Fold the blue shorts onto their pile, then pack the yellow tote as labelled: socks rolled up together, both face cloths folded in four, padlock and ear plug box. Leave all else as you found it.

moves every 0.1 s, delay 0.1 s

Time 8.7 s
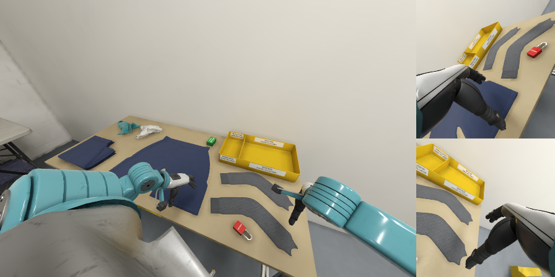C536 R573612312500600500569500572096t515488623i521606624m504606625e602568236 L474632335500600500431500428096t515512623i521394624m504394625e403595271 E544537

hold
E490511
E466536
E438566
E419586
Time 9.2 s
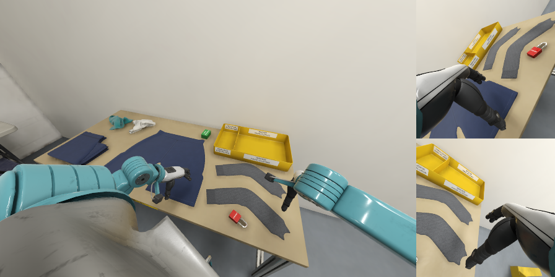C541 R567610318500600500563500577096t515488623i521606624m504606625e601566245 L466631333500600500437500423096t515512623i521394624m504394625e400594265 E539541

E419585
E441562
hold
hold
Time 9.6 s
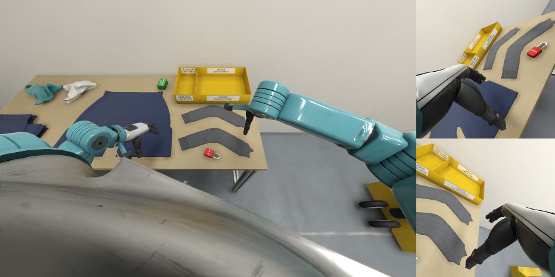C560 R538606339500600500536500593096t515488623i521606624m504606625e593562279 L437626322500600500464500407096t515512623i521394624m504394625e395589236 E522560

hold
hold
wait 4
R499501499499500501500
R497503498498500504500
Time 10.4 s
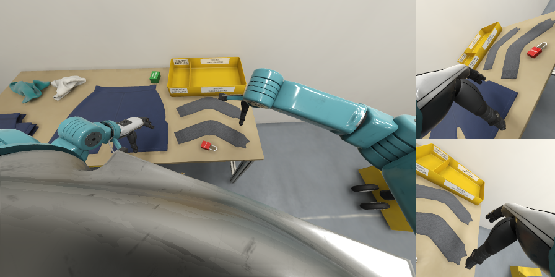C562 R535605340500600500534500594096t515488623i521606624m504606625e592561282 L435626321500600500466500406096t515512623i521394624m504394625e396589234 E520562

R494505497496500506500e502500499
R492506495495500508500e503498499
R490507494494501510500e503498499
R488507493492502513500e504499498
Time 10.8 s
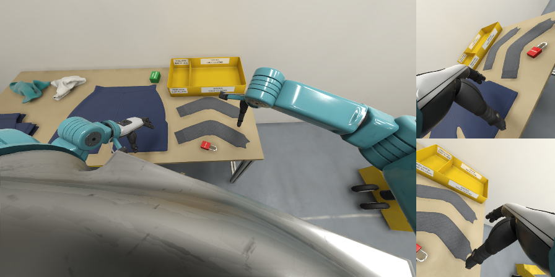C562 R533607338492600495534508594096t515488623i521606624m504606625e592561281 L435626321500600500466500406096t515512623i521394624m504394625e396589234 E520562

R485506491491502516500e505499497
R482504490490503519500e506500497
R480502489488504521500e507500496
R479499490487506524500e507500496
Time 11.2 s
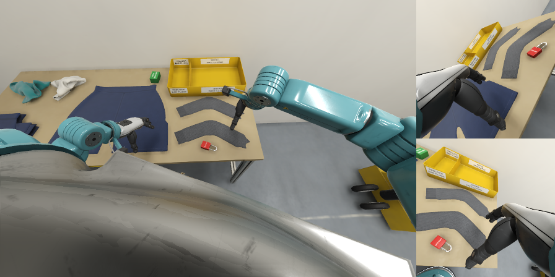C562 R527610335474595485533523591096t515488623i521606624m504606625e594561280 L435626321500600500466500406096t515512623i521394624m504394625e396589234 E520562

R477494491486508526500e507499495
R477489492485510528500e508499495
R477482495484512530500e509499495
R478475500483515532500e509499494
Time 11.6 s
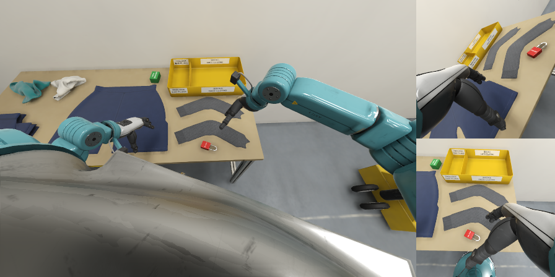C562 R516608330442576472528551581096t515488623i521606624m504606625e597561279 L435626321500600500466500406096t515512623i521394624m504394625e396589234 E520562

R481468506482518534500e509499494
R486462513482521536500e510499493
R494458521481523537500e510500493
R503454529479525537500e510499492
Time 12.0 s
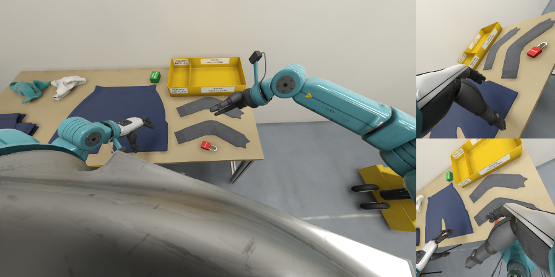C562 R506592332406527479511582556096t515488623i521606624m504606625e601560277 L435626321500600500466500406096t515512623i521394624m504394625e396589234 E520562

R513453537478528538500e510499492
R524453544478530539500e510499492
R537457549477532539500e510500492
R548462551476533539500e509499492
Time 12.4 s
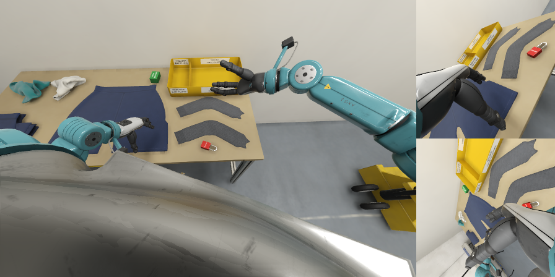C562 R510570349405473518479593531096t515488623i521606624m504606625e604559274 L435626321500600500466500406096t515512623i521394624m504394625e396589234 E520562

R557468550475532540500e508499493
R562473547475531541500e506499494
R563480542474530541500
R559486535474527541500
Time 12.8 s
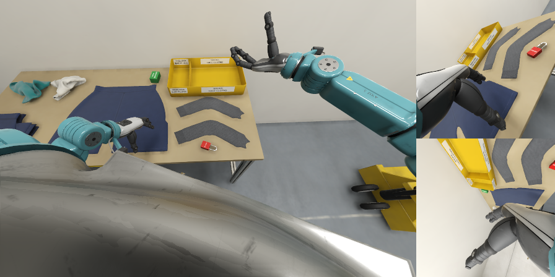C562 R534555371451446568439577518096t515488623i521606624m504606625e608559271 L435626321500600500466500406096t515512623i521394624m504394625e396589234 E520562

R551491527474524542500
R541494521474520543500e500498501
R530497514474516543500e498498504
R519501509474512542500e497499504
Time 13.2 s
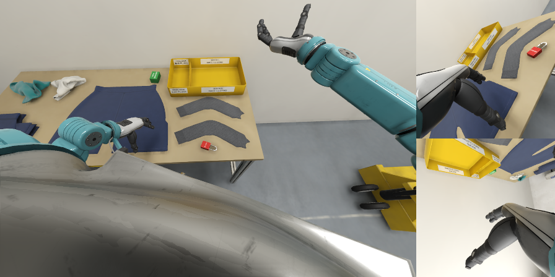C562 R559552385509466594410538522096t515488623i521606624m504606625e609558271 L435626321500600500466500406096t515512623i521394624m504394625e396589234 E520562

R510502504475510541500e496498505
R504504500474508539500e496498504
R501506496474507537500e497497504
R501509492473506534500e499495503
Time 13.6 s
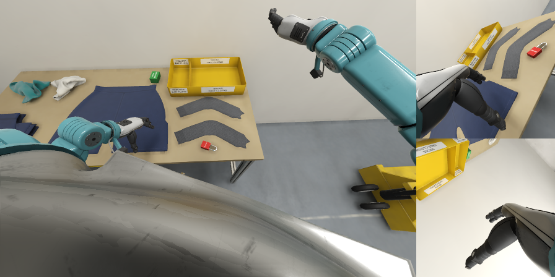C562 R565554387530515594405492531096t515488623i521606624m504606625e607557272 L435626321500600500466500406096t515512623i521394624m504394625e396589234 E520562

R503511489472507530500e501493502
R509514484470508525500e503491500
R516515480469508520500e505490498
R522514477471508514500
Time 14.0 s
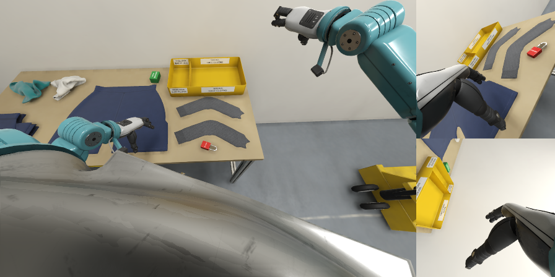C562 R567561382522562575419469549096t515488623i521606624m504606625e608554273 L435626321500600500466500406096t515512623i521394624m504394625e396589234 E520562

R525513476474508509500
R525510476477508506500
R525509476480507504500
R523506477482506503500
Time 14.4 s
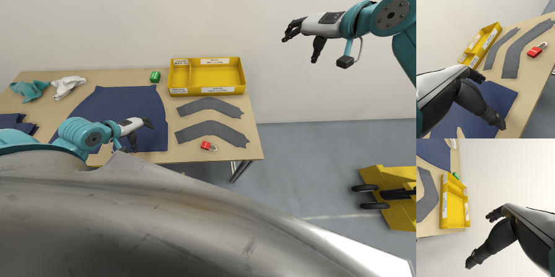C562 R576568371517588544430479568096t515488623i521606624m504606625e611550271 L435626321500600500466500406096t515512623i521394624m504394625e396589234 E520562

R520505479484505502500
R517503482487505501500
R514502485490504501500
R511501488492503500500
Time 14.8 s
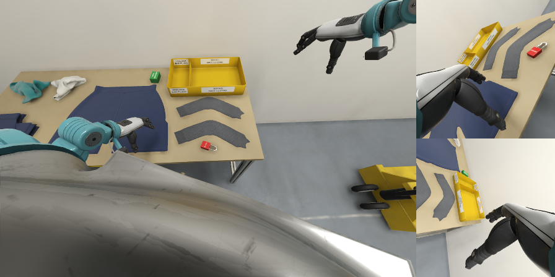C562 R584570361516596522436493577096t515488623i521606624m504606625e613547269 L435626321500600500466500406096t515512623i521394624m504394625e396589234 E520562

R507500491494502500500
R504500495
hold
hold
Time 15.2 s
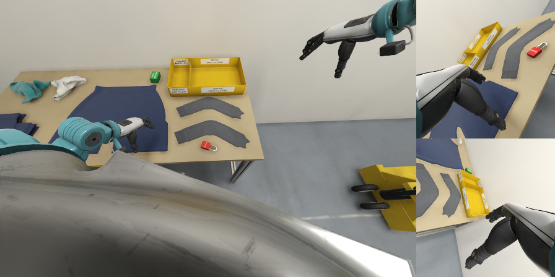C562 R588570357517598513439500579096t515488623i521606624m504606625e614545268 L435626321500600500466500406096t515512623i521394624m504394625e396589234 E520562

hold
L504496501500504500500t500495501i500505501m500506500
L507491502500509500500t500489501i500511501m500511500
L509489504500512500500t500489501i500512501m500512500
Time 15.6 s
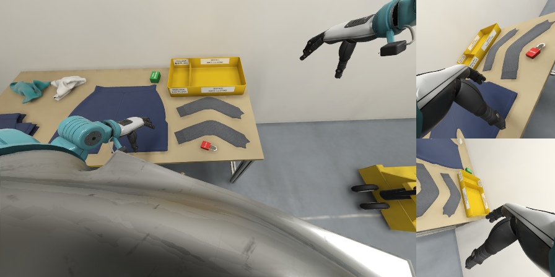C562 R588570357517598513439500579096t515488623i521606624m504606625e614545268 L436625321500600500463500407096t515509624i521398625m504397625e395588235 E520562

L510489504500512500500t500487500i500512500m500512500
L511488504500513500500t500488500i500511500m500512500
L511487503500514500500t500488500i500511500m500512500
L511486504500514500500t500493500i500506500
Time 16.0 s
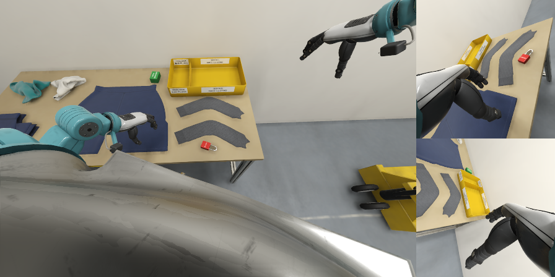C562 R588570357517598513439500579096t515488623i521606624m504606625e614545268 L440620323500600500446500416065t515493624i521414626m504413625e389586242 E520562

L512485504500515500500t500489500i500505500m500503500
L513485504500515500500t500499500i500501500m500502500
L513485505500516499500t500497500i500504500m500504500
L514485505499516499500t501489498i500509499m500506499
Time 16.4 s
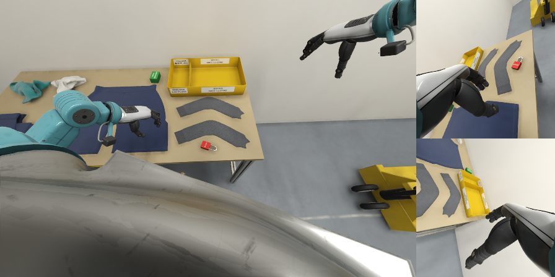C562 R588570357517598513439500579096t515488623i521606624m504606625e614545268 L444614324499600501431500427051t515485625i521419626m504418625e384582252 E520562

L514484505500517500500t500499500i500502500m500502500
L514483505500517500500t500493499i500505499m500503499
L514483505500517499500t499505500i500497500m500499500
L515483505500518499500t500504500
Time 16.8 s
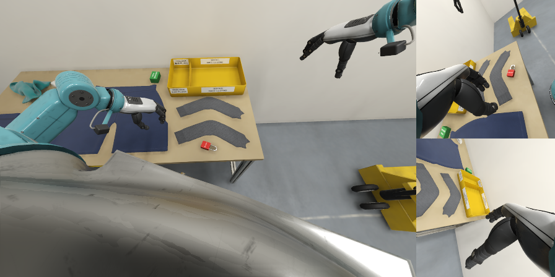C562 R588570357517598513439500579096t515488623i521606624m504606625e614545268 L451607326500600500414500448040t516479624i521425625m504423625e380576266 E520562

L515484505500518500500
L515483505500518500500
L515483505500518500500
L515483504500518500500
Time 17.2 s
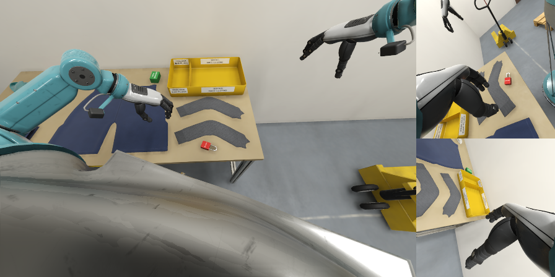C562 R588570357517598513439500579096t515488623i521606624m504606625e614545268 L456601328500600500405500469047t515484624i521422625m504422625e378568280 E520562

L514483505500517499500
L514483505499517499500
L514483505499518500500
L515482506500518500500
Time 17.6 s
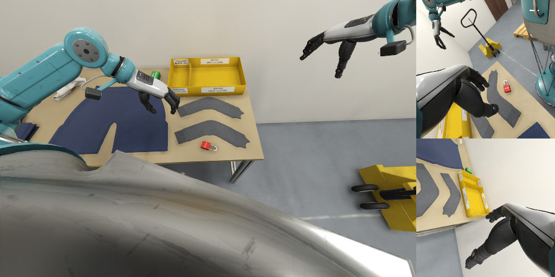C562 R588570357517598513439500579096t515488623i521606624m504606625e614545268 L463593330500600500400500498047t515484624i521422625m504422625e381561293 E520562

L515482506500517499500
L515483505500517500500
L514484504500517500500
L514484504500517500500
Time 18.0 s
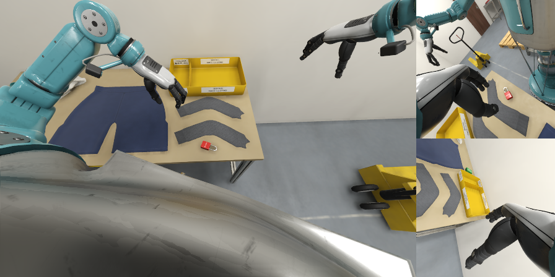C562 R588570357517598513439500579096t515488623i521606624m504606625e614545268 L468586332500600500402500520047t515484624i521422625m504422625e391566305 E520562

L513484505500516500500
L513485504500515500500
L513486504500515500500
L512486504500515500500e522493519
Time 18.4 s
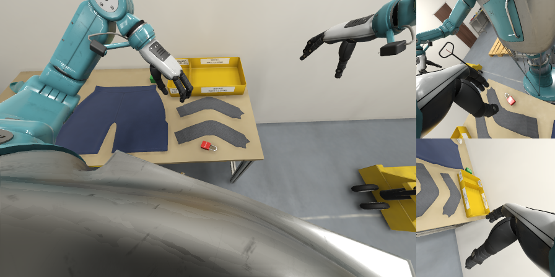C562 R588570357517598513439500579096t515488623i521606624m504606625e614545268 L475579334500600500411500545047t515484624i521422625m504422625e402567315 E520562

L512486504501514500500e516487517
L511487504500513500500e513484515
L510488503500512500500e513484514
L509489503500511500500e512484512
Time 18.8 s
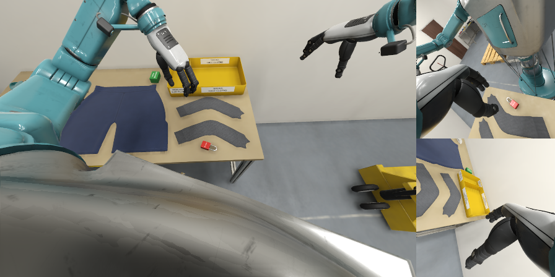C562 R588570357517598513439500579096t515488623i521606624m504606625e614545268 L479573336500600500421500562047t515484624i521422625m504422625e410562322 E520562

L509490503500510500500e511485510
L506493502500506500500e507490506
L502498501e502496502
hold
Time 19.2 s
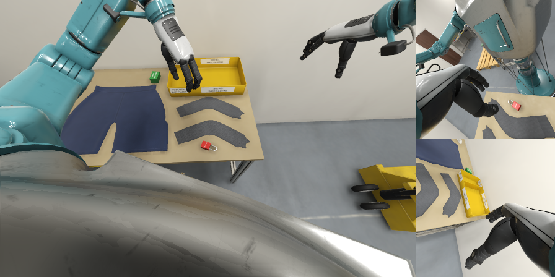C562 R588570357517598513439500579096t515488623i521606624m504606625e614545268 L482570337500600500429500571047t515484624i521422625m504422625e415557327 E520562

hold
hold
R500501500 L500501500
R500505500e498510502 L500505500e502508501
R500511500e498519503 L500511500e503516501
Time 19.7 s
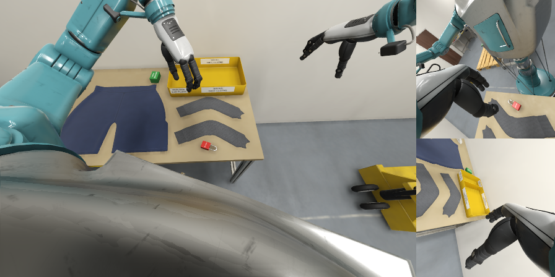C562 R588570357517598513439500579096t515488623i521606624m504606625e614545268 L482570337500600500429500570047t515484624i521422625m504422625e415557327 E520562

R500517500499500500500e499524504 L500516501e503522502
R501521501e500527504 L500520501e502524503
R500526501e500531504 L500525500e502528503
R500529500e501533502 L500529500e501530501
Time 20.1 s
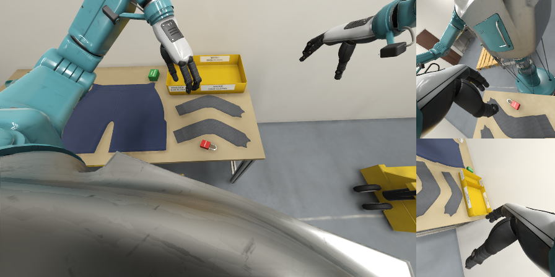C562 R588571355517598512439500579096t515488623i521606624m504606625e613549268 L482570336500600500429500570047t515484624i521422625m504422625e415559326 E520562

R500525500e501529502 L500525500e501527502
R500521500e502525503 L500521500e501523503
R500521500e502525503 L500521500e501523504
R501522500e502526503 L500522501499500500500e501524504
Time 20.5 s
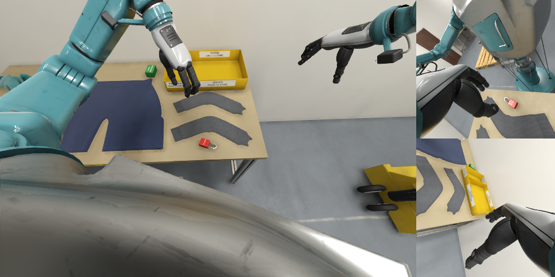C562 R587572353517598512439500579096t515488623i521606624m504606625e613552267 L481572333500600500429500570047t515484624i521422625m504422625e415561324 E520562

R500521500e502526503 L500521501e501524504
R500522500e502525503 L500521500e501524504
R500521500e503525503 L500521500e500523504
R500522500e503526504 L500522500e500524504
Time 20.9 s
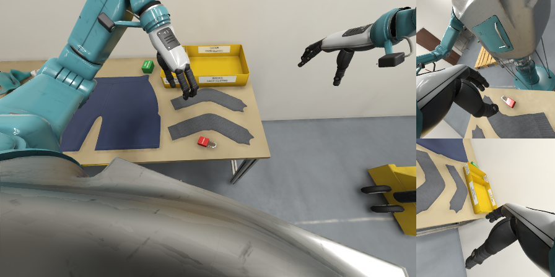C562 R586573351517598513439500579096t515488623i521606624m504606625e613554265 L480572331500600499429500570047t515484624i521422625m504422625e414562323 E520562

R500522501e503526504 L500522500e500525504
R500523501e503526504 L500522500e500525504
R500522500e503526504 L500522500e500524504
R500520500e503525504 L501520500e501523505
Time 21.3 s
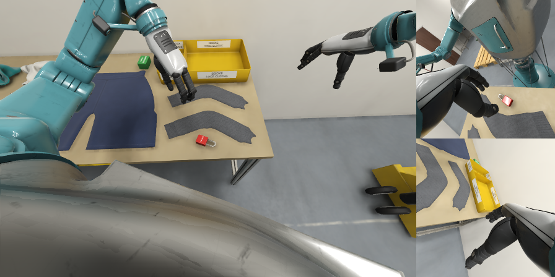C562 R585573348517598512439500579096t515488623i521606624m504606625e613556263 L479572327500600499429500570047t515484624i521422625m504422625e412563321 E520562

R500521500e503525504 L500521500e500523505
R500521500e503526504 L500522500e500524505
R500521500e503526504 L500521500e500524505
R500520500e503525504 L500520500e500523505
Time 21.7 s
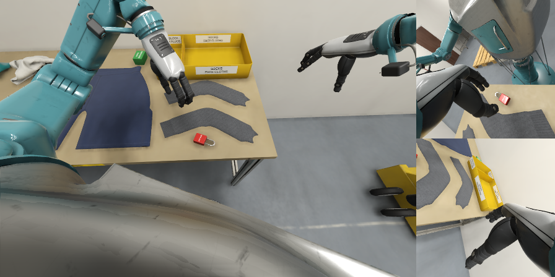C562 R583572344517598513439500579096t515488623i521606624m504606625e613557261 L478572324500600499429500570047t515484624i521422625m504422625e411564320 E520562

R500519500e503525504 L500520500e500522505
R500518499e503525505 L500519500e500522505
R500515499e504523505 L500515499e501520507
R500509499e503517505 L499510499e501515506
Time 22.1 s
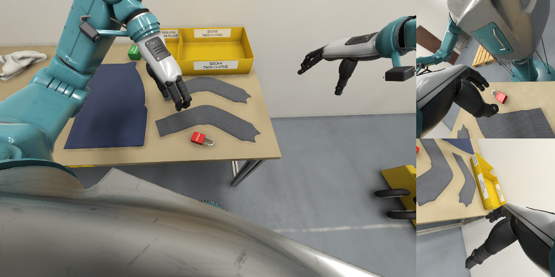C562 R582572340517598512439500579096t515488623i521606624m504606625e613559259 L476571320500600499429500570047t515484624i521422625m504422625e410564318 E520562

Re501509503 L499504499501500500500e501508504
Le500502501
hold
hold
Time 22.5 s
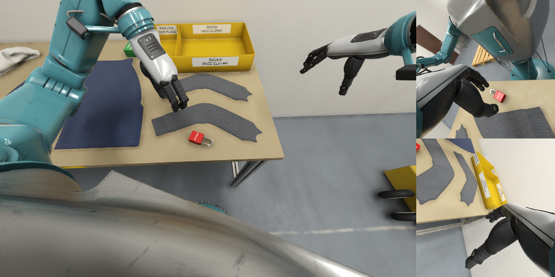C562 R581569337517598513439500579096t515488623i521606624m504606625e613559259 L475568318500600501429500570047t515484624i521422625m504422625e409564318 E520562

hold
hold
B500501502
B500504508
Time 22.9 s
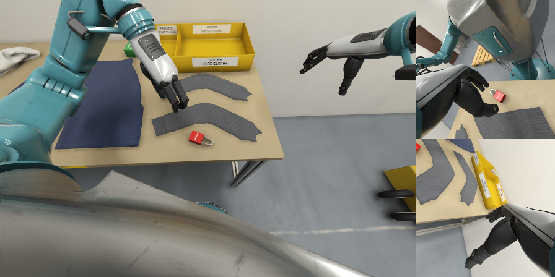C562 R581569338517598512439500579096t515488623i521606624m504606625e613559259 L475569318500600500429500570047t515484624i521422625m504422625e409564317 E520562

R499500500 B500510518
B500517530
B500523540
B500527549
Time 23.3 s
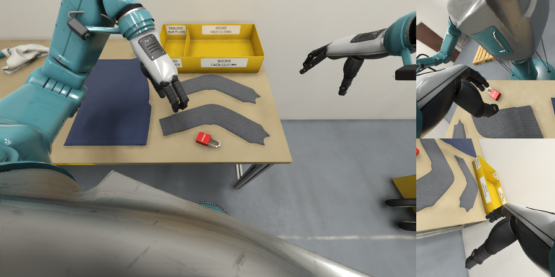C562 R581569338516598513439500579096t515488623i521606624m504606625e611559261 L475569318500600500429499570047t515484624i521422625m504422625e406564317 E520562

B499531557
B498535565
B498539570
B498541574
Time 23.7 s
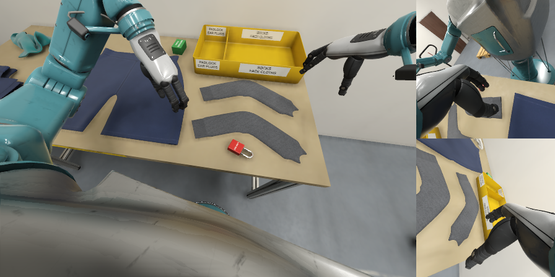C562 R581569338516598512439500579096t515488623i521606624m504606625e610559263 L475569318500600500429500570047t515484624i521422625m504422625e404564316 E520562

B498542577
B498543578
B498542577
B498541575
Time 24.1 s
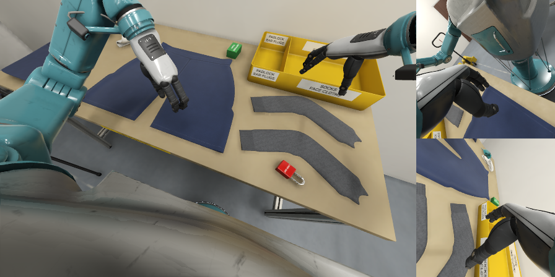C562 R581569337517598512439501579096t515488623i521606624m504606625e609559263 L475569318500600500429500570047t515484624i521422625m504422625e403564316 E520562

B498539572
B499536566
B499532559
B499528551
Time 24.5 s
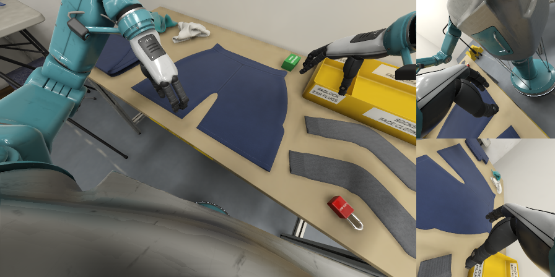C562 R581569337517598512439501579096t515488623i521606624m504606625e614559259 L475569318500600500429500570047t515484624i521422625m504422625e409564317 E520562

B499523543
B500518533
B500512522
B500506511
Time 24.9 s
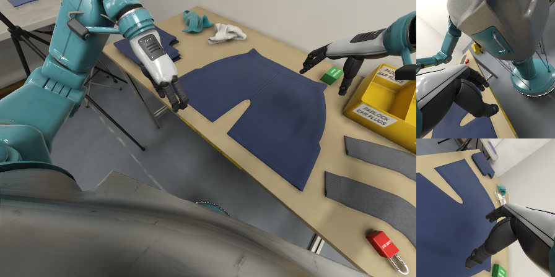C562 R581569337517598512439501579096t515488623i521606624m504606625e612559260 L475569318500600500429500570047t515484624i521422625m504422625e408564317 E520562

hold
hold
hold
hold
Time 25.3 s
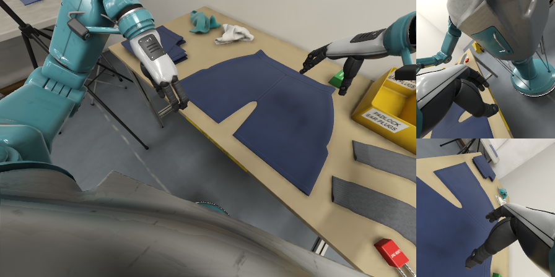C562 R581569338517598512439501579096t515488623i521606624m504606625e613559259 L475569318500600500429500570047t515484624i521422625m504422625e409564317 E520562

hold
B502502500
B509508499
B518517499
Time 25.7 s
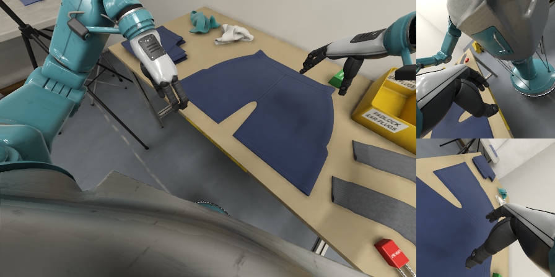C562 R581569338517598513439500579096t515488623i521606624m504606625e613559259 L475569318500600500429500570047t515484624i521422625m504422625e409564317 E520562

B526525499
B533531499
B539537498
B543541498
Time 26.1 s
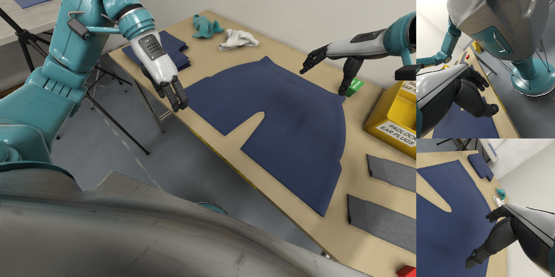C562 R581569338517598513439500579096t515488623i521606624m504606625e613559259 L475569318500600500429500570047t515484624i521422625m504422625e409564318 E520562

B545543498
B546544498
B546543498
B544541498
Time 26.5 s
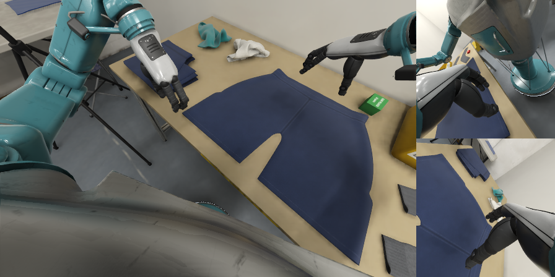C562 R581569338517598512439500579096t515488623i521606624m504606625e615559256 L475569318500600500429500570047t515484624i521422625m504422625e410564314 E520562

B539537498
B533532498
B526525498
B519518499
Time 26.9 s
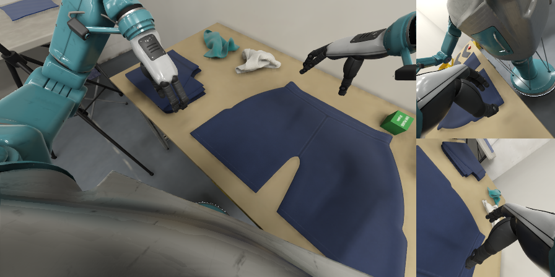C562 R581569337517598512439501579096t515488623i521606624m504606625e614559257 L475569318500600500429500570047t515484624i521422625m504422625e410564315 E520562

B511510500
hold
hold
hold
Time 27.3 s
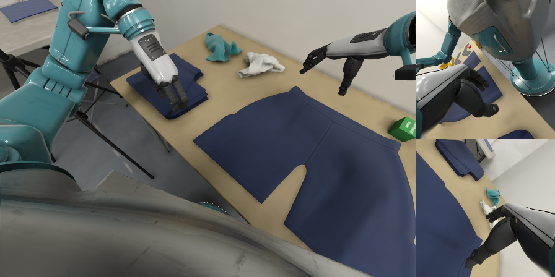C562 R581569337517598512439501579096t515488623i521606624m504606625e613559259 L475569318500600500429500570047t515484624i521422625m504422625e409564317 E520562

hold
hold
hold
hold
E493496
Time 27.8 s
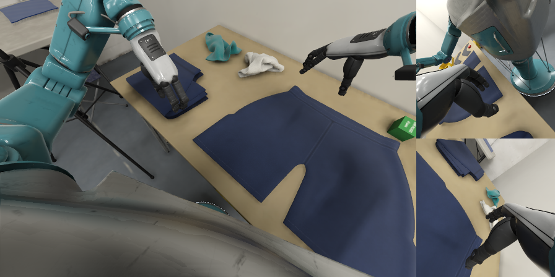C562 R581569338517598512439500579096t515488623i521606624m504606625e613559259 L475569318500600500429500570047t515484624i521422625m504422625e409564317 E520562

E471483
E439465
E409448
E393439
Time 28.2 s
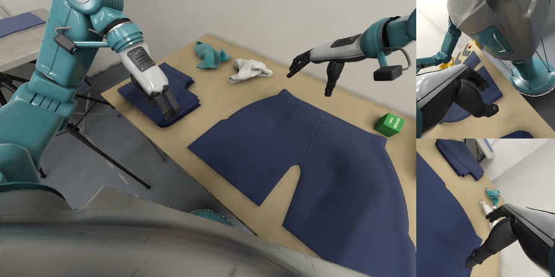C558 R570570345515598514431500572096t515488623i521606624m504606625e611559269 L467570314500600500422500563047t515484624i521422625m504422625e401565307 E514559

E397441
E421455
E454474
hold
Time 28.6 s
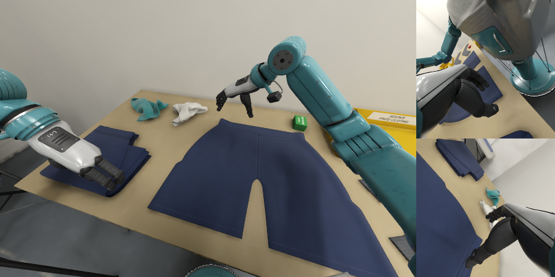C544 R519573361508598519407500536096t515488623i521606624m504606625e587563310 L438573290500600500403500524047t515484624i521422625m504422625e381568255 E489544

hold
hold
hold
hold
hold
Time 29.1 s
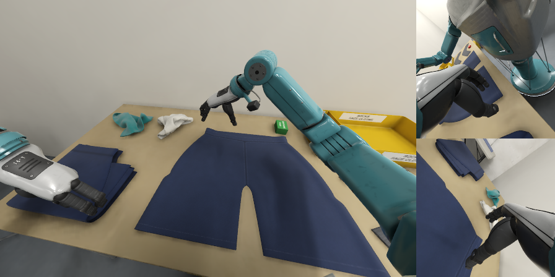C542 R510574361507598520404500529096t515488623i521606624m504606625e581563315 L434574285500600500401500517047t515484624i521422625m504422625e380569246 E485542

R496505512499500500500t500504501i500496501m500496500 L510506503e499496502
R493511525499499500500t500510501i500490501m500490500 L521512506e499493504
R491517533498499501500t500511501i500488501m500488500 L527519508500501500500e502496507
R491520534498499501500t500512500i500488500m500488500 L528522507e507505509
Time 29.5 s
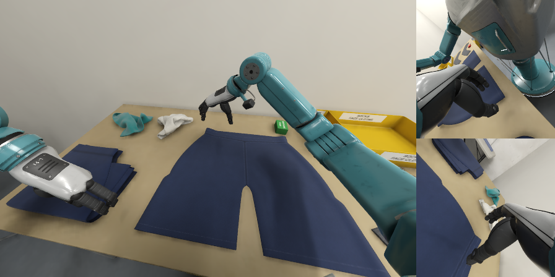C542 R508576366506598519404501529094t515492624i521600625m504602625e578563316 L439576286500600500401500517047t515484624i521422625m504422625e380567247 E485542

R491524532498499501500t500512500i500489500m500488500 L527526506
R491527531499498501500t500512500i500489500m500488500 L524528506500501499500
R493530528499498501500t500512500i500489500m500488500 L520531504
R494531524498499501500t500510500i500495500m500497500 L517532502
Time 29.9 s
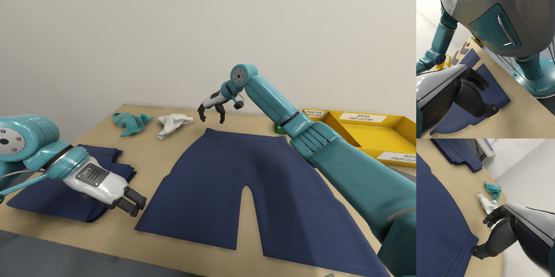C542 R504585380505599515404500527063t515508624i521585626m504586625e569563318 L449586288500600500402500518047t515484624i521422625m504422625e384571251 E485542

R496533520t499500500i500499500m500499500 L512533500
R497533516t500499500i500499500m500499500 L509533499
R498533511t501513498i500489499m500493499 L506532499
R498529508t500501500i500498500m500498500 L504529499
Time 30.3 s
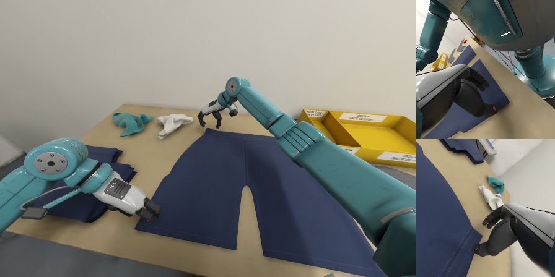C542 R502600389504599513403500526051t515514624i521579626m504581625e560563319 L455602289500600500402500519047t515484624i521422625m504422625e387578249 E485542

R500518504t500507499i500496499m500497499 L501518500
R500507501t500495500i500505500m500501500
Rt500496500i500503500 L500500500
hold
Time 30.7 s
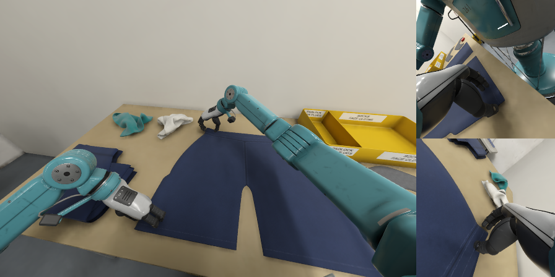C542 R502607390504599513403500526043t515519624i521576625m504578625e558565318 L456608289500600500402500519047t515484624i521422625m504422625e388581247 E485542

hold
L500501500
R500502501 L500502500
R500503501 L500503500
R500503501 L500503500
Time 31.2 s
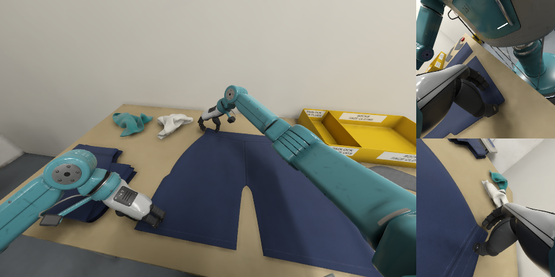C542 R502607390504599513404500526047t515515624i521578625m504578625e557565318 L456608289500600500402500519047t515484624i521422625m504422625e388582247 E485542

R500503500 L500503500
R500503500 L500502500
R500503500 L500502500
R500503500 L500503500
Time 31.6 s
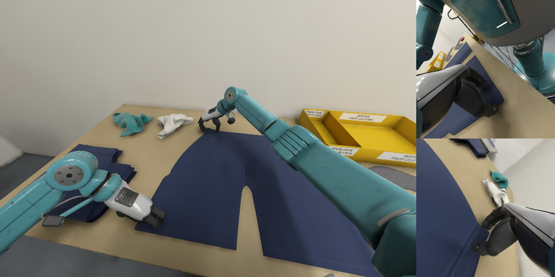C542 R502608390504599513404500526047t515515624i521578625m504578625e557565318 L456609289500600500402500519047t515484624i521422625m504422625e388582247 E485542

R500504500 L500503500
R500504501 L500503500
R500503501 L500503500
R500502501 L500503500m500500501
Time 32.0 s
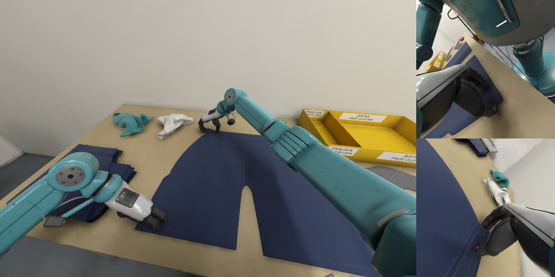C542 R502610391504599513404500526047t515515624i521578625m504578625e557566318 L456610289500600500402500519047t515484624i521422625m504422625e388582246 E485542

R500503501
L499503500
Li500499501
R501502500
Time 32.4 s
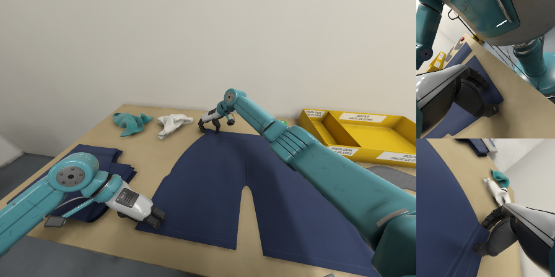C542 R502610391504599514404500526048t515515624i521578625m504578625e556566318 L456611289501600500402501519047t515484624i521423625m504423625e388582246 E485542

Rt499501501 Lm500499501
hold
Rt500503500i500498500m500498500 Lt500497500i500503500m500503500
R501503501t500506500i500495500m500496500 Lt500495501i500506500m500505500
L500503500m500505500
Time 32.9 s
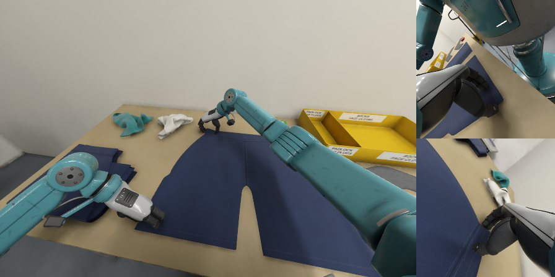C542 R502610391504599514404500526047t515516625i521578625m504578625e556566318 L456610289501600500402501519046t515484624i521423626m504423625e388582246 E485542

Ri500495500m500496500 Lt500496500i500506500m500505500
R499504501t500505499i500495500m500496500 Lt500495500i500507500m500505500
Rm500496500 Lt500495500i500507500m500505500
Rt500505500i500495500m500496501 Lt500495500i500507500m500505500
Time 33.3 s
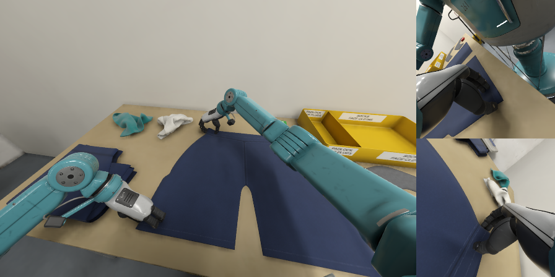C542 R502610391504599514404500526040t515518625i521572625m504573625e556566318 L456610289501600500402501519037t516479625i521428626m504427625e388582246 E485542

R500503500i500495500m500496500 Lt499495500i500508500m500505500
Rt500505500i500495500m500495500 Lt499495500i500508500m500505500
Rt500506500i500495500m500495500 Lt500495500i500509499m500506500
R500504501t500506500i500495500m500495500 Lt500495500i500503499m500506500
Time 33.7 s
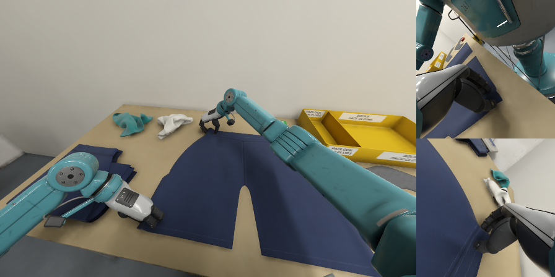C542 R502610391504599514404500526031t515521625i521566625m504568625e556566318 L456610289501600500402501519023t515473625i521435627m504434626e388582246 E485542

Rt500506500i500495500m500495500 Lt500494500m500506500
Rt500507500i500494500m500495500 Lt500494500m500506500
Rt500507500i500494500m500495500 Lt500494500m500506500
Rt500508500i500494500m500495500 Lt500494500m500506500
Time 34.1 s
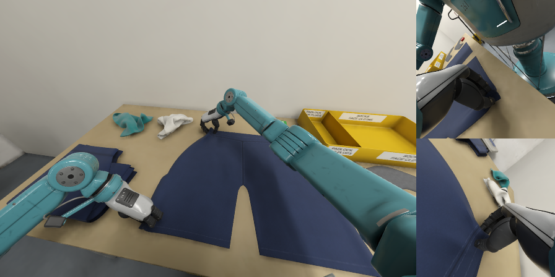C542 R502610391504599514404500526021t515525625i521561626m504562625e556565318 L456610289501600500402501519012t515467625i521438625m504440626e388582247 E485542

Rt500508500i500493500m500495500 Lt500494499m500500499
Rt500509499i500493499m500495500 Lt500493499
Rt500504499i500492499m500495500 Lt500492499
Ri500493498m500494500 L499503500
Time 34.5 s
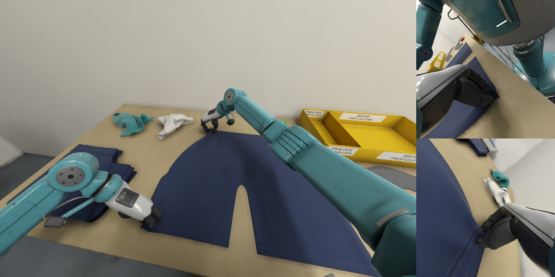C542 R502610391504599514404500526011t515530626i521555626m504556626e556565318 L456610289501600500402501519007t515462625i521438625m504442625e388582247 E485542

R501504500m500494499 Lt500494499
Rm500494499 Lt500494499
Rt501512497i499494498m500497498 Lt501492497i500505498m500502499
Rt503527491i498484493m500493496 Lt503477490i500515495m501507497
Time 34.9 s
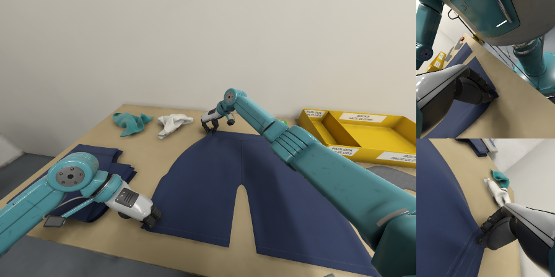C542 R502610391504599514404500526005t514530625i522550626m504550626e556566318 L456610289501600500402501519004t515458625i521437626m504440625e388582246 E485542

R501505501t505540482i496475487m501489493 Lt505465480i499524490m501512495
Rt506542479i498473485m501487492 Lt506462477i499525489m501514494
R501504501t507542478i499472484m502486492 Lt506463477
hold
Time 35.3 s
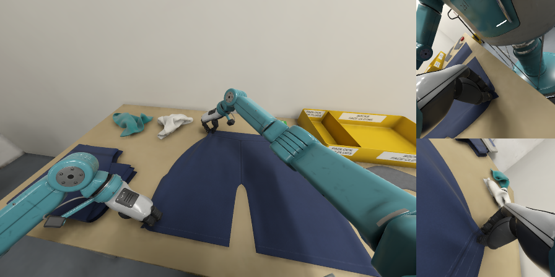C542 R502610391504599514404500526001t514533625i520549625m503550625e556566318 L456610289500600500402500519000t514455624i518441624m504441625e388582247 E485542

hold
Rm500485491
Rt506542478
hold
R500505500 L499504500
hold
L499503500
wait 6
R501501500 L501495499
R502497500 L504487499
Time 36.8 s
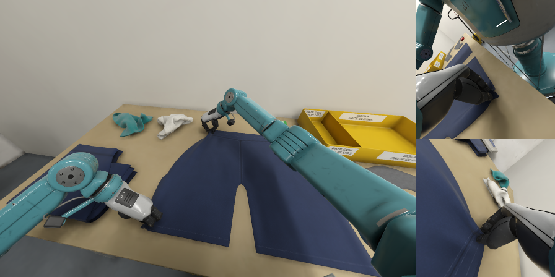C542 R502610391504599514404500526001t515534625i521549625m505551626e556566318 L456610289501600500402501519000t514455624i519441624m505441625e388582246 E485542

R502493500 L506480499
R503489499 L507477499
R503489499 L507476499
R503490500 L508474498500501500500
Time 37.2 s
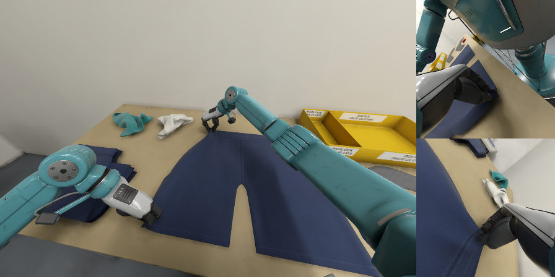C542 R503607391504599513404500526001t515534625i521549625m505551626e558565318 L458603288500600500402500519000t514455624i519441624m505441625e389580250 E485542

R503490500 L509473499
R503491499 L511472498
R504492499 L512472498
R504493500 L513471498
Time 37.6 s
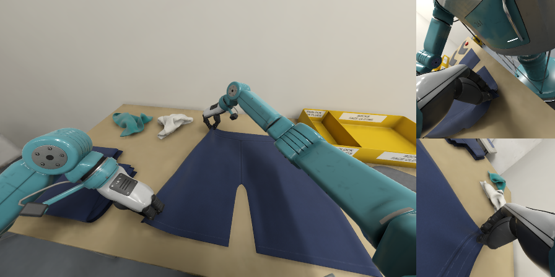C542 R504604391504599514404500526001t515534625i521549625m505551626e559564318 L461594288500600500402500519000t514455624i519441624m505441625e390576256 E485542

R504493500 L513471498
R504493499 L514472498
R505493499 L515473498
R506494499500499500500 L516474498
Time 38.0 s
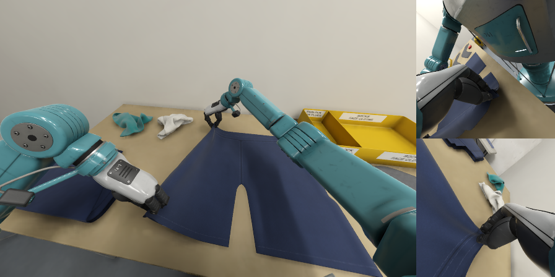C542 R505601390504599514404500526001t515534625i521549625m505551626e561563319 L467581287500600500402500519000t514455624i519441624m505441625e394571264 E485542

R506494499500498501500 L516475497497500500500
R506494499500497503500 L517477497495500501500
R507495499501497504500 L519478498495500501500
R508496499501497503500 L519480498495500501500
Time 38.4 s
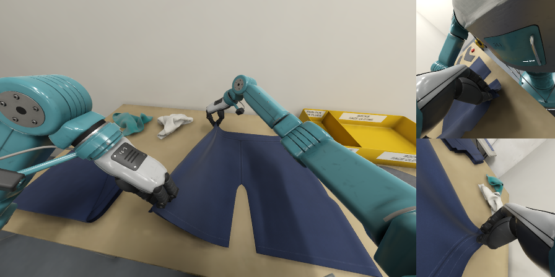C542 R508597390501599514403498524001t515534625i521549625m505551626e563563319 L474570286499600497402500519000t514455624i519441624m505441625e400564273 E485542

R507496499500498503500 L519482498495500501500
R507495500500498503500 L518483498495500501500
R507496499501498503500 L518485498496500501500
R507498499501498502500 L516487499496500501500
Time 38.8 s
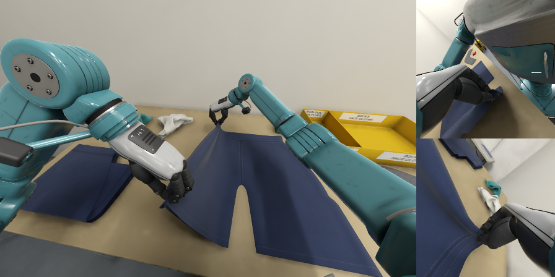C542 R510596389497599514402494521001t515534625i521549625m505551626e567564318 L481563285498600490402499519000t514455624i519441624m505441625e408558280 E485542

L510492499
hold
R500500500m500484491
R500499500500499500500
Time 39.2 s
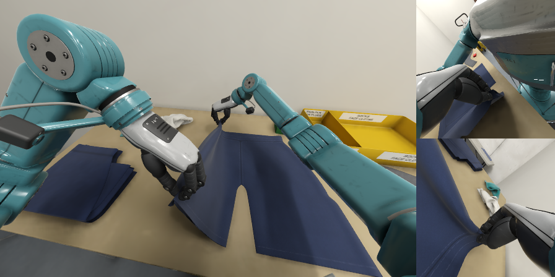C542 R512595389494599515402491519001t515534625i521549625m505551626e568564318 L487558284496599486402499520000t514455624i519441624m505441625e412555283 E485542

hold
hold
hold
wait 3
B498497500
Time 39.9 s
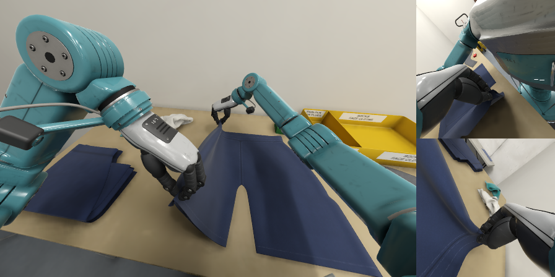C542 R512595389494599515402491518001t515534625i521549625m504550626e568564318 L486558284497599486402499520000t514455624i519441624m505441625e412555282 E485542

B495488500
B490476500
B485465500
B481455499
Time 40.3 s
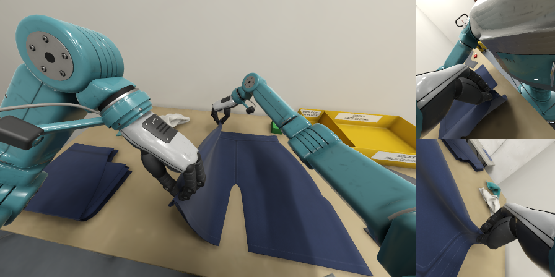C542 R513595389494599515402492518001t515534625i521549625m504550626e566564318 L487558284497599486402500520000t514455624i519441624m505441625e411555283 E485542

B478448499
B476444500
B476443500
B477446500
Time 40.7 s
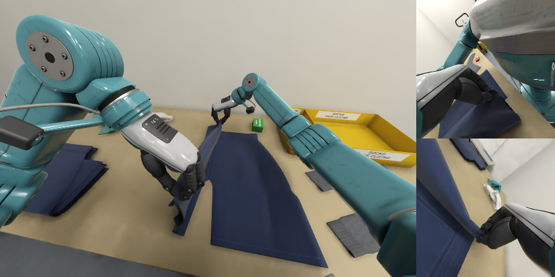C542 R512595389494599515402491518001t515534625i521549625m504550626e565564318 L486558284497599486402499520000t514455624i519441624m505441625e409555283 E485542

B479451499
B482458499
B486467500
B491479500
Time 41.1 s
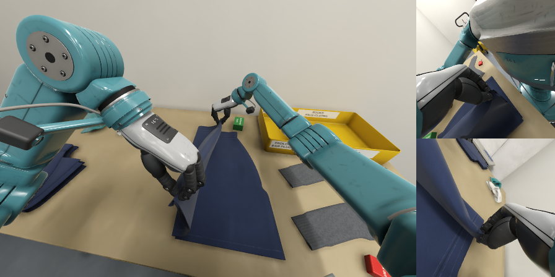C542 R512595389494599515402491518001t515534625i521549625m504550626e568564318 L486558284496599486402499520000t514455624i519441624m505441625e412555282 E485542

B496491500
hold
hold
hold
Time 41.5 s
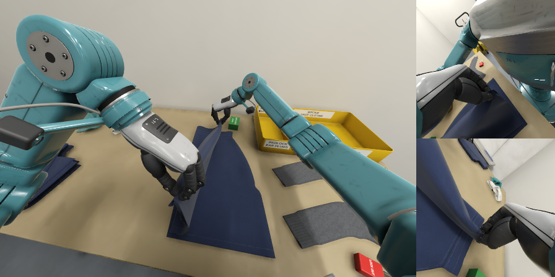C542 R513595389494599515402491518001t515534625i521549625m504550626e568564318 L486558284497599486402499520000t514455624i519441624m505441625e413555282 E485542

hold
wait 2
R500500500 L500500500
hold
hold
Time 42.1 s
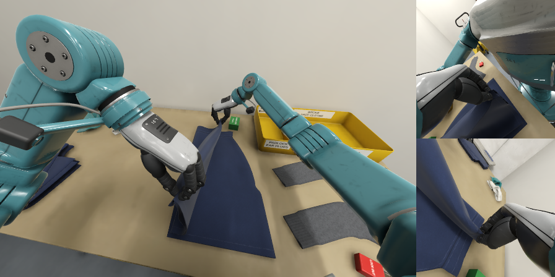C542 R512595389494599515402491518001t515534625i521549625m504550626e568564318 L486558284497599486402499520000t514455624i519441624m505441625e412555282 E485542

hold
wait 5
R501500500500500501500 L506504498499500500500
R502501499 L512508497e503499501
R503502499501499502500 L516512496498499500500e501496501
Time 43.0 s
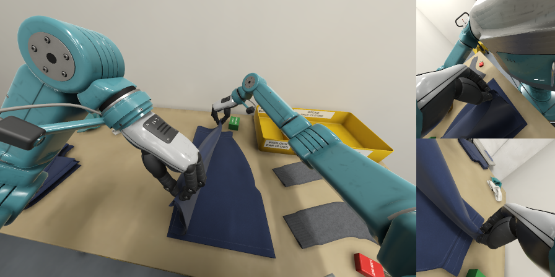C542 R512595389494599515402491518001t515534625i521549625m504550626e568564318 L487558285497599486402499519000t514455624i519441624m505441625e413555283 E485542

R503502499501499502500 L517513496498499500500e503498502
R503502499500499502500 L517514497498499500500
R503502499500499503500 L518514497498499500500
R503502499501500503500 L519516496497499500500
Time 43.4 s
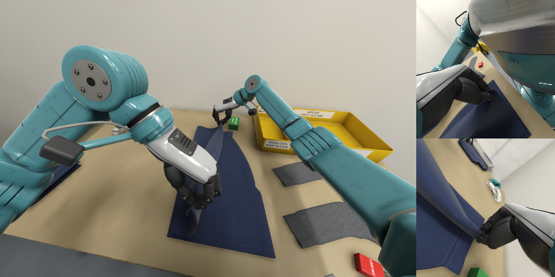C542 R514595389491598516402489517001t515534625i521549625m504550626e570566317 L493563283496598483402500519000t514455624i519441624m505441625e415555284 E485542

R503503499501500503500 L520517495497499500500
R503503499500499503500 L520518496497499500500
R504503499500499503500 L520518496498499500500
R504504499501499503500 L520519496498499500500
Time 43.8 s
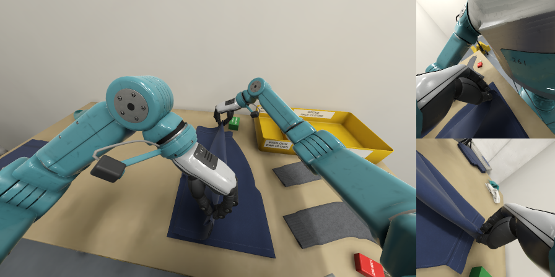C542 R515596388486598516403484516001t515534624i521549625m504551626e572568316 L502571281496598478402500517000t514455624i519441624m505441625e420559285 E485542

R503504499501499503500 L521520496497499500500
R503504499500499503500 L520521496497499501500
R503505499500499503500 L520521496498499502500
R504505499501499503500 L520521496499499503500
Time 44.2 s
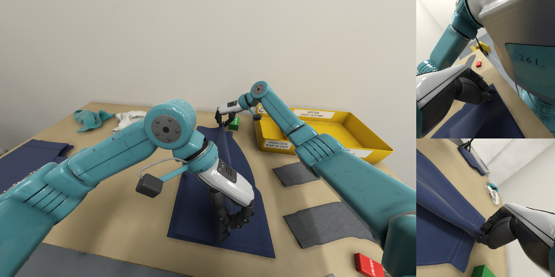C542 R516598388482597517403480515001t515534624i521549625m504551626e574570315 L511579279496597475401500516000t514455624i519441624m505441625e426564285 E485542

R504505499501499504500 L519521496499500503500
R503506499 L519522496498500503500e514500502
R503507499500500503500 L518522496498500503500e512493504
R503506499500499504500 L517521497499499503500e512490505
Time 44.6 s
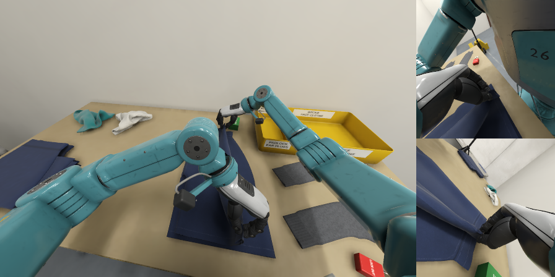C542 R517600387478596517404475514001t515534624i521549625m504551626e575572314 L518587278492596473401496516000t514455624i519441624m505441625e433566286 E485542

R503506499500499504500 L517521497499499503500e513491504
R502506499501499503500 L516520497499500503500e514490504
R502506499501499503500 L514520497499500503500e514491503
R502507499 L513519498499500502500e514497501
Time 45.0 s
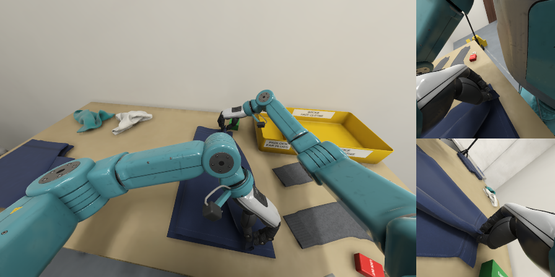C542 R518603387473595517405471513001t515534624i521549625m504551626e576574312 L525596276487595470402491515000t514455624i519441624m505441625e439562288 E485542

R502507500500500502500 L513518498499500502500e515503499
R501505500500499503500 L512517498499500502500
R501505500 L510515498499499502500
L506509498
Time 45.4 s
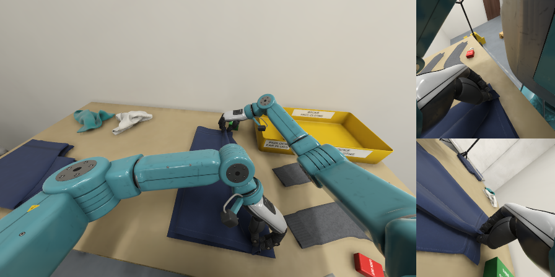C542 R519606387469593518406467512001t515534624i521549625m504551626e576576312 L531605275483593469402488516000t514455624i519441624m505441625e445562288 E485542

hold
hold
R501500500 L500500500
hold
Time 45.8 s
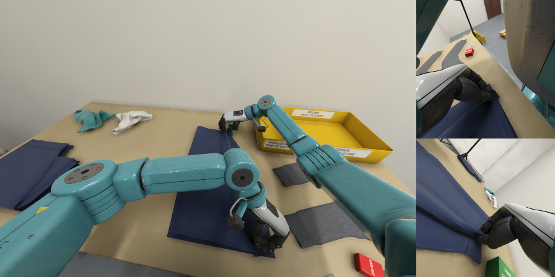C542 R519606387468593517407466511001t515534624i521549625m504551626e576576312 L532607275482593468402487515000t514455624i519441625m505441625e447563287 E485542

Rt505538481i497476487m501487492 Lt505468481i500520491m500511495
Rt502518493i499495497m500502497 Lt503489493i501506497m500500498
R501499500t500494499i500519501m500517499 L500499500t501516500i503490500m500488500
Rt500484500i500520500m499521500 L501499500t501526501i503483501m500484501
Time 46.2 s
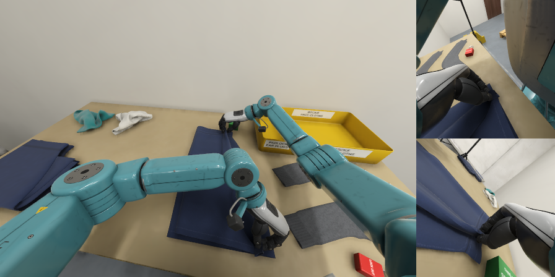C542 R519606387469593517407466511002t515534624i521550626m505552626e576576311 L532607275482593468402487515000t514456624i517442624m504441624e447563287 E485542

R501499500t500480501i500524499m500519500 L501499500t500528501i502482501m500484501
R501499499t500486501i500514499m500511500 L501499500t500516501i501491501m500493501
R502499499t500496500i500506500 L500498500t500505500m500498500
R502499500m500501500 L501498500i500501500
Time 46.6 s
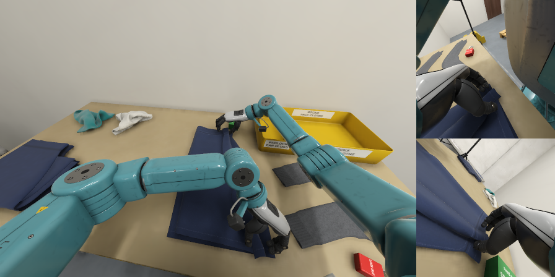C542 R520606387468593518407466511041t515518624i521575625m504574625e576576311 L533607275482593468402487515043t515482624i521424625m504424625e447563287 E485542

R501499500 L501498500t500499500
R501499500
R502499500 L500499500
R502499500 L501499500
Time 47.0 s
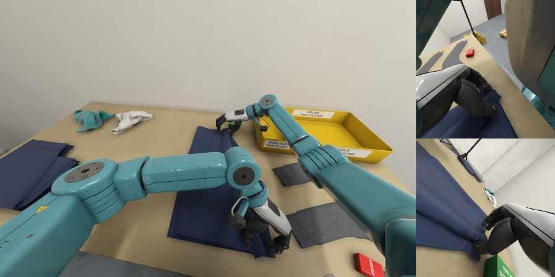C542 R520605387468593518407466511042t515518624i521576626m504576625e577576311 L533606275483593468402487515042t515482624i521425625m504425625e447563287 E485542

L501498500
R501499499
hold
hold
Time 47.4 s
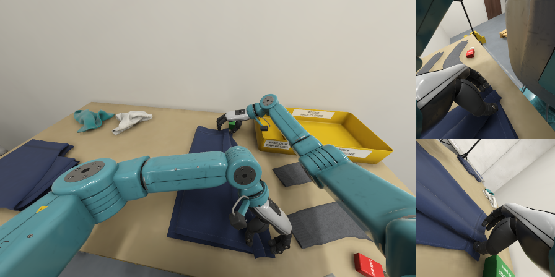C542 R521605387468593518407466511042t515518624i521575626m504576625e577576311 L533606275483593468402487515042t515482625i521425625m504425625e447562287 E485542

hold
R499488499499501496500 L498488500
R498477498497502492500 L496477501
R498472497496502490500 L494472502e495478506
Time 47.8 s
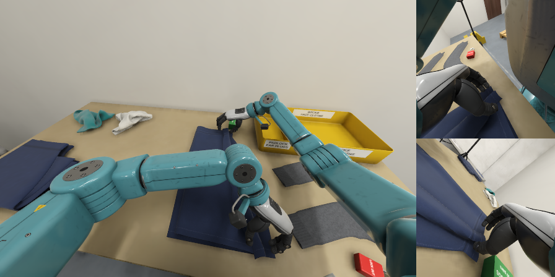C542 R521602386472595517405470512042t515518624i521575626m504576625e578575311 L533602275482593468402487515042t515482625i521425625m504425625e447562288 E485542

R498476496495502490500 L492474503e492472506
R498482494496501492500 L489477506502495500500e484470505
R498487491497500495500 L485481508504490499500e476470504
R499492487498500497500 L480483511504487498500e468475501
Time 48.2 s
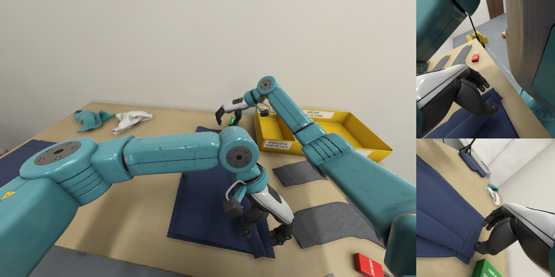C542 R521594384484598512403482516042t515518624i521575626m504576625e577569314 L530593276483594469402487512042t515482625i521425625m504425625e443551290 E485542

R500493486498501498500 L476483516504486498500
R501493483 L472483521505485498500
R502494480498500498500 L468484524505485498500
R503495478498500498500 L465486528505485498500
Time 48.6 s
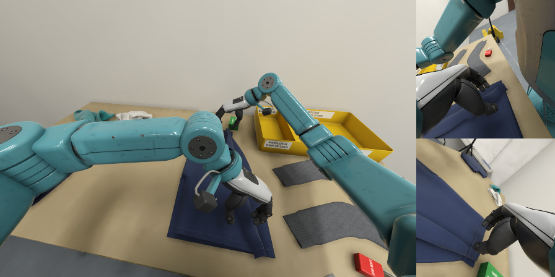C542 R521590377487599510402486517042t515518624i521575626m504576625e581569313 L519585284493596474401490489042t515482625i521425625m504425625e429542289 E485542

R502495477498501498500 L464487530506484498500
R502496477498501498500 L464489530506484498500e464497486
R502497476498500498500 L465490530506484498500
R502498477498500498500 L467493528506483498500
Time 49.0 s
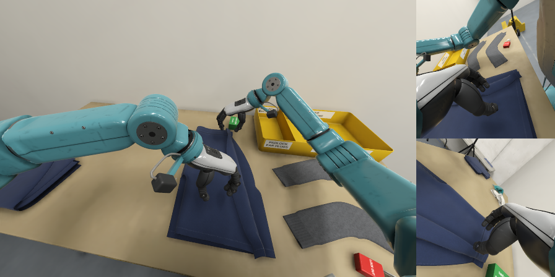C542 R522588369490599508402489518042t515518624i521575626m504576625e587571310 L506580295501598480405494469042t515482625i521425625m504425625e412540284 E485542

R502498478498501498500 L471495526506483499500
R502499480498501498500 L475498523504483500500
R502500481498501498500 L478500522503483501500
R501501482 L480500520502483502500
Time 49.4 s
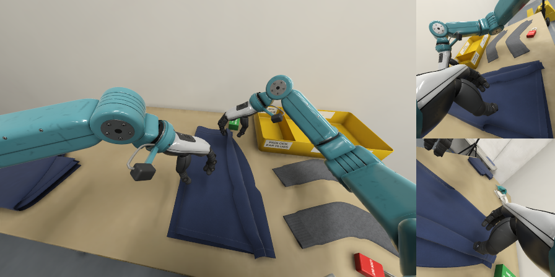C542 R523587359494600506402493519042t515518624i521575626m504576625e592573307 L494578306506599489416499446042t515482625i521425625m504425625e401539278 E485542

R501501482498501499500 L482500519502482503500
R501500483 L483500518502482503500
R501500483498501499500 L483500518502483503500
R501500483 L484501517502484502500
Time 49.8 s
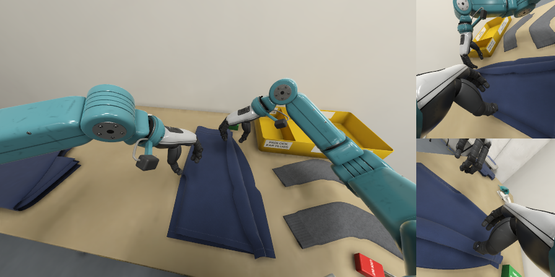C542 R523588352495600504402495521042t515518624i521575626m504576625e595574305 L486578314506600493432499427042t515482625i521425625m504425625e398537275 E485542

R501500484499501499500e509498495 L485501516502484502500e499493499
R501500485499501499500 L487501515502484503500
R501500486499501499500 L488501515502484503500
R501500486499500499500 L490502514501485502500
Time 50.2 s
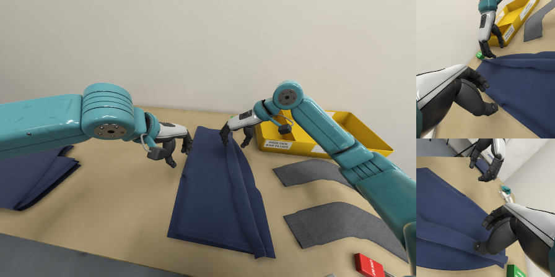C542 R524587344497600502403497523042t515518624i521575626m504576625e599574302 L479579322503600497453499411042t515482625i521425625m504425625e397534275 E485542

R501500487499500499500 L491502513501486502500
R501500488499501499500 L492502511502487502500
R500500489499501499500 L493503510502487502500
R500500490499501499500 L494503509501488502500
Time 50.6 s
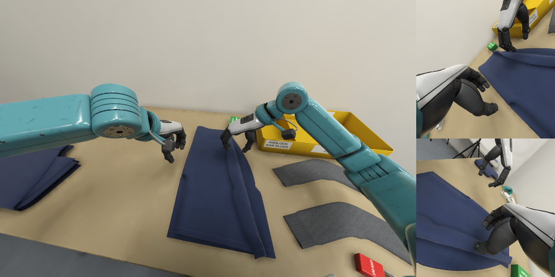C542 R524587339499600501403498524042t515518624i521575626m504576625e601574301 L475579327501600499472499404042t515482625i521425625m504425625e399533276 E485542

R500500491 L496503508501490501500
L498502505501494501500
R500500498 L499501502
hold
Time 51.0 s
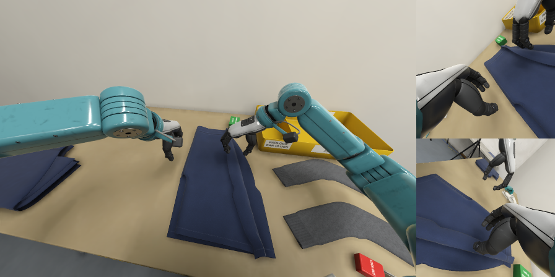C542 R524587336499600501403499524042t515518624i521575626m504576625e602574300 L473581330499600500484500401042t515482625i521425625m504425625e401533277 E485542

hold
hold
R499501496499497497500t500495500i500505500m500505500
R497502493499493494500t500490500i500510500m500510500
R496505490499491491500
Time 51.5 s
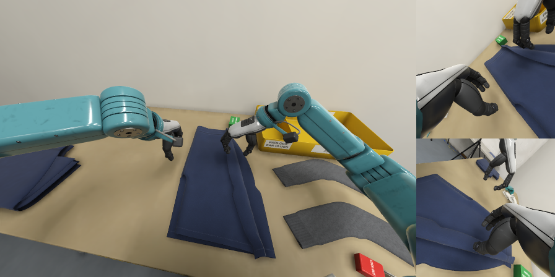C542 R524588335501600500403501523044t515517624i521576626m504576625e602573300 L473580330499600500484500401042t515482625i521425625m504425625e401533277 E485542

R496509489499490490500
R496512488498490490500
R496515488498490490500
R496518488499490491500
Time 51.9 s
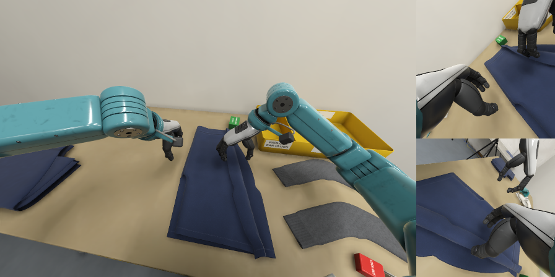C542 R523591331514599499401514509061t515509624i521585626m504585625e597573304 L473580330499600500484500401042t515482625i521425625m504425625e401533277 E485542

R496520488499492493500
R497524489499495496500
R498525490
R499517494
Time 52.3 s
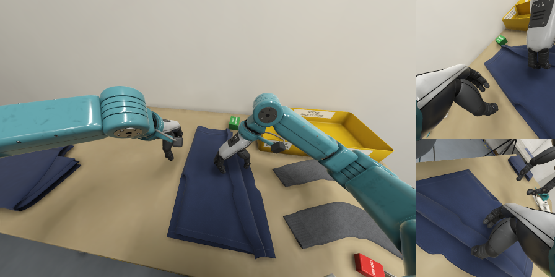C542 R522598327524597500403524498062t515508624i521585626m504585625e594575305 L473580330499600500484500401042t515482625i521425625m504425625e401533277 E485542

R500507498
hold
hold
hold
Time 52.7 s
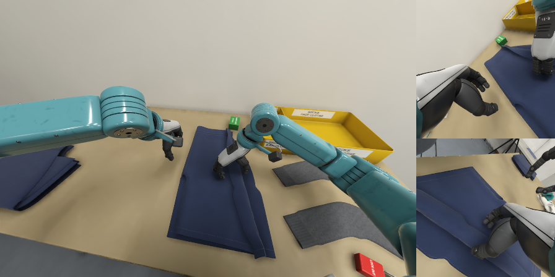C542 R522604325524597500403524497062t515508624i521585626m504585625e595577303 L473580330499600500484500401042t515482625i521425625m504425625e401533277 E485542

hold
R500502500
R500503500
R501503500
R501503500
R500503500
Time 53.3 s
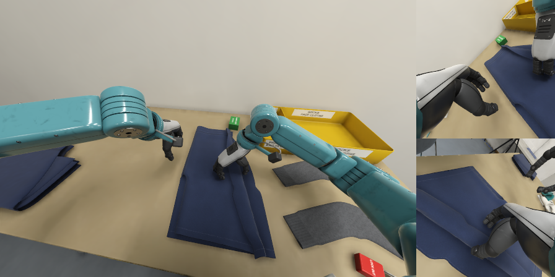C542 R522605324524597500403524497062t515508624i521585626m504585625e595578302 L473580330499600500484500401042t515482625i521425625m504425625e401533277 E485542

R500503501
R500503501501501500500
R500504500
R500503500
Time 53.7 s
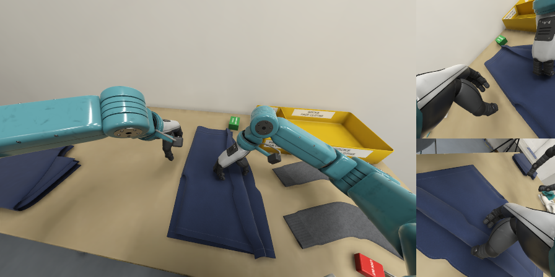C542 R522606325524597500403524498062t515508624i521585626m504585625e595578302 L473580330499600500484500401042t515482625i521425625m504425625e401533277 E485542

R500503500
R500503500
R500503500
hold
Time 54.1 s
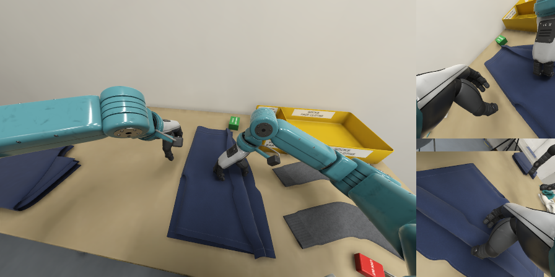C542 R522607325524597501403524499062t515508624i521585625m504585625e595579302 L473580330499600500484500401042t515482625i521425625m504425625e401533277 E485542

R500500500
Ri500501500
Rm500501500
hold
Ri500501500
Rm500501500
hold
R502500500i500502500m499502500
R506499500
R510499500
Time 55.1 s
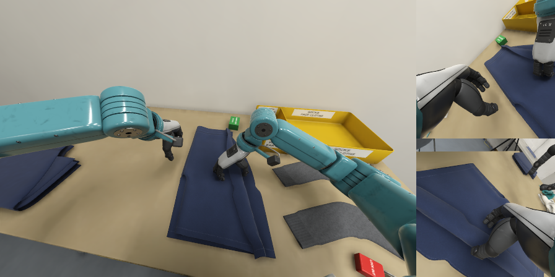C542 R522607325524597501403524499062t515508624i521585625m504586625e595578302 L473580330499600500484500401042t515482625i521425625m504425625e401533277 E485542

R512499500
R513500501m500499500
R514500501i500499499m501499500
R515500500i500498500
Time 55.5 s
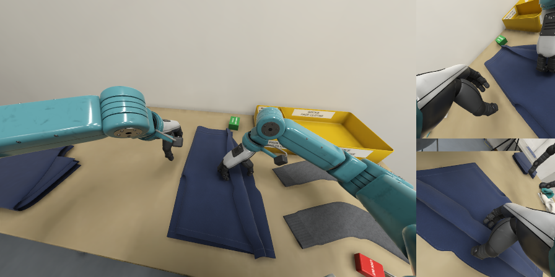C542 R527607325524597501403524499064t515508624i521587625m503587625e599577300 L473580330499600500484500401042t515482625i521425625m504425625e401533277 E485542

R515500500
R515500500m500499500
R516500500
R517500500
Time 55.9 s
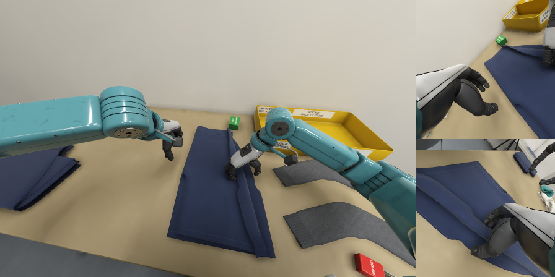C542 R533607325524597501403524499063t515508624i521586625m504586625e605575297 L473580330499600500484500401042t515482625i521425625m504425625e401533277 E485542

R517500500
R516500501
R516500501
R517499500
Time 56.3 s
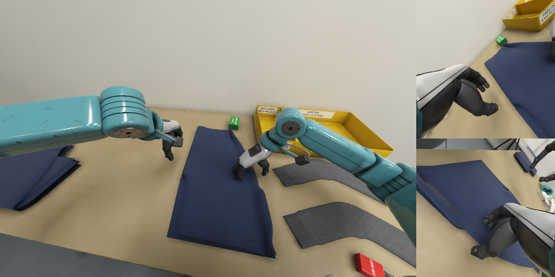C542 R540607325524597501403524499062t515508624i521585625m504586625e610572293 L473580330499600500484500401042t515482625i521425625m504425625e401533277 E485542

R517499500
R516498500
R515498500
R514498500
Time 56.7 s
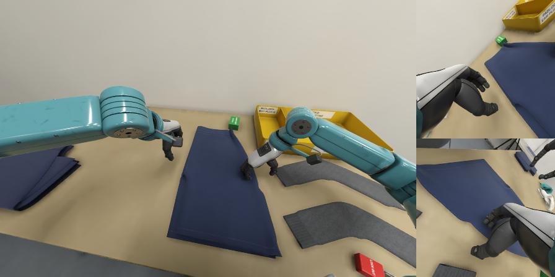C542 R547606325524597501403524499062t515508624i521585625m504586625e616569289 L473580330499600500484500401042t515482625i521425625m504425625e401533277 E485542

R514498501
R514497500
R513496500
R511496500
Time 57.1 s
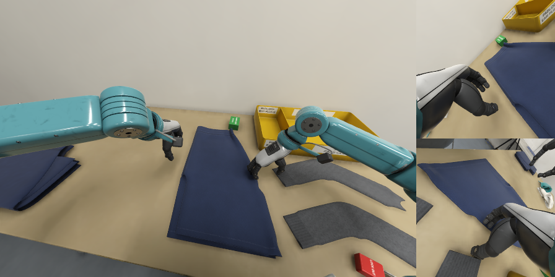C542 R553605325524597501403524499062t515508624i521585625m504586625e620565286 L473580330499600500484500401042t515482625i521425625m504425625e401533277 E485542

R510497501
R507498500
hold
R501500500
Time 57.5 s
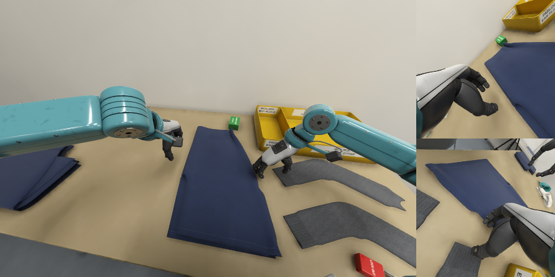C542 R557604325524597501403524499062t515508624i521585625m504586625e622562283 L473580330499600500484500401042t515482625i521425625m504425625e401533277 E485542

hold
hold
R498495500500504501500t500496500i500504500m500504500
R496490501500509502500
R495486501500512503500
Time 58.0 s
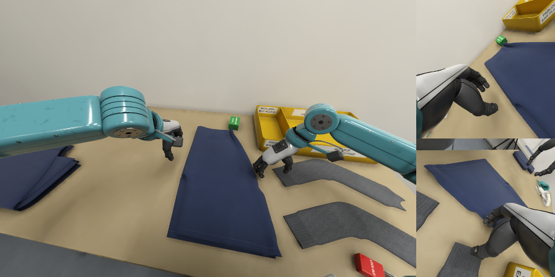C542 R557602325523597500403523502066t515506624i521587626m504588625e622561283 L473580330499600500484500401042t515482625i521425625m504425625e401533277 E485542

R494486502500514504500
R493486502501515504500
R492488502501515504500
R491490501501516504500
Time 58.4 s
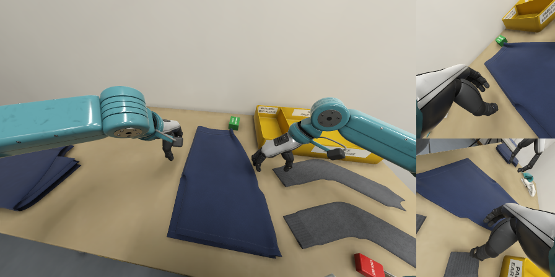C542 R554597326518598496404518522070t515504624i521589625m504589625e624559282 L473580330499600500484500401042t515482625i521425625m504425625e401533277 E485542

R491492501501516504500
R490493501502517504500
R489494502503517504500
R489495501503517504500
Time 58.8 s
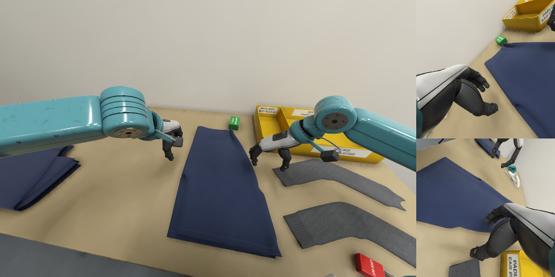C542 R549593326511599495411512545070t515504624i521589625m504589625e625557281 L473580330499600500484500401042t515482625i521425625m504425625e401533277 E485542

R488496501503516504500
R488496501503516503500
R488497501502516503500
R488498501502515503500
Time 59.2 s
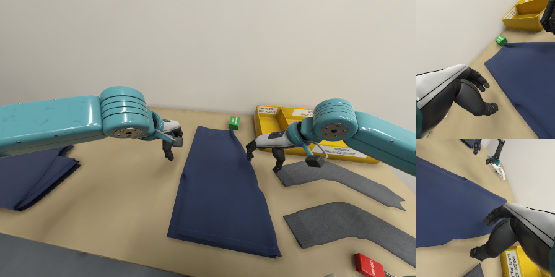C542 R545592327506600497422507562070t515504624i521589625m504589625e624558282 L473580330499600500484500401042t515482625i521425625m504425625e401533277 E485542

R488498501502514503500
R489499501502512503500
R490499501502511502500
hold
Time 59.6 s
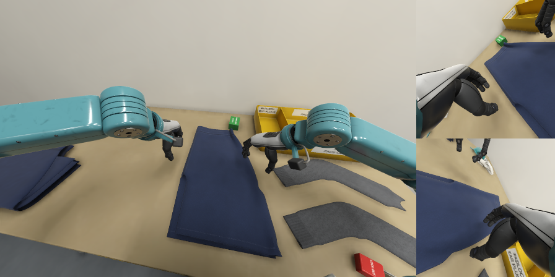C542 R540591327501600499438502578070t515504624i521589625m504589625e621563285 L473580330499600500484500401042t515482625i521425625m504425625e401533277 E485542

R498500500501502501500
hold
R500500500500500500500
hold
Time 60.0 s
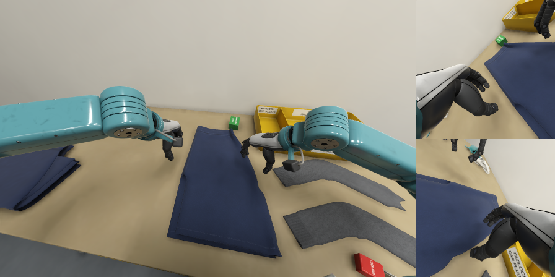C542 R538591327500600500441500581070t515504624i521589625m504589625e619565286 L473580330499600500484500401042t515482625i521425625m504425625e401533277 E485542

hold
hold
R499500501 L499500501 B499501498
R497501504500499500500 L497500502500499500500 B498502496
R496500506 L495500503 B496502494
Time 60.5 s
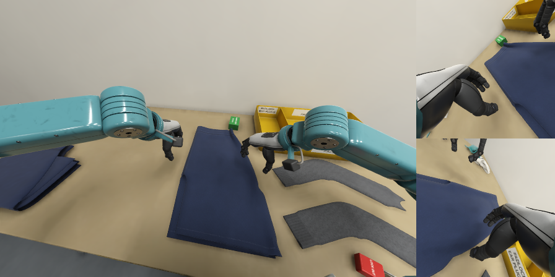C542 R538591328500600500441500581070t515504624i521589625m504589625e619565286 L473580330499600500484500401042t515482625i521425625m504425625e401533277 E485542

R495500507500498500500 L494500503500498500500 B495503492
R494500508500498500500 L494500504500498500500 B495504490
R492500510500498500500 L492500505500497500500 B494505489
R491500512500497500500 L491500506500497500500 B492506487
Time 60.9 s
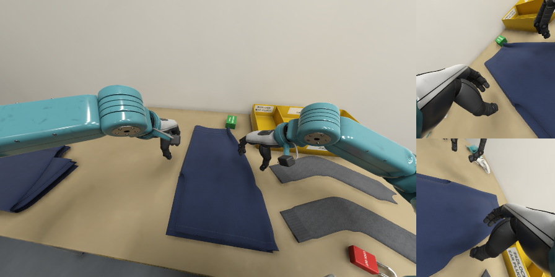C542 R536591331500600499439500579070t515504624i521589625m504589625e616567289 L471580332499600500486500401042t515482625i521425625m504425625e400534277 E485542

R490500513500497500500 L491500506500497500500 B491506485
R489500514500497500500 L490499506500497500500 B491507483
R488500516500496500500 L488500507500496500500 B490507482
R487500517501496500500 L486500508500496500500 B489508481
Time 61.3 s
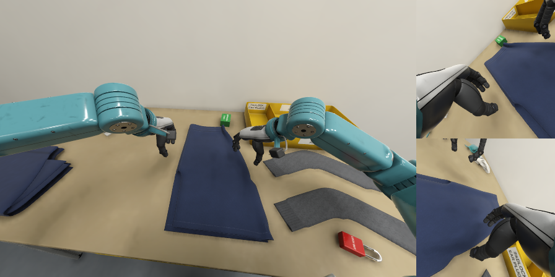C542 R532591336500600499436501577070t515504624i521589625m504589625e611570294 L467580334499600500491500400042t515482625i521425625m504425625e399534276 E485542

R486500517501496500500 L486500507500496500500 B489508480
R484499518500496500500 L486500507500496500500 B488509479
R483500518500495500500 L485500508500495500500 B488509478
R483500518500495500500 L484500508501495500500 B487510477
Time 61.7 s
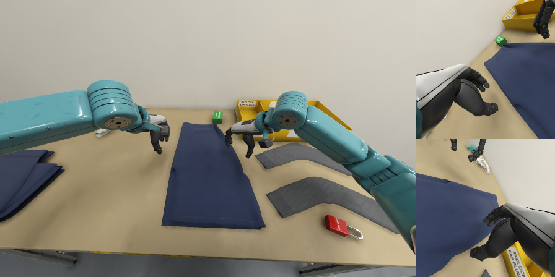C542 R526591343500600499431501573070t515504624i521589625m504589625e603572299 L461580337499600500497500400042t515482625i521425625m504425625e397534275 E485542

R483500518501495500500 L483500508501495500500 B487510476
R481500518501495500500 L483500508500495500500 B487510476
R481500518500495500500 L483500507500495500500 B487510476
R481500518500495500500 L483500507500495500500e496497496 B487510477
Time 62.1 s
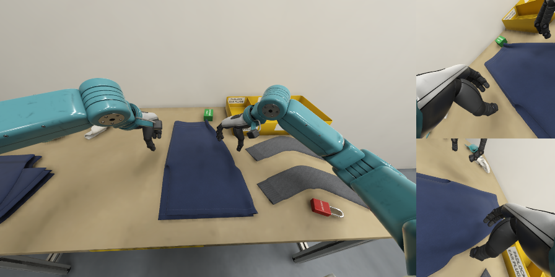C542 R520591350500600499427501568070t515504624i521589625m504589625e596573303 L455580340500600500503500400042t515482625i521425625m504425625e396535273 E485542

R481499518501495501500 L482500506500495500500 B487510477
R480500517501495501500 L483500506500495500500 B487510477
R481501516500496500500 L484501506500495500500 B487509477
R481500515500496500500 L484500506500496501500 B487509478
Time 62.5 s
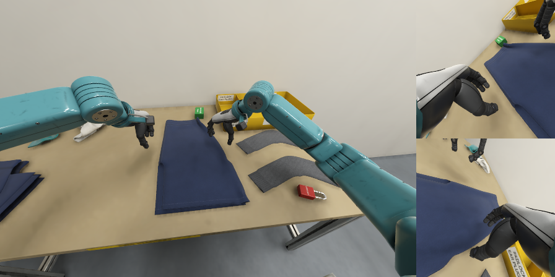C542 R511591358500600499421500562070t515504624i521589625m504589625e586573310 L447581343500600500511500401042t515482625i521425625m504425625e394535272 E485542

R482500514501496500500 L484500504500496501500 B488509479
R482499513501496500500 L484500504500496500500 B489508480
R483500513500496500500 L486500504500496500500 B490508481
R485501512500496500500 L488500504500496500500 B490507482
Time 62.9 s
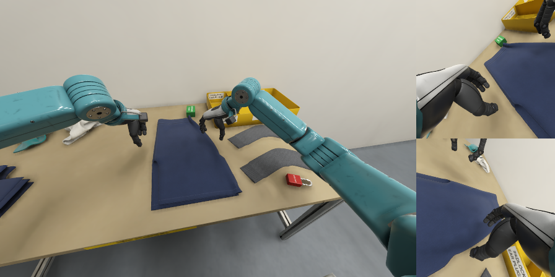C542 R503591364500600500418500557070t515504624i521589625m504589625e577571314 L441581345499600500517500401042t515482625i521425625m504425625e392535270 E485542

R486500510501497500500 L488500503500496500500 B491507484
R487499509501497500500 L488500502500497500500 B492506486
R488499508500497500500 L490500502500498500500 B493505487
R490500507 L492500502500498500500 B494504489
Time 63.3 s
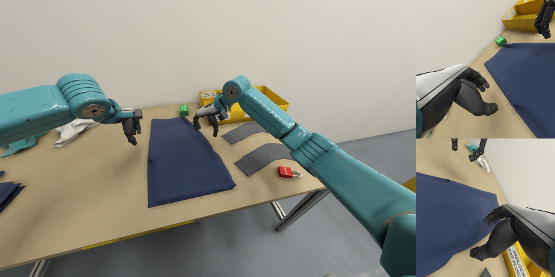C542 R497591369500600500415500553070t515504624i521589625m504589625e570569316 L435581347499600500522500403042t515482625i521425625m504425625e391535269 E485542

R492500505500498500500 L494500502500498500500 B494504490
R493500505 L494500501500498500500 B495503492
R494500503 L495500501 B497502495
R497501502 B499502497
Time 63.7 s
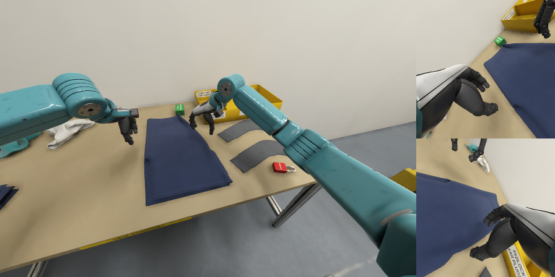C542 R493591371501600499413501550070t515504624i521589625m504589625e565567317 L433581347499600500525500403042t515482625i521425625m504425625e390536268 E485542

L499501501
hold
hold
hold
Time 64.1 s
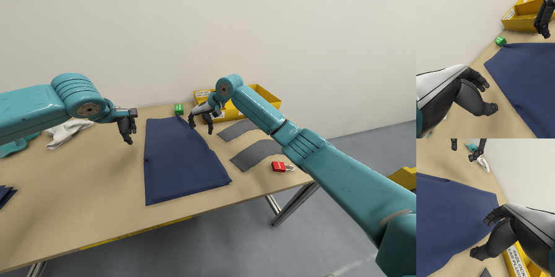C542 R492591371501600499413501550070t515504624i521589625m504589625e565567317 L432581347499600500525500403042t515482625i521425625m504425625e390536268 E485542

R500500500500505500500 L501501501t500505500i500495500m500495500
R500501500500510500500 L503503503t500511500i500489500m500489500
R500502499500513500500 L504506504t500513500i500486500m500487500
R499504499500515500500 L505509504t500510500
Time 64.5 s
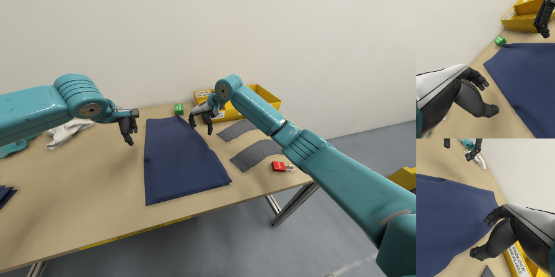C542 R492591371501600499417501556070t515504624i521589625m504589625e565568317 L432581348499600500525500403051t515486625i521420625m504420625e390536269 E485542

R499505498501516500500 L505512504500499500500
R498507498501517500500 L506515505i500499500
R499509498500517500500 L507519505m500499500
R498511497500517501500 L508522506
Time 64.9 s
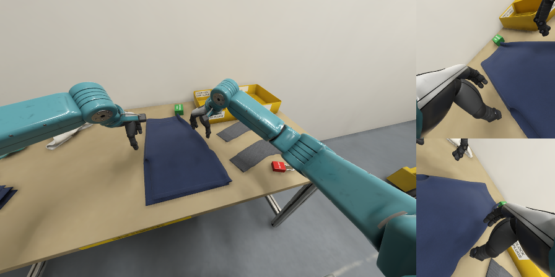C542 R492594371500600500432500573070t515504624i521589625m504589625e565570316 L434586350499600499526500404070t515496625i521410625m504411625e392538271 E485542

R498512497500517500500 L508524506
R497513497500517500500 L507524505501499500500
R497514497501517500500 L507525505
R498517497501516500500 L507525505e507510505
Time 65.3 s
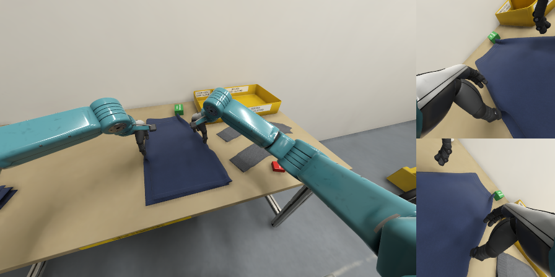C542 R491599370500600500455500589070t515504624i521589625m504589625e563574314 L438597352499600500527500404071t515496625i521410625m504410625e395543273 E485542

R497521496500514500500 L508527505e508510505
R498522497500511500500 L507526504
R499515498500507500500 L504517502
R499506499
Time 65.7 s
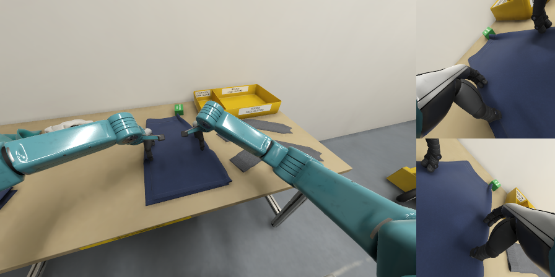C542 R490607368500600500472500596070t515504624i521589625m504589625e560579312 L441608354499600500527500404071t515496625i521410625m504410625e399548276 E485542

L500500500
hold
hold
L500501500
R500502500 L500502500
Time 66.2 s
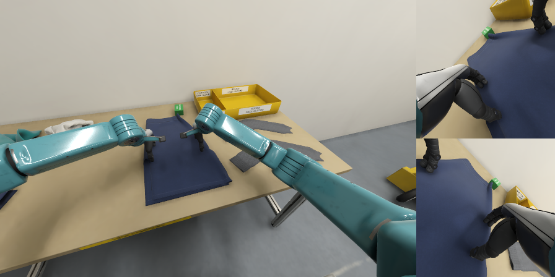C542 R490608368500600500473500596070t515504624i521589625m504589625e560580312 L441608354499600500527500404071t515496625i521410625m504410625e399549276 E485542

R500503500 L500504500
R500504500 L500504500
R500504500 L500504500
R500504500 L500504500
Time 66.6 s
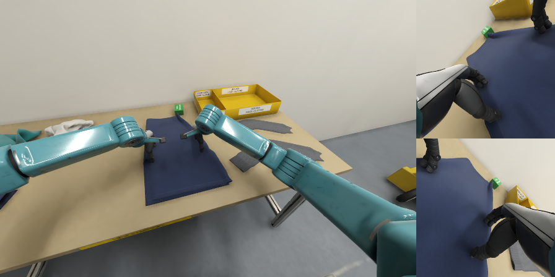C542 R490609368500600500473500596070t515504624i521589625m504589625e560580311 L441609354499600500527500404071t515496625i521410625m504410625e399550276 E485542

R500504500 L500505500
R500504500
R500504500 L500504500
Ri500501500 L500505500
R500504500
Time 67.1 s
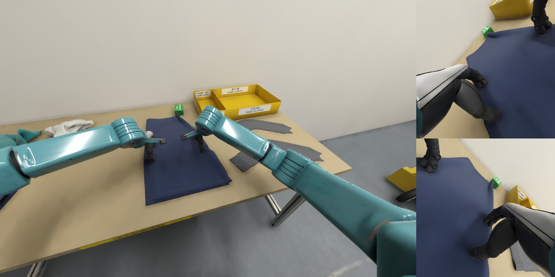C542 R490610368499600501473499596070t515504624i521589625m504590625e560581311 L441610355499600501527501404071t515496624i521410625m504410625e399551276 E485542

Lt501499500
R500505501
hold
Rt501499501
Rm500501501 Lm499500501
Li499500501
Rt501501500i500498500m500497501 Lt501497500i500504501m500503501
R501505500t501502500i500496500m500495500 Lt501495500i500505500m500505500
Ri500495500 L500505500499500499500i500502500
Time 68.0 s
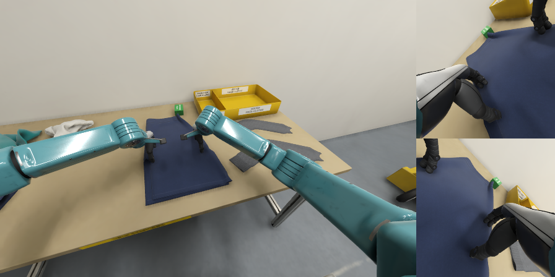C542 R490610369499600500473499596069t515504625i521588625m504588626e559580311 L441610355499600501527501404069t515496624i521412626m504411626e399551276 E485542

Rt500503500i500495500m500495500 Lt500495500i500503500m500505500
Ri500495500m500495500 Lt500495500i500504500m500505500
Rt500503500i500495500m500495500 Lt500495500
Rt500504500i500495500m500495500 Lt500495500i500504500m500505500
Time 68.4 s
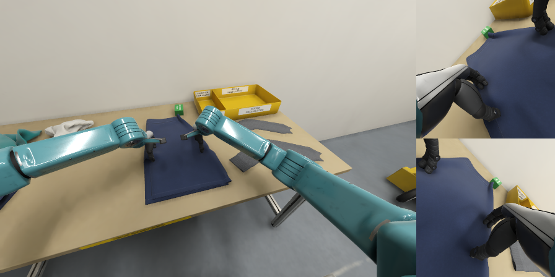C542 R490610368499600501473499596064t515504625i521584625m504583625e560581311 L441610355500600501527501404062t515493624i521415626m504415625e399551276 E485542

Ri500495500m500495500 L499505499t500495500i500504500m500505500
Rt500504500i500495500m500495500 Lt500495500i500505500m500505500
Rt500504500i500495500m500495500 Lt500495500m500505500
Rt500505500i500495500m500495500 Lt500495500i500505500m500505500
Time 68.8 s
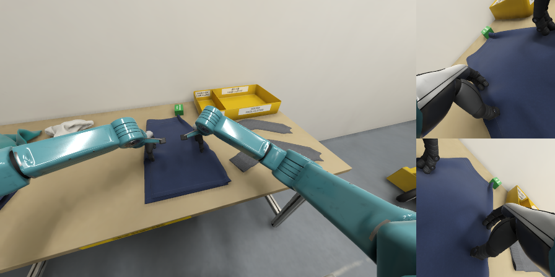C542 R490610368499600501473499596058t515506625i521579625m504578625e560581311 L441610355500600501527501404056t515490624i521419626m504419625e399551276 E485542

Ri500495500m500495500 Lt500495500i500505500m500505500
Rt500505500i500495500m500495500 Lt500495500i500505500m500505500
Rt501505500i500495500m500495500 Lt500495500i500506500m500505500
Rt501506500i500495500m500495500 Lt500495500i500506500m500505500
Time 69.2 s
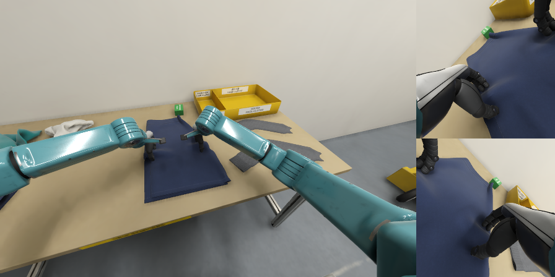C542 R490610368499600501473499596051t515507624i521575626m504573625e560581311 L441610355500600501527501404049t515487624i521423626m504424625e399551276 E485542

Ri500494500m500495500 Lt500495500i500506500m500505500
Rt500506500i500494500m500495500 Lt500495500i500506500m500505500
Rt500507500i500494500m500495500 Lt500495500i500507500m500505500
Ri500494500m500495500 Lt500495500i500507500m500505500
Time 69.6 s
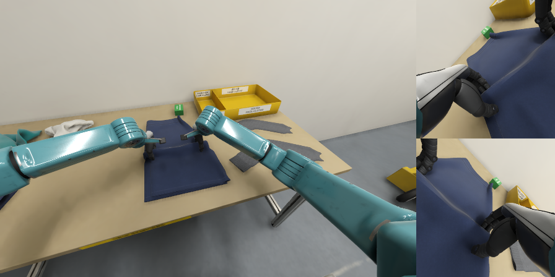C542 R490610368499600501473499596042t515511624i521569626m504568625e560581311 L441610355500600501527501404040t515484624i521429626m504429625e399551276 E485542

Rt500507500i500494500m500495500 Lt501495500i500507499m500505500
Rt500507500i500494500m500494500 Lt501494500i500508499m500505500
R500505500t500507500i500493500m500494500 Lm500505500
Rt500507500i500493500m500494500 Lt500494500i500505500m500505500
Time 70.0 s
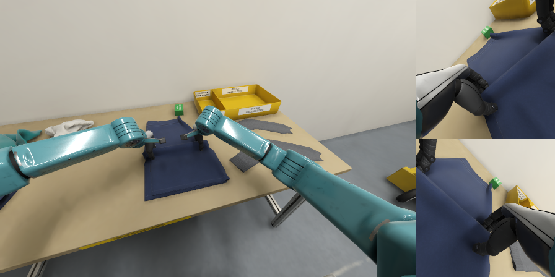C542 R490610368499600501473499596032t515515625i521562626m504562626e560581311 L441610355500600501527501404029t515480625i521436625m504435625e399551276 E485542

Rt500508500i500493500m500494500 Lt500494500i500505500m500504500
R501505500t500508500i500492500m500494500 Lt500493500i500505500m500505500
Rt500508500i500492499m500494500 Lt500493500i500506500m500505500
Rt500509500i500491498m500494500 Lt500492499i500506499m500505500
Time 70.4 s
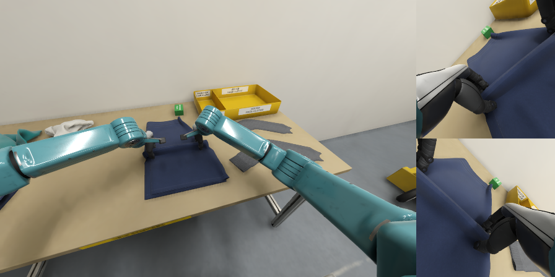C542 R490610368499600501473499596020t515520625i521555627m504555626e559580311 L441610355500600500527500404020t515476625i521441626m504441625e399551276 E485542

Rt500505499m500494499 Lt500492499i500506499m500505500
Rt500507499i500497499m500498499 L500505500t500492500i500506500m500505500
Rt502522495i498488495m500494497 Lt500498500m500505500
Rt504537488i497479490m501490494 Li500507499m500506500
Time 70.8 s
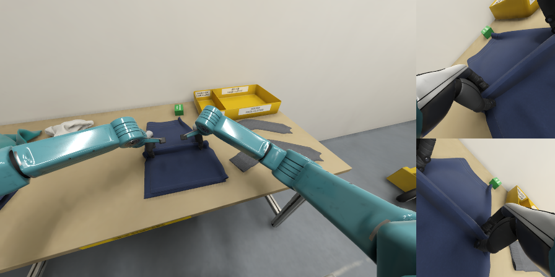C542 R490610368499600500473499596013t515521625i521549625m504550626e560580311 L441610355500600500527500404011t515472625i521446626m504445626e399551276 E485542

Rt505546480i497474485m501486492 Li500506498m500506499
Lm500507499
R501505500i496475485m500486492 Lt502479495i498511496m500505497
Rt505542480m500485492 Lt504464487i497520491m501509494
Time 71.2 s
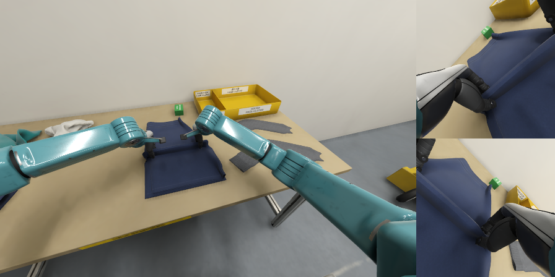C542 R490610368499600501473499596005t515528624i521547625m505549625e559580311 L441610355500600501527500404009t515474625i522451625m504450626e399551276 E485542

R501505500t505542480 Lt506454478i496527485m501513491
Rt505543480m501484492
Lt506456478i496526485m500514492
R501505500m501484491 Lt506455478
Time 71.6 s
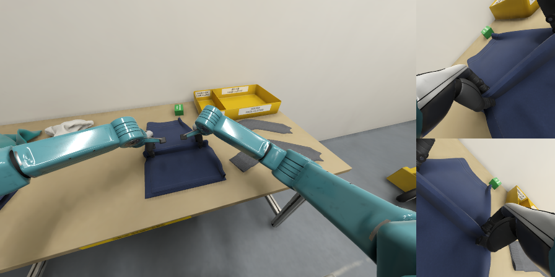C542 R490610368499600501473499596004t515528624i521547625m504549626e559580311 L441610355500600500527500404004t515470625i521453625m506450625e399551276 E485542

Rt506544479 Li496527484m500515492
hold
hold
Lt506455477
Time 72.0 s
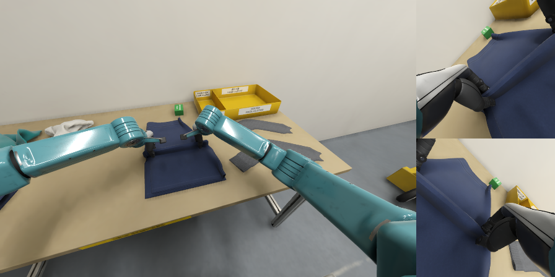C542 R490610368499600501473499596004t515529624i521547625m504549626e559580311 L441610355500600501527500404003t515470625i521452625m504451625e399551276 E485542

hold
hold
R501504500
hold
R501505501
hold
R501505500 L498505499
hold
hold
L499506499
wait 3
R501500500 L499500499
R501494501 L498494499
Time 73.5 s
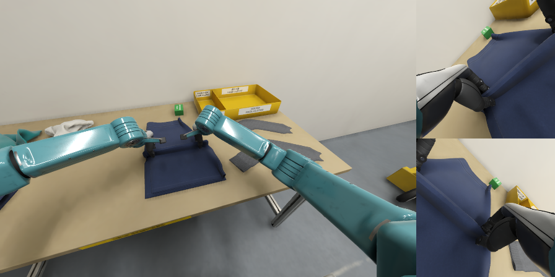C542 R490609368499600501473499596004t515529624i521547625m504549626e559580311 L441610355500600501527500404003t514470625i521452625m503451625e399551276 E485542

R501488501 L498488500
R501484500 L499484500
R501482500500500499500 L499482500
R501481501 L499481500
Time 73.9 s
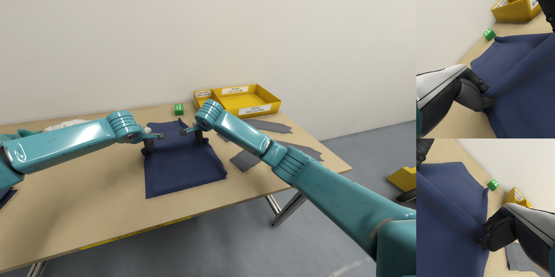C542 R490604368500600500473500596004t515529624i522548625m504549626e559579312 L441604354500600500527500404003t515470625i521452625m503451625e399548276 E485542

R501481501 L499480500
R501481501499500500500 L499481500
R501482501 L499482499499500501500
R501483501 L498482500
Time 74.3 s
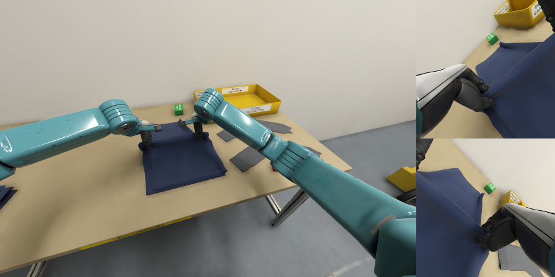C542 R490597368500600500473500596004t515530624i522548625m504549626e558575314 L441597354500600500527500404003t515470625i521452625m503451625e398545276 E485542

R502484501 L499484500e500488500
R502486500 L499487500
R502492500 L499492500m502514492
hold
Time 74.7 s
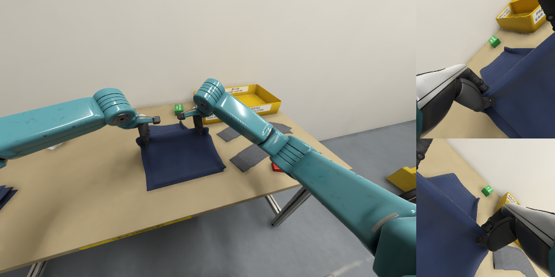C542 R490590368500600499473501596004t515530624i522548625m504549626e557572316 L441590354499600499527499404003t515470625i521452625m503451625e398541276 E485542

R501500501 L498500500
hold
hold
R500494502 L498493501
R500487503 L498487503
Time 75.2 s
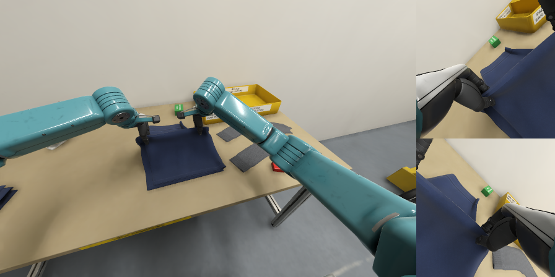C542 R490590368500600499473501596004t515530624i522548625m504549626e557571316 L441590354500600499527499404003t515470625i521452625m504451625e398540276 E485542

R500484504 L498483504
R500484504 L499484503
R499484504 L499484503
R499485503 L499485503
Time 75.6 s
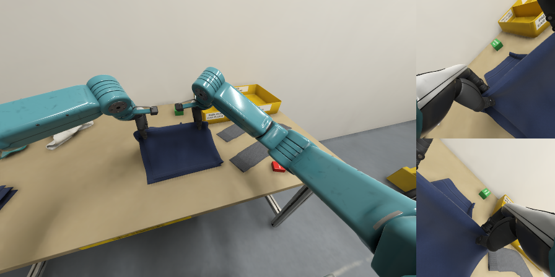C542 R490584370500600499473501596004t515530624i522548625m504549626e555568317 L440583356499600499527499404003t515470625i521452625m504451625e399538276 E485542

R500490502 L499490502
hold
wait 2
R500499500 L500499500
R500495500 L500495500
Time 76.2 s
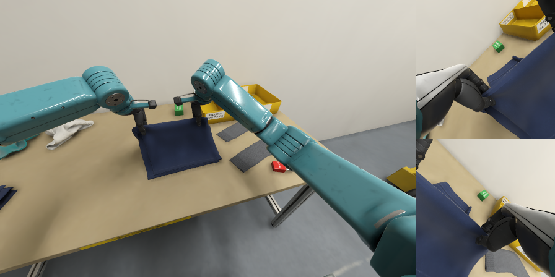C542 R489580370500600499473501596004t515530624i522548625m504549626e554565318 L440580356499600499527499404003t515470625i521452625m504451625e400536276 E485542

R501489499e497492496 L500489500e502502499
R501482499e495485492 L500482499501500500500e505501497
R501476499501500500500e494479490 L500477498e507496496
R500473499e493477491 L500473499e508491496
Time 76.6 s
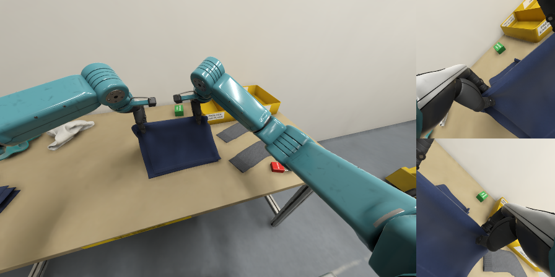C542 R489579371500600499473501596004t515530624i522548625m504549626e552565318 L440579358499600500527500404003t515470625i521452625m504451625e400540277 E485542

R500473500e493476492 L499473500e509488497
R501476500e495476492 L500476500e508487497
R500476500e496476492 L500476500e508485496
R500477500e496476493 L500477500e508485496
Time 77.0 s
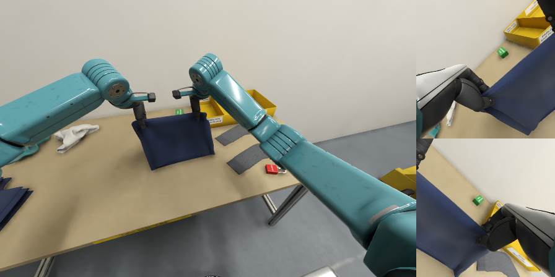C542 R488578376500600500473500596004t515530624i522548625m504549626e549565319 L439578362499600500527500404003t515470625i521452625m504451625e403544280 E485542

R500479500e497477493 L500479500e508485496
R500480500e497478493 L499480500e507485496
R500479500e496478493 L500479500e508484497
R501479500e496477493 L500479500e508484497
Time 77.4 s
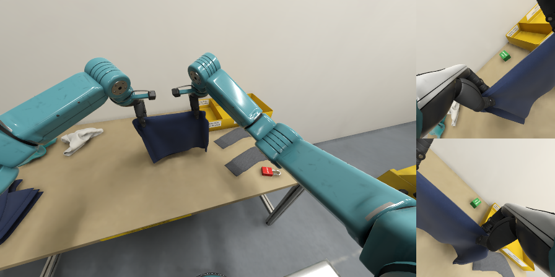C542 R487578379500600500473500596004t515530624i522548625m504549626e546565319 L438578366499600500527500404003t515470625i521452625m504451625e405547282 E485542

R501479500e496476493 L500478500e508483497
R500479500e496476493 L499479500e508484497
R500479500e496476493 L499479500e509484497
R500479501500500500500e495476493 L499479500e510485497
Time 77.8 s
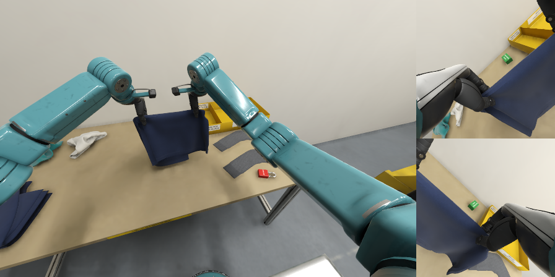C542 R486578383500600500473500596004t515530624i522548625m504549626e543564320 L437578369500600500527500404003t515470625i521452625m504451625e408550284 E485542

R500481501e495477493 L500481500e510486497
R500487500e495482493 L500487500500500500500e509489498
R501493500e496491495 L500493501e507497500
Re497498498 L500498501e505503500
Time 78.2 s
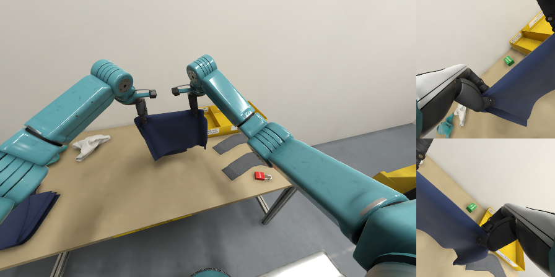C542 R485580386500600500473500596004t515530624i522548625m504549626e541564319 L436580372500600500527500404003t515470625i521452625m504451625e411553286 E485542

R500500501 Le502504501
R500498501500500500500 L499499500
hold
hold
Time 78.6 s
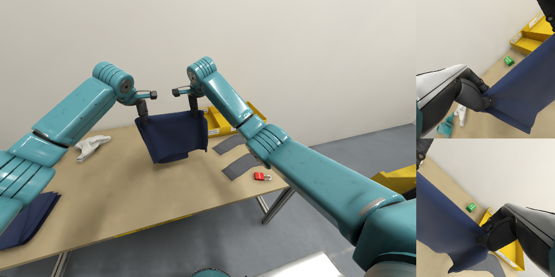C542 R485581386501600500473500596004t515530624i522548625m504549626e540565319 L436581372500600500527500404003t515470625i521452625m504451625e412556286 E485542

hold
hold
hold
B500504500
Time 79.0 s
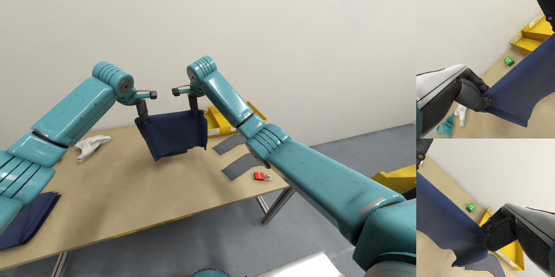C542 R485581386501600500473500596004t515530624i522548625m504549626e540565319 L436581372500600500527500404003t515470625i521452625m504451625e412556286 E485542

B500510500
B500518500
B500527500
B501534500
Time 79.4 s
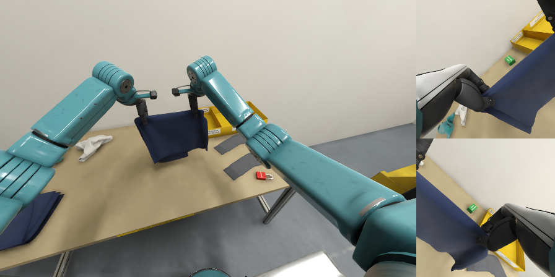C542 R485581386500600500473500596004t515530624i522548625m504549626e539565319 L436581372499600500527500404003t515470625i521452625m504451625e412556286 E485542

B501541500
B500547501
B500553501
B501557500
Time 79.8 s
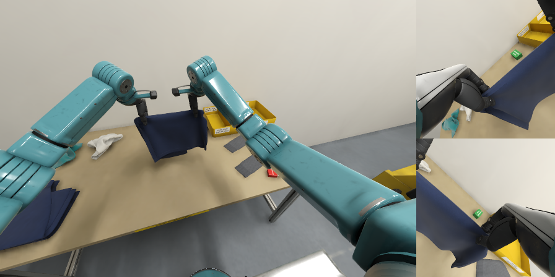C542 R485581386500600500473501596004t515530624i522548625m504549626e539565319 L436581372499600500527500404003t515470625i521452625m504451625e412555286 E485542

B501562500
R500500500 L500500500499500500500 B501565501
B501568501
L499499499 B501569500
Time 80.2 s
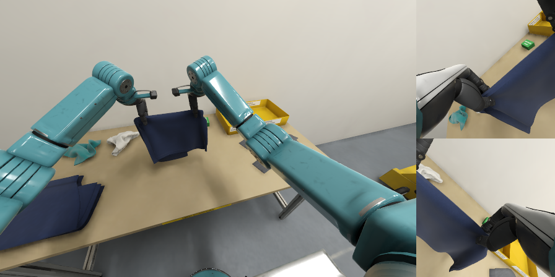C542 R485581386501600500473501596004t515530624i522548625m504549626e540565319 L436581372499600499527500404003t515470625i521452625m504451625e412555286 E485542

B500570500
B500570500
B501569501
B501567501
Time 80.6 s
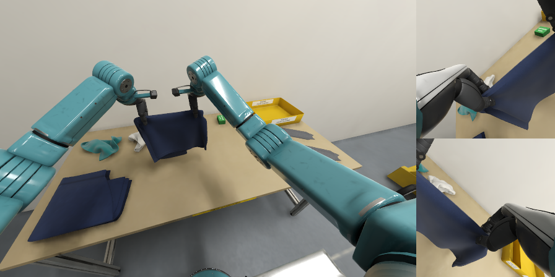C542 R485581386501600500473500596004t515530624i522548625m504549626e540565319 L436581372499600499527499404003t515470625i521452625m504451625e412555287 E485542

B501564500
B501560500
B500556500
B500551501
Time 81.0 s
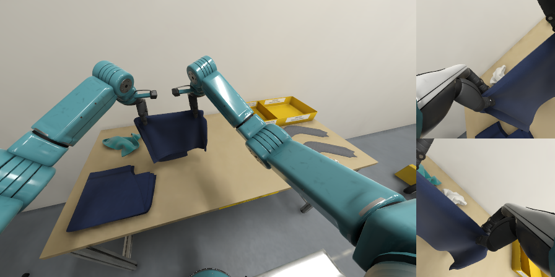C542 R485581386501600500473500596004t515530624i522548625m504549626e540565319 L436581372500600499527499404003t515470625i521452625m504451625e413555287 E485542

B501545501
B501538500
B500531500
B500523500
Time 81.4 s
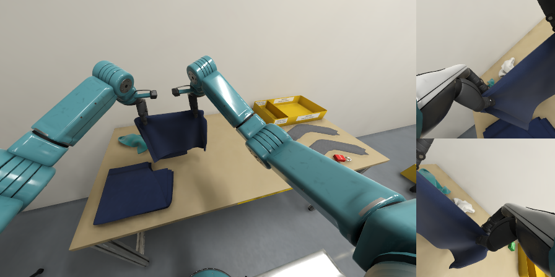C542 R485581386501600500473500596004t515530624i522548625m504549626e540565319 L436581372500600499527499404003t515470625i521452625m504451625e413555287 E485542

B500515500
B500508500
hold
B500501500
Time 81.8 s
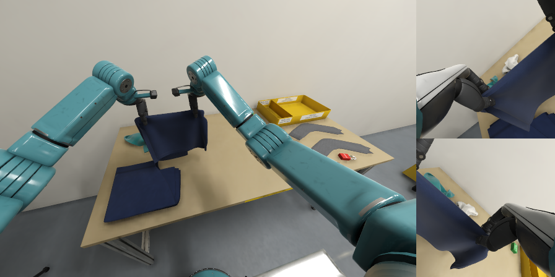C542 R485581386501600500473500596004t515530624i522548625m504549626e540565319 L436581372500600499527499404003t515470625i521452625m504451625e413555287 E485542

B500502500
B500503500
B500504500
B500506500
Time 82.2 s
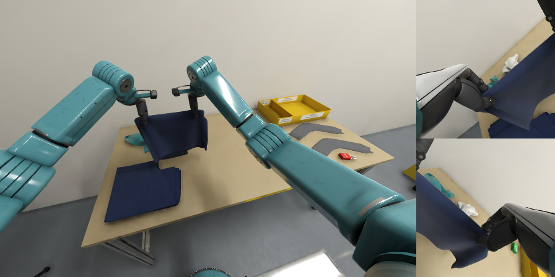C542 R485581386501600500473500596004t515530624i522548625m504549626e540565319 L436581372499600499527499404003t515470625i521452625m504451625e412555287 E485542

B500507500
B500507500
B500507500
B500508500
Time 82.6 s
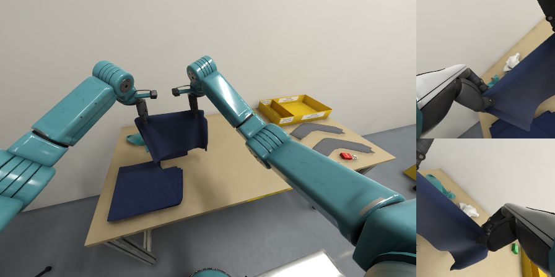C542 R485581386501600500473500596004t515530624i522548625m504549626e540565319 L436581372500600499527499404003t515470625i521452625m504451625e413555287 E485542

B500509500
B500510500
B501510500
B501510500
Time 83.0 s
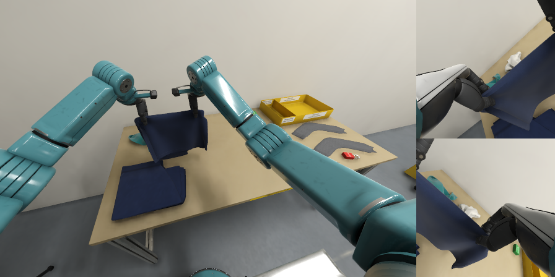C542 R485581386501600500473500596004t515530624i522548625m504549626e540565319 L436581372499600499527499404003t515470625i521452625m504451625e412555287 E485542

B500510500
B500511500
B500511500
B500510500
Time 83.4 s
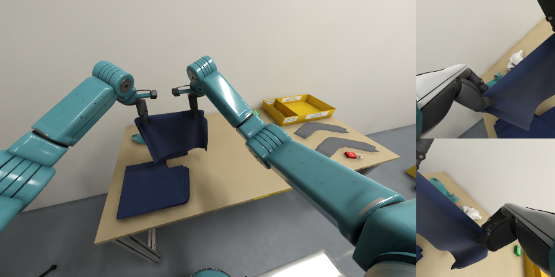C542 R485581386501600500473501596004t515530624i522548625m504549626e539565319 L436581372499600499527499404003t515470625i521452625m504451625e412555286 E485542

B500510500
B500510500
B500510500
B500509501
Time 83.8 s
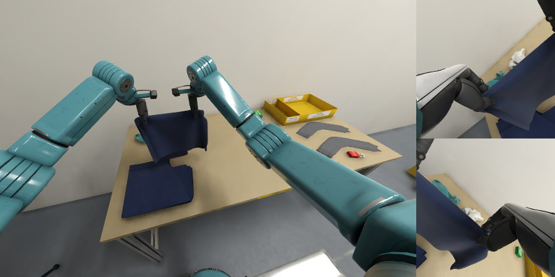C542 R485581386501600500473500596004t515530624i522548625m504549626e540565319 L436581372499600499527499404003t515470625i521452625m504451625e412555287 E485542

B500509501
B500508500
B500507499
B500507500
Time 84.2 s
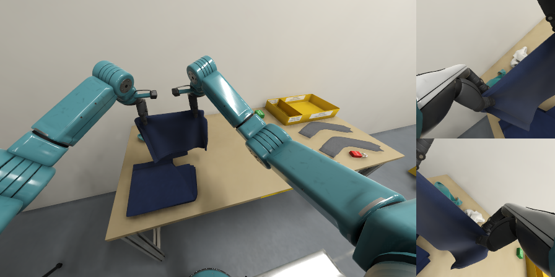C542 R485581386501600500473500596004t515530624i522548625m504549626e539565319 L436581372499600499527499404003t515470625i521452625m504451625e412555286 E485542

B500506500
B500505500
B500504500
B500503500
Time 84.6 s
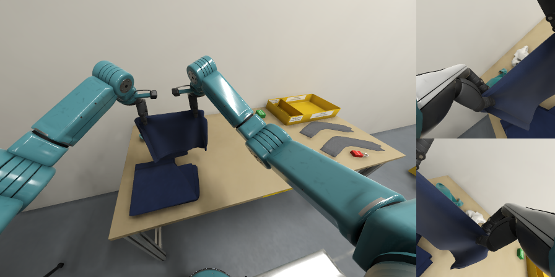C542 R485581386501600500473500596004t515530624i522548625m504549626e540565319 L436581372500600499527499404003t515470625i521452625m504451625e412555287 E485542

hold
hold
hold
B500501500
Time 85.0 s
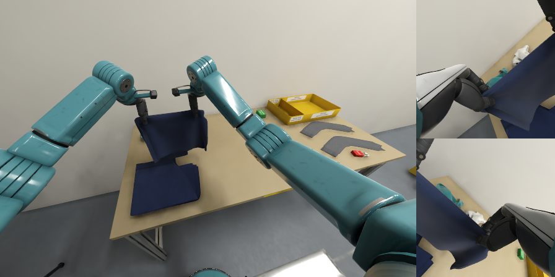C542 R485581386501600500473500596004t515530624i522548625m504549626e540565319 L436581372500600499527499404003t515470625i521452625m504451625e412555287 E485542

hold
B500501500
B500502500
hold
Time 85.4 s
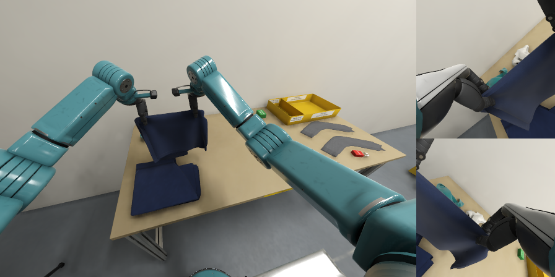C542 R485581386501600500473500596004t515530624i522548625m504549626e540565319 L436581372500600499527499404003t515470625i521452625m504451625e413555287 E485542

B500502500
B500503500
B500503500
B500503500
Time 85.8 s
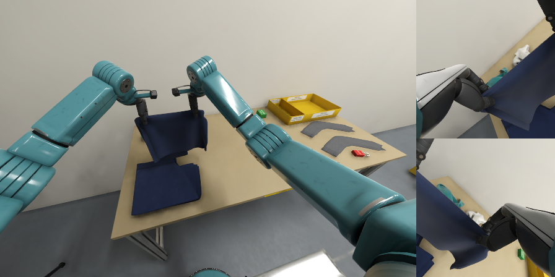C542 R485581386501600500473500596004t515530624i522548625m504549626e540565319 L436581372499600499527499404003t515470625i521452625m504451625e412555287 E485542

B500504500
B500504500
B500504500
B500504500
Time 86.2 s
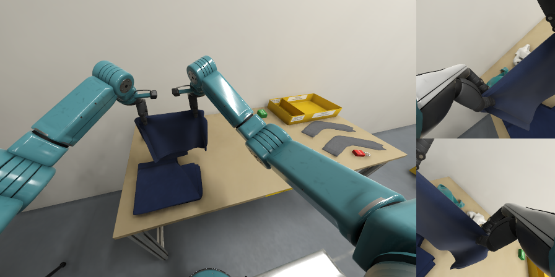C542 R485581386501600500473500596004t515530624i522548625m504549626e540565319 L436581372499600499527499404003t515470625i521452625m504451625e412555287 E485542

B500504500
B501505500
B501505500
B500505500
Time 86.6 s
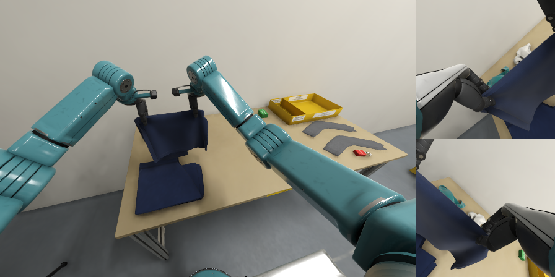C542 R485581386501600500473500596004t515530624i522548625m504549626e539565319 L436581372499600499527499404003t515470625i521452625m504451625e412555287 E485542

B500505500
B500505500
R500500500 L500500500 B500499500
hold
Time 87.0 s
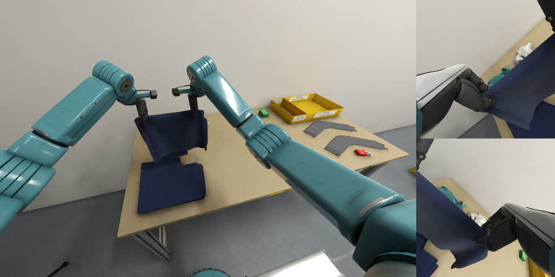C542 R485581386501600500473500596004t515530624i522548625m504549626e540565319 L436581372499600499527499404003t515470625i521452625m504451625e412555287 E485542

hold
hold
hold
hold
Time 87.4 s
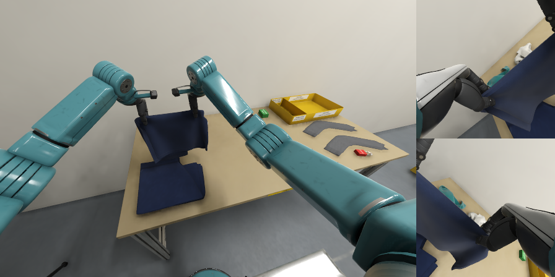C542 R485581386501600500473500596004t515530624i522548625m504549626e539565319 L436581372499600499527499404003t515470625i521452625m504451625e412555287 E485542

hold
hold
hold
hold
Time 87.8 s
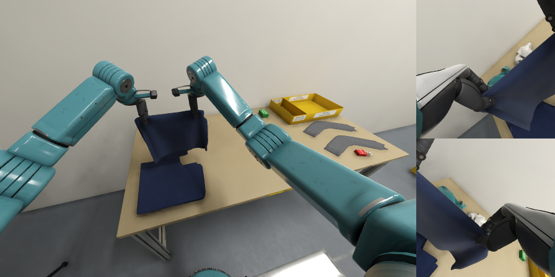C542 R485581386501600500473500596004t515530624i522548625m504549626e540565319 L436581372499600499527499404003t515470625i521452625m504451625e412555287 E485542

R500500500
hold
L500500500
hold
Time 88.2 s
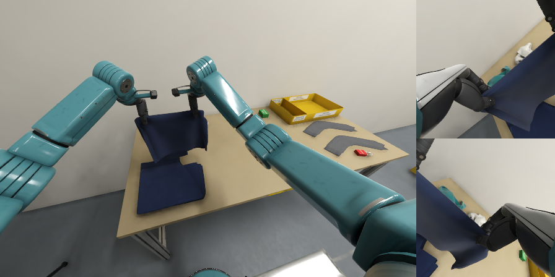C542 R485581386501600500473500596004t515530624i522548625m504549626e540565319 L436581372499600499527499404003t515470625i521452625m504451625e412555287 E485542

hold
hold
B500497500
B500495500
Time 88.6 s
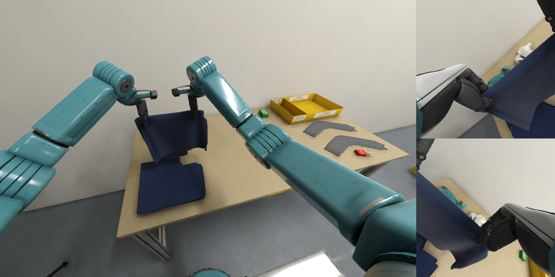C542 R485581386501600500473500596004t515530624i522548625m504549626e540565319 L436581372499600499527499404003t515470625i521452625m504451625e412555287 E485542

B500495500
B500496500
B500502500
E513505
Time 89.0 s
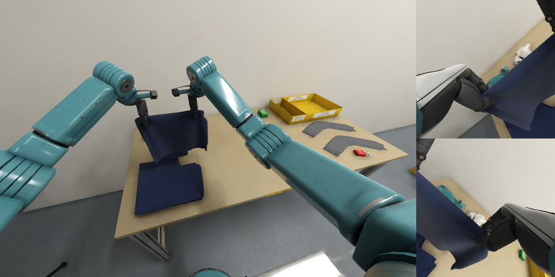C542 R485581386501600500473500596004t515530624i522548625m504549626e539565319 L436581372499600499527499404003t515470625i521452625m504451625e412555287 E485542

E536514
E556522
E559524
E541517
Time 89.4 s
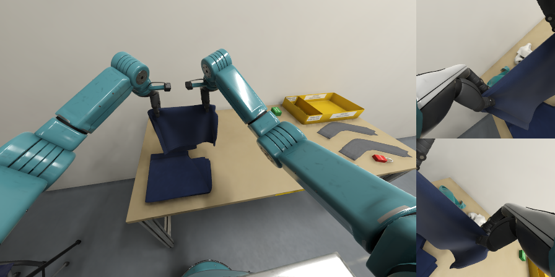C544 R503580388501600500484500599004t515530624i522548625m504549626e549565315 L453580380499600499516499401003t515470625i521452625m504451625e419555297 E492545

hold
hold
hold
R500500500
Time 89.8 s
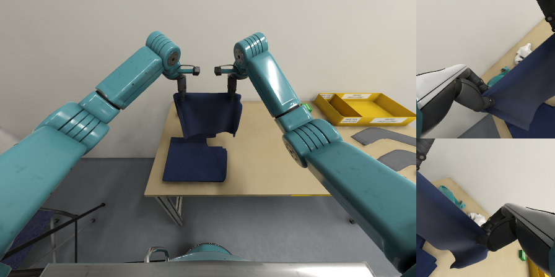C548 R524580386501600500498500600004t515530624i522548625m504549626e560564308 L473580385499600499502499400003t515470625i521452625m504451625e429554308 E500548

hold
hold
hold
hold
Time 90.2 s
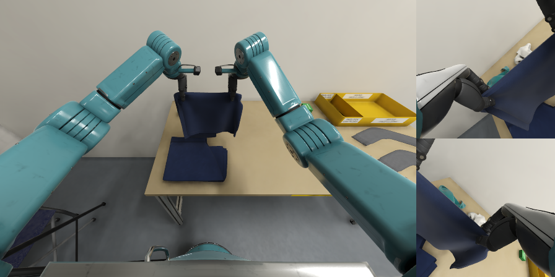C548 R525580386501600500499500600004t515530624i522548625m504549626e560564307 L474579386499600499501499400003t515470625i521452625m504451625e429554309 E500548

hold
hold
hold
hold
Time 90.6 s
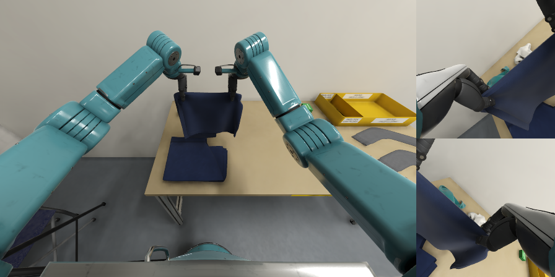C548 R525580386501600500499500600004t515530624i522548625m504549626e560564307 L474579386499600499501499400003t515470625i521452625m504451625e429554309 E500548

hold
hold
hold
R494500504 L494500505
R488501508 L488501509
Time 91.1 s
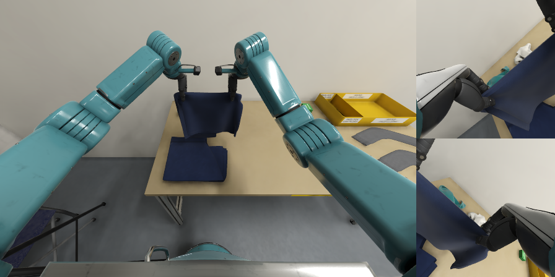C548 R525580386501600500499500600004t515530624i522548625m504549626e560564307 L474579386499600499501499400003t515470625i521452625m504451625e429554309 E500548

R485502510 L484502512
R485503510501501500500 L485504511501501499500
R488505509 L487506510
R490507508e493493501 L489509509
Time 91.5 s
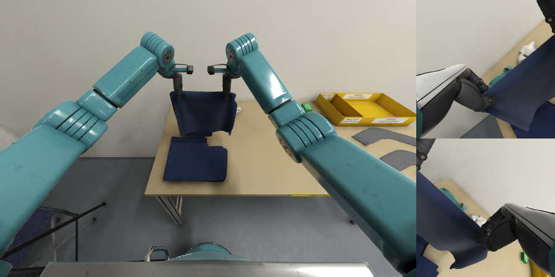C548 R519581390500600499499501600004t515530624i522548625m504549626e555560308 L469581390500600500501500400003t515469625i521452625m504451625e428553309 E500548

R493512507502500501500e500497501 L493513508501500500500
R497517506503500501500e505504499 L496517505503500500500
R498519501504500500500e510511498 L498518501504500500500
R498519496504500500500e512518495 L498518496505500500500
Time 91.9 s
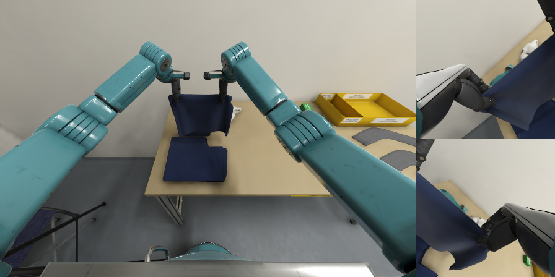C548 R516587393500600503500497600004t515530624i522548625m504549626e554559308 L465587393500600502501502400003t515469625i521452625m504451625e427556308 E500548

R499517489505500500500e515525493 L498516489505500500500
R499515482505500500500e517528490 L499515482505500500500
R500514477506500500500 L499514478506500500500
R499513477505500500500 L499514477506500500500
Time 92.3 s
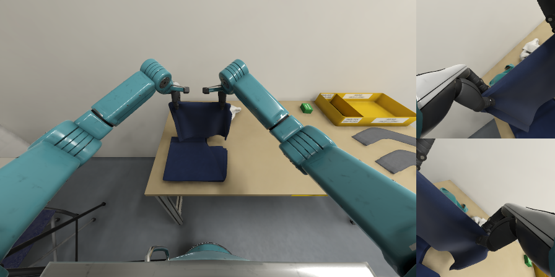C548 R516594388500599510500490600004t515530624i522548625m504549626e559568306 L465594388500600510501510400003t515469625i521452625m504451625e421563304 E500548

R498514478505500500500 L498514478505500500500
R498515480504500500500 L498514480504500500500
R498515481504500500500 L498514481504500500500
R498514482504500500500 L498514481504501500500
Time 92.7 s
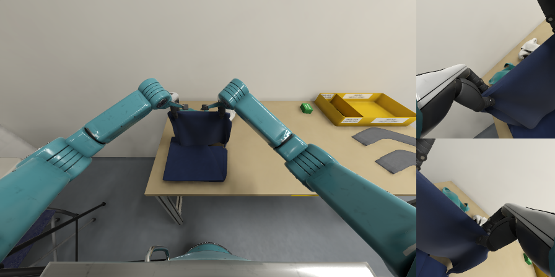C548 R515600380500598517500483598004t515530624i522548625m504549627e566579300 L464599380500598517501517402003t515469625i521451625m504451626e413571298 E500548

R496514482504500500500 L496515482504501500500
R496514483504500500500 L496514483504500500500
R496513484504500500500 L496513484504500500500
R496513484504500500500 L496512484504500500500e487507487
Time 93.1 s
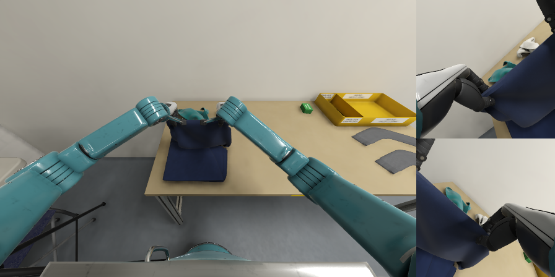C548 R514605373500597524500476597004t515530624i522548625m504549627e569586295 L463605373500597524500524403003t515469625i521451625m504451626e407577292 E500548

R495512485504500500500 L495512485504500500500
R495511486504500500500m502483490 L495511486503500500500
R496510488503500500500 L496511488503500500500
R497510489502500500500 L497509489503500500500
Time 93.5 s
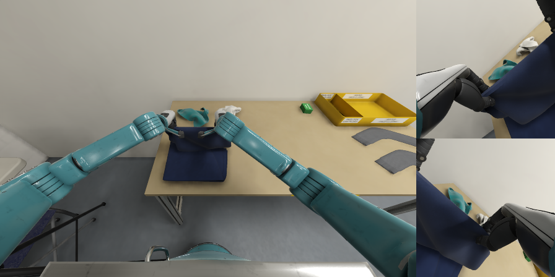C548 R512609368500596529500471596004t515530624i522548625m504550627e570591290 L461610367500596528500528404003t515469625i521451625m504451626e402580287 E500548

R498506494502500500500 L497505493
R499502497
hold
hold
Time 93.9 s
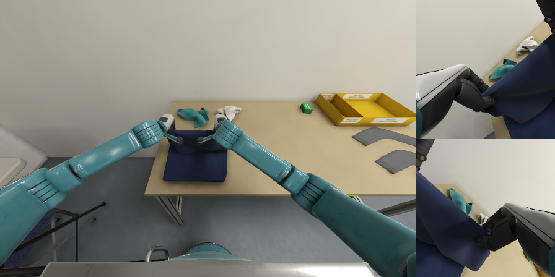C548 R511612365500595531500469595003t515530624i522549625m503550627e571594288 L460612364500595531500531405003t515469625i521451625m504451626e400582284 E500548

L500500500
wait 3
R499502495501500500500 L499503495501500500500
R498505490502500500500 L498505490502500500500
R498508487503500500500 L498507487503500500500t506456478
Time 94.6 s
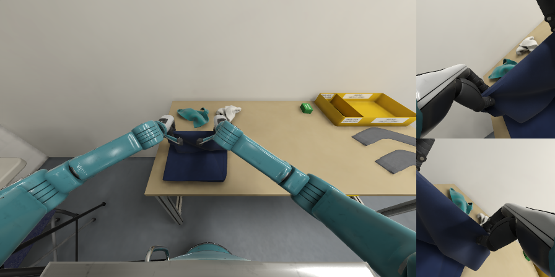C548 R511613363500595532500468595003t515530624i522549625m503550627e571594287 L460613363500595531500531405003t515469625i521451625m504451626e400582283 E500548

R498508486503500500500e506506492 L498507487504500500500
R498509485503500500500 L498509485504500500500
R498510485503500500500 L498510484503500500500
R498511484504499500500 L498511484503500500500
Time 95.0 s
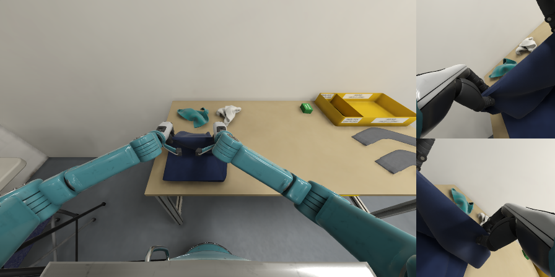C548 R510616358500593536500464593003t515531624i522549625m503550627e573597284 L459616358500593536500536407003t515469625i521451625m504451626e397585278 E500548

R498511484504500500500i495472484 L498511484504500499500
R498511483504500500500 L498512483504500500500
R498512483504500500500 L498512483504500500500e494505486
R499513483504500500500 L499512483504500500500e495505486
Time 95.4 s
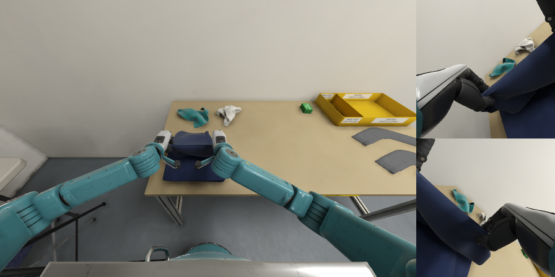C548 R509621351500591541500459591003t515531624i522548625m503550627e574601278 L458621351500591541500541409003t515468625i521451625m504451626e395588272 E500548

R499513483504500500500 L499513483505500500500e495506485
R499513483504500500500 L498514482505500500500
R498514483504500500500 L498514483504500500500
R499514483505500500500 L499514483504500500500
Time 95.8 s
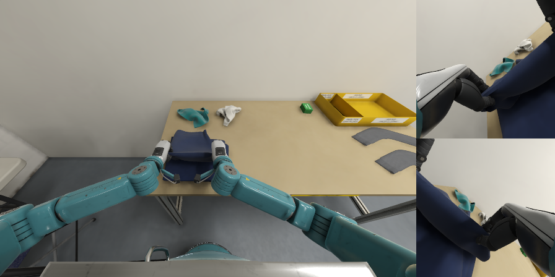C548 R509626344500588547500453588003t515531624i522549625m503550627e576604272 L458626344500588547500547412003t515468625i521451625m504451626e393590266 E500548

R499515484505500500500 L499514484504500500500
R499514485504500500500 L499514484504500500500
R499514485504500500500 L499514485504500500500
R500514486503500500500e504503490 L500514486504500500500
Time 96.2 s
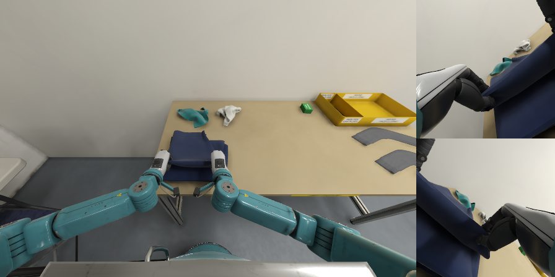C548 R508631339500586552500448586003t515531624i522549625m503550627e577607266 L458631339500586552500552414003t515468625i521451625m504451626e392593259 E500548

R500514487503500500500e503502492 L500513487503500500500
R500513488502500500500 L500513489502500500500
R500512489502500500500 L500513490502500500500
R500512491 L500512490
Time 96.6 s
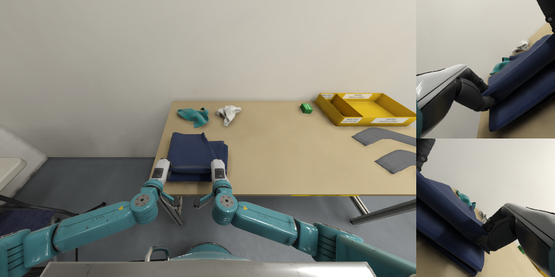C548 R508637333500583556500444583003t515531624i522549625m503550627e578609262 L458638333500583556500556417003t515468625i521451625m504451626e392595255 E500548

R500511492501500500500 L500510491501500500500
R500506494501500500500 L500506494501500500500
R500504497
hold
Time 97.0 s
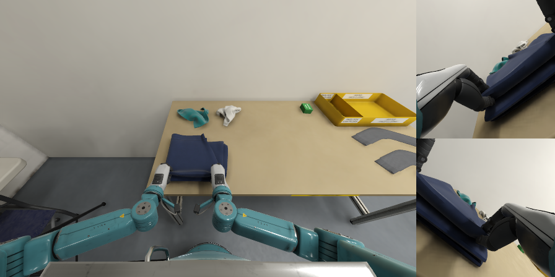C548 R508640330500582557500443582004t515530624i522549625m503550627e578610259 L457640331500582558500558418003t515468625i521450625m504450626e393597252 E500548

hold
L500502499
Rt505539482i496476486m502486490 Lt505460481i496525486m501513492
Rt502524492i499495497m501498496 Lt503477492i499508496m501501497
R500501499t500504499i499511500m501512498 L500501498t501497499i500490500m500487500
R500500499t500495500i499513499m501513498 L500500498t500505500i499484501m499486500
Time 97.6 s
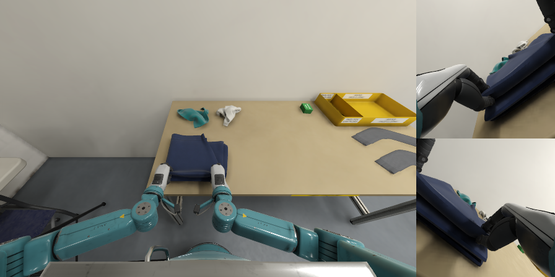C548 R508640330500582557500443582005t515532624i522551626m504552627e578610259 L457641330500582558500558418004t515468625i522449626m506448626e393597252 E500548

R500498499t499492501i499515499m500514499 L500498499t500508500i499483499m499486499
Rt499491501i500512499m500509500 Lt500509500i499488498m499491499
R501498500t500497500i500505500m500503500 L500498500t500504500i500497499m500497499
R501498500i500500501 L500498499t500501500i500502500m500501500
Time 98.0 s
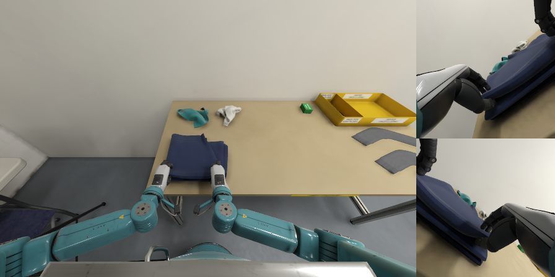C548 R508640330500582557500443582026t515527624i521568625m504568625e578610259 L458640330500582557500557418027t515473624i521431625m504432625e393597251 E500548

Rt500501500i500498501 L500498499499499501500t500499500e499498504
hold
L500500501500500500500
Rt500501500
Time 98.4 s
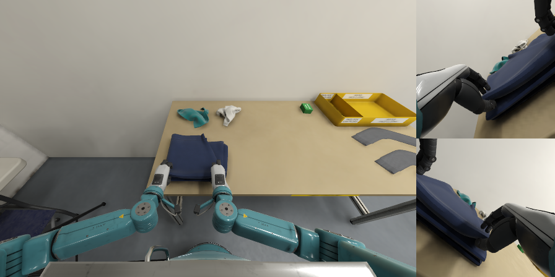C548 R508640330500582557500443582026t515526624i521567626m504567625e578610259 L458640330499582557500557418026t515474624i521433625m504433625e393596253 E500548

hold
R499500499 L500500499
R499499493498500500500 L499499493498500500500
R499498487496500500500 L499498487496500500500
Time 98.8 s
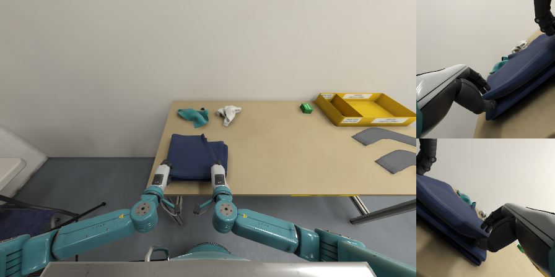C548 R508640329500582557500443582026t515527624i521567626m504567625e578610259 L458640329500582557500557418026t515474624i521433625m504433625e393596252 E500548

R500497483494500500500 L500497483495500500500
R500497481493500500500 L500497481494500500500
R500495479491500500500e503501495 L500495479491501500500
R500494477490500500500e502501496 L499493478489500500500
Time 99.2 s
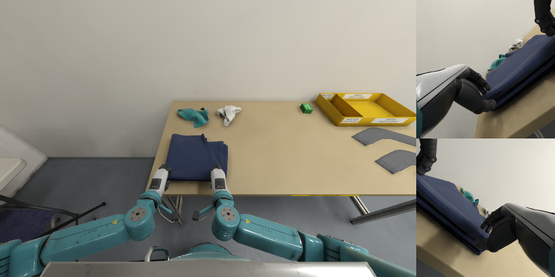C548 R508639323500586551500449586025t515527624i521567626m504567625e579610256 L457639323500586551500551414026t515474624i521433625m504433625e390595250 E500548

R500491482489500500500 L500491482489500500500
R500489488489500500500 L500489488489500500500
R501485494490500500500 L501485494490500500500
R502482497491500500500 L502482497491500500500
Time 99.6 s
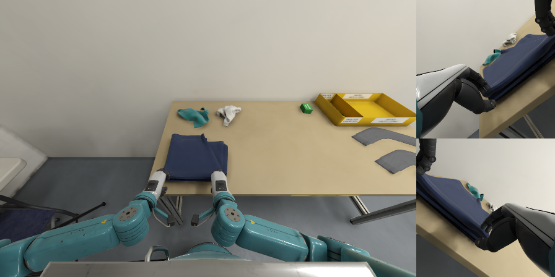C548 R508635315500593537500463593025t515527624i521567626m504567625e579611255 L457635315500593537500537407025t515474624i521433625m504433625e388592250 E500548

R503479499492500500500 L504479499492500500500
R504477500493500500500 L504477500493500500500
R504477500494500500500e494497513 L505477500494500501500e504497517
R504479500494500500500 L504479500494500501500
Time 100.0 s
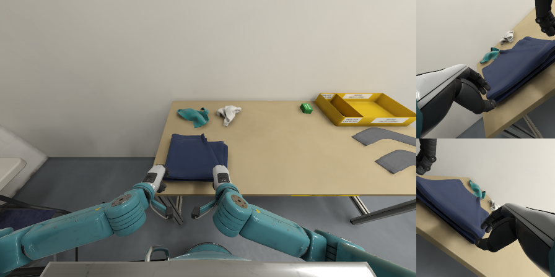C548 R509627314500597526500474597025t515527624i521567626m504567625e577610258 L458627314500597526500526403025t515474624i521433625m504433625e388591254 E500548

R502487501 L503487500
hold
hold
R500500500
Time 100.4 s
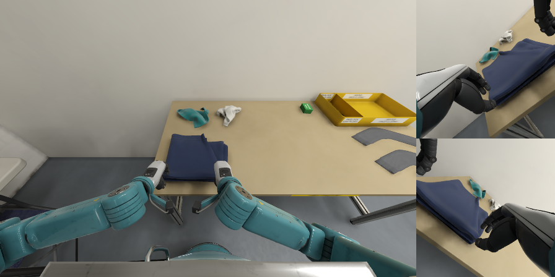C548 R510622313500598521499479598025t515527624i521567626m504567625e575610261 L460622313500598521500521402025t515474624i521433625m504433625e389591259 E500548

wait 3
B500497500
B500493500
B500489500
B500484500
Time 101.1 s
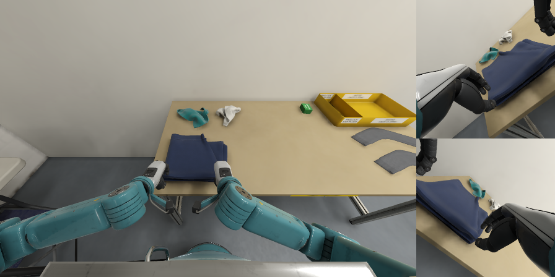C548 R510622313500598521499479598025t515527624i521567626m504567625e576610261 L460622313500598521500521402025t515474624i521433625m504433625e390591259 E500548

B501479500
B501475500
B500471500
B500466501
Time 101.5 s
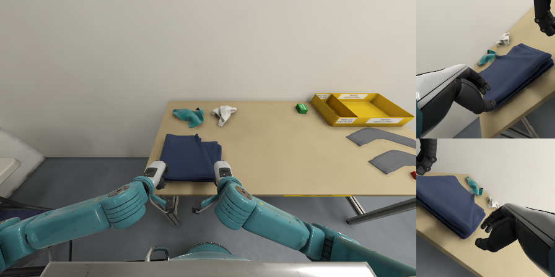C548 R510622313500598521500479598025t515527624i521567626m504567625e576610261 L460622313500598521500521402025t515474624i521433625m504433625e390591259 E500548

B501462501
B501459500
B501455500
B501451500
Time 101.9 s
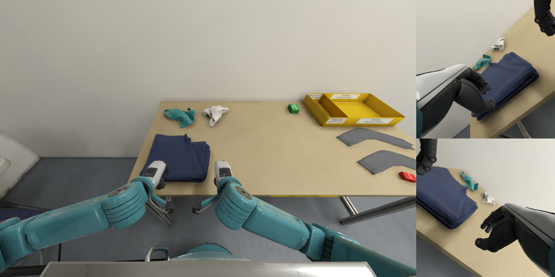C548 R510622313500598521500479598025t515527624i521567626m504567625e575610261 L460622313500598521500521402025t515474624i521433625m504433625e389591259 E500548

B501447500
B501444500
B501442501
B501439501
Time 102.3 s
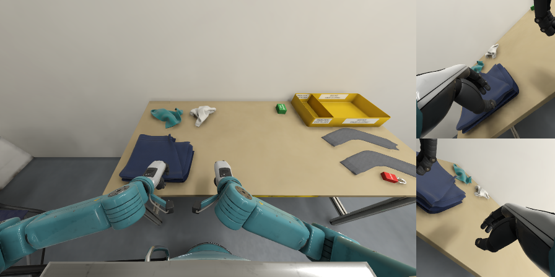C548 R510622313500598521500479598025t515527624i521567626m504567625e575610261 L460622313500598521500521402025t515474624i521433625m504433625e390591259 E500548

B501436500
B501434500
B501432500
B501430500
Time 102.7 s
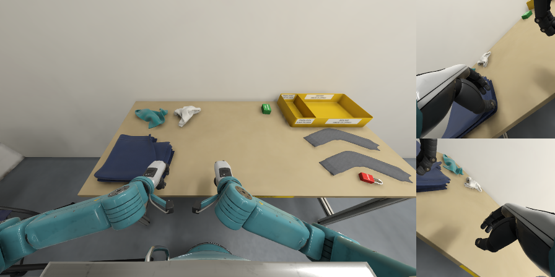C548 R510622313500598521500479598025t515527624i521567626m504567625e579610261 L460622313500598521500521402025t515474624i521433625m504433625e393591259 E500548

B501428501
B502427501
B502427500
B501426500
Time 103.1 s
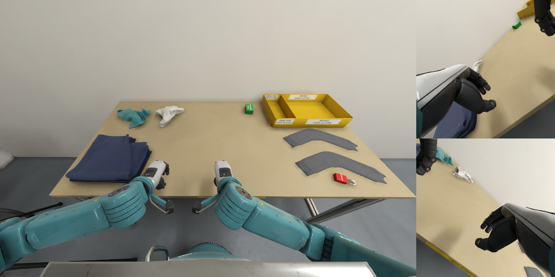C548 R510622313500598521500479598025t515527624i521567626m504567625e579610261 L460622313500598521500521402025t515474624i521433625m504433625e394591259 E500548

B501425501
B501425501
L500500500 B501426500
B501427500
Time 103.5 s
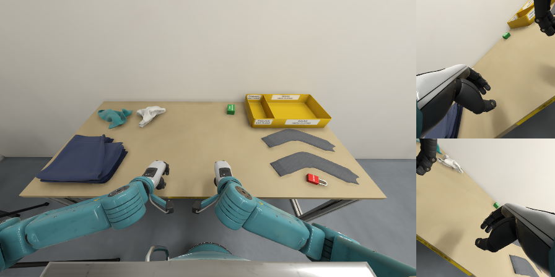C548 R510622313499598521500479598025t515527624i521567626m504567625e575610261 L460622313500598521500521402025t515474624i521433625m504433625e389591259 E500548

B502427500
B502428501
B501429501
B501431500
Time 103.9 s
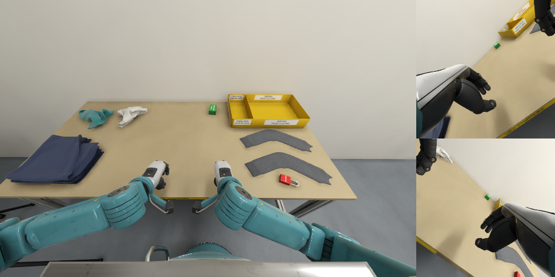C548 R510622313499598521500479598025t515527624i521567626m504567625e575610261 L460622313500598521500521402025t515474624i521433625m504433625e389591259 E500548

B501434500
B501436500
B501438500
B501440501
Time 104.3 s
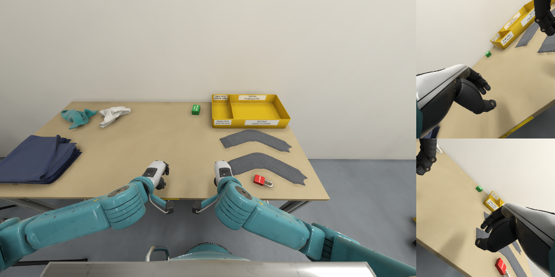C548 R510622313499598521499479598025t515527624i521567626m504567625e575610261 L460622313500598521500521402025t515474624i521433625m504433625e389591259 E500548

B501443501
B501447500
B501451500
B501454500
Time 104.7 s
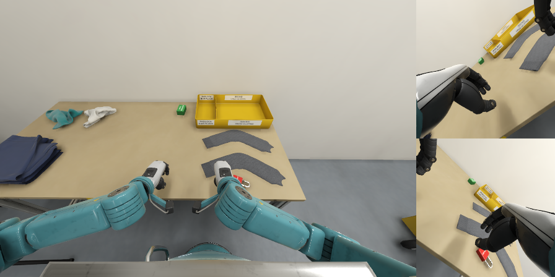C548 R510622313499598521499479598025t515527624i521567626m504567625e578610261 L459622313499598521500521402025t515474624i521433625m504433625e392591259 E500548

B501457500
B501461500
B501465500
B500470500
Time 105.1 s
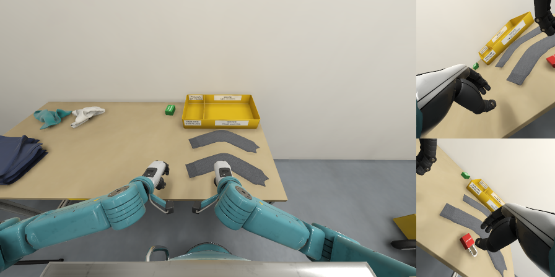C548 R510622313499598521500479598025t515527624i521567626m504567625e575610261 L459622313499598521500521402025t515474624i521433625m504433625e389591259 E500548

B500474501
B500478501
B500483500
B500488500
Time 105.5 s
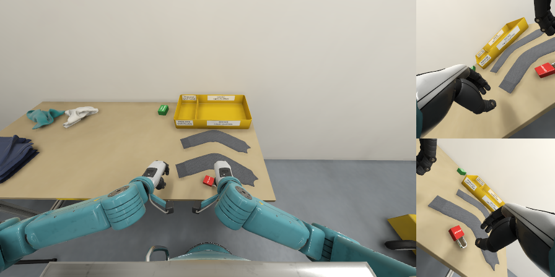C548 R510622313499598521499479598025t515527624i521567626m504567625e576610261 L460622313499598521500521402025t515474624i521433625m504433625e390591259 E500548

B501492500
hold
hold
hold
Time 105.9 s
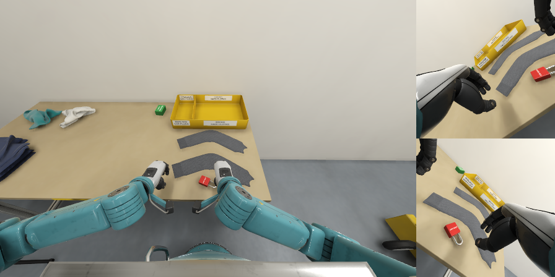C548 R510622313499598521499479598025t515527624i521567626m504567625e575610261 L459622313499598521500521402025t515474624i521433625m504433625e389591259 E500548

hold
hold
hold
hold
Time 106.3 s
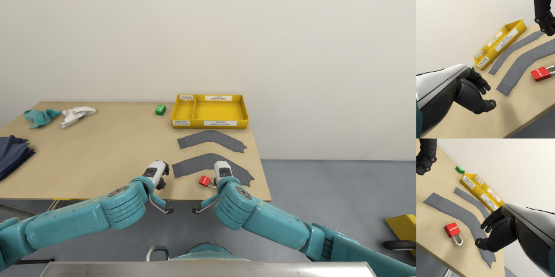C548 R510622313500598521500479598025t515527624i521567626m504567625e575610261 L460622313500598521500521402025t515474624i521433625m504433625e389591259 E500548

R505495508499496500500t500497500i500502500m500502500 L501495509499504500500t500503500i500497500m500497500
R510491517498492499500t500493500i500507500m500507500 L502491518498509501500t500507500i500493500m500493500
R514487523497490499500 L502487524497512501500
R514486525497489499500 L502486526497513501500
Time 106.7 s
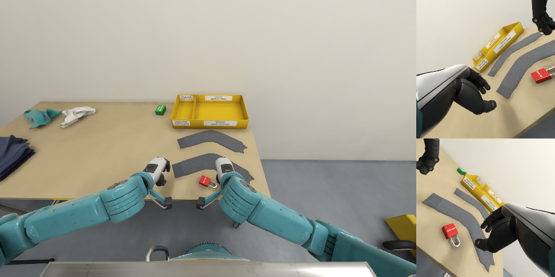C548 R512620317499598519494480598030t515524624i521569626m504570625e578608264 L460620317500598520494520402031t515476624i521430625m504430625e389589262 E500548

R516485527496487498500 L503484528496514501500
R517484529496486498500 L503484530496514502500
R518483530496486499500 L503483532496515502500
R517483530496486499500 L503483532496516501500
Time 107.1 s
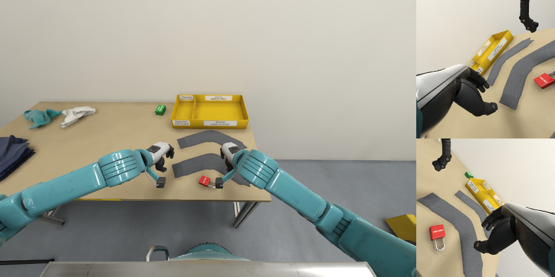C548 R518615326499599515479485597039t515520624i521574626m504574625e586602272 L461615326501599515477515404039t515480624i521426625m504426625e387582270 E500548

R517483531496486499500 L503482533496516501500
R518482531496486498500 L504482533496516501500
R518482530496486499500 L504482532496515501500
R517483529496487499500 L504483530497515501500
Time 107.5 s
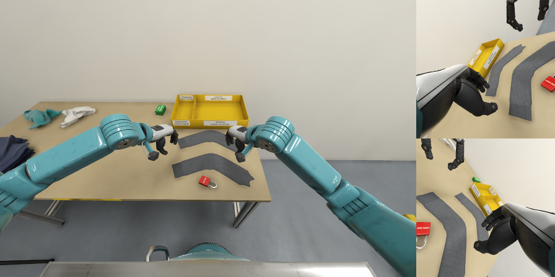C548 R526607340499600508457492590039t515520624i521574626m504574625e592592280 L463607341501600508453507412039t515480624i521426625m504426625e389574279 E500548

R516484528497487499500 L503484529497514501500
R515485526497488499500 L503485527497514501500
R514487523497489499500 L503487525497512501500
R511489520498491499500 L502489521498510501500
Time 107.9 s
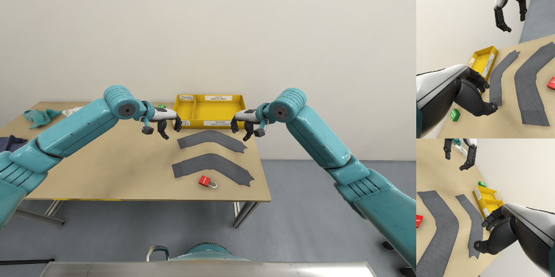C548 R533600352499600502441498580039t515520624i521574626m504574625e595584287 L464600353501600502436502423039t515480624i521426625m504426625e395569288 E500548

R506493512499494499500 L501493513499506501500
R502497504
R500500500500500500500
L500500499500500500500
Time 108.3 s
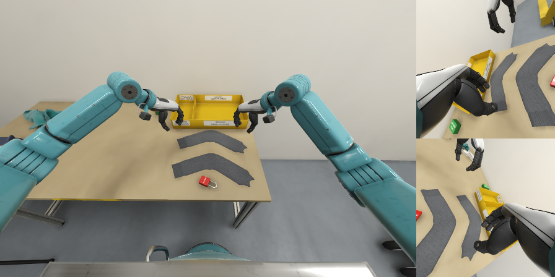C548 R536597357500600500433500575039t515520624i521574626m504574625e594579291 L465597359500600500428500430039t515480624i521426625m504426625e399566293 E500548

hold
hold
R500502500 L500502500
R500507500e502505501 L500507500e500507500
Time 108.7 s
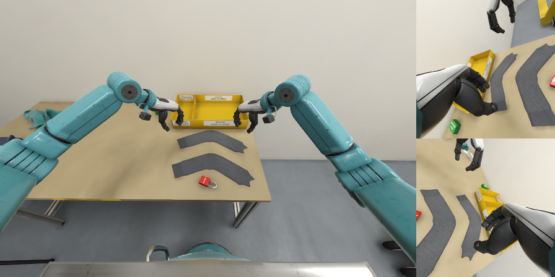C548 R536597357500600500434500575039t515520624i521574626m504574625e594579291 L465597359500600500428500430039t515480624i521426625m504426625e399566293 E500548

R500514500e503513502 L500514501e500517501
R500520501e502521503 L500521501e501527502
R500525501499500500500e501525502 L500525501e501531502
R500528500e502526501 L500528500499500500500e501532501
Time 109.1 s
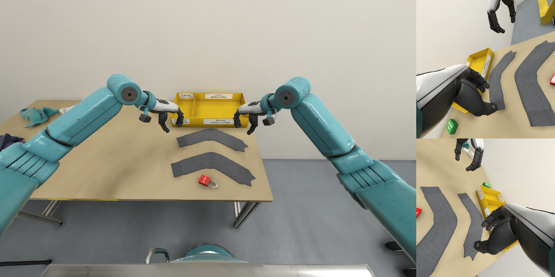C548 R536598356500600500434500575039t515520624i521574626m504574625e595580290 L464598358500600500428500430039t515480624i521426625m504426625e399568292 E500548

R500525500e502525501 L500525500e500529502
R500522500e502524502 L500522500e499526502
R501520500e502523503 L500520500e498524503
R500521500e502523503 L500521500e498525503
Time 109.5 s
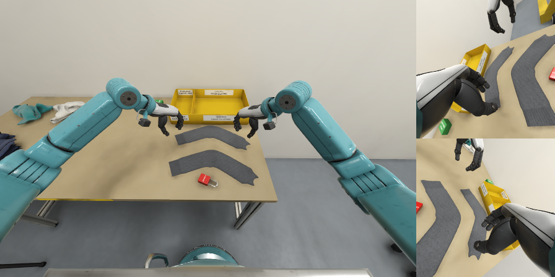C548 R536599353500600499434501575039t515520624i521574626m504574625e596581287 L465599355500600499428500430039t515480624i521426625m504426625e399571289 E500548

R500521500e502523504 L500521500e499526503
R500521500e502523504 L500522500e499526503
R500521500e502523504 L500521500e498526503
R500521500e502524504 L500521500e498526503
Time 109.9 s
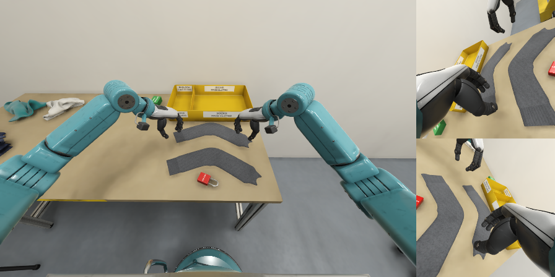C548 R536599349500600499434501575039t515520624i521574626m504574625e597581285 L465599351500600499429499430039t515480624i521426625m504426625e399572287 E500548

R500521500e502524504 L500521500e498526504
R500520500e503524504 L500521500e498526504
R500520500e503523505 L500520500e499526504
R500517500e503522505 L500517500e499525504
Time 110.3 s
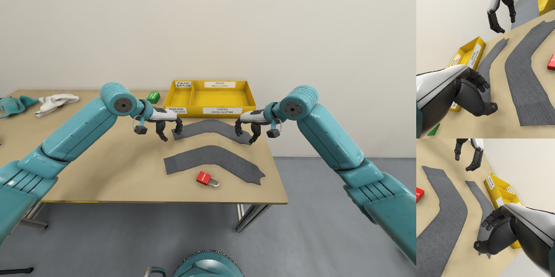C548 R536598345500600499434501575039t515520624i521574626m504574625e598581283 L465599347500600499429499430039t515480624i521426625m504426625e398573284 E500548

R500512500e503519507 L500511499501500500500e499522505
R500505500501500500500 Le500513504
hold
R500499499
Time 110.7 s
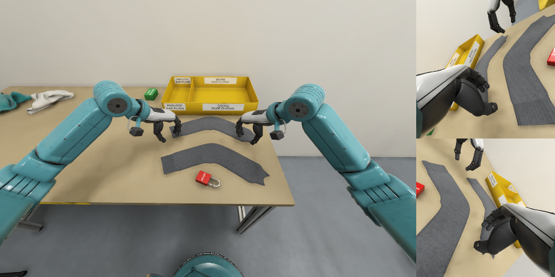C548 R536596341500600500434500575039t515520624i521574626m504574625e599582282 L464596343500600500429500430039t515480624i521426625m504426625e397575283 E500548

R500501499
hold
hold
R504501509500497500500 L502501513500504500500
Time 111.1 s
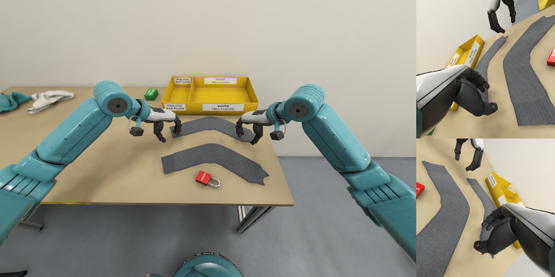C548 R536596341500600500434500575039t515520624i521574626m504574625e599582282 L464596344500600500429500430039t515480624i521426625m504426625e398575283 E500548

R508502517500494500500 L503502526500509500500
R510505523499492500500 L504505534500512500500
R510507524499491500500 L504507534500513500500
R509509523500490500500 L504509532500514500500
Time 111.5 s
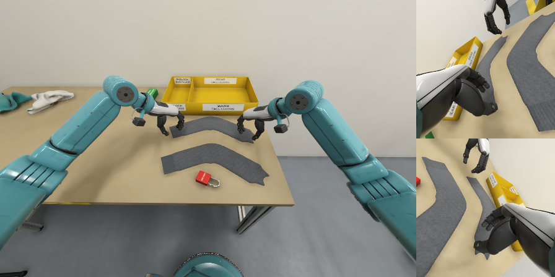C548 R539597349500600499427500569039t515520624i521574626m504574625e598580283 L466597354500600500420500440039t515480624i521426625m504426625e402574288 E500548

R508512522500490501500 L503511530500514500500
R505514520500490500500 L502514526501513500500
R503516517500492500500 L501516522501512500500
R501520514501495500500 L500521516
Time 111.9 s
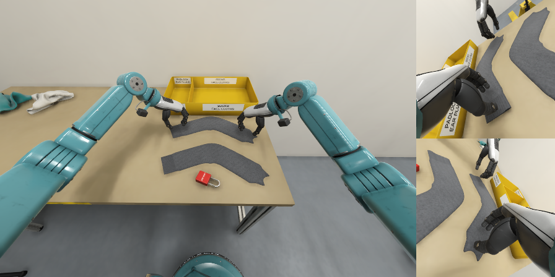C548 R542602357500600499418501558039t515520624i521574626m504574625e595578287 L467602366500600499410500457039t515480624i521426625m504426625e413570295 E500548

R501524511 L500524511
R500517506 L500517506
L499507502
hold
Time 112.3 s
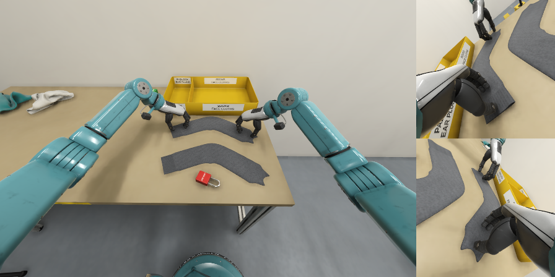C548 R542609361500600500417500555039t515520624i521574626m504574625e592579288 L467609370500600499408500460039t515480624i521426625m504426625e419570297 E500548

hold
hold
R500501500 L500500500500501500500
R500502500 L500502500
R500503500 L501503500500500500500
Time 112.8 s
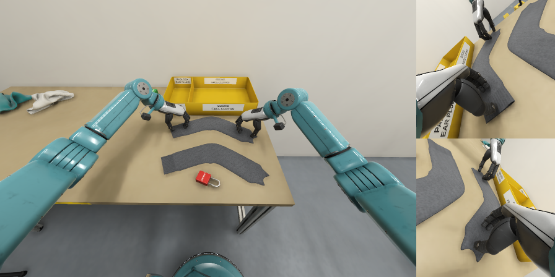C548 R542609361500600500417500555039t515520624i521574626m504574625e592580288 L467610370500600500408500461039t515480624i521426625m504426625e418570297 E500548

R500503500 L500503500
R500503500 L500503500
R500503500 L500503500
R500503500 L500503500
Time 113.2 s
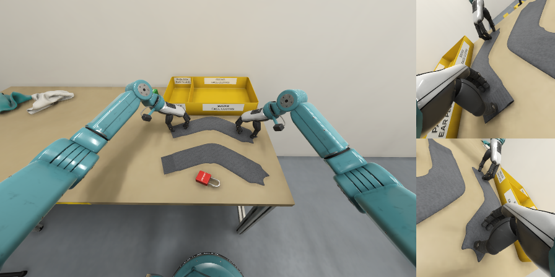C548 R542611361500600500417500555039t515520624i521574626m504574625e592580288 L467611370500600500408500460039t515480624i521426625m504426625e419570297 E500548

R500503500 L500503500
R500503500 L500503500
R500504500 L500503500
Rm500500501
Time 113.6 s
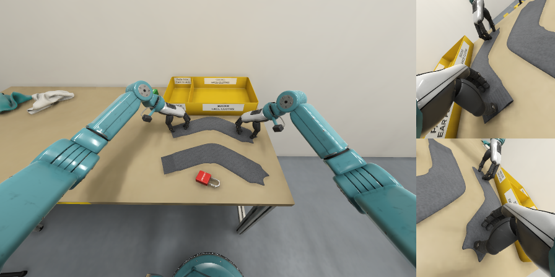C548 R542611361500600500417500555039t515520624i521574626m504574625e592580288 L467611370500600500408500460039t515481624i521426625m504426625e419571297 E500548

Lm500499501
hold
Lt500500501
L500504500
Rt500503500i500497500m500497500 Lt500497500i500502500m500502500
R500504500t500505500i500495500m500495500 L501504500t500494500i500504500m500505500
R499504501i500495500 L502503501m500505500
R498504502t500504500i500495500m500495500 L503503501t500494500i500504500m500505500
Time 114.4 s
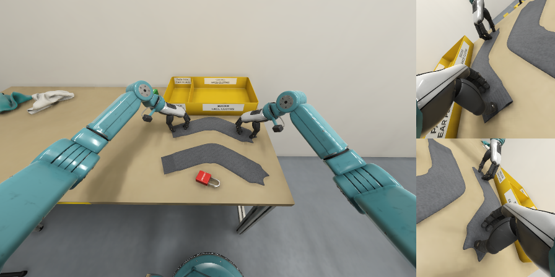C548 R541611362499600501417499556033t515523624i521570625m504570625e592580288 L467611370500600500408500460034t515478625i521429625m504429625e419571298 E500548

R498504502t500504500i500495500m500495500 L503503501t500495500i500504500m500505500
R498504501t500504500i500495500m500496500 L502504501t500495500i500504500m500505500
R499504501t500504500i500495500m500496500 L502504502t500494500i500504500m500505500
R498504502t500504500i500495500m500496500 L503503502t500494500i500504500m500505500
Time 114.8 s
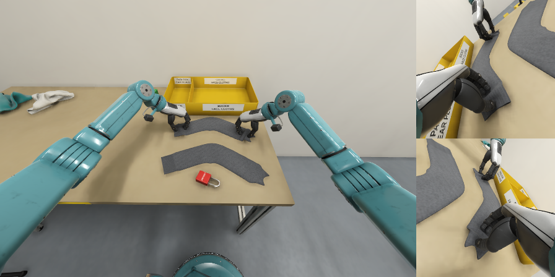C548 R540611362499600500417499556023t515526624i521565625m504565625e591580289 L468611371500600500408500461024t515473625i521434625m504435625e420570298 E500548

R498504502t500505500i500495500m500496500 L503504501t500494500i500504501m500505500
R498503502t500505500i500495500m500496500 L503504501t500494500i500504501m500505500
Rt500505500i500495500m500496500 L502504501t501494500i500505500m500505500
R498504502t500505500i500494500m500496500 L502504501t501494500i500507500m500505500
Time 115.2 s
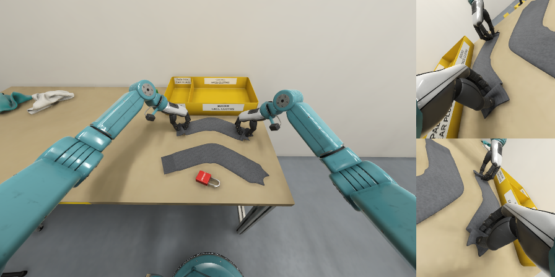C548 R539611363499600500417499555013t515531624i521559626m504560625e590580289 L469611371500600500408500460012t515467625i521439626m504441626e421570299 E500548

R498504502t500505500i500494500m500496500 L503504501t500494500i500506500m500506500
R498504502t500505500i500494500m500496501 L503504501t500494500i500506500m500506500
R499504501t500505500i500494500m500496501 L502504501t500492499i500507499m500506499
Rt500506500i500494499m500495500 L501504501t500491499i500507499m500506499
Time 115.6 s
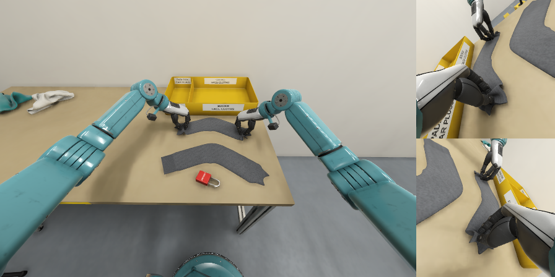C548 R538611364499600500417499555002t515536625i521552626m504555625e589580290 L471611372500600500408500461001t515462626i521446626m504447626e422570299 E500548

R500504500t500507500m500494500 Lt500496498i500507498m500506499
Rt500502499m500494500 L500504500t501488496i499508497m500504498
R500504501t500505498i500497499m500499499 Lt502479493i499512495m501506497
Rt501513496i499492497m500497498 Lt503473490i498515494m501507496
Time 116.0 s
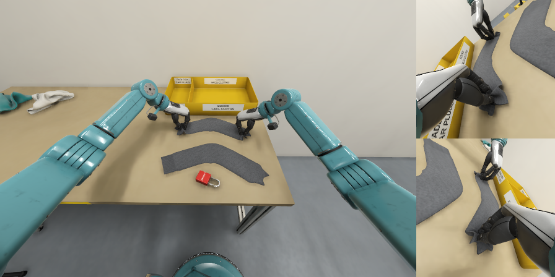C548 R538611364500600500417500555000t515536626i521550626m504550626e589580290 L471611372500600500408500461000t515463626i521448626m504450626e423570299 E500548

R501504500t502521493i499488495m500496497
Rt503526491i498485494m500494497
hold
Rm501494497
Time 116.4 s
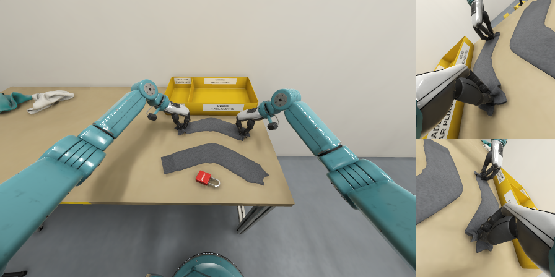C548 R538611364500600500417500555000t515539625i523549625m504550625e589580290 L471611372500600500408500461000t514461626i517447626m504450626e423570299 E500548

hold
hold
Rt503521491
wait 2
R500498500 L499498500
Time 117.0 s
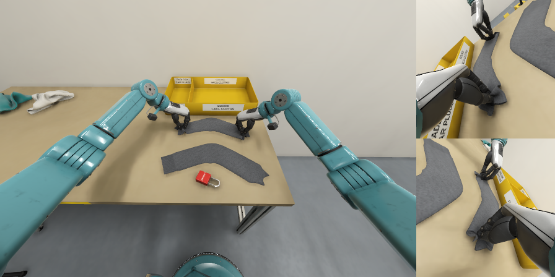C548 R538611364500600500417500555000t514543624i522543623m504550625e589580290 L471611372500600500408500461000t514461626i517447626m504450626e423570299 E500548

R500492500 L499492500
R500487499 L499487499
R500484498 L500484498
R500484497 L501485497
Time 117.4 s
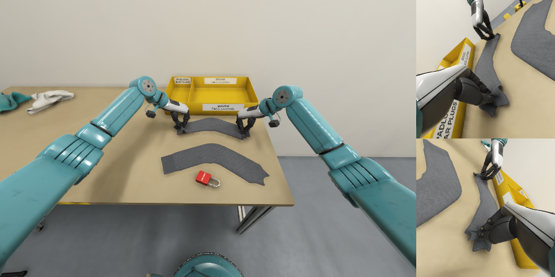C548 R538608363500600500417500555000t513543624i522543623m504551625e589579290 L471608371500600500408500461000t514461626i517447626m504450626e422569299 E500548

R500485497 L501486497
R500486496 L500486495
R500486494 L499486494
R500486491 L499486491
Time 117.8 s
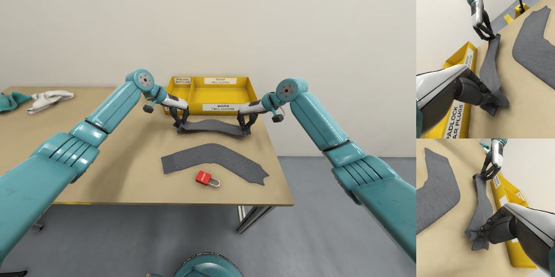C548 R538601362500600500417500555000t513543624i522543623m504551625e590577291 L471601369500600500408500460000t514461626i517447626m504450626e420567299 E500548

R500486487 L500486489
R500487484 L501487486
R500488482 L500488484
R499490481 L500490482
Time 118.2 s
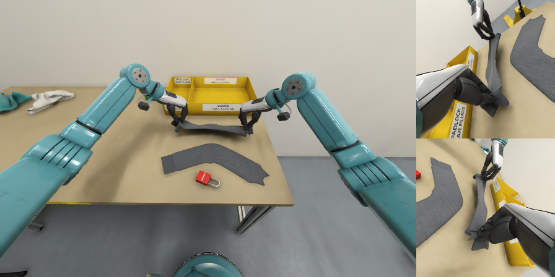C548 R538595356500600500417500555000t513543624i522543623m504551625e593576290 L471595364500600500408500460000t514461626i517447626m504450626e416567298 E500548

R500493481 L500493482
R500497481 L501497482
R500500481 L500501482
R499503480 L500503481
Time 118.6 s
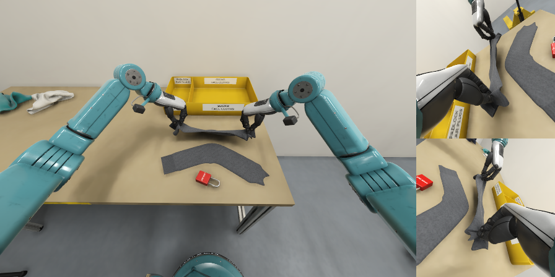C548 R538593348500600500417500556000t513543624i522543623m504551625e597577287 L471593357500600500408500460000t514461626i517447626m504450626e412569295 E500548

R499504479 L500504481
R500505479 L500504480
R500505479 L500505480
R500506480 L500506481
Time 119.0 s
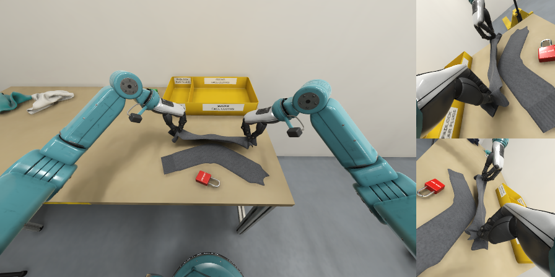C548 R538594340500600500417500555000t513543624i522543623m504551625e601580282 L471594350500600500408500460000t514461626i517447626m504450626e407573291 E500548

R500507480 L500507482
R500507481 L500507483
R499507482 L500508484
R499509484 L500509485
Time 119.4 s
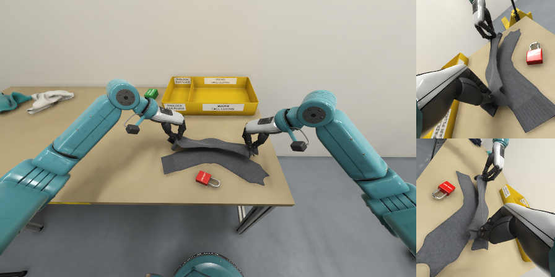C548 R538597331500600500417500556000t513543624i522543623m504551625e604582277 L471597341500600500408500460000t514461626i517447626m504450626e403576287 E500548

R500511485 L500510486
R500511486 L500512486
R500512486 L500513487
R500512487 L500512488
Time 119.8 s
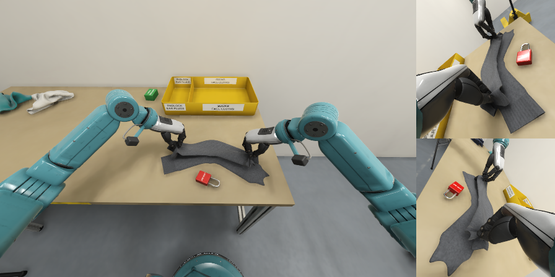C548 R538602325500600500417500556000t513543624i522543623m504551625e607585272 L471602335500600500408500460000t514461626i517447626m504450626e400579283 E500548

R500512488 L500512489
R500511489 L500511490
R500511490 L500511490
R500510490 L500510491
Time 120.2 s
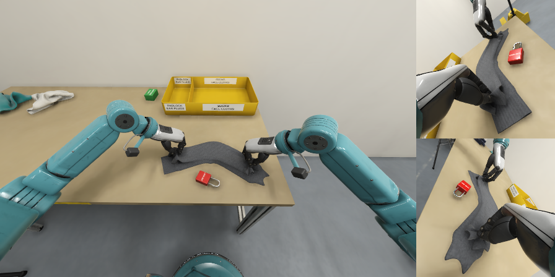C548 R538606320500600500417500556000t513543624i522543623m504551625e609586267 L471607331500600500408500460000t514461626i517447626m504450626e398581279 E500548

R500509491 L500509492
R500506495 L500506495
hold
hold
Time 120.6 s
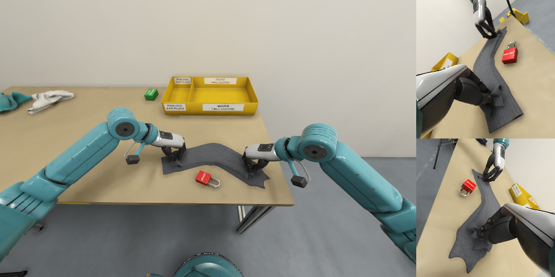C548 R538609317500600500417500556000t513543624i522543623m504551625e610588263 L471610328500600500408500460000t514461626i517447626m504450626e397583276 E500548

hold
R500500497 L500500499
R500501495 L500501498
R500502493 L499501497
R500502494 L499501497e496497499
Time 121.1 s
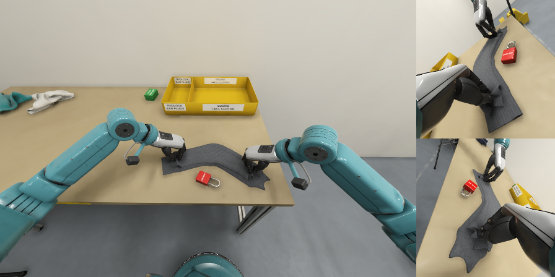C548 R538610316500600500417500555000t513543624i522543623m504551625e611588263 L471610328500600500408500461000t514461626i517447626m504450626e397583276 E500548

R500501496 L500501498
hold
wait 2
R501501499t504516493i498495497m500495497 L499501499t503478492i503514494m500504497
R502501499t502500498i499507501m500507499 L498501498t502495497i504500499m500492500
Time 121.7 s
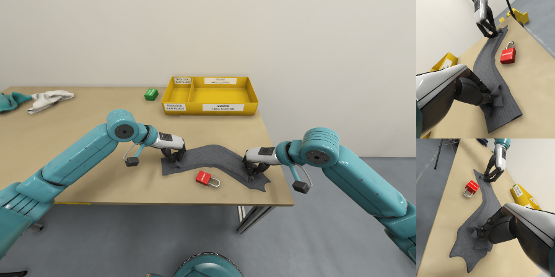C548 R538610314500600500417500555000t513543624i522543623m504551625e611588261 L471610327500600500408500460000t514461626i517447626m504450626e396582275 E500548

R502500498t502481501i499524503m500521501 L497500498t501514499i503483501m500483500
R503500498t502475501i501529502m500524500 L497500499t500522499i500479500m500479500
R503500499t502475501i500523501 L497500499t500524499i500478498m500483499
R503500499t500487500i498516499 L497500498t500513500i500488499m500488500
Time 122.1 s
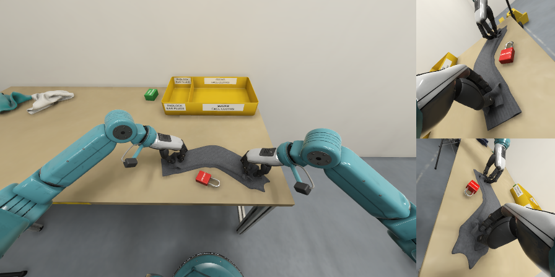C548 R539610314500600500417500555021t515530625i522563626m504568626e612587260 L470610326500600500408500461021t515471625i521434627m504435625e395582275 E500548

R502500498i498510499 L497500498t500504500i500495499m500494500
R502500498t500499500i498507499 L497501499
R502501498i499504499 L497501499i500501500
R503501498 L497500499
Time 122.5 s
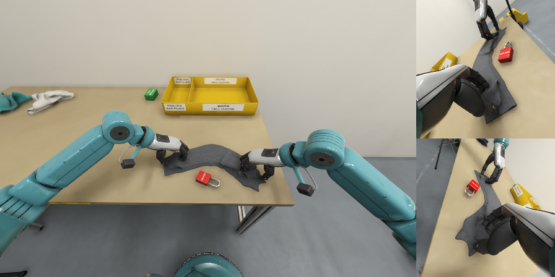C548 R540610313500600500417500555046t515517625i521579625m504577625e613587259 L469610326500600500408500460045t515483624i521423625m504424625e394582274 E500548

R503500498i500501500 L497500498
R503500498i500499501m500499501 L497500498
R503500498i500498501 L497500498
R503500499i501497501 L497500499
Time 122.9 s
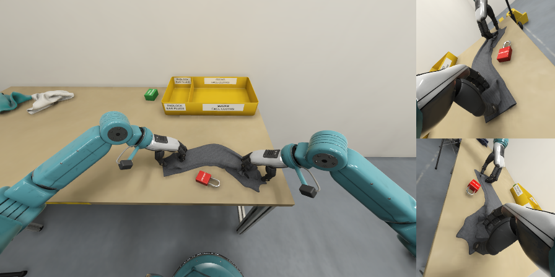C548 R541610312500600500417500555046t515517624i520581625m504577625e614586258 L467610325500600500408500460044t515483624i521424625m504424625e393582273 E500548

Ri501497500m500499500
Ri501497500
Ri500497500
hold
hold
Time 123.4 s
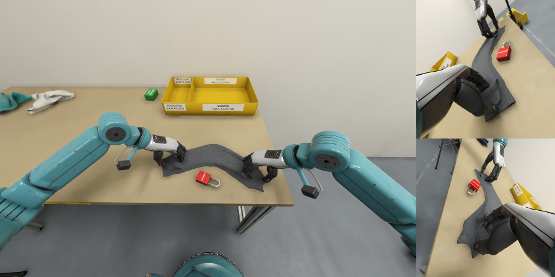C548 R542610312500600500417500555043t515517624i521576625m504576626e615586258 L467610325500600500408500460044t515483624i521424625m504423625e392582272 E500548

hold
R503500497 L496500498
R507500495 L492500496
R510500493 L490500495
R510500493m500500499 L488500495
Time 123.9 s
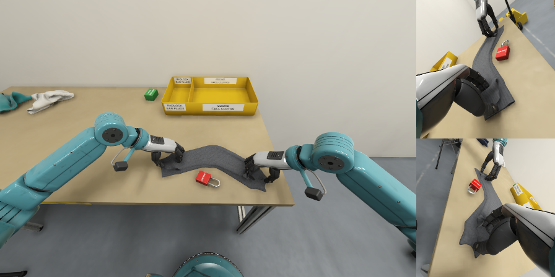C548 R543610310500600500417500555043t515517624i521576625m504576626e616585256 L465610324500600500408500461044t515483624i521424625m504423625e391581271 E500548

R512500492m500500499 L487500494m500501500
R513499491 L485499494
R513498491 L486498494
R512498492 L487497495
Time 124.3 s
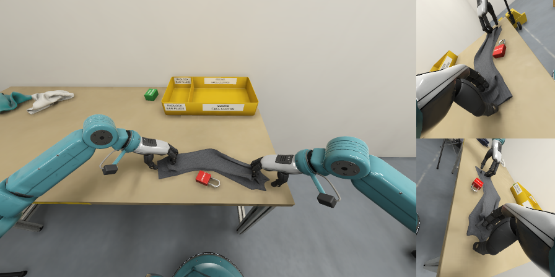C548 R548610307500600500417500556044t515517624i521575625m504576625e621581251 L459610321500600500408500461044t515483624i521424625m504424625e386579267 E500548

R509496495501499502500i500501500 L490496497
R506494499502499504500 L494494499
R505491500502499504500 L496492500
R504489501503498504500 L497489501
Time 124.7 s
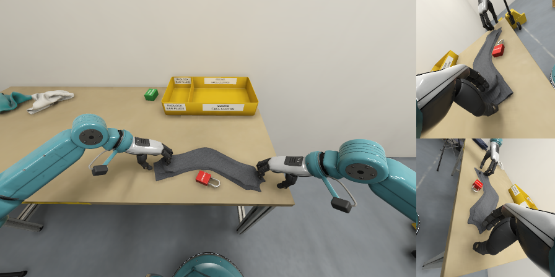C548 R552608305496600502416496555044t515517624i521576625m504576625e626576246 L456608320500600500408500460044t515483624i521424625m504424625e383577264 E500548

R503486501503498505500 L497486501
R503485501503499505500 L498485502
R503484502503499504500 L498484502
R502484503502498504500 L499483503
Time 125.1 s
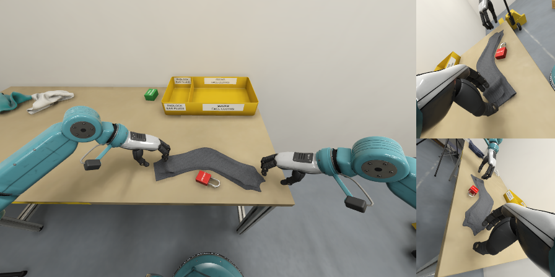C548 R553603306491599506416489553044t515517624i521576625m504576625e629571243 L455603320500600500408500461044t515483624i521424625m504424625e383575266 E500548

R501484504502498504500 L499484502
R501486504502499503500 L500485502
R500491503 L500491501
L500496501
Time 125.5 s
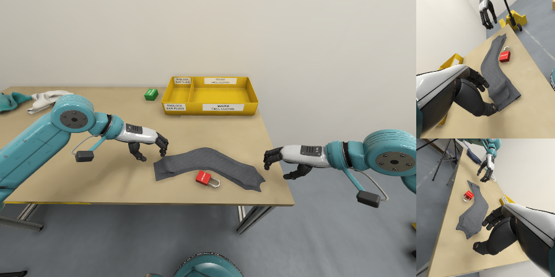C548 R553596307485599509415483550044t515517624i521576625m504576625e630568243 L454596321500600500408500460044t515483624i521424625m504424625e383573268 E500548

hold
hold
hold
R488506501499499498500t500501500i500499500
R475513503498497496500t500506499i500496499m500499500
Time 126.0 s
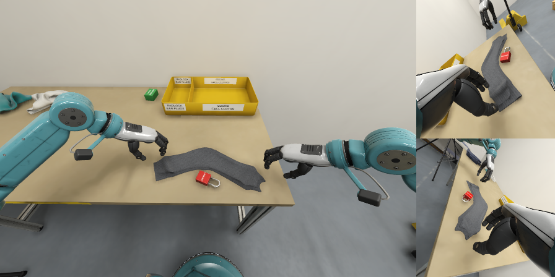C548 R553595308485599509415483550044t515517624i521576625m504576625e630568243 L454595322500600500408500461044t515483624i521424625m504424625e383572269 E500548

R470517504497496495500t500502500i500498500m500498500
R474519503497497496500t500504500i500498500m500499500
R480523501499498497500t501510498i500494499m500496499
R485525500t500501500i500499500m500500501
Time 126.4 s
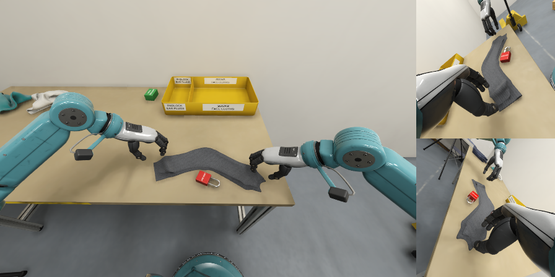C548 R543602309491599504412490547039t515521624i521574625m504575625e622579254 L454595322500600500408500461044t515483624i521424625m504424625e383572269 E500548

R491517500t500497500m500499500
R497507500500500500500m500500501
R500501500
hold
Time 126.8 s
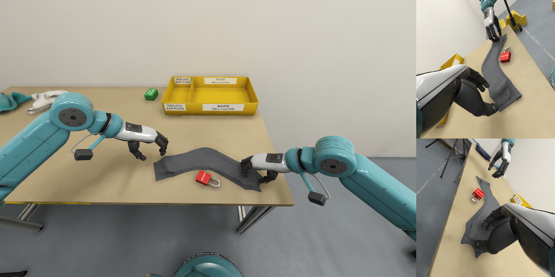C548 R539609309492600504412491546035t515522624i521572625m504574625e618583255 L454595322500600500408500461044t515483624i521424625m504424625e383572269 E500548

hold
R500500500
R500501500
R500502500
R500502500
hold
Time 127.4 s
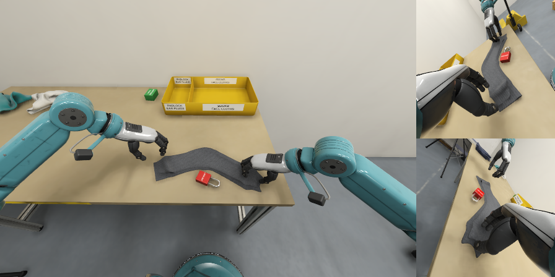C548 R539609309492600504412491546037t515520624i521573625m504573626e618583254 L454595322500600500408500461044t515483624i521424625m504424625e383572269 E500548

R500501500
R499502500
R499502500
R500502500
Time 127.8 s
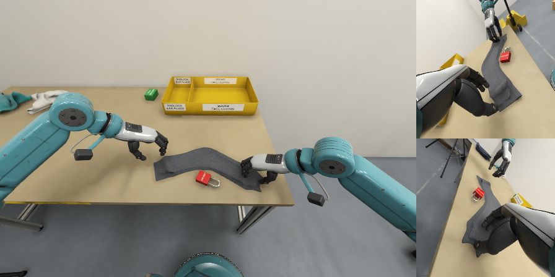C548 R539610309492600504412491546037t515520624i521573625m504573626e618584254 L454595322500600500408500461044t515483624i521424625m504424625e383572269 E500548

hold
hold
hold
R499499500t500505500i500496500m500494499
R498499501
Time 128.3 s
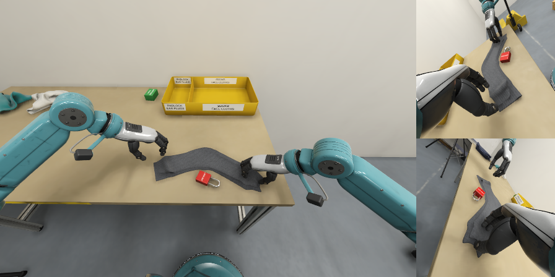C548 R539610309492600504412491546037t515521624i521573625m504573626e618584254 L454595322500600500408500461044t515483624i521424625m504424625e383572269 E500548

R498500501i500496500m500495500
R498500502t500503500i500496500m500496500
R497501501t500503500i500496500m500496500
R497502501i500496500m500495500
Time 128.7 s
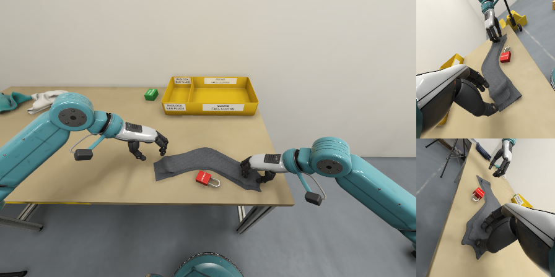C548 R538610309492600504412491546027t515525624i521568625m504567625e617584255 L454595322500600500408500461044t515483624i521424625m504424625e383572269 E500548

R497502501t500503500i500496500m500496500
R498502502t500503500i500496500m500496500
R498502502t500504500i500495500m500495500
R497501502t500504500i500495500
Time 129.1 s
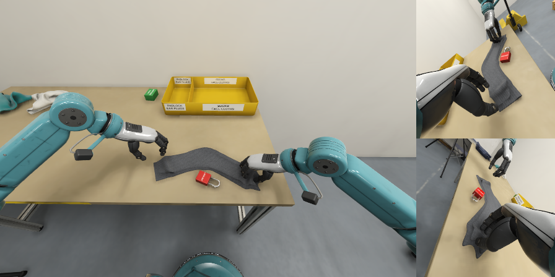C548 R537611310492600504412491546018t515529624i521562625m504561625e616585256 L454595322500600500408500461044t515483624i521424625m504424625e383572269 E500548

R497501501t500504500i500495500m500495500
R498502501t500504500i500495500m500495500
R498501501t500504500i500495500m500495500
R498501502t500504500i500495500m500495500
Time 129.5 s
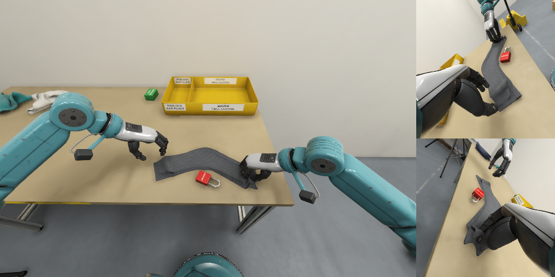C548 R536611311492600504412491546007t516533624i521556626m504555625e615586257 L454595322500600500408500461044t515483624i521424625m504424625e383572269 E500548

R498502501t500504500i500494500m500495500
Rt499505500i500494499m500495500
R500502500t499506500i500494499m500494500
Rt500504499i500496499m500497499
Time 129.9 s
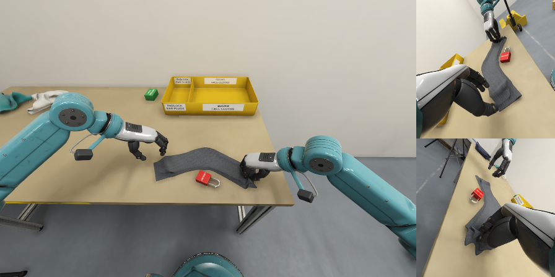C548 R535611311492600504412491546002t515535625i521551626m504551626e614586257 L454595322500600500408500461044t515483624i521424625m504424625e383572269 E500548

Rt500509497i499494498m500497498
Rt501514495i499490496m501495497
Rt501518494i499488495m501494497
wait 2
Ri497490496
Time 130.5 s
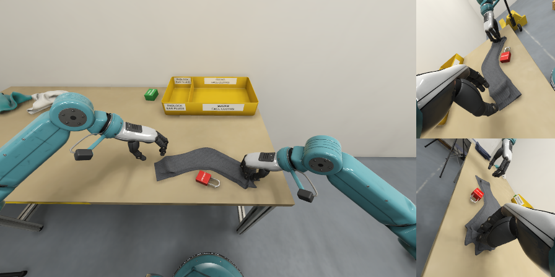C548 R535611311492600504412491546000t516535625i524549625m504550626e614586258 L454595322500600500408500461044t515483624i521424625m504424625e383572269 E500548

R500499500
R499497500498500498500
R498495500498500496500
R498492501498500495500
R498491501497500495500
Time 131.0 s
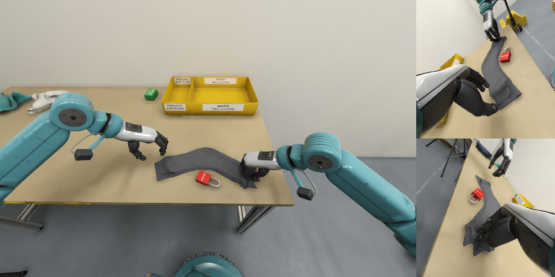C548 R534610311495600503412494546000t515535625i523549625m504549625e613586260 L454595322500600500408500461044t515483624i521424625m504424625e383572269 E500548

R497492502496500494500
R497493502496500493500
R496492502496500492500
R496493502495500491500
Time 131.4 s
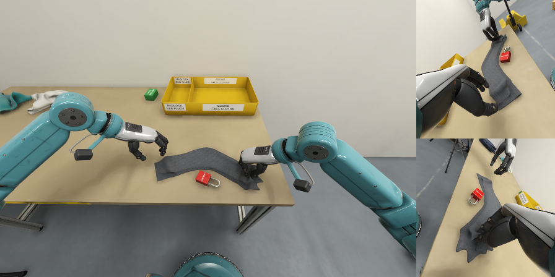C548 R534607311502600499412503547000t515535625i523549625m504549625e609585267 L454595322500600500408500461044t515483624i521424625m504424625e383572269 E500548

R496494503495500490500
R496495503495500490500
R495495502495500490500
R495496502495500491500
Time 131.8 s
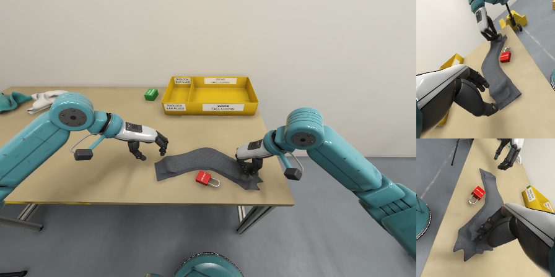C548 R533604312517598491413519546000t515535625i523548625m504549625e603583277 L454595322500600500408500461044t515483624i521424625m504424625e383572269 E500548

R495497502495500492500e486490519
R495498503496500493500e490488517
R496498503497500493500e491488515
R497499502498500495500e493491511
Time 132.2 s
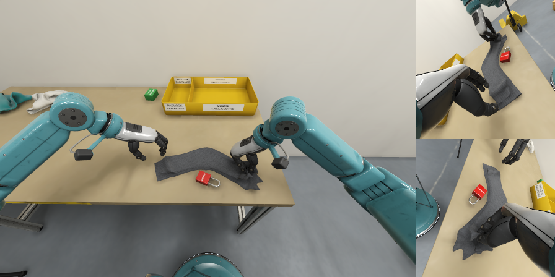C548 R531602313528595485416531544000t515535625i523548625m505549625e597579285 L454595322500600500408500461044t515483624i521424625m504424625e383572269 E500548

R498499500499500497500
R500500500
hold
hold
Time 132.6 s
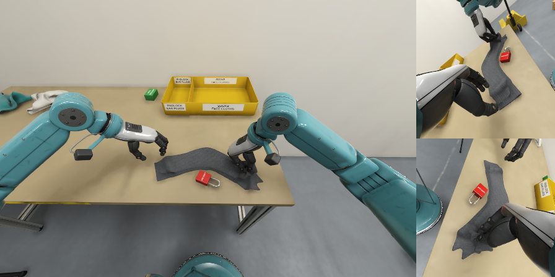C548 R530602313534593483418538543000t515535625i523548625m505549625e595577288 L454595322500600500408500461044t515483624i521424625m504424625e383572269 E500548

R498501501498500498500
R496501502496500495500e491491510
R494502503495499492500e489485515
R494502503495499491500e487482517
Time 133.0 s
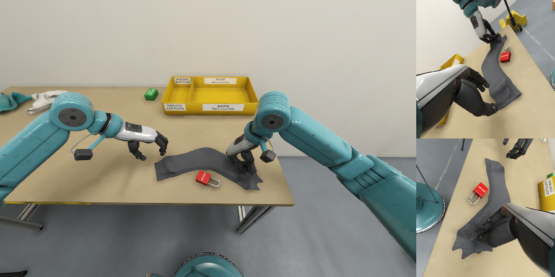C548 R530602314538590479420543542000t515535625i523548625m505549625e593576290 L454595322500600500408500460044t515483624i521424625m504424625e383572269 E500548

R493504503495500490500e486482517
R493504504495500490500e484482516
R493505504495500490500e483482514 L500500500
R494506503495500490500e482483513
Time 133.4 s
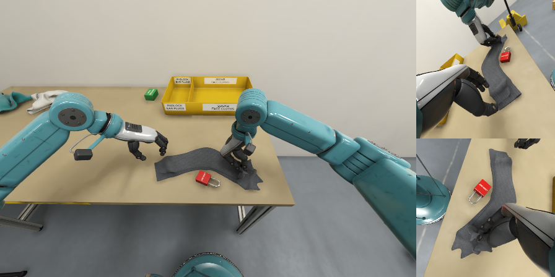C548 R528603315549583474426556538000t515535625i523548625m505549625e587568297 L454595322500600500408500461044t515483624i521424625m504424625e383572269 E500548

R494508503495500490500e481484512
R494510503495500490500e481486511
R494510503495500492500e482490508
R496509503496500493500e484494506
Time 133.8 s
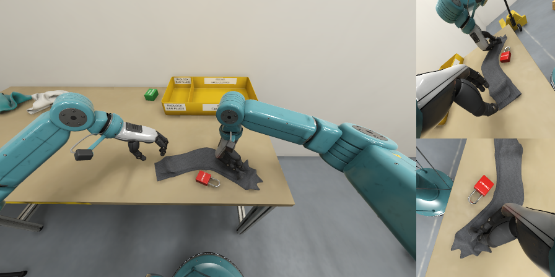C548 R525607316562571467437570532000t515535625i523548625m505549625e580562302 L454595322500600500408500461044t515483624i521424625m504424625e383572269 E500548

R498505502e490497503
Re497499501
R500500500
hold
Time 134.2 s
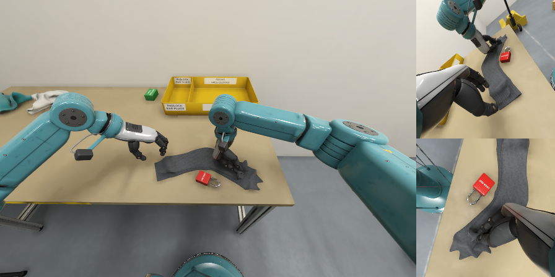C548 R525608316565567465440574530000t515535625i523548625m505549625e575560303 L454595322500600500408500461044t515483624i521424625m504424625e383572269 E500548

hold
R501499500t501515495i498493497m500497498
R501498499t501506498i499503500m500505500e502493502
R502498499t500496499i499514501m500514500e502490502
R502498499t500493499i500517501m500514500e502490502
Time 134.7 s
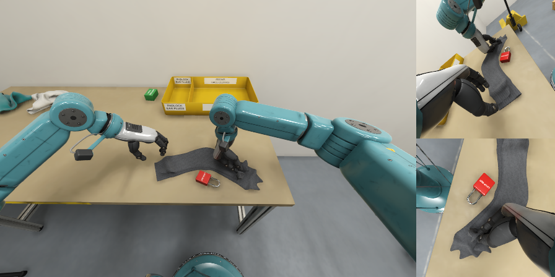C548 R525608316565567465440574531000t515535625i522548625m504550625e576559304 L454595322500600500408500461044t515483624i521424625m504424625e383572269 E500548

R502497499t500491500i499519500m500513500e502491502
R501498499t500495500i499509499m500506500e502492502
R501498499i500502499m500504500e501492501
R502498499m500503501e501493501
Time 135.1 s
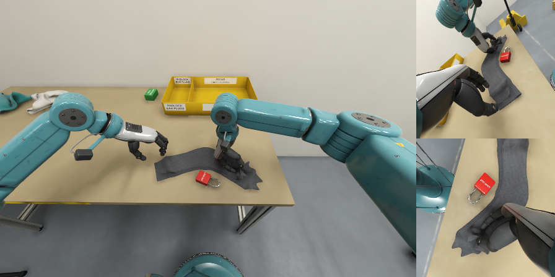C548 R526607316565567465440574531023t515528624i521567625m504565625e577555304 L454595322500600500408500461044t515483624i521424625m504424625e383572269 E500548

Ri500499500e501495501
hold
Rm499500500
hold
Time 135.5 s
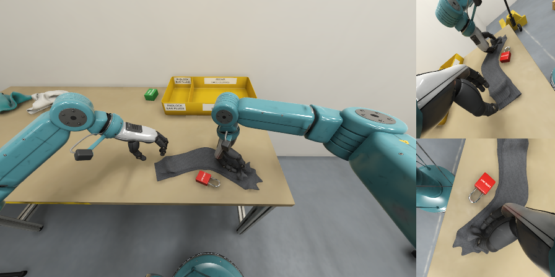C548 R526606316565567465440574531023t515528624i521566625m504567625e578553305 L454595322500600500408500461044t515483624i521424625m504424625e383572269 E500548

Rm500499500
R499500500t500497500i500503500m500502500
R496496502500500499500t500492500i500508500m500509500
R492491504t500486500i500513500m500516499
R490488505500500501500t500483500i500516500m500521499
R493487504501500502500t500483500i500516500m500516500
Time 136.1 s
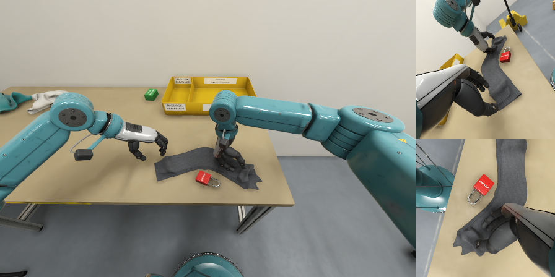C548 R524605316566567465441574531038t515521624i521574625m504575625e576552305 L454595322500600500408500461044t515483624i521424625m504424625e383572269 E500548

R498486502504500506500t500489500
R501484499506500511500m500502501
R504484497508500514500
R506485497508500514500
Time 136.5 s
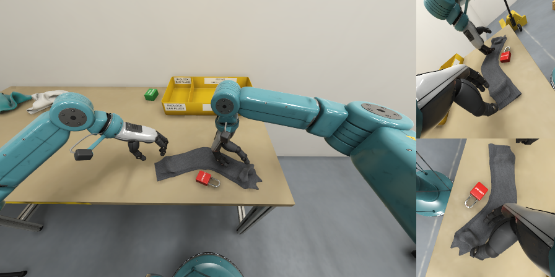C548 R523600317561572468436569533069t515505624i521589625m504590625e579550305 L454595322500600500408500461044t515483624i521424625m504424625e383572269 E500548

R507488497508500515500
R507490496508500515500
R508494495508500515500
R510498495507500515500
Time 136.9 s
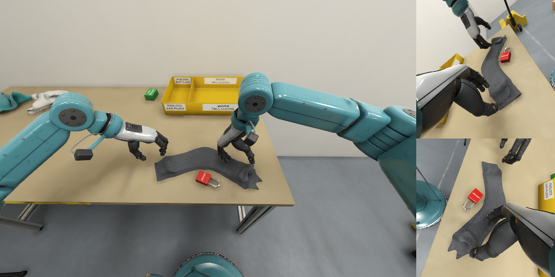C548 R524594316542588479422547541070t515504624i521589625m504589626e592550300 L454595322500600500408500461044t515483624i521424625m504424625e383572269 E500548

R512500494507500515500
R513501494507500515500
R514502493507500515500
R515503492507500514500
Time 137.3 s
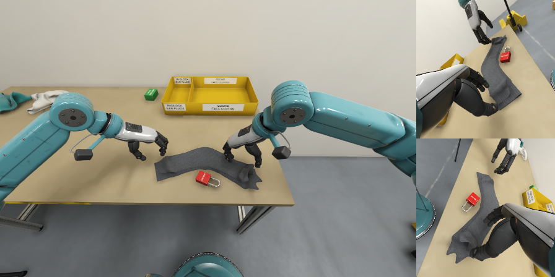C548 R528594314522597489414524545070t515504624i521589625m504589626e607554290 L454595322500600500408500461044t515483624i521424625m504424625e383572269 E500548

R516504491507500513500
R516506491506500512500
R515506492506500511500
R513507493505500510500
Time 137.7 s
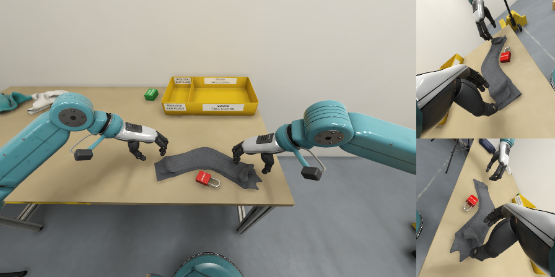C548 R534596311503600499411503546070t515504624i521589625m504589626e621556275 L454595322500600500408500461044t515483624i521424625m504424625e383572269 E500548

R508505496503500507500
R504502498
hold
hold
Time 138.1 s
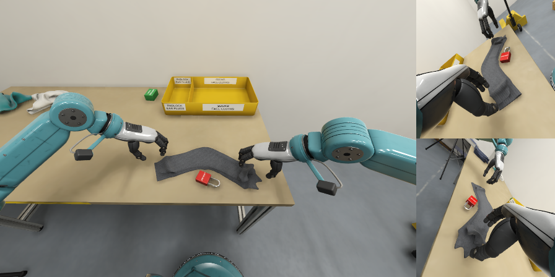C548 R537597310492600504412491546070t515504624i521589625m504589626e627556265 L454595322500600500408500461044t515483624i521424625m504424625e383572269 E500548

hold
R498504499500500499500t500506500i500495500m500495500
R497508498499500498500t500512500i500489500m500489500
R497511497t500513500i500488500m500488499
R498512498499501498500t500512500i500488500m500488499
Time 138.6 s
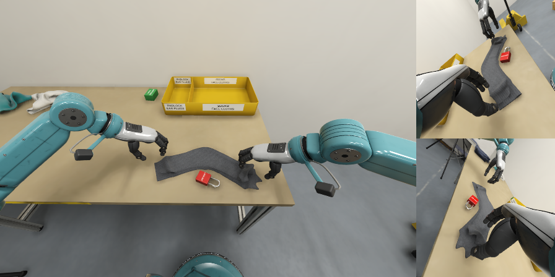C548 R537599309494600504411493546060t515509624i521584625m504585626e626556266 L454595322500600500408500461044t515483624i521424625m504424625e383572269 E500548

R498513499499501498500t500510500i500489500m500489500
R498513499499500498500t500508500i500495500m500495500
R499513499t500502500i500496500m500496500
R499512500i500499500m500499500
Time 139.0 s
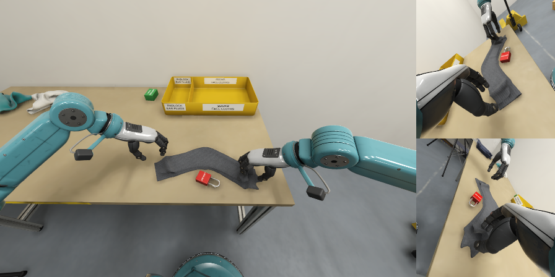C548 R536604308497600502412496547033t515522624i521571625m504571625e625559267 L454595322500600500408500461044t515483624i521424625m504424625e383572269 E500548

R499511501t500502499i500496499m500498499
R499510500t500502500i500499500m500499500e499501501
R500506500t500503500i500498500
Rt501507499i500496499m500498500
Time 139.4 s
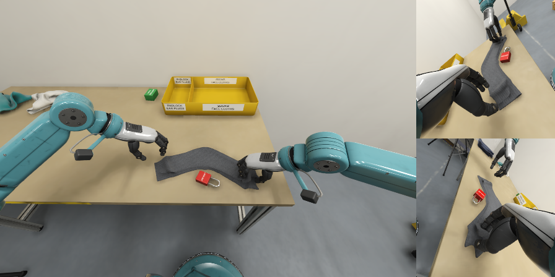C548 R536609308497600502412496546029t515524624i521568625m504569625e624561267 L454595322500600500408500461044t515483624i521424625m504424625e383572269 E500548

Rt500500501i500501500m501500500
Rt500498500
Ri500503501
hold
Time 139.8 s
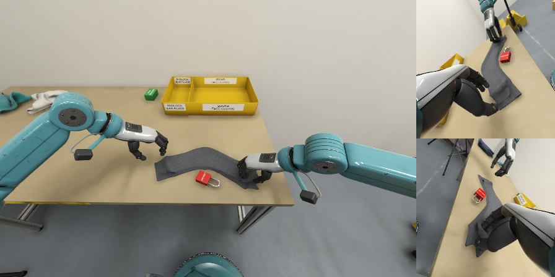C548 R536609309497600502412496547027t515526624i521568625m505569625e624560267 L454595322500600500408500461044t515483624i521424625m504424625e383572269 E500548

R500502500m499500500
R500503500
R500503500
R500502500
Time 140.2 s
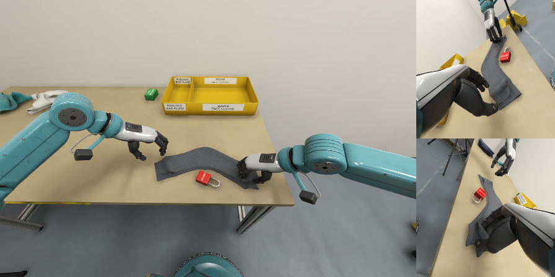C548 R536610309497600502412496547029t515525624i521569626m504569625e624561267 L454595322500600500408500461044t515483624i521424625m504424625e383572269 E500548

R500503500
R500503500
R500503500
R500503500
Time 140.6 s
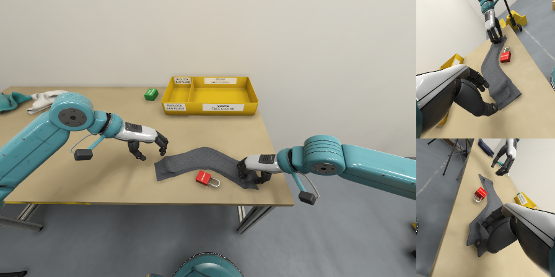C548 R536611309497600502412496547029t515525624i521569625m504569625e624561267 L454595322500600500408500461044t515483624i521424625m504424625e383572269 E500548

hold
R500502500499500499500m501500501
hold
Ri501501500
Rm500501500
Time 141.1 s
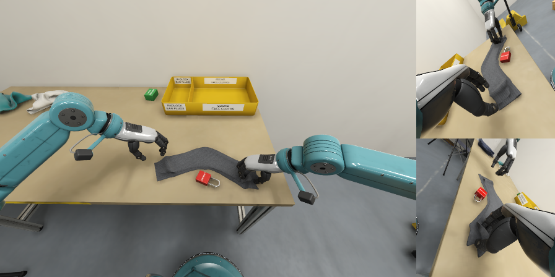C548 R535611309497600502412496547028t515525624i521568625m504568625e624561267 L454595322500600500408500461044t515483624i521424625m504424625e383572269 E500548

hold
Rm500502500
Rm500502501
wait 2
Rt500504500i500496500m500496500
R499503500
R498503501i500496500m500495500
R498502501t500503500i500496500m500496500
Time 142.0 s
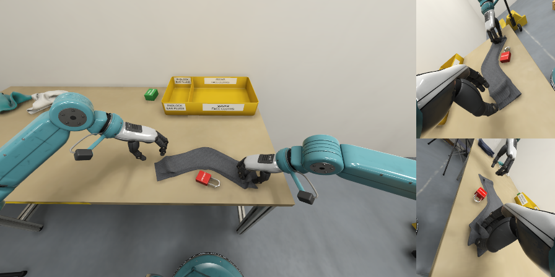C548 R535611309497600502412496546022t515528624i521565625m505565625e624561268 L454595322500600500408500461044t515483624i521424625m504424625e383572269 E500548

R499502501t500503500i500496500m500496500
R498503501t500503500i500496500m500496500
R498503501t500503500i500496500m500496500
R498502501t500503500i500496500m500496500
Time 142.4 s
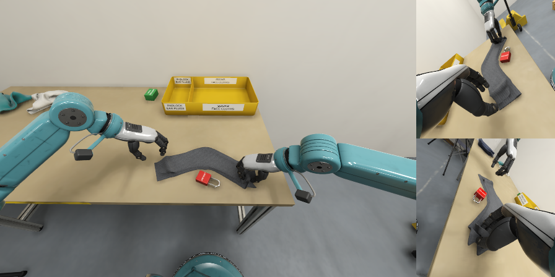C548 R534611309497600502412496546014t515531624i521560625m505560625e623562269 L454595322500600500408500461044t515483624i521424625m504424625e383572269 E500548

R499502501t500504500m500496500
R498503501i500497500m500496500
R499503501t500504500i500497500m500496500
Rt499504500i500497500m500496500
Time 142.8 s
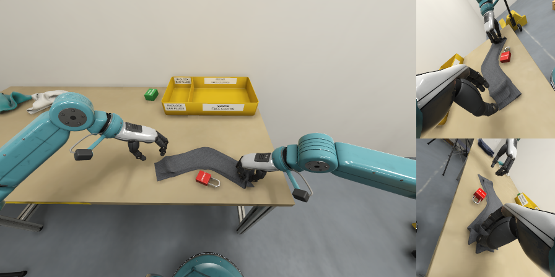C548 R533611310497600502412496546006t516534624i521556625m505555625e622562270 L454595322500600500408500461044t515483624i521424625m504424625e383572269 E500548

Rt499504500i500497501m500496501
Rt500505500i500497501m500496501
Rt500506500i500496500m500495500
R501503500t500507500i500494499m500494500
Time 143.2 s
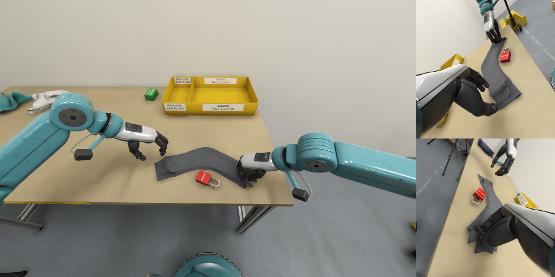C548 R533611310497600502412496546001t515536625i521553626m505552626e622562270 L454595322500600500408500461044t515483624i521424625m504424625e383572269 E500548

Rt500505499i500497499m500498499
Rt501512496i499493498m500496498
Rt501519494i499489496m500494497
Rt502523492i498487495m500492497
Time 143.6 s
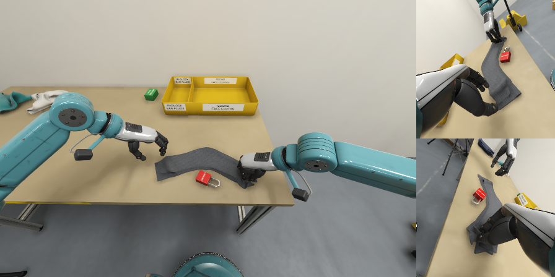C548 R533611310497600502412497546000t515536626i521550626m504550626e622562270 L454595322500600500408500461044t515483624i521424625m504424625e383572269 E500548

hold
R500500500500500500500
R501499500500500499500
R501497500499500499500
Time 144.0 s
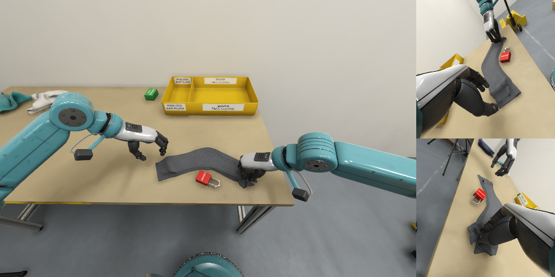C548 R533610310497600502411497546000t514536626i519550625m504549626e622562270 L454595322500600500408500461044t515483624i521424625m504424625e383572269 E500548

R500495500498500498500
R500492501498500497500
R499491501498500496500
R498491502497500495500
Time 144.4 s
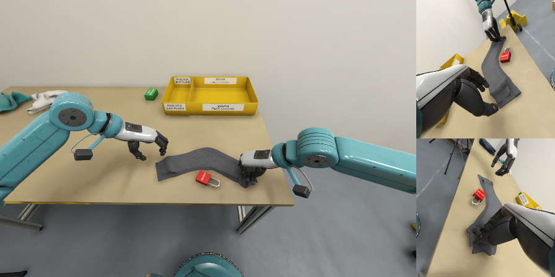C548 R533608310501600499411501546000t514536626i518550625m504548626e621562272 L454595322500600500408500461044t515483624i521424625m504424625e383572269 E500548

R496492503496500493500
R494492503496500492500
R493493503496500493500
R493493504497500493500
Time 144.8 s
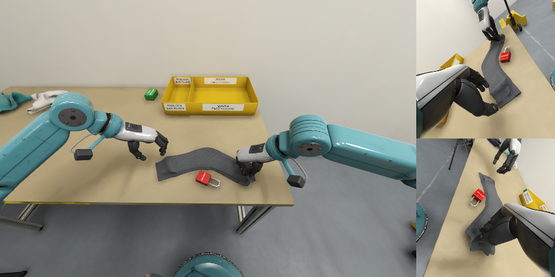C548 R531605311510599494412512546000t514536626i518550625m504548626e617560278 L454595322500600500408500460044t515483624i521424625m504424625e383572269 E500548

R492494504497500494500
R493495503498500495500
R496497502499500497500
hold
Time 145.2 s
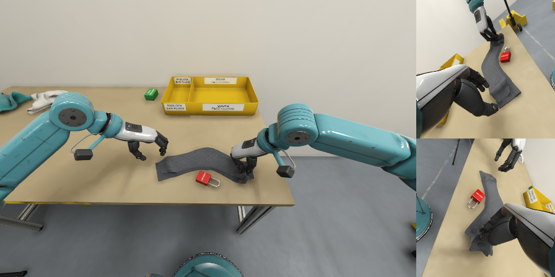C548 R529602312518598491413520545000t514536626i518550625m504548626e611559285 L454595322500600500408500461044t515483624i521424625m504424625e383572269 E500548

hold
hold
R497499501499500498500
R493497503498500496500
R491497505497500495500
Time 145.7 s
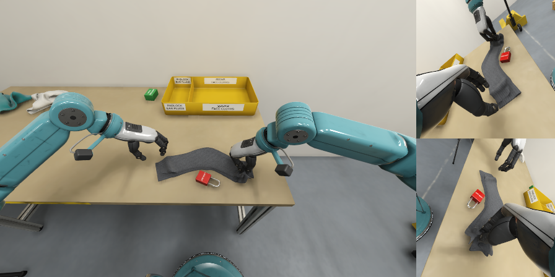C548 R529602312519598490414522545000t514536626i518550625m504548626e609559287 L454595322500600500408500461044t515483624i521424625m504424625e383572269 E500548

R491498505496500494500
R490499505496500494500
R489499505497500493500
R490500506497500493500
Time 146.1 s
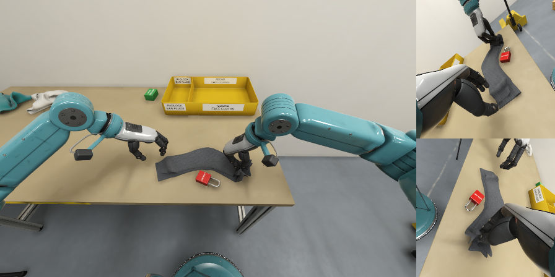C548 R525601314527595485416531544000t514536626i518550625m504548626e602558293 L454595322500600500408500460044t515483624i521424625m504424625e383572269 E500548

R490501506496500492500
R490504506496500492500
R489506505496500492500
R490507505496500492500
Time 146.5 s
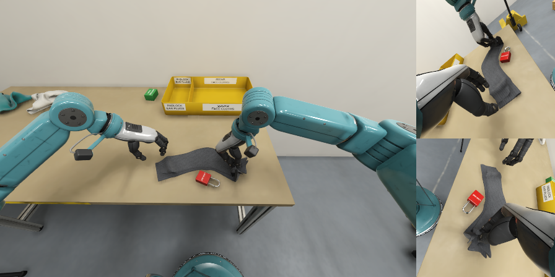C548 R521601316538590480420543542000t514536626i518550625m504548626e592556299 L454595322500600500408500461044t515483624i521424625m504424625e383572269 E500548

R492508504496500492500
R493509503497500494500
R495509502498500495500
R496508502499500496500
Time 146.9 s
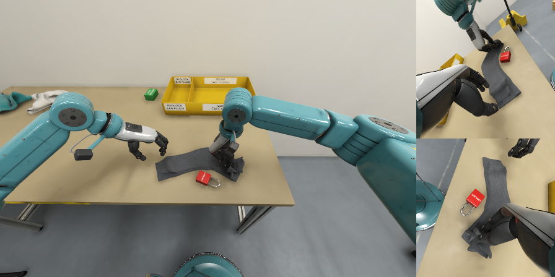C548 R518604318547585475425553539000t514536626i518550625m504548626e583556302 L454595322500600500408500461044t515483624i521424625m504424625e383572269 E500548

R497507502499500497500
R498505501
hold
R500500500500500500500
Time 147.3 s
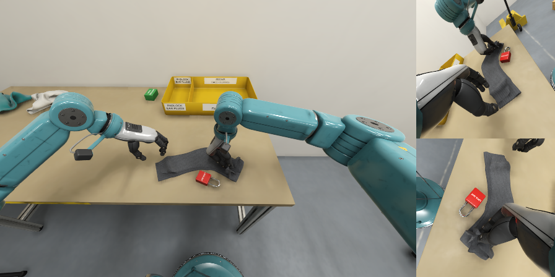C548 R517607318551582473427557538000t514536626i518550625m504548626e579557303 L454595322500600500408500461044t515483624i521424625m504424625e383572269 E500548

hold
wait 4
R501500500501500503500t503521493i501489496m501496497
R501499499503500506500t502510496i502499499m501504499
R502499499504500507500t501497498i502511500m500514500
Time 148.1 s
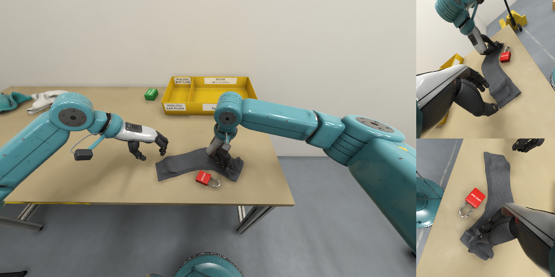C548 R517607318550583474427556538000t514536626i519550625m504548626e580557303 L454595322500600500408500461044t515483624i521424625m504424625e383572269 E500548

R502498499504500507500t501491499i502515500m500517500
R503499499503500507500t501489499i501516499m500514500
R503499499503500507500t500492500i501510499m500506500
R502499499503500507500t500498500i500503500
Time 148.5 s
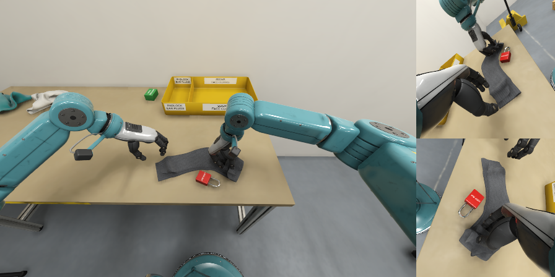C548 R517607318541589478421546541019t515530624i521563625m504565625e586559301 L454595322500600500408500461044t515483624i521424625m504424625e383572269 E500548

R502499499504500506500
hold
Ri500499500
hold
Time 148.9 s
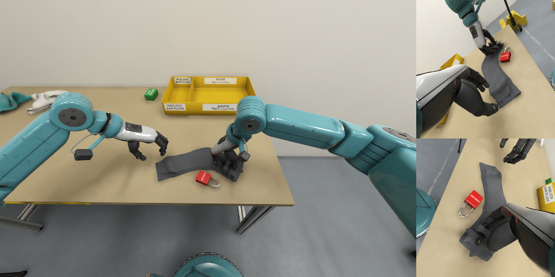C548 R518607318534593483418538543023t515528624i521566625m504566625e591560298 L454595322500600500408500461044t515483624i521424625m504424625e383572269 E500548

R500500500
hold
R498500501500500502500
R495501503501500504500
R492502504503500505500
R490502505503500506500
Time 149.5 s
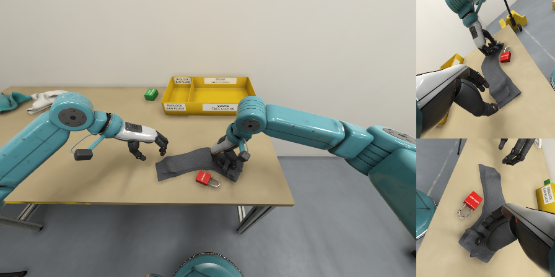C548 R517607318531593483417536543023t515528624i521566625m504566625e591560298 L454595322500600500408500461044t515483624i521424625m504424625e383572269 E500548

R489501505503500506500e500501499
R489500506503500506500
R488500507504500506500
R487501507503500506500
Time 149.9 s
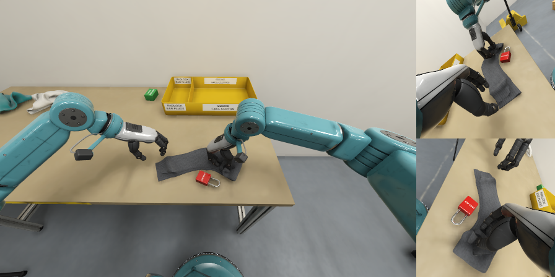C548 R512607321524596487415527545023t515528624i521566625m504566625e591562298 L454595322500600500408500461044t515483624i521424625m504424625e383572269 E500548

R486500507503500505500
R487499506503500505500
R490496505503500506500
R493490504503500506500
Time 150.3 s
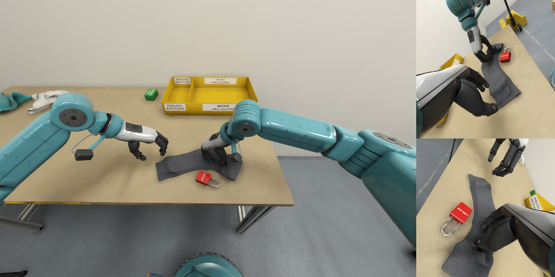C548 R506608324516598491413518546023t515528624i521566625m504566625e589563298 L454595322500600500408500461044t515483624i521424625m504424625e383572269 E500548

R496484502504500507500
R500482501504500508500
R504482498504500509500
R508483496505500510500
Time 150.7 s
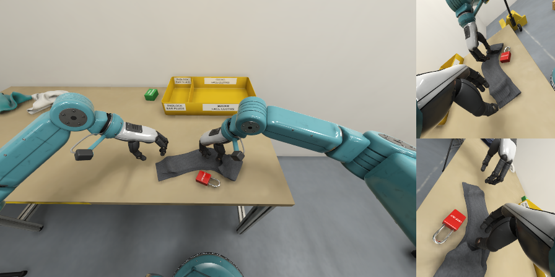C548 R504602325506600497412507546023t515528624i521566625m504566625e592563297 L454595322500600500408500461044t515483624i521424625m504424625e383572269 E500548

R510483494506500510500
R513485493505500510500
R514490493505500510500
R514495493504500509500
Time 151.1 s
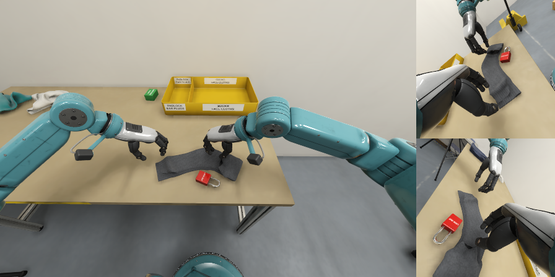C548 R507596324494600503412493546023t515528624i521566625m504566625e601564291 L454595322500600500408500461044t515483624i521424625m504424625e383572269 E500548

R513498493503500507500
R513499493503500506500
R514501493503500505500
R514501493502500504500
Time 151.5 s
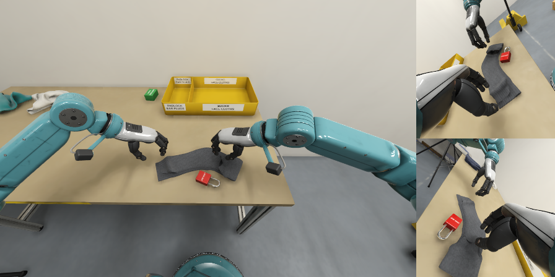C548 R513593321481598510414478545023t515528624i521566625m504566625e611565283 L454595322500600500408500461044t515483624i521424625m504424625e383572269 E500548

R514500493502500504500
R514500493502500504500
R514501492501500504500
R513501493501499503500
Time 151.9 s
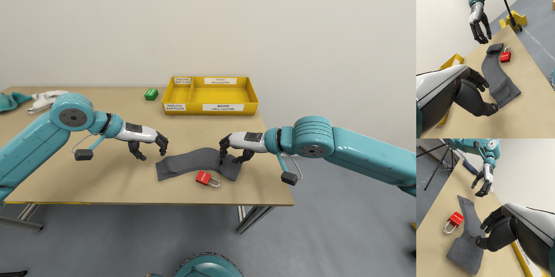C548 R518593318475596513415472545023t515528624i521566625m504566625e618565275 L454595322500600500408500461044t515483624i521424625m504424625e383572269 E500548

R512500493502500503500
R512500493502500503500
R510500495501500503500
hold
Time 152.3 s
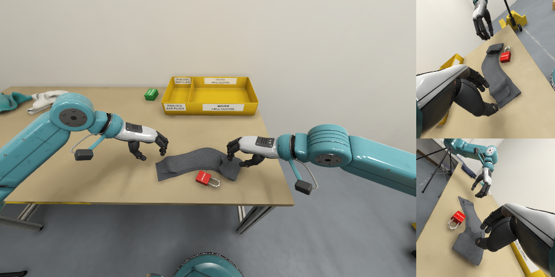C548 R524593315470594516417466544023t515528624i521566625m504566625e624563267 L454595322500600500408500461044t515483624i521424625m504424625e383572269 E500548

R501501500500500500500
hold
hold
R501506503499499497500t500497500i500503500m500503500
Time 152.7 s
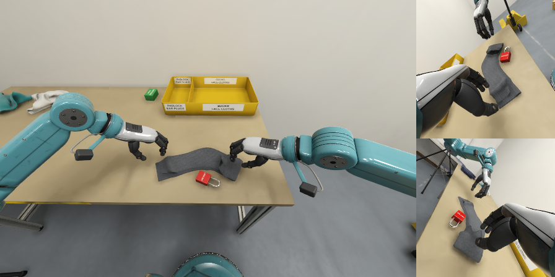C548 R525594314469594516417465543023t515528624i521566625m504566625e625562266 L454595322500600500408500461044t515483624i521424625m504424625e383572269 E500548

R502513507497499495500t500491500i500509500m500508500
R502518509496498493500t500490500i500510500m500510500
R501520509496498492500
R500521507497498493500
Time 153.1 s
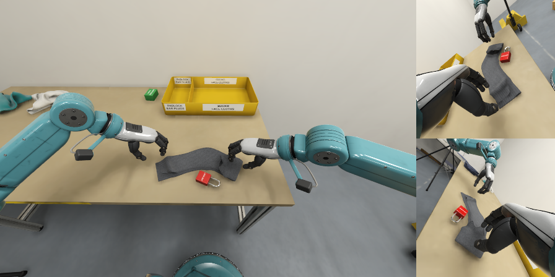C548 R525597316473596513415470543033t515523624i521571625m504571625e623563268 L454595322500600500408500461044t515483624i521424625m504424625e383572269 E500548

R499520505497499494500
R498519503e494505507
R497517501
R498511500
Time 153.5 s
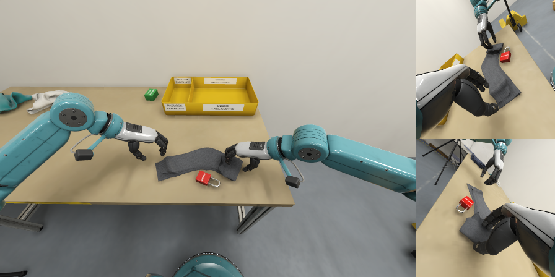C548 R526606319482598508411481542043t515518624i521576625m504576625e619566272 L454595322500600500408500461044t515483624i521424625m504424625e383573269 E500548

R499504500
hold
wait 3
R500501500
hold
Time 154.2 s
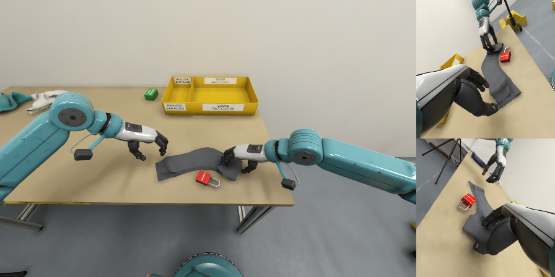C548 R525609319483598508412481543043t515518624i521576625m504576625e619566272 L454595322500600500408500461044t515483624i521424625m504424625e383572269 E500548

hold
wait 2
R500501500
hold
hold
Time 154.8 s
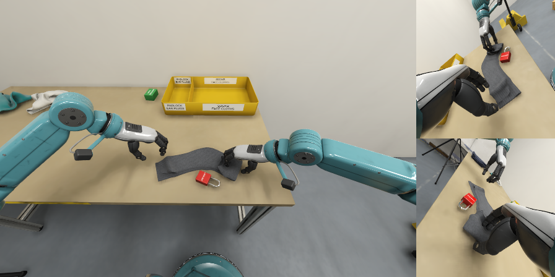C548 R525610319483598508412481543043t515518624i521576625m504576625e619567272 L454595322500600500408500461044t515483624i521424625m504424625e383572269 E500548

hold
R499501501t500506500i500495500m500495500
R498501501
R497500501i500495500m500495500
R497500501t500504500i500495500m500495500
R498500502t500504500i500495500m500495500
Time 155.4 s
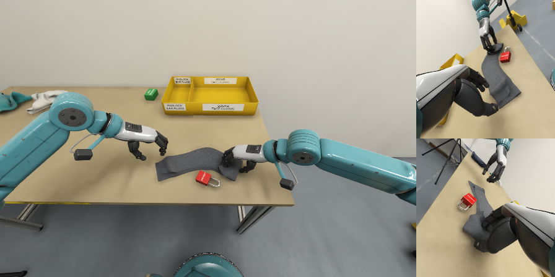C548 R524610319483598508412481543034t515523624i521572625m504572625e618567273 L454595322500600500408500461044t515483624i521424625m504424625e383572269 E500548

R498501501t500504500i500495500m500495500
R497500501t500504500i500495500m500495500
R497500501t500504500i500495500m500495500
R497501502t500504500i500495500m500495500
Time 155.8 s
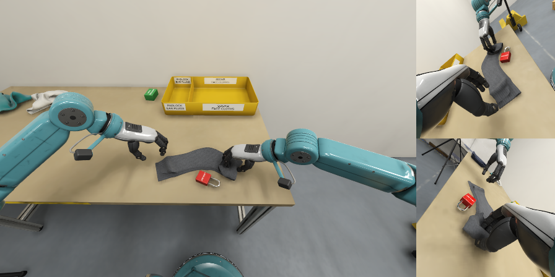C548 R523610319483598508412481543024t515527624i521566626m504566625e617568274 L454595322500600500408500461044t515483624i521424625m504424625e383572269 E500548

R497501502t500504500i500494500m500494500
R497500501t500504500i500494500m500494500
R498500501t500505500i500494500m500494500
R498501501t500506500i500493500m500494500
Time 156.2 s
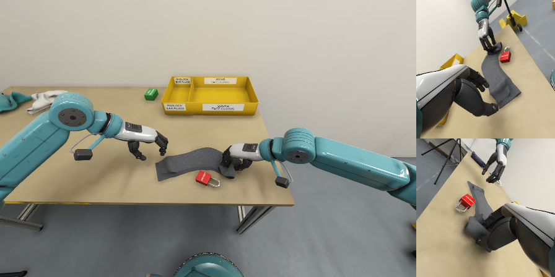C548 R522610320483598508411481542015t515530625i521561626m504561626e616568275 L454595322500600500408500461044t515483624i521424625m504424625e383572269 E500548

R497501501t500506499i500493499m500494499
R498501501t500507499i500492499m500493499
R499501501i500492498m500493499
Rt500503499i499492498
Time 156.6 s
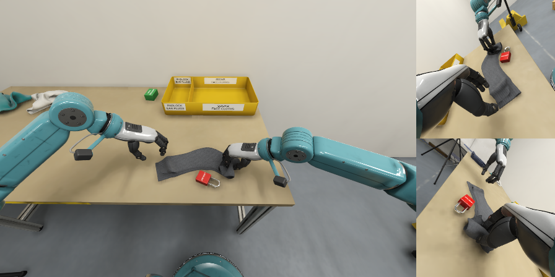C548 R521610321483598508412481543007t515533625i522555626m504555626e616568276 L454595322500600500408500461044t515483624i521424625m504424625e383572269 E500548

Ri499497499m500493499
Rt500509498i499495499m501498499
Rt501514497i499493498m501497498
Rt501518495i499490496m501496497
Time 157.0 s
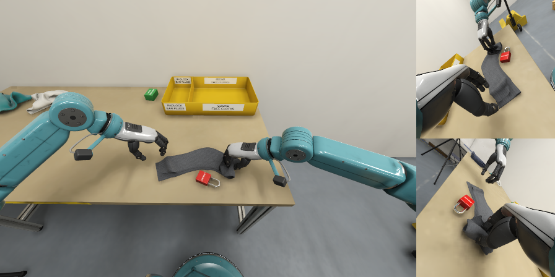C548 R521609321482598508412481543005t515531625i521552626m503551626e615568276 L454595322500600500408500461044t515483624i521424625m504424625e383572269 E500548

hold
hold
R499497500499500497500
R499494500498500494500
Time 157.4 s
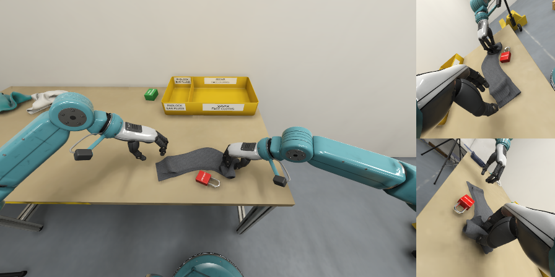C548 R521609321483598508412481543004t515533625i522552626m504551626e615568276 L454595322500600500408500461044t515483624i521424625m504424625e383572269 E500548

R498493501497500493500
R498492501496500493500
R498491501496500492500
R498491501496500491500
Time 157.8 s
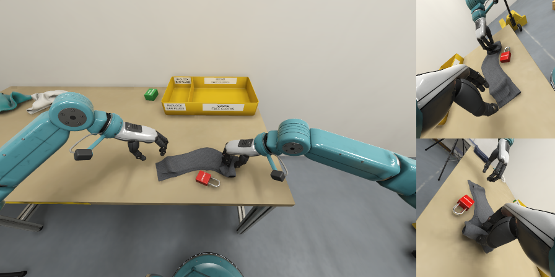C548 R521607321492600504410491543003t515533625i522551626m504552626e612567280 L454595322500600500408500461044t515483624i521424625m504424625e383572269 E500548

R498492501496500491500
R497492502496500491500
R496493502495500490500
R496493502495500489500
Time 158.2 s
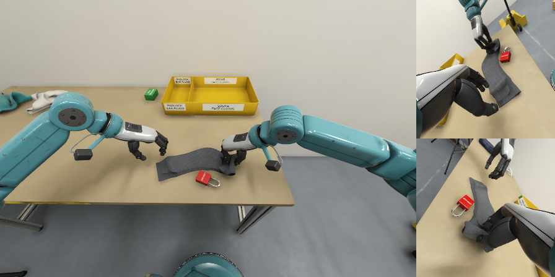C548 R520604321503600499410503543003t515533625i522551626m504551626e607563287 L454595322500600500408500461044t515483624i521424625m504424625e383572269 E500548

R496493502495500489500
R496493502495500490500
R495495502495500490500
R495496503495500489500
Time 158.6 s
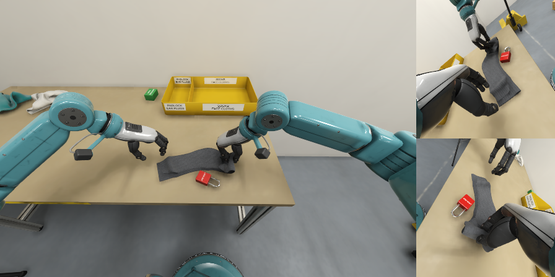C548 R519600321519598491412521542003t515533625i522551626m504551626e599559294 L454595322500600500408500461044t515483624i521424625m504424625e383572269 E500548

R494497503495500489500
R494499503495500489500
R494500502495500489500
R494501503495500489500
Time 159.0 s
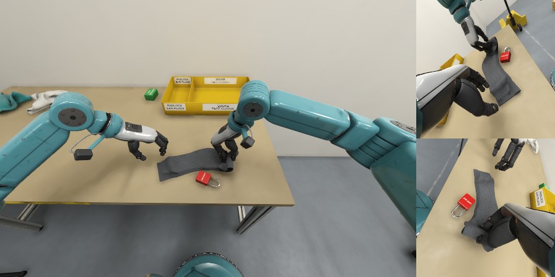C548 R517599322534593484417538540003t515533625i522551626m504551626e589556300 L454595322500600500408500461044t515483624i521424625m504424625e383572269 E500548

R494502503495500490500
R493502503495500490500
R493503503496500490500
R493503504496500490500
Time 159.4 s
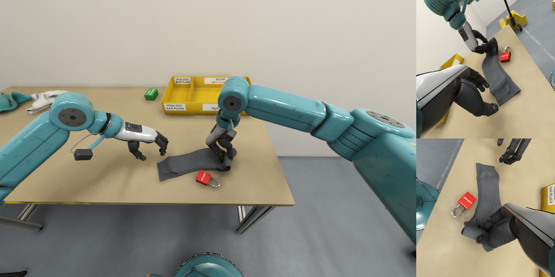C548 R515600323547585477423553537003t515533625i522551626m504551626e579553304 L454595322500600500408500461044t515483624i521424625m504424625e383572269 E500548

R494503503496500490500
R494504503495500490500
R494505503496500491500
R494506503496499492500
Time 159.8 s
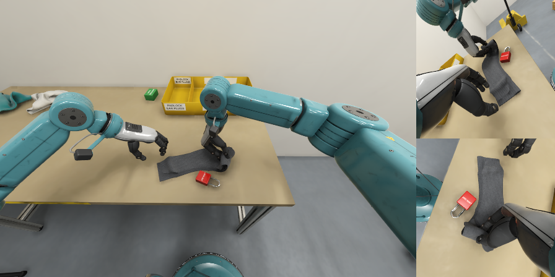C548 R513601324559575471432566533003t515533625i521551626m504551625e568552306 L454595322500600500408500461044t515483624i521424625m504424625e383572269 E500548

R495507502497500492500
R495509502497500492500
R496509502497500493500
R496508502497500494500
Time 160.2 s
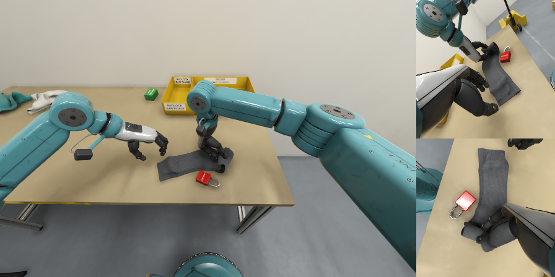C548 R511603325568566468440575529003t515533625i521551626m504551625e559552307 L454595322500600500408500461044t515483624i521424625m504424625e383572269 E500548

R498505501
hold
hold
hold
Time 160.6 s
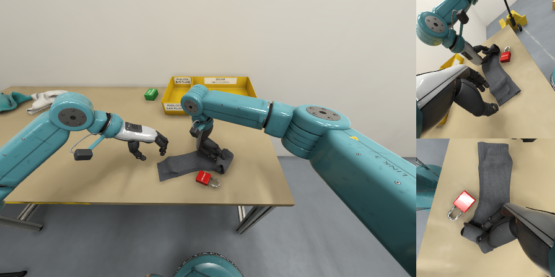C548 R510605326571562466445579527003t515533625i521551626m504551625e554553306 L454595322500600500408500461044t515483624i521424625m504424625e383572269 E500548

hold
R499501501
R497501502
R496501501
R497501501
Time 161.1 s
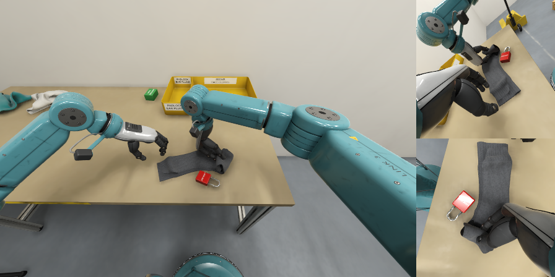C548 R510606326571562466444579527003t514533625i521551626m504551625e553553306 L454595322500600500408500461044t515483624i521424625m504424625e383572269 E500548

hold
hold
hold
R499500500t502514496i499493498m500497499
Rt501507497i499501499m500504499
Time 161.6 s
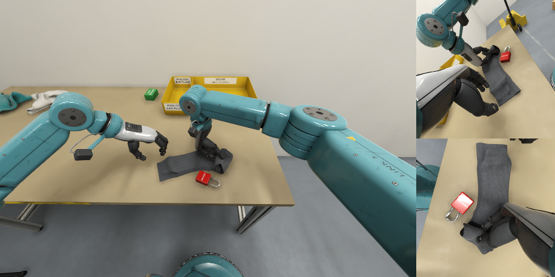C548 R509606326571562466444579527003t515533625i521551626m504551625e552553306 L454595322500600500408500461044t515483624i521424625m504424625e383572269 E500548

R498500501t501499499i500513501m500510500
Rt501496499i500515501m500512500
R498500501i500512499m500510500e496494501
Ri500504499m500505500e498493501
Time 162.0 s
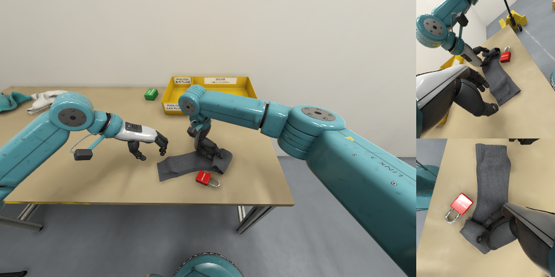C548 R508606326571562466444579527016t515531624i521563627m504562625e552553306 L454595322500600500408500461044t515483624i521424625m504424625e383572269 E500548

R499500501500500500500t500499500i500500499m500501500
R499500501e497495501
Re497494501
hold
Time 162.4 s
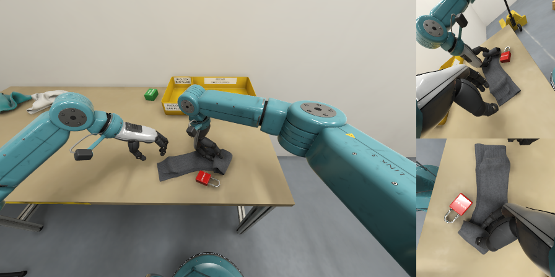C548 R508606327571562466445579527020t515529624i521565625m504564625e551551306 L454595322500600500408500461044t515483624i521424625m504424625e383572269 E500548

R500500500500500500500
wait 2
R494499502
R489498505
R487497506
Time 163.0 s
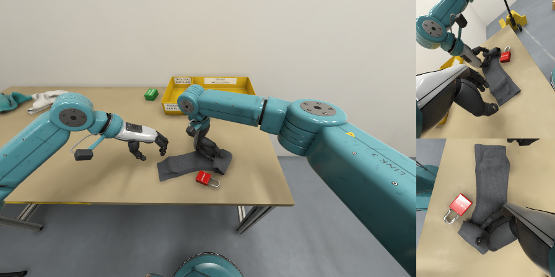C548 R508606327571561466445579527020t515529624i521565625m504564625e550550306 L454595322500600500408500461044t515483624i521424625m504424625e383572269 E500548

R489496505501500501500
R491493504503500506500
R494491503505500511500
R496488503506500513500
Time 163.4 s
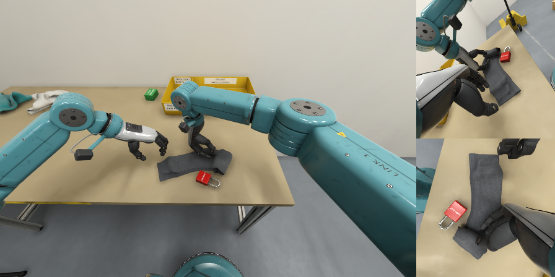C548 R502604329569564467442577528020t515529624i521565625m504564625e545549306 L454595322500600500408500461044t515483624i521424625m504424625e383572269 E500548

R497486502507500514500
R499486501507499515500
R501487499506497515500
R503487498505496515500
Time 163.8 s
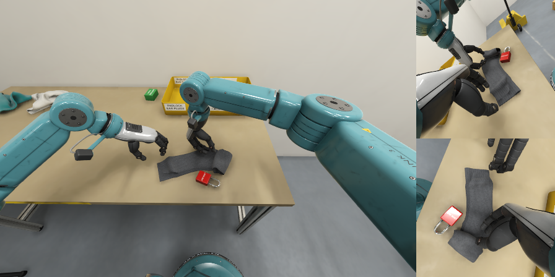C548 R500599331555580474428561534020t515529624i521565625m504564625e557547307 L454595322500600500408500461044t515483624i521424625m504424625e383572269 E500548

R505488497505495515500
R507489497505494515500
R509490496505493515500e536504494
R509490495505494515500e536505492
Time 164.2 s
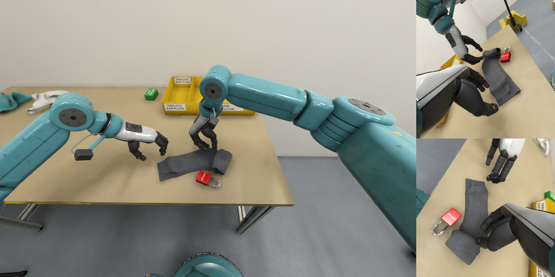C548 R502595330538591485415541533020t515529624i521565625m504564625e571549306 L454595322500600500408500461044t515483624i521424625m504424625e383572269 E500548

R510492495505494515500e536508490
R511494495505496515500
R512496495505497515500
R513497493504499515500
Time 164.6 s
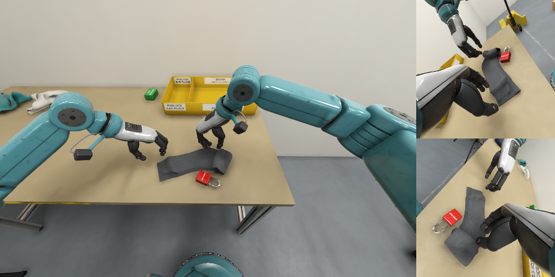C548 R505591328518598495406518528020t515529624i521565625m504564625e586551302 L454595321500600500408500461044t515483624i521424625m504424625e383572268 E500548

R515497492503499514500
R517498491503500513500
R518499491503500513500
R518499490503500512500
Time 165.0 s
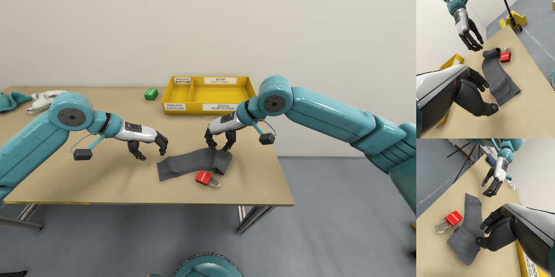C548 R510590325497600501404497527020t515529624i521565625m504564625e600557294 L454595321500600500408500461044t515483624i521424625m504424625e383572269 E500548

R518499490503500511500
R517500491503500511500
R516500492502500510500
R510500495501500506500
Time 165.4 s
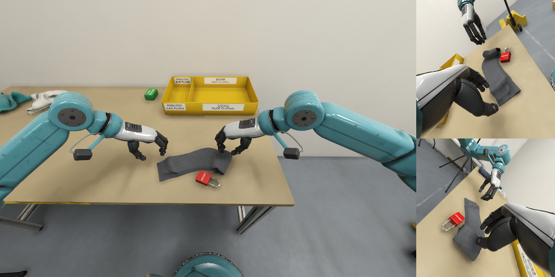C548 R517589321480598506406480526020t515529624i521565625m504564625e613561283 L454595321500600500408500461044t515483624i521424625m504424625e383572269 E500548

hold
hold
hold
hold
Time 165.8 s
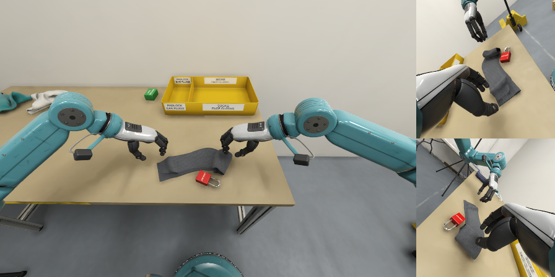C548 R519589320475597507407474526020t515529624i521565625m504564625e616561279 L454595321500600500408500460044t515483624i521424625m504424625e383572269 E500548

R499506501501502501500t500494500i500505500m500506500
R498512503501504503500t500489500i500511500m500511500
R498517504502506504500
R498519505502506505500i500506500
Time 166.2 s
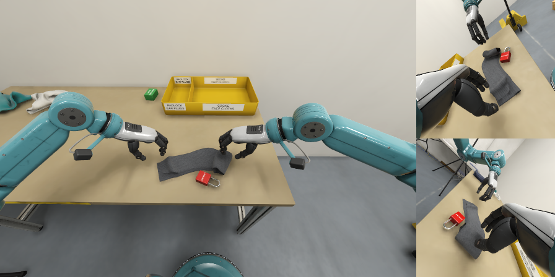C548 R519592321473596509409472529034t515522624i521572625m504572625e616563278 L454595321500600500408500461044t515483624i521424625m504424625e383572269 E500548

R498520504502507505500
R498521504502507505500
R497521503502505504500
R497520502501504503500
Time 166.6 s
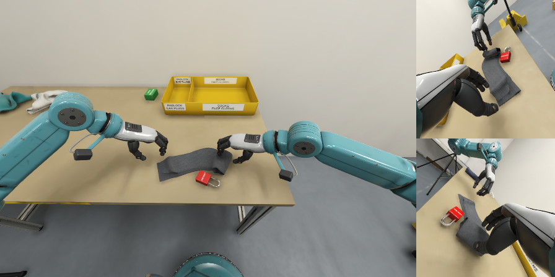C548 R517601323467593514414464537042t515518624i521575625m504575625e617568274 L454595321500600500408500461044t515483624i521424625m504424625e383572269 E500548

R497518501
R497515501
R498509501
hold
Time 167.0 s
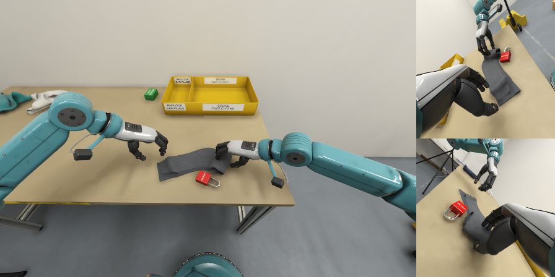C548 R516607324466593515416463539042t515518624i521575625m504575625e616572272 L454595321500600500408500461044t515483624i521424625m504424625e383572269 E500548

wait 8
R500501500
hold
R500500500
hold
hold
Rt500503500i500497500m500497500
R499500500t500505500i500495500m500495500
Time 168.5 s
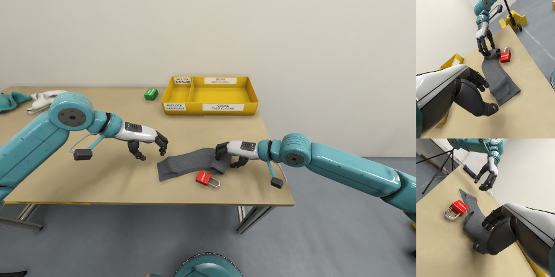C548 R516608324466593515416463539042t515518624i521575625m504575625e615573272 L454595321500600500408500461044t515483624i521424625m504424625e383572269 E500548

R498500501t500505500m500495500
R497500501t500504500i500495500m500495500
R498500501t500504500i500495500m500495500
R498500501i500495500m500495500
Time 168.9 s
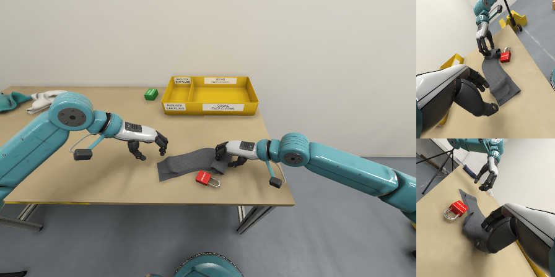C548 R515608324466593515416463539030t515524624i521569625m504569625e615573273 L454595321500600500408500461044t515483624i521424625m504424625e383572269 E500548

R498499502t500504500i500495500m500495500
R497499502t500504500i500495500m500495500
R497500501t500504500i500495500m500495500
R497500501t500504500i500495500m500494500
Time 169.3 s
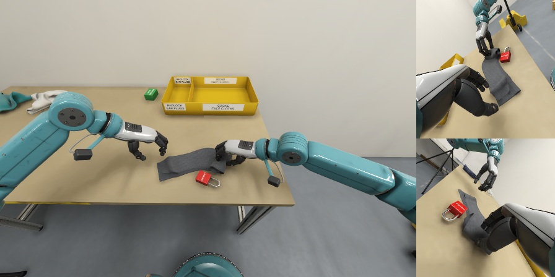C548 R514608325466593515416463539021t516528624i521564626m504563626e614573274 L454595321500600500408500461044t515483624i521424625m504424625e383572269 E500548

R498500501t499505500i500494500m500494500
R498500501i500494500m500494500
R498500501t500505500i500493500m500494500
R497500501t500506499i500493499m500493499
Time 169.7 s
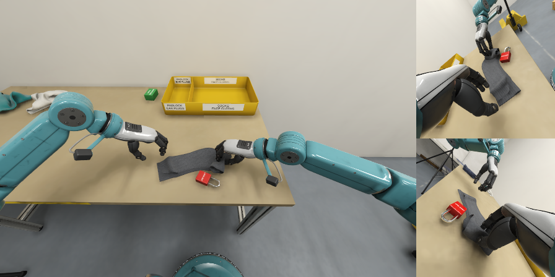C548 R513607325466593515416463539013t515531625i521559626m504558626e613574274 L454595321500600500408500461044t515483624i521424625m504424625e383572269 E500548

R497500502t500507500i500492499m500493499
Rt500503499i500491498m500492498
R500500500m500492499
Rt500509498i499494498m500496498
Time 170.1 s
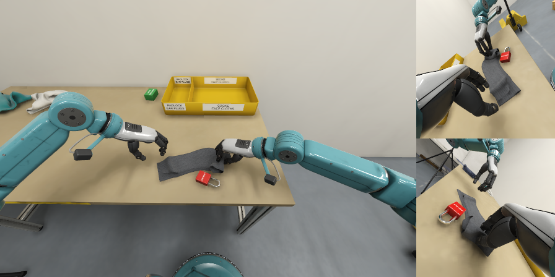C548 R512607325466593515416463539008t515530626i522554627m504553627e612574275 L454595321500600500408500461044t515483624i521424625m504424625e383572269 E500548

Rt501515496i498493497m501496497
Rt501519495i498491496m501495496
Rt501518495
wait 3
R499499500499500497500
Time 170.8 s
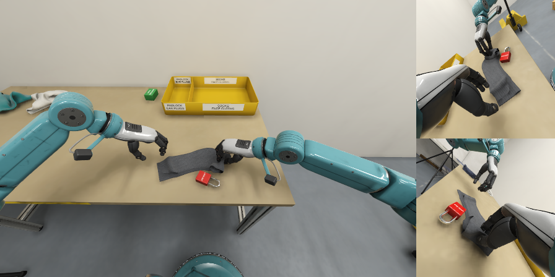C548 R512607325466593515416463539006t515531625i521553626m504553626e613574275 L454595321500600500408500461044t515483624i521424625m504424625e383572269 E500548

R498497501498499495500
R498496501497499493500
R498496501497499492500
R497496501497499492500
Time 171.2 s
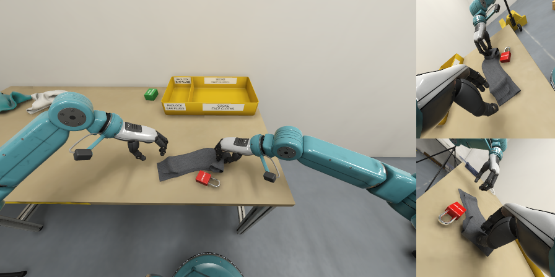C548 R512606325472595513413469539006t515531625i521553626m504553626e611573278 L454595321500600500408500461044t515483624i521424625m504424625e383572269 E500548

R497495501497499492500
R497495501496499491500
R497495502496499491500
R497496502496498491500
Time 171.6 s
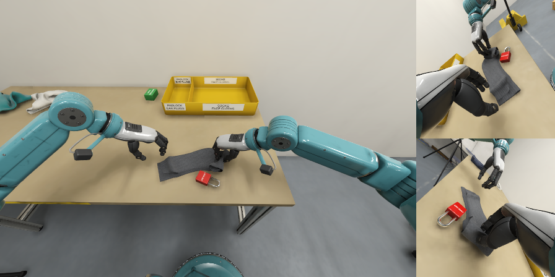C548 R511605325483598508410481539006t515531625i521553626m504552626e607570284 L454595321500600500408500461044t515483624i521424625m504424625e383572269 E500548

R497496501496498490500
R496496501496498490500
R495496501496498490500
R495496502497497489500
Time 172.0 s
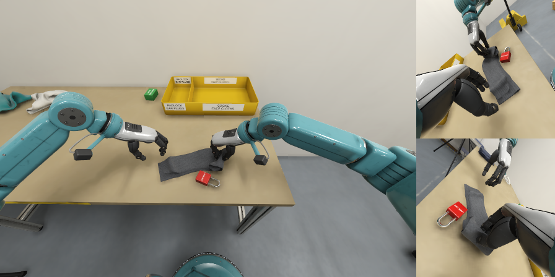C548 R511603326497600502407496537006t515531625i521553626m504552626e601567290 L454595321500600500408500461044t515483624i521424625m504424625e383572269 E500548

R495496502497497489500
R494496502496497489500
R494497502496497489500
R494498502496497489500
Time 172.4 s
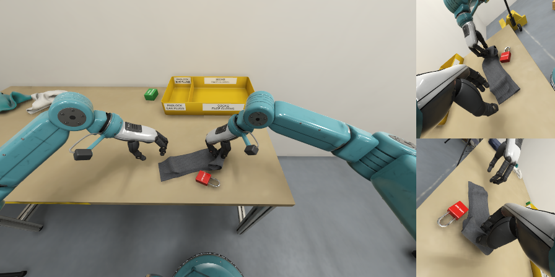C548 R509601326512599497406513533006t515531625i521553626m504552626e593562297 L454595321500600500408500461044t515483624i521424625m504424625e383572269 E500548

R493499502496497489500
R493499502497497489500
R493500502497497489500
R494500502497497489500
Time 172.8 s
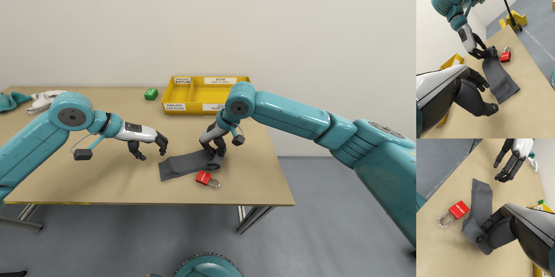C548 R507601327528596492408529528006t515531625i521552626m504552626e583558302 L454595321500600500408500461044t515483624i521424625m504424625e383572269 E500548

R494501501497497489500
R493502501498497489500
R493502502498497489500
R493502502498496489500
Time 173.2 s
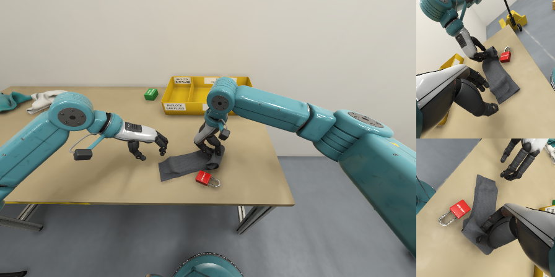C548 R505601328543590490413544522006t515531625i521552626m504552626e572555305 L454595321500600500408500461044t515483624i521424625m504424625e383572269 E500548

R493502502498496490500
R493503502498497490500
R493503502498497490500
R494503501498497490500
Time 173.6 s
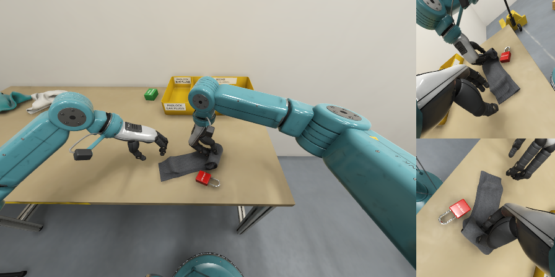C548 R503602328557582489420557516005t515531625i521552626m504552626e561552307 L454595321500600500408500461044t515483624i521424625m504424625e383572269 E500548

R494503501498497491500
R494505501499497491500
R494506501499497491500
R494506501499497491500
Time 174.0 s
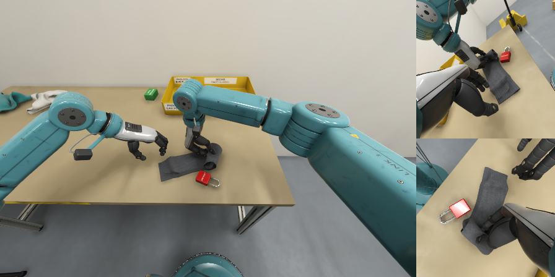C548 R500603329568573490428568511005t515531625i521552626m504552626e551551306 L454595321500600500408500461044t515483624i521424625m504424625e383572269 E500548

R495506502499497492500
R495506501500497493500
R496505501500498494500
R497503500500499496500
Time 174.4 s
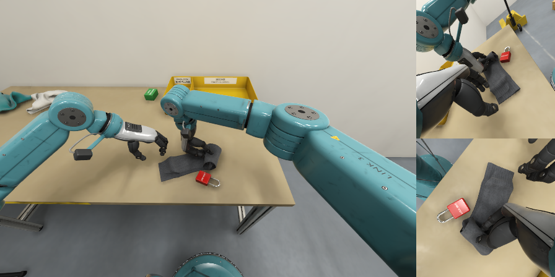C548 R499605329576564492436577508005t515532625i521552626m504552626e541551304 L454595321500600500408500461044t515483624i521424625m504424625e383572269 E500548

hold
hold
hold
R499501501
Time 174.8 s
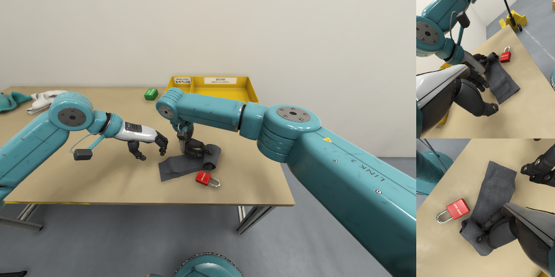C548 R498606329578562493439579507005t515532625i521552626m504552626e538551304 L454595321500600500408500461044t515483624i521424625m504424625e383572269 E500548

R498501501
R497501500
R497501500
R498501500
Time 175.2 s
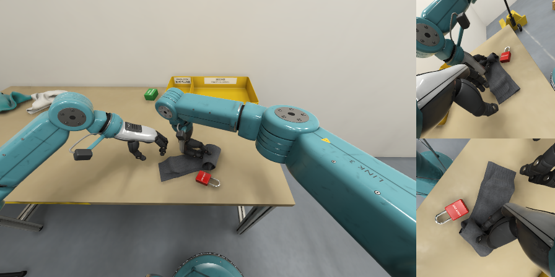C548 R497606330578562493439579507005t515532625i521552626m504552626e538551303 L454595321500600500408500461044t515483624i521424625m504424625e383572269 E500548

hold
hold
R499500500499500500500t501515496i499493497m500497498
Rt501508497i500500499m500503499
R498500500t500501499i500509500m500510500
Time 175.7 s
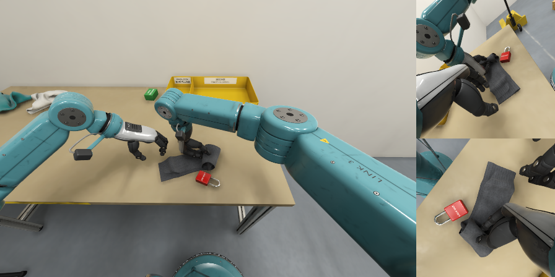C548 R497606330578562492439579507005t515531625i521552626m504552626e537551303 L454595321500600500408500461044t515483624i521424625m504424625e383572269 E500548

Rt500498499i500511500m500511500
R498500500t500496500i500510500m500510500
Rm500505500
R499500500t500499500i500502500m500503500
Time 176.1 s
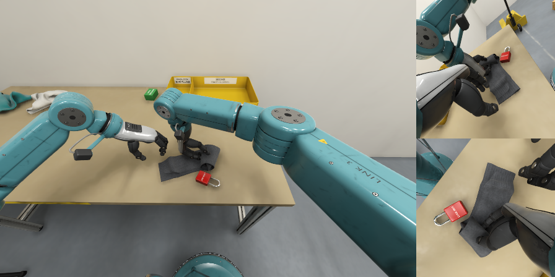C548 R496606330578561492439579506017t515530624i521563626m504563625e536551303 L454595321500600500408500461044t515483624i521424625m504424625e383572269 E500548

R499500501i500499500
hold
Rm500503501
hold
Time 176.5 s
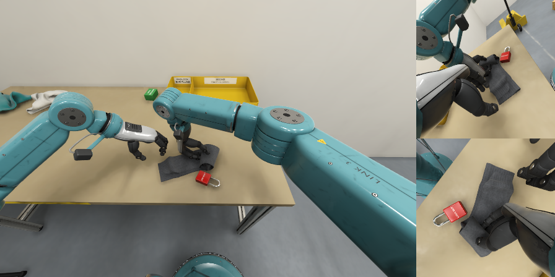C548 R496606330578562492439579506020t515529624i521565626m504564625e535551302 L454595321500600500408500461044t515483624i521424625m504424625e383572269 E500548

hold
R493500500
R488499501
R485497501
R488496501501500502500
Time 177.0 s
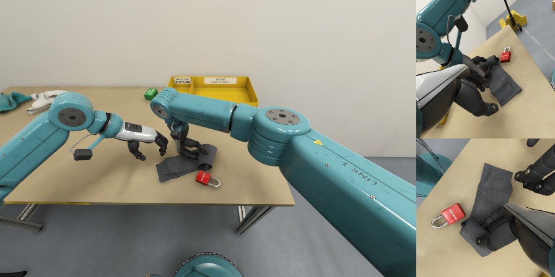C548 R494606330578562492439579506020t515529624i521564626m504564625e532551301 L454595321500600500408500461044t515483624i521424625m504424625e383572269 E500548

R491493501501499507500
R493490501501499512500m500499500e520494509
R495487501501500515500e528493511
R497486501502500516500e531493512
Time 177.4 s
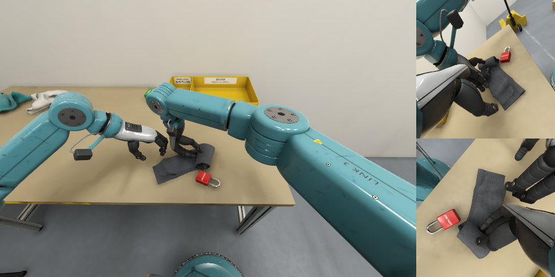C548 R489604330574566493434575506021t515529624i521564626m504566626e533549302 L454595321500600500408500461044t515483624i521424625m504424625e383572269 E500548

R499486500501499516500m500499500e534492510
R502487499501498516500e535495509
R504487499500497517500e536500507
R506488499500496517500
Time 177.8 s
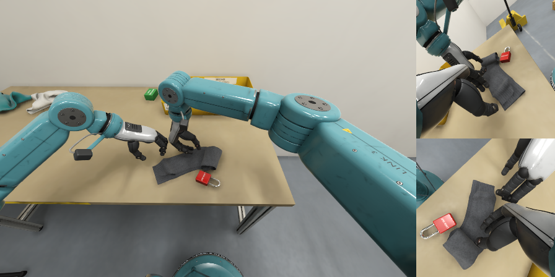C548 R487598331555583496417555507020t515529624i521564626m504565626e546546306 L454595321500600500408500461044t515483624i521424625m504424625e383572269 E500548

R508489500500496517500
R510489499500496517500
R511490498500495517500
R512492499500495516500
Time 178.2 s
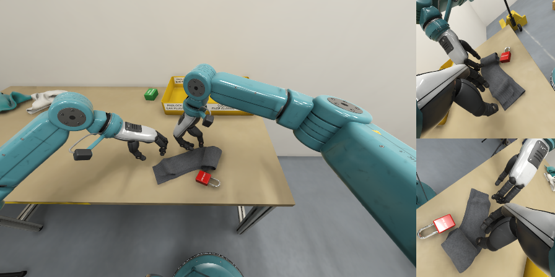C548 R489594330536593499407536503020t515529624i521564626m504564626e562549307 L454595321500600500408500461044t515483624i521424625m504424625e383572269 E500548

R513494499500497515500
R514495499500499515500
R516497498500500515500
R518497498499500514500
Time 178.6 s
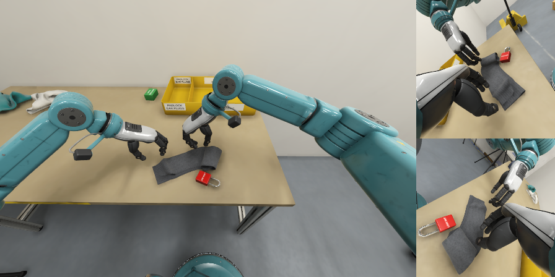C548 R494591330511599501401511497020t515529624i521564626m504564626e576555305 L454595321500600500408500461044t515483624i521424625m504424625e383572269 E500548

R519497497499500513500
R520498498499500512500
R521499498499500512500
R520499497499500512500
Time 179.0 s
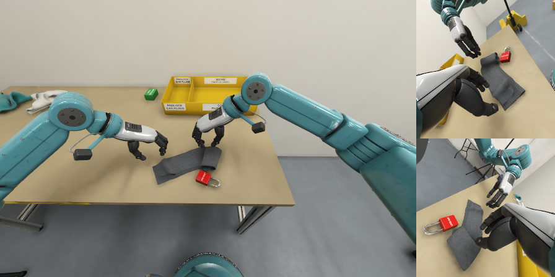C548 R501590329491600500400491498020t515529624i521564626m504564626e589561299 L454595321500600500408500461044t515483624i521424625m504424625e383572269 E500548

R519500497500500511500
R518501498500499509500
R512501499
R504500499499500502500
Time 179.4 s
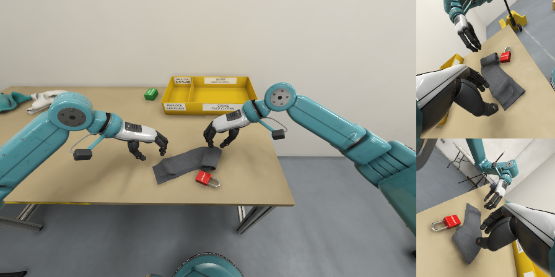C548 R508589328476597500403476497020t515529624i521564626m504564626e599566291 L454595321500600500408500461044t515483624i521424625m504424625e383572269 E500548

hold
hold
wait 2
R502500500 B500501500
R504500500 B500503500
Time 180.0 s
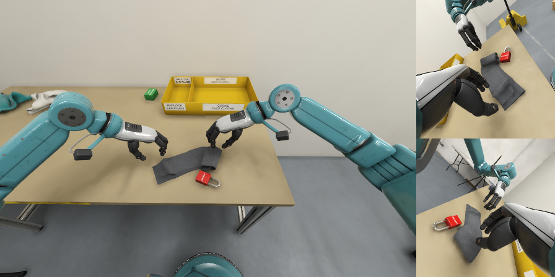C548 R509589328474597499403474497020t515529624i521564626m504564626e600567290 L454595321500600500408500461044t515483624i521424625m504424625e383572269 E500548

R505500500 B500505501
R506500500 B501506501
R508500499 B501507501
R509500499 B500508501
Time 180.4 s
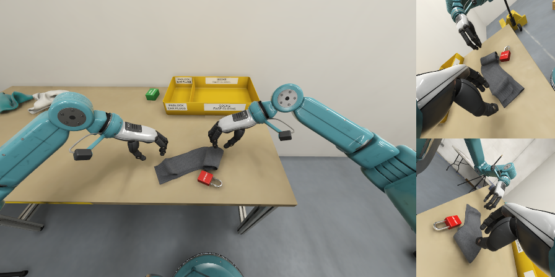C548 R511589328474597499403474497020t515529624i521564626m504564626e601567290 L454595321500600500408500461044t515483624i521424625m504424625e383572269 E500548

R510500499 B500509501
R512500499 B501511501
R514501500 B501512502
R515501500500501500500 B501513502
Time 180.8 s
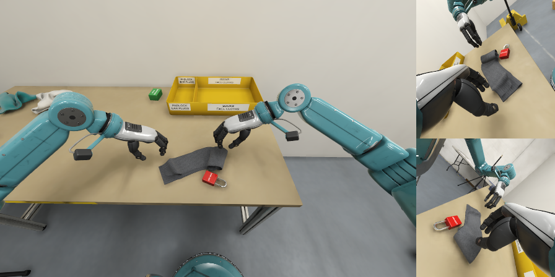C548 R516589327474597499403474497020t515529624i521564626m504564626e604567288 L454595321500600500408500461044t515483624i521424625m504424625e383572269 E500548

R515499498 B501513502
R516500498 B501514502
R517501499 B501515502
R518500499 B501516502
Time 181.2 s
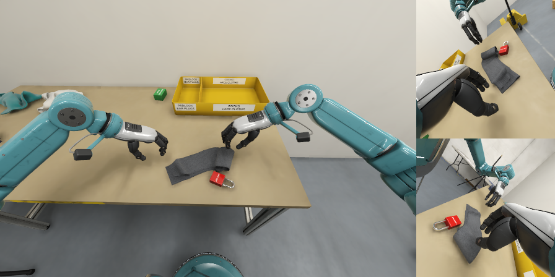C548 R522589327474597500403474498020t515529624i521564626m504564626e609566284 L454595321500600500408500461044t515483624i521424625m504424625e383572269 E500548

R518499499 B501516502
R519500498 B501516502
R519500498500501500500 B501516502
R519500498 B501517502
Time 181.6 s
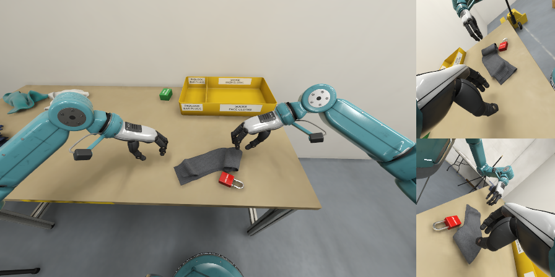C548 R530589326474597500403474498020t515529624i521564626m504564626e613566280 L454595321500600500408500461044t515483624i521424625m504424625e383572269 E500548

R519500499 B501517502
R519501499 B501516502
R519500498 B501516502
R518500498 B501516502
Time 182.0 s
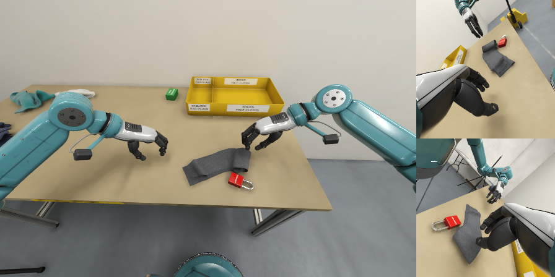C548 R538589326474596500404474499020t515529624i521564626m504564626e617565275 L454595321500600500408500461044t515483624i521424625m504424625e383572269 E500548

R516500499 B501515502
R516501499500501499500 B501514502
R516500498 B501513502
R515500498 B500512502
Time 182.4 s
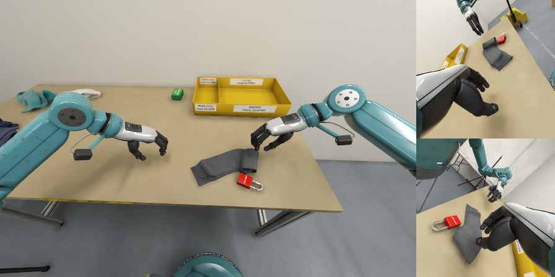C548 R545589325474597500403474500020t515529624i521564626m504564626e621563272 L454595321500600500408500461044t515483624i521424625m504424625e383572269 E500548

R513500499 B500512502
R512500499 B501511501
R510500499 B501509501
R509500499 B501508501
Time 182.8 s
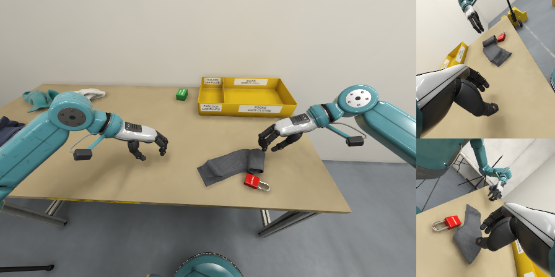C548 R550589325474597501403474500020t515529624i521564626m504564626e622562269 L454595321500600500408500461044t515483624i521424625m504424625e382572269 E500548

R508500499 B500507501
R506500500500501500500 B500506501
R505500500 B500504500
hold
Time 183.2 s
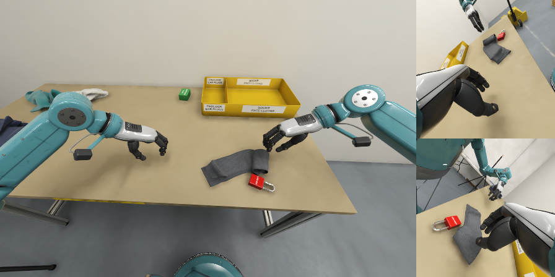C548 R554589324474597501403474500020t515529624i521564626m504564626e624562267 L454595321500600500408500461044t515483624i521424625m504424625e383572269 E500548

R502500500 B500501500
hold
hold
hold
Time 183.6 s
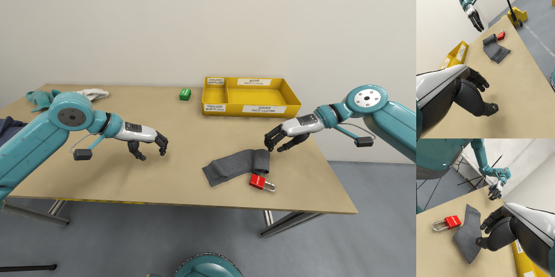C548 R555589324474597501403474501020t515529624i521564626m504564626e624561266 L454595321500600500408500461044t515483624i521424625m504424625e383572269 E500548

hold
R501506501500503504500t500496500i500504500m500504500
R502512501501506507500t500490500i500510500m500510500
R503517501501509510500t500486500i500514500m500513500
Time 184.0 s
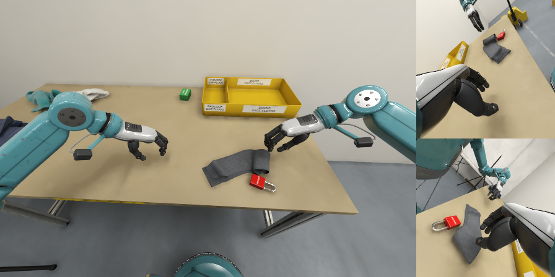C548 R555590324472596501404472502021t515529624i521565626m504565626e625562266 L454595321500600500408500461044t515483624i521424625m504424625e383572269 E500548

R502519501501510511500
R502521501501510512500
R501521501502510512500
R500520501501507508500
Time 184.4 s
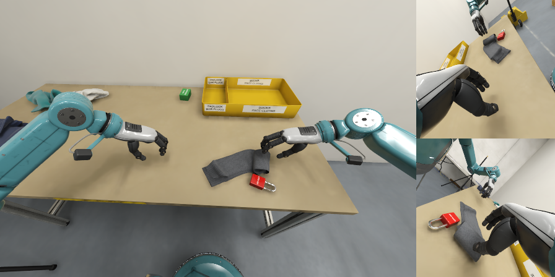C548 R555596325461592506409460513047t515516624i521578626m504577626e627565258 L454595321500600500408500461044t515483624i521424625m504424625e383572269 E500548

R499519501
R497517501500501501500
R496515500
R497509500
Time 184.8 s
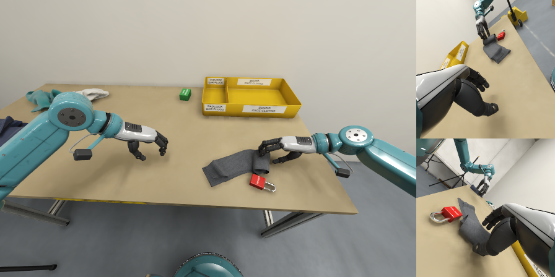C548 R555605326453587511415451520049t515515624i521579626m504578626e627569254 L454595321500600500408500460044t515483624i521424625m504424625e383572268 E500548

hold
hold
R499502500500500501500t500503500i500497500m500497500
R498503500501500502500t500505500i500495500m500494500
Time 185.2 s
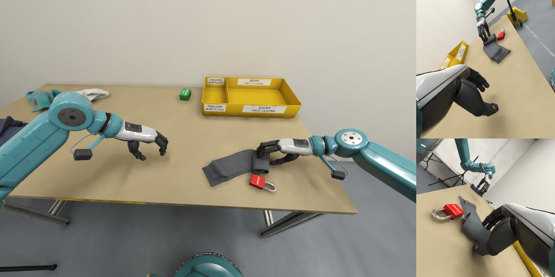C548 R554607326452587511415451520048t515516624i521579626m504578626e626570255 L454595321500600500408500461044t515483624i521424625m504424625e383572269 E500548

R498503500501499503500t500505500i500494500
R498503500501499503500t500504501i500494500m500494500
R498503500501500503500t500503501i500494500m500494500
R497503501501500503500t500503500i500494500m500494500
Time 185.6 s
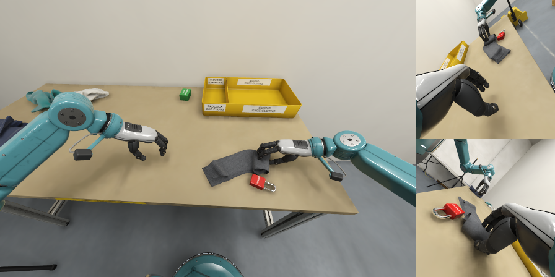C548 R553608326449585512417448519033t515523624i521572626m504571626e626571254 L454595321500600500408500461044t515483624i521424625m504424625e383572269 E500548

R497503501500500503500t500504500i500494500m500494500
R497503500500500503500t500504500i500493500m500494500
R498503500501500504500t499503500i500493499m500494499
R498503500501499504500t500504500i500493499m500494499
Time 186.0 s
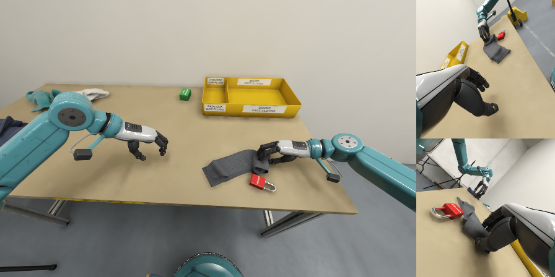C548 R552609326446583513419444519020t516529624i521564626m504564626e625573254 L454595321500600500408500461044t515483624i521424625m504424625e383572269 E500548

R498503500501499503500i500494500m500494500
R497503500501500503500t500503500i500495500
R497503500500500503500t500503500i500494500m500495500
R498504500500500503500t500504500i500493499m500494499
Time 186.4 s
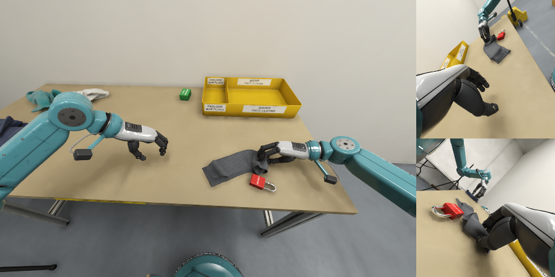C548 R551609326442580514422440518012t515532624i521559626m504559626e624575254 L454595321500600500408500461044t515483624i521424625m504424625e383572269 E500548

Rt500499500i500492499m500493499
Ri500496499m500493499
Rt500504499i499493498m501496498
R499504500t500508498i499491497m501496497
Rt501512497i499489496m501495497
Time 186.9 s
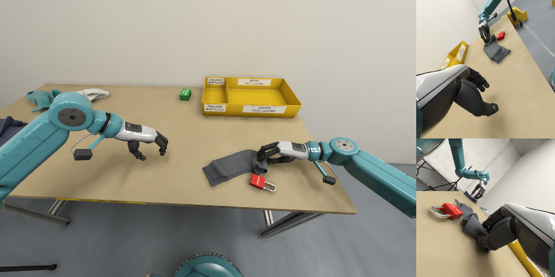C548 R551609327440579514423438518009t515532624i522557627m503555627e623577253 L454595321500600500408500461044t515483624i521424625m504424625e383572269 E500548

hold
hold
R499503500
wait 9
R498501500499498497500
R498500500499497494500e503491508
R498498501499497492500
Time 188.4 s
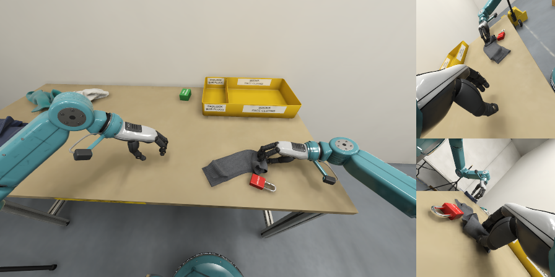C548 R551609327440579514423439518008t515533624i521556626m504556626e623576254 L454595321500600500408500461044t515483624i521424625m504424625e383572269 E500548

R498496501499498491500t501512497
R498495501498498491500
R498495501498497491500
R498495501498497490500
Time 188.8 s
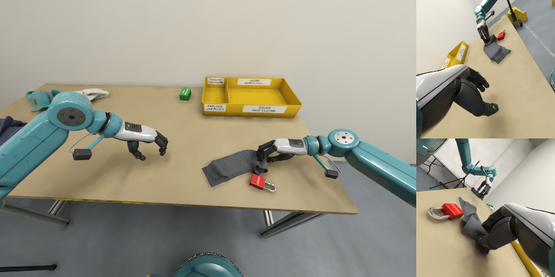C548 R550608327449586510416448516008t515532625i521556626m504556626e624572258 L454595321500600500408500461044t515483624i521424625m504424625e383572269 E500548

R498495500498497490500
R498494500498497489500
R497495501498497489500
R496495501499496489500
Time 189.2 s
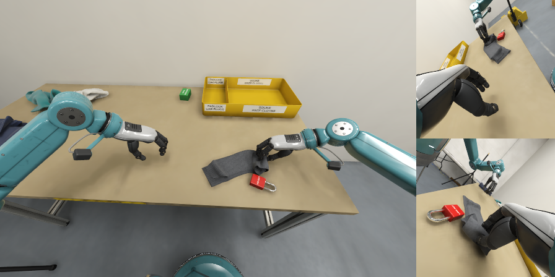C548 R550606327463593505408463513008t515532625i521555626m504555626e624568262 L454595321500600500408500461044t515483624i521424625m504424625e383572269 E500548

R496494501500495489500
R497494500500495489500
R496494500500495489500
R496494500500495489500
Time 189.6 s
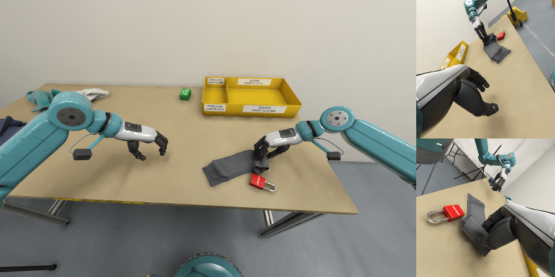C548 R549604327476597503403476508008t515532625i521555626m504555626e622566268 L454595321500600500408500461044t515483624i521424625m504424625e383572269 E500548

R495494501500495488500i499491497
R495495500500494488500
R495495500500494488500t501514496m500495498
R495495500500494488500
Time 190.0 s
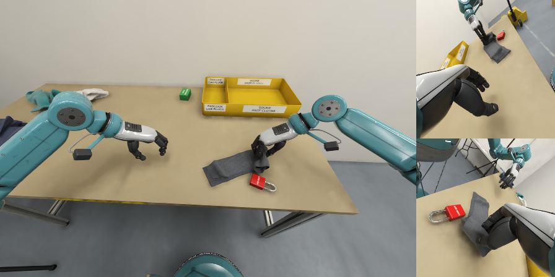C548 R548602327495600502400495499008t515531625i521555626m504555626e618564275 L454595321500600500408500461044t515483624i521424625m504424625e383572269 E500548

R494495500500495488500
R494496500500495488500
R494498500500494487500
R494499500501494487500
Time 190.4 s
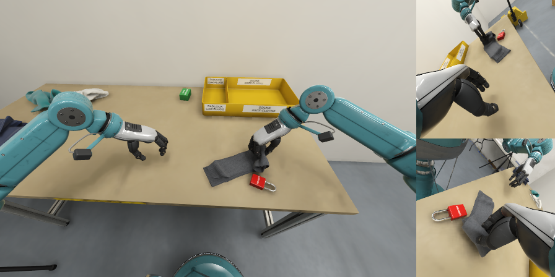C548 R546600327510600502401510493008t516531625i521555626m504554626e613562282 L454595321500600500408500461044t515483624i521424625m504424625e383572269 E500548

R493500499502495488500
R493500499502495488500e487492513
R493500499503494488500
R493500499503494488500
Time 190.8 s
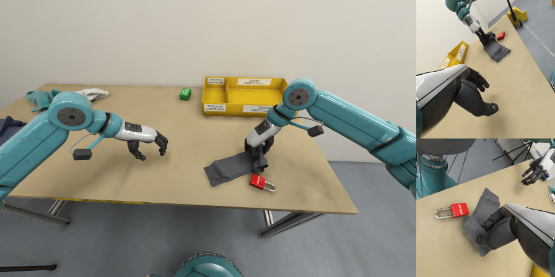C548 R544600327529595506406530484008t516531625i521554626m504554626e607560288 L454595321500600500408500461044t515483624i521424625m504424625e383572269 E500548

R493501498503494489500
R493500499503495489500
R493500498503495489500
R493500499503495489500
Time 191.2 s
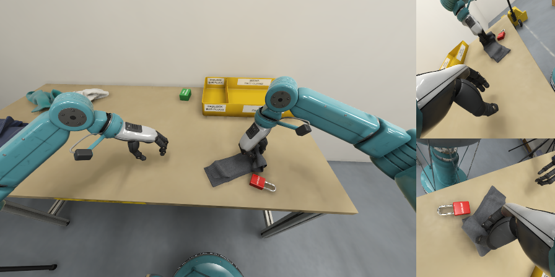C548 R542600327542590512412544479008t516531625i521554626m504554626e601558294 L454595321500600500408500461044t515483624i521424625m504424625e383572269 E500548

R493501498503495489500
R493501498503495489500
R492501498502495489500
R492501498502495489500e483490511
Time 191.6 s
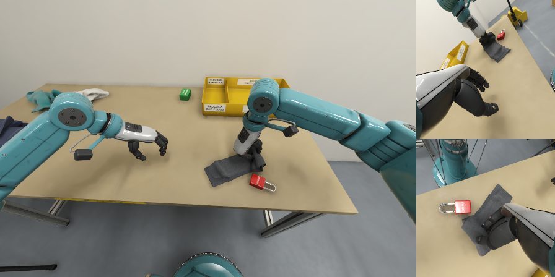C548 R539600326556580520424560475007t516531625i521554626m504554626e594556298 L454595321500600500408500461044t515483624i521424625m504424625e383572269 E500548

R493501498503495490500e485485510
R493503498504495491500i500491497e486488508
R493505497504495492500e486489507
R493506497504495492500e485489507
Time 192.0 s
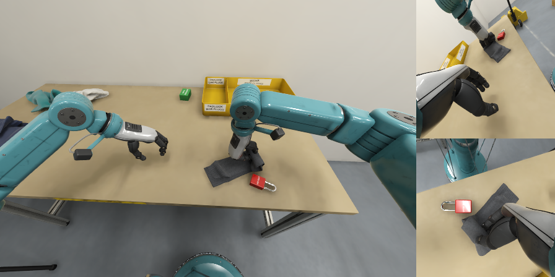C548 R537600326565570528435571473007t516531625i521554626m504554626e587552302 L454595321500600500408500461044t515483624i521424625m504424625e383572269 E500548

R493506498504495492500e484492506
R493507497504496492500e485496505
R494508497503496493500e484495505
R494508497503496494500e485494505
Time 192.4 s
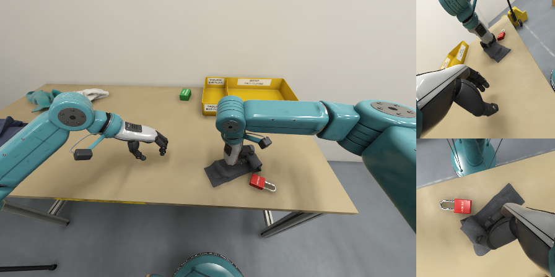C548 R534602325570562535445579473007t516531625i522553626m504554626e581548304 L454595321500600500408500461044t515483624i521424625m504424625e383572269 E500548

R494506498503497494500e485495504
R496504498502498496500e490497502
hold
hold
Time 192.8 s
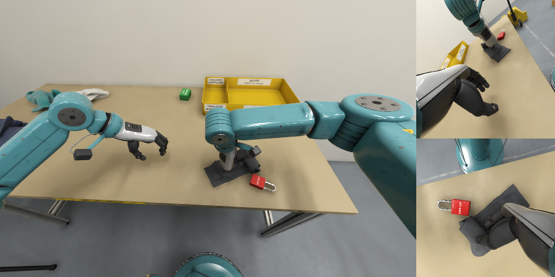C548 R532605324574553542454585474007t516531625i522553626m504554626e575546306 L454595321500600500408500461044t515483624i521424625m504424625e383572269 E500548

hold
hold
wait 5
R498501499
R496501498
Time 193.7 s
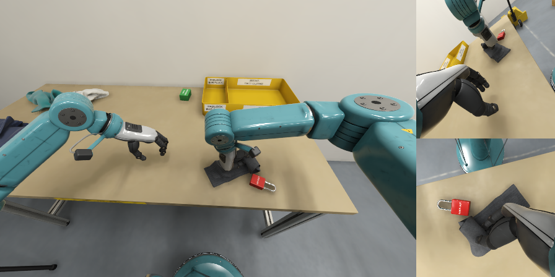C548 R532605324574553542454585474007t516531625i522553626m504554626e575546306 L454595322500600500408500461044t515483624i521424625m504424625e383572269 E500548

R495501497
R495501497
hold
hold
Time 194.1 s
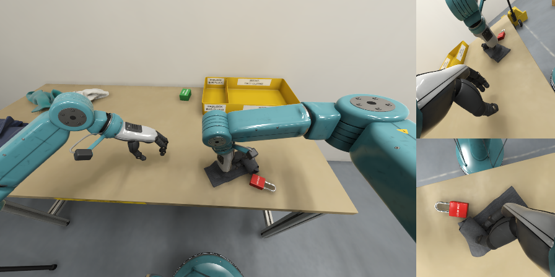C548 R531605323574553542454585474007t516531625i522553626m504554626e573547306 L454595322500600500408500461044t515483624i521424625m504424625e383572269 E500548

hold
R499500500498500503500
R498499500496501507500t500510497i499497498m500500499
R498499499495502508500t499501499i499507500m500508500
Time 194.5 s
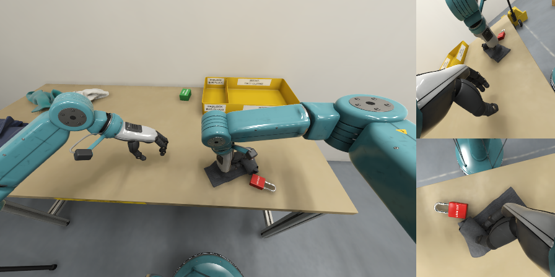C548 R530605323573554541453584473007t516531625i522553626m504554626e574547306 L454595322500600500408500461044t515483624i521424625m504424625e383572269 E500548

R499499499495501508500t499494500i499515500m500514500
R499499499495501508500t499492500i500514500m500514500
R498499499496501509500t500492500i500511499
R499499500496501509500t500497500i500504500m500503500
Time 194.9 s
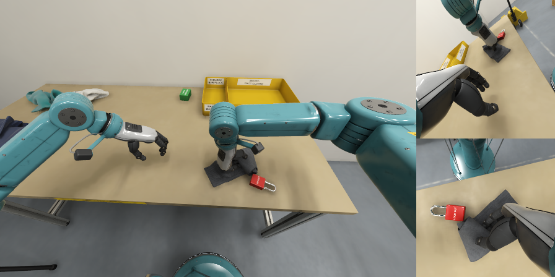C548 R529605322568564536444577469020t515529625i521564626m504564625e578548305 L454595322500600500408500461044t515483624i521424625m504424625e383572269 E500548

R499499500495501509500
R499500499495501508500i500499500
R499500499496501508500
R499500500497501505500
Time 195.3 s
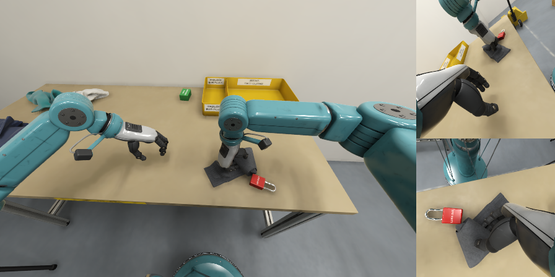C548 R528605322558576530433566465031t515524625i521570626m504569625e583549304 L454595322500600500408500461044t515483624i521424625m504424625e383572269 E500548

hold
hold
hold
hold
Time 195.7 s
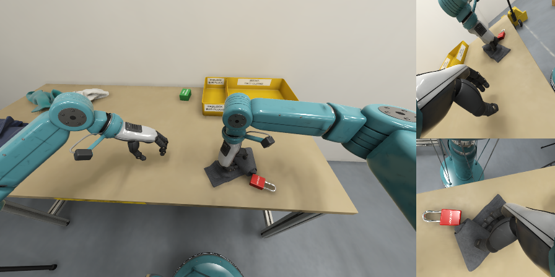C548 R527605322555579528430561464030t515524625i521569625m504569625e585550303 L454595322500600500408500460044t515483624i521424625m504424625e383572269 E500548

R497499498499500504500
R494497496497500508500
R492497495495500511500
R491498495494500512500
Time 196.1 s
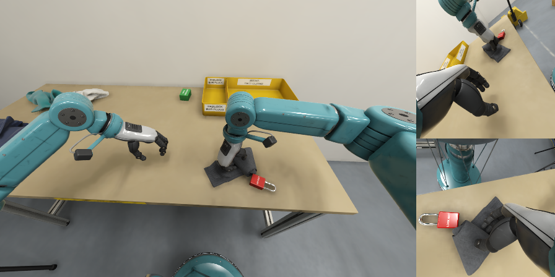C548 R526605321549583525426555462030t515524625i521569625m504569625e586551302 L454595322500600500408500461044t515483624i521424625m504424625e383572269 E500548

R489499495495500511500
R488500494495500510500
R489498495495500509500
R492495496495500509500
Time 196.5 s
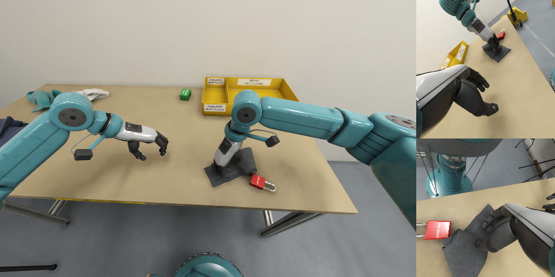C548 R521605318537591519419542459030t515524625i521569625m504569625e589554301 L454595322500600500408500461044t515483624i521424625m504424625e383572269 E500548

R495489497495500510500
R497483498495500510500
R499480500495500510500
R502480501495500510500
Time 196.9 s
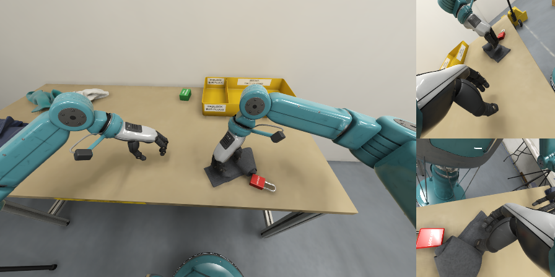C548 R518600317522597512414525456030t515524625i521569625m504569625e591555299 L454595322500600500408500461044t515483624i521424625m504424625e383572269 E500548

R505481502494500511500
R507481503494500512500
R510483505494500512500e515499492
R512487506494500511500
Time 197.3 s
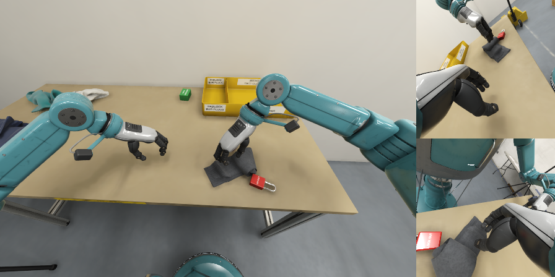C548 R519593317508600505411510455030t515524625i521569625m504569625e597555297 L454595322500600500408500461044t515483624i521424625m504424625e383572269 E500548

R512493507495501510500
R512498506495502510500
R513500506495503510500
R514500507496503509500
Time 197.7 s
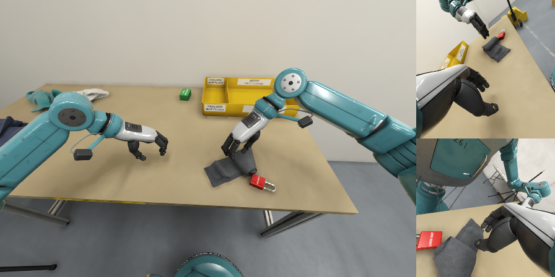C548 R524589320491600496411490456030t515524625i521569625m504569625e602557293 L454595321500600500408500461044t515483624i521424625m504424625e383572269 E500548

R515501507496502509500
R515501507496502508500
R515501507496502508500
R515501507497503507500
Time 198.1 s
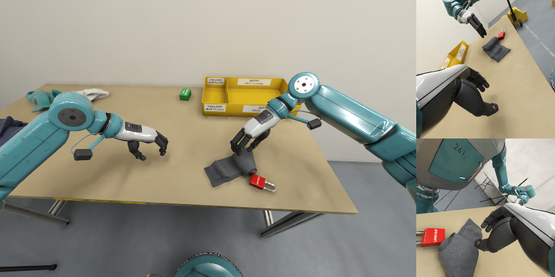C548 R530589322478597491411476460030t515524625i521569625m504569625e606560289 L454595321500600500408500461044t515483624i521424625m504424625e383572269 E500548

R515502507497503507500
R513501506497502506500
R508501503498501504500
R503500501
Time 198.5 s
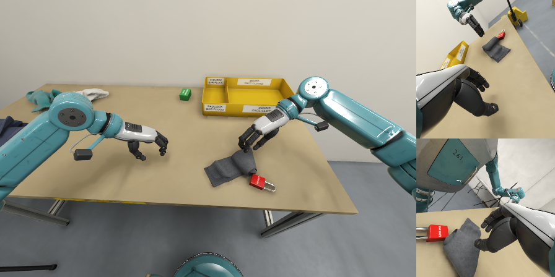C548 R535589325468594488413466465030t515524625i521569625m504569625e609562286 L454595321500600500408500461044t515483624i521424625m504424625e383572269 E500548

hold
hold
R503504501500500501500t500495500i500505500m500505500
R506508502499500502500t500490500i500510500m500511500
R508511502498500502500t500485500i500514500m500515500
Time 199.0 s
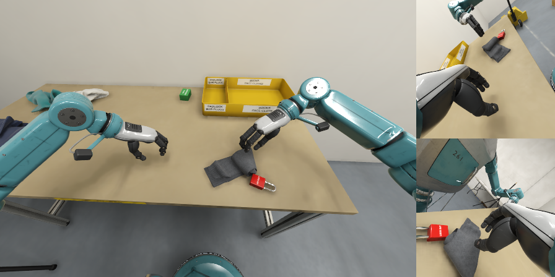C548 R535589325468594488413466465030t515524625i521570625m504570625e610563285 L454595321500600500408500461044t515483624i521424625m504424625e383572269 E500548

R507511502499500503500
R506512502499501503500i500506500
R506513501499501503500
R505514501498501503500
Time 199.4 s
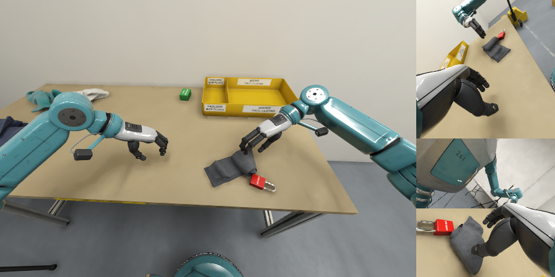C548 R539594326464592486414461466060t515509625i521584625m504585625e610565283 L454595321500600500408500461044t515483624i521424625m504424625e383572269 E500548

R504515501498500503500e500505498
R501514501499500502500e499504499
R500514500500500501500e498504499
R498514499
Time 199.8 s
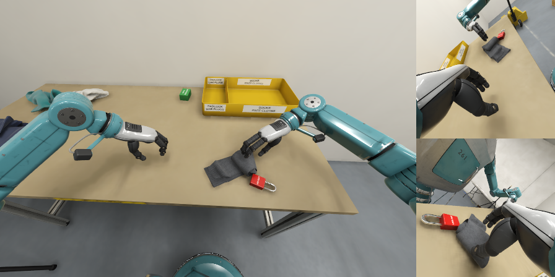C548 R540600326460590484416457467061t515508625i521585625m504585625e610567282 L454595321500600500408500461044t515483624i521424625m504424625e383572269 E500548

R498513499
R497512499
R497510499
R498506499
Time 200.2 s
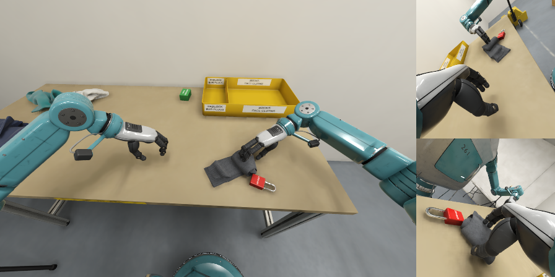C548 R539606326460590484416457467061t515508625i521585625m504585625e609570282 L454595322500600500408500460044t515483624i521424625m504424625e383572269 E500548

hold
hold
hold
R499501500499500501500t500504500i500496500m500495500
R498502499499500503500i500495500
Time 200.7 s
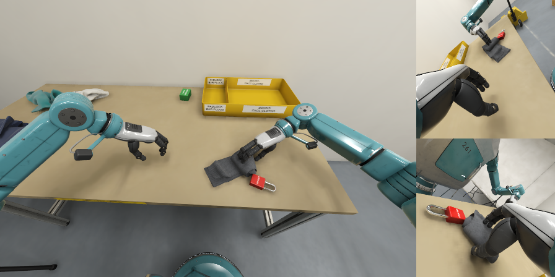C548 R539607326460590484416457467061t515509625i521585625m504585625e608571282 L454595322500600500408500461044t515483624i521424625m504424625e383572269 E500548

R498502499499500503500t500504500i500495500m500495500
R498502499499500503500t500504500i500495500m500495500
R497502499499500503500i500495500m500495500
R497502499499500503500t500504500i500495500m500495500
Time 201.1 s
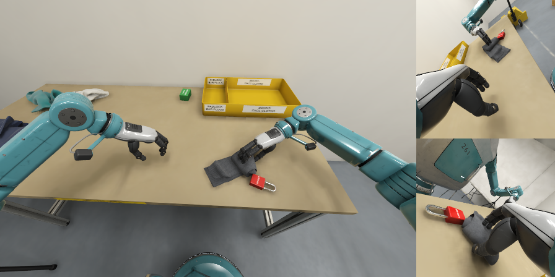C548 R538607326457589483417454468052t515513625i521580625m504580626e608572282 L454595322500600500408500461044t515483624i521424625m504424625e383572269 E500548

R497502499499500503500t500504500i500495500m500495500
R497502499498500503500t500504500i500495500m500495500
R498502499498500503500t500504500i500494500m500494500
R498502499499500503500t500504500i500494500m500494500
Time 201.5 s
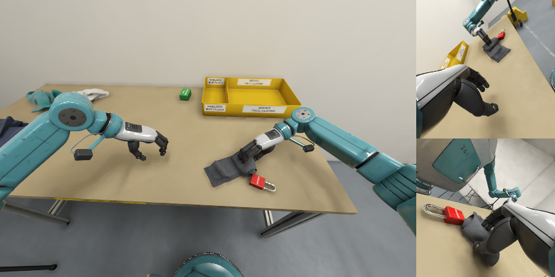C548 R537608325453586482419450469039t515519625i521573626m504573626e607573282 L454595322500600500408500461044t515483624i521424625m504424625e383572269 E500548

R498502499499500503500t500504500i500494500m500494500
R497502499499500503500t500504500i500494500m500494500
R497502499499500503500t500504500i500494500m500494500
R498502499499500503500t500505500i500493500m500494500
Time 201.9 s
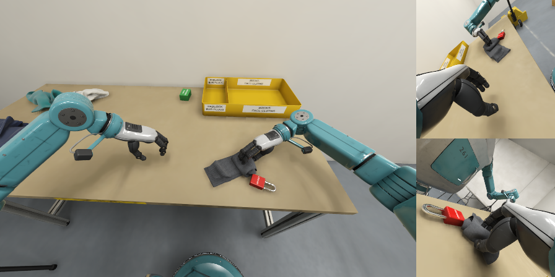C548 R536608325450584480421446470029t515523624i521567626m504567626e606574281 L454595322500600500408500461044t515483624i521424625m504424625e383572269 E500548

R498503499499500503500t500505500i500493499m500493499
R497503499499500503500t500506500i500492499m500493499
R497503499499500503500t500506500i500492499m500493499
R497503499499500503500t500501499m500493499
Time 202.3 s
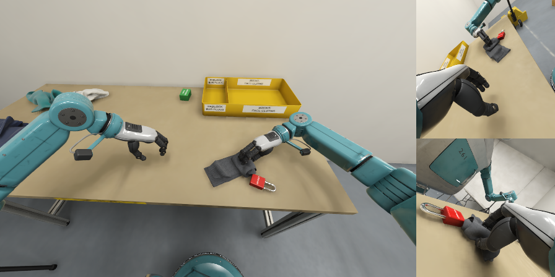C548 R535608324446582479424442470019t515527625i521561626m504561626e605576281 L454595322500600500408500461044t515483624i521424625m504424625e383572269 E500548

R498503499499500503500i500497499m500495499
R498504499499500502500t501508498i499494498m500496498
R498504499499500501500t501512498i499492497m500496497
Rt502515497i499490497m500495497
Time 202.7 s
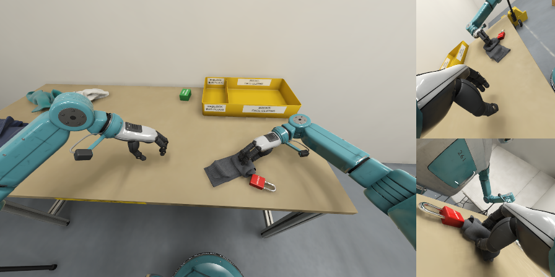C548 R534608324443579478426439471017t515527624i522559626m504559627e605577281 L454595322500600500408500461044t515483624i521424625m504424625e383572269 E500548

hold
hold
hold
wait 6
R499501500501500497500
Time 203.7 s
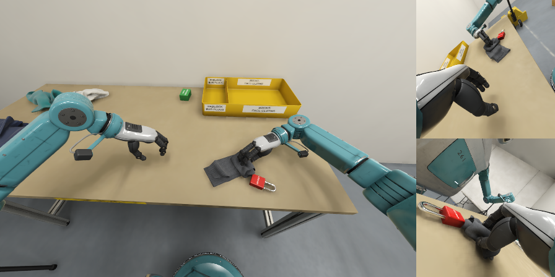C548 R534609324443579478427438471015t515529624i521559626m504559626e605577281 L454595322500600500408500461044t515483624i521424625m504424625e383572269 E500548

R498499500502501494500
R498497499503501493500
R498496499503500492500
R498496500503500491500
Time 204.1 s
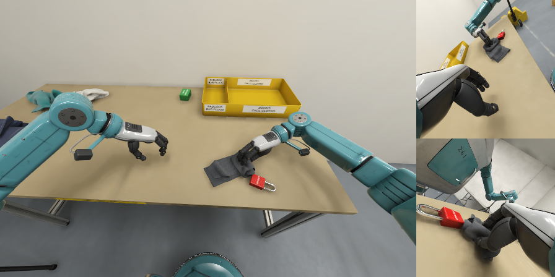C548 R533608324449584481422445470014t515529624i521558626m504559626e606576281 L454595322500600500408500461044t515483624i521424625m504424625e383572269 E500548

R498495500503500491500
R498495499504500491500e506487504
R498495499504500490500
R497495499504500490500
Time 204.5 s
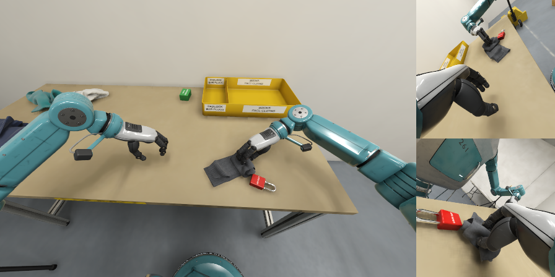C548 R533606323460591485415458467013t515530624i521558626m504558626e608571282 L454595321500600500408500461044t515483624i521424625m504424625e383572269 E500548

R497494499504500490500t501512497
R497494499504500489500
R497494499504501489500
R496493499504500489500
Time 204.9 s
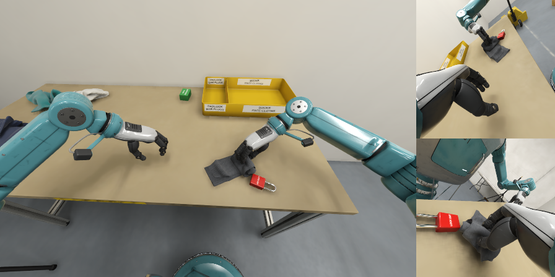C548 R532604323475596490410473466012t515530624i521557626m504558625e609567284 L454595321500600500408500461044t515483624i521424625m504424625e383572269 E500548

R496493499504500489500
R495493498504500489500m500495498
R495494498504500489500t501512497
R495494498505500488500
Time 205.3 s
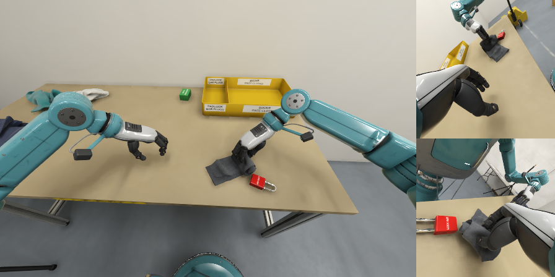C548 R531601323491599496407490465011t515531624i521557626m504557625e608562287 L454595321500600500408500461044t515483624i521424625m504424625e383572269 E500548

R495494498505500488500
R495494498504500488500i499492497
R494495498504500488500
R493497498505500488500
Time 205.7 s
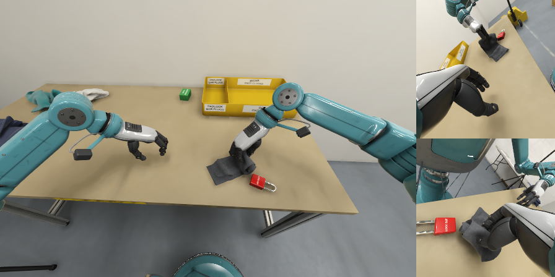C548 R530599322508600503407508465010t515531624i521556626m504557625e605558291 L454595321500600500408500461044t515483624i521424625m504424625e383572269 E500548

R494498498505500488500
R494499497505499488500
R493500497505499488500
R493500498505500488500e484488511
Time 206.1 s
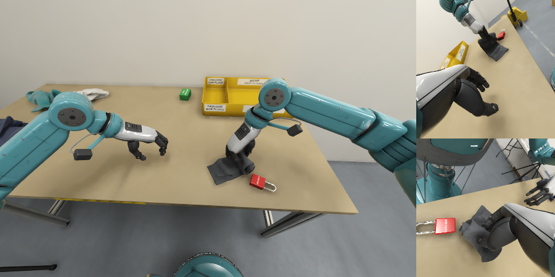C548 R528598321525596510410527465010t514531624i520556625m504557625e599554295 L454595321500600500408500461044t515483624i521424625m504424625e383572269 E500548

R493501498504500488500
R493500497504500488500
R493501497504499488500
R493500497505499489500
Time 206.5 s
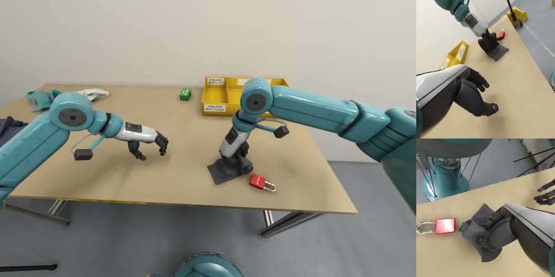C548 R526599321540591515416542467010t514531624i520556625m504556625e592550300 L454595322500600500408500461044t515483624i521424625m504424625e383572269 E500548

R493501497505500489500
R493501497504500489500
R492501498504500489500
R492501498504499489500
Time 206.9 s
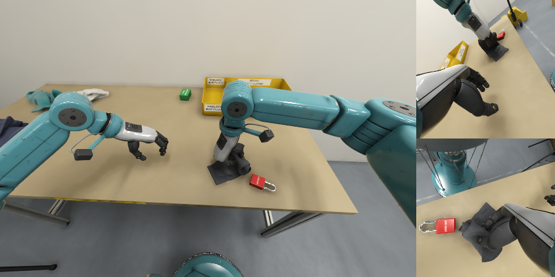C548 R523598320553582521424557470009t514531624i520556625m504556625e584548304 L454595322500600500408500461044t515483624i521424625m504424625e383572269 E500548

R493501497504499490500
R493503497504499490500
R493504497504499491500
R493506497504500491500
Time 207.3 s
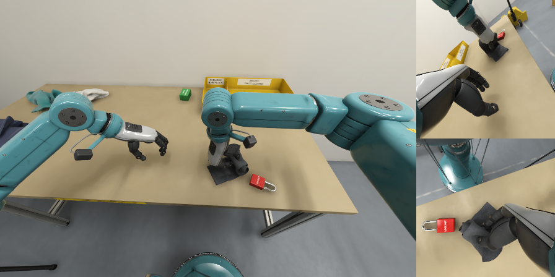C548 R521599319566570527435571473009t515532624i520555625m504556625e574546306 L454595322500600500408500461044t515483624i521424625m504424625e383572269 E500548

R493507497504500491500
R493508498503499492500
R494508498503499492500
R494508497503499493500
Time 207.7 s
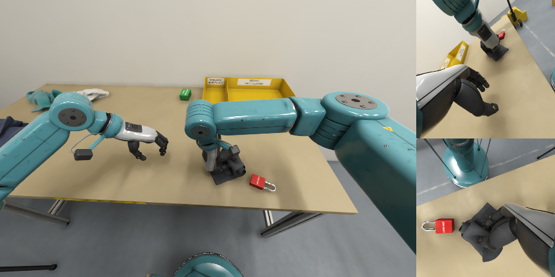C548 R518602318574560531445580477009t515532624i520555625m504556625e566546307 L454595322500600500408500461044t515483624i521424625m504424625e383572269 E500548

R494507497503499494500
R496504498502500496500i500493498m501496499
hold
hold
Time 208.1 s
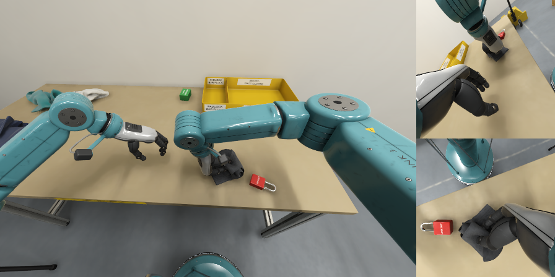C548 R516604317578553533451585479008t515532624i520555625m504556625e559547307 L454595322500600500408500461044t515483624i521424625m504424625e383572269 E500548

Rt501512497
hold
hold
Ri500493497m500496498
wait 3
R498501500i499493498
R496502499
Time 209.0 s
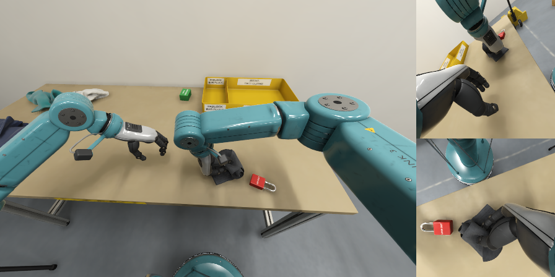C548 R516604317578553533451585479008t515532625i521554625m504555625e559547307 L454595322500600500408500461044t515483624i521424625m504424625e383572269 E500548

R495502498
R496501498
hold
hold
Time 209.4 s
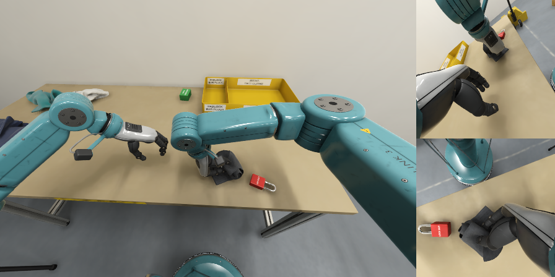C548 R515604316578553533451585479008t515532625i521554626m504555625e557548307 L454595322500600500408500461044t515483624i521424625m504424625e383572269 E500548

hold
R499500500498500504500
R498500499497500507500t501507498i500499499m500501500
R498499499496500509500t501498499i500509500m500509500
R499499499496501509500t500493500i500514500m500513500
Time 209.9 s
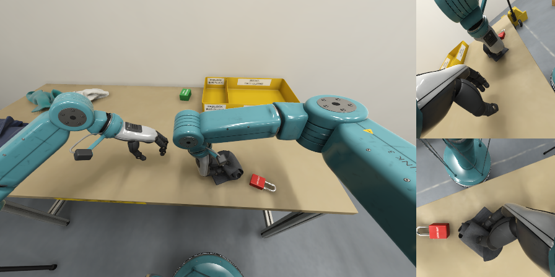C548 R514604316576556532448583478008t515532625i521554626m504555625e559548307 L454595322500600500408500461044t515483624i521424625m504424625e383572269 E500548

R499499500497501509500t500492500i500513500m500512500
R499500500497500509500t500493500m500507500e513500500
R498500500496500509500t500497500i500503500m500502500
R498499500496501509500
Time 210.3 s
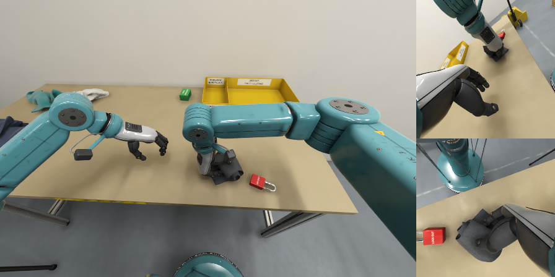C548 R513604316567568528437573474030t515525624i521569626m504570625e565549307 L454595321500600500408500461044t515483624i521424625m504424625e383572269 E500548

R499499500496501509500t500501500i500499500
R499500499497500508500
R499500499498500505500
R500500500
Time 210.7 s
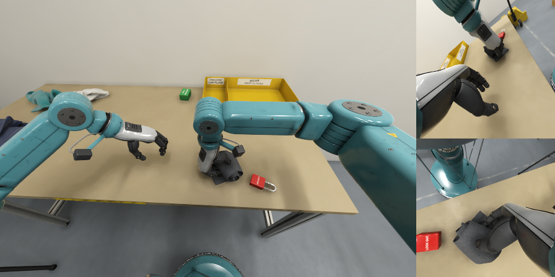C548 R512604315558578524428563471030t515524624i521569626m504570625e571550306 L454595321500600500408500461044t515483624i521424625m504424625e383572269 E500548

hold
hold
R500500500
R498499499499500502500
R495498498498500506500
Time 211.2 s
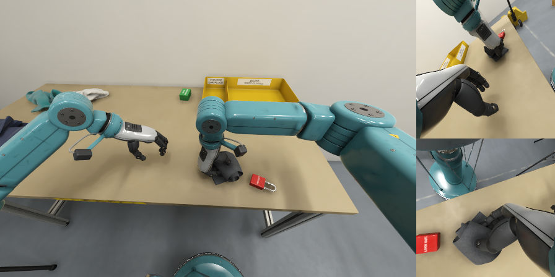C548 R512604315557579523427561470030t515524624i521569626m504570625e571550306 L454595321500600500408500461044t515483624i521424625m504424625e383572269 E500548

R492498497496500509500
R491498497495500511500
R490499496495500511500
R488499495496500510500
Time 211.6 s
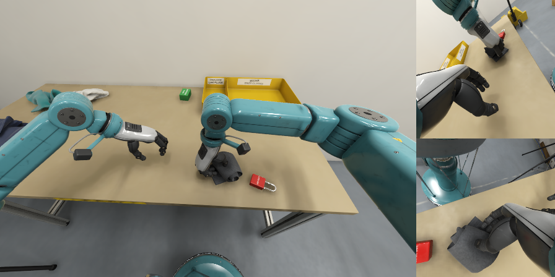C548 R509604314548586519420551468030t515524624i521569626m504570625e574552305 L454595321500600500408500461044t515483624i521424625m504424625e383572269 E500548

R488500495497500510500
R490498496497500510500
R494494497496500509500
R496488498496500509500
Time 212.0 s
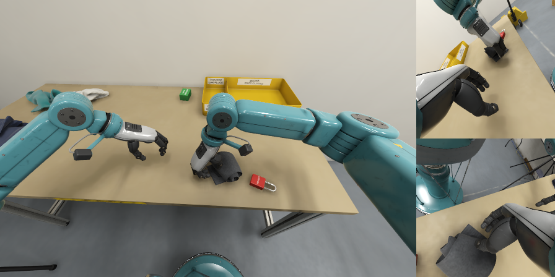C548 R503603312533593514413536465030t515524624i521569626m504570625e576556304 L454595321500600500408500461044t515483624i521424625m504424625e383572269 E500548

R497484499496500510500
R499481500496500510500
R501480501496500511500
R504480502495500511500
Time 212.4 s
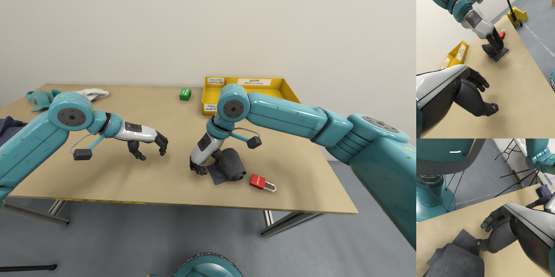C548 R502596311520598508409521463030t515524624i521569626m504570625e580556303 L454595321500600500408500461044t515483624i521424625m504424625e383572269 E500548

R508482503495500512500
R510483504495500512500
R512488505495500511500
R512493505495500510500
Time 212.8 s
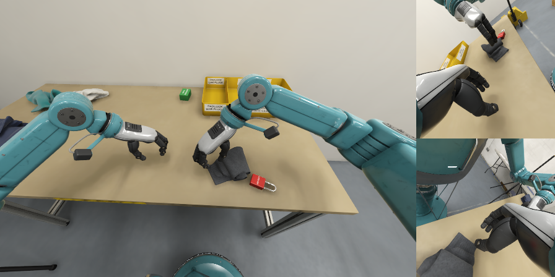C548 R504589312503600501407503462030t515524624i521569626m504570625e588558300 L454595321500600500408500461044t515483624i521424625m504424625e383572269 E500548

R512498505496500510500
R513499506496500509500e516506490
R514500506496500508500
R514500506497500508500
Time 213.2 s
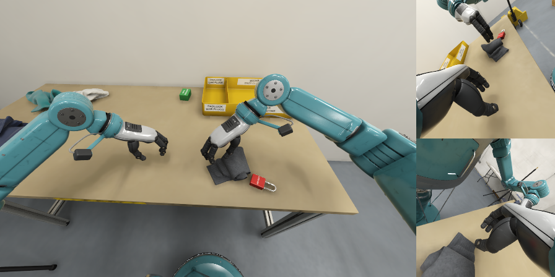C548 R509588315489599495408488463030t515524624i521569626m504570625e595561296 L454595321500600500408500461044t515483624i521424625m504424625e383572269 E500548

R514501507497500508500
R515501507497500507500
R515501507497500507500
R515500506497500507500
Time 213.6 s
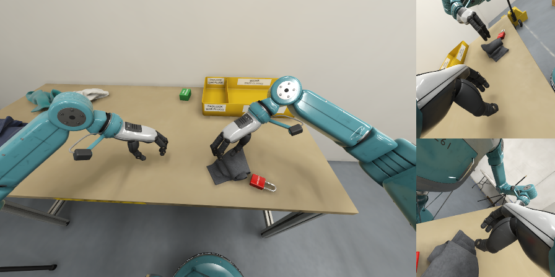C548 R515588317478597491410476464030t515524624i521569626m504570625e600564292 L454595321500600500408500461044t515483624i521424625m504424625e383572269 E500548

R515500507498500506500
R514501506498500506500
R510501505498500504500
R505500502
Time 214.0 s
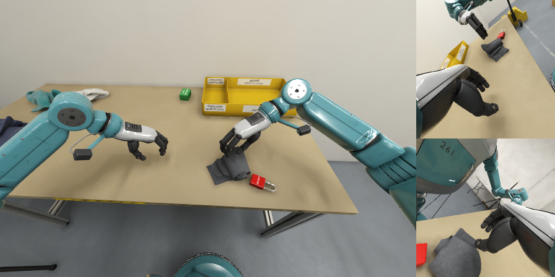C548 R521588320469594488413466465030t515524624i521569626m504570625e603566289 L454595321500600500408500461044t515483624i521424625m504424625e383572269 E500548

hold
R500500500
hold
R501501501t500497500i500503500m500503500
R504502502500500501500t500491500i500509500m500508500
R509504504t500486500i500514500m500513500
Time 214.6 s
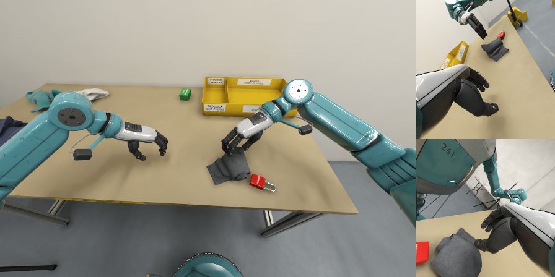C548 R521588320468594487413466465030t515524624i521569626m504570625e603567288 L454595321500600500408500461044t515483624i521424625m504424625e383572269 E500548

R512506506499501501500t500483500i500516500m500516500
R513507507499501501500t500488500
R512508507500501501500
R512509506500501501500
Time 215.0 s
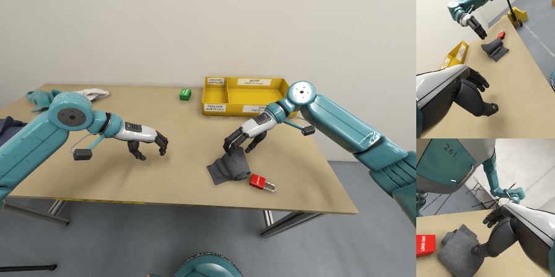C548 R526590322467593486413464466064t515507624i521587626m504587625e605568287 L454595321500600500408500461044t515483624i521424625m504424625e383572269 E500548

R511509505499501502500
R510510505499502502500
R508512504
R507512504500501501500e503501496
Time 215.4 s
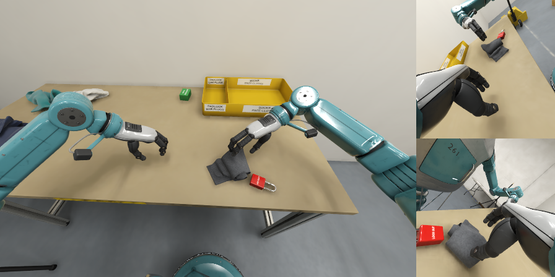C548 R530594325464592486414462468068t515505624i521588626m504589625e606569285 L454595321500600500408500461044t515483624i521424625m504424625e383572269 E500548

R505512502500501502500
R503512501
R501512501499501501500
R499512501
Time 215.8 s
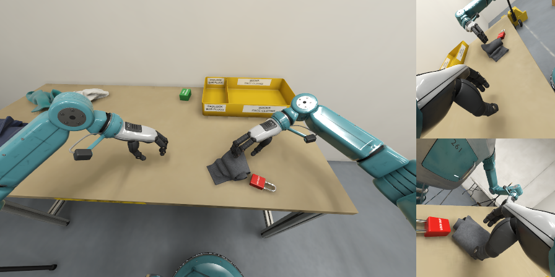C548 R532599326462592487414460469068t515505624i521588626m504589625e607571283 L454595321500600500408500461044t515483624i521424625m504424625e383572269 E500548

R498512499
R498512499
R497512499
R496511499
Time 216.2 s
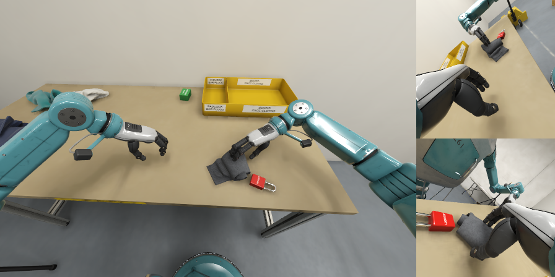C548 R532604326461591486414459470068t515505624i521588626m504589625e606573283 L454595321500600500408500461044t515483624i521424625m504424625e383572269 E500548

hold
hold
hold
R500501500
Rt500502500m500499500
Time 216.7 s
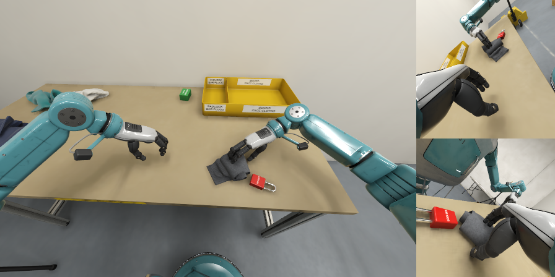C548 R531607325462591486414459470068t515505624i521588626m504589625e605574282 L454595321500600500408500461044t515483624i521424625m504424625e383572269 E500548

R499501500500500501500t500506500i500497500m500495500
R498501499500500502500t500506500
R498501499499500503500t500505500i500497500m500495500
R498501499499500503500t500505500i500496500m500495500
R498501499499500503500t500504500m500495500
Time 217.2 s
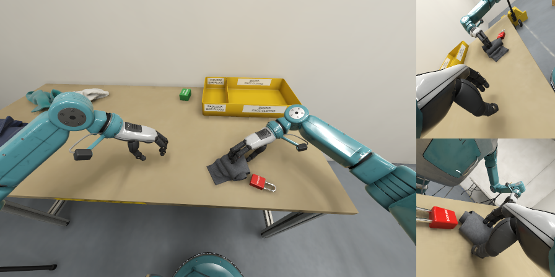C548 R530607325459590486415457470059t515511624i521585626m504584625e605575282 L454595321500600500408500461044t515483624i521424625m504424625e383572269 E500548

R498501499499500503500t500504500i500496500m500495500
R498501499499500503500t500504500i500496500m500495500
R497501499499500503500t500504500i500496500m500495500
R497501499499500503500i500495500m500495500
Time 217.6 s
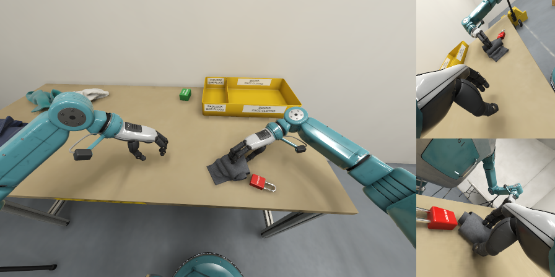C548 R529607325456588485417453471049t515515624i521581626m504578625e604576282 L454595321500600500408500461044t515483624i521424625m504424625e383572269 E500548

R497501499499500503500t500504500i500495500m500495500
R497501499499500503500i500494500m500495500
R497501499499500503500t500504500i500494500m500495500
R498501499499500503500t500504500i500494500m500495500
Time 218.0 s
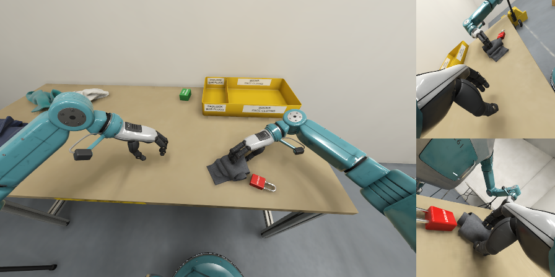C548 R528608324452586484419449471039t515520624i521575626m504572625e604578281 L454595321500600500408500461044t515483624i521424625m504424625e383572269 E500548

R498502499499500502500t500504500i500494500m500495500
R498502499499500502500t500504500i500493500m500494500
R498501499499500503500t500504500i500493500m500494500
R497501499499500503500t500504500i500493499m500494499
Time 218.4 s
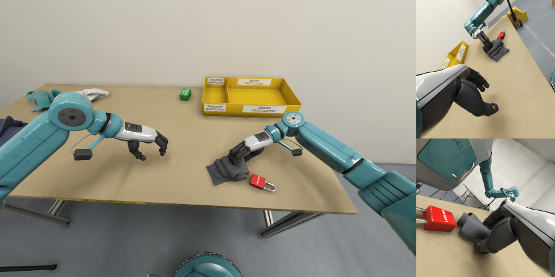C548 R527608324449584482420446472029t515523624i521568626m504567626e603579281 L454595321500600500408500461044t515483624i521424625m504424625e383572269 E500548

R497502499499500503500t500505500i500493499m500494499
R497502499499500503500t500505500i500493500m500494500
R498501499499500503500t500505500m500495500
R497501499499500503500t500506500i500493500m500494500
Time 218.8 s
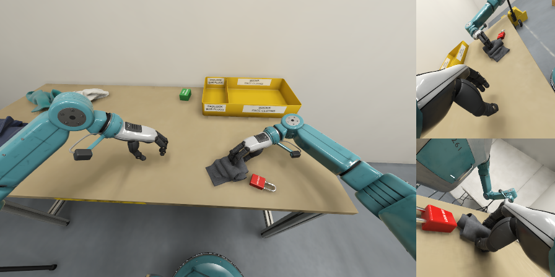C548 R526608323445581481423442473018t516527625i521561626m504560626e602581280 L454595321500600500408500461044t515483624i521424625m504424625e383572269 E500548

R497502499499500503500t500507499i500491499m500493499
R498502499t500503499i500490498m500493499
Ri500495498m500492498
Rm500492498
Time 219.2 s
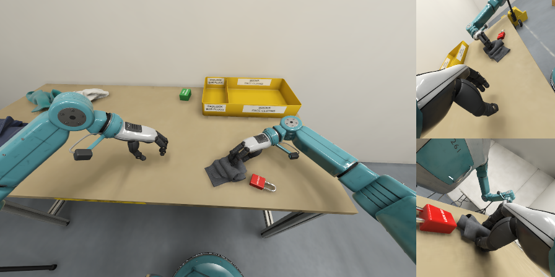C548 R525608323442579480425439474013t515528625i522556627m504556627e601582280 L454595321500600500408500461044t515483624i521424625m504424625e383572269 E500548

Rt500505499i499495498m500497498
Rt500510498i499492498m501497498
Rt500513497i499489497m501495497
Rt501515496i499489496
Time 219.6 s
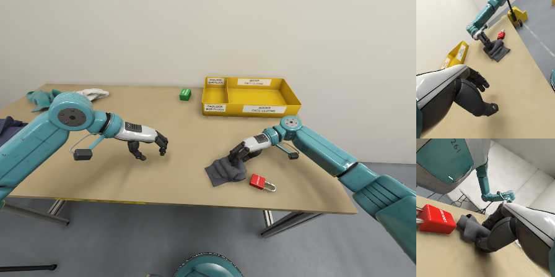C548 R525608323442579480426439474013t515527625i522555626m504554626e601582280 L454595321500600500408500461044t515483624i521424625m504424625e383572269 E500548

hold
hold
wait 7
R499500500501500497500
R499498500502500494500
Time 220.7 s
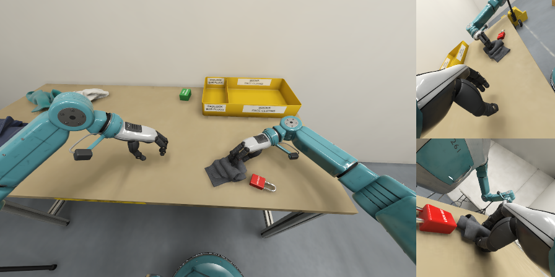C548 R524608323442579480425439474011t515528625i522554626m504554626e601582280 L454595321500600500408500461044t515483624i521424625m504424625e383572269 E500548

R499497499503500492500
R499496499503501491500e507488504
R498495500503501491500
R498495500503500490500
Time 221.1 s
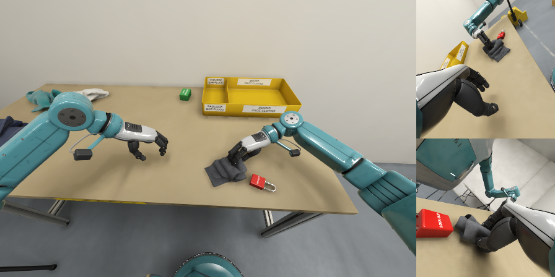C548 R524607323450585483420447472011t515528625i522554626m504554626e603579281 L454595321500600500408500461044t515483624i521424625m504424625e383572269 E500548

R498495499503500490500
R498494499503500490500
R497494499503500490500
R497494499503500490500t501514497
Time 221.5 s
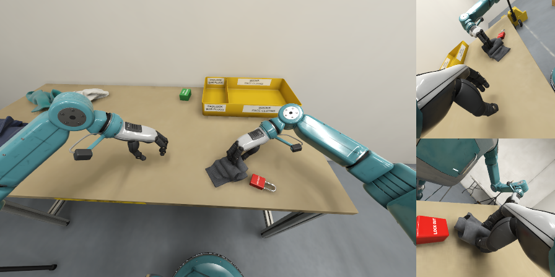C548 R524605323464593488412462470010t515528625i522554626m504554626e604574283 L454595321500600500408500461044t515483624i521424625m504424625e383572269 E500548

R496494499504500489500
R496494499504500489500
R496494499504500489500i499490497m500495498
R496493499504500488500t501515496
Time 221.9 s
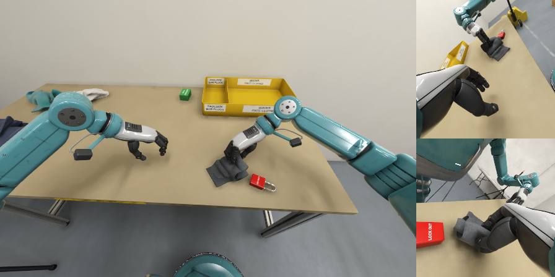C548 R523603322477597492408476469010t515528625i522553626m504553626e603570287 L454595321500600500408500461044t515483624i521424625m504424625e383572269 E500548

R495493498504500488500m500494498
R495493498504500488500
R495494498504500488500t501516496i498490496
R495494498504499487500
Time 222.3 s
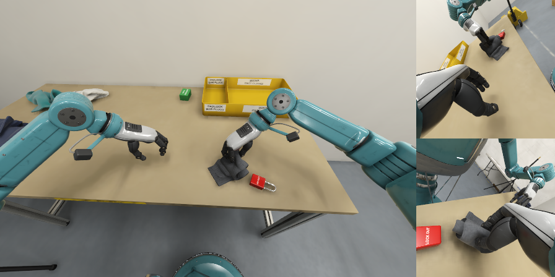C548 R522600322494600498405494468009t515528625i522552626m504552626e601565291 L454595321500600500408500461044t515483624i521424625m504424625e383572269 E500548

R494495499504500487500
R494496498505500487500
R494497498505500488500e487485512
R494498498504500488500
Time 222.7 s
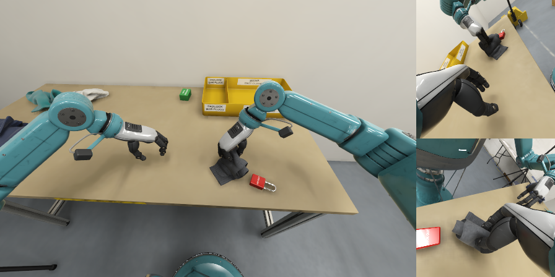C548 R520598321515599505407516468009t514527625i521551626m504552626e596560296 L454595321500600500408500461044t515483624i521424625m504424625e383572269 E500548

R493499498504500487500
R493499497505499487500
R493499497505499487500
R493500498504499488500
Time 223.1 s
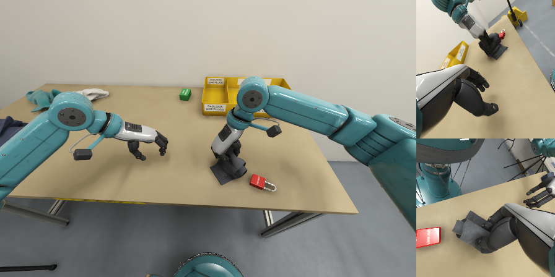C548 R518598321532594512411534469009t514528625i521551626m504552626e589555300 L454595321500600500408500461044t515483624i521424625m504424625e383572269 E500548

R492500498504500488500
R492500497504500488500
R492500497505500487500
R492501497505499487500
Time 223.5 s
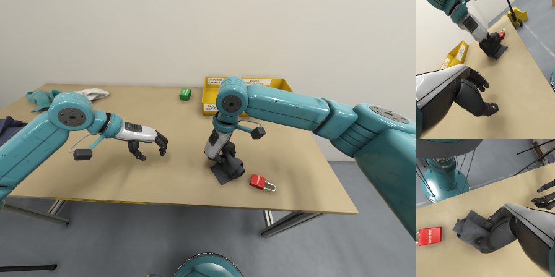C548 R515597320548586517419551471009t514528625i521551626m504552626e580551304 L454595321500600500408500461044t515483624i521424625m504424625e383572269 E500548

R492501497504499488500
R492500498504500489500
R492501498504500489500
R492502497504499489500
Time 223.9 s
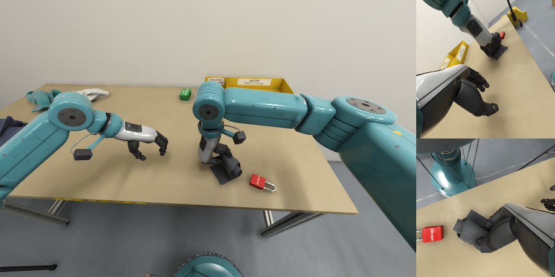C548 R513597319562575522429566475008t515528625i521551626m504552626e570548307 L454595321500600500408500461044t515483624i521424625m504424625e383572269 E500548

R492503497504499490500e476489502
R492503497504500490500e477489501
R492505497503500491500
R492506497503499491500
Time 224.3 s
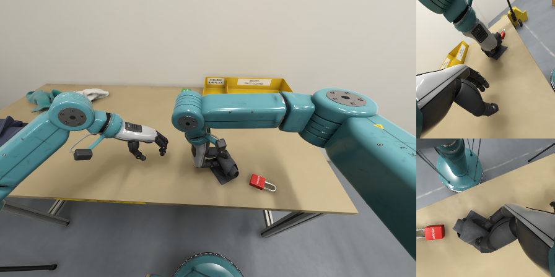C548 R510598318572564526440577478008t515528625i521551626m504552626e560545308 L454595322500600500408500461044t515483624i521424625m504424625e383572269 E500548

R492507497503499492500
R492507497503499492500
R492508497503499492500
R492507497503499492500
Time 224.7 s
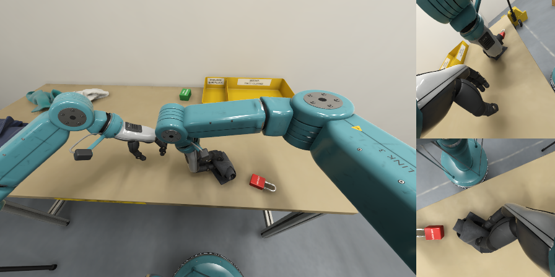C548 R507600317578555529449584480008t515528625i521551626m504552626e550545307 L454595321500600500408500461044t515483624i521424625m504424625e383572269 E500548

R492507497503500493500
R493506497503500494500
R496504499
hold
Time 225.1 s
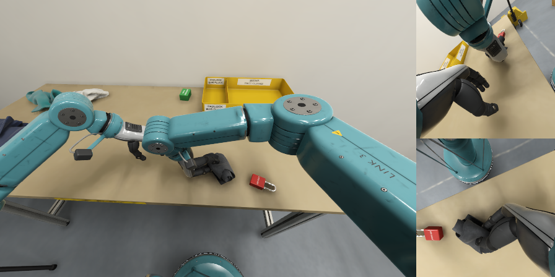C548 R504603316584544532459590484008t515528625i521551626m504552626e542547305 L454595321500600500408500461044t515483624i521424625m504424625e383572269 E500548

R500500500
hold
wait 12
R500500500500500499500
hold
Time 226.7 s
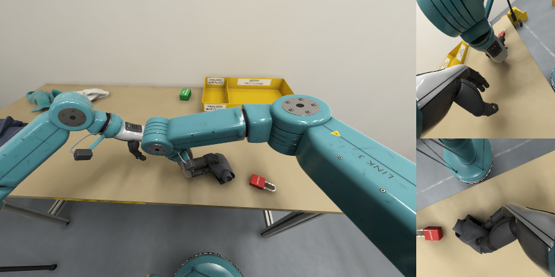C548 R504603316584544532459590484008t515528625i521551626m504552626e542547305 L454595321500600500408500461044t515483624i521424625m504424625e383572269 E500548

hold
R498501499
R497501499
R497501499
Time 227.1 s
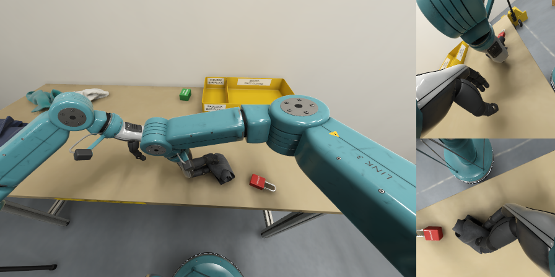C548 R503603316584544532459590484008t515528625i521551626m504552626e541547305 L454595321500600500408500461044t515483624i521424625m504424625e383572269 E500548

R497501499
hold
hold
hold
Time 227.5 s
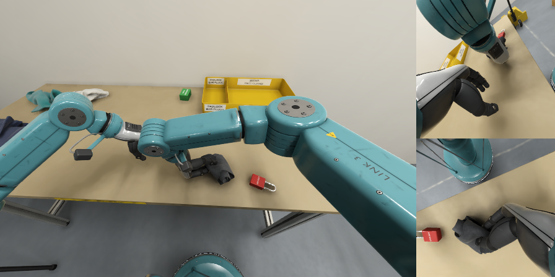C548 R502604315584544532459590484008t515528625i521551626m504552626e540547304 L454595321500600500408500461044t515483624i521424625m504424625e383572269 E500548

R499500500498500505500
R499499500496500510500t501512497i500497499m500500499
R499499500496500512500t501504498i501508500m500509499
R499499500496500512500t501497499i500518501m500517500
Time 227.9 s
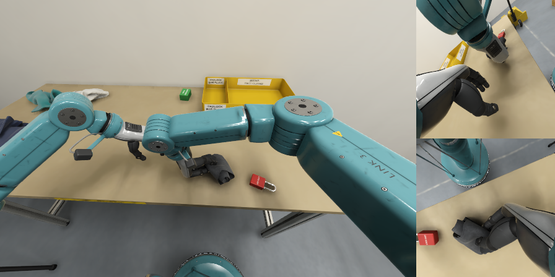C548 R502604315580552531451585481009t515528625i521552626m504553626e543548305 L454595321500600500408500461044t515483624i521424625m504424625e383572269 E500548

R498499500495500512500t500495499i500516499m500515499
R499499500495500511500t500494500i500513498m500511499
R499499500496500511500t500497500i500504499m500503500
R499499500496500512500t500499500
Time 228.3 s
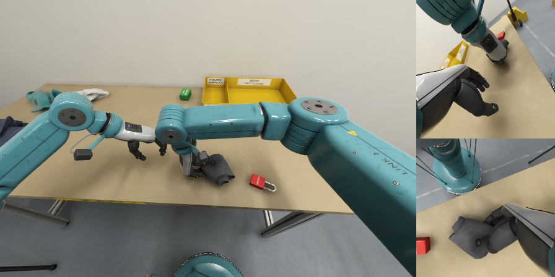C548 R501604315570566527438575476031t515524624i521570625m504570625e551549306 L454595321500600500408500461044t515483624i521424625m504424625e383572269 E500548

R499499499495500512500i500499501
R500499500495500511500t500504500
R500500500497500507500t501508499i500498499m500499499
R500500500t501510499i500496499m500498499
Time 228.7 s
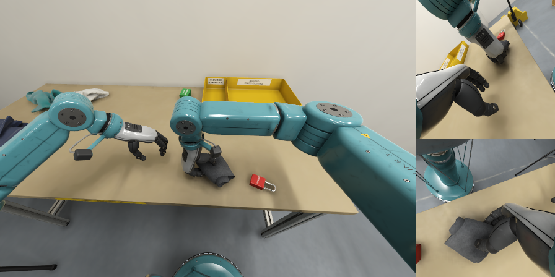C548 R500604315558578522427562472029t515526624i521570626m504570625e558551307 L454595321500600500408500461044t515483624i521424625m504424625e383572269 E500548

R499500500t500506499i500498499
Rt500501500
Ri500501500
Rt500498501
R499500499500500502500t500498501i500501501e502497501
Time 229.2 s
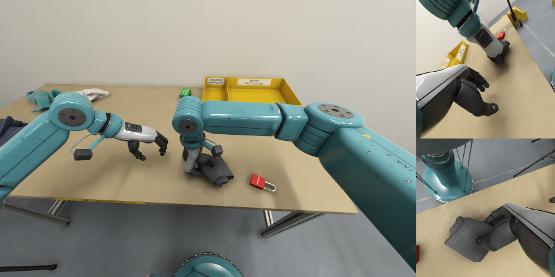C548 R500604315557579522426561471021t516531623i521568625m504568625e559552307 L454595321500600500408500461044t515483624i521424625m504424625e383572269 E500548

R495499498498500506500
R492498497497500509500
R490498496496500510500m500499501
R489499496496500511500
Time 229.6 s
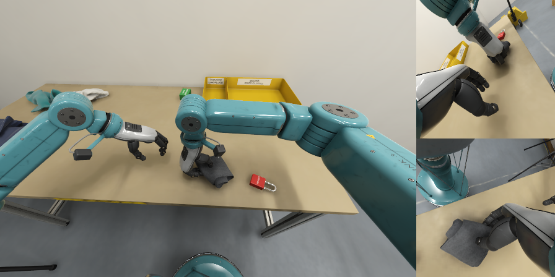C548 R497603314550584520421554470024t515529624i521569625m504568625e561551307 L454595321500600500408500461044t515483624i521424625m504424625e383572269 E500548

R488499496496500510500
R488499495496500509500
R489499496496500509500t500496500i500499500m500501500
R492496497497500510500t500495500i500501500m500502500
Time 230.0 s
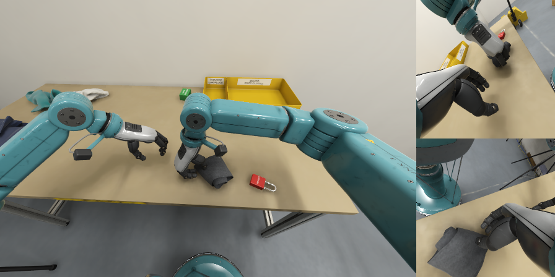C548 R492603312539591515415542467023t515529624i521569625m504567626e563555306 L454595321500600500408500461044t515483624i521424625m504424625e383572269 E500548

R495489498497500510500i500501500
R497483499496500510500
R499481499496500510500
R501481500496500511500
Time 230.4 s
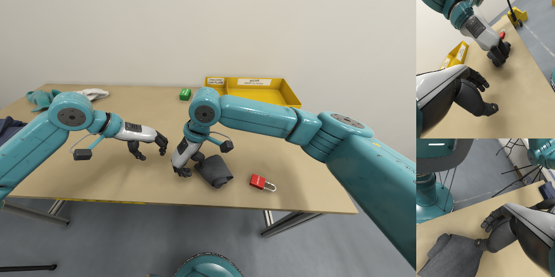C548 R489599311526596510410528465029t515525624i521569625m504569626e567557306 L454595321500600500408500461044t515483624i521424625m504424625e383572269 E500548

R504481502495500512500
R508481503495500512500
R511483504495500512500
R512487504495500511500
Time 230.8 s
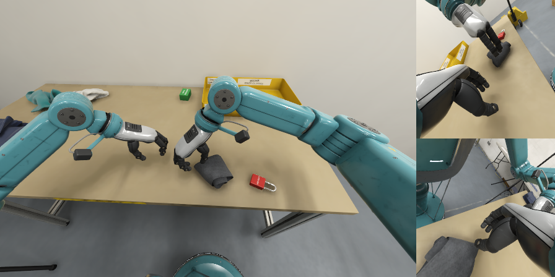C548 R490591311509599504407510464030t515525624i521569625m504569626e574558304 L454595321500600500408500461044t515483624i521424625m504424625e383572269 E500548

R512491504496501511500
R512494504496502510500
R514496505497502509500
R514497505497502508500
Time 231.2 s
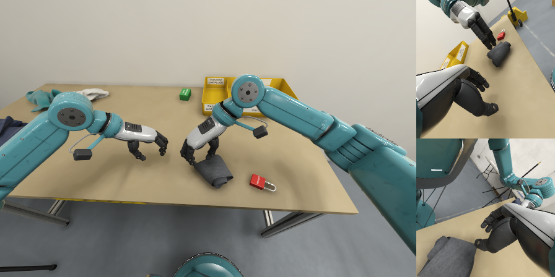C548 R495587313492600497406491466030t515525624i521569625m504569626e583562301 L454595321500600500408500461044t515483624i521424625m504424625e383572269 E500548

R515498504497501508500
R516499504497501508500
R516499504497502508500
R516499504497502507500e518504489
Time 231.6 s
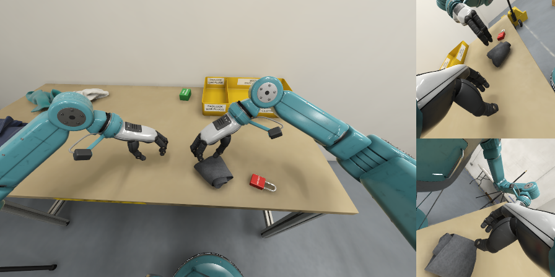C548 R501586314480598494408479468030t515525624i521569625m504569626e590566296 L454595321500600500408500461044t515483624i521424625m504424625e383572269 E500548

R516500504498501506500
R515500505498501506500
R515500504498502506500
R512500503498502505500
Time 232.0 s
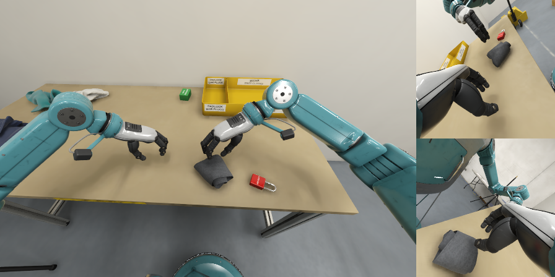C548 R507585316471595491409469471030t515525624i521569625m504569626e597568292 L454595321500600500408500461044t515483624i521424625m504424625e383572269 E500548

R506500501
hold
R500500500
hold
Rt500498500i500501500m500502500
R499501500500499499500t500493500i500507500m500508500
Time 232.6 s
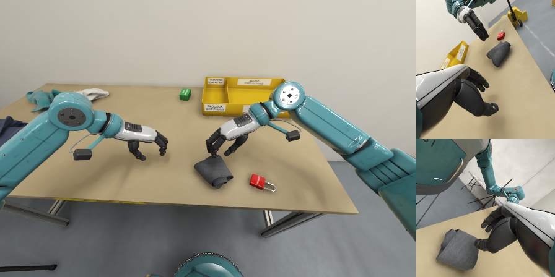C548 R510585317467594490410466473030t515524624i521569625m504569626e600569290 L454595321500600500408500461044t515483624i521424625m504424625e383572269 E500548

R499502500501499498500t500487500i500512500m500513500
R499503500501499498500t500483500i500516500m500516500
R499503499501498497500t500482500i500517500m500517500
R498503499501498497500t500482500i500518500m500517500
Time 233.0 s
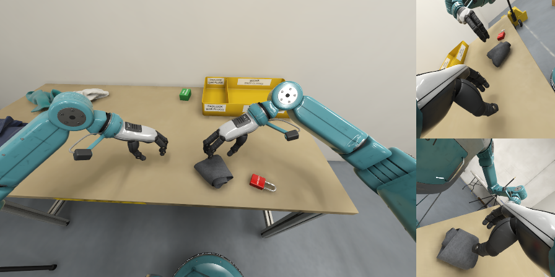C548 R510586317469595491410468471053t515513624i521581626m504582626e599569290 L454595321500600500408500461044t515483624i521424625m504424625e383572269 E500548

R498503499501498497500t500482499i500515500m500518500
R498504499501498497500t500486498i500510499m500514499
R498504500501498497500i500507498
R498504500501499497500
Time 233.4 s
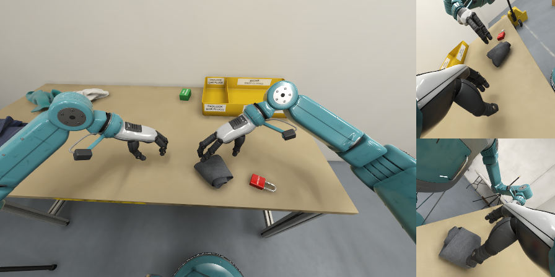C548 R509588316474596491409473468096t515489623i521602626m504605625e597568292 L454595321500600500408500461044t515483624i521424625m504424625e383572269 E500548

R498504499501499497500
R498504498502498496500
R498504499502498496500
R498504500501498496500
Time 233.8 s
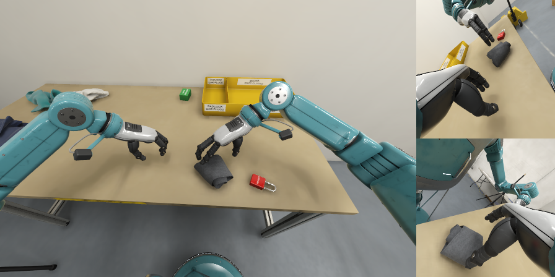C548 R508590316479598493409478465096t515488623i521601626m504606625e596568293 L454595321500600500408500461044t515483624i521424625m504424625e383572269 E500548

R498504499501498497500
R498504499501498497500
R499504499501498497500
R499504499501498496500
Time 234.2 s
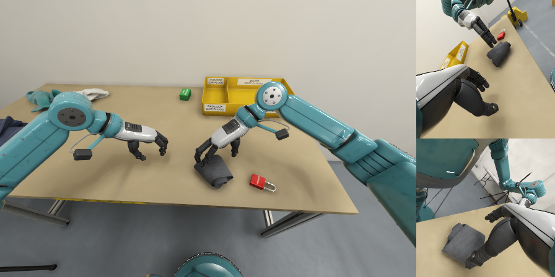C548 R508591316484598494409482463096t515488623i521601626m504606625e594567294 L454595321500600500408500461044t515483624i521424625m504424625e383572269 E500548

R498504499502498496500
R498504499502498497500
R498504499501499497500
R498504500501499497500
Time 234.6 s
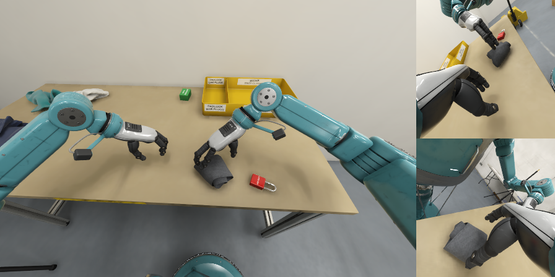C548 R507593315489599496409488459096t515487623i521601626m504606625e592566295 L454595321500600500408500461044t515483624i521424625m504424625e383572269 E500548

R498503500501498497500
R499503499
R499503499501499498500
hold
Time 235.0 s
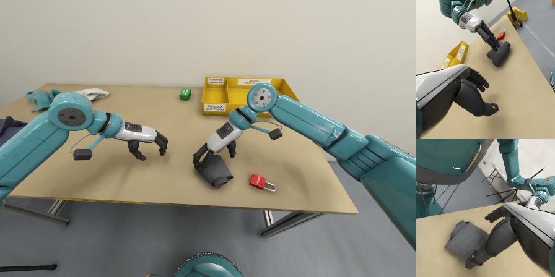C548 R507595315493600497410492458096t515487623i521601626m504606625e590566296 L454595321500600500408500461044t515483624i521424625m504424625e383572269 E500548

hold
hold
R499504499500500499500
R498508499501500498500
R498511498501500498500
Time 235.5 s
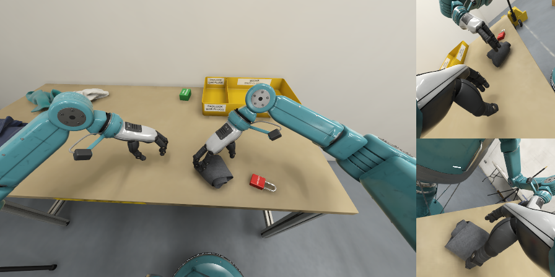C548 R506595315494600497410494457096t515487623i521602626m504606625e590566297 L454595321500600500408500461044t515483624i521424625m504424625e383572269 E500548

R498512498501500497500
R498514498501500497500
R498514499502500497500
R499514500
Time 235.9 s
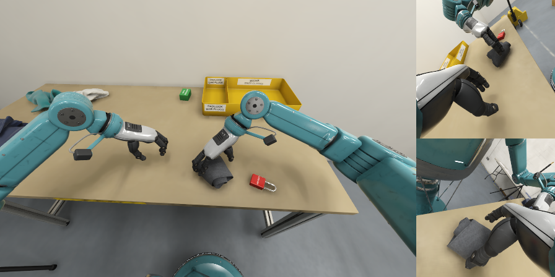C548 R506600314498600499410498457096t515487623i521602626m504606625e589567297 L454595321500600500408500461044t515483624i521424625m504424625e383572269 E500548

R500514500
R500514500
R500513500
R500512500
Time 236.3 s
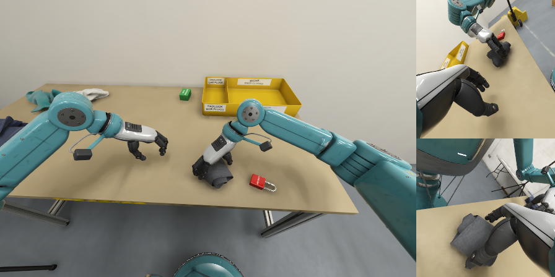C548 R506606314500600500410500457096t515487623i521602626m504606625e588570296 L454595321500600500408500461044t515483624i521424625m504424625e383572269 E500548

R500510500
R500506500
hold
hold
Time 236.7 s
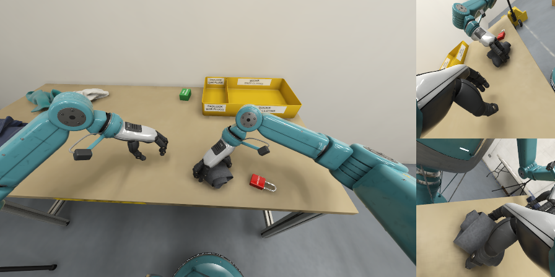C548 R506610314500600500410500457096t515487623i521602626m504606625e588571295 L454595321500600500408500461044t515483624i521424625m504424625e383572269 E500548

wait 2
Rt500505501i500501499m500498500
Rt500512502i500496500m500492501
Rt500517501i500491499m500487500
Rt500514501i500494499m500488500
Rt500512500i500496498m500488500
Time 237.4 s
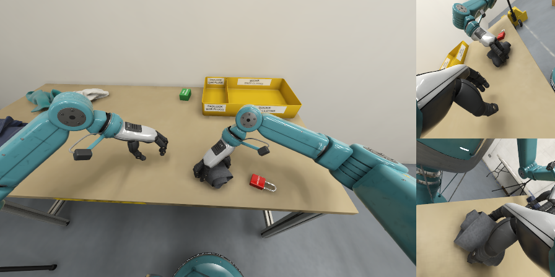C548 R506610314500600500410500457089t515495624i521597627m504601625e588571295 L454595321500600500408500461044t515483624i521424625m504424625e383572269 E500548

Rt500512500i500494499m500488500
Rt500513500i500489500m500488500
Rt500512500i500488500m500488500
Rt500510500i500488500m500488500
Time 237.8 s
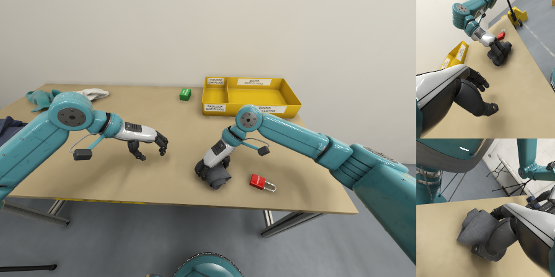C548 R506610314500600500410500457057t515513625i521586625m504584625e588571295 L454595321500600500408500461044t515483624i521424625m504424625e383572269 E500548

Rt500509500i500488500m500488500
Rt500509500i500488500m500488500
Rt500503500i500490500m500495500
Rt500504500i500494500m500495500
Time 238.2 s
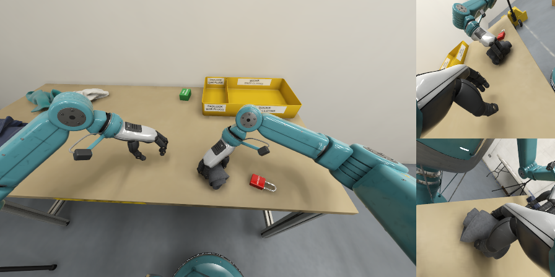C548 R506610314500600500410500457032t515524625i521571626m504570626e588571295 L454595321500600500408500461044t515483624i521424625m504424625e383572269 E500548

Rt500503499i500498499m500498499
Rt501508498i500496499m500496499
Rt501510498i500495499m500496499
hold
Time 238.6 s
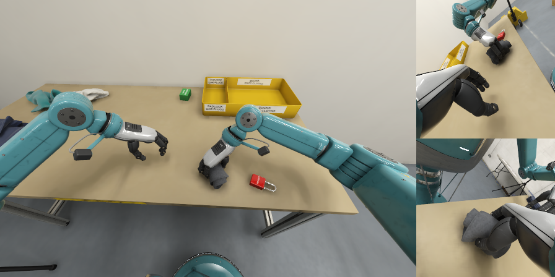C548 R506610314500600500410500457023t515528624i521566625m504565625e588571295 L454595321500600500408500461044t515483624i521424625m504424625e383572269 E500548

hold
Rt500505499i500497499m500498500
Rt500504499
Rt500502500i500498500
Rt500501500i500499500
hold
Rt500501500
Ri500499500
hold
hold
Rt500501500i500499500
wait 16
R501496501
R501491501
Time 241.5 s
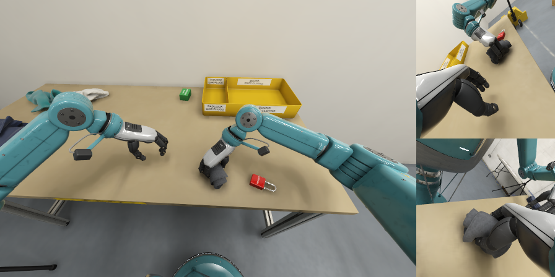C548 R506610314500600500410500457020t515529625i521564625m504563625e588571295 L454595321500600500408500461044t515483624i521424625m504424625e383572269 E500548

R501487502e501490504
R501486502
R501485503
R501484502
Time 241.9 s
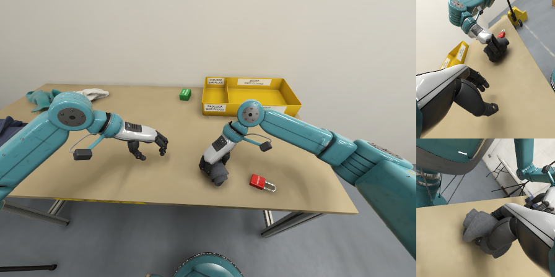C548 R506606315500600500410500457020t515529625i521564625m504563625e589568296 L454595321500600500408500461044t515483624i521424625m504424625e383572269 E500548

R501483502499500499500
R501484502
R501484503
R501485503
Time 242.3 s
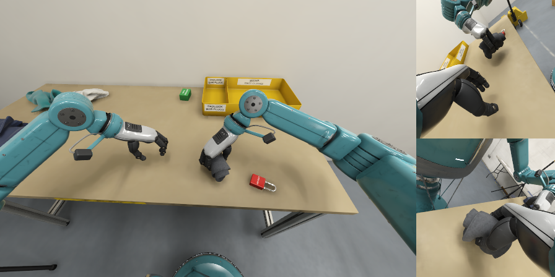C548 R507599316501600499410500457020t515529625i521564625m504563625e588565298 L454595321500600500408500461044t515483624i521424625m504424625e383572269 E500548

R501487502
R501489501
R501493501
hold
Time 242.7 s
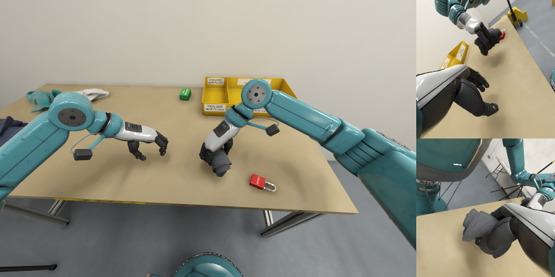C548 R507594317501600499410500457020t515529625i521564625m504563625e588563299 L454595321500600500408500461044t515483624i521424625m504424625e383572269 E500548

hold
hold
R503497503500505500500
R506493506500509500500
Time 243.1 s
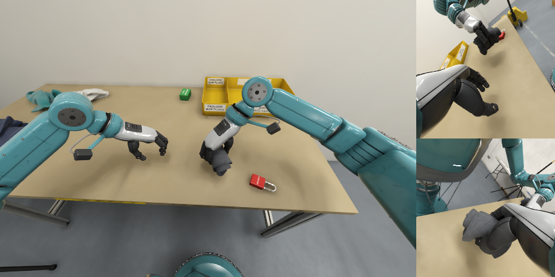C548 R507593317501600499409500458020t515529625i521564625m504563625e588562299 L454595321500600500408500461044t515483624i521424625m504424625e383572269 E500548

R509491508501512500500
R509491508501512500500
R509490509500513501500
R510490510500514501500
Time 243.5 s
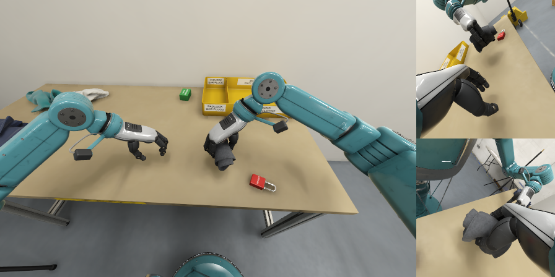C548 R510590320501600500404501471020t515529625i521564625m504563625e592561297 L454595321500600500408500461044t515483624i521424625m504424625e383572269 E500548

R511490510500515500500
R511490511500515500500
R510490512500516500500
R511491513500516500500
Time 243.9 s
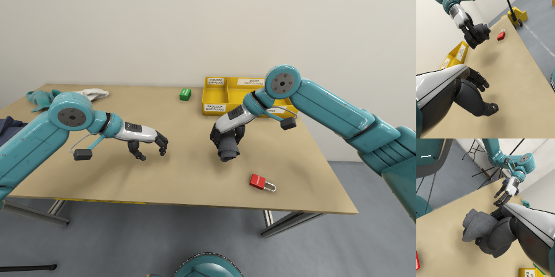C548 R515585325500600500400500495020t515529625i521564625m504563625e597559296 L454595321500600500408500461044t515483624i521424625m504424625e383572269 E500548

R512492514501517500500
R512494514501517500500e512492495
R511495514500517500500
R511496515500518500500
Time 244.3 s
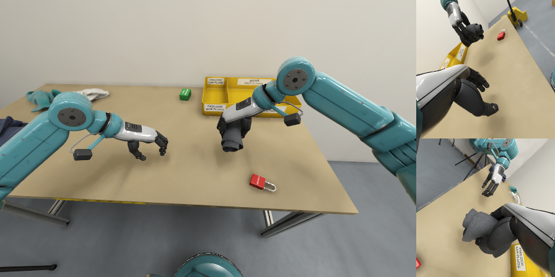C548 R519582330500600500401500516020t515529625i521564625m504563625e601556294 L454595321500600500408500461044t515483624i521424625m504424625e383572269 E500548

R512496516500518500500
R512496517501518500500
R512497517501518500500
R511497517500518500500
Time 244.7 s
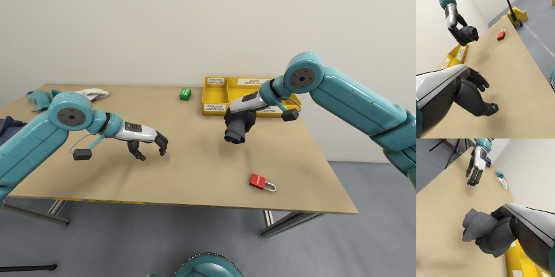C548 R524580337500600501410500544020t515529625i521564625m504563625e604554292 L454595321500600500408500461044t515483624i521424625m504424625e383572269 E500548

R511497518500519500500
R511497518500519500500
R512498518500518500500
R511498519501517500500
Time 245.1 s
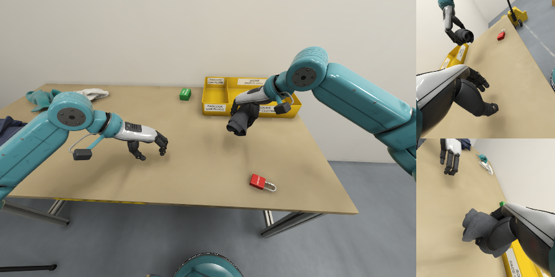C548 R529579345500600500425500566019t515529625i521564625m504563625e605553292 L454595321500600500408500461044t515483624i521424625m504424625e383572269 E500548

R511498519501517500500
R510498519500517500500
R510498519500517500500
R510499518500517500500
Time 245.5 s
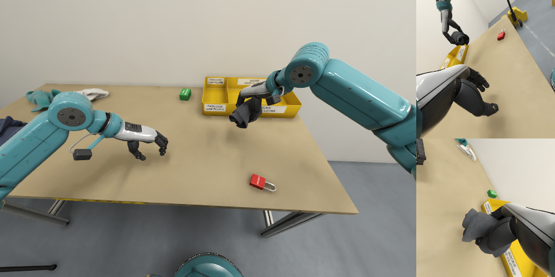C548 R533578352500600500441500581019t515529625i521564625m504563625e605552292 L454595321500600500408500461044t515483624i521424625m504424625e383572269 E500548

R510499518501517500500e496494504
R509499518501516500500
R509498518500515500500
R508500517500514500500
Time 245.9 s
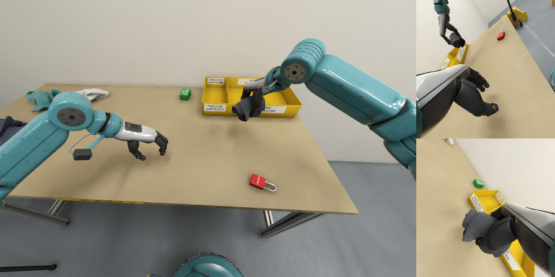C548 R538578360499600500465499594019t515529625i521564625m504563625e603550294 L454595321500600500408500461044t515483624i521424625m504424625e383572269 E500548

R508499517500513500500
R507499516500513500500
R507499515501512499500
R506500513501511499500
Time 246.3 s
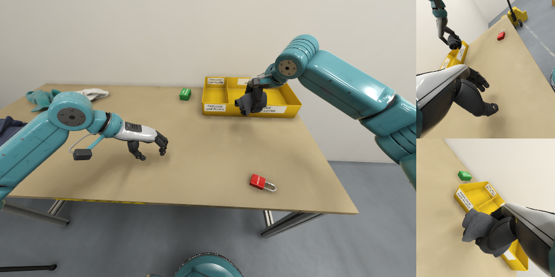C548 R541578366499600500481500598019t515529625i521564625m504563625e599549296 L454595321500600500408500461044t515483624i521424625m504424625e383572269 E500548

R504500508500507500500
hold
hold
hold
hold
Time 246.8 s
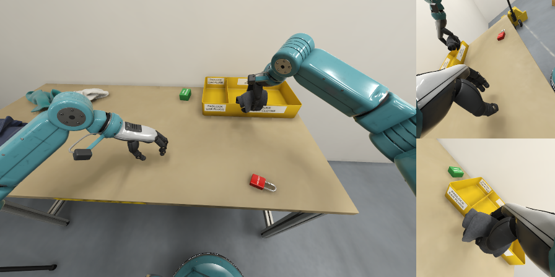C548 R542577370500600500491500600019t515529625i521564625m504563625e597549298 L454595321500600500408500461044t515483624i521424625m504424625e383572269 E500548

hold
B501498500
B502497499
B503495499
B504494499
B504494499
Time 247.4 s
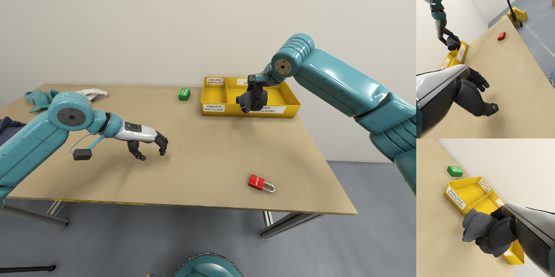C548 R542578370500600500491500600019t515529625i521564625m504563625e597549298 L454595321500600500408500461044t515483624i521424625m504424625e383572269 E500548

B504493498
B505492498
B506492498
B506492498
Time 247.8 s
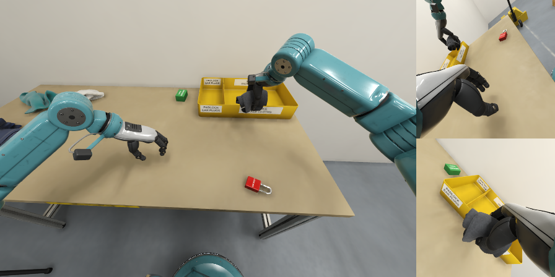C548 R542577370500600500491500600019t515529625i521564625m504563625e597549298 L454595321500600500408500461044t515483624i521424625m504424625e383572269 E500548

B505491498
B505491499
B505492499
B505493498
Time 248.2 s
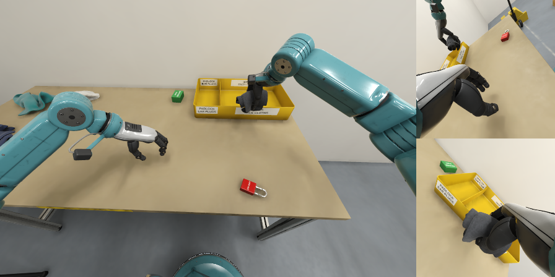C548 R542578370500600500491500600019t515529625i521564625m504563625e597549298 L454595321500600500408500461044t515483624i521424625m504424625e383572269 E500548

B504493498
B504494499
B503495499
B503496499
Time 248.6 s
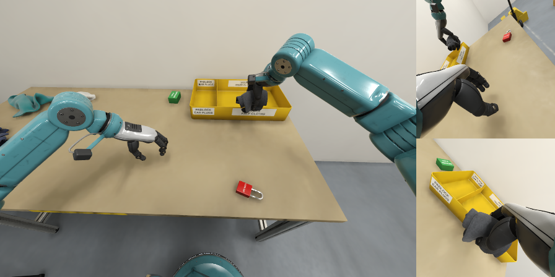C548 R542578370500600500491500600019t515529625i521564625m504563625e597549298 L454595321500600500408500461044t515483624i521424625m504424625e383572269 E500548

B502497499
hold
hold
B501499500
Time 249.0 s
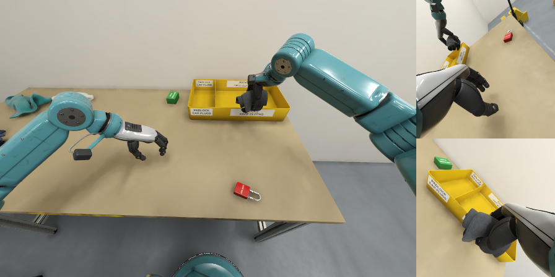C548 R542578370500600500491500600019t515529625i521564625m504563625e597549298 L454595321500600500408500461044t515483624i521424625m504424625e383572268 E500548

B502497500
B502496499
B503495499
B504494499
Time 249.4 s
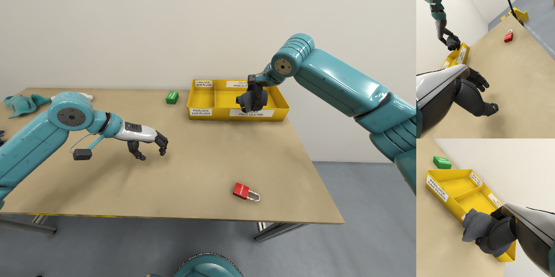C548 R542578370500600500491500600019t515529625i521564625m504563625e597549298 L454595321500600500408500461044t515483624i521424625m504424625e383572268 E500548

B505493499
B505492498
B505492498
B505492498
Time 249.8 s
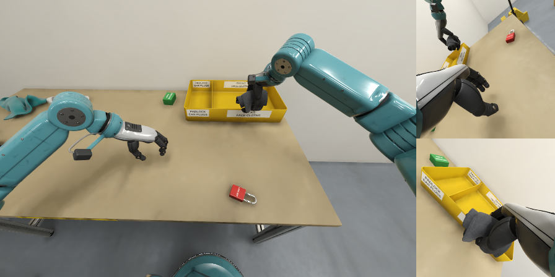C548 R542578370500600500491500600019t515529625i521564625m504563625e597549298 L454595321500600500408500461044t515483624i521424625m504424625e383572269 E500548

B505492498
B505491498
B505491499
B505492499
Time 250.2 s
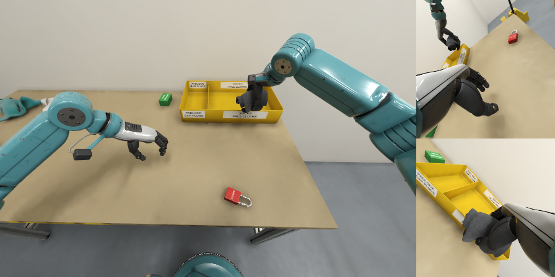C548 R542578370500600500491500600019t515529625i521564625m504563625e597549298 L454595321500600500408500461044t515483624i521424625m504424625e383572269 E500548

B505493498
B504494498
B503495499
B503496499
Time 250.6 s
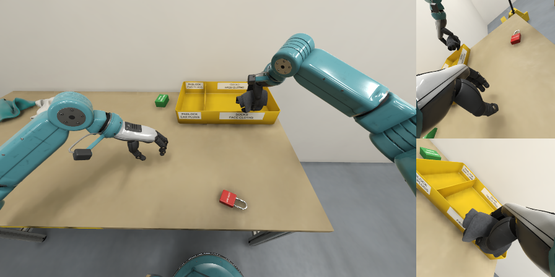C548 R542578370500600500491500600019t515529625i521564625m504563625e597549298 L454595321500600500408500461044t515483624i521424625m504424625e383572269 E500548

B502497500
hold
hold
B501499499
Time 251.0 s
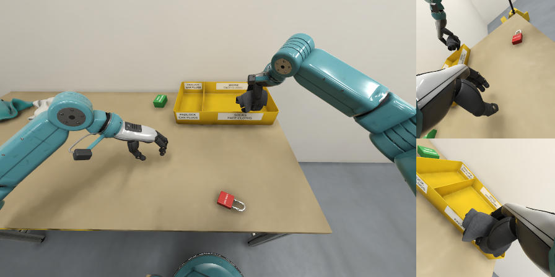C548 R542578370500600500491500600019t515529625i521564625m504563625e597549298 L454595321500600500408500461044t515483624i521424625m504424625e383572268 E500548

B502497499
B503495499
B504494499
B504494499
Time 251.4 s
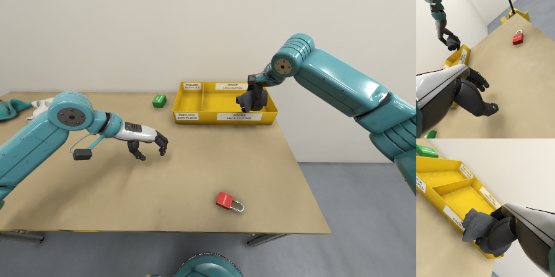C548 R542578370500600500491500600019t515529625i521564625m504563625e597549298 L454595321500600500408500461044t515483624i521424625m504424625e383572269 E500548

B505493498
B505492498
B505491498
B505492498
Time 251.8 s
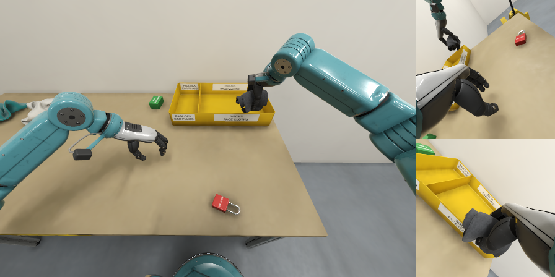C548 R542578370500600500491500600019t515529625i521564625m504563625e597549298 L454595321500600500408500461044t515483624i521424625m504424625e383572269 E500548

B505492498
B505493499
B504493499
B504494499
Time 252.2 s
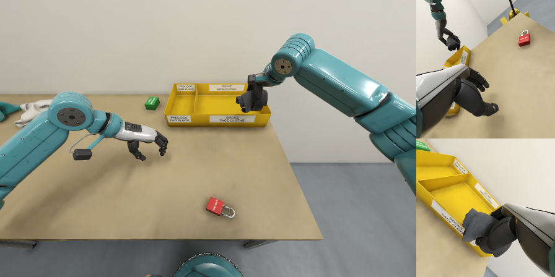C548 R542578370500600500491500600019t515529625i521564625m504563625e597549298 L454595321500600500408500461044t515483624i521424625m504424625e383572269 E500548

B503495499
hold
B501499500
hold
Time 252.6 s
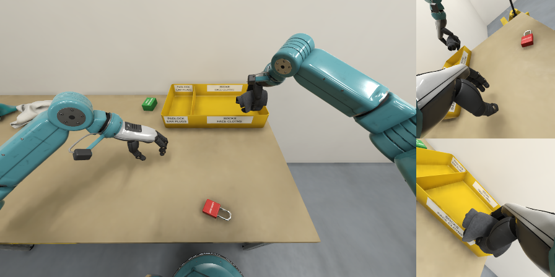C548 R542578370500600500491500600019t515529625i521564625m504563625e597549298 L454595321500600500408500460044t515483624i521424625m504424625e383572268 E500548

hold
hold
hold
R501500508500501500500
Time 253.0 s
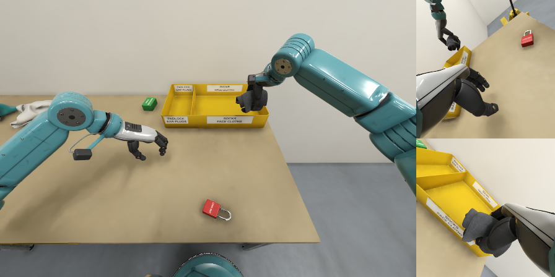C548 R542578370500600500491500600019t515529625i521564625m504563625e597549298 L454595321500600500408500461044t515483624i521424625m504424625e383572269 E500548

R502501517500502500500
R502501522500503500500
R502501522500503500500
R503502522500503500500
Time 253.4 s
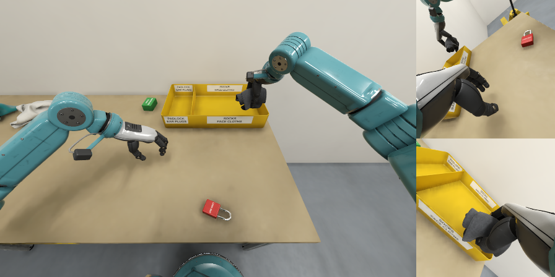C548 R543578375500600500493500600019t515529625i521564625m504562625e593548300 L454595321500600500408500460044t515483624i521424625m504424625e383572269 E500548

R503504522501503500500
R502505520501504500500
R502506518
R502510516500502499500
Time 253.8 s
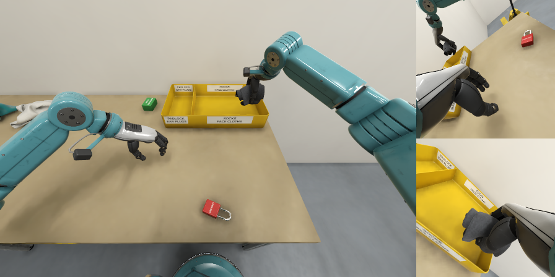C548 R544579384499600500498500600019t515529625i521564625m504562625e587547302 L454595321500600500408500461044t515483624i521424625m504424625e383572269 E500548

R502515514
R501521512
R501525510
R500527507
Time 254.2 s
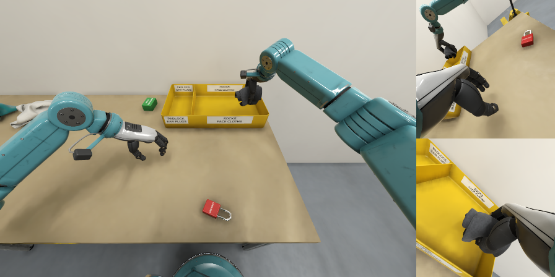C548 R545585390500600499500501600019t515529625i521564625m504562625e581549304 L454595321500600500408500461044t515483624i521424625m504424625e383572269 E500548

R500525504
R500524501
R500522501
R500522500
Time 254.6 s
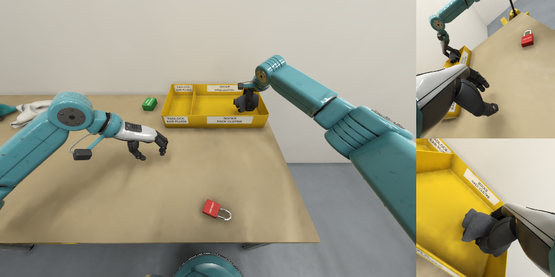C548 R545595392500600500500500600019t515529625i521564625m504562625e579553304 L454595321500600500408500461044t515483624i521424625m504424625e383572269 E500548

R500520500e500507499
R500519500e500506499
R501516501e499505499
R500510500
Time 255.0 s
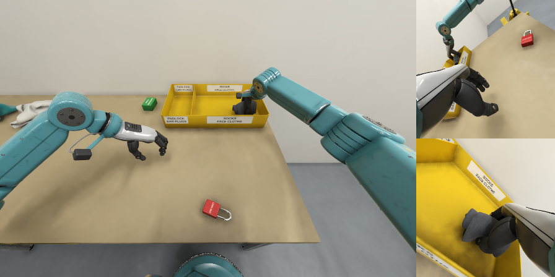C548 R545603392501600500500500600019t515529625i521564625m504562625e579557303 L454595321500600500408500461044t515483624i521424625m504424625e383572269 E500548

hold
hold
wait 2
R500501500
R500502500
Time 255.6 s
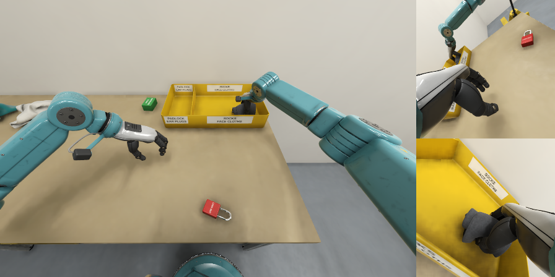C548 R545607392500600500500500600019t515529625i521564625m504562625e578558303 L454594321500600500408500461044t515483624i521424625m504424625e383572269 E500548

R500503500
R500504500500500501500
R500504500
R500504500
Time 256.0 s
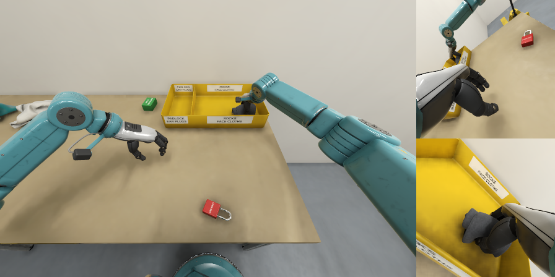C548 R545608393500600500500500600019t515529625i521564625m504562625e578558303 L454594321500600500408500461044t515483624i521424625m504424625e383572269 E500548

hold
hold
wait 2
Rt500495501i500505501m500506501
Rt500480502i500521502m500521502
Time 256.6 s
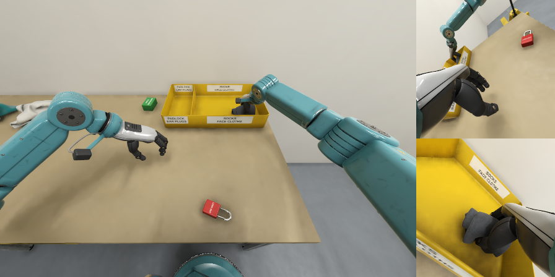C548 R545609392499600500500500600019t515529625i521564625m504562625e578559303 L454594321500600500408500461044t515483624i521424625m504424625e383572269 E500548

Rt500468500i500532500m500531501
Rt500471498i500529498
Rm500519498
Ri500506499
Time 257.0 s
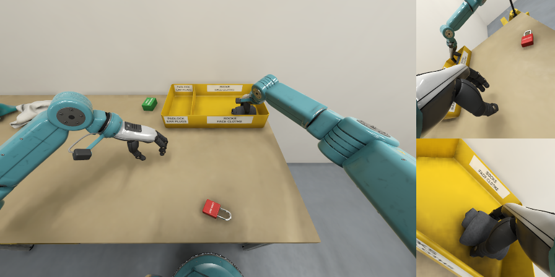C548 R545609392499600500500500600076t515501626i521594626m504591627e578559303 L454594321500600500408500461044t515483624i521424625m504424625e383572269 E500548

hold
hold
hold
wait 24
R501493501 L500498500500499500500
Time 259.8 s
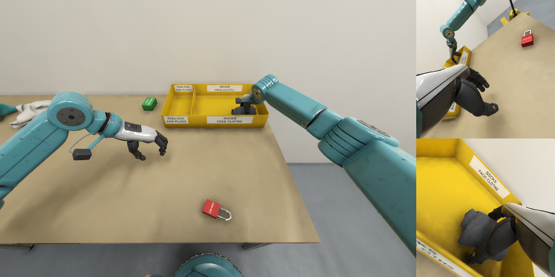C548 R545609393499600500500500600091t515494624i521600625m504600625e578559303 L454594321500600500408500461044t515483624i521424625m504424625e383572269 E500548

R501485501 L500496500500497500500
R500479501 L499494501500497500500
R500478500 L499493501500497500500
R500476501 L499491502500496500500
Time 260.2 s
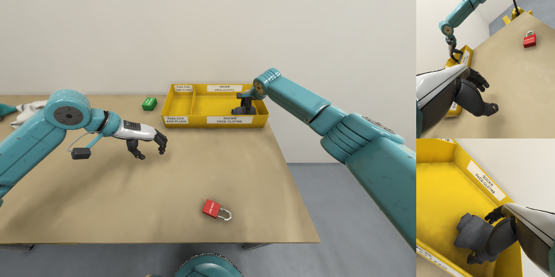C548 R545604393499600500500500600091t515494624i521600625m504600625e579557304 L454593321500600500409500458044t515483624i521424625m504424625e383572269 E500548

R500476500 L499490502500496500500
R500475500500500499500 L499488502500496500500
R500474500 L498487503500495500500
R499473498 L497484506500492500500
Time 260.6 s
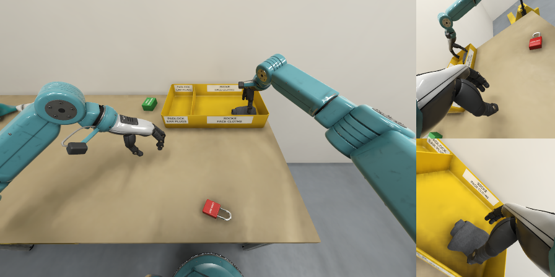C548 R545593393500600500500500600091t515494624i521600625m504600625e579552304 L454588322500600500412500452044t515483624i521424625m504424625e383570270 E500548

R499472496 L496481510500488500500
R500471492 L495478516500485500500
R500472489 L493478520500484500500
R501478486500499500500e514490496 L494481521500485500500
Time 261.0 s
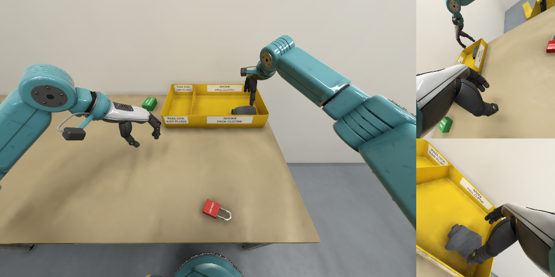C548 R545581390500600500500500600091t515494624i521600625m504600625e581547305 L452580327500600500422500437044t515483624i521424625m504424625e383567273 E500548

R500484485500497500500 L495486519501486500500
R501489482500495500500 L496490518501486501500
R501492481500494500500 L497492517500487501500
R502493478499494500500 L497492516500487500500
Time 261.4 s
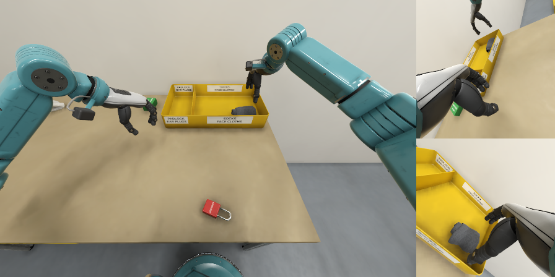C548 R545575384500600501495499600091t515494624i521600625m504600625e587545303 L449575336500600500437500422044t515483624i521424625m504424625e386564278 E500548

R502494476499494500500 L497493515500487500500
R502494474499494500500 L497494514500488500500
R502495474499494500500 L499495514501489500500
R503496473499494500500 L499496513501489500500
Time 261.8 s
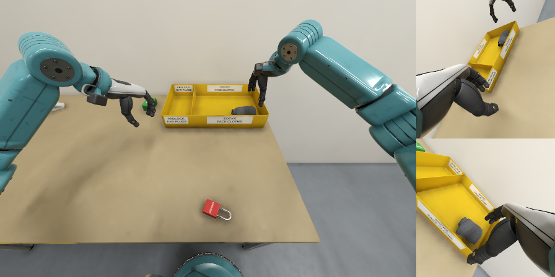C548 R546572374501600501486500599091t515494624i521600625m504600625e595546299 L448572342500600500451500413044t515483624i521424625m504424625e389562282 E500548

R503497472500495501500 L498496512500489500500
R503498472500495501500e520500487 L499497511500490500500
R503498473499495500500 L499498510500490501500
R502499474499495500500 L500499509501491500500
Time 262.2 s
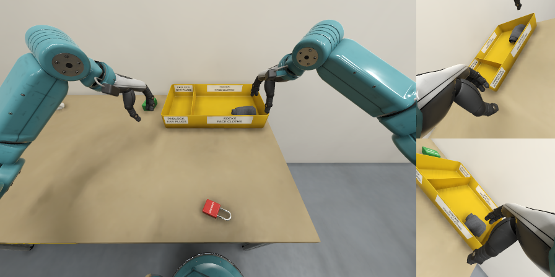C548 R547571362500600501479499598091t515494624i521600625m504600625e604547294 L448571347500600500465500406044t515483624i521424625m504424625e391561285 E500548

R502500476499496500500 L500499507501492500500
R502500485 L500500504
hold
L500500501500500500500
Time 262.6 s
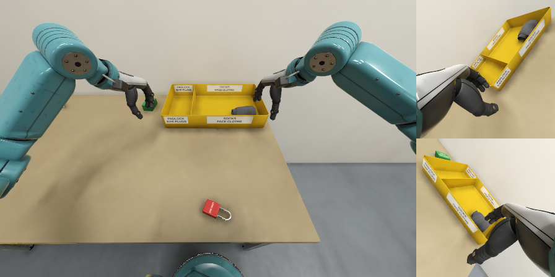C548 R548570354500600501474499597091t515494624i521600625m504600625e609547290 L448570349500600500474500403044t515483624i521424625m504424625e393561287 E500548

R499500500
hold
B500501500
B500505500
B500511500
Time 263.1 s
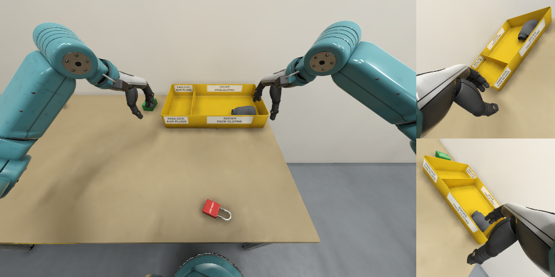C548 R548570354500600500474500597091t515494624i521600625m504600625e609547290 L448570349500600500474500403044t515483624i521424625m504424625e393561287 E500548

B501517500
B501522501
B501528501
B500533500
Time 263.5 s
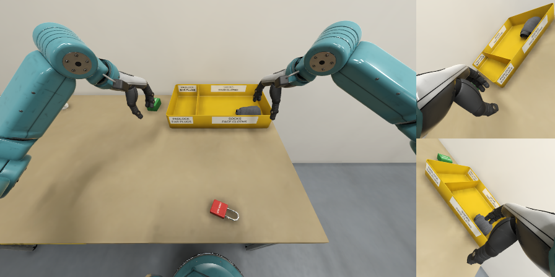C548 R548570354500600500474500597091t515494624i521600625m504600625e608547290 L448570349500600500474500403044t515483624i521424625m504424625e392561287 E500548

B501538500
B501543501
B501547501
B501551501
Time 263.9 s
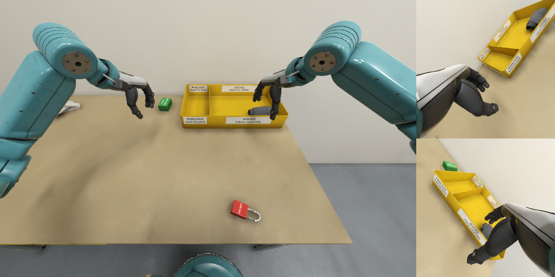C548 R547570354500600500474500597091t515494624i521600625m504600625e609547290 L448570349500600500474500403044t515483624i521424625m504424625e393561287 E500548

B501555501
B501559501
B502562501
B502565501
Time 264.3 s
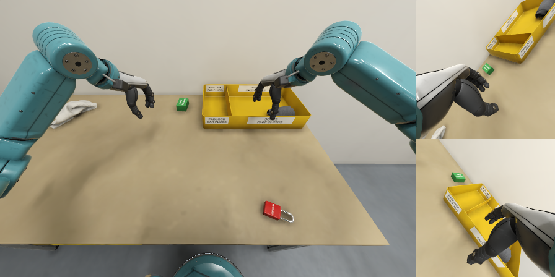C548 R548570354500600500474500597091t515494624i521600625m504600625e609547290 L448570349500600500474500403044t515483624i521424625m504424625e393561287 E500548

B502568501
R500500500 B501570501
B501571501
B502572501
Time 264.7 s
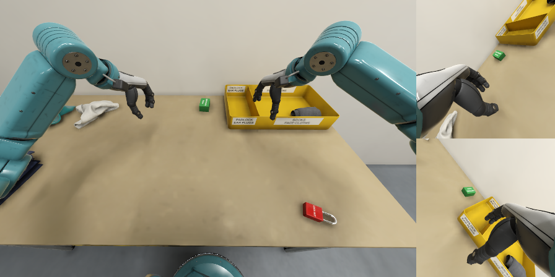C548 R548570354500600500474500597091t515494624i521600625m504600625e605547290 L448570349500600500474500403044t515483624i521424625m504424625e389561287 E500548

B502573501
B502573501
B502573501
B502572501
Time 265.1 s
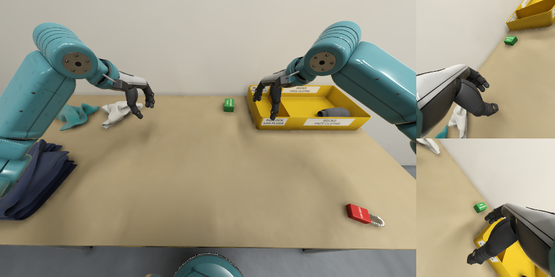C548 R548570354500600500474500597091t515494624i521600625m504600625e609547290 L448570349500600500474500403044t515483624i521424625m504424625e394561287 E500548

B501571501
B501570501
B502568501
B502566501
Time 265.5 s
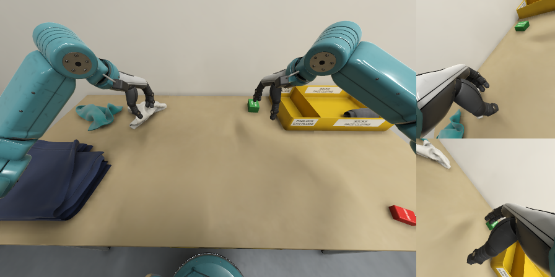C548 R548570354500600500474500597091t515494624i521600625m504600625e609547290 L448570349500600500474500403044t515483624i521424625m504424625e393561287 E500548

B501563501
B501560501
B501556501
B501552501
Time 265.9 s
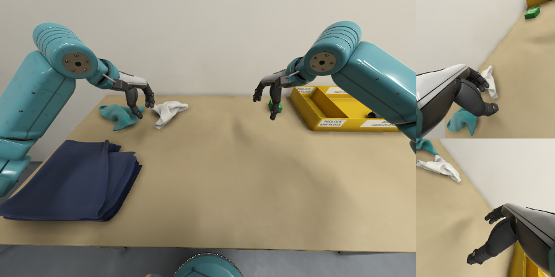C548 R548570354500600500474500597091t515494624i521600625m504600625e606547290 L448570349500600500474500403044t515483624i521424625m504424625e390561287 E500548

B501548501
B501544501
B501539501
B501534501
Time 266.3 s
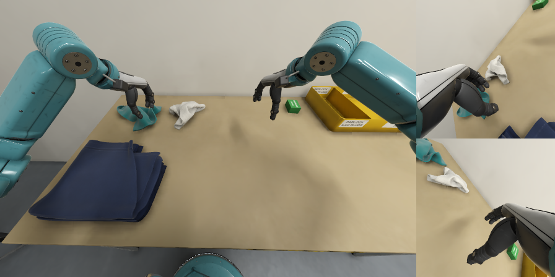C548 R548570354500600500474500597091t515494624i521600625m504600625e607547290 L448570349500600500474500403044t515483624i521424625m504424625e391561287 E500548

B501529500
B501524500
B501518500
B500512500
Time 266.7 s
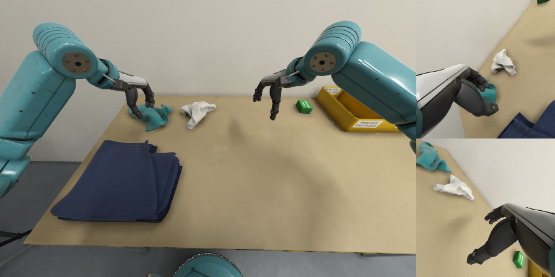C548 R548570354500600500474500597091t515494624i521600625m504600625e609547290 L448570349500600500474500403044t515483624i521424625m504424625e394561287 E500548

B500507500
hold
hold
hold
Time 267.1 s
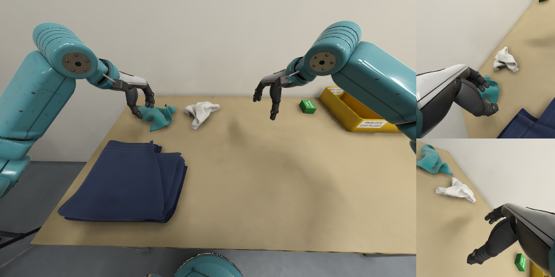C548 R548570354500600500474500597091t515494624i521600625m504600625e609547290 L448570349500600500474500403044t515483624i521424625m504424625e394561287 E500548

hold
hold
L496505506500501500500t500497500i500502500m500502500
L493510512501503500500t500495500i500505500m500505500
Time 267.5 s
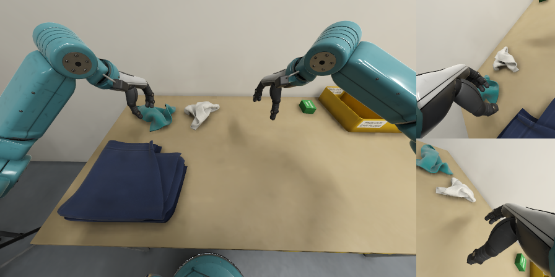C548 R548570354500600500474500597091t515494624i521600625m504600625e609547290 L448570349500600500474500403044t515483624i521424625m504424625e393561287 E500548

L491514516501503500500t500495500
L490515517501504499500t500498500i500501500m500501500
L490516517501504499500t500492498i500504499m500502499
L490518517501504500500t500498500i500502500m500501500
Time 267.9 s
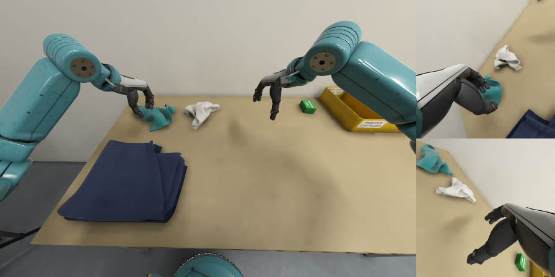C548 R548570354500600500474500597091t515494624i521600625m504600625e609547290 L444575355501600501470501405035t515478625i521428625m504428625e393563286 E500548

L490520516502504500500t500493498i500505499m500503499
L491522516502505500500t500503501i500500501m500500501
L491523515502505499500
L493523514501505499500
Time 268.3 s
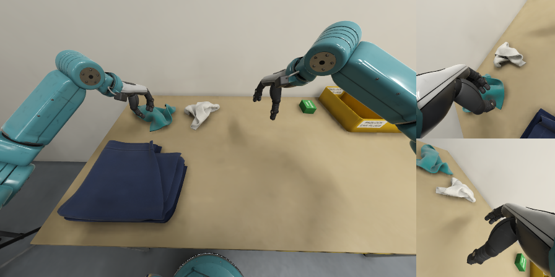C548 R548570354500600500474500597091t515494624i521600625m504600625e609547290 L440583362501600503464503407027t516473623i521432625m504430625e393566285 E500548

L493523512501504500500i500499500
L494524510501504500500
L495524509502504499500
L496524508501504499500
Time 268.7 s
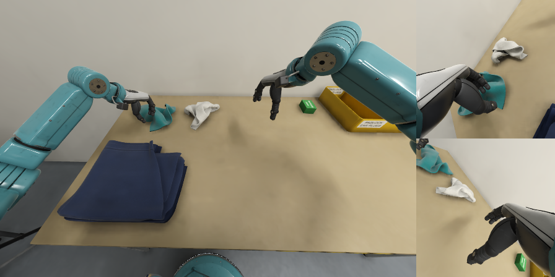C548 R548570354500600500474500597091t515494624i521600625m504600625e609547290 L437593367502600504458504410033t515477625i521430626m504429626e394569284 E500548

L497523507501503500500
L497523505501503500500
L498522504501503500500
L498519503
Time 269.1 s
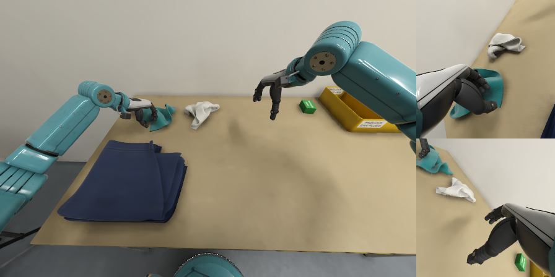C548 R548570354500600500474500597091t515494624i521600625m504600625e609547290 L436603370503600505453506412033t515477625i521429626m504429626e395572283 E500548

L499512502501501500500
hold
hold
hold
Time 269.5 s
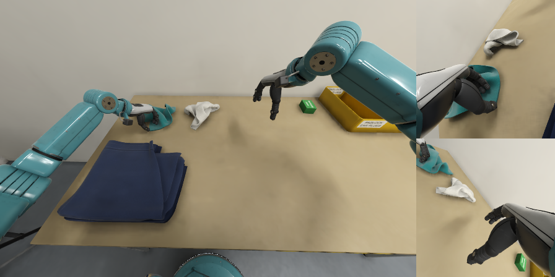C548 R548570354500600500474500597091t515494624i521600625m504600625e609547290 L436608371503600506451507413033t515477625i521429626m504429626e396574282 E500548

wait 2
L500501500
L500502500
L500503500
L500503500
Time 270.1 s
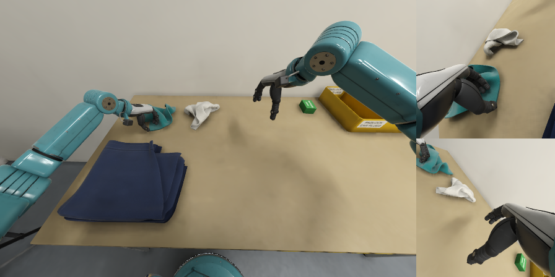C548 R548570354500600500474500597091t515494624i521600625m504600625e609547290 L435609371503600506451507413033t515477625i521429626m504429626e396574282 E500548

L500503500
L500503501
L500503501
L501502500
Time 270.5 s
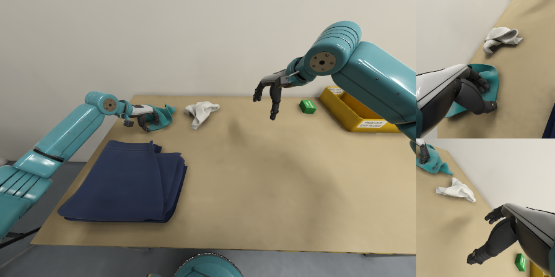C548 R548570354500600500474500597091t515494624i521600625m504600625e609547290 L435610371503600506451507413033t515477625i521429626m504429626e396575282 E500548

L501502500
L500503500
L500504500
hold
hold
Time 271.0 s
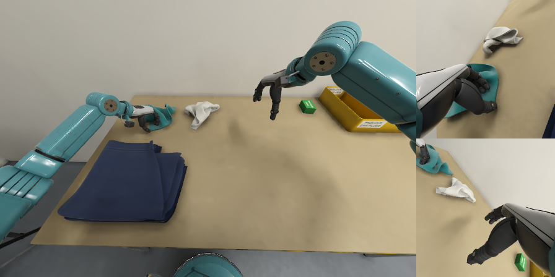C548 R548570354500600500474500597091t515494624i521600625m504600625e609547290 L436610372503600507451507413033t515477624i521430626m504429626e396575282 E500548

hold
Lt499500500
hold
Lm500501500
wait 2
Lt500495500i500506500m500505500
Lm500506500
Lt500495500i500506500m500506500
Lt500495500i500506500m500506500
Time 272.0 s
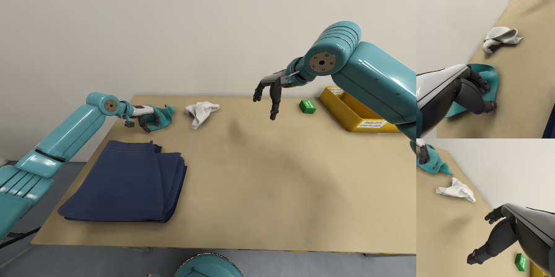C548 R548570354500600500474500597091t515494624i521600625m504600625e609547290 L436610372503600506451507413026t515475625i521434626m504433626e396575282 E500548

Lt500495500i500506500m500506500
Lt500495500i500506500m500506500
Lt500495500i500507500m500506500
Lt500495500i500507500m500506500
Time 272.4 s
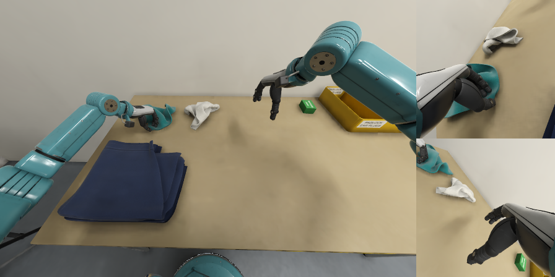C548 R548570354500600500474500597091t515494624i521600625m504600625e609547290 L436610372503600507451507413016t515470625i521439626m504440626e396575282 E500548

L499503499499500500500t500495500i500507500m500506500
Lt500494500i500508499m500506500
Lt500494500i500508498m500506500
L499504500t500493499m500506499
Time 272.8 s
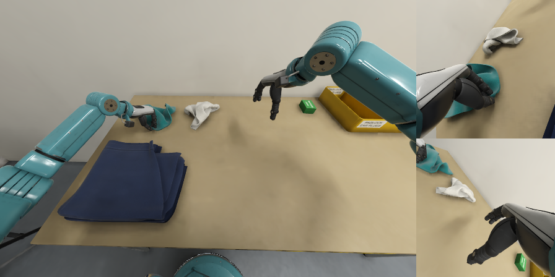C548 R548570354500600500474500597091t515494624i521600625m504600625e609547290 L436610372504600506451507413004t515465625i521447626m504447626e396575282 E500548

Lt501492498i500507498m500503499
Lt501484495i499511496m501506497
L499504499t502476491i498516493m501508495
Lt502475491i497516493
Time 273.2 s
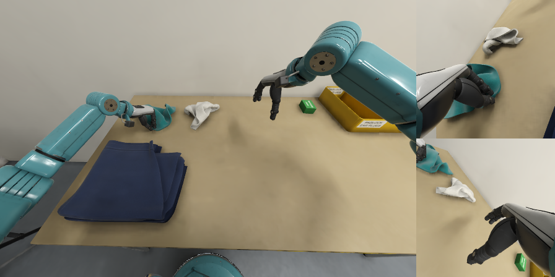C548 R548570354500600500474500597091t515494624i521600625m504600625e609547290 L436610372504600506451507413000t515465626i522449626m504449626e396575282 E500548

Li498516493
Lt503476491
hold
hold
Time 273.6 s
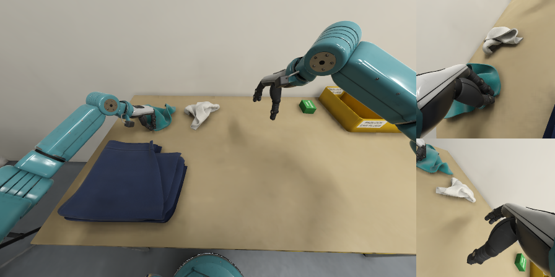C548 R548570354500600500474500597091t515494624i521600625m504600625e609547290 L436610372503600506451507413000t516464625i524451625m504450625e396575282 E500548

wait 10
L500496500
L500492499
L500487499
L501483499
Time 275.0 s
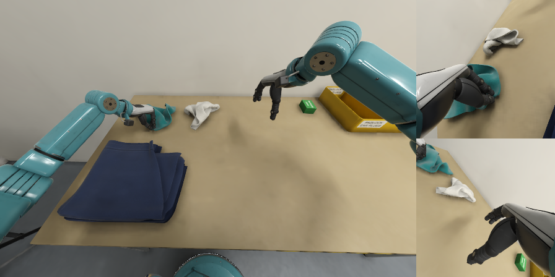C548 R548570354500600500474500597091t515494624i521600625m504600625e609547290 L436609371503600506451507413000t516464625i524452625m504451625e396574282 E500548

L501480499
L501480500
L500481499
L500482499
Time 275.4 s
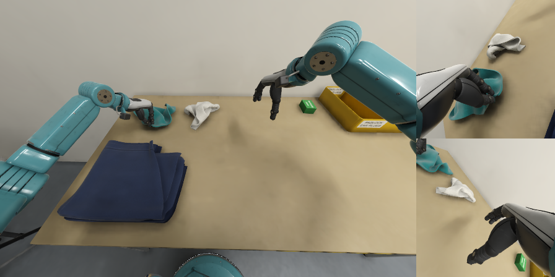C548 R548570354500600500474500597091t515494624i521600625m504600625e609547290 L436601371503600506451507413000t516464625i524452625m504451624e396572283 E500548

L501484499
L501487500
L501492500
L500497500
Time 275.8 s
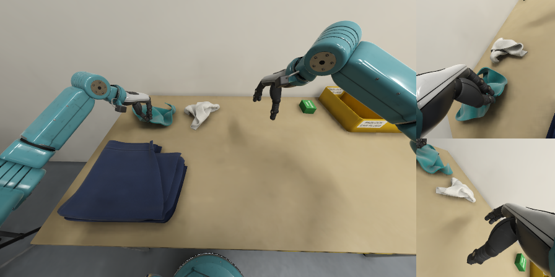C548 R548570354500600500474500597091t515494624i521600625m504600625e609547290 L436595371503600506451507413000t516464625i524452625m504451624e395569285 E500548

hold
L500500500
hold
L500500500
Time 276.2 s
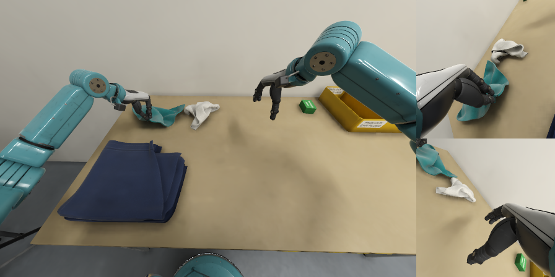C548 R548570354500600500474500597091t515494624i521600625m504600625e609547290 L436594371503600506451507413000t516464625i524452625m504451624e395569285 E500548

hold
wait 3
L500499500
L499491500500499500500
L499483500500498500500
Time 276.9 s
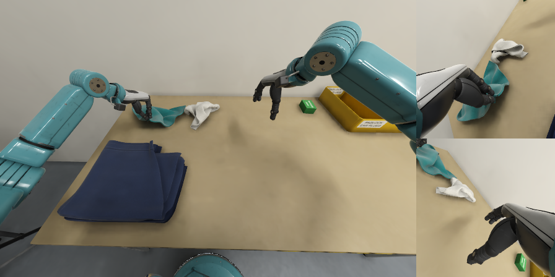C548 R548570354500600500474500597091t515494624i521600625m504600625e609547290 L436594371503600506451507413000t516464625i524452625m504451624e395569285 E500548

L498477500500498500500
L499475500499498500500
L499474499499497500500
L499473499
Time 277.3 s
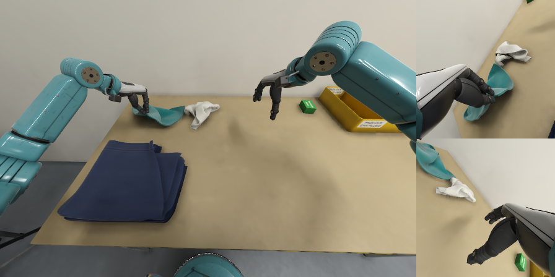C548 R548570354500600500474500597091t515494624i521600625m504600625e609547290 L436587371503600506453507412000t516464625i524452625m504451624e395565287 E500548

L499471499500497501500
L500470499500497501500
L500470499499497500500
L500469499499497500500
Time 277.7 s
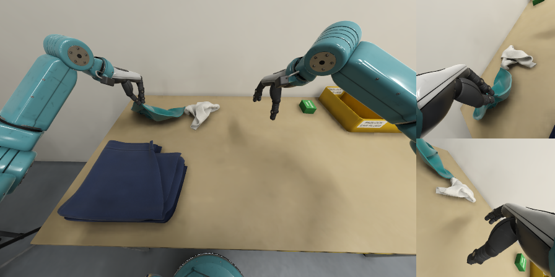C548 R548570354500600500474500597091t515494624i521600625m504600625e609547290 L435573370502600505457506410000t515464625i524452625m504451624e396560289 E500548

L500467498499496500500
L500466497499496501500
L501465497499496501500
L502464497499496500500
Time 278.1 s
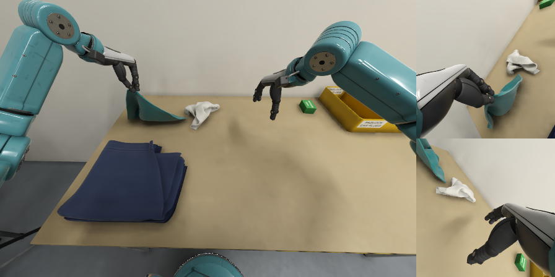C548 R548570354500600500474500597091t515494624i521600625m504600625e609547290 L435560369502600504462504408000t515464625i524452625m504451624e397553292 E500548

L503464496499495500500
L503463495499495501500
L504464494499495501500
L504464493498495501500
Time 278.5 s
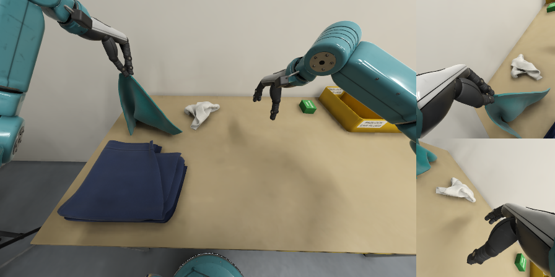C548 R548570354500600500474500597091t515494624i521600625m504600625e609547290 L436547368501600503467503405000t515464625i524452625m504451624e401544296 E500548

L505466493498496500500e509474504
L505468493499496500500e508474503
L506471492499496501500
L507473491499496501500
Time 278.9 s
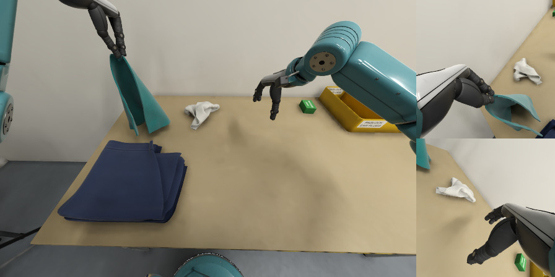C548 R548571354500600500474500597091t515494624i521600625m504600625e609547290 L438532365501600501474501404000t515463625i524452625m504451624e404533298 E500548

L510474491500496500500m500506497e507479500
L513476490500497500500e504477497
L516477489500497500500e504475496
L519478489500497500500e505475495
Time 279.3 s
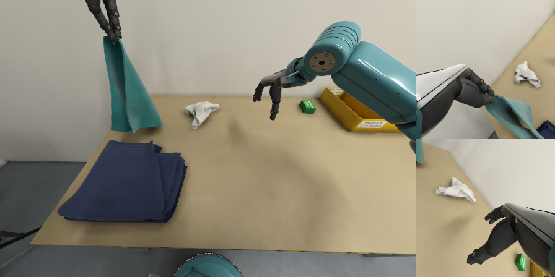C548 R548571354500600500474500597091t515494624i521600625m504600625e609547290 L442520361500600500480500402000t515463625i524453625m504452624e407524298 E500548

L521480488500497500500e504475494
L523481487500498500500e506475493
L523483487500498500500e507475493
L524485488500497499500e509477494
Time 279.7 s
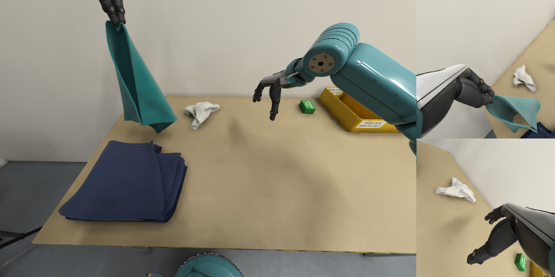C548 R548571355500600500474500597091t515494624i521600625m504600625e609548290 L451512356500600500484500401000t514463625i523453625m504452625e410514296 E500548

L524485488500497499500e511480495
L523486487500498500500e513481496
L522488488500498500500e512484496
L520491490e510487496
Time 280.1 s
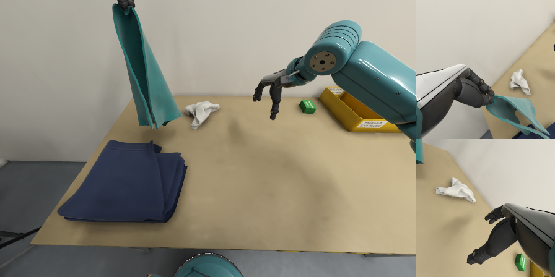C548 R548570354500600500474500597091t515494624i521600625m504600625e609547290 L459506351500600500487500401000t514463625i523453625m504451625e414505293 E500548

L512495494
hold
L500500500
hold
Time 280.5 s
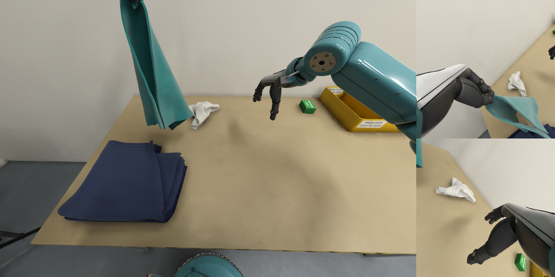C548 R548571354500600500474500597091t515494624i521600625m504600625e609547290 L466503348500600500489500401000t514463625i523453625m504451625e417501292 E500548

hold
hold
hold
hold
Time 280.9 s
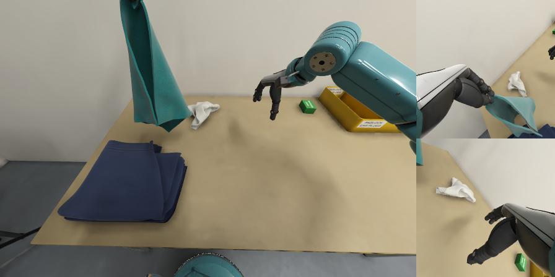C548 R548571354500600500474500597091t515494624i521600625m504600625e609547290 L466503348500600500489500401000t514463625i523453624m504451625e417501292 E500548

hold
hold
hold
hold
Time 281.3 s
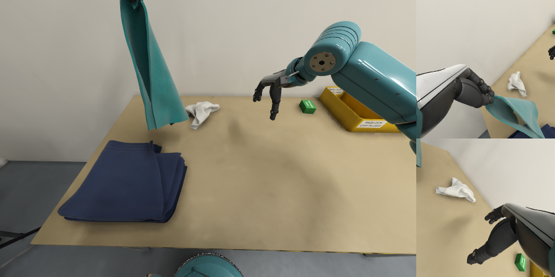C548 R548571354500600500474500597091t515494624i521600625m504600625e609547290 L466503348500600500488500401000t514463625i523453624m504451625e417501292 E500548

hold
hold
hold
hold
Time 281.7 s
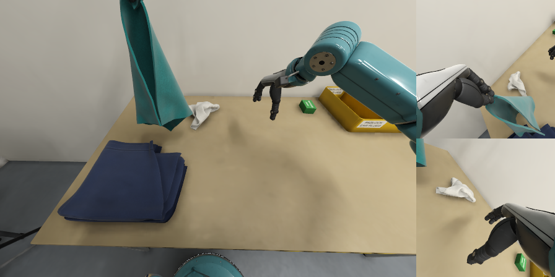C548 R548571354500600500474500597091t515494624i521600625m504600625e609547290 L466503348500600500489500401000t514463625i523453624m504451625e417501292 E500548

hold
hold
hold
hold
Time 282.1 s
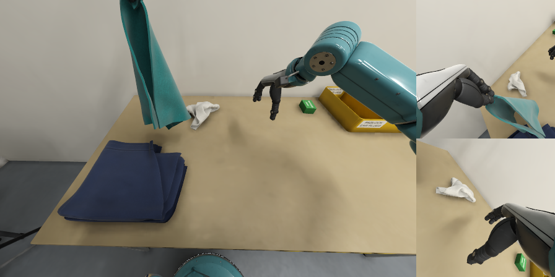C548 R548571354500600500474500597091t515494624i521600625m504600625e609547290 L466503348500600500489500401000t514463625i523453624m504451625e417501292 E500548

hold
hold
hold
hold
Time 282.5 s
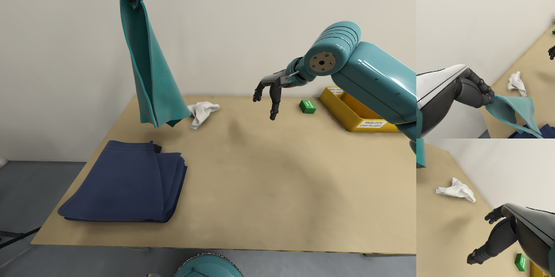C548 R548571354500600500474500597091t515494624i521600625m504600625e609547290 L466503348500600500489500401000t514463625i523453624m504451625e417501292 E500548

hold
hold
hold
hold
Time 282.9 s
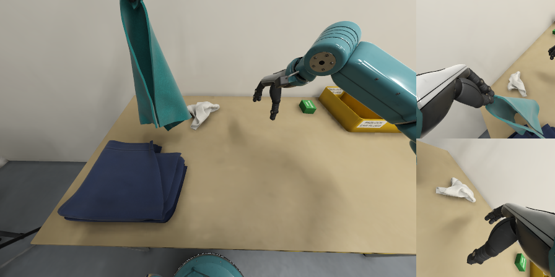C548 R548571354500600500474500597091t515494624i521600625m504600625e609547290 L466503348500600500489500401000t514463625i523453624m504451625e417501292 E500548

hold
hold
hold
hold
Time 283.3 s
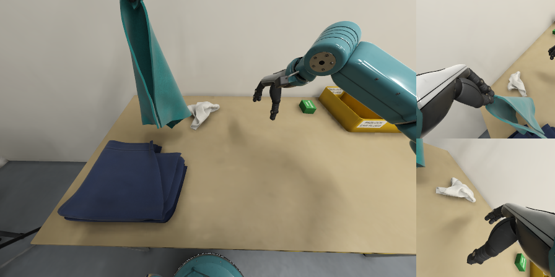C548 R548571354500600500474500597091t515494624i521600625m504600625e609547290 L466503348500600500489500401000t514463625i523453624m504451625e417501292 E500548

hold
hold
hold
hold
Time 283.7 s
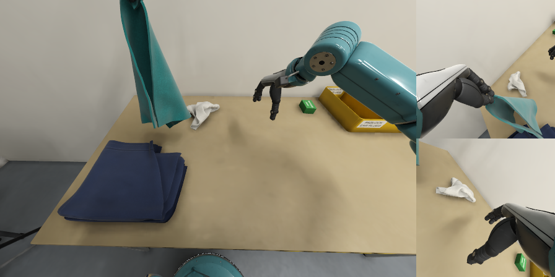C548 R548571354500600500474500597091t515494624i521600625m504600625e609547290 L466503348500600500489500401000t514463625i523453624m504451625e417501292 E500548

B499497500
B497489500
B495478499
B492467498
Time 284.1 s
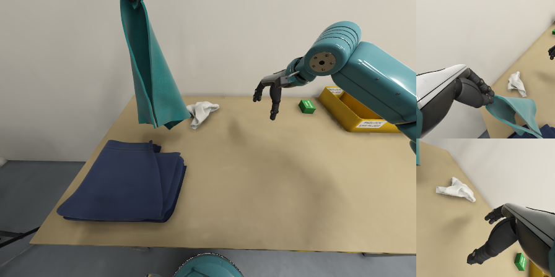C548 R548571354500600500474500597091t515494624i521600625m504600625e611547289 L466503348500600500488500401000t514463625i523453624m504451625e418501292 E500548

B489458498
B487450498
L501499499 B486444498
B485440498
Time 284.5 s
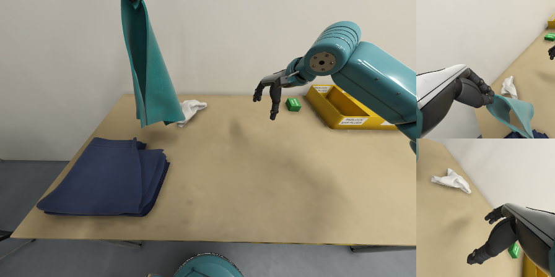C548 R548570354500600500474500597091t515494624i521600625m504600625e609547290 L466503348500600500488500401000t514463625i523453624m504451625e417501292 E500548

B484437498
B484436497
B484437497
B484439498
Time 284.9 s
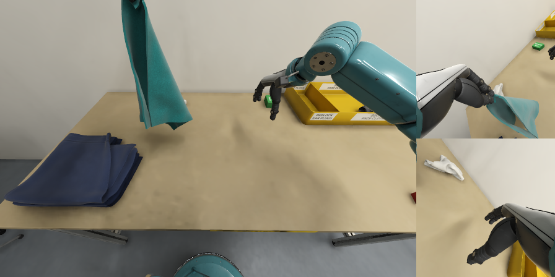C548 R548571354500600500474500597091t515494624i521600625m504600625e609547290 L466503348500600500488500401000t514463625i523453624m504451625e417501293 E500548

B485442498
B487448498
B489456498
B491464498
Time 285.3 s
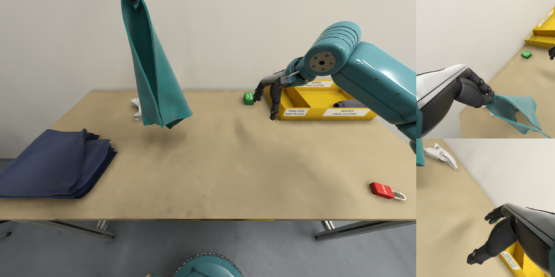C548 R548571354500600500474500597091t515494624i521600625m504600625e612547289 L466503348500600500489500401000t514463625i523453624m504451625e419501292 E500548

B493473499
B496483500
hold
hold
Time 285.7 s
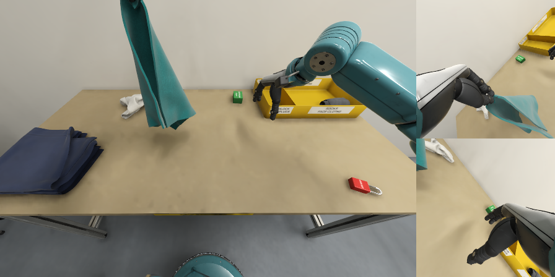C548 R548571354500600500474500597091t515494624i521600625m504600625e608548290 L466503348500600500489500401000t514463625i523453624m504451625e416501293 E500548

hold
hold
hold
hold
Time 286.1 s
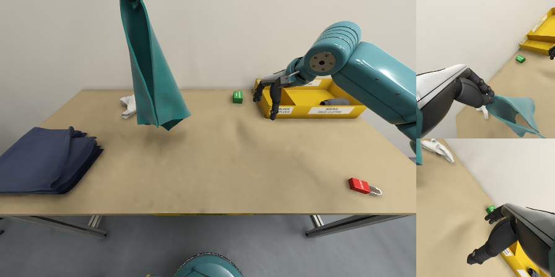C548 R548571354500600500474500597091t515494624i521600625m504600625e609547290 L466503348500600500489500401000t514463625i523454624m504451625e417501292 E500548

hold
hold
hold
hold
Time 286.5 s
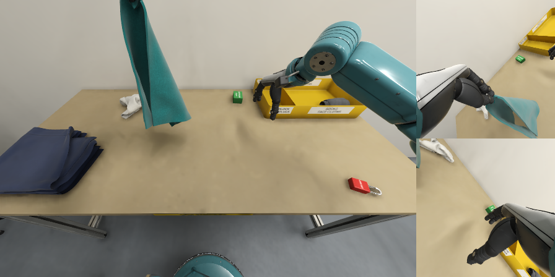C548 R548571354500600500474500597091t515494624i521600625m504600625e609547290 L466503348500600500489500401000t514463625i523454624m504451625e417501292 E500548

hold
hold
hold
hold
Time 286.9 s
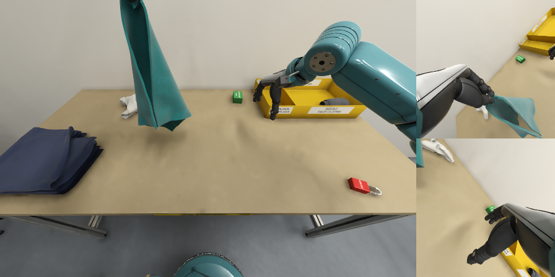C548 R548571354500600500474500597091t515494624i521600625m504600625e609547290 L466503348500600500489500401000t514463625i523454624m504451625e417501292 E500548

hold
hold
hold
hold
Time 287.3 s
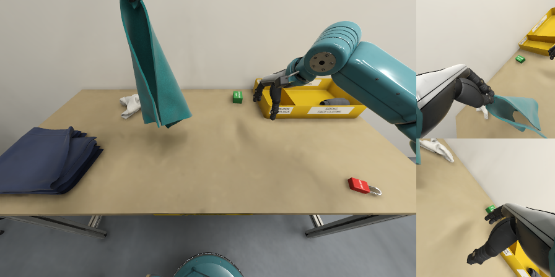C548 R548571354500600500474500597091t515494624i521600625m504600625e609547290 L466503348500600500489500401000t514463625i523454624m504451625e417501292 E500548

hold
hold
hold
hold
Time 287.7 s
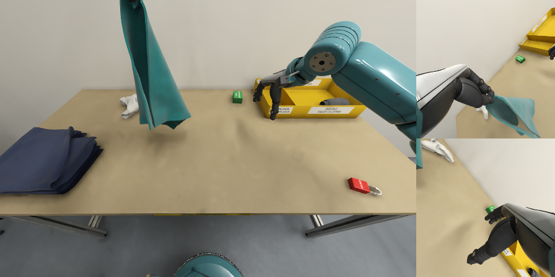C548 R548571354500600500474500597091t515494624i521600625m504600625e609547290 L466503348500600500489500401000t514463625i523454624m504451625e417501292 E500548

hold
hold
hold
hold
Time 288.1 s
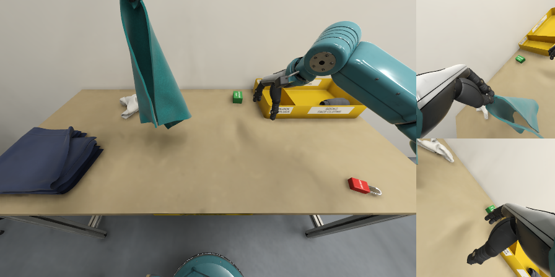C548 R548571354500600500474500597091t515494624i521600625m504600625e609547290 L466503348500600500489500401000t514463625i523454624m504451625e417501292 E500548

hold
hold
hold
hold
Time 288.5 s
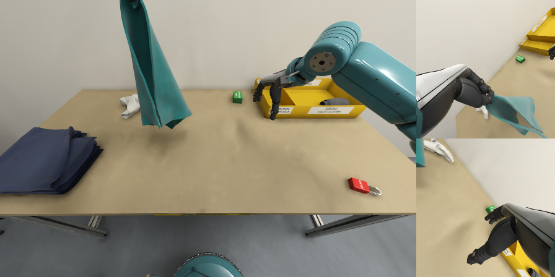C548 R548571354500600500474500597091t515494624i521600625m504600625e609547290 L466503348500600500489500401000t514463625i523454624m504451625e417501292 E500548

hold
hold
hold
hold
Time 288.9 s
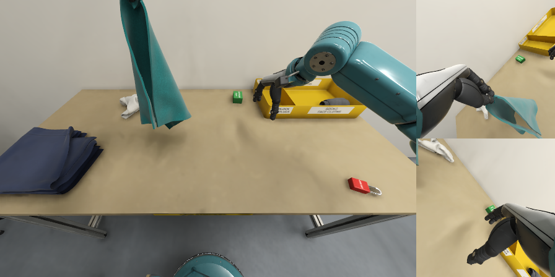C548 R548571354500600500474500597091t515494624i521600625m504600625e609547290 L466503348500600500489500401000t514463625i523454624m504451625e417501292 E500548

hold
hold
hold
hold
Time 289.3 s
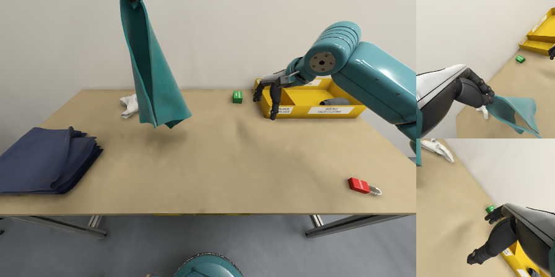C548 R548571354500600500474500597091t515494624i521600625m504600625e609547290 L466503348500600500489500401000t514463625i523454624m504451625e417501292 E500548

hold
hold
hold
hold
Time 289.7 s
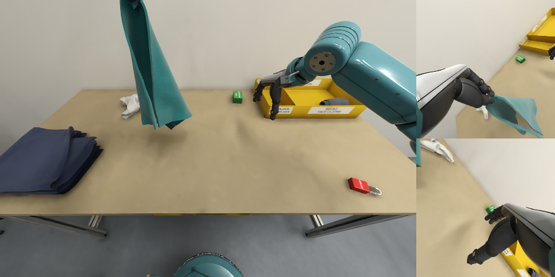C548 R548571354500600500474500597091t515494624i521600625m504600625e609547290 L466503348500600500489500401000t514463625i523454624m504451625e417501292 E500548

hold
hold
hold
hold
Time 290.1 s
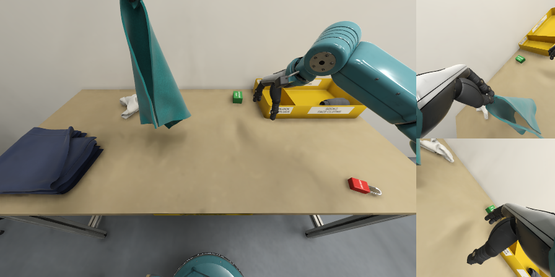C548 R548571354500600500474500597091t515494624i521600625m504600625e609547290 L466503348500600500489500401000t514463625i523454624m504451625e417501292 E500548

hold
hold
hold
hold
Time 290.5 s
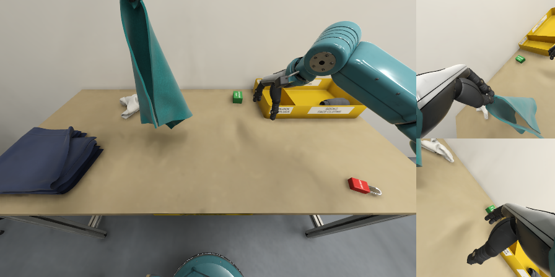C548 R548571354500600500474500597091t515494624i521600625m504600625e609547290 L466503348500600500489500401000t514463625i523454624m504451625e417501292 E500548

hold
hold
hold
hold
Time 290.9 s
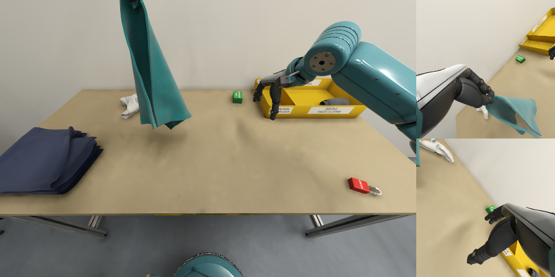C548 R548571354500600500474500597091t515494624i521600625m504600625e609547290 L466503348500600500489500401000t514463625i523454624m504451625e417501292 E500548

hold
hold
hold
hold
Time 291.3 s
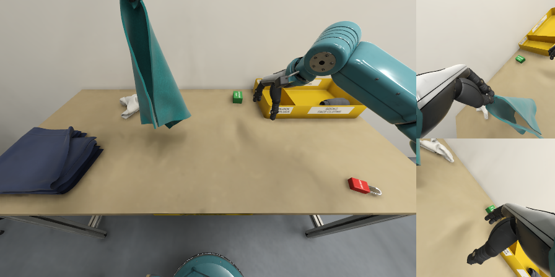C548 R548571354500600500474500597091t515494624i521600625m504600625e609547290 L466503348500600500489500401000t514463625i523454624m504451625e417501292 E500548

hold
hold
hold
hold
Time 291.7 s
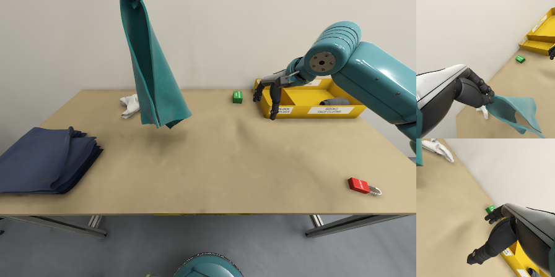C548 R548571354500600500474500597091t515494624i521600625m504600625e609547290 L466503348500600500489500401000t514463625i523454624m504451625e417501292 E500548

hold
hold
hold
hold
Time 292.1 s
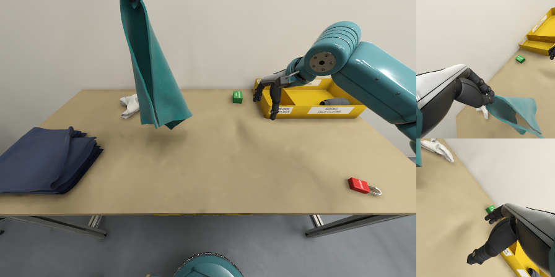C548 R548571354500600500474500597091t515494624i521600625m504600625e609547290 L466503348500600500489500401000t514463625i523454624m504451625e417501292 E500548

hold
hold
hold
hold
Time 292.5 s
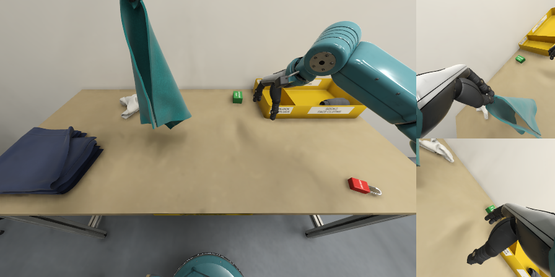C548 R548571354500600500474500597091t515494624i521600625m504600625e609547290 L466503348500600500489500401000t514463625i523454624m504451625e417501292 E500548

hold
hold
Rt500501500i500499500m501499500
R497498499501502502500t500508500i500494500m501494500 L500500501500498500500
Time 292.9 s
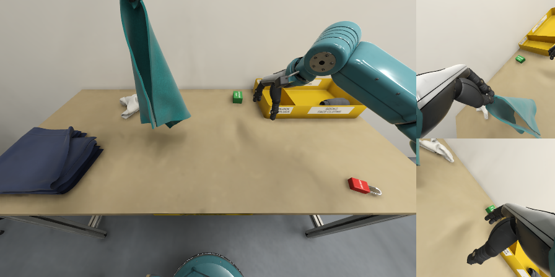C548 R548571354500600500474500597091t515494624i521600625m504600625e609547290 L466503348500600500489500401000t514463625i523454624m504451625e417501292 E500548

R494496498501504505500t500513500i500488500m500488500 L500500503501496500500
R492494497502505507500t500513500i500488500m500488500 L500501504501495501500
R491494497502505507500t500513500i500488500m500488500 L500501504501495501500
R490494497502505507500t500513500i500488500m500488500 L500501504501495500500
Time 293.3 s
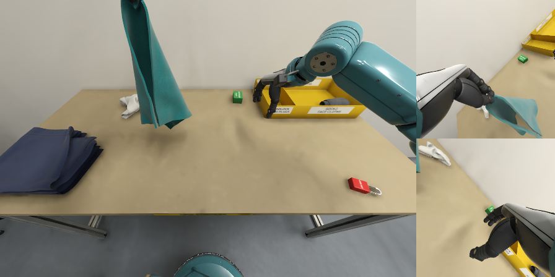C548 R545569354494600502479497598069t515505624i521589625m504590625e609548289 L466503349500600501493501400000t514463625i523454624m504451625e418501293 E500548

R489494497502505507500t500512500i500488500m500488500 L501501504502495500500
R489494496503506508500t501500500i500499500m500499500 L501501504502494501500
R489493496503506508500t500503500i500498500m500499500 L501501504501494501500
R489493496502507508500t500499500i500497500m500497500 L500501504501494501500
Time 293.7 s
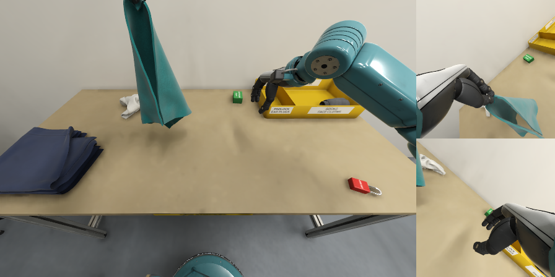C548 R541567352484599506487492599044t515518624i521576626m504577625e609549289 L466503351499600503501503400000t514463625i523454624m504451625e419501293 E500548

R488493496502507508500t500504500i500495500 L499501505502494500500e502495498
R488493496503507509500t500504500m500495500 L500501505502493500500e502493496
R488493496503507509500i500498500m500499500 L500500505501493501500t504477491e504493496
R488493496503507509500t500501500m500498500 L501500505501493501500m501507497
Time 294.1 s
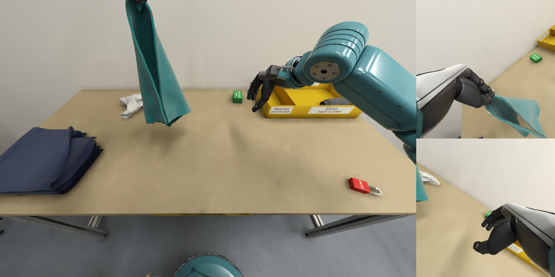C548 R536564351475596510497488599041t515518624i521574626m504575625e609550290 L466504352498600504509505400000t513463625i523454624m503451625e420499292 E500548

R488492496503507509500t500502500i500498500 L500501506502493500500
R487492495503507510500t500501500i500500499 L500502506502493500500
R486493495503507510500i500501500 L500502505502493501500
R486493495503507510500i500501500 L501501505502493501500
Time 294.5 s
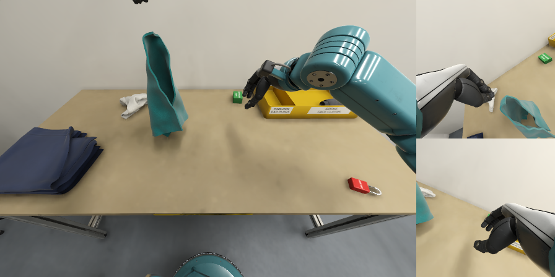C548 R531561350464592518509484598036t515521624i521572625m504573625e607552290 L466504355497600506519507402000t512456623i522457623m503452625e423498292 E500548

R486492495503507510500t500499500 L501501506502492501500
R486492495503508510500 L500501506501492501500t504493498i498499500m501501498
R486493495503508510500 L500501505502492501500
R486493495503508510500 L500501505502493500500t504492497i498502499m501502498
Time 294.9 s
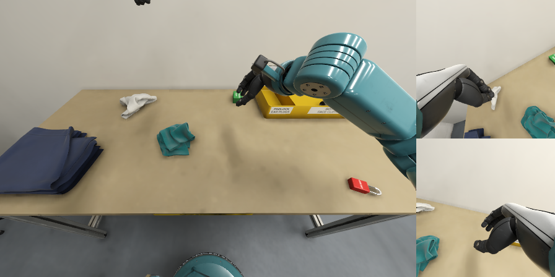C548 R524557348452583527523482596036t515521624i521573625m504572625e604555292 L466505358495600508531509405000t512456623i522455624m504451625e426497293 E500548

R486492495503507510500e489502507 L500501506502493500500t504490497i499505498m501504498
R486492495503507510500 L501502506502493501500t503499500i500500499m500501500e509496499
R486493496503508509500 L501502505502493501500t502500500i500499500e509495499
R486493495503508509500 L500501505502492501500t502500499i501499500e510494498
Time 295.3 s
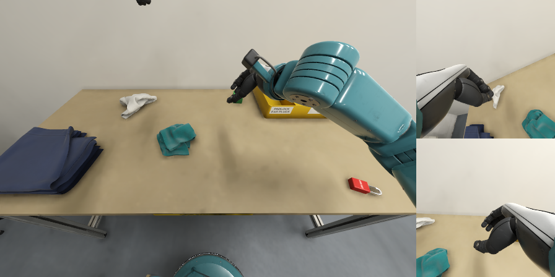C548 R518553346444575536536483592037t515521624i521573625m504572625e599556295 L466505360493599510540512409000t512456623i521452625m504449626e430496293 E500548

R485493495503507510500 L500501506501492501500t502500499e512496498
R486493496503507510500 L501501506502493500500m500501499
R487493495502507509500 L501501505502493500500
R486493495502507509500 L499501505502493501500
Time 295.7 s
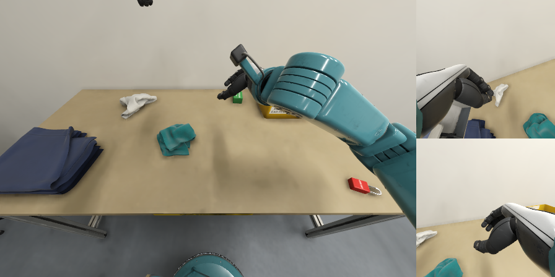C548 R512550345439566545547484587037t515521624i521573625m504572625e592559298 L466506362491599511549514414000t513458623i522451625m504449626e434495292 E500548

R486494495503507509500 L500501506501493501500
R487494496503507509500 L501502505501494501500
R487494496503507509500 L501502505502494501500
R487494496502506508500 L500501505502494500500
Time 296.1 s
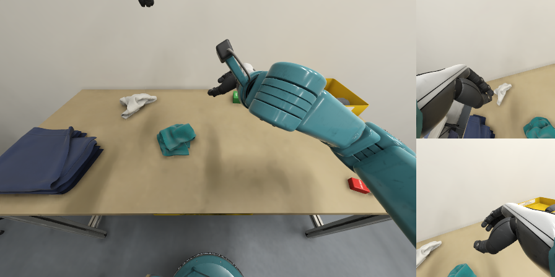C548 R507547343436556553557488581037t515521624i521573625m504572625e584561301 L466506364489599512557516419000t513458623i522451625m504449625e439495293 E500548

R487494496502506508500 L500501505501493500500
R488494496503506508500 L500501504501494501500i500499501
R489495496503506507500 L501501504502494501500
R489495496502506507500e483498504 L500500504502495500500m500501500
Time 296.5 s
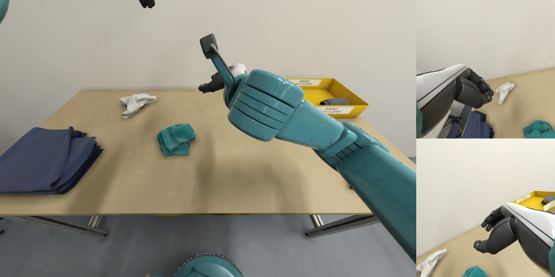C548 R501543341435545562567494574037t515521624i521573625m504572625e575562303 L466507366487598513565518426000t513458623i522450625m504449625e444496293 E500548

R489495497502505507500 L500501504501495500500i499501499
R490495497502505506500 L500501504501495501500m500502499
R491496497502504505500 L501501504501496501500i500501499
R495497498501503504500
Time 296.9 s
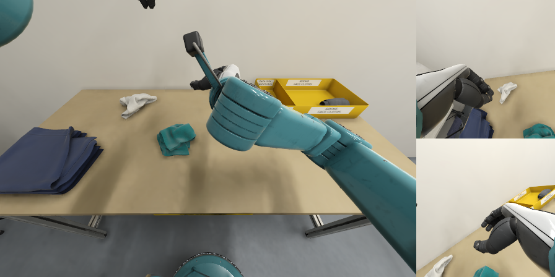C548 R497541340436537567572498569037t515521624i521573625m504572625e568562304 L466507368486598514570520431000t513458623i522450625m504450625e449497293 E500548

L500500500500499500500
hold
L500500500
Lt501499500
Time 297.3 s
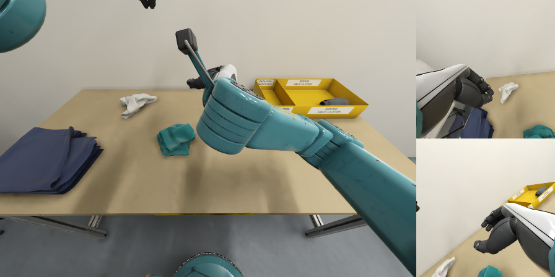C548 R495540340437534570574500567037t515521624i521573625m504572625e566562304 L466507369485598514571520433000t514458623i523450625m504450625e451497293 E500548

Li499502500
hold
hold
Lt501498500
R500500501501499498500t500495500i500506500m500506500 L497502499t501500500i500500499m500499500
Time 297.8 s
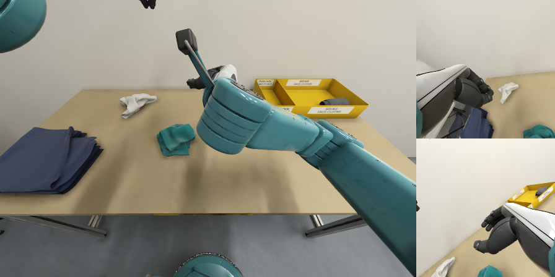C548 R495540340437534570574500567037t515521624i521573625m504572625e566562304 L466507369485598514571521433000t514458623i522450626m504450625e451497293 E500548

R501500503502496495500t500489500i500511500m500512500 L492505498t501509501i501490501m500490501
R502501504504494492500t500489500i500511500 L488508496499501499500t501519501i501482501m500484501
R503502505505494491500 L486510495499502499500t501520501i500480501m501483500
R502503505505493490500 L485512494499502499500i499485499m501485499
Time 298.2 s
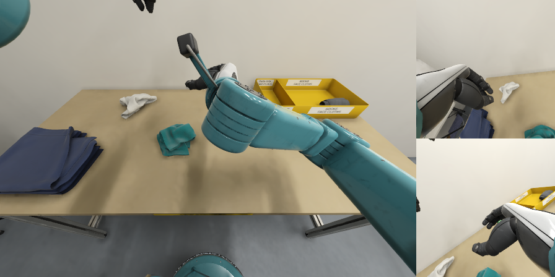C548 R495541340436536568572495569051t515514624i521580625m504581625e569561304 L464509368485598514571521433003t514462624i522445626m504445625e445497294 E500548

R502504505505492490500 L485513493499501499500m500491500e471500499
R502506506505492490500 L485513493498501499500i499497499e473499496
R503507506506492489500 L485514492498502499500e473497494
R502509506506491488500e523494495 L484516491498502498500e472497493
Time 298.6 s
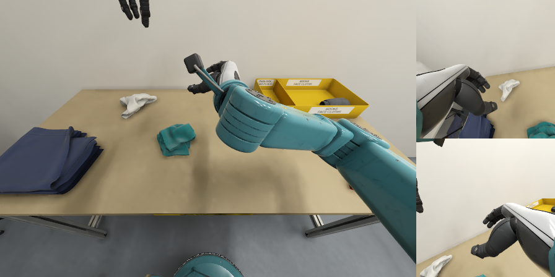C548 R496542343435540564561479576060t515509624i521584625m504584625e576560303 L457514365487598513570519431037t515479624i522427625m504427625e432498294 E500548

R502510506506491488500 L483517491e472497491
R502512507506491488500 L484518490498502499500e474498491
R502514507506491488500 L484520490498502499500e474500491
R501516507506490488500 L484521489498502498500
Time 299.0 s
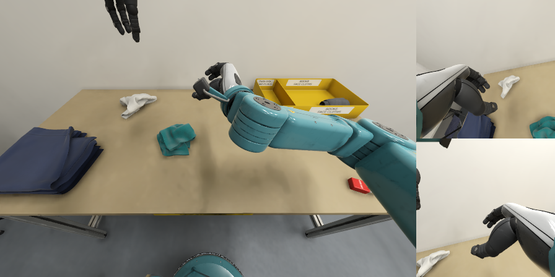C548 R497547345434546560546462580060t515509624i521585625m504584625e586558301 L451521361489599511568516429038t515480624i521427625m504427626e420497291 E500548

R501517507507490487500 L485521488498502498500
R501519507507490487500 L485523488
R501520507506490487500 L486523489498502499500
R501521507506490487500 L486524488498502498500
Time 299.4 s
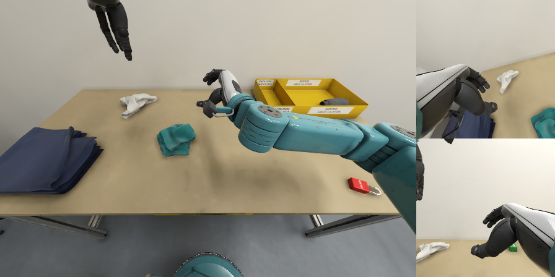C548 R497554348436553555526447581060t515509624i521585625m504584625e593558298 L445530356491599510567513427038t515480624i521427625m504427626e409500288 E500548

R500522507507490487500e512496495 L487525487498502498500
R500523508507491487500 L487526486498502499500e479509491
R500523507507490487500 L488526486498502499500
R501524507506490487500 L489525486
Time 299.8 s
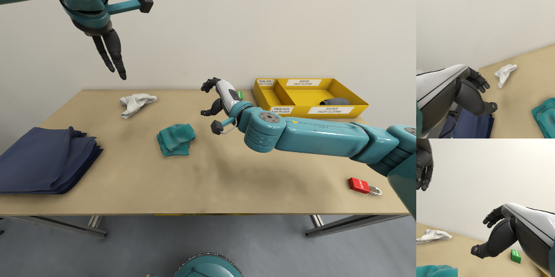C548 R497563351439559552504437577060t515509624i521585625m504584625e598557295 L439541351493599507564510424038t515480624i521427625m504427626e400504285 E500548

R501525506506490487500 L489526486498501499500
R500525507506491487500 L489526487498502498500
R500525507506491488500 L490526487498502498500
R499525506506491488500e500498500 L491525487498502499500
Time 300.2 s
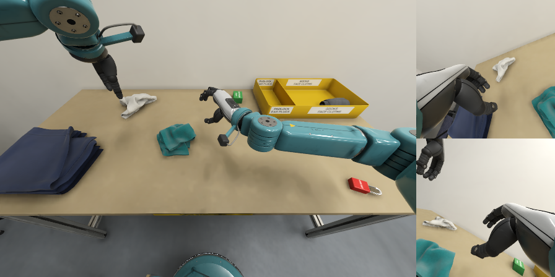C548 R498574354444566550481431570060t515509624i521585625m504584625e600557294 L435552345495600506563507422038t515480624i521427625m504427626e392510281 E500548

R500525506506491489500e499498501 L492525487498502499500
R498524506505492490500 L493524487
R495525506504494492500 L493524488498502499500
R491527505503496493500 L494524488498502498500
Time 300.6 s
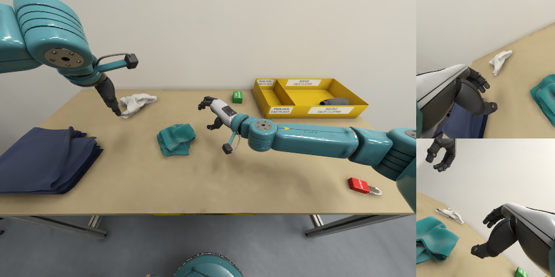C548 R498585356448570549462430560060t515509624i521585625m504584625e600557294 L431562339497600504561505421038t515480624i521427625m504427626e386515278 E500548

R487530505502496494500 L495525487498502498500
R484530505502496495500 L496524487499502499500e491508492
R484530505503497496500 L496523488498502499500
R488522503502498497500 L497516491
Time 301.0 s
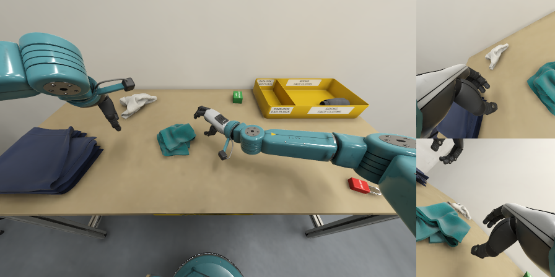C548 R493597359452573548452432555060t515509624i521585625m504584625e594563296 L429572334499600501558502419038t515480624i521427625m504427626e382520275 E500548

R493510501 L499508495
R498502500 L500502499
hold
hold
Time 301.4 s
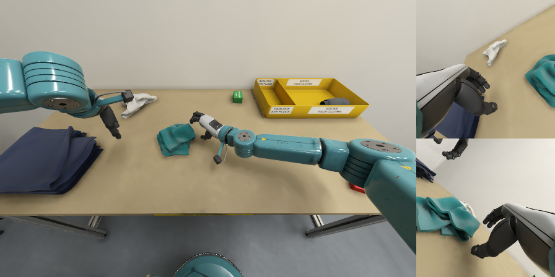C548 R489602359453573549449432553060t515509624i521585625m504584625e590567296 L429576331500600500558500418038t515480624i521427625m504427626e380521274 E500548

hold
hold
R500499503
R500498506
R500497507
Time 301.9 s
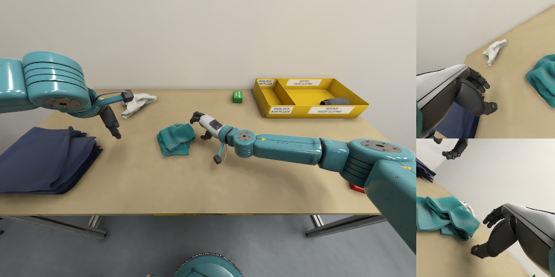C548 R490602360453573549449432553060t515509624i521585625m504584625e590567296 L428576331500600500558500418038t515480624i521427625m504427626e380521274 E500548

R500496507e497494503
R500496507e497493503
R500497507
R500498507
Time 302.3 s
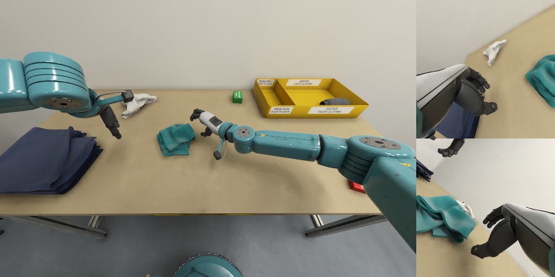C548 R489601363453573549449432553060t515509624i521585625m504584625e589566297 L429576332500600500558500418038t515480624i521427625m504427626e380521274 E500548

R500497508
R500496507
R500496507
R500497507
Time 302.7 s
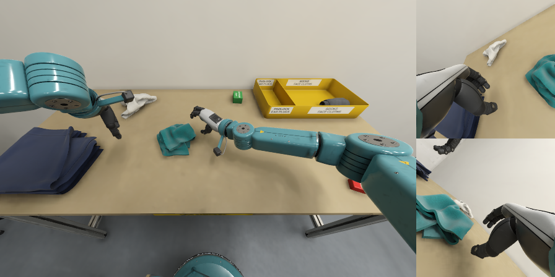C548 R490600366453573549449432553060t515509624i521585625m504584625e588565298 L429577332500600500558500418038t515480624i521427625m504427626e380521274 E500548

R500497507
R500497508
R500497508
R500497507
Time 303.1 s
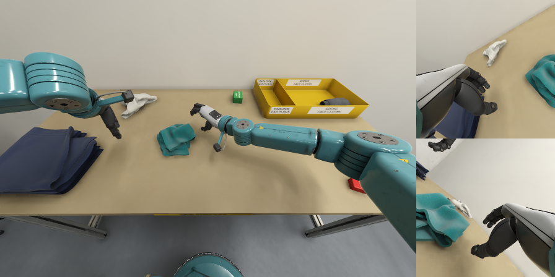C548 R489599369453573549449432553060t515509624i521585625m504584625e587564299 L429577332500600500558500418038t515480624i521427625m504427626e380522274 E500548

R500497507
R500496507
R500496508
R500496508
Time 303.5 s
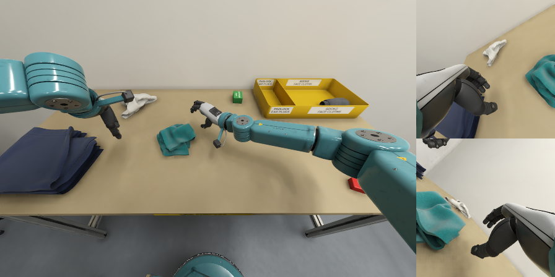C548 R489597372453573549449432553060t515509624i521585625m504584625e585563300 L429577332500600500558500418038t515480624i521427625m504427626e380521274 E500548

R500497508
R500497508
R500497507
R500496507
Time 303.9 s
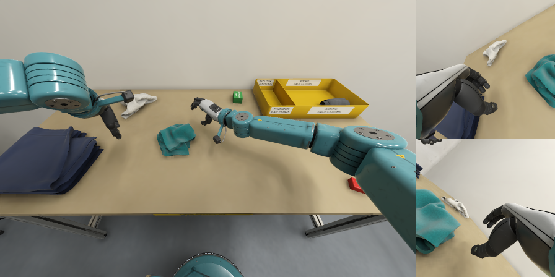C548 R489596375453573549449432553060t515509624i521585625m504584625e584562301 L428577332500600500558500418038t515480624i521427625m504427626e380522274 E500548

R500496508
R500496508
R500497508
R500497508
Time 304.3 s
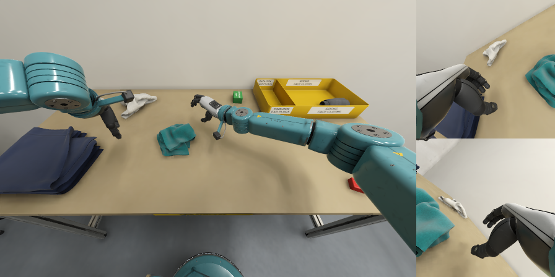C548 R489594378453573549449432553060t515509624i521585625m504584625e582561301 L429577332500600500558500418038t515480624i521427625m504427626e380521274 E500548

R500497508
R500496508
R500496508
R500496508
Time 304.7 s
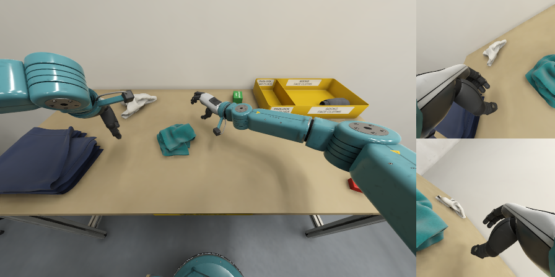C548 R489593381453573549449432553060t515509624i521585625m504584625e580560302 L429577332500600500558500418038t515480624i521427625m504427626e380521274 E500548

R500496508
R499496508
R499497507
R500497508
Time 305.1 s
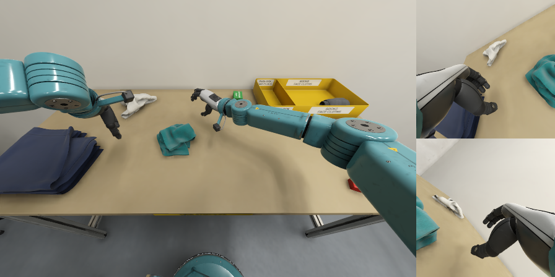C548 R489591385453573549449432553060t515509624i521585625m504584625e578558303 L429577332500600500558500418038t515480624i521427625m504427626e380522274 E500548

R501496508
R500496508
R499496508
R500496508
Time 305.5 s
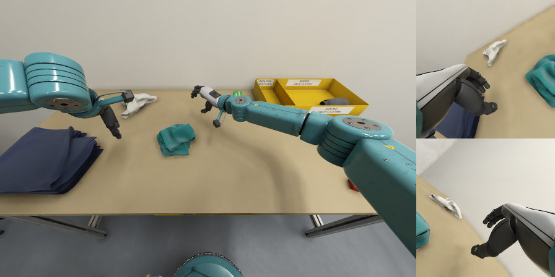C548 R489590388453573549449432553060t515509624i521585625m504584625e576557304 L429577332500600500558500418038t515480624i521427625m504427626e380522274 E500548

R500496508
R500496508
R499496508
R500496508
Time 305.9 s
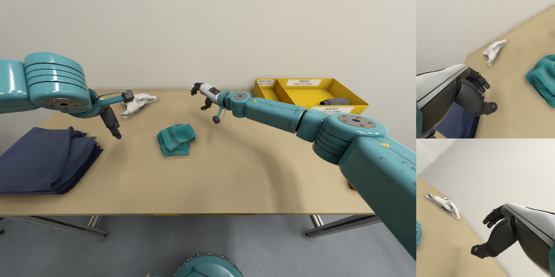C548 R489588392453573549449432553060t515509624i521585625m504584625e573556305 L428577332500600500558500418038t515480624i521427625m504427626e380522274 E500548

R500496508
R500496508
R500496508
R499496508
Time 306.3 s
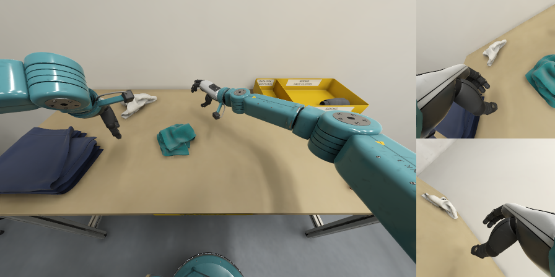C548 R489587395453573549449432553060t515509624i521585625m504584625e570555305 L429577332500600500558500418038t515480624i521427625m504427626e380522274 E500548

R499496508
R500496509
R500495508
R500495509
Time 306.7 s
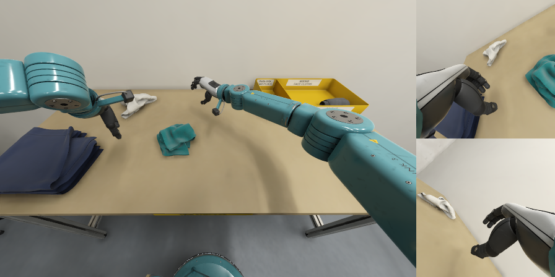C548 R489585398453573549449432553060t515509624i521585625m504584625e566555306 L429577332500600500558500418038t515480624i521427625m504427626e380522274 E500548

R499496508
R500496508
R500496508
R500496509
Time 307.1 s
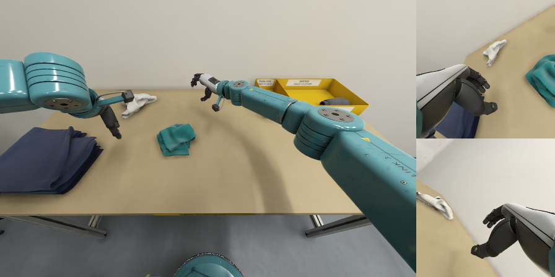C548 R489583402453573549449432553060t515509624i521585625m504584625e561554306 L429577332500600500558500418038t515480624i521427625m504427626e380521274 E500548

R499496509
R499495509
R500496508
R500497505
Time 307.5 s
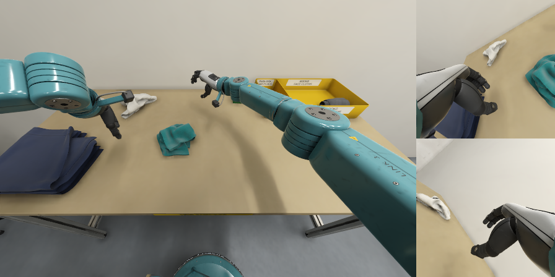C548 R489582405453573549449432553060t515509624i521585625m504584625e553553306 L429577332500600500558500418038t515480624i521427625m504427626e380521274 E500548

R500498503e478497496
Re484498497
hold
hold
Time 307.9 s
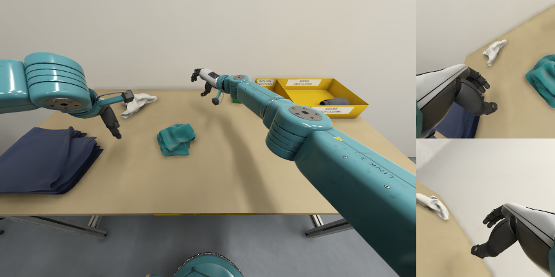C548 R489580407453573549449432553060t515509624i521585625m504584625e544552305 L429577332500600500558500418038t515480624i521427625m504427626e380521274 E500548

hold
Re504501501
hold
hold
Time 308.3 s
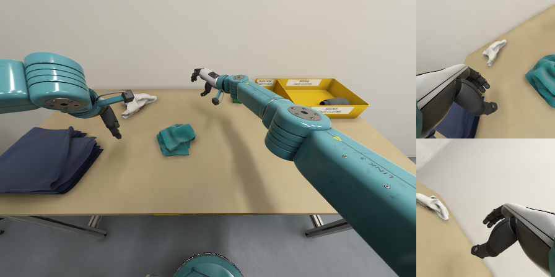C548 R488580407453573549449432553060t515509624i521585625m504584625e544552305 L429577332500600500558500418038t515480624i521427625m504427626e380521274 E500548

hold
hold
R500500500
Re496499499
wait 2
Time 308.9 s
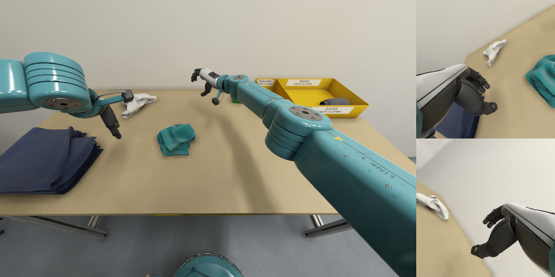C548 R489580407453573549449432553060t515509624i521585625m504584625e544552305 L428577332500600500558500418038t515480624i521427625m504427626e380522274 E500548

hold
R499499500
R499498500e504500501
hold
hold
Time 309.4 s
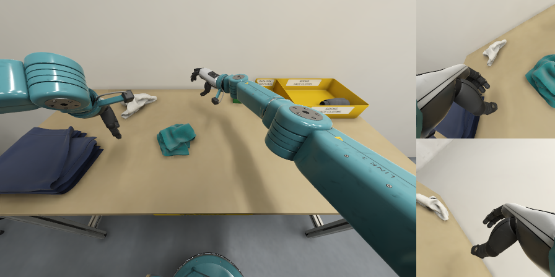C548 R488580407453573549449432553060t515509624i521585625m504584625e544551305 L429577332500600500558500418038t515480624i521427625m504427626e380521274 E500548

hold
R499497500
R499495501
hold
hold
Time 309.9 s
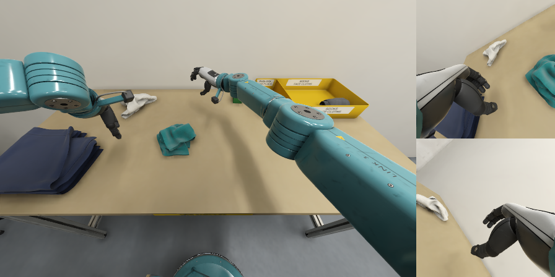C548 R488579407453573549449432553060t515509624i521585625m504584625e544551305 L429577332500600500558500418038t515480624i521427625m504427626e380521274 E500548

R499500500
hold
hold
hold
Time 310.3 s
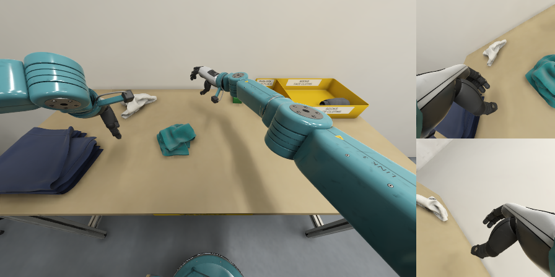C548 R488578407453573549449432553060t515509624i521585625m504584625e544551305 L429577332500600500558500418038t515480624i521427625m504427626e380521274 E500548

R499498500
R498496500
R498495500
R498495501
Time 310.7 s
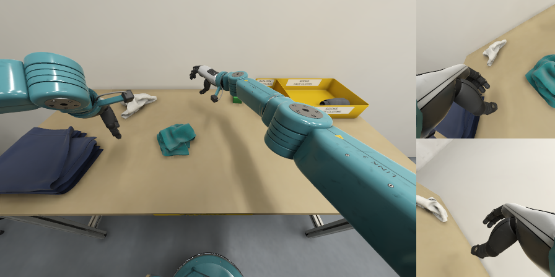C548 R487577407453573549449432553060t515509624i521585625m504584625e543550305 L429577332500600500558500418038t515480624i521427625m504427626e380521274 E500548

R498495501e501498499
R498495500e501498500
R499495501e501498499
R498494500e500498500
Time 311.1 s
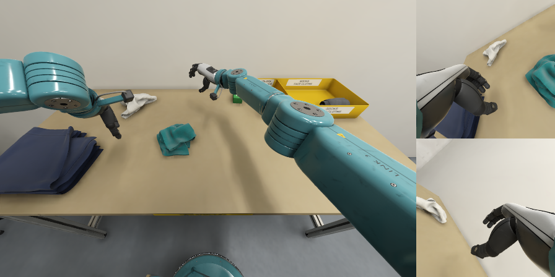C548 R487575407453573549449432553060t515509624i521585625m504584625e543549305 L429576332500600500558500418038t515480624i521427625m504427626e380522274 E500548

R497495500e500498500
R497495500e500498499
Re500499499
R500499500
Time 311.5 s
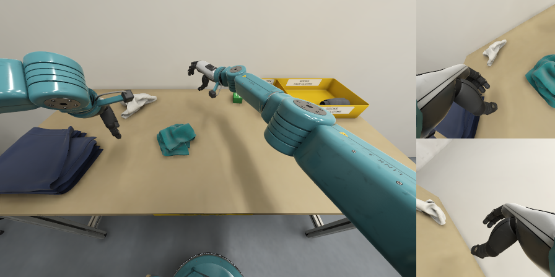C548 R486573407453573549449432553060t515509624i521585625m504584625e543548305 L429576332500600500558500418038t515480624i521427625m504427626e380521274 E500548

hold
hold
R503499498501501500500
R505501491
R507506485500500500500e549506503
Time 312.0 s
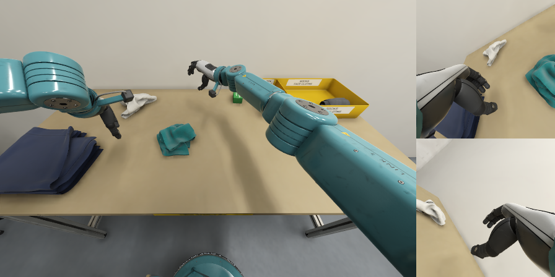C548 R486573407453573550449432553060t515509624i521585625m504584625e547549306 L429576332500600500558500418038t515480624i521427625m504427626e380521274 E500548

R506507480
R506507476
R508510472
R508513470
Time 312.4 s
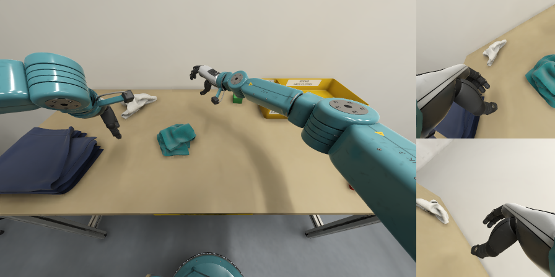C548 R489575400454573550449432553060t515509624i521585625m504584625e567549307 L429577332500600500558500418038t515480624i521427625m504427626e380522274 E500548

R507515468
R505516468
R504516469e519493496
R503517470e516496496
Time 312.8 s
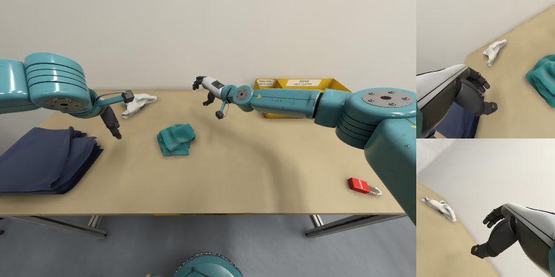C548 R492580389453573550450432553060t515509624i521585625m504584625e579543305 L429577332500600500558500418038t515480624i521427625m504427626e380522274 E500548

R502518471e513499496
R501519471e511503496
R500519472e509506497
R498520474e506508497
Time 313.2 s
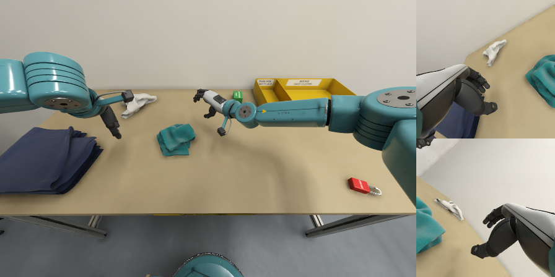C548 R493588376453573550450432553060t515509624i521585625m504584625e585543304 L428576332500600500558500418038t515480624i521427625m504427626e380521274 E500548

R496520477e503509498
R494520479e499511499
R492521481e497512500
R491518483e495512501
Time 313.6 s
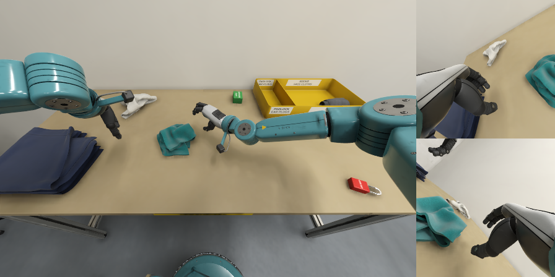C548 R492596366453573550449432553060t515509624i521585625m504584625e586547303 L429577332500600500558500418038t515480624i521427625m504427626e380522274 E500548

R493514488e496509500
R497507494e498505500
Re500501500
hold
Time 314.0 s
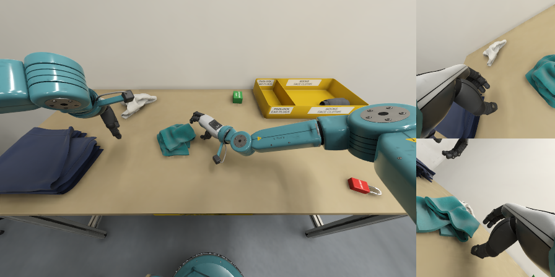C548 R489603360453573550449432553060t515509624i521585625m504584625e585550303 L429577332500600500558500418038t515480624i521427625m504427626e380521274 E500548

hold
R497500500
R495500500500500501500
R493500500
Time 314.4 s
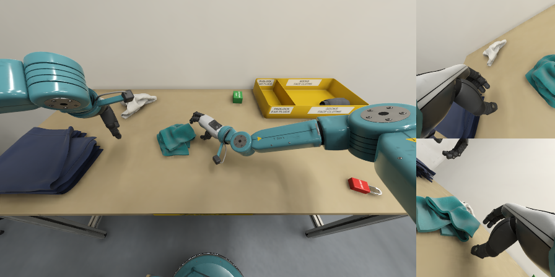C548 R489603360453573550449432553060t515509624i521585625m504584625e585550303 L429576332500600500558500418038t515480624i521427625m504427626e380521274 E500548

R492499500
R492499500499499500500
R493499500
R493498500
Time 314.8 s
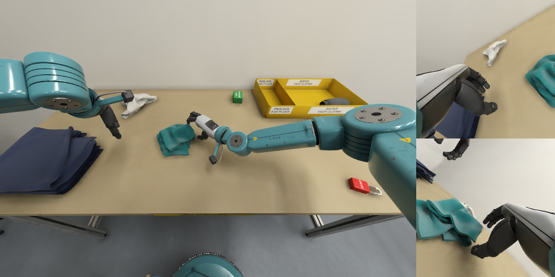C548 R486602359453573549449432553060t515509624i521585625m504584625e582551304 L429576332500600500558500418038t515480624i521427625m504427626e380521274 E500548

R494497500
R495495500e495494502
R496493499e495492502
R495493498e496493502
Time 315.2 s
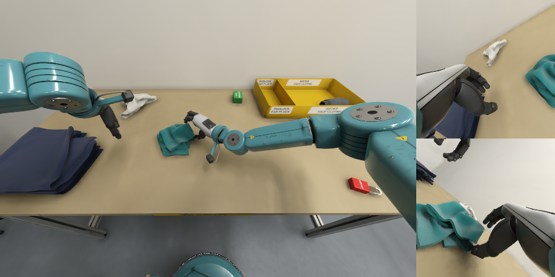C548 R484602359452573549449432553060t515509624i521585625m504584625e580550304 L429576332500600500558500418038t515480624i521427625m504427626e380521274 E500548

R495495498e498496501
R495496498e496496502
R495495498
R495497497
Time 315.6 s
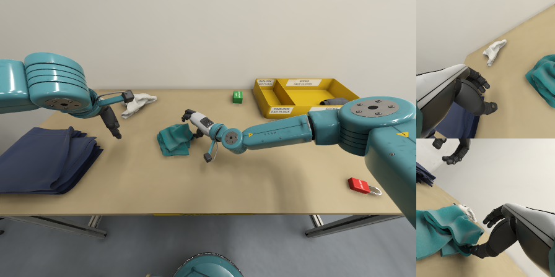C548 R481599359452573549449432553060t515509624i521585625m504584625e579547305 L429577332500600500558500418038t515480624i521427625m504427626e380521274 E500548

R495497498
hold
hold
hold
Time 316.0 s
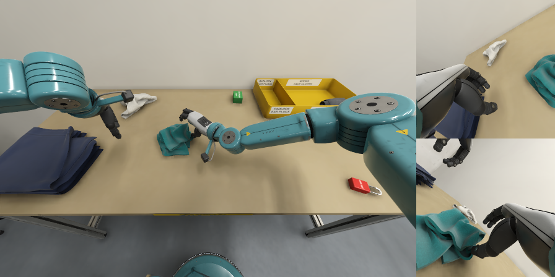C548 R480598358452573549449432553060t515509624i521585625m504584625e578546305 L429576332500600500558500418038t515480624i521427625m504427626e380521274 E500548

R499501499t500507500i500495500m500495500
hold
R499501498i500495500m500495500
R499500498t500504500i500495500m500495500
R498500498t500504500i500495500m500495500
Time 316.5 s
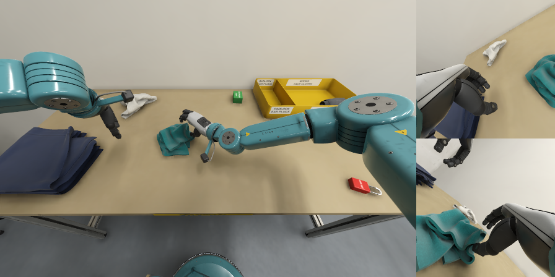C548 R479598357452573549449432553050t515515624i521580625m504580625e577547305 L429576332500600500558500418038t515480624i521427625m504427626e380521274 E500548

R498501499i500495500m500495500
R498501499t500504500i500495500m500495500
R499501499t500504500i500495500m500495500
R499501498t500504500i500495500m500495500
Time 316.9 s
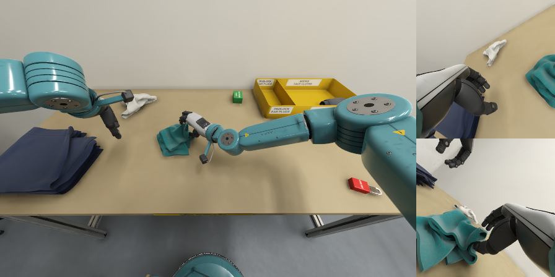C548 R478598357452573549449432553040t515519624i521574625m504573625e577547306 L428576332500600500558500418038t515480624i521427625m504427626e380521274 E500548

R498501498t500504500i500495500m500495500
R498501498t500504500i500495500m500495500
R498501499t500505500i500495500m500495500
R499501498t500505500i500495500m500495500
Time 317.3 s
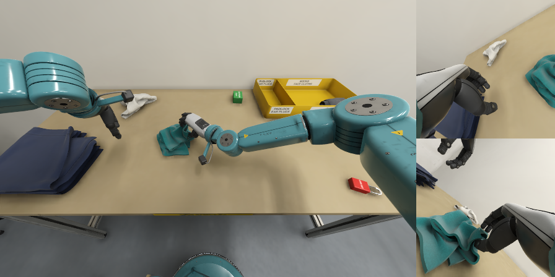C548 R478598356452573549449432553029t515524625i521567625m504567625e576547306 L429576332500600500558500418038t515480624i521427625m504427626e380521274 E500548

R499500498501500500500t500505500i500495500m500495500
R499501499t500505500i500495500m500495500
R498501499t500505500i500495500m500495500
Rt500505500i500495500m500495500
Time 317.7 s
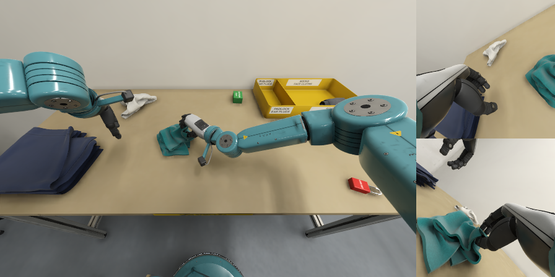C548 R477599355452573549449431552017t516529625i521561626m504561625e576548306 L429576332500600500558500418038t515480624i521427625m504427626e380521274 E500548

R499500499t500505500i500494500m500495500
R499500499t499505500i500494500m500495500
Rt499505500i500494500m500495500
Rt500506500i500494500m500494500
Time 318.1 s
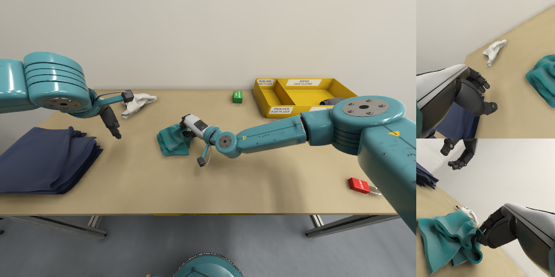C548 R477599355452573549449431552005t515535625i521555626m504555626e576548306 L429576332500600500558500418038t515480624i521427625m504427626e380521274 E500548

Rt500507499i500493498m500494499
Rt500507499m500494499
Rt501519494i498489496m500493497
Rt503533486i497481491m501489493
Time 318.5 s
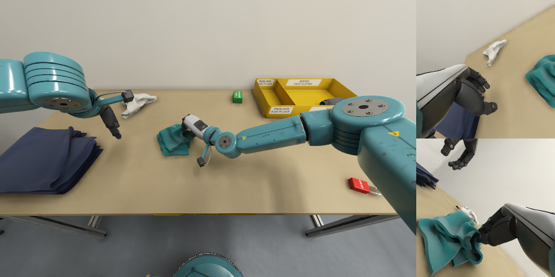C548 R477599355452573549449431552001t515534626i522550625m504551627e576548306 L429576332500600500558500418038t515480624i521427625m504427626e380521274 E500548

Rt505543478i496475486m501485491
Ri497474486
Rt505541479
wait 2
R504497501499501499500
R507494502
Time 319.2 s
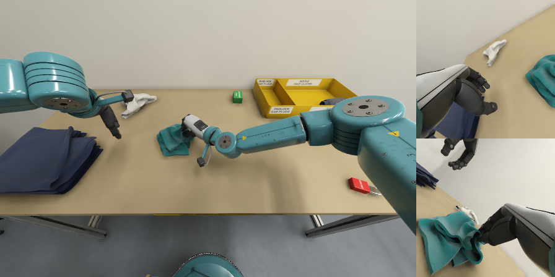C548 R477599355452573549449431552000t515537626i522550626m505551626e576548306 L429576332500600500558500418038t515480624i521427625m504427626e380521274 E500548

R510491502498501499500e505486500
R510491503498501499500
R511491504498501498500
R512492503498501498500
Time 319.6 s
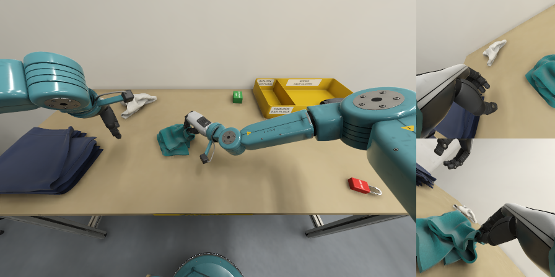C548 R480596356454574548449433554000t515537626i522550626m505551626e578543306 L428576332500600500558500418038t515480624i521427625m504427626e380521274 E500548

R513493503498501498500
R513494503498501498500
R514495504498501498500
R514497504497501497500
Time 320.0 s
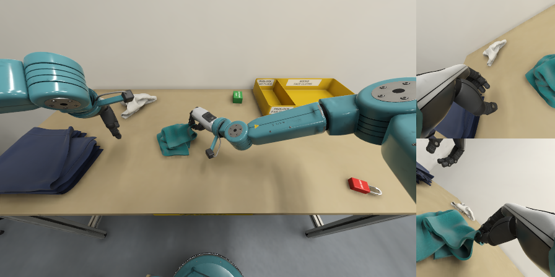C548 R485593357457577547448436557000t515537626i522550626m505551626e582539305 L428576332500600500558500418038t515480624i521427625m504427626e380521274 E500548

R514498504497502497500e504486498
R515499504497502497500e505486497
R515500504496502497500e506488497
R515501504496502497500e505489497
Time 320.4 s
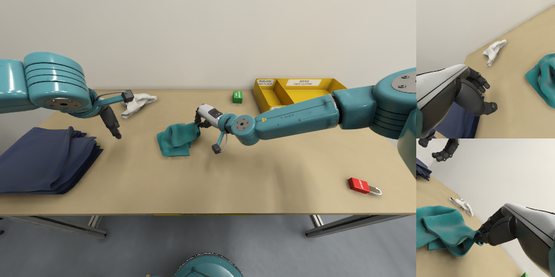C548 R492592359461580545447441561000t515537626i522550626m505551626e585534304 L429577332500600500558500418038t515480624i521427625m504427626e380522274 E500548

R515502504496502497500e505490497
R514502504497502497500e505491497
R514503504497502497500e503493498
R514504504497501497500e502492498
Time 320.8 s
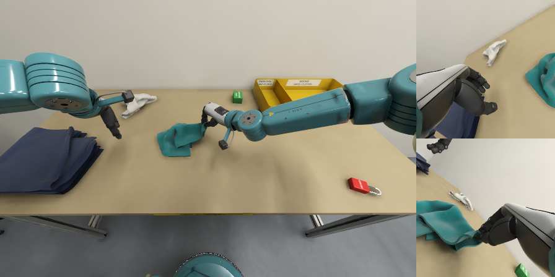C548 R497593360465584542447446565000t515537626i522550626m505551626e587530302 L429577332500600500558500418038t515480624i521427625m504427626e380522274 E500548

R513504504497501497500
R512504503497501498500
R511505503497502498500
R511505503498502498500
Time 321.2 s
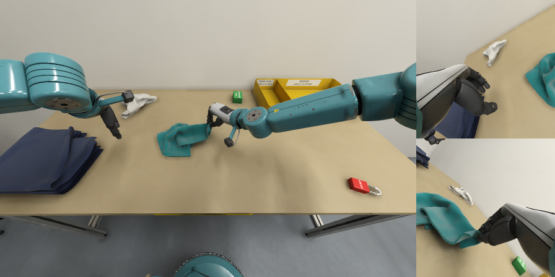C548 R503595362469587539446450568000t515537626i522550626m505551626e588527302 L429577332500600500558500418038t515480624i521427625m504427626e380522274 E500548

hold
R503501501
hold
hold
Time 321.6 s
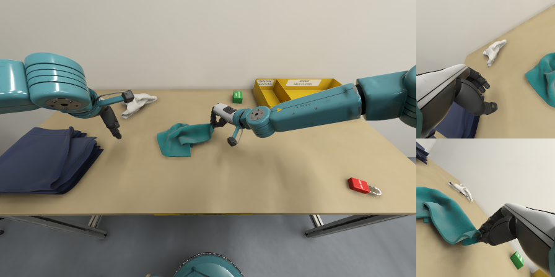C548 R506596362471588537446453570000t515537626i522550626m505551626e589527301 L428577332500600500558500418038t515480624i521427625m504427626e380522274 E500548

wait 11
R501500501 L506503501500501500500
R503499502 L512505501
R505499504500501500500 L516507501500501500500
R505498504 L517507502500501500500
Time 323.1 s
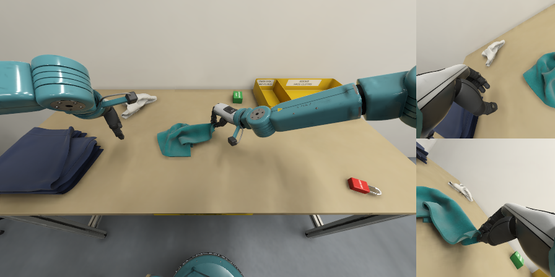C548 R507596363471588537446453570000t515537626i522550626m505551626e589527301 L431578332500600500557500418038t515480624i521427625m504427626e382521276 E500548

R505498504500501500500 L518508502500502500500
R505498504500501500500 L519509502
R506498504500502501500 L520510502500502499500
R506498504 L521509502
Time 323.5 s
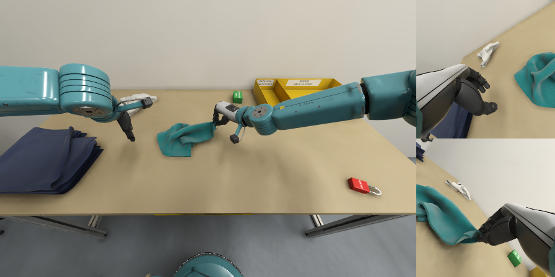C548 R509595364472588538447453571000t515537626i522550626m505551626e590527300 L437581333499600500555500417038t515480624i521427625m504427626e386522282 E500548

R506498505501501500500 L521509502500502500500
R506498505501501500500 L522509502500502500500
R506498505500502500500 L522510502500502500500e518500515
R506498505500502500500 L522510502500502500500e518499514
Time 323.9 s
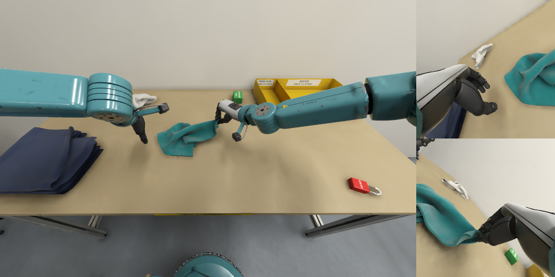C548 R511595366472588539449452571000t515537626i522550626m505551626e592527300 L446584334500600500553500415038t515480624i521427625m504427626e393523288 E500548

R506497505 L522510502500502500500
R507497505501501501500 L522510502500502500500
R506498505501502501500 L522509502
R506498505 L521509503500502499500
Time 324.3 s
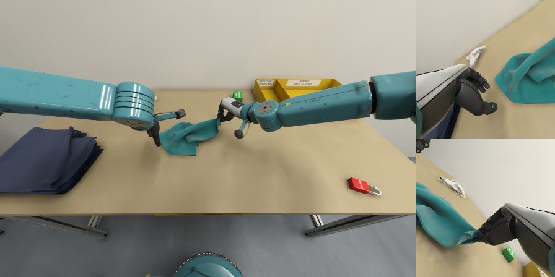C548 R514593369472587540451451572000t515537626i522550626m505551626e593527299 L456589335500600500551500414038t515480624i521427625m504427626e401523294 E500548

R505498504500501500500 L520509502
R506498504500501500500 L519509502501502500500
R505498504500502500500 L519508502
R505498504 L518507502500502500500
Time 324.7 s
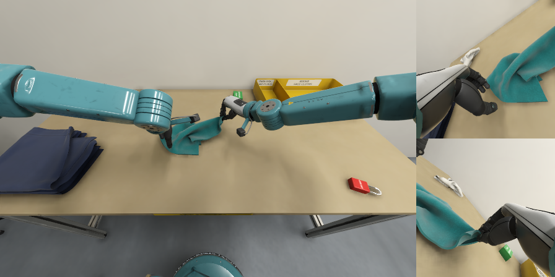C548 R517593371473587541452451573000t515537626i522550626m505551626e594527299 L465593336500600500549500413038t515480624i521427625m504427626e408526299 E500548

R504498504501501500500 L516507502e514500506
R504499503 L514506501
L508503501
R501500500 L503502500
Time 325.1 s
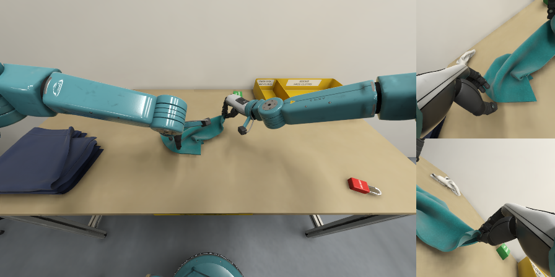C548 R518592372473587542454450573000t515537626i522550626m505551626e595527298 L472596336500600500547500412038t515480624i521427625m504427626e415527302 E500548

hold
hold
hold
L506502503500502500500
L512504506500503500500
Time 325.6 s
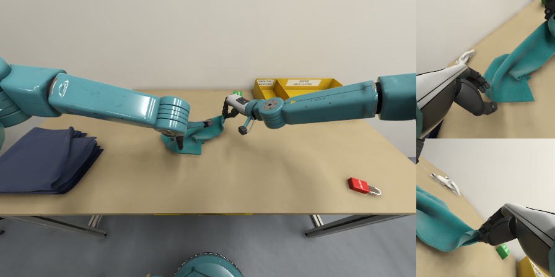C548 R519592372473587542454450573000t515537626i522550626m505551626e595527298 L472596336500600500547500412038t515480624i521427625m504427626e415527302 E500548

L516507508500504500500
L516509509500505500500
L515511507500505500500
L514513506500505499500
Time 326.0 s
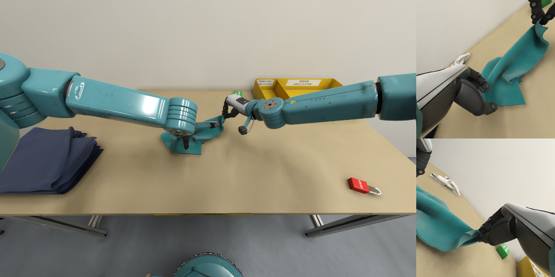C548 R519592372473587542454450573000t515537626i522550626m505551626e595527298 L478599339500600500542500409038t515480624i521427625m504427626e420529304 E500548

L512515504500504500500
L509515504501503500500
L507515502501502500500
L505514501
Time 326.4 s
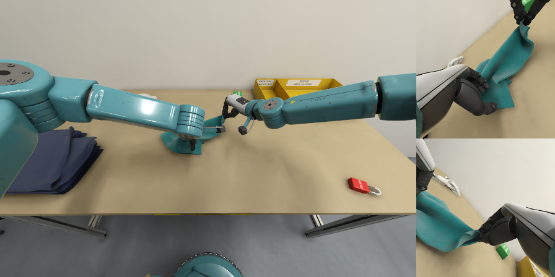C548 R519592372473587542454450573000t515537626i522550626m505551626e595527298 L483605341500600500537500407038t515480624i521427625m504427626e424533305 E500548

L503509500500501499500
L501504500
hold
L500500500
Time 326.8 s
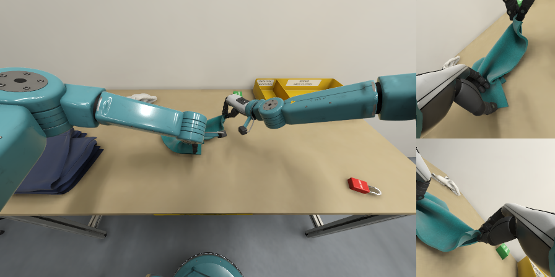C548 R519592372473587542454450573000t515537626i522550626m505551626e595527298 L485609342500600500535500406038t515480624i521427625m504427626e425536306 E500548

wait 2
L500501500
L500502500
hold
L500501500
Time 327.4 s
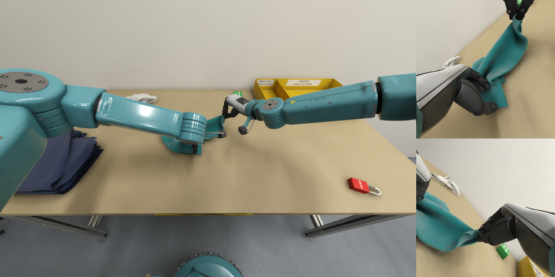C548 R519592372473587542454450573000t515537626i522550626m505551626e595527298 L485609342501600500535500406038t515480624i521427625m504427626e425536306 E500548

L500502500
L500503500
L500503500
L500503500
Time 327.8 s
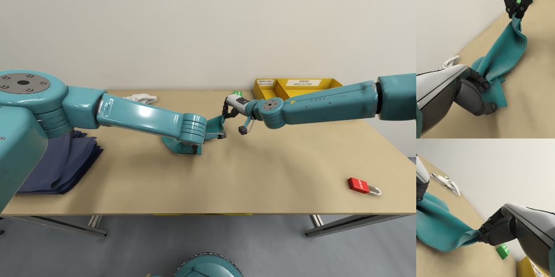C548 R519592372473587542454450573000t515537626i522550626m505551626e595527298 L485610342501600500535500406038t515480624i521427625m504427626e425537306 E500548

L500503500
L500503500
L500503500
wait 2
Lt501495500i500502500m500504500
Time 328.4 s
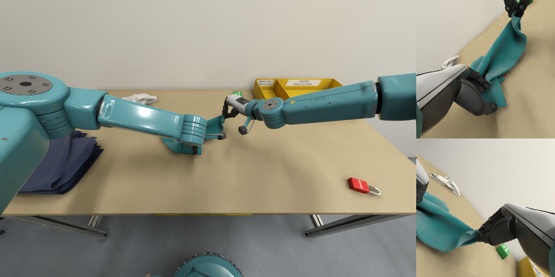C548 R519592372473587542454450573000t515537626i522550626m505551626e595527299 L485611342501600501535500406038t515480624i521427625m504427625e426537306 E500548

R500500501 Lt501494500i500504500m500505500
L500503500m500505500
Lt500495500i500504500m500505500
L500503499t500496500i500504500m500505500
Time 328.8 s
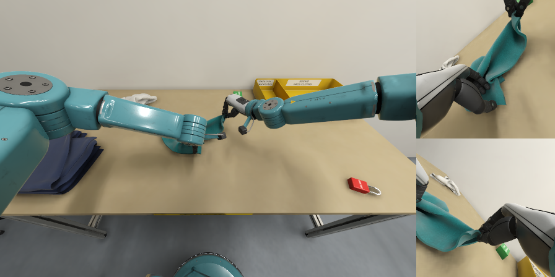C548 R519592372473587542454450573000t515537626i522550626m505551626e595527299 L485611342501600501535500406029t515475624i521431625m504432625e426537306 E500548

Lt500496500i500504500m500505500
Lt500495500i500504500m500505500
Lt500495500i500504500m500505500
Lt500495500i500504500m500505500
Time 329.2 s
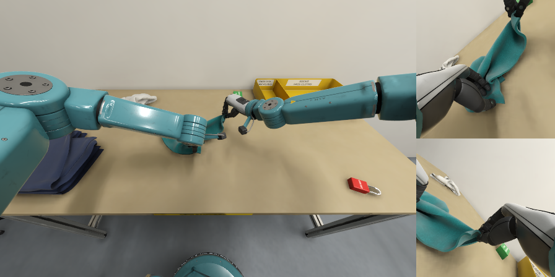C548 R519592372473587542454450573000t515537626i522550626m505551626e595527299 L485611342501600501535500406019t515470625i521435625m504438625e426537306 E500548

Lt500495500i500504500m500505500
Lt500495500i500504500m500505500
Lt500495500i500504500m500505500
Lt500495500i500504500m500505500
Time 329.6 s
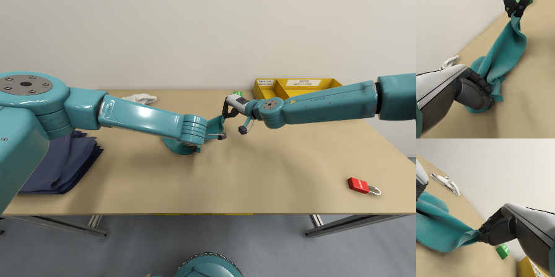C548 R519592372473587542454450573000t515537626i522550626m505551626e595527299 L485611342501600501535500406010t515466625i521440625m504443625e426537306 E500548

Lt500494499i500504500m500505500
Lt500493499i500505500m500505500
L499503500t500498499i500505500m500506499
Li500506500m500501499
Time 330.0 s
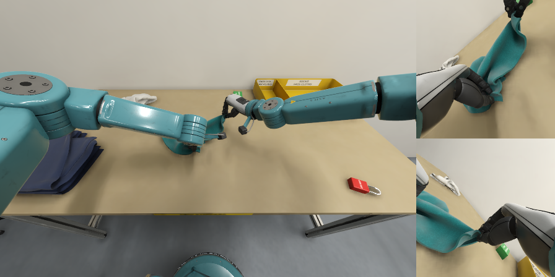C548 R519592372473587542454450573000t515537626i522550626m505551626e595527299 L485611342501600501535500406003t515464625i521444626m504447626e426537306 E500548

L499503499i500506499
Li500507498
Lt501491498i499506498m501504499
Lt502480493i498512495m501507497
Lt504470487i498518491m501511495
Lt504469486i498519490
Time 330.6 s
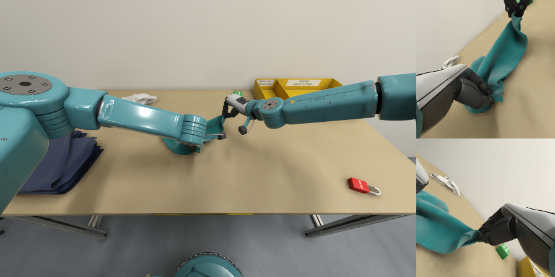C548 R519592372473587542454450573000t515537626i522550626m505551626e595527299 L485611342501600501535500406001t514465625i521448626m504448625e425537306 E500548

Lm501510495
L500503500
L500503500
Li497519491
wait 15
R501497496500501500500 L498496500500503500500
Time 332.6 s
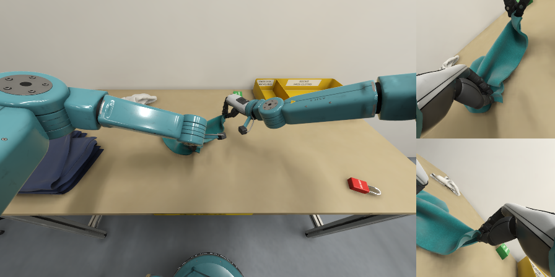C548 R519592372473587542454450573000t515537626i522550626m505551626e595527299 L485611342501600500535500406000t515463625i522448626m505449625e426537306 E500548

R502494491499502500500 L496489499500505500500
R503491488499503500500 L494483499500506500500
R504490487499503499500e508493494 L494480499500507500500
R504490487499502499500e511497493 L494479499499507501500
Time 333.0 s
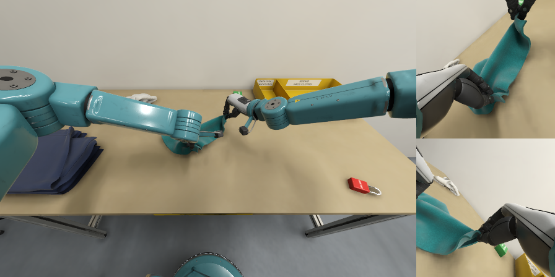C548 R519590369474587542456451575000t515537626i522550626m505551626e596524297 L483607342500600501530500405000t515463625i522448626m505449625e422535305 E500548

R504490487499502499500 L494479499499507501500
R503488487499503500500 L494478499500508500500
R504488486499503500500e508495493 L494478498500509500500
R504488486499503499500e510495492 L494478499499509500500
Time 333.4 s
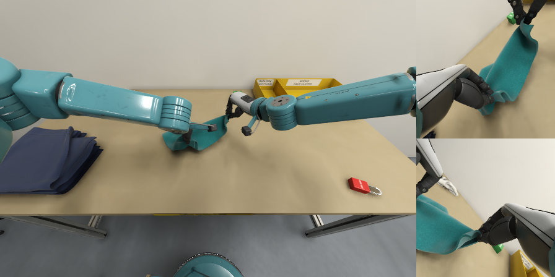C548 R521584363477588542458452577000t515537626i522550626m505551626e600521294 L480597341500600500518500402000t515463625i522448626m505449625e416529303 E500548

R505487486499503499500e508491492 L494478498499509500500
R504486487499502499500e507490492 L494478498501509500500e486486491
R504486487499502499500e510494492 L494479497502510500500
R504485487498502500500 L495479497502511500500
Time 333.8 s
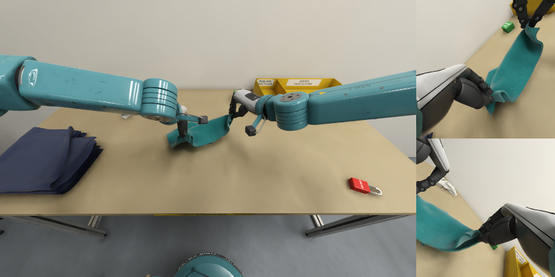C548 R523579357479589542461454579000t515537626i522550626m505551626e604518291 L478587340500600501505501400000t515463625i522448626m505449625e410524299 E500548

R505486487498502500500 L495480497502511499500
R505485487498502499500 L494480497502511499500
R505485487498502499500 L494480496502511499500
R505484487499502499500 L495480495502512500500
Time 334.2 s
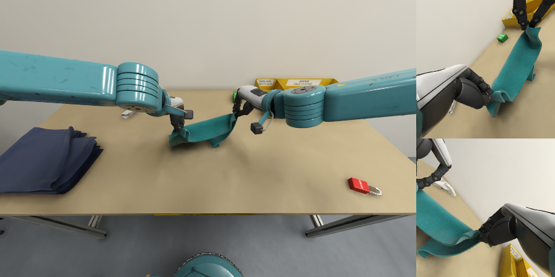C548 R525574352481590540462455581000t515537626i522550626m505551626e607515287 L476580339501600504491504400000t515463624i522448626m505449625e403520294 E500548

R505484488499502499500 L495480496502512500500
R504484488498502499500e507493490 L495481496502511500500
R504484488498502499500 L495480496502511499500
R504483487 L496480495502511499500
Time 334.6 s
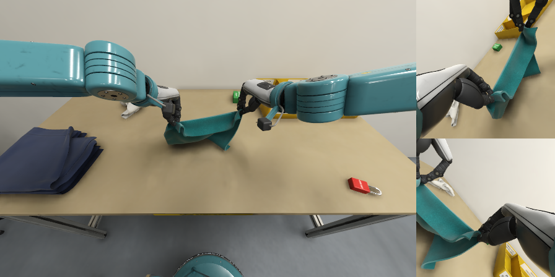C548 R527567347483590539464457583000t515537626i522550626m505551626e609510282 L474572337502600507474507404000t516463624i522448626m505449625e396518289 E500548

R503482487499502499500 L497479495502511499500e488494487
R503482487 L497479494502511500500e491492488
R503482488498502500500 L497479495501511500500
R503481487498502500500 L497478494501511499500
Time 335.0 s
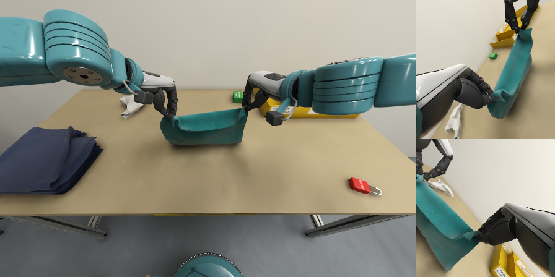C548 R529559341485591538466459585000t515537626i522550626m505551626e611506278 L473562335504599509457510410000t516463624i522448626m505449625e391516284 E500548

R502481487499502499500e504495491 L497477494501510499500
R502481487499502499500e504497492 L497478494501509499500
R502481488499502500500 L498478494502509499500
R501480488499502500500e502494492 L498479493502509499500
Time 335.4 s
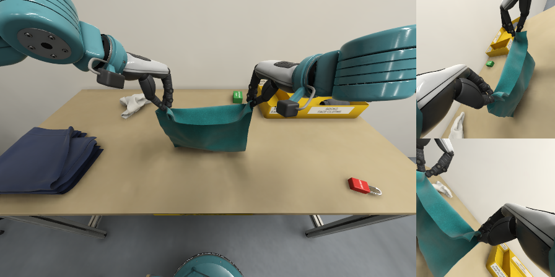C548 R530552336486592537468461586000t515537626i522550626m505551626e613503273 L472554333507599510446512416000t516463624i522448626m505449625e388515280 E500548

R501481488499502499500e502497494 L498479493501509499500
R501482489499502499500e502497494 L499480493501508499500
R501483490499502500500e502498495 L499481494501508499500
R501482490499502500500e502500497 L499482494501507499500
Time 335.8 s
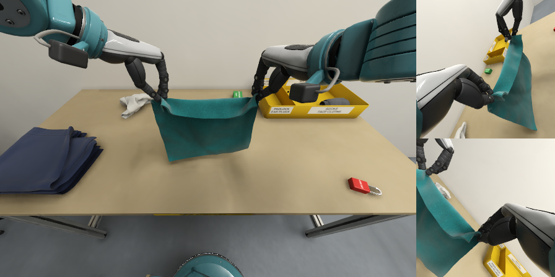C548 R530544331488592536470462588000t515537626i522550626m505551626e614502270 L471545330510599512436515424000t516463624i522448626m505449625e385514277 E500548

R501485491 L499484494501506499500
R501491494 L499490496500504499500
R500496498
hold
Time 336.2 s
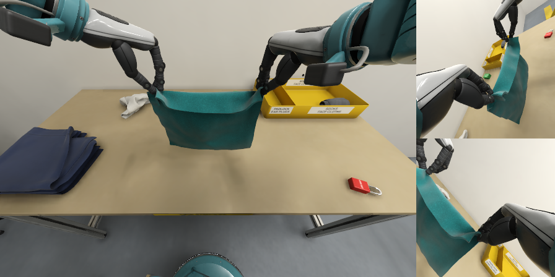C548 R530538327488593536472463588000t515537626i522550626m505551626e614501269 L471538328512599512430517430000t516463624i522448626m505449625e384513275 E500548

hold
hold
hold
hold
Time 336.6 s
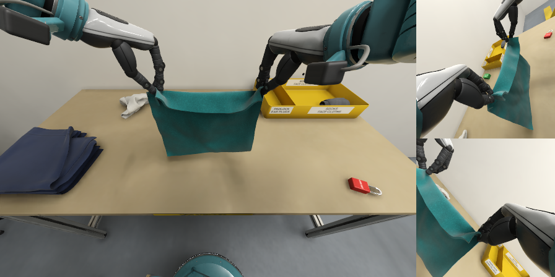C548 R530538327488593535472463588000t515537626i522550626m505551626e614501269 L471538328512599512430517430000t516463624i522448626m505449625e384513275 E500548

hold
hold
hold
hold
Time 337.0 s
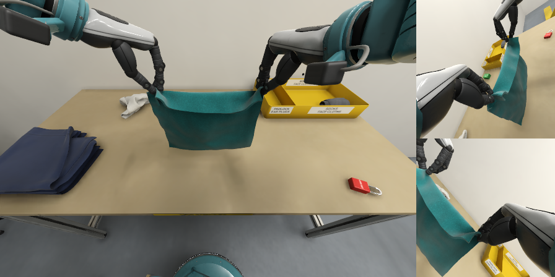C548 R530538327488593535472463588000t515537626i522550626m505551626e614501269 L471538328512599512430517430000t516463624i522448626m505449625e384513275 E500548

hold
hold
hold
hold
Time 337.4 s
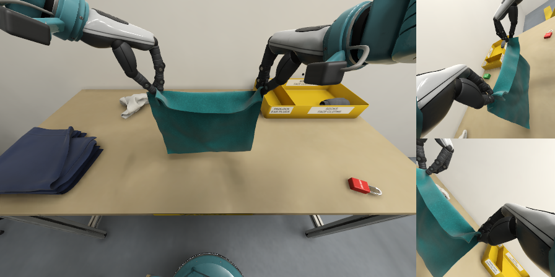C548 R530538327488593535472463588000t515537626i522550626m505551626e614501269 L471538328512599512430517430000t516463624i522448626m505449625e384513275 E500548

hold
hold
hold
hold
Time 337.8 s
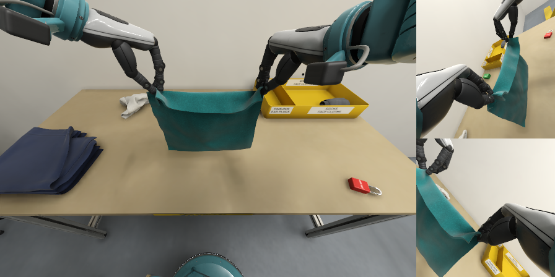C548 R530538327488593535472463588000t515537626i522550626m505551626e614501269 L471538328512599512430517430000t516463624i522448626m505449625e384513275 E500548

hold
hold
hold
hold
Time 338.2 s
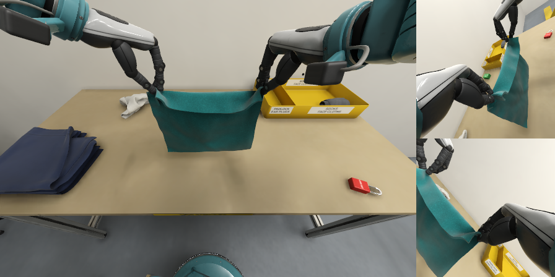C548 R530538327488593536472463588000t515537626i522550626m505551626e614501269 L471538328512599512430517430000t516463624i522448626m505449625e384513275 E500548

hold
hold
hold
hold
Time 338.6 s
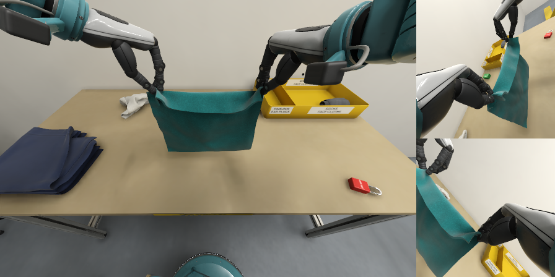C548 R530538327488593535472463588000t515537626i522550626m505551626e614501269 L471538328512599512430517430000t516463624i522448626m505449625e384513275 E500548

hold
hold
hold
hold
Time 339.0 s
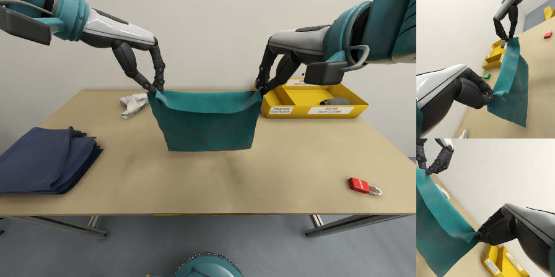C548 R530538327488593535472463588000t515537626i522550626m505551626e614501269 L471538328512599512430517430000t516463624i522448626m505449625e384513275 E500548

hold
hold
R501506500 L500503500500501501500
R501511500 L500507501
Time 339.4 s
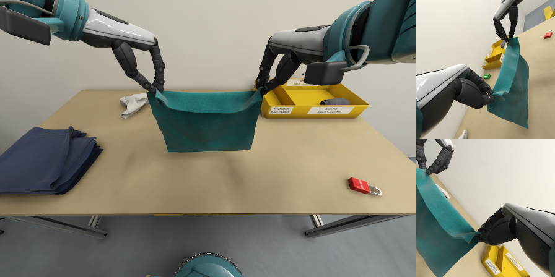C548 R530538327488593536472462588000t515537626i522550626m505551626e614501269 L471538328512599512430517430000t516463624i522448626m505449625e384513275 E500548

R501515500 L499509501500501500500
R501515501 L499509501500501500500
R501516501500500499500 L499510501501502500500
R502516501 L499511502
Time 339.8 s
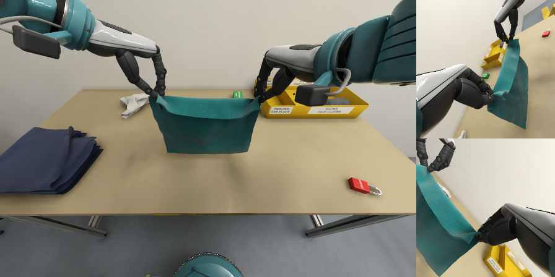C548 R531544328488593536472463588000t515537626i522550626m505551626e615503270 L471542328512599512429517432000t516463624i522448626m505449625e384515275 E500548

R501516501 L499512502500502500500
R501516502 L499512502
R501516503 L499513503500502500500
R501516504e501505504 L499513505e498503501
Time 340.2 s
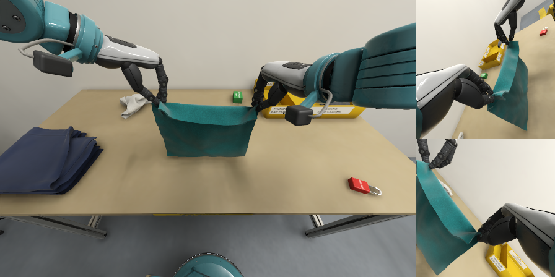C548 R531551328489593536471463588000t515537626i522550626m505551626e615506273 L471547329512599512427517433000t516463624i522448626m505449625e383518276 E500548

R501516506e500505505 L499514508500502500500
R501516509501499500500e500508506 L499514510
R502516513 L499515513500502500500
R502515515501499500500 L499515515
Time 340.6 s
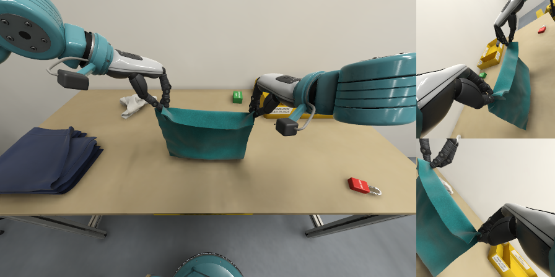C548 R531558331488593536471462588000t515537626i522550626m505551626e615509275 L470553332513599511426517435000t516463624i522448626m505449625e383520277 E500548

R501515516 L499515516500501500500
R500515515 L499515515500501500500
R501515515501499501500 L499515516
R501514515 L499514516501501501500
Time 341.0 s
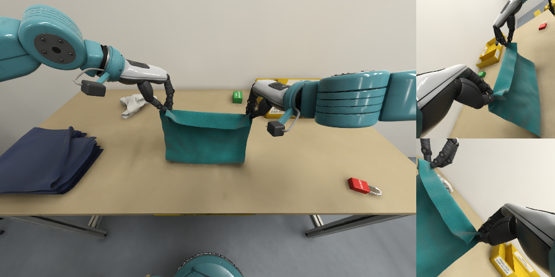C548 R531564338488592537470462587000t515537626i522550626m505551627e614514279 L470560338513599511424517437000t516463624i522448626m505449625e384523280 E500548

R501514516 L500514516
R501514517 L500514516500501500500
R501515516e496505507 L499514517500501500500
R501514516501500500500 L499513517500501500500
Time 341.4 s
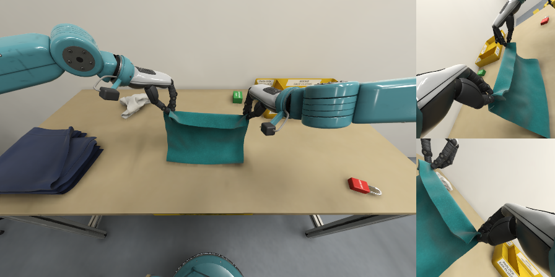C548 R532569343487592537470461587000t515537626i522550626m505551627e614518282 L470565344513599511424517438000t516463624i522448626m505449625e386526283 E500548

R500513517 L499514516500501500500
R500513517501499500500 L499513517500501500500e507503507
R501513516 L500513516e508504508
R501513515 L500513516500501500500e508505508
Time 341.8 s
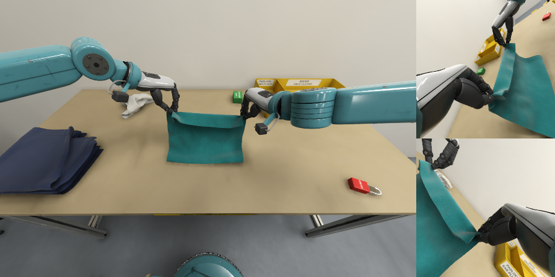C548 R531576351486592538469460586000t515537626i522550626m505551627e612521285 L470571352513599510422517439000t516463624i522448626m505449625e389529286 E500548

R501513515 L500514516e507509508
R501513516501499500500 L499513516501501500500e507507507
R501512516 L499512515e507508507
R501511515501499500500 L500511514500501500500
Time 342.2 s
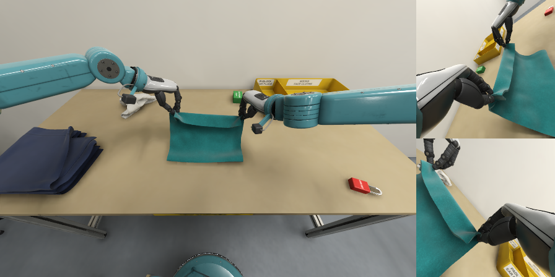C548 R532581357486591538468459586000t515537626i522550626m505551627e610524287 L470577358514598510421517441000t516463624i522448626m505449625e392532289 E500548

R500512514 L499511514500501500500
R501511514 L499511514
R501510513500499500500 L499511514500501500500
R501509513501499500500 L500510513
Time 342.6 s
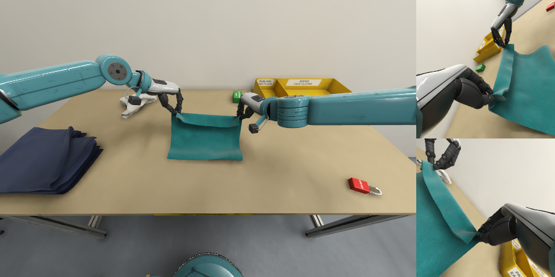C548 R532586363486591538467459585000t515537626i522550626m505551627e608528290 L470581364514599510421517442000t516463624i522448626m505449625e395535292 E500548

R501510513 L500509512500501501500
R501509512 L499509512501501501500
R501509511 L499509511501501500500
R501508510500499500500 L499508510500501500500
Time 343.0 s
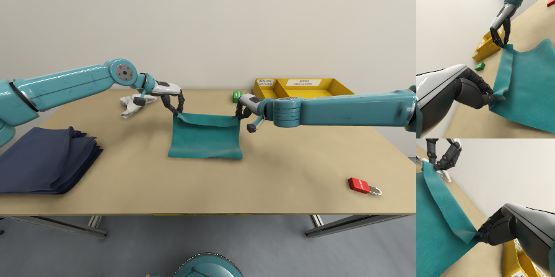C548 R532590367485591539466459585000t515537626i522550626m505551627e606531292 L470585369514599510420517443000t516463624i522448626m505449625e399538295 E500548

R500505506 L500504506
R501501503
hold
hold
L499500501
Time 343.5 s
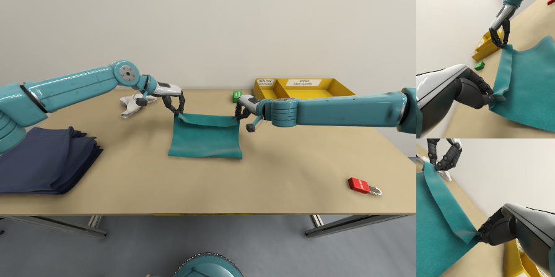C548 R532592370485591538466459584000t515537626i522550626m505551627e605533293 L470587371514599510419517444000t516463624i522448626m505449625e401540296 E500548

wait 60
R501499506501501500500e497498502 L500499505
R501500511e494499504 L499500510501500499500
R501500516500502500500e493501505 L499501514
R500500517500502501500e491501506 L499501516501500499500
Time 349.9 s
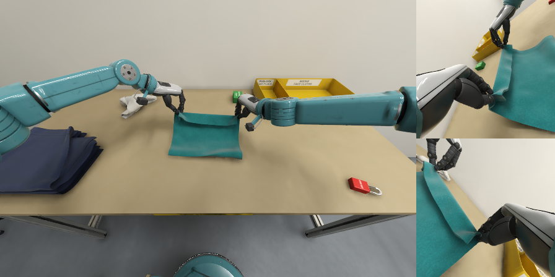C548 R532592372485591539466458584000t515537626i522550626m505551627e604532294 L470587373514598510419518444000t516463624i522448626m505449625e402541297 E500548

R500501518e491500506 L500501517501500499500
R501501517501502500500e491501506 L499501517501499499500
R501501516e492502505 L499502515501499499500
R501499514e493501504 L499501513501500499500
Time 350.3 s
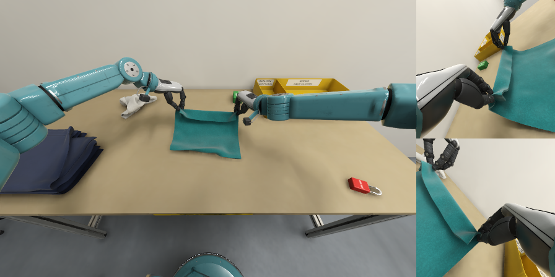C548 R532592378485591540468458585000t515537626i522550626m505551627e600533296 L470588379516598511420519444000t516463624i522448626m505449625e408543300 E500548

R501499508e495500503
Re498499501
hold
hold
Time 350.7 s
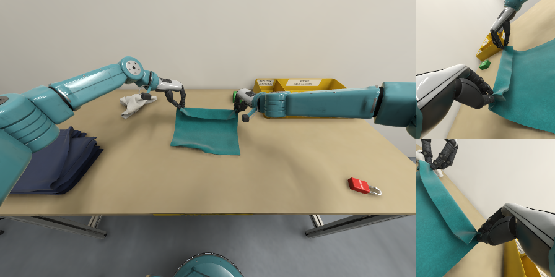C548 R532593382485590540469457585000t515537626i522550626m505551627e598533297 L470588382517598512420521444000t516463624i522448626m505449625e411544301 E500548

R501500501500501500500 L499500501
hold
hold
hold
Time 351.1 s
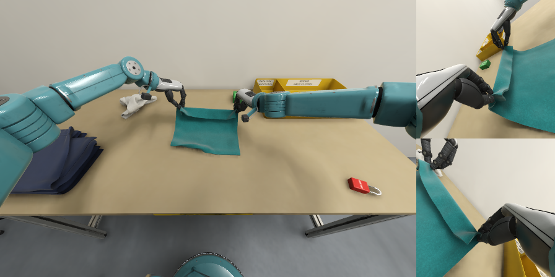C548 R532593382486590540470457585000t515537626i522550626m505551627e598533298 L470588383517598512420521444000t516463624i522448626m505449625e411545301 E500548

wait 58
R500494496 L499495495500499500500
R500490491 L499490490
R500486488 L499487487
R501486487499500500500 L500486486500499501500
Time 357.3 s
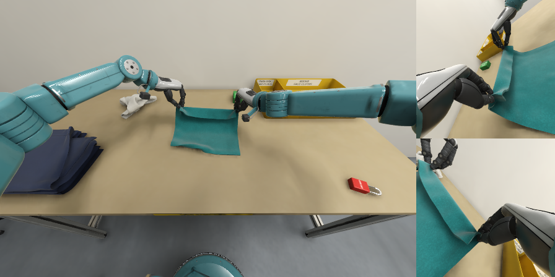C548 R532590380486590540470457585000t515537626i522550626m505551627e599532297 L470586380517598512420521443000t516463624i522448626m505449625e409543300 E500548

R501485486 L500486485
R501485484 L499485484499499500500
R500484483 L499484483499499500500e486485492
R500484483499500499500 L499483482
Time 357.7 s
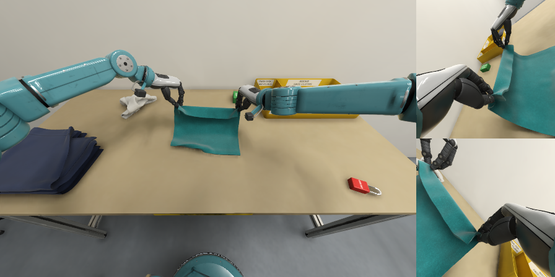C548 R532584374485591540469458585000t515537626i522550626m505551627e602528294 L470580374516598512421520442000t516463624i522448626m505449625e403539297 E500548

R500484482e506485492 L500483481500499501500
R500483482e506483491 L499483481499498501500
R500483481499500500500 L500483480
R500484480 L499483480499499500500
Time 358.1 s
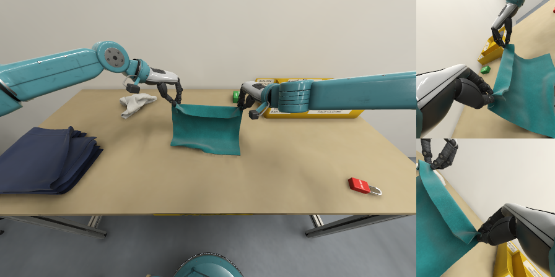C548 R532578367486591539469458586000t515537626i522550626m505551627e606522290 L470574368515598512422520441000t516463624i522448626m505449625e397533294 E500548

R500483480499501500500 L499483479499499500500
R500483480 L500483479500498501500
R500484480 L500483479
R501485480499501499500 L500483478499499501500e491486489
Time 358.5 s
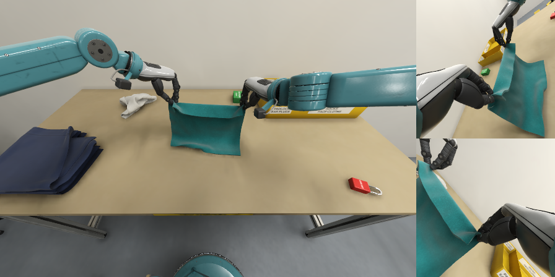C548 R532570357486591538470459586000t515537626i522550626m505551627e609518286 L470566358514598512423519439000t516463624i522448626m505449625e393529289 E500548

R500485479 L499484479499498500500
R500485479 L499485479
R500486480e505489489 L500486479499499501500
R500487481499500500500 L500486480499499501500
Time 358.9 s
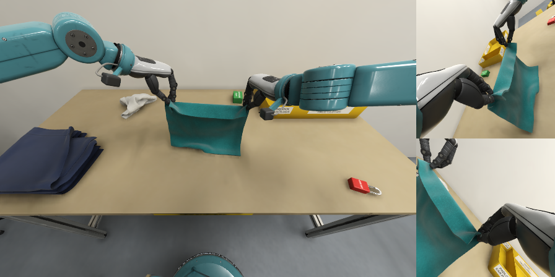C548 R532564349487592538470460587000t515537626i522550626m505551627e611514282 L470560350514598512424519437000t516463624i522448626m505449625e389524285 E500548

R500488481499501500500 L499487480
R500488481499501499500 L499488480500498500500
R500489482499501499500 L500489481
R500491483 L500490482499498500500
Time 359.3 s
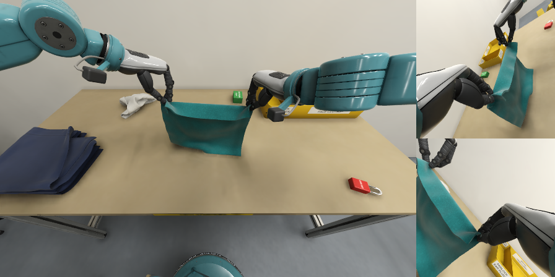C548 R532559341488592537471461587000t515537626i522550626m505551627e613510278 L470554341513598512426518436000t516463624i522448626m505449625e386522281 E500548

R501492485499501500500 L500491484499498500500e495492491
R500493486 L500493486
R500495491 L500496491
R500498497499500499500
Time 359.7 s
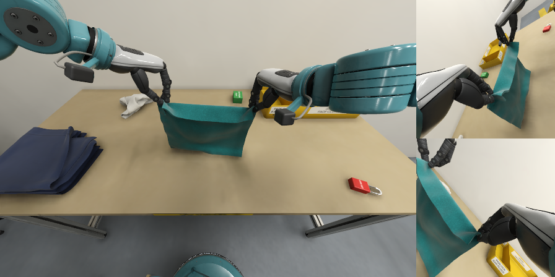C548 R532556335488592536472462588000t515537626i522550626m505551627e614508275 L470551336513598512427518434000t516463624i522448626m505449625e384519278 E500548

L499500500
hold
hold
hold
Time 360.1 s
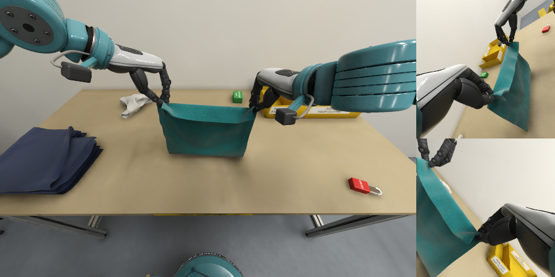C548 R532555334488593536471463588000t515537626i522550626m505551627e614507275 L470551335513598512427518434000t516463624i522448626m505449625e384519277 E500548

hold
hold
hold
hold
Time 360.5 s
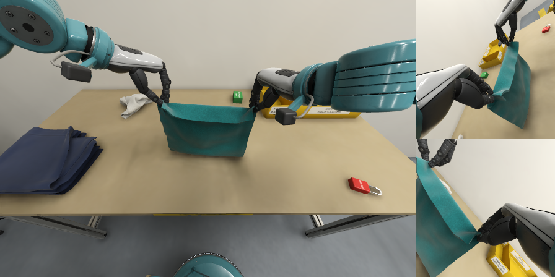C548 R532555334488593536471463588000t515537626i522550626m505551627e614507275 L470551335513598512427518434000t516463624i522448626m505449625e384519277 E500548

hold
hold
hold
hold
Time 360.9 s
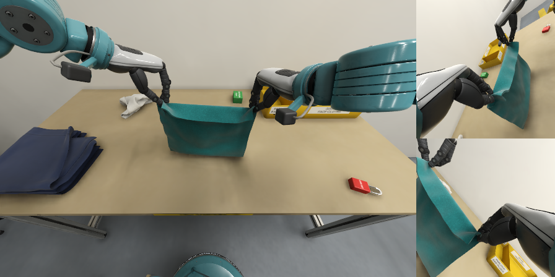C548 R532555334488593536471463588000t515537626i522550626m505551627e614507275 L470551335513598512427518434000t516463624i522448626m505449625e384519277 E500548

hold
hold
hold
hold
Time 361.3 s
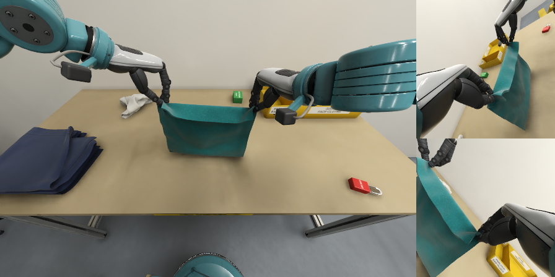C548 R532555334488593536471463588000t515537626i522550626m505551627e614507275 L470551335513598512427518434000t516463624i522448626m505449625e384519277 E500548

hold
hold
hold
hold
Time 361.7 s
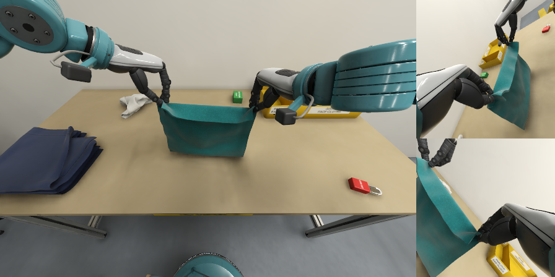C548 R532555334488593536471463588000t515537626i522550626m505551627e614507275 L470551335513598512427518434000t516463624i522448626m505449625e384519277 E500548

hold
hold
hold
hold
hold
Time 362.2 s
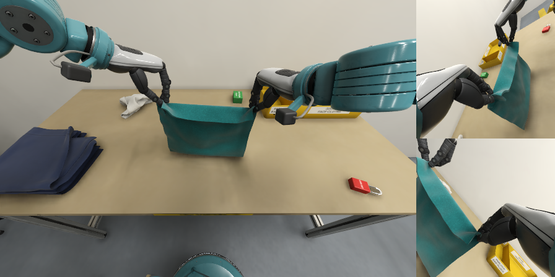C548 R532555334488593536471463588000t515537626i522550626m505551627e614507275 L470551335513598512427518434000t516463624i522448626m505449625e384519277 E500548

hold
hold
hold
hold
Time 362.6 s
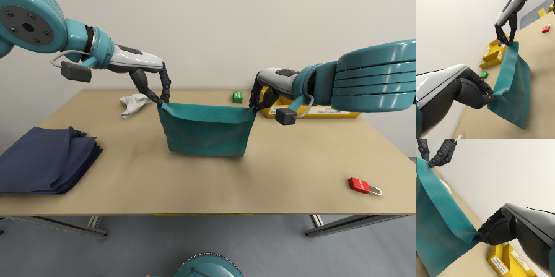C548 R532555334488593536471463588000t515537626i522550626m505551627e614507275 L470551335513598512427518434000t516463624i522448626m505449625e384519277 E500548

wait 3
R500496502 L500495501
R500491504e499493497 L500491503500501501500
R501489506e498493497 L500490506500502501500
R501491508e497495499 L499491507500502500500
R501496510 L499496509500502500500
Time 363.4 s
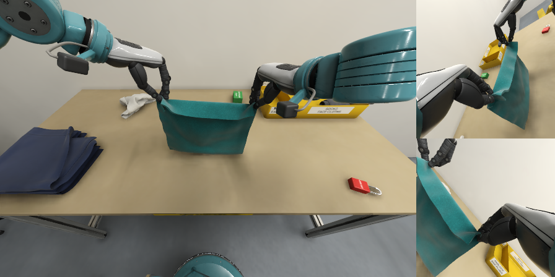C548 R532553336488593536471463588000t515537626i522550626m505551627e614506274 L470548336513598512426517435000t516463624i522448626m505449625e385518278 E500548

R501499511 L499500510
R501502513 L500502512
R500504514 L500503514
R500505516 L499505516
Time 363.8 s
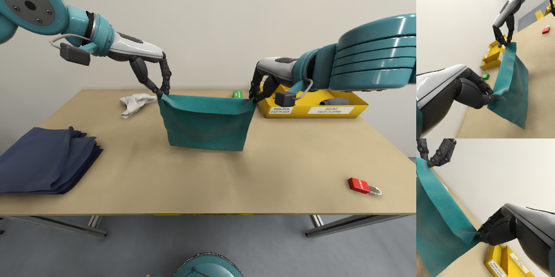C548 R532552340488593535471463588000t515537626i522550626m505551627e613506275 L470548340513598511425517436000t516463624i522448626m505449625e386518280 E500548

R500506516 L499506516
R501506516 L500506515
R501506515 L500506515
R501507514e496503506 L499507514
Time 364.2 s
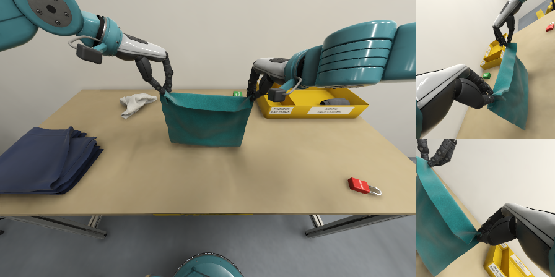C548 R532554346488593535471463588000t515537626i522550626m505551627e611507278 L470550346513598511425517436000t516463624i522448626m505449625e389520283 E500548

R501508514e496503506 L499507514
R501507513e496503506 L500507513
R501507512e496503506 L500508512
R501508511e497505506 L499508511
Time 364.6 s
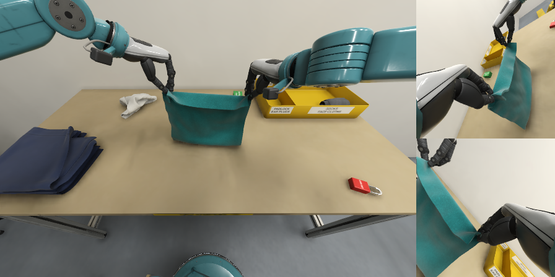C548 R532556351488593535471463588000t515537626i522550626m505551627e609508281 L470552351513598511425517436000t516463624i522448626m505449625e391521286 E500548

R500509511e497505506 L499508510
R501507510e497504505 L500508510
R501506508e497502504 L500506508
R501504505 L499504505
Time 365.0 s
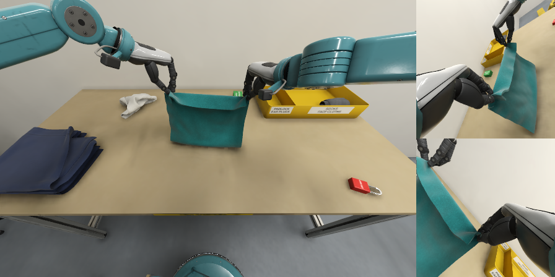C548 R532560356488593535471463588000t515537626i522550626m505551627e608510283 L470555356513598511425517437000t516463624i522448626m505449625e393523288 E500548

hold
hold
hold
hold
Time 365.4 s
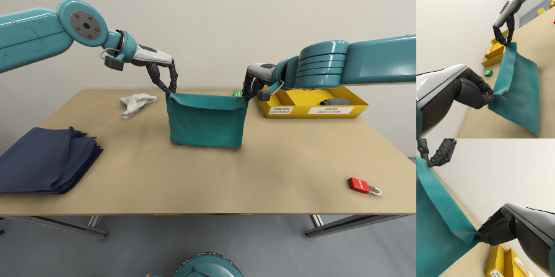C548 R532561357488593536471463588000t515537626i522550626m505551627e608510284 L470557358513598511425517437000t516463624i522448626m505449625e393523289 E500548

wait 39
R500497497 L499497497
R500492494 L499493494
R501489491 L499490491
R501488490 L500489490
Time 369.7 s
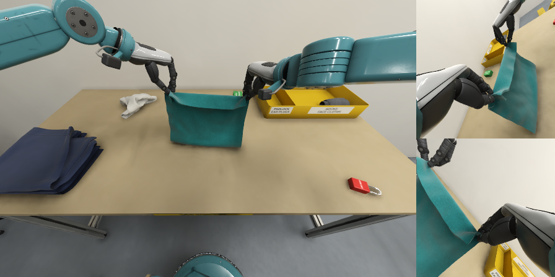C548 R532559356488593536471463588000t515537626i522550626m505551627e608510283 L470555356513598511425517437000t516463624i522448626m505450625e393523288 E500548

R501489489 L500489489
R500489488 L500489488
R500489487e502497495 L499489487e496491493
R500489486e503492491 L499489486
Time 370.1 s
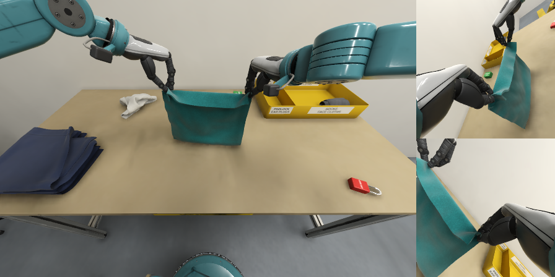C548 R532554351488593536471462588000t515537626i522550626m505551627e609508280 L470550351513598511425518436000t516463624i522448626m505450625e391521286 E500548

R501490485 L499490485
R501492484 L500492485
R500492484 L500492484
R500492484 L500492483
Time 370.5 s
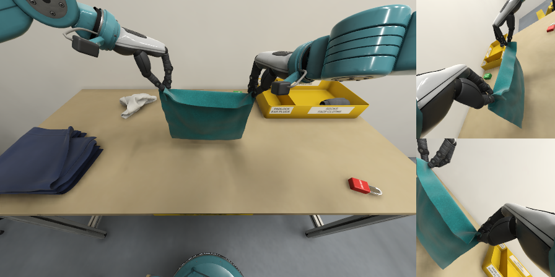C548 R532550344488593536471462588000t515537626i522550626m505551627e611505276 L470546345513598512425518436000t516463624i522448626m505450625e389518283 E500548

R500493484 L499493483
R501494484 L499494484
R501495485 L499495485
R500495486 L500496485e495495492
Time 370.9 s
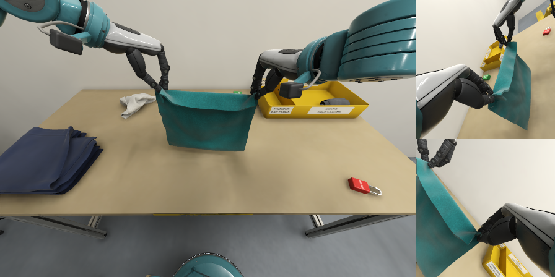C548 R532547338488593536471462588000t515537626i522550626m505551627e613504273 L470544338513598512425518436000t516463624i522448626m505450625e386517280 E500548

R500497486 L500496486
R500498488 L499497487
R500499493 L499499492
R500499497
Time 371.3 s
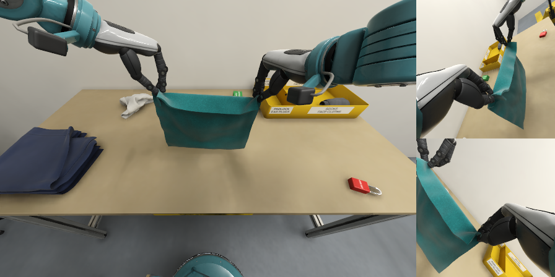C548 R532546333488593536471462588000t515537626i522550626m505551627e614503271 L470542333513598512425518436000t516463624i522448626m505450625e385516277 E500548

hold
hold
hold
L500500500
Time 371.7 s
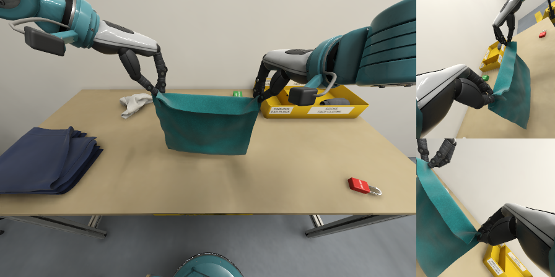C548 R532546332488593536471462588000t515537626i522550626m505551627e614503271 L470542333513598511425517436000t516463624i522448626m505450625e384516277 E500548

hold
hold
hold
hold
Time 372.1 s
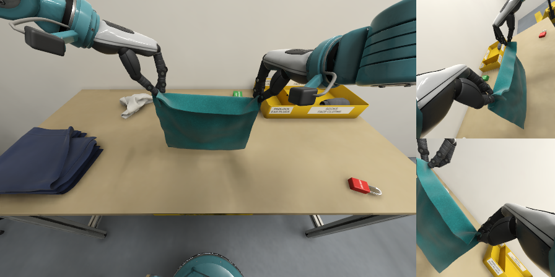C548 R532546332488593536471462588000t515537626i522550626m505551627e614503271 L470542333513598511425517436000t516463624i522448626m505450625e384516277 E500548

hold
hold
hold
hold
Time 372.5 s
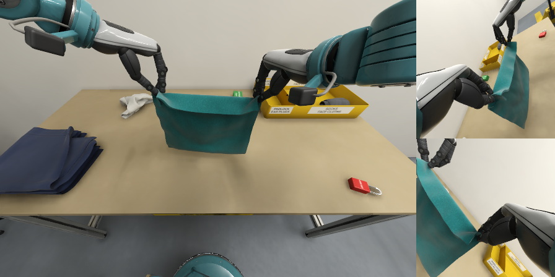C548 R532546332488593536471462588000t515537626i522550626m505551627e614503271 L470542333513598511425517436000t516463624i522448626m505450625e384516277 E500548

hold
hold
hold
hold
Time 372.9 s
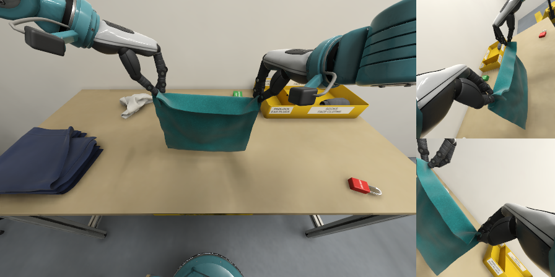C548 R532546332488593536471462588000t515537626i522550626m505551627e614503271 L470542333513598511425517436000t516463624i522448626m505450625e384516277 E500548

hold
hold
hold
hold
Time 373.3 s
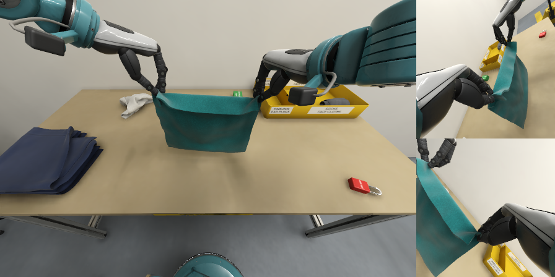C548 R532546332488593536471462588000t515537626i522550626m505551627e614503271 L470542333513598511425517436000t516463624i522448626m505450625e384516277 E500548

hold
hold
E499500
E488501
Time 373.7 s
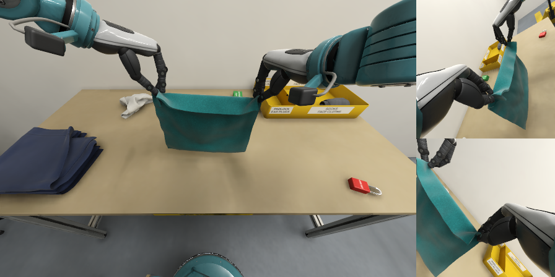C548 R532546332488593536471462588000t515537626i522550626m505551627e614503271 L470542333513598511425517436000t516463624i522448626m505450625e384516277 E500548

E465504
E435507
E404511
E377514
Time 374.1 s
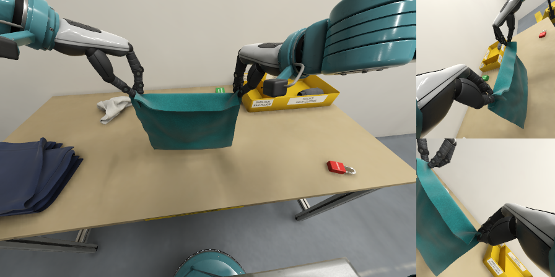C549 R514546336482593533457462582000t515537626i522550626m505551627e607503290 L454542326511598513437517424000t516463624i522448626m505450625e379516256 E490549

E357517
E345518
E342518
E348518
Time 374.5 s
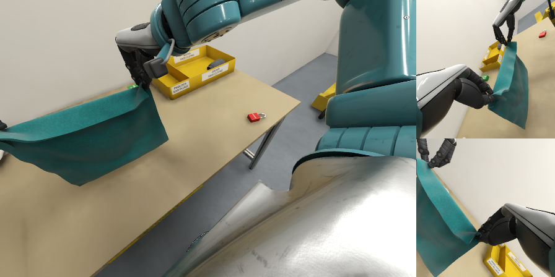C553 R453545326466593517417462542000t515537626i522550626m505551627e555502342 L410541283501598517492517402000t516463624i522448626m505450625e389515183 E455553

E363516
E386513
E416510
E450506
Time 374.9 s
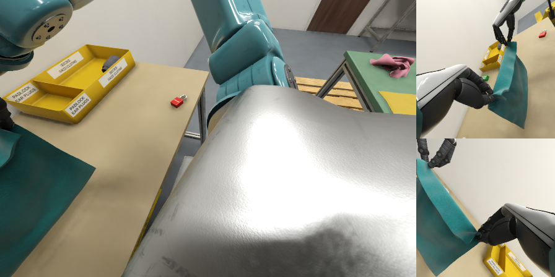C557 R412544287463593495408462489000t515537626i522550626m505551627e488501356 L399540226491598515548517414000t516463624i522448626m505450625e437514131 E421557

hold
hold
hold
hold
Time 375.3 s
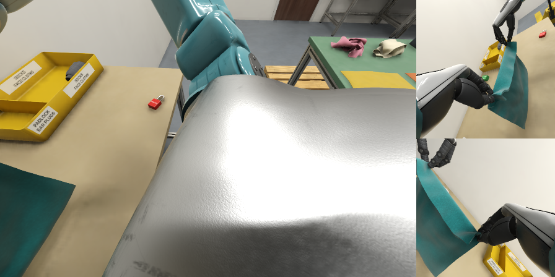C558 R406543276464593491410462478000t515537626i522550626m505551627e473501354 L401540214490598514558517420000t516463624i522448626m505450625e450513125 E414558

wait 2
E500499
E500484
E500455
E500422
E500398
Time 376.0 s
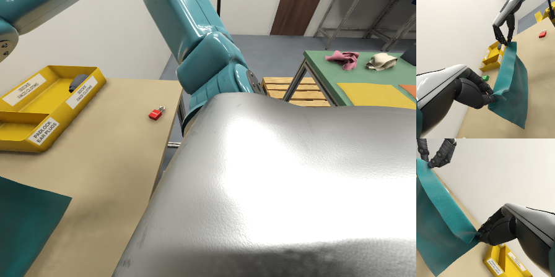C552 R406545274464593491410462478000t515537626i522550626m505551627e473502352 L401541213490598514558517420000t516463624i522448626m505450625e451515123 E414552

E500391
E500403
E500433
hold
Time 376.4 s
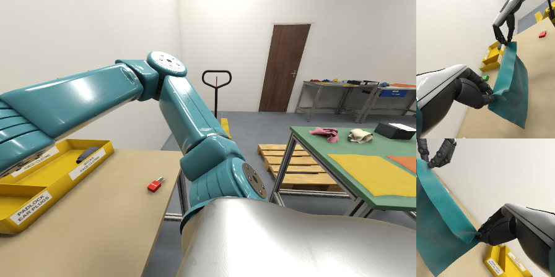C526 R406552270464593491410462478000t515537626i522550626m505551627e473509348 L401548209490598514558517420000t516463624i522448626m505450625e451522119 E414527

hold
hold
hold
hold
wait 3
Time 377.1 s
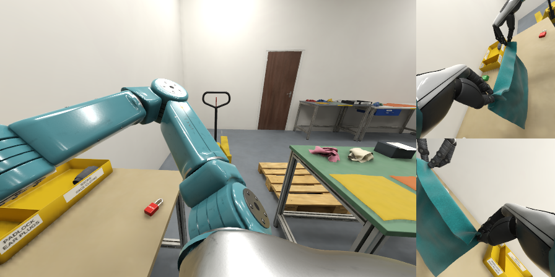C522 R406554270464593491410462478000t515537626i522550626m505551627e473511348 L401550208490598514558517420000t516463624i522448626m505450625e451524119 E414522

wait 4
E502500
E511500
E528500
E550500
E573500
E595500
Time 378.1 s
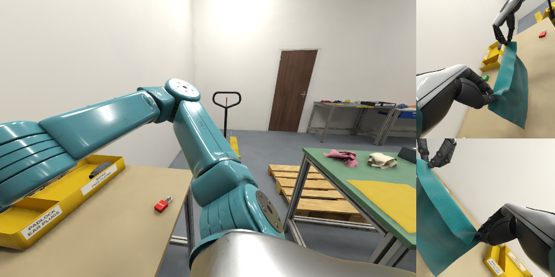C522 R410554279463593495408462487000t515537626i522550626m505551627e485511350 L399550218491598515550517415000t516463624i522448626m505450625e440524124 E420522

E615500
E634500
E650500
E663500
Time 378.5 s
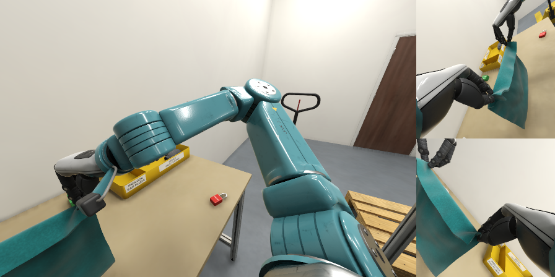C522 R435554309464593509410462523000t515537626i522550626m505551627e531511347 L402550258497598517514517403000t516463624i522448626m505450625e404524155 E442522

E673500
E679500
E683500
E683500
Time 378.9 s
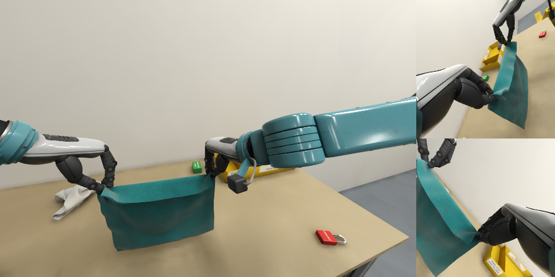C522 R502554333478593531447462576000t515537626i522550626m505551627e599511299 L443550316509598515447517417000t516463624i522448626m505450625e377524238 E483522

E680500
E673500
E663500
E650500
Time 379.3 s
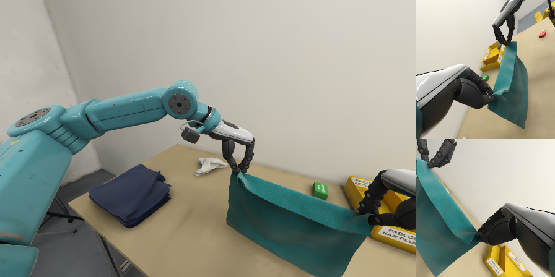C522 R581554294510593536526462589000t515537626i522550626m505551627e615511197 L530550329517598502402517490000t516463624i522448626m505450625e428524331 E534522

E635500
E617500
E596500
E574500
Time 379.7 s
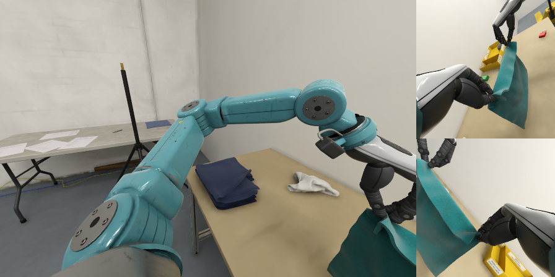C522 R602554242528593525569462562000t515537626i522550626m505551627e579511142 L577550299516598492412517543000t516463624i522448626m505450625e492524355 E566522

E550500
hold
hold
hold
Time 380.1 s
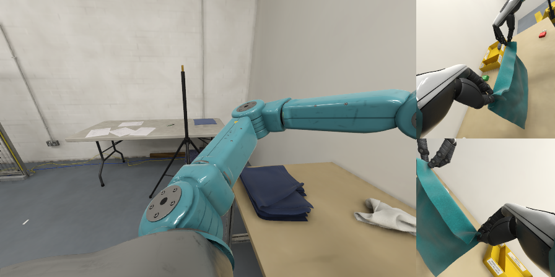C522 R600554209535593515585462536000t515537626i522550626m505551627e546511121 L595550270512598488430517569000t516463624i522448626m505450625e532524351 E585522

hold
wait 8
E490503
E468510
E438519
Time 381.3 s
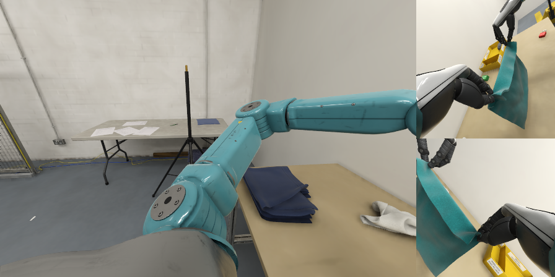C522 R599554208535593514586462535000t515537626i522550626m505551627e544511121 L595550269512598488431517570000t516463624i522448626m505450625e533524350 E586522

E407529
E379537
E359543
E346546
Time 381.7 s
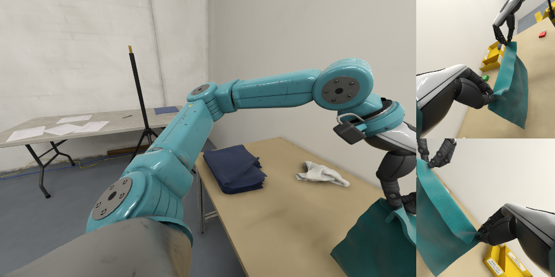C528 R601552244528593525568462563000t515537626i522550626m505551627e580509143 L577548300516598493411517542000t516463624i522448626m505450625e490522355 E566528

E342548
E347546
E362542
E384535
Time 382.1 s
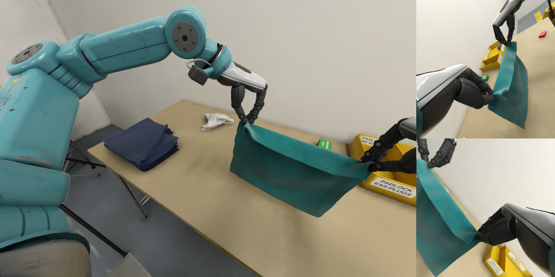C540 R572548306506593537514462592000t515537626i522550626m505551627e618505214 L517544334517598504404517477000t516463624i522448626m505450625e416518323 E527540

E413526
E446516
hold
hold
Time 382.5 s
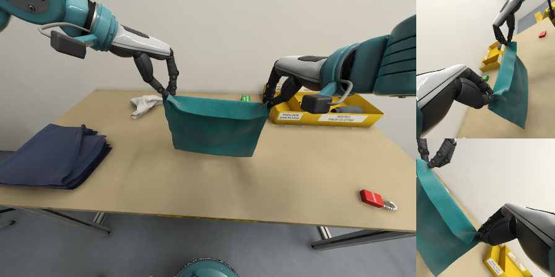C547 R535546331490593536475462589000t515537626i522550626m505551627e616503267 L474542334514598511423517439000t516463624i522448626m505450625e386516281 E502547

hold
hold
hold
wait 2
B495500500
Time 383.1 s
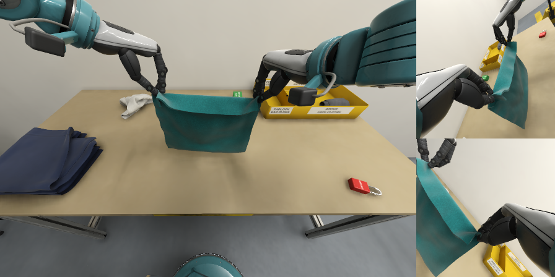C548 R532546332488593536471462588000t515537626i522550626m505551627e614503271 L470542333513598511425517436000t516463624i522448626m505450625e384516277 E500548

B484500500
B470501499
B457501499
B448500498
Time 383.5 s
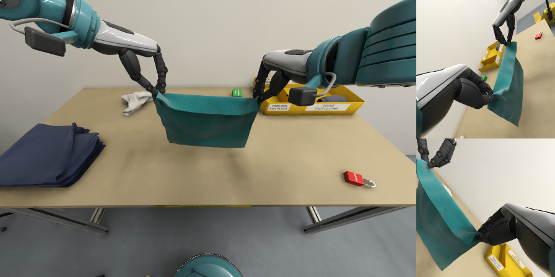C548 R532546332488593535471463588000t515537626i522550626m505551627e614503273 L470542333513599511425517436000t516463624i522448626m505450625e384516279 E500548

B442500498
B439500498
B440501499
B443501499
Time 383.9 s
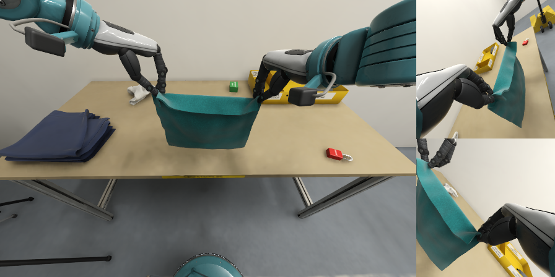C548 R532546332488593536471462588000t515537626i522550626m505551627e614503274 L470542333513598511425517436000t516463624i522448626m505450625e384516280 E500548

B450500499
B459500499
B471500499
B484500499
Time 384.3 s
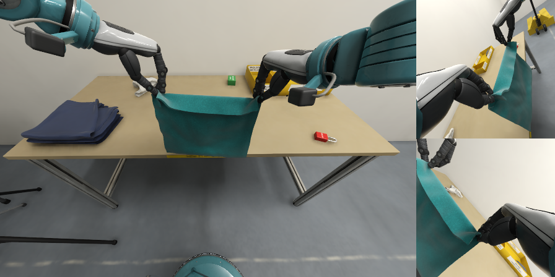C548 R532546332488593536471462588000t515537626i522550626m505551627e614503271 L470542333513598512425518436000t516463624i522448626m505450625e384516277 E500548

hold
hold
hold
hold
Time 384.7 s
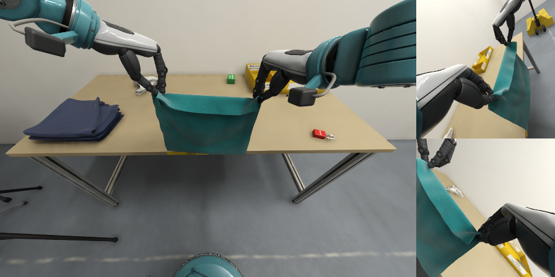C548 R532546332488593536471463588000t515537626i522550626m505551627e614503270 L470542333513598511425517436000t516463624i522448626m505450625e384516276 E500548

hold
hold
hold
R500500500 L500500500
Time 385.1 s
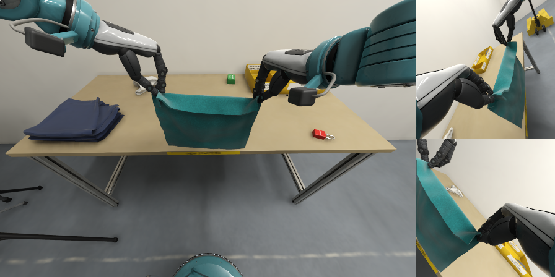C548 R532546332488593536471462588000t515537626i522550626m505551627e614503271 L470542333513598511425517436000t516463624i522448626m505450625e384516277 E500548

R500501500 L500501500
R500508500 L500508500
R500516500 L500515499
R500520500 L500520499
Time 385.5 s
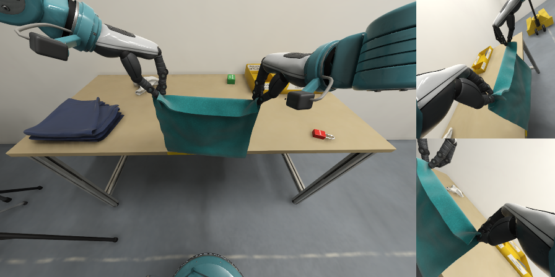C548 R531548332488593536471462588000t515537626i522550626m505551627e614504271 L470544333513598512425517436000t516463624i522448626m505450625e384516277 E500548

R500522499500499500500 L499523499
R500523499 L499524499500501500500
R501525500 L500526499
R501526500500499500500e500511507 L500527499
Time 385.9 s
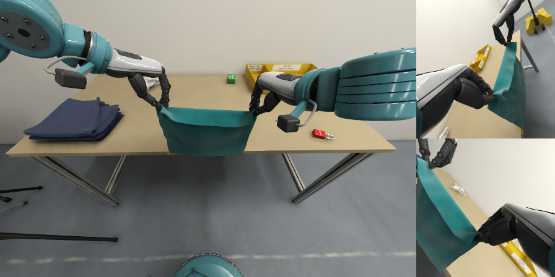C548 R531557332488593536471462588000t515537626i522550626m505551627e615508274 L470553332513598511424518437000t516463624i522448626m505450625e383520277 E500548

R501527499 L499528499
R500528499 L499528498e498507499
R500529499 L500529499500501500500
R500529499500499500500 L500529499
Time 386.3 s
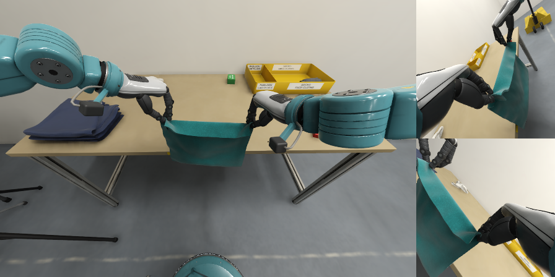C548 R532569331488593535470462588000t515537626i522550626m505551627e615513278 L470565332513598511424517437000t516463624i522448626m505450625e382524277 E500548

R501528500 L500529499
R501528500e499515508 L500529498e499508501
R501527500500499500500 L500528498e499510501
R500527500 L499527498
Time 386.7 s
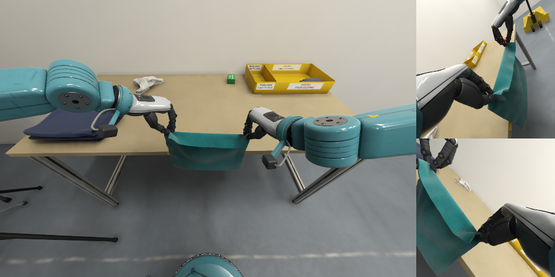C548 R532580331487593535469462587000t515537626i522550626m505551627e615521281 L470576331513598511424517438000t516463624i522448626m505450625e381528277 E500548

R500526500 L499526499499501500500
R500525500 L499525499
R501522499 L500523499
R501520499500499500500 L500521499
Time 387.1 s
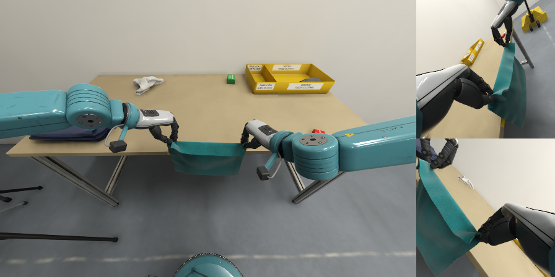C548 R531591331487593535468462587000t515537626i522550626m505551627e614528284 L470587331514599510423517438000t516463624i522448626m505450625e381533278 E500548

R501517500e498509503 L500518499
R501511501 L499511500
L499504500
hold
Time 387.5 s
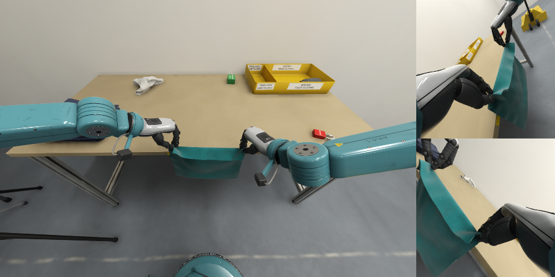C548 R532597331486593535467462587000t515537626i522550626m505551627e613532286 L470593331514599510423517438000t516463624i522448626m505450625e381537279 E500548

hold
hold
R500500500
B504500500
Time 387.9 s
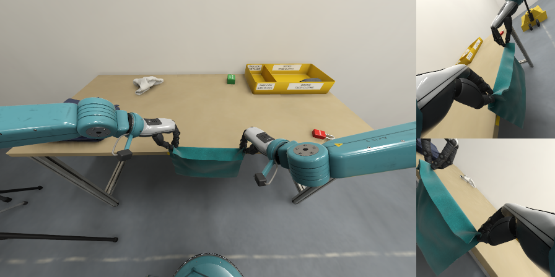C548 R532597331486593535467462587000t515537626i522550626m505551627e613532286 L470593331514599510423517438000t516463624i522448626m505450625e381537279 E500548

B514500500
L500501501 B527500501
B539500501
B550500501
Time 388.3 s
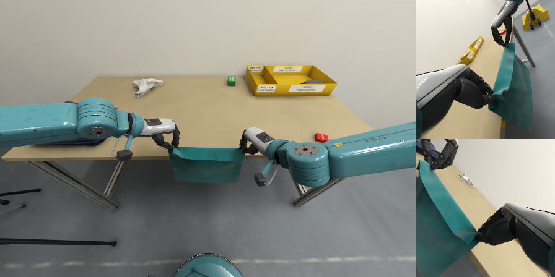C548 R532597331486593535467462587000t515537626i522550626m505551627e613532284 L470593331514599511423517438000t516463624i522448626m505450625e381537277 E500548

B557500501
B561500502
B562500502
B561500502
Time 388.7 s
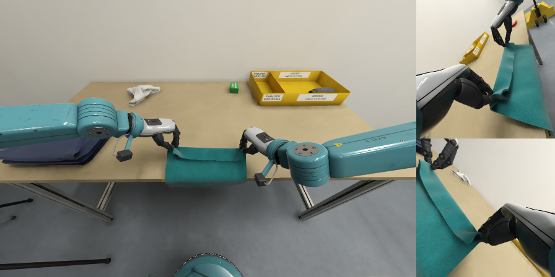C548 R532597331486593535467462587000t515537626i522550626m505551627e613532282 L470593331514599510423517438000t516463624i522448626m505450625e381537275 E500548

B556499501
B548499501
B538500501
B526500501
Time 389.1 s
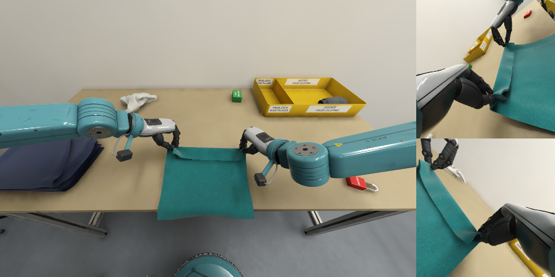C548 R531597331486593535467463587000t515537626i522550626m505551627e613532285 L470593330514599510423517438000t516463624i522448626m505450625e381537278 E500548

B513500500
hold
hold
hold
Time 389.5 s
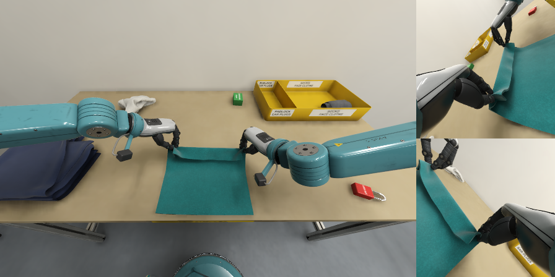C548 R531597331486593535467462587000t515537626i522550626m505551627e613532286 L470593331514599510423517438000t516463624i522448626m505450625e381537279 E500548

hold
hold
hold
L500500500
R500500504 L500500504
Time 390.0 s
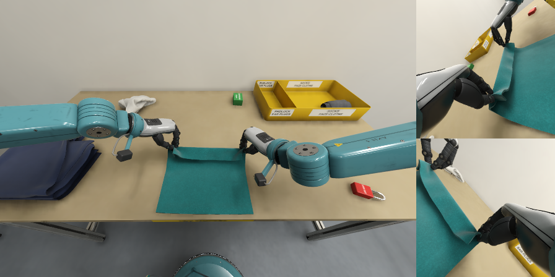C548 R532597331486593535467462587000t515537626i522550626m505551627e613532286 L470593331514599510423517438000t516463624i522448626m505450625e381537279 E500548

R500500510499500500500 L500500511499501500500
R500499517 L500499518499502501500
R501498521499500499500 L500498522500503501500
R501498524499501499500 L500498524500503501500
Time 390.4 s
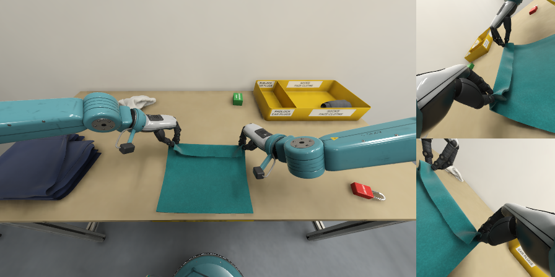C548 R531597336487593534467463587000t515537626i522550626m505551627e613532286 L470593336513599509422516440000t516463624i522448626m505450625e383536281 E500548

R501497526498501499500e492491506 L499497526500503502500
R500497527e490490507 L499497527499503502500
R500496527e491491506 L500496528500503501500
R501495527 L500496528500502500500
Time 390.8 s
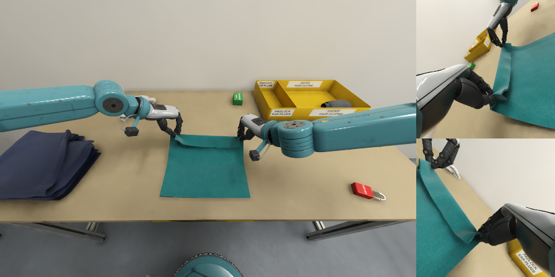C548 R531596346488594532468466588000t515537626i522550626m505551627e610528289 L470592346512599507419514443000t516463624i522448626m505450625e388536286 E500548

R501494527 L500495527500502500500
R501494527 L499494527500502500500
R501493526 L499494525
R501493524 L499494523501501500500
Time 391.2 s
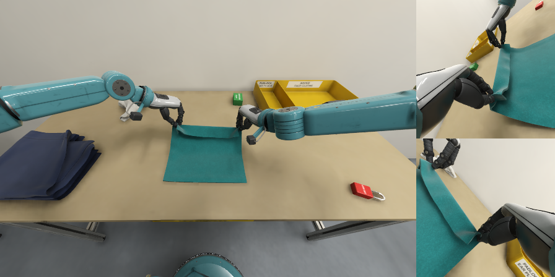C548 R531594356488594532468466588000t515537626i522550626m505551627e606527291 L470590356512599507417514446000t516463624i522448626m505450625e393537291 E500548

R501493522500500499500 L500493521501502501500
R501495517e491494505 L500495515
Re495495502 L500497508e505497503
Le501496501
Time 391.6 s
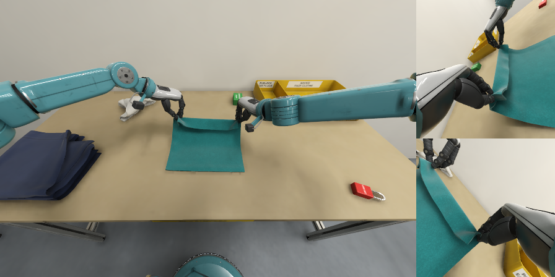C548 R531591365488594532467466588000t515537626i522550626m505551627e603525293 L470588365512599507416514448000t516463624i522448626m505450625e399539295 E500548

R500499500
L499501500500500500500
L499500500
hold
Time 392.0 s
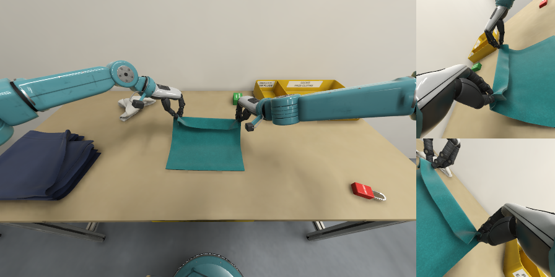C548 R531591365488594532467466588000t515537626i522550626m505551627e602524293 L470587365512599507416514448000t516463625i522448626m505450625e399537295 E500548

hold
R501500500
hold
R501500498 L500500498
R501500494 L500500493
R501500489501499501500 L499500489500501500500
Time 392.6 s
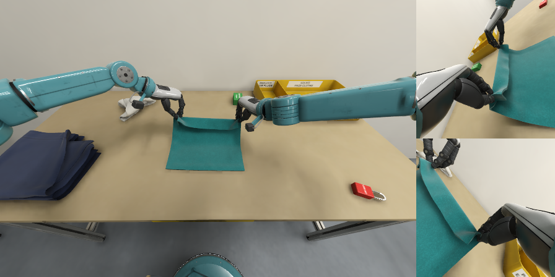C548 R532591365488594532467466588000t515537626i522550626m505551627e602524293 L470587365512599507416514447000t516463625i522448626m505450625e399537295 E500548

R501499487 L499500487
R501500486501498500500 L500500486500501500500
R501500485501498500500 L500501485500502500500
R501501484502498500500e510503493 L499501484
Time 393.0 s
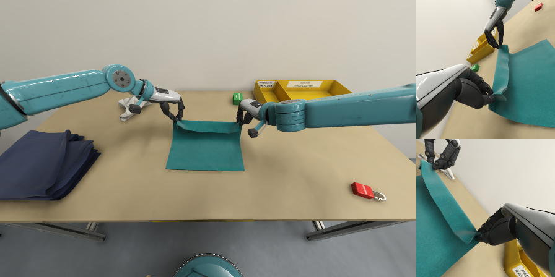C548 R532591359487593533466464587000t515537626i522550626m505551627e606525291 L470587359512599507415514449000t516463625i522448626m505450625e396537293 E500548

R501501484502498501500e509502493 L500502483
R501501484502497501500 L500502482500502500500
R502502484502497501500 L500504482
R501504483502497501500 L500506482499502500500
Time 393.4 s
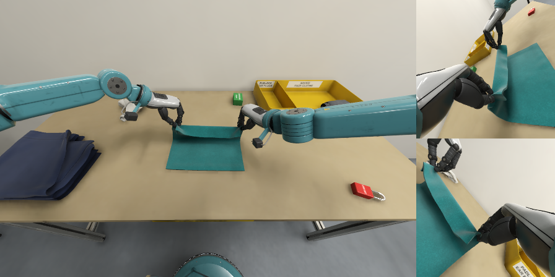C548 R532591353484592536463461584000t515537626i522550626m505551627e610527288 L470588353513599507414515451000t516463625i522448626m505450625e392537290 E500548

R501506483502497501500 L501507482499502501500
R501507483502496501500 L500509482500503501500e493500494
R501508483502496501500 L500510482500503500500e494499494
R502509484502497501500 L500510483
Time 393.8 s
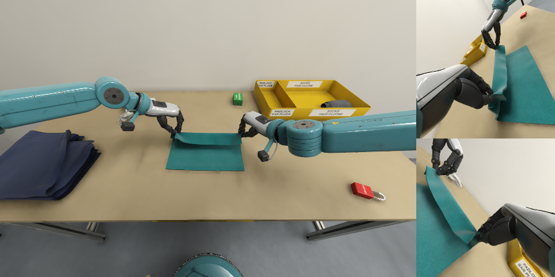C548 R532593346482591537460458582000t515537626i522550626m505551627e614531285 L471590346512599507413514453000t516463625i522448626m505450625e389537287 E500548

R501509485502497501500 L500510484500502500500
R501509485502496501500 L501511484500502499500
R501510486503496501500 L500512485
R501510486503497502500 L500512486500501499500
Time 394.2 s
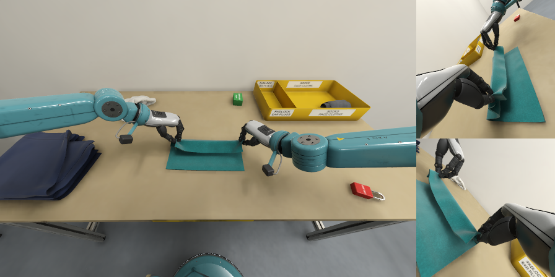C548 R532597340478589539457455578000t515537626i522550626m505551627e618536282 L471595340513599507412515456000t517463625i522448626m505450625e386538285 E500548

R501510487502497502500 L500511487500502499500
R501510488502497501500e505508494 L500511487
R501510488502497501500 L500511487501501499500
R501509489502497501500 L500511488501501499500
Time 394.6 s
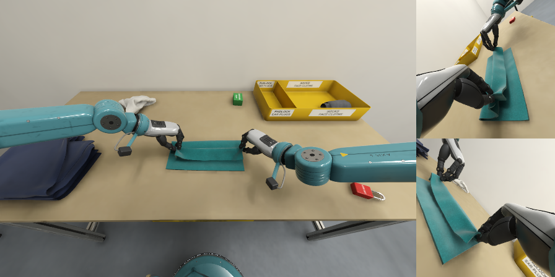C548 R533601334474587542454451574000t515537626i522550626m505551627e620541278 L471600333515599507411517457000t517463625i522448626m505450625e384540282 E500548

R500509490502497501500 L499510489
R500509490502497501500 L500509490500502500500
R501508491502497501500 L500508491
R501506493501498501500 L500507492
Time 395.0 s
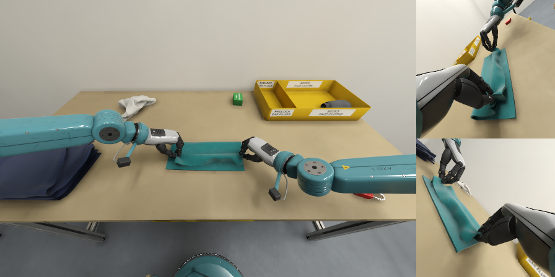C548 R533605330471585543452448571000t515537626i522550626m505551627e622545276 L471604329516598508411518459000t517463625i522448626m505450625e383542280 E500548

hold
R500501499
hold
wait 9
R500497500 L500497500499501501500
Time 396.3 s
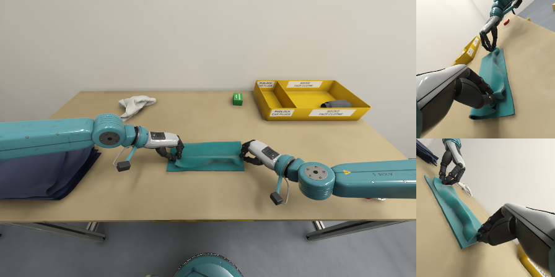C548 R533606329470585543451447570000t515537626i522550626m505551627e623547274 L471605327516598507410518459000t517463625i522448626m505450625e382543280 E500548

R500494500499500499500 L500494500499501502500
R500491501498501499500 L500492501499500502500
R499490501498501499500 L501491501499500503500
R499490502498501499500 L501490501499500503500
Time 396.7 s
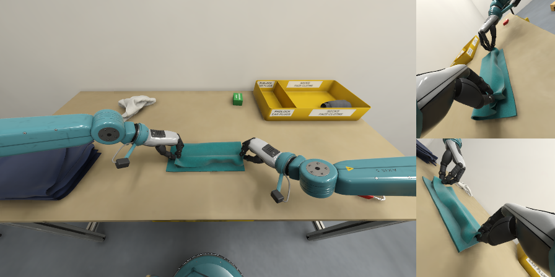C548 R533604329471586542451449571000t515537626i522550626m505551627e623545274 L471604327514599506410516460000t517463625i522448626m505450625e382542280 E500548

R500490501498501498500 L501490500499501503500
R500491501498501498500 L501491500499501502500
R499492501498501499500 L500492501499500502500e503491503
hold
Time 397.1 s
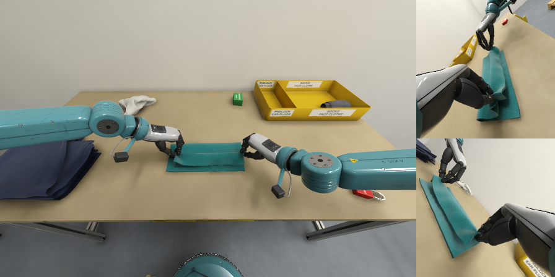C548 R532600329474588540451452573000t515537626i522550626m505551627e623541275 L472599328511599504409511460000t517463625i522448626m505450625e383540281 E500548

R500498500 L500498500
hold
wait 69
R500498504500501499500 L500497504
R500495508499502499500 L500494509
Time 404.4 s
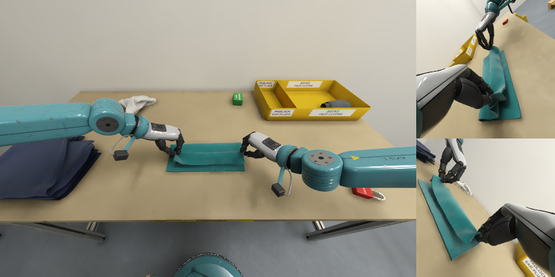C548 R532599329474588539452453574000t515537626i522550626m505551627e623540276 L472598328510599504409511460000t517463625i522448626m505450625e384538282 E500548

R500493510499502499500e496489506 L500492512
R500493510499502499500e496489506 L500492512500499500500
R500493511499502499500e495490506 L499492512
R500493511498502499500 L499492513500499501500
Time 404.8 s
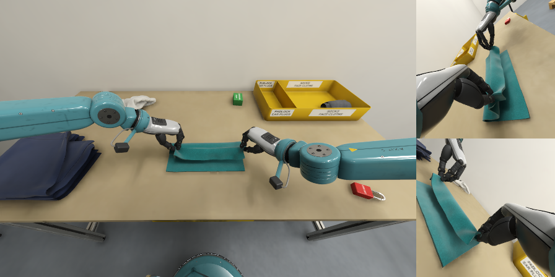C548 R532596333476589539453454576000t515537626i522550626m505551627e621537278 L472596332510599504409511459000t517463625i522448626m505450625e385537283 E500548

R500494512498502499500 L499492514500499501500
R500495513499502499500 L500493514500499500500
R500495514499502499500 L500494515500499500500
R500495515499503499500 L500495516
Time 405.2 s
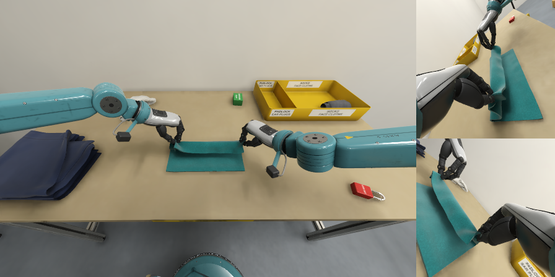C548 R532594338478590537455457578000t515537626i522550626m505551627e619534280 L471592337509599504410510458000t516463625i522448626m505450625e387536285 E500548

R500496515498503499500 L500496516500499500500
R500498516498503498500 L499498517
R500499518e490491509 L499499519
R500499519499502499500 L500500521
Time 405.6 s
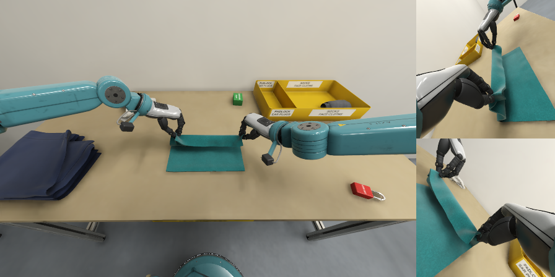C548 R532593344481591536457459581000t515537626i522550626m505551627e615531284 L471591344509599504410510457000t516463625i522448626m505450625e390537288 E500548

R501500521498502499500 L500500523
R501500523498502499500 L500500524
R500500524 L500500525e514501510
R500500524499502499500 L500501525
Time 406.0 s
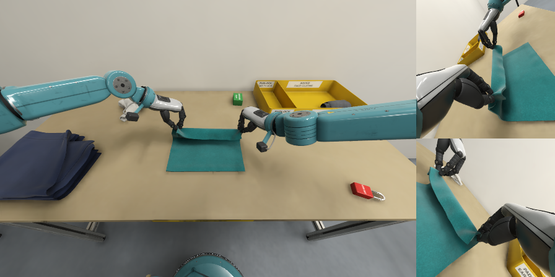C548 R532593352483592535458461582000t515537626i522550626m505551627e611528287 L471591352509599504410510457000t516463625i522448626m505450625e395539292 E500548

R501501522498502499500 L500500524
R500501519498502499500 L500501520
R500501515499502499500 L500501516
R500501511499502499500e491496506 L499502511
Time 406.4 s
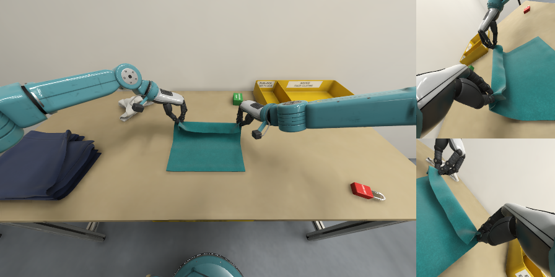C548 R532593362485593532460464585000t515537626i522550626m505551627e606526291 L471591363510599504410510457000t516463625i522448626m505450625e401540296 E500548

R501505504e494498504 L499506504
R501509498 L500511498
R500511493 L500514492
R500510491 L500514489
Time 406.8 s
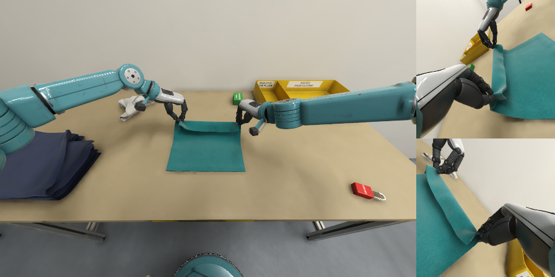C548 R532595364486594532461466586000t515537626i522550626m505551627e604526293 L471593365509599504410510457000t516463625i522448626m505450625e403542297 E500548

R500503489 L499504488
R501495487501499501500 L499492487
R501489486502498501500 L499483486e489485493
R500488485502498501500 L500483485
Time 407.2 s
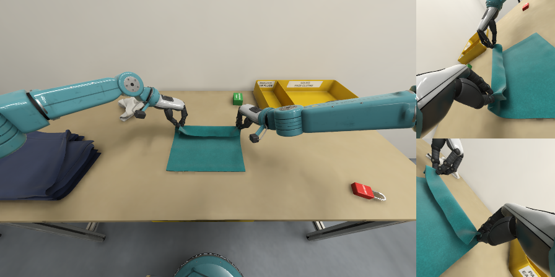C548 R532596359485594532461465585000t515537626i522550626m505551627e606528291 L471595360509599504410510457000t516463625i522448626m505450625e400542295 E500548

R500491486 L500487485
R501495485501498500500 L499493484
R501499484502497501500 L499497483
R501500484502498501500 L500499482
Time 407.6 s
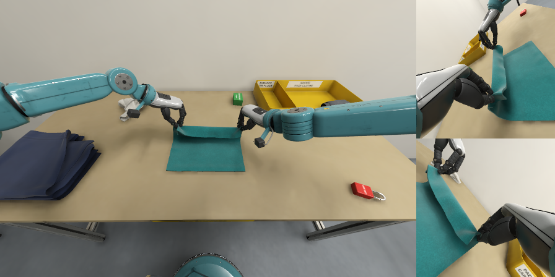C548 R532592353484593534459462583000t515537626i522550626m505551627e610527288 L471590354509599504410510457000t516463625i522448626m505450625e395537292 E500548

R500502484502498501500 L500500481
R500502485502498501500e508505493 L500501481500500500500
R500503485502497501500e507506493 L499501482
R501503485e507506493 L500501483
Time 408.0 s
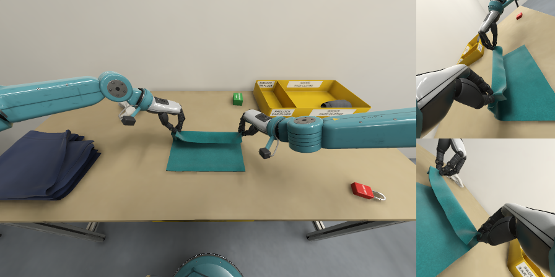C548 R532593347481591536457459581000t515537626i522550626m505551627e614530284 L471590346509599504411510457000t516463625i522448626m505450625e391536289 E500548

R501504486501498501500e507507493 L500502484
R500504487502498501500e506508494 L500505485
R500504488502498501500e506507494 L499506487
R500504489501498501500e506507494 L500507487
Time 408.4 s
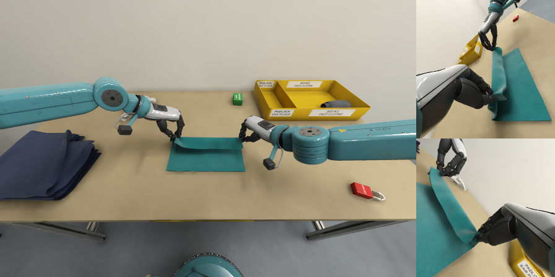C548 R532594341479590538455456578000t515537626i522550626m505551627e617533282 L471591340509599505411510457000t516463625i522448626m505450625e388536286 E500548

R500506489501498501500e505507495 L500508487
R501506490502498501500 L500509488
R501506491 L500508489
R500506492501499501500 L499507491
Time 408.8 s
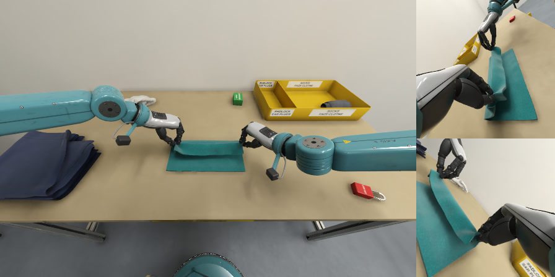C548 R532596337477589539454454576000t515537626i522550626m505551627e620536279 L471593335509599504411510457000t516463625i522448626m505450625e386536284 E500548

R500504495 L499505494
hold
hold
hold
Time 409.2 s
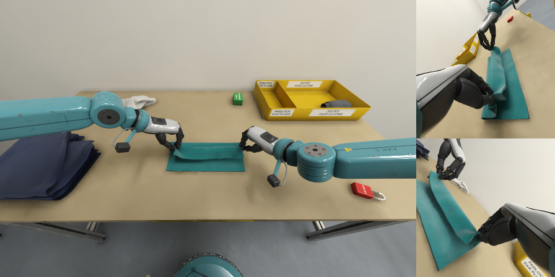C548 R532598334475588540454453575000t515537626i522550626m505551627e621539278 L471596332510599504411510457000t516463625i522448626m505450625e385537283 E500548

hold
hold
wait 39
R501500497 L500501497
R501501494500499499500 L500502493
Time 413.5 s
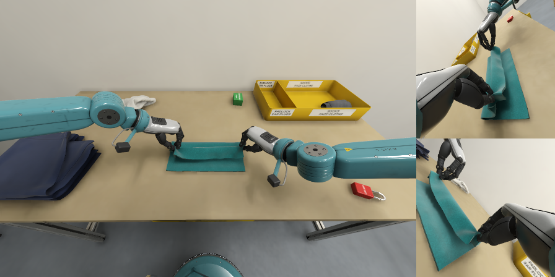C548 R532598334475588540454453575000t515537626i522550626m505551627e621539278 L471596332509599504410510457000t516463625i522448626m505450625e385537283 E500548

R501502491 L500503491500501500500
R500502491500499500500 L499504491e499497498
R500503492 L499505491500501501500e497498497
R501504492500499500500 L500505492500501501500e498500498
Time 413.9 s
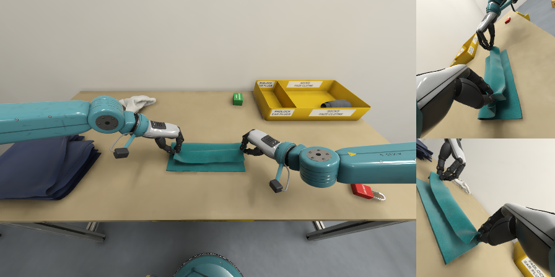C548 R532599331475588540452453574000t515537626i522550626m505551627e622539277 L471597328510599504410510458000t516463625i522448626m505450625e384537282 E500548

R501505492 L500506492500502500500
R501506492500499500500 L500507492
R500507492 L499508492
R500508492 L500509493
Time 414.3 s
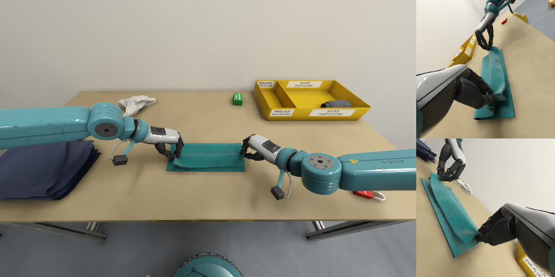C548 R533601328474588540452453574000t515537626i522550626m505551627e623541276 L471600325509599504409510459000t516463625i522448626m505450625e383538281 E500548

R500509495 L500510496
R501510497 L500511497
R501509499 L499510499
R500508499 L499510500
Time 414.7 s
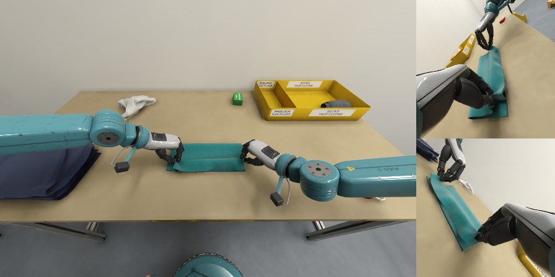C548 R533605326474588539452453574000t515537626i522550626m505551627e623544275 L471604323509599504409510459000t516463625i522448626m505450625e383540281 E500548

R500508500 L500509500
R500508501e499501503 L500508501
hold
hold
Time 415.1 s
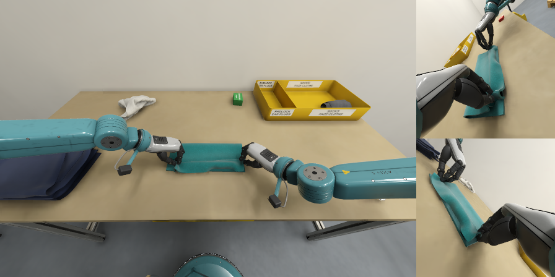C548 R532608326474588539452453574000t515537626i522550626m505551627e622546276 L471607323509599504409510459000t516463625i522448626m505450625e383541281 E500548

Lm500509495
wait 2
R502500500t504537482i497477488m500488492 L498501500500500501500t502474489i498517492m500506496
R503500500t502520491i499492496m499498496 L497502499t500490495i499502497m499495499
R503499500t500500498i500510501m498510499 L497502499499501502500t500508499i501484500m499483500
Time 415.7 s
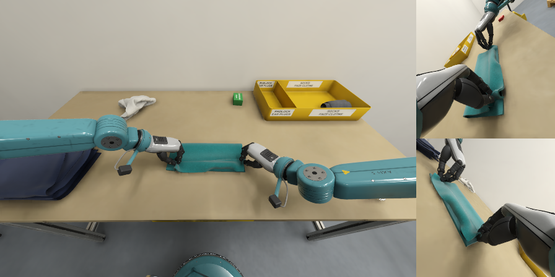C548 R533608326474588539452453574000t515537625i521550626m506552626e622546276 L471607323509599504409510459000t515463624i518447626m504450625e383541281 E500548

R503499500t500492499i500515500m498512499 L496502500t500516500i503481500m500479501
R503499500t500490500i499516500m499511500 L497501500t500519501i502483500m501482501
R503499500i499509499m500506500 L497500499500501501500t500511501i501488499m500492500
R503499500t500497500i500502499m500502500 L498500499500501502500t500503500i500496499m500498500
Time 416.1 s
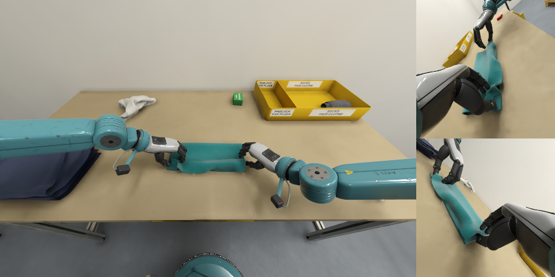C548 R534607326474588539452453574016t515532624i521563626m504563625e623545275 L470608323508600503409508460031t515475624i521429625m504430625e383541281 E500548

R503499499i500498500 L498500500499501502500i500501500
R502499499m500499500e503504494 L498500500
R502499500e504505493 L497500499499501501500i500503501
R503500500 L497501499
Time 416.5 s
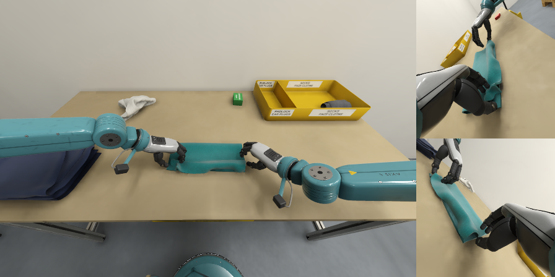C548 R535607326474588539451453574021t515529624i521565625m504565625e624546273 L468608323505600502408506461036t515479624i522427625m504428625e383541281 E500548

R503500500 L497501500500501501500
R503499500 L497501500500501502500
L497500500
R502500500 L498500499
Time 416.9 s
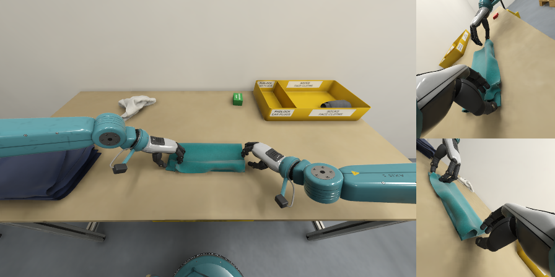C548 R536607326475588540451453574021t515529624i521565626m504565625e625546271 L467609323503600502407504463036t515479624i521428626m504428625e383541281 E500548

R501500500 Li499501499
hold
hold
hold
R503495499499501499500 L500493501499501501500
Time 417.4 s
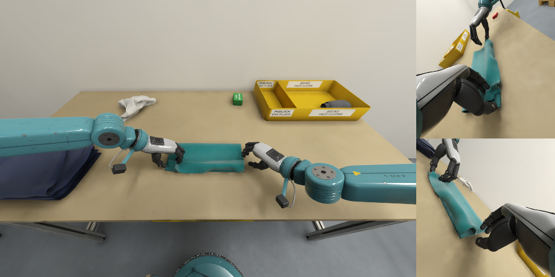C548 R537607326474588539451453574021t515529624i521565626m504565625e625546271 L467609322503600502407504463036t515479624i521428625m504428625e382541280 E500548

R507489498497502498500 L500486502
R511485497496503498500 L500481503499502502500
R512484498496503498500 L500481503499502502500
R513484499496505498500 L501481504499503501500
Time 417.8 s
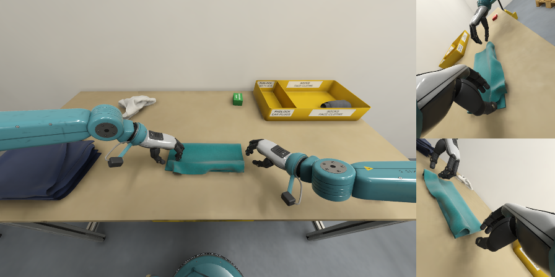C548 R540602325478590537453457577020t515529624i521564626m504565625e627543268 L467603323501600501407501465035t515479624i520429625m504428625e383539281 E500548

R514483500495506498500e506491488 L502481505499504501500e503489503
R515483501494506497500 L503481505499505501500
R516482502494506497500 L505481505500505500500
R516483502494507497500 L507483506500506500500
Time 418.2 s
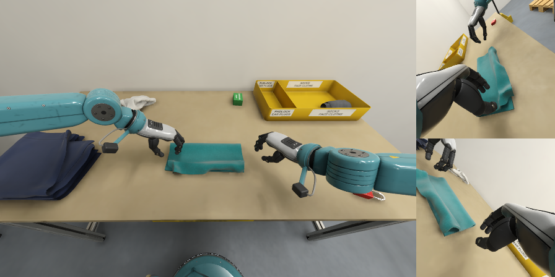C548 R546595325484593531458464583020t515529624i521564626m504565625e630538263 L467595325500600499405500470035t515479624i520429625m504428625e384534282 E500548

R516483501494508497500 L509483507500506500500
R516484502494507498500 L512484508500505500500
R517484503494507498500 L513486508500505500500
R517485504494507497500 L514488508500505500500
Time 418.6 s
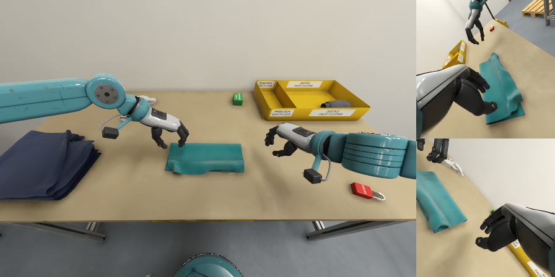C548 R553588325490596525466473590020t515529624i521564626m504565625e631534259 L472588328500600499403500478035t515479624i520429625m504428625e388533286 E500548

R515486503495506497500 L514490508500505500500
R514488503495505498500 L514491508500504500500
R512490503496504498500 L512493506500504500500
R507493503498503499500 L508496504
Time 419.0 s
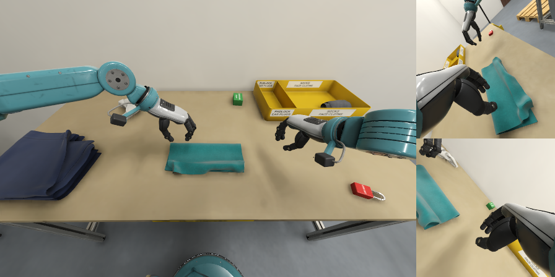C548 R560583326495598518473481594020t515529624i521564626m504565625e632532257 L477584331500600499401500484035t515479624i520429625m504428625e393531290 E500548

hold
hold
hold
hold
L506503500500501500500t500504500i501496500m500497500e504499503
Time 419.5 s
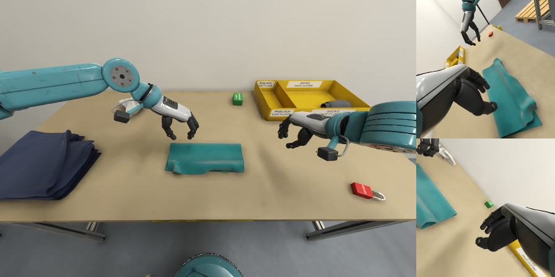C548 R561582327495598517474482595020t515529624i521564626m504565625e632531257 L479583332500600499401500486035t515479624i520429625m504428625e395531292 E500548

L512506501500502500500t500509500i501490500m500491500e510499507
L516509501500503500500t500514501i500485501m500486500e513500509
L516510501500503500500t500513500i500487500m500487500e513504509
L516512500500503500500i500492500e513506509
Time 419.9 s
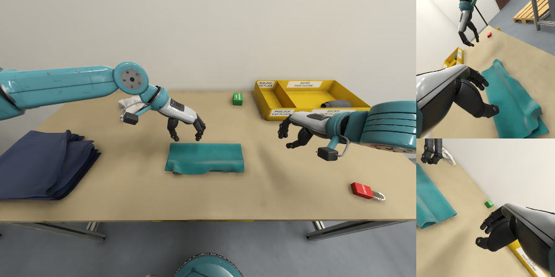C548 R561582327495598517474482595020t515529624i521564626m504565625e632531257 L483586332500600499401500489058t515489625i521416626m504417625e399531294 E500548

L517513501501503499500i500497500
L516514501501503499500
L514515500500503500500
L513516500500503500500
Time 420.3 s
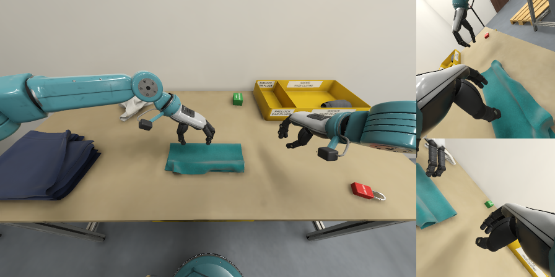C548 R561582327495598517474482595020t515529624i521564626m504565625e632531256 L489591332500600500400500493068t515495624i521411625m504411625e404534298 E500548

L511517501500504500500
L509517501
L507517500500502500500
L506517500501502500500
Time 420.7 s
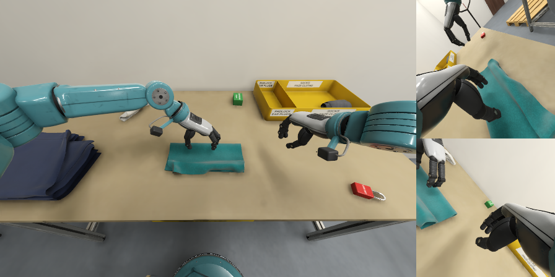C548 R561582327495598517474482595020t515529624i521564626m504565625e632531256 L494597333500600499400500497068t515495624i521411625m504411625e409538300 E500548

L505517500
L504516500500501500500e505506502
L502515500e504505501
L501509500
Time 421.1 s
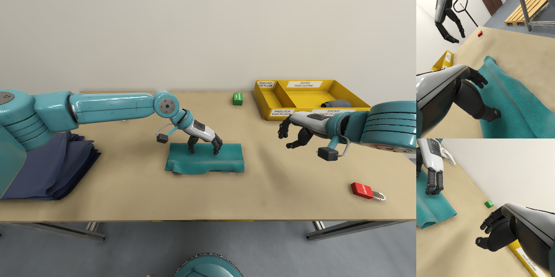C548 R561582327495598517474482595020t515529624i521564626m504565625e632531256 L496605333500600500400500500068t515495624i521411625m504411625e411542301 E500548

hold
hold
hold
L500501500
L499502500
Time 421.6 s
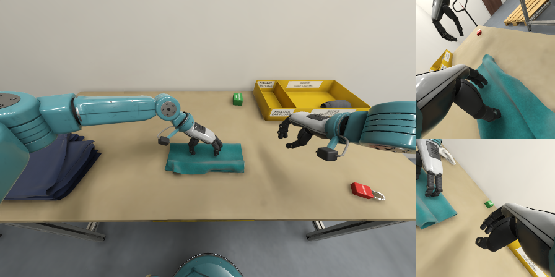C548 R561582327495598517474482595020t515529624i521564626m504565625e632531257 L497607333500600500400500500068t515495624i521411625m504411625e412543302 E500548

L500503500
L500503500
L500504500
L500504500
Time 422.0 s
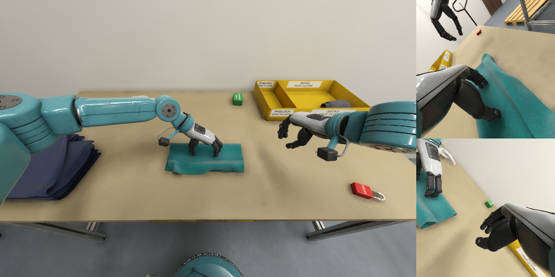C548 R561582327495598517474482595020t515529624i521564626m504565625e632531257 L497608333500600500400500500068t515495624i521411625m504411625e412544302 E500548

L500504500
L500503500
L500504500
L500504500
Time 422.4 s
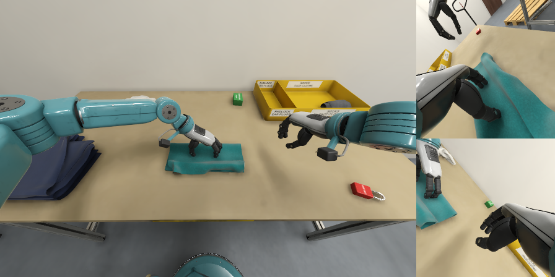C548 R561582327495598517474482595020t515529624i521564626m504565625e632531257 L497610333500600500400500500068t515495624i521411625m504411625e412545302 E500548

L500504500
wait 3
Lt500493500i500504500m500505500
hold
L499504500i500505500m500505500
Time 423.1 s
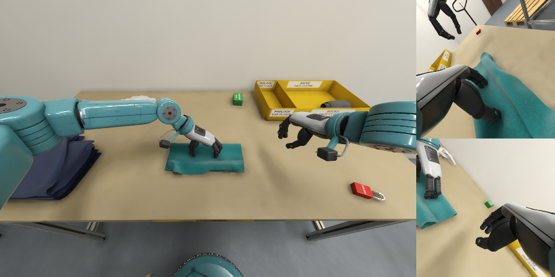C548 R561582327495598517474482595020t515529624i521564626m504565625e632531257 L497610333500600500400500500067t515494624i521412625m504412625e412545302 E500548

Lt500494500i500505500m500505500
Li500505500m500505500
Lt500495500i500505500m500505500
Lt500495500i500505500m500505500
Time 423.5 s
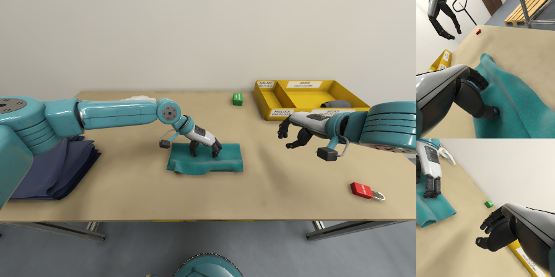C548 R561582327495598517474482595020t515529624i521564626m504565625e632531257 L497610333501600500400501500056t515488624i521417625m504418625e412545302 E500548

Li500505500m500505500
Lt500496500i500505500m500505500
Lt500496500i500505500m500505500
Lt500496500i500505500m500504500
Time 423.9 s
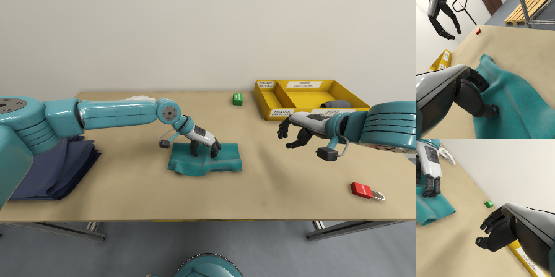C548 R561582327495598517474482595020t515529624i521564626m504565625e632531257 L497610333500600500400500500049t515486624i521421625m504422625e412545302 E500548

Lt500496500i500505500m500504500
Lt500495500i500505500m500504500
Li500506500m500504500
Lt500495500i500506500m500504501
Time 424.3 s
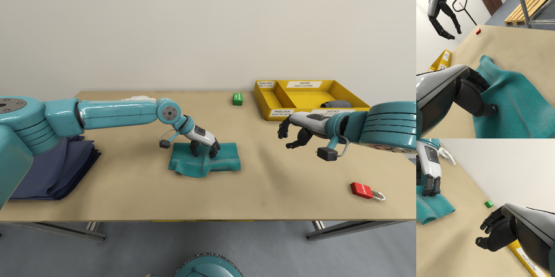C548 R561582327495598517474482595020t515529624i521564626m504565625e632531257 L497610333500600500400500500041t515483624i521427626m504428625e412545302 E500548

Li500506500m500504501
Lt500495500i500506500m500504500
Lt500495500i500506500m500505500
Lt500495500i500507500m500505500
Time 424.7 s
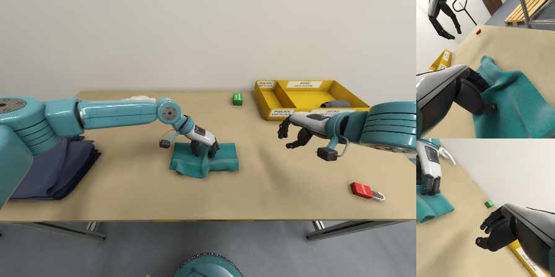C548 R561582327495598517474482595020t515529624i521564626m504565625e632531257 L497610333500600500400500500032t515480624i521432626m504433625e412545302 E500548

Lt500495500i500507499m500505500
Lt500494500i500507499m500505500
Lt500494500i500507500m500505501
Lt500493500m500504500
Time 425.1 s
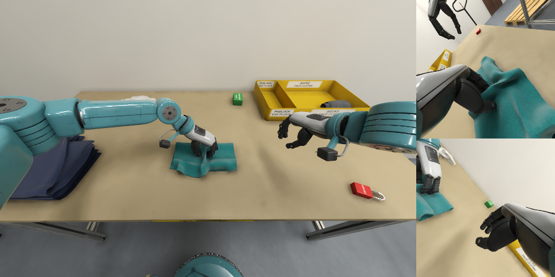C548 R561582327495598517474482595020t515529624i521564626m504565625e632531257 L497610333500600500400500500023t515476625i521439626m504439625e412545302 E500548

Lt501493500i500506500m500505500
Lt501492499i500508499m500506500
Lt501496499i500508499
Li500508498m500506499
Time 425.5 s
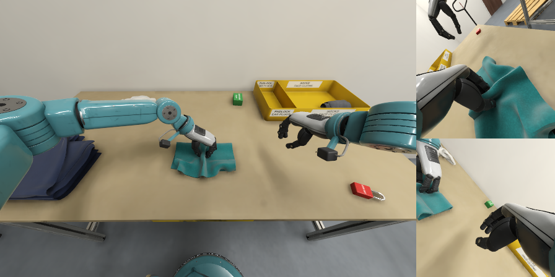C548 R561582327495598517474482595020t515529624i521564626m504565625e632531257 L497610333500600500400500500014t515473625i521444626m504443626e412545302 E500548

Lt500494499i500504499m500502499
Lt501483496i499509496m500504497
Lt503472491i498516493m501507496
Lt504466487i497521490m501510495
hold
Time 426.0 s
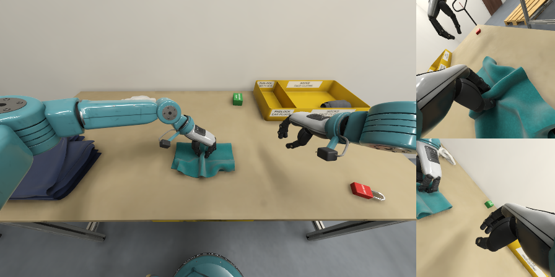C548 R561582327495598517474482595020t515529624i521564626m504565625e632531257 L497610333500600500400500500008t515471625i523449626m504447625e412545302 E500548

Li495518491
Lm500510495
Lt504468487i497519490
hold
hold
hold
hold
hold
hold
hold
L499505500
hold
L499504500
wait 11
L500497500
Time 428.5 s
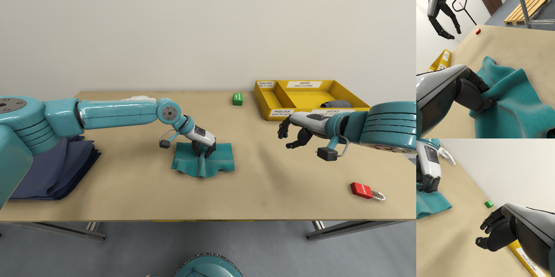C548 R561582327495598517474482595020t515529624i521564626m504565625e632531257 L497610333500600500400500500006t514470625i521449625m505447625e412545302 E500548

L499493500
L499489500i498520490
L500485500
L501482500
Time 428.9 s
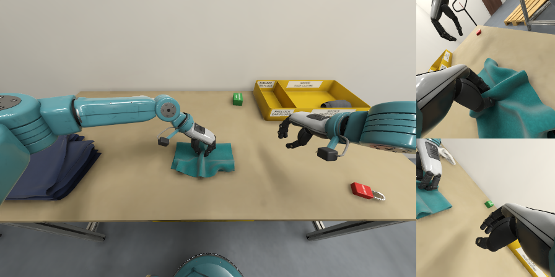C548 R561582327495598517474482595020t515529624i521564626m504565625e632531257 L496607333500600500400500500006t514469625i521450625m505447625e412544301 E500548

L500482500
L500481500
L500480500
L500480500e500488500
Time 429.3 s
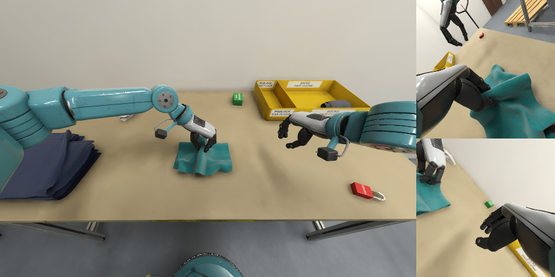C548 R561582327495598517474482595020t515529624i521564626m504565625e632531257 L497600333500600500400500500006t515469625i522450625m505447625e411540301 E500548

L500480500e499487499
L500480500e499488499
L499479500
L500479500
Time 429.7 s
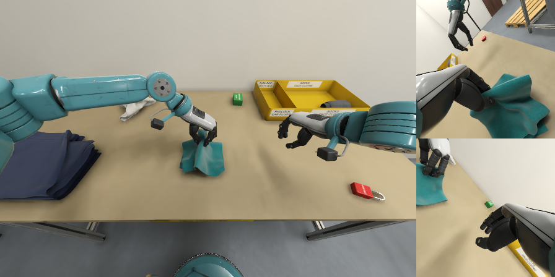C548 R561582327495598517474482595020t515529624i521564626m504565625e632531257 L497591333500600500400500500006t515469625i522450625m505447625e410535301 E500548

L500479500
L500480500
L500480500
L500481500
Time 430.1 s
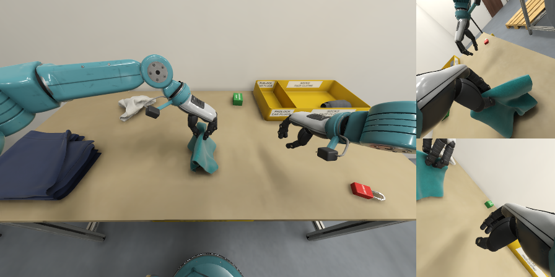C548 R561582327495598517474482595020t515529624i521564626m504565625e632531257 L496583332500600500400500500006t515469625i522450625m505447625e410532301 E500548

L500482500
L500482500e502488499
L500483500
L500485500
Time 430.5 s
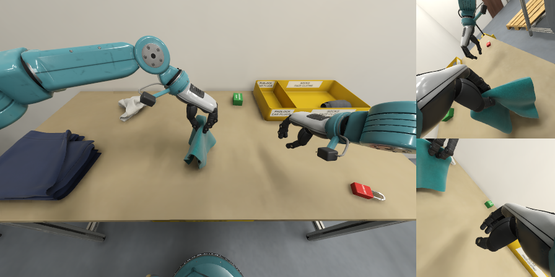C548 R561582327495598517474482595020t515529624i521564626m504565625e632531256 L496574332500600500400500500006t515469625i522450625m505447625e410528300 E500548

L500487500
L500493500
L500497500
hold
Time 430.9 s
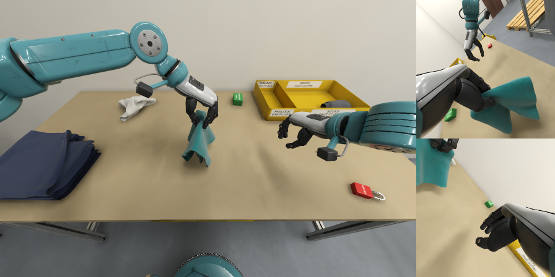C548 R561582327495598517474482595020t515529624i521564626m504565625e632531257 L496570332500600500400500500006t515469625i522450625m505447625e411525300 E500548

hold
hold
hold
hold
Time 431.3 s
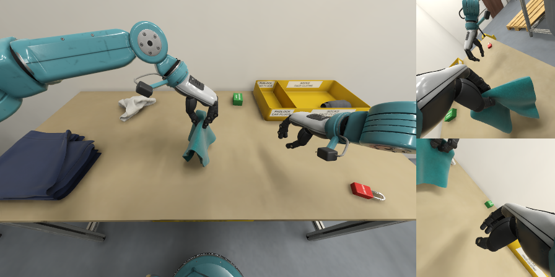C548 R561582327495598517474482595020t515529624i521564626m504565625e632531257 L496570332500600500400500500006t515469625i522450625m505447625e411525300 E500548

hold
hold
hold
hold
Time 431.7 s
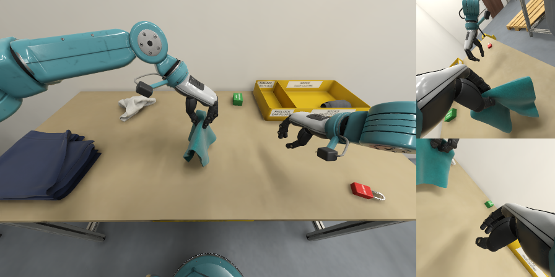C548 R561582327495598517474482595020t515529624i521564626m504565625e632531257 L496570332500600500400500500006t515469625i522450625m505447625e411525300 E500548

hold
hold
hold
hold
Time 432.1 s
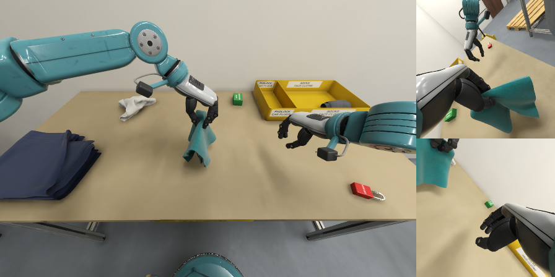C548 R561582327495598517474482595020t515529624i521564626m504565625e632531257 L496570332500600500400500500006t515469625i522450625m505447625e411525300 E500548

hold
hold
hold
hold
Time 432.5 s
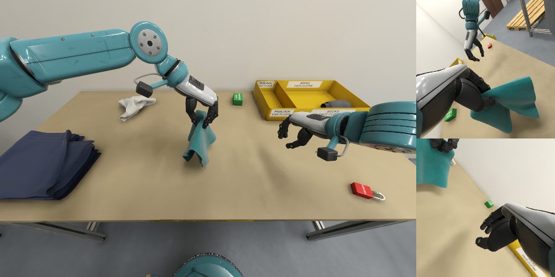C548 R561582327495598517474482595020t515529624i521564626m504565625e632531257 L496570332500600500400500500006t515469625i522450625m505447625e411525300 E500548

hold
hold
hold
hold
hold
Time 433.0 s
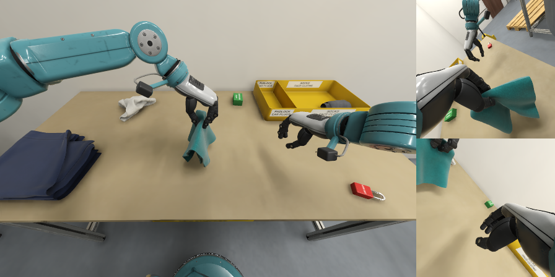C548 R561582327495598517474482595020t515529624i521564626m504565625e632531257 L496570332500600500400500500006t515469625i522450625m505447625e411525300 E500548

hold
hold
B501499500
B504491499
B509477497
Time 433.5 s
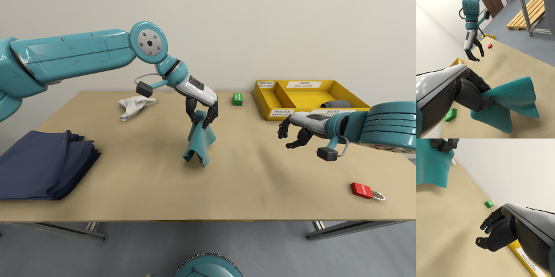C548 R561582327496598517474482595020t515529624i521564626m504565625e632531257 L496570332500600500400500500006t515469625i522450625m505447625e411525300 E500548

B514463495
B517453494
R502501500 B519450494
B518454494
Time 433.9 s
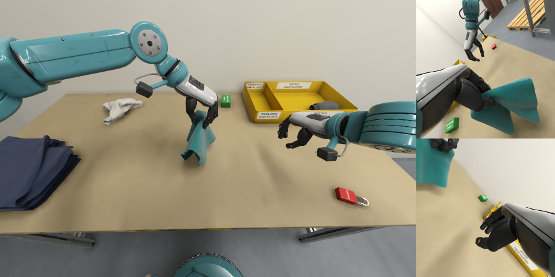C548 R561582327495598517474482595020t515529624i521564626m504565625e629531256 L496570332500600500400500500006t515469625i522450625m505447625e408525298 E500548

B515462495
B510475497
B504490499
hold
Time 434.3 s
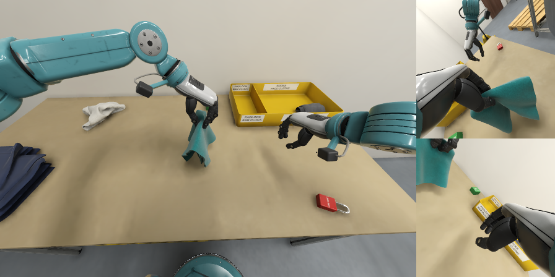C548 R561582327495598517474482595020t515529624i521564626m504565625e630531256 L496570332500600500400500500006t515469625i522450625m505448625e409525299 E500548

hold
hold
hold
hold
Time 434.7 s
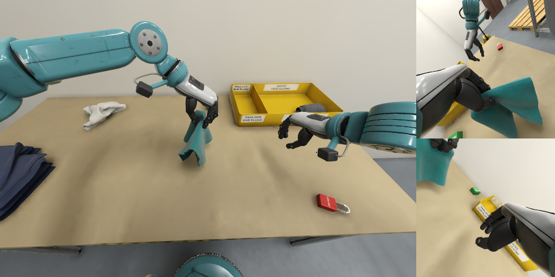C548 R561582327495598517474482595020t515529624i521564626m504565625e632531256 L496570332500600500400500500006t515469625i522450625m505448625e411525300 E500548

hold
hold
hold
hold
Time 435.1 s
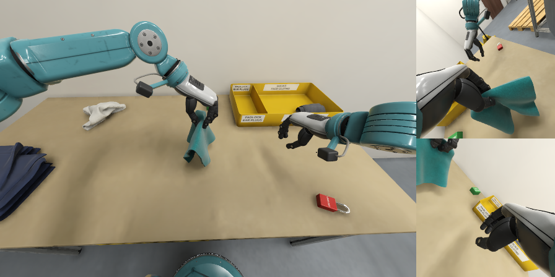C548 R561582327495598517474482595020t515529624i521564626m504565625e632531256 L496570332500600500400500500006t515469625i522450625m505448625e411525300 E500548

hold
hold
hold
hold
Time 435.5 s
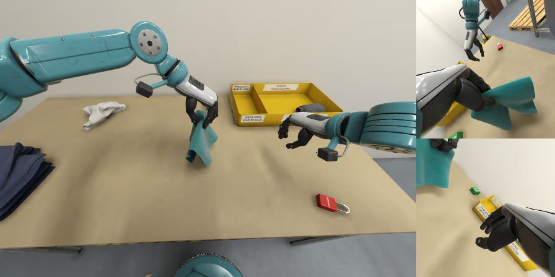C548 R561582327495598517474482595020t515529624i521564626m504565625e632531256 L496570332500600500400500500006t515469625i522450625m505448625e411525300 E500548

hold
hold
hold
hold
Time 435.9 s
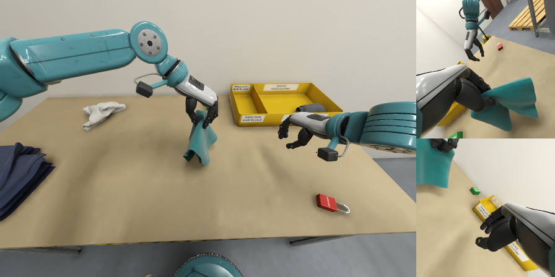C548 R561582327495598517474482595020t515529624i521564626m504565625e632531256 L496570332500600500400500500006t515469625i522450625m505448625e411525300 E500548

hold
hold
hold
hold
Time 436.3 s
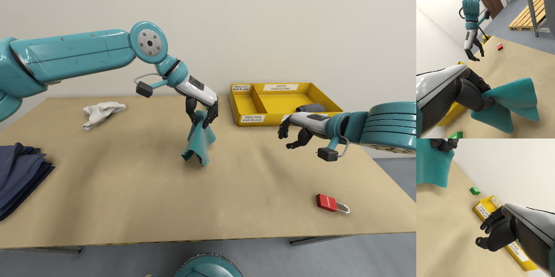C548 R561582327495598517474482595020t515529624i521564626m504565625e632531256 L496570332500600500400500500006t515469625i522450625m505448625e411525300 E500548

hold
hold
hold
hold
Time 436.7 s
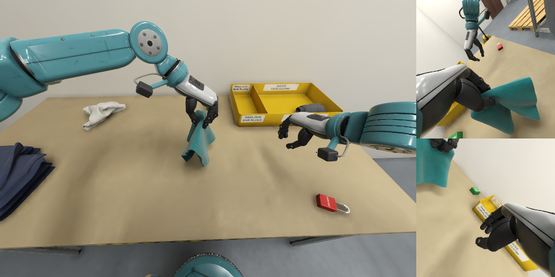C548 R561582327495598517474482595020t515529624i521564626m504565625e632531256 L496570332500600500400500500006t515469625i522450625m505448625e411525300 E500548

hold
hold
hold
hold
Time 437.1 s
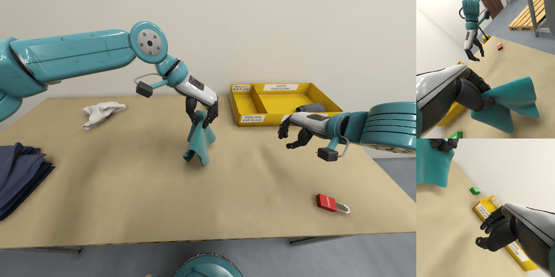C548 R561582327495598517474482595020t515529624i521564626m504565625e632531256 L496570332500600500400500500006t515469625i522450625m505448625e411525300 E500548

hold
hold
hold
hold
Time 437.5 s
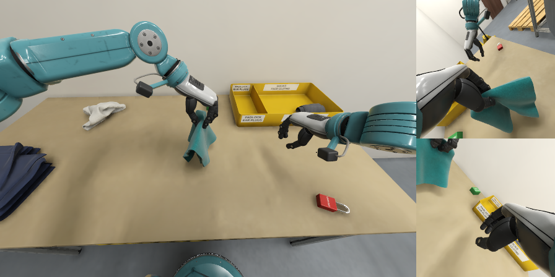C548 R561582327495598517474482595020t515529624i521564626m504565625e632531256 L496570332500600500400500500006t515469625i522450625m505448625e411525300 E500548

L499500500
L498500500 B500500499
L497500499 B501499498
L496500498500499500500 B501498497
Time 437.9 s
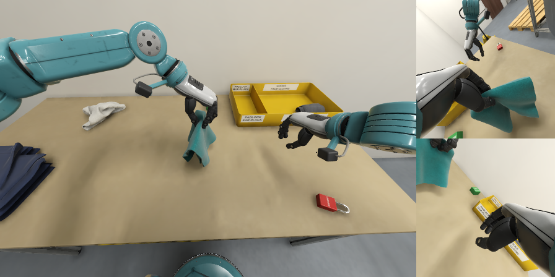C548 R561582327495598517474482595020t515529624i521564626m504565625e632531256 L496570332500600500400500500006t515469625i522450625m505448625e410525300 E500548

L494500498 B501497497
L492500498500499500500 B502496496
L490499498500499500500 B502496495
L489500498 B502495494
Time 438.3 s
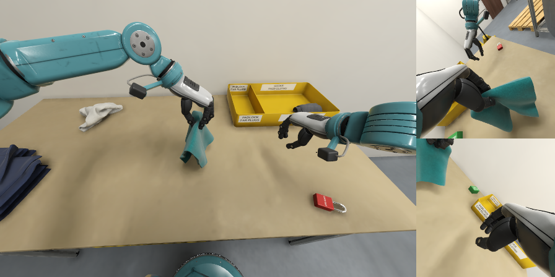C548 R561582327495598517474482595020t515529624i521564626m504565625e632531256 L494570332500600500400500499006t515469625i522450625m505448625e408526299 E500548

L488500496500499500500 B503495493
L486500495500498500500 B504494492
L485500496500498500500 B504493491
L483500495500498500500 B504492490
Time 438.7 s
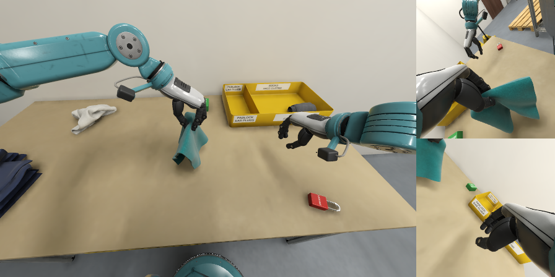C548 R561582327495598517474482595020t515529624i521564626m504565625e632531256 L488570330500600500400500496006t515469625i522450625m505448625e403526296 E500548

L482499494499498500500 B504492490
L480499494499497500500e483499488 B504491489
L479500494500497500500e482497486 B504491488
L479500492500497501500 B505490487
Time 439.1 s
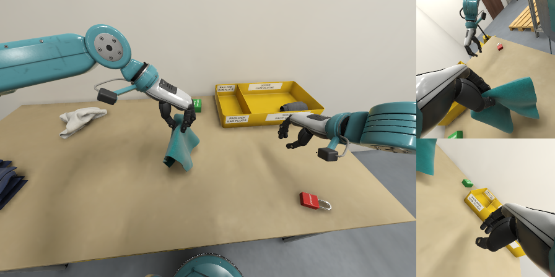C548 R561582327495598517474482595020t515529624i521564626m504565625e632531256 L481570328500600500400500493006t515469625i522450625m505447625e396526292 E500548

L477500492 B505490487
L476500492499497500500 B506489487
L475500491500497500500 B506489486
L475500490500497500500 B506488485
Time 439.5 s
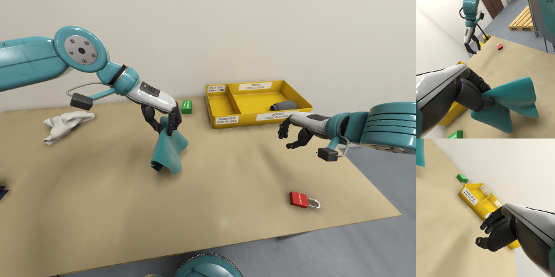C548 R561582327495598517474482595020t515529624i521564626m504565625e631531257 L470570324500600500401500488006t515469625i522450625m505448625e387527284 E500548

L474500489500497500500 B506487484
L473500488499496500500 B506487484
L472500488500496500500 B507487483
L471500487500496500500e482502473 B507487483
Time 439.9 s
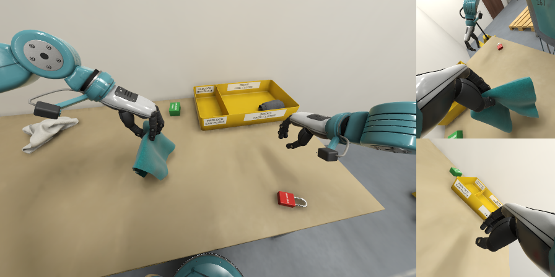C548 R561582327495598517474482595020t515529624i521564626m504565625e631531257 L459570319500600500401500483006t515469625i522450625m505448625e379529275 E500548

L470500487500496501500 B507486482
L470499486499497501500 B507486482
L470500485499497500500 B507485482
L470500484499496500500 B507485482
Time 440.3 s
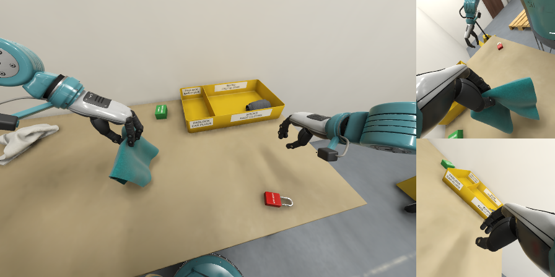C548 R561582327495598517474482595020t515529624i521564626m504565625e631531257 L447570314500600500402500478006t515469625i522450625m505448625e371531263 E500548

L470500483500496500500 B507485481
L470499483500496500500 B508485481
L469500483500496500500 B508485481
L469500482499495501500 B508485481
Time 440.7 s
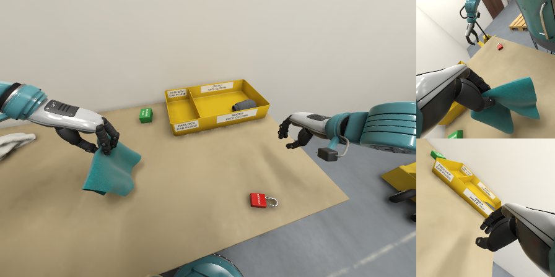C548 R561582327495598517474482595020t515529624i521564626m504565625e631531257 L434570307500600500404500472006t515469625i522450625m505447625e366535249 E500548

L470500481500496501500 B507485480
L470500481500496500500 B507484480
L470500480500496500500 B508484480
L471500480499496500500 B508484481
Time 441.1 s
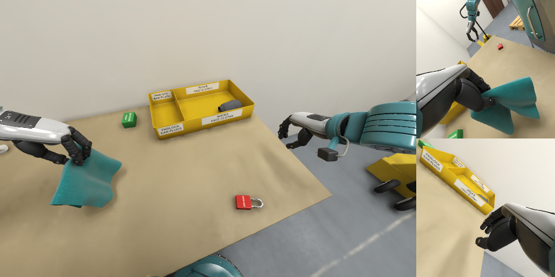C548 R561582327495598517474482595020t515529624i521564626m504565625e632531256 L423570300500600500406500467006t515469625i522450625m505447625e365539235 E500548

L471500480499496500500e501512469 B508485481
L471500479499496500500e503513469 B508485481
L472500479500496501500e504513470 B507485481
L473500479500496501500e505511471 B507485481
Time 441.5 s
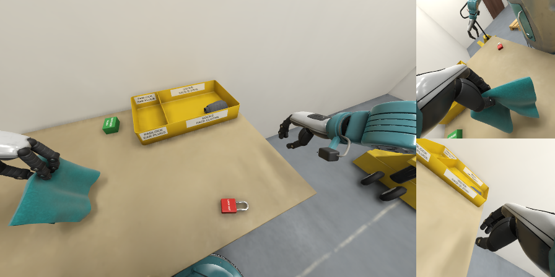C548 R561581326495598517474482595020t515529624i521564626m504565625e631531256 L409570290501600500408500461006t515469624i522450625m505447625e365543219 E500548

L473500478500495500500e507511473 B507485481
L473500479499496500500e508510475 B508485481
L474500479499496500500i497520491e508510477 B508485482
L476499479499496501500 B507486482
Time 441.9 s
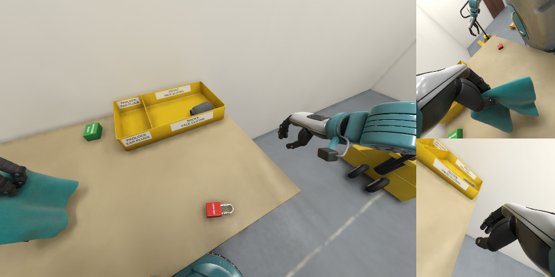C548 R561582327495598517474482595020t515529624i521564626m504565625e631531257 L398570281500600500411500455006t515469624i522450625m505447625e368548208 E500548

L476500478500496501500 B506486483
L477500478500497500500t504467487i498520490m500511495 B506487483
L478500479500497500500i498520490 B507487484
L479500480499496500500 B507487484
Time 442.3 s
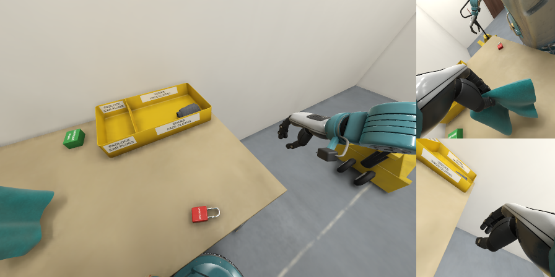C548 R561582327495598517474482595020t515529624i521564626m504565625e631531257 L388570272500600500413501451006t514470625i521450626m504448625e372551199 E500548

L480500480499496500500i498521490 B506488484
L482500480499497501500e508506488 B506488485
L482500481500497501500e507507490 B506489486
L483500482500497500500m501511495 B506489486
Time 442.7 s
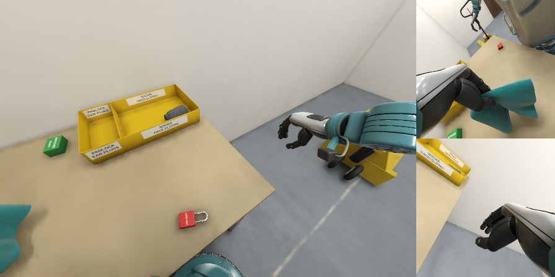C548 R561582327495598517474482595020t515529624i521564626m504565625e632531256 L381570265500600500415500447005t514470625i521450625m504448625e376553195 E500548

L483500482500497500500t504466487 B505490487
L485499483500497500500 B505490488
L486500484 B504491489
L487500485499498500500m501512494 B504491489
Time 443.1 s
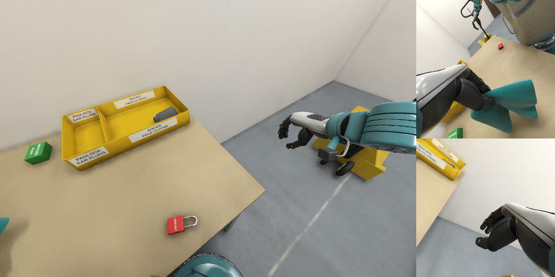C548 R561582327495598517474482595020t515529624i521564626m504565625e632531256 L374570257500600500418500443005t514470625i521450625m504448626e379555190 E500548

L488500486499498501500t504466486i497521489 B504492490
L489500487500498501500 B504493490
L490500488500498500500 B504493491
L491500489500498500500 B503494492
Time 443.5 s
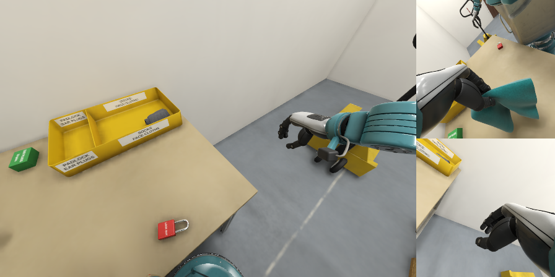C548 R561582327495598517474482595020t515529624i521564626m504565625e631531256 L369570250500600500420500440005t514470625i522450625m503449626e380555187 E500548

L493500490 B502495494
L493500491500499500500 B502495494
L494500493 B502496495
L496500495500499500500 B502497496
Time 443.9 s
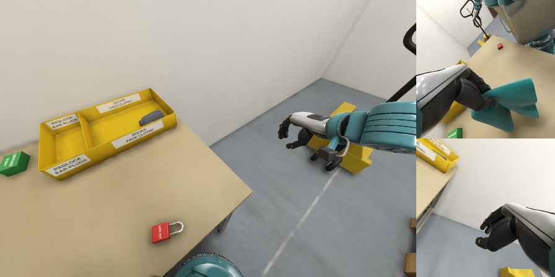C548 R561582327495598517474482595020t515529624i521564626m504565625e632531256 L366570247500600500421500439005t515470625i522450625m503449626e382555186 E500548

L496500495500499500500 B502497497
L497500496 B501498497
L498499498e500504501
L499500499
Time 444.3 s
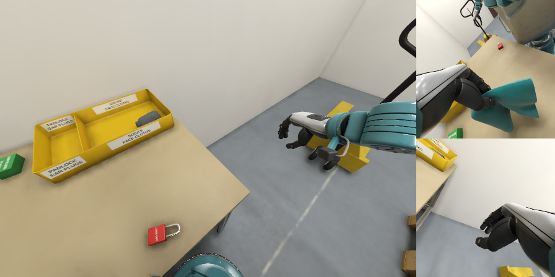C548 R561582327495598517474482595020t515529624i521564626m504565625e632531256 L364570245500600500422500438005t515470625i522450625m503449626e382555185 E500548

hold
L500500500
hold
hold
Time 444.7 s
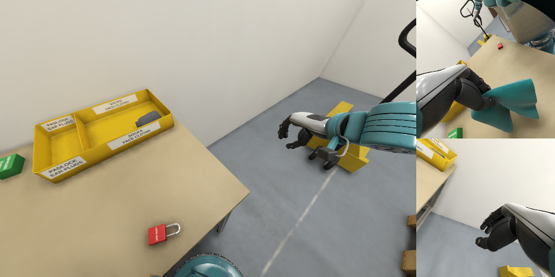C548 R561582327495598517474482595020t515529624i521564626m504565625e632531256 L364570244500600500422500438005t514470625i522450625m503449626e382556186 E500548

hold
E504498
E524490
E555477
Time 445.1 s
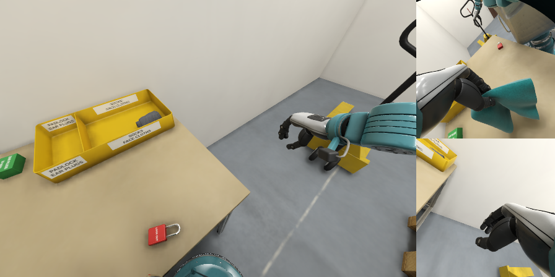C547 R562582326496598517475482595020t515529624i521564626m504565625e632531255 L364570246500600500421500439005t515470625i522450625m503449626e381556187 E501548

E588464
E609454
E612453
E596460
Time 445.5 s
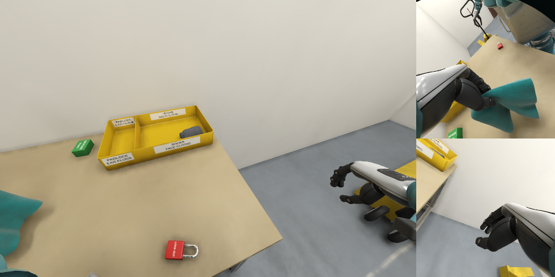C539 R591584296502598518511482598020t515529624i521564626m504565625e630533205 L377573293500600500404500471005t515470625i522450625m503449626e372558232 E522539

E563473
hold
hold
hold
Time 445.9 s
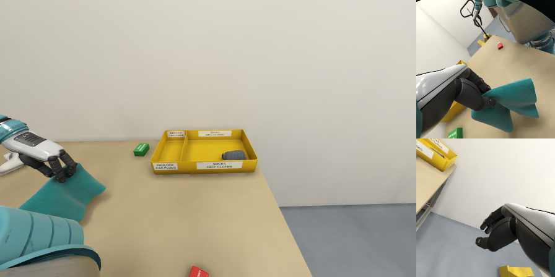C532 R604586268507598516537482591020t515529624i521564626m504565625e618535169 L398575323500600500400500499005t515470625i522450625m503449626e377560266 E537532

hold
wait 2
L500500507e498491502
L501500515e497483506
L502500520e497481510
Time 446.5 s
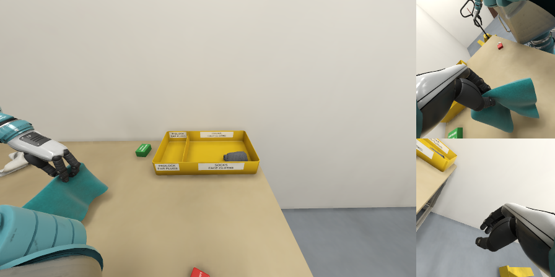C532 R605587268507598516538482591020t515529624i521564626m504565625e617536169 L399575325500600500400500499005t515470625i522450625m503449626e377559267 E538532

L503500521e498482512
L503500521e499482512
L503500521e499481512
L504500522e501489517
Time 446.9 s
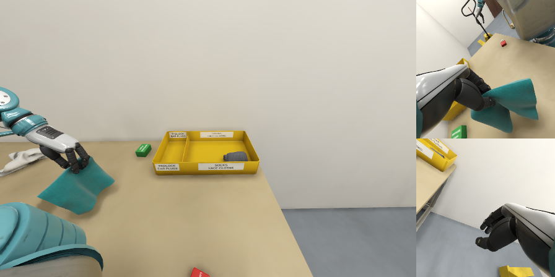C532 R604586267507598516538482591020t515529624i521564626m504565625e617535169 L399575333500600500400500499005t515470625i522450625m503449626e376551272 E538532

L504500522e502493519
L505501523500499500500
L507500523
L507500523
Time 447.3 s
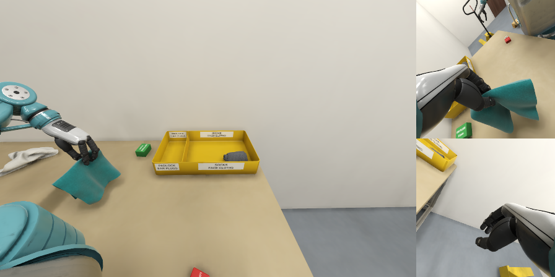C532 R604586267507598516538482591020t515529624i521564626m504565625e617535168 L401575341500600500400500499005t515470625i522450625m503449626e376547279 E538532

L507500523
L508501524
L508501524
L508501524
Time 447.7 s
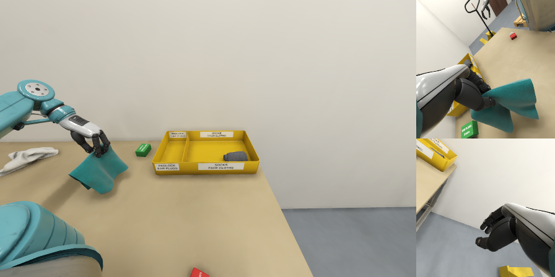C532 R604586267507598516538482591020t515529624i521564626m504565625e617535168 L404575352500600499400500499005t514470625i522450625m503449626e378545288 E538532

L509500524
L510501524
L511501526
L513501527
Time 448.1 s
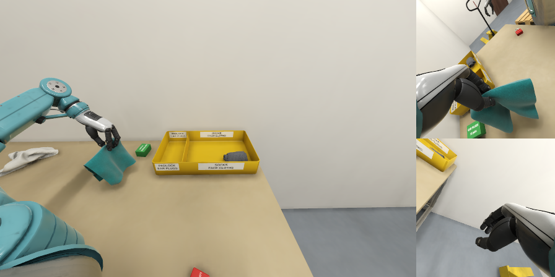C532 R604586267507598516538482591020t515529624i521564626m504565625e617535168 L408575362500600500400500499005t514470625i522450625m503449626e382544298 E538532

L515502528
L516502528
L517503528
L519503526
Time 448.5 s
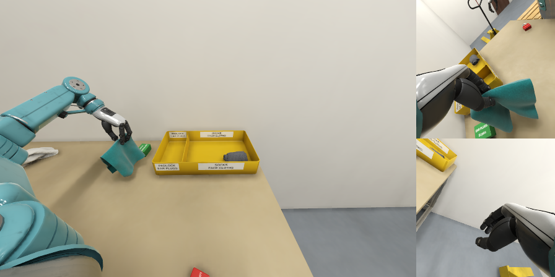C532 R604586267507598516538482591020t515529624i521564626m504565625e617535168 L414576374500600499400500499005t514470625i522450625m503449626e388543309 E538532

L520503524
L521503520
L522504516
L522505511
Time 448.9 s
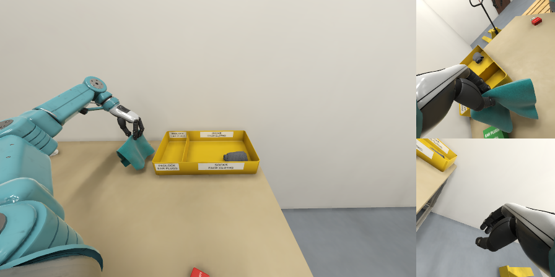C532 R604586267507598516538482591020t515529624i521564626m504565625e617535168 L421577383500600499400500499005t514470625i522450625m503449626e396542319 E538532

L523505508501500501500
L526507505
L528508504500500502500
L529509504500499502500
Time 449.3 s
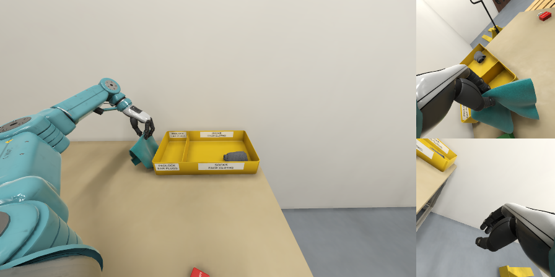C532 R604586267507598516538482591020t515529624i521564626m504565625e617535168 L432580388499600500400499499005t514470625i522451625m503449626e400543322 E538532

L530510504
L530510503500500501500
L530509502500500502500e508497507
L530507501e509497507
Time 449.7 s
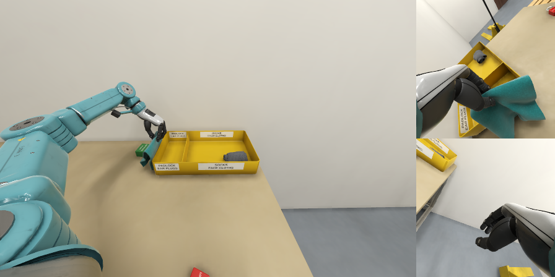C532 R604586267507598516538482591020t515529624i521564626m504565625e617535168 L444584389497600500400497498005t514470625i522451625m503449626e403544325 E538532

L530505501501500501500
L530505500500500502500
L530504501500500502500
L530503500500500502500t504465486
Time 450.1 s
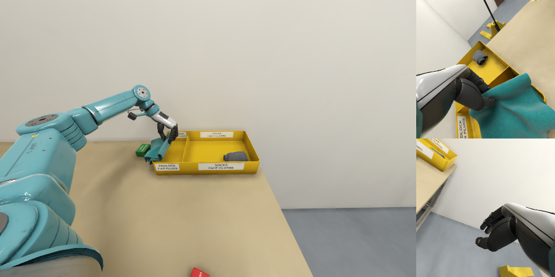C532 R605587267507598516538482591020t515529624i521564626m504565625e617535169 L456587390493600500400493498005t514470625i522451625m503449626e407543329 E538532

L529503500
L528503500500501502500
L527504501500500502500
L527506501500500503500
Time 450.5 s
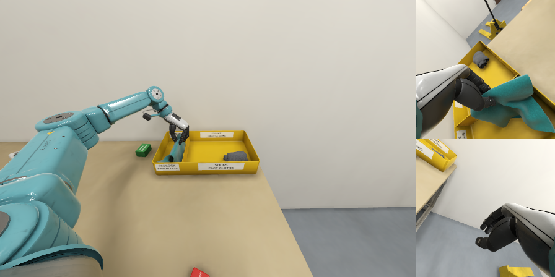C532 R604587267507598516538482591020t515529624i521564626m504565625e617535169 L467588390491600500400491498005t514470625i522451625m503449626e413543332 E538532

L527508500500500505500
L526510500500500506500
L525512500501500505500
L523513501501500505500
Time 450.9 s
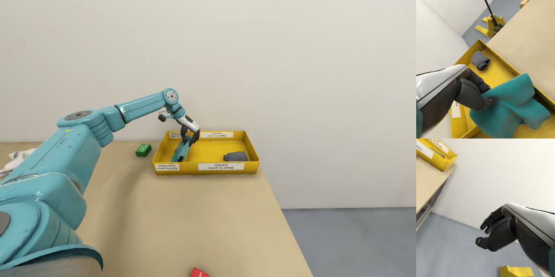C532 R604587267507598516538482591020t515529624i521564626m504565625e617535169 L479591390484599499401484498005t514470625i522451625m503450626e421544336 E538532

L522513501500500505500i496520490
L521514500500500506500
L520515499500500506500
L518516500500500506500
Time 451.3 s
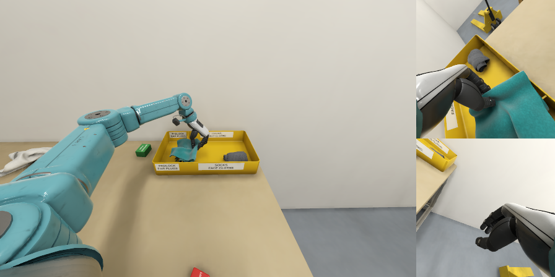C532 R604587267507598516538482591020t515529624i521564626m504565625e617535169 L488597390477597500403477498005t514470625i522452625m503450626e430545339 E538532

L518516500500500506500e523500505
L517515501500500505500
L517513501500500505500t504463485m502511494
L516513500500500505500
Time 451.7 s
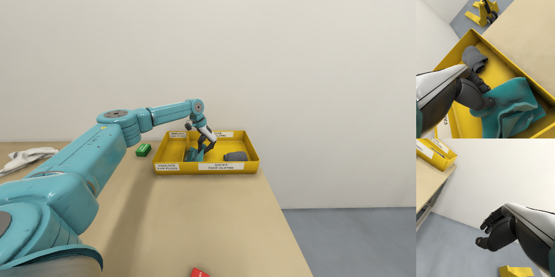C532 R604586267507598516538482591020t515529624i521564626m504565625e617535168 L495603390469595499405469498005t514471626i522452625m503450625e440545341 E538532

L516513500500500505500
L516512500500500505500m503510495
L515510500501500505500
L509506500
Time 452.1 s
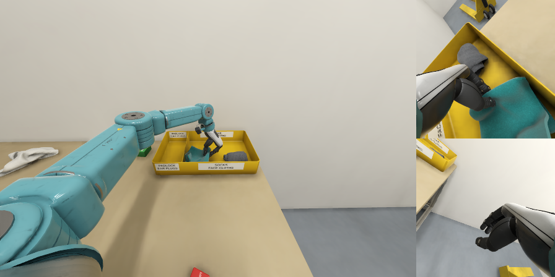C532 R604586267507598516538482591020t515529624i521564626m504565625e617535168 L502608391462592499408462498004t514471626i522452625m502451625e450547342 E538532

hold
hold
hold
hold
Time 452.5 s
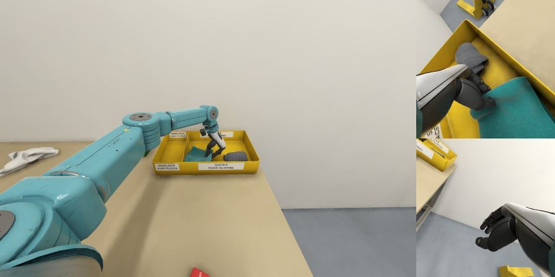C532 R604586267507598516538482591020t515529624i521564626m504565625e617535168 L504610391460591499409460498004t514471626i522452625m504451625e453548342 E538532

hold
hold
L502502502499501499500
L503503504499501498500
L504504504500501497500m501511494
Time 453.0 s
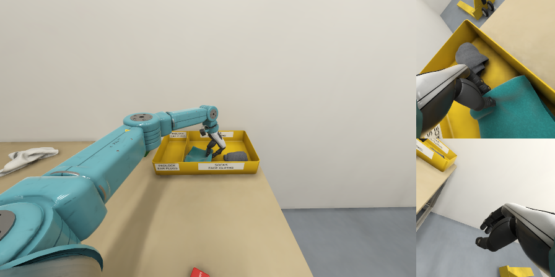C532 R604586267507598516538482591020t515529624i521564626m504565625e617535169 L504610391461592499408461499004t515471626i522452625m504451625e454548342 E538532

L504503504500500497500
L503502503500500498500
hold
hold
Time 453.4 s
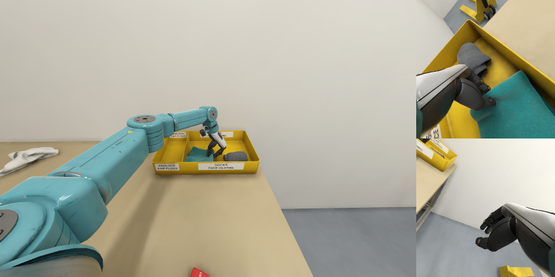C532 R604586267507598516538482591020t515529624i521564626m504565625e617535169 L506611393464593499407464499004t515471626i522452625m506451626e456549342 E538532

hold
L500499500500500498500t503466487i497516492m499508495
L501499500500500497500t502480494i499502498m499498498
L501499500500500496500t501497498i500486500m498486500
L502498500500500495500t500504499i500482500m499483500
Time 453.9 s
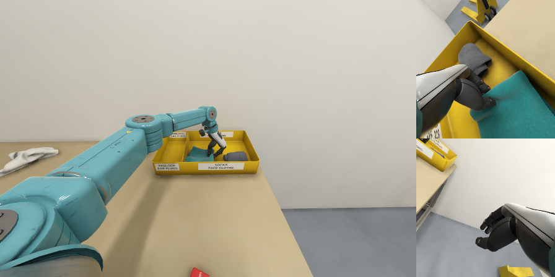C532 R604586267507598516538482591020t515529624i521564626m504565625e617535169 L506611393466594499406466499006t515470626i522451625m505449625e455550342 E538532

L501498500500500495500t500506499i499483499m499485500
L501499500500500495500t500506499i499488499
L501499500500500495500t500503500i499497500m500498500
L501498500500499496500t500501500
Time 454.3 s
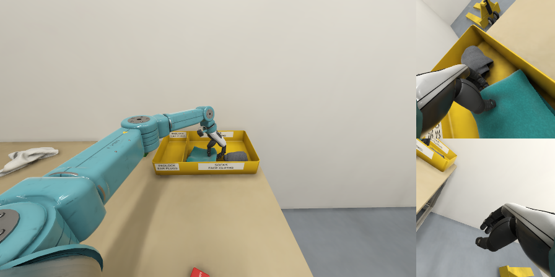C532 R604586267507598516538482591020t515529624i521564626m504565625e617535168 L507610393472596499404472499028t515474624i521431625m504431625e451550342 E538532

Lt500498501i500498501m500501500
L500500500500500499500t501491498i500502499m500502499
Lt501485497i500506499m500504499
L500500500
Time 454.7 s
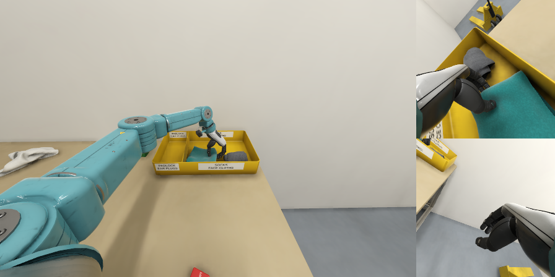C532 R604586267507598516538482591020t515529624i521564626m504565625e617535169 L507610393476597499403476498027t515473624i521430625m504431625e450550342 E538532

Lt501494499
Lt500501501i500499500
L501494500500500497500t500503501
L502488500500500494500t500503501
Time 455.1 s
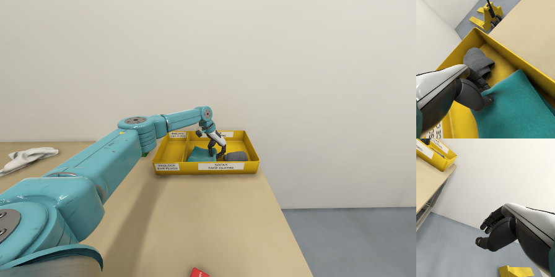C532 R604586267507598516538482591020t515529624i521564626m504565625e617535168 L507610393476597499403476498012t516462622i521436624m504435624e450551342 E538532

L501483500500500492500t500503501i500499501
L501481500500500491500t500503501i500499501
L500480500500500492500m500500501
L499479499500500494500t500507501m500498501
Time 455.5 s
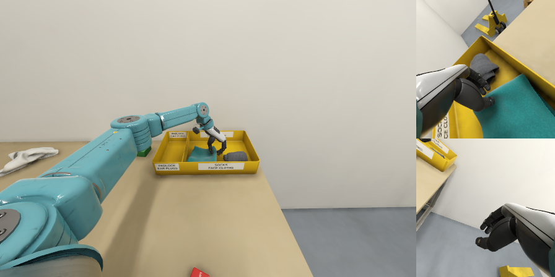C532 R604586267507598516538482591020t515529624i521564626m504565625e617535168 L508604393486599500401486498018t516467624i521433625m504435624e445550342 E538532

L498478499500499495500t500507501i500499500m500497501e489490499
L498481499
L498490499
L500498499500500500500
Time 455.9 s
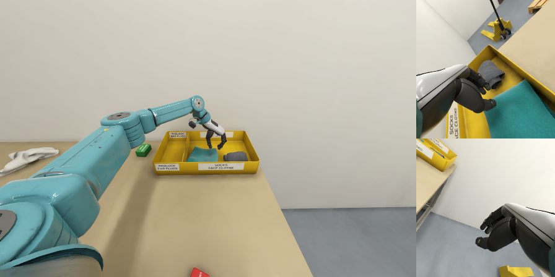C532 R605587268507598516538482591020t515529624i521564626m504565625e617536169 L508596393493600500400493497026t515473625i521432625m504433626e441547342 E538532

hold
hold
L500499499i500501500m500501500
L498493496t500505500i500495500m500495500
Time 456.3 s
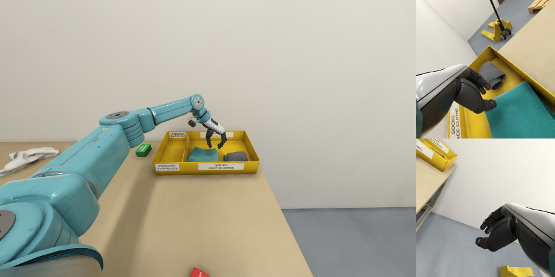C532 R605587268507598516538482591020t515529624i521564626m504565625e617536169 L508595392493600500400493497027t515474625i521432625m504432626e440546342 E538532

L495485493500500499500t500510500i500490500m500490500
L493479491500499498500
L492476489500499498500
L492475488500499498500
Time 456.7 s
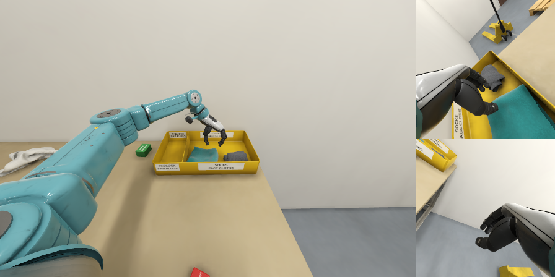C532 R605587268507598516538482591020t515529624i521564626m504565625e617536169 L506590390495600500400495497043t515482625i521424625m504424626e436545341 E538532

L492475488500499498500
L491475489500499498500
L492476489500500498500
L493478490499500498500
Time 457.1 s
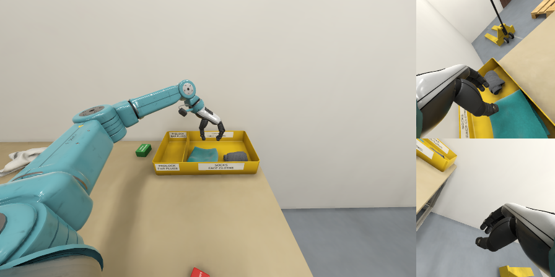C532 R605587268507598516538482591020t515529624i521564626m504565625e617536169 L503578384498600501400498495046t515484625i521422625m504422626e428542339 E538532

L494482491499499498500
L496488495
hold
hold
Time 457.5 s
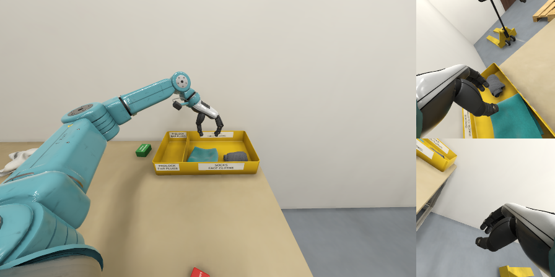C532 R605587268507598516538482591020t515529624i521564626m504565625e617536169 L501572381500600500400500494046t515484625i521422625m504422626e424540337 E538532

hold
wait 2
B498503501
B496507502
B493513504
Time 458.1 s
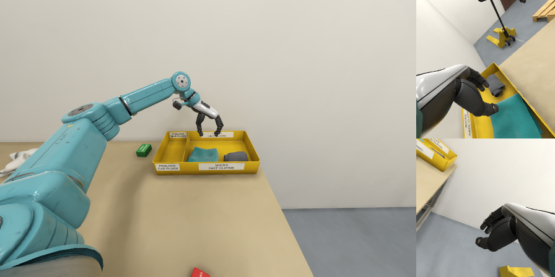C532 R604587268507598516538482591020t515529624i521564626m504565625e617536169 L500572381500600500400500494046t515484625i521422625m504422626e424540338 E538532

B489518505
B486523506
B483528508
B480532510
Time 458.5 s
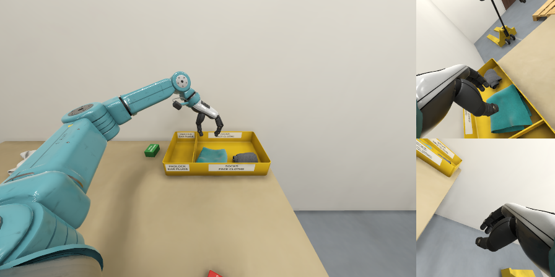C532 R604587268507598516538482591020t515529624i521564626m504565625e619536168 L500572381500600500400500494046t515484625i521422625m504422626e426540338 E538532

B478537511
B476541512
B473545513
B470548514
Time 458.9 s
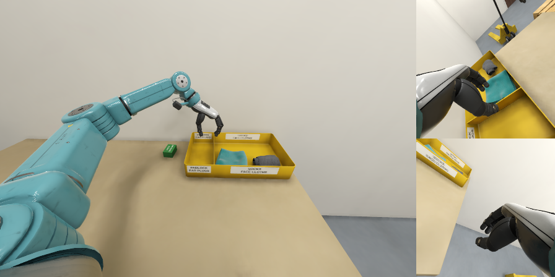C532 R604587268507598516538482591020t515529624i521564626m504565625e620535168 L500572381500600500400500494046t515484625i521422625m504422626e428540337 E538532

B468551515
B467554516
B466556516
B465558517
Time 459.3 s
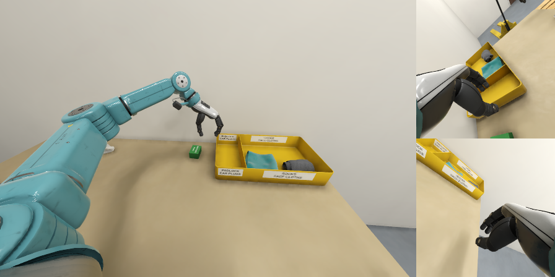C532 R604587268507598516538482591020t515529624i521564626m504565625e620536167 L501572381500600500400500494046t515484625i521422625m504422626e429540337 E538532

B463560518
L500500500 B462561518
B462562518
B462562518
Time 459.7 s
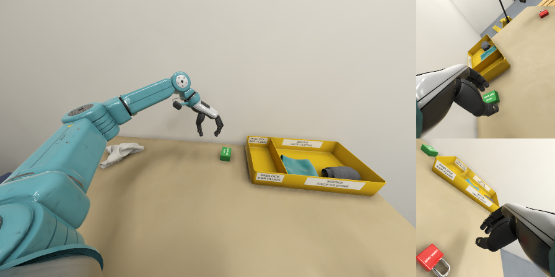C532 R605587268507598516538482591020t515529624i521564626m504565625e617535169 L501572381500600500400500494046t515484625i521422625m504422626e424540337 E538532

B462562518
B462561518
B463560518
B464559517
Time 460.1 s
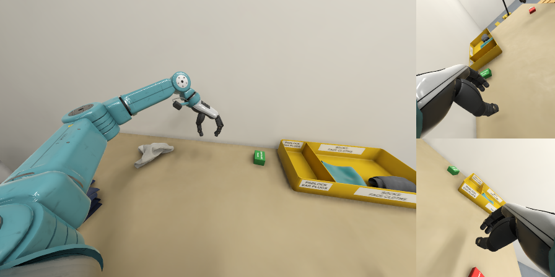C532 R605587268507598516538482591020t515529624i521564626m504565625e617535169 L501572381500600500400500494046t515484625i521422625m504422626e425540337 E538532

B465557516
B467554516
B469552515
B470549514
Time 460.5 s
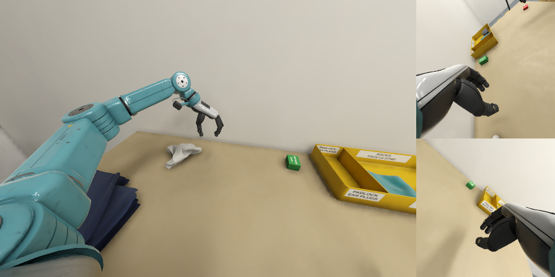C532 R605587268507598516538482591020t515529624i521564626m504565625e620536167 L501572381500600500400500494046t515484625i521422625m504422626e429540337 E538532

B472546513
B475542513
B477537511
B480533510
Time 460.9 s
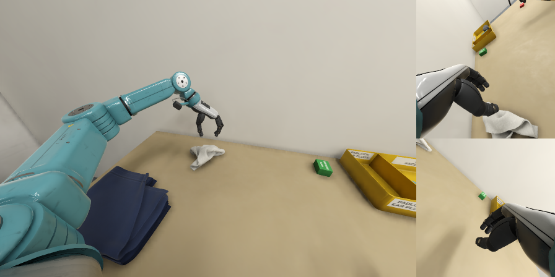C532 R605587268507598516538482591020t515529624i521564626m504565625e620536168 L501572381500600500400500494046t515484625i521422625m504422626e428540337 E538532

B483529509
B485524507
B488519505
B492514504
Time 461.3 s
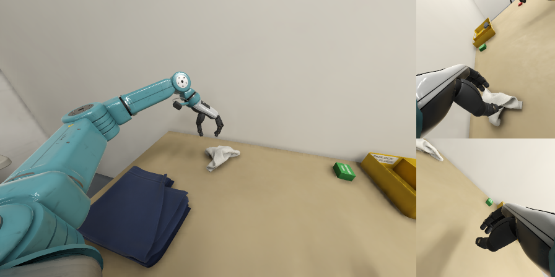C532 R605587267507598516538482591020t515529624i521564626m504565625e617535168 L501572381500600500400500494046t515484625i521422625m504422626e425540337 E538532

B495509503
hold
hold
hold
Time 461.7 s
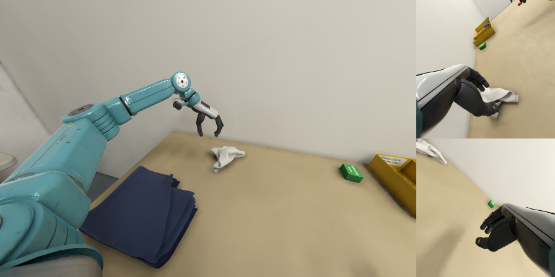C532 R605587267507598516538482591020t515529624i521564626m504565625e617535168 L501572381500600500400500494046t515484625i521422625m504422626e425540337 E538532

hold
hold
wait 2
E495502
E479509
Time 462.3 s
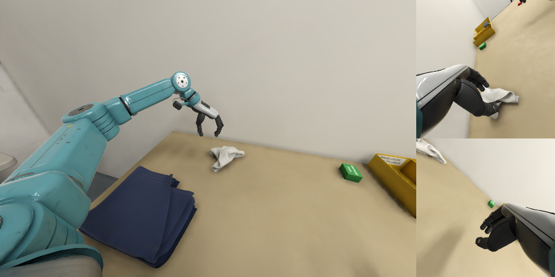C532 R605587268507598516538482591020t515529624i521564626m504565625e617536169 L501572381500600500400500494046t515484625i521422625m504422626e424540338 E538532

E463515
E458517
hold
hold
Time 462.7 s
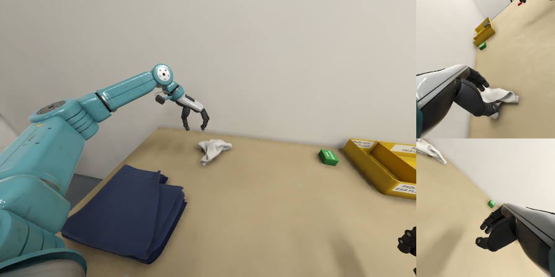C534 R600586280505598517527482595020t515529624i521564626m504565625e624535183 L483571381500600500402500483046t515484625i521422625m504422626e412539328 E531535

hold
hold
hold
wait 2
L501505505501499497500
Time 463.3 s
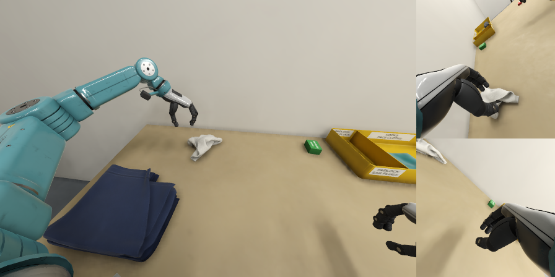C536 R597585285504598517522482596020t515529624i521564626m504565625e626534190 L475571380500600500403500477046t515484625i521422625m504422626e408539323 E528536

L501510509502498493500
L501513513503498491500
L502514514503498490500
L503516515504498488500
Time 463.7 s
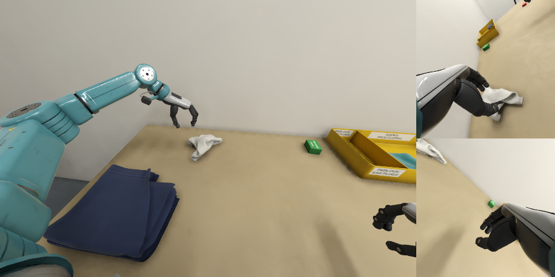C536 R597585285504598517522482596020t515529624i521564626m504565625e626534190 L476574383508600502403508476046t515484625i521422625m504422626e407541323 E528536

L503518516504497488500
L503518517504497488500
L503518517504497487500
L503519517504497487500
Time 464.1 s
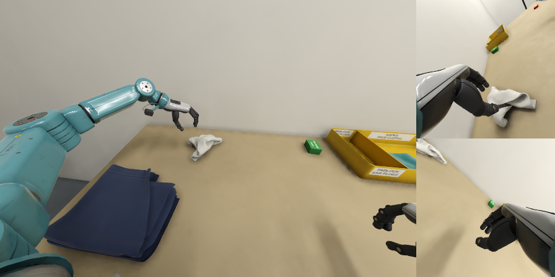C536 R597585285504598517522482596020t515529624i521564626m504565625e626534190 L478580389522597507406523473047t515484625i521422625m504422626e406547322 E528536

L503519517504497487500
L503518517504497488500
L503518516504497488500
L503518515504497488500
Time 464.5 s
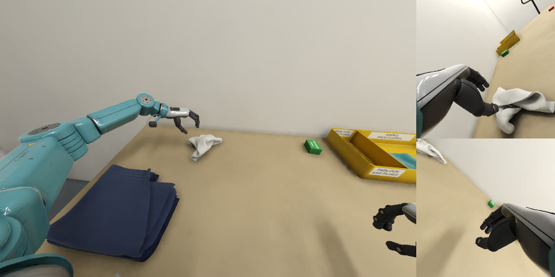C536 R597585285504598517522482596020t515529624i521564626m504565625e626534190 L480588397541590515415543471047t515484625i521422625m504422626e407554322 E528536

L503517515504497489500
L502515513503497491500
L502512511503498492500
L501508507502499495500
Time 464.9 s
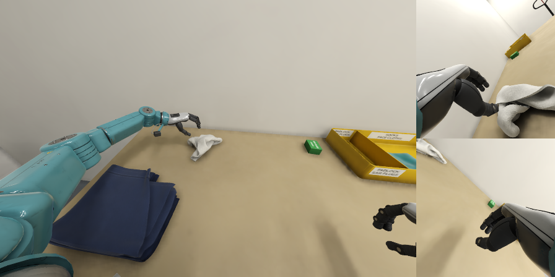C536 R597585285504598517522482596020t515529624i521564626m504565625e626534190 L481595403554582521424558471047t515484625i521422625m504422626e412563323 E528536

hold
hold
hold
L502500506500498500500e508506502
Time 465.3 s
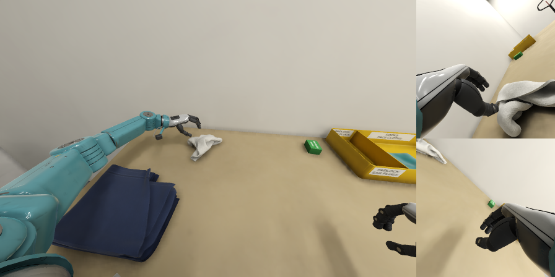C536 R597585285504598517522482596020t515529624i521564626m504565625e626534190 L482596405557579523427562471047t515484625i521422625m504422626e414565323 E528536

L504501513500497499500e517508505
L506503517500497499500
L506503518501496499500
L507504516501496499500
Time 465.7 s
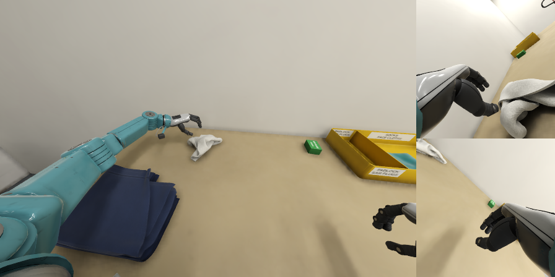C536 R597586285504598517522482596020t515529624i521564626m504565625e626534190 L483597410557578524428562469047t515484625i521422625m504422626e420567325 E528536

L506506514501496498500
L506508512501497499500
L506510510500497500500
L506510507
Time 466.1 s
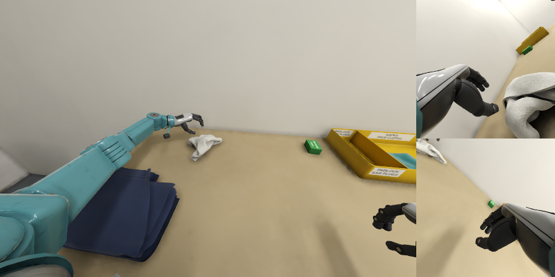C536 R597586285504598517522482596020t515529624i521564626m504565625e626534190 L485600416558577528431564466047t515484625i521422625m504422626e430567328 E528536

L504512505e538489508
L503509502e536486507
Le519492504
L500500500
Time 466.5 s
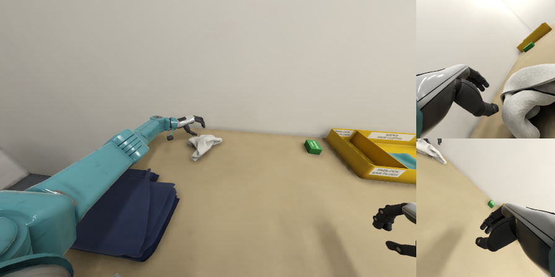C536 R597585285504598517522482596020t515529624i521564626m504565625e626534190 L487603418557577529432564465047t515484625i521422625m504422626e443564331 E528536

L499500501500500500500
L501500500
L500500500
hold
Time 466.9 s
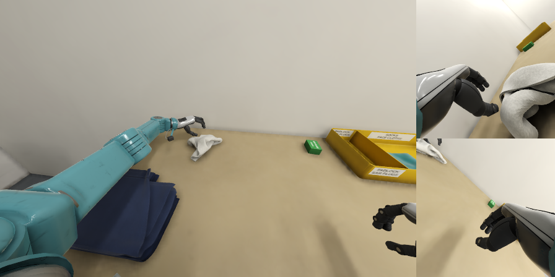C536 R597586285504598517522482596020t515529624i521564626m504565625e626534190 L488604418557577529432564465047t515484625i521422625m504422626e444564331 E528536

L499498500500501500500
L497490499500503501500
L495483497500505501500e488495501
L494480496499506502500
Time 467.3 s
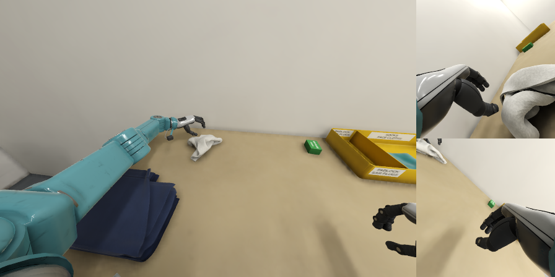C536 R597586285504598517522482596020t515529624i521564626m504565625e626534190 L487602418557577528431564466047t515484625i521422625m504422626e443563331 E528536

L494485493499506502500
L496490489500506501500
L497496484500507501500
L496498480499507501500
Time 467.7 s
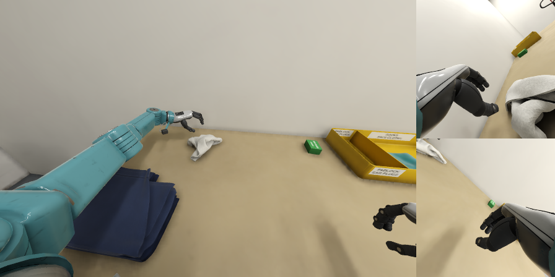C536 R597585285504598517522482596020t515529624i521564626m504565625e626534190 L485596415557579523427562472047t515484625i521422625m504422626e435562331 E528536

L496499476499508501500
L495499471500508500500
L495499469500508500500
L495499468499508500500
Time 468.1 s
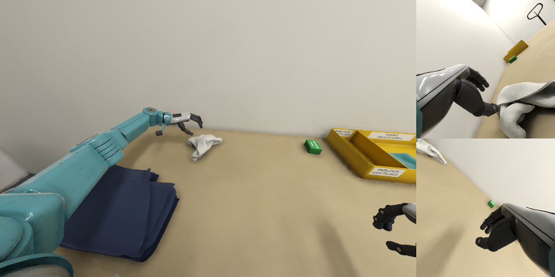C536 R597585285504598517522482596020t515529624i521564626m504565625e626534190 L483595405558580516423560480047t515484625i521422625m504422626e422565326 E528536

L496499469499508501500
L496499471500508501500
L496500474500507500500
L497502478499507500500
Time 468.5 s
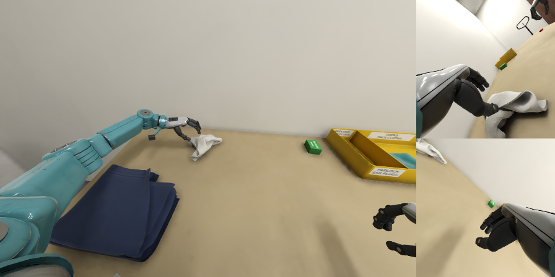C536 R597585285504598517522482596020t515529624i521564626m504565625e626534190 L482595392558581510420559488047t515484625i521422625m504422626e410566321 E528536

L499505482499506500500
L501512485500505500500
L503517487500504500500
L504519489500504500500
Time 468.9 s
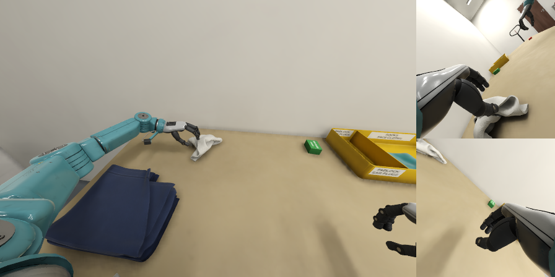C536 R597585285504598517522482596020t515529624i521564626m504565625e626534190 L481597384559581505419559494047t515484625i521422625m504422626e406567318 E528536

L504516491500503500500
L502510495500502500500
hold
hold
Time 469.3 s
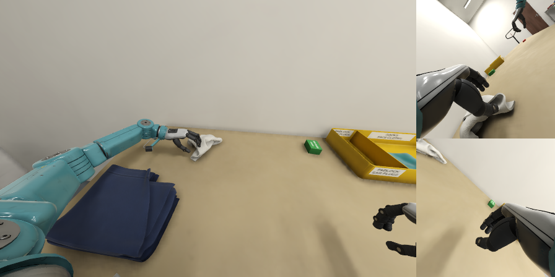C536 R597585285504598517522482596020t515529624i521564626m504565625e626534190 L482603380559581502419559497047t515484625i521422625m504422626e407570317 E528536

hold
L502501501
L505502503
L507503503
L507503503
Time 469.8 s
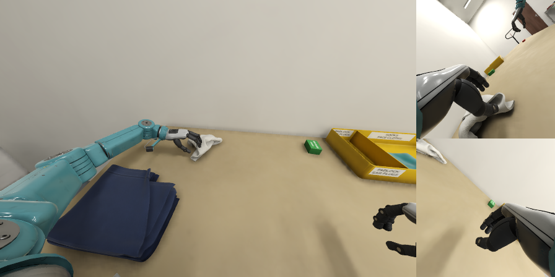C536 R597585285504598517522482596020t515529624i521564626m504565625e626534190 L483604380559581502419559498047t515484625i521422625m504422626e408571318 E528536

L507503503
L508503503
L509503502
L509503502
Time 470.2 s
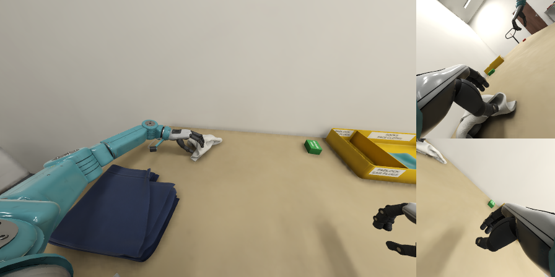C536 R597585285504598517522482596020t515529624i521564626m504565625e626534190 L486605381559581502419559498047t515484625i521422625m504422626e411572319 E528536

L509502501
L509502501e505498504
L509502501499500501500
L508501501
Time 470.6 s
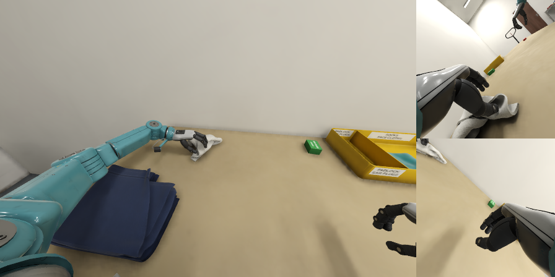C536 R597585285504598517522482596020t515529624i521564626m504565625e626534190 L490607382559581502419559498047t515484625i521422625m504422626e414572320 E528536

L508501501500500500500
L508501500
L508501500
L507501499
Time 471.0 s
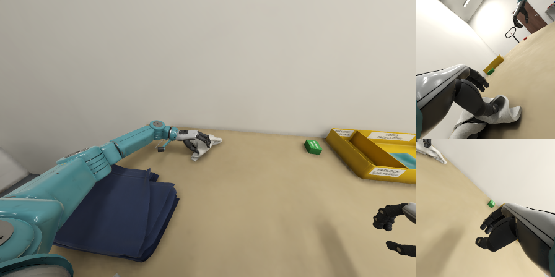C536 R597585285504598517522482596020t515529624i521564626m504565625e626534190 L494607382559581502419559497047t515484625i521422625m504422626e416572321 E528536

L504500500
hold
hold
hold
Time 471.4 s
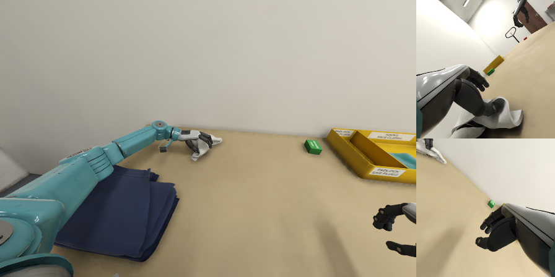C536 R597585285504598517522482596020t515529624i521564626m504565625e626534190 L495607382559581502419559498047t515484625i521422625m504422626e417573322 E528536

Lt500493500i500505500m500506500
L499501500
L498502500t500493500i500505500m500506500
Lt500494500i500505500m500506500
L498501500t500495500i500505500m500506500
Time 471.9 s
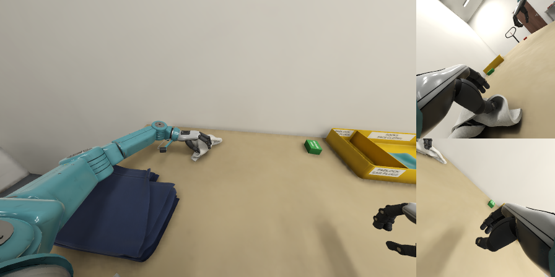C536 R597585285504598517522482596020t515529624i521564626m504565625e626534190 L495608382559581502419559497034t515477625i521427625m504429626e417573322 E528536

Lt500495500i500505500m500506500
L498501499t500495500i500505500m500506500
Lt500495500i500505500m500506500
L499501500t500495500i500505500m500506500
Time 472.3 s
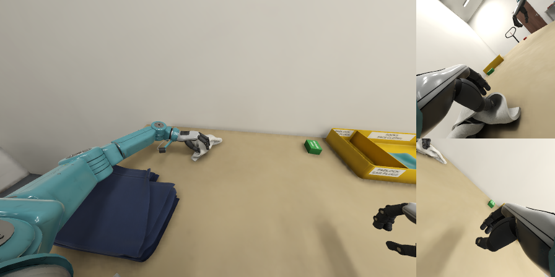C536 R597585285504598517522482596020t515529624i521564626m504565625e626534190 L494608382559581502419559497022t516471625i521433625m504435626e416573321 E528536

L498502500t499494500i500505500m500506500
Lt499494500i500505500m500506500
L498501500t500494500i500505500m500506500
L499501500t500494499i500505500m500506499
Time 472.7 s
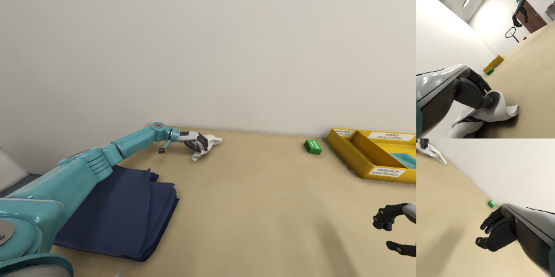C536 R597585285504598517522482596020t515529624i521564626m504565625e626534190 L494608382559581502419559497007t515464625i521440626m504444626e416573321 E528536

L499501500t500494499i500506500m500506499
L499501500t500493500i500506500m500506500
L498501500500499500500i500507500m500506500
Lt500498499i500508499
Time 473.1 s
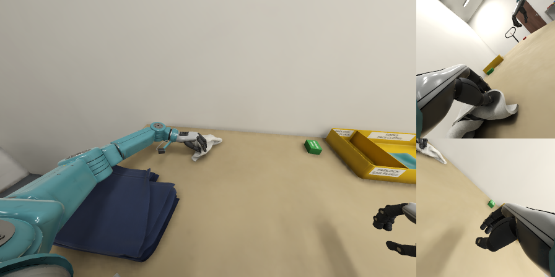C536 R597585285504598517522482596020t515529624i521564626m504565625e626534190 L493609382559581502419559497000t515462626i521444627m503448627e416573321 E528536

Lt500496498i500508498
Lt501482495i499511496m501508496
Lt502470489i498515493m502510494
Lt504462484i498520490m502512493
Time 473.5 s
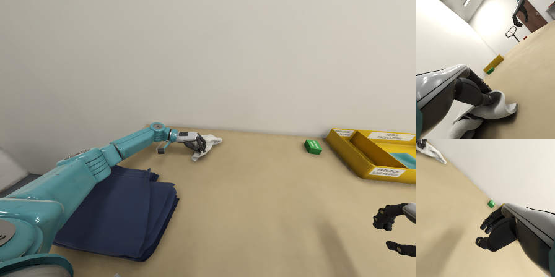C536 R597585285504598517522482596020t515529624i521564626m504565625e626534190 L493609382559581502419559497000t515463626i521448626m503451627e415573321 E528536

hold
Lm501513493
hold
Lm503512493
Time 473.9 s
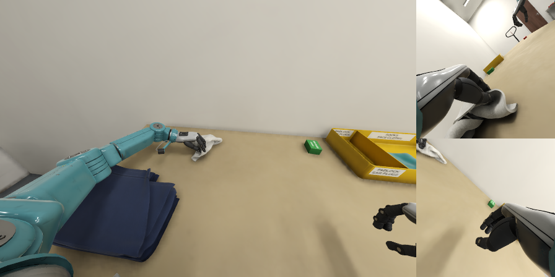C536 R597585285504598517522482596020t515529624i521564626m504565625e626534190 L493609382559581502419559497000t515460626i520446626m502451627e416573321 E528536

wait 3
L498494499
L496488499500499501500
L494484498
L493482497500499502500
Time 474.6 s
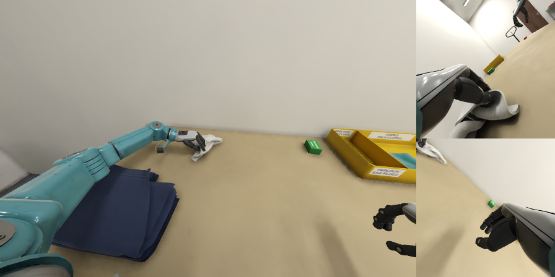C536 R597585285504598517522482596020t515529624i521564626m504565625e626534190 L492607382558581502419558496000t515460626i520446626m502452626e414572320 E528536

L494481496500499502500
L494481495500498502500
L495481493500497502500
L495480492500497502500
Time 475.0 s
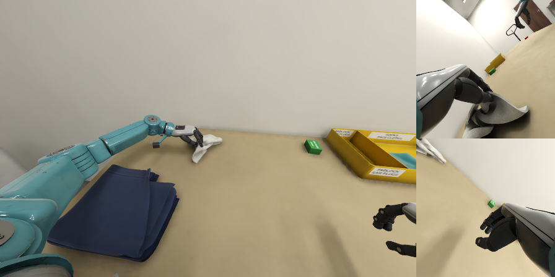C536 R597585285504598517522482596020t515529624i521564626m504565625e626534190 L490599380556583504417556495000t515460626i521446626m502452626e408568319 E528536

L496481490499496503500
L496481488499496503500e481481492
L496482486500496503500
L496483485500496503500
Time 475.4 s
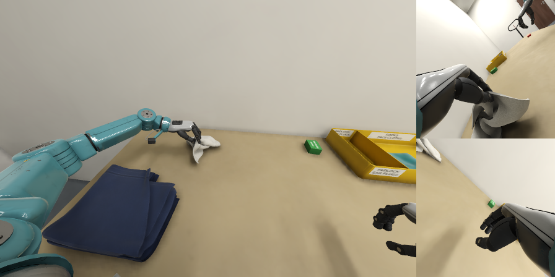C536 R597585285504598517522482596020t515529624i521564626m504565625e626534190 L488592377553585506416553490000t515460626i521446626m502452626e401562316 E528536

L497485485499496503500
L497486485499497502500
L497487486500497502500
L497489487500497502500
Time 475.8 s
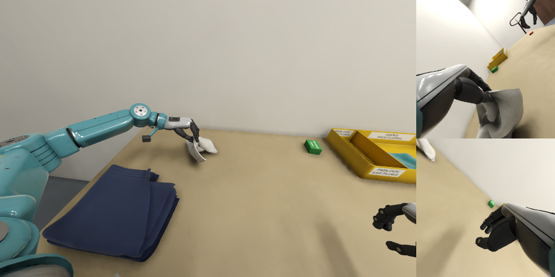C536 R597585285504598517522482596020t515529624i521564626m504565625e626534190 L486585370548587509414549485000t515460626i521446626m502452626e394555312 E528536

L499494492
L500498497
hold
hold
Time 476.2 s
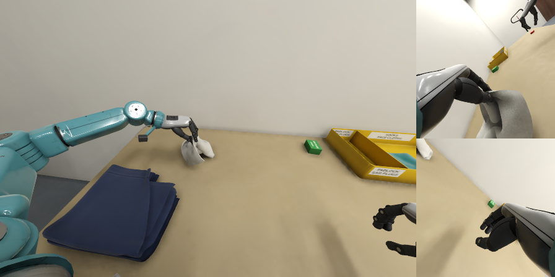C536 R597585285504598517522482596020t515529624i521564626m504565625e626534190 L485582367546588510414547482000t515460626i521446626m502452626e391553310 E528536

hold
hold
hold
hold
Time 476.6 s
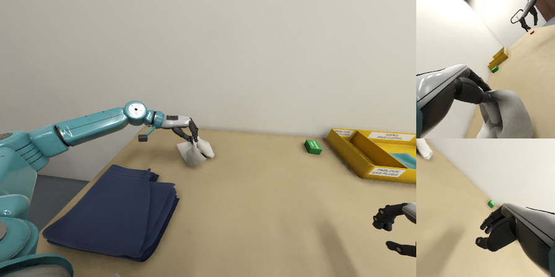C536 R597585285504598517522482596020t515529624i521564626m504565625e626534190 L485582367546588510414547482000t515460626i521446626m502452626e391553310 E528536

hold
hold
hold
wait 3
R497498500500496499500t500499500i500501500m500501500 L502499497500502500500
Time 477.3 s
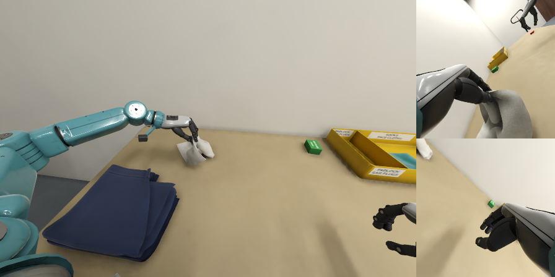C536 R597585285504598517522482596020t515529624i521564626m504565625e626534190 L485582367546588510414547483000t515460626i521446626m502452626e391553310 E528536

R495497501501492498500t500493500i500507500m500507500 L505499493500503500500
R493496501501489498500t500488500i500512500m500512500 L507499491500505500500
R492496501501488498500t500486500i500514500m500514500 L508499491500505500500
R492495502501488498500 L509499491500505500500
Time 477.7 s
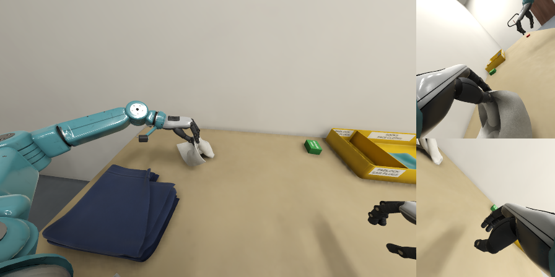C536 R595584286504598519510481598037t515521624i521573626m504573625e626534189 L487582364547588507413547487000t515460626i521446626m502452626e392553311 E528536

R491495502501488498500 L510499490500506500500
R490496501501487498500 L511499489500507500500
R489496501501486497500 L511499489499506500500
R489495502501485497500 L511499488499506500500
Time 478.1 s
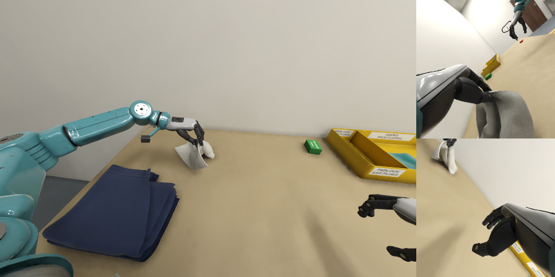C536 R591582286504598521491479598051t515514624i521580626m504580625e626534189 L492581359547588503412547495000t515460626i521446626m502452626e394554312 E528536

R488495503501485497500 L512499488500507500500
R488495503501485497500 L513499487500508500500
R487495502501484497500 L514499487500507500500
R487496502502484498500 L514499486500507500500
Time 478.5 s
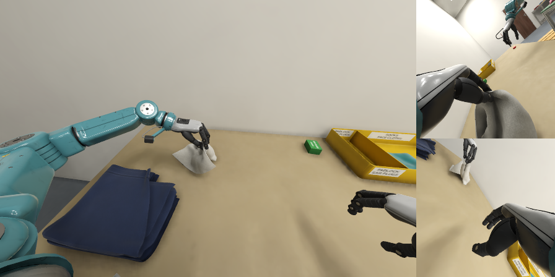C536 R586580287504597523470479593052t515513624i521580626m504580625e626533190 L497581354547588498412547503000t516460626i521446626m502452626e397556315 E528536

R486496502502484498500e499493506 L515499486500507500500
R486496503501484497500 L515499486500508500500
R485496503501483496500 L515500486500508500500e512501508
R485497503502483497500 L516500486500508500500
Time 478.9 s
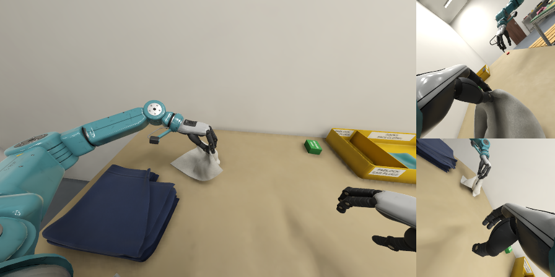C536 R580578289502596526448479583052t515513624i521580626m504580625e626530193 L503580348547588493413547513000t516460626i521446626m502453626e401558317 E528536

R485497502503484498500 L516499486500509501500
R485497502504484499500 L517499486500509501500
R485497503504484499500 L517499486500509500500
R484497503504484498500 L517499486500509500500
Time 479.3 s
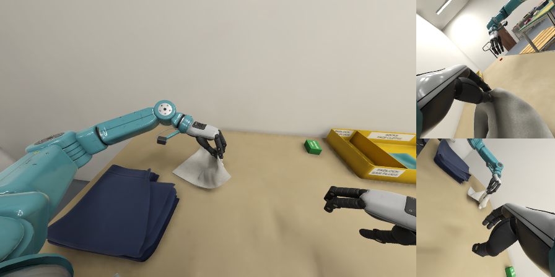C536 R574577290499595531429477567052t515513624i521580626m504580625e626529197 L510581342545589488415546523000t516460626i521446626m502453626e407560321 E528536

R483498503504484498500 L517499486500509500500
R484498503504484498500 L518500486500509500500
R484498502503485499500 L518500486500509500500
R484498502503486499500 L518500487500508500500
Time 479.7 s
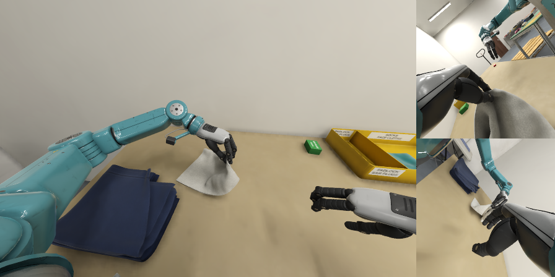C536 R567576291495594535417476550052t515513624i521580626m504580625e627530203 L516580337543589483418546533000t516460626i521446626m502453626e415562325 E528536

R484498503504486499500 L518499487500508500500e519500508
R484498503504486499500e499501516 L517500487500508501500
R485498503503487498500e498499517 L517499488500507501500
R485498503503488498500e498499516 L516499489500507500500
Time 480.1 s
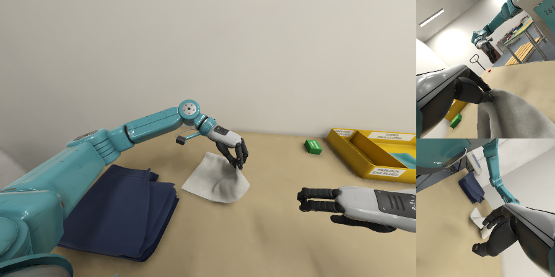C536 R560575292489592538408476531052t515513624i521580626m504580625e626530209 L523580331540589478422546543000t516460626i521446626m502453626e423562328 E528536

R486499502503488499500 L515499489500507500500
R487500503503489499500 L514501490500506500500
R489500503502490499500 L513501491501505500500
R492499501 L508500494
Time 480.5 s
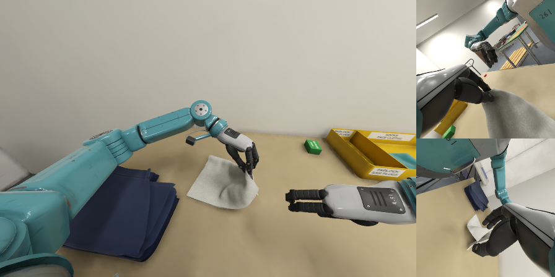C536 R554575294484591539404477514052t515513624i521580626m504580625e626531215 L530580326537589474426546550000t516460626i521446626m502453626e431563330 E528536

L503499497500501500500
hold
hold
hold
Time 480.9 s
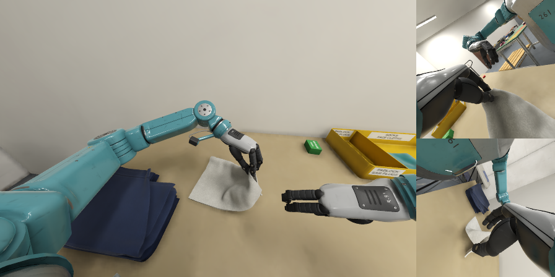C536 R552574294483590539403478509052t515513624i521580626m504580625e625531218 L532580325537589473428545552000t516460626i521446626m502453626e434563330 E528536

hold
hold
hold
hold
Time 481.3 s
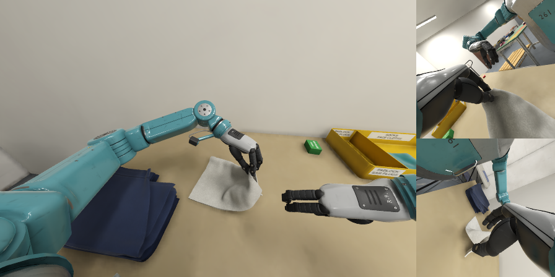C536 R552574294483590539403478509052t515513624i521580626m504580625e625531218 L532580325537589473428545552000t516460626i521446626m502453626e434563330 E528536

R503500503497501502500t500503500i500498500m500498500
R505500507493503503500t500506500i500493500m500493500
R505500509490504504500t500506500i500495500
R505501509489505504500t500505500i500495500m500495500
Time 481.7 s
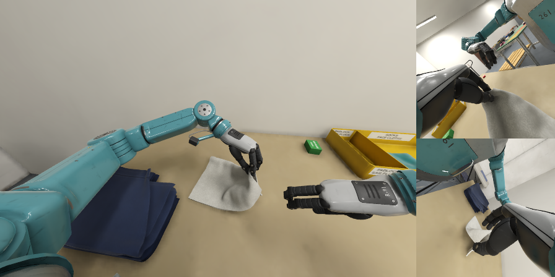C536 R554574295481592534404476513044t515517624i521576626m504576625e625532219 L532580325537589473428545552000t516460626i521446626m502453626e433563330 E528536

R505501509489506505500t500504500i500495500m500495500
R506501510489506505500t500503500e497498510
R505501511488506505500t500499500i500499500m500499500e496496512
R505502512487506505500t500506499i500495499m500498499
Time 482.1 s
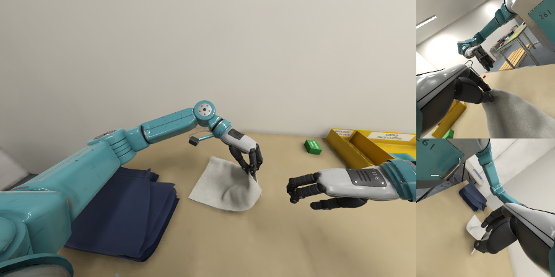C536 R556575299477595520407472525034t515522624i521571626m504571625e624532223 L532580325537589473428545552000t516460626i521446626m502453626e433563330 E528536

R504502512486506505500t500501500i500499500m500499500
R504503512486506506500t500503500i500497500m500498500
R504503513487507506500t501508499i500495499m500497500
R504504514486507506500t500500501i500501500m500501500e495510515
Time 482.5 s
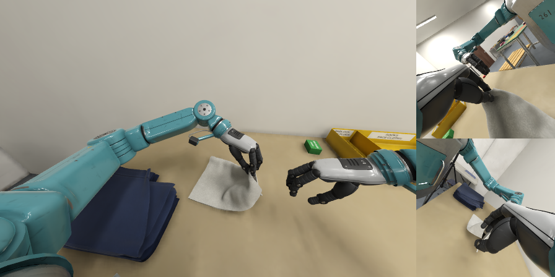C536 R557576303470595503412471539029t515524624i521568625m504569625e622532229 L532580325537589473428545552000t516460626i521446626m502453626e433563330 E528536

R504504514486507505500t500498500e495514515
R503504514486507506500m500502500e494516517
R503504513486507506500e494515515
R503505513485507506500e493515515
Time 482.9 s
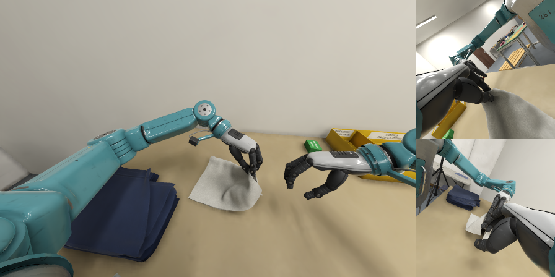C536 R558577308461591487419473553031t515524624i521569625m504570625e620537236 L532580325537589473428545552000t516460626i521446626m502453626e433563330 E528536

R502505514486507506500e492515515
R501506514486507506500e491515516
R499507514486506505500e489515516
R497508514486506505500e488516517
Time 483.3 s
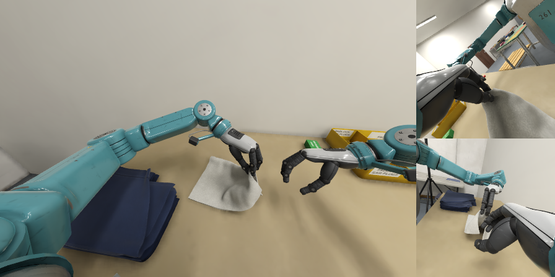C536 R559579313453585475426478564031t515524624i521570625m504570625e616543242 L532580325537589473428545552000t516460626i521446626m502453626e433563330 E528536

R495508514487506506500e488516516
R494509513487507505500e488516515
R493508513488506505500
R492508513488506505500
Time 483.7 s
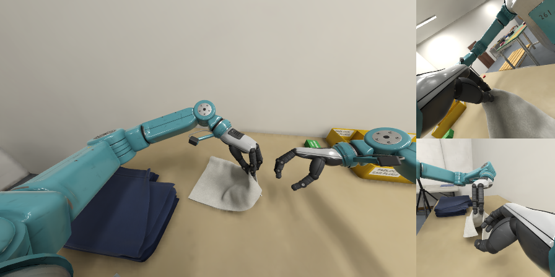C536 R556582319443573462435488575031t515524624i521570625m504570625e611550249 L532580325537589473428545552000t516460626i521446626m502453626e433563330 E528536

R491509513489506505500e486513513
R491509512489505504500e486513511
R492508510490505504500
R493507509492504503500
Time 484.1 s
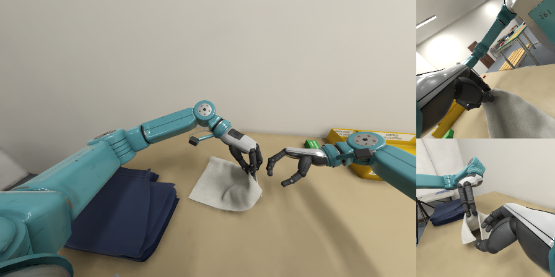C536 R552585323435562456441496581031t515524624i521570625m504570625e605555255 L532580325537589473428545552000t516460626i521446626m502453626e433563330 E528536

R496505506495503502500
hold
R500500500
hold
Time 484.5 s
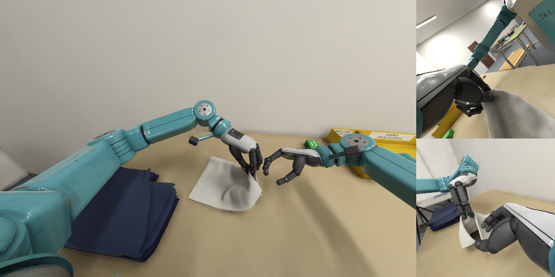C536 R551586325432557454444500583031t515524624i521570625m504570625e602556258 L532580325537589473428545552000t516460626i521446626m502453626e433563330 E528536

hold
R498500497501498499500i500499500
R495501494501495499500t500507499i500495499m500498499
R494502493502493498500t500501500i500498500m500498500
R493502493502493498500t500505499i500497499
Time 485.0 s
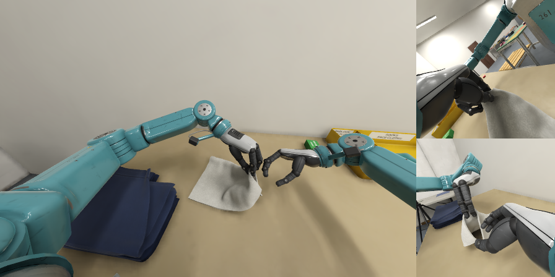C536 R550587324435559452441500580026t515526624i521567625m504569625e602556258 L532580325537589473428545552000t516460626i521446626m502453626e433563330 E528536

R492502492502493497500t501513497i500492498m500496499
R492503492502493498500t500499500i500499500m501500500
R492504493501494498500t500505499i500496499m500497499
R491506494501496499500t499493502i500505501m500501501
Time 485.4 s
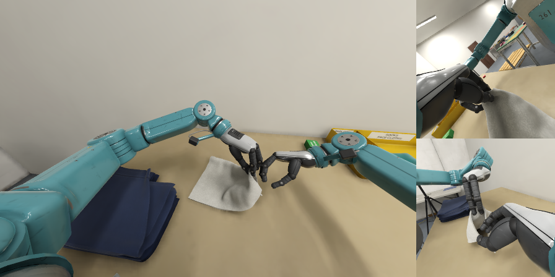C536 R547588320442562448433499574018t516532623i521563624m504567624e601556258 L532580325537589473428545552000t516460626i521446626m502453626e433563330 E528536

R491506494501497499500i500504501
R491507494
R492507495500498499500
R492507496500498499500
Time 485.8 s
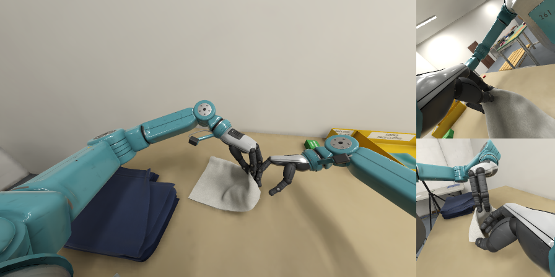C536 R543591318445564446430500572024t515527624i521567625m504567625e601557258 L532580325537589473428545552000t516460626i521446626m502453626e433563330 E528536

R493507497501498500500
R494507498501498500500
R496504499
hold
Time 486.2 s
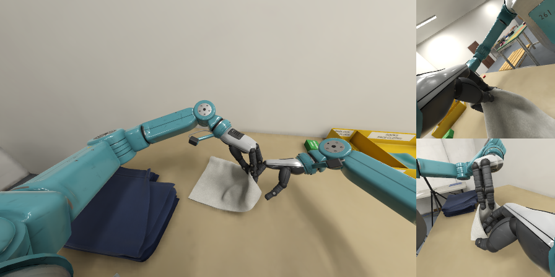C536 R540594317447564445428500569025t515527624i521567625m504567625e600559258 L532580325537589473428545552000t516460626i521446626m502453626e433563330 E528536

R500500500
hold
hold
hold
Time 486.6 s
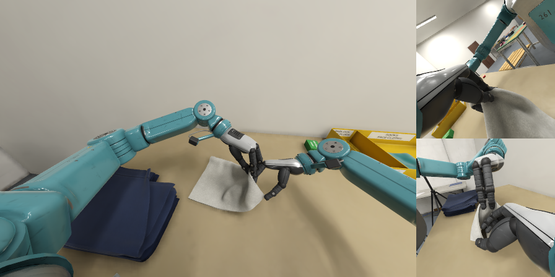C536 R540594317447564445428500569025t515527624i521567625m504567625e600559259 L532580325537589473428545552000t516460626i521446626m502453626e433563330 E528536

hold
hold
hold
hold
hold
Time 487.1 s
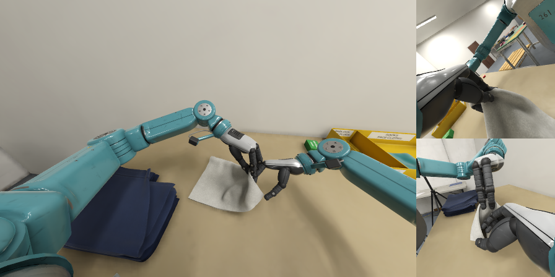C536 R540594317447564445428500569025t515527624i521567625m504567625e600559259 L532580325537589473428545552000t516460626i521446626m502453626e433563330 E528536

Rt500501500m500499500
Rt500505500i500496500m500495500
hold
Rt500504500i500496500m500495500
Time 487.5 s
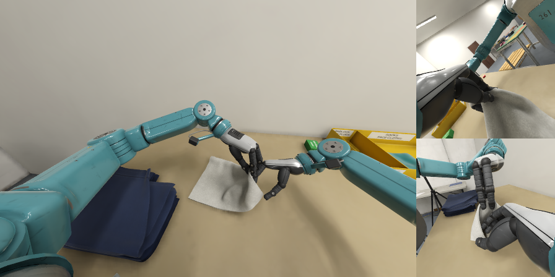C536 R540594317447564445428500569020t515530624i521565625m504564625e600559259 L532580325537589473428545552000t516460626i521446626m502453626e433563330 E528536

Rt500503500i500496500m500495500
Rt500503500i500496500m500495500
Rt500503500i500495500m500495500
Rt500504500i500495500m500495500
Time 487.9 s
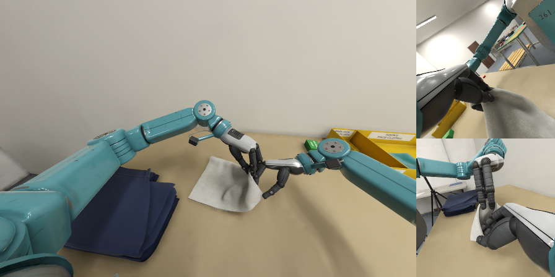C536 R540594317447564445428500569010t515534624i521560625m504558625e600559259 L532580325537589473428545552000t516460626i521446626m502453626e433563330 E528536

Rt500504500i500495500m500495500
Rt500504500i500495500m500495500
Rt500504500i500495500m500495500
Rt500504500i500495500m500495500
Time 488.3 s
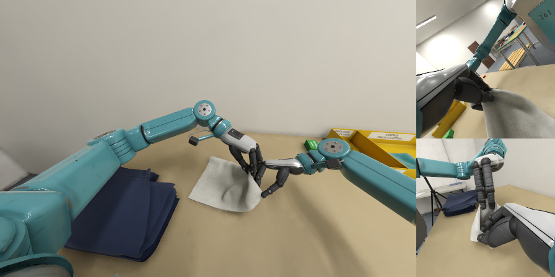C536 R540594317447564445428500569001t515538624i521554626m504552626e600559259 L532580325537589473428545552000t516460626i521446626m502453626e433563330 E528536

Rt500505500i500494499m500495500
Rt500507499i500493498
Rt500506499i500495499m500497499
Rt501515495i499489496m501494497
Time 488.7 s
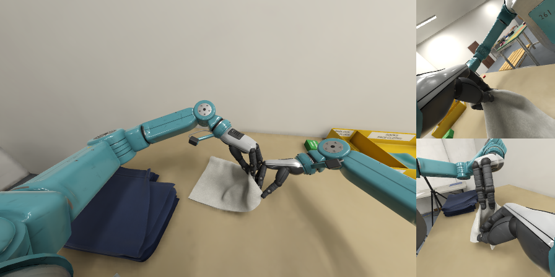C536 R540594317447564445428500569000t515538626i522552626m504549627e600559259 L532580325537589473428545552000t516460626i521446626m502453626e433563330 E528536

Rt502523491i498484493m501491495
Rt503528488i497481492m501490494
Rt503528488
hold
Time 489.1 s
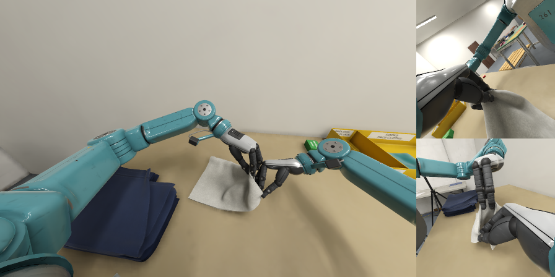C536 R540594317447564445428500569000t514538625i518550625m504548626e600559259 L532580325537589473428545552000t516460626i521446626m502453626e433563330 E528536

hold
hold
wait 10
R502502497499503499500 L502502501501500501500
R503504495497507498500 L504504502501499502500
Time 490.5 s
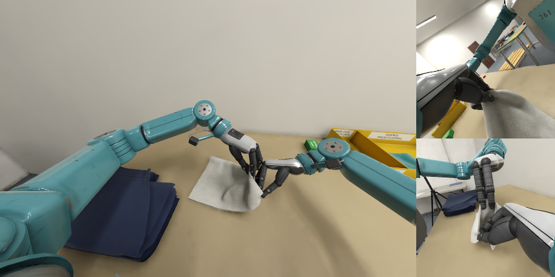C536 R540594317447564445428500570000t515539625i521550625m504546624e600559259 L532580325537589473428545552000t516460626i521446627m502453626e433563330 E528536

R504505493497509498500 L506505503502499503500
R504505492497509498500 L507505503502499503500
R504506492497510498500 L507507503502498503500
R504506492496511498500 L508508503502498503500
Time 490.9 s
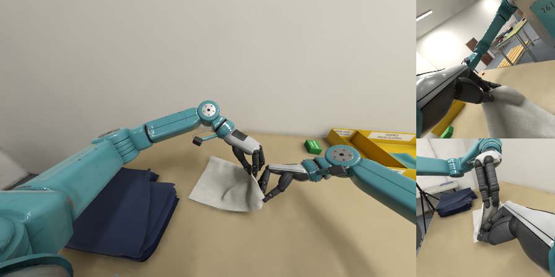C536 R542596314442564449438505578000t515539625i521550625m504545624e605559253 L534582326533591476425541552000t516460626i521446626m502453626e436562331 E528536

R505507492496511498500 L508508503503498503500
R505507493496511497500 L509508503503498503500
R505508493496512497500 L509509504503498503500
R504508492496512497500e512492485 L509509505503498504500
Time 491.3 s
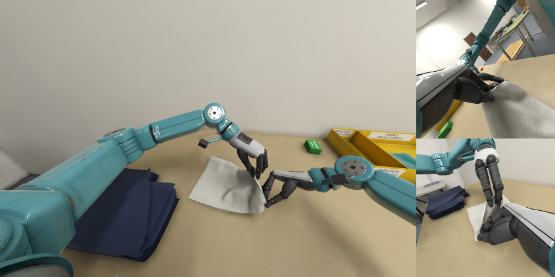C536 R543598311437563456451512587000t515539625i521550625m504545624e611559246 L538586327530593480422536551000t516460626i521446627m502453626e439562331 E528536

R504510492495512497500 L510509504503498504500
R504510493494511498500 L510509505503497505500
R504511494493511498500 L511510505504497505500
R504511494493510498500 L511510506504497506500
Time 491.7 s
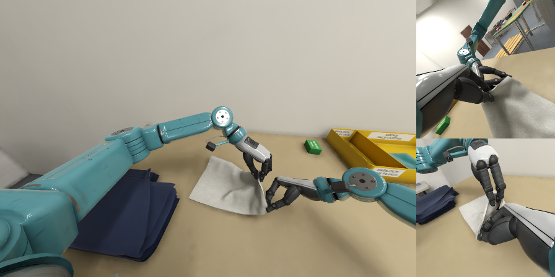C536 R545602310431562463468520593000t515540625i521550626m504545624e616556241 L542591329524596484418528550000t516460626i521446627m502453626e444562332 E528536

R503512493493510498500 L511510506504497506500
R503512493493510499500 L511510506504496506500
R502512493493510499500 L511510506504496505500
R501512493493509498500 L510510506504497505500
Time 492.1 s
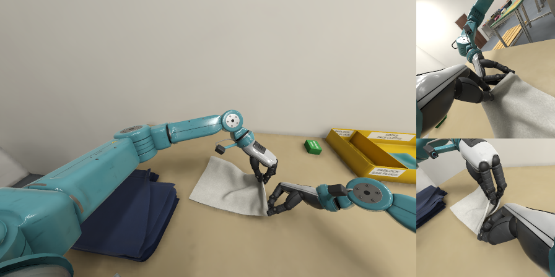C536 R547605309427560468483529594000t516540625i521550626m504545624e618554238 L546596330516598490414519548000t518458626i521445627m503454625e450560332 E528536

R501512494494508498500 L510510507504497505500
R500511494494507498500e502492499 L510509507504497504500e513493500
R500511494494507499500e501492500 L509508507504497504500
R499510494495506499500 L508506507503497503500
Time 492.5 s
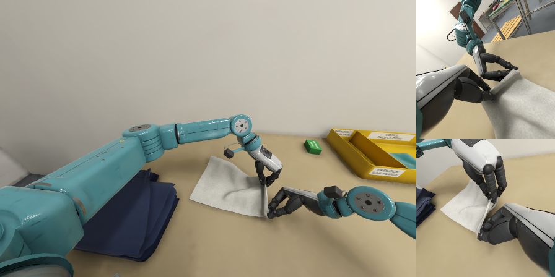C536 R548609308424559474497537593000t516540625i521551626m504545624e619552237 L550601331509599494412510546000t519458625i521445627m503455624e456559331 E528536

R498508494 L505503506502498502500
R498506494498500499500
L501498506
hold
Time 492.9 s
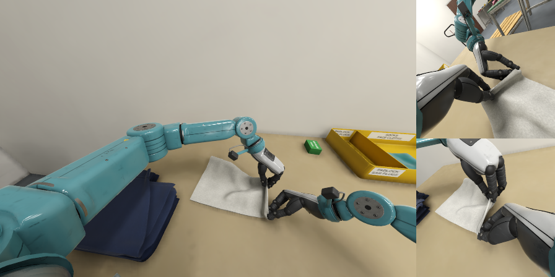C536 R549610308423559476502540592000t516541625i521551626m504545624e619550237 L551603331505600496411507545000t519457625i521445627m503456624e459558331 E528536

R496503495 Li498524489
L501499504502499500500
R496505494499497499500 L501501502503498502500
R496506493 L502503500504497504500
R496505494499497500500 L502503499504496505500
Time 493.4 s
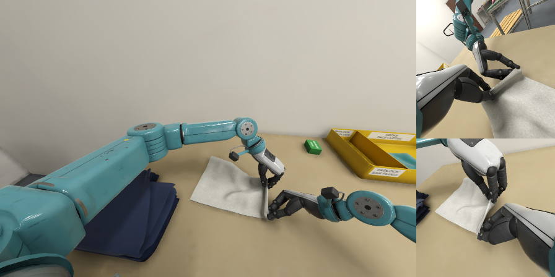C536 R549611308423559476502540592000t516541625i521551626m504545624e619550237 L551604331504600497410505544000t519458625i522445627m503456624e459558331 E528536

R496505494499497500500 L502504499504496505500
R496505495 L502504498504497505500
R497504496499498499500 L501503499503497504500
L501501501502498502500
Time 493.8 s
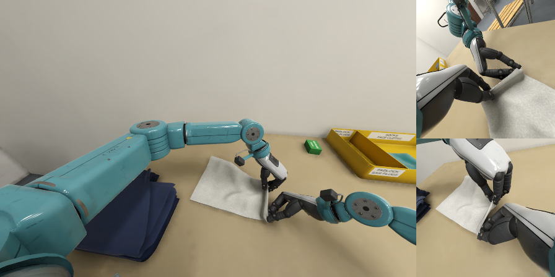C536 R548612307423559474500541591000t516541625i521551626m504545624e619551237 L552606329496600502408496540000t519458625i522445627m503456624e462556331 E528536

hold
hold
L500500500500500500500
hold
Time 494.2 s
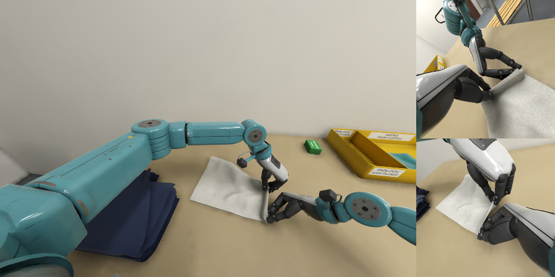C536 R548612306424559473500541591000t516541625i521550626m504545624e619551237 L552606329494600503408494538000t519458625i522445627m503456624e463555331 E528536

hold
hold
R499501498 L501499502501500501500
R501500499t501518492i498488495m500499499 L501499503501500502500t499477490i498517493m501501498
R502499499t500501497i500504499m500513501 L501499502501500502500t497498497i499501498m501487501
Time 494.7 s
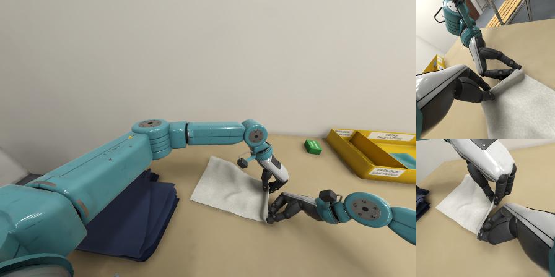C536 R548612306424559473500541591000t516541625i521550626m504545624e619551237 L552606328494600503408493538000t519458625i522445627m503456624e463555331 E528536

R502499500t499485500i500517501m500520502 L501500501501500502500t496516499i499487499m500478502
R501499500500499501500t499481500i501519499m500525502 L501499501501500502500t496520499i499484499m500477502
R502499501t499481500i500518498m500517500 L501499500501501502500t496521499i500484498m501481500
R503499502t500492500i500508499m500508499 L501500498500501502500t499510500i500493500m501491500
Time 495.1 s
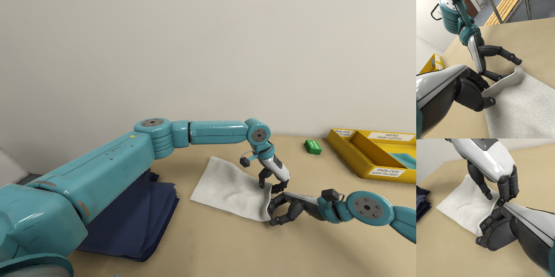C536 R549612306424558472499541591025t515527624i521567626m504567626e619551236 L552606329491599505408489538024t516472624i521432626m503434626e465554331 E528536

R503499502t500498500i500501500m500503500 L500500498500500502500t500503500i500499500m500497500
R503498502 L500500498501500502500
R503498502t500501500 L501500499501500502500t500499500m500501500
Ri500499500 L501501499
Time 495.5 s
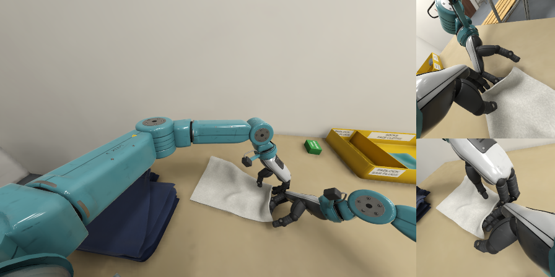C536 R550611307424558472499541591034t515522624i521572625m504571625e619552236 L552606328488599506409487539035t515478624i521429625m504428625e466553330 E528536

hold
hold
R507493503503498498500m500499500 L500491499499499499500
R514487505505496496500 L500481498499498497500i501499500
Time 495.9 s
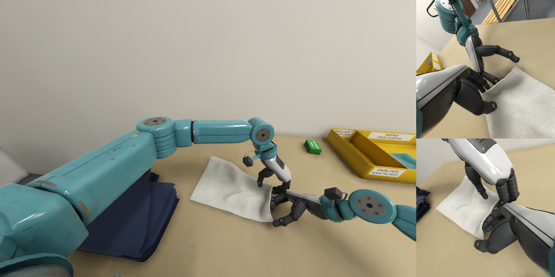C536 R550611307423558472499542591034t515522624i521571625m504572625e619552236 L553606328487599506409486538034t515478624i521430625m504429625e467553330 E528536

R517485506506495494500 L500475499499497495500
R516486505507495494500 L499477500498495495500
R511487504507494493500 L499483500498494495500
R506488502507493492500 L498489499499493496500
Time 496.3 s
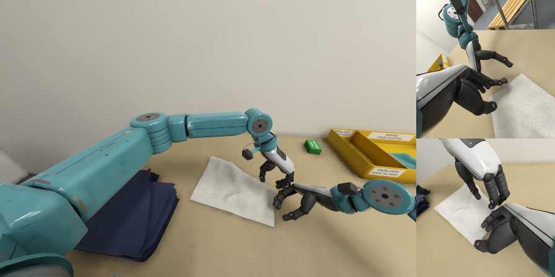C536 R557605309430567474495532595033t515522624i521570625m504571625e620549234 L553596328494600502406493533034t515478624i522429625m504429625e464551331 E528536

R501489500508492491500 L496494499499492498500
R499489500508492490500 L493496500499490499500e487493503
R499490499508491490500 L489497500500489499500
R498490499508491490500 L485497500500489499500
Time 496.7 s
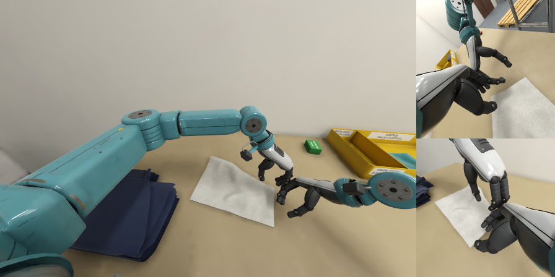C536 R558601310443578475488523597033t515522624i521570625m504571625e621545234 L551594327497600501402497521034t515478624i522429625m504429625e459549333 E528536

R498491499508491490500e499485502 L480498500500489499500
R499491499508491489500 L477498500500489500500
R498491499509491489500 L473498501500489500500
R498492499509491490500 L470498501500489499500
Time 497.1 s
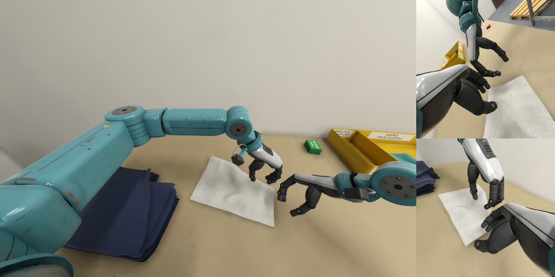C536 R559597309459588478478514597033t515522624i521570625m504571625e620539235 L542593327498600501400498505034t515478624i522429625m504429625e449547334 E528536

R498493499508491490500 L466499501500490499500
R498494498508492490500 L464499501500490500500
R498495498508492490500 L463499502499490500500
R498496497507492491500 L463499502499490500500
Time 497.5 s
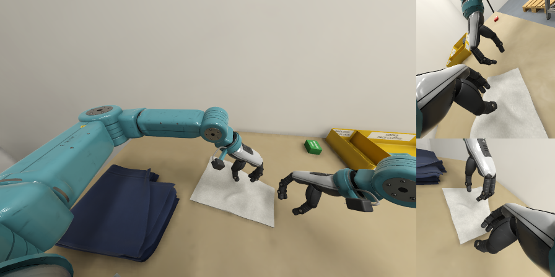C536 R558595309474596486468506595033t515522624i521570625m504571625e620535235 L528592328499600501401499490034t515478624i522429625m504429625e434547333 E528536

R498497497506493491500 L462500502500491500500e462496490
R499498497506493492500 L462500501500492500500e461495487
R499499497506493493500 L464500501500492500500
R498499498506494494500 L468500501500493500500
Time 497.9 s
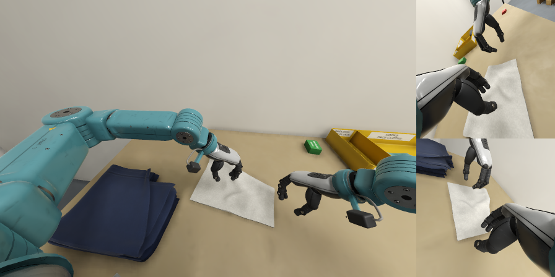C536 R558594308488599493458501591033t515522624i521570625m504571625e620533234 L512592328500600501403500477034t515478624i522429625m504429625e418546329 E528536

R499500499503497496500 L480501501
L493500501
hold
R500500500500500500500
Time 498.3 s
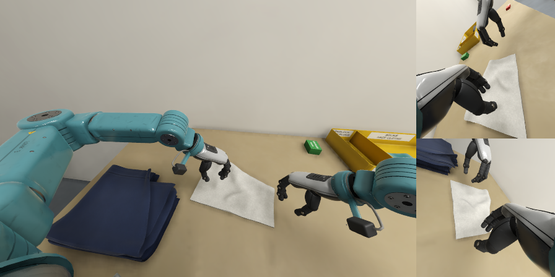C536 R558594308492600496455500589033t515522624i521570625m504571625e620532234 L505592329500600501404500472034t515478624i522429625m504429625e409546325 E528536

hold
R498502500t500502500i500499500m500499500 L497502500500499500500t500499500i499501500m500501500
R494504500501500499500t500506499i500497499m500498499 L492505499500498500500t500494499i499504499m500502499
R490506499501500498500t500502500i500499500m500499500 L487508498500497500500t500498500i500501500m500501500
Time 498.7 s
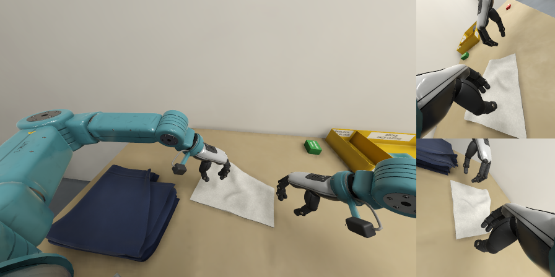C536 R558595308493600497455500589032t515523624i521570625m504570625e620532235 L505593329500600501404500471033t515477624i521429625m504429625e409546324 E528536

R489507500501501498500t500499500 L485510498499496500500t500494499i500504499m500502499
R489510500501501498500i500501501 L485512498499496500500t500502501i500499501m500500501
R489511500501500498500 L485514498500496500500
R489512500501500498500e494502511 L486514499500496500500
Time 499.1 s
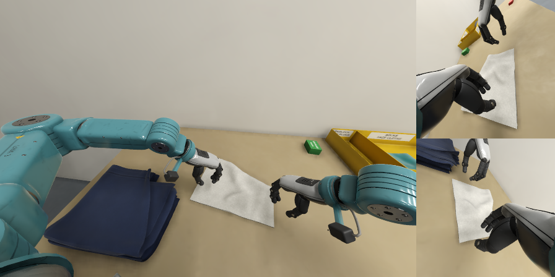C536 R553598308496600498456500590031t515524624i521570625m504570625e618533238 L499597328500600500406500466028t515474624i521431625m504431625e404547321 E528536

R489514500501501498500 L487515498500496500500
R491515501501501498500 L488516498500496500500
R492515500501500498500 L490517498500496500500
R494515500501500498500 L492517499500496500500
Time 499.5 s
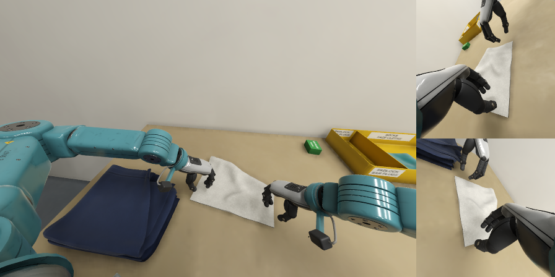C536 R549604308499600499456500590031t515523624i521570626m504569625e616535242 L493604327500600500408500461031t515476625i521430626m504430626e399549317 E528536

R495516500 L493517499500497500500
R496516501 L494516499500498500500
R497515501 L496515499500498500500
R498512500 L497511499
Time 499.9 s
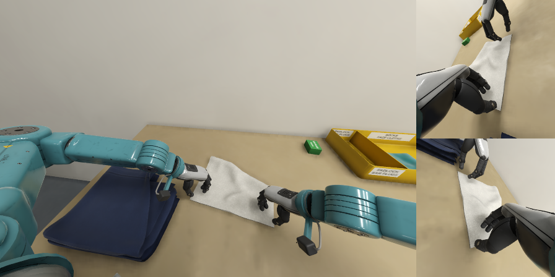C536 R547610308500600500456500590031t515523624i521570626m504569625e614539245 L491610327500600500410500457031t515476625i521430626m504430626e396551315 E528536

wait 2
L500500500
hold
L500501500
R500501500 L500501500
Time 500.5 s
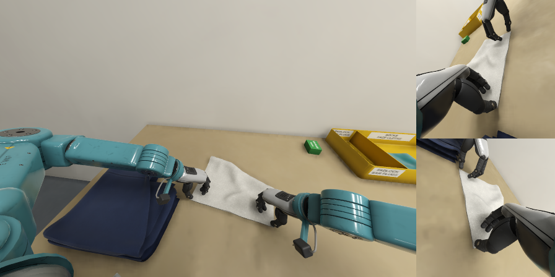C536 R547613308500600500456500590031t515523624i521570626m504569625e614542246 L490612326500600500410500456031t515476625i521430626m504430626e396552315 E528536

R500503500 L500502500
R500503500 L500503500
R500503500 L500503500
R500503500 L500502500
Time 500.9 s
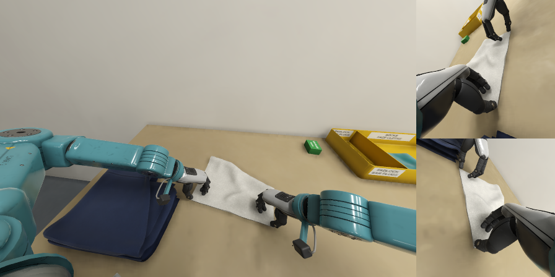C536 R547613308500600500456500590031t515523624i521570626m504569625e614542246 L490613326500600500410500456031t515476625i521430626m504430626e396552315 E528536

R500503500 L500503500
R500503500 L500503500
R500503500 L500503500
R500503500m500501500 L500503500
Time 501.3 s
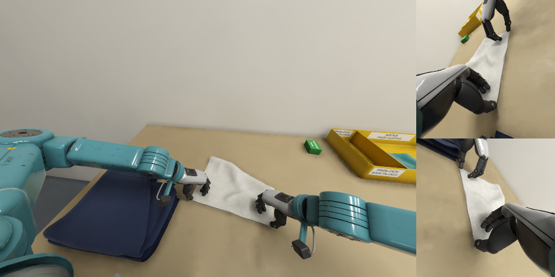C536 R547614308500600500456500590031t515523624i521570626m504569625e614543246 L490614327500600500410500456031t515476625i521430626m504430626e396553315 E528536

R500503500
Ri500501500 Lm500499500
Li500500499
Rm500502501
Rt500501501 Lm500499500
Ri500502500 Lt500500499i501500500
hold
Rm500502501
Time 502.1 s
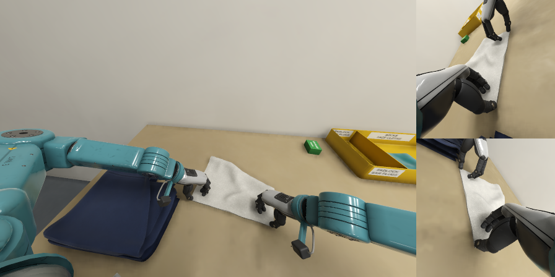C536 R547615308500600500456499590031t515524625i521570625m504569625e614544246 L490615327500600500410500456031t515476624i521430625m504430625e396553315 E528536

R500503500t500507499i500496500m500496500 L500502500t500496500i500503500m500504500
R499503502 L502502501
R499503503t500507499i500496500m500495500 L503502502i499503500m500504500
R499503503t500504500i500496500m500496500 L503502502t500497500i500503500m500504500
R499502503t500503500i500496500m500496500 L503502502t500497501i500503501m500504501
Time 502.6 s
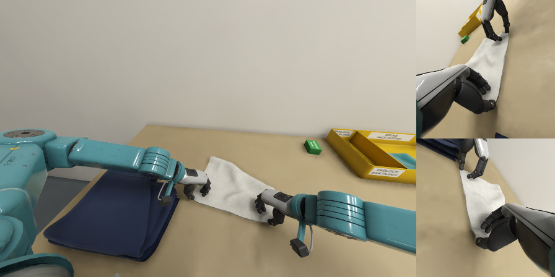C536 R546615309500600500456500590021t515530624i521566625m504565625e614544247 L491615327500600500410500456024t515473624i521434625m504434625e397553315 E528536

R499503503t500503500i500496500m500496500 L504502502m500504501
R499503504t500504500i500496500m500496500 L504503502t500496500i500503500m500504500
R498503504t500504500i500496500m500496501 L504503502t500494499i500505500m500504500
Rt500504500i500497501m500497501 L503502502t500493499m500504500
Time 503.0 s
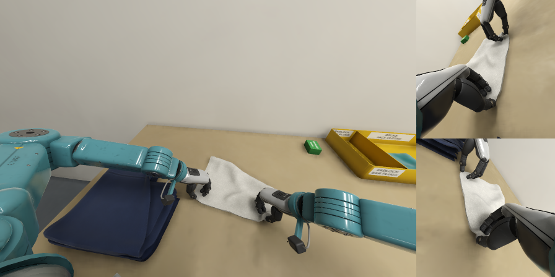C536 R546615310500600500456500590013t515532624i521561625m504560624e613544248 L492615327500600500410500456018t515471625i521438625m504439625e399554317 E528536

Rt500504500i500497501m500497501 Li500503501m500504501
Rt500505500i500496500m500496500 Lt500496500i500504500m500504501
Rt500505500i500495500m500496500 Lt500496500i500505500m500504500
Rt500506500i500494500m500495500 L500503500t500496500i500506500m500505500
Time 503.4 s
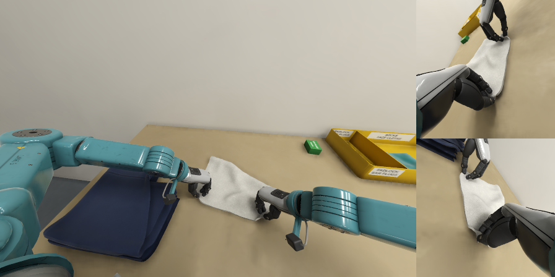C536 R545615311500600501456499590004t515537625i521556626m504555625e612544248 L493615328500600500410500456005t515465624i521443626m504445625e399554317 E528536

Rt500502499i500494499m500495500 Lt500495500i500505500m500505500
R501504500i500492498m500499500 Lt500495500i500506499m500505500
Rt501517494i499490496m500495497 L499503500t500495500i500505499m500505500
Rt503530489i498484492m500492495 Lt500493500
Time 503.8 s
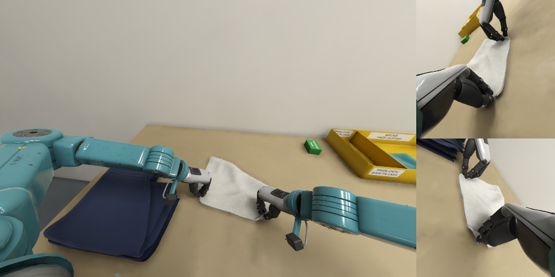C536 R545615311500600501456499590003t515535626i521552626m504553626e612544248 L493615328500600500410500456000t515461625i521450626m504450625e399554317 E528536

R501503499t504538483i497479489m501489494 Lt500493499
Lt500492498m500501499
Lt501485494i499510496m500505497
Lt503474488i497517492m501509495
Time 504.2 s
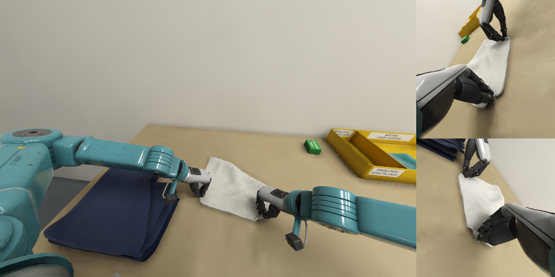C536 R545615311500600500456499590000t515538625i522552626m504553625e612544249 L493615328500600500410500456000t515460626i522451625m504452626e399554317 E528536

Lt504467483i496522489m501511494
hold
hold
hold
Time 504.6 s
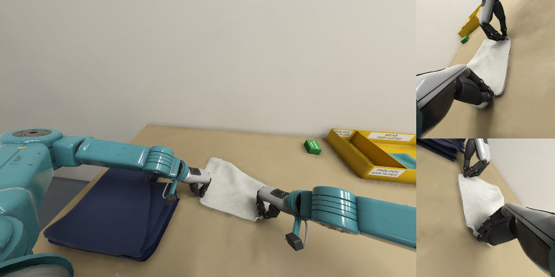C536 R545615311500600500456499590000t515537625i522551625m505553626e612544248 L493615328500600500410500456000t514455624i522453625m505455624e399554317 E528536

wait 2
R501500500 L500500500
R501497499 L500497500
R501494500i497480490 L500494500
R500492500 L500491500
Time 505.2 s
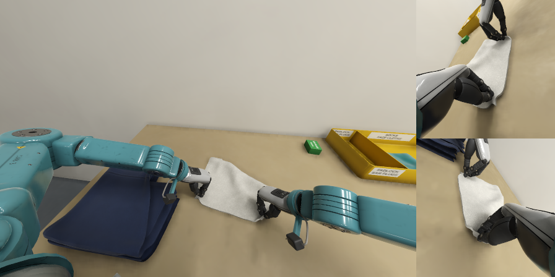C536 R545614311500600500456500590000t514538625i522550625m505554626e612543248 L493614328500600500410500456000t514455624i522453625m505455624e399554317 E528536

R500491500 L500490500
R500490500 L500490501
R500490500 L500490500
R500491500 L500491500t501502501i499497501m499494501
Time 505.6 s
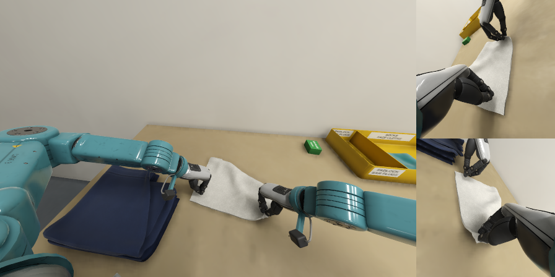C536 R545610311500600500456500590000t513538625i521550625m505554626e613541248 L493610328500600500410500456000t514455624i522453625m505455624e399552317 E528536

R500492500 L500492500
R500493500 L500493501m499495501
R500496500 L500496500t501493498i499506498m500499500
Lt501493498i499505498
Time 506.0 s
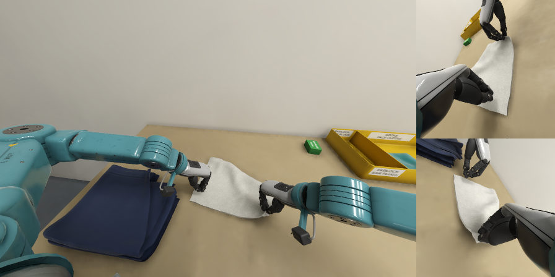C536 R545607311500600500456500590000t513538625i521550625m505554626e613539247 L493607328500600500410500456000t514458625i521448626m504451625e398551317 E528536

Lt501496499i500503499
Lt501499499i500500499m500499500
Lt501499499
hold
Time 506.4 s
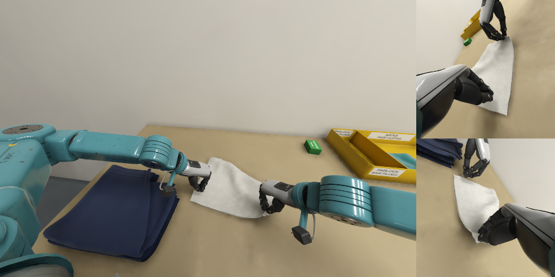C536 R545607311500600500456500590000t513538625i521550625m505554626e613539247 L493607328500600500410500456000t514458625i521450625m504450625e398551317 E528536

hold
Lt501497499m500501500
Li501499500
hold
Lt501497499i501498500
Lt501498499
hold
hold
Lt501497499
Lt501496499i500498500
hold
hold
Lt501497499
hold
Li501498500
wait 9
L500501500t500499499i501494501m500498500
R499501500 L499503499500499500500t500509500i501487502m500489501
R498501501 L499505499t500520500i501476502m500484501
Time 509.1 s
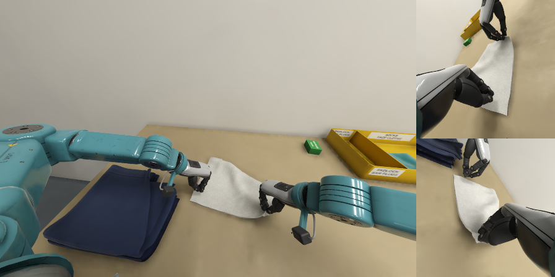C536 R545607311500600500456500590000t513538625i521550625m505554626e613539247 L493607328500600500410500456000t513460624i522451625m504450625e398551317 E528536

R498501501 L498505498t501522500i501476501m500483500
R498501501 L498505499t501515500i499483499m500485500
R498502500 L499505498t501506500i499492498
R497501500 L499506498i499498499
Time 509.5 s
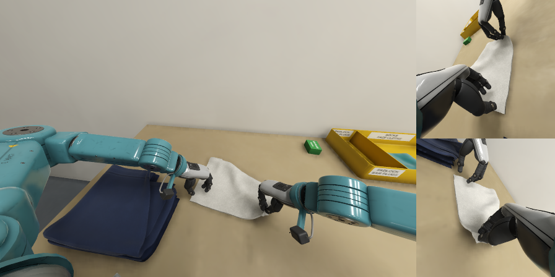C536 R545607311500600500456500590000t513539625i521550625m505554626e612539248 L493609327500600500410500456032t514478624i523430627m504433625e398552316 E528536

R497501500 L499506498500499500500
R498501500 L498505499t500499500
R498501500 L498505498
R498501501 L499504498t501499500i499501499
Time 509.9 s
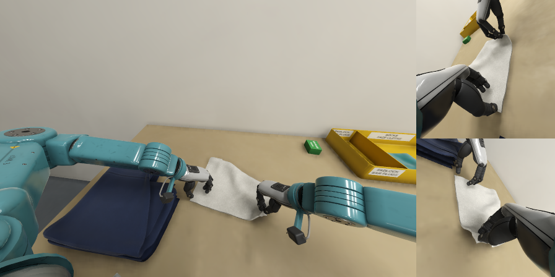C536 R544608311500600500456500590000t513539625i521550625m505554626e612540249 L492611327500600500411500455041t514481624i522425626m504426626e398553316 E528536

L499504499
R499501500
L500501500
hold
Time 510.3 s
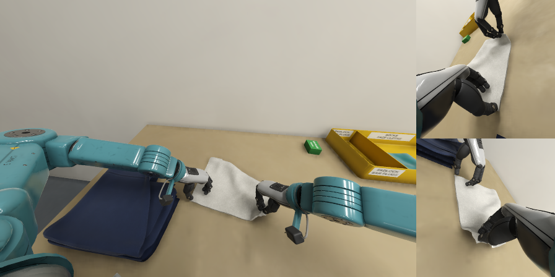C536 R543608311500600500456500590000t513539625i521550625m505554626e611540249 L491613326500600500411500455039t515481624i521426625m504426626e397553316 E528536

hold
L500501500
L500502500
L500503500
L500503500
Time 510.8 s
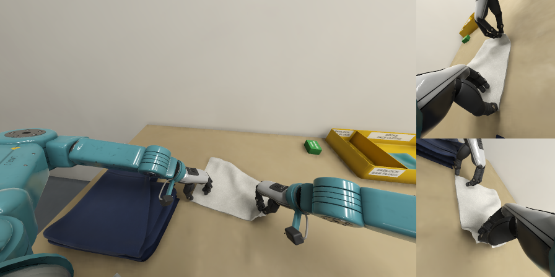C536 R543608311500600500456500590000t513539625i521550625m505554626e611540249 L492613326500600500411500455039t515481624i521426625m504426626e397553316 E528536

L500503500
L500503500
L500503500
L500503500
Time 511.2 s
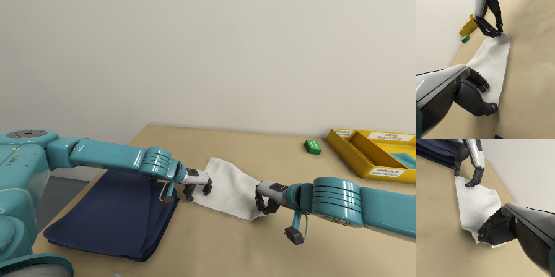C536 R543608311500600500456500590000t513539625i521550625m505554626e611540249 L492614326500600500411500455039t515481624i521426625m504426626e398554316 E528536

L500503500
L500503500
Li500500501
hold
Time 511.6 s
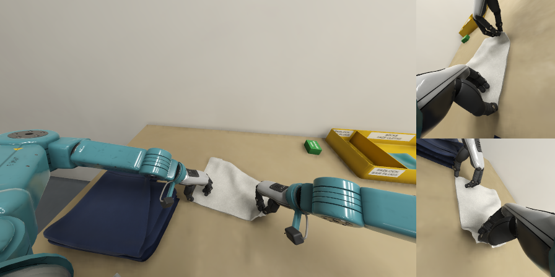C536 R543608311500600500456500590000t513539625i521550625m505554626e611540249 L492615326500600500411500455039t515481624i521427625m504427625e398554316 E528536

L499503500t500499501
Li500499500
Lt500499500
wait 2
Lt500496500i500503500m500503500
Lt500495500i500505500m500505500
Lt500495500i500505500m500505500
Lt500495500i500505500m500505500
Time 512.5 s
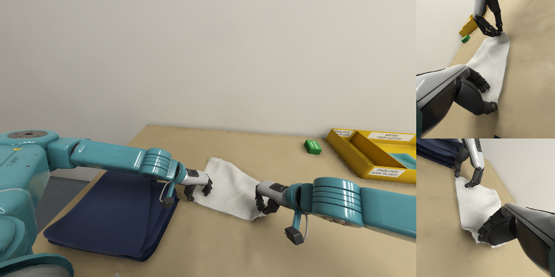C536 R543608311500600500456500590000t513539625i521550625m505554626e611540249 L492615326500600500411501455034t515478625i521429625m504429625e398554316 E528536

Lt500495500i500505500m500505500
Lt500495500i500505500m500505500
Lt500495500i500506500m500505500
Lt500495500i500506500m500505500
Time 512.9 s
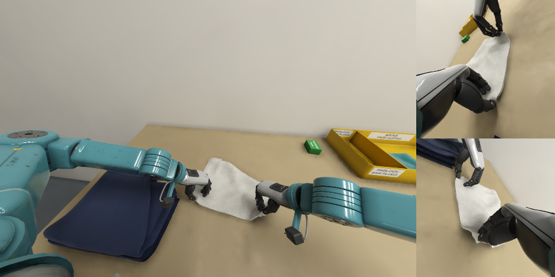C536 R543608311500600500456500590000t513539625i521550625m505554626e611540249 L492615326500600500411501455023t515473625i521434626m504435625e398554316 E528536

Lt500495500i500506500m500505500
Lt500495500i500506500m500505500
L499502500t500495500i500506500m500505500
L499503500t500494500i500506500m500505500
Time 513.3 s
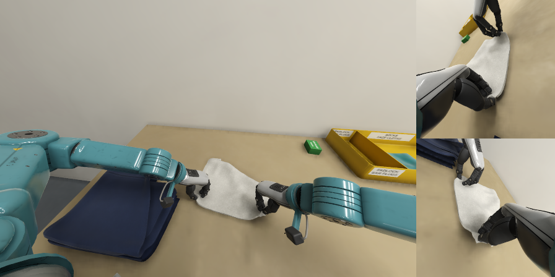C536 R543608311500600500456500590000t513539625i521550625m505554626e611540249 L492615326500600500411501455012t515468625i521441626m504440625e398554316 E528536

Lt500494499i500507499m500505500
Lt500494500i500507499m500505500
Lt500494500i500507499m500505500
Lt500494500m500505500
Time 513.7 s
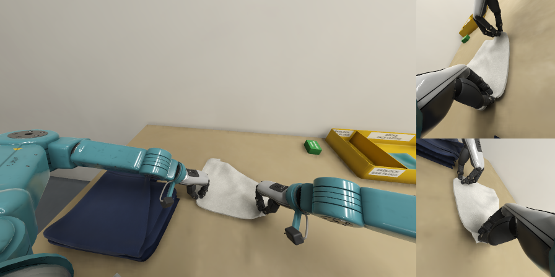C536 R543608311500600500456500590000t513539625i521550625m505554626e611540249 L492615326500600500411500455002t515463625i521447626m504446625e398554316 E528536

Lt500497499i500506498m500506500
L499503500t501491497i499506498m500502499
Lt502479492i498512495m500506496
Lt504468487i497518492m501508495
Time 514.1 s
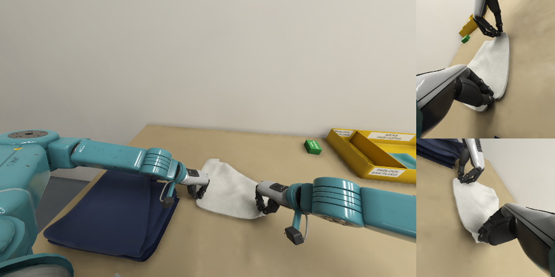C536 R543608311500600500456500590000t513539625i521550625m505554626e611540249 L492615326500600500411500455000t514463626i521451625m504449626e398554316 E528536

Lt504466485i498519490m501510494
hold
hold
hold
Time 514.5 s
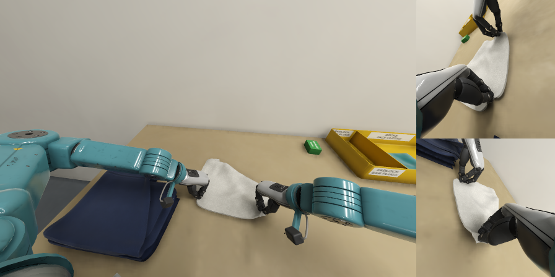C536 R543608311500600500456500590000t513539625i521550625m505554626e611540249 L492615326500600500411500455000t513458625i521454624m504449626e398554316 E528536

hold
hold
Lt507473487
L499503500
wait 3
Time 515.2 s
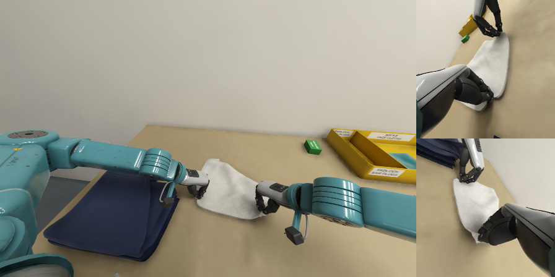C536 R543608311500600500456500590000t513539625i521550625m505554626e611540249 L492615326500600500411500455000t512455624i521454624m504450625e398554316 E528536

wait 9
R502501499500499500500 L499501501500501501500t506478489i498513493m501506496
R504503498500498500500 L499500501500503501500t505496497i500496500m500494500
R505504497500497500500 L500498500500504500500t503518501i501479502m500483501
R506505496500496500500 L500496500499504500500t503526502i500477502m499478502
R506505496500496500500 L500494500500504500500t502525501i500479500m501483500
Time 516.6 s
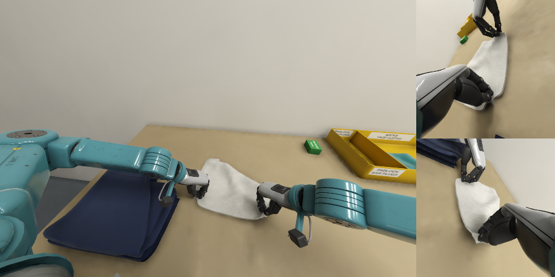C536 R544609311500600500454500589000t513539625i521550625m505554626e612540248 L491614326500600500409500458000t513457623i522448625m504444625e398554316 E528536

R505505496500496500500 L500494501500505500500i499486499m501490499
R505504496500496500500 L500495500500505500500i499494499m501496499
R505503497500497500500 L500496500500504500500t500501500
R503502498
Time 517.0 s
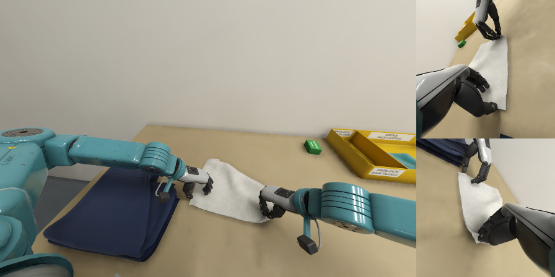C536 R546611309500600500449500586000t513539625i521550625m505554626e614541246 L491612326500600500407500464040t515481624i521425625m504426625e397552315 E528536

hold
hold
hold
R499499500500496500500t505530486i499483492m499491495 L501499499500503500500
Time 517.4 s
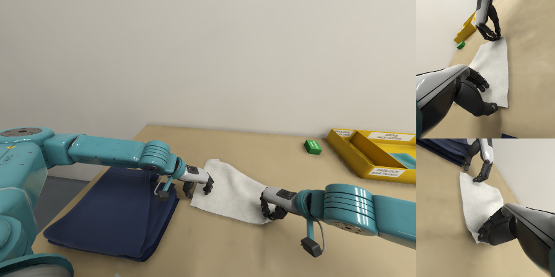C536 R547611308500600500448500585000t513539625i521550625m505554626e615541245 L491612326500600500406500466041t515481624i521425625m504425625e397552315 E528536

R499498499500492500500t503511495i500499498m499503498e498490502 L501497499500507500500
R498496499500490500500t502489499i501518501m499514499 L501496499500510500500
R498496499499489500500t503480500i501521501m500519500 L501496499500510500500
R497496500499488500500t502477500i501523499m500518500 L501496498500511500500
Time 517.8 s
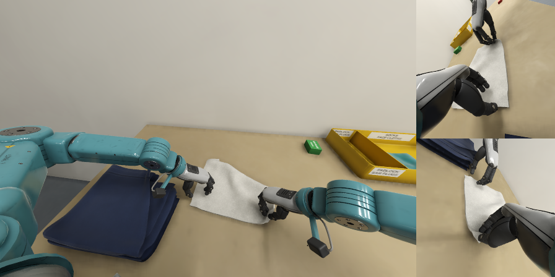C536 R546610308500600500439500579010t514536624i521559626m504562625e614538245 L492610326500600500403500476040t515481624i521425625m504425625e397551316 E528536

R498496500500488500500t501487500i500512499m500510500 L501496498500512500500
R498495499500487500500i500504499m500503500 L501495498499512500500
R498495499500487500500t500501500 L501495498499512500500
R497495499500487500500 L502495498500513500500
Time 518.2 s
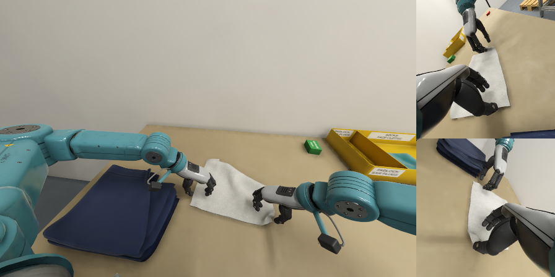C536 R546608308500600500425500567042t515518624i521576625m504575625e613535246 L492608325500600500400499492040t515481624i521425625m504425625e397551316 E528536

R497496499500487500500 L502495498500513500500
R497495499500486500500 L501495498500512500500
R497496499500487500500 L501496498500512500500
R497496499500488500500 L501496498500511500500
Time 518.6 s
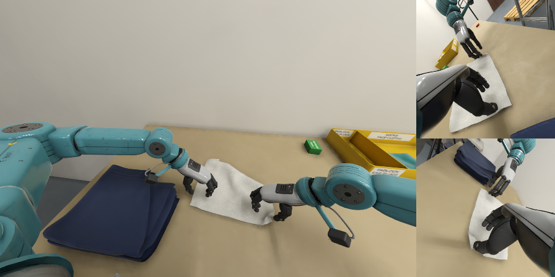C536 R544606307500600500414500551041t515519624i521575625m504575625e613538247 L493606324500600500401500510040t515481624i521425625m504425625e399550317 E528536

R498496499499489500500 L501496498500510500500
R498496499499490500500 L501496498500510500500
R498497499500491500500 L501497498499509500500
R499499499500494500500
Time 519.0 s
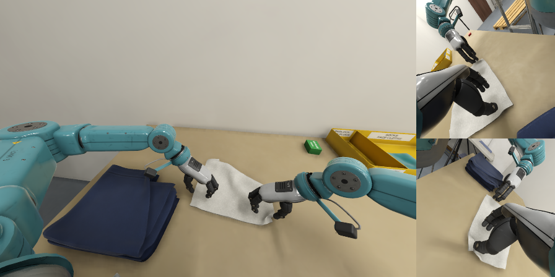C536 R543605307500600500407500537041t515519624i521575625m504575625e612540248 L493605323500600500403500525040t515481624i521425625m504425625e401550319 E528536

R500499500
L500500500500500500500
hold
hold
R500504500500498500500 L500503498
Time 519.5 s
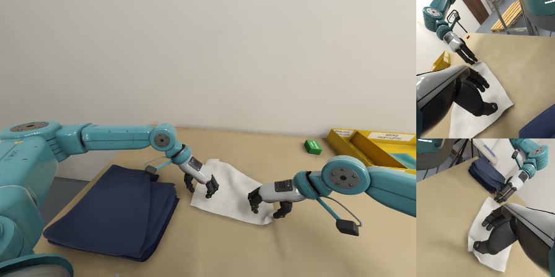C536 R543604307500600500406500534041t515519624i521575625m504575625e612541248 L493604323500600499404500528040t515481624i521425625m504425625e401550319 E528536

R499507501500496500500 L499507497501501500500
R499510501500494500500 L499510496
R499511501500493500500e496507505 L499511495500501500500
R499511500500493500500e496507505 L499511495500502500500
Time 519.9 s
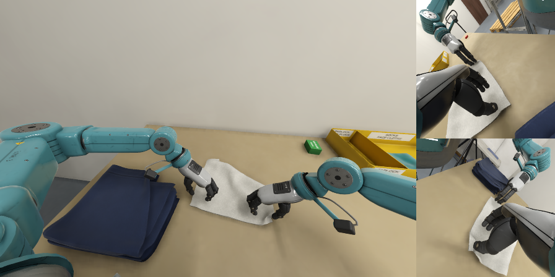C536 R543607307500600500404500528041t515519624i521575625m504575625e611543249 L493607322500600500404500529040t515481624i521425625m504425625e401551319 E528536

R499511500500493500500e496508504 L499511495
R499510500500494500500e496508504 L499510495
R499508501501495500500 L499508496500501500500
R499505501 L499505498
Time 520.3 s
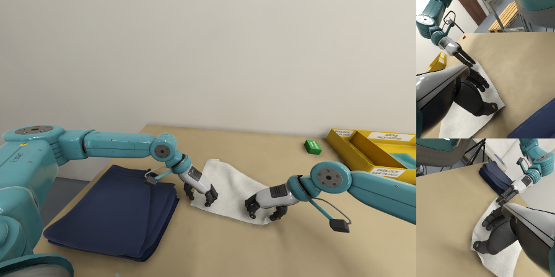C536 R543612307500600500402500518041t515519624i521575625m504575625e610547251 L493612320500600500405500531040t515481624i521425625m504425625e401553319 E528536

R500502501500498500500
R500500500
hold
hold
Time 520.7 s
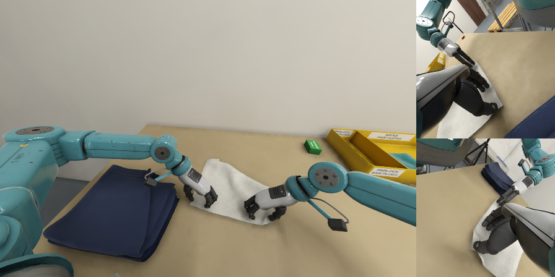C536 R542613307500600500401500516041t515519624i521575625m504575625e609548252 L493613319500600500405500531040t515481624i521425625m504425625e401553318 E528536

R500500500 L500501500
R500501500 L500502500
R500503500 L500503500
R500504500
R500503500 L500502500
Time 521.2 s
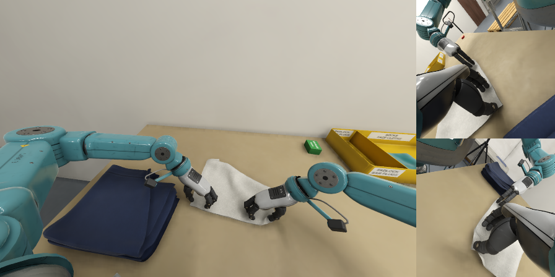C536 R542613307500600500401500516041t515519624i521575625m504575625e609548252 L493613319500600500405500531040t515481624i521425625m504425625e401553319 E528536

R500503500 L500503500
R500503500 L500503500
R500503500 L500502500
R500503500 L500502500
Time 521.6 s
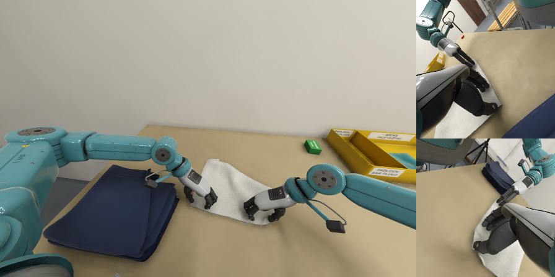C536 R542614307500600500401500516040t515519624i521575625m504575625e609549252 L493614319500600500405500531040t515481624i521425625m504425625e401554319 E528536

R500503500 L500503500
L500503500
Ri500500501 L500503500
Rm500500501 Li500500501m500500501
Rt499500500
Lm500499501
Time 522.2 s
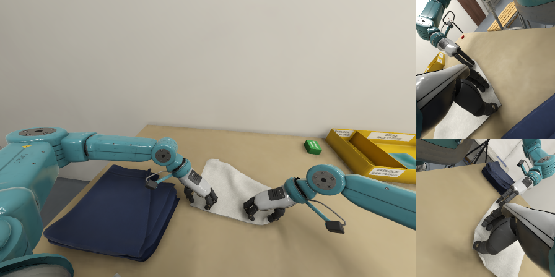C536 R542615308500600500401500516040t515519624i521574626m504574625e609549252 L493615319500600500405500531040t515481624i521426625m504426625e401554319 E528536

hold
Rt500499500m501501500
Rt500502500i500496500m500497500 Lt500497500i500504500m500502500
R500503500t500505500i500494500m500495500 L501503500t500495500i500506500m500505500
R498502500 L502502500i500506500
R498502500t500504500i500494500m500495500 L502502500t500496500i500507499m500505500
R498503501t500504500i500494500m500495500 L502503499t500496500i500507499m500505500
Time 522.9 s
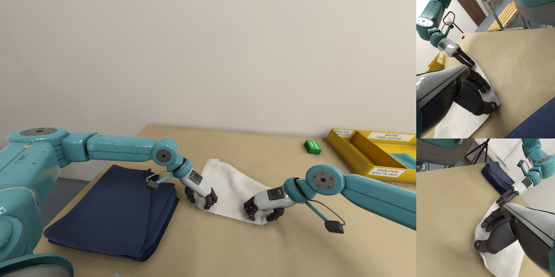C536 R542615308500600500401499516032t515523624i521570626m504570625e609550252 L493615319500600500405500531033t515478624i521430626m504430625e402554319 E528536

R497503501t500504500i500493500m500495500 L503502499t500496500i500506500m500505500
R497503500t500504500i500493499m500495500 L503502499t500496500i500505500m500505500
R498503500t500504500i500493499m500495500 L502503499t500496500i500505500m500505500
R498503500t500505500i500493499m500495500 L502503499t500496500i500506500m500505500
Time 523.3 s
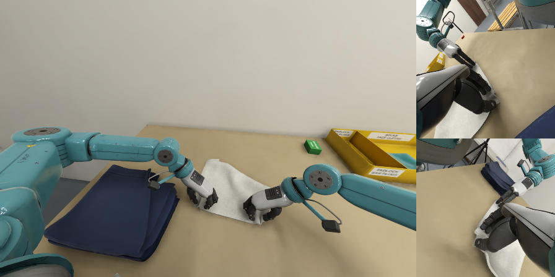C536 R540615308500600500401500516023t515526624i521564626m504564625e608550253 L495615319500600500405500531023t515474624i521436626m504436625e403555320 E528536

R498503501t500505500i500494500m500495500 L502503499t500495500i500506500m500505500
R498503501t500505500i500494500m500495500 L502503499t500495500i500506500m500505500
Rt500505500i500494500m500495500 L501503500t500495500i500507499m500505500
R500503500t500506500i500493500m500495500 Lt500495500i500507499m500505500
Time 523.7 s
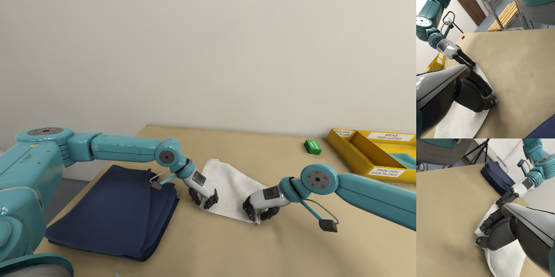C536 R539615308500600500401500516013t515530625i521558626m504558625e607550254 L496615318500600500405500531013t515470624i521442626m504441625e404555320 E528536

Rt500507499i500498499m500495500 Lt500494500i500507499m500505500
Rt500504499m500494499 Lt500494500i500507499m500506500
Rm500493499 L499503500t500493499i500507498m500506499
R502503500t501509498i500493498m500497498 Lt501491498m500504498
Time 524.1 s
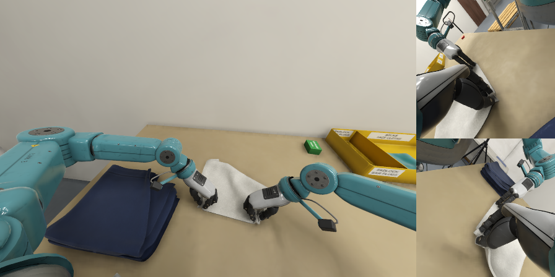C536 R539614308500600500401500516009t515531625i521556626m504555626e607549254 L496615318500600500405500531007t515467625i521446626m504444626e404555321 E528536

Rt502521493i499485495m501494496 Lt502479493i499513495m500509496
R502503500t504532487i498479491m501490494 L498503501t504468486i498519491m501512493
Rt505533485i498478490m501488494 Lt504466484i497521489m501513493
Li496521489
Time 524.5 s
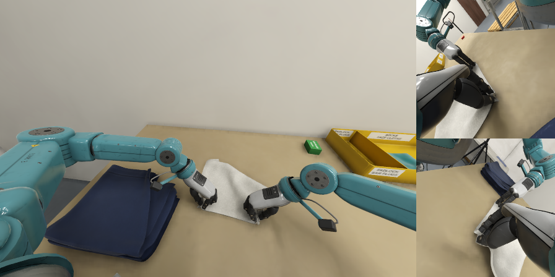C536 R539614308500600500401500516004t514535624i522554626m504555626e607549254 L496615318500600500405500531000t515464625i522450626m504448625e404555320 E528536

Li498522489m500510495
hold
Rt505532486i499478490
hold
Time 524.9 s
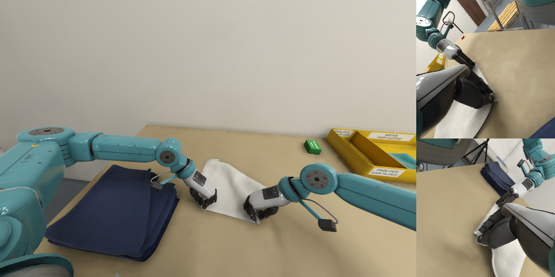C536 R539614308500600500401500516004t514535624i520553626m505554626e607549254 L496615318500600500405500531000t514463624i521449626m503449625e404555320 E528536

Rm500488494
Rt505533485
R502504500i499478489m500487494
R503500500500501500500 L500499501
R505494500500503500500 L502492502
R506487500500504499500 L504485502
R506482500500504499500 L505481502
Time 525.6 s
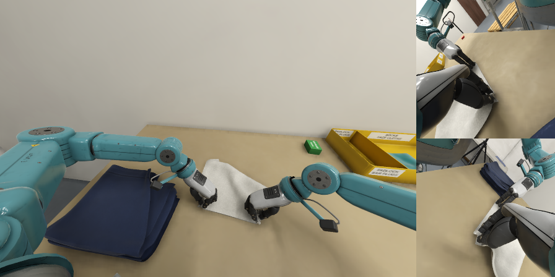C536 R539614308499600500401499517003t514535625i521553626m504554626e608549253 L496614318500600500405500531000t514463624i521449626m503449625e405555321 E528536

R507480500500504500500 L506480502
R508479500499505500500 L507479503
R509478500499505500500 L508478503
R509477500500505499500e506483493 L508477503
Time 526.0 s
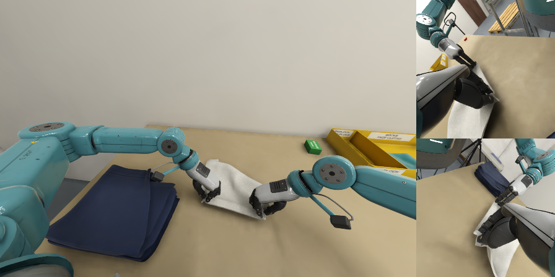C536 R541607308500600501403500523003t514535625i521553626m504554626e610544251 L499606319500600500405500531000t514463624i521449626m503449625e406552322 E528536

R510477500500505500500e506483492 L509477503
R510476500500506500500 L509476504500499499500
R511475500500506501500 L510475504
R512475500500506501500 L511476504499499499500
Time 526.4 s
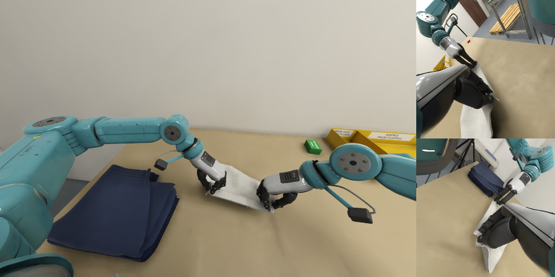C536 R545597308500600500405500530003t513535624i521553626m504554626e612538248 L503597320500600500405500531000t514463624i521449626m503449625e410549324 E528536

R513475500500506501500 L513475505499499499500
R513474500501506501500 L513475505e511489506
R513474500501506501500 L513474505500499499500e512487506
R513474500500506501500 L513474504500499499500
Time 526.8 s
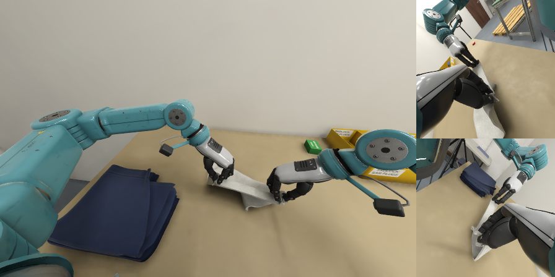C536 R550585308498600501408497539003t513535624i521552626m504554626e615534243 L508585322502600499405502530000t514463624i521449626m503449625e414546327 E528536

R513475500500506501500 L513475505500499499500
R512474500500506501500e504486488 L512475505500499499500
R511474499500507501500 L512474505500499498500
R511474499500507501500 L511473505500498499500t505468485
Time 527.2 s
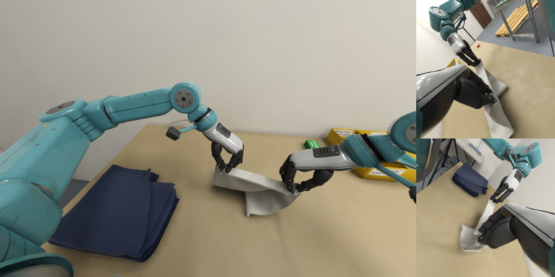C536 R555574308496600502412496547003t513535624i521552626m504555627e617529238 L514574324504600499404504529000t514463624i521449626m503449625e420542329 E528536

R510475499500506500500 L511474504499498499500
R510475499501506500500 L510475504500498499500
R509475499501507500500 L509476504500498499500
R508476499501507501500 L509476504500498499500
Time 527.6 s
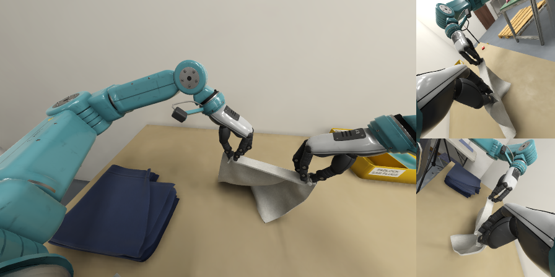C536 R558565308495600503416495553003t512535624i521552626m504555627e618525234 L518565325505600498404506527000t514462624i521449626m503449625e425538331 E528536

R508477499500506501500e500487492 L509476504500498499500e505494501
R507477499500506501500 L508477503500498499500e508485500
R507478499500506500500 L507478503500498500500e508486500
R506480499500505500500 L507479503500498500500e509488500
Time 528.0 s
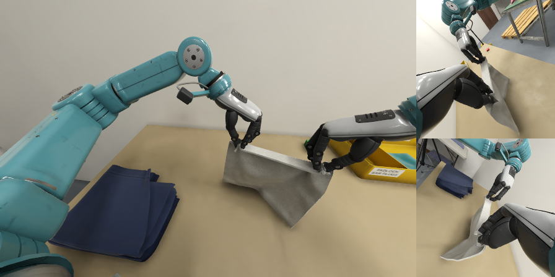C536 R562554308494600505422493562003t512535624i521552626m504555627e618520231 L522554327507600498403507524000t514462624i521449626m503449625e430533331 E528536

R506481499501505500500 L506481503500498499500
R505482499501505500500 L505482503500498499500
R504486499500504500500 L504486502
L502493502i498523489m502511494
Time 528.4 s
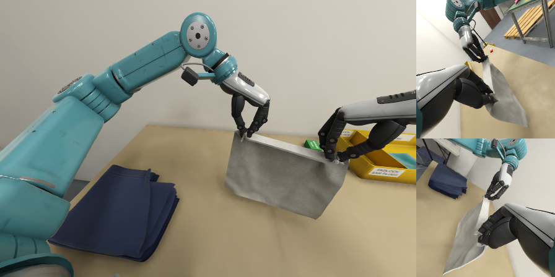C536 R564546307494600506426492567003t512535624i521552626m504555627e618517228 L525546328508600498403508522000t514462624i521449626m503448625e433529332 E528536

hold
hold
Lt505468485
hold
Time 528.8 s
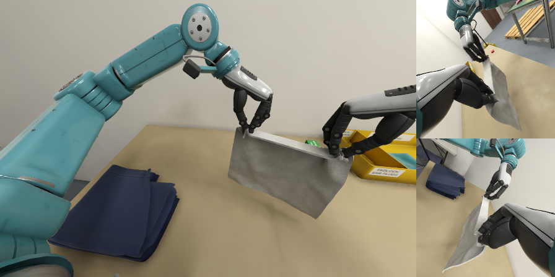C536 R565544307494600506428492569003t511535624i521552626m504555627e618516228 L526544328508600498403508521000t514462624i521450625m503449625e434528332 E528536

hold
E498501
E483506
E456516
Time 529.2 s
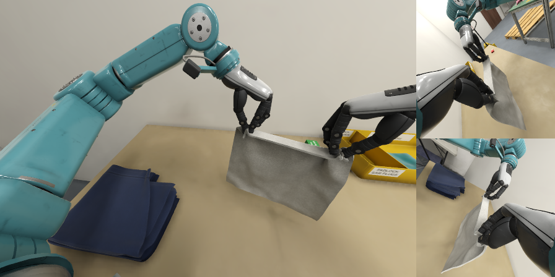C536 R565544307494600506428492569003t511535624i521552626m504555627e618516228 L525544328508600498403508521000t514462624i521450625m503449625e434528331 E528536

E426526
E408533
E410532
E434524
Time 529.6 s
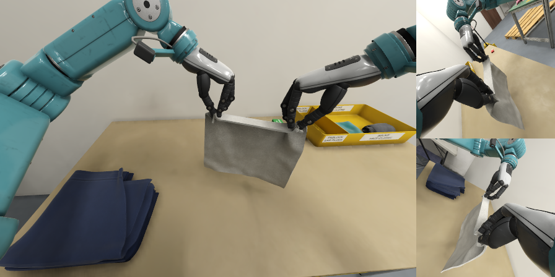C541 R544542322493600504413492548003t511535624i521552626m504555627e615514259 L500542332508600500400508496000t514462624i521450625m503449625e411526312 E513541

hold
hold
hold
hold
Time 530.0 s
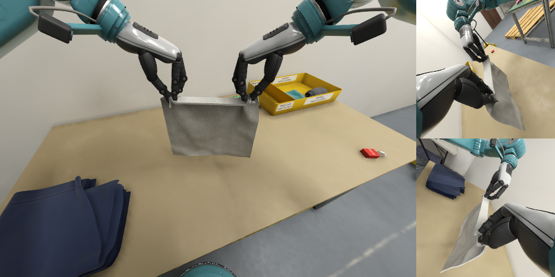C546 R523541330492600502404492528003t511535624i521552626m504555627e607513284 L479541330508600502404508474000t514462624i521450625m503449625e396525292 E501546

hold
hold
hold
hold
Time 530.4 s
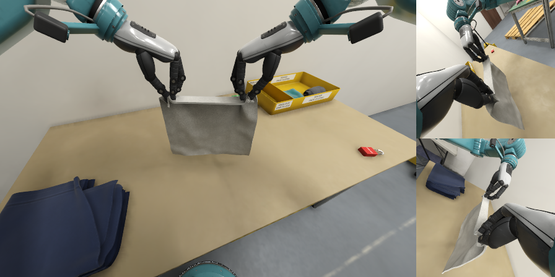C546 R522541330492600502404492527003t511535624i521552626m504555627e606513285 L478541330508600502404508473000t514462624i521450625m503449625e396525291 E500546

B499498501
B495493504
B489485508
B484477512
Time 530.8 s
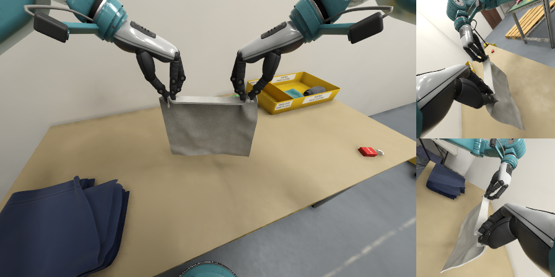C546 R522541330492600502404492527003t511535624i521552626m504555627e607513285 L478541330508600502404508473000t514462624i521450625m503449625e396525290 E500546

B480470516
B476464519
B472458522
B468453525
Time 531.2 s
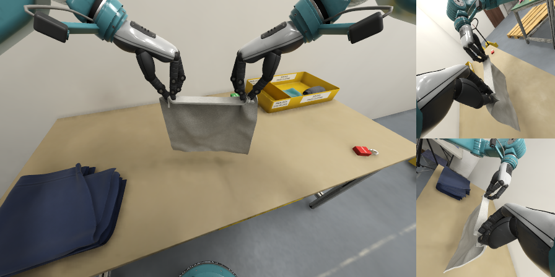C546 R522541330492600502404492527003t512535624i521552626m504555627e608513285 L478541330508600502404508473000t514462624i521450625m503449625e397525288 E500546

B466449528
B464446529
B463444530
B462443530
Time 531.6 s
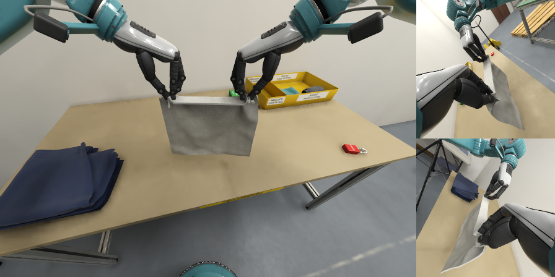C546 R522541330492600502404492527003t512535624i521552626m504555627e609513285 L478541330508600502404508473000t513462624i521450625m503449625e398525287 E500546

B462443530
B463444530
B464446529
B466448528
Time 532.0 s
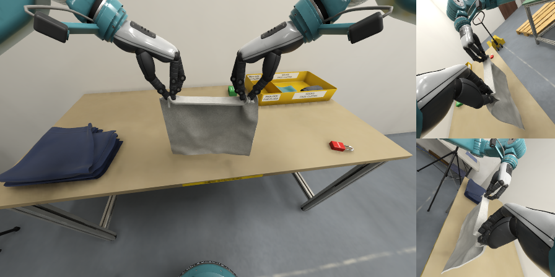C546 R522541330492600502404492527003t512535624i521552626m504555627e606513286 L478541330508600502404508473000t513462624i521450625m502448625e396525291 E500546

B469452526
B472458523
B475464519
B479470516
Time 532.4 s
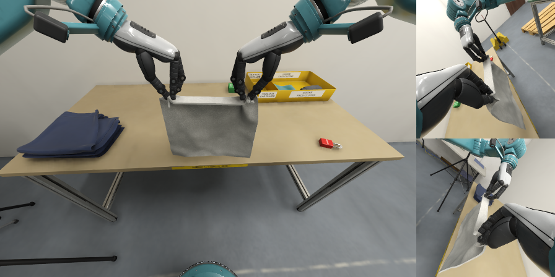C546 R522541330492600502404492527003t513535624i521552626m504555627e608513285 L478541330508600502404508473000t513462624i521450625m502448625e397525289 E500546

B484476513
B489483509
B494491505
R499501501
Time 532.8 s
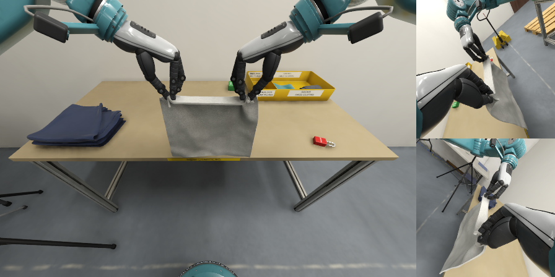C546 R522541330492600502404492527003t513535624i521552626m504555627e606513286 L478541330508600502404508473000t513462624i521450625m502448626e395525291 E500546

hold
hold
hold
hold
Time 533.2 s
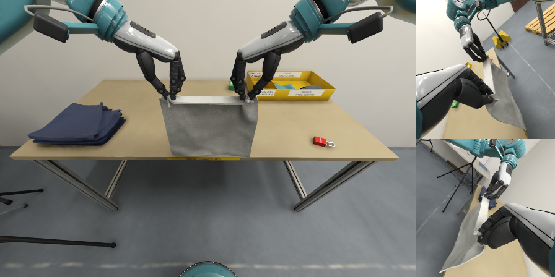C546 R522541330492600502404492527003t513535624i521552626m504555627e607513285 L478541330508600502404508473000t513462624i521450625m502448626e396525291 E500546

hold
hold
R500500500 L500500500
hold
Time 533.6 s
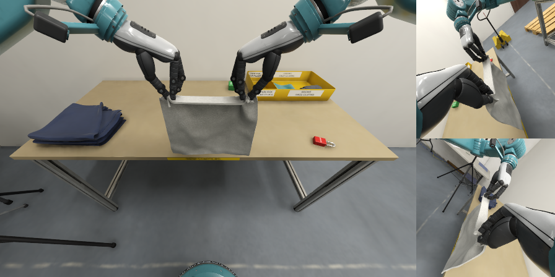C546 R522541330492600502404492527003t513535624i521552626m504555627e606513286 L478541330508600502404508473000t513462624i521450625m502448626e396525291 E500546

hold
hold
hold
hold
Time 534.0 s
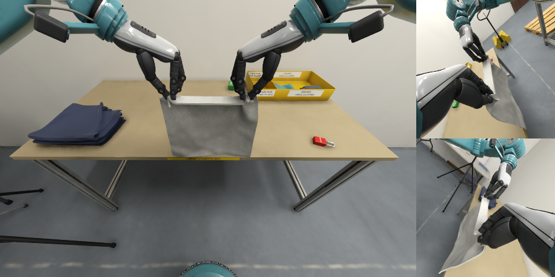C546 R522541331492600502404492527003t513535624i521552626m504555627e606513286 L478541330508600502404508473000t513462624i521450625m502448626e396525291 E500546

hold
hold
hold
hold
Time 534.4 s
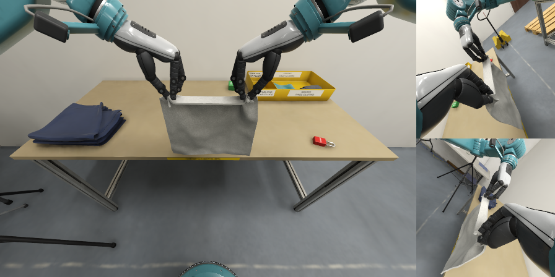C546 R522541331492600502404492527003t513535624i521552626m504555627e606513286 L478541330508600502404508473000t513462624i521450625m502448626e396525291 E500546

hold
hold
hold
hold
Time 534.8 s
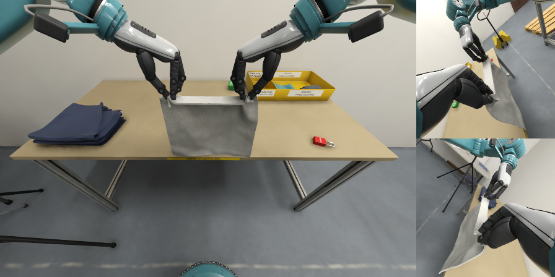C546 R522541331492600502404492527003t513535624i521552626m504555627e606513286 L478541330508600502404508473000t513462624i521450625m502448626e396525291 E500546

hold
hold
hold
hold
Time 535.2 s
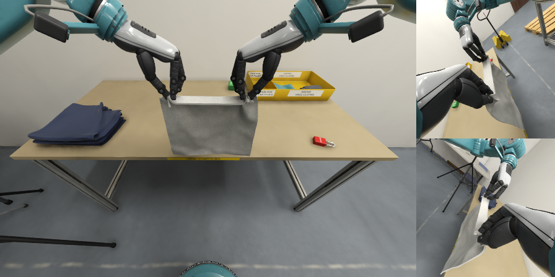C546 R522541331492600502404492527003t513535624i521552626m504555627e606513286 L478541330508600502404508473000t513462624i521450625m502448626e396525291 E500546

hold
hold
hold
hold
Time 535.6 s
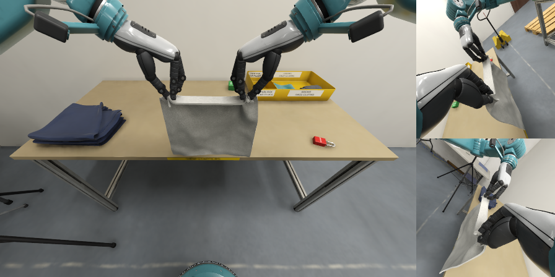C546 R522541331492600502404492527003t513535624i521552626m504555627e606513286 L478541330508600502404508473000t513462624i521450625m502448626e396525291 E500546

hold
hold
R500509499 L499508500500500500500
R500517499 L499516499
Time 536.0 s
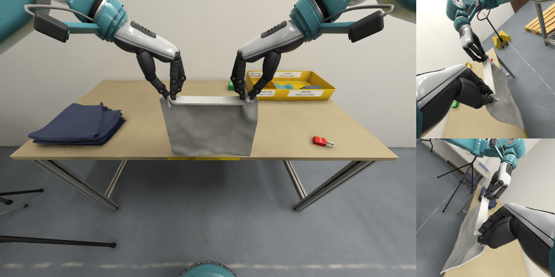C546 R522541331492600502404492527003t513535624i521552626m504555627e606513286 L478541330508600502404508473000t513462624i521450625m502448626e396525291 E500546

R500522499500500500500 L499522499
R499523499 L499523499
R500526498 L499525499
R500527498 L499527499500500500500
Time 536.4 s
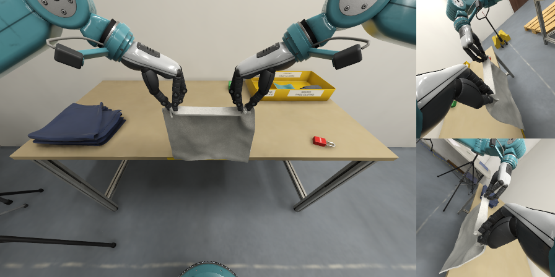C546 R522550330492600502404492527003t513535624i521552626m504555627e608516286 L478550330508600502404508473000t513462624i521450625m502448626e394529290 E500546

R500529499e504509500 L499529499
R499530498e504507500 L500529498500501500500
R499530498 L499530498e494511496
R500530498 L499531498
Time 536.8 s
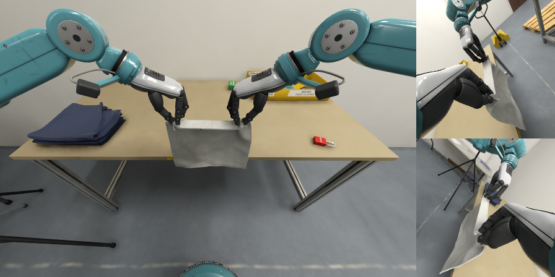C546 R522560329492600502404492527003t513535624i521552626m504555627e610520286 L478559329508600502404508474000t513462624i521450625m502448626e392535289 E500546

R500531498 L499530499
R499532498 L500531499
R499531498 L500530499
R500529498 L499529498
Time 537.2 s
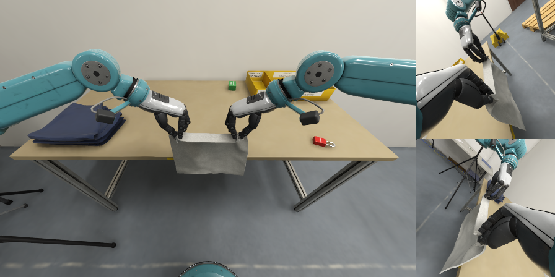C546 R522574329492600502404492527003t513535624i521552626m504555627e611525286 L478574328508600502404508474000t513462624i521450625m502448626e390540288 E500546

R500528498 L499528498
R499527498 L500527498500501500500
R499525499 L500525499
R500524499e499507502 L499524499e498507497
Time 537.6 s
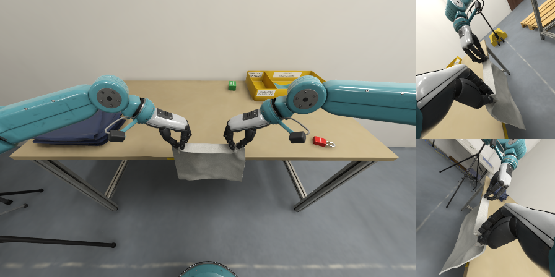C546 R521585328492600502404492527003t513535624i521552626m504555627e611530287 L478585328508600502404508475000t512462624i521450625m502448626e389546287 E500546

R500522499e500506501 L499522499
R500518499e500506501 L500518498
R500512499e500505501 L500511499
Re499502501
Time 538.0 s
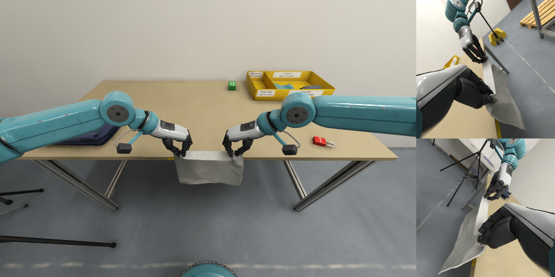C546 R521593328492600502404492527003t513535624i521552626m504555627e610534288 L478593327508600502404508475000t512462624i521450625m502448626e389549286 E500546

hold
hold
B501500500
B507500500
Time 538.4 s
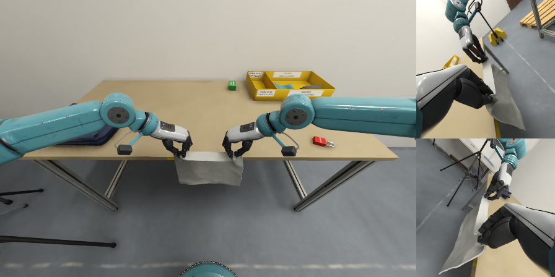C546 R521594328492600502404492527003t513535624i521552626m504555627e610534288 L478594327508600502404508475000t512462624i521450625m502448626e389549286 E500546

B517500500
B530501500
L500501502500500500500 B541501501
B551500501
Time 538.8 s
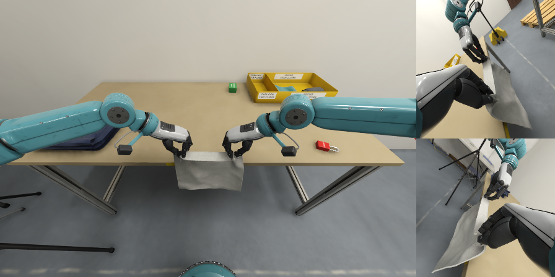C546 R521594328492600503404492527003t513535624i521552626m504555627e610534289 L478594327508600502404508475000t512462624i521450625m502448626e389550287 E500546

B558500501
B562500501
B563501501
B563501501
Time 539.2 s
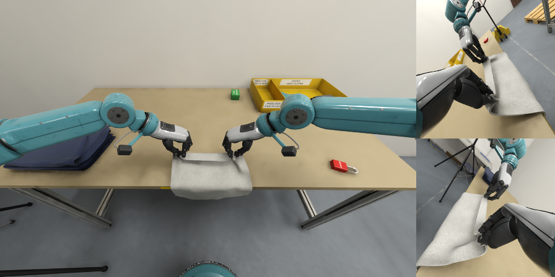C546 R521594327492600502404492527003t513535624i521552626m504555627e610534288 L478594327508600502404509475000t512462624i521450625m502448626e389549286 E500546

B560500501
B554500501
B546500500
B536500500
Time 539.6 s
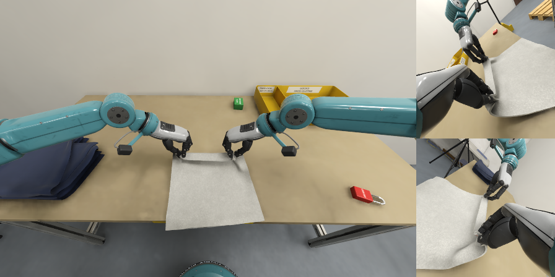C546 R521594327492600502404492527003t513535624i521552626m504555627e610534288 L478594327508600502404509475000t512462624i521450625m502448626e389549285 E500546

B524500500
B512500500
hold
hold
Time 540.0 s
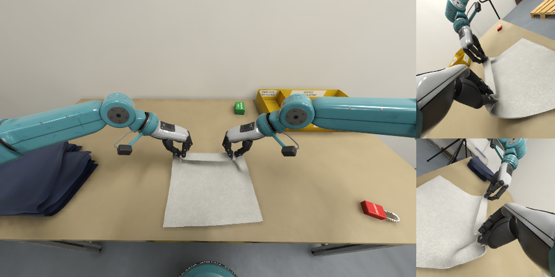C546 R521594327492600502404492527003t513535624i521552626m504555627e610534288 L478594327508600502403509475000t512462624i521450625m502448626e389549286 E500546

hold
hold
hold
hold
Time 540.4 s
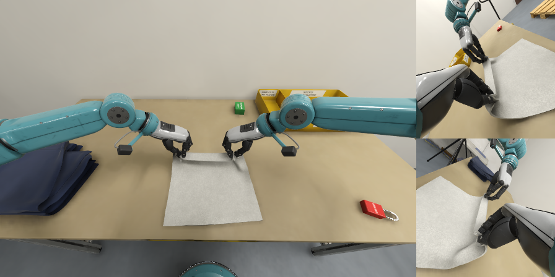C546 R521594327492600502404492527003t513535624i521552626m504555627e610534288 L478594327508600502403509475000t512462624i521450625m502448626e389549286 E500546

R500500507 L500500507
R500500515500501500500 L500500515
R500499520 L500499520
R500498521500501500500 L500498522
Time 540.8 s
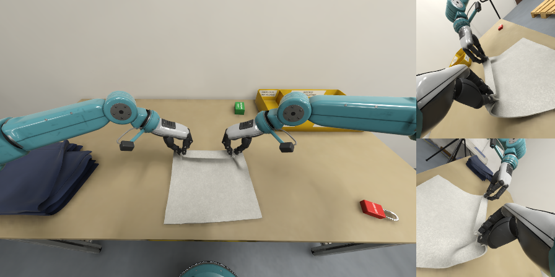C546 R521594331492600502404492528003t513535624i521552626m504555627e609535289 L478594331508600502403508475000t512462624i521450625m502448626e390550287 E500546

R501498523500501500500 L500498523
R501497524500502500500 L500498525
R500497525 L500497526
R500496526501502500500 L500496526
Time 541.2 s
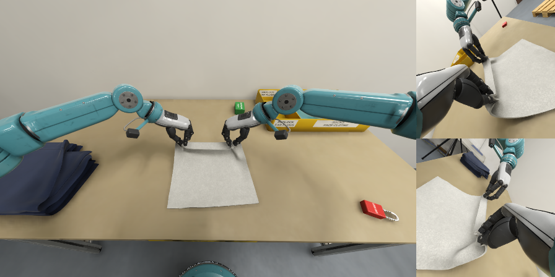C546 R521593340492600502405492529003t513535624i521552626m504555627e606536292 L478593340508600502403509475000t512462624i521450625m502448626e395550291 E500546

R500495526501502501500e488499508 L499495526
R501495525500503501500 L499495525501499499500
R501493525500503500500 L500494524
R500492524501503500500 L500493524500498499500
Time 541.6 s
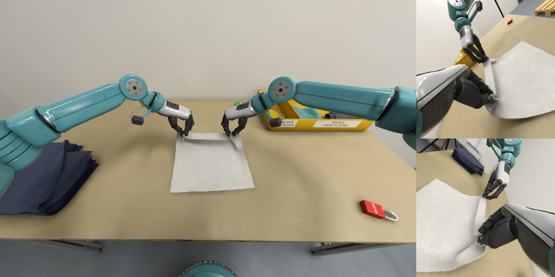C546 R521592352491600502406491532003t513535624i521552626m504555627e601537296 L478592352509600502404510475000t512462624i521450625m502448626e400550295 E500546

R500491523501503500500 L500491523
R500491521501503501500 L500490521501499500500e513492508
R500491518 L499490519501499500500
R501492516500502500500 L499492516
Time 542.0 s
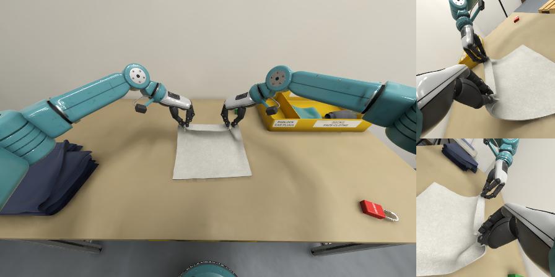C546 R521588361490599503407490536003t513535624i521552626m504555627e596537299 L478588361510599503404510473000t512462624i521450625m502448626e407549299 E500546

R500495510 L500495510
hold
hold
L500500500500499500500
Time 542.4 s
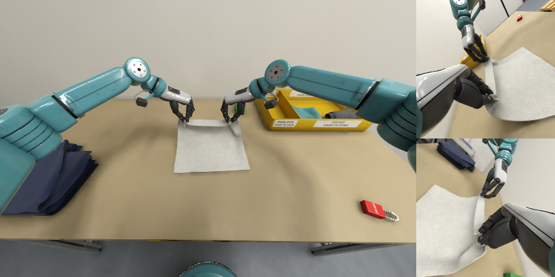C546 R521586364490599503408490537003t513535624i521552626m504555627e593537300 L478586364510599503404510473000t512462624i521450625m502448626e410547300 E500546

hold
hold
R501499496 L500500496
R502498493 L500499491
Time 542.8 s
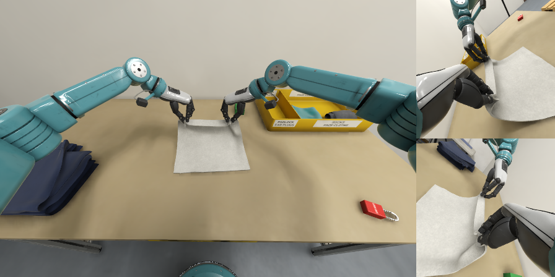C546 R521586364490599504408490537003t513535624i521552626m504555627e593537300 L478586364510599503405510472000t512462624i521450625m502448626e410547300 E500546

R502498490 L501498489500499501500
R502499490500499500500 L501498488
R501499489e507494496 L501499488
R501499488500499499500 L501500487500499500500
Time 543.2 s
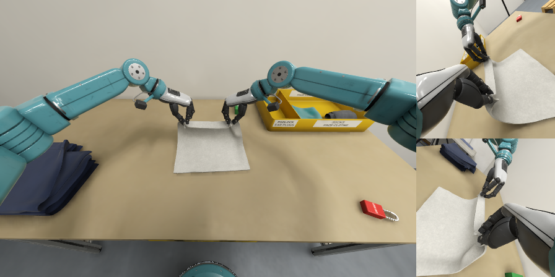C546 R522585360490599504407490536003t513535624i521552626m504555627e596536299 L479585359509600503405510471000t512462624i521450625m502448626e407547299 E500546

R501499487 L501500486
R502500487 L502500486500499501500
R502500487500499500500 L501500486
R502501486 L502500485
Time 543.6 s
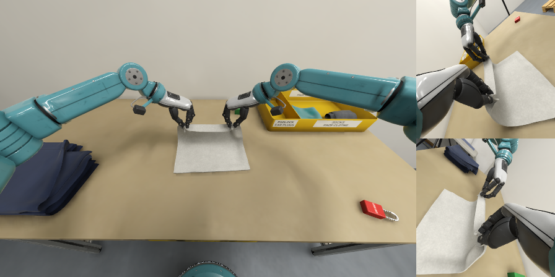C546 R522585356491600504407490536003t513535624i521552626m504555627e599534297 L479585355509600503405509470000t512462624i521450625m502448626e403547297 E500546

R502501486499499499500 L501501484500499501500e491496495
R502502486499499499500 L502502484e492496495
R502503486500499499500 L501503485499499500500e492498495
R501504486500499499500 L501504485499499500500
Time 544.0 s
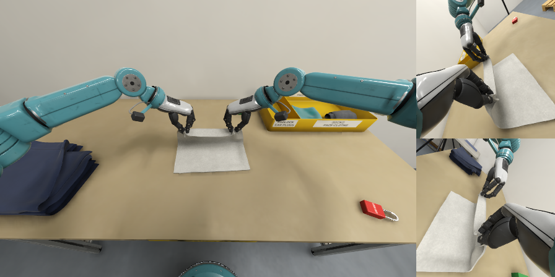C546 R523586349492600503406492534003t513535624i521552626m504555627e603534294 L480586348507600503405508469000t512462624i521450625m502448626e399546295 E500546

R501506486 L501506486
R502508487 L501507486500499501500
R502509487499499499500 L501509486
R502509487 L501510486
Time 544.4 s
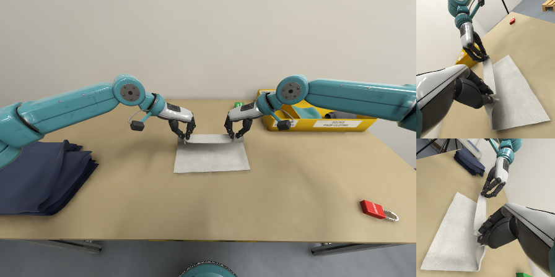C546 R523588344493600503406492533003t513535624i521552626m504555627e606533292 L480588342507600503406508468000t512462624i521450625m502448626e396546293 E500546

R501510487 L501510487499500501500
R502510488500499500500 L501510488499499501500
R502510489e505500496 L501510489
R501511490 L501511489
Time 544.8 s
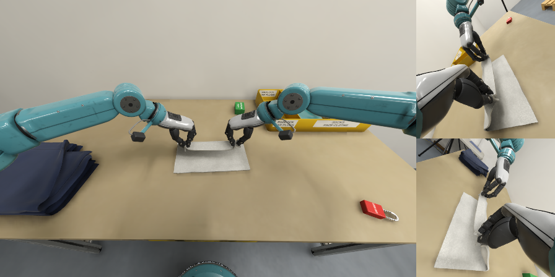C546 R524593338493600503406493532003t513535624i521552626m504555627e608535290 L481593336506600502406506467000t512462624i521450625m502448626e394548291 E500546

R500510490 L500511489
R501511490 L501510489
R501510491500499499500 L501510490
R502510492 L501510491500499501500
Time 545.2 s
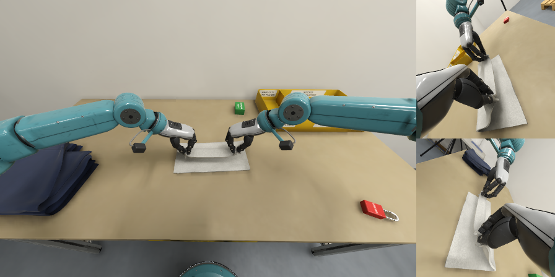C546 R524597334494600503405493532003t513535624i521552626m504555627e610535289 L482597332506600502406506467000t512462624i521450625m502448626e393549290 E500546

R501509492 L500509492
R501509492 L500508492
R501508493 L500508493
R501507494 L501508494
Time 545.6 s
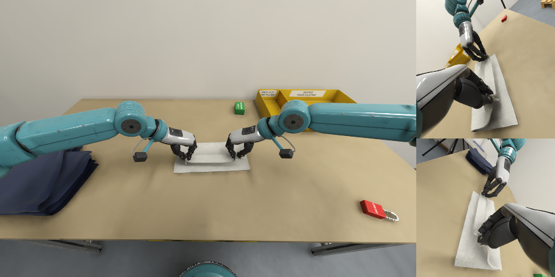C546 R525600331494600503405494531003t513535624i521552626m504555627e611536288 L482600329505600502406506466000t512462624i521450625m502448626e392551289 E500546

R501505497499500499500 L500505496
L500502498
R500500500
hold
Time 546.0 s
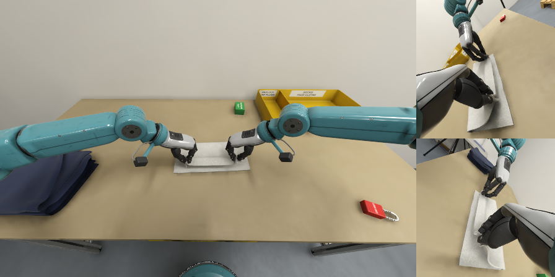C546 R525602330495600502405495531003t513535624i521552626m504555627e611537288 L482602327505600502406506466000t512462624i521450625m502448626e392552288 E500546

hold
R498500499 L497501499
R495501498 L495501498499499501500e497496498
R494501498500499499500 L494502498e497496498
R495501498 L494503498
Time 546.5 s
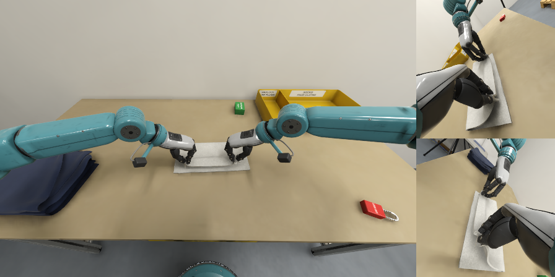C546 R524603329495600502405495531003t513535624i521552626m504555627e610537289 L481603326504600502406505465000t512462624i521450625m502448626e391552288 E500546

R496502498 L495505498499500501500
R497503497500500499500 L496505498
R499504497 L499506498
R500504498 L500507497500500501500
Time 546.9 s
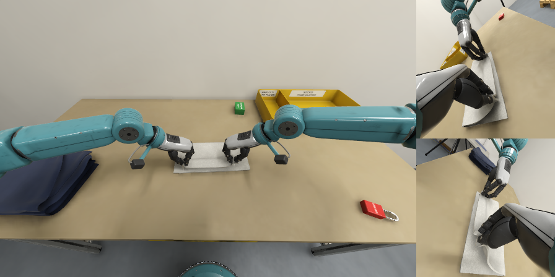C546 R522604328496600502405496530003t513535624i521552626m504555627e609537290 L479605325504600501406504465000t512462624i521451625m502448626e390552287 E500546

R502505498 L501507498
R503506499 L502506499
R503506499 L502505500
R504505500e501499499 L503504500
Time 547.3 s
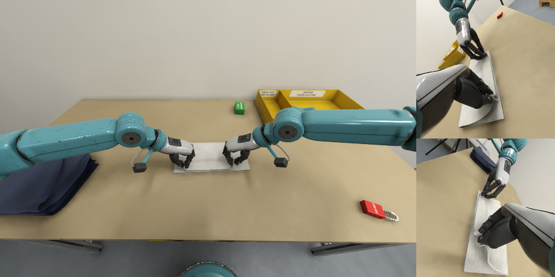C546 R523606327496600502405496530003t513535624i521552626m504555627e609538290 L480607325503600501406503465000t512462624i521451625m502448626e390553287 E500546

R504505499 L504503500
R505505500 L504503499
R505506500 L504503499
R505505500 L504502500
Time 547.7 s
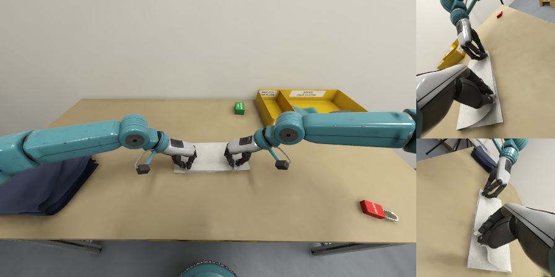C546 R524608327496600502405496530003t513535624i521552626m504555627e610538289 L481609325503600501406503465000t512462624i521451625m502448626e392554288 E500546

hold
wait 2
Ri498479490
R500502500t505523491i499488494m500494495 L500502500t505479491i499512494m502504496
R500503500t503503498i500505499m500506498 L500503500t504499498i500491501m501491499
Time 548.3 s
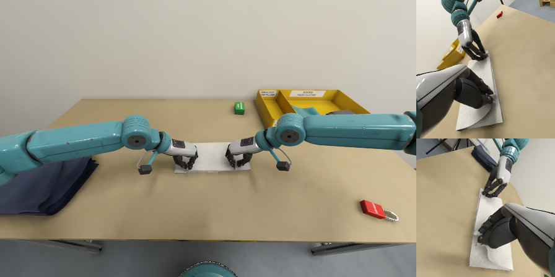C546 R525609327496600502405496530003t513535624i521552626m504555627e610539289 L482609325503600501406503465000t512462624i521451625m502448626e392554288 E500546

R502503500t502489500i500519501m500514499 L499503499t503514500i500481500m501483500
R503501499t502486500i500518499m500515499 L497501499t503517500i499479500m501483500
R503500499t501485500i500515499 L497500499t502517501i499483499
R503500499t500494500i500505499m500505500 L497500499t500507500i500493499m500496500
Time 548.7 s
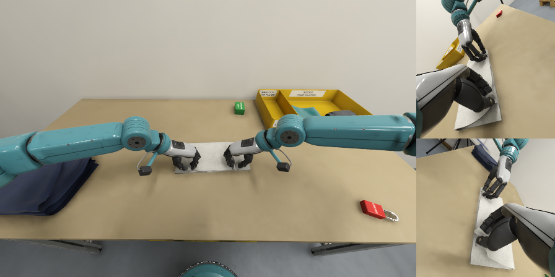C546 R526610327497600502405496530017t515531624i521563626m504564625e611539288 L482610324503600501406503465015t515467624i522439626m504436625e392555288 E500546

R503500499m500501500 L497500499t500501500i500499500
R503500499i500498501 L497500499
R503500499t500502500i500501500 L497500499
R503501499t500506500i500499500m500499500 L497501499i500501500
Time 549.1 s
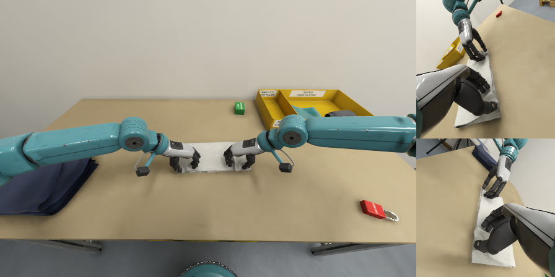C546 R527610327497600502405496530035t515522624i521572625m504572625e612539288 L480610324503600501406503465034t515478624i521428625m504429625e391555287 E500546

R503502499t501510498i500497499m500498499 L497501499
R503502499t501511498i499495499m500497499 L497502498
R503501499t501506499m500497500 L497502498
R503501499t500501500i500499500m500499500 L497502499
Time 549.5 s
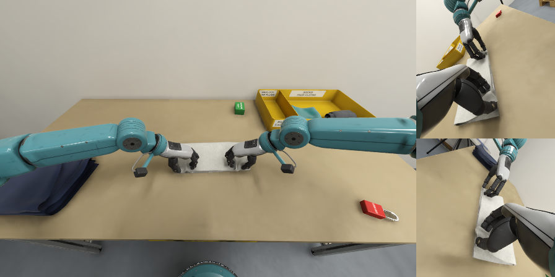C546 R528610326496600502405496530024t516531623i521569624m504570624e613540287 L479611323503600501406503465034t516477624i521429625m504429625e390555286 E500546

R502502499t499497501
Ri500501501m500499500 L499501500
R501501500t499497501 L499501500
Rt500497501 Lm501500500
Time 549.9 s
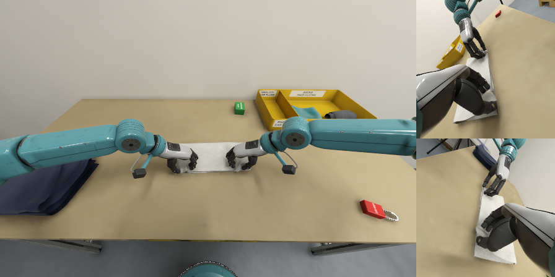C546 R529611326496600502405496530024t515531623i521569625m504570625e613540286 L478611323503600501406503465034t516477624i521428625m504429625e389555285 E500546

Ri500501500
Rm500498500
Lt500496500i500504500m500502500
R501496500t500497500i500502500m500499500 L499496500t500498500i500502500m499500500
R502488500499501500500t500490501i500507501m500506501 L499489500t500506500i500494500m500493500
R505481500499502500500t500482500i500513500m500513500 L500483500500501500500t499517501i500485500m500485500
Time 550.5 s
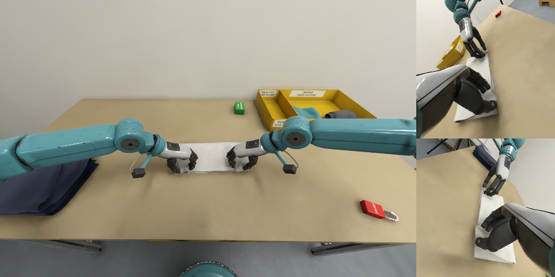C546 R530610326497600502405496530028t515527624i521571625m504570625e613540286 L478610323503600501406503465031t516475624i521430626m504428625e389555285 E500546

R508477498500504500500t500482500i500513500m500514500 L502482502500502500500t500519500i500483500m500484500
R512477497500506500500 L504484503500502500500t500513500
R516480496500506500500 L505487504500503500500
R519484496500508500500 L506491504500503501500m500499500
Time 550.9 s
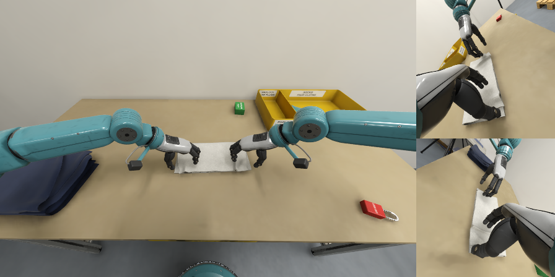C546 R533602325497600502407496535059t515510624i521584625m504584626e617536282 L479604324503600501406503467065t515493624i521413626m504412625e389552286 E500546

R521488495499510499500m500501500 L506494504500503501500
R522490493499513499500 L507496505500503500500
R524491491499514499500 L507497506500503500500
R526491490500514500500e517497471 L509498506500503501500
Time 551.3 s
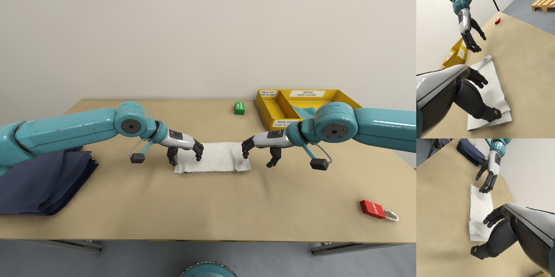C546 R542596322498600501414497551062t515508624i521585625m504585625e623534274 L482601326502600500404502472069t515495624i521412626m504411625e392551289 E500546

R528492489500515500500 L510498506500503501500
R530493488499515499500 L510498507500503500500
R531493487499515499500 L510498507500503500500
R532493487499515499500 L511498507500503501500
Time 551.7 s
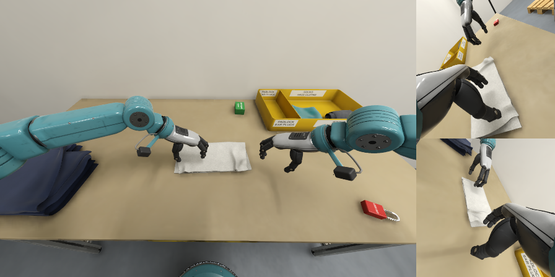C546 R555592317498600501427498568062t515508624i521585625m504586625e630534260 L485599328502600500403502476069t515495624i521412626m504411625e396550292 E500546

R534494486499516499500 L512498508500503501500
R535496486499516499500 L511499508500503500500e513497508
R534497485499516499500 L511499507500504500500
R534497485499516499500 L511499507500504500500
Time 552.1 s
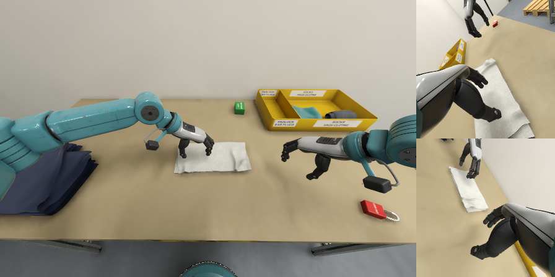C546 R569590312499600501444499583062t515508624i521585625m504586625e635539244 L490599332501600500402501481069t515495624i521412626m504411625e402550296 E500546

R534498486499516499500 L510500507500503501500
R534499487499516499500 L509501506500503501500
R533499487499517500500 L508500506
R533500487500517500500 L508501505500502500500
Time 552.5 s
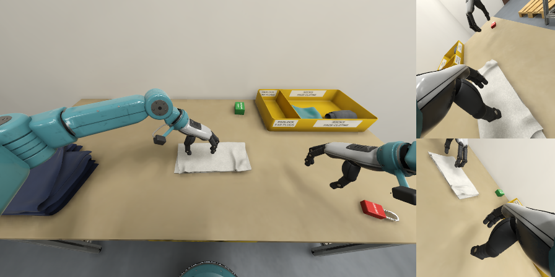C546 R583589306500600500465500594062t515508624i521585625m504586625e636544228 L494599334500600500401500486069t515495624i521412626m504411625e407550299 E500546

R533500487500517499500e493514469 L508501505500502500500
R534501486500516499500 L507501505500502500500
R533502487500516500500 L507501505
R532503487499516500500 L506503505501502500500
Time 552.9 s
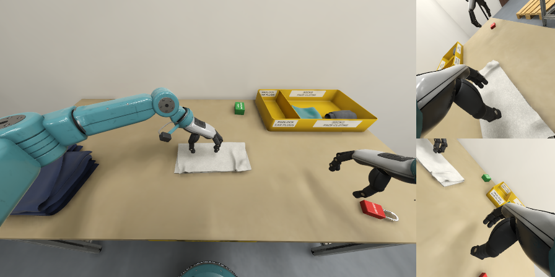C546 R597589301500600500488500599062t515508624i521585625m504586625e634550214 L497600337500600499401500488069t515495624i521412626m504411625e411551300 E500546

R531502488499516499500e492508478 L506503504
R530502489500515499500e491509482 L506503504500502500500
R528502490500515499500 L506503504
R525503490500515500500 L505503504500501500500
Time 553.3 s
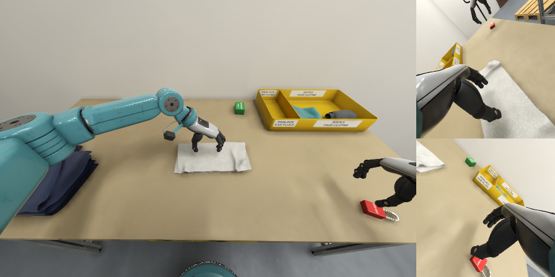C546 R610590296500600500511500599062t515508624i521585625m504586625e630553204 L500601338500600500400500491069t515495624i521412626m504411625e414551301 E500546

R523503491500514500500 L504504503500501500500
R520505492500512500500 L504505503500502500500
R518509493500510499500 L504506502
R516514494500509499500e494506493 L504508502500501500500
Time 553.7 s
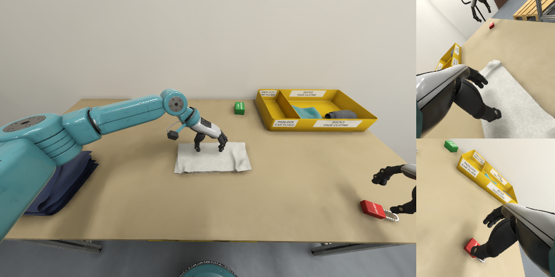C546 R619592292500600500530500596062t515508624i521585625m504586625e627554199 L502602340500600500400500493069t515495624i521412626m504411625e417553302 E500546

R513517495500508500500 L503509501500501500500
R509515496500506500500 L502507501
R505509498
R501502500 L500501501
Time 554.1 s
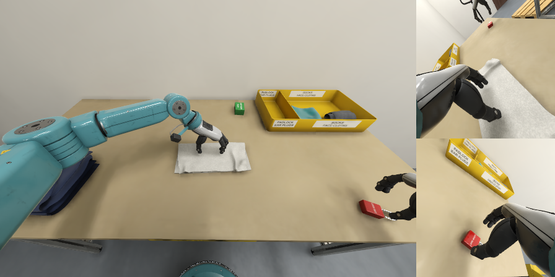C546 R624599290500600499539500592062t515508624i521585625m504586625e625556196 L503606340500600500400500494069t515495624i521412626m504411625e419555303 E500546

hold
hold
R500505500 L501501500
R499510500500499500500 L501503500
R499514500 L501504500
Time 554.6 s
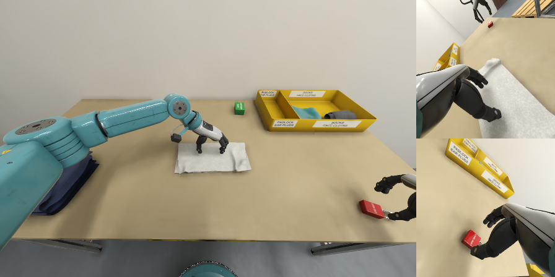C546 R624600291500600500539500592062t515508624i521585625m504586625e625556196 L503606340500600500400500494069t515495624i521412626m504411625e420555303 E500546

R500516500 L500504500
R500517500500499500500 L501504500501501499500
R499516500e498506498 L501504500
R499514500 L501503500
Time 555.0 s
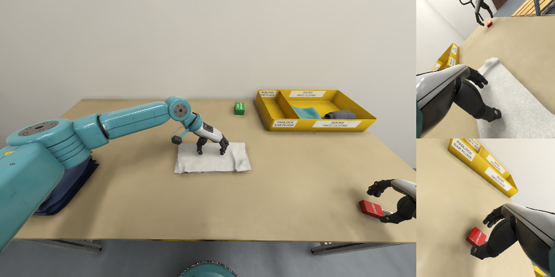C546 R624607290500600499538500593062t515508624i521585625m504586625e625556196 L503608340500600500400500495069t515495624i521412626m504411625e420556302 E500546

R499512500501499501500 L500503500
R500508500
R500503500500500500500
hold
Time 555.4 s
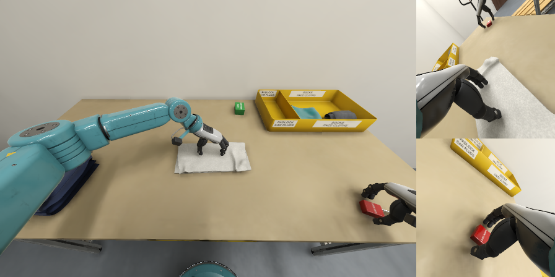C546 R623611290500600500537500593062t515508624i521585625m504586625e624558195 L503609340501600501400501495069t515495624i521412626m504411625e420557302 E500546

hold
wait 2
L500502500
L500504500
L501504500
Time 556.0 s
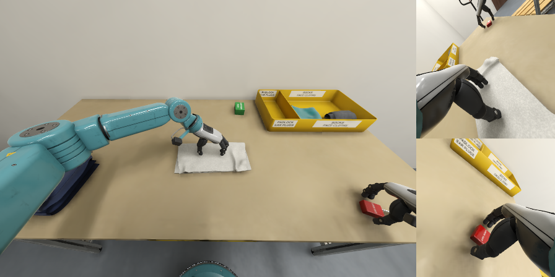C546 R623611291500600500537500593062t515508624i521585625m504586625e625558195 L503609340501600501400501495069t515495624i521412626m504411625e420557302 E500546

L501504500
L500503500
L500503500
L500503500
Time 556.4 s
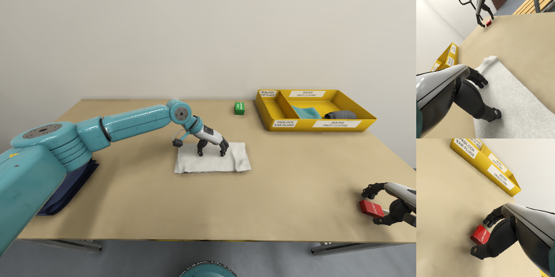C546 R623611291500600500537500593062t515508624i521585625m504586625e625558195 L504611340500600500400501495069t515495624i521412626m504411625e420558302 E500546

L500504500
L500504500
hold
hold
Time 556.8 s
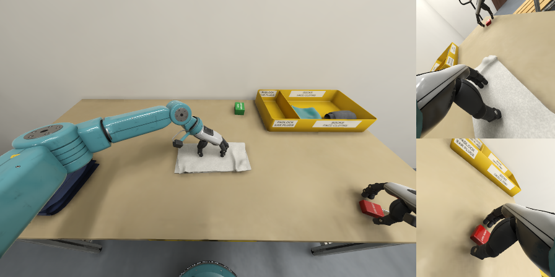C546 R623611291500600500537500593062t515508624i521585625m504586625e625558196 L504612341501600501400501495069t515495624i521412626m504412625e420558302 E500546

L499504500
hold
Li499499500
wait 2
Lt500497500i500502500m500503500
Lt500495500i500504500m500505500
hold
Lt500495500i500505500m500505500
Lt500495500i500505500m500505500
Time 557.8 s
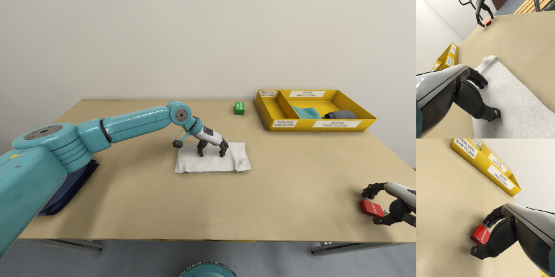C546 R623611291500600500537500593062t515508624i521585625m504586625e625558196 L504612341501600501400501495064t515493624i521414625m504414625e420558302 E500546

Lt500495500m500505500
Lt500495500i500505500m500505500
Lt500495500i500505500m500505500
Lt500495500i500505500m500505500
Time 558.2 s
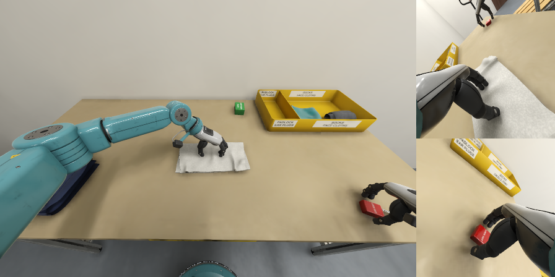C546 R623611291500600500537500593062t515508624i521585625m504586625e625558196 L504612341501600501400501495057t515490624i521418625m504419625e420558302 E500546

Lt500495500i500505500m500505500
Lt500495500i500505500m500505500
Lt500495500i500505500m500504500
Lt500495500i500505500m500504500
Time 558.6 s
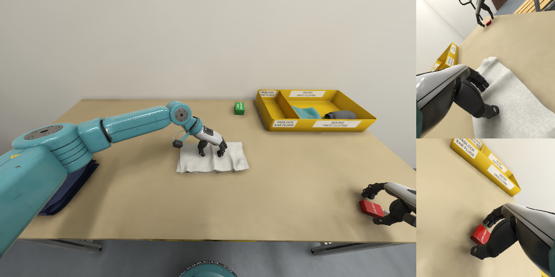C546 R623611291500600500537500593062t515508624i521585625m504586625e625558196 L504612341501600501400501495049t515487624i521422625m504424625e420558302 E500546

Lt500495500i500505500m500504500
Lt500495500i500505500m500504500
Lt500495500i500506500m500504501
Lt500495500i500506500m500504501
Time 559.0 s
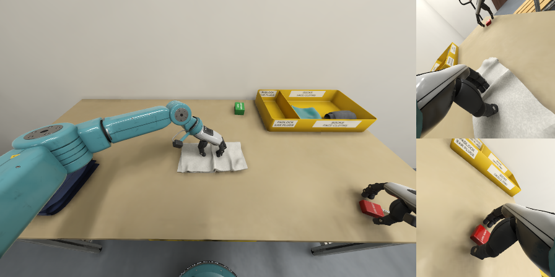C546 R623611291500600500537500593062t515508624i521585625m504586625e625558196 L504612341501600501400501495041t515484624i521427626m504428625e420558302 E500546

Lt500495500i500506500m500504500
Lt501495500i500506500m500505500
Lt501495500i500506500m500505500
Lt500495500i500507500m500505500
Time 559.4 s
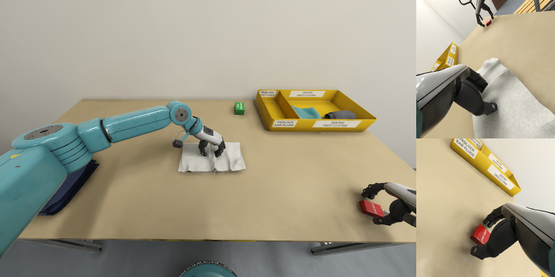C546 R623611291500600500537500593062t515508624i521585625m504586625e625558196 L504612341501600501400501495031t515479624i521433626m504434625e420558302 E500546

Lt500494500i500507499m500505500
Lt500494500i500507499m500505500
Lt500494499i500507499m500505500
Lt500493500m500505500
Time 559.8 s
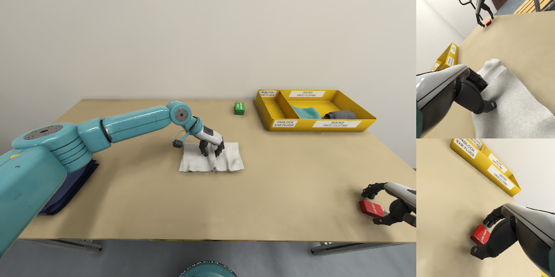C546 R623611291500600500537500593062t515508624i521585625m504586625e625558196 L504612341501600501400501495020t515475625i521441625m504440625e420558302 E500546

L500503500i500505500m500505500
Lt500498500i500505500m500505500
L499504500i500506500m500505500
Li500507499m500506500
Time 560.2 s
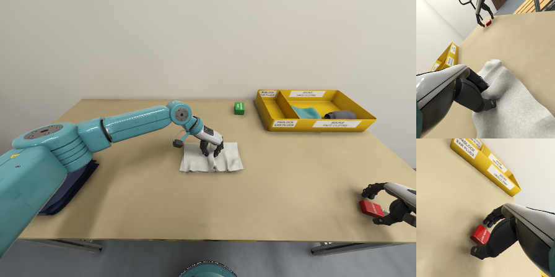C546 R623611291500600500537500593062t515508624i521585625m504586625e625558196 L504612341501600501400501495014t515474625i521445626m504444626e420558302 E500546

Li500508498m500506499
Lt501488498m500503498
Lt502476494i499512495m501506496
Lt504466489i498518492m501509495
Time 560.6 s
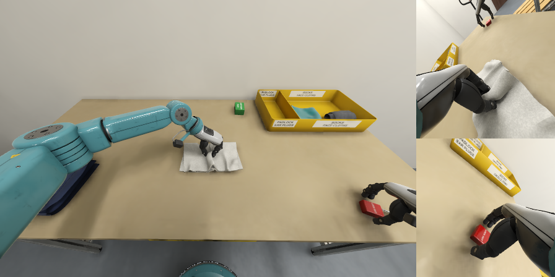C546 R623611291500600500537500593062t515508624i521585625m504586625e625558196 L504612341501600501400501495012t514476625i521450626m504448626e420558302 E500546

L499504500t504466487i497519490m501510495
Lt504467487i497520490
Lm500510495
hold
Lt504467487
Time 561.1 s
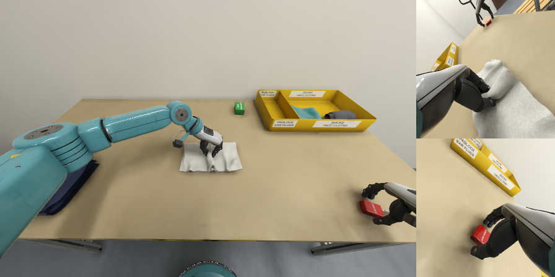C546 R623611291500600500537500593062t515508624i521585625m504586625e625558196 L504612341501600501400501495006t515471625i522450625m505449625e420558302 E500546

Li497521490
Lm501510495
Lm501511495
L499505500t504466487
L499504500
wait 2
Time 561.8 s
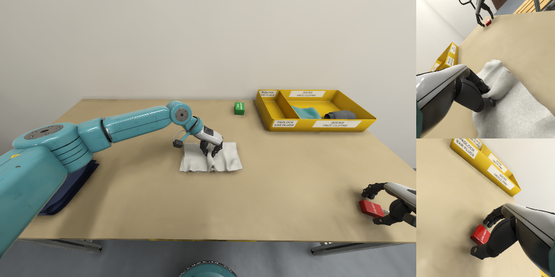C546 R623611291500600500537500593062t515508624i521585625m504586625e625558196 L504612341501600501400501495006t514471625i521451625m504450625e420558302 E500546

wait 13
R500502500t500506500i500495500m500495500
R500503500
R500503501i500495500m500495500
R500503501t500505500i500495500m500495500
Ri500495500m500495500
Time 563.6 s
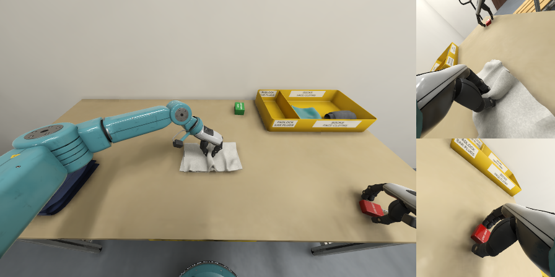C546 R623612291500600500537500593053t515512624i521581625m504581626e625558196 L504612341501600501400501495006t514471625i521451625m504450625e420558302 E500546

Rt500504500i500495500m500495500
Rt500504500i500495500m500495500
Rt500504500i500495500m500495500
Rt500504500i500495500m500494500
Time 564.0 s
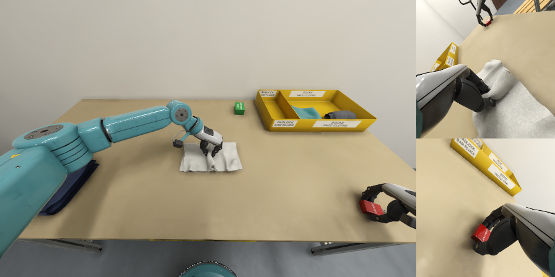C546 R623612291500600500537500593043t516517624i521575625m504576626e625558196 L504612341501600501400501495006t514471625i521451625m504450625e420558302 E500546

Rt499504500i500495500m500494500
Rt499500500i501500500m500494500
Rt500506499i500496499m500498499
Rt502521495i500488496m500495497
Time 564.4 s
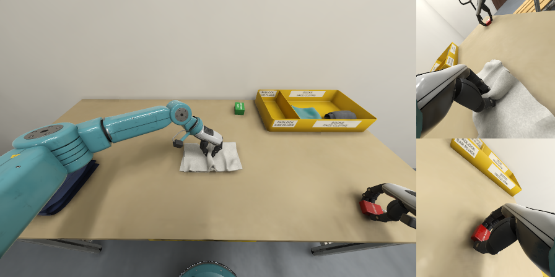C546 R623612291500600500537500593035t515519624i521570626m504570626e625558196 L504612341501600501400501495006t514471625i521451625m504450625e420558302 E500546

Rt503534490i499480494m500491496
Rt503535488i499478493m500488496
Rt503535488i499477493m500487496
Ri499476492
R500498500m501487495 L499502500
R500495500t504535487 L499497500
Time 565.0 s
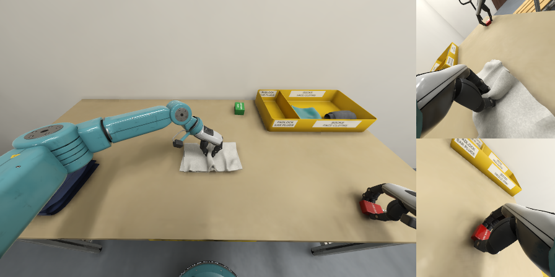C546 R623612291500600500537500593032t515522624i521569625m503569625e625558196 L504612341501600501400501495006t514471625i521451625m504450625e420558302 E500546

R500491500 L499491500499500501500
R500489500 L500487500
R500488500 L501485500
R500488500 L500484500
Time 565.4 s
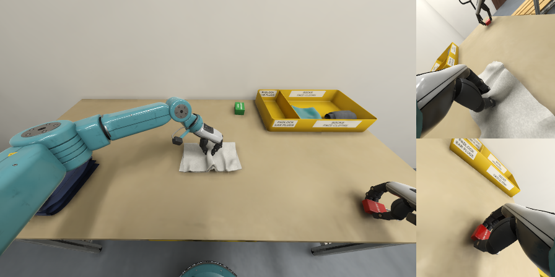C546 R623609290500600500537500593031t516522624i520569625m504569625e625557195 L503609340500600500400500495006t514471625i521451625m504450625e420557302 E500546

R500487500 L500483500
R500486500e500501500 L500483500
R499485501 L500482500
R499484503 L500481501
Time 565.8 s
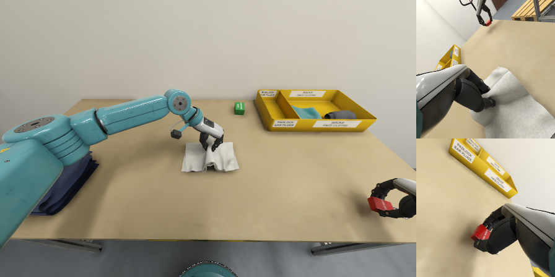C546 R623604290500600500537500593031t516522624i520569625m504569625e625556195 L504602340500600500400500495006t514471625i521451625m504450625e420553303 E500546

R499484503 L500480500
R499483504 L500480500
R498483505t502535487 L500479500
R497483505e505498507 L500480500
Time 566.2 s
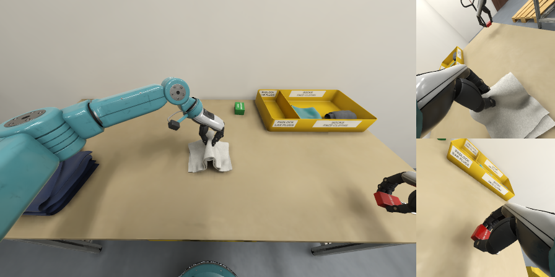C546 R623597292500600500537500593031t516522624i520569625m504569625e626555197 L504593341500600500400500495006t514471625i521451625m504450625e420549304 E500546

R497484505e505500509 L501481500e501487502
R496484507500499500500e506498510 L501482501
R494485508500498500500e506497512 L501481501
R491487510500497500500 L501483500
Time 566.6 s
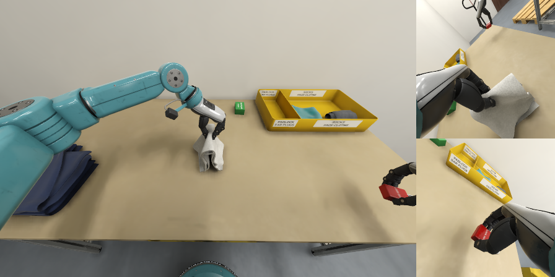C546 R622590293500600500537500593031t515522624i520569625m504569625e628554200 L504586340500600500400500495006t514471625i521451625m504450625e420544304 E500546

R488486512500497500500 L503481501500501500500
R486487513500497500500 L504484501
R485487514500497500500 L504485502
R485488514500496500500 L504486502
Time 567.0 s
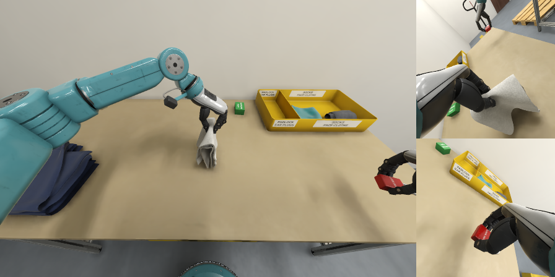C546 R617584298500600500533500594031t515522624i520569625m504569625e631552207 L505578341500600500400499496006t514471625i521451625m504450625e422541305 E500546

R485490513500496500500 L505488502500501500500
R487492513500497500500 L506491502
R488493513500497500500 L507495503
R488494512500497500500 L508496504500501500500
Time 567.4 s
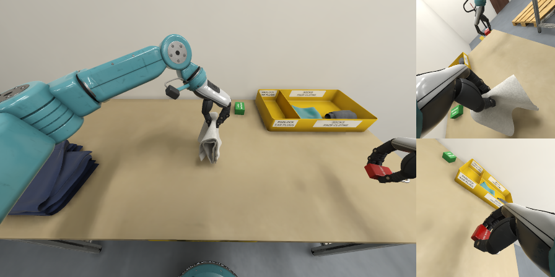C546 R611580304500600500528500596031t515522624i520569625m504569625e634548216 L507573342499600500400499497006t514471625i521451625m504450625e425538305 E500546

R488495511500497500500 L510497504
R490495510500497500500 L512498505500501500500
R490495510501497500500 L515498506500502500500
R491496510501497500500 L516498507
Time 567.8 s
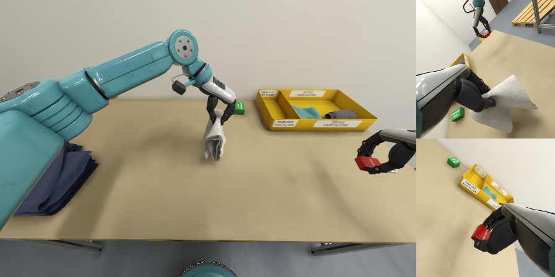C546 R606578309500600500524500597031t515522624i520569625m504569625e636545223 L511571343499600499400499498006t514471625i521451625m504450625e430537306 E500546

R491497509500497500500 L517498507
R492497509500497501500 L517499507501501500500
R492497508500497500500 L518499507
R492498508500497500500 L518499507500501500500
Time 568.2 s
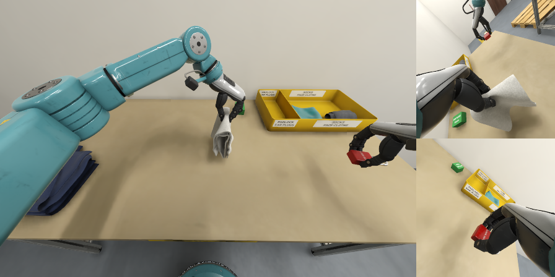C546 R602576313500600500520500598031t515522624i520569625m504569625e636543228 L518571346499600499400499500006t515471625i521451625m504450625e439537307 E500546

R493499507500498500500 L518499507500501500500e525493498
R494499507500498500500 L517500507e524490497
R495499505 L513500506e519492497
Le509496498
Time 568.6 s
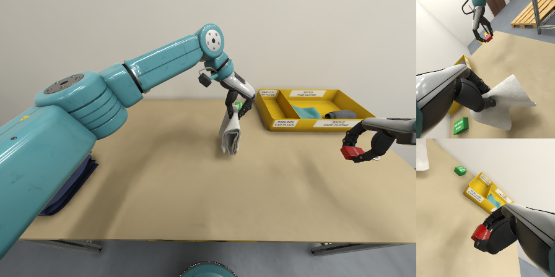C546 R600575316500600500516500599031t515522624i520569625m504569625e636541232 L525571349499600499400499501006t515471625i521451625m504450625e450534306 E500546

hold
R500500500
L500500500500501500500
hold
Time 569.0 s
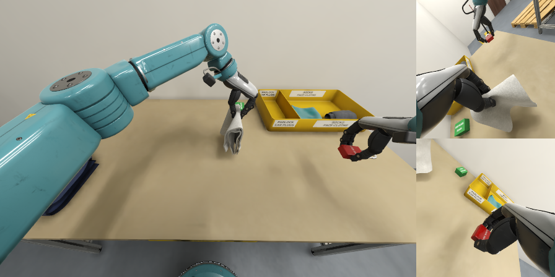C546 R599575316500600500516500599031t515522624i520569625m504569625e636541233 L527571350499600500400499501006t515471625i521451625m504450625e452533306 E500546

hold
hold
hold
hold
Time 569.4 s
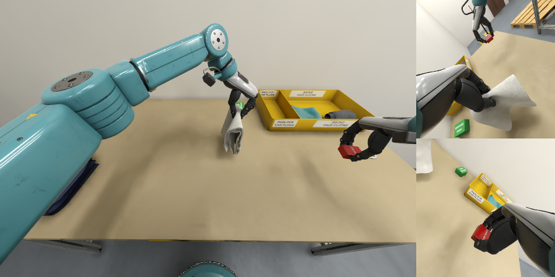C546 R599576316500600500516500599031t515522624i520569625m504569625e636541233 L527571350499600499400499502006t515471625i521451625m504450625e453533306 E500546

L499500500
L498500500
L496500500 B500498499
L495500499500499500500 B500497497
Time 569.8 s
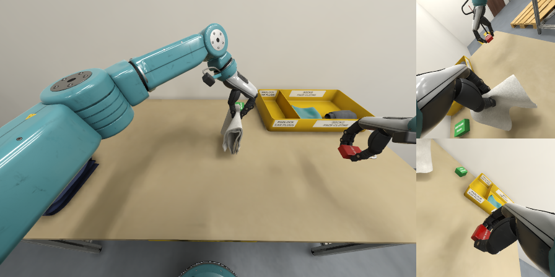C546 R599576316500600500516500599031t515522624i520569625m504569625e636541233 L526571350499600500400499502006t515471625i521451625m504450625e452533306 E500546

L494500499 B501496496
L491500499500499500500 B501495496
L488500500 B502494495
L487500499500499500500 B502493494
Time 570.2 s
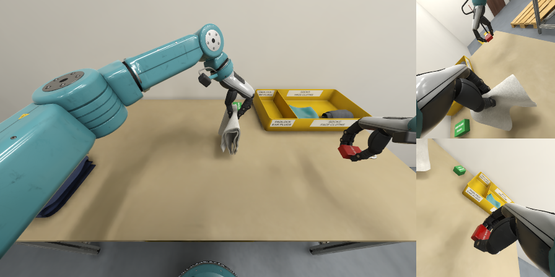C546 R599576316500600500516500599031t515522624i520569625m504569625e637541233 L524571350499600500400499501006t515471625i521451625m504450625e449534306 E500546

L485500499500499500500 B502492494
L483500498500498500500 B502491493
L481499498 B502491492
L480499498499498500500 B503490491
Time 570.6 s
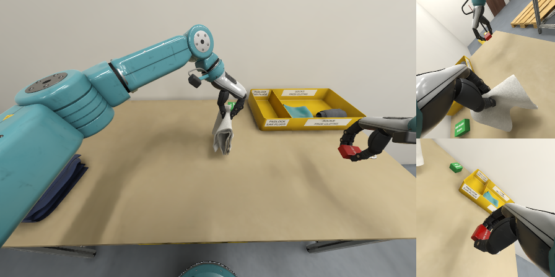C546 R599576316500600500516500599031t515522624i520569625m504569625e637541232 L518571350499600500400499499006t515471625i521451625m504450625e441534307 E500546

Rt501535487i500477492m500488496 L478500498499498500500e476498498 B503489491
L477500498500498500500 B503488490
L476499497500498500500 B503487489
L474500496499498500500 B504486489
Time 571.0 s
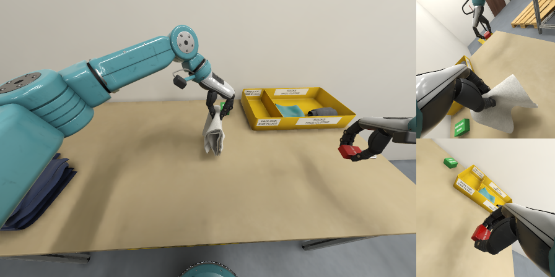C546 R599576316500600500516500599031t514522624i520569625m503569626e636541233 L509571349500600500400500496006t515471625i521451625m504450625e431534306 E500546

L473501497499498500500 B504486488
L472500497500498500500 B504486488
L472499495500497500500 B504485488
L471500494500497500500 B504484487
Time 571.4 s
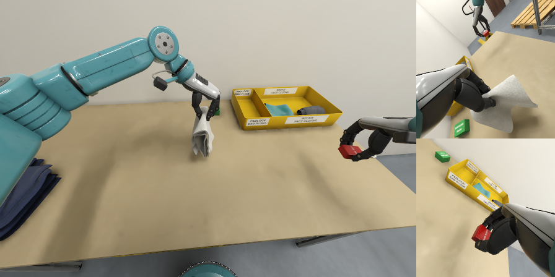C546 R599576316500600500516500599031t513522624i521569625m503569626e636541233 L497571347500600499400500492006t515471625i521451625m504450625e419535304 E500546

L470500495500497500500e473499490 B504484486
Rt505535487m501487495 L470500495499497500500e473498488 B504484487
L469499494499497500500 B504484487
L469500493 B504484486
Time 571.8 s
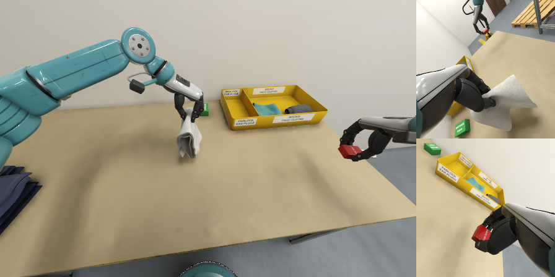C546 R599576316500600500516500599031t513522624i521569625m504569626e636541233 L485571345500600500401500488006t515471625i521451625m504450625e408535299 E500546

L469500493500498501500 B504484486
L469500493500497501500 B504483486
L469500492500497500500 B504483487
L470500492500497500500 B504484487
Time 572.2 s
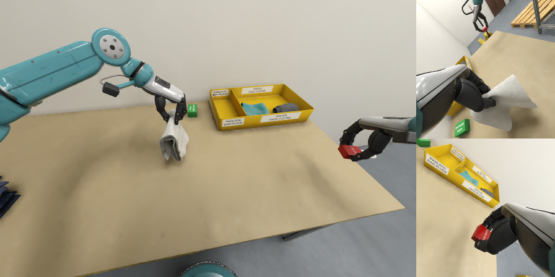C546 R599576316500600500516500599031t514522624i521569625m504569626e636541233 L472571342499600500401499484006t515471625i521451625m504450625e398536294 E500546

L470500492499497500500 B504484487
L471500492499497500500e480499482 B504484486
L472500492500497500500e481498482 B504485487
L473499492500498500500 B504485488
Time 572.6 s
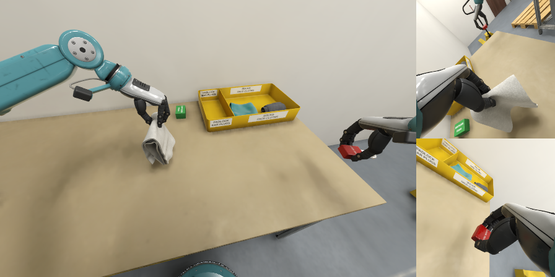C546 R599576316500600500516500599031t514522624i521569625m504569626e636541233 L460571339500600499402500479006t515471625i521451625m504450625e388537286 E500546

L473500492500498500500 B504485488
L474500492500498500500 B503486488
L476500492500498500500 B503487489
L476500492499498500500 B503487489
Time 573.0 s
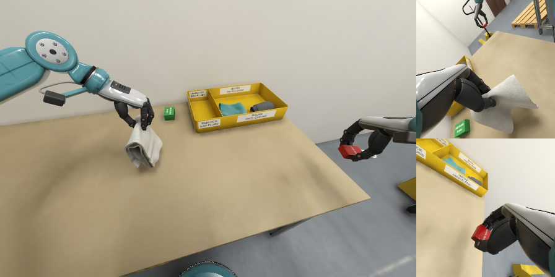C546 R599576316500600500516500599031t514522624i521569625m504569626e636541233 L449571335500600500403500476006t515471625i521451625m504450625e381538278 E500546

L478500492499498500500 B503488490
L480500493500498501500 B503489491
L481500493500498501500 B503490491
L482500494500498500500 B503490492
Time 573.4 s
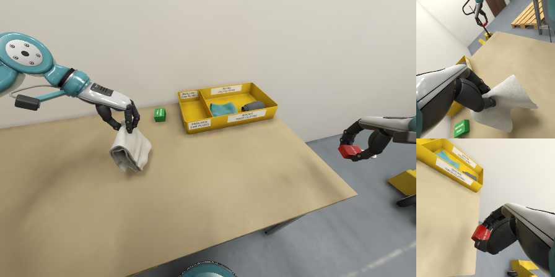C546 R599576316500600500516500599031t514522624i521569625m504569626e637541232 L440570332500600499404500473006t515471625i521451625m504450625e377538272 E500546

L485500494 B502491493
Rt505535487 L486500494500499500500 B502492494
L487500495500499500500 B502493494
L489500496500499500500 B502494495
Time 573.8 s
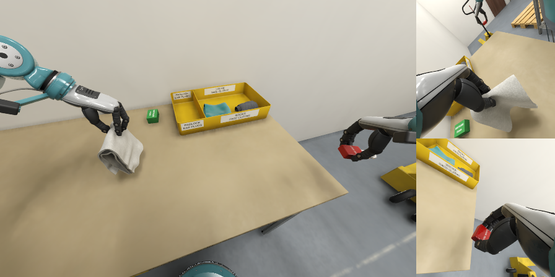C546 R599575316500600500516500599031t514522624i521569625m504569626e636541233 L433571329500600500404500471006t515471625i521451625m504450625e373539266 E500546

L492500497499499500500 B501495496
L494499497 B501497497
L495499498500499500500 B501498497
L496500499
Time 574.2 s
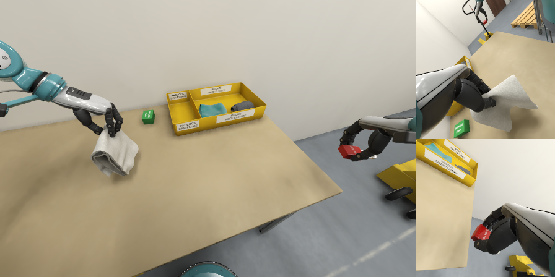C546 R599575316500600500516500599031t515522624i521569625m504569625e636541233 L429570328500600499405499470006t515471625i521451625m504450625e372539264 E500546

L497500499 B500499499
L497500498500501500500
L496500497 B501498499
L495500497500500500500 B502498498
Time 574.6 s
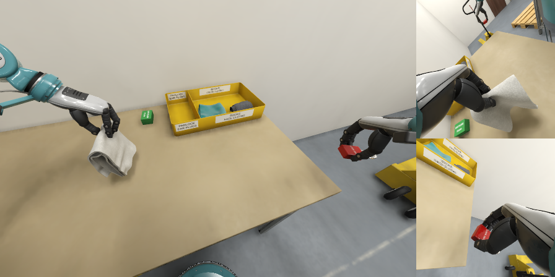C546 R599575316500600500516500599031t515522624i521569625m504569625e636541233 L428570327500600499405500469006t515471625i521451625m504450625e371539262 E500546

L494500496 B502497496
L492500495500499500500 B503496495
L490500493 B504495495
L488500492500498500500 B504494494
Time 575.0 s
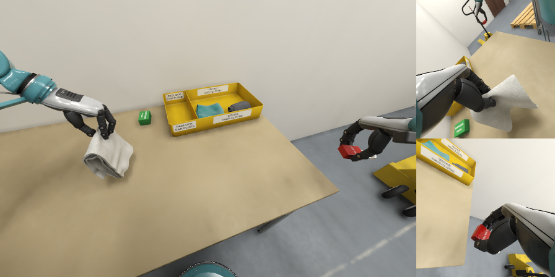C546 R599575316500600500516500599031t515522624i521569625m504569625e636541233 L425570326500600499405500469006t515471625i521451625m504450625e370539260 E500546

L486500491 B504493493
L486499489500498500500 B505493492
L485500488 B506492491
L482500488500498500500 B507492490
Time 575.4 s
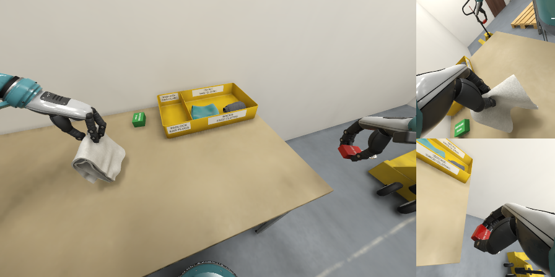C546 R599575316500600500516500599031t515522624i521569625m504569625e636541233 L420570322500600500406500467006t515471625i521451625m504450625e368539254 E500546

L481500486500498500500 B507491489
L480500484499497500500 B507490488
L479500483499497500500 B508489488
L478500483500497501500 B508489487
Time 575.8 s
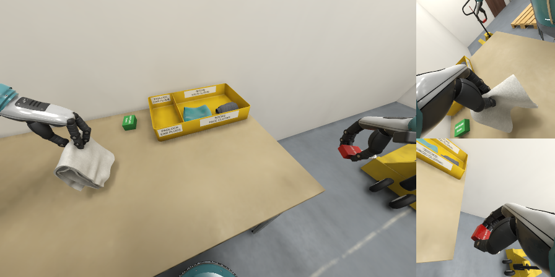C546 R599575316500600500516500599031t515522624i521569625m504569625e636541233 L412571316500600499407500463006t515471625i521451625m504450625e366539245 E500546

L477500482500497500500 B508488486
L476500481500497500500 B509488486
L476499480500497500500 B509488486
L476500479499497500500 B509487485
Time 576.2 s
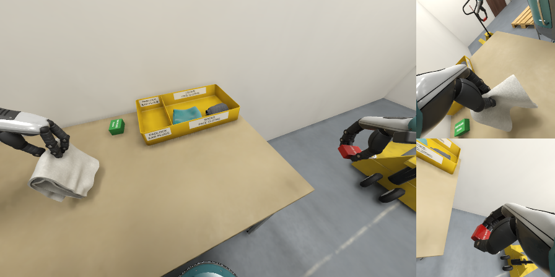C546 R599575316500600500516500599031t515522624i521569625m504569625e636541233 L402571308500600500409500459006t515471625i521451625m504450625e365538235 E500546

L475500478499497500500e500502474 B510487485
L476500477500497501500e502503474 B510487485
L475500478500497500500e503502473 B510486485
L475500476499497500500e504500474 B510486484
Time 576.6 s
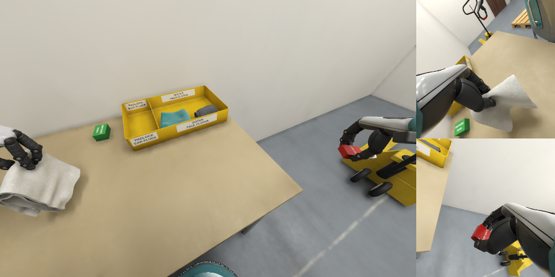C546 R599575316500600500516500599031t515522624i521569625m504569625e637541233 L393570300500600499410500456006t515471625i521451625m504450625e366538225 E500546

L476499476500497500500e504502477 B510486484
L476500476500497500500 B510486484
L475500475500496500500 B510487485
L476500475499496501500 B510487485
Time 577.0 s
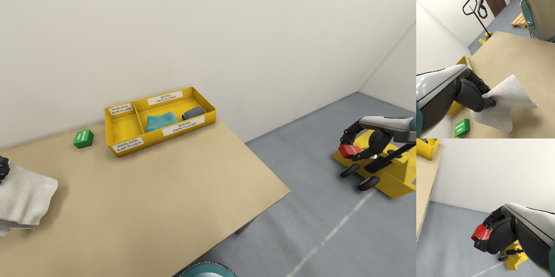C546 R599575316500600500516500599031t515522624i521569625m504569625e636541233 L382571289500600500413500451006t515471625i521451625m504450625e367539213 E500546

L477500476499497501500 B510487484
L478500476500497500500 B509487484
L479500476500497500500 B509487485
L479500476500497500500 B509487486
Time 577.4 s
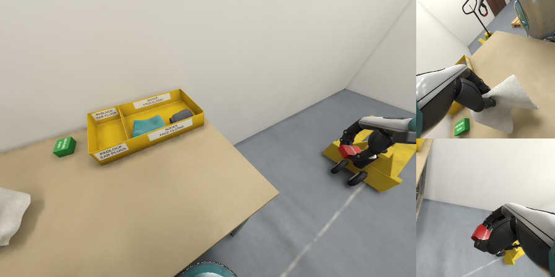C546 R599576316500600500516500599031t515522624i521569625m504569625e636541233 L372571279500600499415500447006t515471625i521451625m504450625e370539204 E500546

L481500477499497500500 B509488487
L482500478499497500500 B509488487
L482500478500497500500 B508489487
L484499479500497501500 B507489488
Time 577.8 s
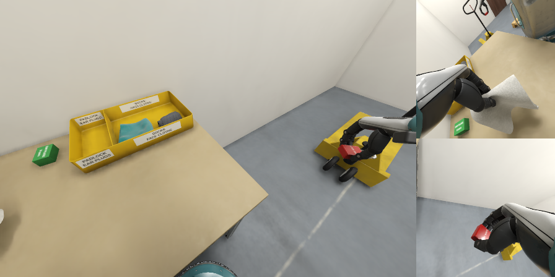C546 R599575316500600500516500599031t515522624i521569625m504569625e636541233 L364571269500600499418500443006t515471625i521451625m504450625e372539198 E500546

L485499480 B507490489
L486500481500498500500 B507491489
L486500483500498500500 B507492490
L487500484499498500500 B506492491
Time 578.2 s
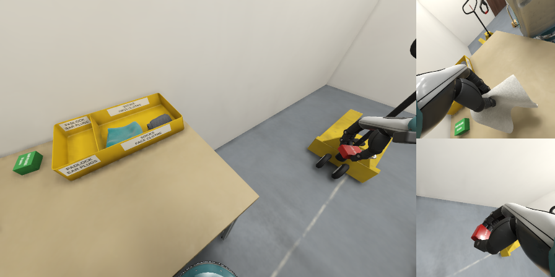C546 R599576316500600500516500599031t515522624i521569625m504569625e636541233 L358571261500600500420500440006t515471625i521451625m504450625e374540194 E500546

L489500485499498500500 B505493492
L491500487 B504493492
L492500489500499500500 B504494493
L493500491 B504495494
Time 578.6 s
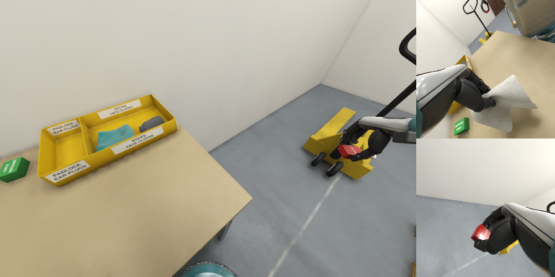C546 R599576316500600500516500599031t515522624i521569625m504569625e636541233 L353571255500600499422500438006t515471625i521451625m504450625e376539192 E500546

L495500492500499500500 B503497496
L496500493500499500500 B502497497
L497500495 B502498498
L498500498
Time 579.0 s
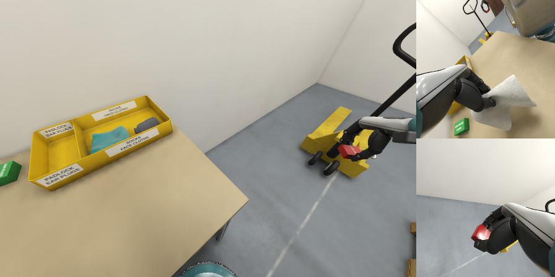C546 R599575316500600500516500599031t515522624i521569625m504569625e636541233 L351571251500600499423500437006t515471625i521451625m504450625e377539190 E500546

L499500500
hold
hold
hold
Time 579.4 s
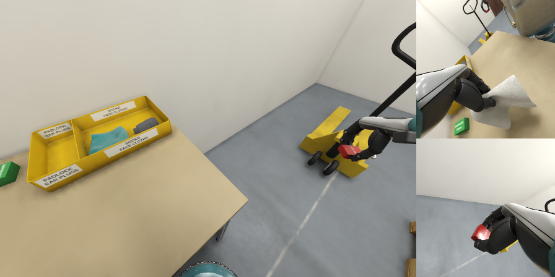C546 R599575316500600500516500599031t515522624i521569625m504569625e636541233 L350571251500600499423500437006t515471625i521451625m504450625e377539190 E500546

hold
hold
hold
E504498
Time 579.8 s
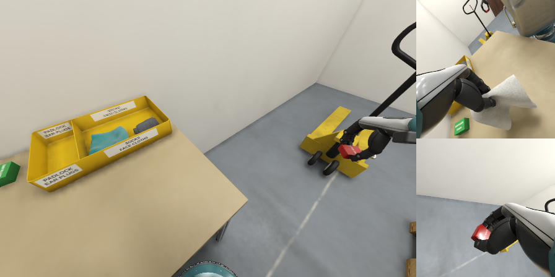C546 R599576316500600500516500599031t515522624i521569625m504569625e636541233 L350571251500600499423500437006t515471625i521451625m504450625e377539190 E500546

E523492
E554482
E587471
E611463
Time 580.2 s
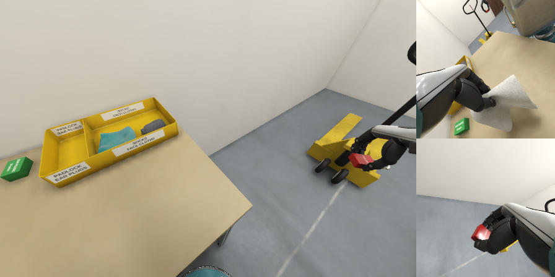C544 R606576307500600500524500597031t515522624i521569625m504569625e636541221 L352571263500600499417500444006t515471625i521451625m504450625e373540201 E505544

E619460
E608464
E581473
hold
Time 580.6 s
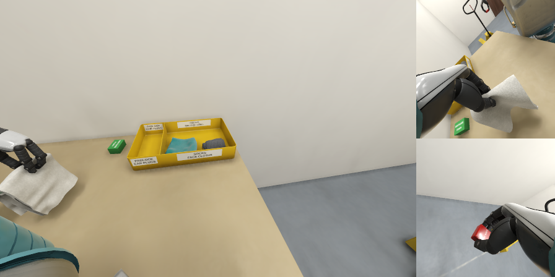C535 R627579249500600500566500575031t515522624i521569625m504569625e614544158 L383574327500600499401500488006t515471625i521451625m504450625e372542262 E533535

hold
hold
hold
hold
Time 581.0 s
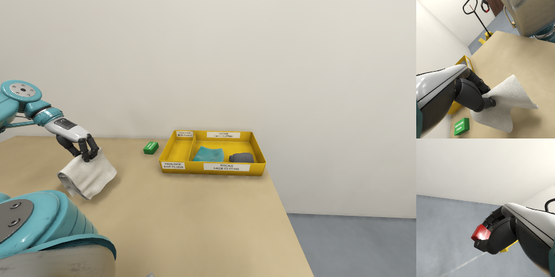C532 R628580228500600500577500563031t515522624i521569625m504569625e601545141 L399575344500600499400500504006t515471625i521451625m504450625e378543282 E542532

hold
hold
hold
hold
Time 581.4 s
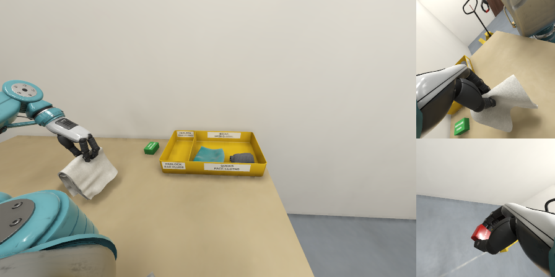C532 R628580228500600500578500563031t515522624i521569625m504569625e600545140 L399575344500600499400500504006t515471625i521451625m504450625e379543282 E542532

hold
hold
hold
hold
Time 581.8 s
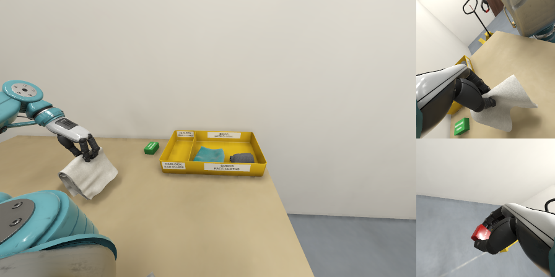C532 R628580228500600500578500563031t515522624i521569625m504569625e600545140 L399575344500600499400500504006t515471625i521451625m504450625e379543282 E542532

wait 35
Rt505535486m500487495
hold
hold
hold
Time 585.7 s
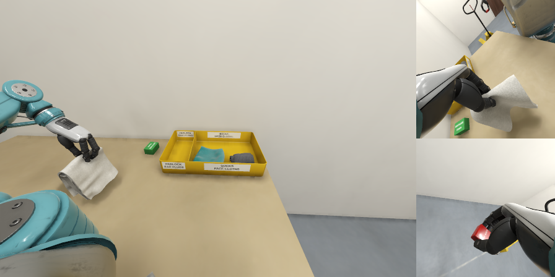C532 R628580228500600500578500563031t516522624i521569625m503569625e600545140 L399575344500600499400500504006t515471625i521451625m504450625e379543282 E542532

hold
hold
hold
hold
hold
hold
Rt503535487
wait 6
Rt502535487
hold
hold
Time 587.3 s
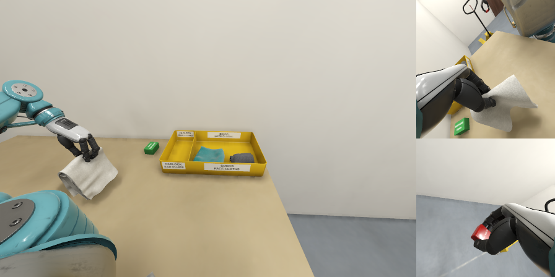C532 R628580228500600500578500563031t516522624i520569625m503569625e600545140 L399575344500600499400500504006t515471625i521451625m504450625e379543282 E542532

hold
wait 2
L503499505
L506499510
L507499513
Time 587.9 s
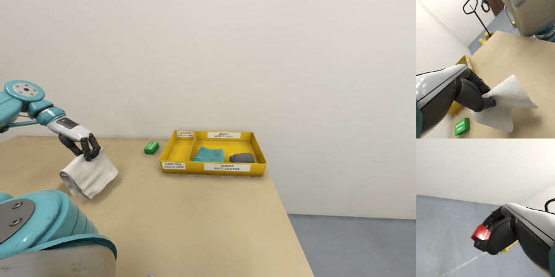C532 R628580228500600500578500563031t516522624i520569625m503569625e600545141 L400574346500600499400500504006t515471625i521451625m504450625e379543283 E542532

L507499514
L508498514
L508498514
Rt501535487 L508499514
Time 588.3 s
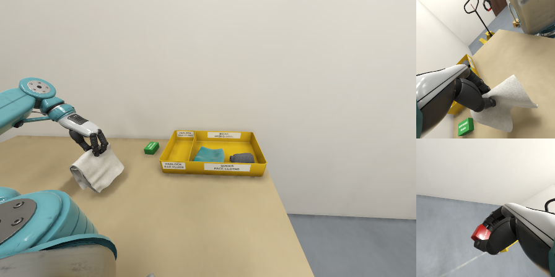C532 R628580228500600500578500563031t516522624i520569625m503569625e600545140 L403574351500600499400500504006t515471625i521451625m504450625e380543288 E542532

L509499515
L510499516501500500500
L510499516
L510499515
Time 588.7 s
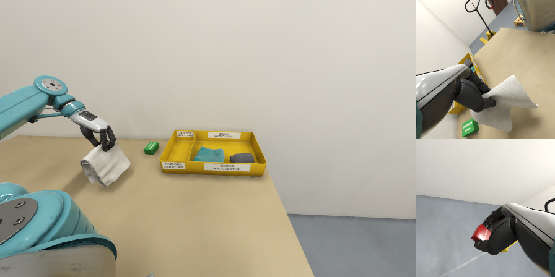C532 R628580228500600500578500563031t514522624i520569625m503569625e600545140 L407573358500600500400500504006t515471625i521451625m504450625e382542294 E542532

L511499516
L511500516
L512500516
L512500516
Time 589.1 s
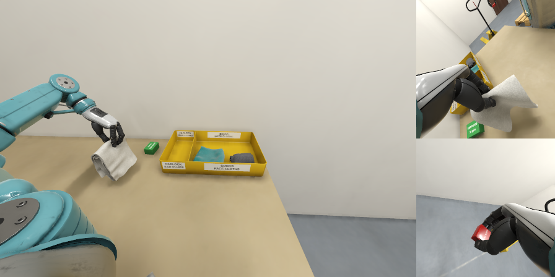C532 R628580228500600500578500563031t514522624i520569625m503569625e600545140 L411573364500600500400500505006t515471625i521451625m504450625e384541301 E542532

L512499517
L513500518
L513500518
L513501519
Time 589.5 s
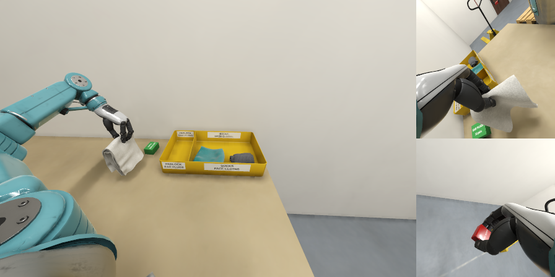C532 R628580228500600500578500563031t514522624i520569625m503569625e600545140 L416573371500600500400500504006t515471625i521451625m504450625e388541308 E542532

L514501520
L515502520
L515502520
L515502519
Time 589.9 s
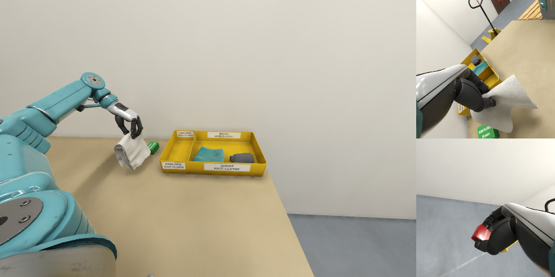C532 R628580228500600500578500563031t514522624i520569625m503569625e600545140 L423574380500600500400500504006t515471625i521451625m504450625e393541316 E542532

L516502518
Rt504535487 L516503517
L517503516
L517503514
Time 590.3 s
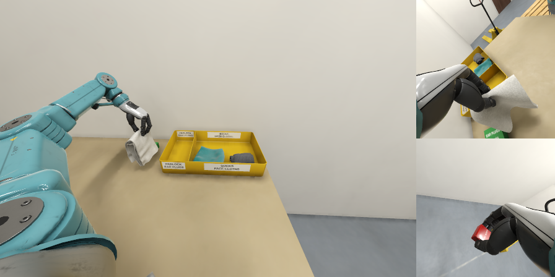C532 R628580228500600500578500563031t514522624i520569625m503569625e600545140 L429575387500600500400500504006t515471625i521451625m504450625e400542324 E542532

L518503512
L519504509
L520504507
L521505506501500501500
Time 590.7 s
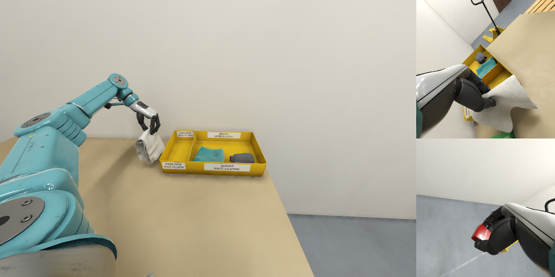C532 R628580228500600500578500563031t514522624i520569625m503569625e600545140 L437576392500600500400500504006t515471625i521451625m504450625e405543329 E542532

L522505505501500502500
L523506504
L524506504500500501500
L525506503500500501500
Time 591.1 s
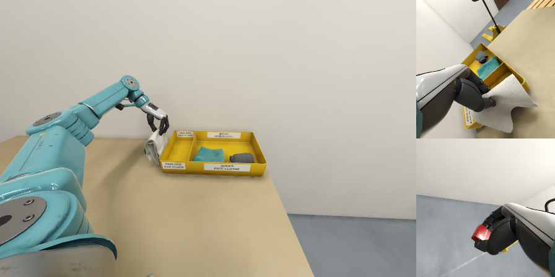C532 R628580228500600500578500563031t514522624i520569625m503569625e600545140 L446579394498600500400498504006t515471625i521451625m504450625e409543331 E542532

L525506503500500501500
L524506501500500502500
L524506501
L525505500
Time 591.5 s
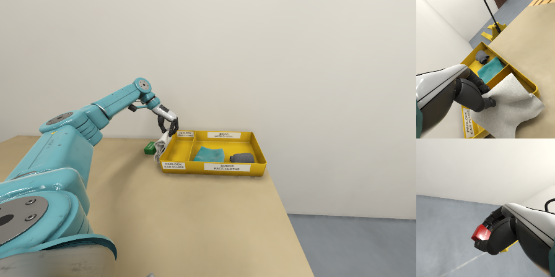C532 R628580228500600500578500563031t514522624i520569625m503569625e600545140 L456581395495600500400495504006t515471625i521451625m504450625e412544334 E542532

L525504499500500501500
L524503498500500502500e509498506
L523503499e508497504
L523502499501500501500
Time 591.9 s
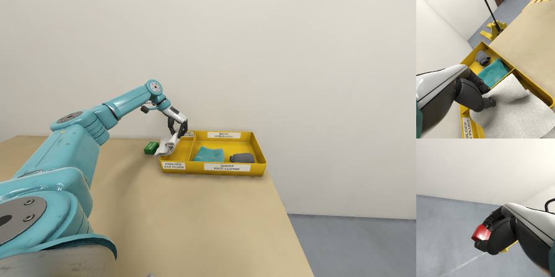C532 R628580228500600500578500563031t514522624i520569625m503569625e600545140 L466583395493600500400493504006t515472625i521452625m504450625e416545336 E542532

L524503499500500502500
L524503499500501502500
L523504499500501502500
L522504499501500502500
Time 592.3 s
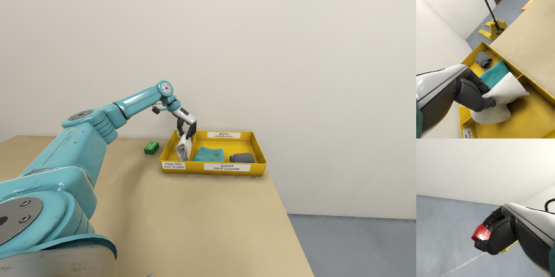C532 R628579228500600500578500563031t514522624i520569625m503569625e600545140 L476584395491600500401491505006t515472625i521452625m504450625e421544338 E542532

L522505498501500503500
L522506498500500504500
L522507499500500504500
L521507500500500504500
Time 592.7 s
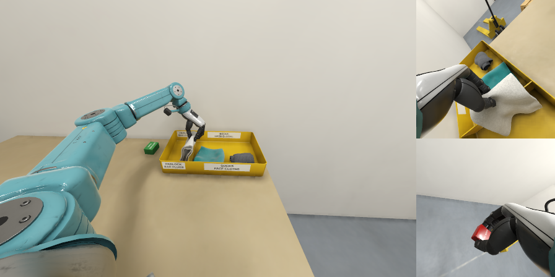C532 R628579228500600500578500563031t514522624i520569625m503569625e600545140 L485587394486599501401486505006t515472625i521452625m504451625e427545341 E542532

L521508499500500504500t504465486
L520508499501500504500
L519509499501500505500
L518509499501500505500
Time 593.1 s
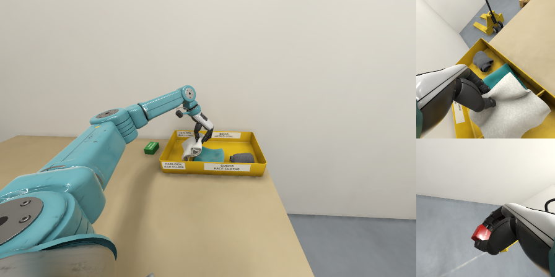C532 R628579228500600500578500563031t514522624i520569625m503569625e600545140 L493590394480598501402480505006t515472625i521452625m505451625e434546343 E542532

L518510499500500505500
L517511499500500505500m500510495
L516511499500500505500
L515511499501500504500t504464486
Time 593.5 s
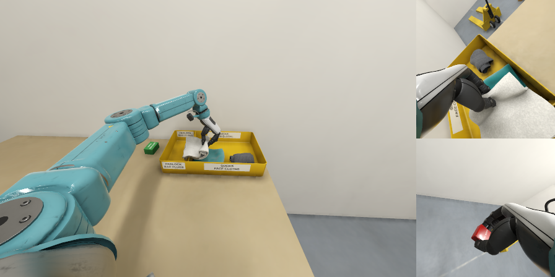C532 R628579228500600500578500563031t514522624i520569625m503569625e600545140 L500594393473596501404473504005t515472625i521452625m502452625e442546345 E542532

L515511499501500504500
L514510499500500505500
L514510499500500505500
L514509500501500505500
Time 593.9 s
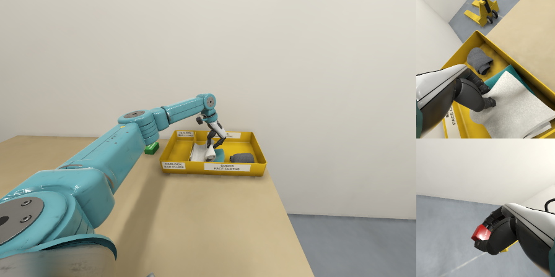C532 R628579228500600500578500563031t514522624i520569625m503569625e600545140 L506599393467594501406467504004t515472625i521452625m502452625e450547346 E542532

L514509499501500504500
L513508499500500504500
L512508499500500504500
hold
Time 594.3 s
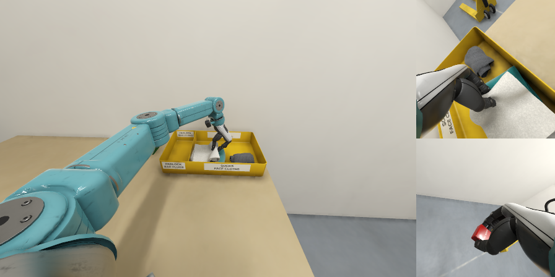C532 R628579228500600500578500563031t514522624i520569625m503569625e600545140 L511602393461592502408461504004t515472625i521452625m502452625e458548346 E542532

L503502500
hold
L500500500
hold
L500501500
L502504500
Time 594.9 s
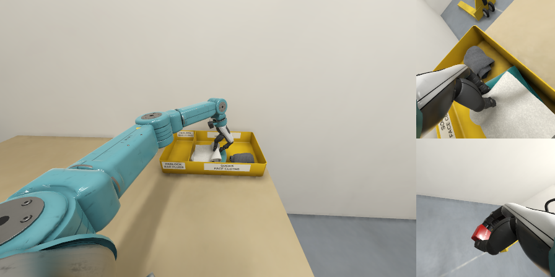C532 R628579228500600500578500563031t514522624i520569625m503569625e600545140 L513603393460592502409460504004t515472625i521452625m502452625e461549345 E542532

L504507500500500501500
L505507500
L504505500
L502503500
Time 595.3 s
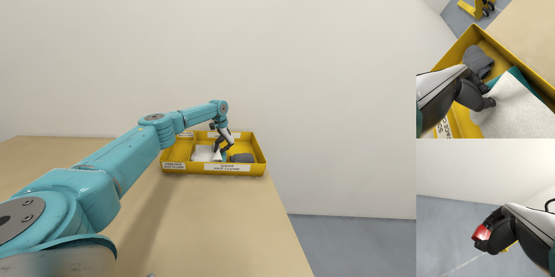C532 R628579228500600500578500563031t514522624i520569625m503569625e600545140 L514605393459591502409459504004t515472625i521452625m502452625e463550345 E542532

hold
hold
hold
L501500499t503467488i498516492m503506496
Lt502482494i500501498m502496499
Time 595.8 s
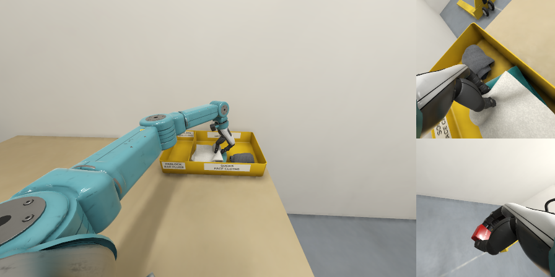C532 R628579228500600500578500563031t514522624i520569625m503569625e600545140 L515606393459591502409459504004t515472625i521452625m502452625e464550345 E542532

L502500500t500499498i500484501m500481501
L503500500t500506499i500478500m500483500
L504500500t499509500i499480499m500482500
L504501500t500508500m500490500
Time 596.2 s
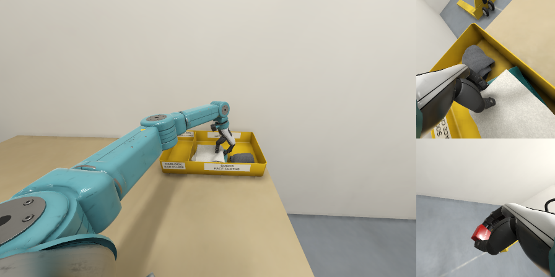C532 R628579228500600500578500563031t514522624i520569625m503569625e600545140 L515606393459591502409459504018t515471624i521439626m504437625e465550345 E542532

L503501500t500503500i500497500m500496500
L503501499
L503500499t500499500
L503500500
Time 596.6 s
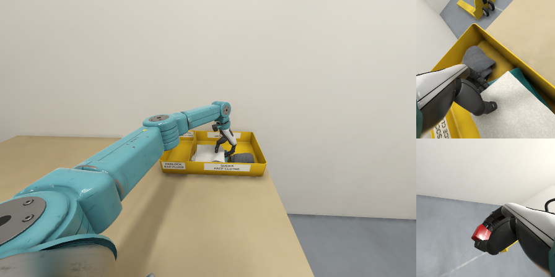C532 R628579228500600500578500563031t514522624i520569625m503569625e600545140 L517606392459591502409459504035t515478624i521428625m504428625e466550344 E542532

Rt505535487 L502500500
L502501500500501499500
hold
hold
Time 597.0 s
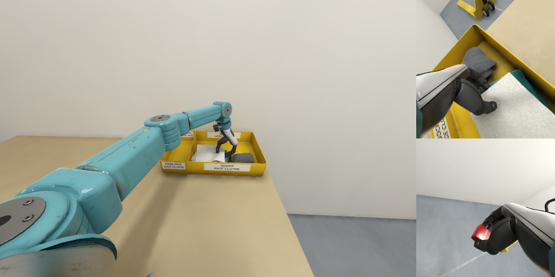C532 R628579228500600500578500563031t516522624i520569625m503569625e600545140 L518607392459591502409459504034t515477624i521429625m504429625e467550344 E542532

hold
L503497500
L507493499500499501500
L508490499
L506489500500499500500
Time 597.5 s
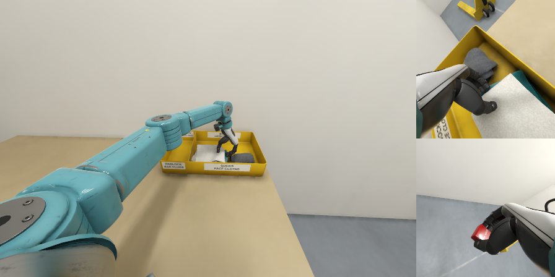C532 R628579228500600500578500563031t516522624i520569625m503569625e600545140 L519605392459591502409459504034t515477624i521429625m504429625e469550344 E542532

L504488500500499498500
Rt503535487m501487495 L503487500499499497500e498491500
L502485500499498496500
L501484501500498495500
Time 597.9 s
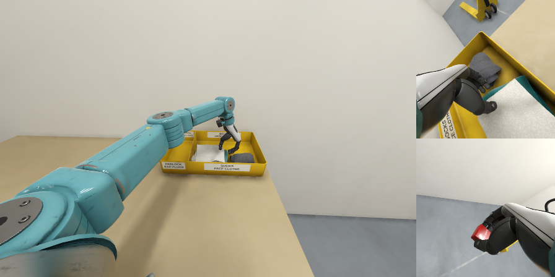C532 R628579228500600500578500563031t516522624i520569625m503569625e600545140 L521601392461592501408461503034t515477624i521429625m504429625e470547344 E542532

L500484500500497495500
L498484500500497496500
L497485500500497496500
L496486501500497496500
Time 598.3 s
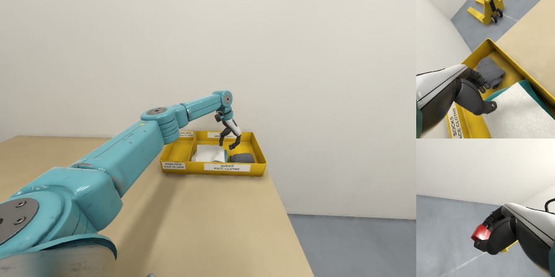C532 R628580228500600500578500563031t516522624i521569625m503569625e600545140 L522594392467594500406467500034t515477624i521429625m504429625e466544345 E542532

L495486501500497496500
L495487500500498496500
Rt502535487 L494489500500498496500
L495491500500498497500
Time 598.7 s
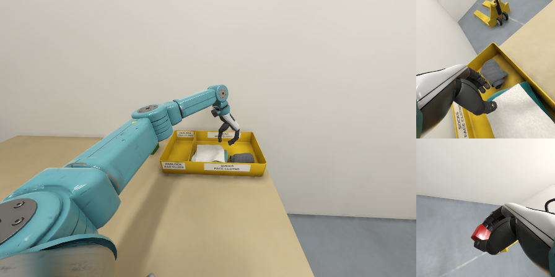C532 R628580228500600500578500563031t516522624i521569625m503569625e600545140 L520589392472596499404472496034t515477624i521429625m504429625e460543345 E542532

L496494501
hold
hold
hold
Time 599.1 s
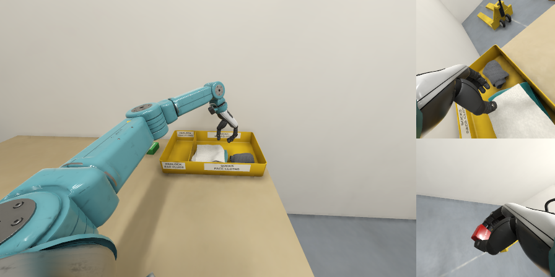C532 R628580228500600500578500563031t515522624i521569625m503569625e600545140 L519586393475597498403475494034t515477624i521429625m504429625e457542346 E542532

B499501503
B498504513
B495508528
B493512542
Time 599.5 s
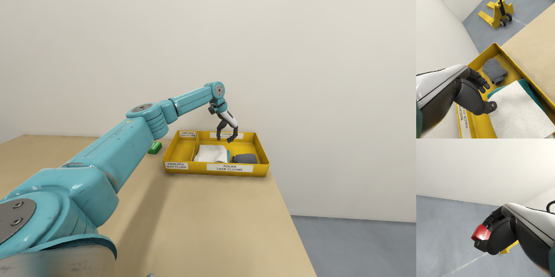C532 R628580228500600500578500563031t515522624i521569625m503569625e600545139 L518586393475597498403475494034t515477624i521429625m504429625e459542346 E542532

B490515553
B489517562
B487519568
B487520571
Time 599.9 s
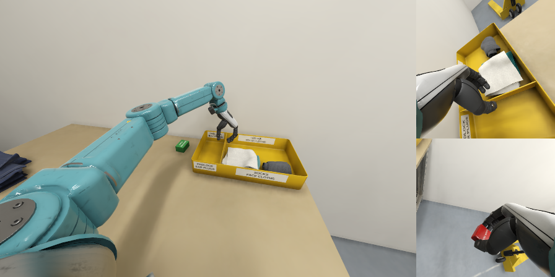C532 R628580228500600500578500563031t515522624i521569625m503569625e600545137 L518586393475597498403475494034t515477624i521429625m504429625e462542346 E542532

B487520572
B487519569
B488518563
B490515554
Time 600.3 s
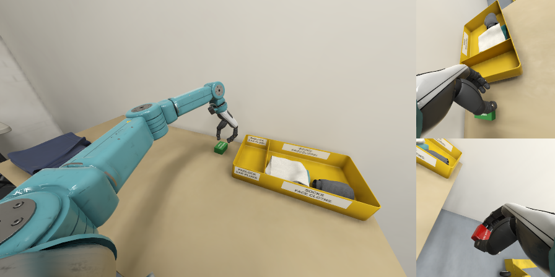C532 R628580228500600500578500563031t515522624i521569625m503569625e600545137 L519586393475597498403475494034t515477624i521429625m504429625e462542346 E542532

B492512544
L501500499500500500500 B495508531
B497504516
hold
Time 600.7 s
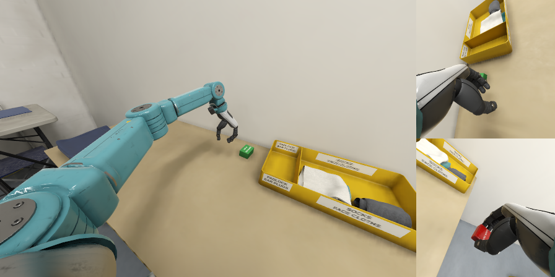C532 R628579228500600500578500563031t515522624i521569625m503569625e601545140 L519586392476597498403476494034t515477624i521429625m504429625e458543346 E542532

hold
hold
hold
hold
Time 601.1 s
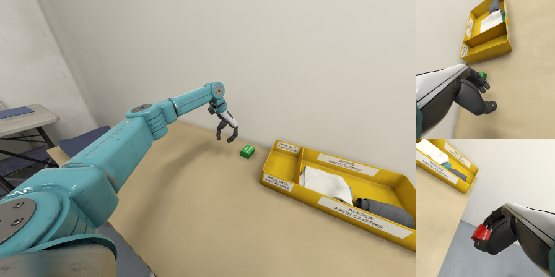C532 R628580228500600500578500563031t515522624i521569625m503569625e600545140 L519586392476597498403475494034t515477624i521429625m504429625e457543346 E542532

hold
hold
R495499509500499500500 L502500501500499499500t500507500i500494500m500494500
R490498518500498500500 L504500501501497499500t500512500i500488500m500488500
R487498524500497500500 L505501502501496499500t500517500i500484500m500484500
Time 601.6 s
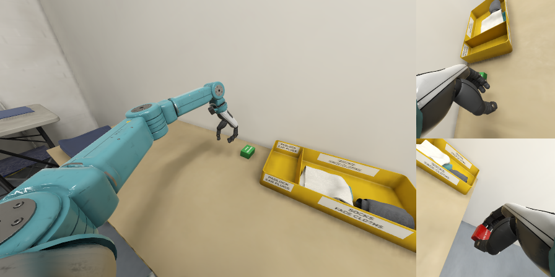C532 R628579229500600500577500563031t515522624i521569625m503569625e601545141 L519586393476597498403476494036t515478624i521427625m504428625e457543346 E542532

R486498525 L504501502501497498500t500518500i500483500m500483500
R485498526501497499500 L505500502501496498500t500518500i500483500m500482500
R485498528501497499500 L506500502501496498500t500515500i500486500m500485500
R484499529501497500500 L506500502501496498500
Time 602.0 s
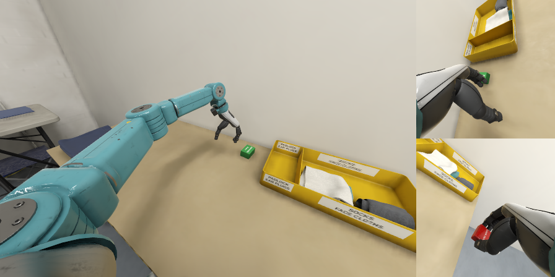C532 R621579241501600501574499567031t515522624i521569625m503569625e607541150 L521586393478598498403478487084t515502624i521403626m504404625e457543346 E542532

R484499530500497500500 L506501502501496498500i500497500
R484498531500496500500 L506501502501495497500
R484498533501496500500e512487534 L507501503501495497500
R483498534501496499500e510486536 L507500503501495498500
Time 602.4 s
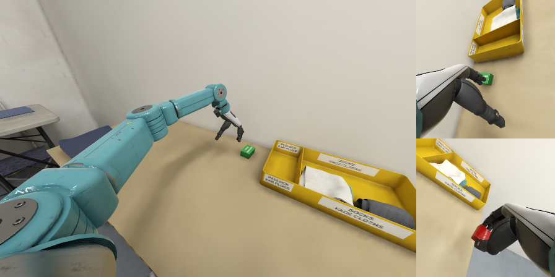C532 R614578253501600501571499570031t515522624i521569625m503569625e613537162 L524586394482598498404482481096t515508624i521398625m504397625e457543346 E542532

R483499534501496499500 L508501502502496498500
R483499535501497500500 L508501502502496497500
R483499536501497500500 L508502502501495497500
R483499537501496499500 L508501503501495497500
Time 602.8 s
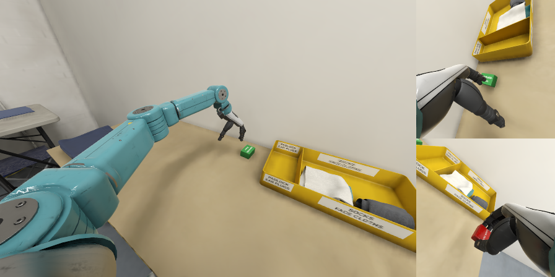C532 R608578266501600502568498573031t515522624i521569625m503569625e617532178 L527587395485599499404485475096t515508624i521398625m504397625e457544346 E542532

R483500537501496499500e500493541 L508502502501495498500
R483500537501496500500e498492539 L508502502502494498500
R483500538501495500500e495492540 L509502502502494497500
R483500539501495499500e494495539 L509502503502494496500
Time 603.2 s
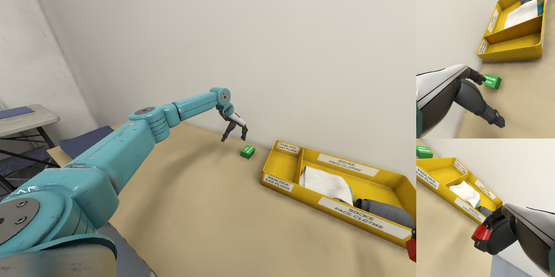C532 R600578284502600502563497578031t515522624i521569625m503569625e617529195 L531588397489599500406489466096t515508624i521398625m504397625e458545346 E542532

R483499539501495499500 L509502503502494496500
R483500539502495499500 L508502502502493497500
R483501539502495499500 L508502501501493497500
R484502539502495499500 L509503502502493496500
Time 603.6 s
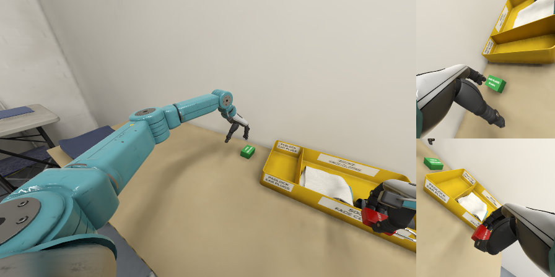C532 R593578300503600504557495582031t515522624i521569625m503569625e614528211 L535589398493600502410495457096t515508624i521398625m504397625e458546346 E542532

R483502539502495499500 L509503502502493496500
R484502539502496499500e484500533 L509503502502493497500
R485502539502496499500 L509504501502493497500
R486502538502495499500 L509504502502493496500
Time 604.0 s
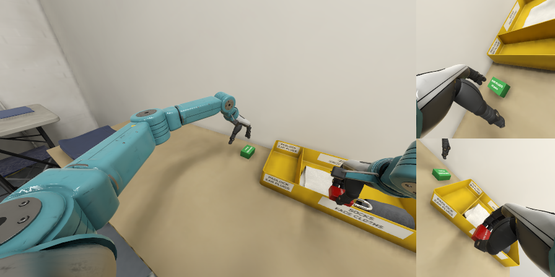C532 R586579316504600506552493585031t515522624i521569625m503569625e608529226 L539590398498600504414500448096t515508624i521398625m504397625e459546346 E542532

R487503538502495499500 L508504502502494496500
R489503537502495499500 L509504502502494497500
R490503536502496499500 L509505502502494497500
R491503535502496499500 L509505503502493497500
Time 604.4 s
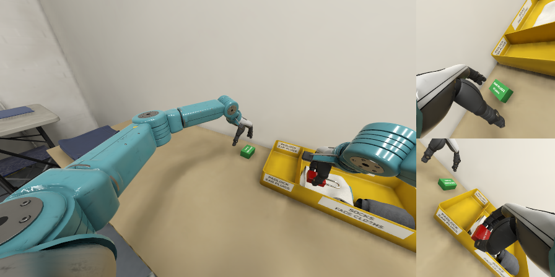C532 R581580332504600508546491588031t515522624i521569625m503569625e600531238 L543591399502600507420506441096t515508624i521398625m504397625e459548345 E542532

R492504535502496499500e476506524 L508506503502492496500e503500500
R493506536502496499500e474507524 L509506503502491496500
R494508536502496499500e473516523 L509506502502491495500
R496510534502497499500e472521522 L509508502502491495500
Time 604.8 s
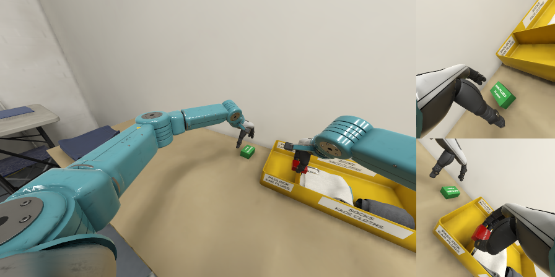C532 R577582347505599510540489591031t515522624i521569625m503569625e590534249 L547594401507599510428512432096t515508624i521398625m504397625e461548345 E542532

R498512530502497499500 L508509503503491496500
R500514524 L508510503502492496500
R501516519502498500500 L507510503502494497500
R502520514 L506512504
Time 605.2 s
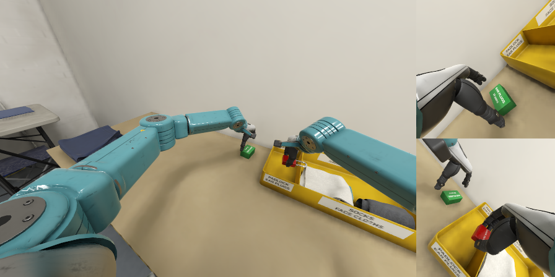C532 R576588359505599512537487592031t515522624i521569625m503569625e578542257 L550597402511598514437518424096t515508624i521398625m504397625e463551345 E542532

R502522510 L505513504
R502515505 L503509502500500500500
R501505502
hold
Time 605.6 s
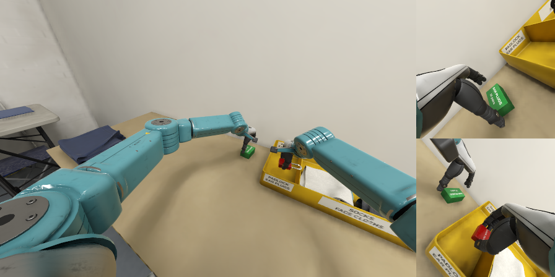C532 R577595362504599513536487592031t515522624i521569625m503569625e571547260 L552602403512598515439519423096t515508624i521398625m504397625e466553344 E542532

hold
hold
R497502502500500499500 L500503501
R494505504501500499500 L501507501
R492507505501500499500 L502509501
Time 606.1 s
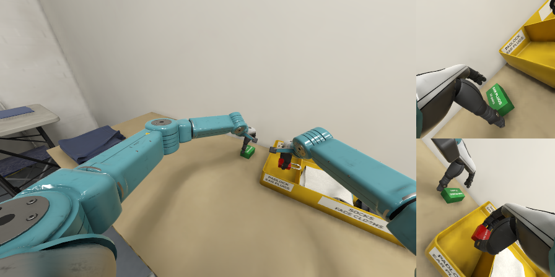C532 R576595363505599513536486592031t515522624i521569625m503569625e570547261 L552602403512598515439519423096t515508624i521398625m504397625e466553344 E542532

R494508504501500499500 L502509502
R496510502 L502509502
R499511500 L501510502
R499512500 L501510502
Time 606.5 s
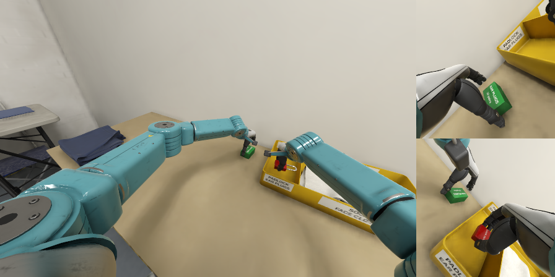C532 R574598364506599514536485592031t515522624i521569625m503569625e567549262 L552606404512598515439519423096t515508624i521398625m504397625e468555343 E542532

R500513501 L501509502
R500514500 L501508502
R500514500 L502508501
R500514500 L502508501
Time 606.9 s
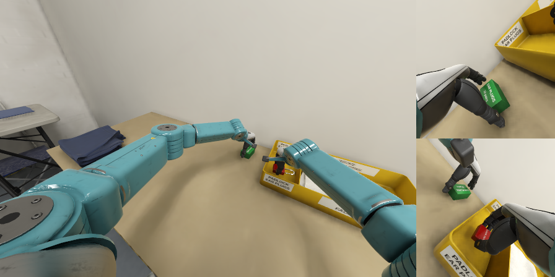C532 R574604364506599514536485592031t515522624i521569625m503569625e565552262 L553610405512598515439519423096t515508624i521398625m504397625e470557343 E542532

R499514500 L501507502
R500512500 L500506501
R500511500 L501504501
R500507500
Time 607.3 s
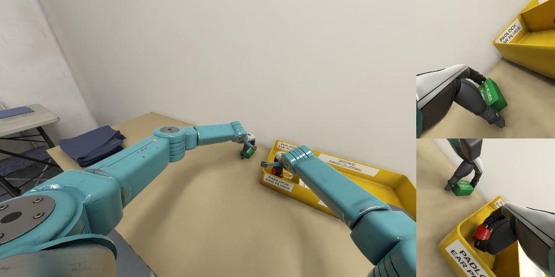C532 R574610364506599514536485592031t515522624i521569625m503569625e562556262 L553613405512598515439519423096t515508624i521398625m504397625e471559342 E542532

L500501500
R500500500
hold
hold
hold
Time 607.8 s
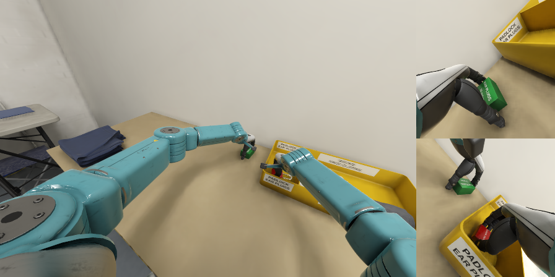C532 R574612364506599514536484592031t515522624i521569625m503569625e561557263 L553613405512598515439519423096t515508624i521398625m504397625e471559342 E542532

hold
R500501500
hold
R500502500
R500503500
R500503500
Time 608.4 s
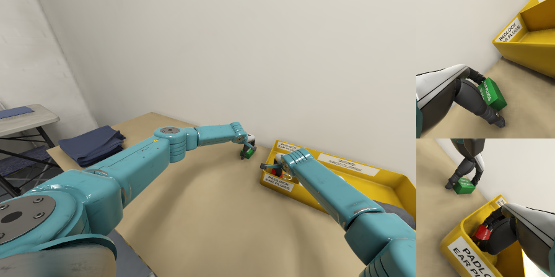C532 R574612364506599514536484592031t515522624i521569625m503569625e560557263 L553613405512598515439519423096t515508624i521398625m504397625e471559342 E542532

R499503500
R500503500
R500503500
R500502500501500500500
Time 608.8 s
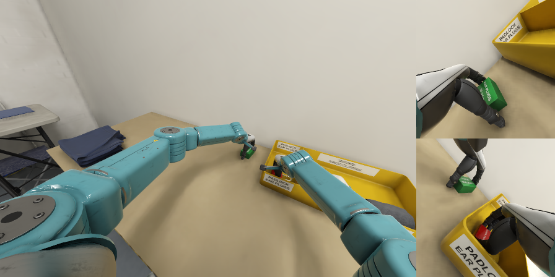C532 R574614364506599514536485592031t515522624i521569625m503569625e558558263 L553613405512598515439519423096t515508624i521398625m504397625e471559342 E542532

R500503500
R500503499
R500500500
hold
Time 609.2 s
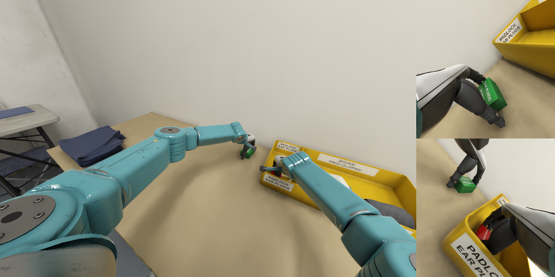C532 R574614364506599515536484592031t515522624i521569625m503569625e560558263 L553613406512598515439519423096t515508624i521398625m504397625e472559342 E542532

hold
hold
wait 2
Rt502531490i500479493m501488495 Lt500499500i500499500m500501500
Rt501515497i500490498m501494498 Lt500493500i500505500m500507500
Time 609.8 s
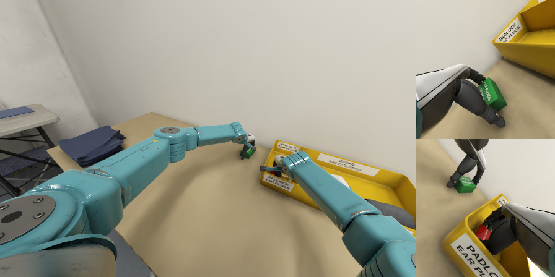C532 R574614364506599515536484592031t515522624i521569625m503569625e560558263 L553613405512598515439519423096t515508624i521398625m504397625e471559342 E542532

Rt500499500i499500500m499500500 Lt500488500i500510500m500512500
Ri499501500m499501500 Lt500488500m500512500
Rt500499500i500502500m500502500 Lt500489500i500505498m500512500
Rt500499500i500502500m500502500 Lt500499500i500507499m501500500
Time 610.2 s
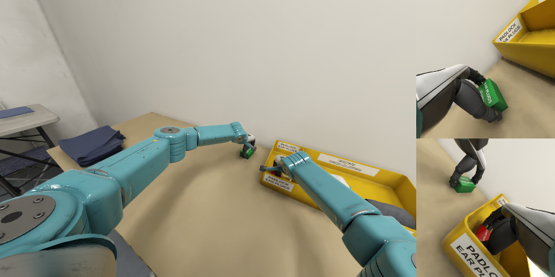C532 R574614364506599515536484592036t515520624i520571626m503571626e560558263 L553613405512598515439519423074t515497624i521408626m504409625e471559342 E542532

Rt500497500i500503500m500504500 Lt500497500i500499500m500501500
Rt500493500i500508500m500507500 Lt500490501i500502501m500502500
Rt500495500i501506500m501506500 Lt500483500i500505501m500505500
Rt501498500 Lt500481500i500510501m500506500
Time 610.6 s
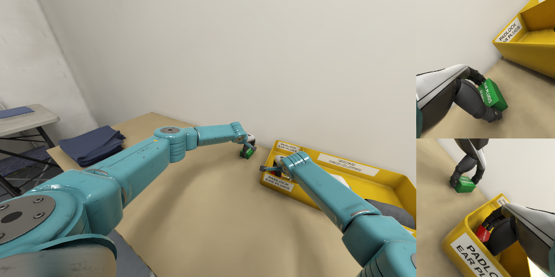C532 R574614364506599515536484592046t514516624i520576626m503576626e560558263 L553613405512598515439519423073t515496625i521408626m504408625e471559342 E542532

Lt500483499m500507499
hold
hold
Li499509500
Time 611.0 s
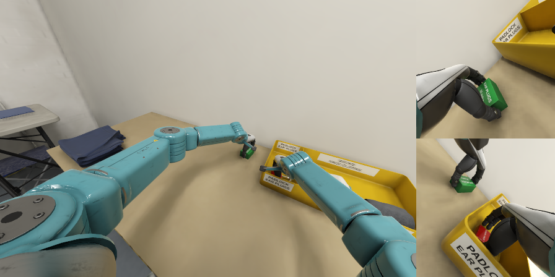C532 R574614364506599515536484592049t515515624i521578626m504579626e560558263 L553613405512598515439519423070t515494625i521409626m504409625e471559342 E542532

hold
hold
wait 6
R501493500 L500496500
R501486501 L500491500
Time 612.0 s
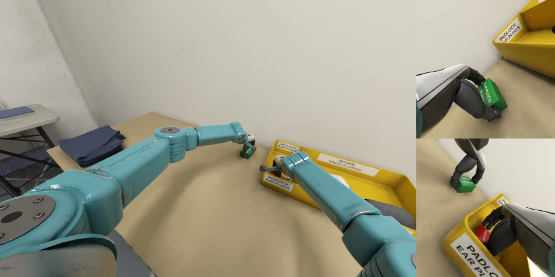C532 R574614364506599515536484592049t515515624i521578626m504579626e560558263 L553613405512598515439519423070t515495625i521410626m504409625e471559342 E542532

R502482501500500501500 L500487500
R500482500499500501500 L500487500
R501480500 L499487500
R501479499 L500485500
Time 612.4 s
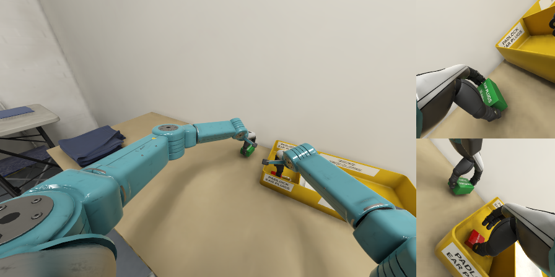C532 R574606364506599514536485592049t515515624i521578626m504579626e563555262 L553608405512598515439519423070t515495625i521410626m504409625e471557343 E542532

R501477498 L500482500
R501476498 L500480499
R502475498 L500480499
R502477497 L500481499
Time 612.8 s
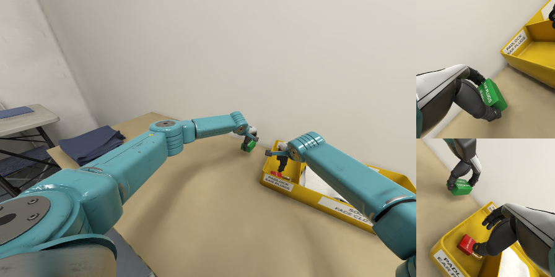C532 R575598364506599514536485592048t515515624i521578626m504579626e567550262 L553602405512598515439519423070t515495625i521410626m504409625e469554343 E542532

R503481496500501500500 L500484500
R503486494 L501487500
R504488490500501501500 L501490499
R505489485500501501500e525490490 L501491499
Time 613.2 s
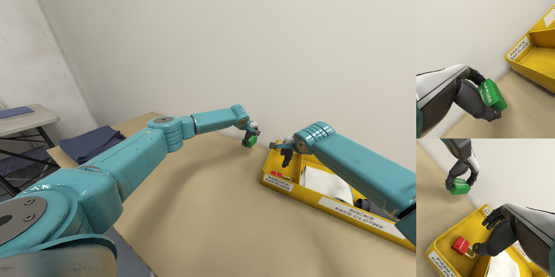C532 R576590362506599514537485592049t515515624i521578626m504579626e572546260 L553595405512598515439519423070t515495625i521410626m504409625e469551344 E542532

R507490480499502500500 L501492499
R509491477499502500500 L501492499
R510492473 L502493499
R510492471499502501500 L503493499
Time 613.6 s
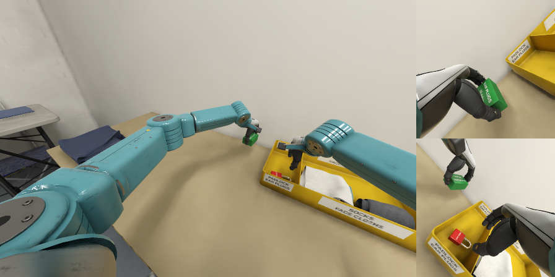C532 R579586355506599514539485591048t515515624i521578626m504579626e584542254 L554592405512598515439519423070t515495625i521410626m504409625e469550344 E542532

R510493469 L503494498
R510494469499502500500e526492476 L502495498
R511495469499502500500e524492475 L503496498
R510496470499502501500e521494476 L503497498
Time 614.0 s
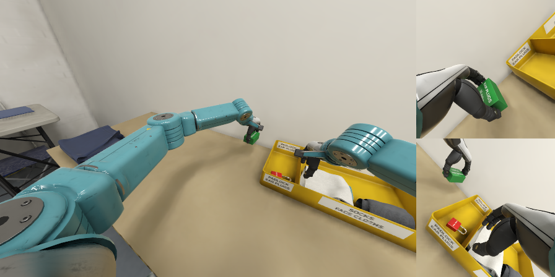C532 R583582340506599514542485590048t515515624i521578626m504579626e596540244 L555589404512598515439519423070t515495625i521410626m504409625e470549344 E542532

R510497471499502501500 L504497497
R509497473498502501500 L504498497
R509497474498502501500 L506499496500499500500
R509497474498503501500 L507499496
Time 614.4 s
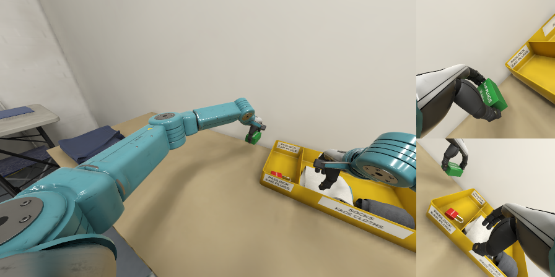C532 R587581330506599512544486589048t515515624i521578626m504579626e604538235 L556588403512598515439519423070t515495625i521410626m504409625e471548344 E542532

R510498473498503501500 L509498494
R510498473498502501500 L510498493
R510498473498502501500 L511498492e507496498
R509498473499503501500e510495478 L512499492501499499500e508496498
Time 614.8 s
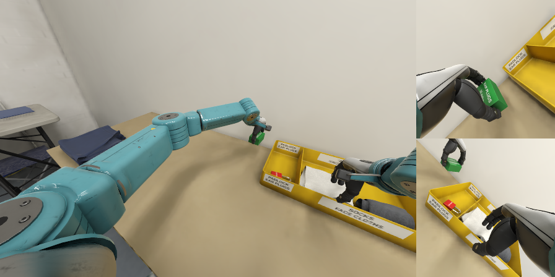C532 R592580317505599510548489587048t515515624i521578626m504579626e610538226 L560587400512598515439519423070t515495625i521410626m504409625e474548343 E542532

R509499473499503500500 L513499492
R509499473498503500500 L513500491
R509499474498502501500 L513500492
R508499474498502501500 L513500491
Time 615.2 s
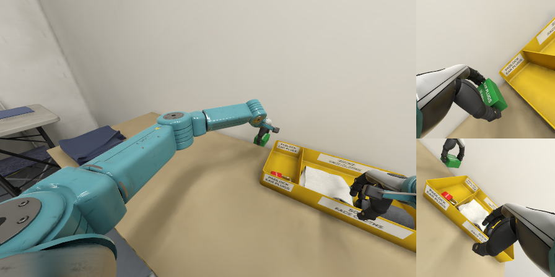C532 R595580306505600508551491585048t515515624i521578626m504579626e614537216 L566587397512598516440520422070t515495625i521410626m504409625e477547342 E542532

R508499474499502501500 L513499491500499500500
R507499475499503501500 L513499491
R507499475498503501500 L513499492
R507500475498503501500 L513500492
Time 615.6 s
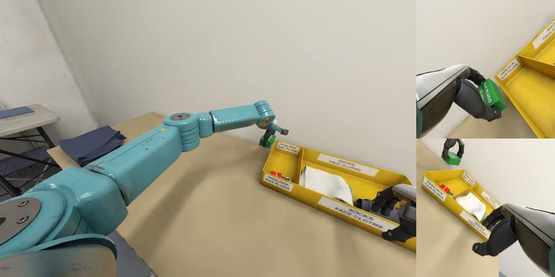C532 R599579295504600507555493583048t515515624i521578626m504579626e617537207 L571587393512598516441520422070t515495625i521410626m504409625e482547340 E542532

R507500476499503500500e503498479 L513500491500499500500
R506500476499503500500e503497477 L513501491
R505500476499503501500 L513502491
R505500477499504501500 L513502492
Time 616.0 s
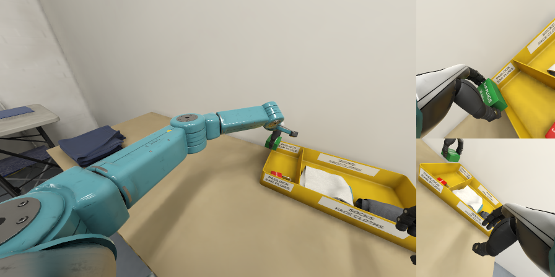C532 R601579285503600505558494581048t515515624i521578626m504579626e618536197 L577587390512598516442520421070t515495625i521410626m504409625e487547338 E542532

R505500478499504501500 L513503491501499500500
R504500478499503500500 L513503492
R504501479499503500500 L513503491
R504501480499503501500 L513503491
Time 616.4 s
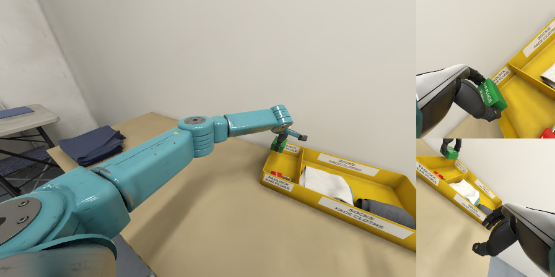C532 R603579275503600504562495578048t515515624i521578626m504579626e619537189 L582588386512598517442520421070t515495625i521410626m504409625e492547335 E542532

R503501481499503501500 L513504492
R503500481 L513504492
R503500482499502500500 L512503492500499499500
R503501484499503500500 L510502493
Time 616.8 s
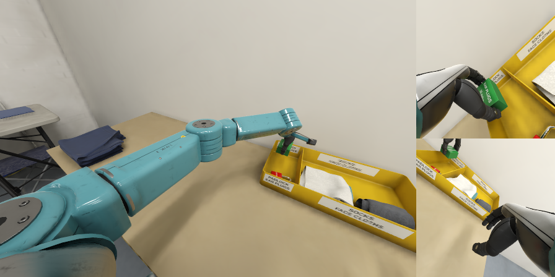C532 R605579267502600503565496576048t515515624i521578626m504579626e618538181 L587590383512598517443521421070t515495625i521410626m504409625e498548331 E542532

R502501490 L506502496
L503501498
hold
hold
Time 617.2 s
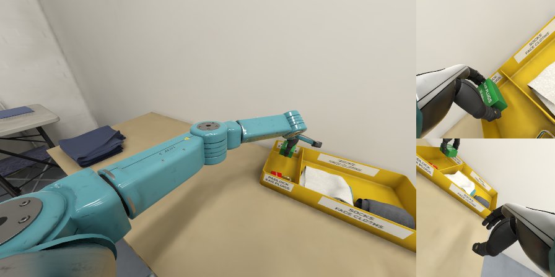C532 R605580264502600503567497575048t515515624i521578626m504579626e617538177 L590590381513598517443521420070t515495625i521410626m504409625e501548329 E542532

hold
L500504501
L500508501
L500512500
L500513500
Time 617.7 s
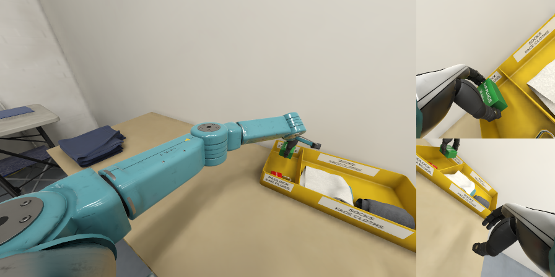C532 R605580264502600502567497575048t515515624i521578626m504579626e618538177 L590592381512598517443521420070t515495625i521410626m504409625e501549329 E542532

L500515500
L500515500
L500515500e503503498
L500515500500500501500e504503496
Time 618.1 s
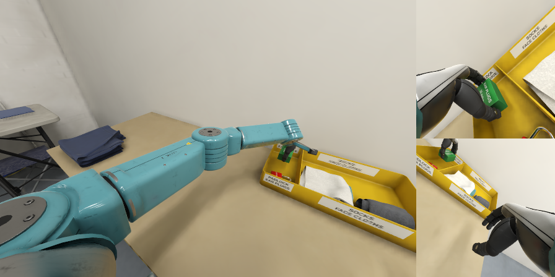C532 R605580264502600502567497575048t515515624i521578626m504579626e617538177 L590599381513598517443521420070t515495625i521410626m504409625e501552328 E542532

L500515500
R500500500 L501516500
L500514501
L500513500
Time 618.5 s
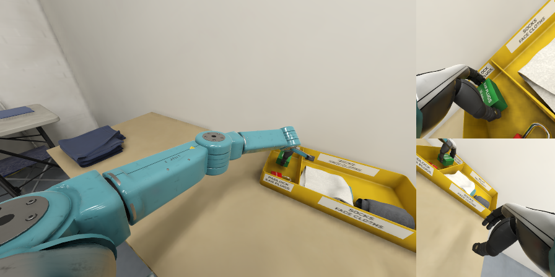C532 R605580264502600502567497574048t515515624i521578626m504579626e617538177 L590604382511598517443520420070t515495625i521410626m504409625e503555326 E542532

L500513500
L501511500
L500506500
hold
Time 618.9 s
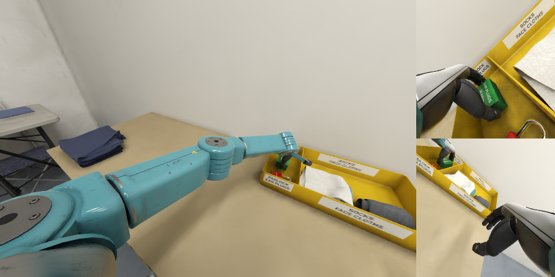C532 R605580264502600502567497575048t515515624i521578626m504579626e617538177 L590610382512598517443520420070t515495625i521410626m504409625e504557325 E542532

Lt500484499i501508500m500506500
hold
hold
hold
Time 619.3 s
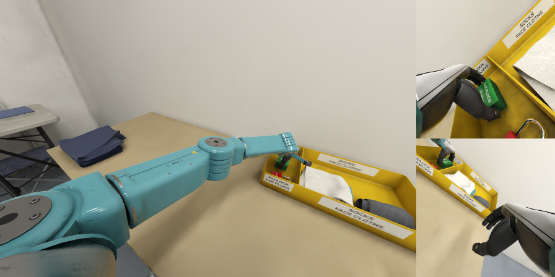C532 R605580264502600502567497575048t515515624i521578626m504579626e617538177 L590610382512598517443521420070t515494624i522409625m504409625e504558325 E542532

L500501500
L500502500
L500503500
L500503500
L501503500
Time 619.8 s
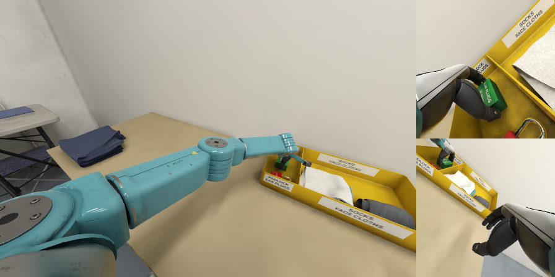C532 R605580264502600502567497575048t515515624i521578626m504579626e618538177 L590611382512598517443520420070t515494624i522409625m504409625e504558324 E542532

L501503500
L500503500
L500503500
L500503500
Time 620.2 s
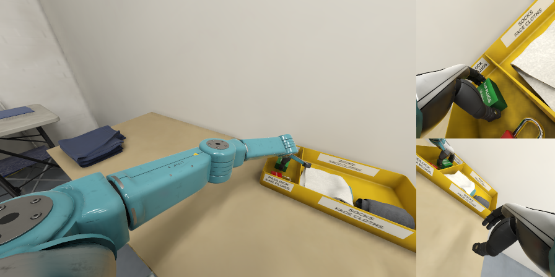C532 R605580264502600502567497575048t515515624i521578626m504579626e617538177 L590612382512598517443520420070t515494624i522409625m504409625e505559324 E542532

L500504500
L500504500t502485500m500507500
L500500500
hold
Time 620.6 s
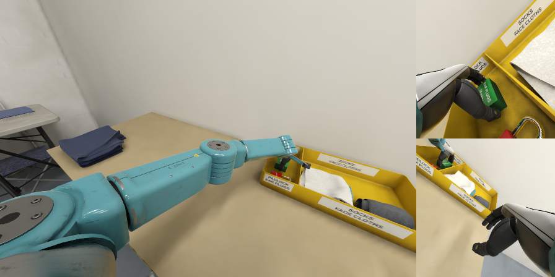C532 R605580264502600502567497575048t515515624i521578626m504579626e618538177 L590613382512598517443521420070t515494624i522409625m504408625e506559323 E542532

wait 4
Lt501487500i499507501m500506500
Lt501495500i500503500m500503500
Lt500501500i500499500m500499500
Lt500501500m500499500
Lt500501500i500498500m500498500
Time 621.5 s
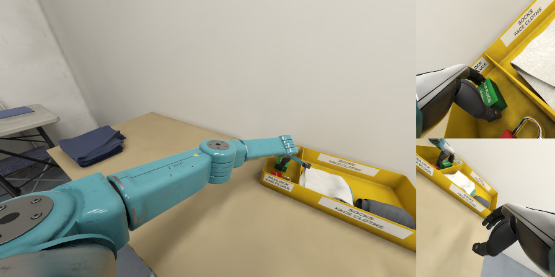C532 R605580264502600502567497575048t515515624i521578626m504579626e618538177 L590613382512598517443520420073t515496624i522408625m504408625e505559323 E542532

Lt500502500i500498500m500498500
L500500500500500499500t500505500i500496500m500496500
L500500500t500508500i500495500m500495500
Lt500506500i500497500m500497500
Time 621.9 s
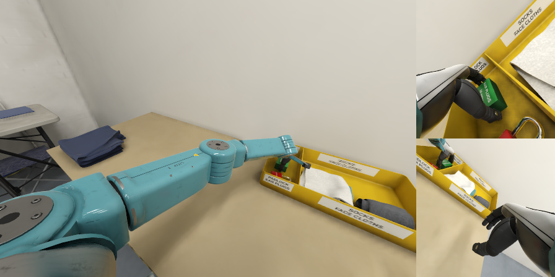C532 R605580264502600502567497575048t515515624i521578626m504579626e617538177 L590613381512598517443521420078t515499624i522405625m504405625e505559324 E542532

hold
hold
Lt500499500
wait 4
L500492500
L501483500
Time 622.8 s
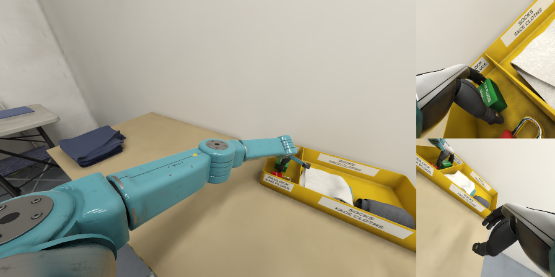C532 R605580264502600502567497575048t515515624i521578626m504579626e618538177 L590613382512598517443521420086t515503624i522402625m504402625e505559324 E542532

L500478500
L500477499
L499475500
L499473499
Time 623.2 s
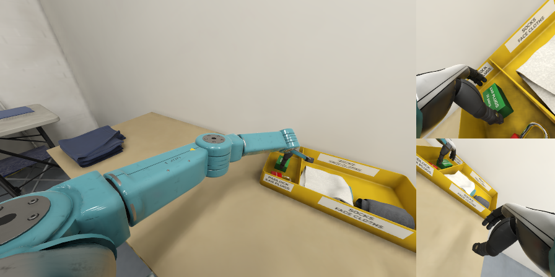C532 R605580264502600502567497575048t515515624i521578626m504579626e618538177 L590605381512598517443521420087t515503624i522402625m504402625e503555326 E542532

L497472499
L496473499
L493476498500501501500
L490480496500502501500
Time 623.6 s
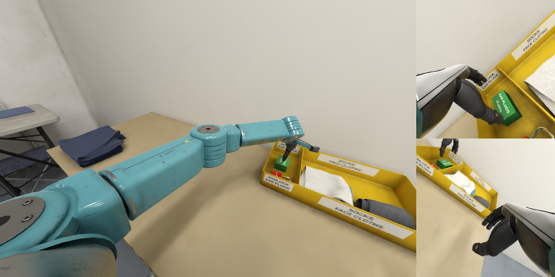C532 R605580264502600502567497575048t515515624i521578626m504579626e618538177 L590595381512598517443521420087t515503624i522402625m504402625e500550329 E542532

L484483493499503501500e476489517
L478484491499504501500
L471486488499504501500
L468487486498504501500
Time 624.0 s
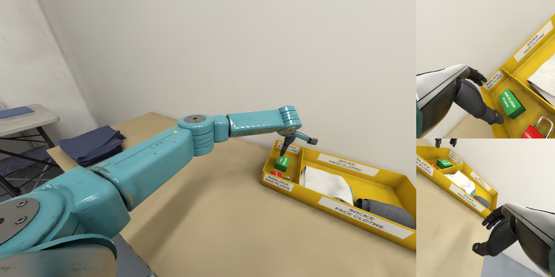C532 R605579264502600502567497575048t515515624i521578626m504579626e617538177 L583585378512598516440520423087t515503624i522402625m504402625e490546336 E542532

L467490485498504501500
L468492486498504501500
L469494487498505502500
L469495488498505502500
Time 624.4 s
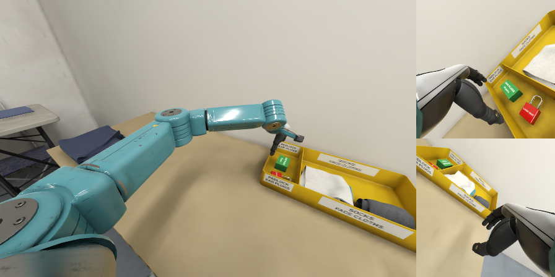C532 R605579264502600503567497575048t515515624i521578626m504579626e617538177 L570581372512598514435519426087t515503624i522402625m504402625e475545343 E542532

L469496488498505502500e468495506
L469497488498505502500
L469497488498506502500
L469497488497505502500
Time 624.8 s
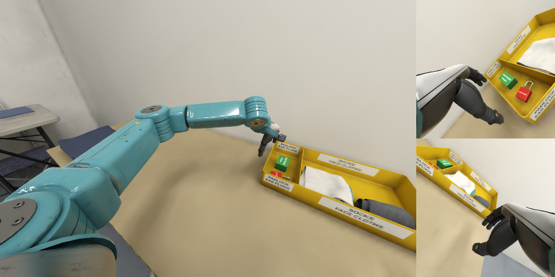C532 R605579264502600502567497575048t515515624i521578626m504579626e617538177 L558579368511599512431516430087t515503624i522402625m504402625e461543345 E542532

L469498488497505503500
L469498488498505502500
L469498488498505502500
L469499488498505502500
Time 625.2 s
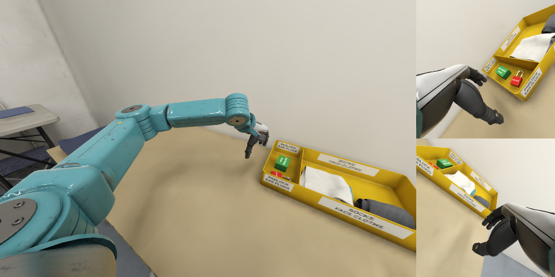C532 R605580264502600502567497575048t515515624i521578626m504579626e617538177 L544578362509599508424512436087t515503624i522402625m504402625e448543346 E542532

L470499488498505502500
L471499488499505502500e472496494
L473500488499504502500e473495493
L473500488499504502500
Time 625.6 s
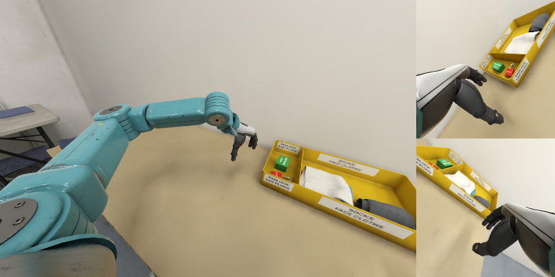C532 R605580264502600502567497575048t515515624i521578626m504579626e617538177 L533577357507600506420510440087t515503624i522402625m504402625e435543344 E542532

L474501488498504502500
L475501489498504501500
L476501489499504501500
L477500489499504502500
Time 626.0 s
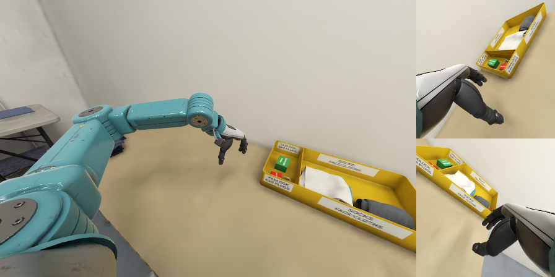C532 R605580264502600502567497575048t515515624i521578626m504579626e618538177 L522578352505600504417507445087t515503624i522402625m504402625e425543340 E542532

L478500489499503502500
L479501490499503501500
L480502490499503501500
L483501492499503501500
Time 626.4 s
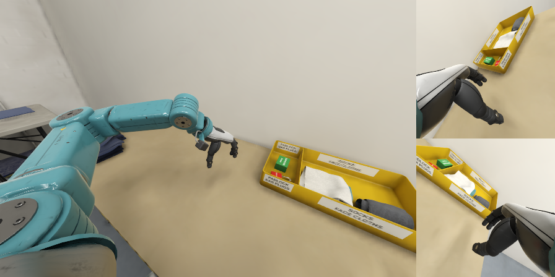C532 R605580264502600502567497575048t515515624i521578626m504579626e618538177 L511579347504600503414505450087t515503624i522402625m504402625e415543336 E542532

L490501495
L496500498
hold
L500500500
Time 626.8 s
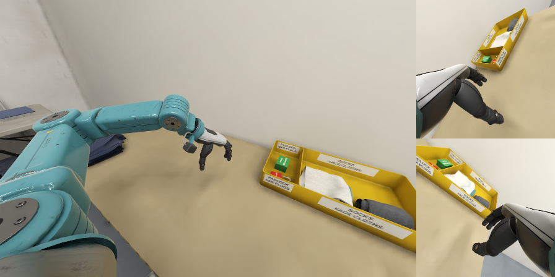C532 R605580264502600502567497575048t515515624i521578626m504579626e618538177 L506579345503600502412504452087t515503624i522402625m504402625e411543333 E542532

hold
hold
hold
hold
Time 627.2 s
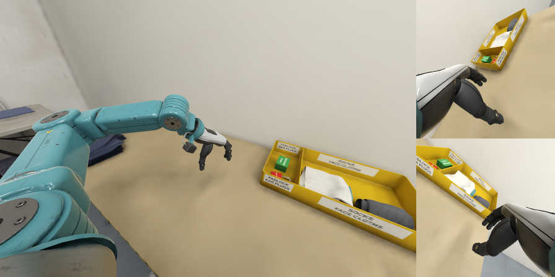C532 R605580264502600502567497574048t515515624i521578626m504579626e618538177 L506579345503600502412504452087t515503624i522402625m504402625e411543333 E542532

hold
hold
hold
hold
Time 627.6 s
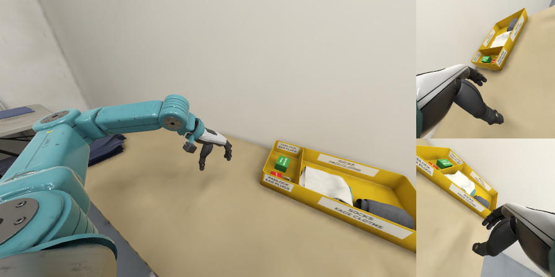C532 R605580264502600502567497575048t515515624i521578626m504579626e618538177 L506579345503600502412504452087t515503624i522402625m504402625e411543333 E542532

done
